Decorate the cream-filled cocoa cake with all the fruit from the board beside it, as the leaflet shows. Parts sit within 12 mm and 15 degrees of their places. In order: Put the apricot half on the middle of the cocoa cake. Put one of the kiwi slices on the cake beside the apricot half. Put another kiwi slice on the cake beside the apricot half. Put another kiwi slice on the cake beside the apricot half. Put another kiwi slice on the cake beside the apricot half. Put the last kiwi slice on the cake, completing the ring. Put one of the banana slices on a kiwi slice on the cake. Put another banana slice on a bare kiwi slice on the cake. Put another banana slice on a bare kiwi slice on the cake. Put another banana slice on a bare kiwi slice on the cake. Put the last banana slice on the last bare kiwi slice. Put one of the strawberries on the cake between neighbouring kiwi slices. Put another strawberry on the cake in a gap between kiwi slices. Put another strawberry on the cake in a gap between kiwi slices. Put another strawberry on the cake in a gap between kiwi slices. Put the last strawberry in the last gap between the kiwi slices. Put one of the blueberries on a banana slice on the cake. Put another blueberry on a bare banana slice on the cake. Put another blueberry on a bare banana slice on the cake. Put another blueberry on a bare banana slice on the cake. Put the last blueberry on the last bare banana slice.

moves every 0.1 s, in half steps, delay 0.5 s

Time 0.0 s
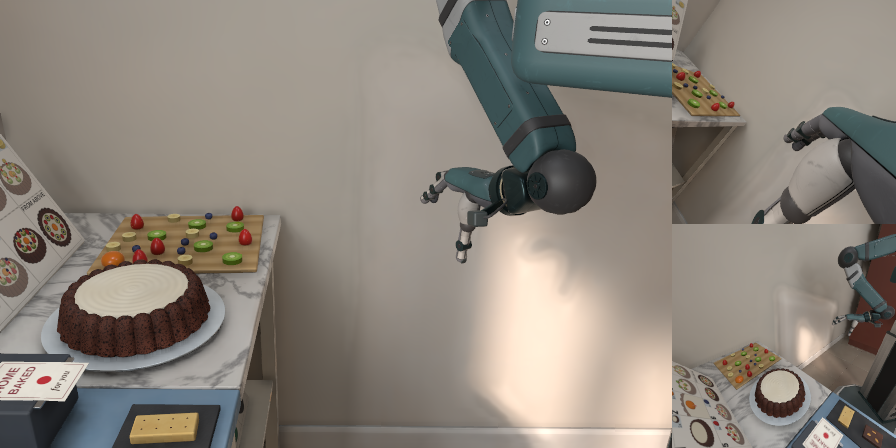C523 R540593461477588542467453582096t515488623i521606624m504606625e539497474

hold
B500500497
B501500491
B501500481
B502500471
B502500461
R501500502 B503500453
B504500446
B504500439
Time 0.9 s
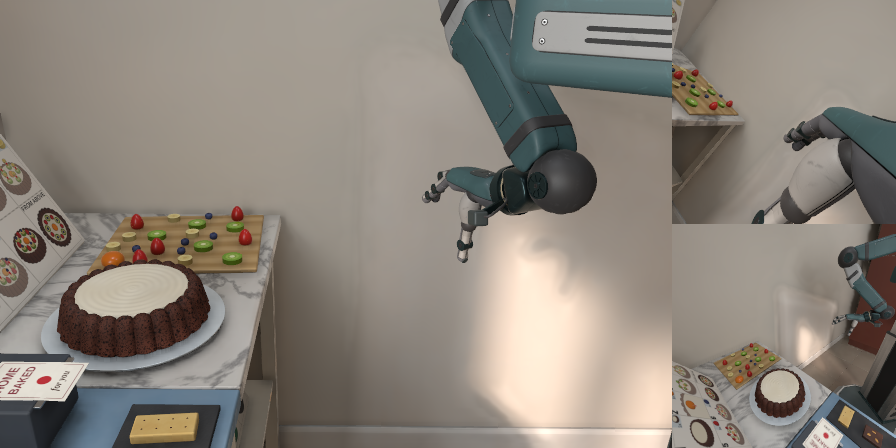C523 R542593462478588542469453583096t515488623i521606624m504606625e541497475

B504500433
B505500427
B506500423
B505500420
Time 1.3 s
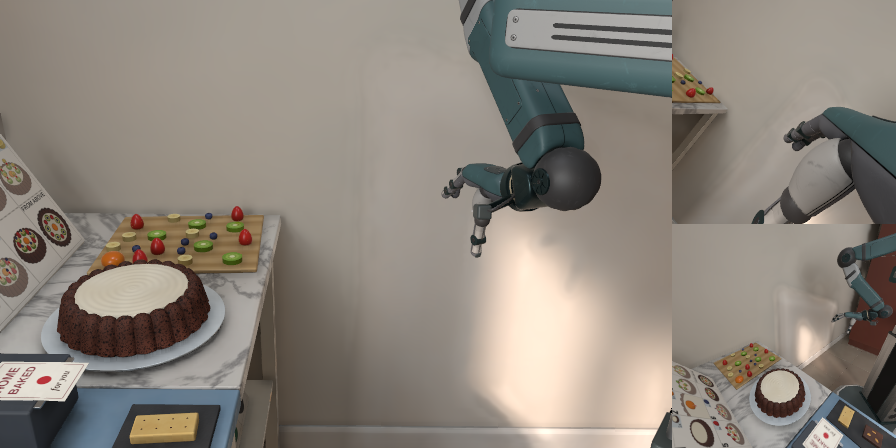C523 R551593468484588545481453586096t515488623i521606624m504606625e552497481

B505500417
B505500416
R503500499 B506500417
B506500418
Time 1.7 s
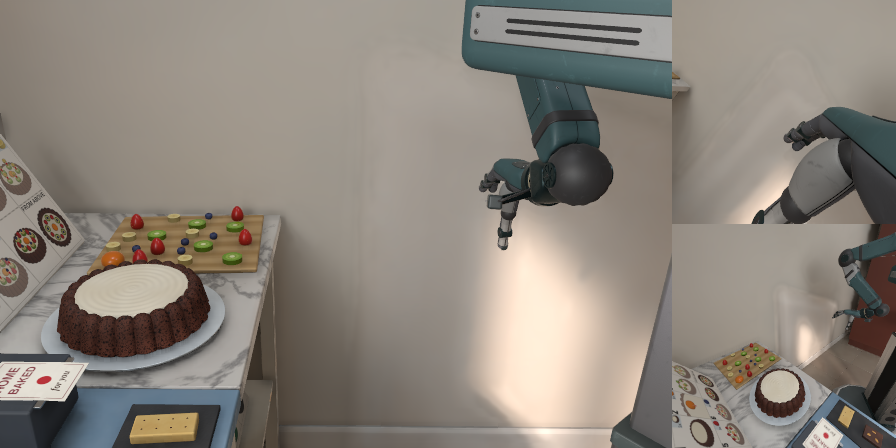C523 R567593475494588547499453588096t515488623i521606624m504606625e570497488

R500500500500500500500 B506500420
B505500424
B504500430
B504500435
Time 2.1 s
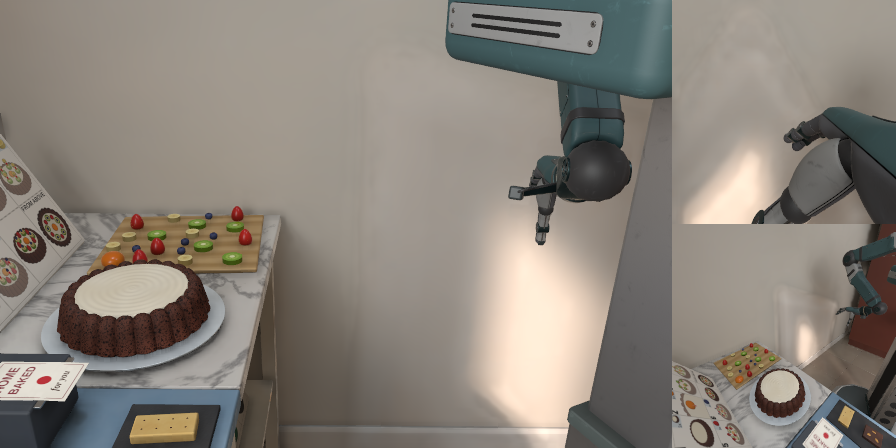C523 R587593479506588547521453586096t515488623i521606624m504606625e593497490

B504500442
B504500449
B503500458
B502500467
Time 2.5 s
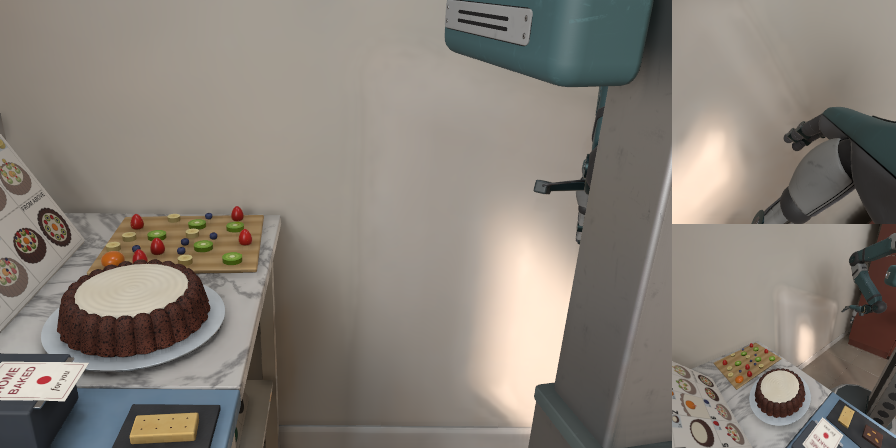C523 R605593478516588545540453579096t515488623i521606624m504606625e614497487

B502500476
B501500485
R498500500 B501500495
R498500500 B505500507
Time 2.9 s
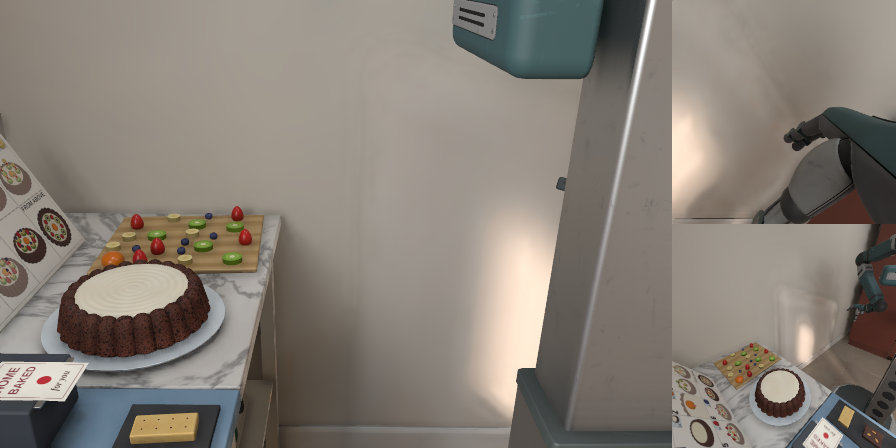C523 R617593475523588541551453572096t515488623i521606624m504606625e627497483

B514500520
B523501533
B531501545
R498500504 B538502554
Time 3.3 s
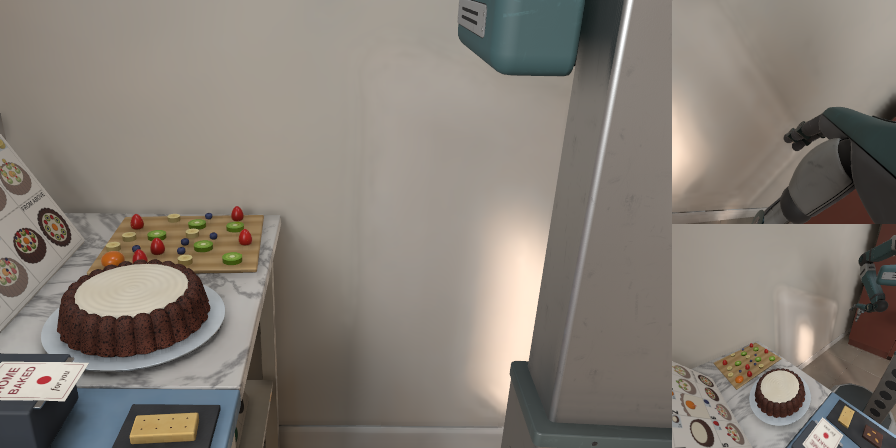C523 R621593473525588540555453569096t515488623i521606624m504606625e631497481

R498500500500500500500 B544502563
B549503570
B552503574
B553504577
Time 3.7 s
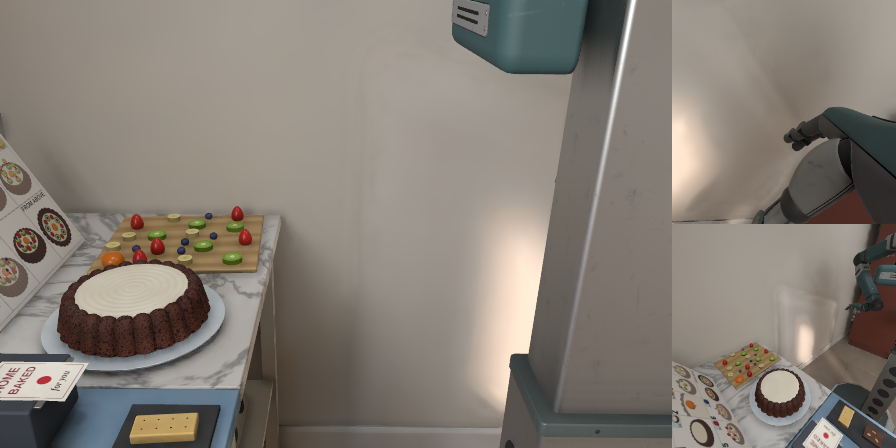C523 R614593485521588543548453574096t515488623i521606624m504606625e624497494

B553504577
R498498500 B551504574
B548503568
B543503562
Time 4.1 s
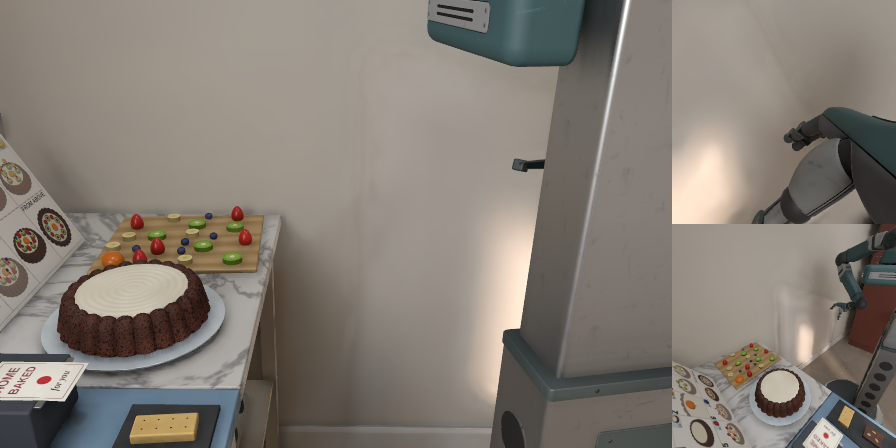C523 R595593510512588546532453582096t515488623i521606624m504606625e602497521

R501500498 B537502553
B529502542
B521501530
B512501517
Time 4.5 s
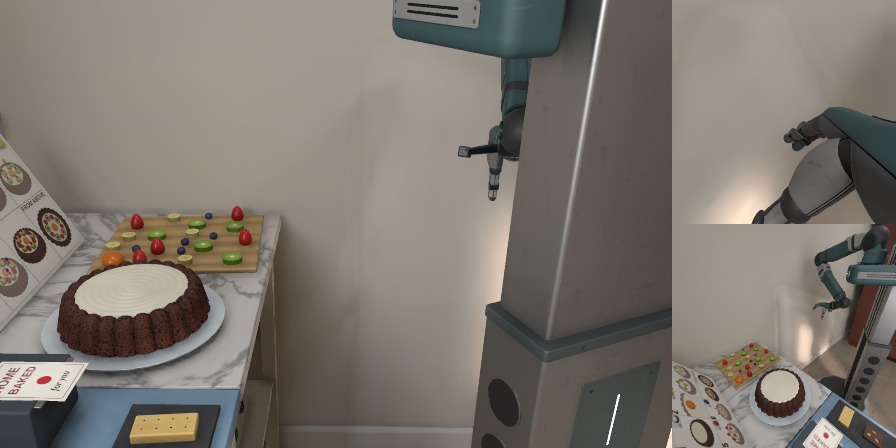C523 R568593533501588547513453587096t515488623i521606624m504606625e573497544

R504498497
hold
hold
hold
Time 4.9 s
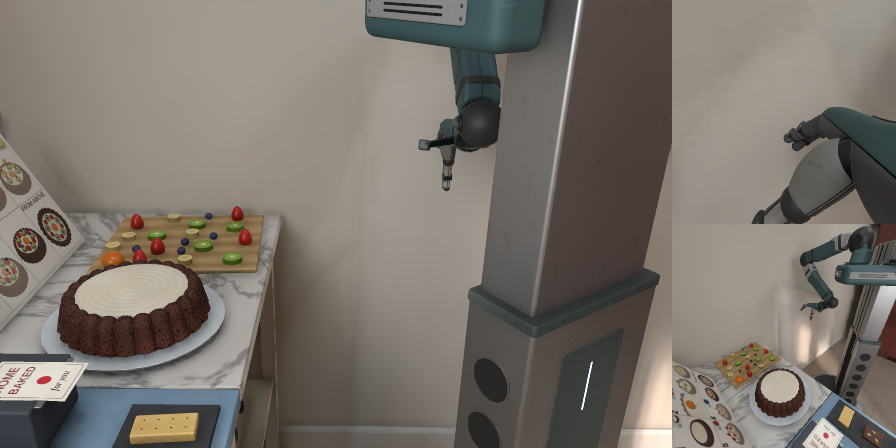C523 R550593543495588547501453588096t515488623i521606624m504606625e554497555

hold
hold
R500500500
hold
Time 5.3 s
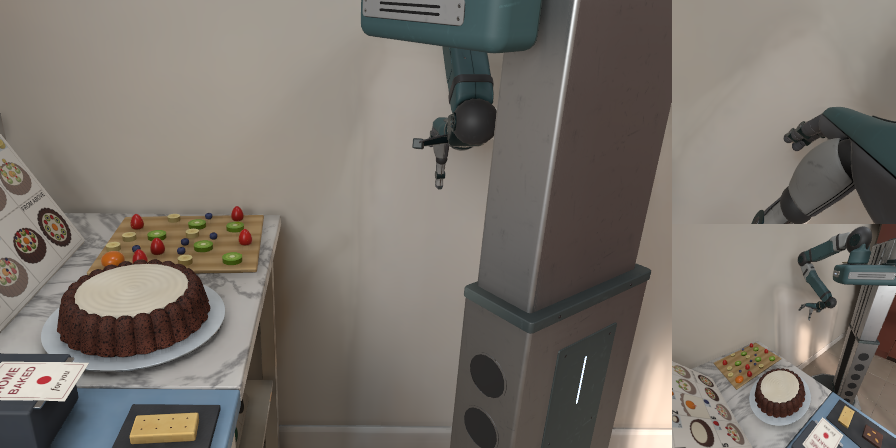C523 R550593543495588547501453588096t515488623i521606624m504606625e553497556

hold
hold
hold
Ri498500500m500487500
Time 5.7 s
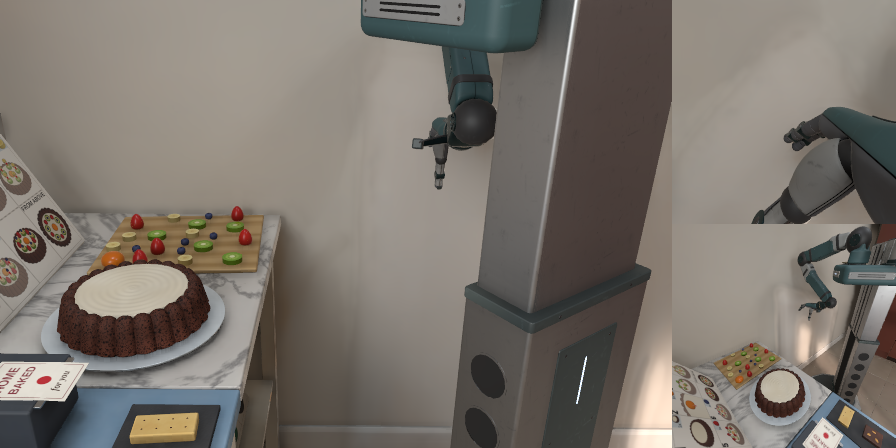C523 R549593543495588547501453588096t515488623i521606624m504606625e553497556

Ri496500500m500461491
Ri495500500m501444468
Rm502454454
Ri498500500m502478460
hold
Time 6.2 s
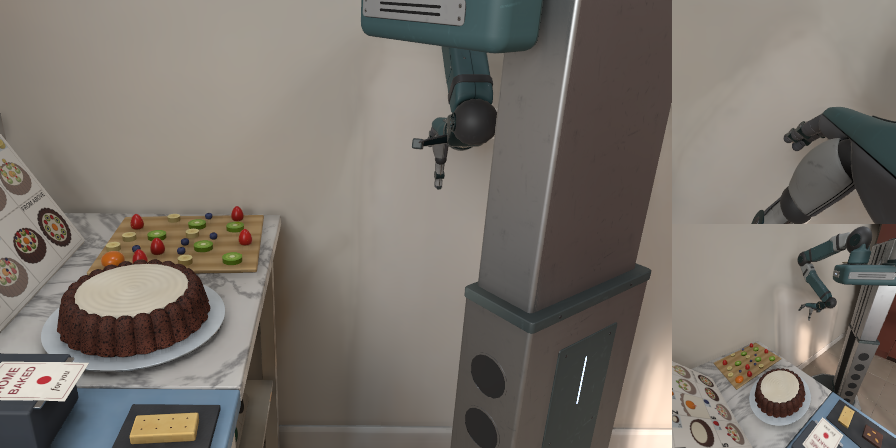C523 R549593543495588547501453588096t515488623i521606624m504603625e553497556

hold
hold
R491498500500496500500t500509501i500491501
R478496502500492500500t500511501i500489501
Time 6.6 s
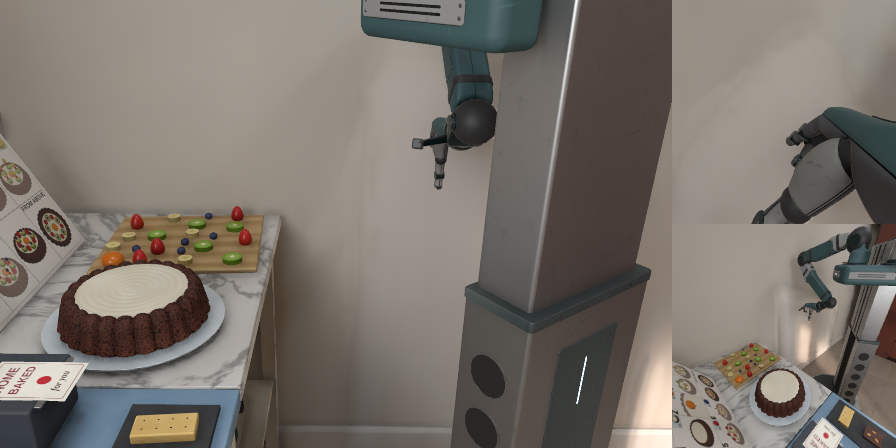C523 R549593543495588547501453588071t515488623i516604624m506544581e553497556

R460492502500484500500t500515501i500486501
R442488504500478500500t500512500i500487500
R424484505500470500500t500513500i500487500
R408482505500466500500t500503500i500497500
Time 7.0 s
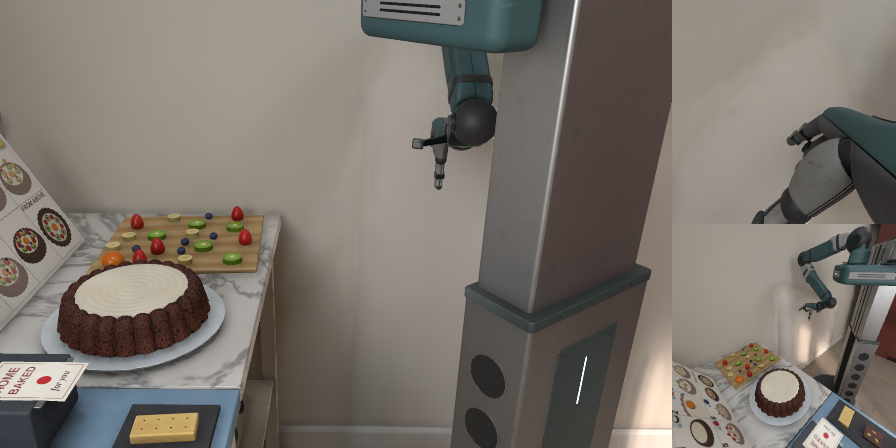C523 R548593543494588547500453588068t515490624i516603625m506544574e552497556

R397480504497464501500t500506500i500496500m500500497
R391478503494466503500t500501500m500499500
R388478499491468504500t500504500i500495500m500500499
R387478496488470505500i500499500m500500501
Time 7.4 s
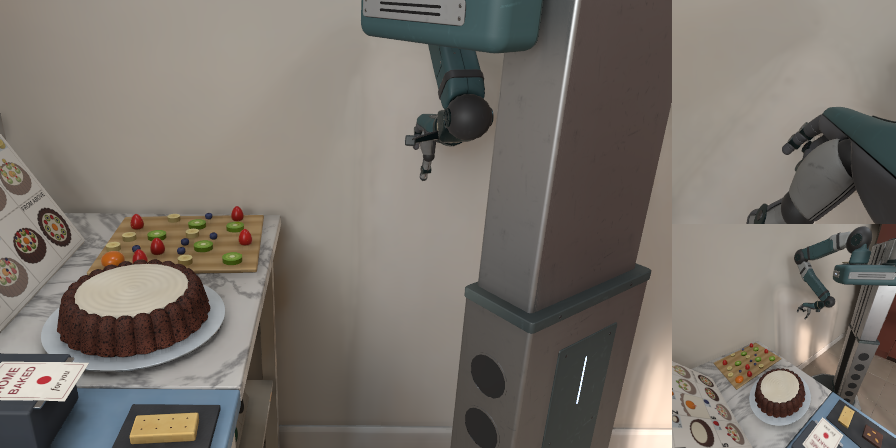C523 R537590544487588546486453587042t515507624i516585625m506544574e539492555

R387478496486474504500t500503500i500497500
R387478494485476503500t500501500i500501500m500500501
R389478490483478502500
R388478487481482501500i499502500
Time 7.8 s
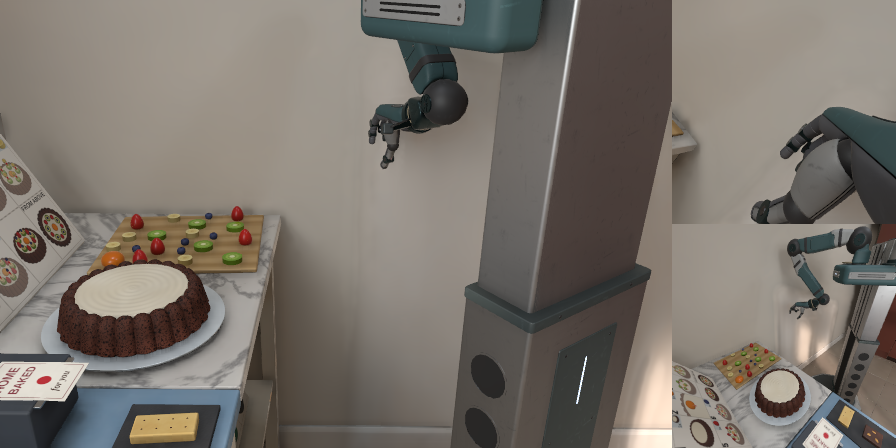C523 R514586545475589537465456583036t515511624i516581625m506543573e517479548

R387478485479484500500
R386478482479484500500
R388480478480486498500
R389480477481488496500
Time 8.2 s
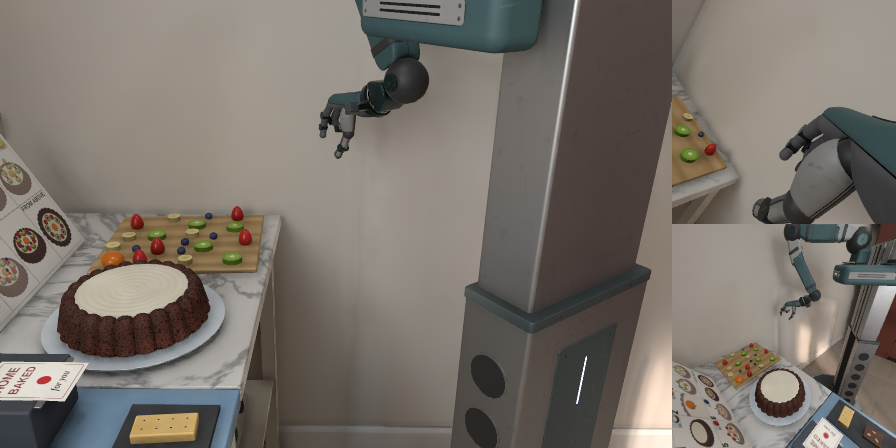C523 R490582543468592522451464579034t515513624i516580625m506543574e502462537

R388480474481490496500
R389482472481490496500
R390482470484490496500
R390482468485492494500
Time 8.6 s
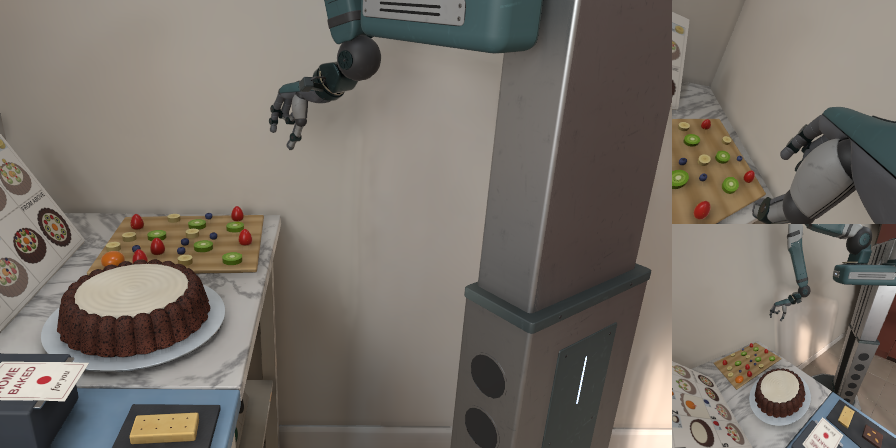C523 R466578539467594505442476578034t515513624i515581625m506543574e494448523

R391482466485492494500
R390480468487492495500
R391480469490492497500
R394482468493492496500
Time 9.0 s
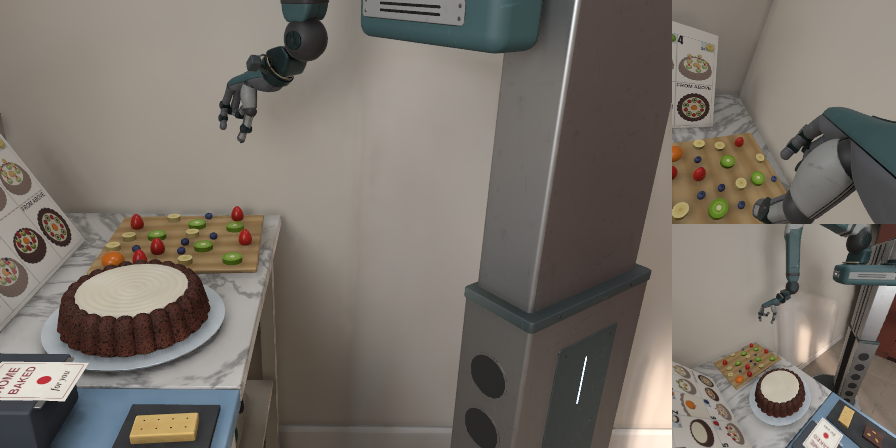C523 R442574533470595490436488576034t515513624i515581625m506543574e490441512

R403484468495492497500
R416488474498492499500
R437490481499494502500
R457492487499496502500
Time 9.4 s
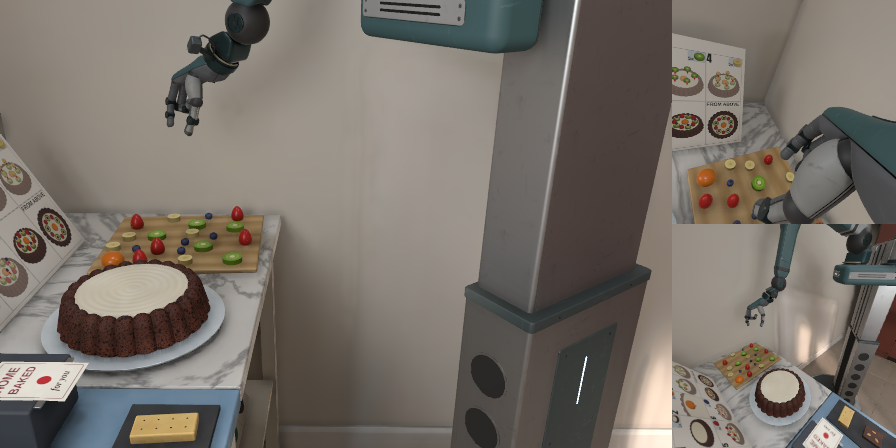C523 R419570526475595480431497573034t515513624i515581625m506543574e486441504

R479494493
R493498496
hold
hold
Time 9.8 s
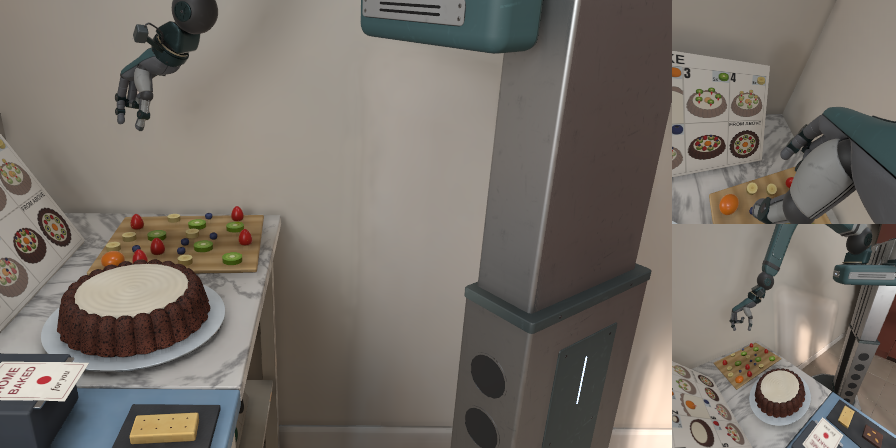C523 R401567520478595476427500569034t515513624i515581625m506543574e482445499

hold
R502506501
R502514501e500514500
R502526501e502526501
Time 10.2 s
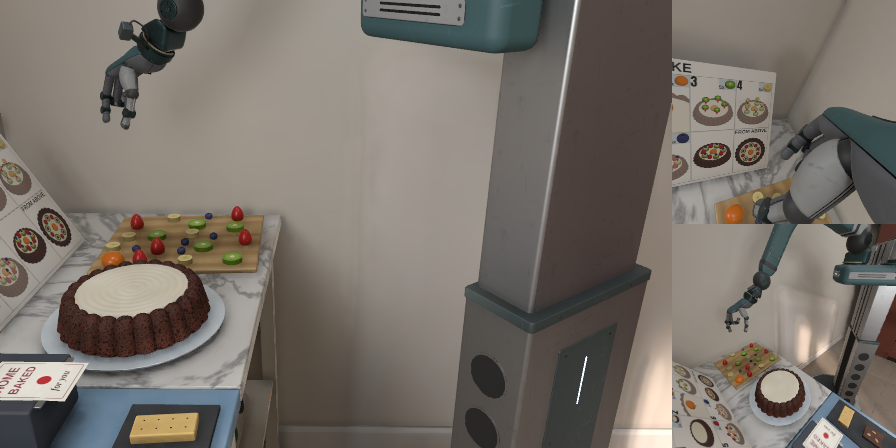C523 R398567519478594476427500568034t515513624i515581625m506543574e482446498

R500536500e503536499
R500542500e500542500
R500550500e497548501
R500550500e497548501
R500548500e497546501
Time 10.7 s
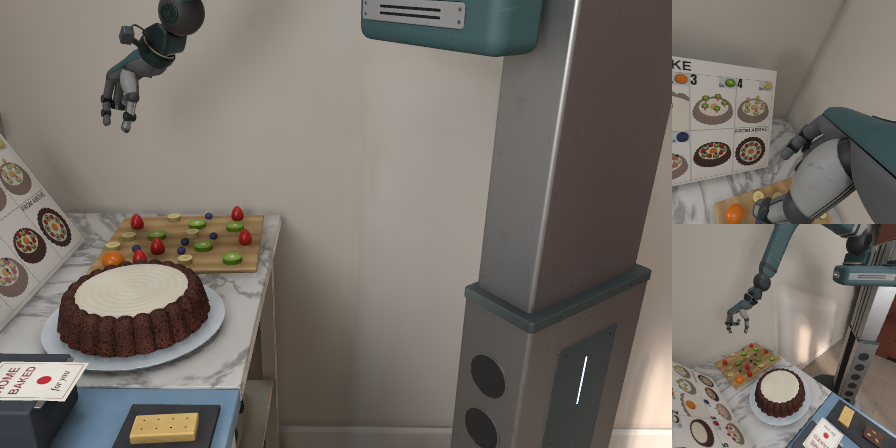C523 R399570519478594476427500568034t515513624i515581625m506543574e481449498

R500538500e500538500
R502536501e500536500
R502536501e500536500
R500534500e500534500
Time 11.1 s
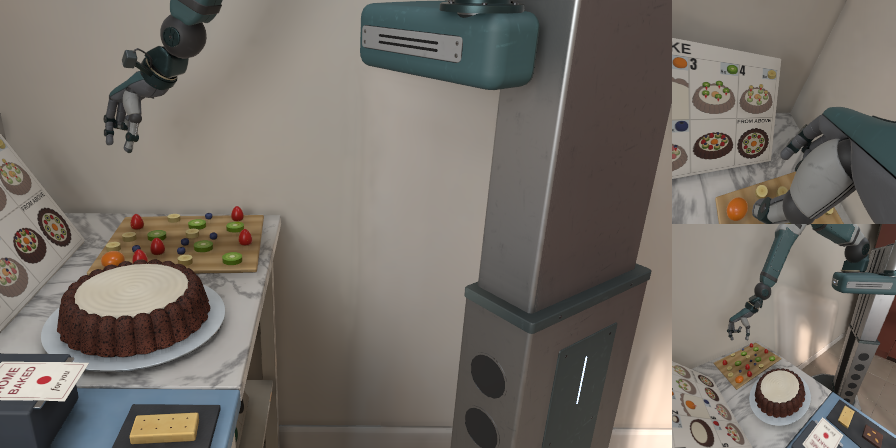C523 R398580519478594476427500568034t515513624i515581625m506543574e481459498

R500534500e500534500
R500532500e503534499
R502536501e503538499
R500544500e500544500
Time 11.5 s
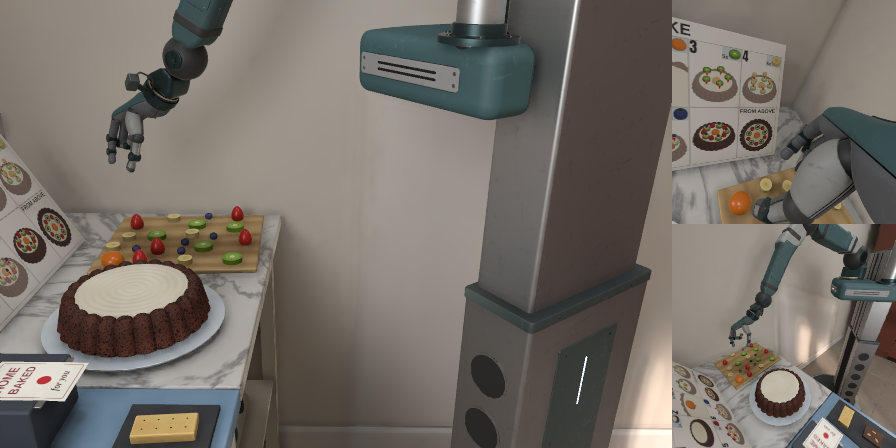C523 R399588519477594476427500568034t515513624i515581625m506543574e481467499

R500544500e500544500
R500542500e500542500
R500540500e500540500
R500538500e500538500
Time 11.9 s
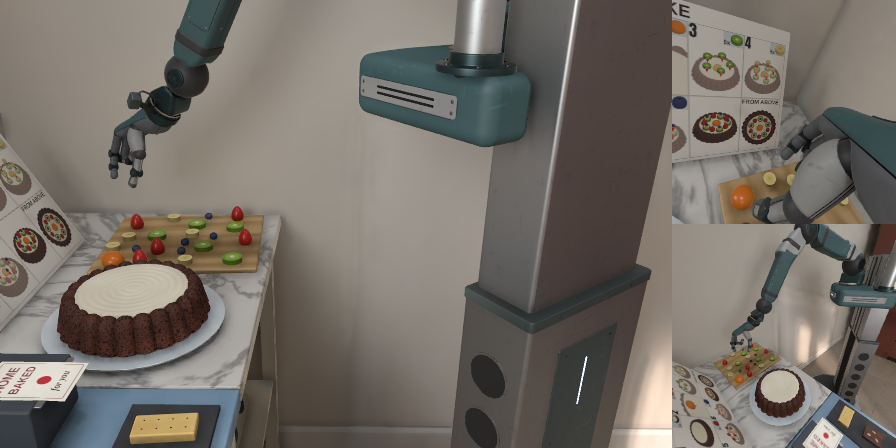C523 R398596519477594476427500568034t515513624i515581625m506543574e481475498

R500536500e500536500
R502536501e500536500
R502536501e500538500
R500540500e500540500
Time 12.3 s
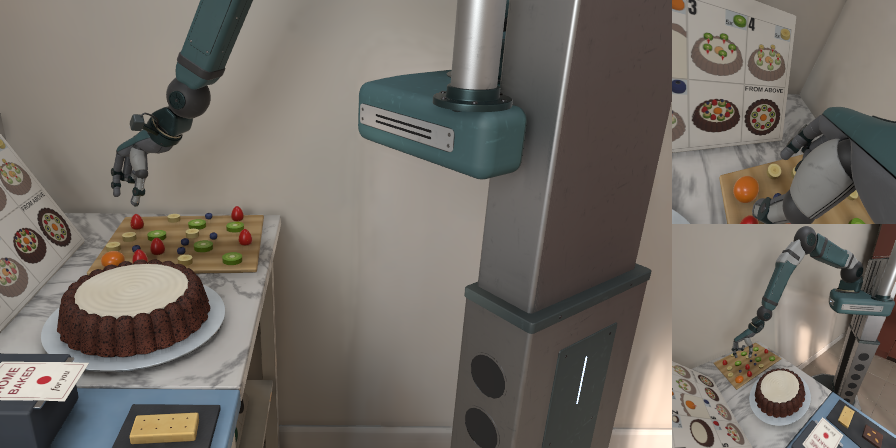C523 R398605519477594476427500568034t515513624i515581625m506543574e481484498

R500538500e500540500
R500536500e503536499
R500526500e505530498
R500516500
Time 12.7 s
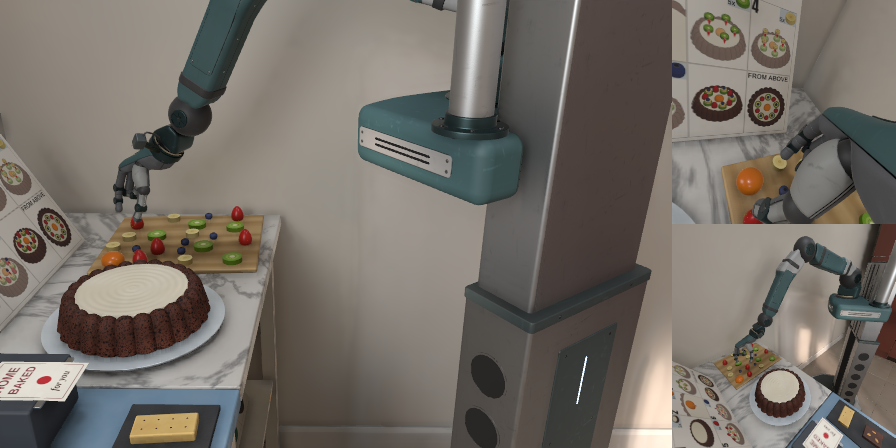C523 R399613519477594476427500568034t515513624i515581625m506543574e481492498

hold
hold
hold
hold
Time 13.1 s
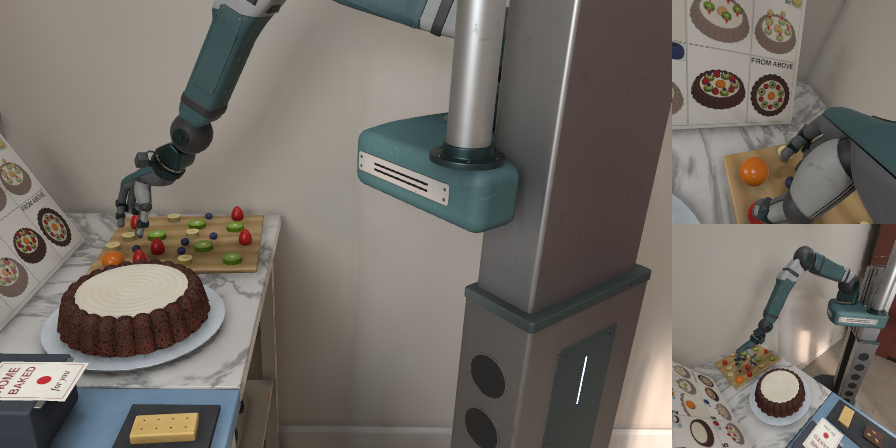C523 R398621519477594476427500568034t515513624i515581625m506543574e481500498

R480502503500498500500
R459504504
R451520505500498500500
R456536505500498500500
R473548503
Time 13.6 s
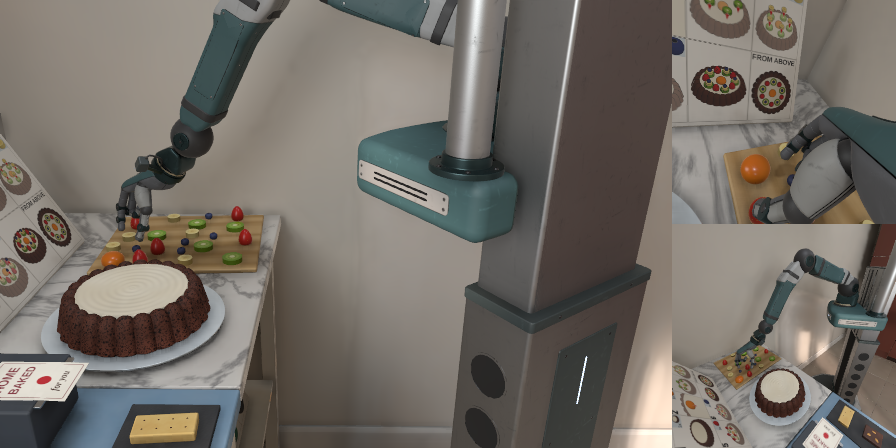C523 R398621519477594476427500568034t515513624i515581625m506543574e481501498

R490552501
R500544500
R502530501
R502516501
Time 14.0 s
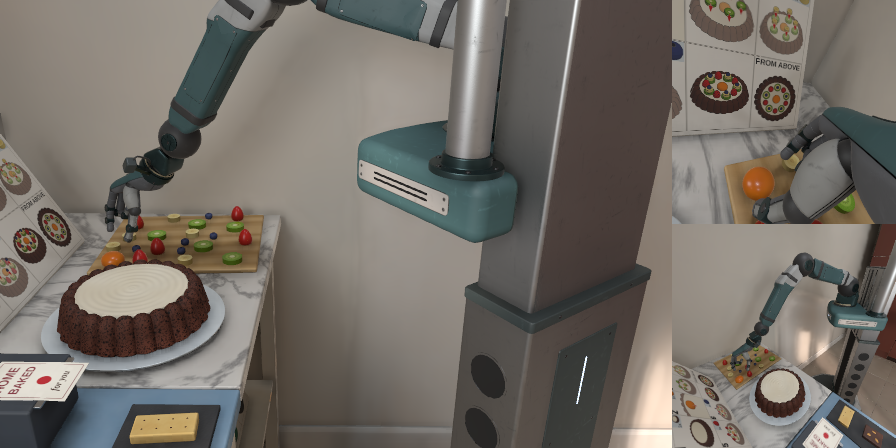C523 R390624520478594475426500567034t515513624i515581625m506543574e478509498

hold
hold
hold
Rt500505500i500495500
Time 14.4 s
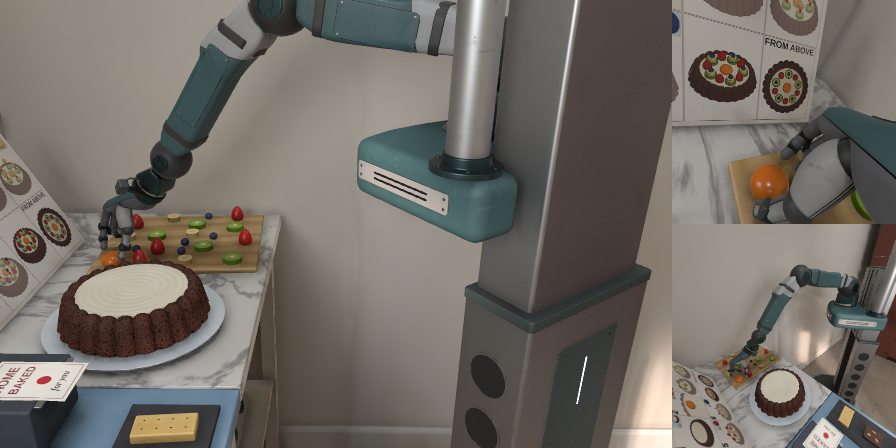C523 R388634520478594475426500567034t515513624i515581625m506543574e476518499

hold
Rt500505500i501495500
Rt500504500i501495500
Rt500504500i500495500
Rt500504500i500495500
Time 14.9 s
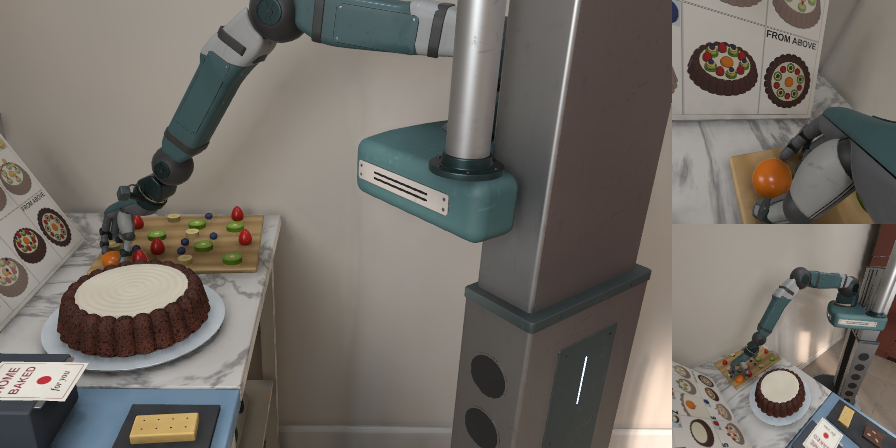C523 R388635520478594475426500567033t515514624i515580625m506543574e476518499

Rt500501500i500499500
Rt500503499i500497499m500500498
R500496500m500500497
R500490500t500505499i500495499m500500497
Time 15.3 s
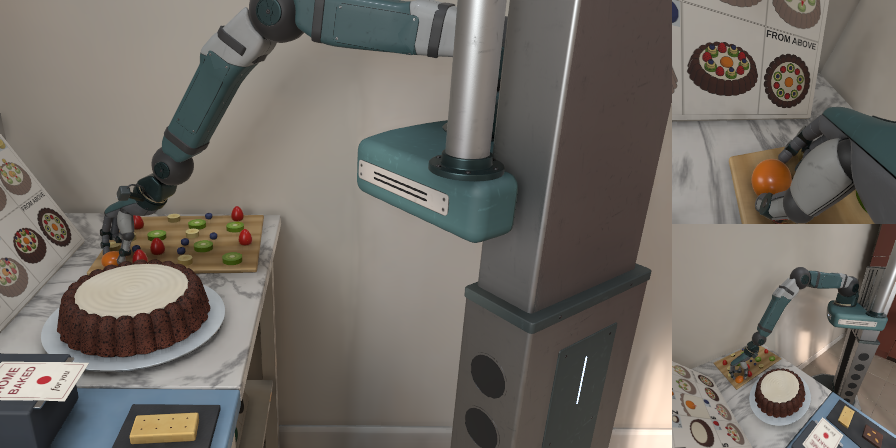C523 R388635520478594475426500567024t515519625i515573626m506543574e476518499

R500476500m500500497
R501458498m500500497
R508442486500498500500
R518428469500496500500
R528428447500492500500
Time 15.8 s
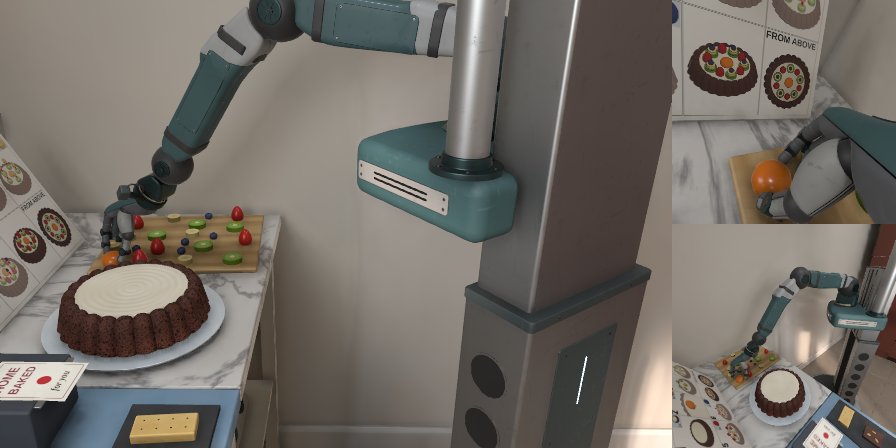C523 R388634520478594475426500567023t515520624i515573625m506544571e477518499

R537438429500490500500
R543452419500488500500
R546462411499486497500
R549472406499486497500
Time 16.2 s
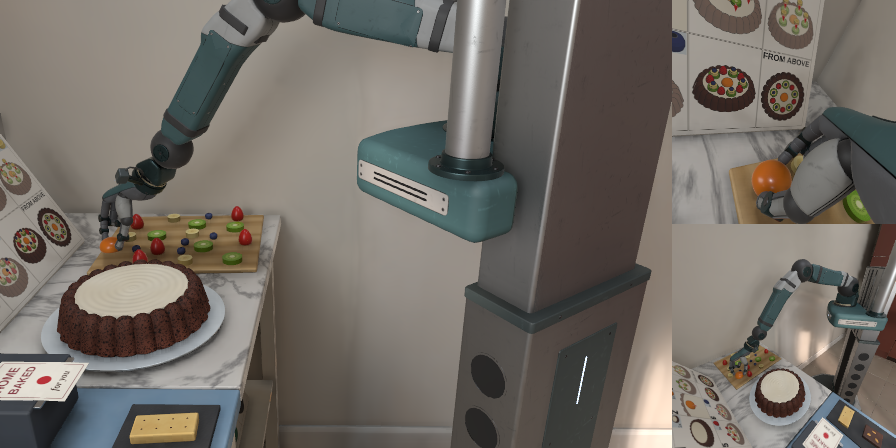C523 R390623517478594475425500566023t515520624i515572625m506544569e479506497

R549480404498484499500
R547492405500484500500
R543502412500484500500
R538506425498488499500
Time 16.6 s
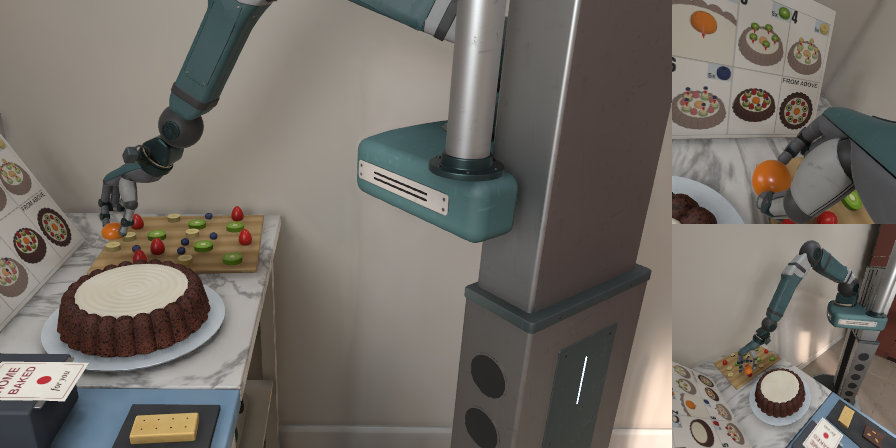C523 R399612501480594474419500559022t515520624i515572625m506544569e484491489

R528506442498490499500
R517504461
R508502482
R501500494500498500500
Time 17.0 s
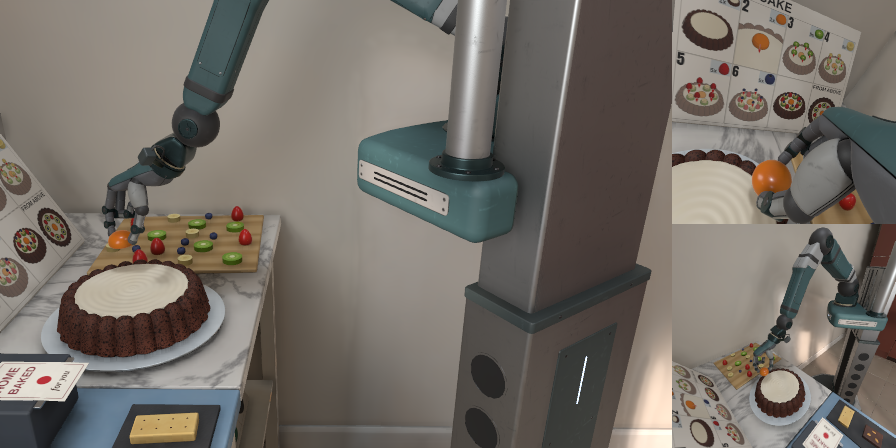C523 R409609482483595472413499550022t515520624i515572625m506544568e487484481

hold
hold
R509512484498498499500
R515524469498494499500
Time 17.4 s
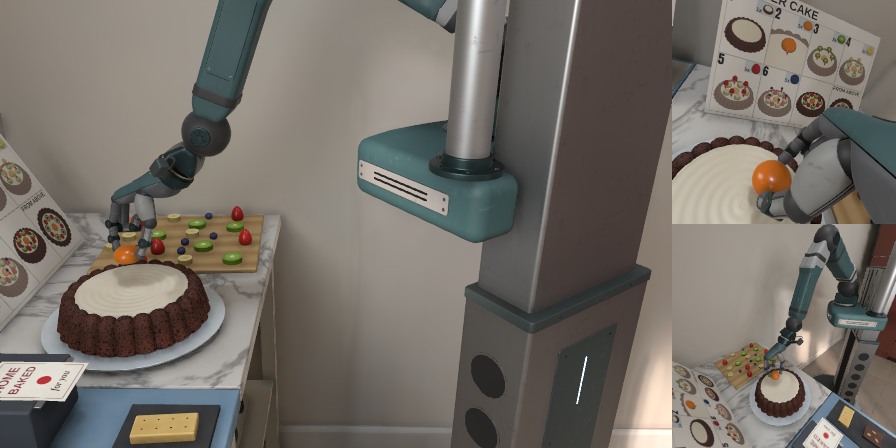C523 R413610474485594471411500546022t515520624i515572625m506544568e487483477

R512536475
R506544490
R502540497500498500500
R501528498
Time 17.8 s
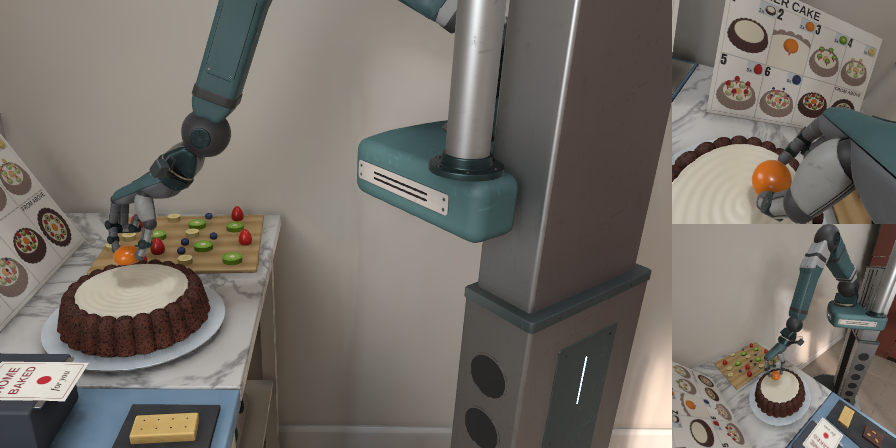C523 R414611472485594470411500545022t515520624i515572625m506544568e487483476

hold
R502504501
hold
R500500500
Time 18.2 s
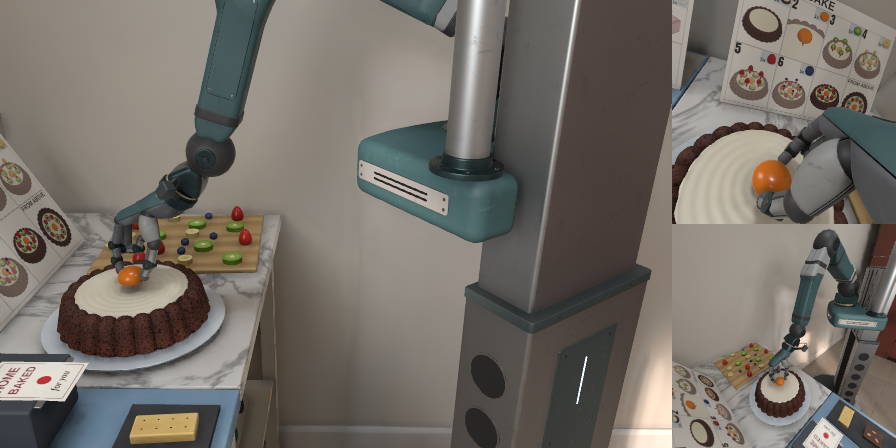C523 R415619469486594470410500543022t515520624i515572625m506544568e483489474

Rt499503500i501497500
Rt500501500i500499500
Rt500499500i500501500
Rt501497500i500503500
Rt500496500i500504500
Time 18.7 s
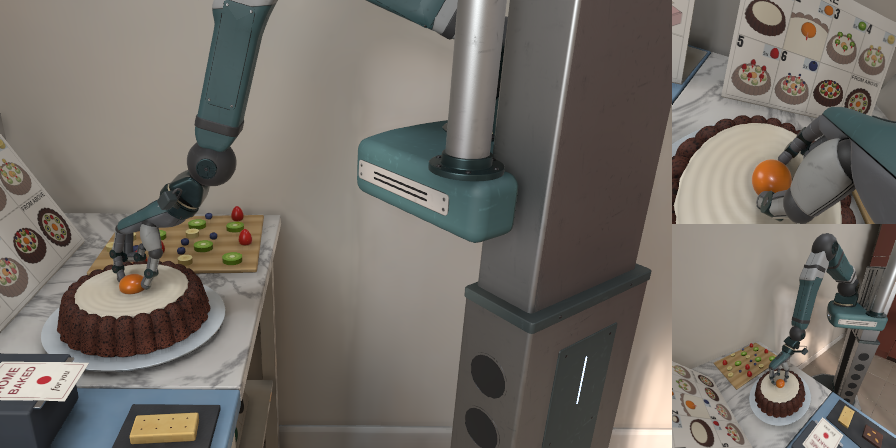C523 R416621469486595470409500542022t515520624i515572625m506544568e482490474

hold
Ri500503500m500500502
Rm500500504
Rm500500504
R500492500i500501500m500500503
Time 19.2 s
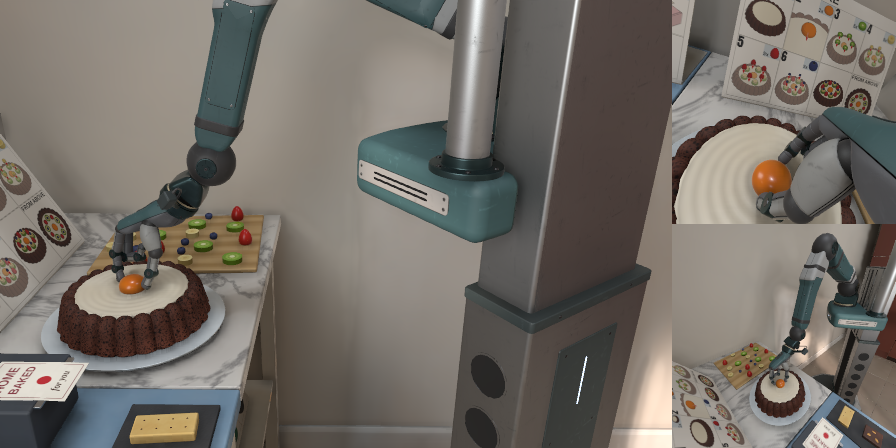C523 R415621469486594470409500542025t515518624i515574625m506544568e482490474

R501484503m500500502
R506470510500502500500
R515460522500504500500
R534468546505504498500
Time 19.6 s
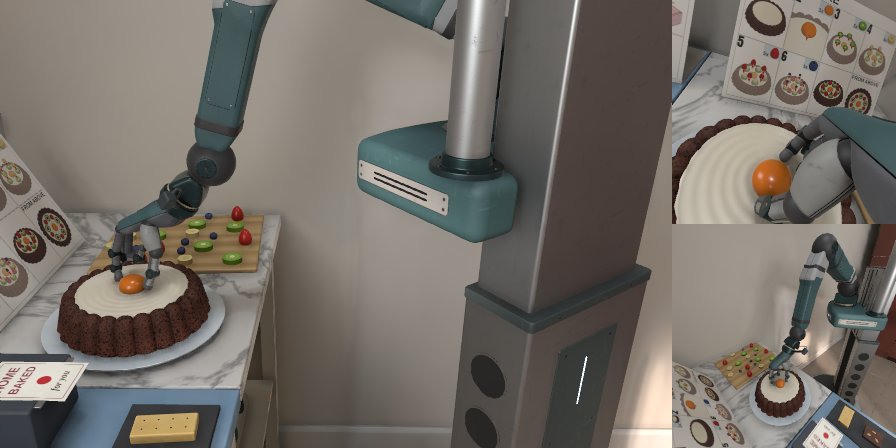C523 R415621469486594470409500542030t515516624i515578625m506543572e482490474

R548484570511502497500
R557500582516498495500
R559510586518496492500
R558516588521494491500
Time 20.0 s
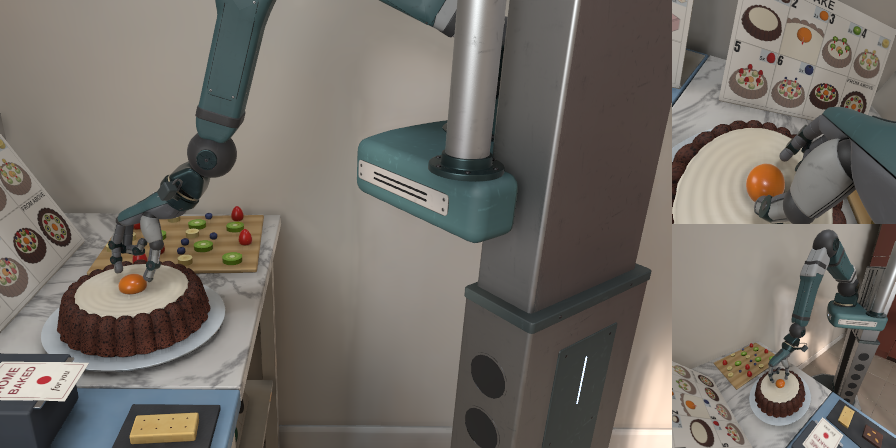C523 R417615471486595471410500544030t515516624i515578625m506543574e485485475

R557518590522492489500
R559518591520494488500
R560518589518496489500
R558516585514500492500
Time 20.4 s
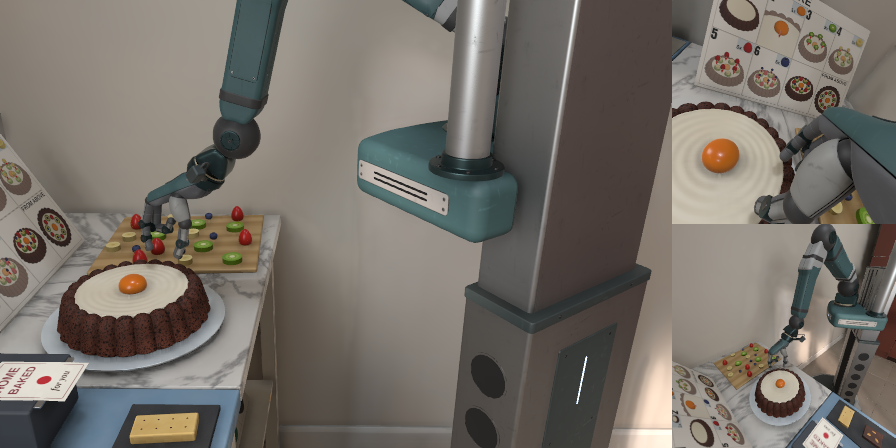C523 R428614487489597481410498543030t515516624i515578625m506543574e489481484

R552516580511504492500
R542512565506508497500
R531508547503510499500
R518504526
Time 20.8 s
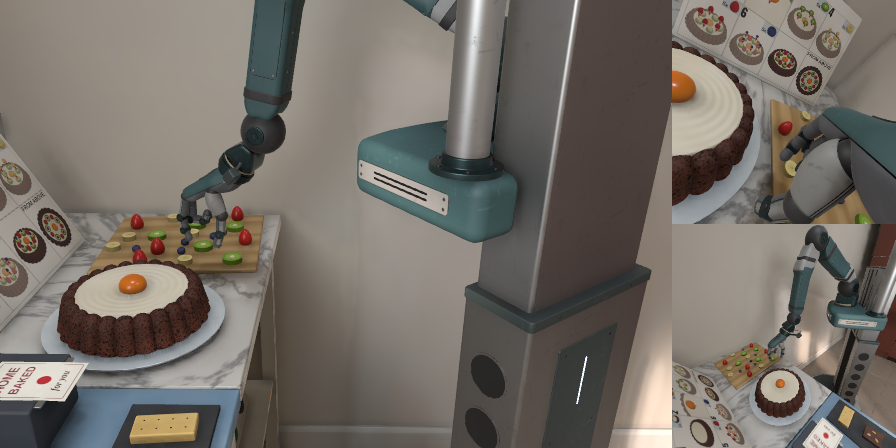C523 R441618506497600495408499539030t515516624i515578625m506543574e492481494

R508502511
hold
hold
R489510508t500499500
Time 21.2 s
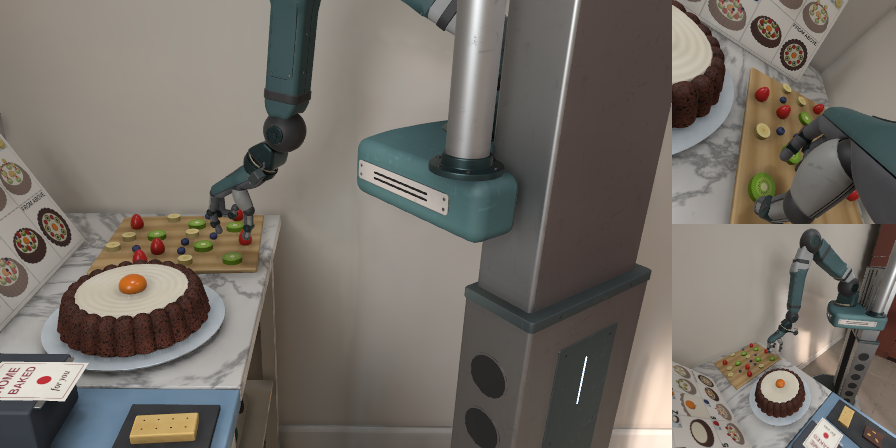C523 R450621520499600500410500544030t515516624i515578625m506543574e494482502

R480524512
R480538512498502499500
R488546509
R495546504
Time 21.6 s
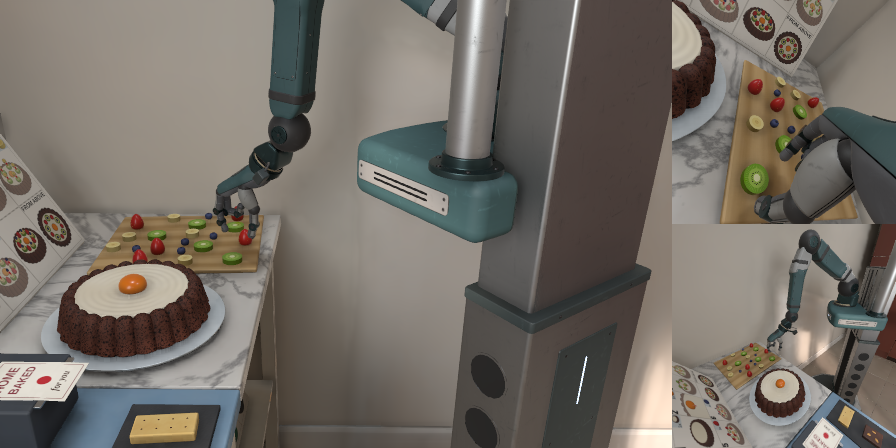C523 R450621521500600500410500544030t515516624i515578625m506543574e494483503

R499542502
R500532500
R500522500
R500510500
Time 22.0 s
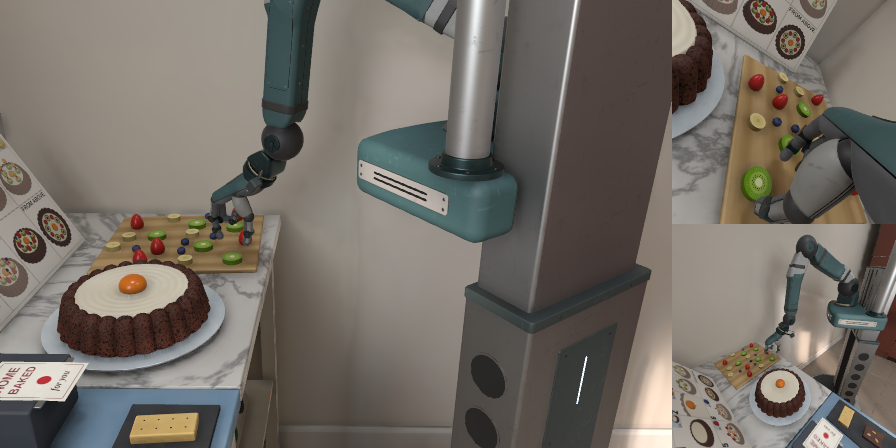C523 R447629523501600499411501545031t515515624i515578625m506543574e490490505

hold
hold
R500498500t500505500i500495500
R500496500
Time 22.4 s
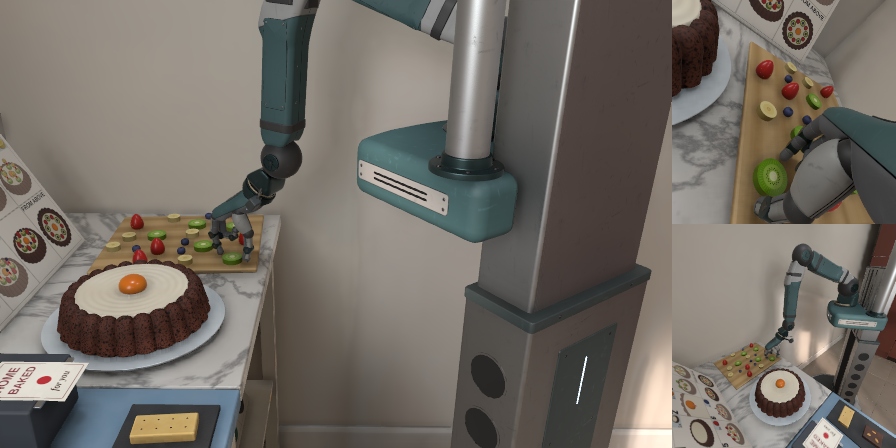C523 R447636523500600500411500545031t515515624i515578625m506543574e487496507

Rt500505500i500495500
Rt500504500i500495500
Rt500504500
Rt500501500i500499500
Rt500503499i500497499m500500498
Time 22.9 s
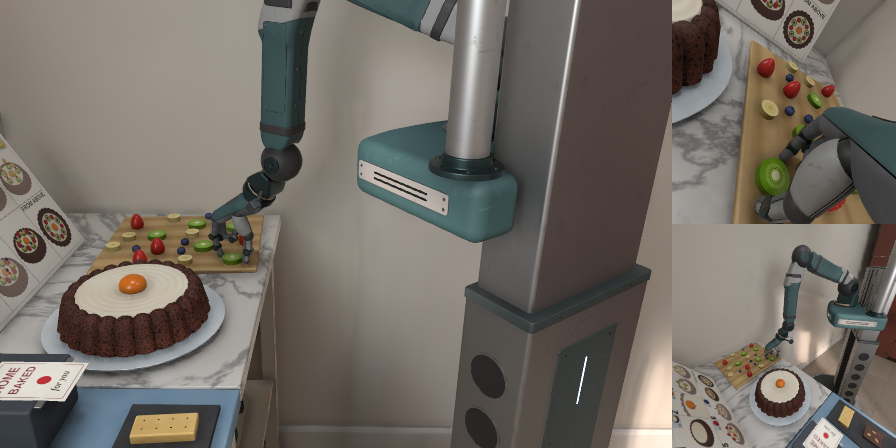C523 R447636523500600500411500545026t515518624i515575625m506543574e487496507

R500498500m500500497
R500492500t500504499i500495499m500500497
R500484500t500504500m500500497
R499468497i501496500
R498452492500498500500i501497500m500500498
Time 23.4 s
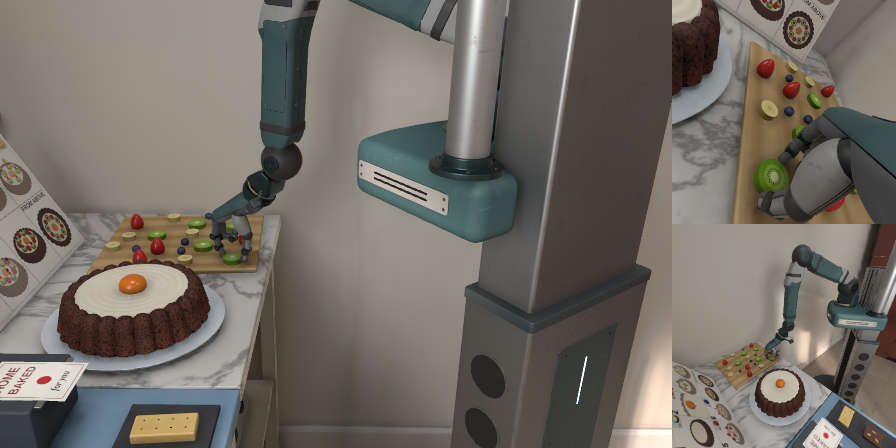C523 R447636523500600500411500545022t515520624i515572625m506543573e487496507

R491438472500492500500
R479432447500486500500
R471440424500480500500
R467454408500476500500
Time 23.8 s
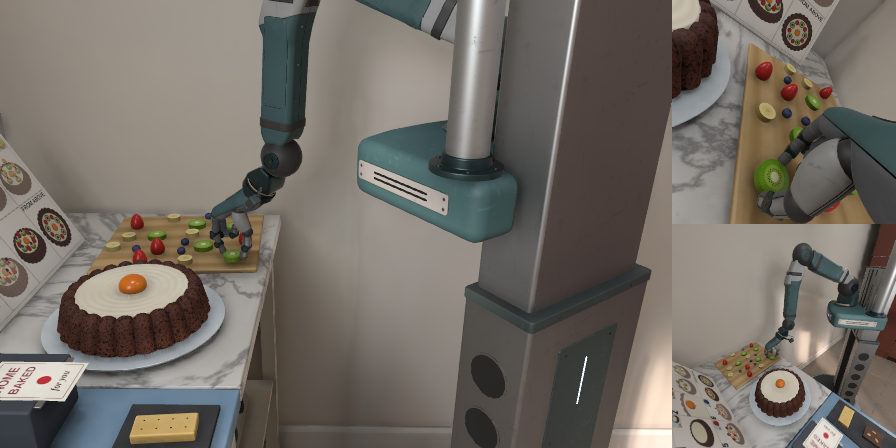C523 R446632523500600500411500545021t515521624i515571625m507544570e489493506

R462464401500476500500
R460468395500476500500t500504499i500496499
R461472393500474500500
R460476392500474500500
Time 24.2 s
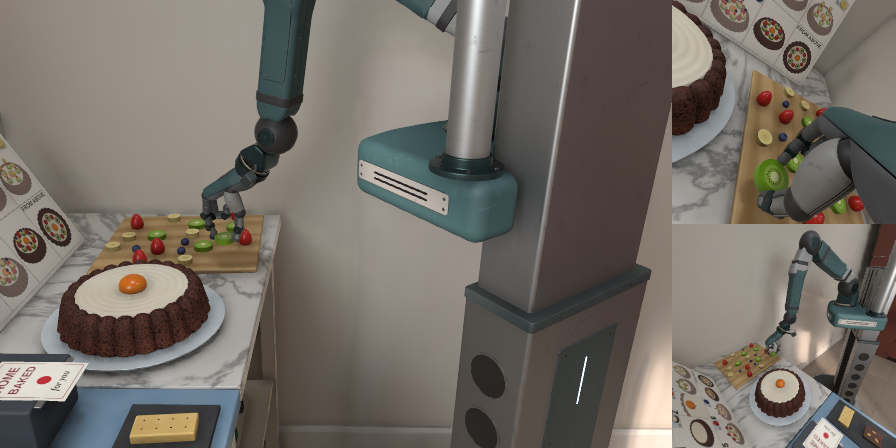C523 R443619513500600500407500536020t515522624i515571625m507543568e493481497

R460484392498476499500
R462490392498476499500
R464498397499478502500
R468506406499480502500
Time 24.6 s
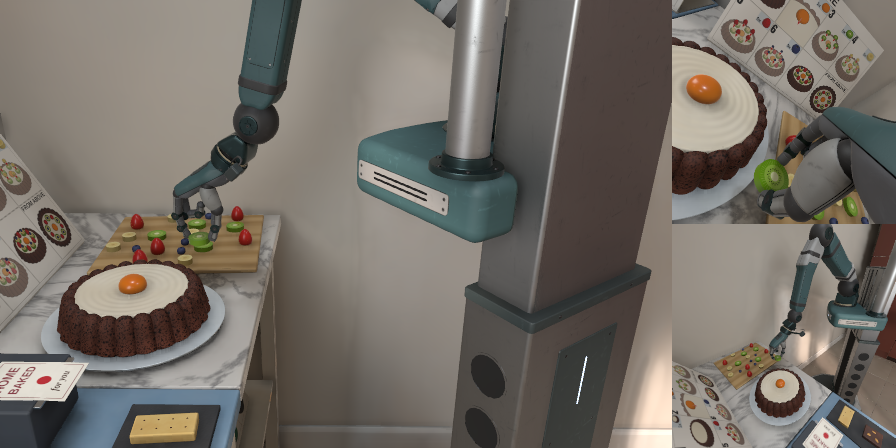C523 R435612492500600501402500518020t515522624i515570625m507543568e493476485

R475508426498486499500
R482504446498490499500
R492502470499494502500
hold
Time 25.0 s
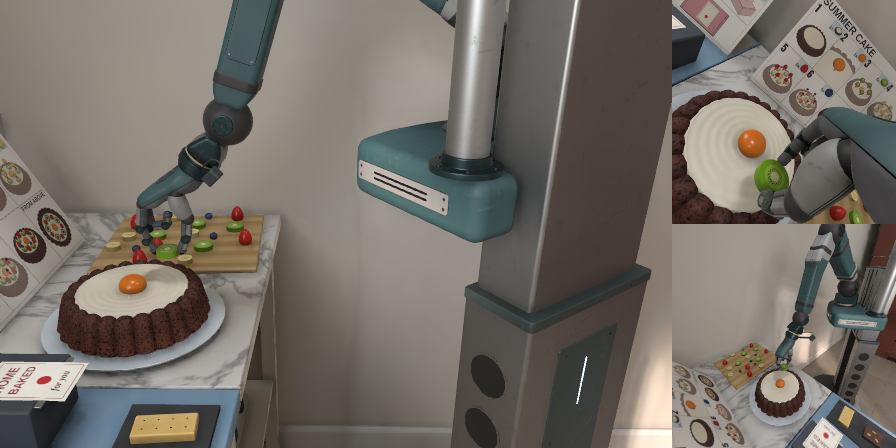C523 R427609471500600501400500501020t515522624i515570625m507543568e492477473

R499500497
hold
R500500496
R494508483500496500500
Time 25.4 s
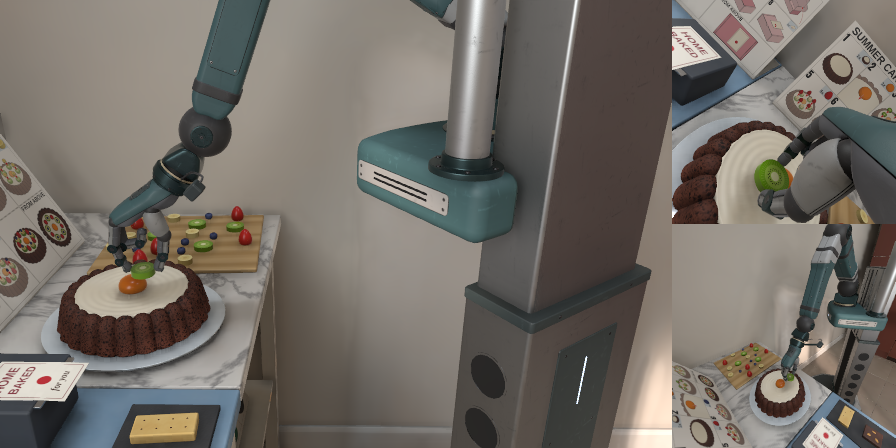C523 R423611459500600500400500493019t515522624i515570625m507543568e490479468

R487520470500494500500
R490536474
R495544484500498500500
R498538495
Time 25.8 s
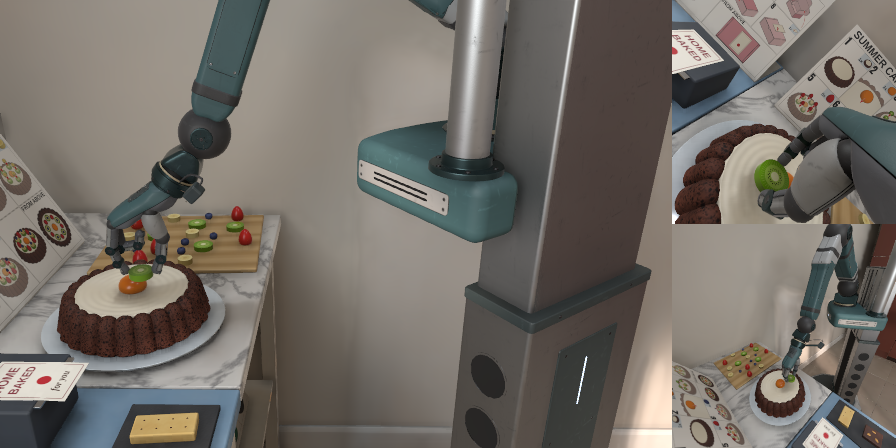C523 R423611458500600500400500492019t515522624i515570625m507543568e490479467

R500526500
R502514501
hold
hold
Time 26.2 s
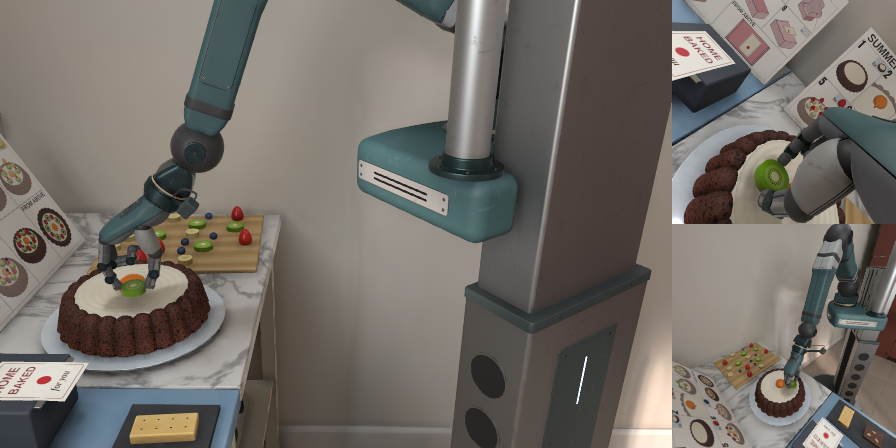C523 R421618453500600500401500489019t515522624i515570625m507543568e486485465

hold
Rt500502500i500499500
Rt500501500i500499500
Rt500498500i500502500
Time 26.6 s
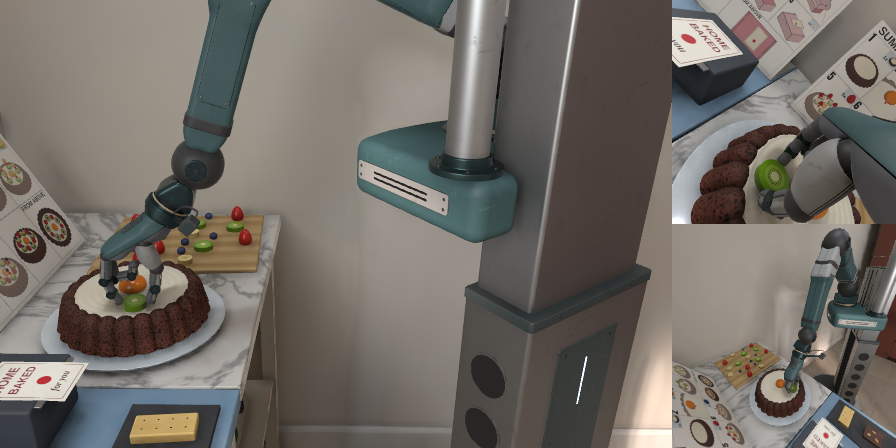C523 R421621453500600500401500489019t515522624i515570625m507543568e484488464

Rt500496500i500504500
hold
Rm500500501
Ri500502500m500500503
Rt500499500m500500504
R500496500m500500504
R500492500i500501500
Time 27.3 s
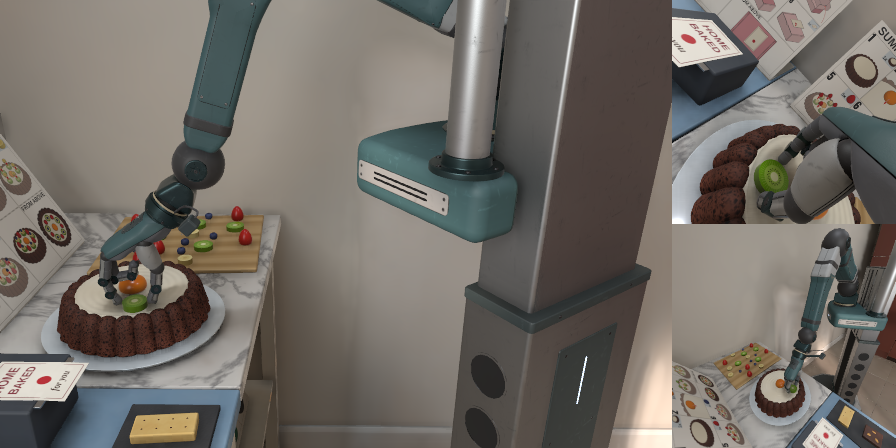C523 R421621453500600500401500489024t515519624i515574625m507543568e484488464

R501480503
R501466510500502500500m500500501
R506462533498508499500
R512470564497518501500
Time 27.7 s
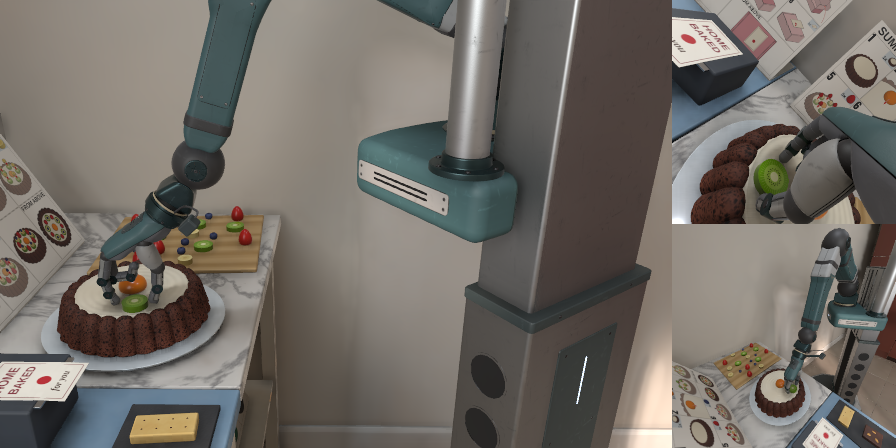C523 R420621453500600500401500489026t515518624i515575625m507543572e484488464

R516484585495526502500
R518496590490532501500
R517504588489534503500
R515510584488534505500
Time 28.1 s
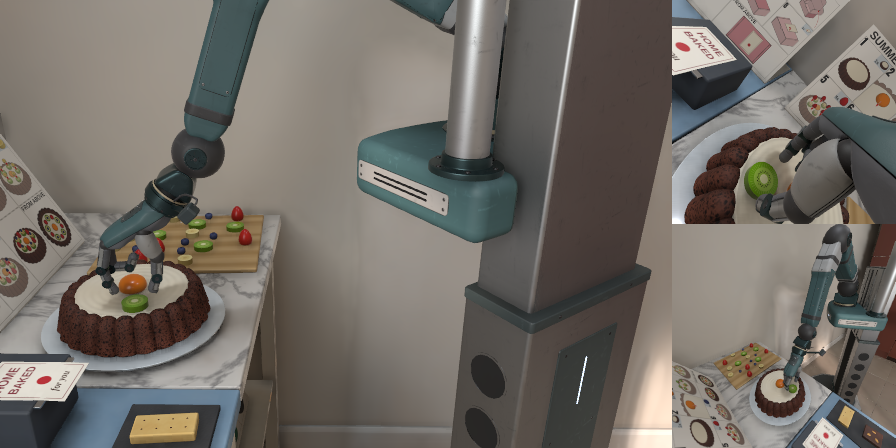C523 R421615456500600500400500492027t515518624i515576625m507543574e487483466

R516512582488534505500
R517510581488534505500
R516508578488534505500
R516510578488534505500
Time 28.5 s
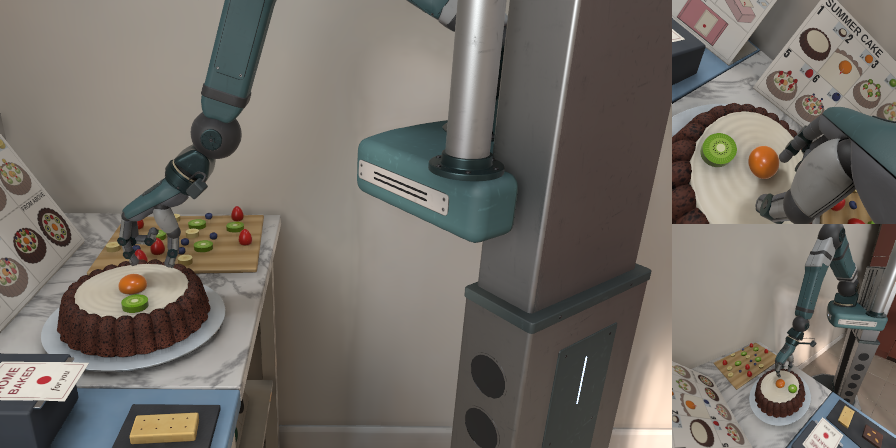C523 R424613474498600493401499514027t515518624i515576625m507543574e489480476

R517510576487534507500
R517510576489534508500
R516510578489534508500
R517510581489534508500
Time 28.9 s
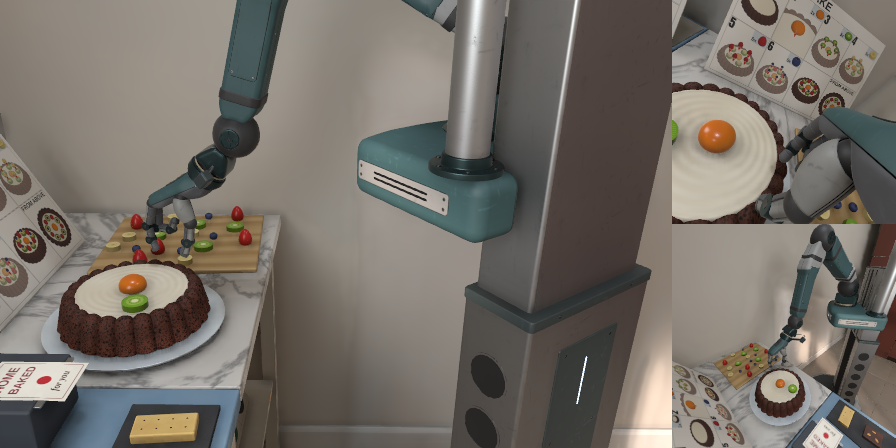C523 R427615490491599485408498538027t515518624i515576625m507543574e489482485

R517510583489534508500
R520512587489534508500
R521512590492532507500
R520512591494528506500
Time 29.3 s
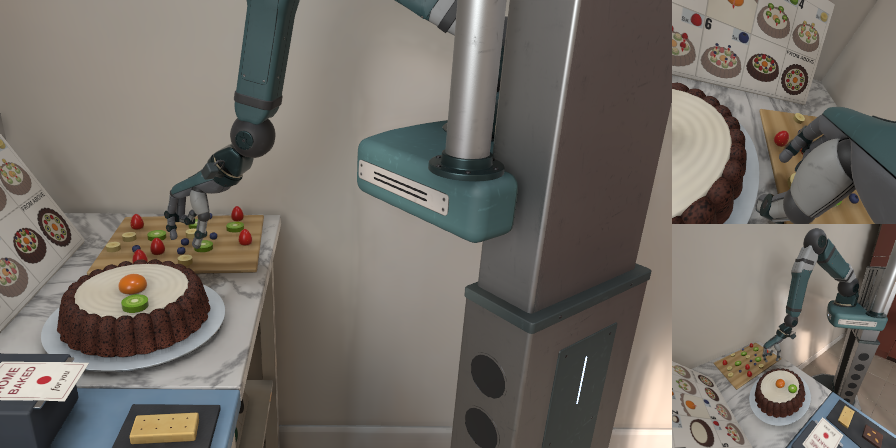C523 R430618505482596479420498560027t515518624i515576625m507543574e489484494

R518510581497522505500
R515508563499516502500
R509504542500508500500
R504502521500504500500
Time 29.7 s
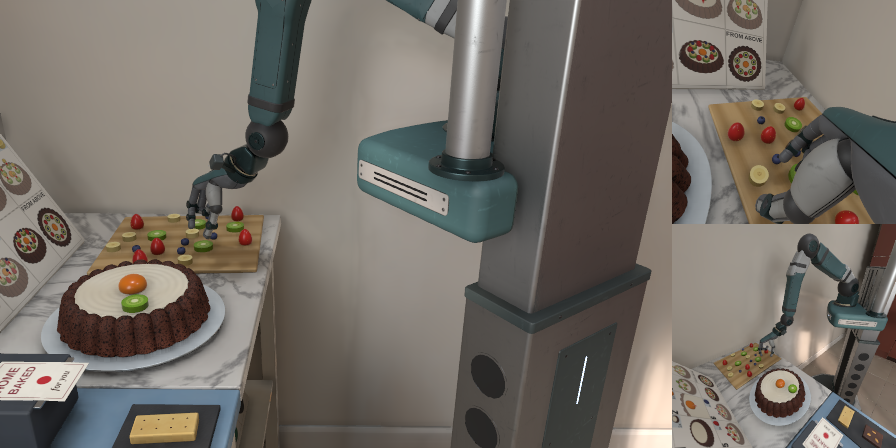C523 R433620523471593477438500578027t515518624i515576625m507543574e491488504

R503500506
hold
hold
hold
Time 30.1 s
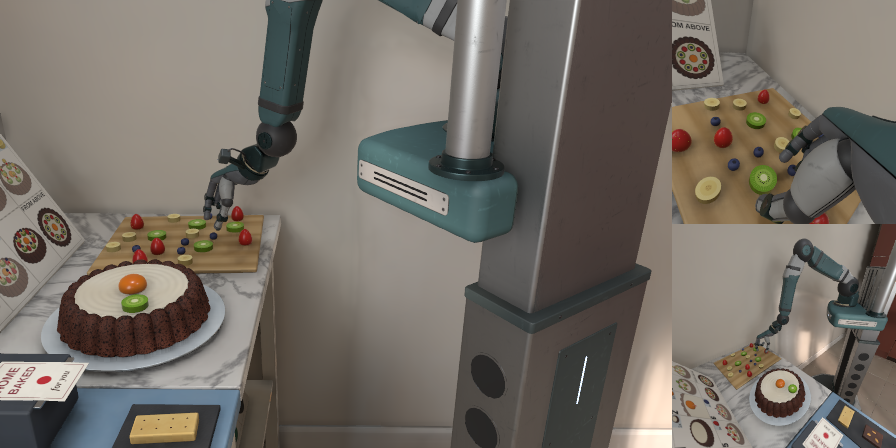C523 R436622536467592480448500585027t515518624i515576625m507543574e493490511

R485508503500498500500t500497500i500503500
R470518504
R468534505500498500500
R475546504500498500500
R486548504
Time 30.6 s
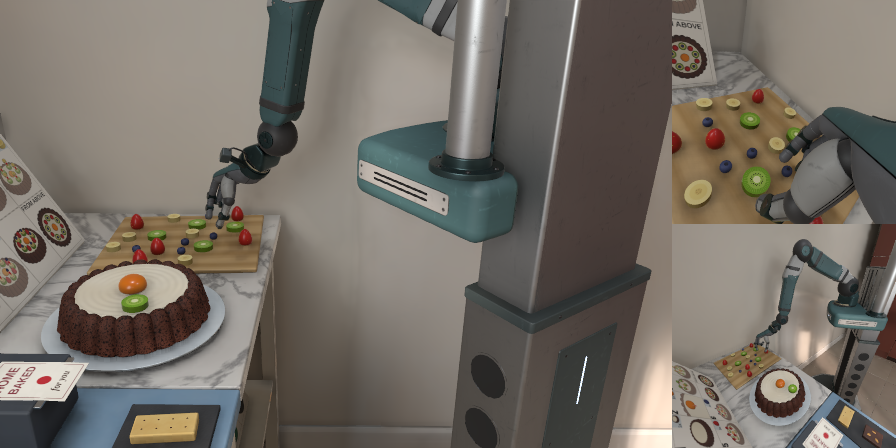C523 R436622537467592480448500586027t515518624i515576625m507543574e493490511

R496544503
R500536500
R503526499
R500512500
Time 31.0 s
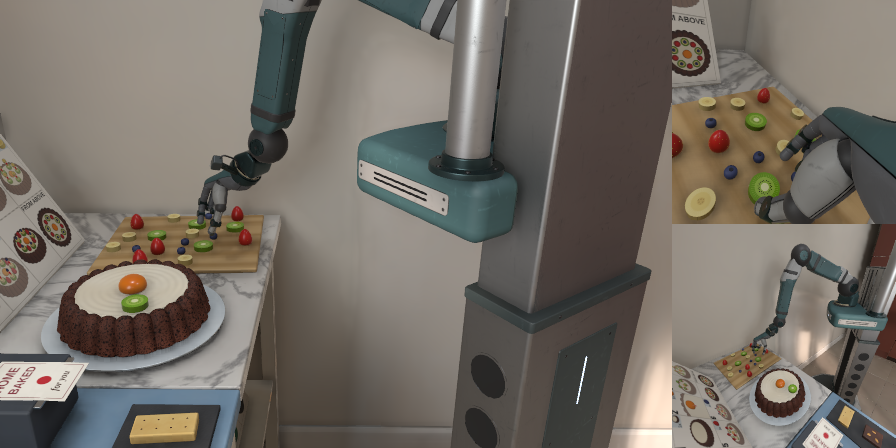C523 R430628538467592479447500585031t515515624i515579625m507543574e489498512

R502504501
hold
hold
R500500500t500505500i500495500
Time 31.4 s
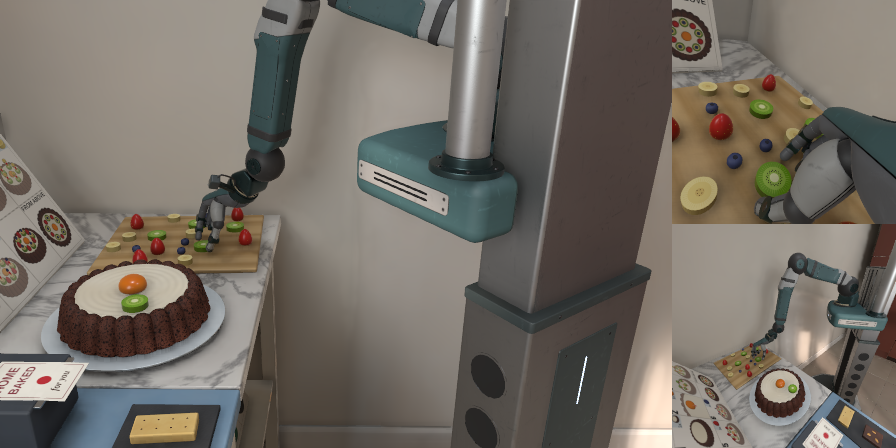C523 R429636538467592479447500585031t515515624i515579625m507543574e487505513

R500496500
Rt500505500
Rt500504500i500496500
Rt500504500i500496500
Ri500496500
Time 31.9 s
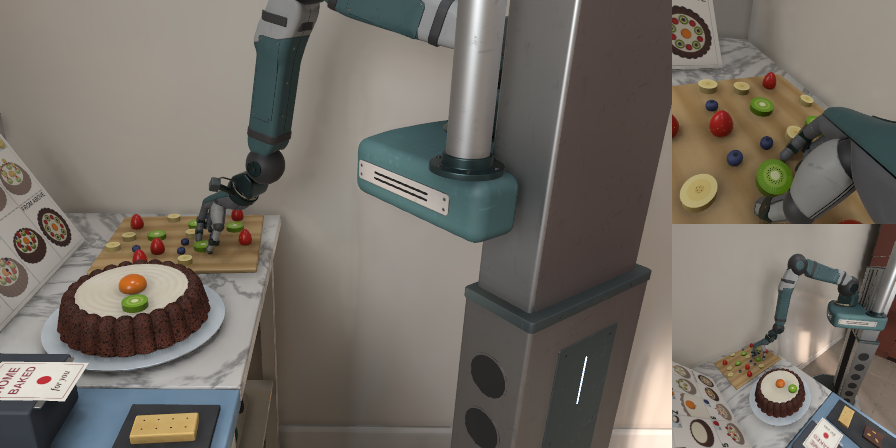C523 R430636538467592479447500585030t515515624i515578625m507543574e487505513

Rt500501500i500499500
Rt500503500i501497500m500500498
R500494500t500504499i501496499m500500497
R500486500m500500497
R501470498t500504499m500500497
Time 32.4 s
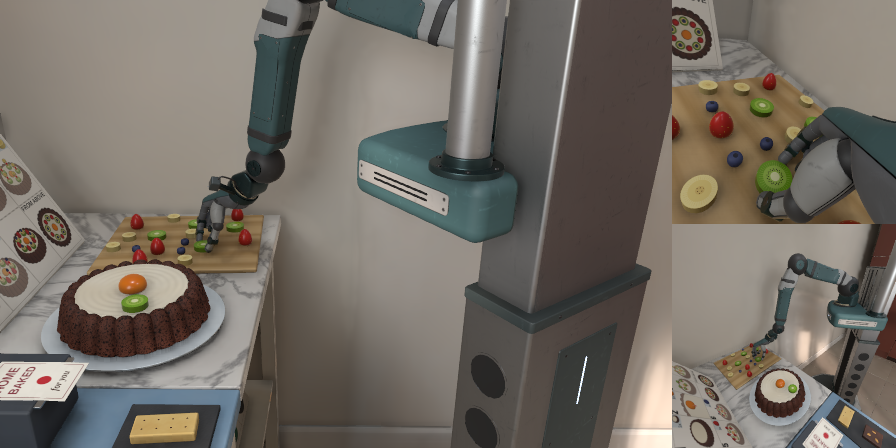C523 R429636538467592479447500585022t515521624i515573625m507543574e487504513

R501454494500498500500m500500497
R500440475500494500500
R501432453500492500500
R501438429500488500500
R501450413500484500500
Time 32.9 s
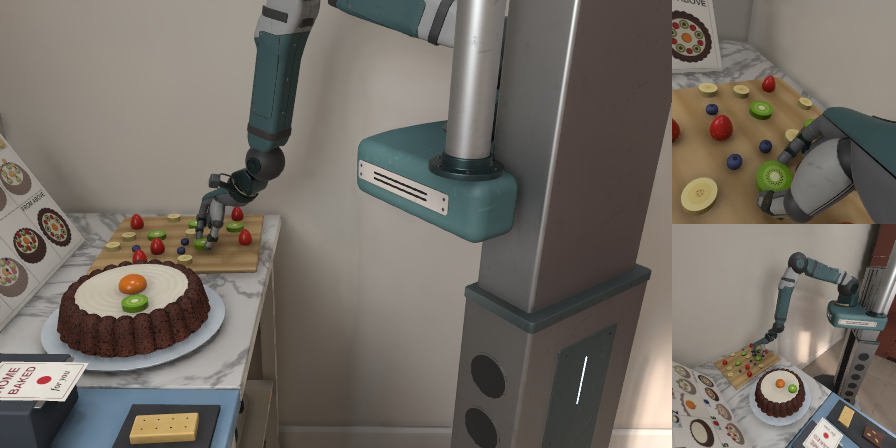C523 R430633538467592479447500585021t515522624i516572625m507543571e488501513

R499460403500482500500
R500466399500480500500
R502472395498478499500
R501478393498478499500
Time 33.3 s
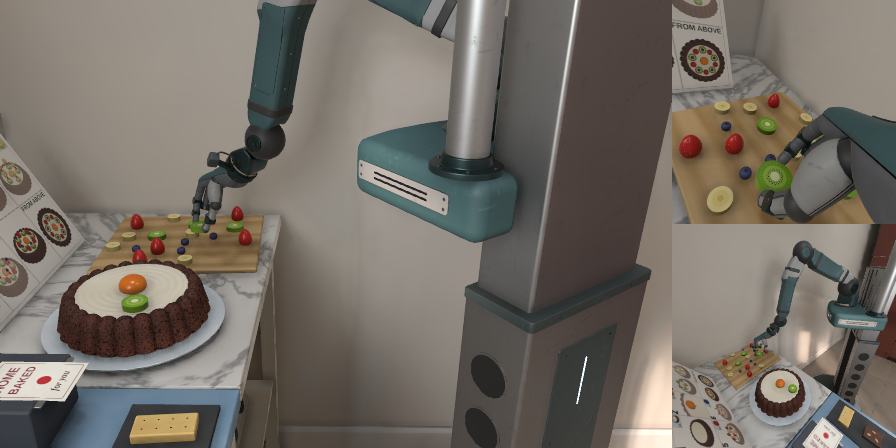C523 R430619529468592478442500582020t515522624i516571625m507543568e491489506

R499484392500478500500
R500490394500478500500
R501498400498478499500
R501506409498480499500
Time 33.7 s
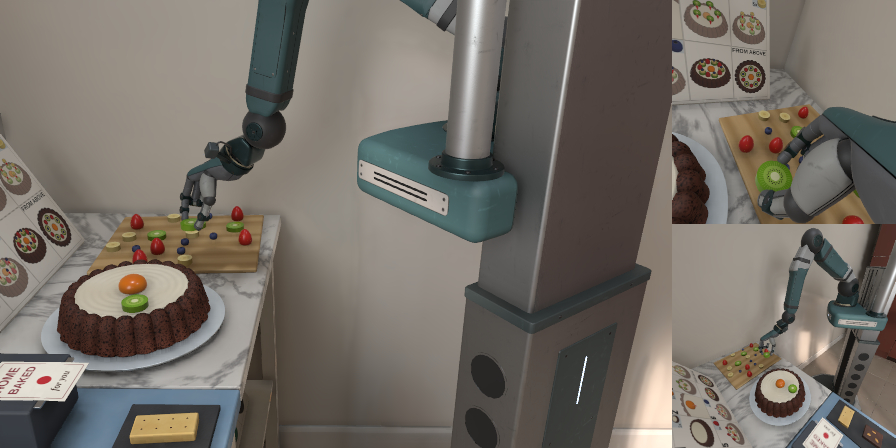C523 R431612508472592474431500572020t515522624i516571625m507543568e492481495

R500508427500484500500
R500506447499488502500t501503500
R501502470
R501500487
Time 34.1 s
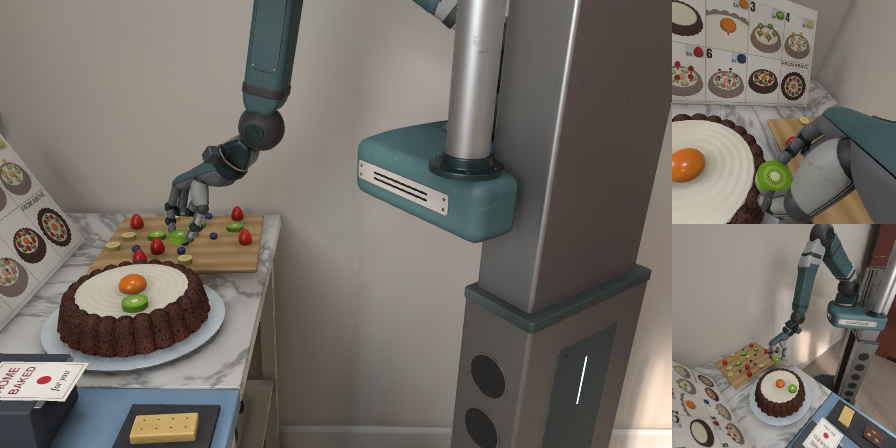C523 R431610487477592469420500560020t515522624i516571625m507543568e492478484

hold
hold
R499510481500496500500
R499522465500492500500
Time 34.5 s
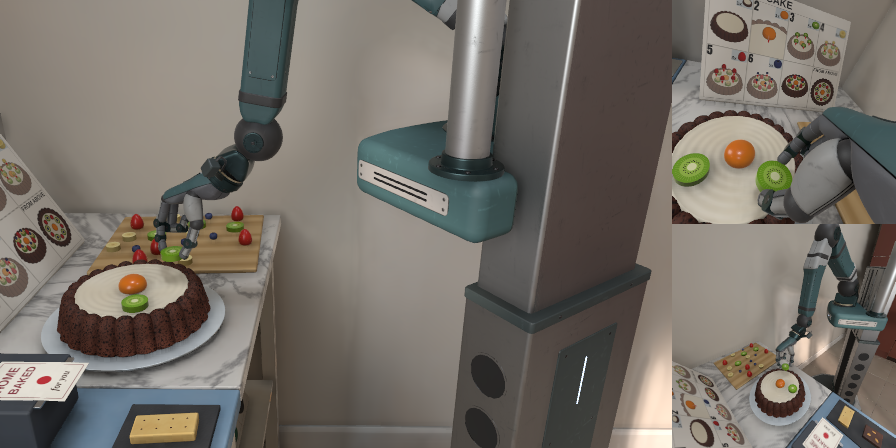C523 R431611475479592467415500553020t515522624i516571625m507543568e491479478

R500536472
R501544487500496500500
R500538496
R499526497
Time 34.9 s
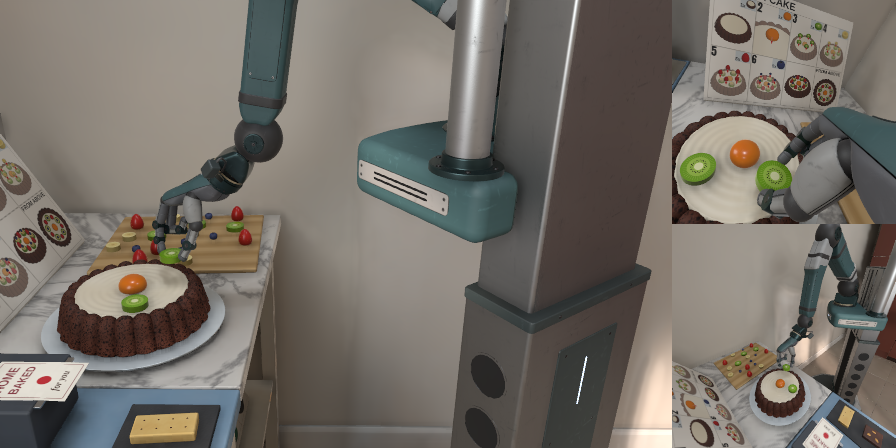C523 R431612473479592467415500552020t516523624i516571625m507543568e490479477

R501512498
R502504501
hold
hold
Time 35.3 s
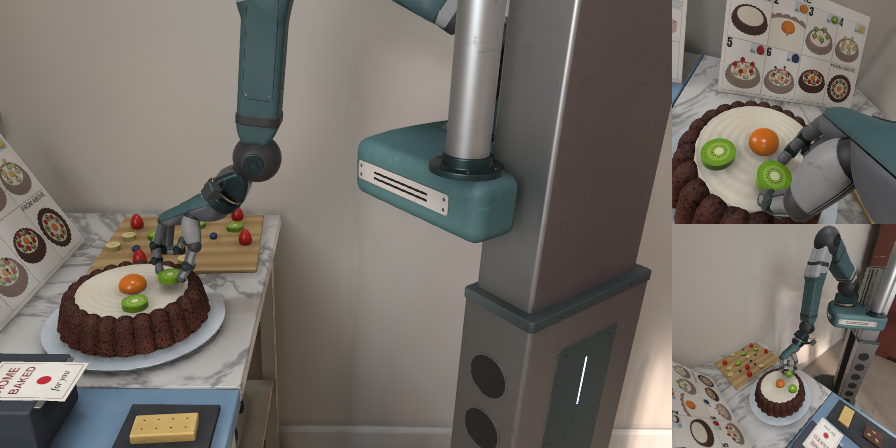C523 R431620469481592466413500549020t516523624i516571625m507543568e485486475

Rt501502500i500498500
Rt500501500i500499500
R500500500t500499500i500501500
Rt500497500i500503500
Rt500497500i500503500
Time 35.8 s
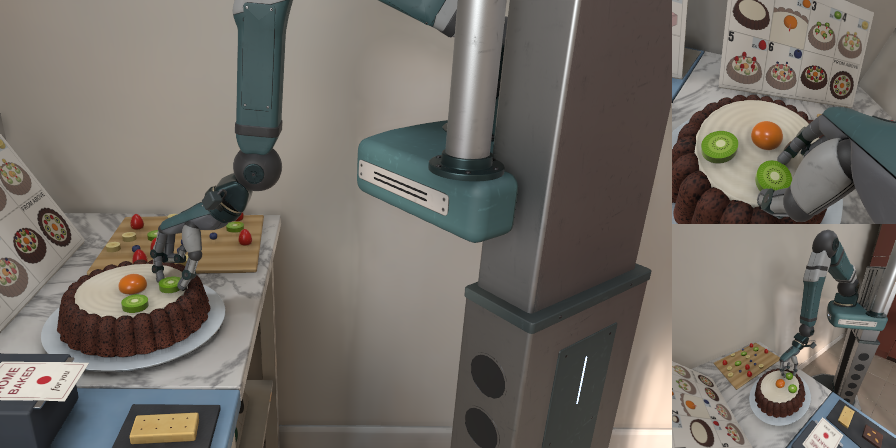C523 R431621469481592466413500549019t516523624i516571625m507543568e484488475

hold
Rt500498500i500499500
Ri500499500
hold
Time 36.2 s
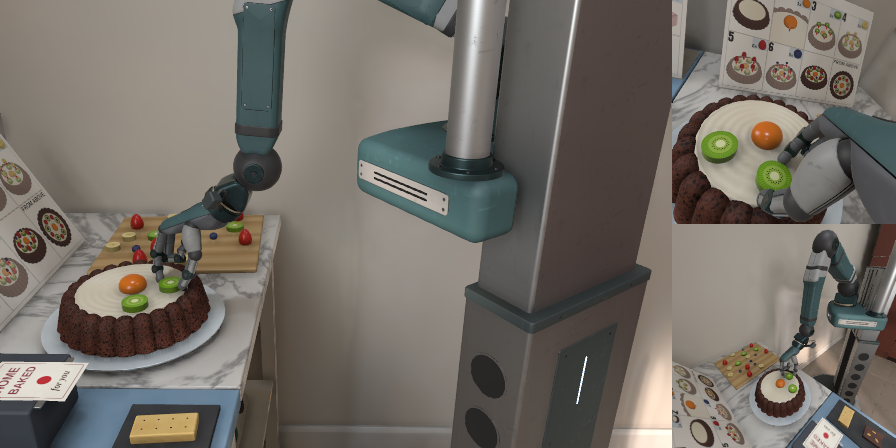C523 R431622469481592466413500549022t516521624i516573625m507543568e484488475

R500494500t499498500
R499486502
R499472506500502500500t500498500i500501500m500500502
R497464517501504498500i500502500m500500503
R486464545501508498500t500499500m500500504
R477474574503512499500m500500503
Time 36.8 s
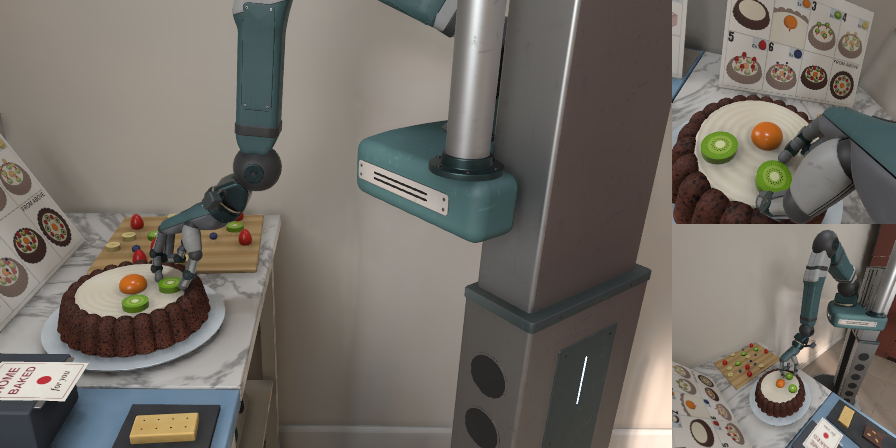C523 R431621469481592466413500549023t516520624i516574625m507543568e484487475

R470492593505514498500i500501500m500500503
R468504601507512495500
R468510606510508494500
R467512608510506494500
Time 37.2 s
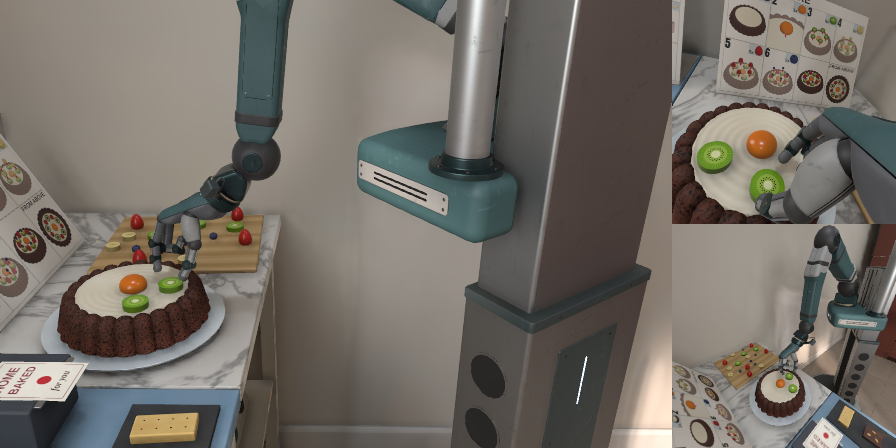C523 R431615472481592467414500551026t516518624i516575625m507543571e488482477

R467514608511506492500
R467514608511504492500
R467512608511502492500
R470512607511502492500
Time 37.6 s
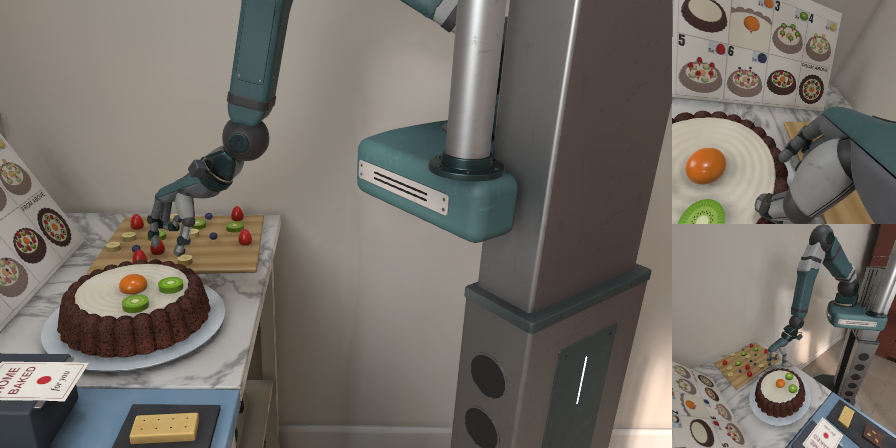C523 R424614491480594472419500558027t516518624i515576625m507543574e488483487

R470512607508502493500
R468512606507504495500
R471512601505506496500
R474510591504506497500
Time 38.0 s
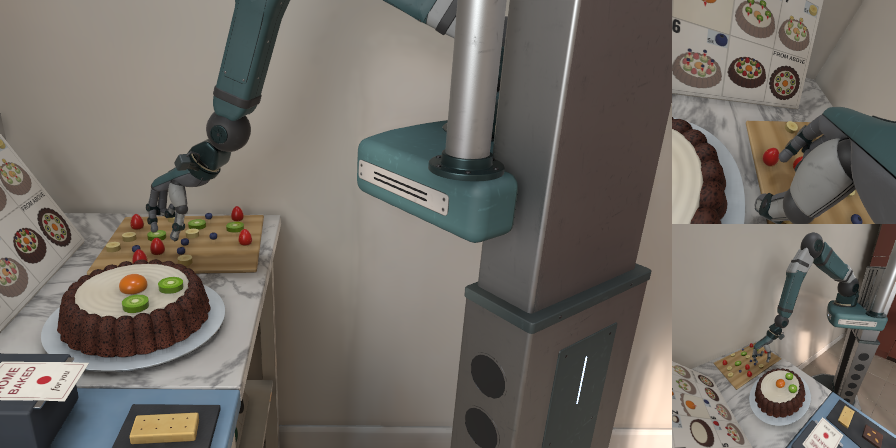C523 R417617514485597480421500561027t516518624i515576625m507543574e487490498

R480508572503506499500
R488506550
R494502527502502501500
R499500511
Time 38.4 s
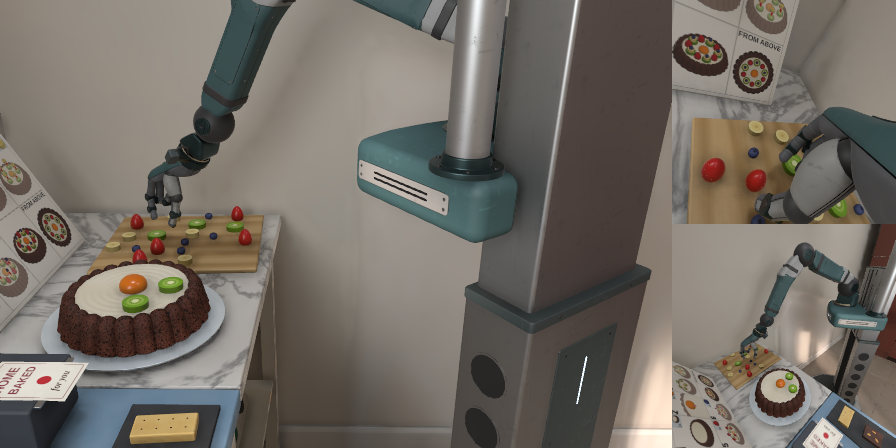C523 R410620536489598486422500563027t516518624i515576625m507543574e486498507

hold
hold
R489508503t500497500i500503500
R476520505
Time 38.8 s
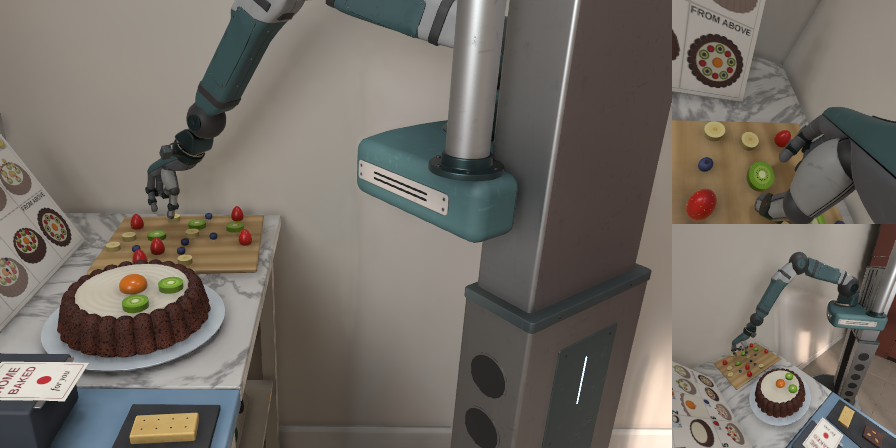C523 R406622549490599488424500565027t516518624i515576625m507543574e486504511

R474534506
R482544504
R492544502
R497540501
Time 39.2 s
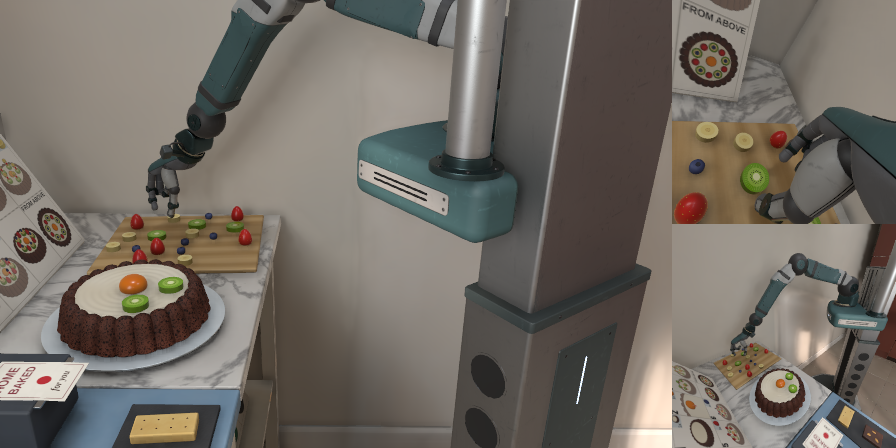C523 R405622550490599488424500565027t516517624i515576625m507543574e486505512

R500530500
R500522500
hold
R500504500500500500500
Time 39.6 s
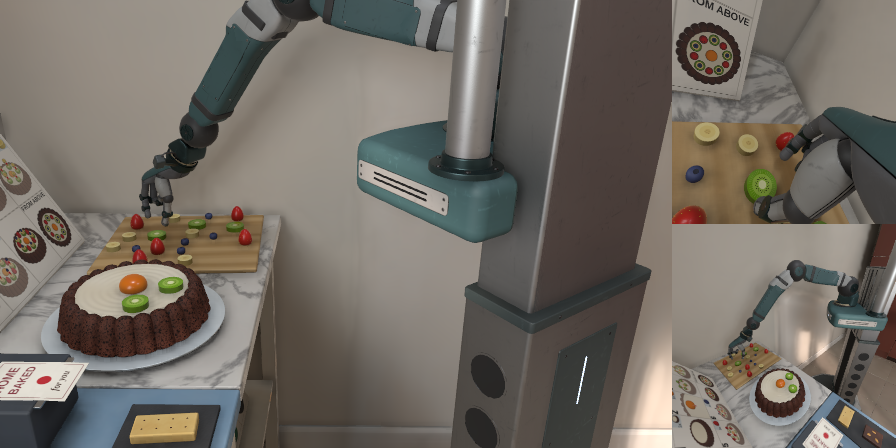C523 R401630551490599488424500565031t515515624i515579625m507543574e483515512

hold
hold
Rt500506500i500496500
hold
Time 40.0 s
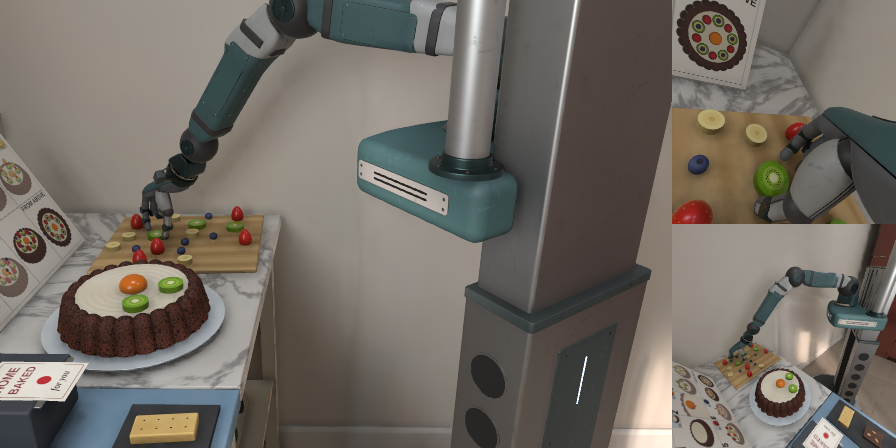C523 R401636551490599488424500565031t515515624i515579625m507543574e482519513

Ri500496500
Rt500504500i500496500
Rt500504500i500496500
hold
Rt500502500i500498500m500500499
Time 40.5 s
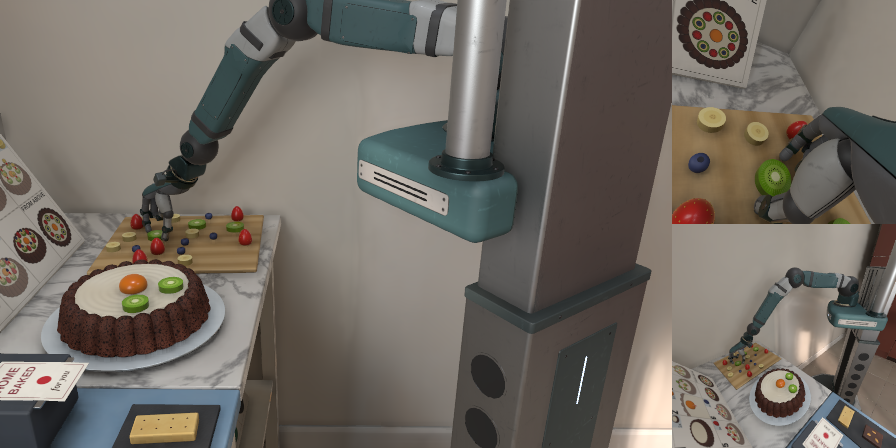C523 R401636551490599488424500565026t516519624i515576625m507543574e482519513

Rm500500497
R500498500t500504499i500496499
R500494500m500500497
R500486500i500496500m500500497
R500474500
R502460497
R503446479500496500500t500504500
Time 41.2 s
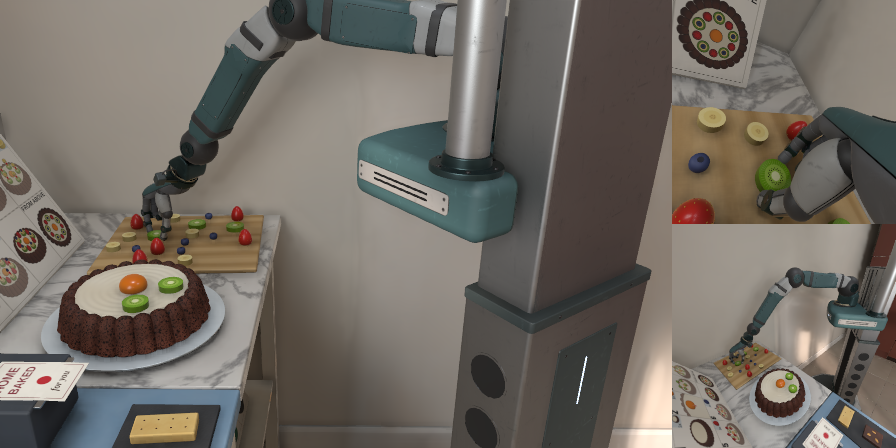C523 R401636551490599488424500565022t516521625i515573625m507543572e482519513

R501434457500494500500
R500440431500490500500
R500454410500486500500t500504499i501495499m500501499
R501468397500484500500
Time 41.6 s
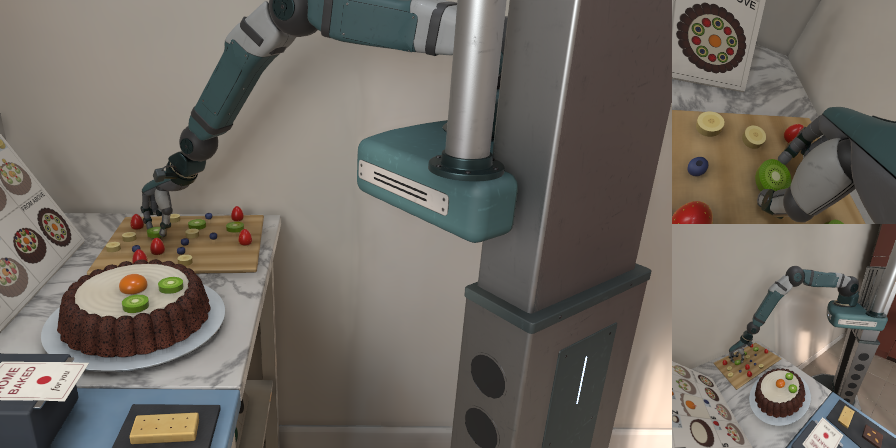C523 R401632551490599488424500565020t515522624i515572625m507543569e483514512

R501476393498484499500
R502480391498482499500
R502480391500482500500
R502480391500482500500
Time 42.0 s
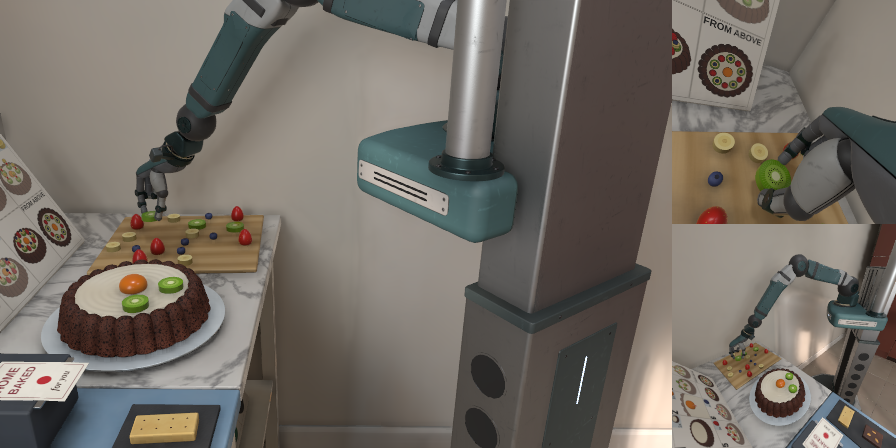C523 R401619540490599488421500561020t515523624i515572625m507543569e484501505

R500480390498482499500
R500482390499480497500
R500486390500480500500
R501492388500480500500
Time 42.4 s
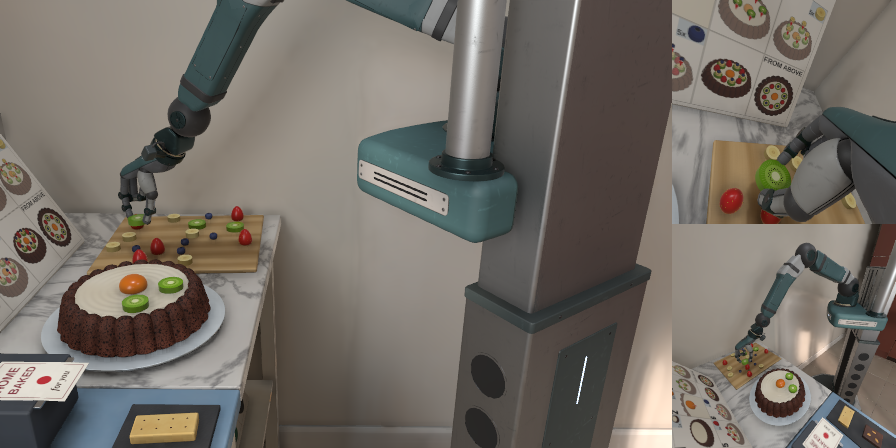C523 R402614518492599487414500550020t515523624i516571625m507544568e484493495

R503496389498480499500
R502502398498482499500
R501506409500484500500
R502506428500488500500
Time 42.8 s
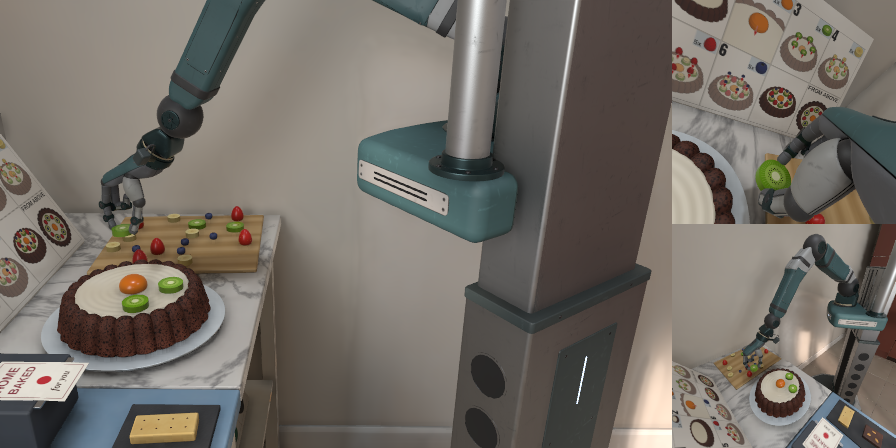C523 R402610495494599486407500538019t515523624i516571625m507544568e485488484

R502504448500492500500
R501502470500496500500
R500502488
hold
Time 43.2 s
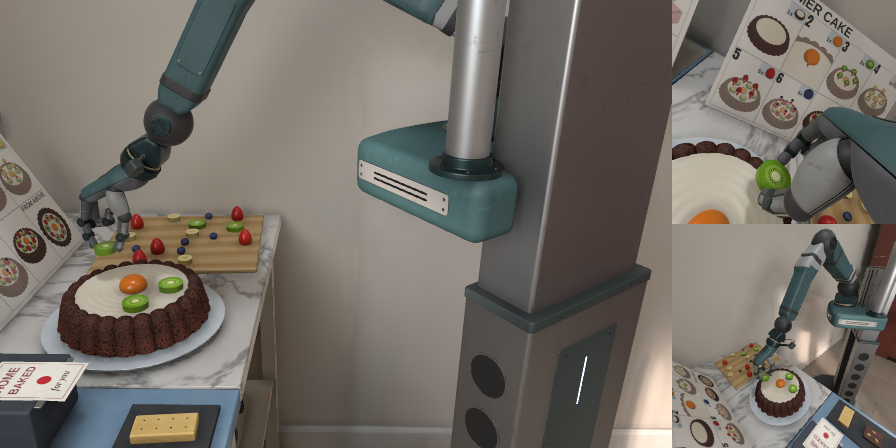C523 R403610473496599485403500525019t515523624i516571625m507544568e484487475

hold
R501508482500496500500
R501520466500494500500
R501536470
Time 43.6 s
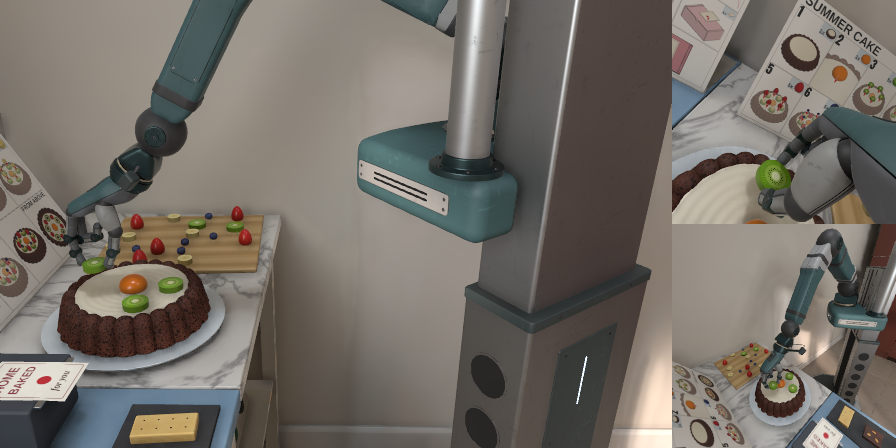C523 R403611464497599485402500519019t515523624i516571625m507544568e484488471

R502544485500498500500
R500538496
R501526498
R501512498
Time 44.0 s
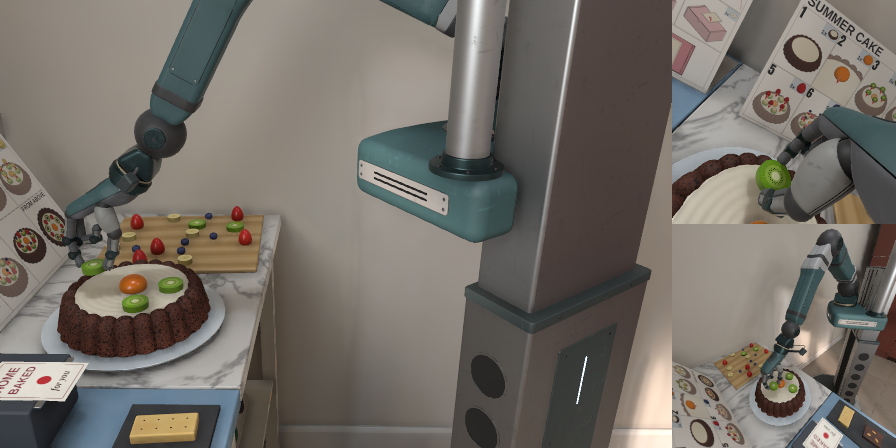C523 R403612462497599484402500517019t515523624i516571625m507544568e483489470

hold
hold
hold
hold
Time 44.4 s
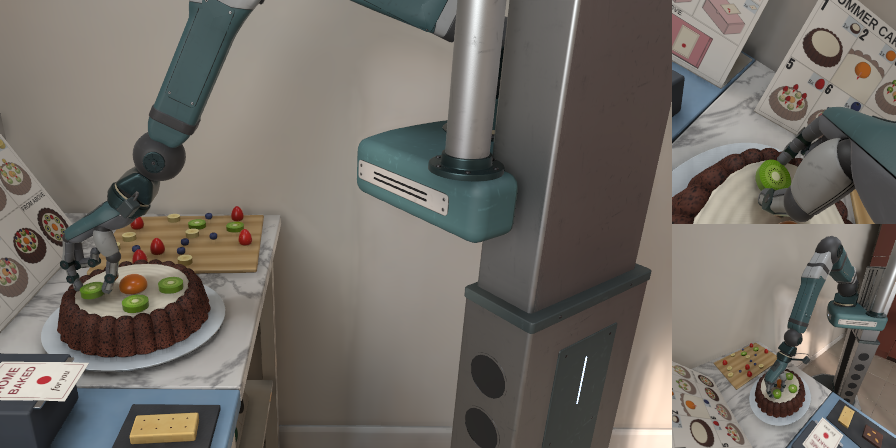C523 R403620459498599484401500516019t515523624i516571625m507544568e480495468

Rt501502500i500498500
Rt500499500i500499500
Rt500498500i500502500
Rt500496500i500504500
hold
Rt500497500m500500501
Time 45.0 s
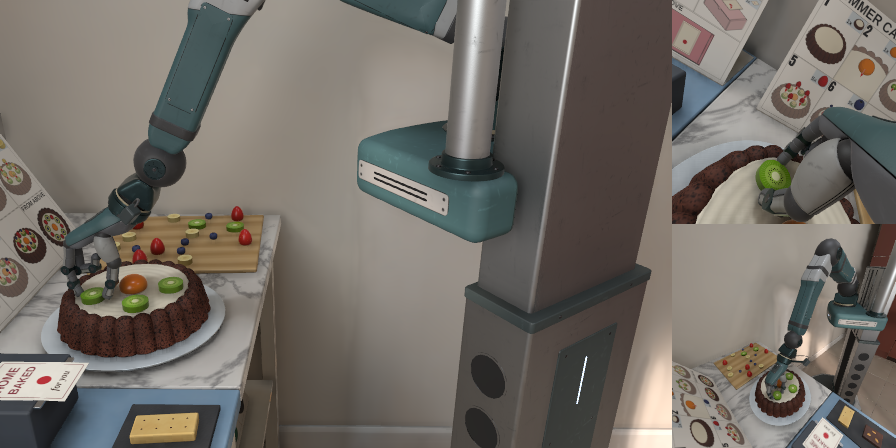C523 R403621459498599484401500516019t515523624i516571625m507544568e480495468

Ri500501500m500499504
Rt500498500i500501500m500499505
R502498501
R502492501m500500502
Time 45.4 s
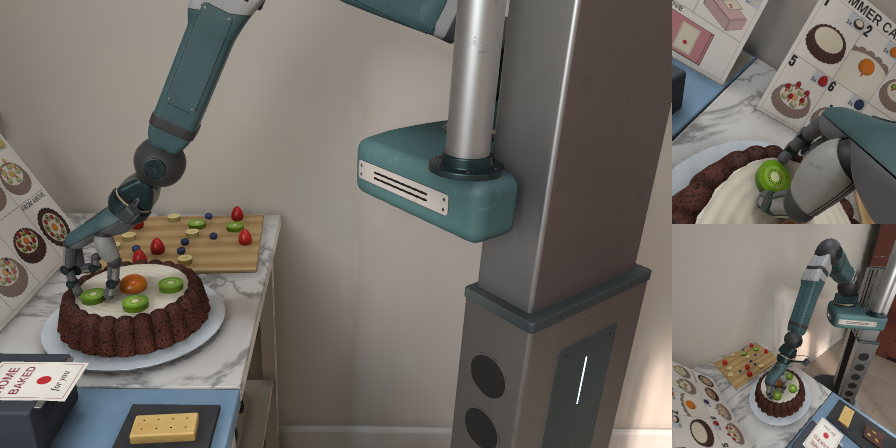C523 R403621459498599484401500516025t515519624i515575625m507544568e480495468

R501482503i500501500
R502470505m500500501
R504466525500504500500
R510466556500510500500
R517476583503512499500
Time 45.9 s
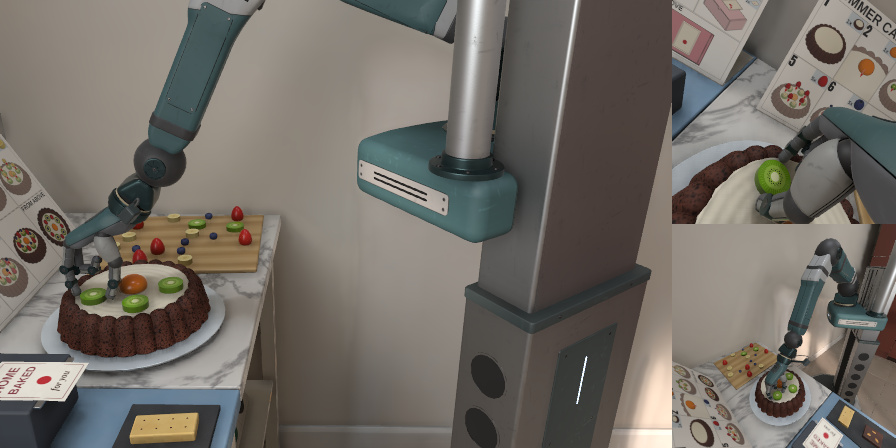C523 R403621459498599484401500516027t515518624i515576625m507543573e480495468

R521492601507510499500
R522504609510508499500
R521510610512506500500
R522510611514502499500
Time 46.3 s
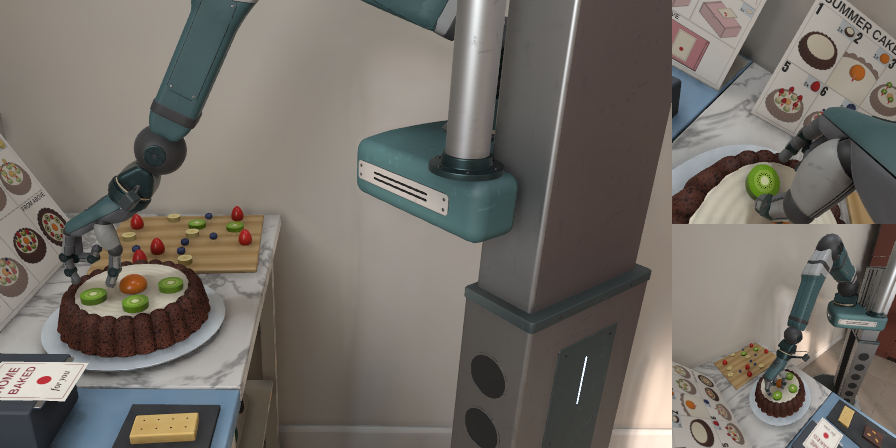C523 R403615462497599484402500518027t515517624i515576625m507543574e483489471

R522510611515500497500
R521510613515500497500
R521512613516500495500
R522512611516500495500
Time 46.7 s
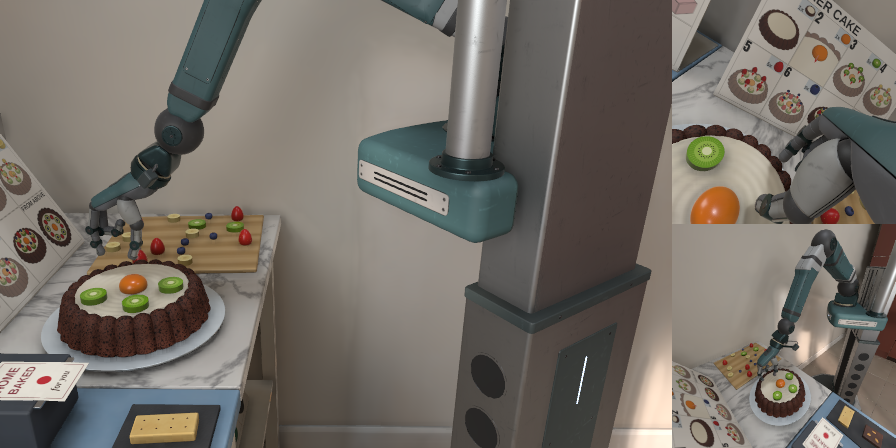C523 R408613484496599490403499525027t515517624i515576625m507543574e485487482

R522510611516498495500
R521510613516500495500
R521512613515500494500
R521512613514502496500
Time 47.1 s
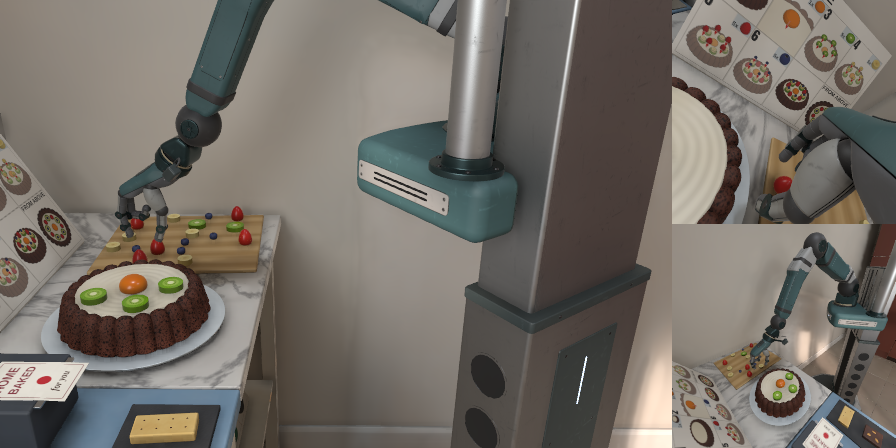C523 R412616507498600501403498526027t515517624i515576625m507543574e486489493

R522512611512504495500
R523510607509506496500
R521510601506508497500
R516506585504510497500
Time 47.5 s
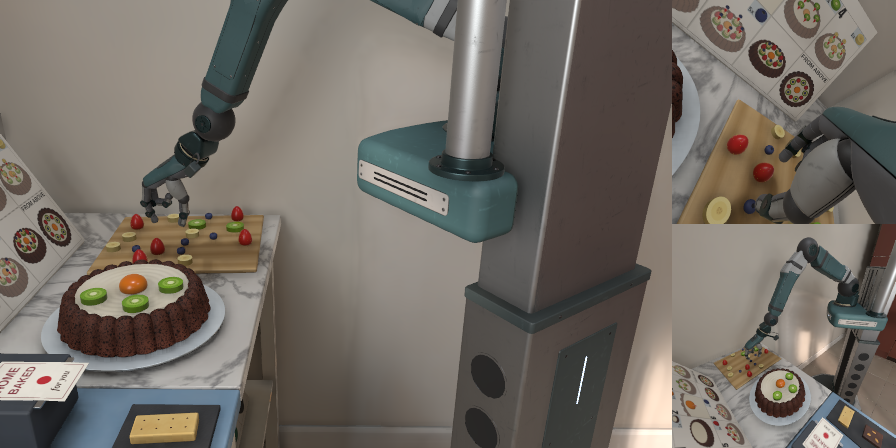C523 R416618531502599512403499525027t515517624i515576625m507543574e488492503

R513506562503508499500
R511502538502506501500
R506502517
hold
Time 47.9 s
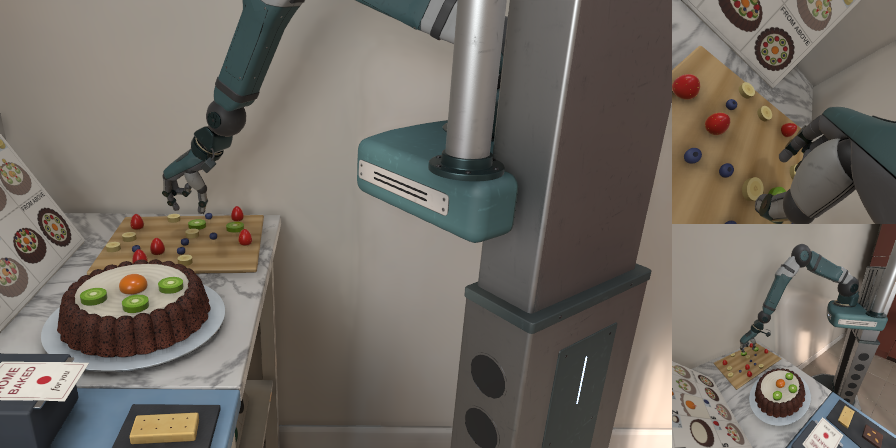C523 R421621553506598519404500528027t515517624i515576625m507543574e490497514

hold
hold
R486514504t500497500i500502500
R473534508500498500500
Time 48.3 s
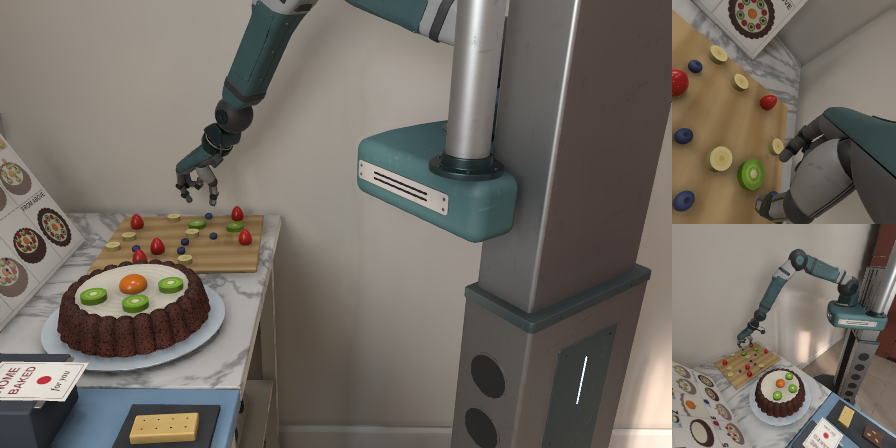C523 R423622565507598520406500533027t515517624i515576625m507543574e492500518

R475550507t500498500
R488554505
R497546501
R500534500
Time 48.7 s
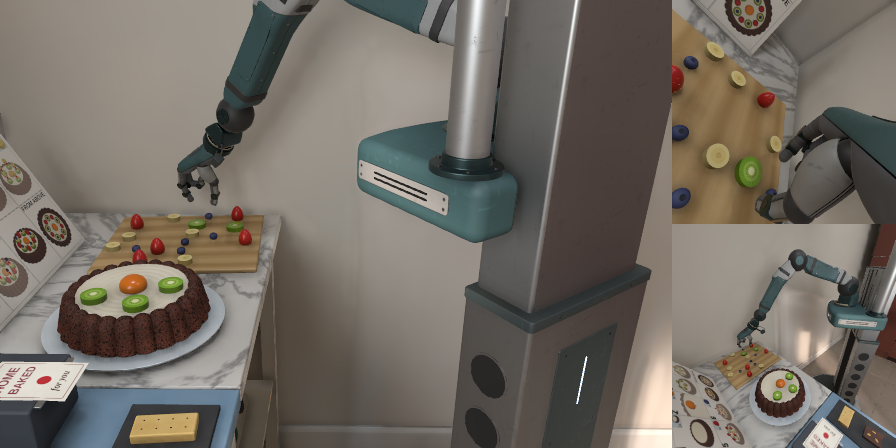C523 R422623566507598520406500533028t515517624i515577625m507543574e491501518

R500518500
hold
hold
Rt500505500i500495500
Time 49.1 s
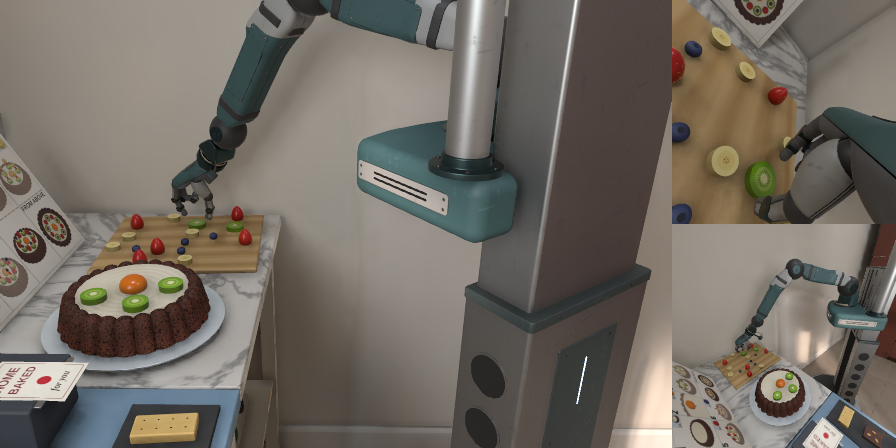C523 R419633567507598520405500532031t515515624i515578625m507543574e488512519

hold
Rt500505500i500495500
Rt500504500i500496500
Rt500504500i500496500
Rt500499500i500499500
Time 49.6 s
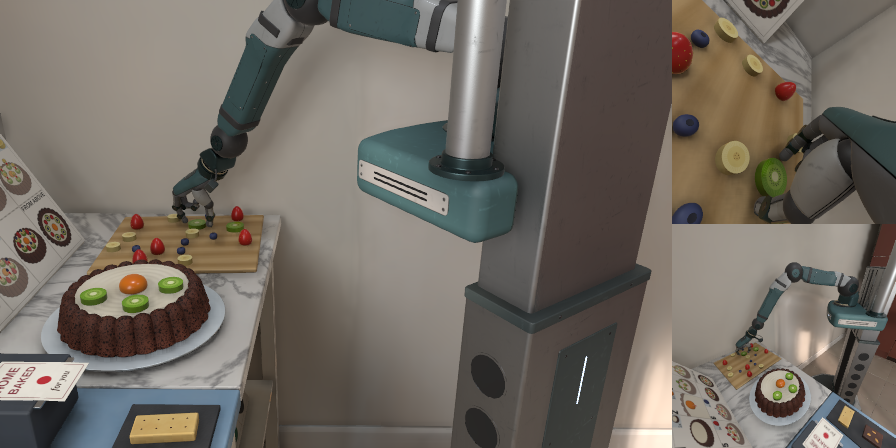C523 R419635567507598520405500532030t515515624i515578625m507543574e488513520

Rt500503499i500497499m500500499
Rm500500497
Rt500505500i500496500
R500494500m500500497
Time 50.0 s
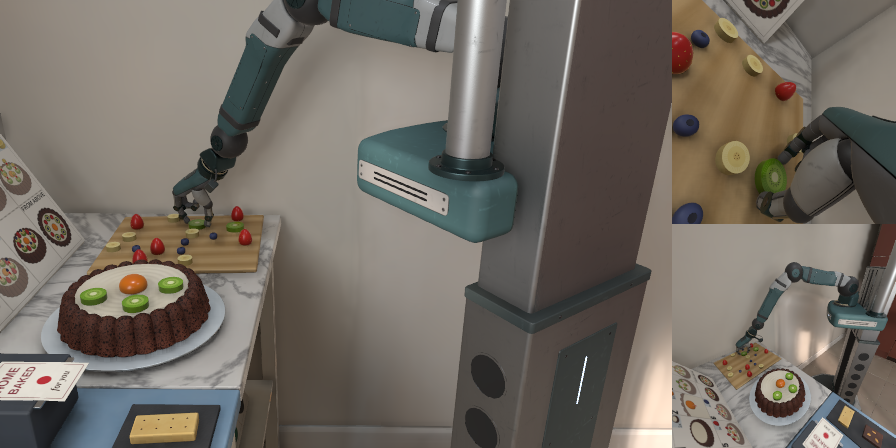C523 R419635567507598520405500532022t515520624i515572625m507543574e488513520

R500488500m500500497
R500474500t500505499i500495499
R500460496i500494499
R496444479500496500500
R491436458500494500500
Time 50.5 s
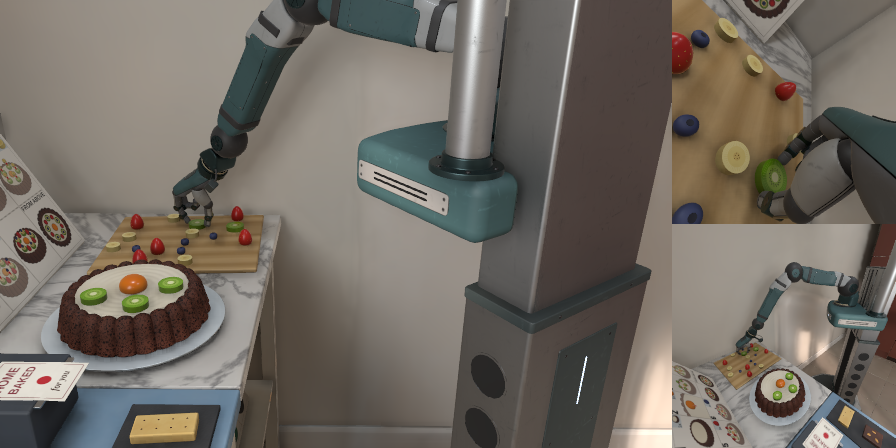C523 R419635567507598520405500532021t515521624i515572625m507543571e488513520

R487442433500490500500
R485454413500486500500
R482466401500482500500
R481476395499482497500
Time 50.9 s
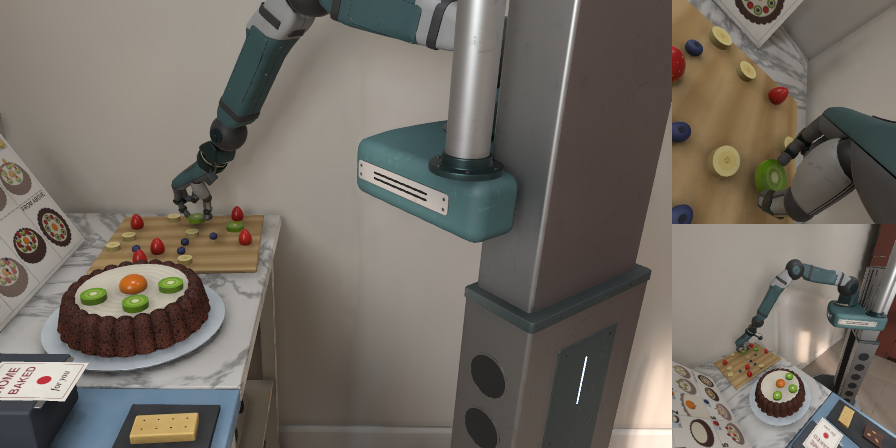C523 R419629566507598520405500532020t515522624i515570625m507543569e489506518

R479480394498482499500
R479480394500482500500
R480480392500480500500
R481480391498480499500
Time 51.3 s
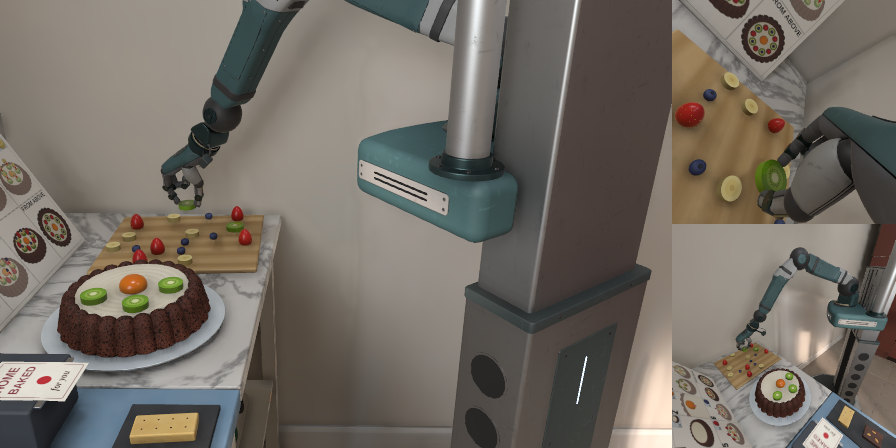C523 R416617551504598521403499523020t515522624i515570625m507543569e489495509

R481484391498480499500
R480486392500480500500
R480492392500480500500
R480496392498480499500
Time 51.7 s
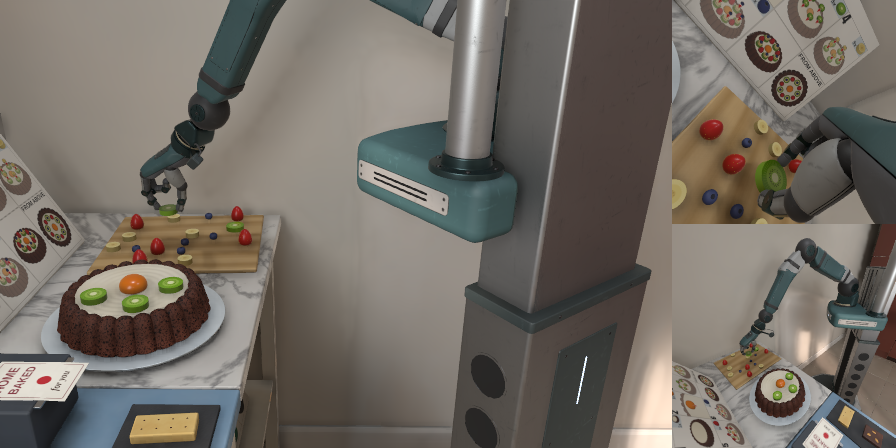C523 R412613529502598522400500510019t515522624i515570625m507543569e488489498

R482502401498482499500
R484506411499484502500
R487506429499488502500
R492504449500492500500
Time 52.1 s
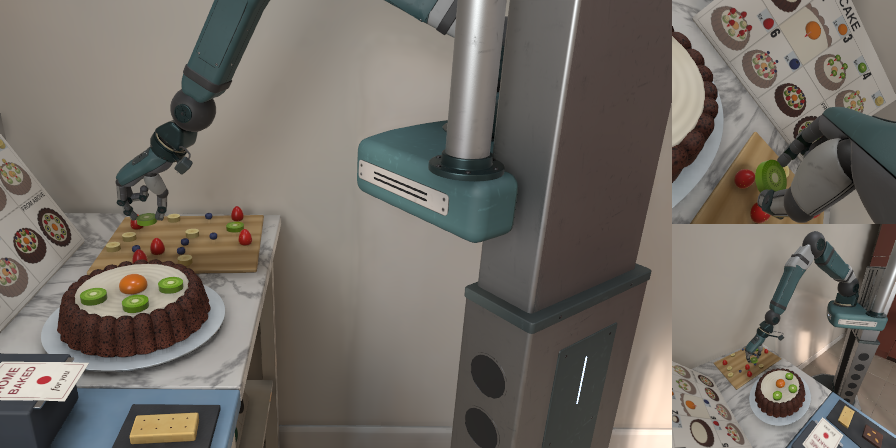C523 R408610507499598522400500495019t515522624i515570625m507543569e487486487

R497502473
R499502490500498500500
hold
R501500498
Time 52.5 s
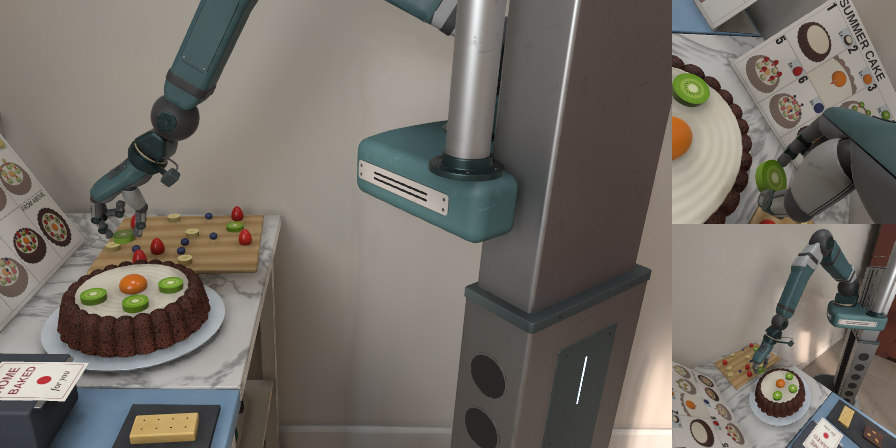C523 R404610487496598521402500482019t515522624i515569625m507543569e485487479

R500500496
R496510482500496500500
R493522468500494500500
R493534471
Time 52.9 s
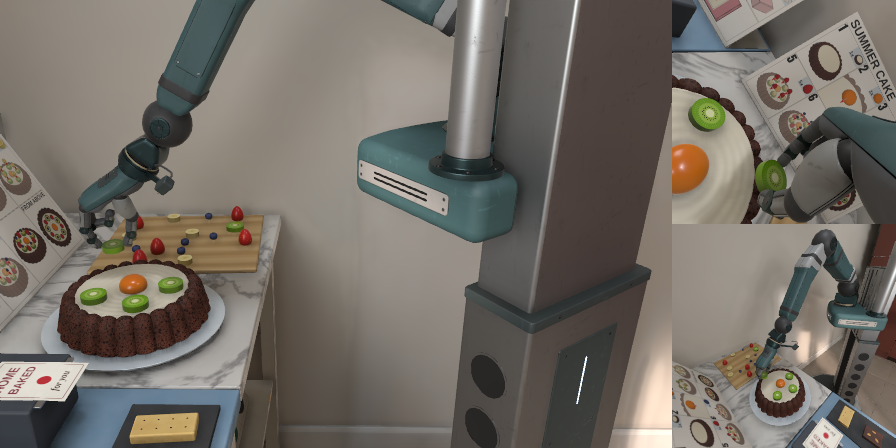C523 R403611482495598521402500479019t515522624i515569625m507543569e484487477

R497542485500498500500
R500538496
R499528497
hold
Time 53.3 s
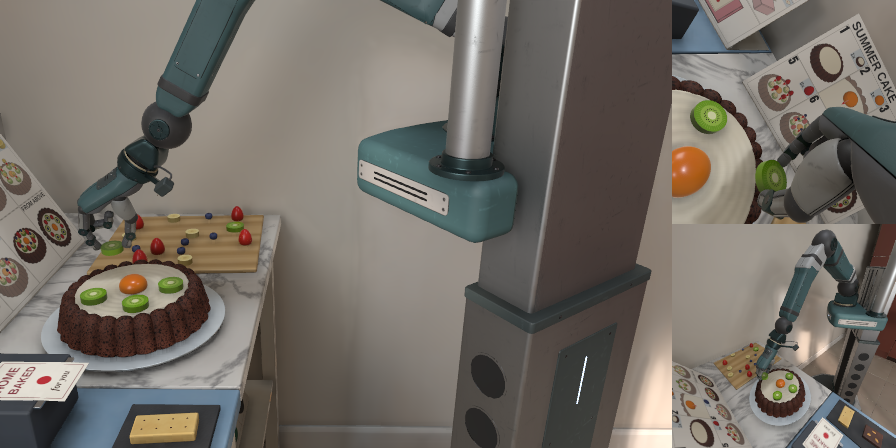C523 R403612480495598521403500477019t515522624i515569625m507543569e483489476

R501504498
hold
hold
Rt500503500i501497500
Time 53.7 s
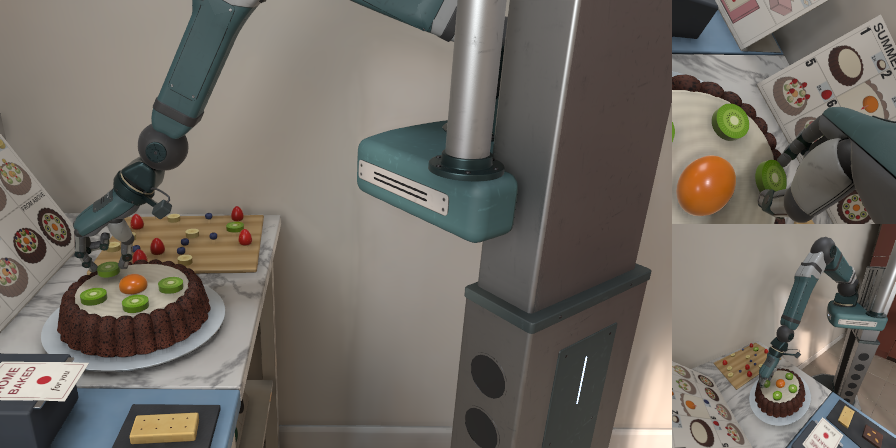C523 R402620477495598521403500476019t515522624i515569625m507543569e480495475

Rt500501500i500499500
Rt500499500i500501500
Rt500497500i500503500
Rt500495500i500505500
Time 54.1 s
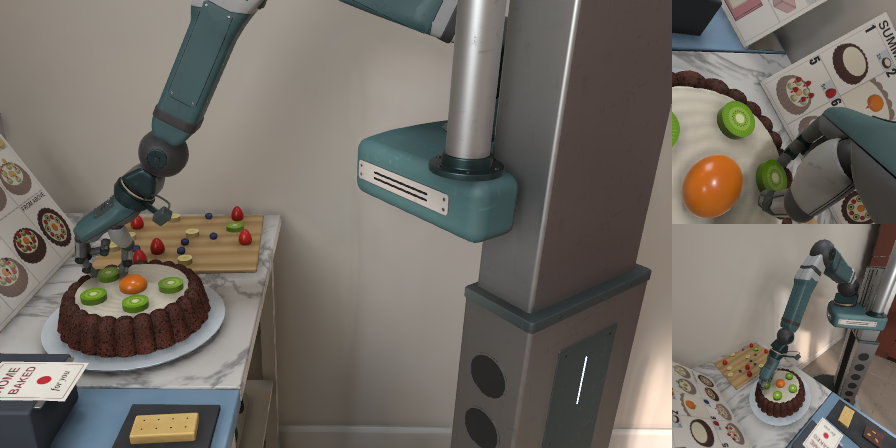C523 R402621476495598521403500476019t515522624i515570626m507543569e480495475

hold
Rt500498500i500504500m500500502
Rm500500504
Rm500500504
Rm500500503
R500498500
R500494500m500500501
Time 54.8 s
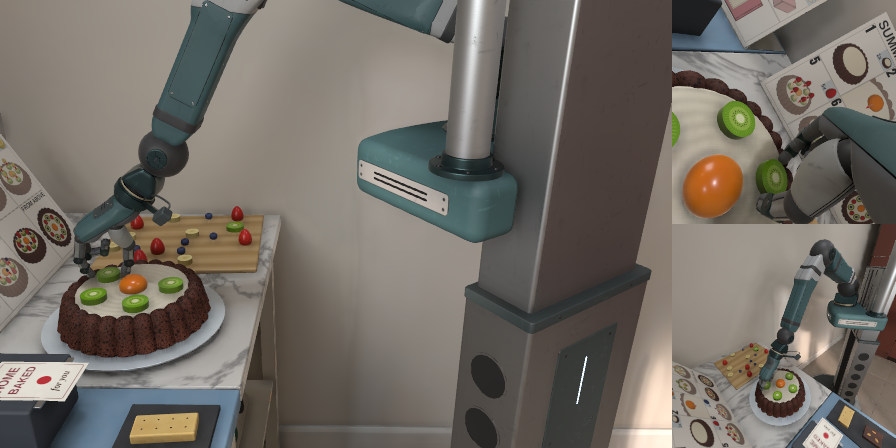C523 R402621476495598521403500476026t515517624i515575626m507543569e480495475

R502486501
R503474506
R507464516500502500500
R519464540498508499500
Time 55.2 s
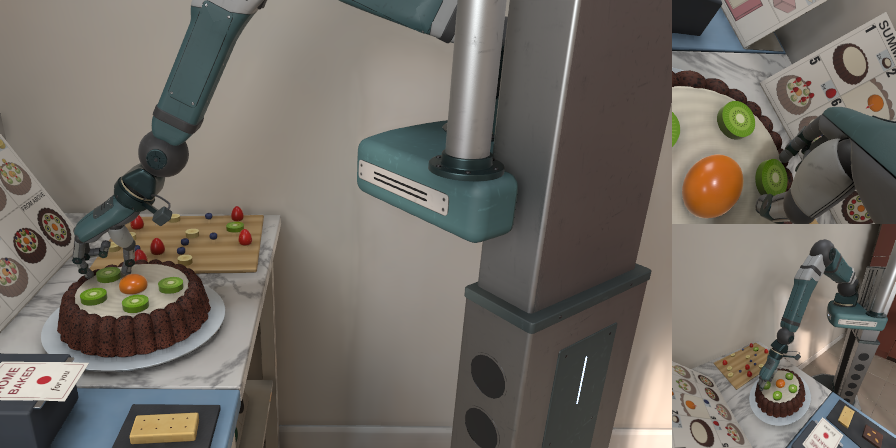C523 R402621476495598521403500476027t514517624i515577626m507543573e480495475

R533474567498516499500
R542488588496524500500
R548500598493528501500
R551508602493532501500
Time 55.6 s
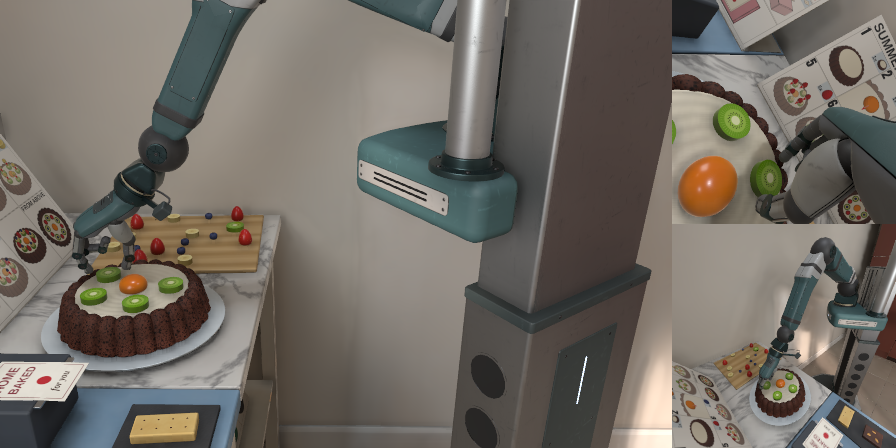C523 R402618477495598521403500476027t514517624i515577626m507543574e482491475

R550512604491532500500
R550512604491534500500
R549512601490534501500
R547510600492536502500
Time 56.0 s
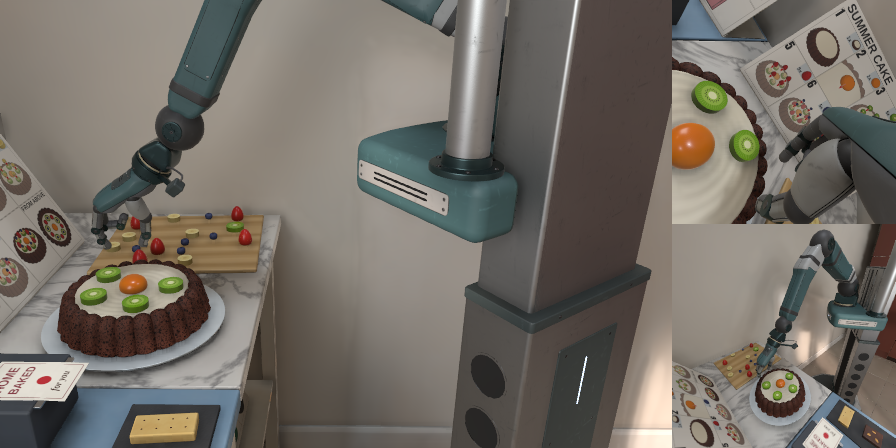C523 R410613492498598519401500489027t514517624i515577626m507543574e486486484

R550512599492534502500
R551512602492534502500
R551512602492536502500
R551512602492534502500
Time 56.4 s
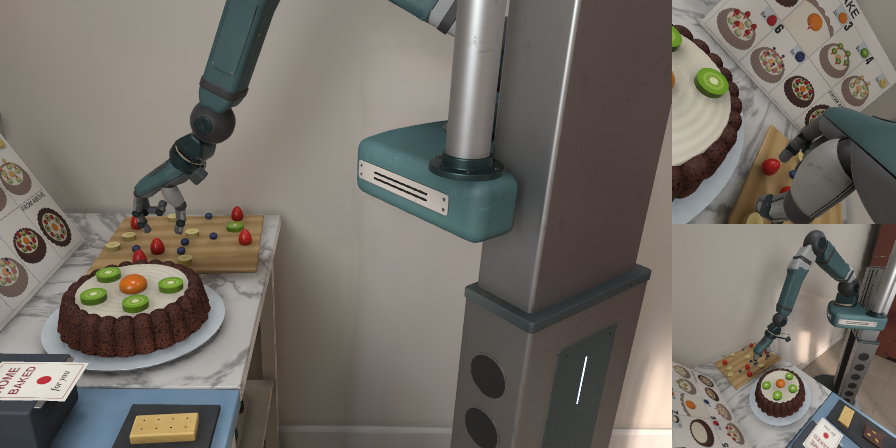C523 R420616512501599512401499514027t514517624i515577626m507543574e489485495

R552512603494532503500
R549512596496528503500
R543510586497524501500
R535506568500518500500
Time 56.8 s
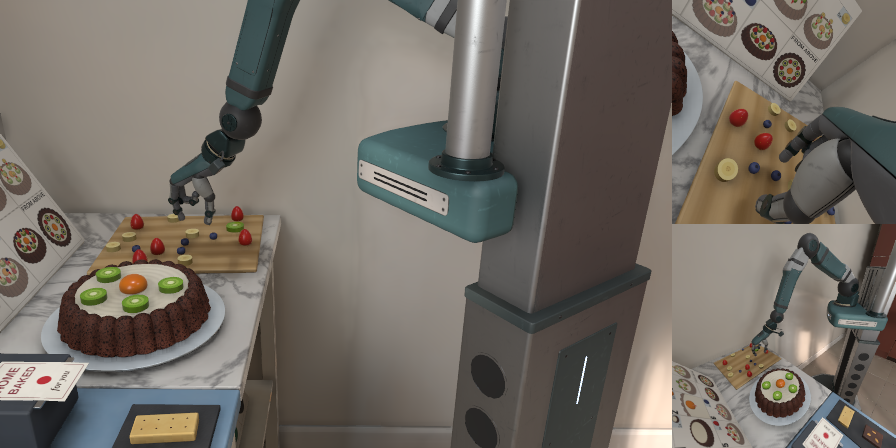C523 R430618533501600505408499539027t514517624i515577626m507543574e493487506

R528506548500510500500
R515504527
R506500510500502500500
hold
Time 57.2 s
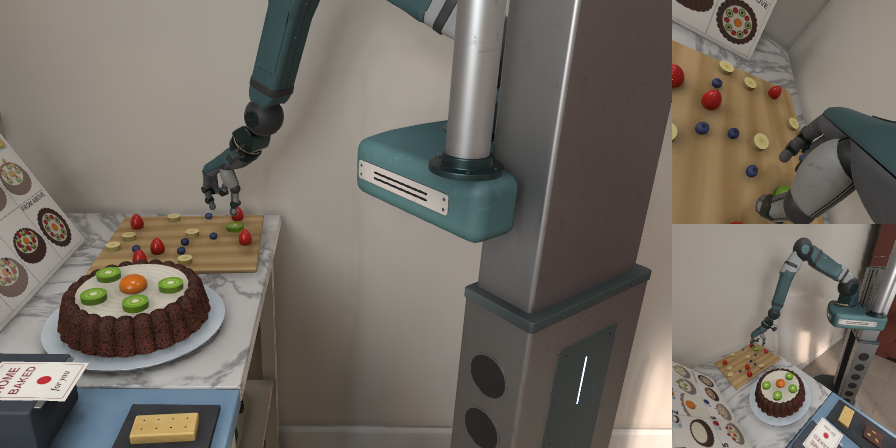C523 R440621552500600500419500559027t514517624i515577626m507543574e498489517

hold
hold
hold
R490516510t500497500i500502500
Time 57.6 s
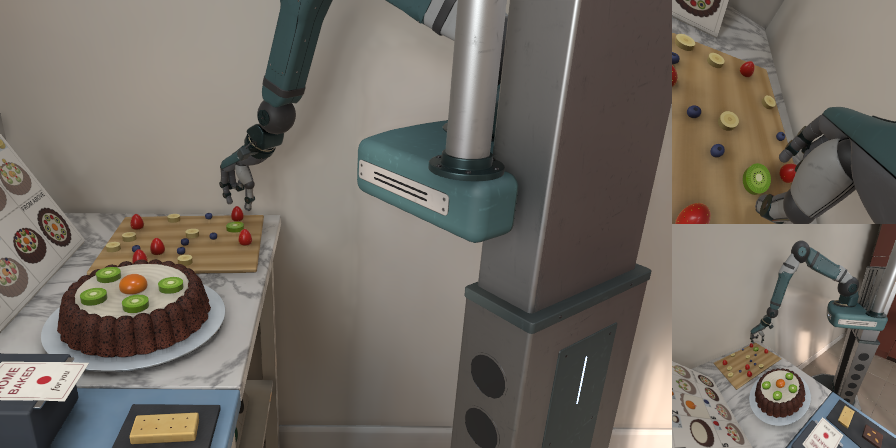C523 R445622561500600500423500564027t514517624i515577626m507543574e499490520

R479534518
R481550517
R491556508
R498548503t501500500
R500534500
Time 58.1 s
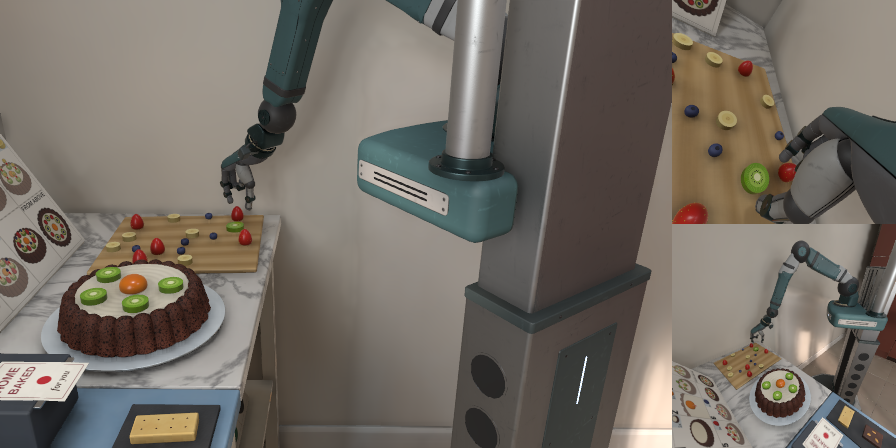C523 R445622561500600500424500564027t514517624i515577626m507543574e499492520

R500518500
hold
hold
hold
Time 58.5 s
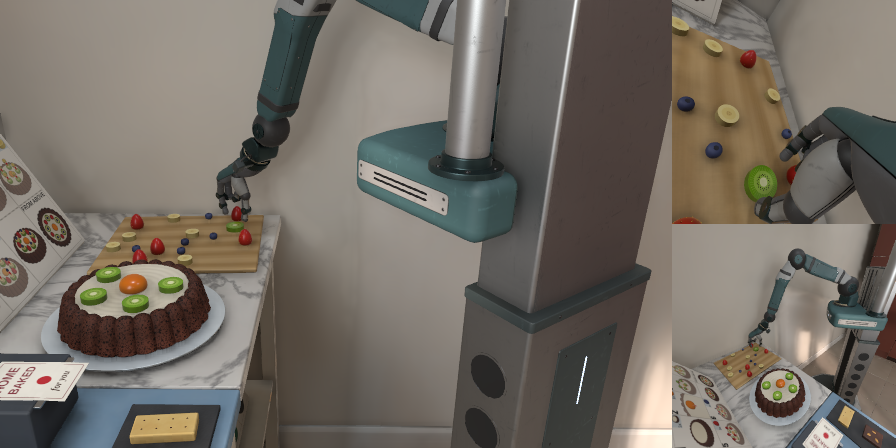C523 R441632564500600499424501564031t514515624i515578626m507543574e495502523

Rt500505500i500494500
hold
Rt500505500i500494500
Rt500504500i500494500
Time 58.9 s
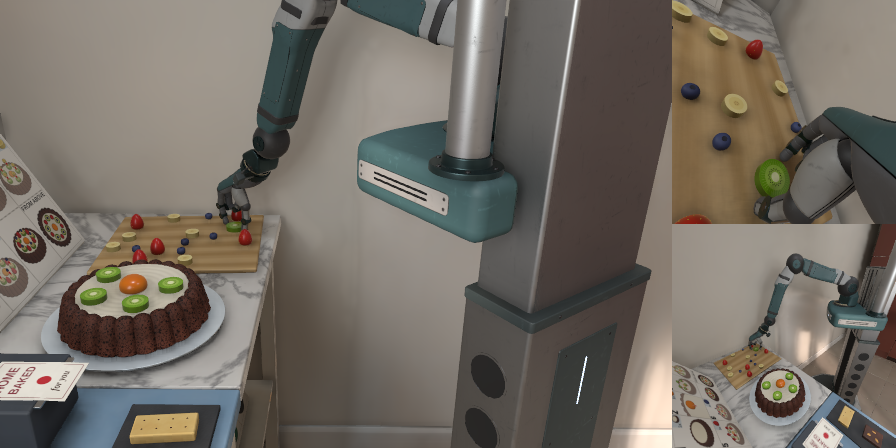C523 R441636564500600500424500564031t515515624i515578626m507543574e495504524

Rt500504500i500494500
Rt500502500i501496499
Rt500503500i501496499m500500498
Rt500506499i501494499m500500497
R500496500
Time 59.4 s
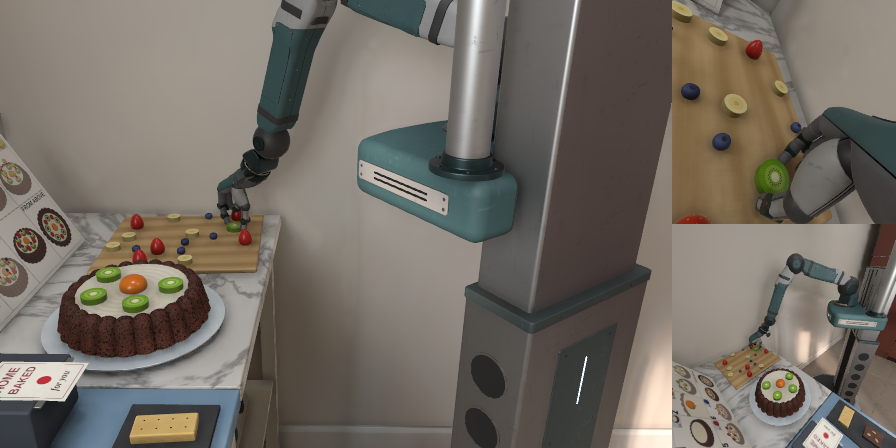C523 R441636564500600500424500564023t515520624i515572626m507543574e495504524

R500492500m500500497
R501480498
R501462498
R496446486500496500500
R490436465500492500500
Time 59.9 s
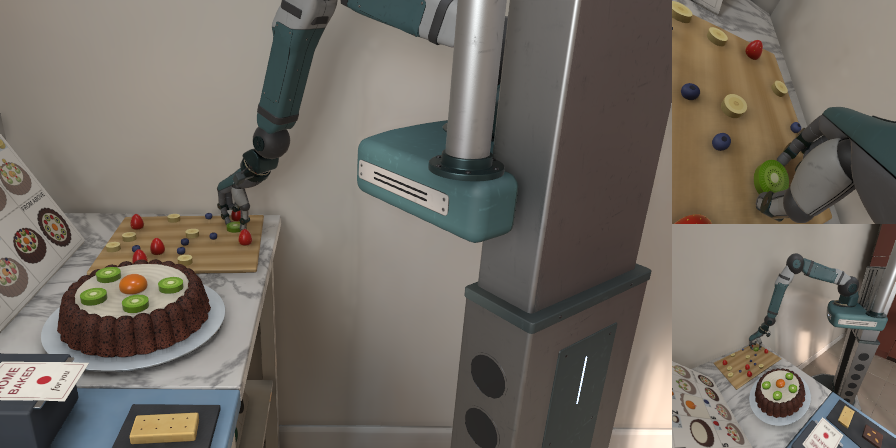C523 R441636564500600500424500564021t515520625i515570626m507543571e495503524

R484438438500488500500
R478448417500484500500
R473460402500482500500
R471470396498480499500
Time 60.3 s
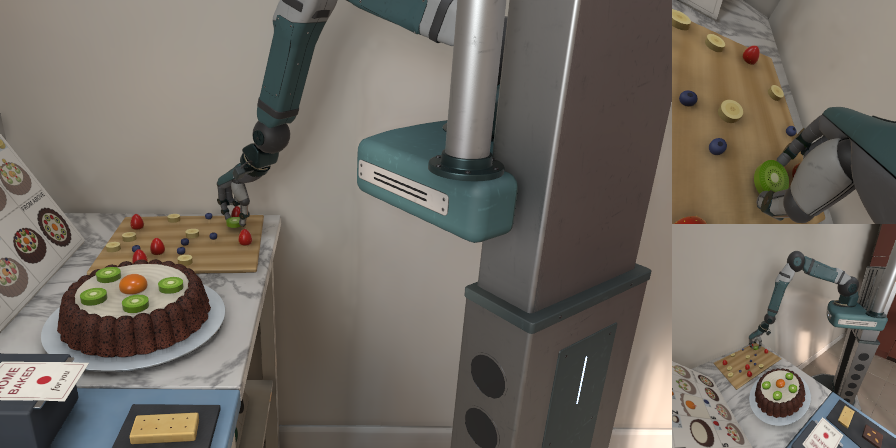C523 R441630564500600500423500564020t515521624i515570626m507543569e497497522

R470476394498478499500
R471478392500478500500
R470478391500478500500
R470480391498478499500
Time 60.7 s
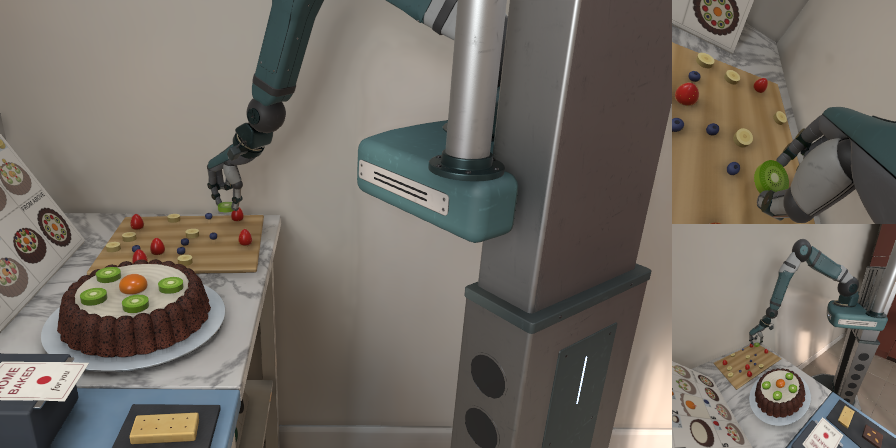C523 R438618550500600501417499556020t515521624i515569626m507543569e497486512

R470484391498478499500
R471490389500476500500t502504499i500496499m500501499
R470496394500478500500
R474504400500480500500
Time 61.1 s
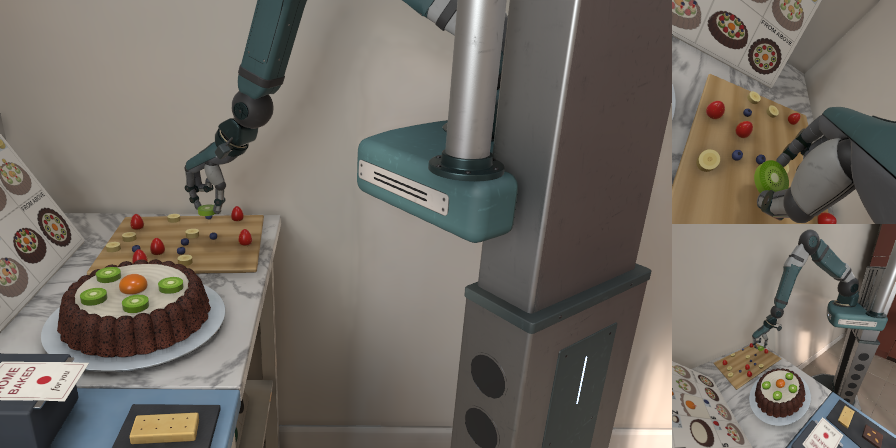C523 R432612528500600501410500543020t515521624i515569626m507543569e495480500

R478508417500484500500
R483506436499488502500
R489504459499492502500
R496502482500496500500t499504500
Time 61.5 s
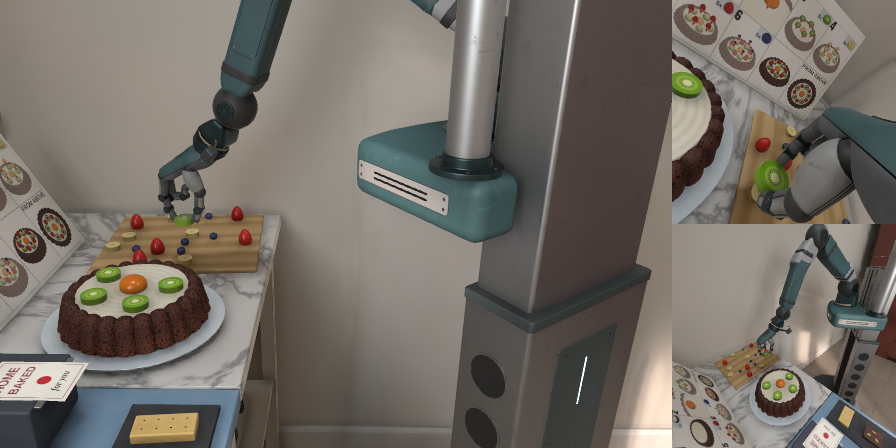C523 R426609505500600501404500526020t516521624i515569626m507544568e493478489

hold
hold
hold
R493510480500496500500
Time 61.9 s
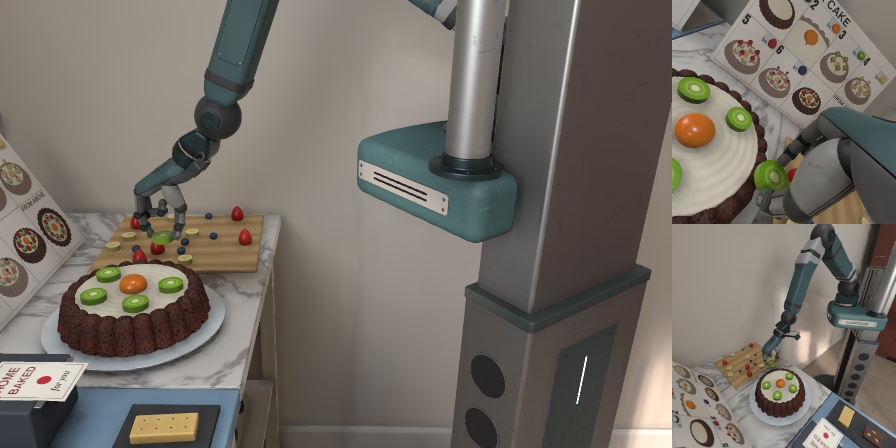C523 R421611490500600500401500515020t517521624i515569625m507544568e490480483

R487522465500494500500
R489536471500494500500
R494542485
R500538496
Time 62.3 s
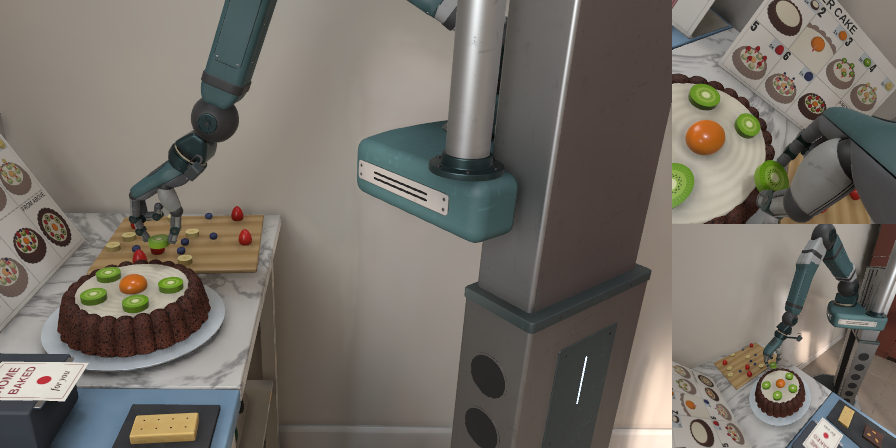C523 R421611489500600500401500514020t516521624i515569625m507544568e490480482

R500526500
R500514500
hold
hold
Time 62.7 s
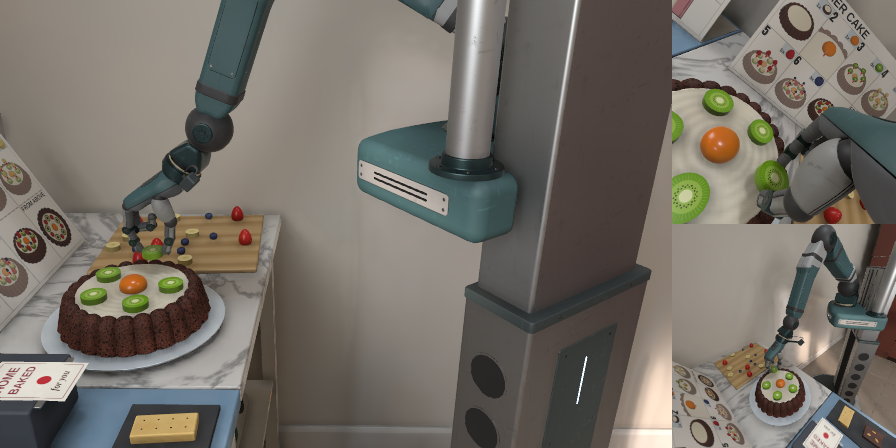C523 R419617483500600500401500511020t516521624i515569625m507544568e486485480

hold
Rt500502500i500498500
Rt499500500i500499500
Rt500498500i500502500
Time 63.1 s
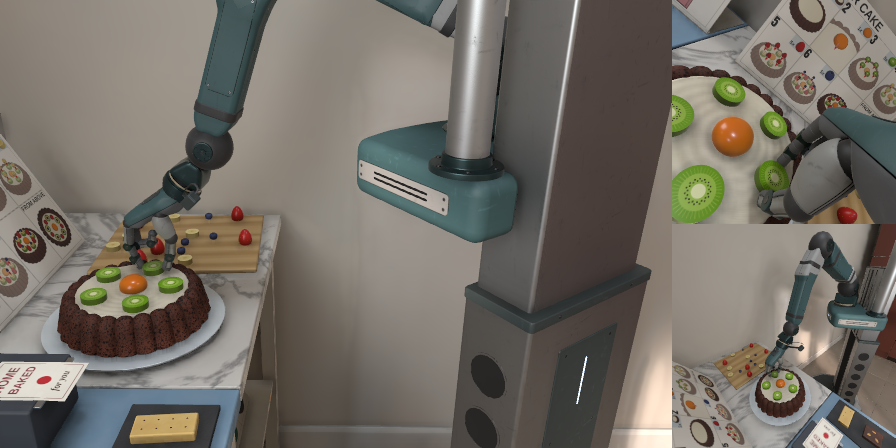C523 R419621483500600500401500511020t516521624i515569625m507544568e484488480

Rt500496500i500504500
Rt500495500i500508500m500500502
Ri500506500m500500504
Rt500499500m500500504
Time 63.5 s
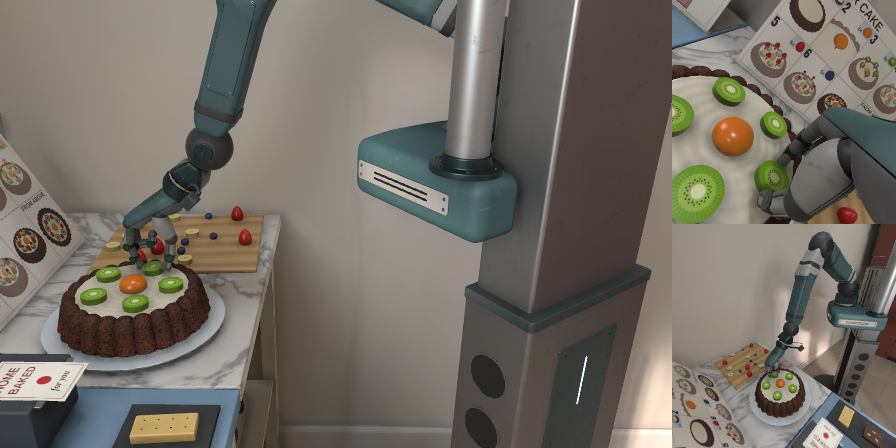C523 R419621483500600500401500511020t515521624i515569626m507544568e484488480

Rt500501500m499500504
R500496500
R500488500
R503476506500502500500
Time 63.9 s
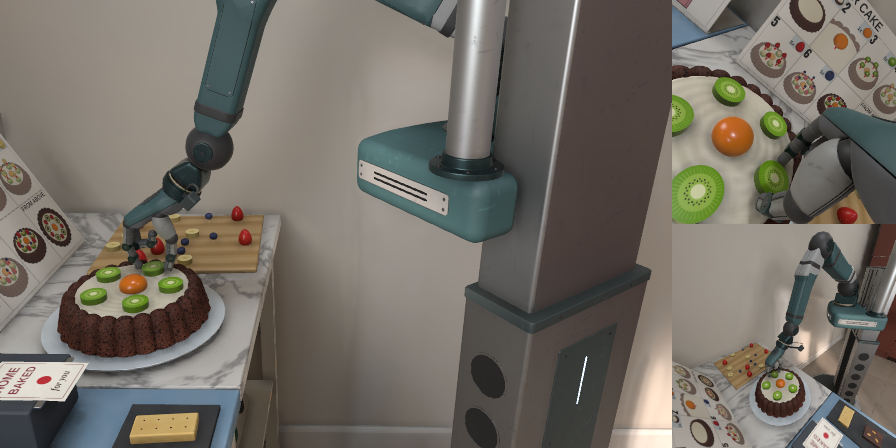C523 R419621483500600500401500511027t515517625i515575626m507544569e484488480

R506464517500504500500
R511468541500508500500
R515484568500514500500
R520504587500518500500
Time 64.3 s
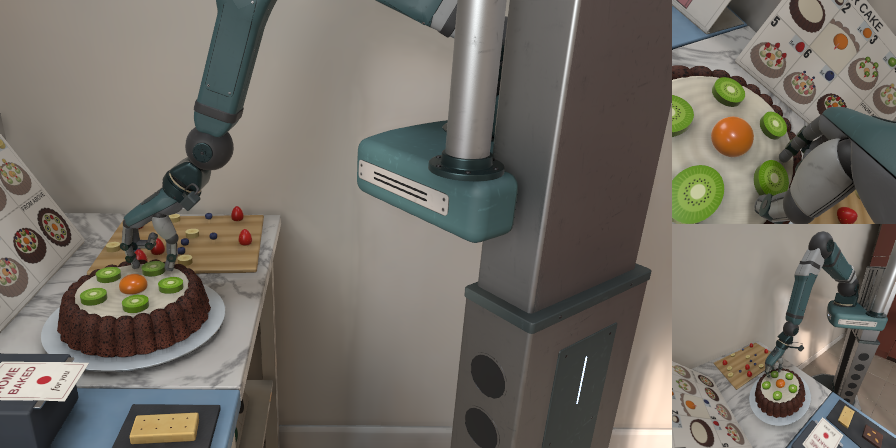C523 R419621483500600500401500511028t515517625i515577626m506544574e484487480

R522518595500520500500
R520526594500520500500
R519526589500518500500
R518522574500516500500
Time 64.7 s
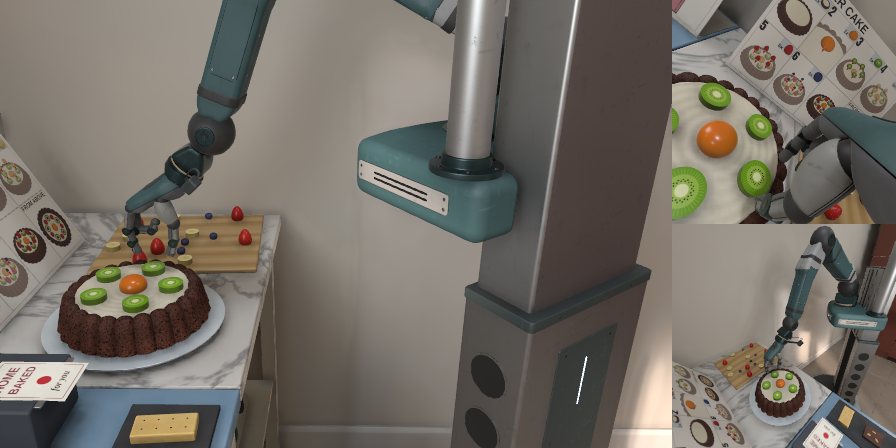C523 R421615489500600500401500515028t515517625i515577626m506544574e488483484

R515514559500512500500
R511510538
R505504519500502500500
hold
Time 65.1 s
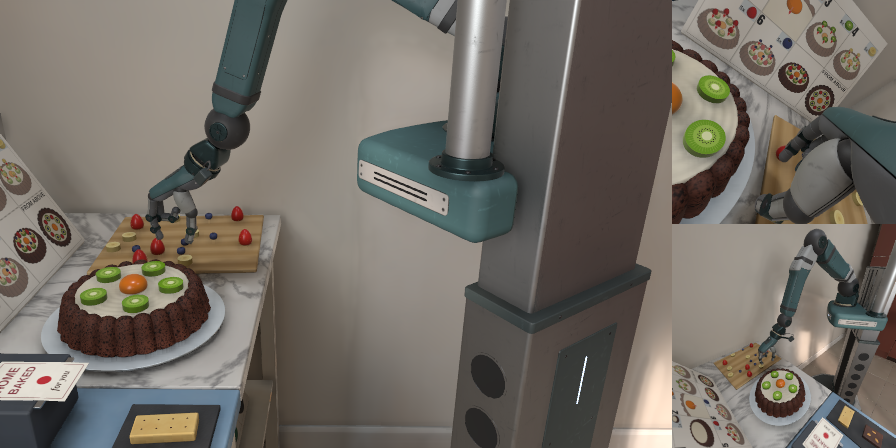C523 R425619508500600500404500529028t515517625i515577626m506544574e488486494

R501500503500500500500
hold
R494508503t500503500i500497500
R480524507t500505499i500495499m500500498
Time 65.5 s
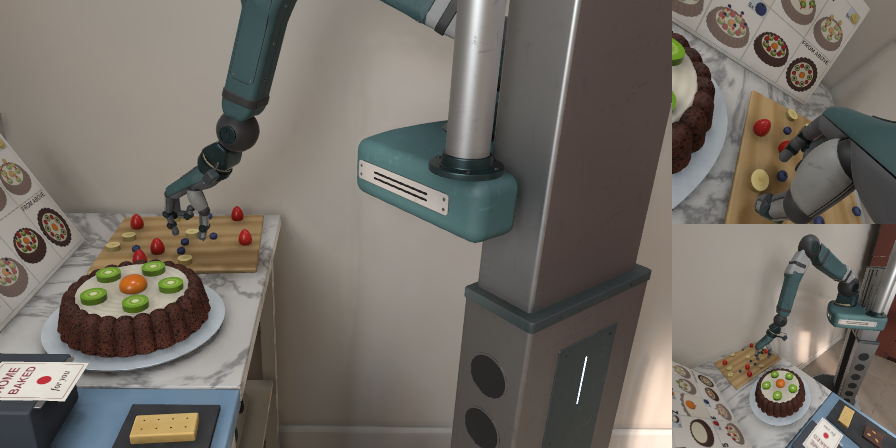C523 R427622518500600500407500536028t515517625i515577626m506544574e488488499

R476540510t500502500i500497500m501500500
R483554506t500504500i500496500m500500499
R494552503t500501500i500499500m500500501
R499540502t500499500i500501500m500500501
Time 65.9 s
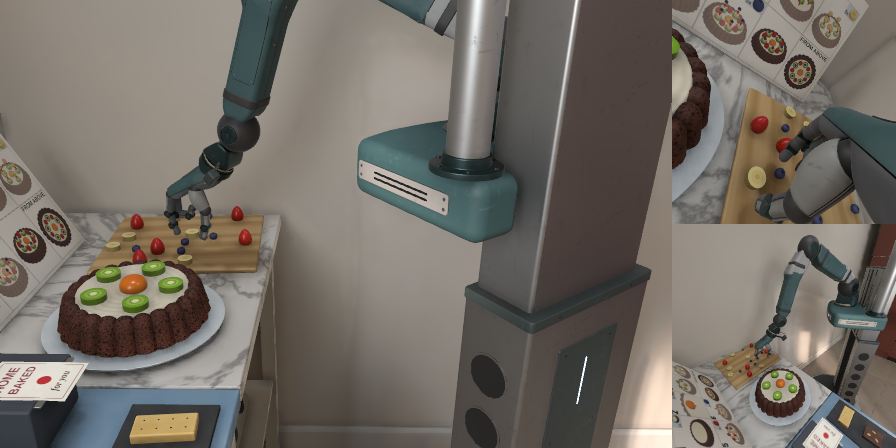C523 R427622519500600500407500537027t515518625i515576626m506544574e488489499

R500524500i500501500
R500510500t500499500m500500501
hold
hold
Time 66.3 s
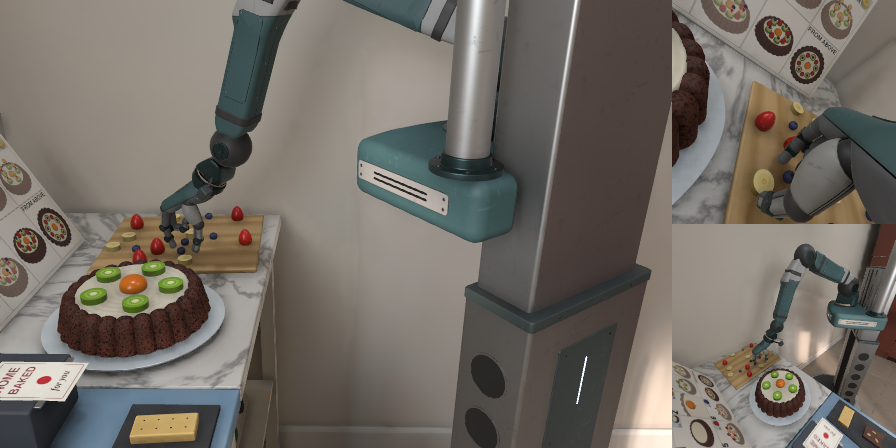C523 R423632520500600500407501536021t515522624i515572625m506544573e483499501

Rt500505500i500495500
hold
Ri500495500
Rt500504500i500495500
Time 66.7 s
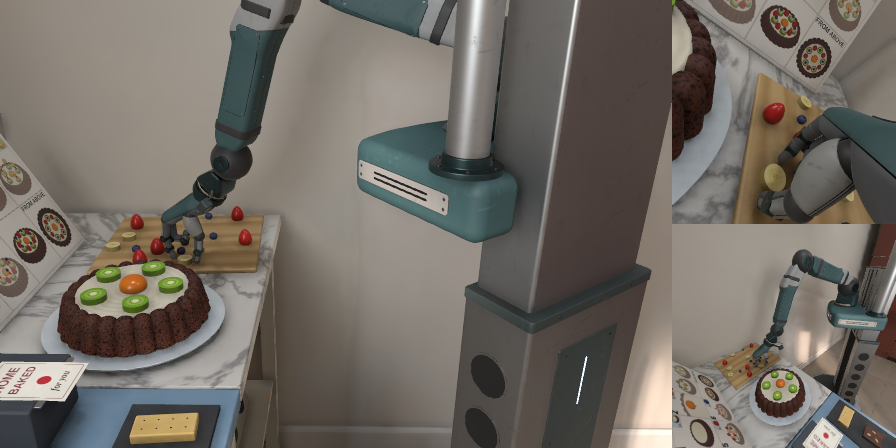C523 R423635520500600500407500536023t515520624i515573625m506544574e482501501

Rt500504500i500495500
Rt500501500i500497500
Rt500503499i500496499m500500499
Rm500500497
Rt500505499i500495499
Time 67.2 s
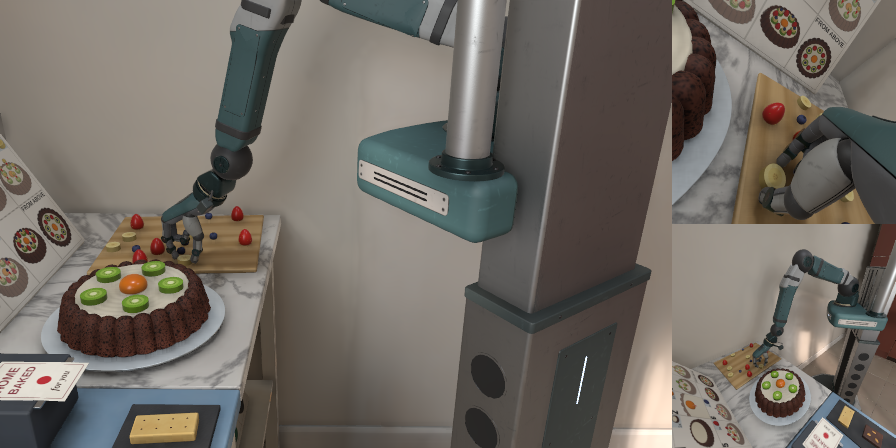C523 R423635520500600500407500536015t515525624i515568626m506544574e482501501

R500494500m500500497
R500486500m500500497
R500470500
R500454496
R500436479500496500500
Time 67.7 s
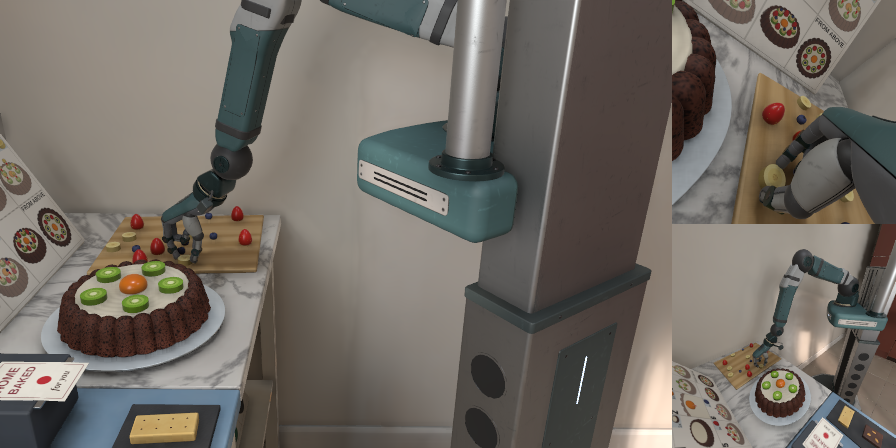C523 R423635520500600500407500536014t515526624i515566625m506544572e482501501

R499426461500492500500
R499432437500488500500
R497444416500484500500
R497456404500480500500
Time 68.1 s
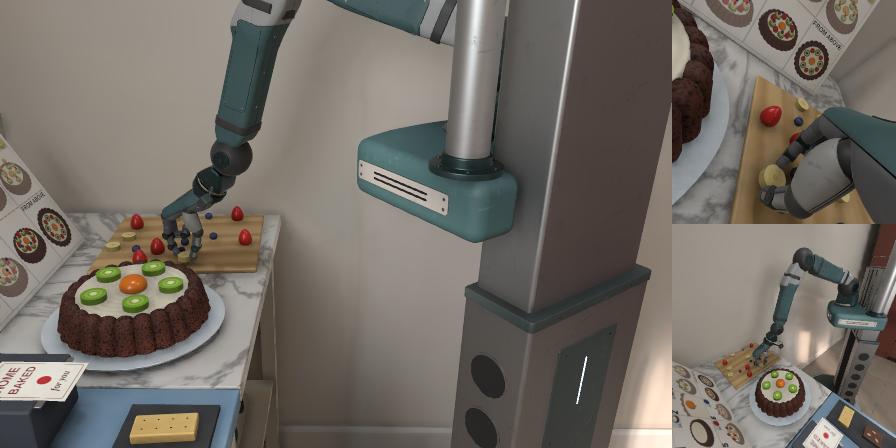C523 R423631520500600500407500536013t515527624i515565625m506544569e484496500

R497462400500480500500
R497468395498480499500
R496474392498478499500
R495482391500478500500
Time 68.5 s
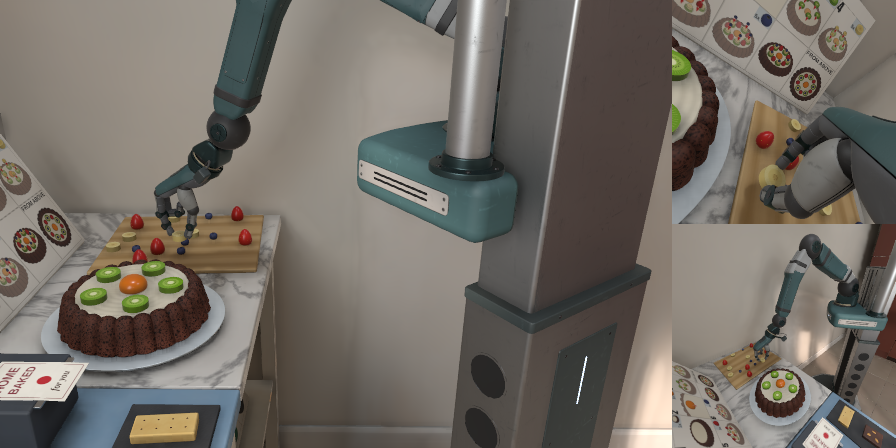C523 R423617510500600500405500530012t515527624i515565625m506544569e489484492

R495490391500478500500
R497498400498480499500
R497504407498482499500
R498506426500484500500
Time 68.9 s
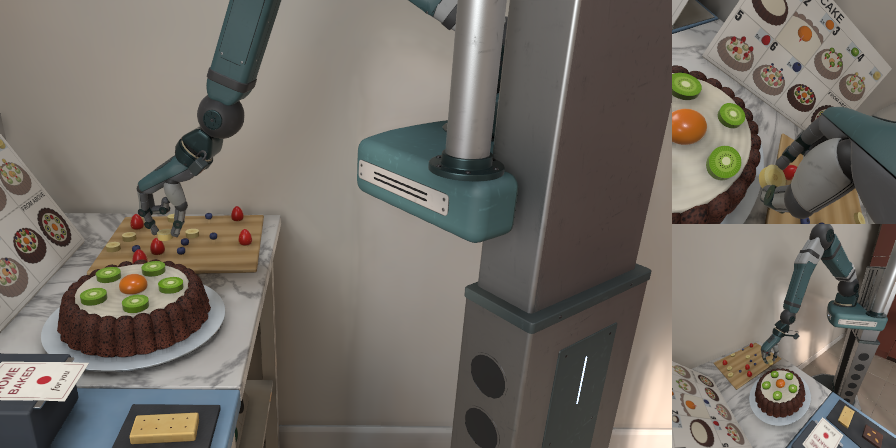C523 R422609489500600500401500515012t515527624i515565625m506544569e492478481

R498506446500488500500
R499502469
hold
R502500497
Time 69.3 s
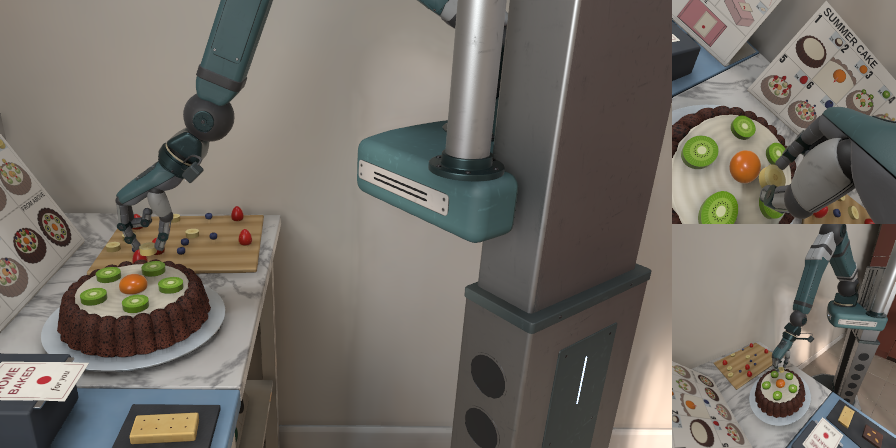C523 R421607468500600500400500500012t515527624i515565625m506544569e491477471

hold
hold
hold
R498510483500496500500
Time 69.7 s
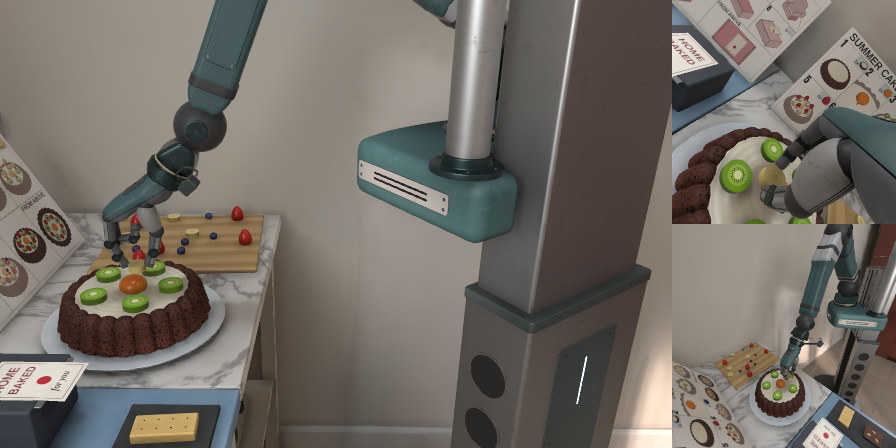C523 R421608459500600500400500493012t515527624i515565625m506544569e491478468

R498522467500492500500
R498536471
R497542485
R500538496
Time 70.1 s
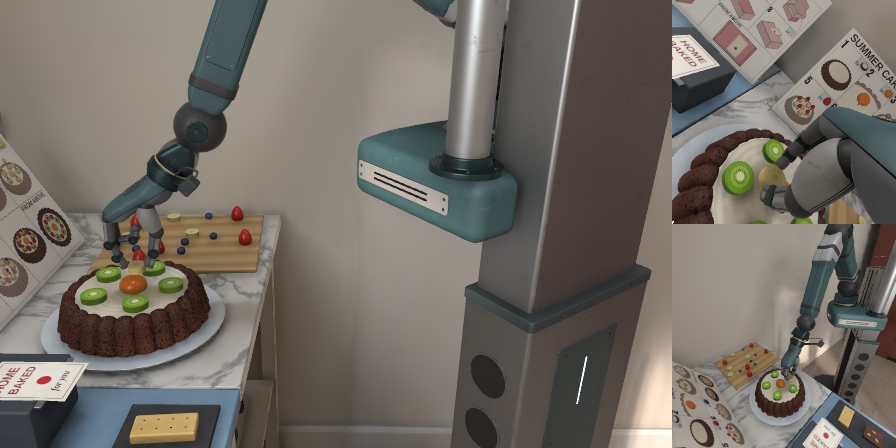C523 R421608458500600500400500493012t515527624i515565625m506544569e491478467

R501528498
R501514498
hold
hold
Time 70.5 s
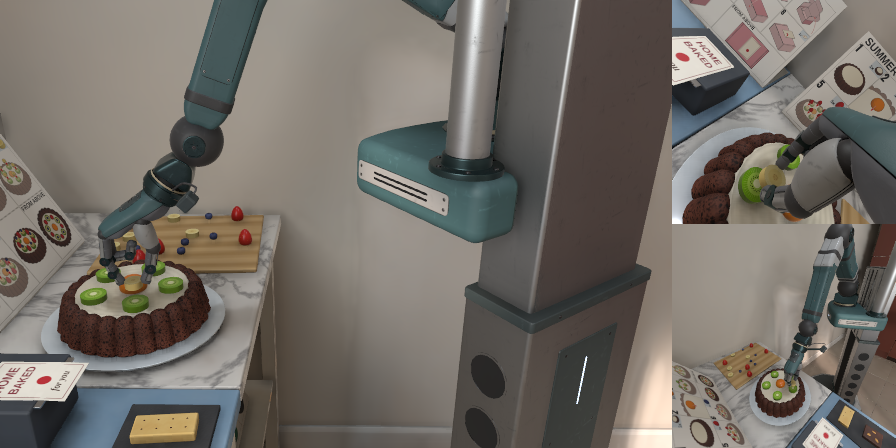C523 R420615453500600500401500489012t515527624i515565625m506544569e487483465

hold
Rt500502500i500498500
Rt500499500i500500501
Rt500498500i500502500
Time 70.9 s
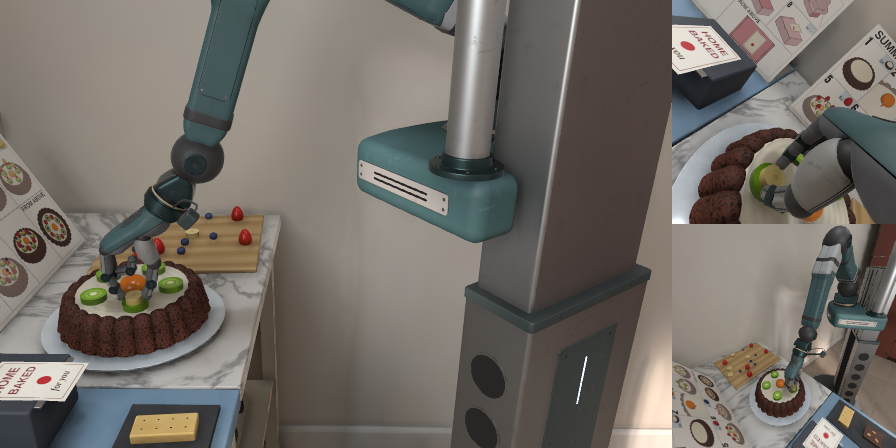C523 R421619453500600500401500489012t515527624i515565625m506544569e485486464

Rt500496500i500504500
Rt500496500i500504499
Rt500498500i500504500m500500501
Rm500500502
Ri500501500m500500502
R500496500m500500502
R500490500m500500502
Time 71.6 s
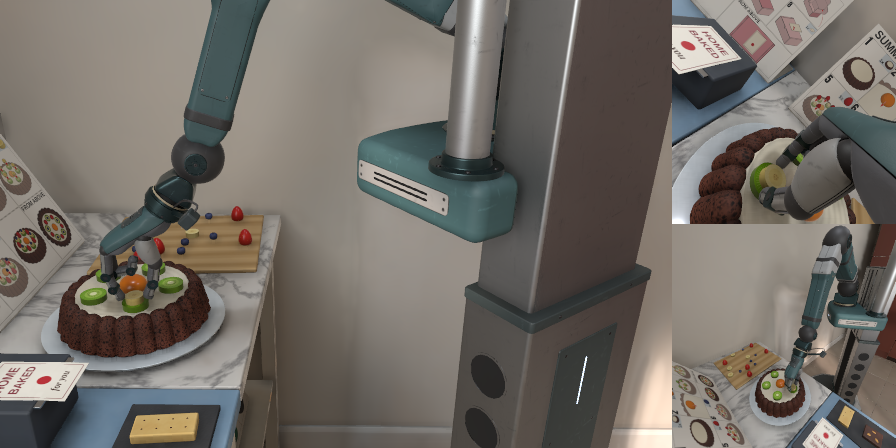C523 R421619453500600500401500489017t515524624i515569626m506544569e485486464

R500478504m500500502
R496466511m500500502
R487464532500506500500m500500502
R474472563500514500500
R463486587500518500500
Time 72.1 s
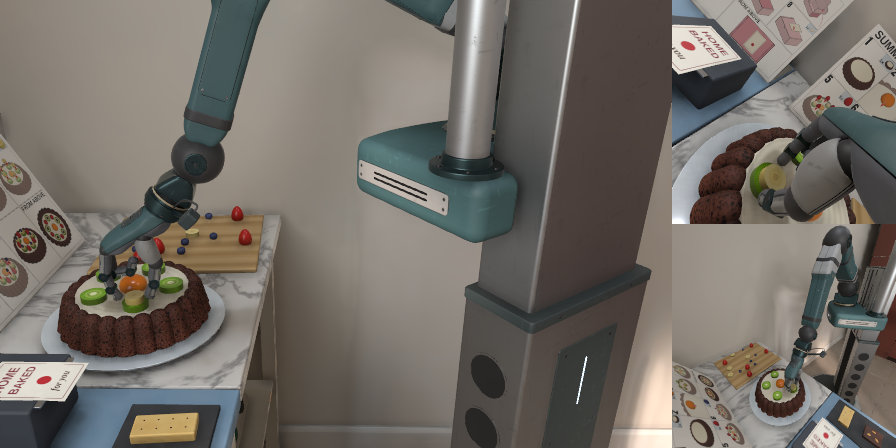C523 R421618453500600500401500489019t515523624i515571626m506543571e486485464

R457502600500520500500
R457512604500520500500
R456516606500520500500
R455516608500518500500
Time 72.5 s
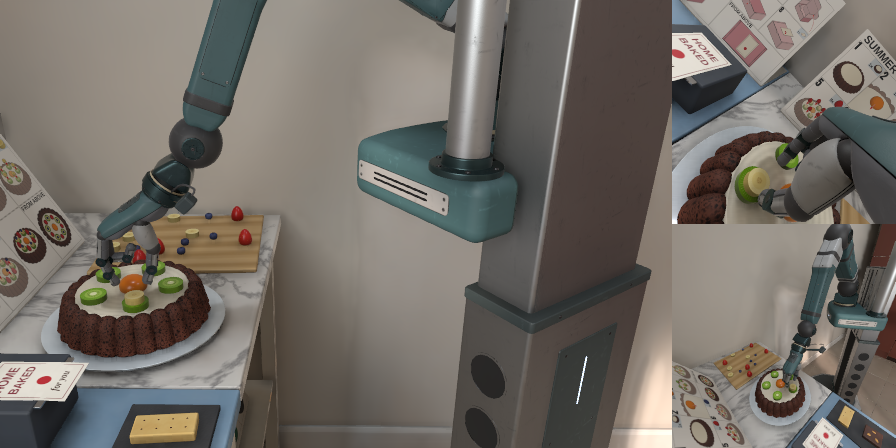C523 R419612458500600500400500492019t515523624i515571626m506543574e488481468

R455516608502518501500
R457516609502518501500
R458518607502518501500
R458518607502516501500
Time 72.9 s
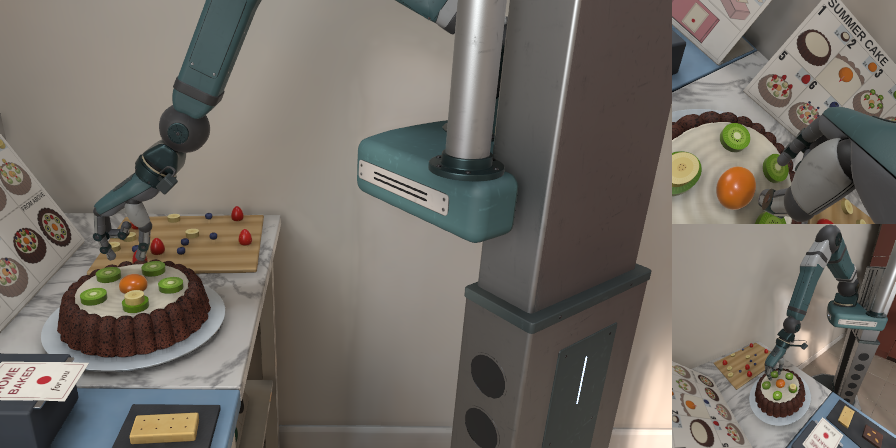C523 R410613478500600500400500507019t515523624i515571626m506543574e485486478

R456516606502516501500
R458516603502514501500
R462514596502514501500
R468512581501512503500
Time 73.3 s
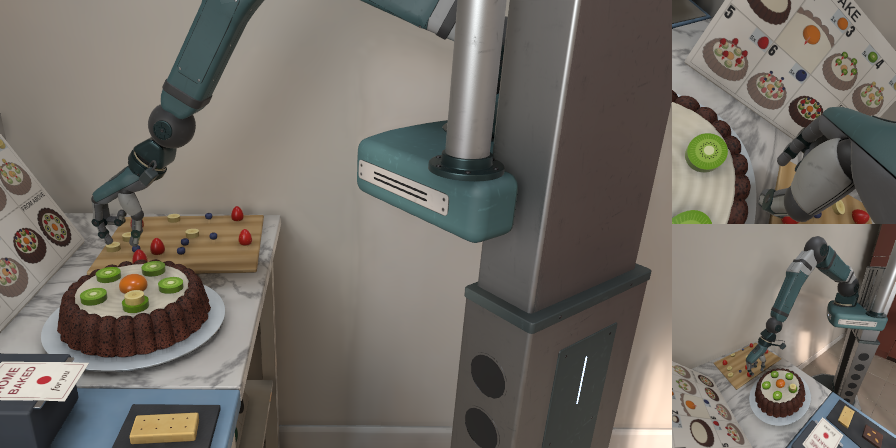C523 R400616501501600500402501520019t515523624i515571626m506543574e481495489

R477510561501508503500
R486506538500504500500
R495502518
hold
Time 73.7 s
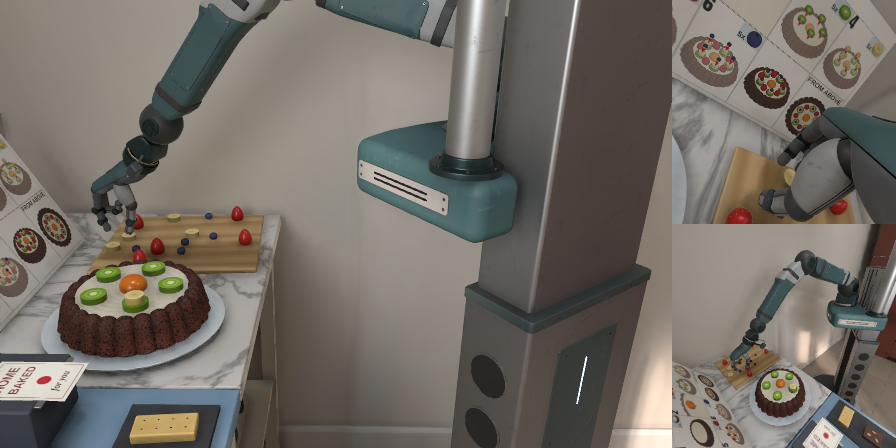C523 R391620522501600500405501531019t515523624i515571626m506543574e479507498

hold
hold
R487516507t500497500i500502500
R474534510
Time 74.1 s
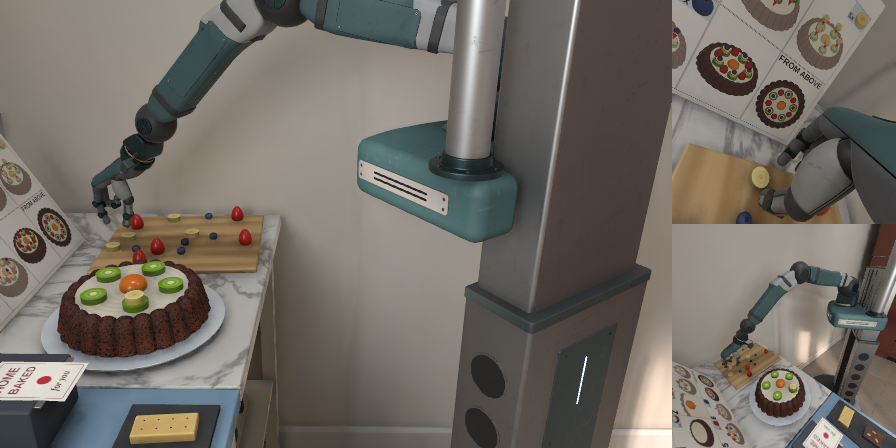C523 R386622533501600500407501536019t515523624i515571626m506543574e479514502

R477550508i500502500
R488554505
R497546501
R499534502
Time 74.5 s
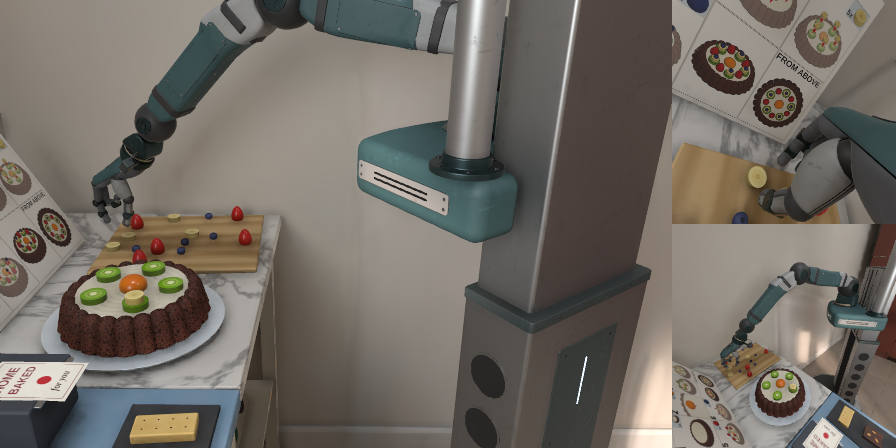C523 R386622534500600500407500536019t515523624i515571626m506543574e478516502

R500518500
hold
hold
hold
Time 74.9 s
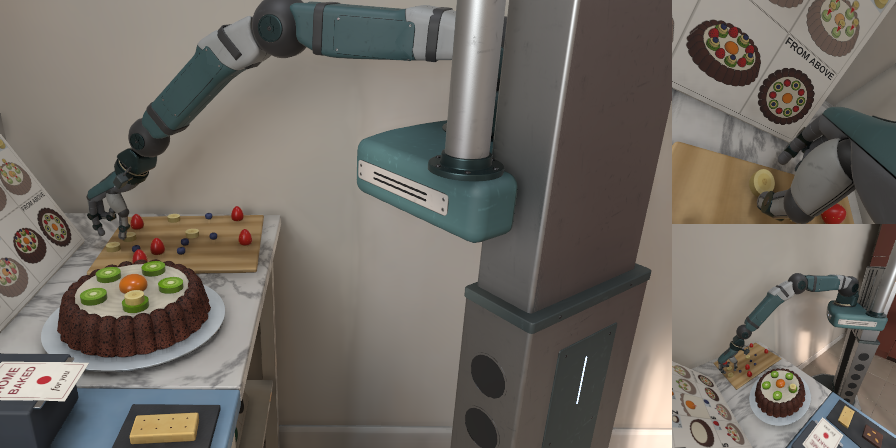C523 R382632535501600500407501536023t515520624i515573626m506543574e477529503

hold
Rt501505500i500494500
hold
Rt500505500i500494500
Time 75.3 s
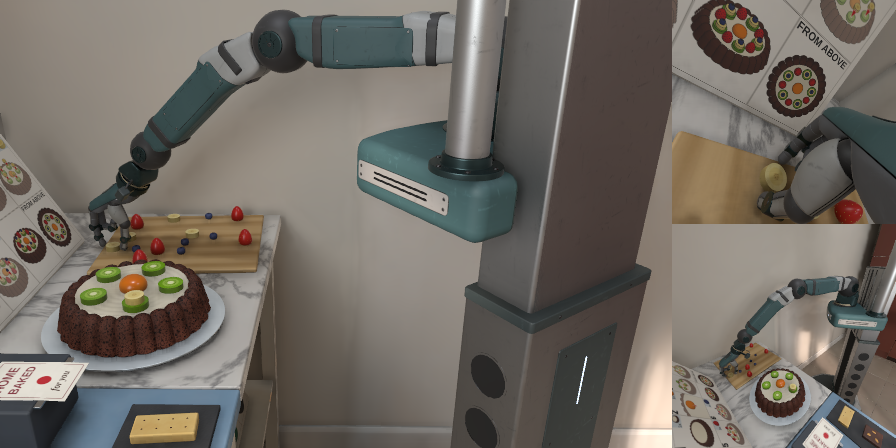C523 R382636535500600500407500536023t515520624i515573626m506543574e477531503

Rt500504500i500494500
Rt500504500i500494500
Rt500501500i500497499
Rt500503499i500496498m500500498
Rm500500497
R500496500t500506499i500495499m500500497
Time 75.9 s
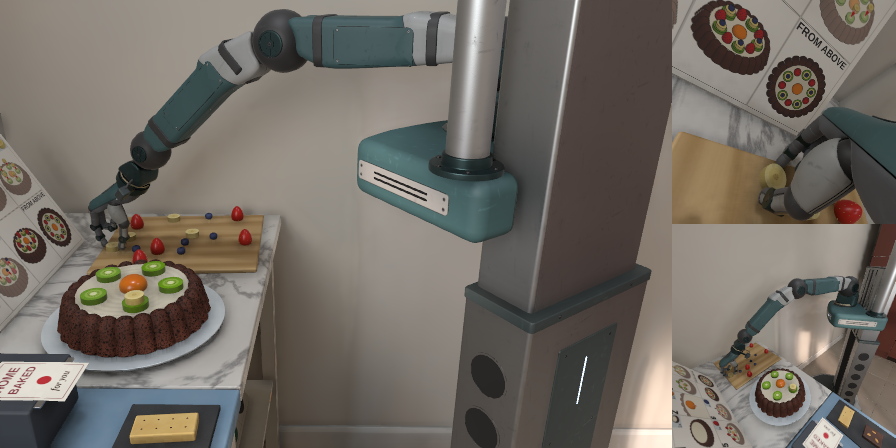C523 R382636535500600500407500536015t515525624i515567626m506543574e477531503

R500492500m500500497
R500480500
R502464501
R502446492
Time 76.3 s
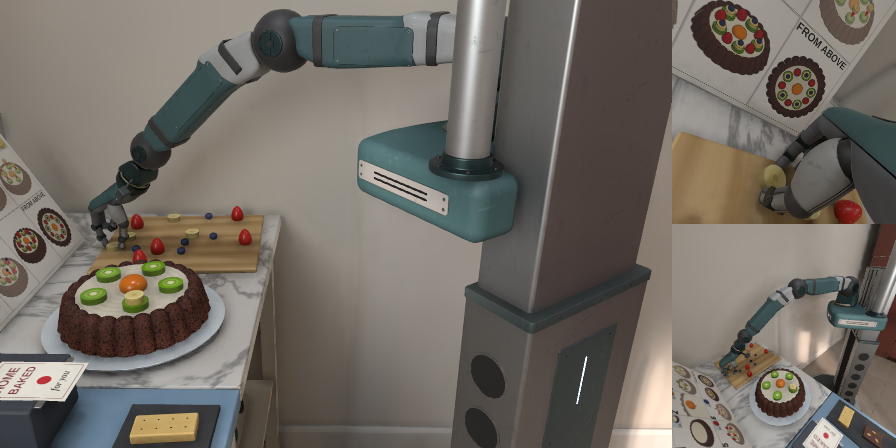C523 R382635535500600500407500536014t515525624i515565625m507544573e477531503

R508432474500496500500
R515430449500492500500i501495499m500500499
R522440425500490500500
R524454408500488500500
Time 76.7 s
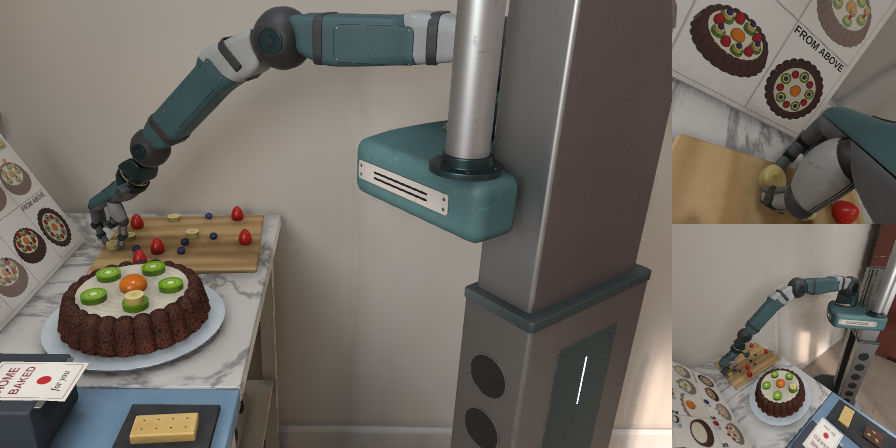C523 R382633535500600500407500536013t515526624i515565625m507544570e477527503

R525464402500486500500
R527470398499484497500
R527472396499484497500
R527476396498484499500
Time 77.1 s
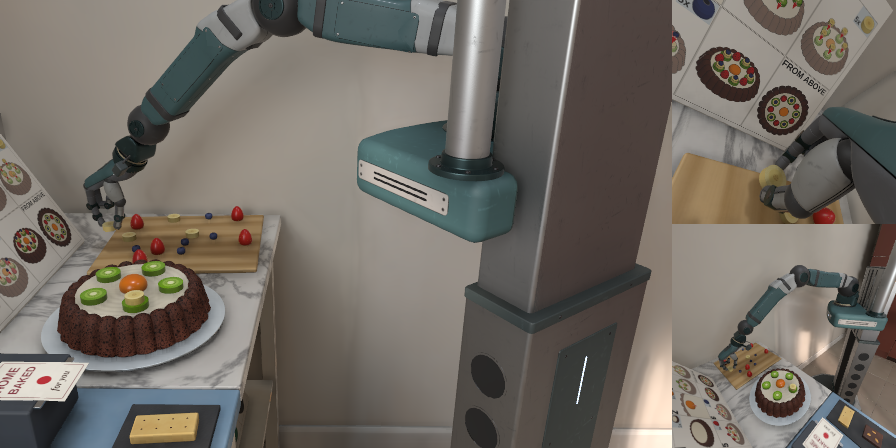C523 R384619528500600500405500532012t515527624i515564625m507544569e478509498

R527478396500484500500
R527484396500484500500
R528488394498482499500
R527496396498482499500
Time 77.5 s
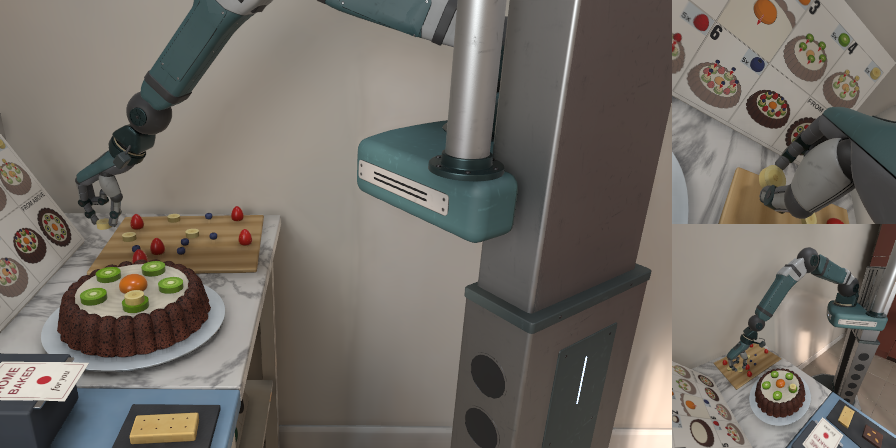C523 R390611507500600500402500522012t515527624i515564625m507544569e481496489

R524504404498484499500
R520506419500486500500
R515506440500490500500
R510504462500494500500
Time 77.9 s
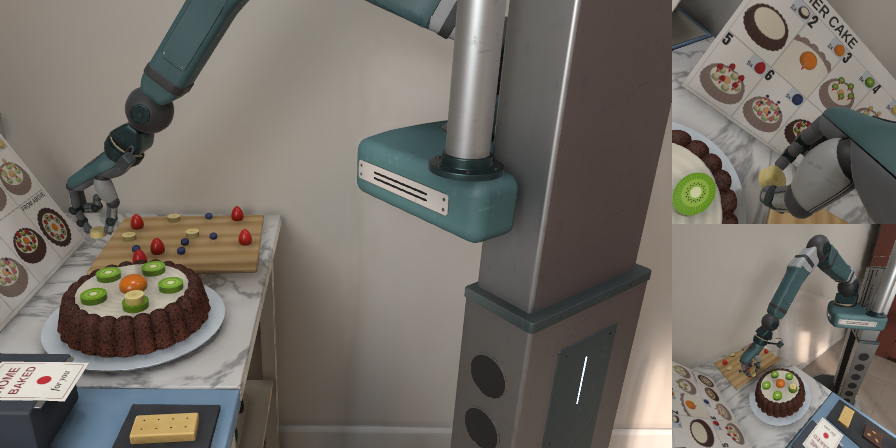C523 R396607485499600500401499510012t515527624i515564625m507544569e484488479

R504502481
hold
R501500498
hold
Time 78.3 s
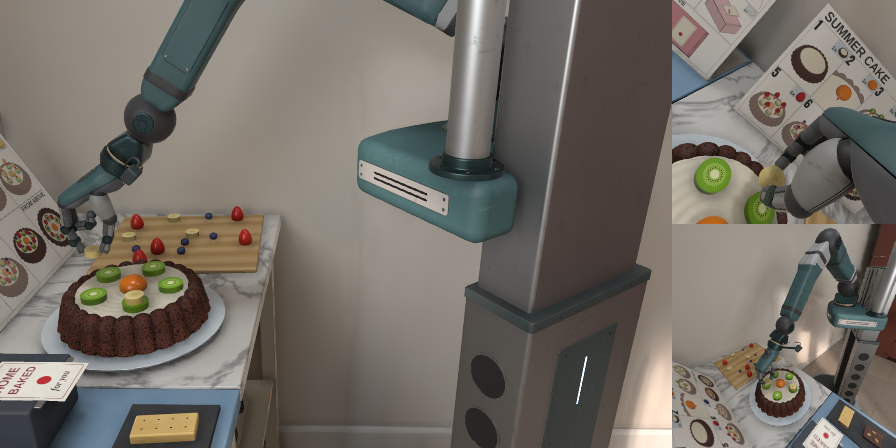C523 R401608467500600500400500499012t515527624i515564625m507544569e485486471

R503506490500498500500
R506516473500494500500
R506528469500494500500
R503540479
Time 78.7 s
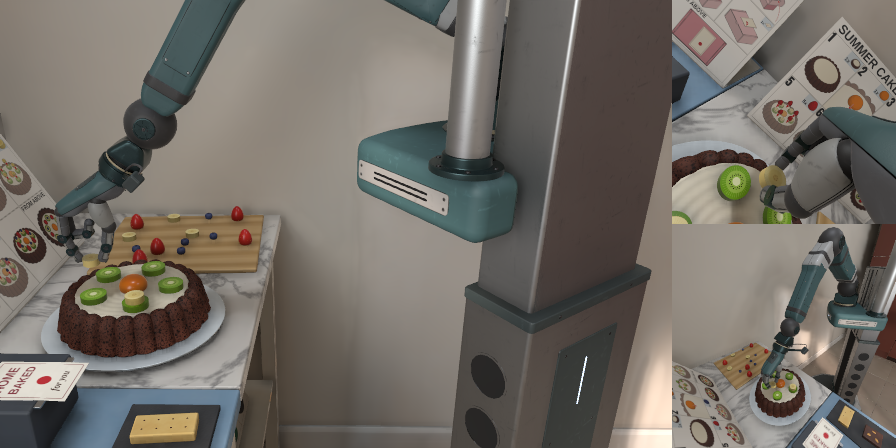C523 R401608464500600500400500497012t515527624i515564625m507544569e485486470

R500540491500498500500
R502532497
R501520498
hold
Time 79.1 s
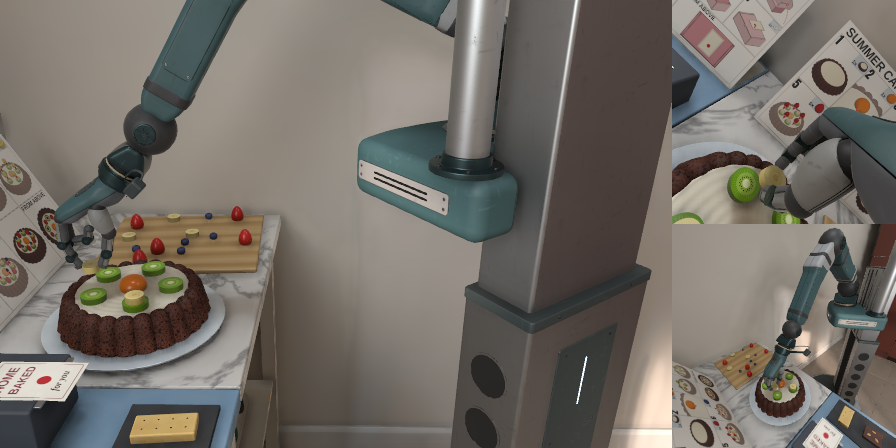C523 R402612459500600500400500494012t515527624i515564625m507544569e483488468

hold
hold
Rt501502500i500498500
Rt500500499i500499500
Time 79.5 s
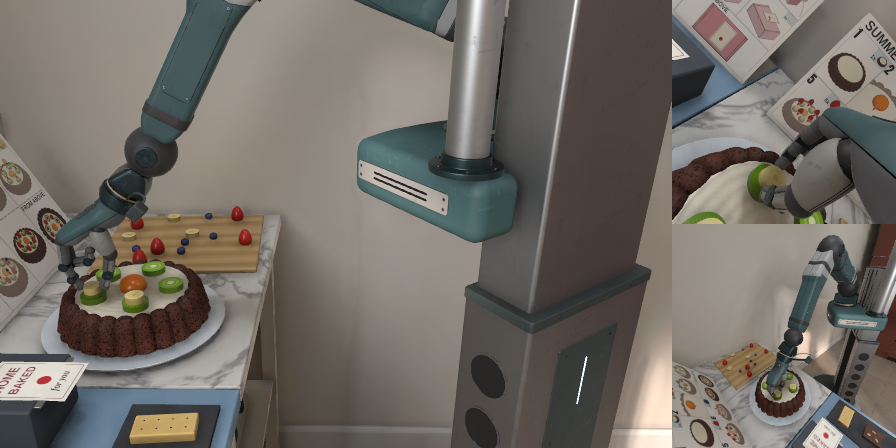C523 R402619458500600500400500493012t515527624i515564625m507544569e481493467

Rt500498500i500502500
Rt500496500i500504500
Rt500496500i500505500
Ri500505500m500500501
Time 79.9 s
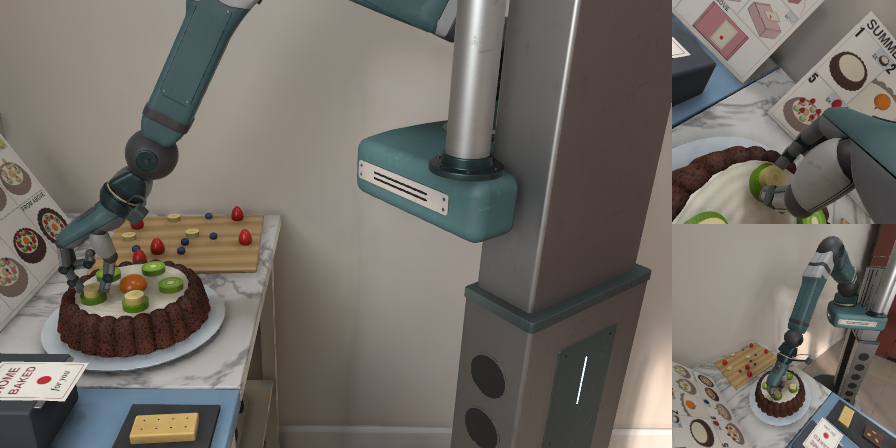C523 R402619458500600500400500493012t515527624i515564625m507544569e481494467

Rt500499500m500500502
Rm500499503
R500498500t500501500m500500504
R500492500
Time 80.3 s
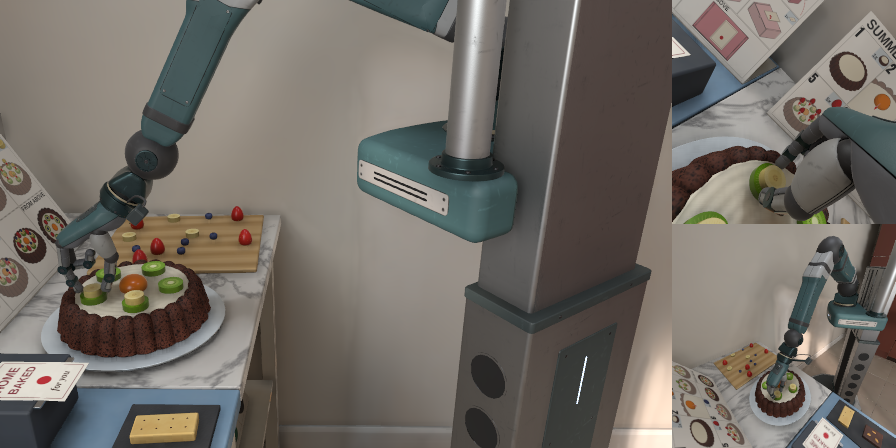C523 R402619458500600500400500493017t515523624i515568626m507544569e481494467

R501482503
R501470507500502500500
R498464524500506500500
R492468551500510500500m499500501
R488480578500514500500
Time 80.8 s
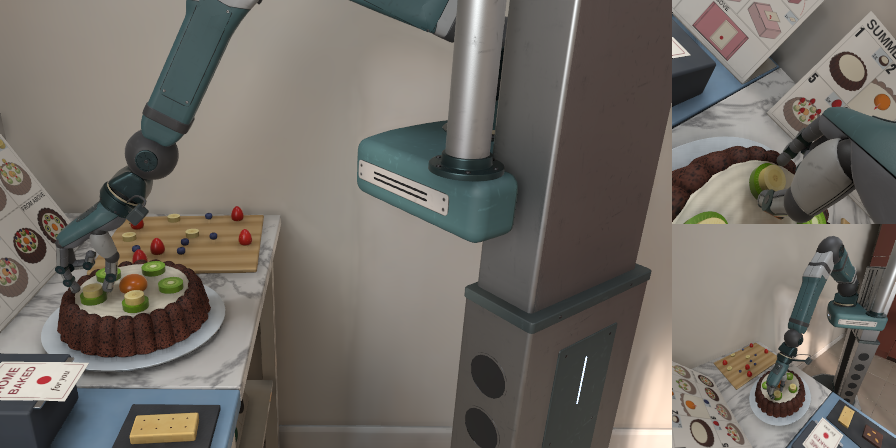C523 R402618458500600500400500493019t515522624i515571626m507543573e481493467

R487496596500518500500
R485506604500518500500
R487514605501518498500
R486516607500518500500
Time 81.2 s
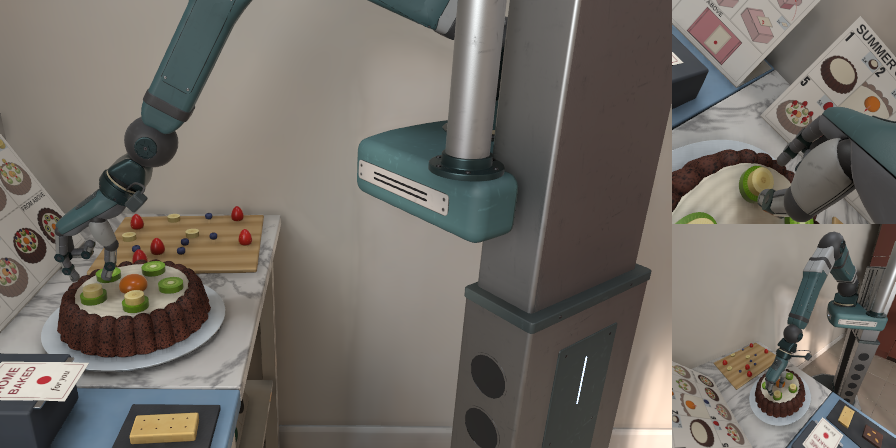C523 R402612462500600500400500496019t515523624i515571626m507544574e483489470

R486514607500518500500
R489516606500518500500
R489514606502516501500
R486514607502516501500
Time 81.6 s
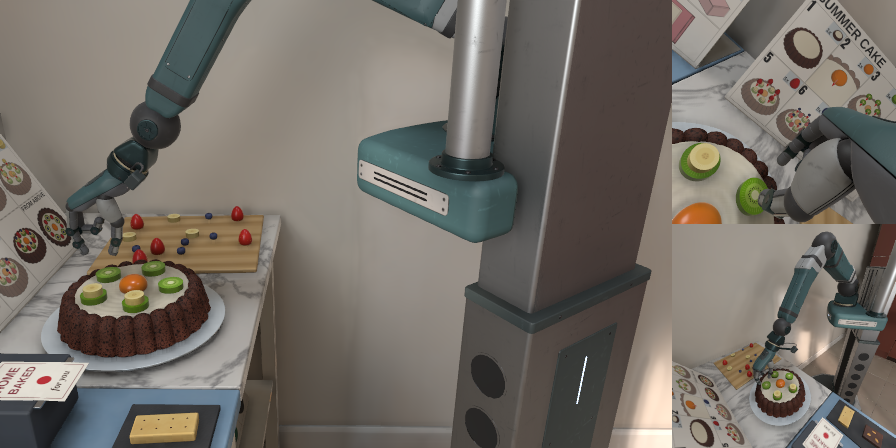C523 R399612481500600500400500508019t515523624i516571626m506543574e482491480

R486516607500516500500
R487516605500516500500
R489514606502516501500
R489514602502514501500
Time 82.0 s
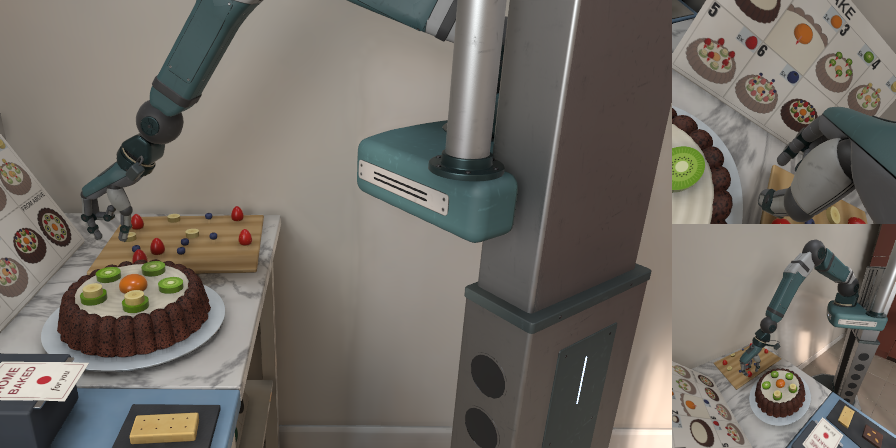C523 R396615503500600500402500522019t515523624i516571626m506543574e481497490

R490514591502514501500
R490510575500510500500
R493506558502508501500
R497504537
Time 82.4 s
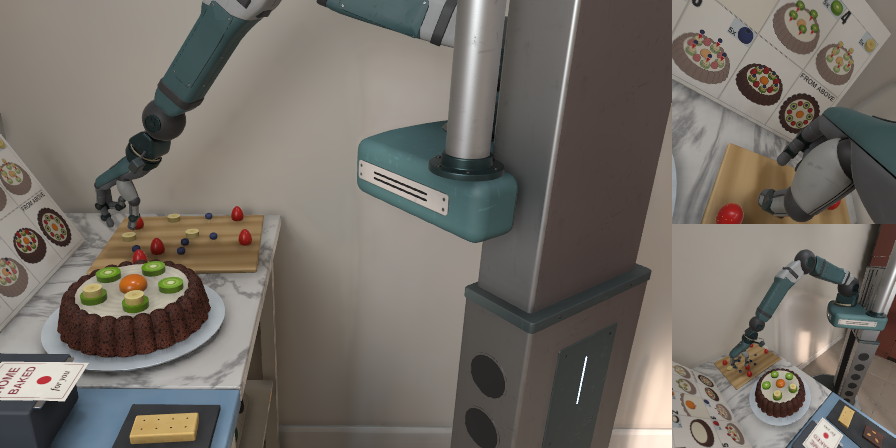C523 R393619525501600500406501533019t515523624i516571626m506543574e480505500

hold
hold
hold
R487516507t500498500i499502500
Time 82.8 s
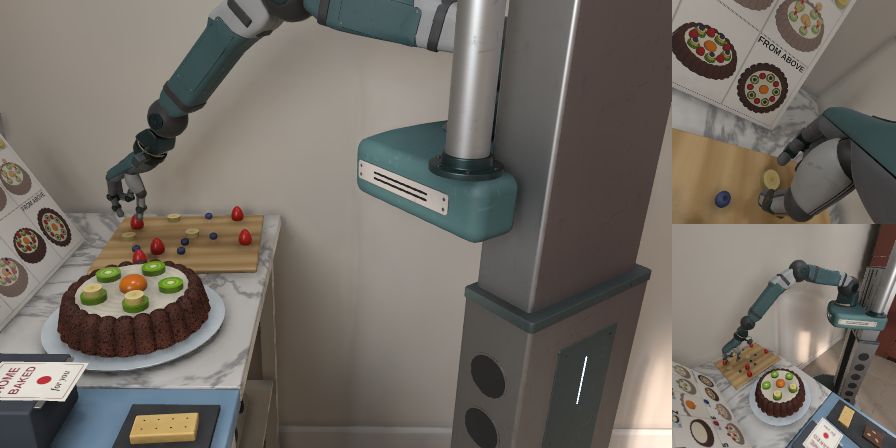C523 R390621543501600500409501541019t515523624i516571626m506543574e481514507

R474534513
R478552511t500498500i500502500
R490556506
R497546501
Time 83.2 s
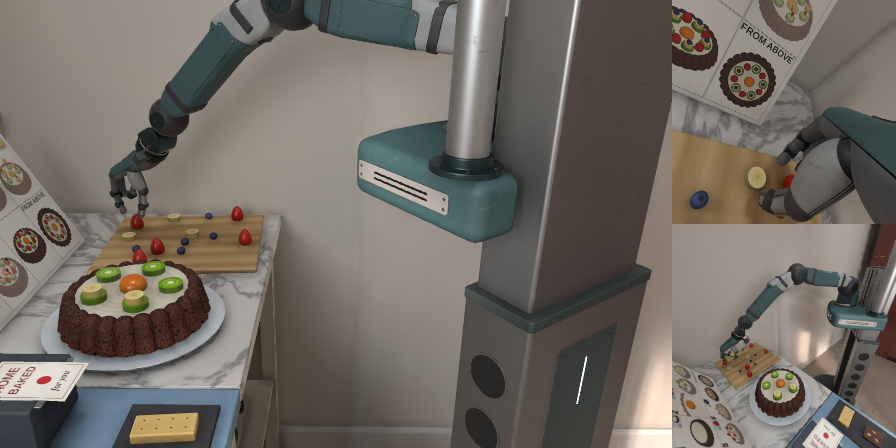C523 R390621546500600500409500542019t515523624i516571626m506543574e481515508

R500532500
R500518500
hold
hold
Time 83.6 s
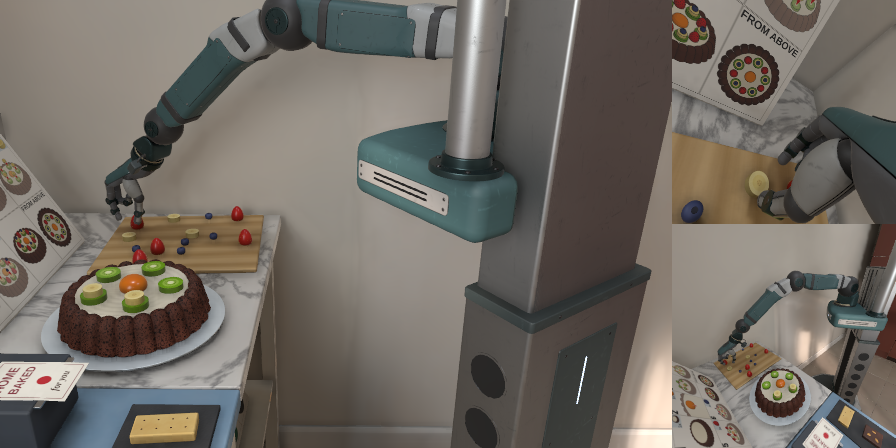C523 R386630548501600500409500542022t515521624i515573626m506544574e479528509

hold
Rt500505500i499494500
hold
Rt500505500i500494499
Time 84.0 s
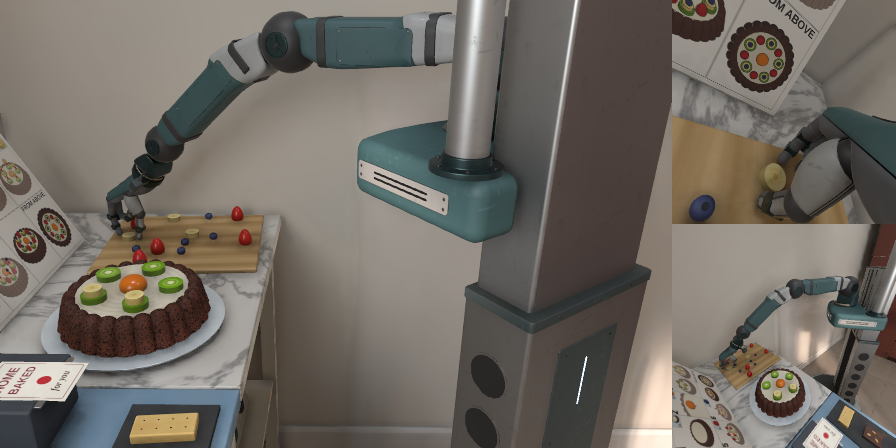C523 R386636548500600500409500542022t515521624i516573626m506544574e479532509

Rt500504500i500493499
Ri500494500
Rt500502500i500498500m500500499
Rt501503499i501498499m500500497
Rt501506499i501495499
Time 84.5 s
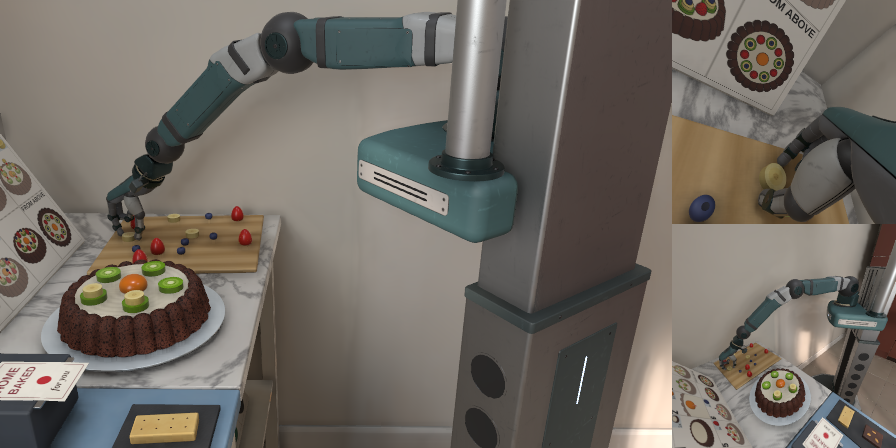C523 R386636548500600500409500542016t515525624i515569626m506543574e479532509

R500496500t500506499m500500497
R500490500m500500497
R500476500
R500458500
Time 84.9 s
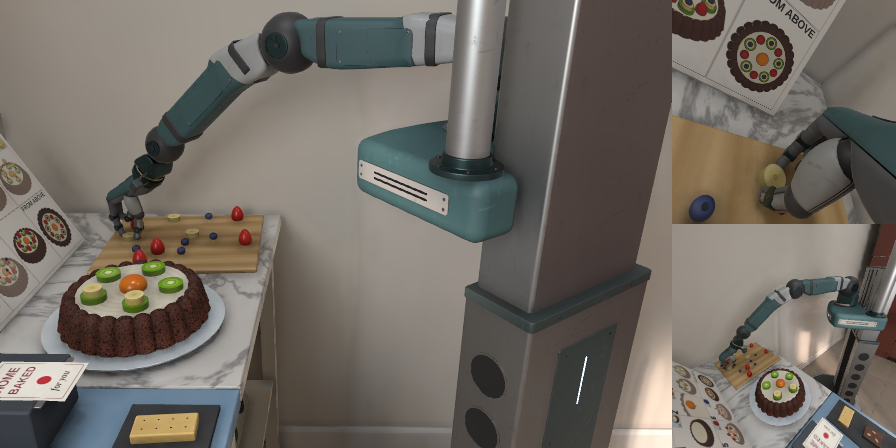C523 R386635548500600500409500542014t515526625i515566626m506543574e479532509

R503440486
R509426464498496499500
R515428437500492500500
R519440417500488500500
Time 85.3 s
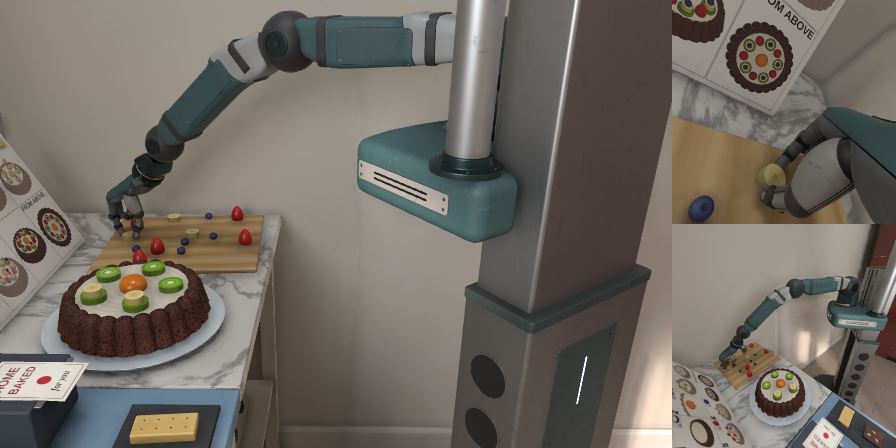C523 R386634548500600500409500542012t515527624i515566626m506544570e479530509

R523452403498486499500
R522462395499486497500
R522468391498484499500
R523472389498484499500
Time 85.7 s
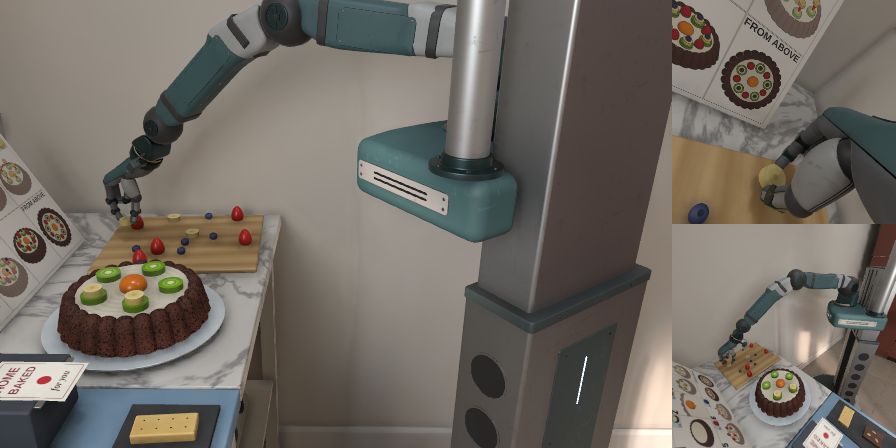C523 R387621543500600500409500540012t515527624i515565626m506544569e480513505

R525478390498484499500
R523484389498482499500
R521492393500482500500
R521502397500482500500
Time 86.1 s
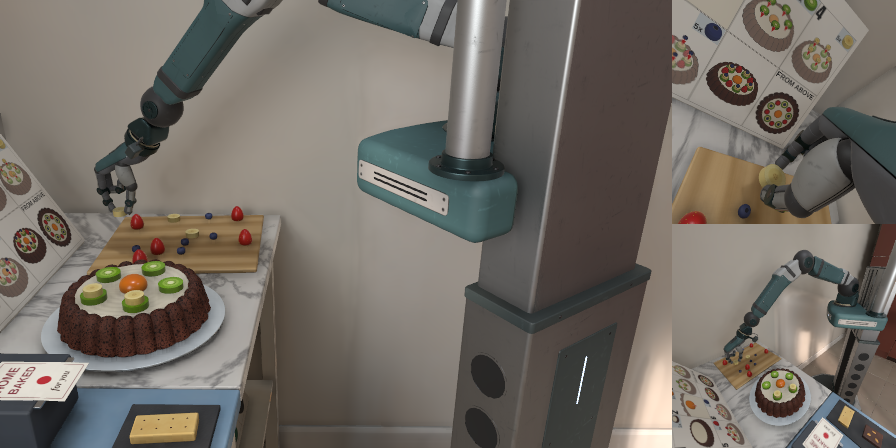C523 R392611523500600500405500531012t515528624i516565626m506544569e482497496

R520508412498486499500
R513506432498490499500
R508504457498492499500
hold
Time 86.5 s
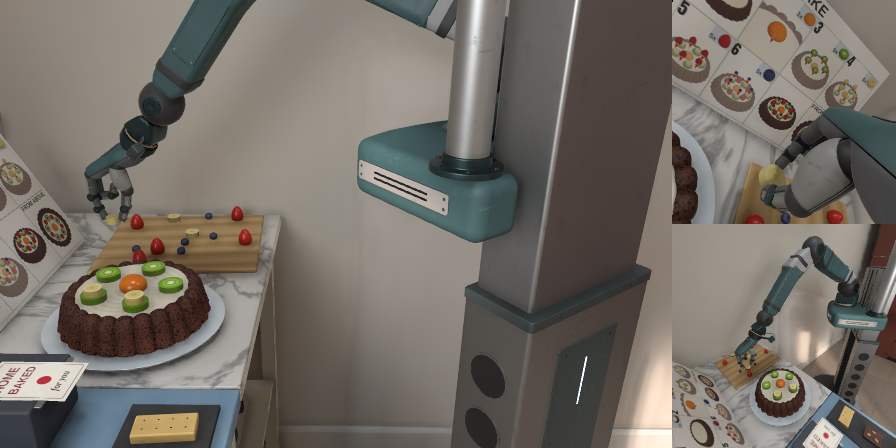C523 R397607500500600500402499519011t515528624i516565626m506544569e485488485

R501500494
hold
hold
R504510481500496500500
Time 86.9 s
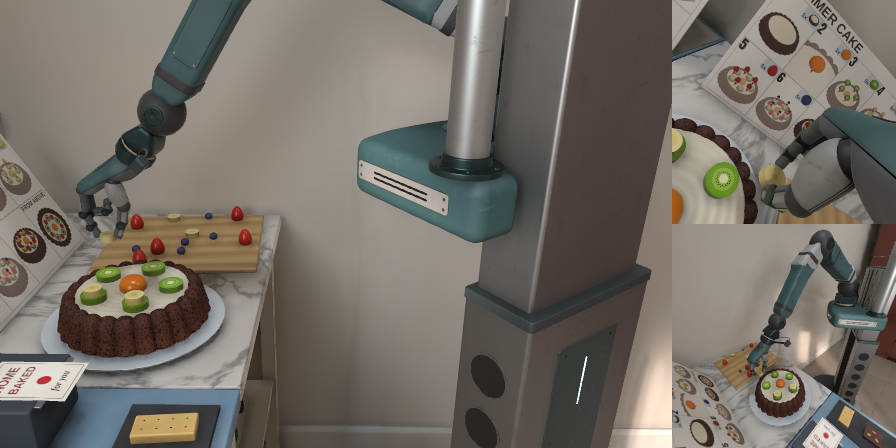C523 R401608484500600500400500510011t515528624i516565626m506544569e485487479

R505522466500494500500t501503500m500500499
R504536472
R503544486500498500500
R501538494
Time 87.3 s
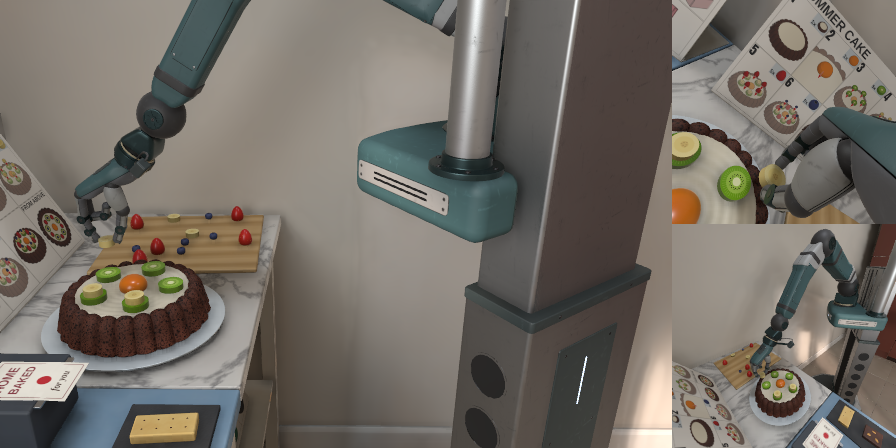C523 R401608482500600500400500509011t515528624i516565626m506544569e485487479

R499526497
R500514500
hold
hold
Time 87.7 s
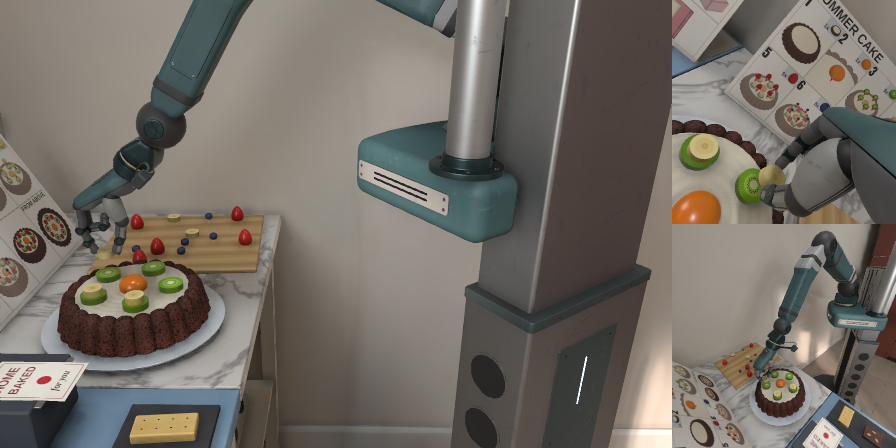C523 R402614477500600500400500506012t516527625i516565626m506544568e482491476

hold
Ri500497499
Rt500501500i500499500
Rt500499500i500501500
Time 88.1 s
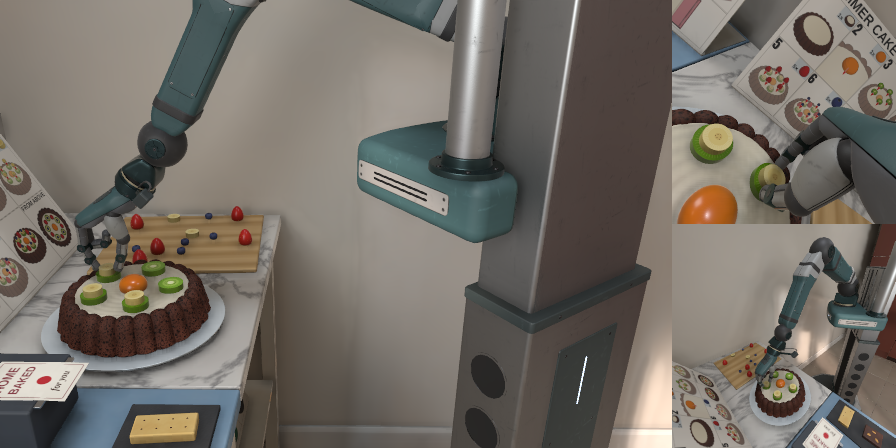C523 R402619477500600500400500505012t516527625i516565626m506544568e481494476

Rt500497500i500503500
Rt500495500i500505500
Rt500495500i500506500m500500502
Rt500498500i500504500m500499503
Ri500501500m500499504
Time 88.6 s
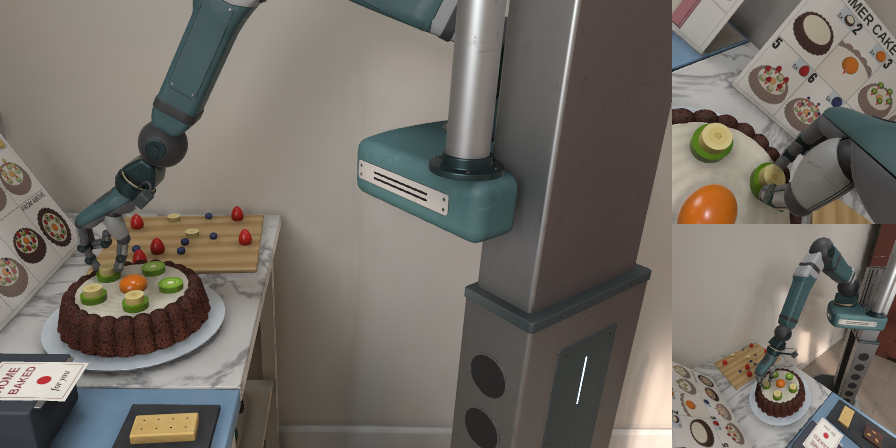C523 R402619477500600500400500505013t516527625i515565626m506544568e481494476

R500498500m500500502
R500494500m500500502
R500488500m500501502
R502474505
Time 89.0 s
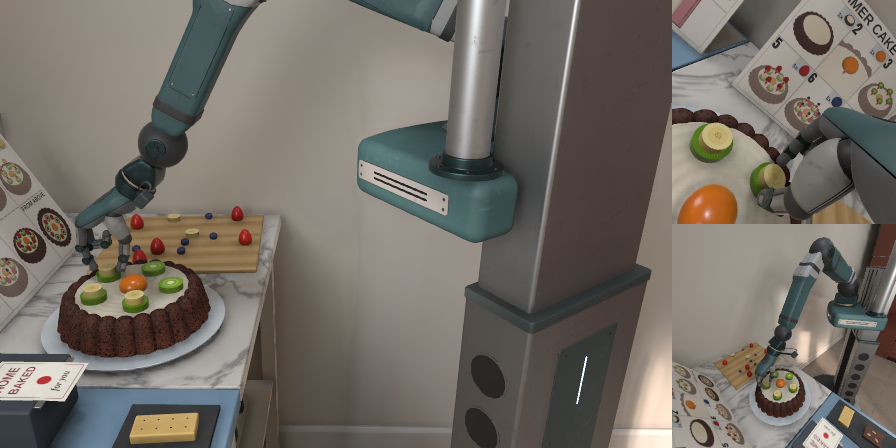C523 R402619477500600500400500505020t515522625i516571626m506543570e481494476

R506464515500502500500
R512466539500508500500m500500501
R518476565500514500500
R524492587500516500500
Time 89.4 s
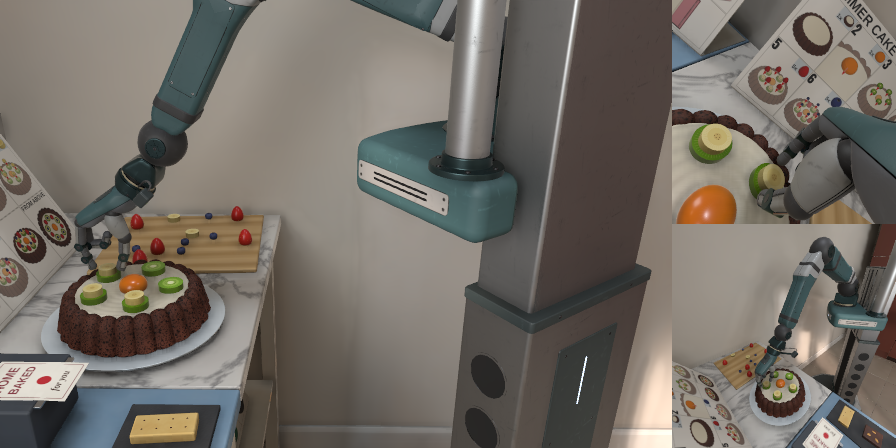C523 R402618477500600500400500505020t515522625i516571626m506543573e481493476

R527506598500518500500
R528514601500520500500
R528516601500520500500
R530518602501520498500
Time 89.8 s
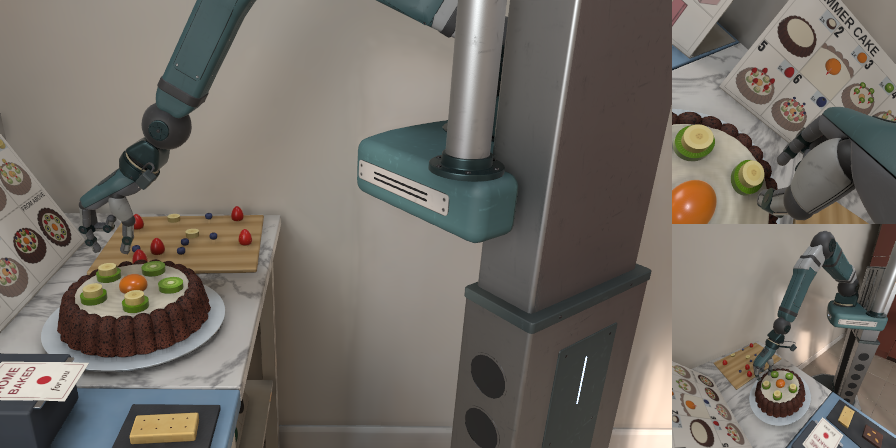C523 R404611485500600500401500511020t515522625i516571626m506543574e484487480

R530518602501518498500
R527516603500518500500
R527516603500520500500
R530516602500520500500
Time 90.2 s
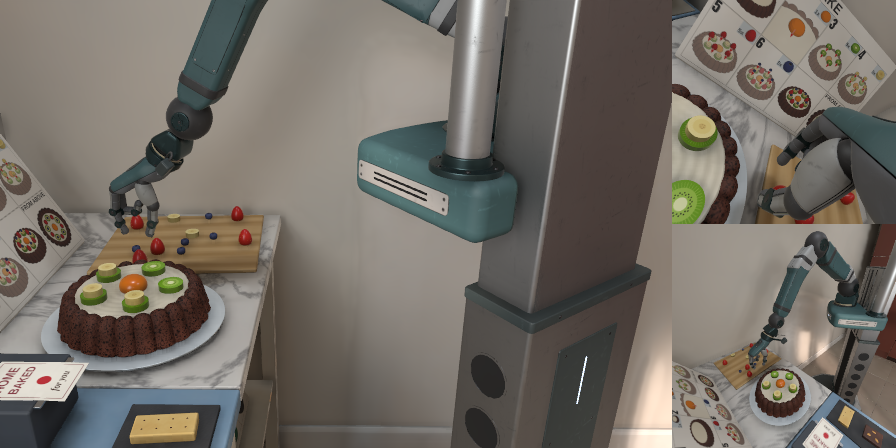C523 R410613505500600500403500525020t515522625i516571626m506543574e486487490

R531516600502518501500
R528516594502516501500
R524514584500516500500
R518510565500512500500
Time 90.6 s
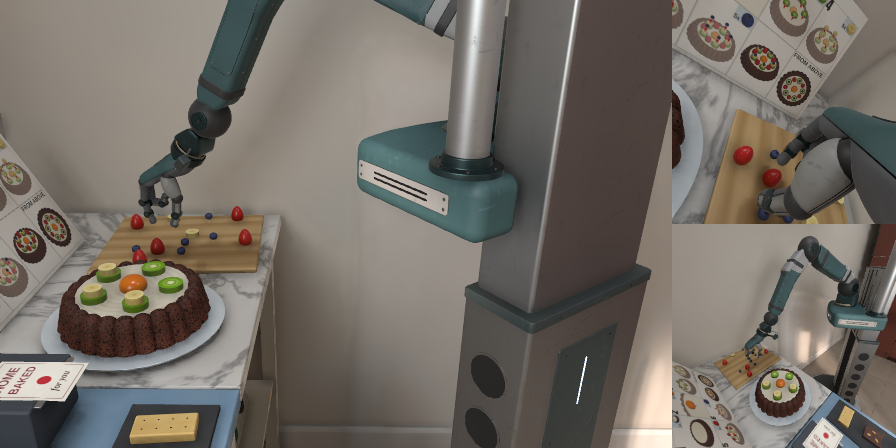C523 R416617526500600500408500538020t515522625i516571626m506543574e488490501

R515508547500508500500
R509504525
hold
hold
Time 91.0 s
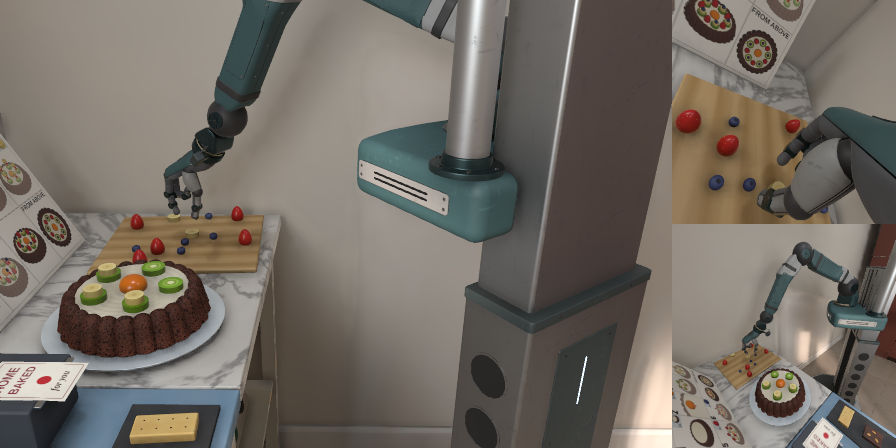C523 R421620545500600500413500550020t515522625i516571626m506543574e490494510

hold
R488516509t500498500i500502500
R478534515500500500500
R479550513
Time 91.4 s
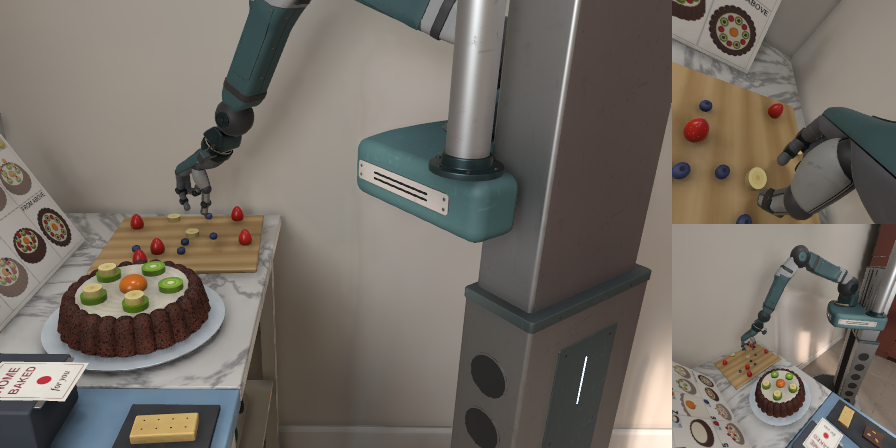C523 R423622551500600500415500553020t515522625i516571626m506543574e491496513

R490554506
R497546501
R500532500
R500518500
hold
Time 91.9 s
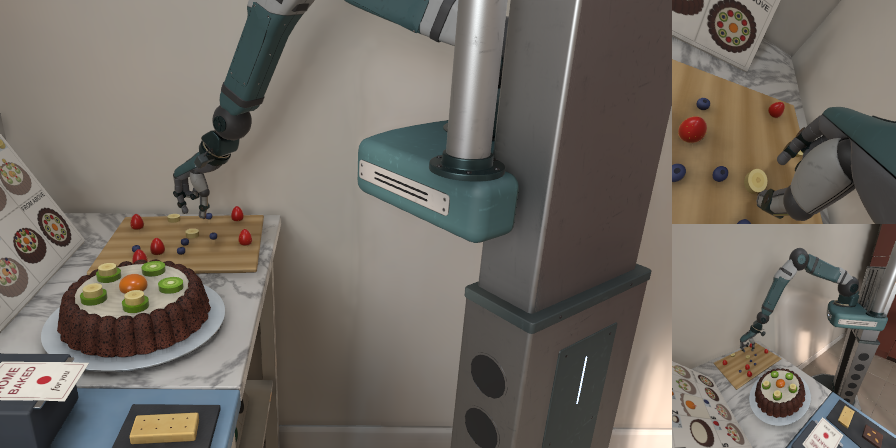C523 R420626553500600500415500553022t515521625i516573626m506543574e489503515

hold
hold
Rt500507500i500493500
hold
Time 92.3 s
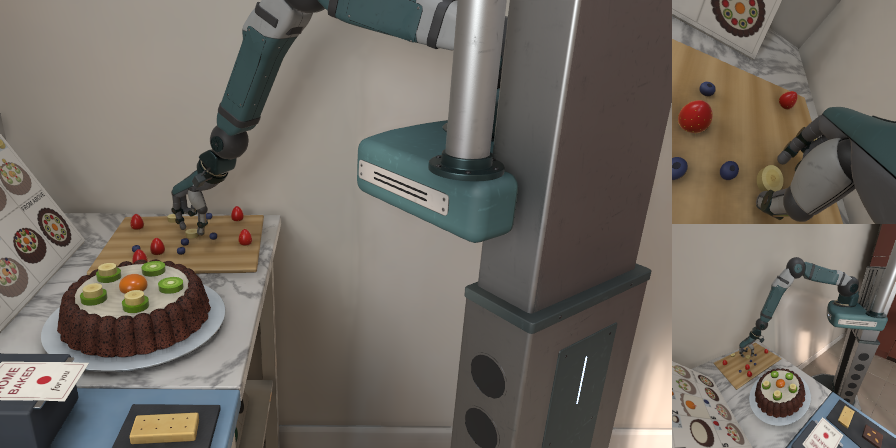C523 R419635554500600500415500553022t515521625i516573626m506543574e487509516

Rt500507499i500493499
Rt500506499i500493499
Rt500504499i500495499m500500499
Rt500504499i500495499m500500497
R500496500
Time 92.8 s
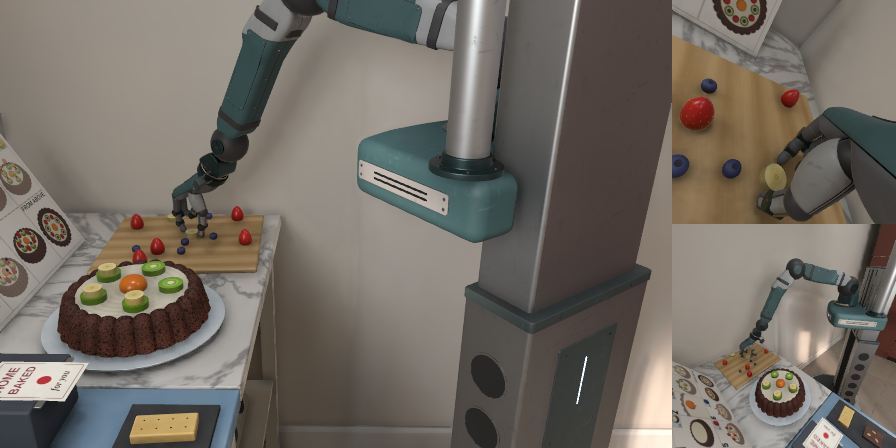C523 R419636554500600500415500553018t515524625i516570626m506543574e487509516

R500492500m500500497
R502482501m500500497
R502470501
R501452494
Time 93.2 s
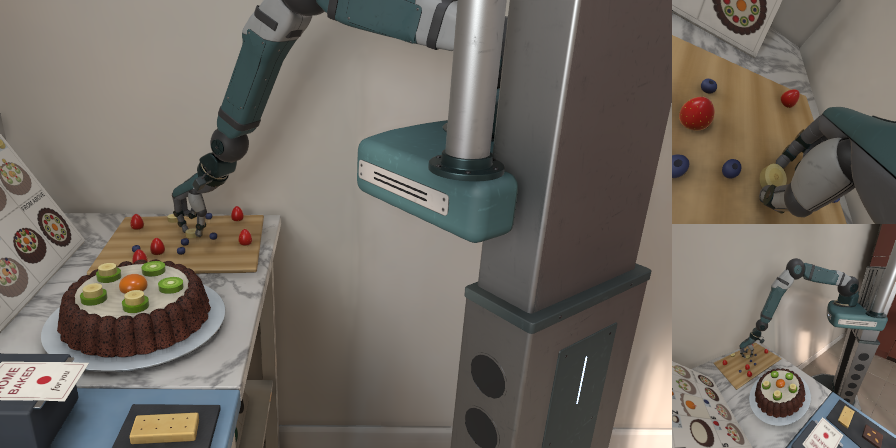C523 R419635554500600500415500553013t515527625i515566626m506543574e487509516

R502436480500498500500
R506432457500494500500
R509440431500490500500
R511454412500486500500
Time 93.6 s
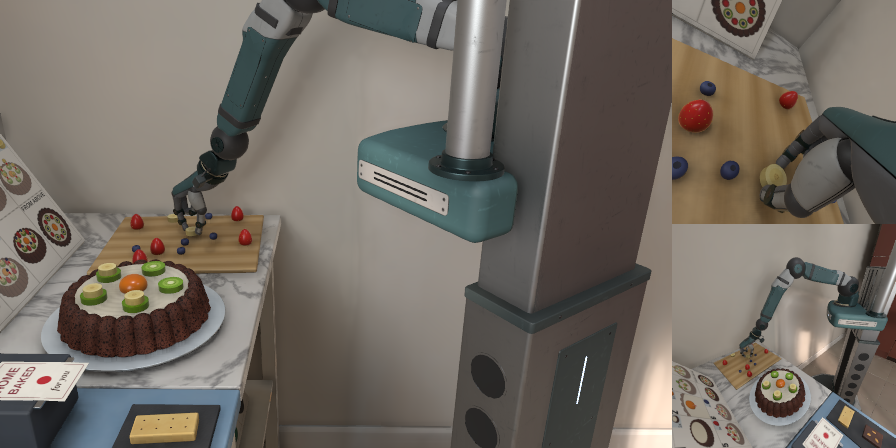C523 R419633554500600500415500553012t515527624i515566626m506543570e488506516

R513466404500484500500
R513474399498484499500
R512476397498484499500
R512478397498482499500
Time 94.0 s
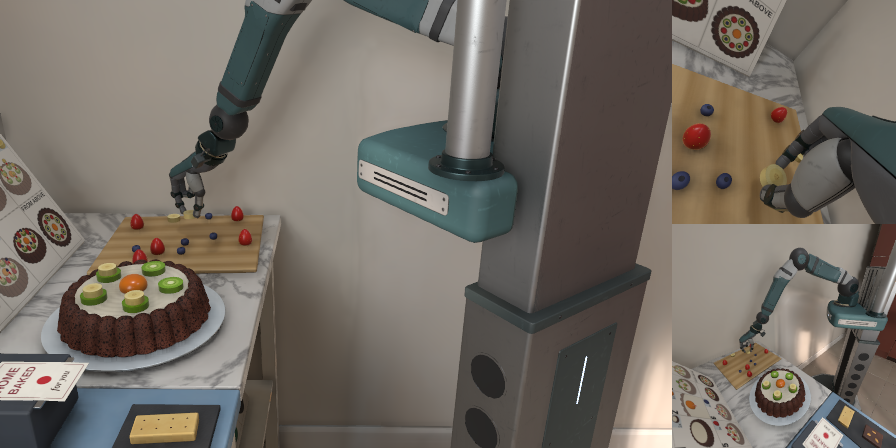C523 R420620548500600500414500551012t515527624i515566625m506543569e491493510

R512478397500480500500
R513480395500480500500
R514482393498480499500
R512488392498480499500
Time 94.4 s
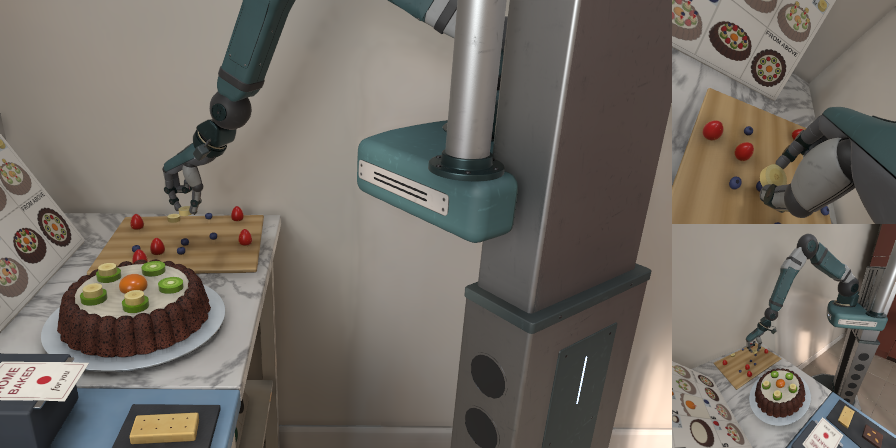C523 R423613527500600500409500540012t515528624i515565625m506543569e492483500

R511492394498478499500
R511500398498480499500
R511504407498480499500
R509506423500484500500
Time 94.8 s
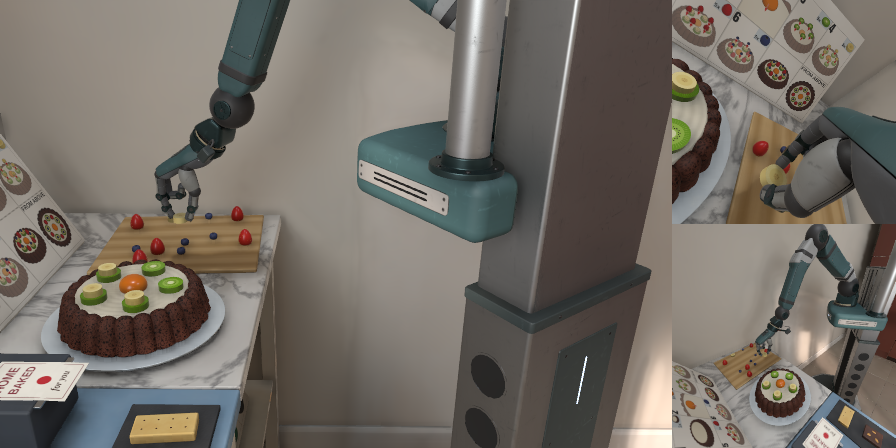C523 R426608506499600501404499527012t515528624i515565625m506543569e494477489

R508506440500488500500
R505504462498492499500
R502502480
hold
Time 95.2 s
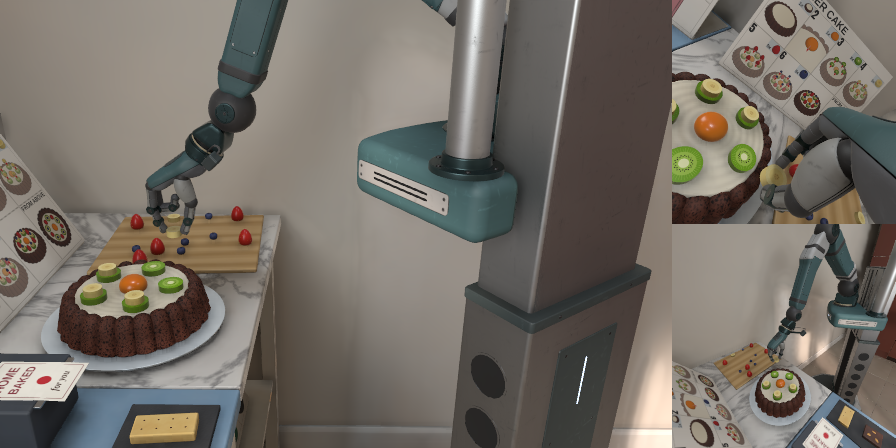C523 R429607485500600500401500512012t515528624i515565625m506543569e494475479

hold
hold
R502510480499496502500
R503522465499492502500
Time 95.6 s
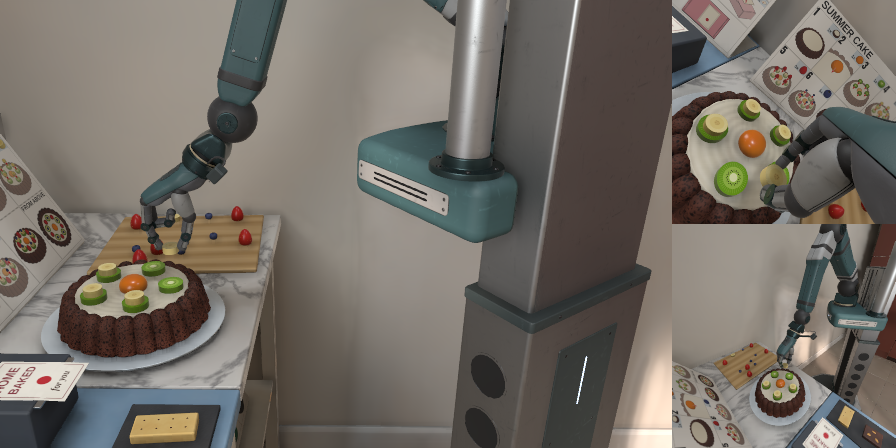C523 R430608474500600500400500504012t515528624i515565625m506543569e494475475

R502536471500492500500
R501542487
R502538497
R501526498
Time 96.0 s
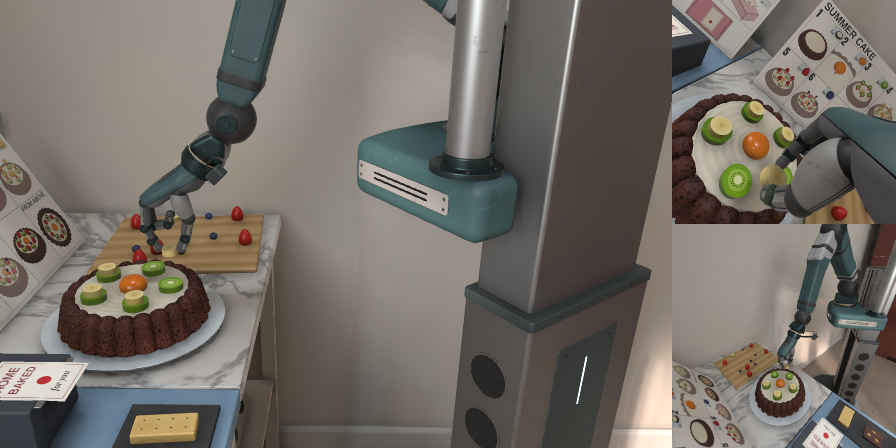C523 R430609472500600500400500503012t515528624i515565625m506543569e493475474

R501514498t499504499i501496499m500500499
hold
hold
hold
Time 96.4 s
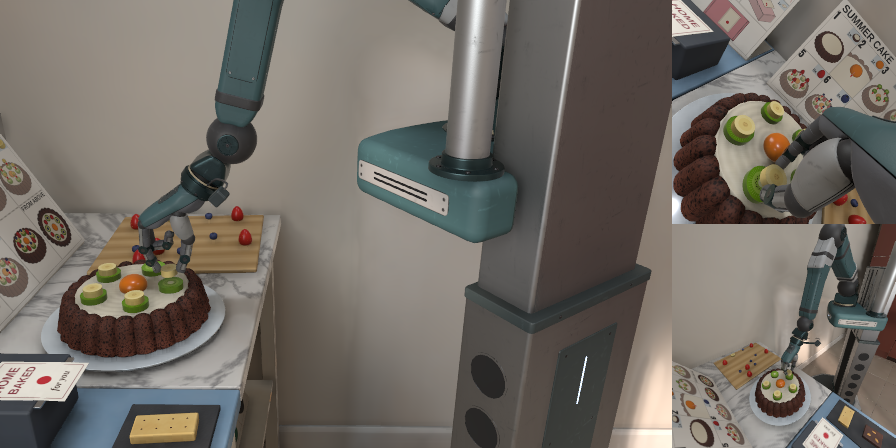C523 R431617469500600500400500500012t515528624i515565625m506543569e488481472

Rt500502500i500498500
Rt501500500i499500500
Rt500498500i500502500
Rt500496500i500504500
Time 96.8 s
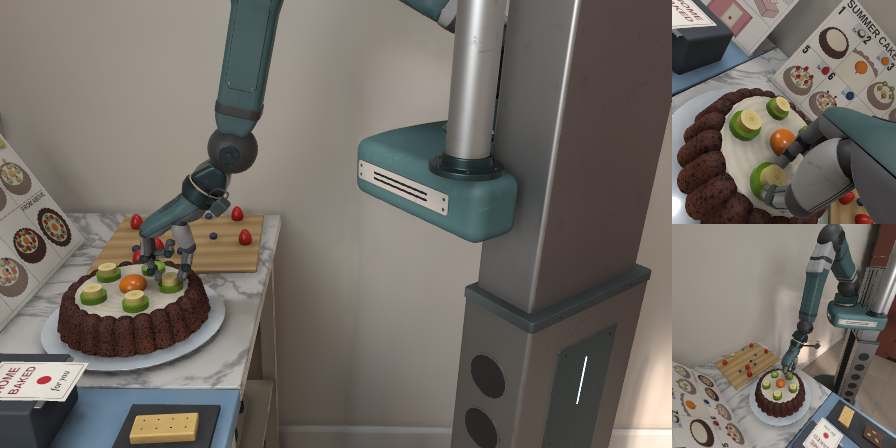C523 R431619468500600500400500500011t514528624i516565625m506543568e487483472

hold
Ri500503500m500500501
Rm500500502
Rt501499500m500500505
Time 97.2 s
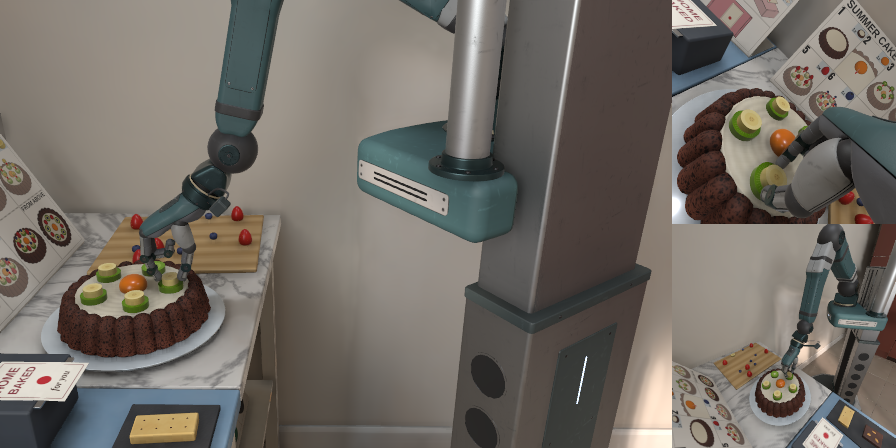C523 R431619468500600500400500500013t515527624i515566626m506543568e487483472

R500496500
R500492500m500500502
R501482503m500500502
R499470506500502500500
R495466525500506500500
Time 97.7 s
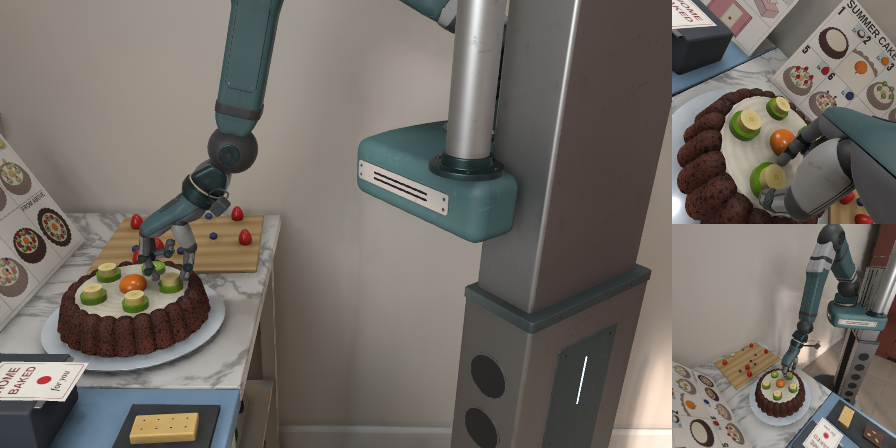C523 R431619468500600500400500500018t514524624i516570626m506543570e487483472

R490468554500512500500
R483478582500518500500
R478494600500522500500
R475506610500522500500
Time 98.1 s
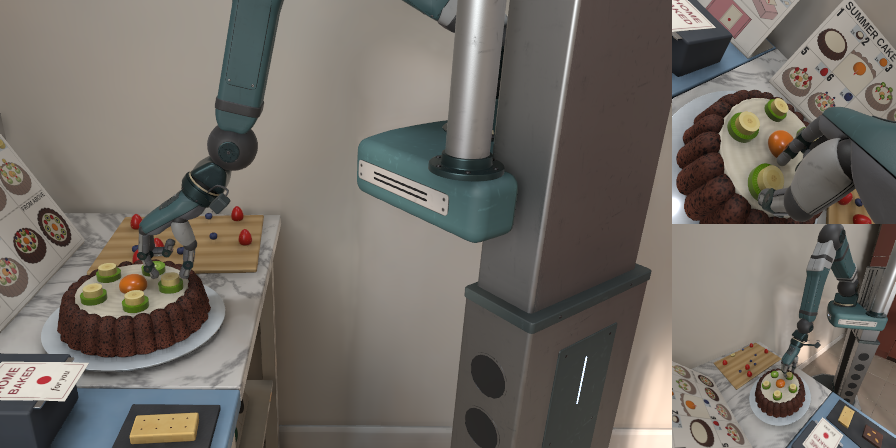C523 R431616469500600500400500500018t515523624i516571626m506543573e489480473

R476512613500522500500
R477514614500522500500
R477512614500520500500
R477512614502520501500
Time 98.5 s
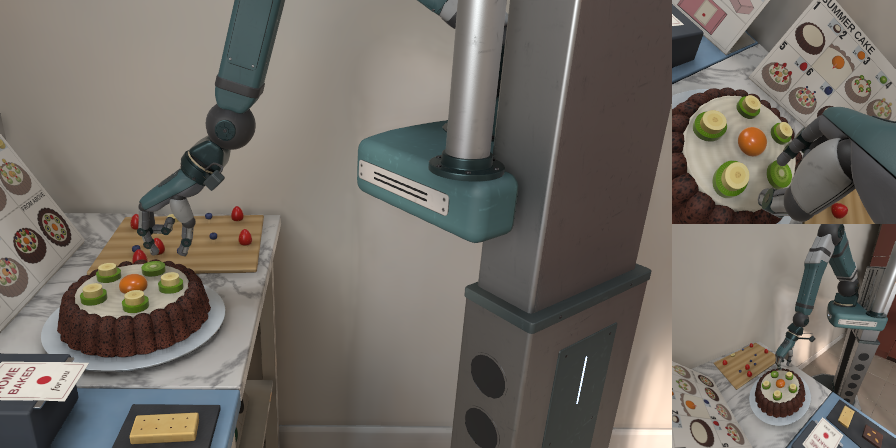C523 R428610481500600500401500510018t515523624i516571626m506543574e492478480

R476514615502518501500
R477514614502518501500
R478514612500518500500
R478512612500516500500
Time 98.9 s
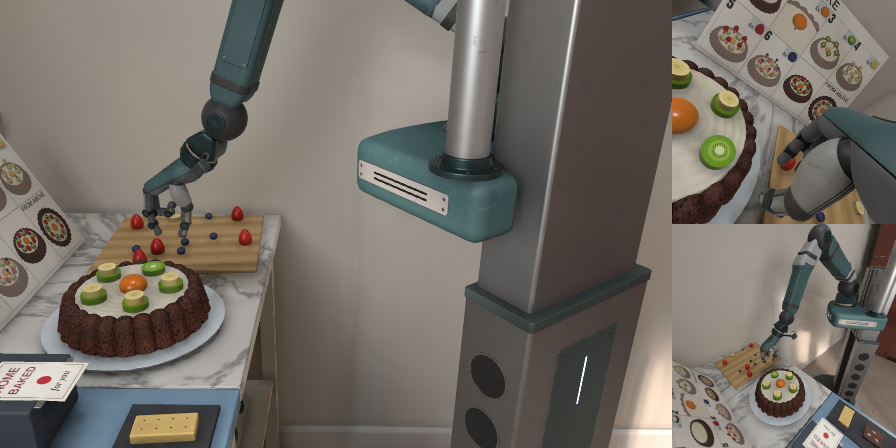C523 R422613504500600499404500526018t515523624i516571626m506543574e490483491

R477512611502516501500
R478514612502516501500
R478514612500514500500
R479512607502512501500
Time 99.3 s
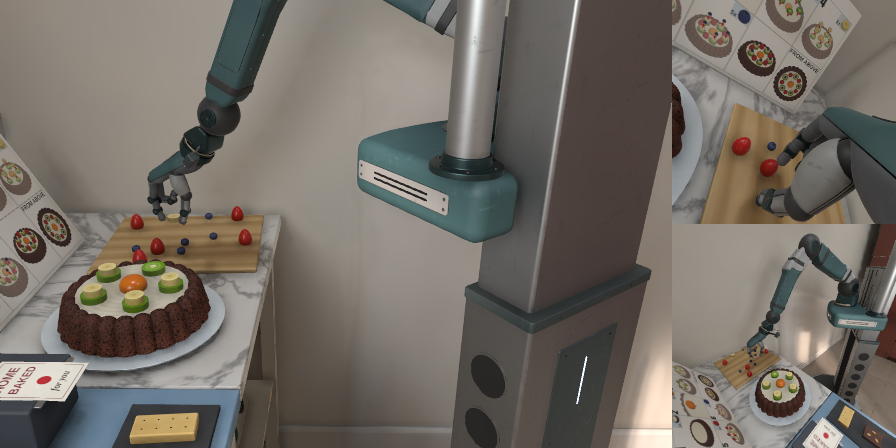C523 R417616528500600500408500539018t515523624i516571626m506543574e489490503

R479512598502512501500
R484510581502510501500
R489506560502508501500
R493504537
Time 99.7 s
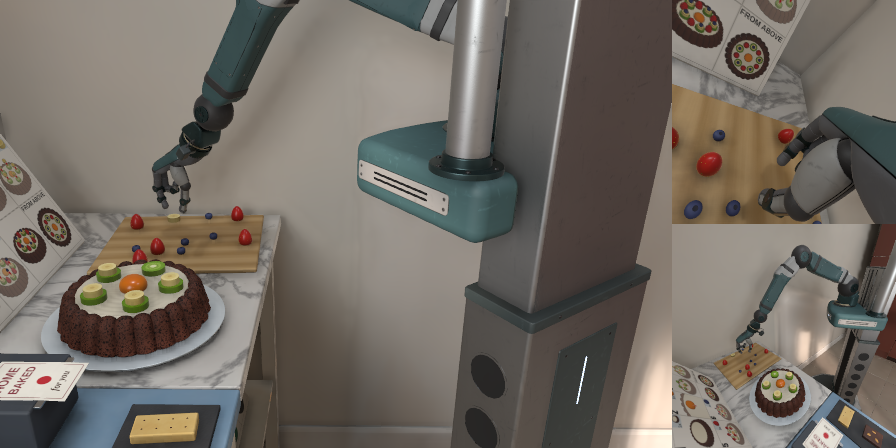C523 R412619551500600500413501550018t515523624i516571626m506543574e488501513

hold
hold
hold
R490516510t500497500i500503500
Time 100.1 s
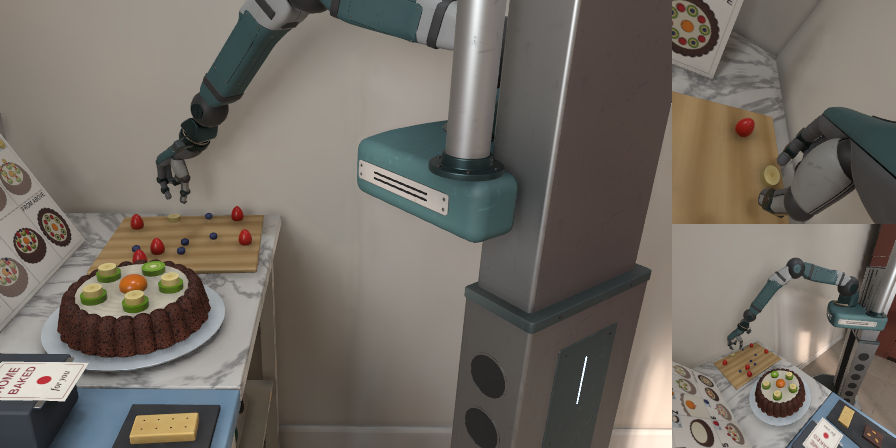C523 R408621570500600500418501557018t515523624i516571626m506543574e488512520

R479534518
R480550514
R490554506
R496546503
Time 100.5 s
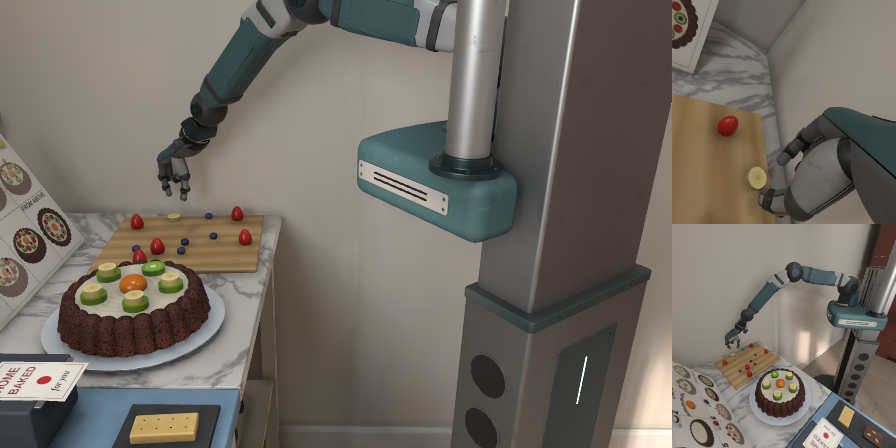C523 R407622573500600500418500558018t515523624i516571626m506543574e488513520

R499534502
R500518500
hold
hold
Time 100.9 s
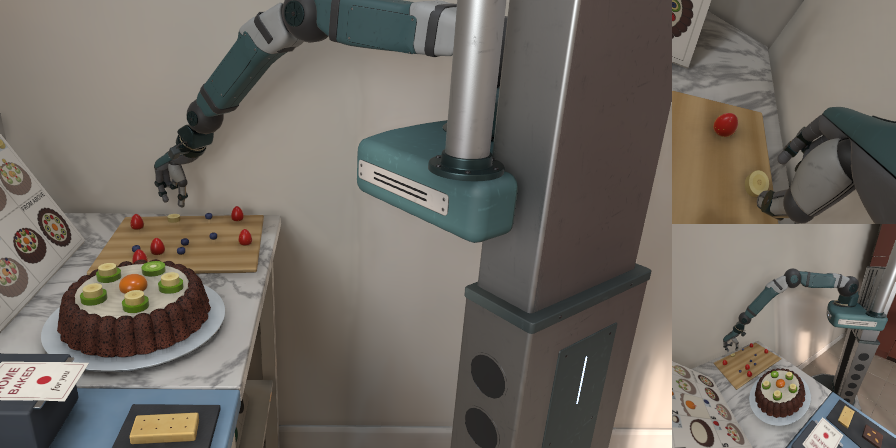C523 R404629576500600500418500558022t515521624i516573626m506543574e487525522

R500500500
Rt500505500i499495500
hold
Rt500505500i500494500
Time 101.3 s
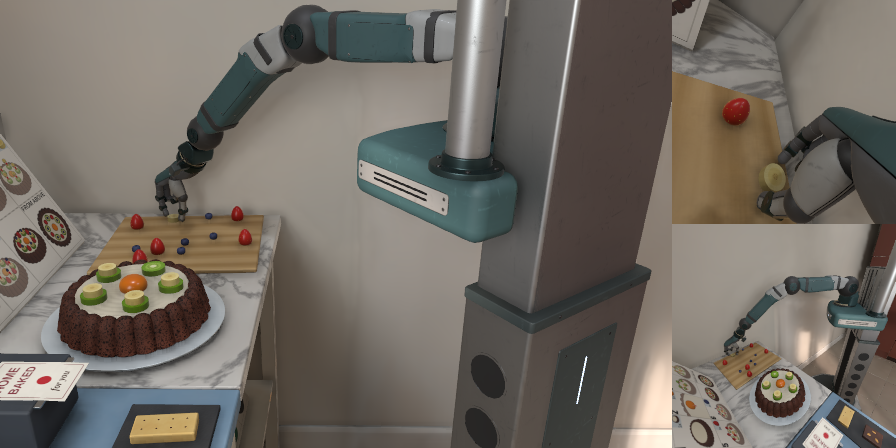C523 R403635576500600500418500558023t515520624i516574626m506543574e487530522

Rt500504500i500494500
Rt500504500i500494500
Rt500501500i500497499
Rt500503499i501496498m500500498
R500494500m500500497
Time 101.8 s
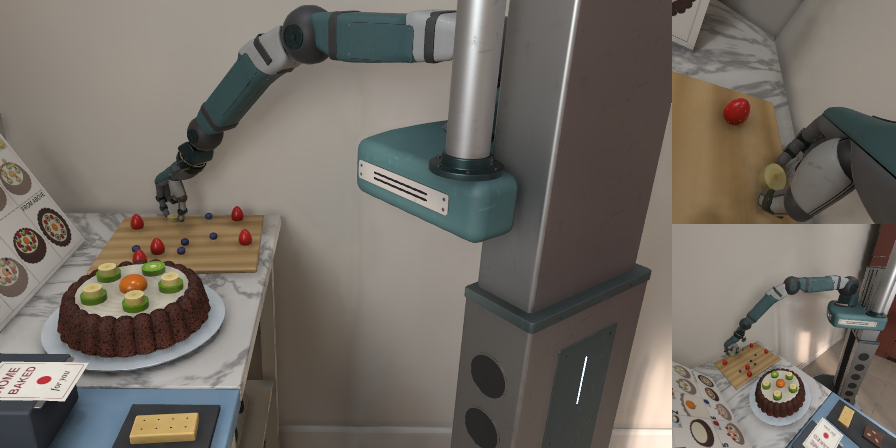C523 R403635576500600500418500558017t515524624i515570626m506543574e487530522

R500486500t500506499i500495499m500500497
R500472500m500500497
R502458497
R504442481500498500500
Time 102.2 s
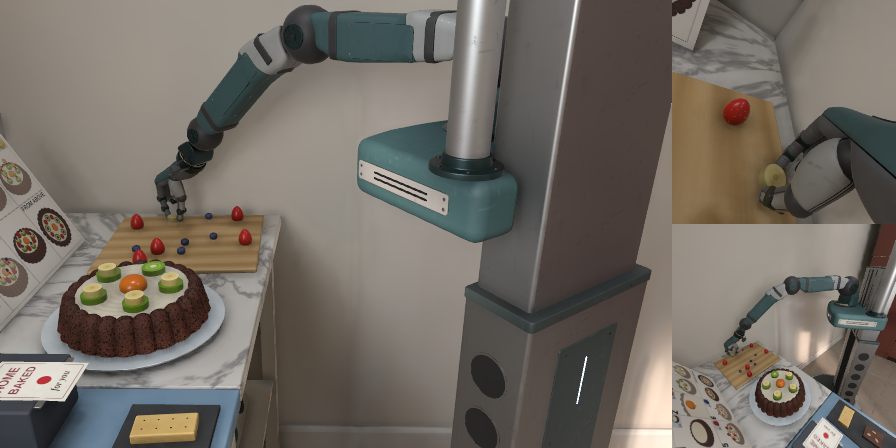C523 R403635576500600500418500558014t515526625i515566626m506543574e487530522

R506430460500496500500t501504499m500500498
R512436433498492499500
R516448410498490499500
R517464397498488499500
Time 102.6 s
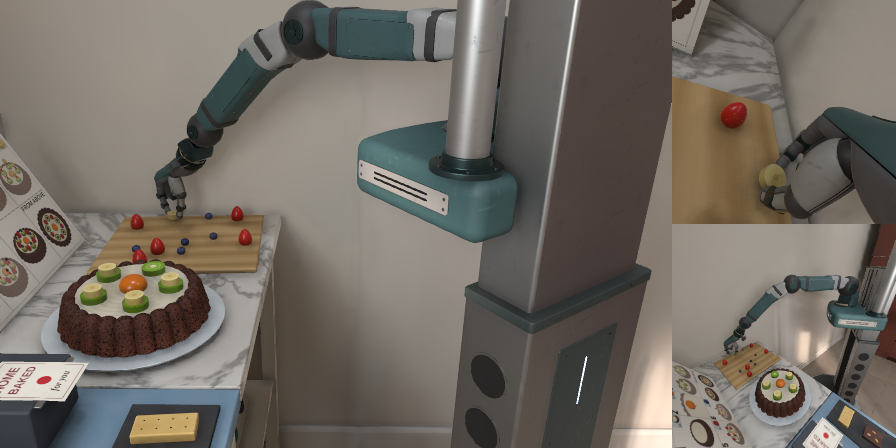C523 R403631576500600500418500558013t515527624i515566625m506543570e487524521

R517472392500486500500
R518478391500484500500
R519478389499484497500
R519478389499484497500
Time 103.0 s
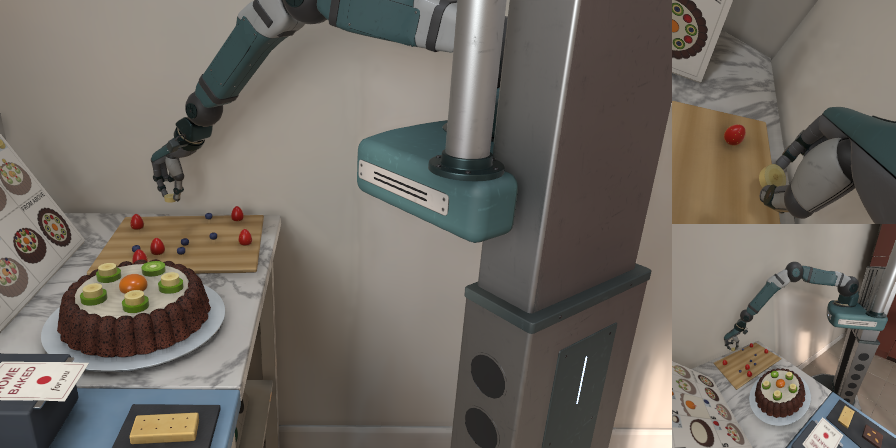C523 R405618565500600500416500554012t515527624i515565625m507543568e488506516

R516478390498484499500
R517482388498484499500
R517484388498482499500
R517490388500480500500
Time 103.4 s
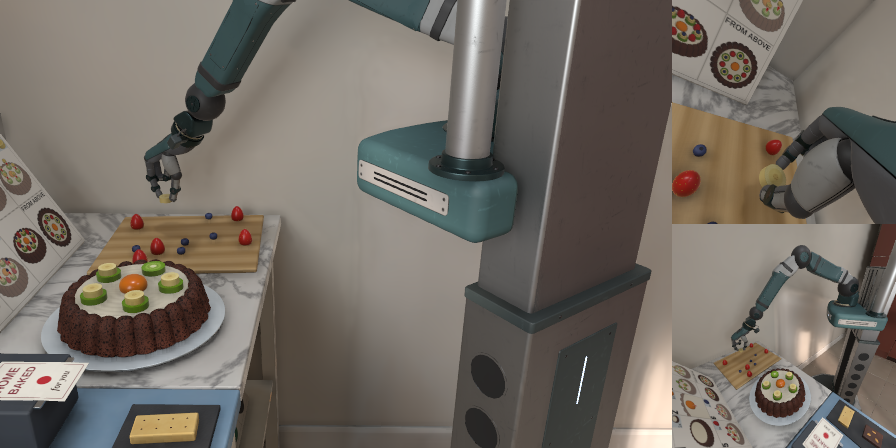C523 R409612543499600501411499545012t516527624i515565625m507543568e489492506

R517494388500480500500
R516502394498482499500
R515506405498484499500t499504499
R512508426498486499500
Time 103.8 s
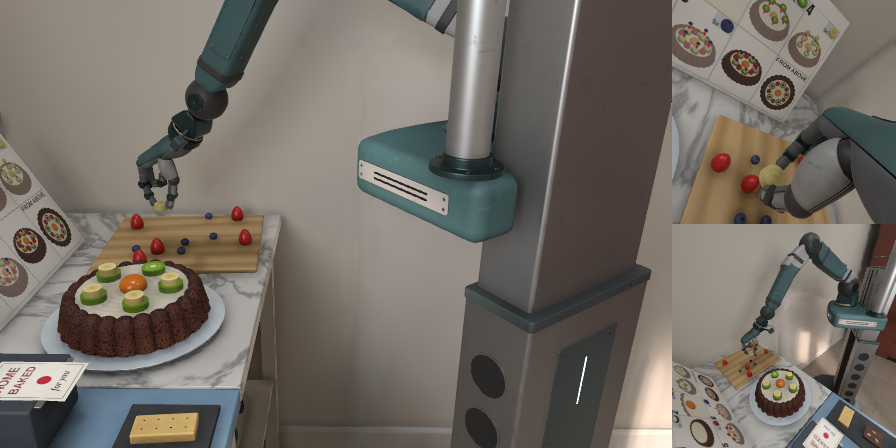C523 R414608520500600500406500534012t516527624i515565625m507543568e491483495

R507506447500490500500
R503502470
hold
hold
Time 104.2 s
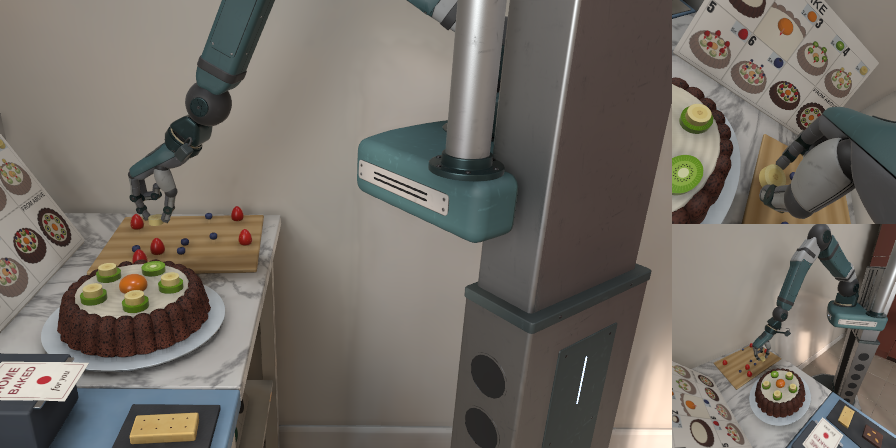C523 R417607498500600500402500521012t516527624i515565625m507543568e491479485

hold
R502510480500496500500
R503522465500492500500
R503536470
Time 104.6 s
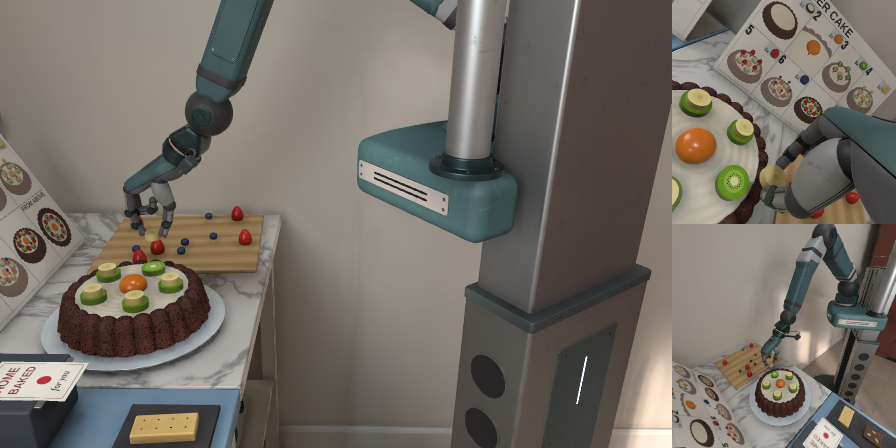C523 R419608489500600500401500514011t515527624i515565625m507543568e491479482

R502544485
R500538496
R501526498
R501514498
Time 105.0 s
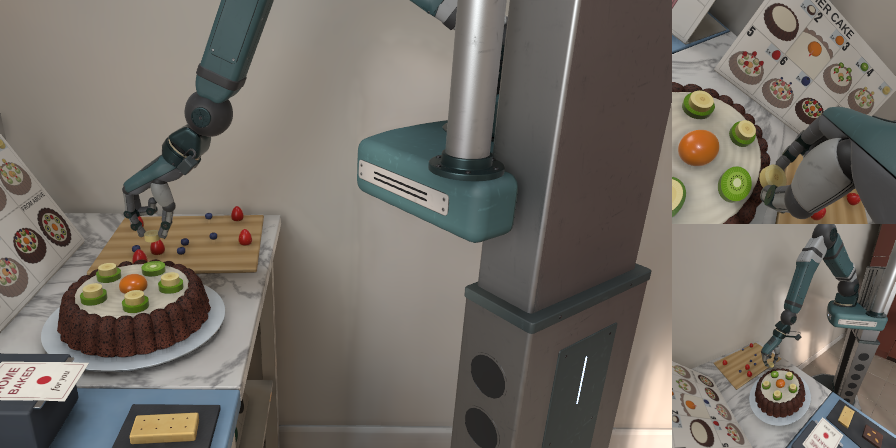C523 R419610486500600500401500513011t515527624i515565625m507543568e489480480

hold
hold
hold
Rt500502500i500498500
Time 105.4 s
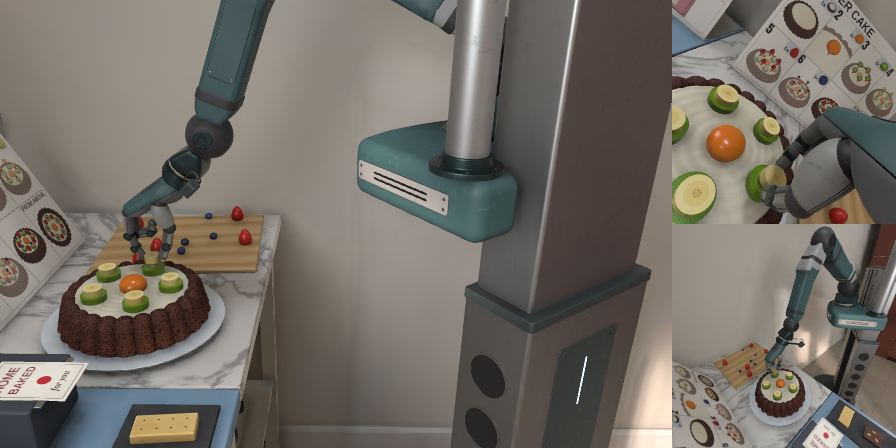C523 R419618483500600500401500511011t515527624i515565625m507543568e485486480

Rt500500499i500499500
Rt500498500i500502500
Rt500496500i500504500
hold
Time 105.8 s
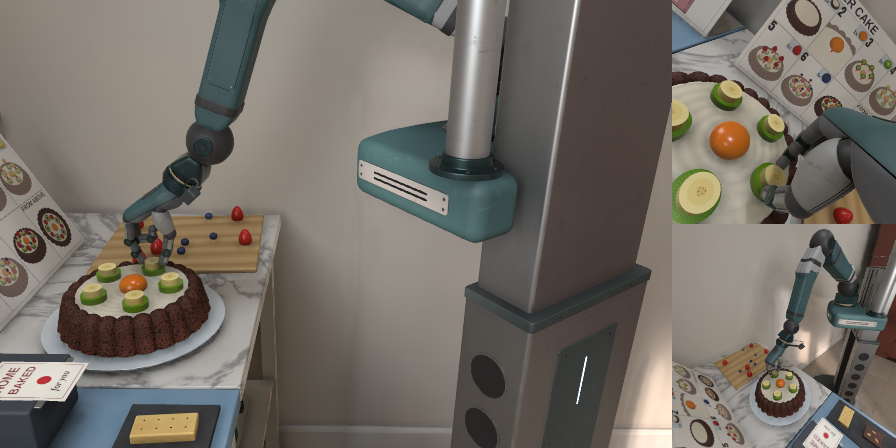C523 R419619483500600500401500511011t515527624i515565625m507543568e485486480

Rt500498500i500503500m500500501
Ri500502500m500500502
Rm500501503
R500494500m500501503
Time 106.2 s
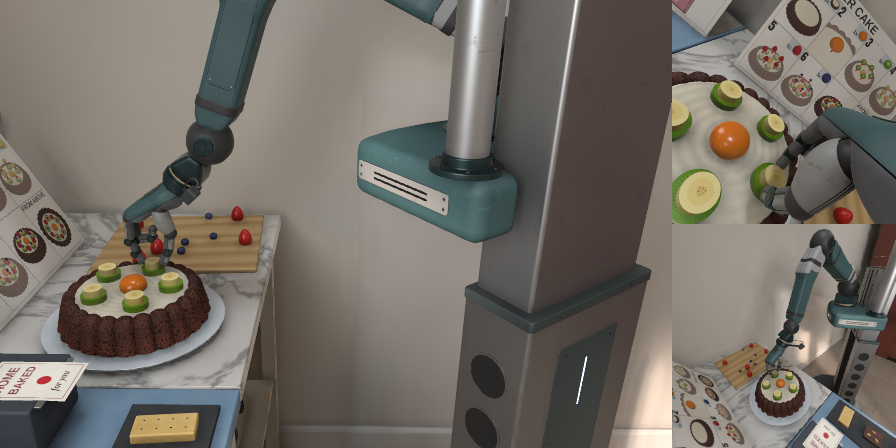C523 R419619483500600500401500511015t514525624i515567625m507543568e485486480

R500486500t501499501m500500502
R498476508m500500502
R495466518500502500500m500500502
R486472538500506500500
R474490563500512500500m500500502
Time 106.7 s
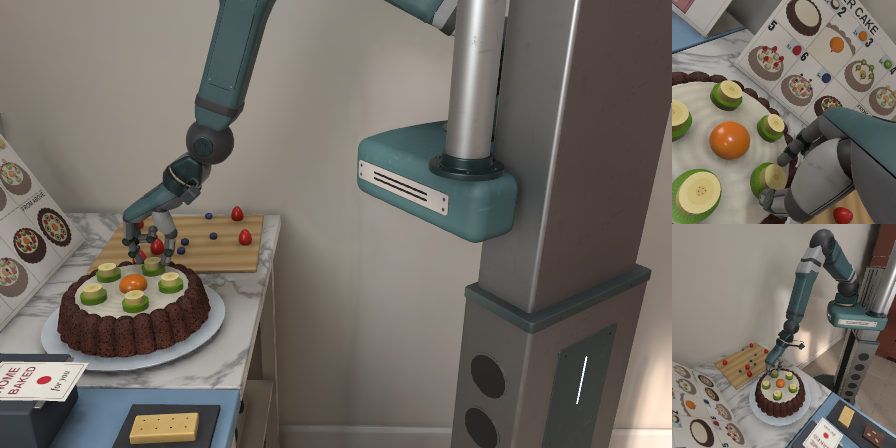C523 R419619483500600500401500511018t514524624i515570625m507544570e485486480

R466512582500516500500
R464526588500516500500
R468530585500514500500
R469530579500512500500
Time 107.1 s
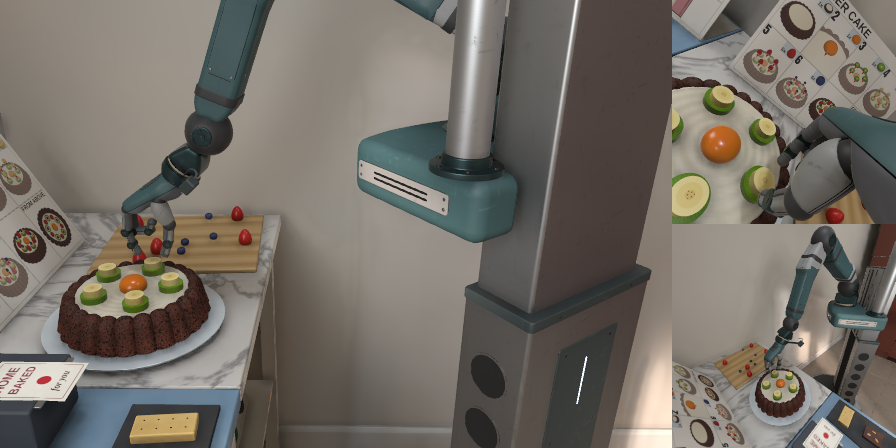C523 R418613486500600500401500512019t515523625i515571626m507544573e488482481

R475526569500510500500
R481520554502508501500
R489512535
R496504516
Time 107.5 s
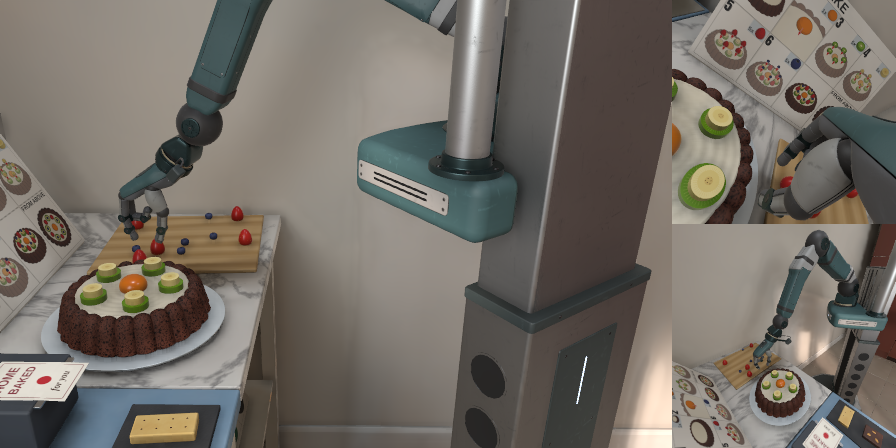C523 R411616502500600500403500523019t515523625i515571626m507544574e485490490

hold
hold
R485514506t500498500i500503500
R475530509
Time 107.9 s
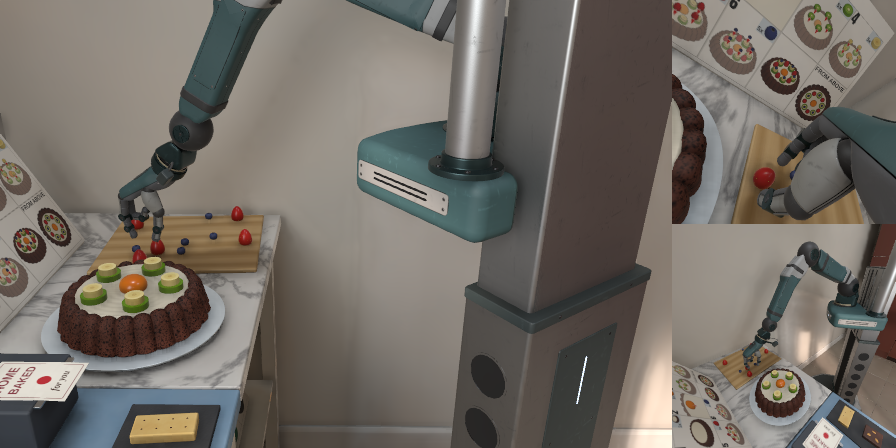C523 R406621515500600500404500529019t515523625i515571626m507544574e483496495

R477544508i500502500
R488548505
R496542503
R500530500
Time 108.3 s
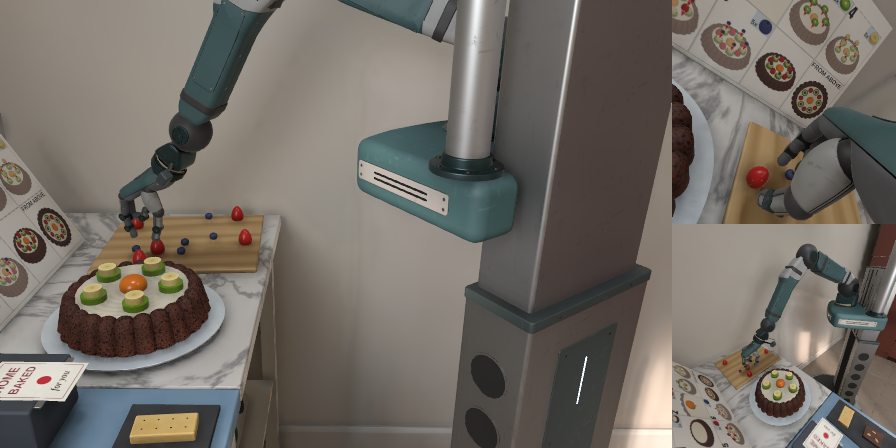C523 R406622516500600500404500530019t515523625i515571626m507544574e482498496

R501516498
hold
R500500500
hold
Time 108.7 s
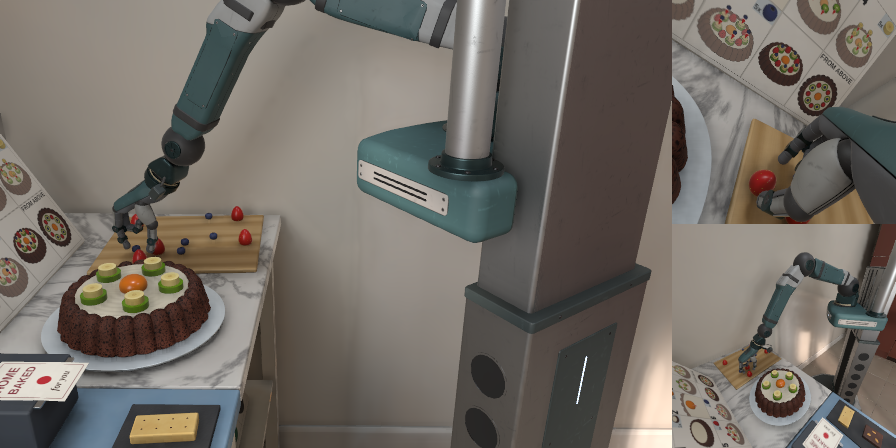C523 R402631517500600500404500530022t515521625i515573626m507544574e479507497

Rt500507500i500494500
hold
Rt500506500i500494500
Rt500506500i500494500
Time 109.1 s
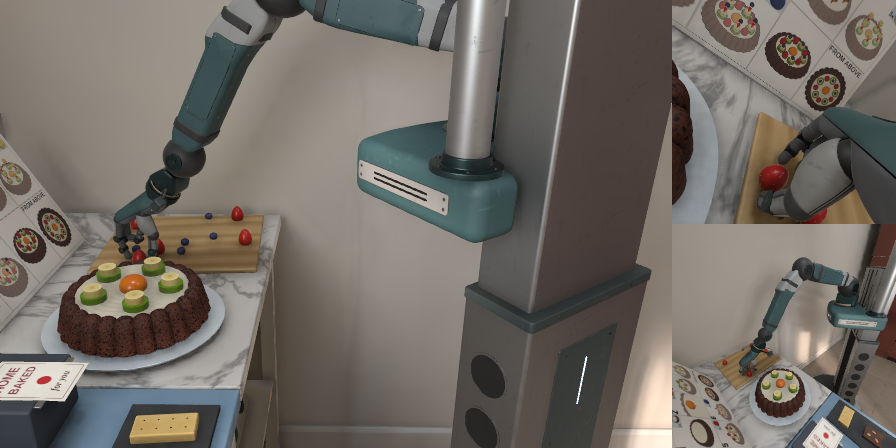C523 R401634517500600500404500530022t515521625i515573626m507544574e478509497

Rt500505500i500494500
Rt500504499i500496499m500500499
Ri501496498m500500497
R500492500
R500480500m500500497
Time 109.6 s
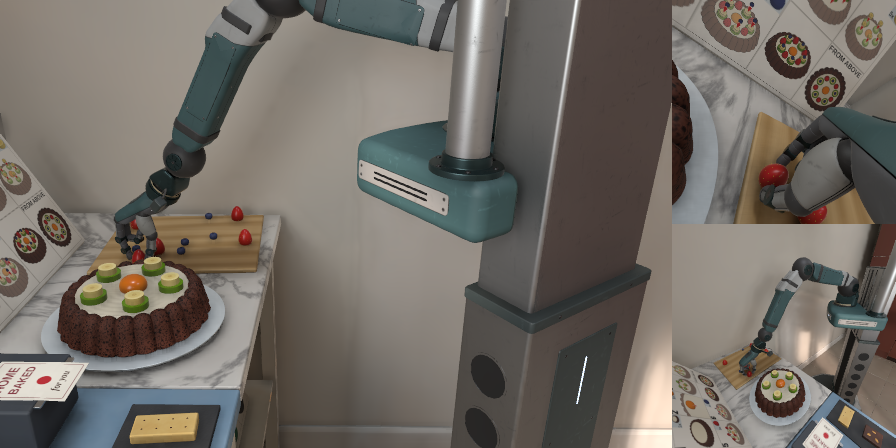C523 R401634517500600500404500530013t515527625i515567626m507544574e478509497

R500460500m500500497
R500440496
R500424475498496499500
R498416451498492499500
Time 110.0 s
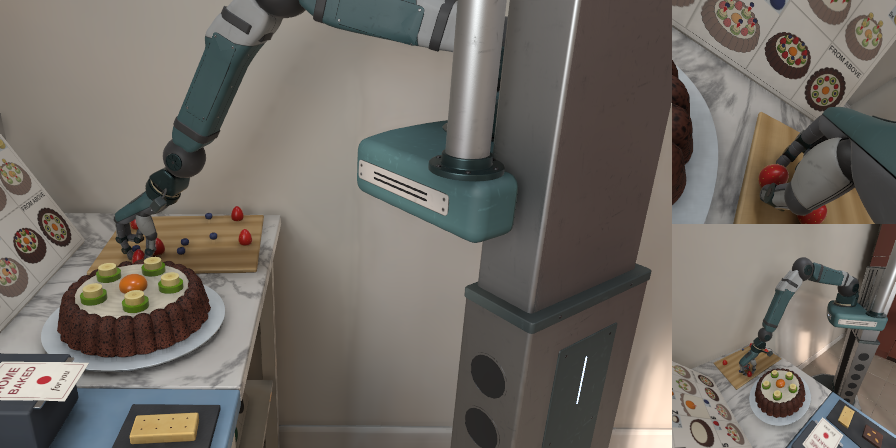C523 R401634517500600500404500530012t515528625i515566625m507544572e478509497

R497422427500488500500
R496436408500484500500
R496454397500482500500
R495470391500480500500
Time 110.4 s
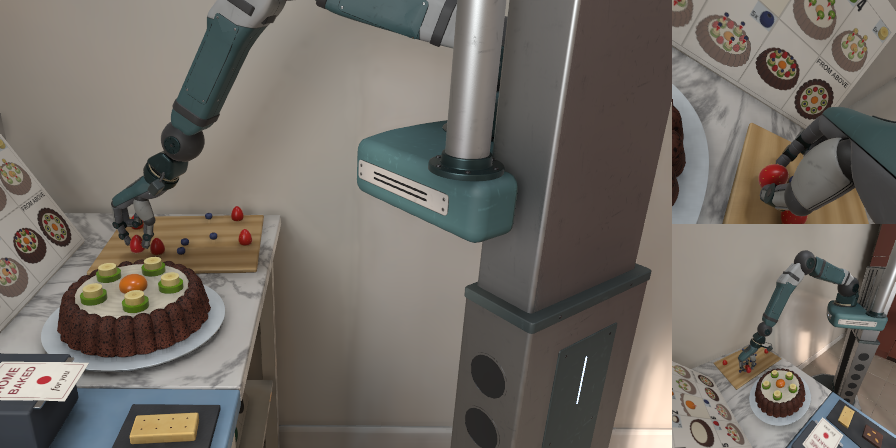C523 R401622515500600500404500529012t515528625i515566625m507544569e481499495

R494488393500480500500
R495502399498482499500
R496508417498486499500
R498506439498490499500
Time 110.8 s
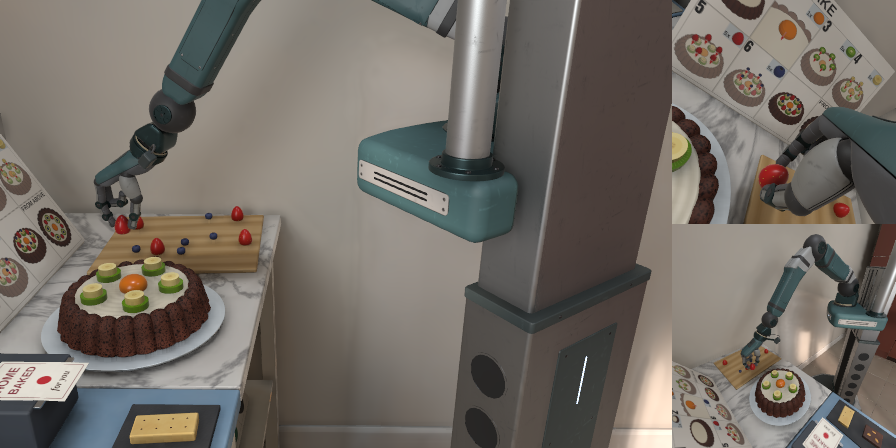C523 R401608497499600500402499518012t515528625i515566625m507544569e485488486

R498504467
R500502488500498500500
hold
hold
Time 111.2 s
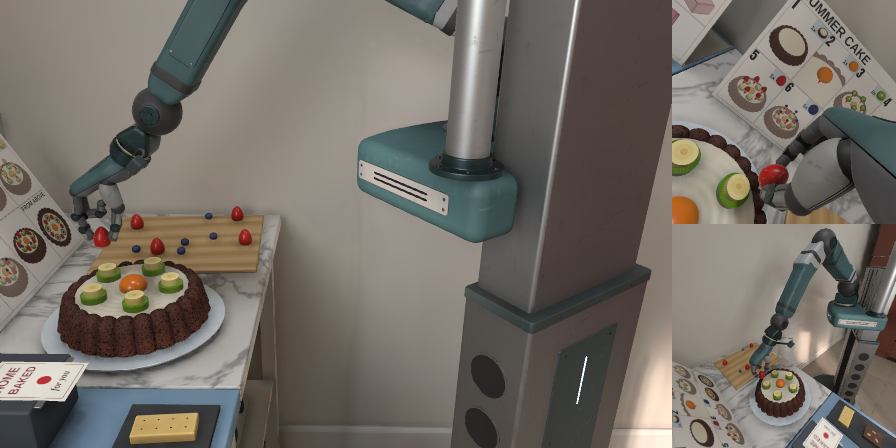C523 R400607477500600500400500505012t515528625i515566625m507544569e485486476

R501504482500498500500
R500512468500494500500
R500526472
R498540483500498500500
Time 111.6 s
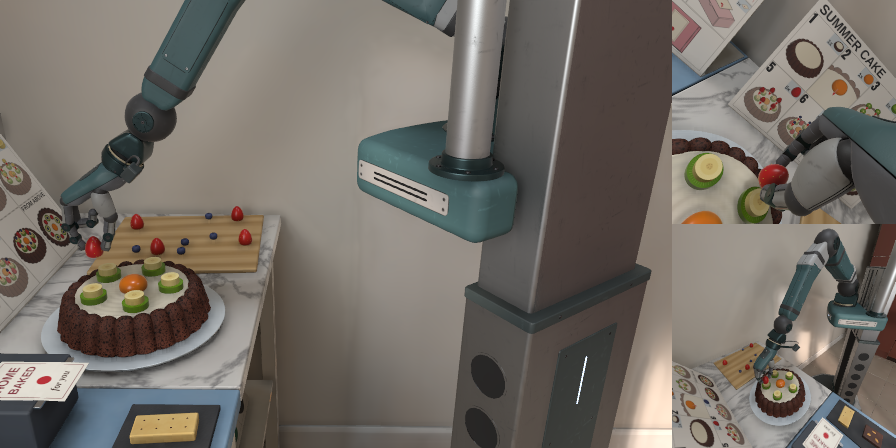C523 R399608473500600500400500503012t515528625i515566625m507544569e484487474

R499542493
R500538496
R501528498t501504499i500498500m500500499
R500518500
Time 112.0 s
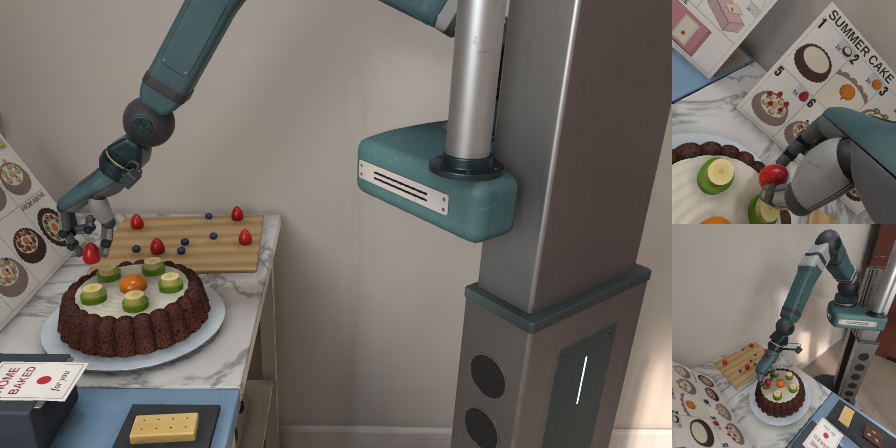C523 R399611469500600500400500500012t515528625i515566625m507544569e483489472

R500510500
Rt500504499i500495499
hold
hold
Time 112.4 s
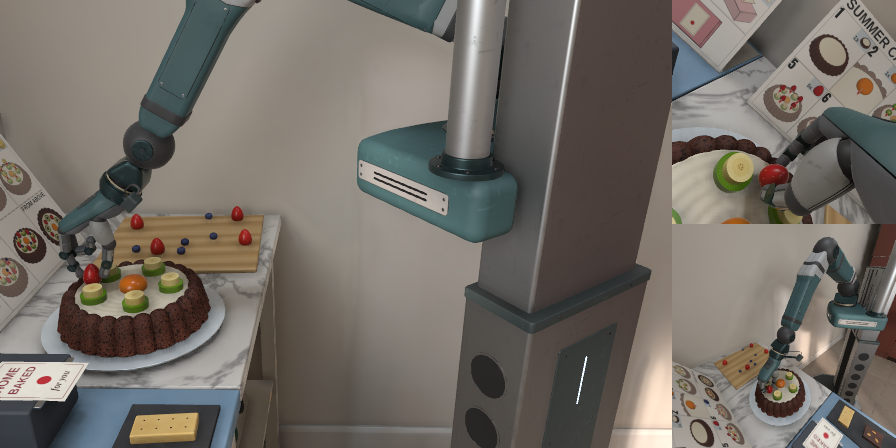C523 R399619467500600500400500499012t515528625i515566625m507544569e480495472

Rt500502500i500498500
Rt500501500i500501500
Rt500498500i500502500
Rt500496500i500504500
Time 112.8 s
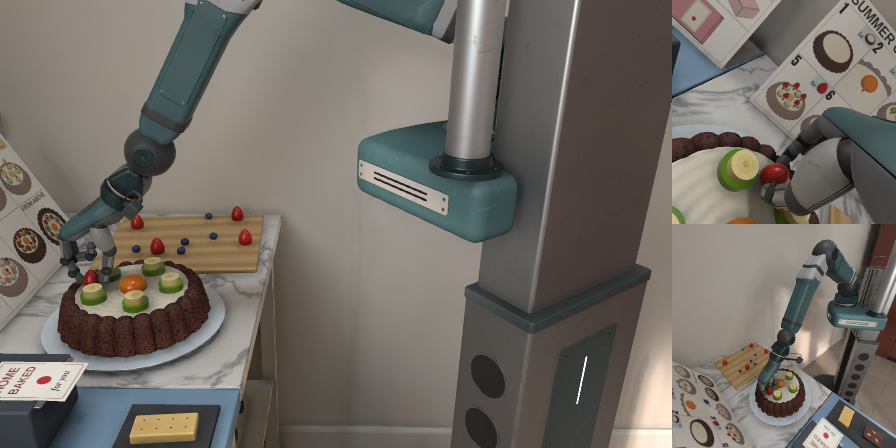C523 R399620467500600500400500499011t516529624i515566625m507544568e479496472

hold
Rt500497500i500501500m500500501
Rm500500502
hold
R500494500m499500502
R502488501m499500502
R502476508m500500502
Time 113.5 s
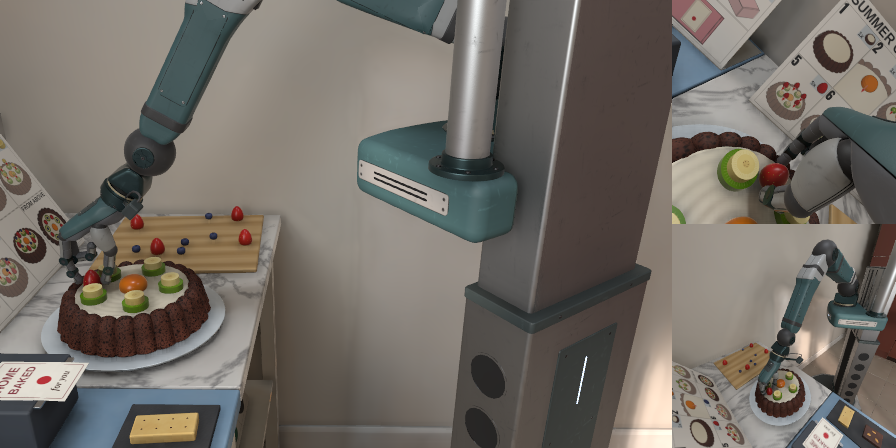C523 R399620467500600500400500499017t516525625i515571626m507544568e479496472

R504464518500502500500m500500502
R507464541500506500500m500500502
R512478573502510501500m500500502
R517496597504512500500
R520510608505512498500
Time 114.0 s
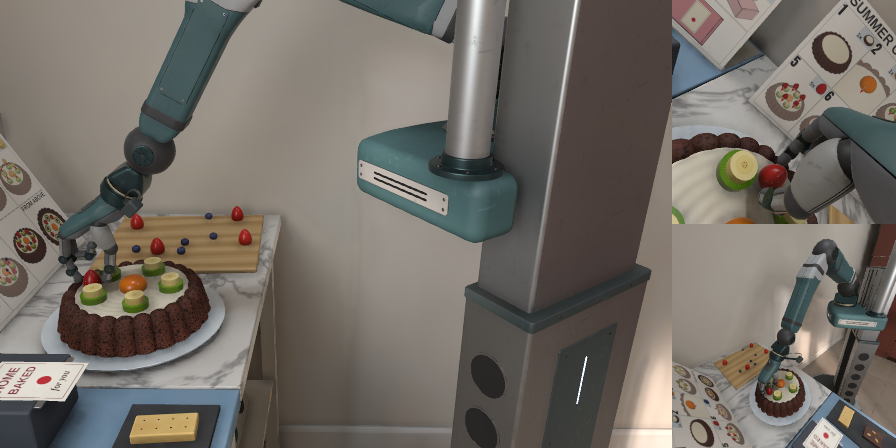C523 R400618468500600500400500500018t515524625i515570626m506544571e480494472

R519516609507510499500
R521520610507510499500
R521520610507510499500
R521520610507510499500
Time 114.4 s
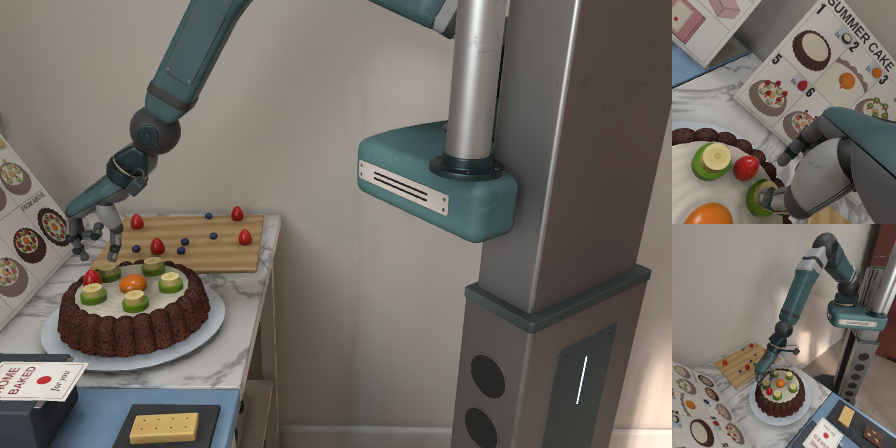C523 R401612479500600501400500505018t516524625i515570626m506543573e483489478

R520520608505510498500
R519520600505512498500
R516516585503512499500
R511512566502510501500
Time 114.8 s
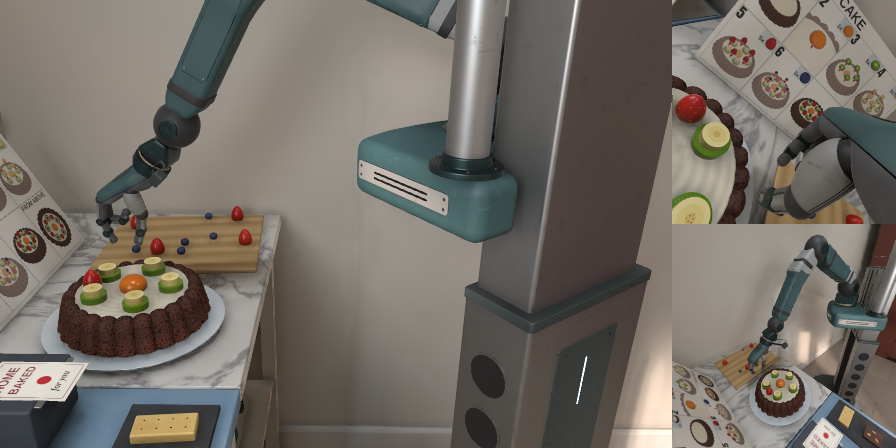C523 R405616501501600506401500513018t516524625i515570626m506543574e483491489

R508506543502506501500
R504502521
hold
hold
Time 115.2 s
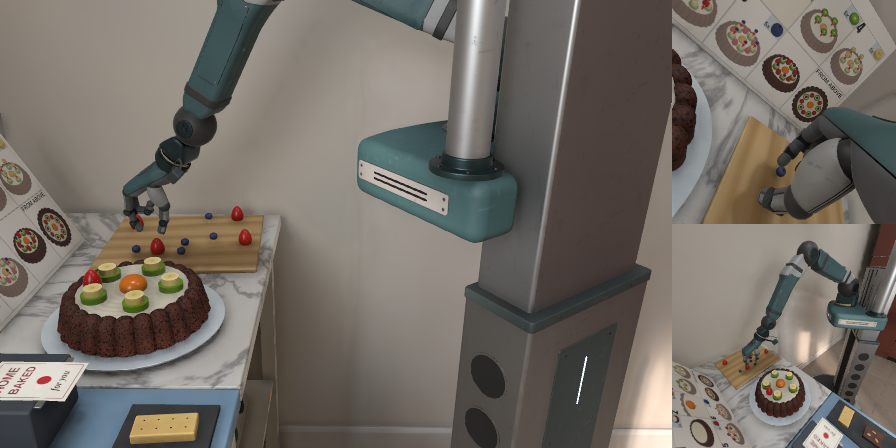C523 R409620523502600510402500521018t516524625i515570626m506543574e484496499

hold
R488514505t499496500i500503500
R475528507
R476540505t500497500
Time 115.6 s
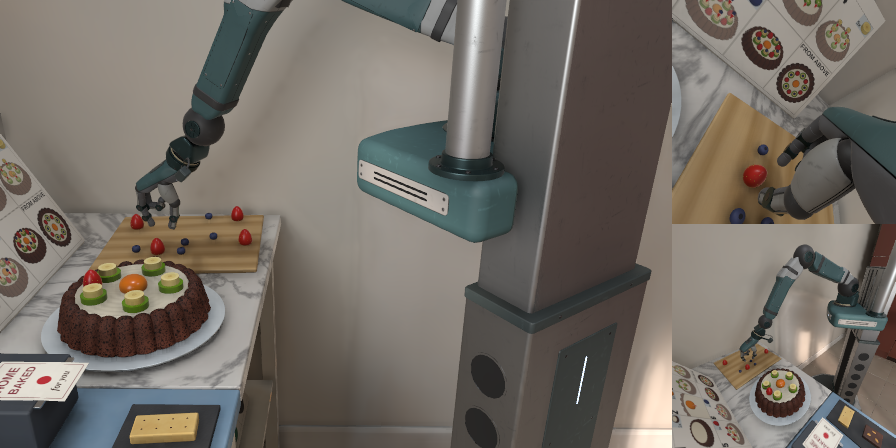C523 R410621530502599510403500525018t516524625i515570626m506543574e485497502

R487544502
R496538500500500500500
R498528499
R500514500
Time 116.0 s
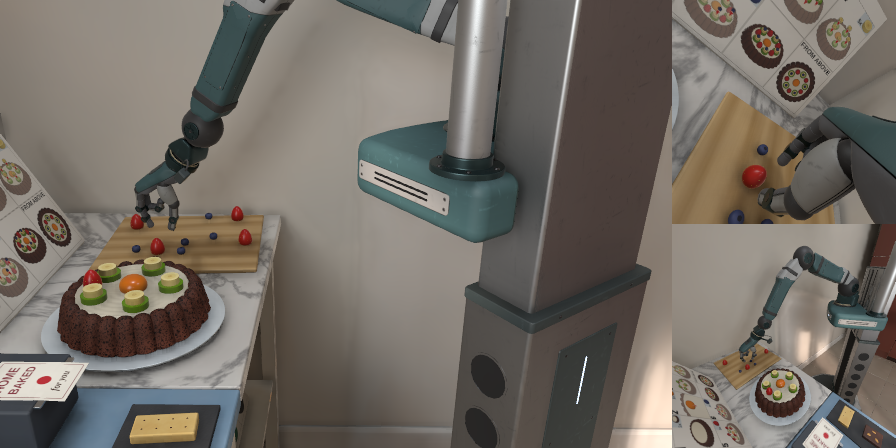C523 R408624531502599510403500525021t515522625i515572626m506543574e483500502

hold
hold
hold
R500500500t500506500i500494500
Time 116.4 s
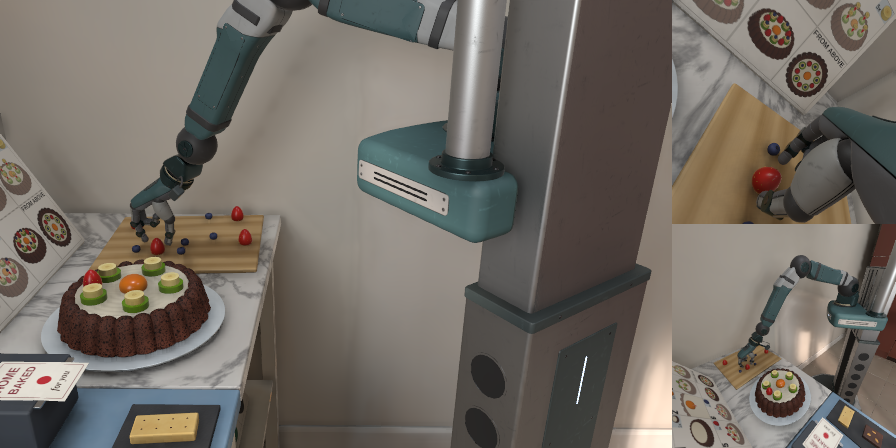C523 R406632531503599510403500525023t515521625i515573626m506543574e481508503

hold
Rt500506500i500494500
Rt500505500i500493500
Rt500505500i501494500
Rt500505500i501493500
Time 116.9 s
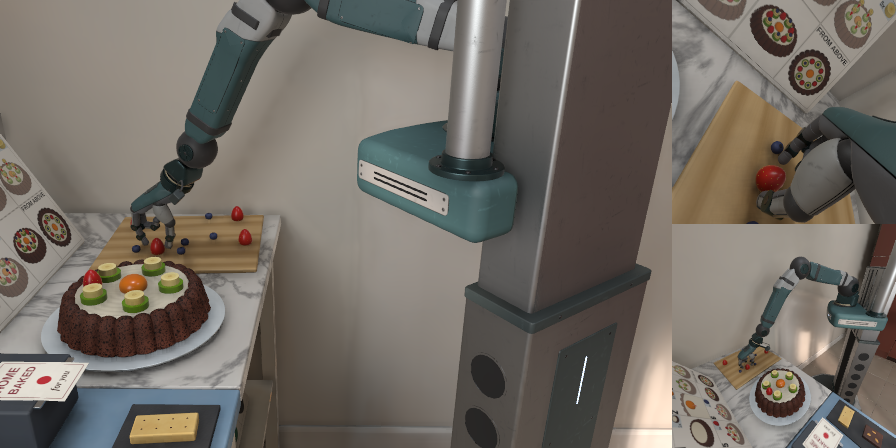C523 R406633531503599510403500525021t515522625i515572626m506543574e481508503

Rt500502499i501496499
Rt500504498i500495498m500500498
Rm500500497
R500494500t500507499i500494499m500500497
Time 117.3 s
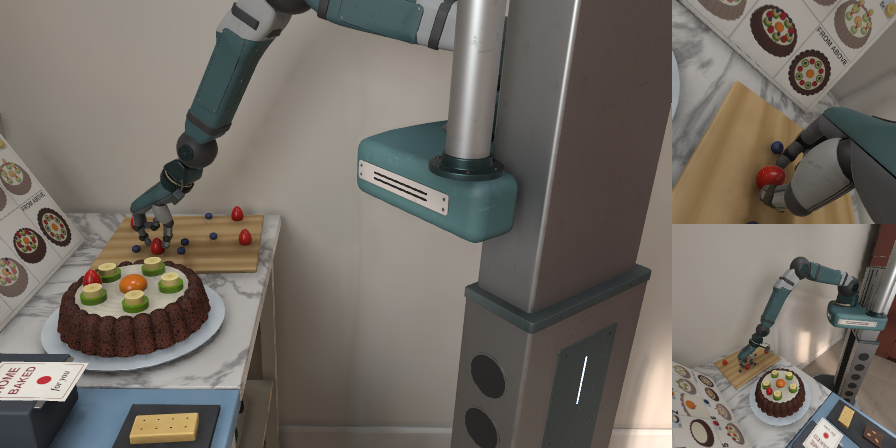C523 R406633531503599510403500525011t515528625i515565626m506543574e481508503

R500486500m500500497
R500472500
R501456498
R502440480500496500500
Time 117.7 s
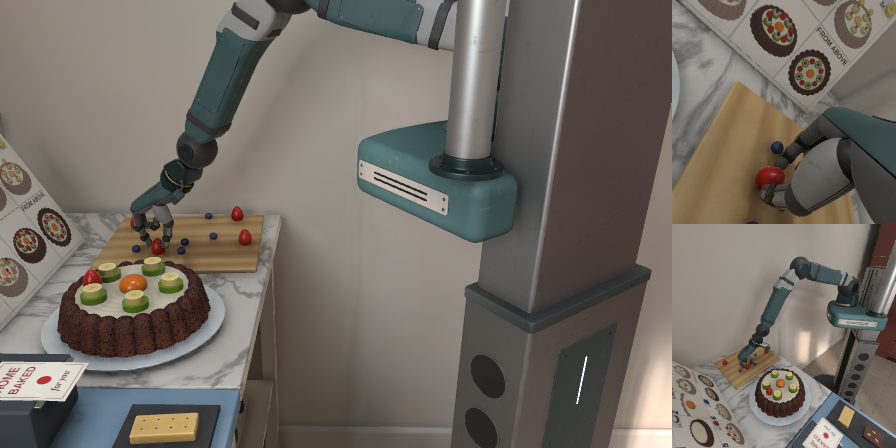C523 R406633531503599510403500525010t515528624i515563625m506544572e481508503

R502430460500492500500
R503438433500488500500
R505450413498486499500
R505460402498484499500
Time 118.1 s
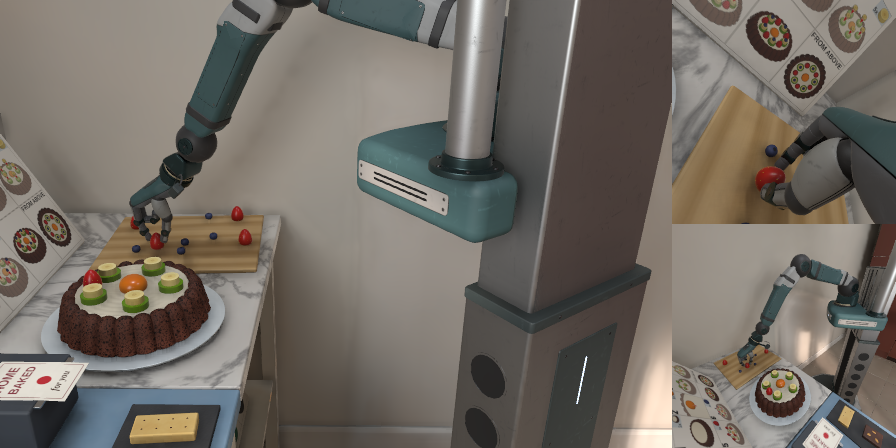C523 R406627531502599510403500525009t515529625i515563626m507544570e482504503

R503468396500482500500
R505474393500480500500
R505476393498480499500
R504476392498480499500
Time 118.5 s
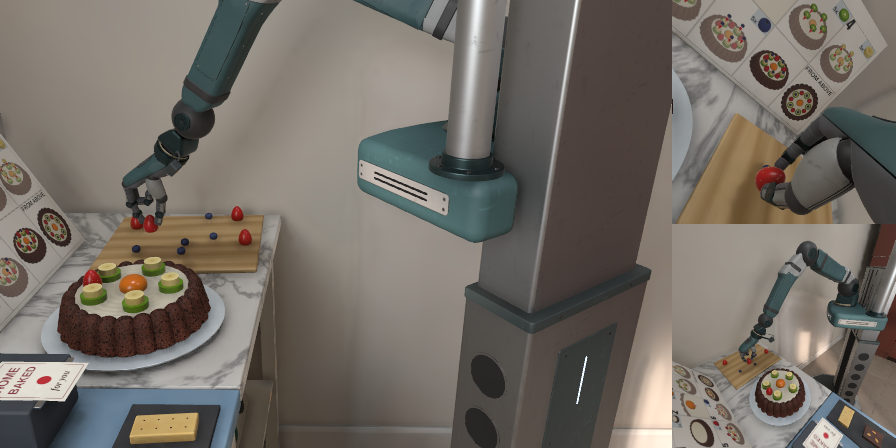C523 R407614518501599511401500517009t515529625i515563626m507544570e485491495

R504480392498480499500
R504486390500480500500
R504494390500480500500
R505500397500482500500
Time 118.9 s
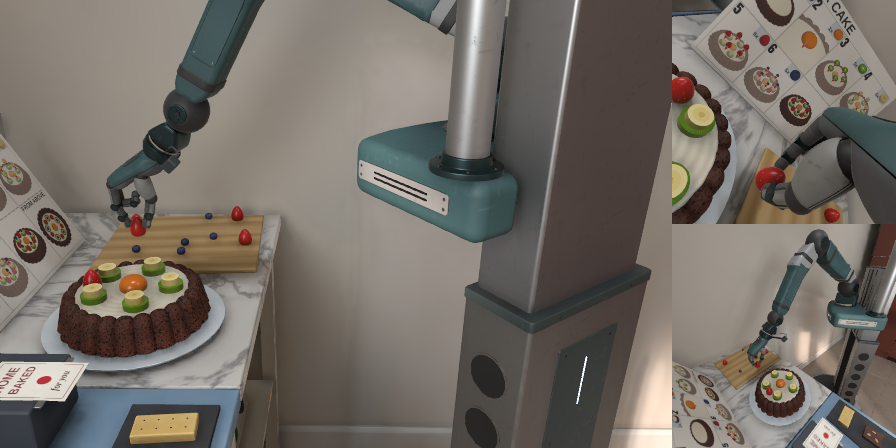C523 R408608497500599511400500503009t515529625i515563626m507544570e487484485

R505506409498484499500
R504508427500486500500
R503506446500490500500
R502502471
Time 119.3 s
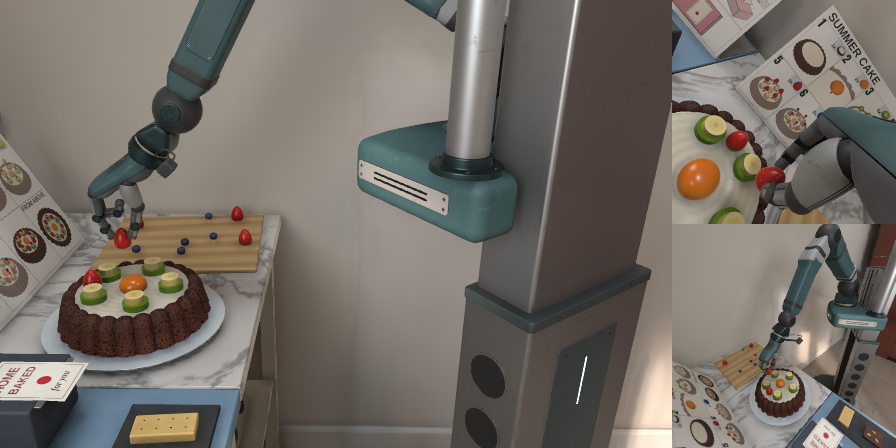C523 R409605474498599511401500488009t515529625i515563626m507544570e489481474

R501500489
hold
R500500500500500500500
R500500496
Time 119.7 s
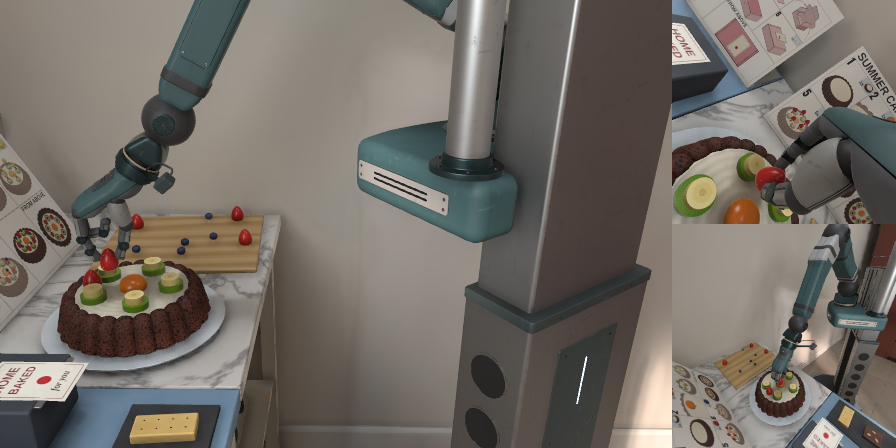C523 R410606459498599511402500478009t515529625i515563626m507544570e488481467

R500504484500496500500
R501510470500494500500
R501526473500494500500
R501542482
R500544491
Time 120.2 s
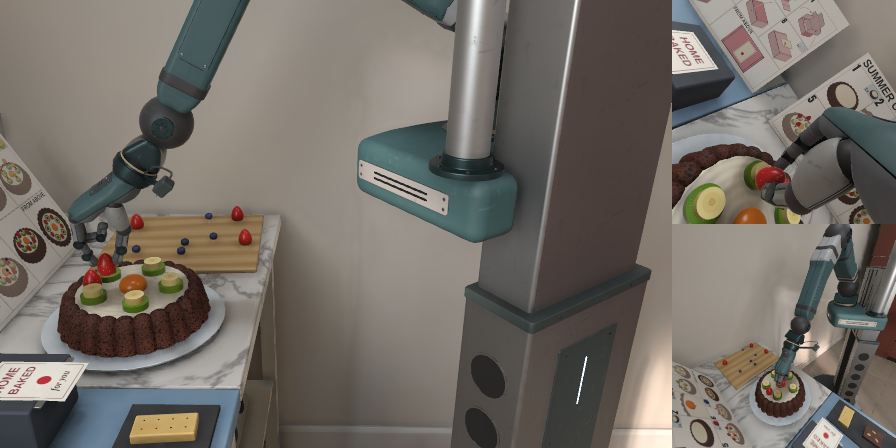C523 R410607457498599510403500478009t515529625i515563626m507544570e488482466

R500538496
R501528498
R500518500
R502510501
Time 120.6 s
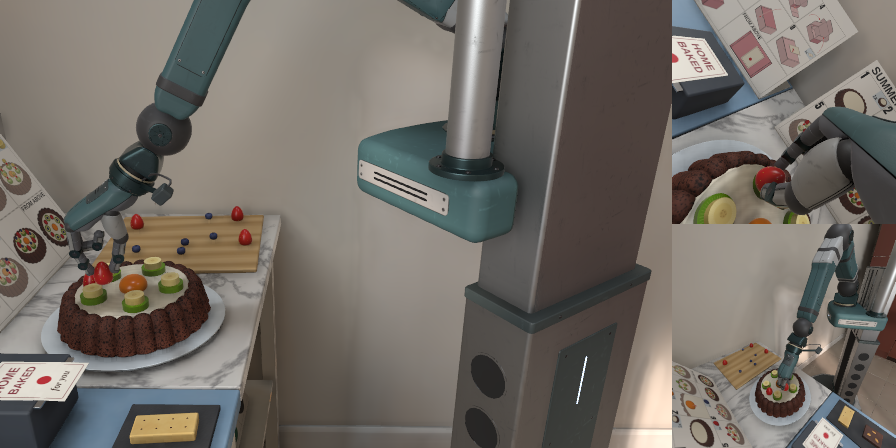C523 R410611453497599510403500474009t515529625i515563626m507544570e486485464

hold
hold
R500500500
Rt501504499i501495499m500500499
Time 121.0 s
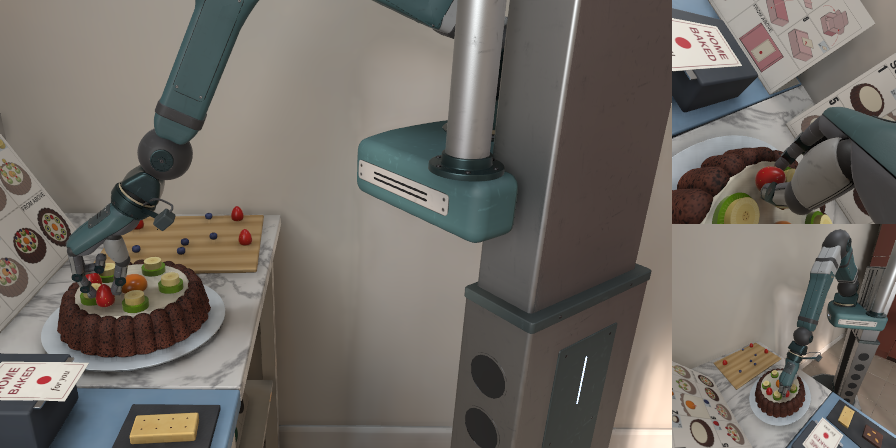C523 R410618452497599510403500474009t515529625i515563626m507544570e483490463

Rt500501500i500498500
Rt500499500i500501500m500500501
Rt500497500i500503500m500500501
Rt500495500i500505500
hold
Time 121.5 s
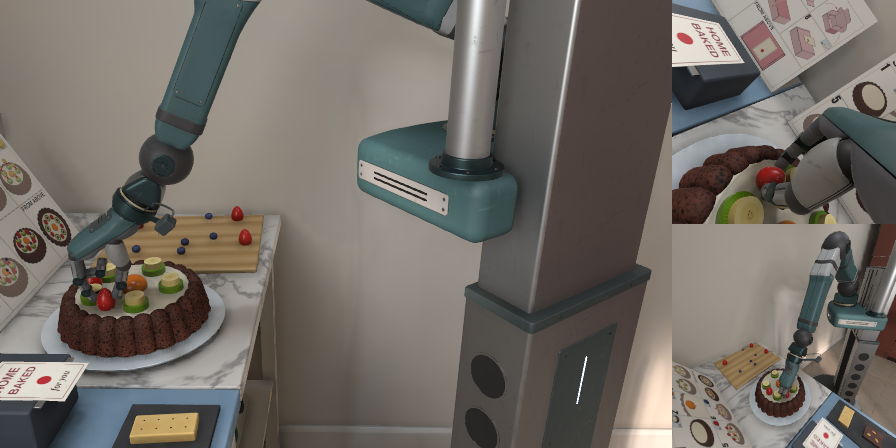C523 R410619452497599510403500474009t515529625i515563626m507544569e483490463

Rt500499500i500504500m500500501
Ri500501499m500500502
Rt500502500
Ri500499499m500500502
R500498500m500500502
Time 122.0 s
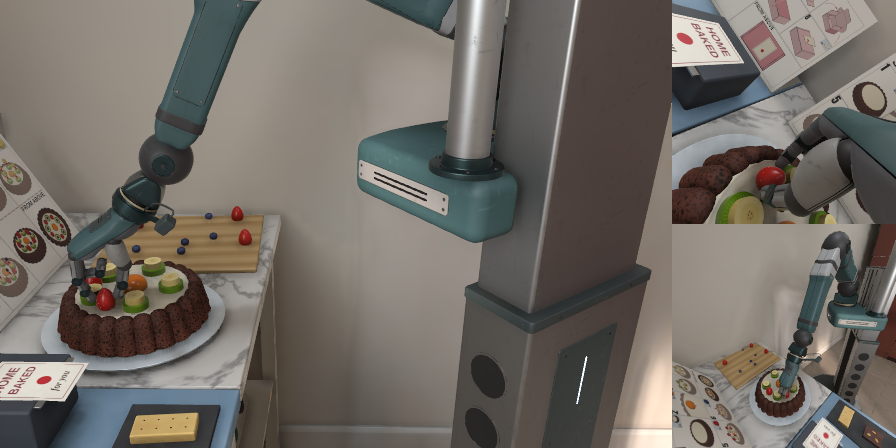C523 R410619452497599510403500474015t515525625i515567626m507544570e483490463

R500494500
R502488501m499500502
R503476504
R505468512500502500500m500500501
R517466535500508500500
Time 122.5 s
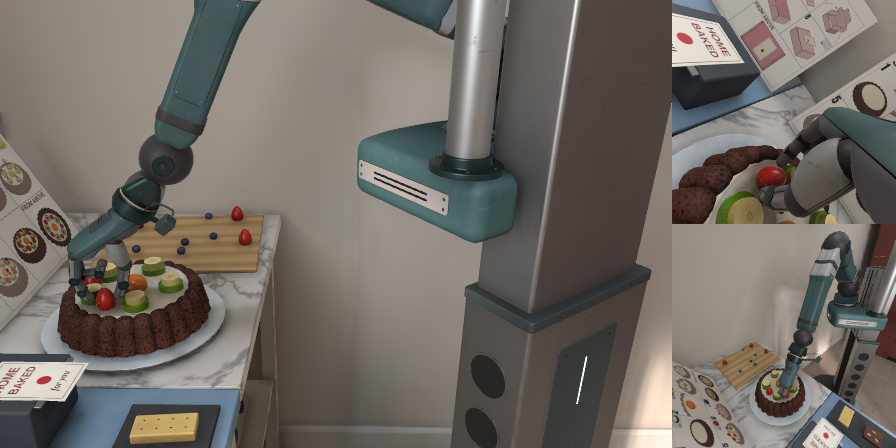C523 R410619452497599510403500474015t515526625i515568625m507544573e483490463

R530472561498514499500
R541484583496522500500
R546500594493528501500
R546510597491532500500
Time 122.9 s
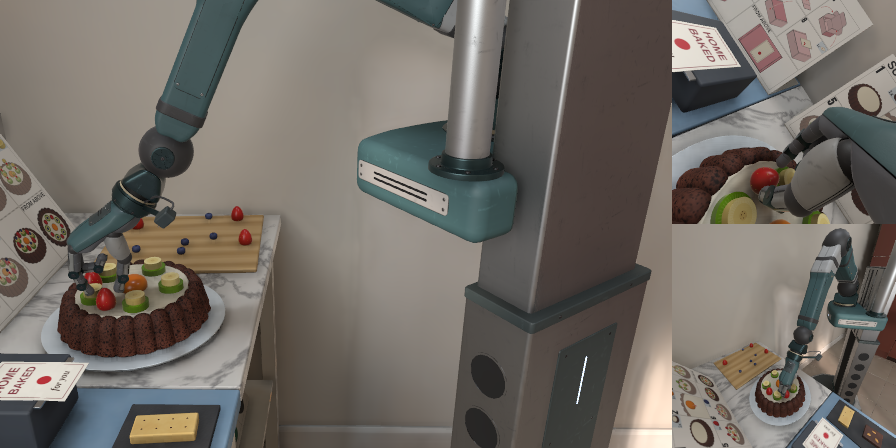C523 R410614453497599510403500475015t515526625i515568625m506544574e485487464

R545512596490534501500
R543512591490534501500
R541512585490534501500
R540512584490534501500
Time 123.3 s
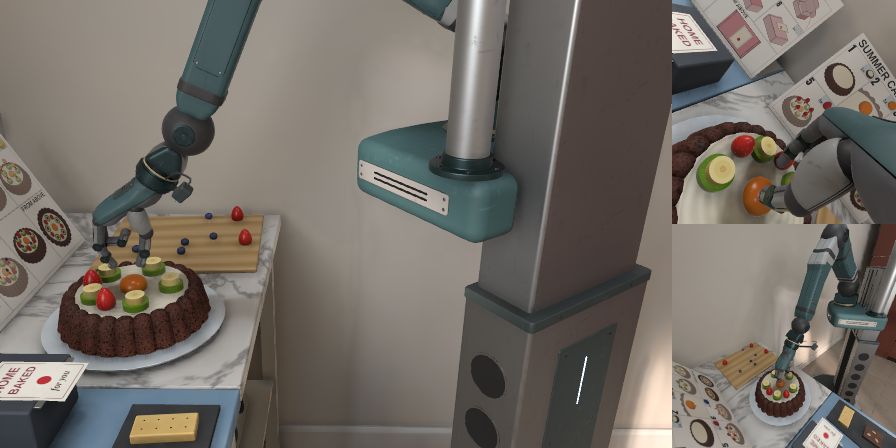C523 R418611468498600507401499489015t515526625i515568625m507544574e489481472

R539510582489534503500
R539510582491534504500
R540512580491534504500
R540512580489534503500
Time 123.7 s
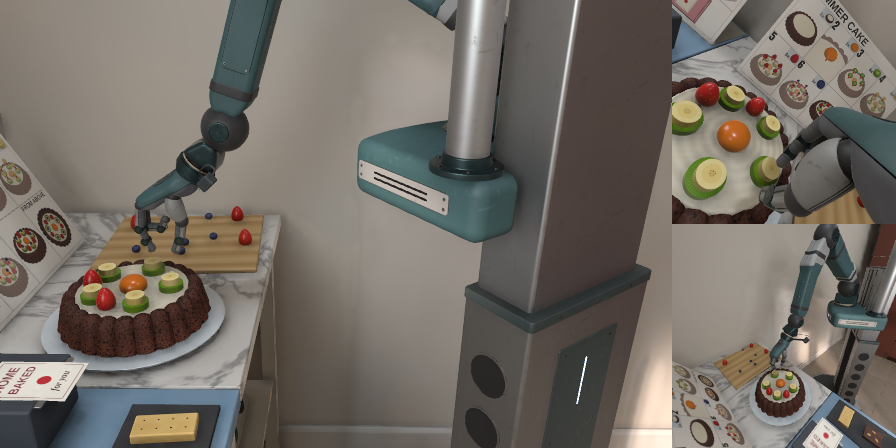C523 R427613486498600499401498515015t515526625i515568625m507544574e490480482

R540512580492534502500
R541512583491534504500
R541512585493534505500
R545512587493534505500
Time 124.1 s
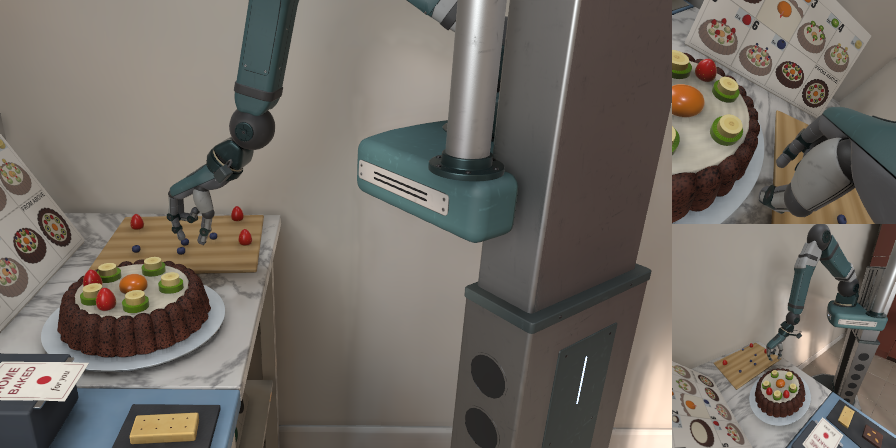C523 R435616503494600492408498539015t515526625i515568625m507544574e492480491

R547512588494534503500
R546512586496530503500
R542510581497526501500
R533508564499518502500
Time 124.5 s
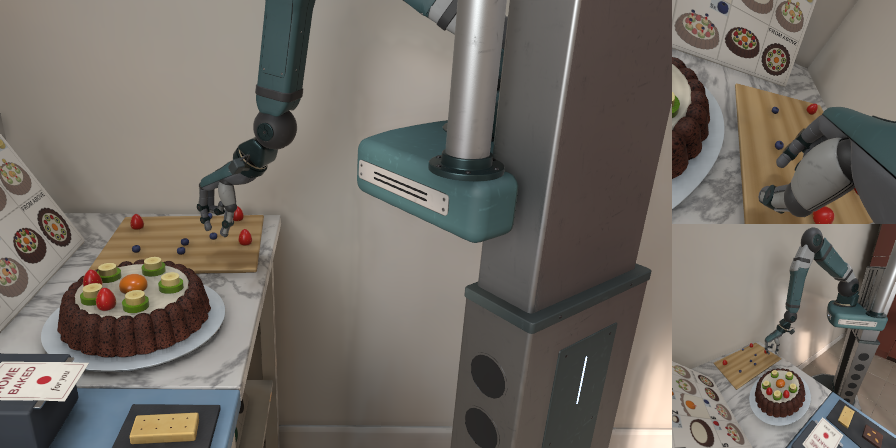C523 R443618519489599487421499561015t515526625i515568625m507544574e494482502

R525506546500512500500
R515504527
hold
hold
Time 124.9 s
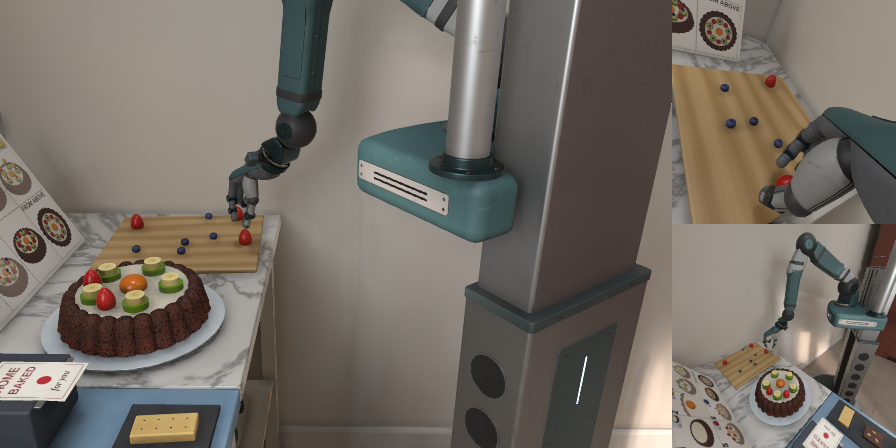C523 R452621536484598486437500577015t515526625i515568625m507544574e498484512

hold
R485514506t500494499i500505500
R472528509500498500500
R472542509
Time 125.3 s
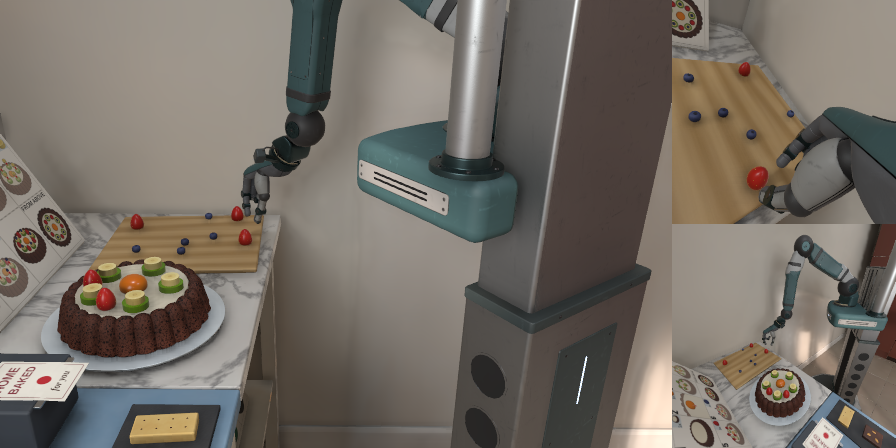C523 R455622543483598487441500581015t515526625i515568625m507544574e500485516

R484548505502498501500t500498500
R495544502
R499532502
R502516501
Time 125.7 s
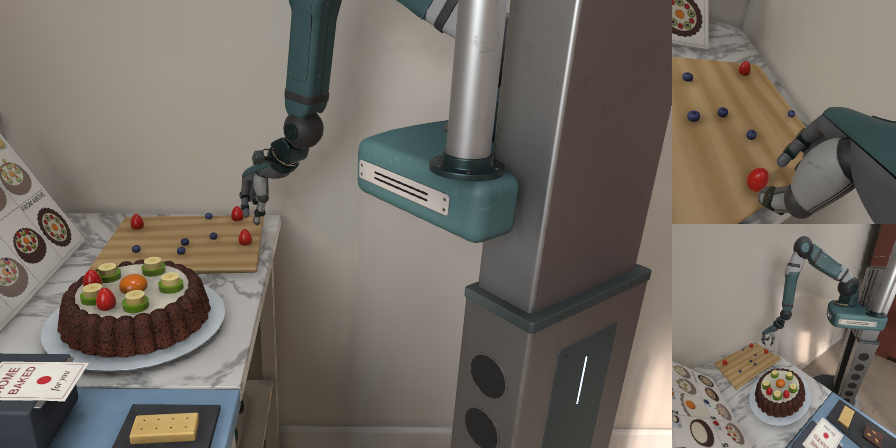C523 R452625544483598487440501580020t515522624i515571625m507544574e498488517

hold
hold
hold
Rt500505500i500496500
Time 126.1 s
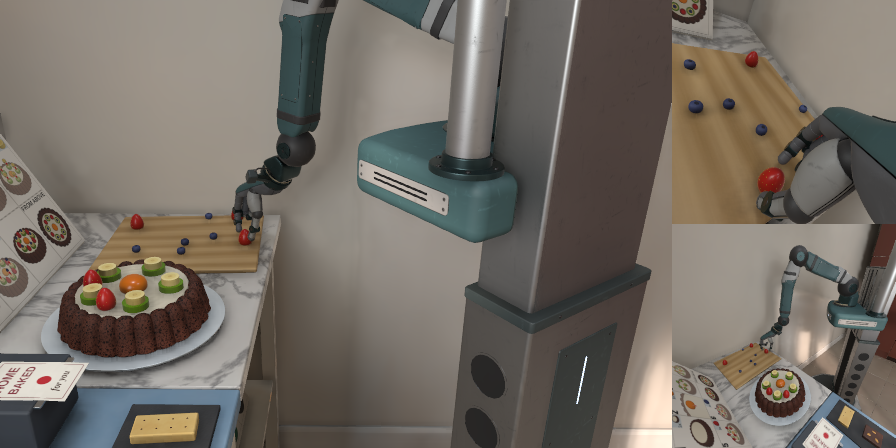C523 R450633544483598487440500580023t515520624i515573625m507544574e494497519

hold
Rt500505500i500496500
Rt500504500i500496500
Rt500504500i500496500
Rt500504500i500496500
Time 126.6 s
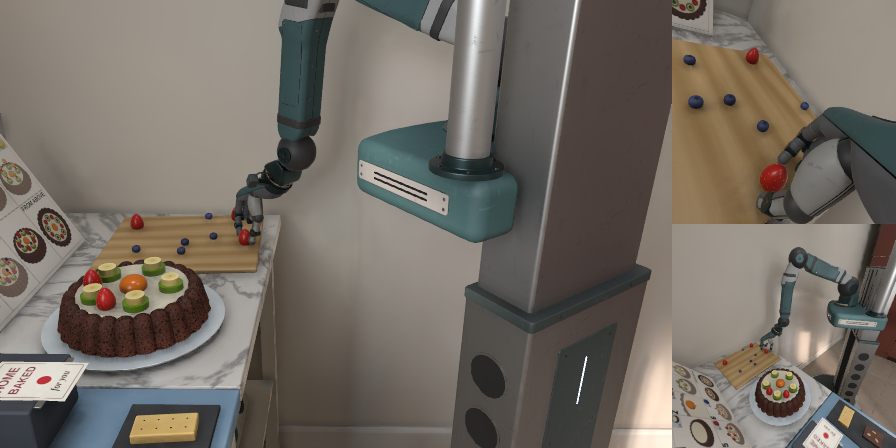C523 R450634544483598487440500580023t515520624i515573625m507544574e494497519

Rt500504500i500495500
Rt500502499i500497499m500500499
Rt500503499i500497499m500500497
R500496500t500505499i500495499
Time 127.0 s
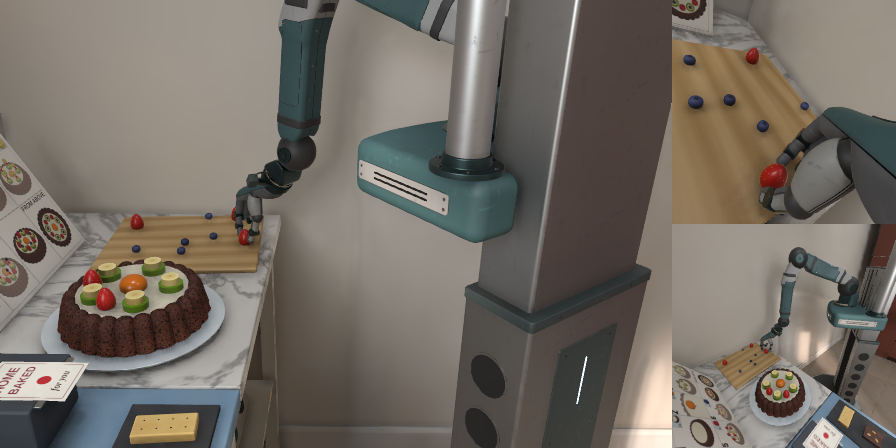C523 R450634544483598487440500580014t515526624i516568625m507544574e494497519

R499488502m500500497
R500474500m500500497
R499462497
R495444484500496500500
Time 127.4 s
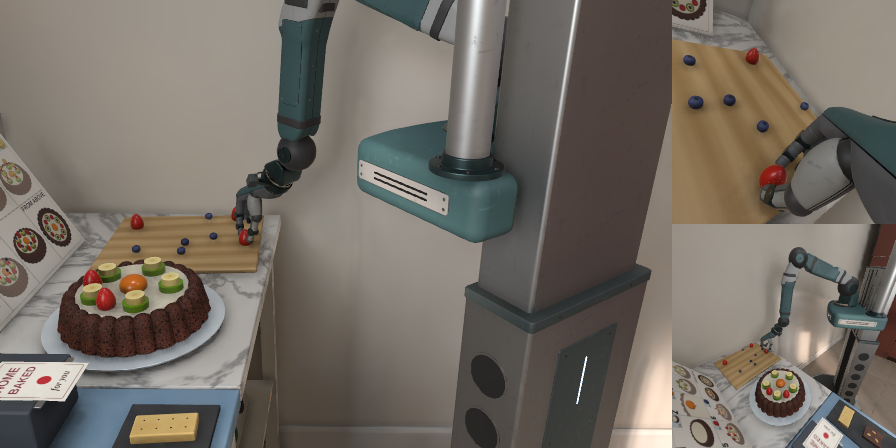C523 R450634544483598487440500580012t515527624i515565625m507544574e494497519

R491434467500492500500
R487438442500488500500
R479450419498482499500
R475462406498478499500
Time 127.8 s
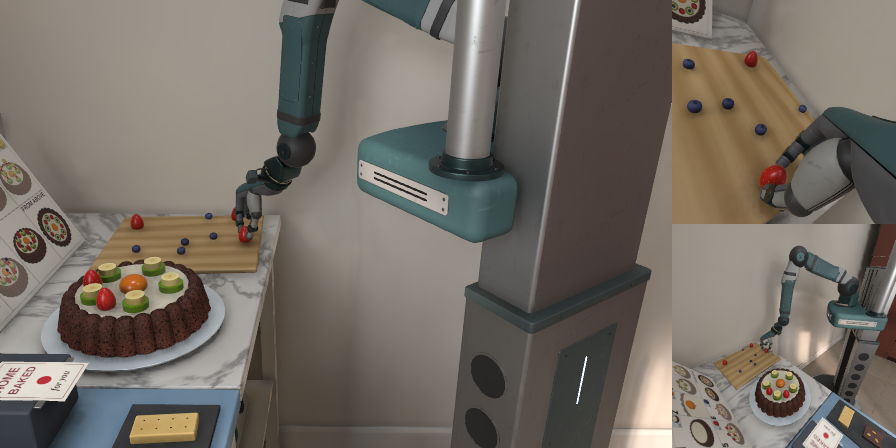C523 R450630544483598487440500580011t516528624i515565626m507544570e496493518

R474472400500478500500
R472476399500476500500
R472478399498476499500
R471478396498476499500
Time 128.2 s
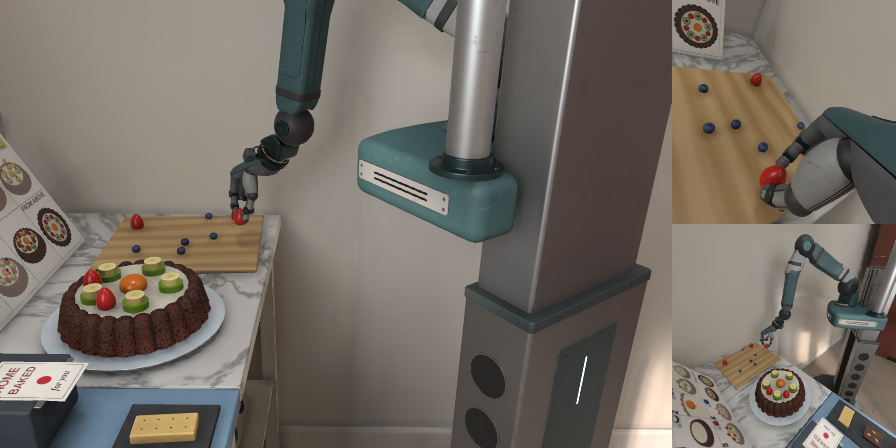C523 R448617536484598486434499575011t516528624i515565626m507544569e499481509

R472480395499476502500
R472482395499476502500
R472484395498476499500
R472488395498474499500
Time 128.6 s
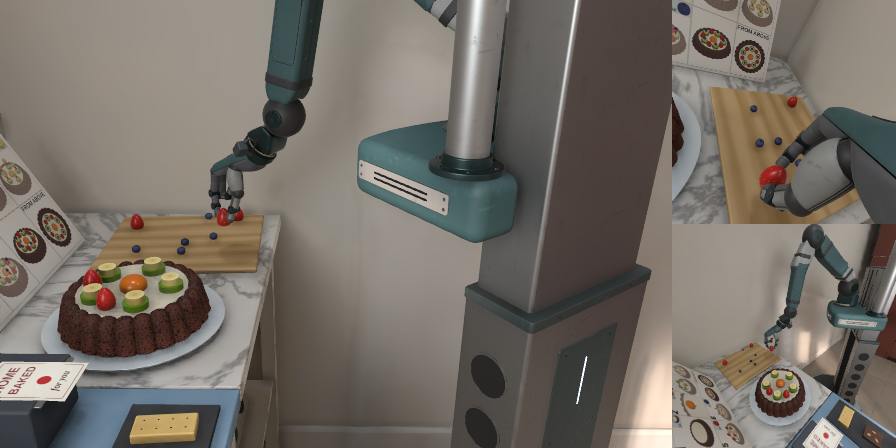C523 R443611515487598484422500563011t516528624i515565626m507544569e498476497

R474496396500476500500
R475502401499478502500
R477506414499480502500
R484506431500486500500
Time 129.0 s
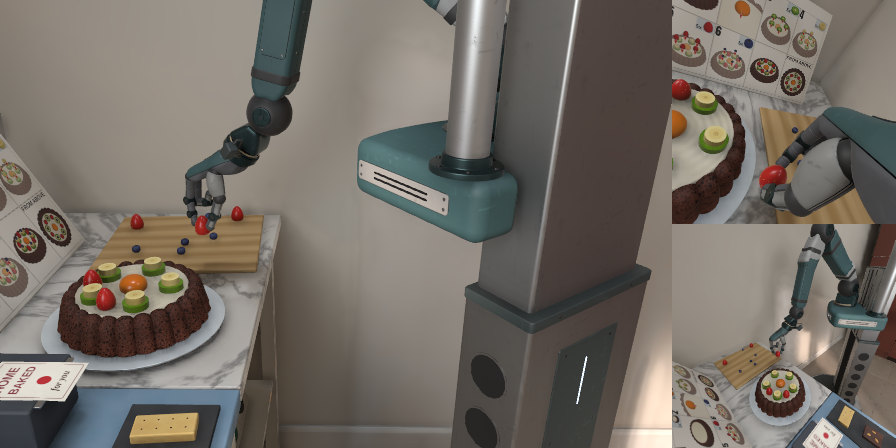C523 R437607494490598482412500548011t516528624i515565626m507544569e497473485

R489504450498490499500
R495502472
hold
R499500497t499504499m500500499
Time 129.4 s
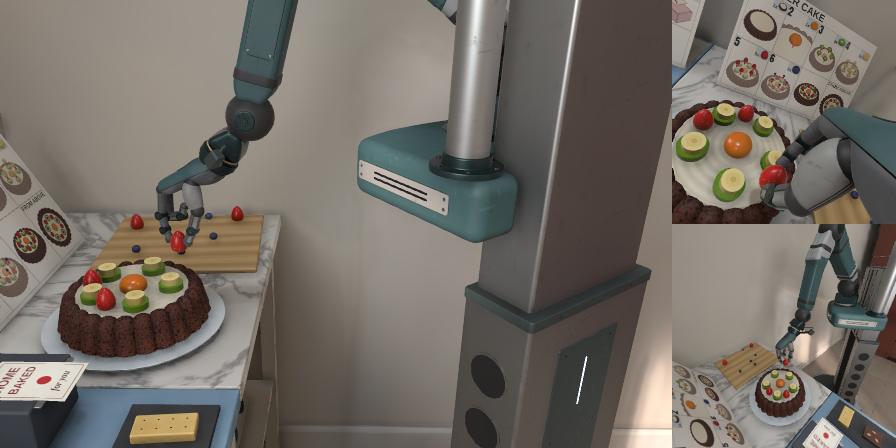C523 R432607473493598480405500533011t516528624i515565626m507544569e494474475

hold
R499500497500498500500
R495504484500496500500
R492512473499494502500
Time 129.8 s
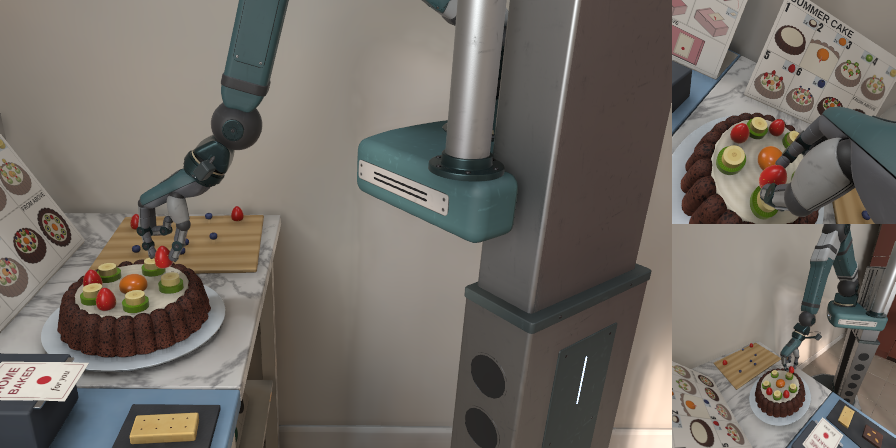C523 R430608465495598479404500527011t516528624i515565626m507544569e494475472

R491528475500494500500
R495542484500496500500
R498542492
R501538498
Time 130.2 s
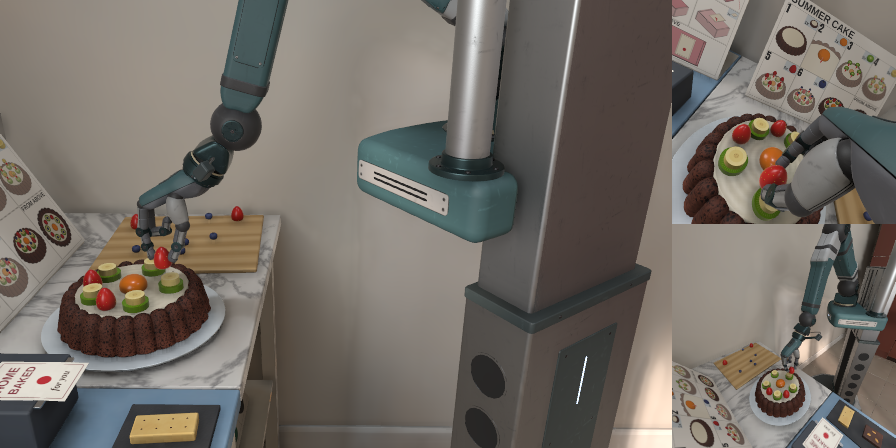C523 R430608464495598479403500526011t515528624i515565626m507544568e493475471

R502528501
R500518500
R500508500
hold
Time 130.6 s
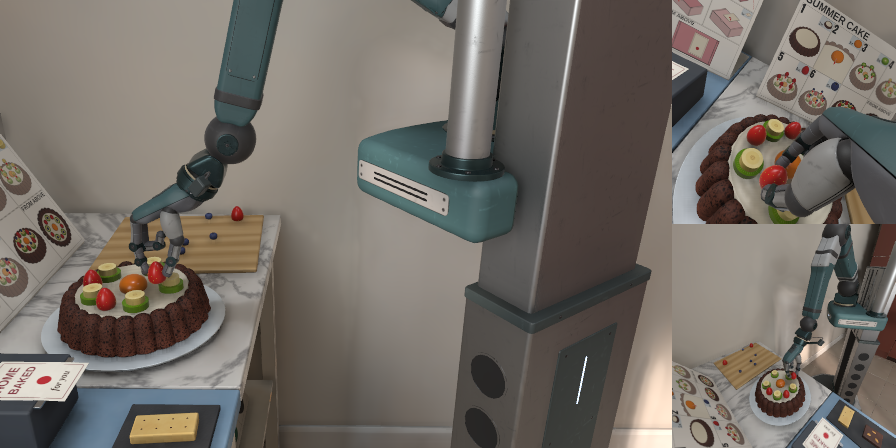C523 R428614460495598479403500523011t515528624i515565626m507544568e488481469

hold
Rt500502500i501498500
Rt500499500i500499500
Rt500498500i500502500
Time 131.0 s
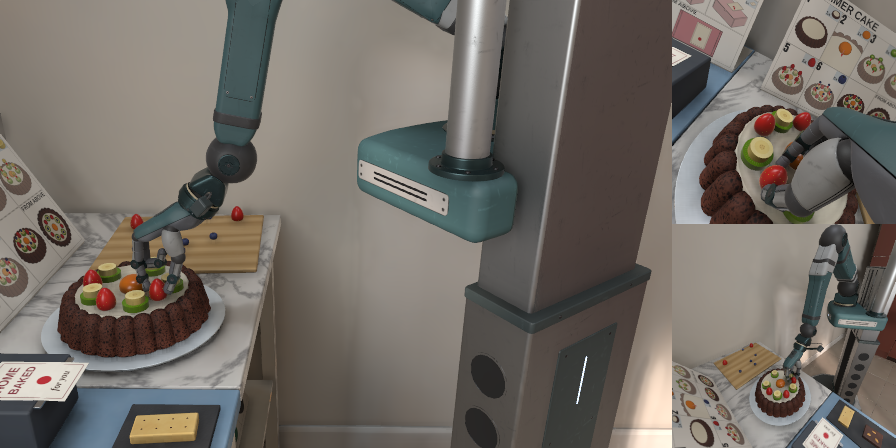C523 R428620459495598479403500523011t515528624i515565626m507544568e486485469

Rt500496500i500504500
Ri500504500
Ri500504500m500500501
Ri500502500m500500502
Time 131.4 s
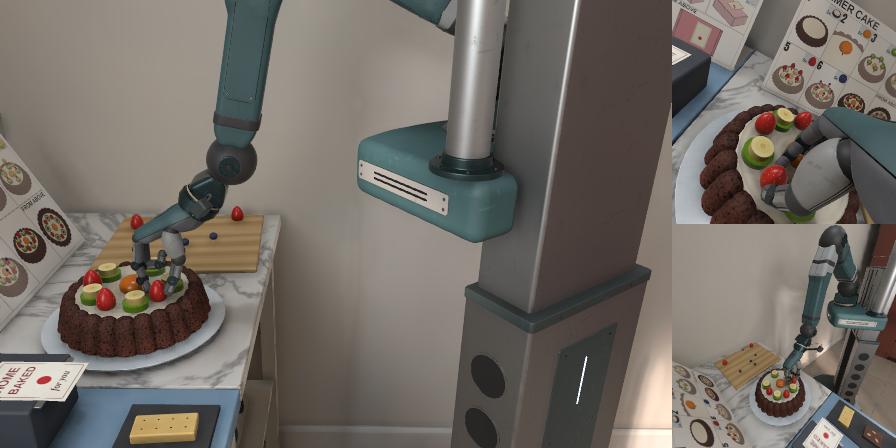C523 R428620459495598479403500523012t515528625i515565626m507544568e486485469

hold
R500498500i500499500m500500502
R500492500m500500502
R500484500m499500502
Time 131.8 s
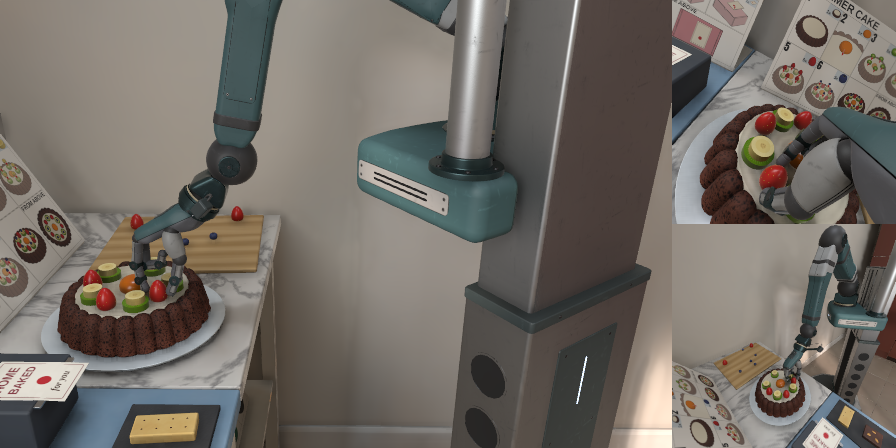C523 R428620459495598479403500523017t514524624i515569626m507544569e486485469

R501476503m499500502
R495468518500504500500m500500502
R485466542500508500500m500500502
R476472567500514500500
R470486586500518500500
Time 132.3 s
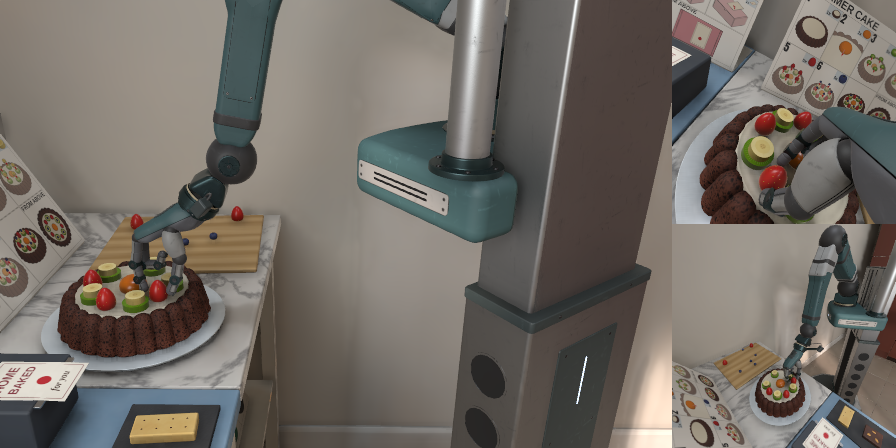C523 R428619459495598479403500523018t514524624i515570626m507544571e486484469

R466500598500520500500
R465508602500520500500
R465512602500520500500
R465512602500520500500
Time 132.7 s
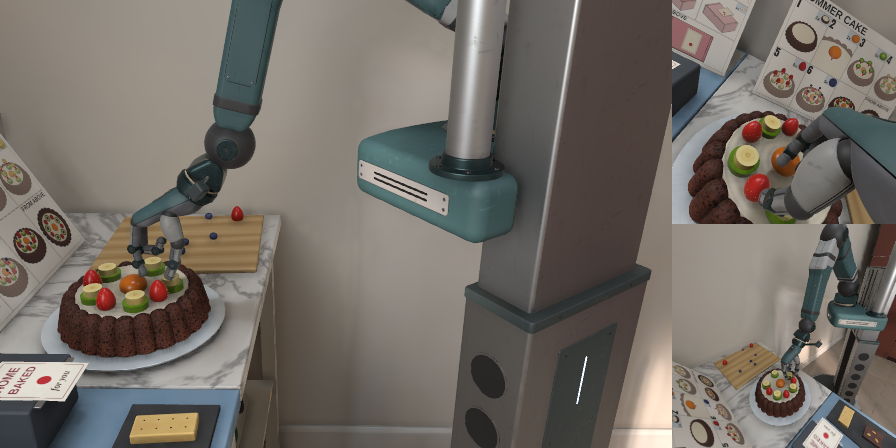C523 R426612465494598479404500527017t514524624i515570626m506543574e490479473

R467512603502518501500
R466510605502518501500
R467510603500516500500
R467510603500516500500
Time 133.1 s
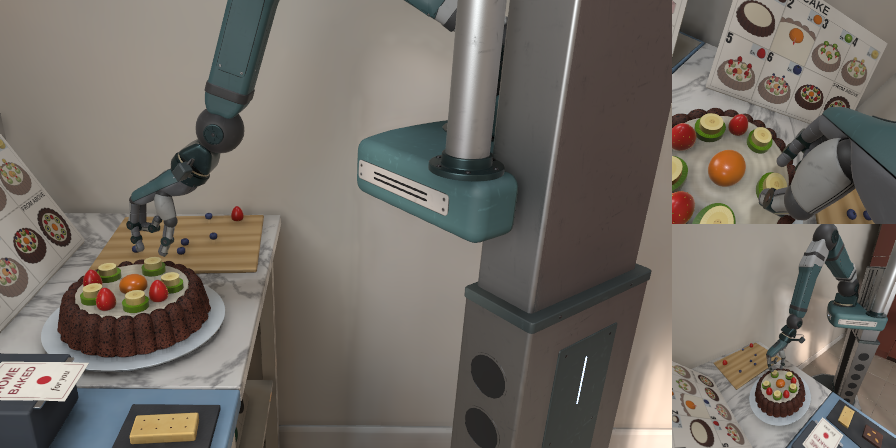C523 R419613485492598480409500541018t514524624i515570626m506543574e488483483

R467512603502516501500
R465512602502514501500
R465510602502514501500
R467510603502514501500
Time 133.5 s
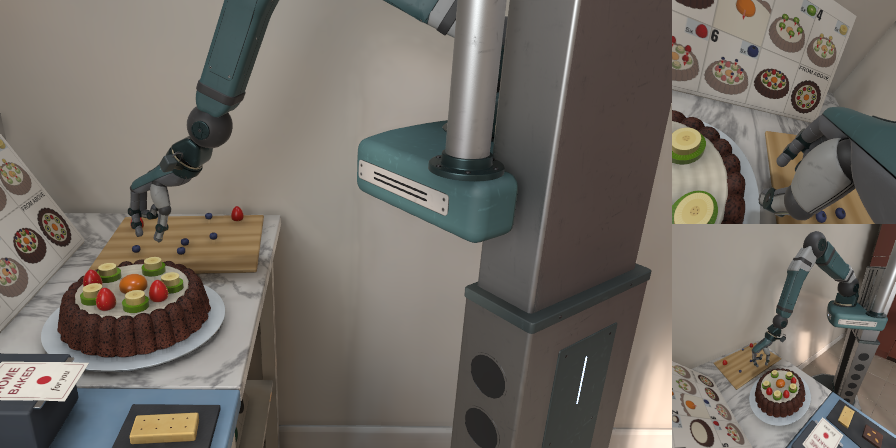C523 R411615506489598481415500553018t514524624i515570626m506543574e486489493

R467510603502514501500
R466512600502512501500
R469510595502512501500
R472510587502510501500
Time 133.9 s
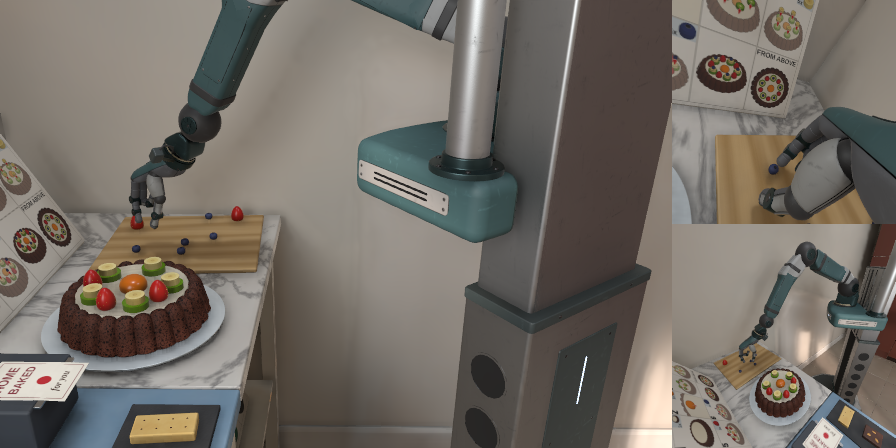C523 R403618528487598483421501562018t514524624i515570626m506543574e484498503

R478508572502508501500
R484506553502506501500
R490502534
hold
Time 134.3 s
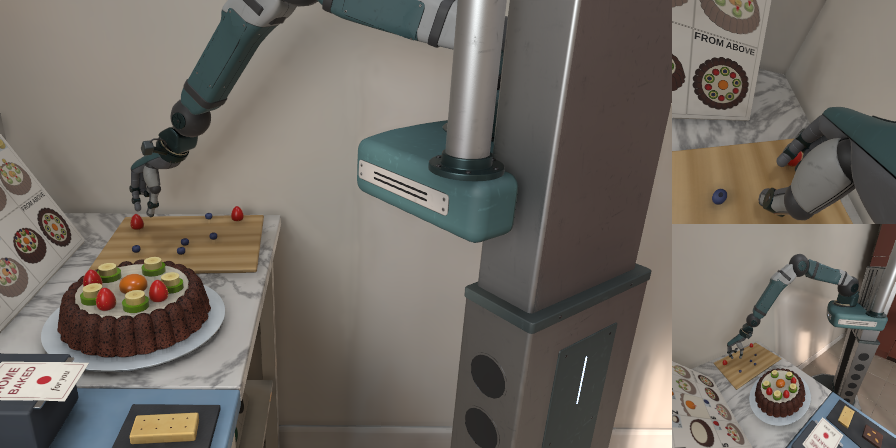C523 R396620549486598484427501569018t514524624i515570626m506543574e484510511

hold
hold
R486512504t501496500i500504500
R471526507
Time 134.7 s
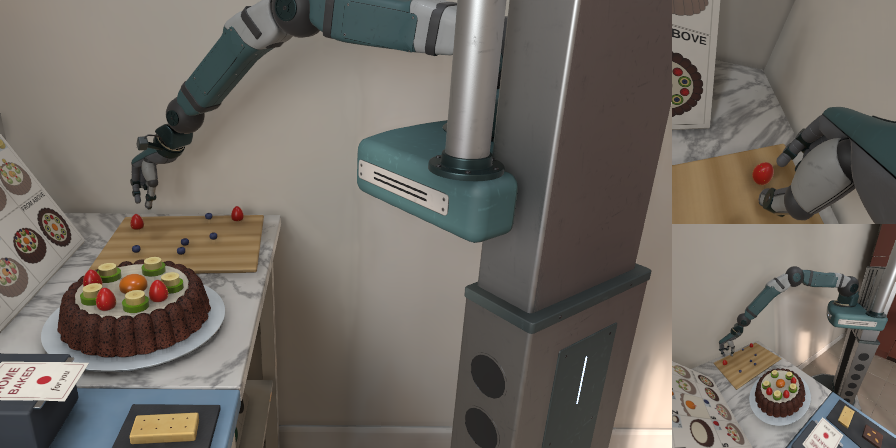C523 R391622563485598485431500572018t514524624i515570626m506543574e484520515

R472540505500500500500
R483544502t500499500
R495540502
R500530500
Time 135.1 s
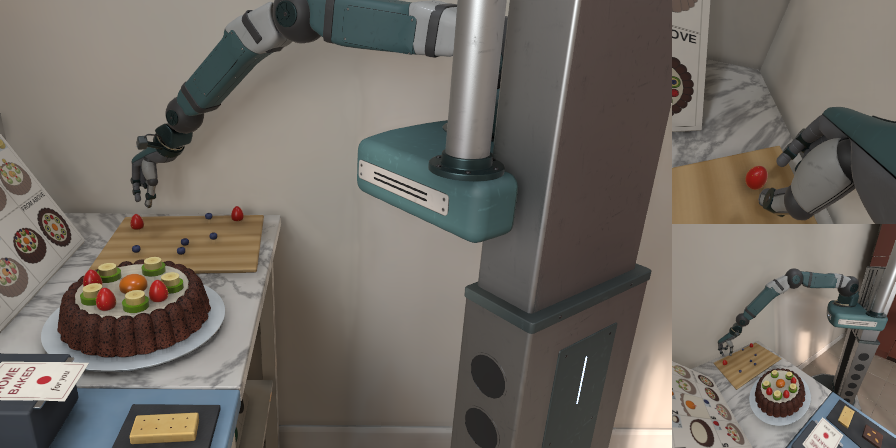C523 R391622563485598486431500572018t514524624i515570626m506543574e483522516

R500516500
R500504500500500500500
hold
hold
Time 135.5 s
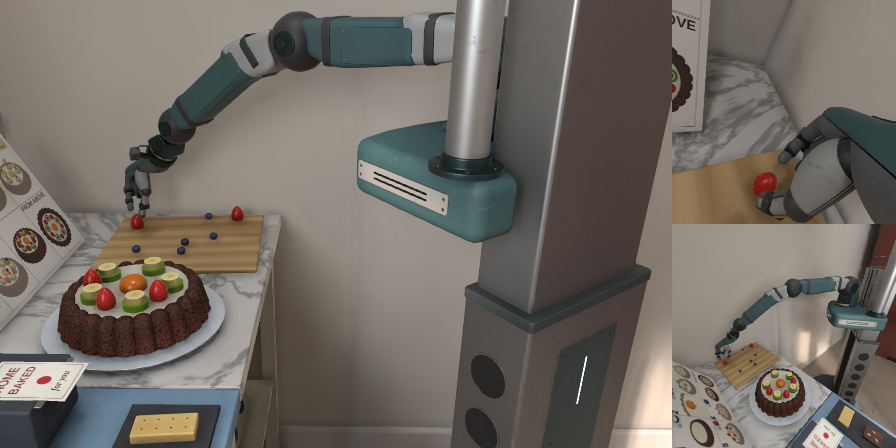C523 R386630564485598485431500572023t515520625i515573626m506544574e483536515

Rt500506500i500493500
hold
Rt500506500i500493500
Rt500505500i500493500
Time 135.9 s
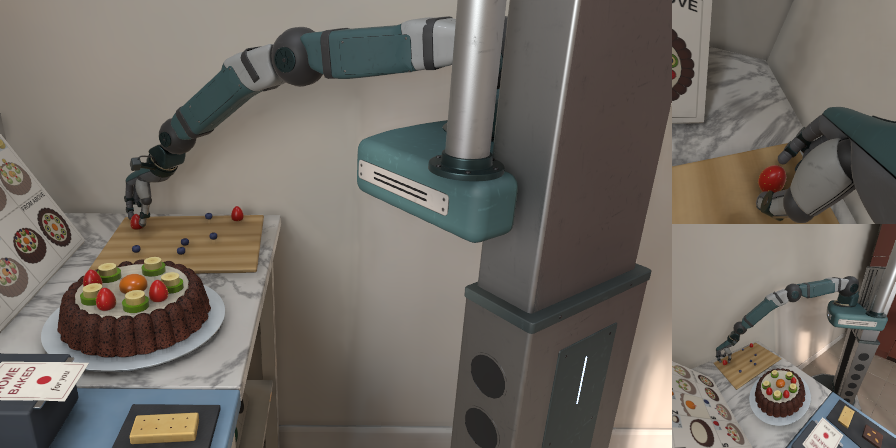C523 R386633564485598485431500572023t515520625i515574626m506544574e483538515

Rt500504500i500493500
Rt500505500i501492500
Rt500503499i500495498
Rt500504499i500495498m500500497
R500500500
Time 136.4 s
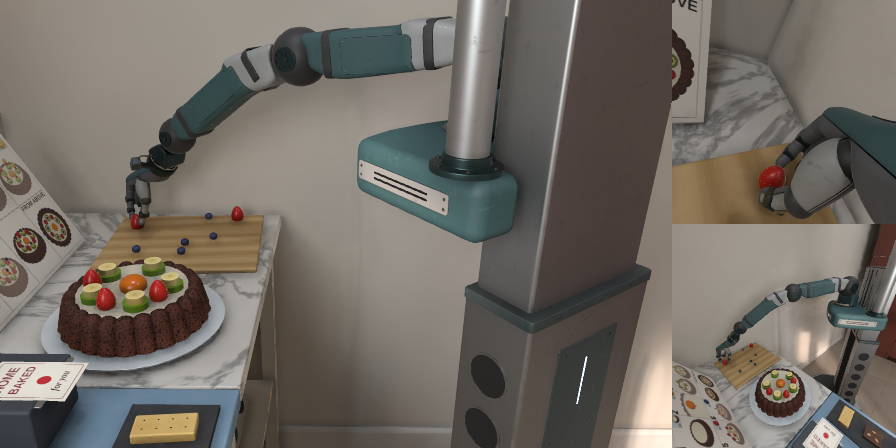C523 R386633564485598485431500572014t515526625i516566626m506544574e483538515

R500494500m500500497
R500486500m500500497
R500470500
R500454496
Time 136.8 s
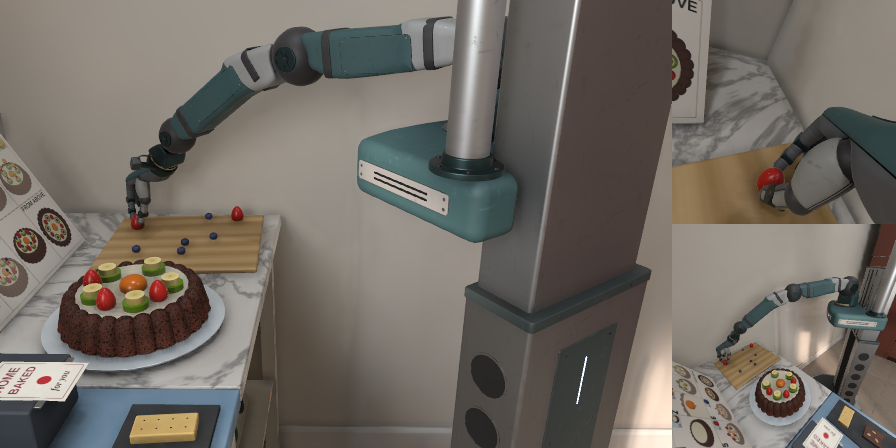C523 R386633564485598485431500572011t515527625i515562626m506544574e483538515

R506436478500498500500
R514430455500494500500
R521436429500492500500
R525450411500490500500
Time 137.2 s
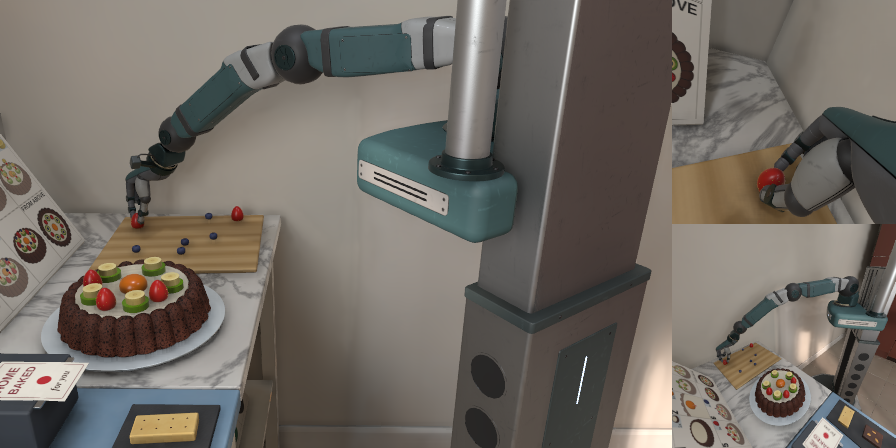C523 R386631564485598485431500572010t515527625i515562626m506544570e483535515

R527464398498488499500
R529472395499486497500
R530474393499486497500
R529476392498486499500
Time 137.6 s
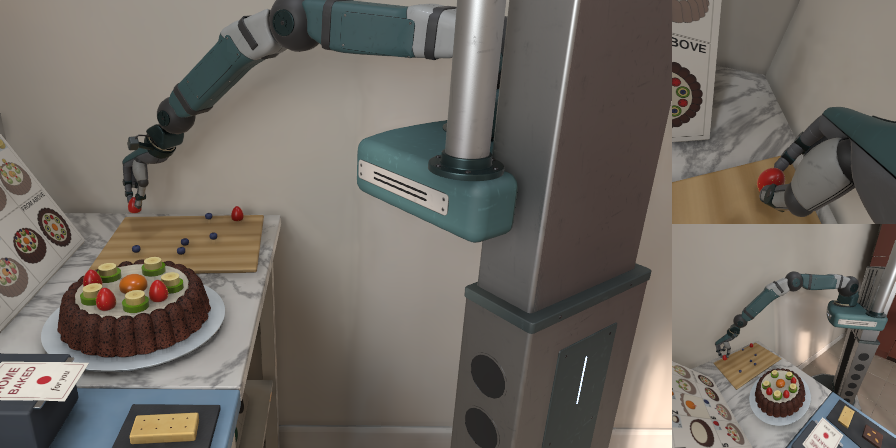C523 R388618558484598485429499570010t515527625i515562626m506544569e483515512

R527478391500484500500
R528482389500484500500
R530486390498484499500
R529492392498484499500
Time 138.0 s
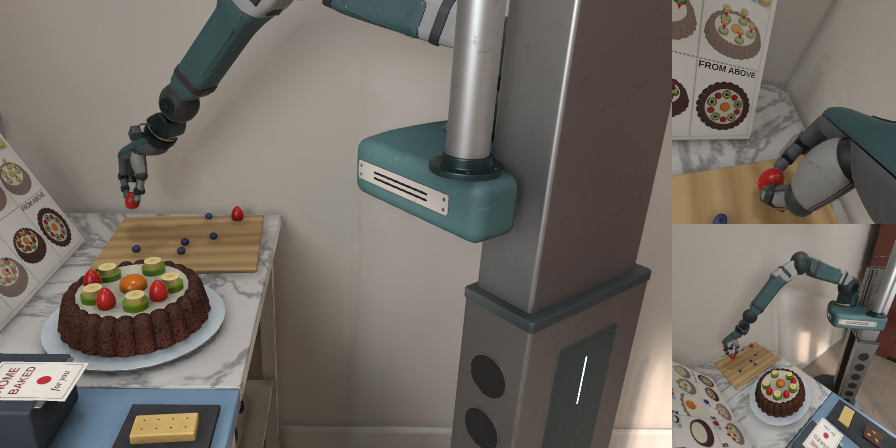C523 R394610537486598484423499564010t515527625i515562626m506544569e485497503

R526500397498484499500
R522506407499484497500
R519508426501486498500
R513506448500490500500
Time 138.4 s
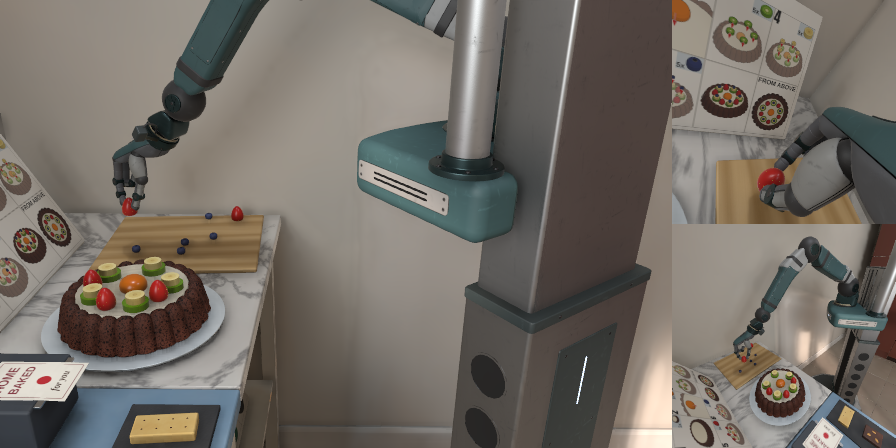C523 R401606514487598483416499555010t515527625i515562626m506544569e487487493

R507502472
R502500488
R500500496
hold
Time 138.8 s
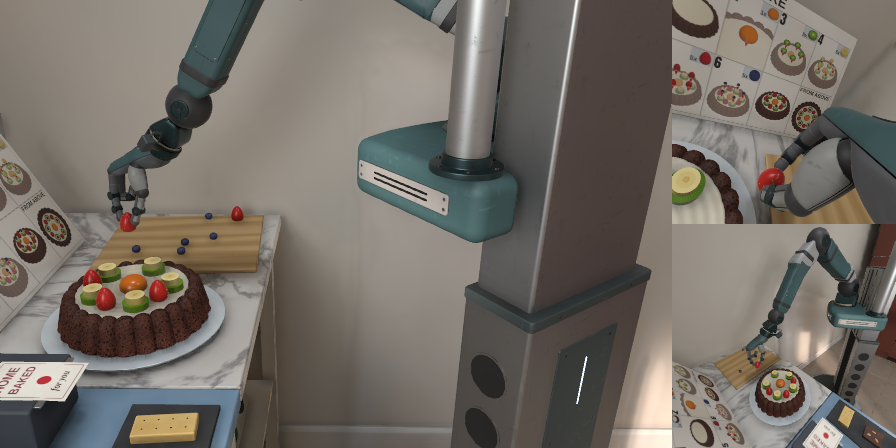C523 R406606494491598481410500544010t515527625i515562626m506544569e488483485

R499502497
R502506485500498500500
R507512472500494500500
R506528473
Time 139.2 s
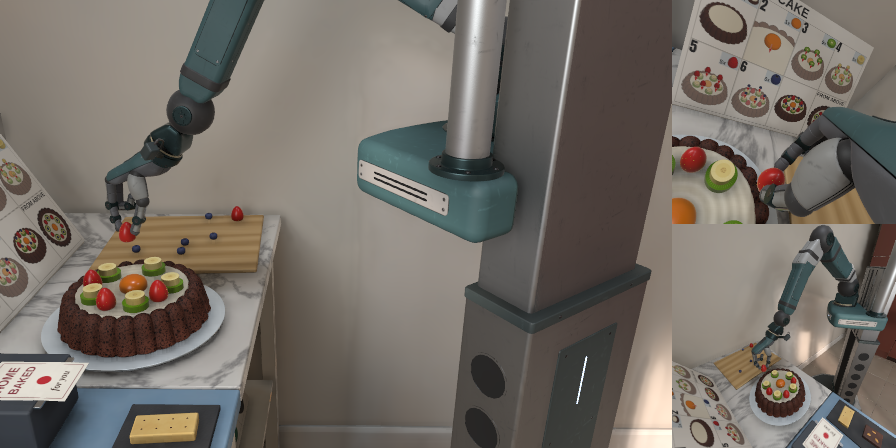C523 R408607489491598481409500542010t515527625i515562626m506544569e488483483

R503540486
R501542494
R499536497
R501528498
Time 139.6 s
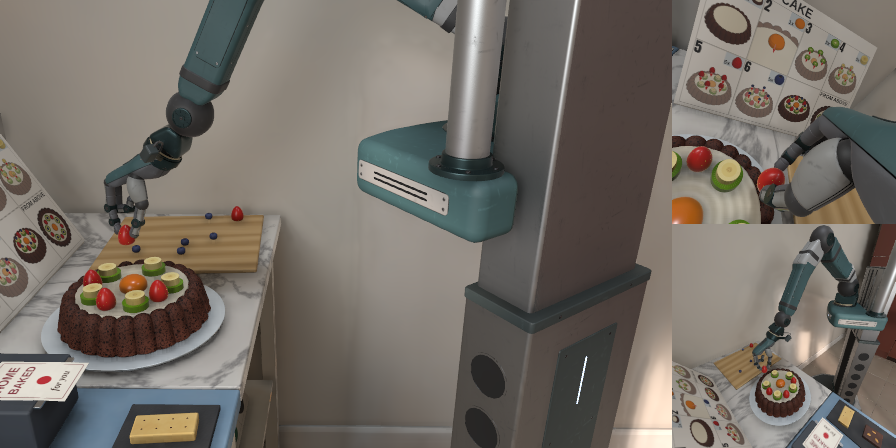C523 R408608486491598480408500540010t515527625i515562626m506544569e487483482

R500518500
R500510500
hold
hold
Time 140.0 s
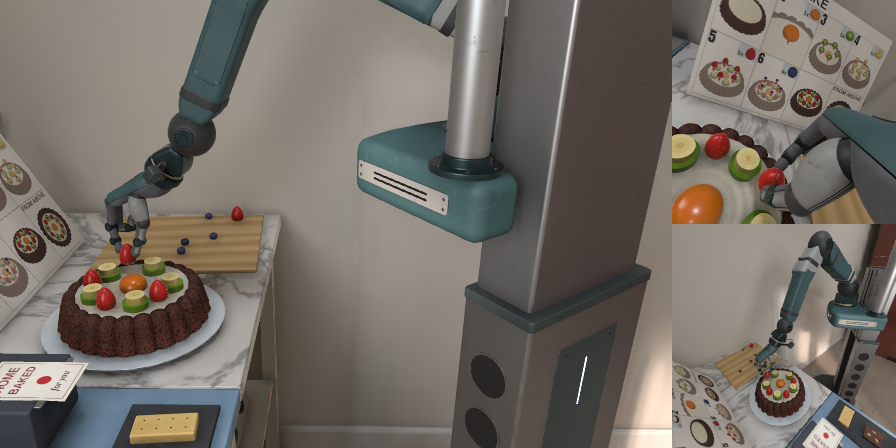C523 R409616484492598480408500539010t515527625i515562626m506544569e484489481

Rt500503499i500498499m500500499
Rt500501500i500499500
Rt500499500i500501500m500500501
Rt500497500i500503500m500500501
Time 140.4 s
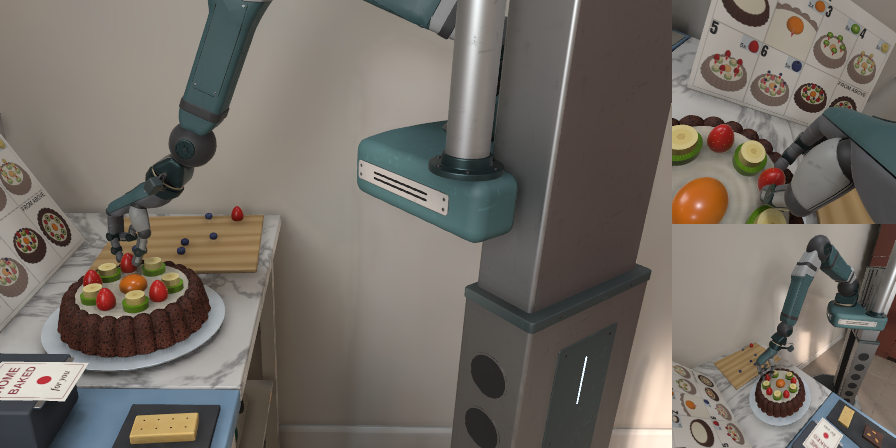C523 R408619484491598480408500539010t515527625i515562626m506544569e482491481

Rt500496500i500504500
hold
Rt500501500i500503500m500500501
Rm500500502
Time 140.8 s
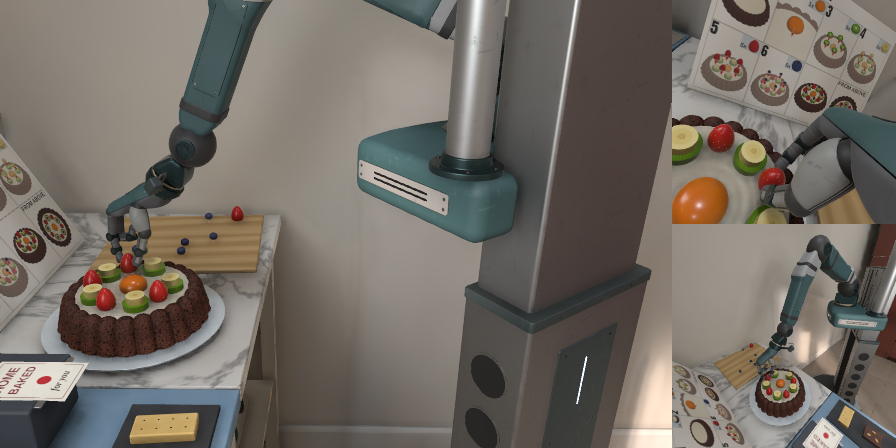C523 R408619484492598480408500539011t515527625i515563626m506544569e482491481

R500498500m500500502
R500494500m500500502
R502486501m500500502
R503474506
R506464515500502500500m500500502
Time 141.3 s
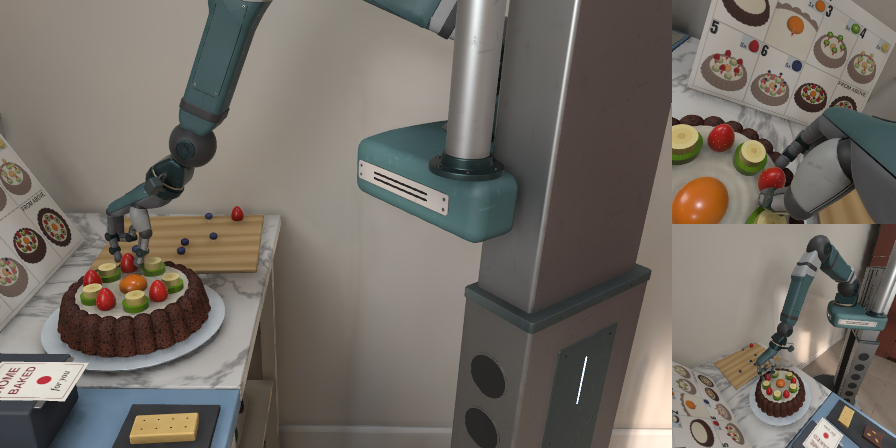C523 R408619484492598480408500539016t515525625i515567626m506544571e482491481

R517466544503506499500
R528474573504510500500
R537490594508508498500
R542504601514504496500
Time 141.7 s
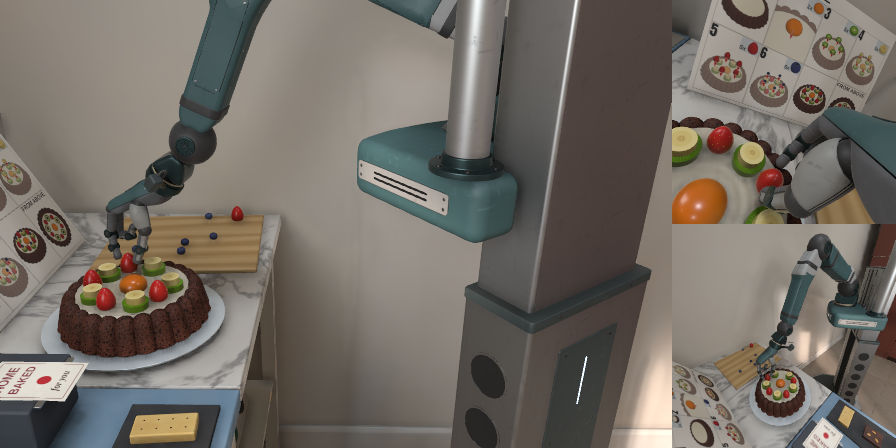C523 R409616485491598480408500539015t515526625i515568626m506544573e484489482

R541512603516500495500
R540514605519496495500
R541514606522494494500
R543514607523492492500
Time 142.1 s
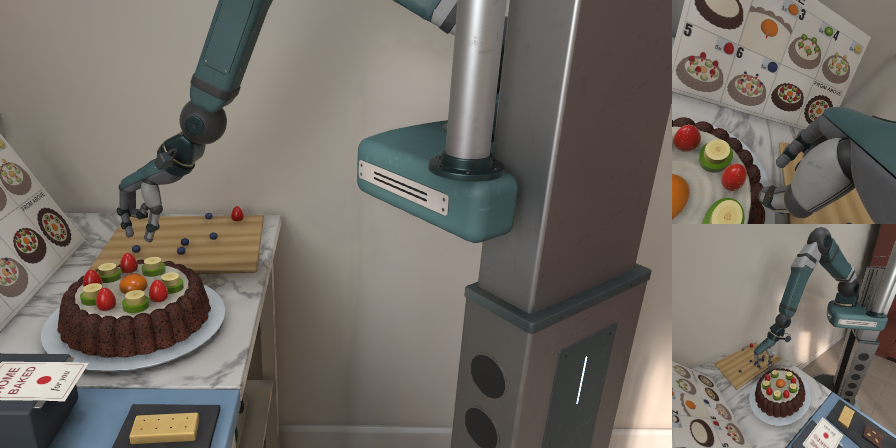C523 R414611498491598484410499544015t515526625i515568626m506544574e488483488

R541516606524492490500
R541516606522492489500
R541516606522492489500
R541516606520494488500
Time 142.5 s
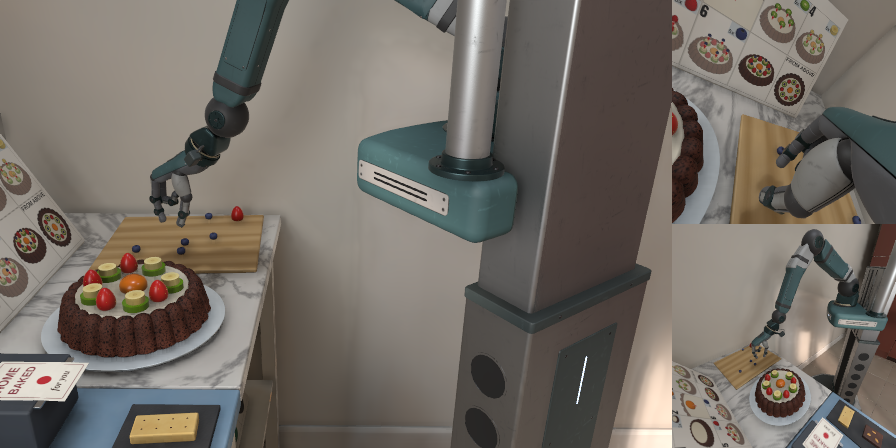C523 R422614520495600497409496542015t515526625i515568626m506544574e491484498

R541516606518496489500
R541514606515498490500
R540514600511504492500
R537512590507508495500
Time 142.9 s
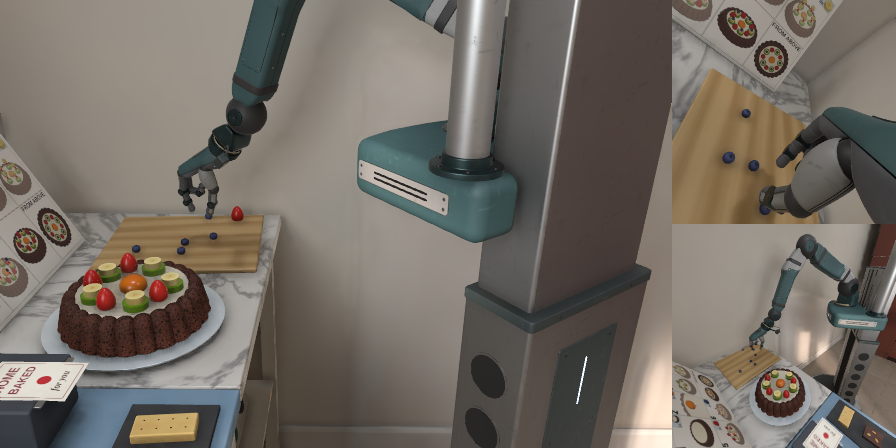C523 R431617543502599513406497535015t515526625i515568626m506544574e494487509

R530510570505508498500
R520506550503508499500
R512502527
hold
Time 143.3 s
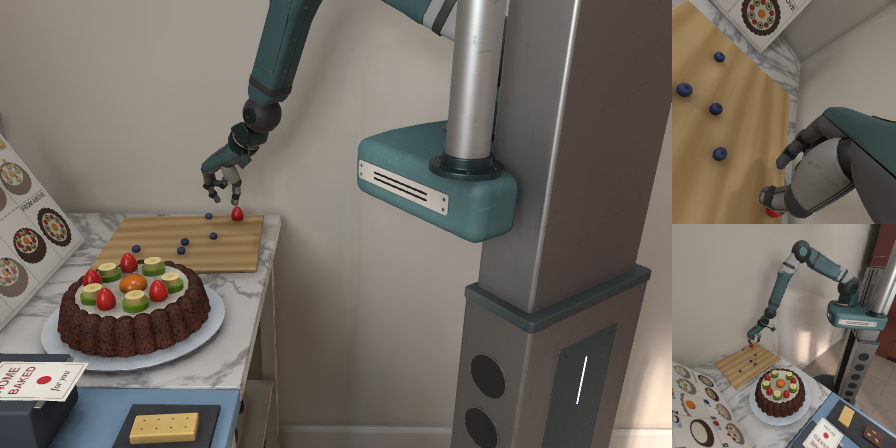C523 R440620565508597523406500534015t515526625i515568626m506544574e498492519

hold
hold
R487516507t500495500i500505500
R475532511500498500500
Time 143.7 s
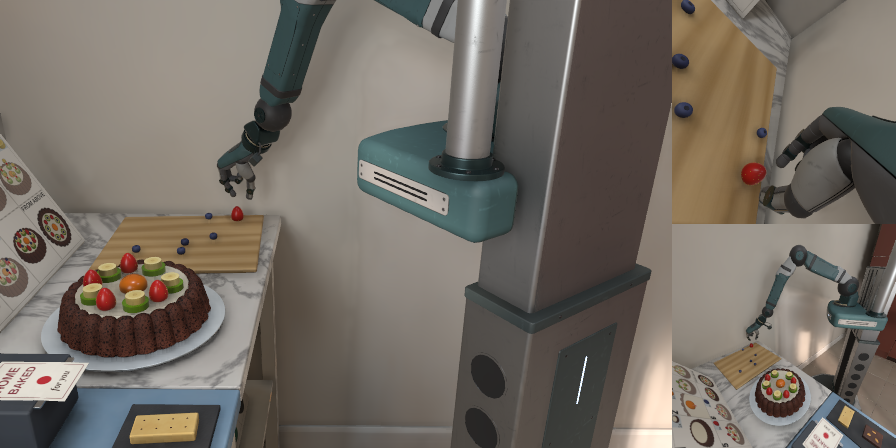C523 R444622576511596525408500539015t515526625i515568626m506544574e500495524

R477544508
R486548504
R495540502
R500530500
R500516500
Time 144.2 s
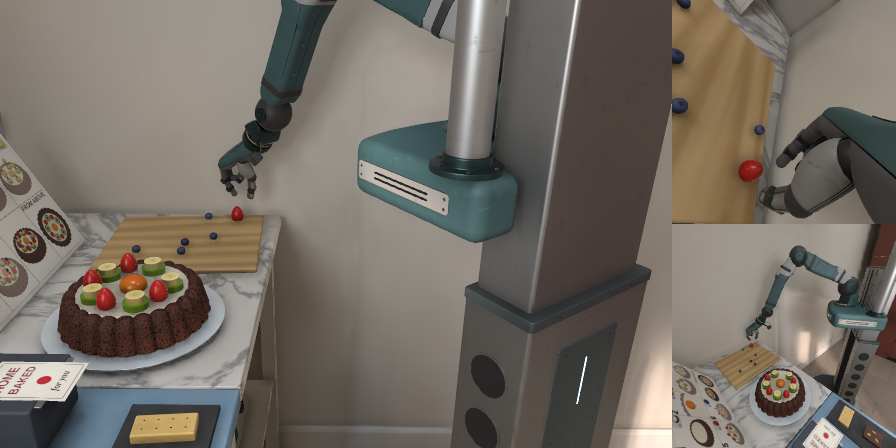C523 R443624577511596525408500539019t515523625i515570626m506544574e499498525

hold
R500500500
hold
Rt500507500i500494500
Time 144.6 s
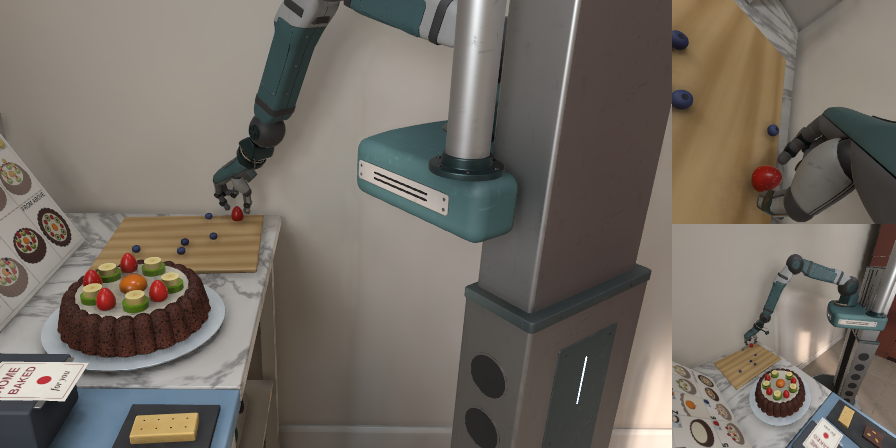C523 R440633578511596525408500538022t515521625i515573626m506544574e496506527

hold
Rt500507500i500493500
Rt500506500i500493500
Rt500501499i500497499
Rt500504498i500495498m500500498
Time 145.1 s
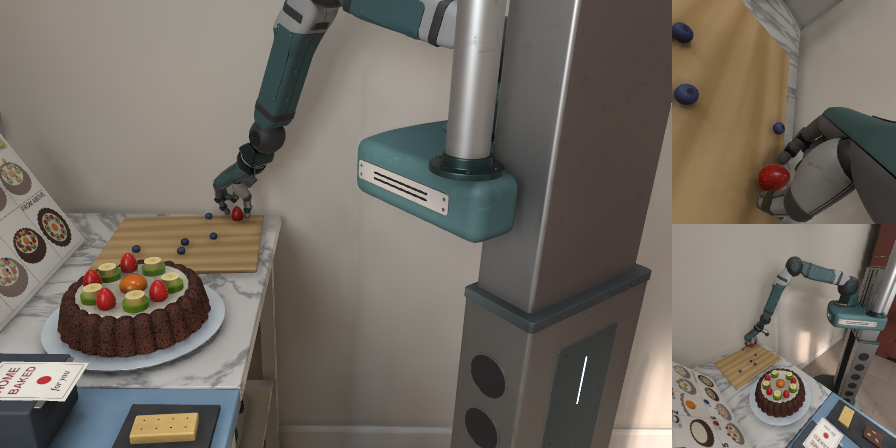C523 R440634578510596525408500538021t515522625i515572626m506544574e496507527

Rm500500497
R500494500t500506499i500495499m500500497
R500488500m500500497
R500476500
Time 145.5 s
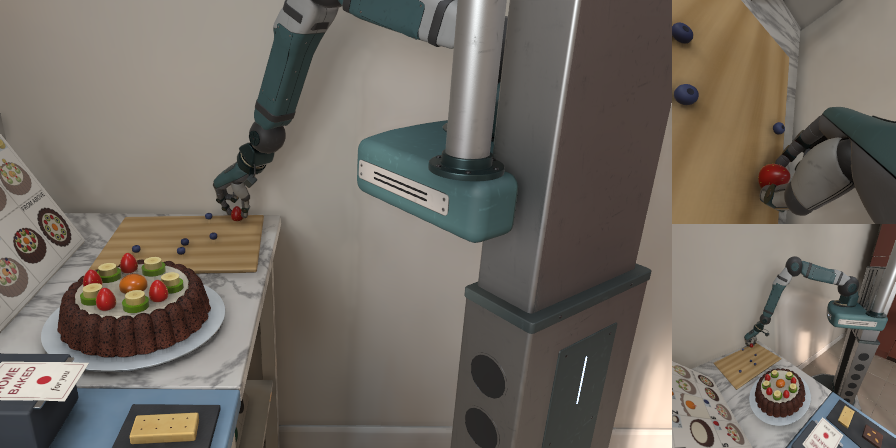C523 R440634578510596525408500538013t515527625i515566626m506544574e496507527

R501464498i501495499m500500497
R499446486500498500500
R497436469500496500500
R493438439500490500500
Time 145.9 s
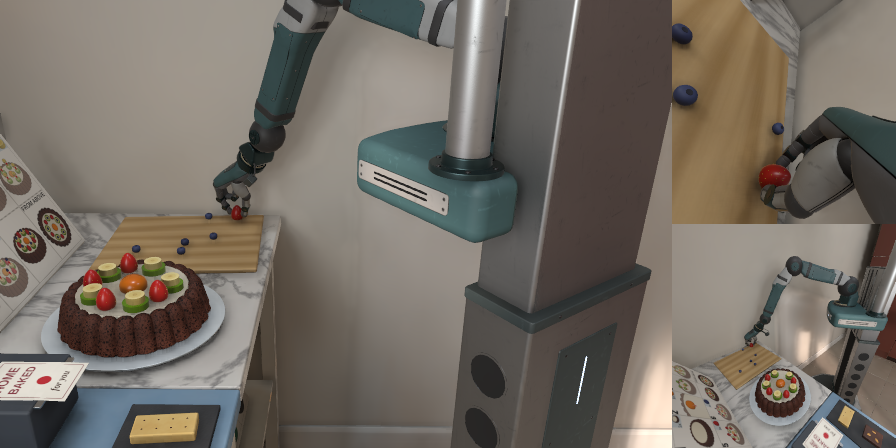C523 R440633578510596525408500538012t515528624i515565625m507544571e496506527

R491450414500486500500
R489464402500484500500
R487474396498482499500
R486480394498482499500
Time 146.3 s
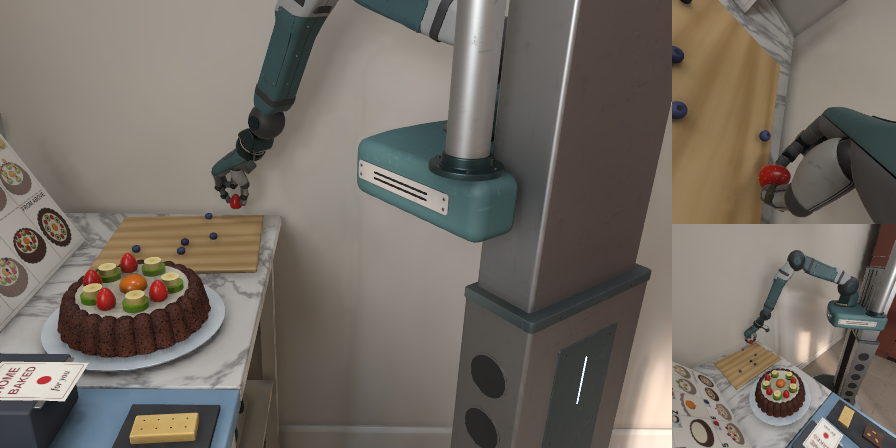C523 R440623574510596525407500537011t515528624i515565626m507544568e498496523

R486482394500480500500
R487482392500480500500
R487482392498480499500
R486482391498480499500
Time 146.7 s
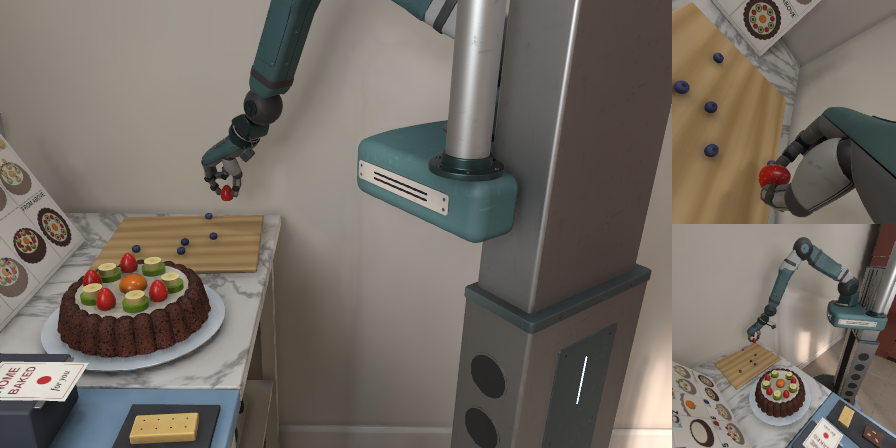C523 R438614555507596526403500526011t515528624i515565626m507544568e498485513

R485482393500478500500
R486484391500478500500
R486488391500478500500
R487494389498476499500
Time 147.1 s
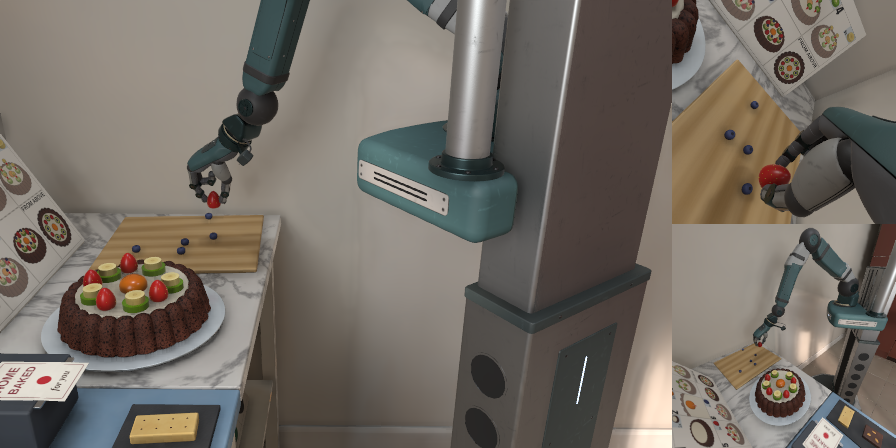C523 R435610533503596527401500511011t515528624i515565626m507544568e497479502

R486496391498476499500
R488502399498478499500
R491508410499482502500
R494508430499486502500
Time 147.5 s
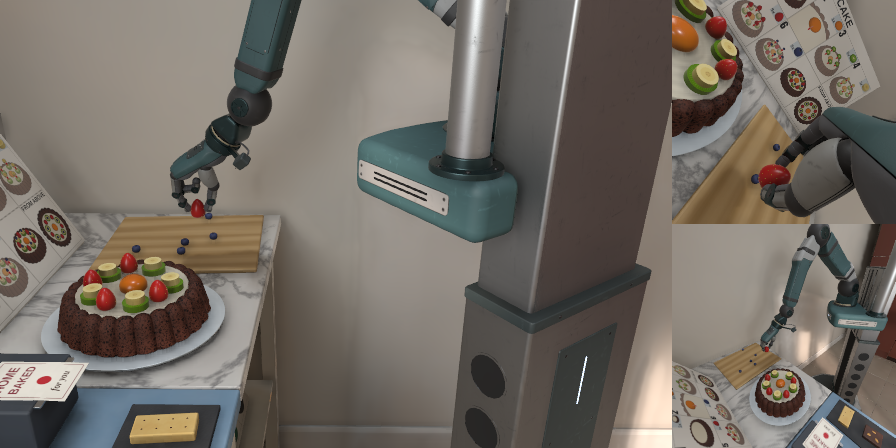C523 R432607510498596527400500495011t515528624i515565626m507544568e496475491

R494506449500490500500
R495502472500494500500
hold
hold
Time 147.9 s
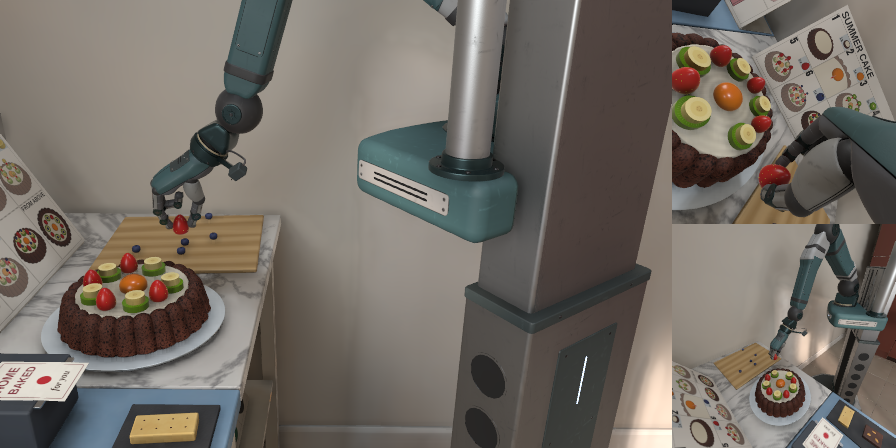C523 R429607490494596527402500479011t515528624i515565626m507544568e494475481

R501500498
R500500496
R500504484500496500500
R498510471500494500500
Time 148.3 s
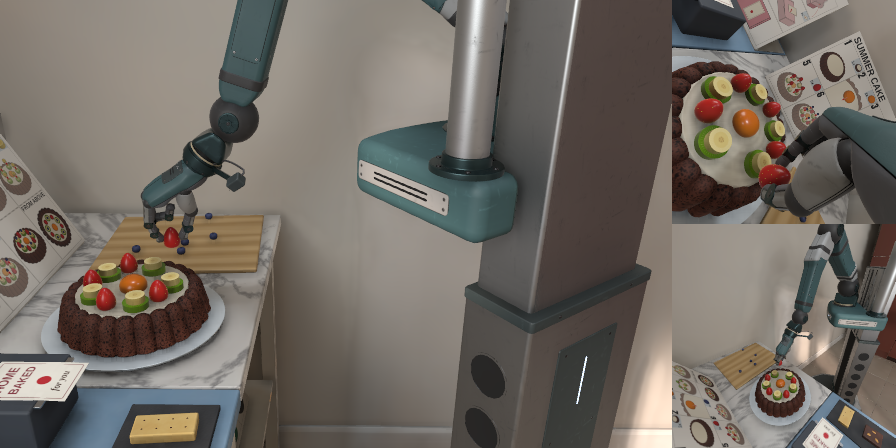C523 R429608483493596526403500474011t515528624i515565626m507544568e493475478

R497526473500494500500
R499542481
R500544491500498500500
R499538497
R500528500
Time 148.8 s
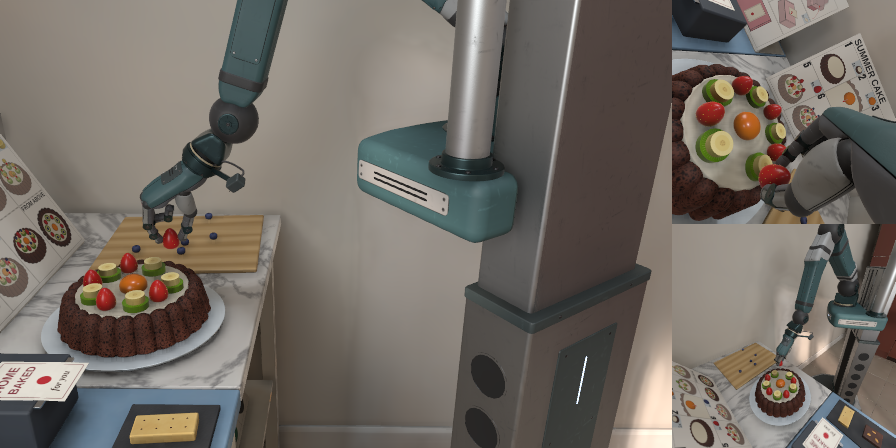C523 R428609481492596526404500472011t515528624i515565626m507544568e493476476

R500518500
R501508498
hold
hold
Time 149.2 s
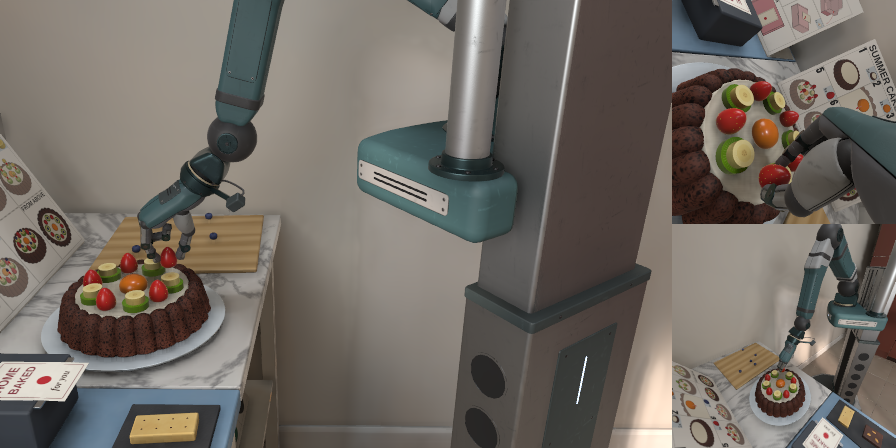C523 R428617477492596526405500470011t515528624i515565626m507544568e487483475

hold
Rt500502500i500497500
Rt500499500i500499500
Rt500498500i500502500
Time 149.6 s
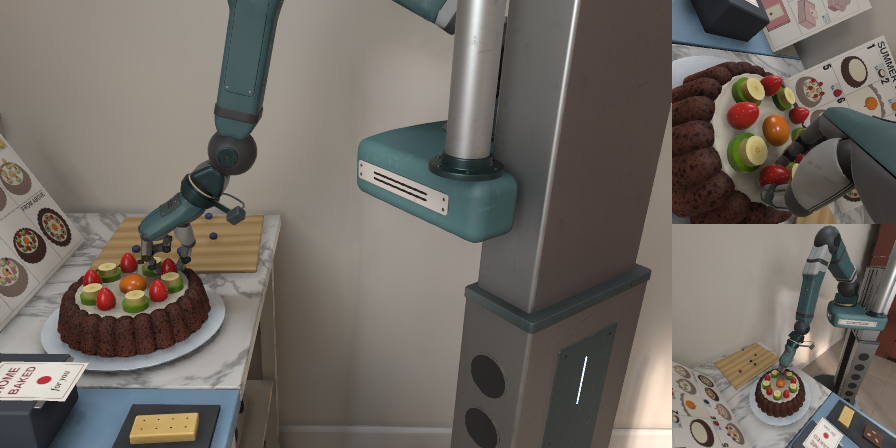C523 R428620477492596526405500470011t515528624i515565626m507544568e486485475

Rt500496500i500504500
hold
Rt500498500i500503500m500500502
hold
Rm500500502
R500496500m500500502
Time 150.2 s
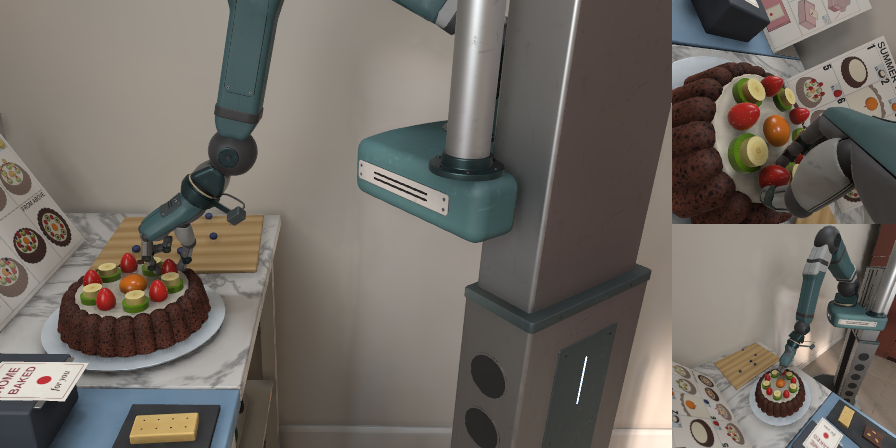C523 R428620477491596526405500470015t515526625i515567626m507544568e486485475

R500490500m500500502
R501478507500502500500m500500502
R500464516500504500500m500500502
R497466535497512498500
R493478558494522499500m500500502
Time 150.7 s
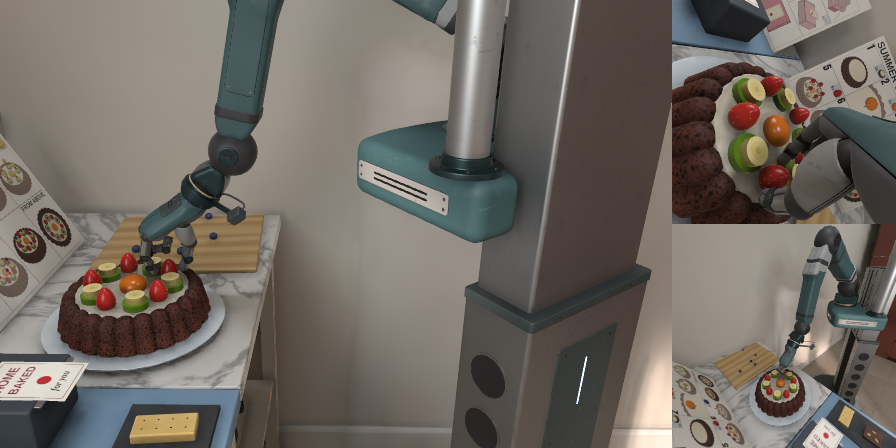C523 R428620477492596526405500470018t515524625i515570626m507544570e486484475

R491494573489528499500
R490504575488530500500
R492510571488532500500
R494512568487532499500
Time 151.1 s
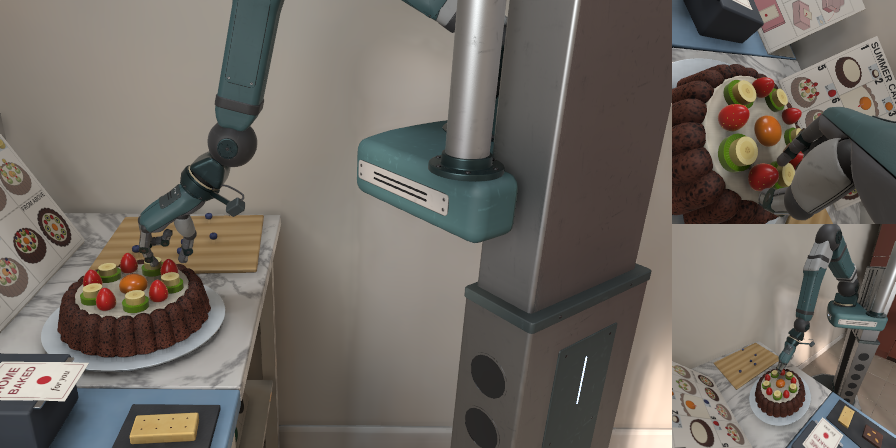C523 R428614479492596526404500472018t515524625i515570626m507544573e490480477

R494514568487532499500
R494514568487530502500
R496514569487530502500
R495514570487530502500
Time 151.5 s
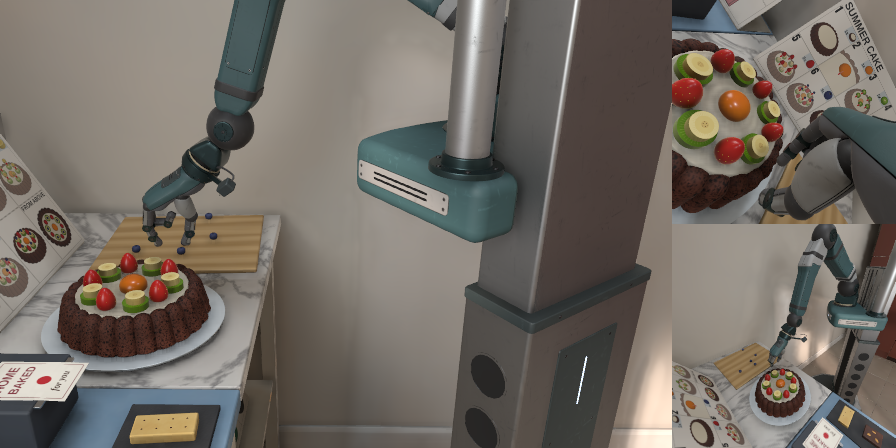C523 R426614494497598519400499492018t515524625i515570626m507544574e490481485

R495516575489530503500
R494518579489528503500
R494516572492524502500
R494512559497514501500
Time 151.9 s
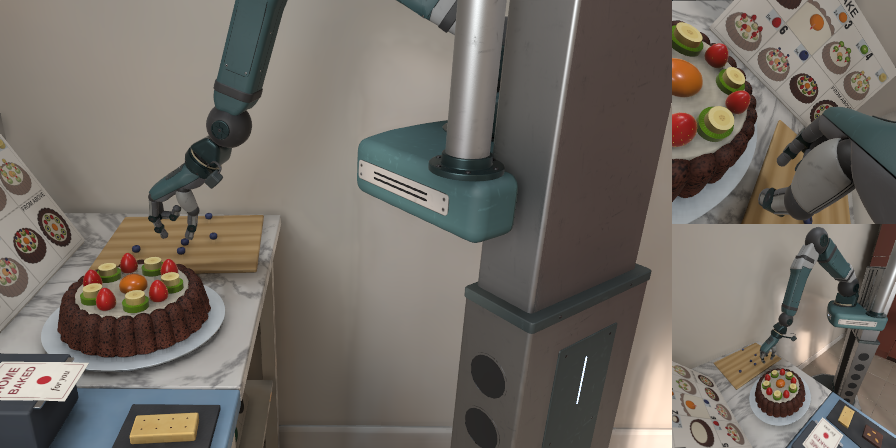C523 R425617507501600509401499516018t515524625i515570626m507544574e489485492

R499508538500506500500
R501502519
hold
hold
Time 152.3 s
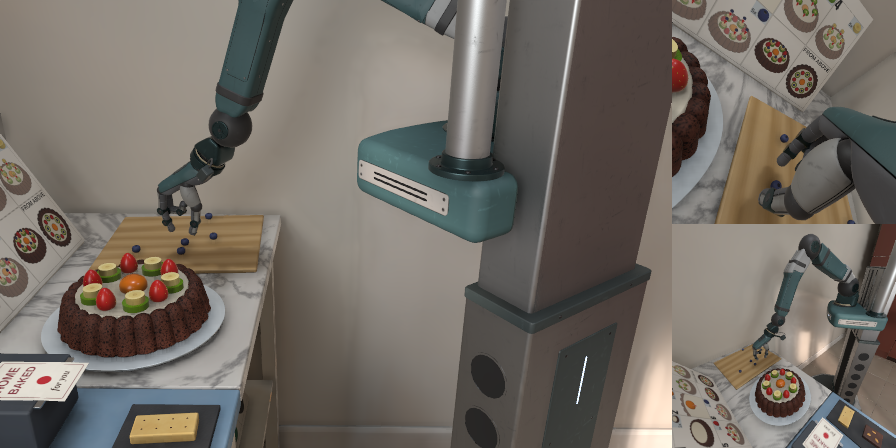C523 R423620522500600501407500537018t515524625i515570626m507544574e488490501

hold
R487518507t500503499i500495499
R475536511t500504499m500500498
R478550511t500502499i500497499m499500500
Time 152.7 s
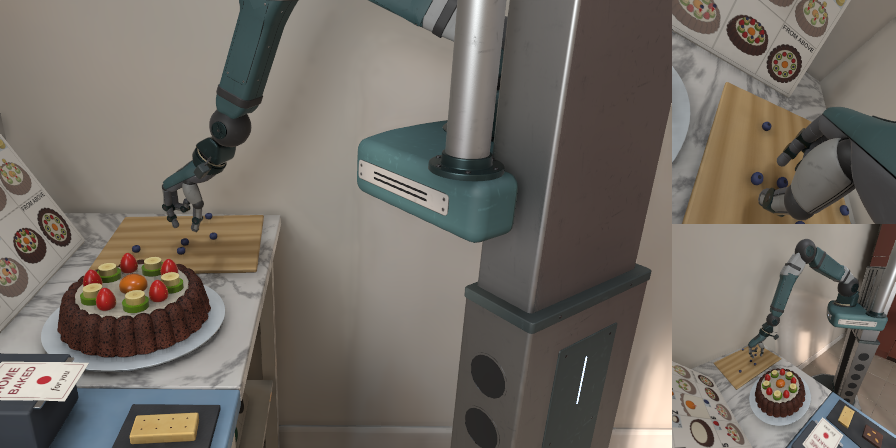C523 R423622529500600500409500541018t515524625i515570626m507544574e488491503

R490554506t500502500i500498500m500500498
R497546501i500499500m500500498
R500534500m500500497
R500518500t500499500i500502500m500500502
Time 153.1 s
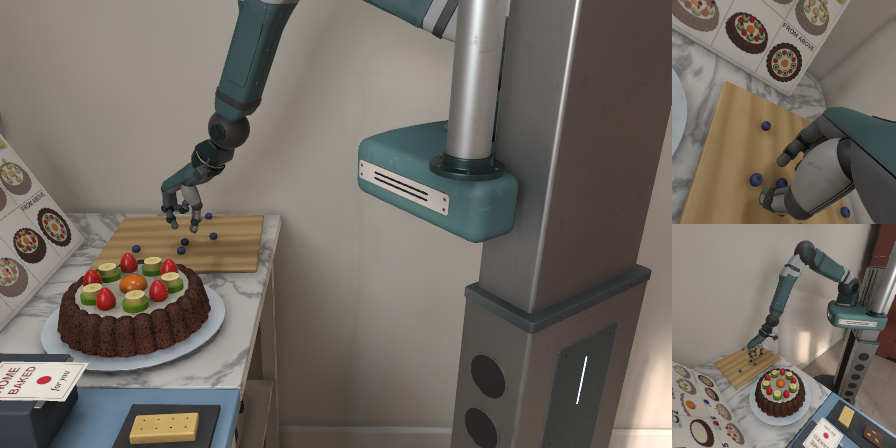C523 R420625530500600500409500541014t515526624i515567625m507544574e486495504

Rm500500502
Rm500500502
Rm500500501
Rt500504500i499496500
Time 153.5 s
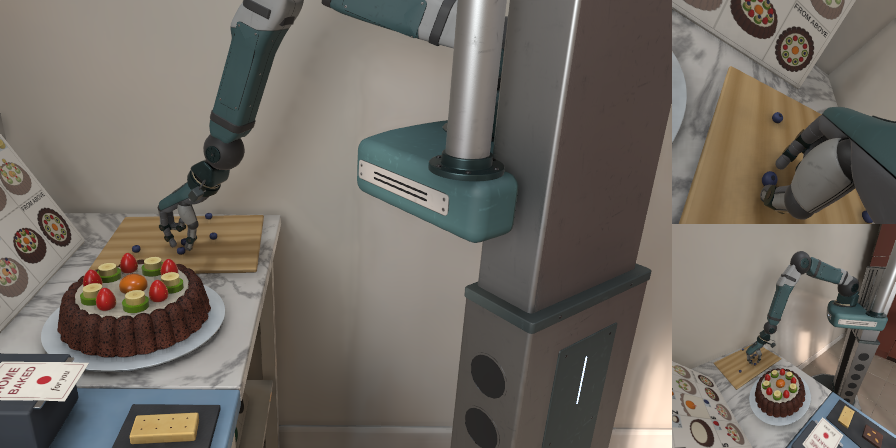C523 R419635530500600500409500541012t515528624i515565625m506544571e483504505

hold
Ri500496500
Rt500503500i500496500
Ri500496500
Rt500502500i500496500
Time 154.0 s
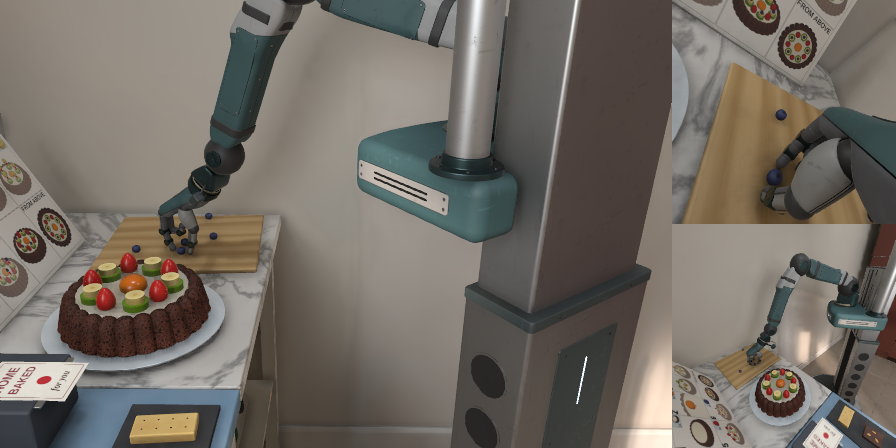C523 R419636531500600500409500541013t515527624i515567625m507544574e483505506

Rt500503500i501495500
Rt500501500i500498499
Rt500502500i500498499m500500498
R500496500t500504499i500496499m500500497
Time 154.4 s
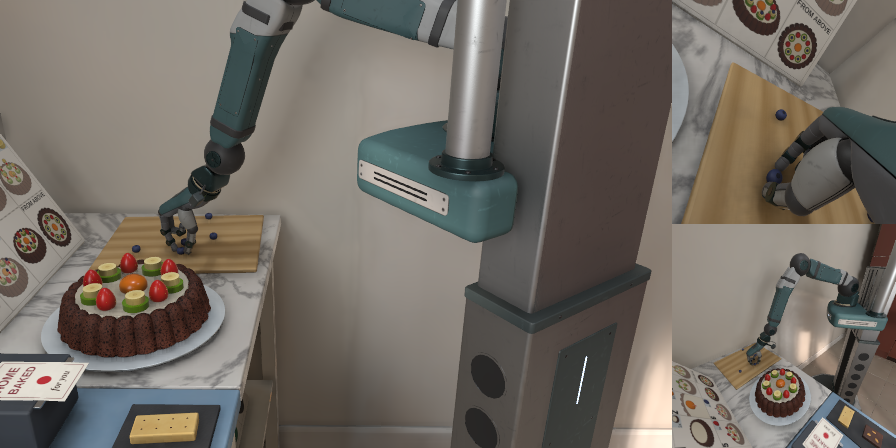C523 R419636531500600500409500541006t515531624i515562625m507544574e483505506

R500488500m500500497
R500472500m500500497
R501456498
R501436487500498500500
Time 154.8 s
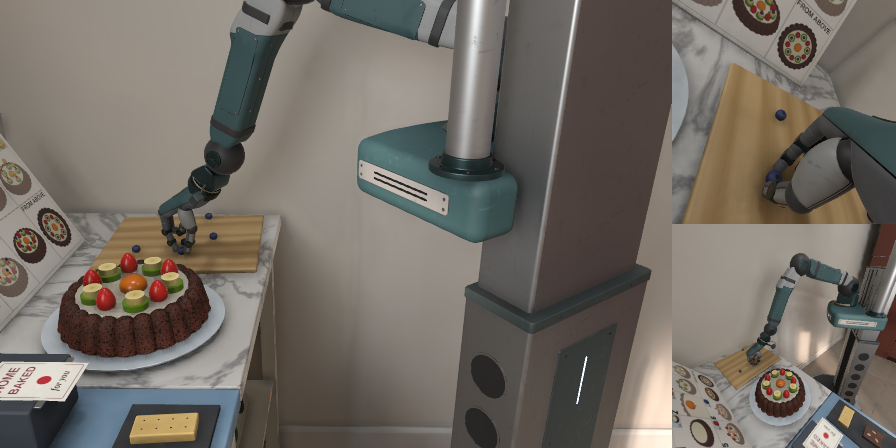C523 R419636531500600500409500541005t515531624i516560625m507544574e483505506

R501424470500496500500
R502428444500490500500
R502440419500486500500
R504454403500482500500
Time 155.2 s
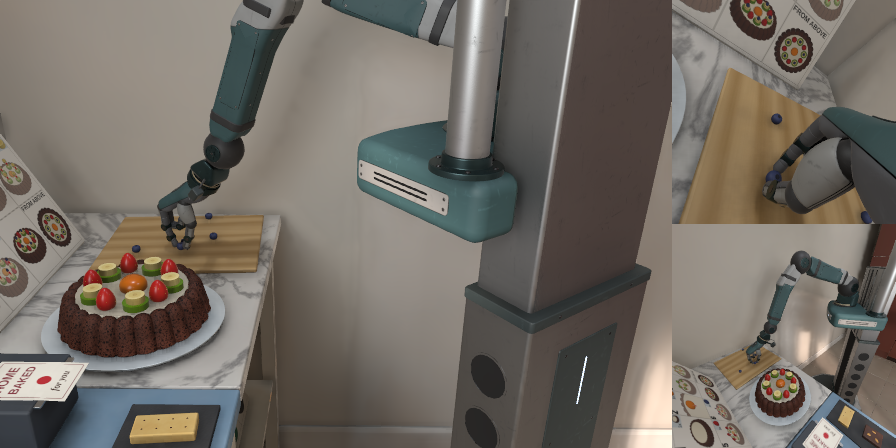C523 R419630530500600500409500541004t515532624i516559626m507544570e484500505

R503464396498480499500
R502468395498480499500
R503470394498480499500
R504474392500478500500
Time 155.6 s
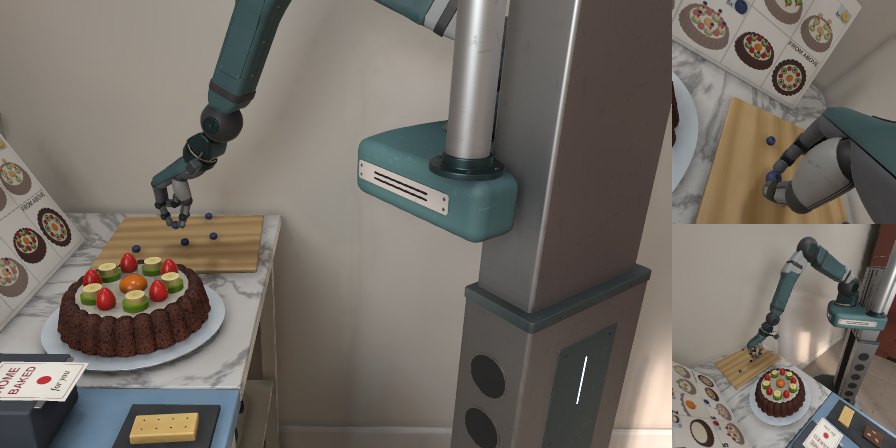C523 R419615519499600500406499535004t515532624i516559626m507544570e489487497

R502478391500478500500
R500484390498478499500
R502490391498478499500
R503500396498480499500
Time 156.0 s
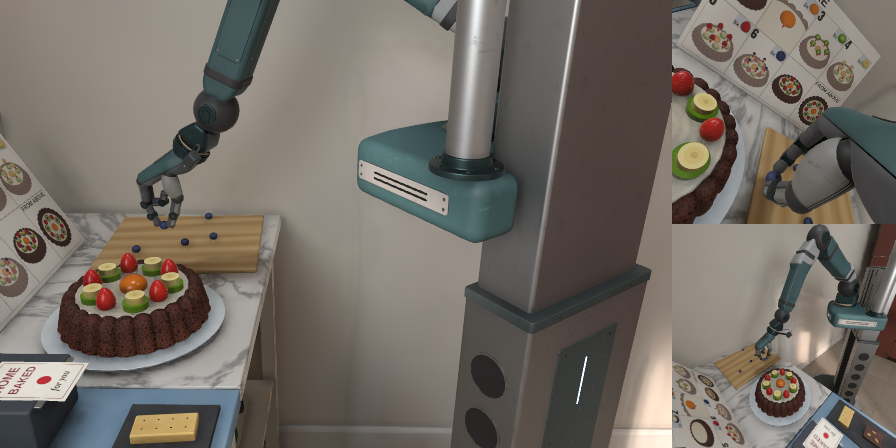C523 R420608498500600500402500521004t515532624i516559626m507544570e491479486

R503504405500482500500
R503506426500486500500
R502506448500490500500
R501504470
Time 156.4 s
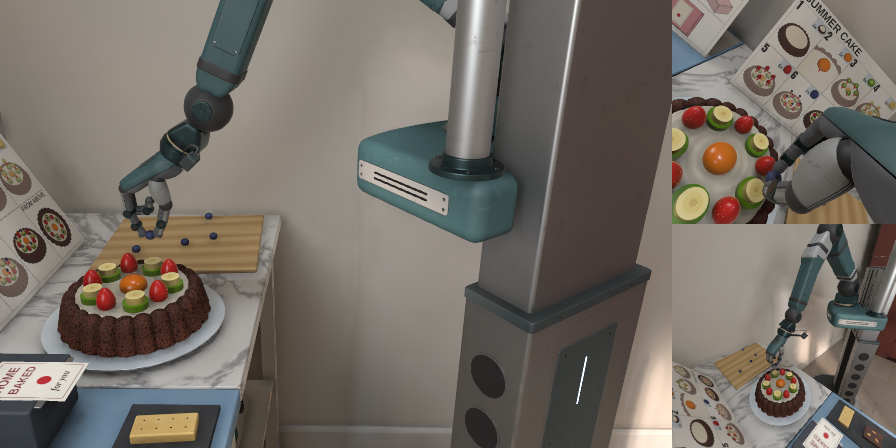C523 R420605476500600500400500504004t515532624i516559626m507544570e493476476

hold
R500500496500500500500
hold
R500500496
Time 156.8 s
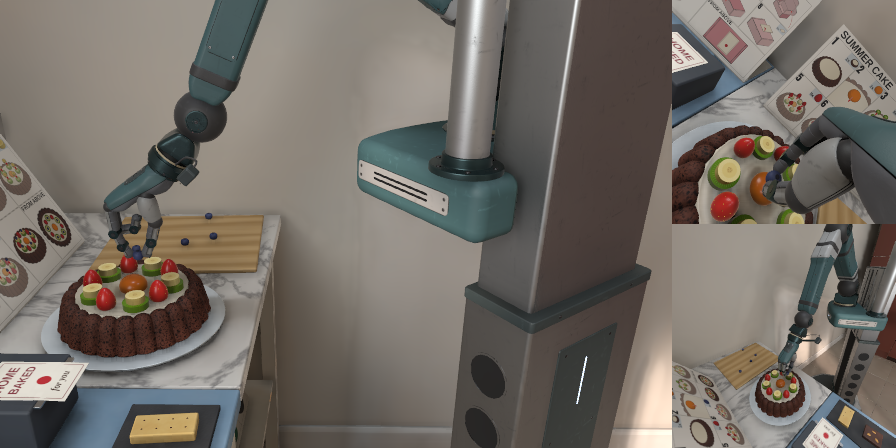C523 R421606460500600500400500493004t515532624i516559626m507544570e492476468

R501508482500496500500
R500520468500492500500
R500536472
R500544484
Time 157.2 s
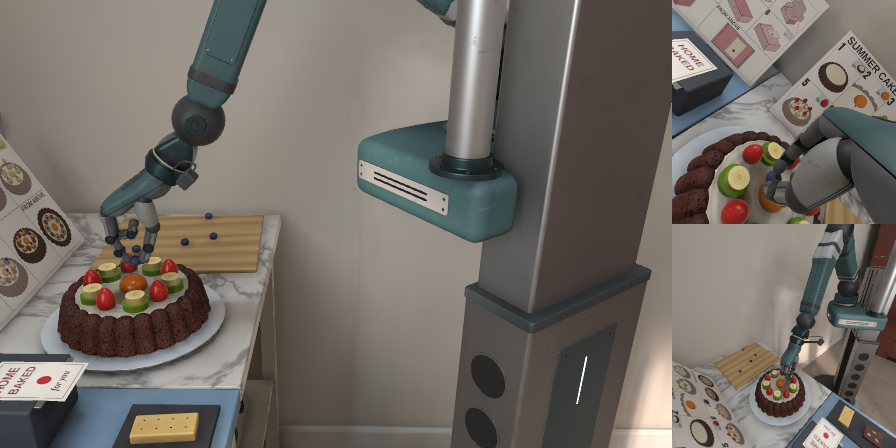C523 R421606459500600500400500493004t515532624i516559626m507544570e492477468

R501538494
R501526498
R502514501
R500504500
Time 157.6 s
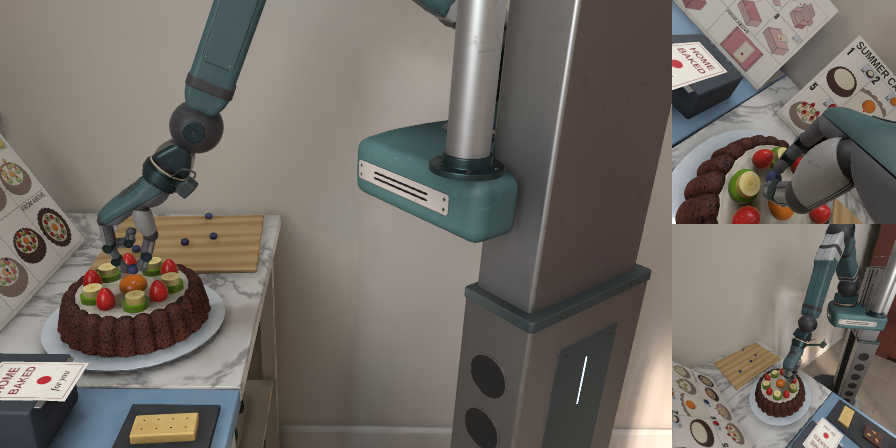C523 R421610454500600500401500489004t515532624i516559626m507544570e490480465

hold
hold
Rt501502499i500498499
Rt500501500i500499500
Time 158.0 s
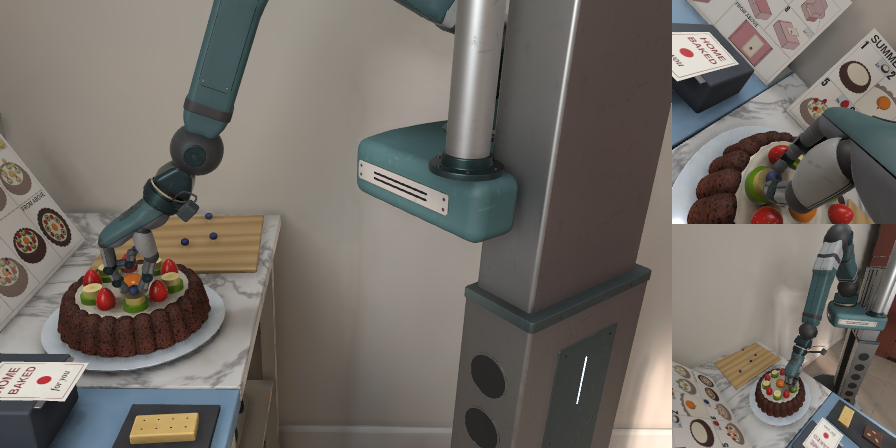C523 R421616453500600500401500489004t515532624i516559626m507544570e487484464

Rt500499500i500501500
Rt500497500i500503500
Rt500496500i500504500
hold
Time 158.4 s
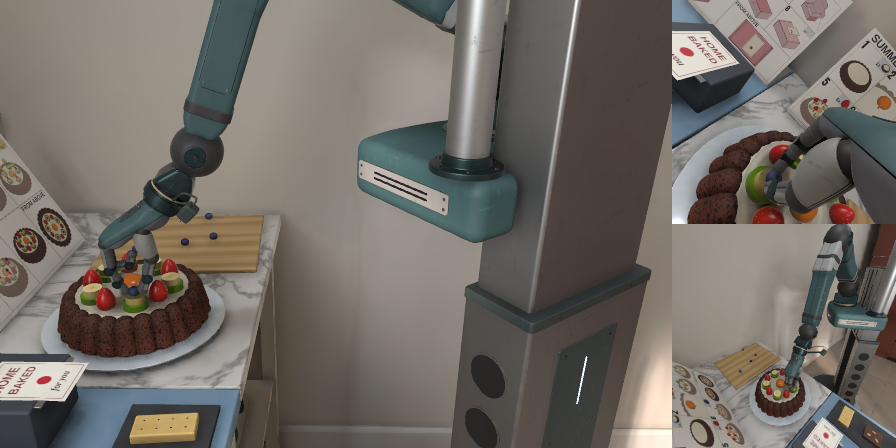C523 R421616453500600500401500489004t515532624i516559626m507544570e487484464

Rt500499500i499504500m500500502
Rt500501500
R500498500t500501500m500500502
R500494500m500500502
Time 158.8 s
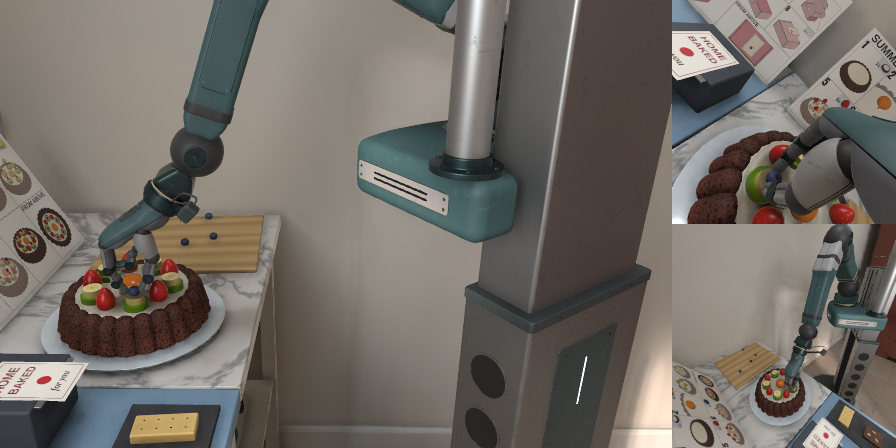C523 R421616453500600500401500489008t515529624i516562626m507544570e487484464

R500486500
R500472504m499500502
R497460514500502500500i500499500
R490460542500508500500
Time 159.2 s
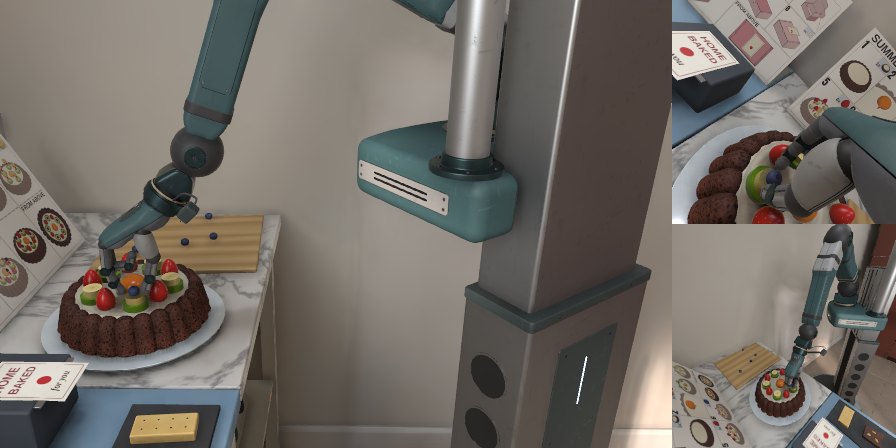C523 R421616453500600500401500489011t515529624i515565626m507544571e487484464

R480464572500514500500
R474478591500518500500
R473492602500520500500
R472506606500522500500
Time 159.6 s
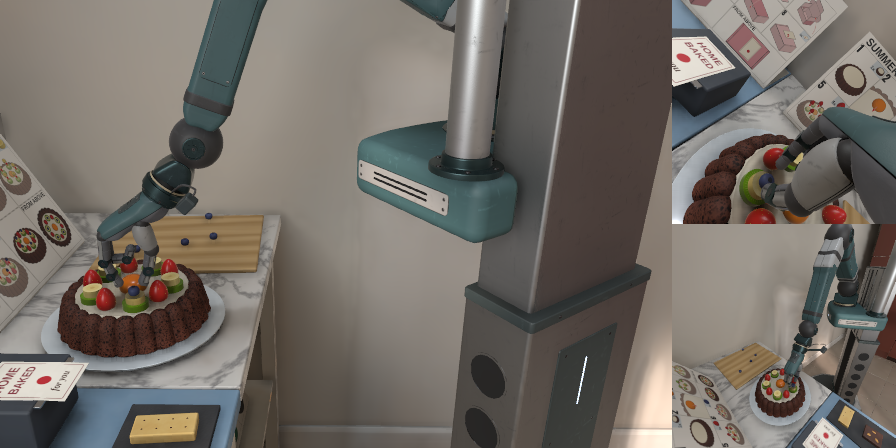C523 R420611454500600500401500490011t515529624i515565626m506544574e489480465

R471512608500522500500
R471518608500520500500
R471522608502518501500
R472526606502518501500
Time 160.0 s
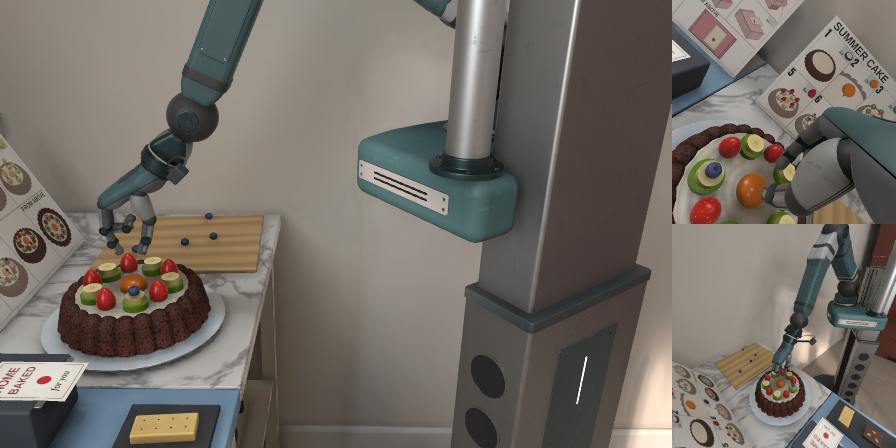C523 R415606471500600500400500502010t515529624i515565626m506544574e490478474

R473530604502518501500
R473532604500516500500
R474532603502516501500
R476532596502514501500
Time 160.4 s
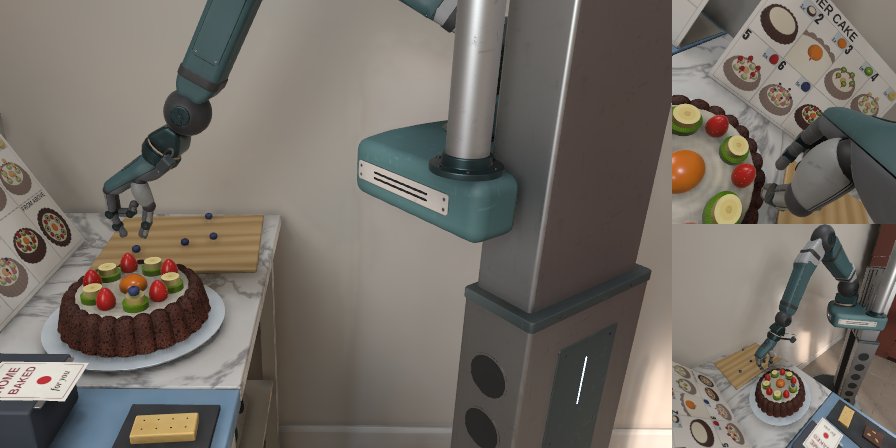C523 R409610494500600500401500517010t515529624i515565626m506544574e487484484

R479528587502512501500
R483522566500510500500
R490514547499508502500
R496506528
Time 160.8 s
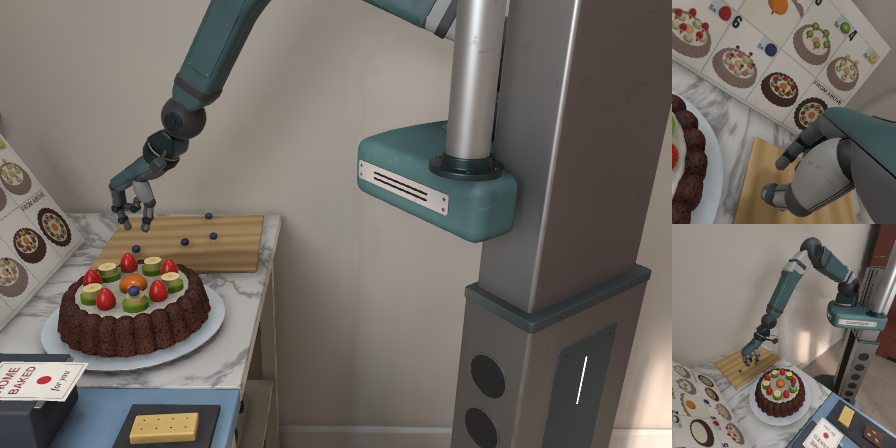C523 R403616515501600500404501529010t515529624i515565626m506544574e483494495

hold
hold
hold
R485518506t500497500i500502500
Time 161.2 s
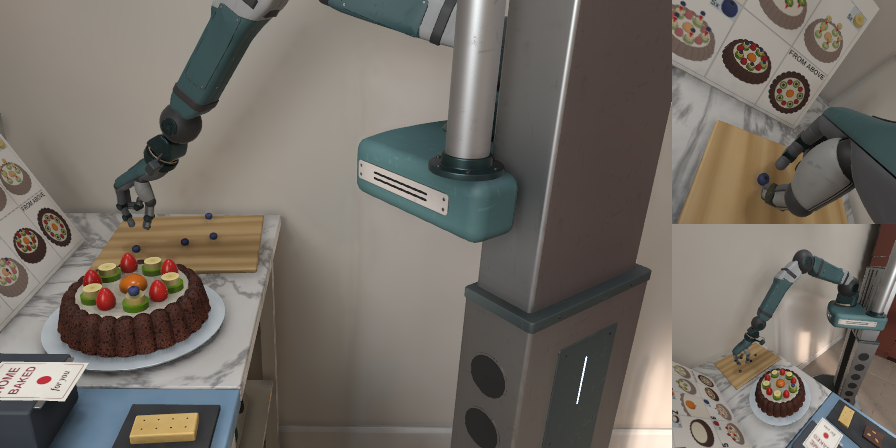C523 R399621529501600499407501537010t515529624i515565626m506544574e482503501

R474536510
R479552509500500500500i500502500
R490554506
R497546501
R500534500
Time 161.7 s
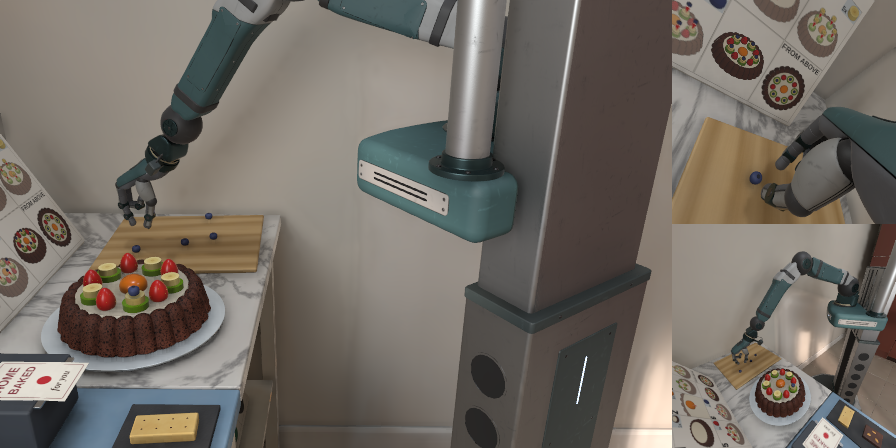C523 R399622531500600500407500537010t515529624i515565626m506544574e481505502

R500518500
hold
hold
hold
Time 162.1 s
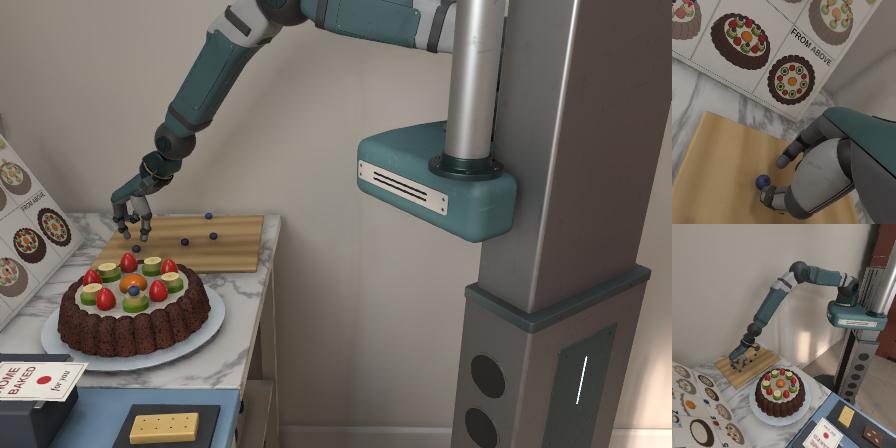C523 R395632532500600500407500537014t515526624i515567626m506544574e478516503

hold
Rt500505500i500494500
hold
Ri500494500
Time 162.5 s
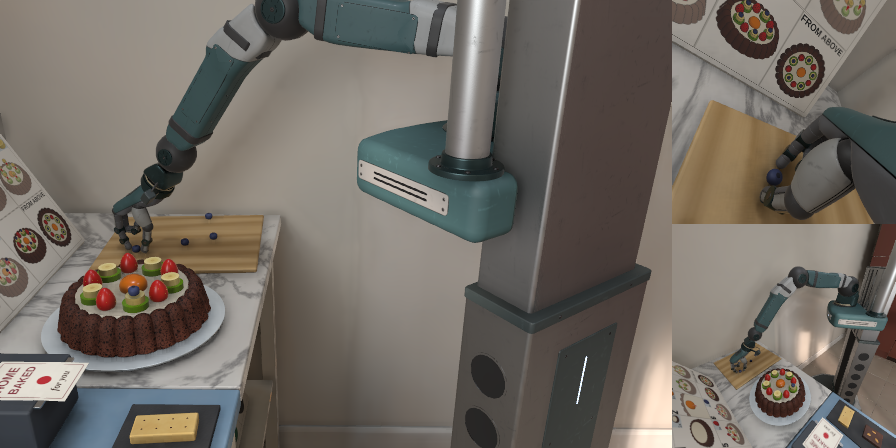C523 R395636532500600500407500537014t515526624i515567626m506544574e478518503

Rt500504500i500494500
Ri501494500
Rt501500500i500497499
Rt501502499i501496498m500500499
Rt500503499m500500497
R500496500t500506499i501496499
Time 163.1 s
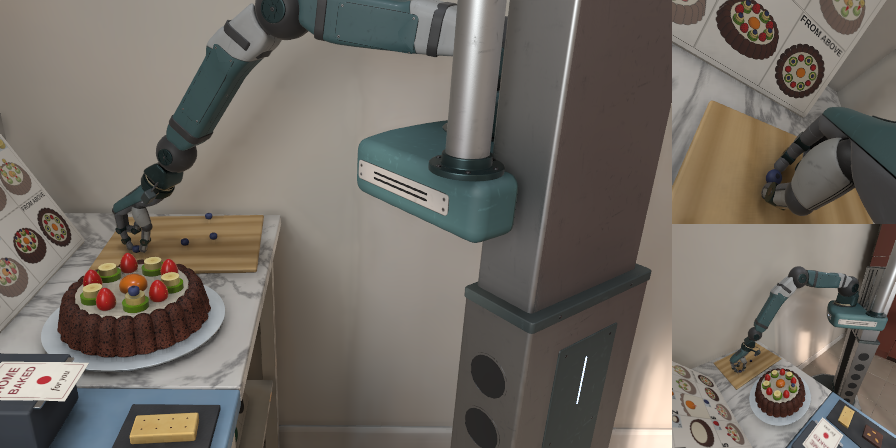C523 R395636532500600500407500537007t515531624i515561626m506544574e478518503

R500490500m500500497
R500474500
R500456500
R500436491500498500500
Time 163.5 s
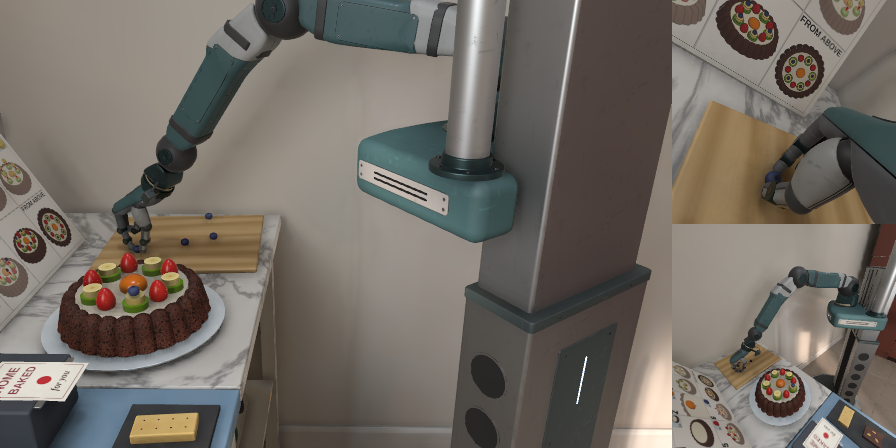C523 R395636532500600500407500537006t516530624i516558625m506544574e478518503

R505422475500496500500
R508416454500492500500
R509424431500490500500
R511438415498486499500
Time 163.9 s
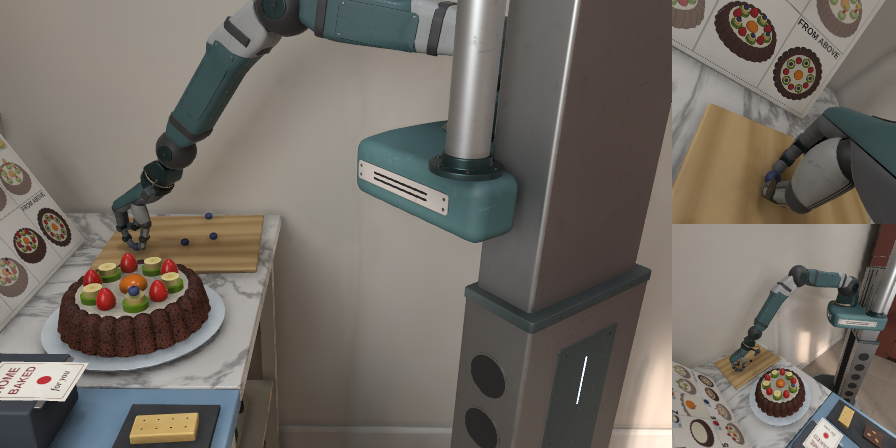C523 R395632532500600500407500537005t515531624i516558626m506544570e479513503

R511450403499484497500
R512460397498484499500
R513472395500484500500
R513486395500482500500
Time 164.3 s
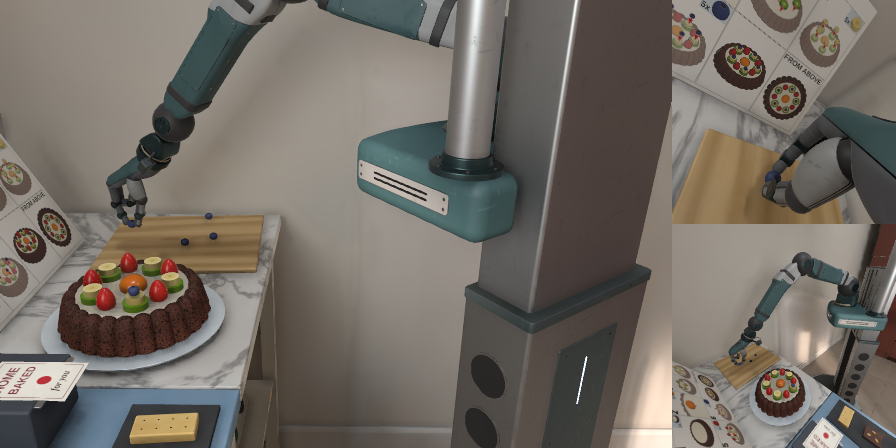C523 R396616526499600500406499533004t515531624i516558626m506544570e483498498

R511498398500482500500
R510506414498486499500
R508508433498490499500
R506504457498492499500
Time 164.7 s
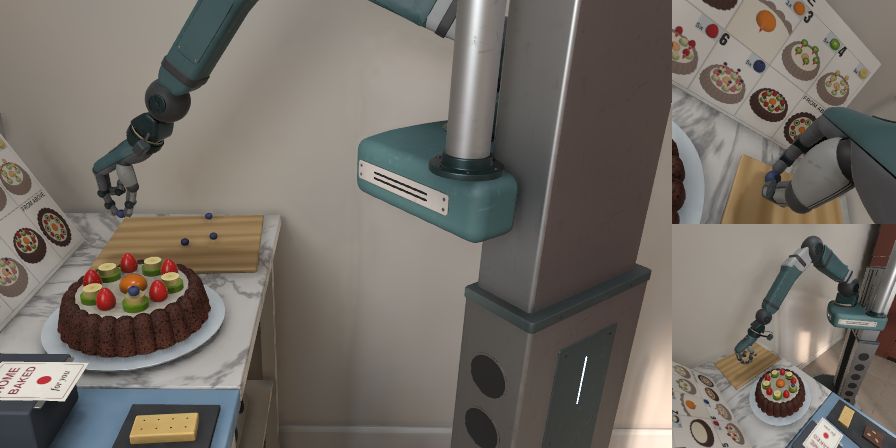C523 R399606505500600500403499523004t515531624i516558626m506544570e486487488

R503502479
hold
hold
hold
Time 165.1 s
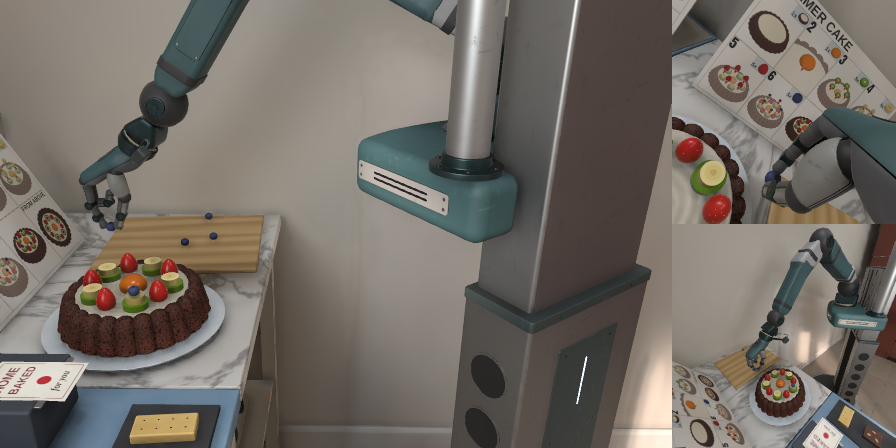C523 R401605486500600500401500511004t515531624i516558626m506544570e486485480

R501510482500496500500
R503522467500494500500
R502536471500494500500
R499542486
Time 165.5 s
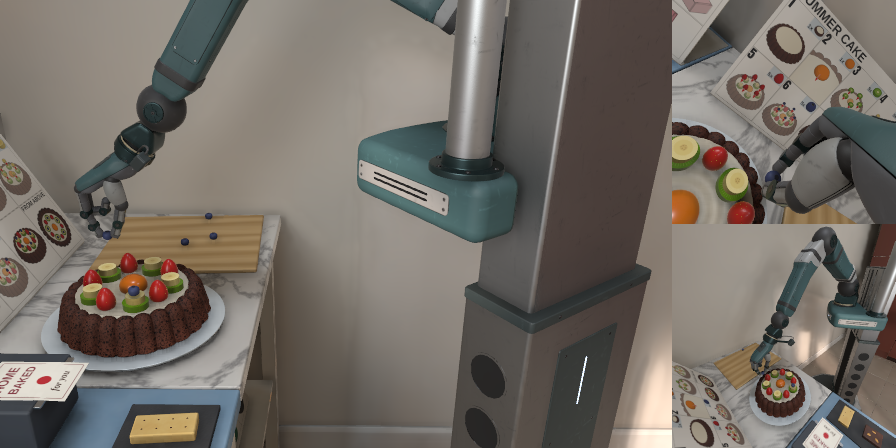C523 R401606482500600500400500509004t515531624i516558626m506544570e486485479

R500538496
R499526497
R500512500
R502504501
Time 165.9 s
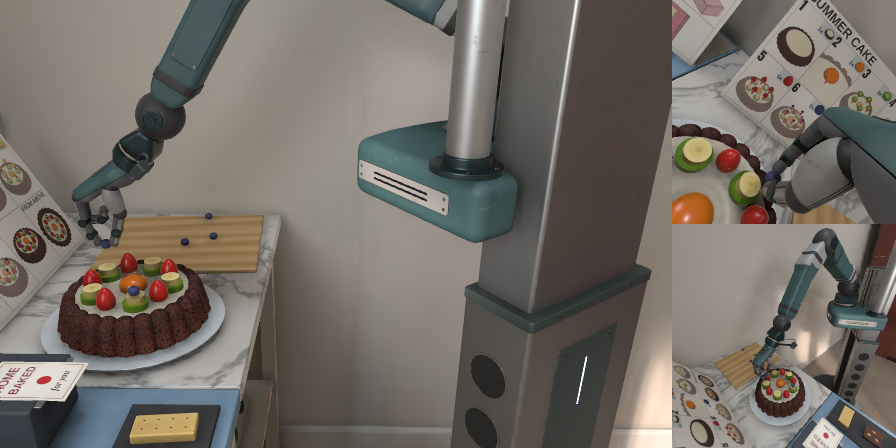C523 R402610477500600500400500506004t515531624i516558626m506544570e484487477

hold
hold
Rt501503499i500497499m500500499
R500500500t500501500i500499500
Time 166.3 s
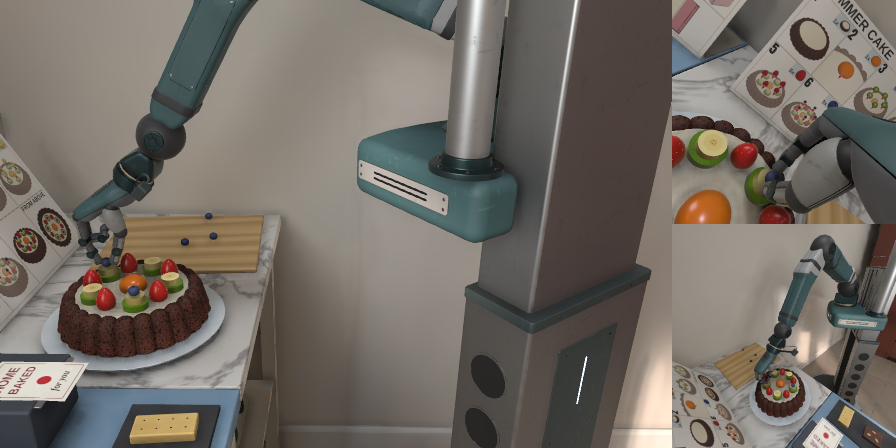C523 R402616477500600500400500505004t515531624i516558626m506544570e482492476

Rt500499500i500501500m500500501
Rt500497500i500503500m500500501
Rt500495500i500505500
Rt500496500
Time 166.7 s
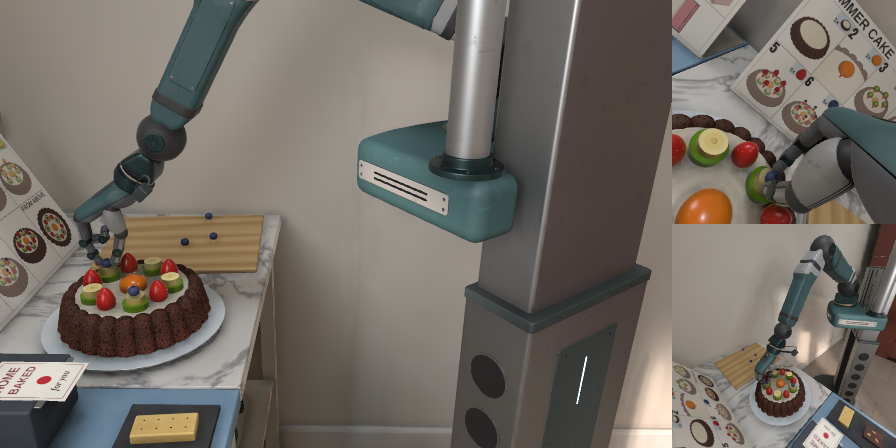C523 R402616477500600500400500505005t515531624i516558626m506544570e482492476

Rt500500499i499505500m500500501
Rt500502500i499503500m500500502
hold
R500492500m500500502
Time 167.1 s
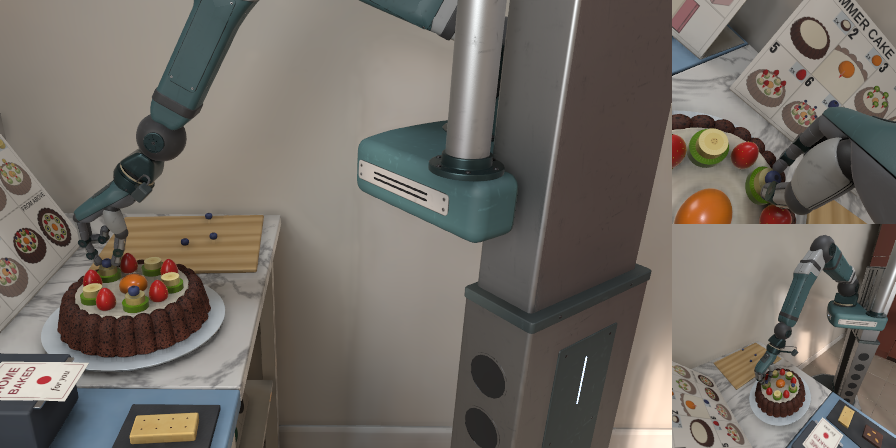C523 R402616477500600500400500505009t515528625i516561626m506544571e482492476

R501482503
R505470512500502500500m500499501
R509462528500506500500m500499501
R519472561500512500500
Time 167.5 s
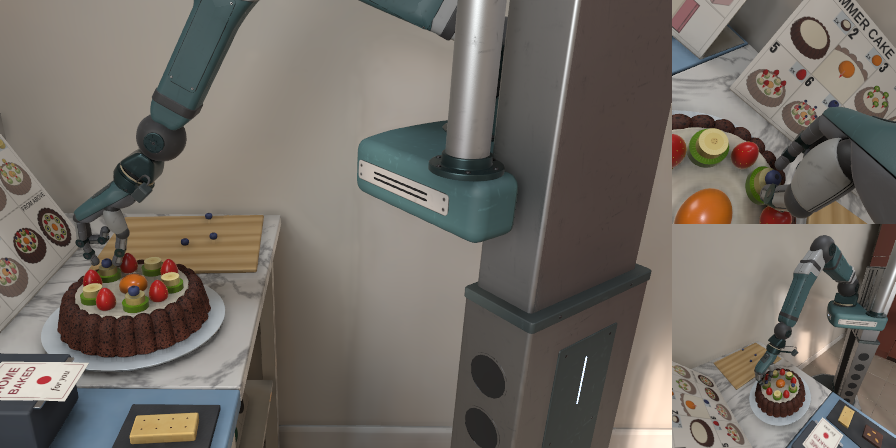C523 R402616477500600500400500505011t515528624i515565626m506544572e482492476

R528492589500518500500
R533510604500520500500
R535520609500520500500
R535526609500520500500
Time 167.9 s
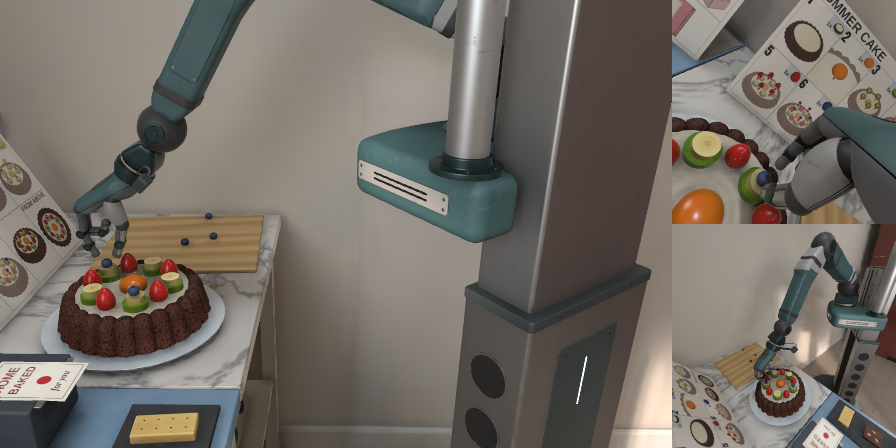C523 R403611479500600500400500507011t515529625i515565626m506544574e484487478

R535528609500522500500
R537528610500522500500
R535526609500520500500
R533524604500520500500
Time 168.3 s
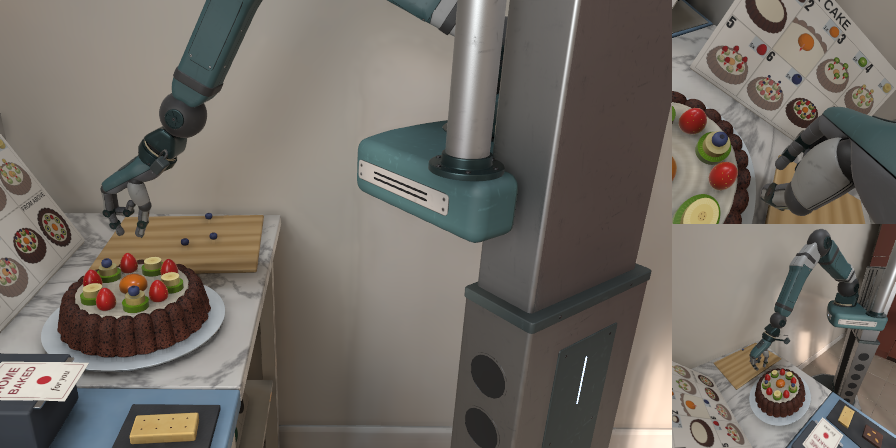C523 R409612500500600500402500521011t515529625i515565626m506543574e486486487

R533522597500518500500
R525516578500514500500
R519512556500510500500
R512508532
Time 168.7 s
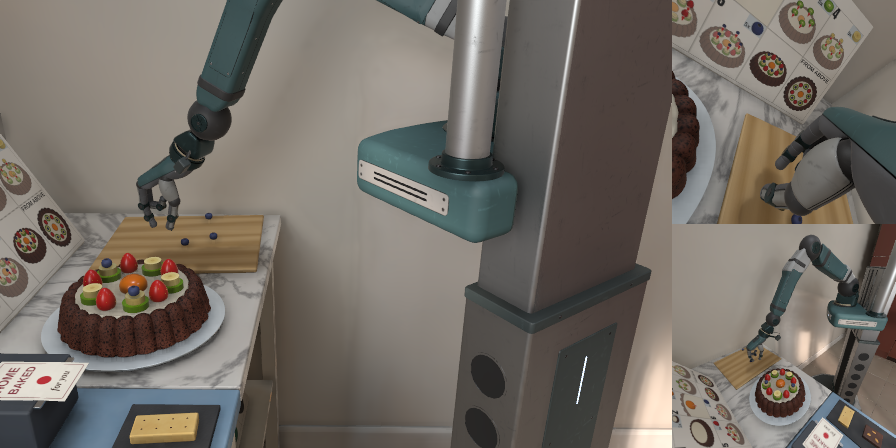C523 R416617522500600500407500536011t515529625i515565626m506543574e487490499

hold
hold
R502498501500500500500
R499502502t500498500i500502500
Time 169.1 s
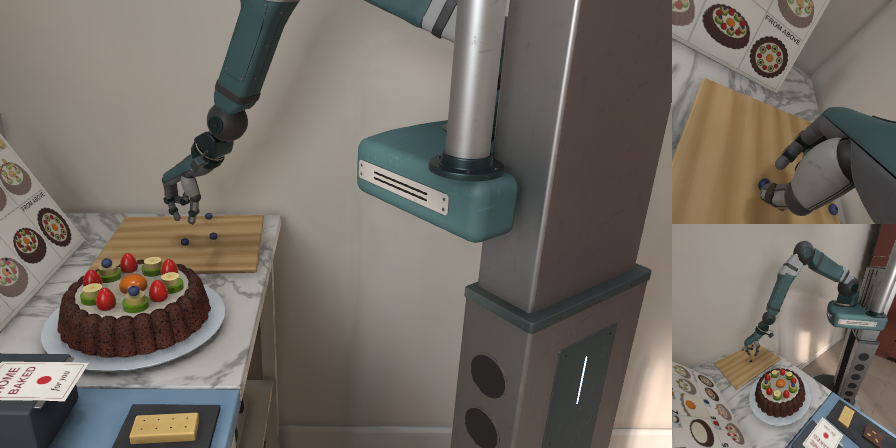C523 R421621538500600499411500547011t515529625i515565626m506543574e489493507

R486516508
R476534514
R480548512
R490554506
R497546501
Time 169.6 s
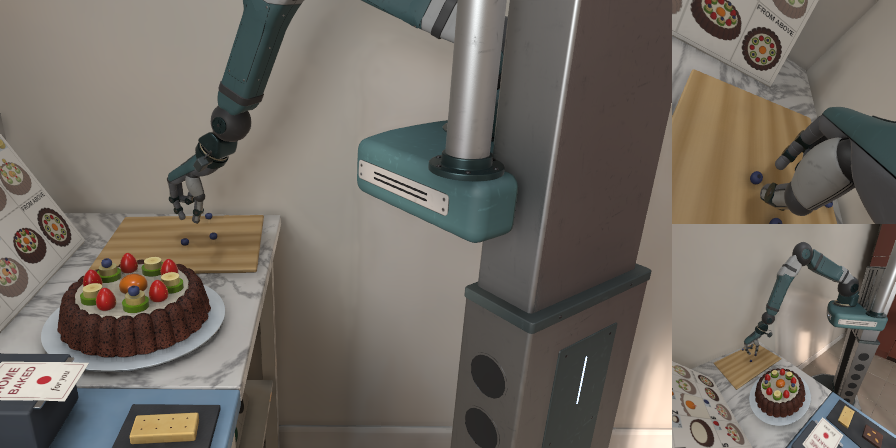C523 R422622540500600500412500547011t515529625i515565626m506543574e489494508

R500534500
R500518500
hold
R500500500
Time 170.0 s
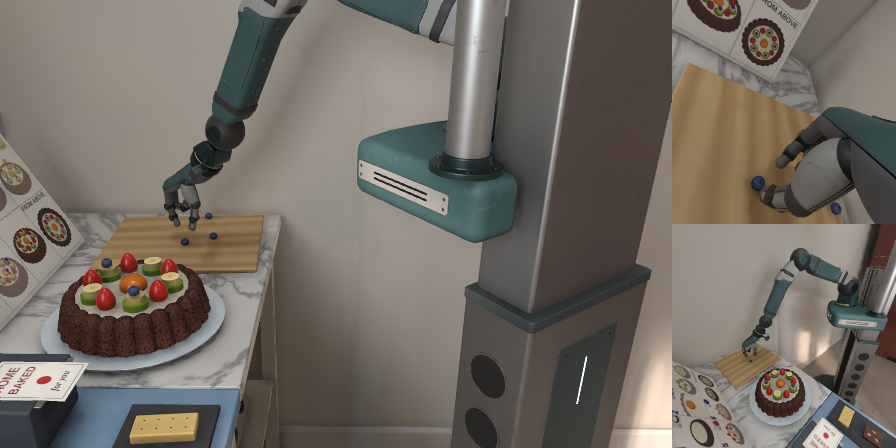C523 R418629542501600500412501547013t515527625i516567626m506543574e486503510

hold
Rt500506500i500494500
hold
Rt500506500i500493500
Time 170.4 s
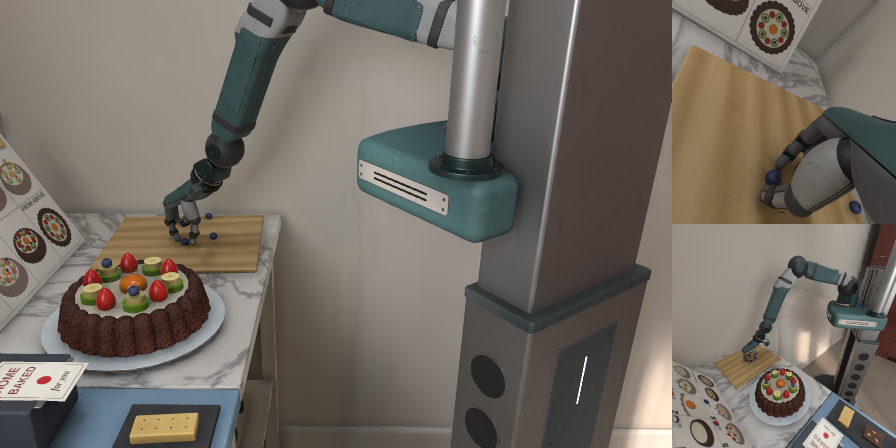C523 R418636542500600500412500547013t515527625i516567626m506543574e484507511

Rt500505500i501493500
Rt500501499i500497499
Rt500504498i500496498m500500498
Rm500500497
R500494500t501507499i501495499m500500497
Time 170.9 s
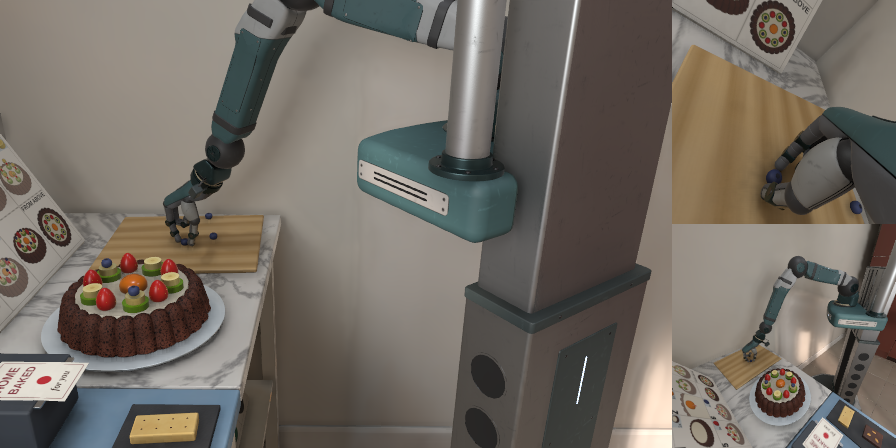C523 R418636542500600500412500547006t515531625i516562626m506543574e484507511

R500488500t501505499m500500497
R500476500
R501462498
R499442490500498500500
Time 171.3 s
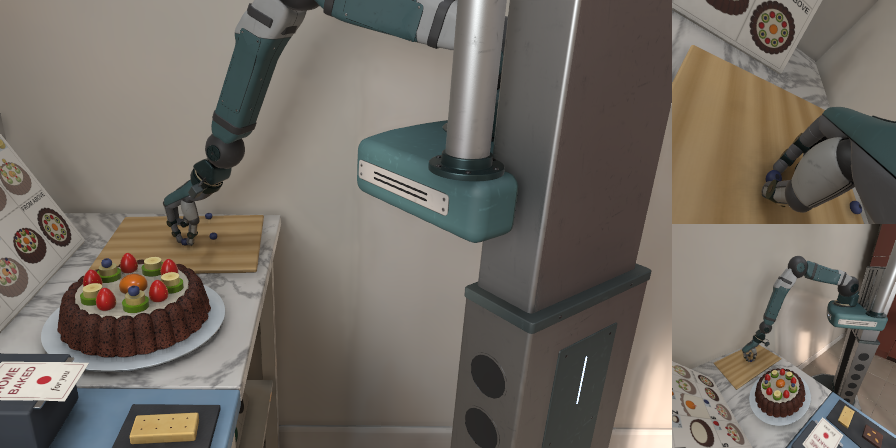C523 R418636542500600500412500547004t515532624i516559625m506544573e484507511

R497428477500496500500
R492430452500492500500
R487440426500486500500
R484456411500482500500
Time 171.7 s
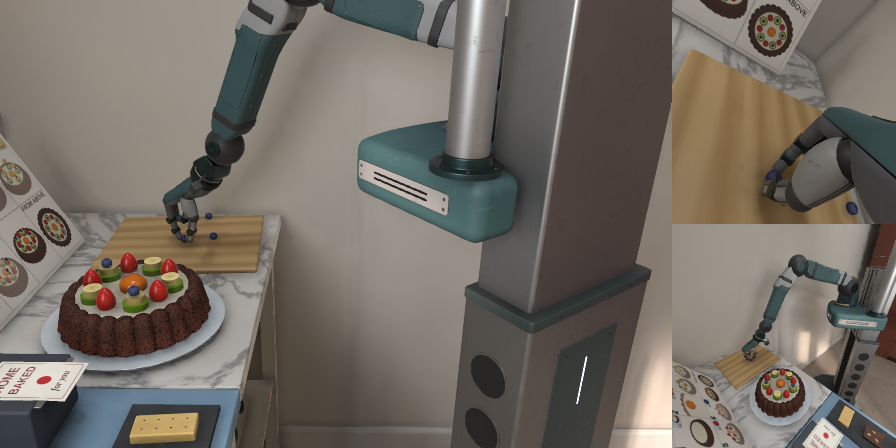C523 R418632542500600500412500547004t516533624i516559626m506544570e486503510

R481466402500482500500
R482472398498482499500
R480472397498480499500
R481474395500480500500
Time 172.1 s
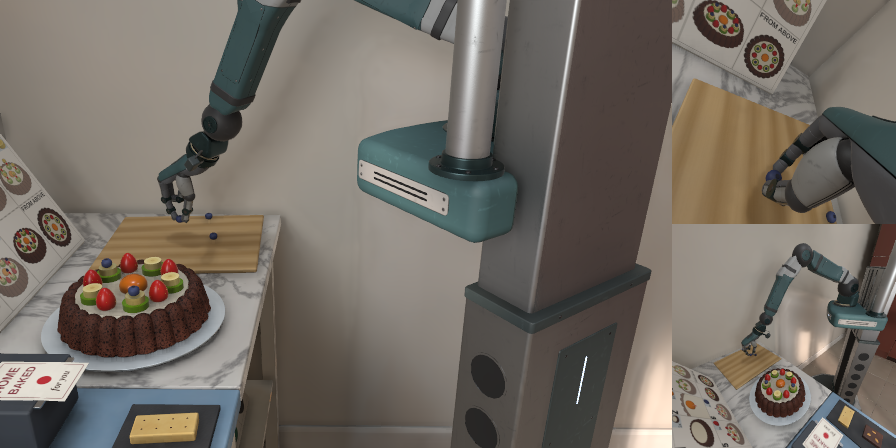C523 R417618535500600500410500543004t516533624i516559626m506544570e489491503

R483476396500480500500
R481478395498480499500
R481482395498480499500
R479488394500480500500
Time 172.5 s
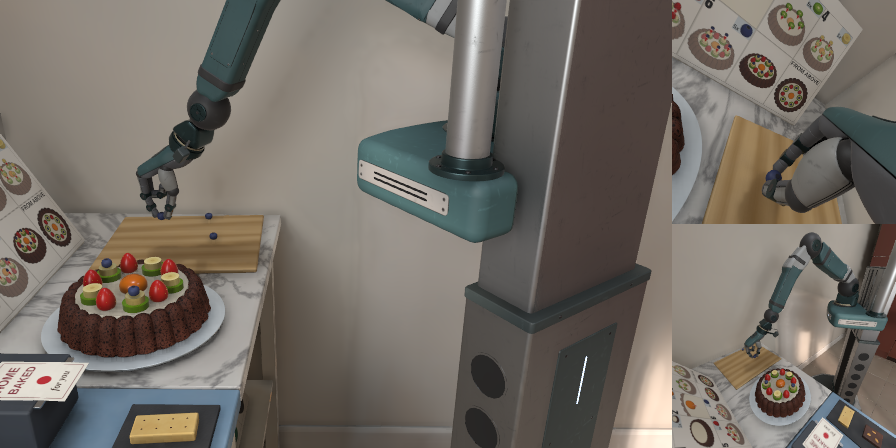C523 R413611514500600500405500530004t516533624i516559626m506544570e489485493

R481494395500480500500
R483500403500482500500
R485506413500486500500
R488506431497488501500
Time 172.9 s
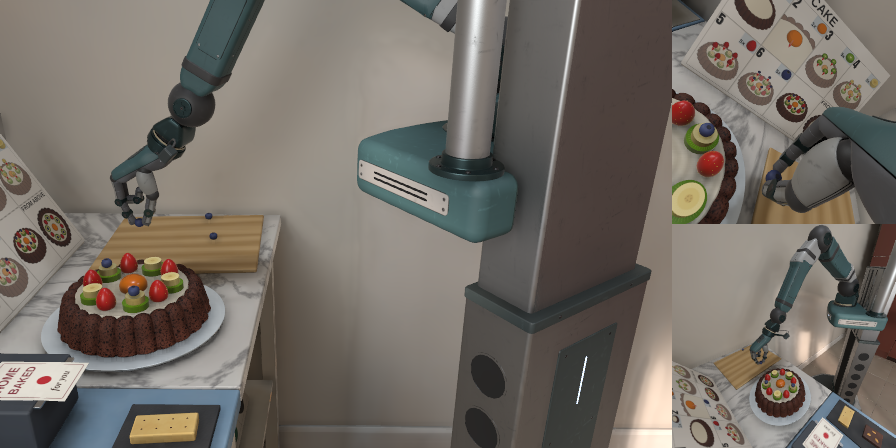C523 R409606493500600500401500516004t516533624i516559626m506544570e489481482

R493506450500492500500
R497502473
hold
R499500497499500502500
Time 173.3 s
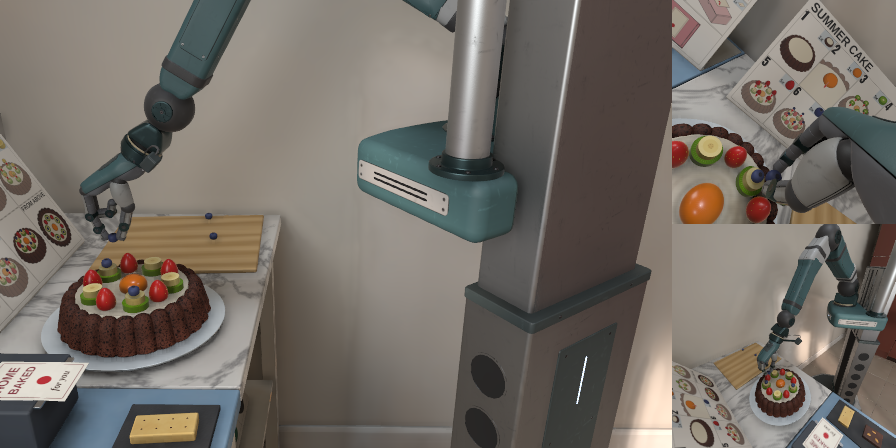C523 R405605472500600501400500502004t516533624i516559626m506544570e487482473

R501500498
hold
R499500497
R496510482500496500500
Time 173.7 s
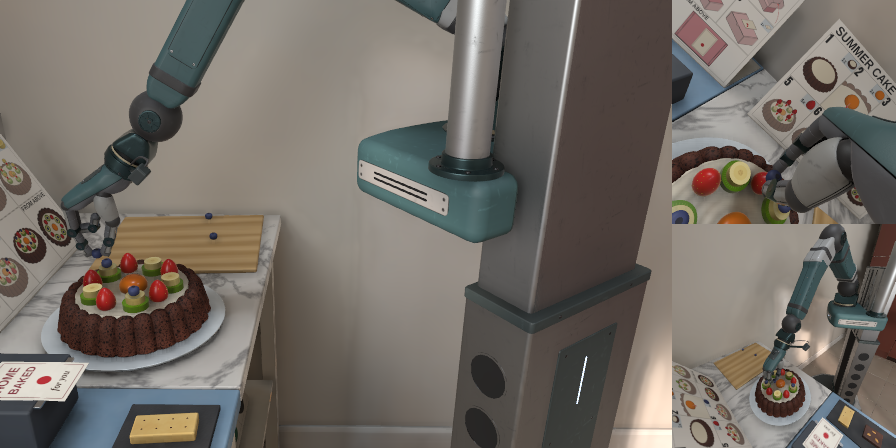C523 R404606464500600500400500497004t516533624i516559626m506544570e487484470

R493520468500494500500
R495534472500494500500
R497544485
R498540495
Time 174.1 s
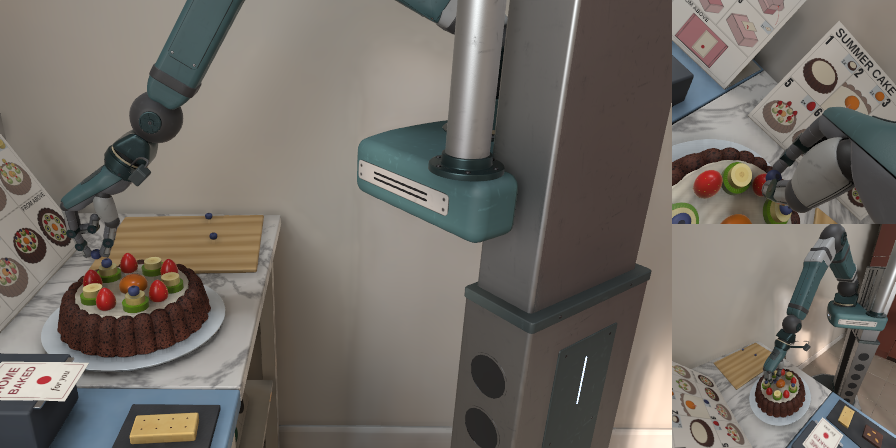C523 R404606464500600500400500497004t516533624i516559626m506544570e486484470

R501528498
R500512500500500500500
hold
R502500501
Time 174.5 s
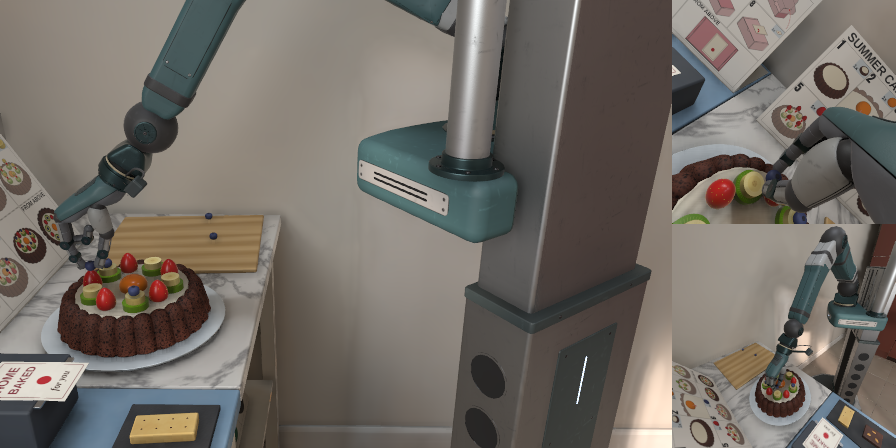C523 R403611459500600500400500493004t516533624i516559626m506544570e483489468

hold
Rt500504499i500497499
Rt500501500i500499500
Rt500499500i500501500
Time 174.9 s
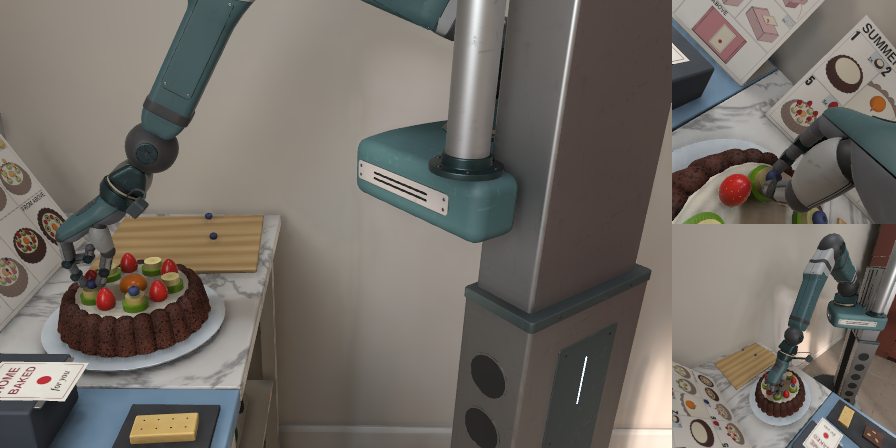C523 R402616458500600500400500493004t516533624i516559626m506544570e482492467

Rt500497500i500503500
Rt500495500i500505500
hold
Rt500499500i499504500m500500501
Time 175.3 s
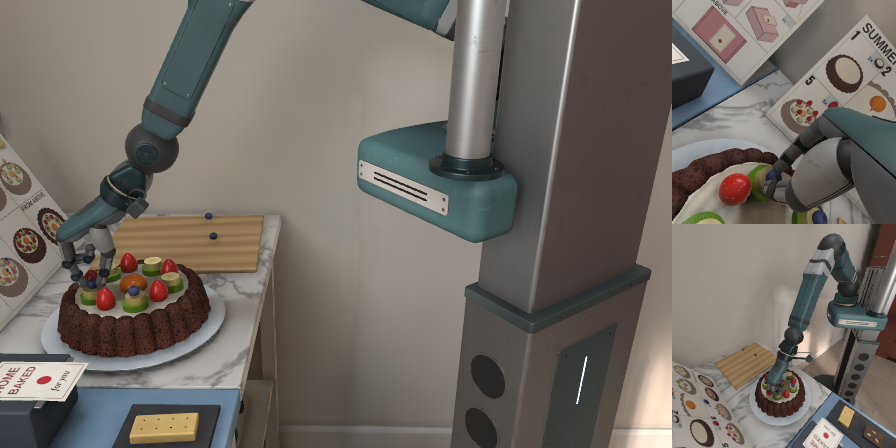C523 R403616458500600500400500493004t516533624i516559626m506544570e482492467

Rm500500502
R500498500i500501500m500500502
R500494500m500500502
R500488500m500500502
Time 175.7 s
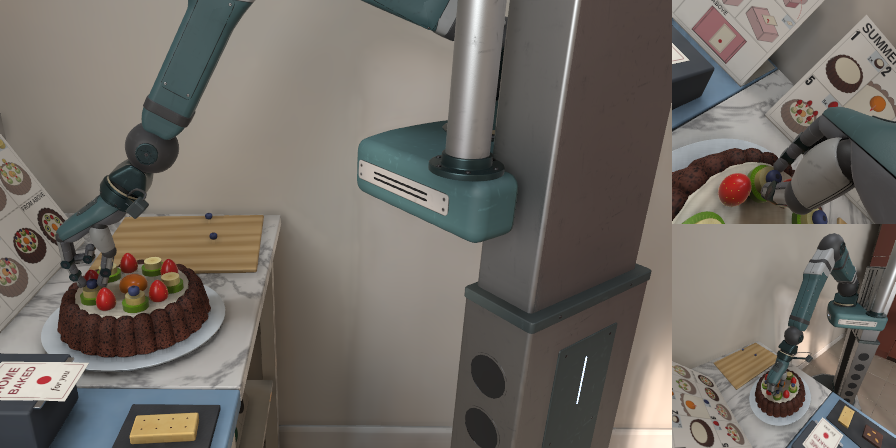C523 R403616458500600500400500493009t515529625i516563626m506544570e482492467

R501478503m500500502
R501468510500502500500
R507466536500508500500
R516470566500512500500
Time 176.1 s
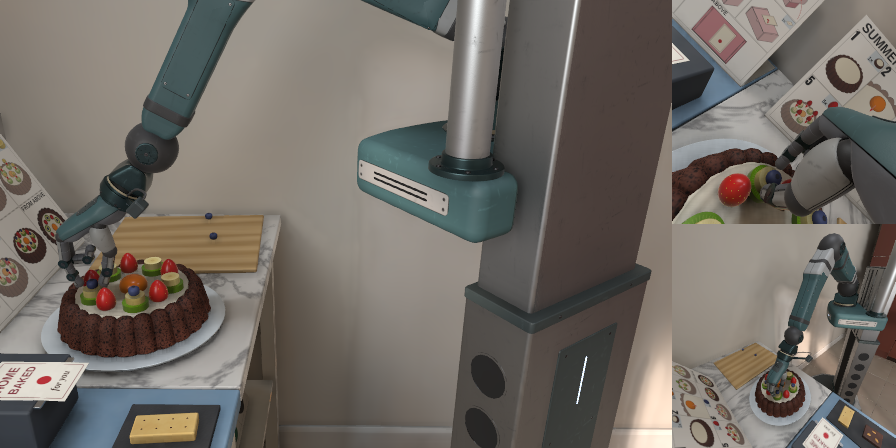C523 R403616458500600500400500493011t515528624i516565626m506544572e482491467

R519484593500516500500
R523500607501518498500
R524512612501520498500
R523514614502520501500
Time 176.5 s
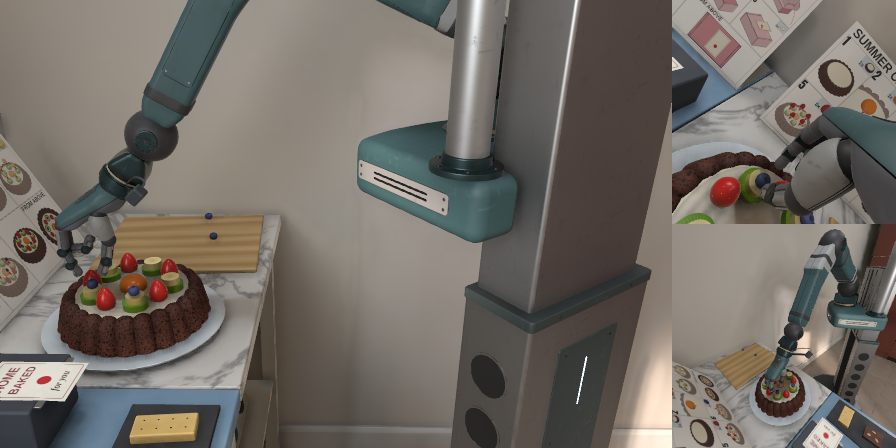C523 R403610461500600500400500495011t515528624i516566626m506544574e484487469

R522514616502520501500
R522514616503520499500
R522514616503518499500
R525516615503518499500
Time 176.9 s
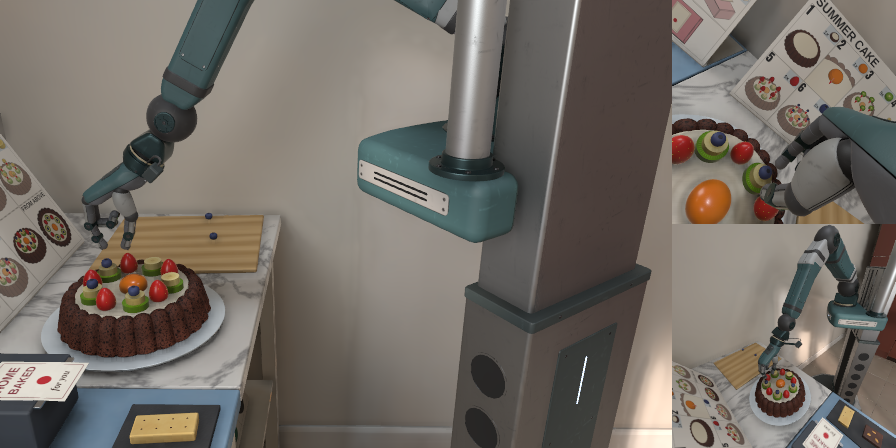C523 R408609482500600500400500509011t515528624i516566626m506544574e487484479

R525514615503518499500
R525514615503518499500
R525514615503518499500
R525514615503518499500
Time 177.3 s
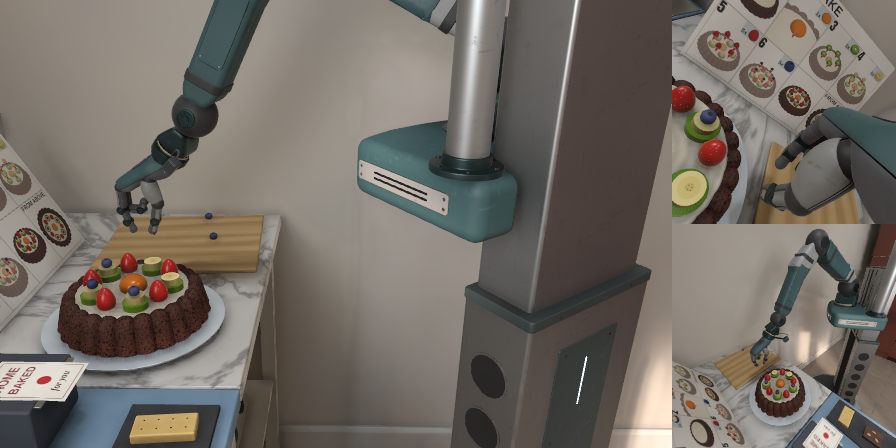C523 R412612506500600502403500523011t515528624i516566626m506544574e487486490

R525514615503518499500
R525516615503518499500
R525516615503518499500
R524514612503518499500
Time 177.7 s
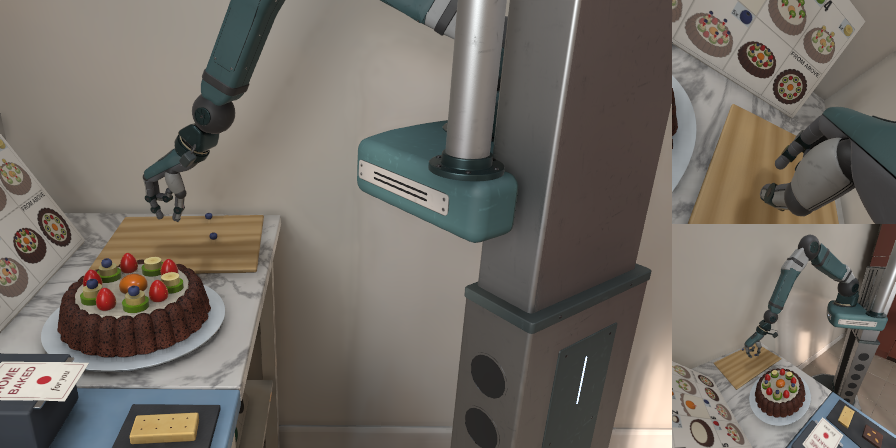C523 R417615530501600503407500536011t515528624i516566626m506544574e489489502

R524512605500516500500
R521512592502514501500
R517508572502510501500
R513506551500508500500
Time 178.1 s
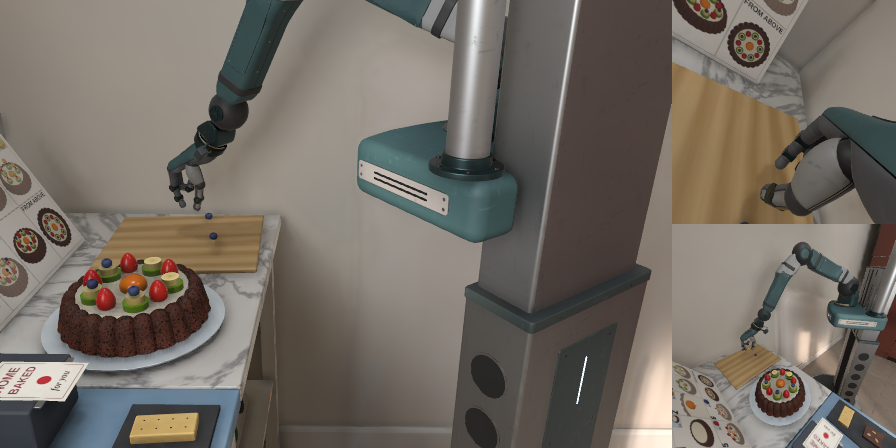C523 R422619554502600504412500548011t515528624i516566626m506544574e492495513

R508502527
hold
hold
R502500501
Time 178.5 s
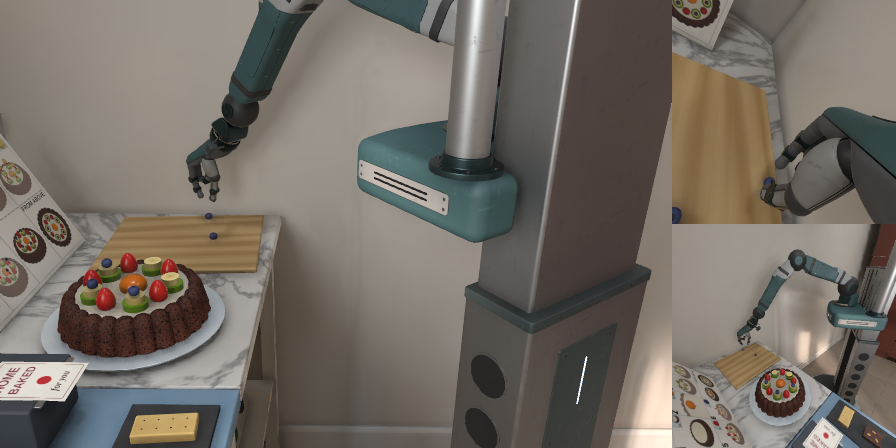C523 R426621573503600504418500557011t515528624i516566626m506544574e494501522

hold
hold
R488516509t500498500i500502499
R477534517
R480550514
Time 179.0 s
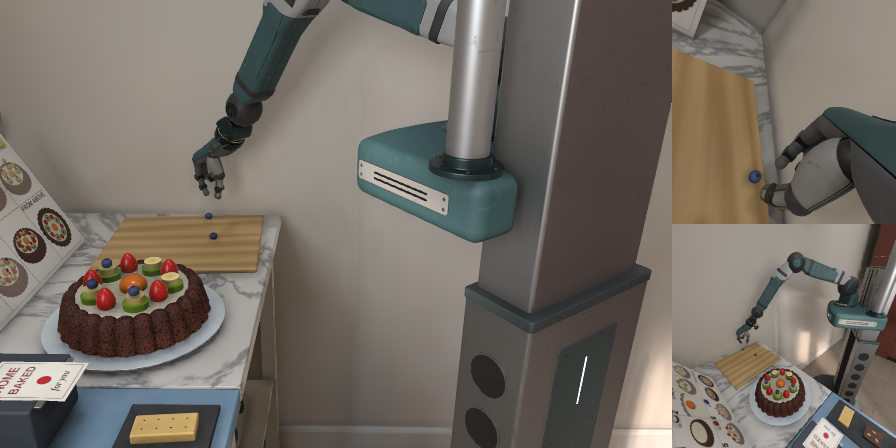C523 R427622576503600504419500559011t515528624i516566626m506544574e495502523

R489556508i499501500
R496546503
R500534500
R500518500
hold
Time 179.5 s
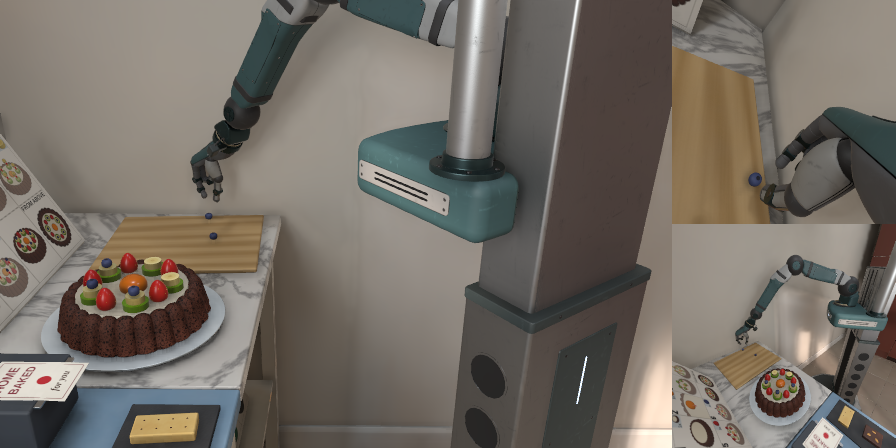C523 R424626578503600504419500559013t515527625i516567625m506544574e493510525

hold
hold
Rt500505500i500496500
hold
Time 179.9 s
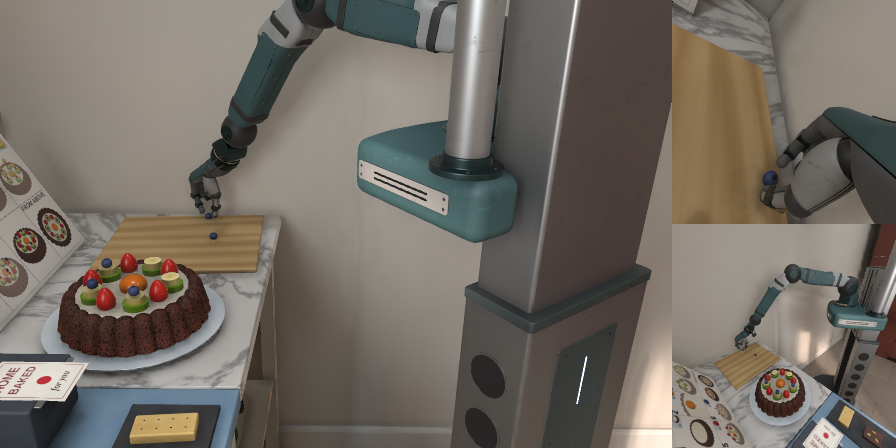C523 R423636579503600504419500559014t515527624i515568625m506544574e492517526

Rt500505500i500496500
Rt500505500i500495500
Rt500504500
Rt500505500i501495500
Rt500503499i501497499
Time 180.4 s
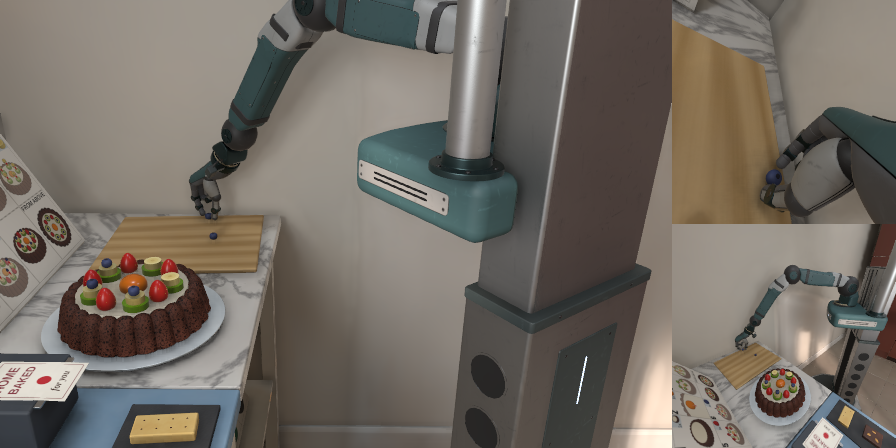C523 R423636579503600504419500559009t515530625i515565625m506544574e492517526

Rm500500498
R500498500m500500497
R500492500i500498499m500500497
R500482500m500500497
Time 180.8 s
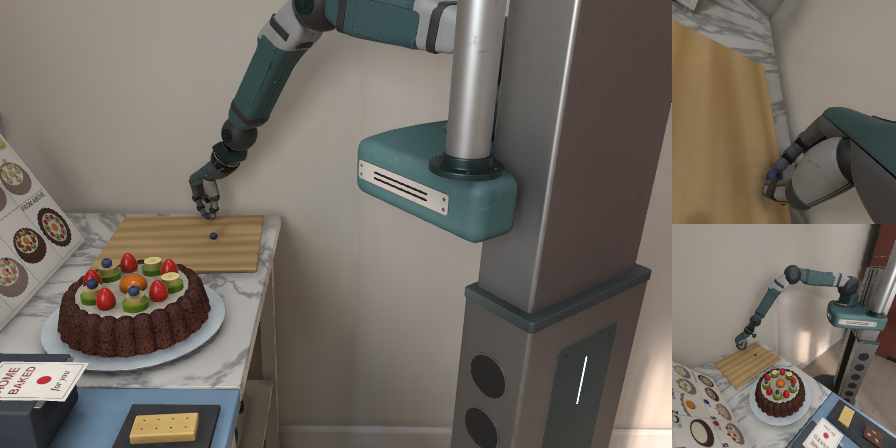C523 R423636579503600504419500559004t515534625i515562626m506544574e492517526

R500472500
R500456496
R500438488500498500500
R500428468500494500500
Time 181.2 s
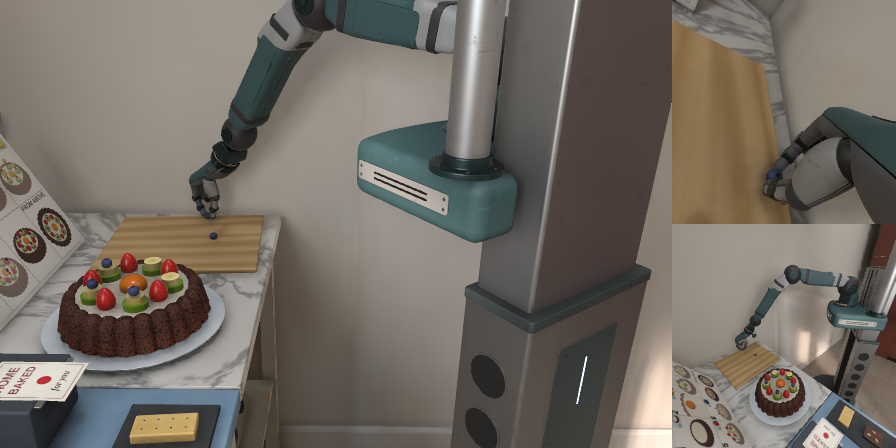C523 R423635579503600504419500559004t515534624i516561625m506544571e492516526

R498434439500490500500
R497448416500488500500
R497462404498486499500
R497470400498486499500
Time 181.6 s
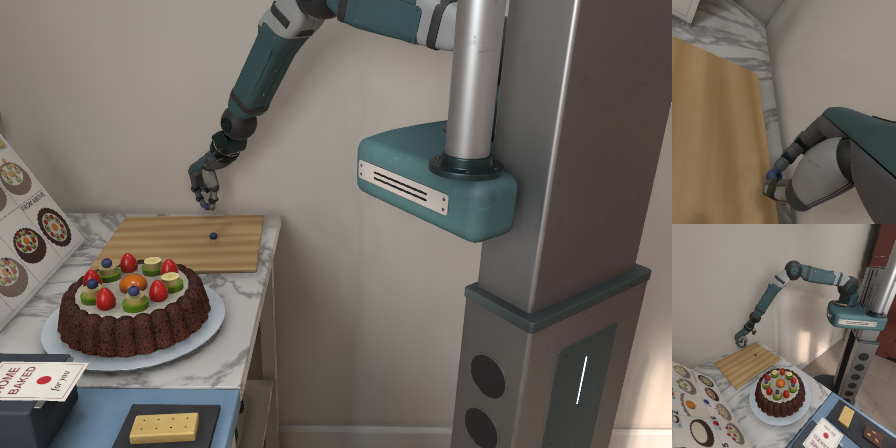C523 R423626578503600504419500558004t515534624i516561625m506544570e493508524

R494476396500484500500
R494478396500482500500
R495478394498482499500
R494478393498482499500
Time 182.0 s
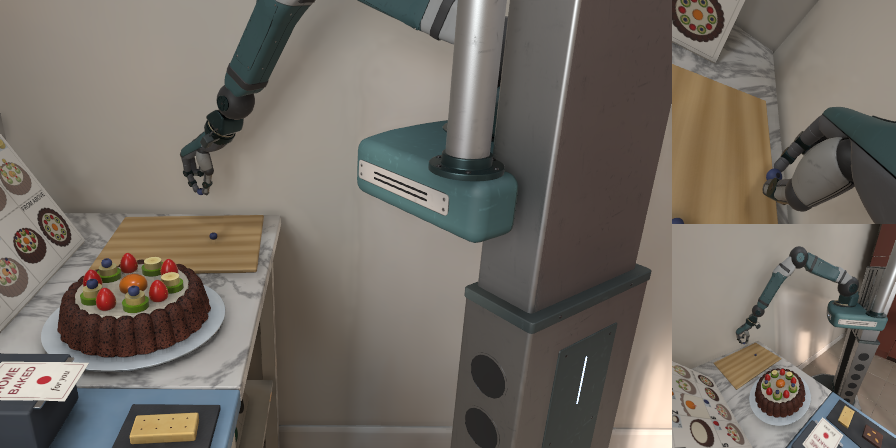C523 R423614562502600505414500551004t515534624i516561625m506544570e494494516

R494480393498482499500
R495482394498482499500
R495484394500480500500
R494488393500480500500
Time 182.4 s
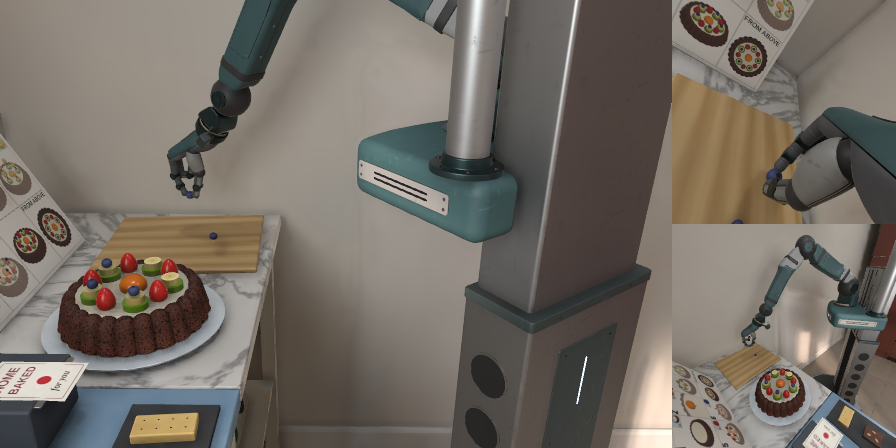C523 R422609540502600505408500540004t515534624i516561625m506544570e494485505

R495492391498480499500
R496500397498480499500
R496504406500482500500
R496506422500484500500
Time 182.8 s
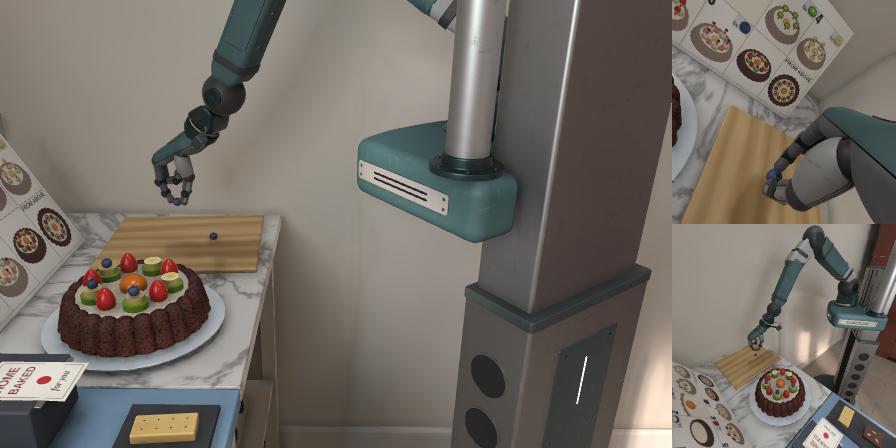C523 R421605518501600506404500527004t515534624i516561625m506544570e494479495

R497506441500488500500t501503499
R499504461
R499502481498498499500
hold
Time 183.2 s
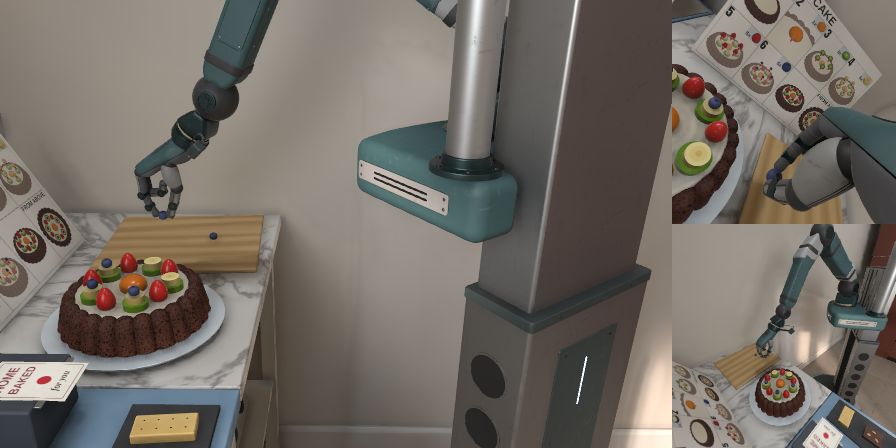C523 R420605497501600506401500513004t515534624i516561625m506544570e493477485

hold
hold
R501510482499496502500
R501522466499492502500
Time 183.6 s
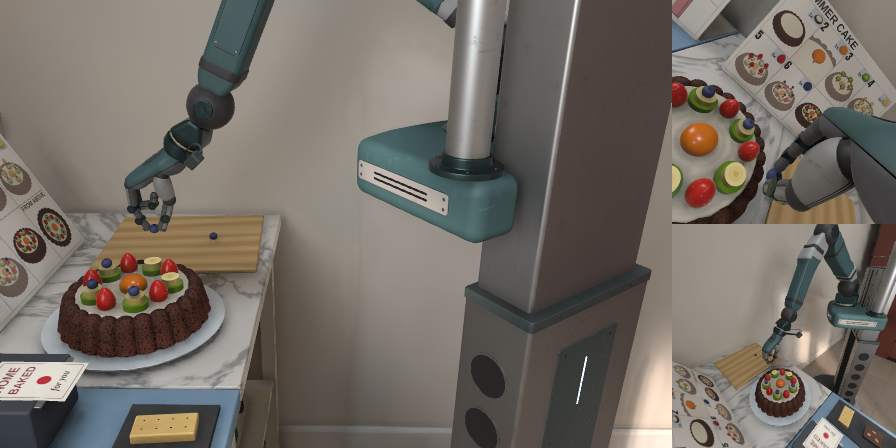C523 R420606489501600505400500507004t516534624i516561625m506544570e492477481

R501536470500494500500
R500542484
R500538496
R501526498
R501514498
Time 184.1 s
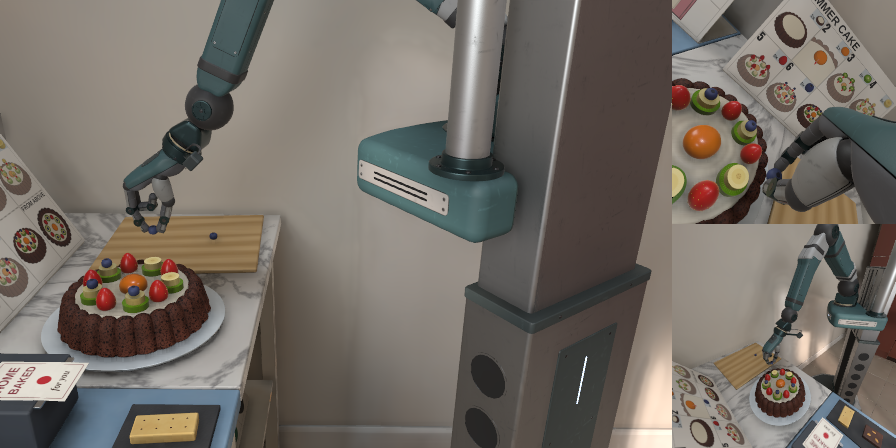C523 R420607486500600505400500505004t516534624i516561625m506544570e491478480

hold
hold
hold
Rt500501500i500499500
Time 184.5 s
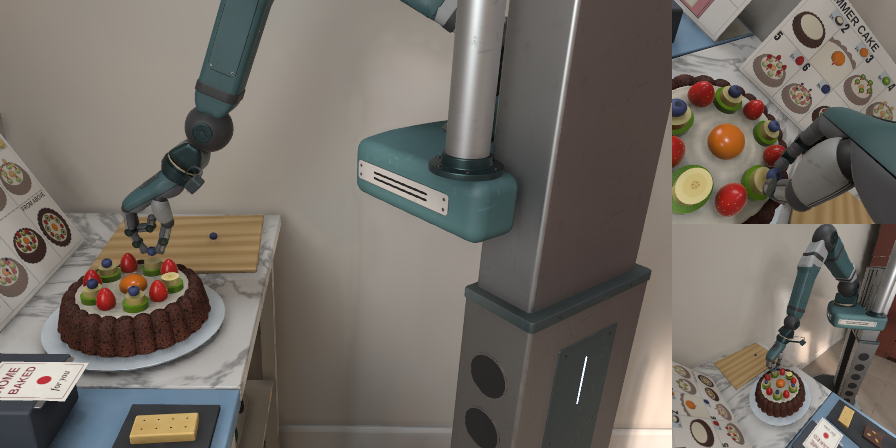C523 R420615483500600505400500503004t516534624i516561625m506544570e487484479

Rt500499500i500499500
Rt500498500i500502500
Rt500498500i500503500
hold
Rt500497500i500501500m500500501
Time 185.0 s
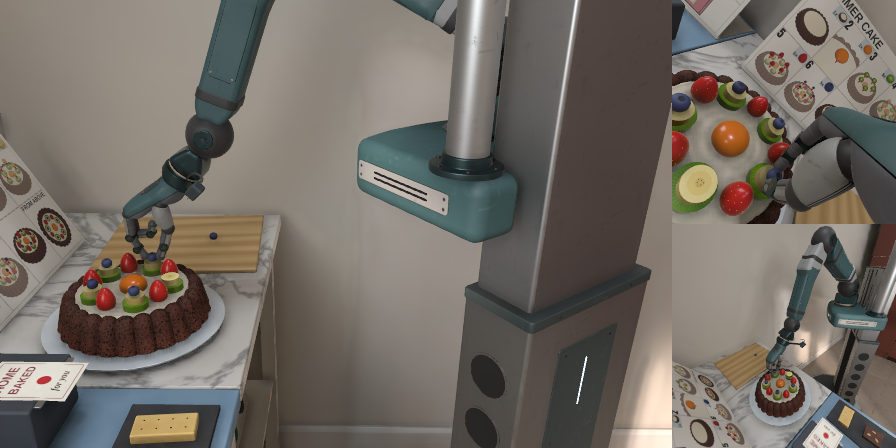C523 R420616483500600505400500503004t516534624i516561625m506544570e487484479

R502496501m500500502
R500492500m500499503
R501480503i499501500m500500502
R501466510m500500502
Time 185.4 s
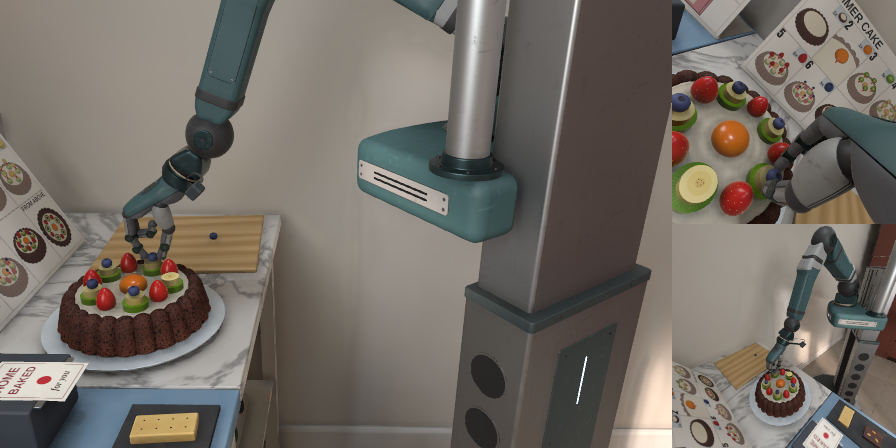C523 R420616483500600505400500503007t516532624i516564625m506544570e487484479

R508466530500506500500m500500502
R515476559500514500500
R520492582498520499500
R522508595497524501500
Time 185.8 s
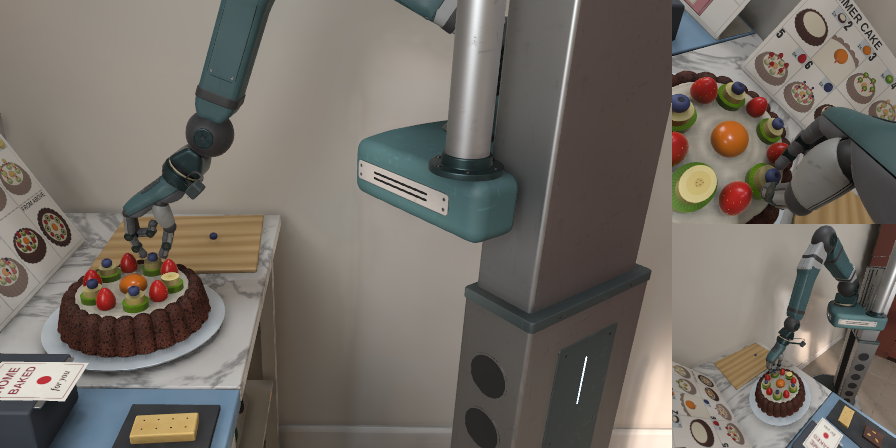C523 R420615483500600505400500503009t516529624i516564625m506543572e488482479

R523518598497524501500
R524522601497526501500
R525522602497526501500
R525524602497526501500
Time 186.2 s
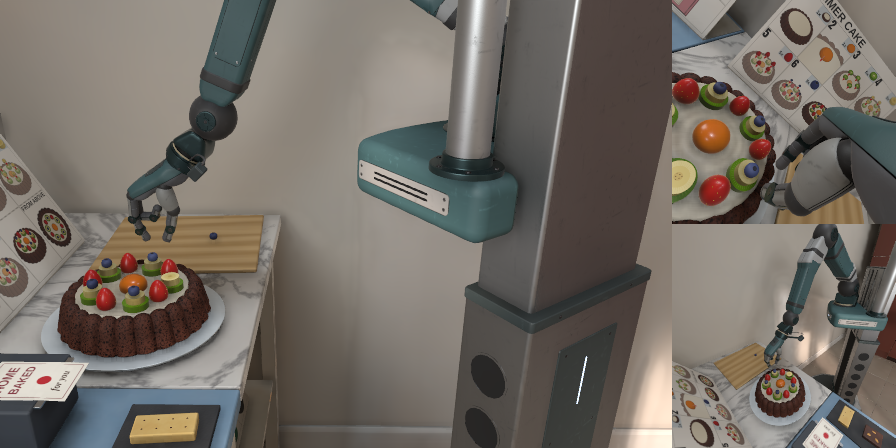C523 R422609492500600505401500510010t516529624i515565625m507543574e492478484

R525524602499524502500
R525524602499524502500
R524522596499522502500
R522520588500520500500
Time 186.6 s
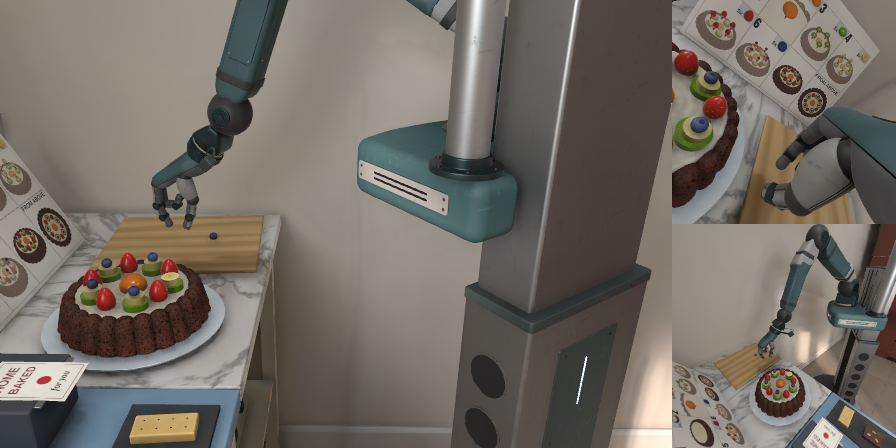C523 R427613512501600502404500529010t516529624i515565625m507543574e492482495

R520516575500516500500
R516512557500512500500
R511508538
hold
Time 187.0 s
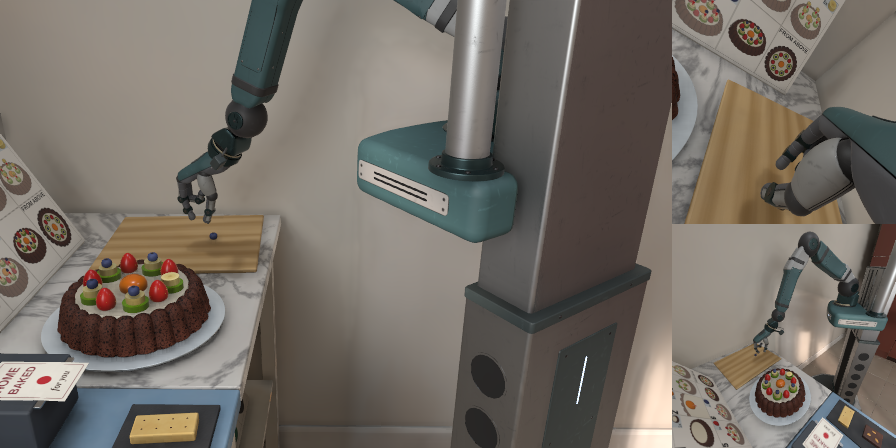C523 R432618532500600500411500545010t516529624i515565625m507543574e493487506

hold
R502498501500500500500
hold
R494508506t499497500i500502500
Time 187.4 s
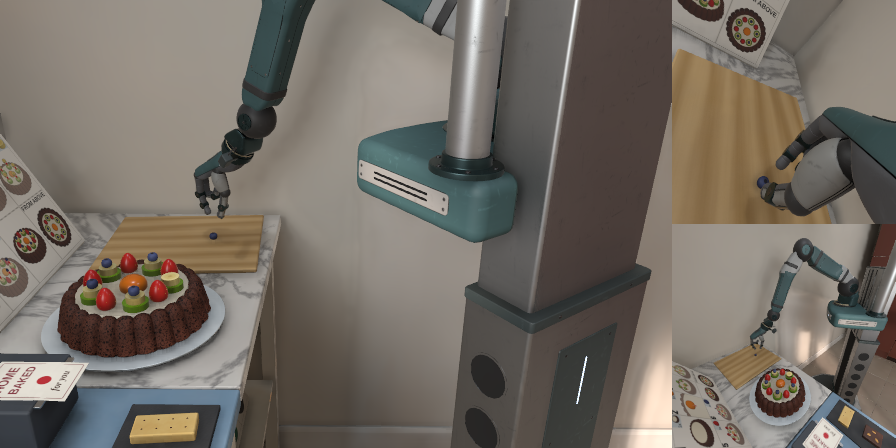C523 R435621546500600500416500555010t516529624i515565625m507543574e494490513

R481526513
R478542515
R485554510t500499500
R494552503
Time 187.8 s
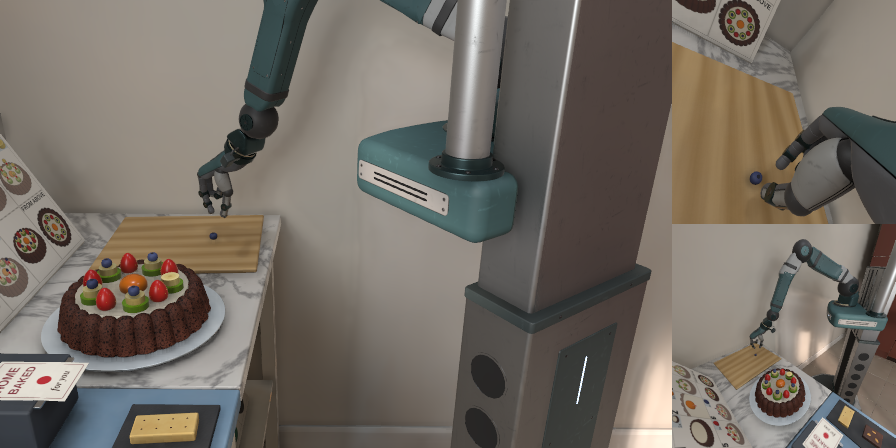C523 R435621547500600500416500555010t516529624i515565625m507543574e495490513

R499542502
R500526500
hold
hold
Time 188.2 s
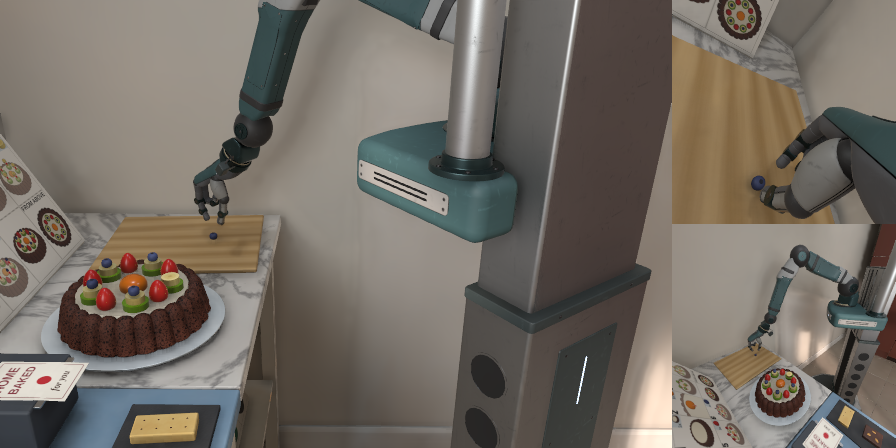C523 R432630550501600500416501555013t515526624i515567625m506543574e491498515

hold
Rt500505500i500496500
hold
Rt500505500i500495500
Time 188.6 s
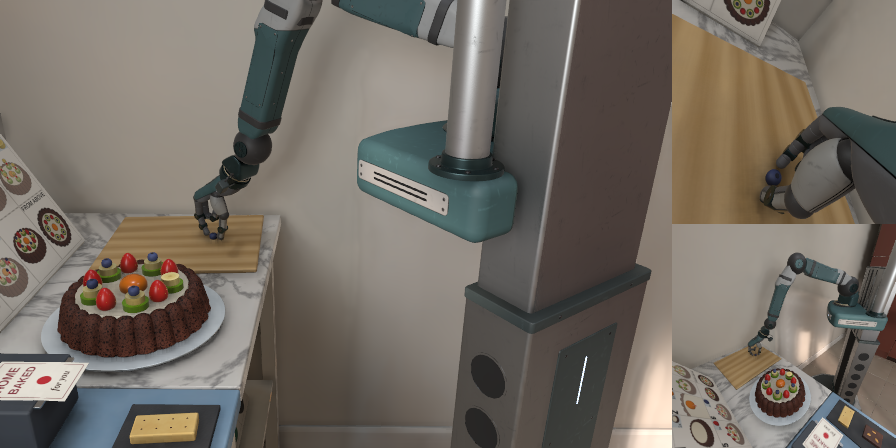C523 R432636550500600500416500555013t515526624i515567625m506543574e489503516

Rt500504500i500495500
Rt500504500i500495500
Rt500504500i501495500
Rt500502499i500497499m500500499
Rm500500498
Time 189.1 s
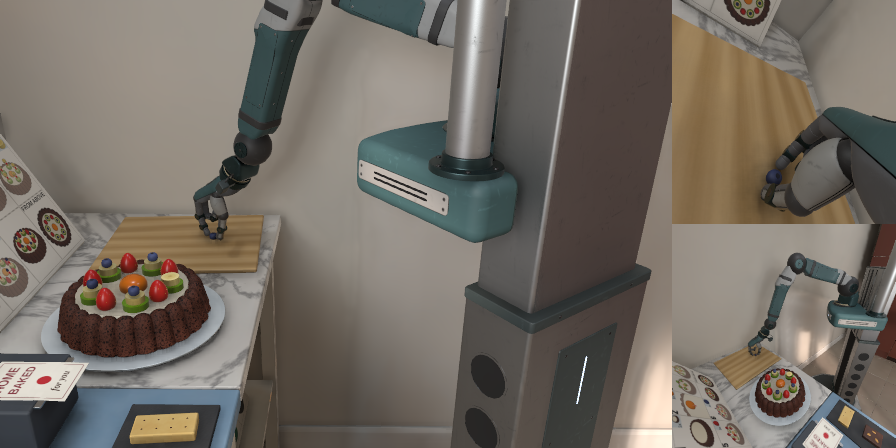C523 R432636550500600500416500555008t515530624i515564625m506543574e489503516

R500498500t500502499m500500497
R500492500t501505499i501496499m500500497
R500478500
R500462500
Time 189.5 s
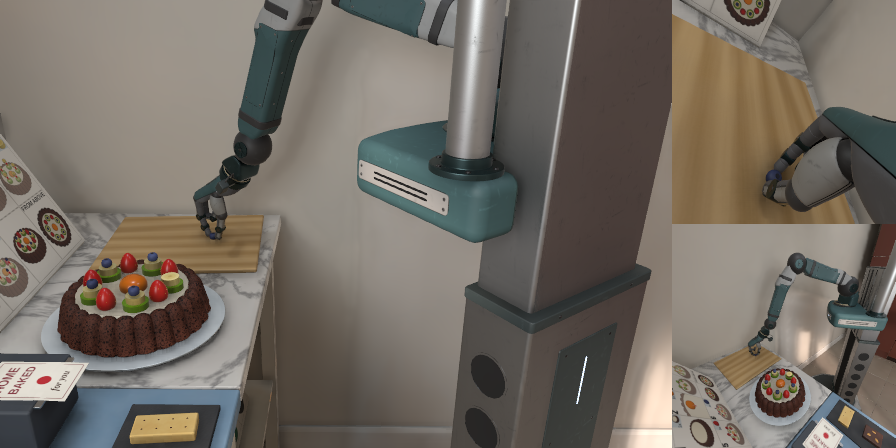C523 R432635550500600500416500555004t515533625i516560626m506543574e489503516

R499444493
R499426477500496500500
R501424450500492500500
R500434422500486500500
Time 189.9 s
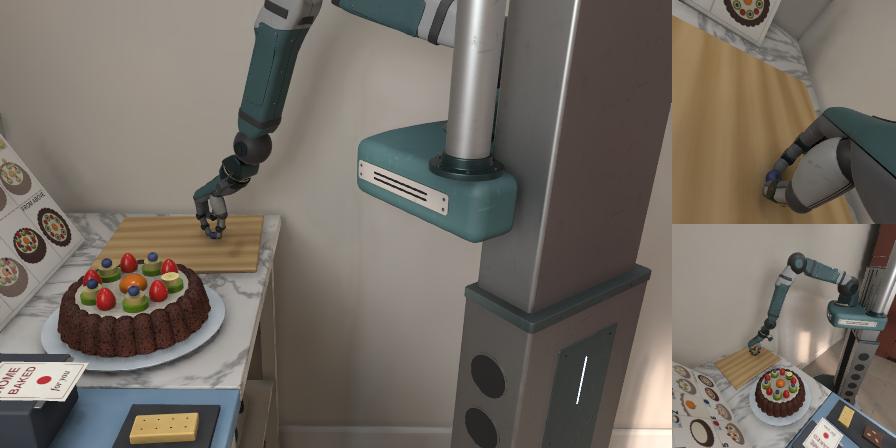C523 R432634550500600500416500555004t515533624i516560625m507543571e490502516

R498450405500484500500
R497462395498482499500
R497468391498480499500
R498472389500478500500
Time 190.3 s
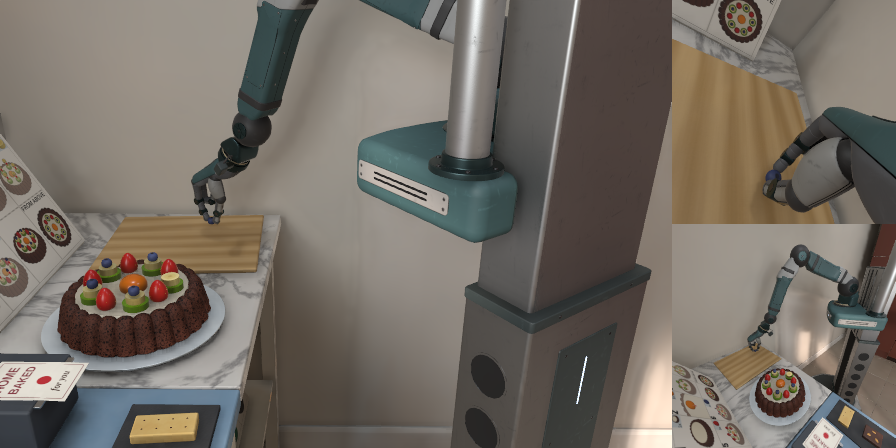C523 R431621547500600500415500553003t515533624i516560625m507543570e494489511

R498474389500478500500
R497476388498478499500
R498480386498476499500
R499486384500476500500
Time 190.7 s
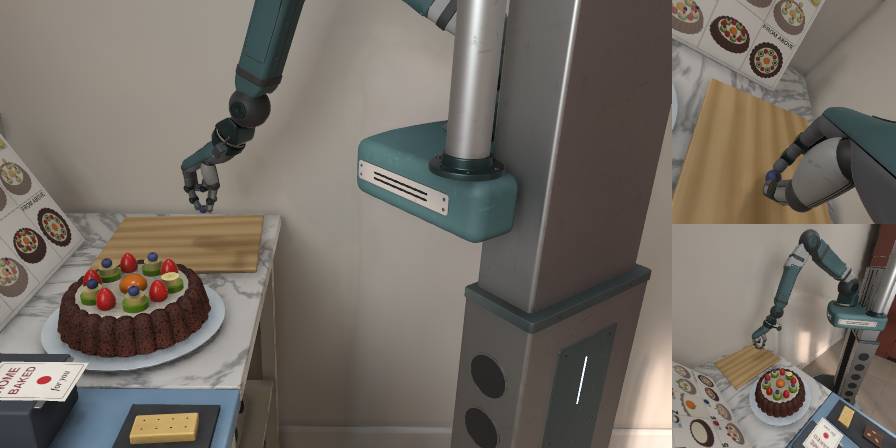C523 R432611527500600500409500542003t515533624i516560625m507543570e496479499

R499494387500476500500
R497502395498478499500
R497508411498482499500
R499508433498486499500
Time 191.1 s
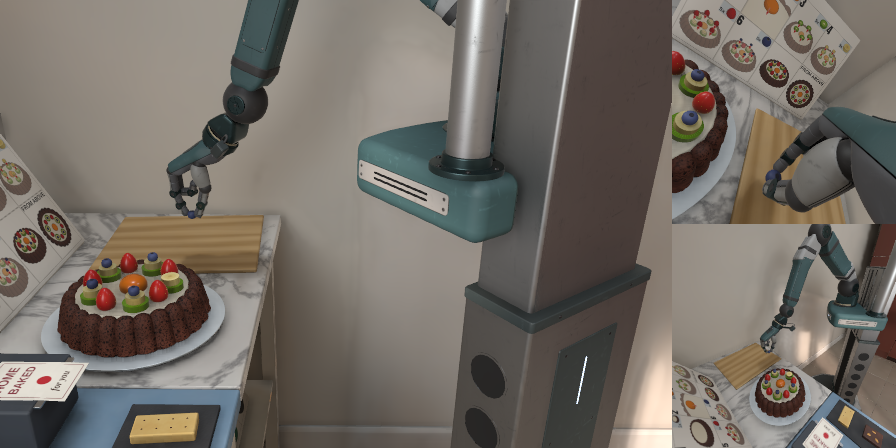C523 R431606504500600500404500527003t515533624i516560625m507543570e497473488

R499504456500490500500
R500502479
R500500491
hold
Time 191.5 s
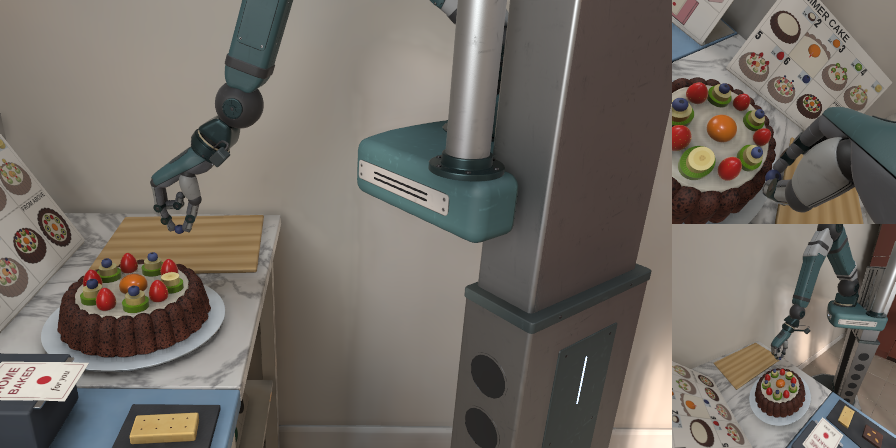C523 R431605482500600500401500510003t515533624i516560625m507543570e496472478

hold
hold
R498510483500496500500
R498522467500492500500
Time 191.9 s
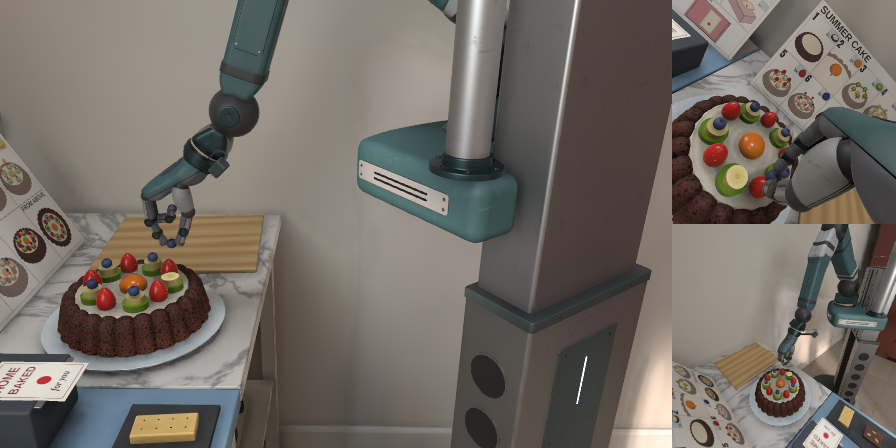C523 R431606474500600500400500504003t515533624i516560625m507543570e496473475

R501536470
R502544485
R500538496500498500500
R499526497
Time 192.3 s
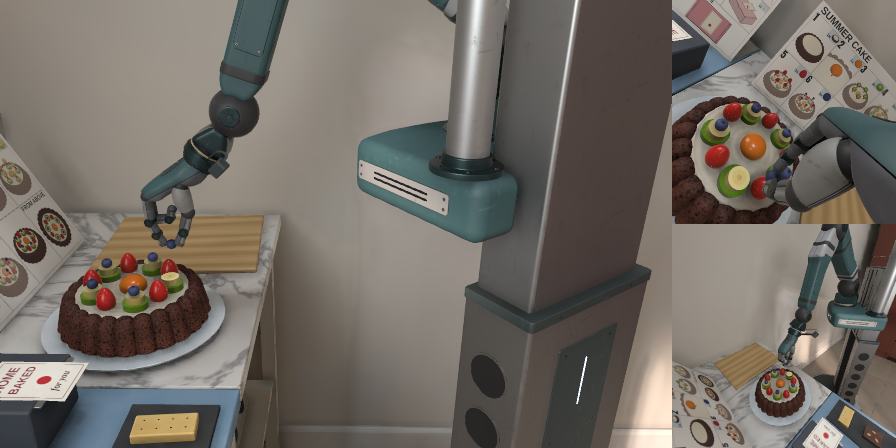C523 R431606473500600500400500503003t515533624i516560625m507543570e495473474

R501512498
hold
hold
R500500500t501502500i500498500m500500499
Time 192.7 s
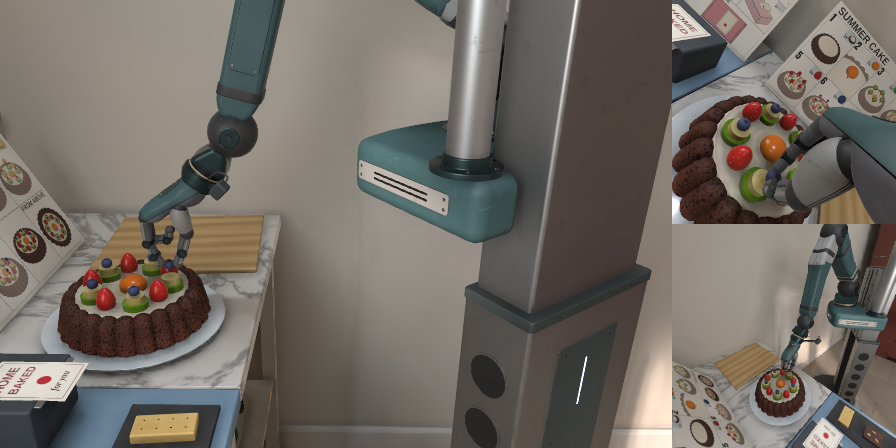C523 R431615469500600500400500500003t515533624i516560625m507543570e490479472

Rt500501500i500499500m500501500
Rt500498500i500502500m500500501
Rt500496500i500504500m500500501
Rt500489500i500511500
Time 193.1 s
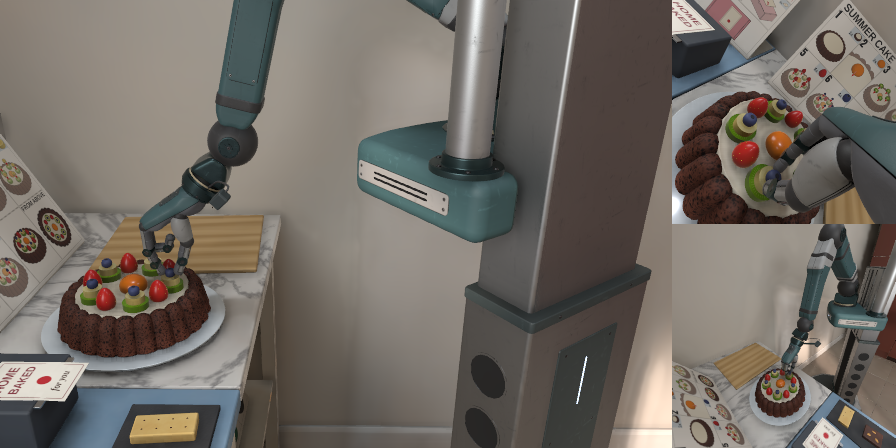C523 R431616469500600500400500500003t515533624i516560625m507543570e489480472

Rt500482500i499519500m500500502
Ri499515500
Rm500500502
Rt500497500m500500502
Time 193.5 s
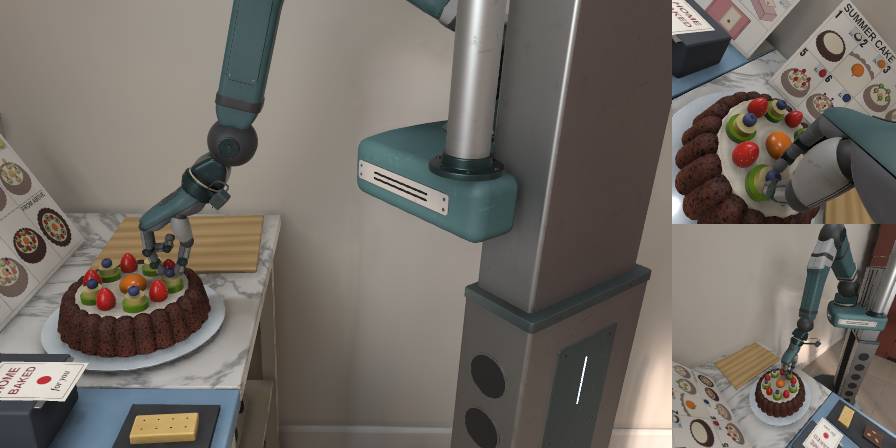C523 R431616469500600500400500500006t515531625i516562626m507544571e489480472

hold
hold
hold
R500494500
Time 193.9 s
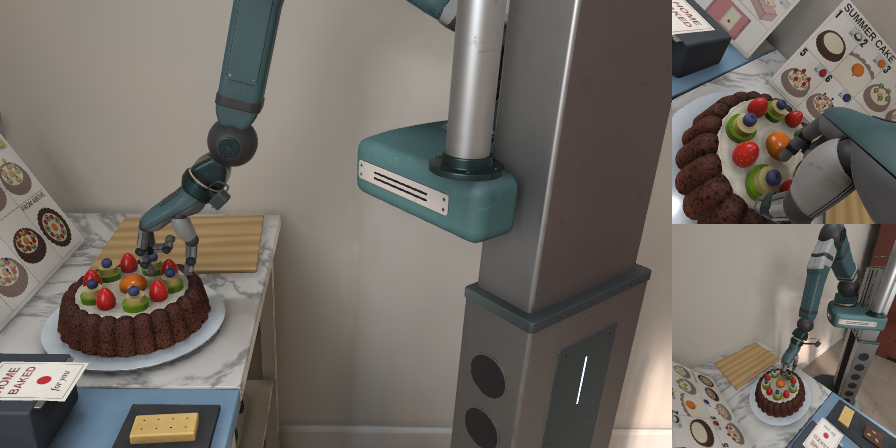C523 R431616469500600500400500500032t515514625i515579626m507544573e489480472

R500484500
R502468501
R502448501
R503428506500502500500
R506412515500504500500
R511410525500506500500
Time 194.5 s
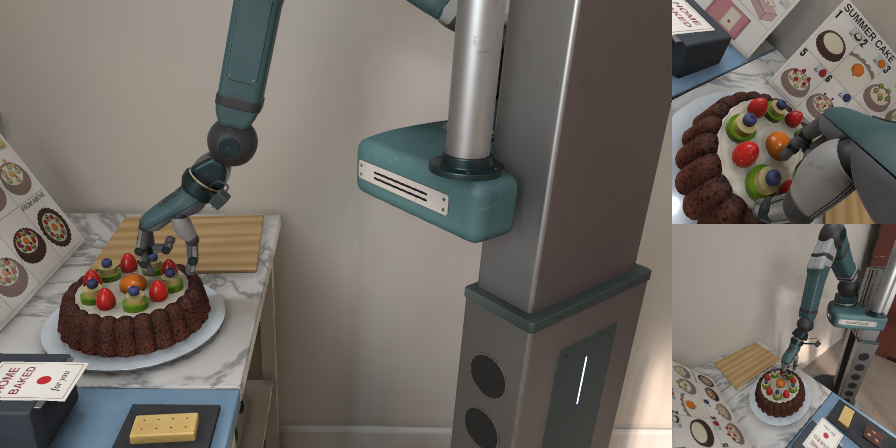C523 R431615469500600500400500500033t515514625i515580626m507544574e490479472

R515420534500508500500
R515436534500508500500
R514454528500506500500
R508472518500504500500
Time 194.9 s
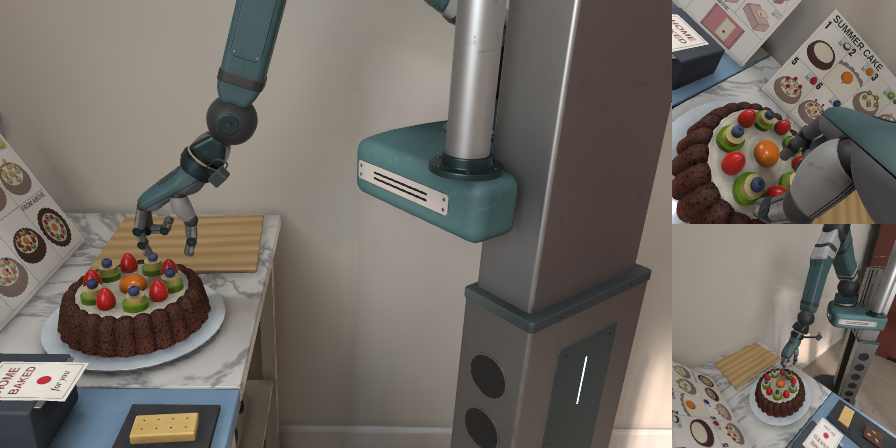C523 R431603469500600500400500501033t515514625i515580626m507544574e500469473

hold
hold
hold
R501500503
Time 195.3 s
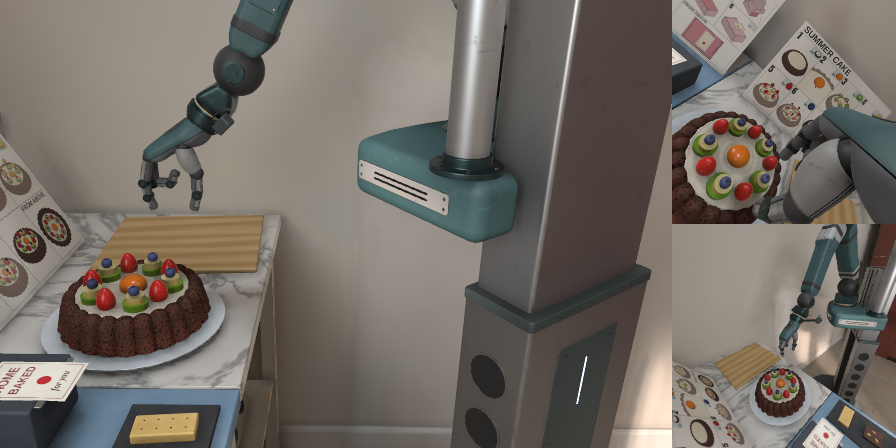C523 R434587476499600500400499506033t515514625i515580626m507544574e512460475

hold
R501500503
R501500503
hold
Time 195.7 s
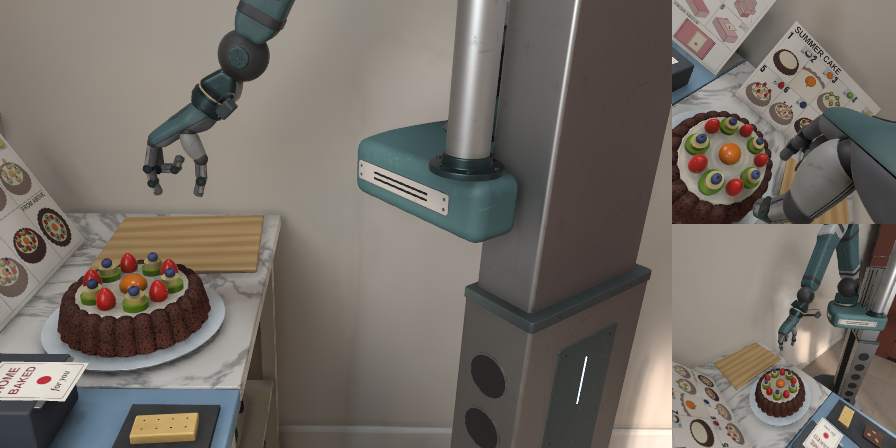C523 R435585477499600500400499507033t515514625i515580626m507544574e513459475

hold
hold
hold
hold
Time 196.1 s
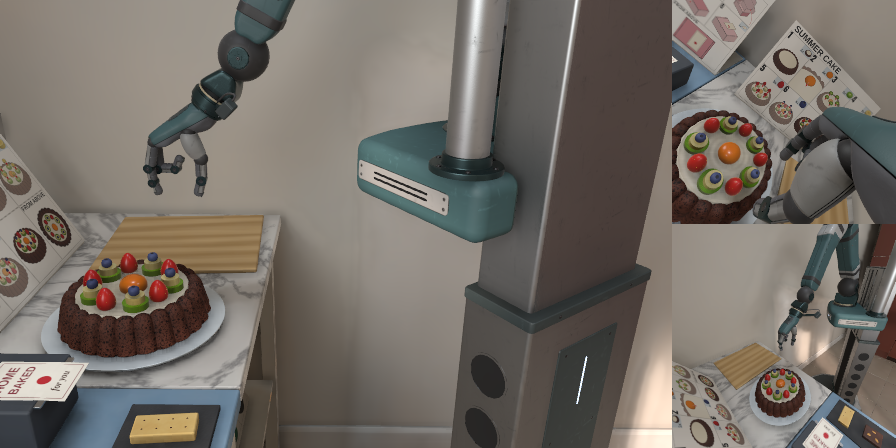C523 R435585478500600500400500507033t515514625i515580626m507544574e513459476

hold
hold
hold
hold
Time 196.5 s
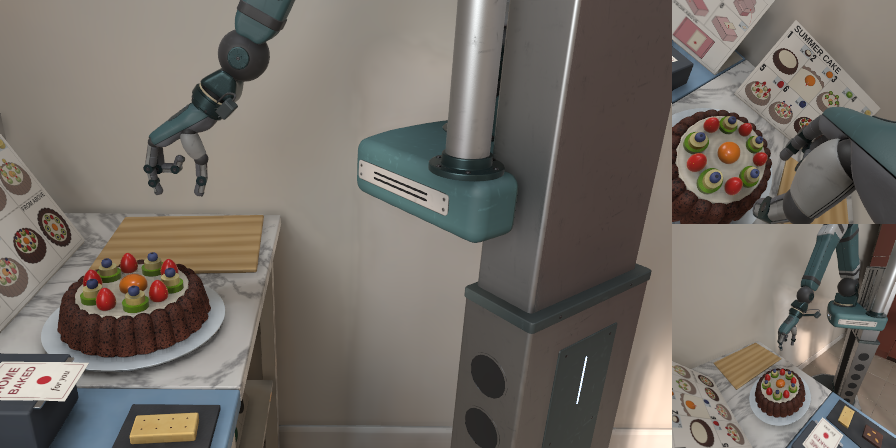C523 R435585478500600500400500507033t515514625i515580626m507544574e513459476

hold
hold
hold
hold
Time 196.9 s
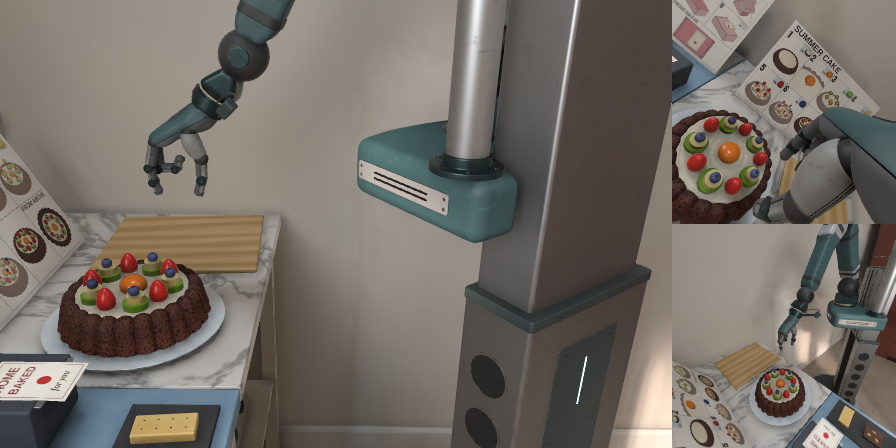C523 R435585478500600500400500507033t515514625i515580626m507544574e513459476

done
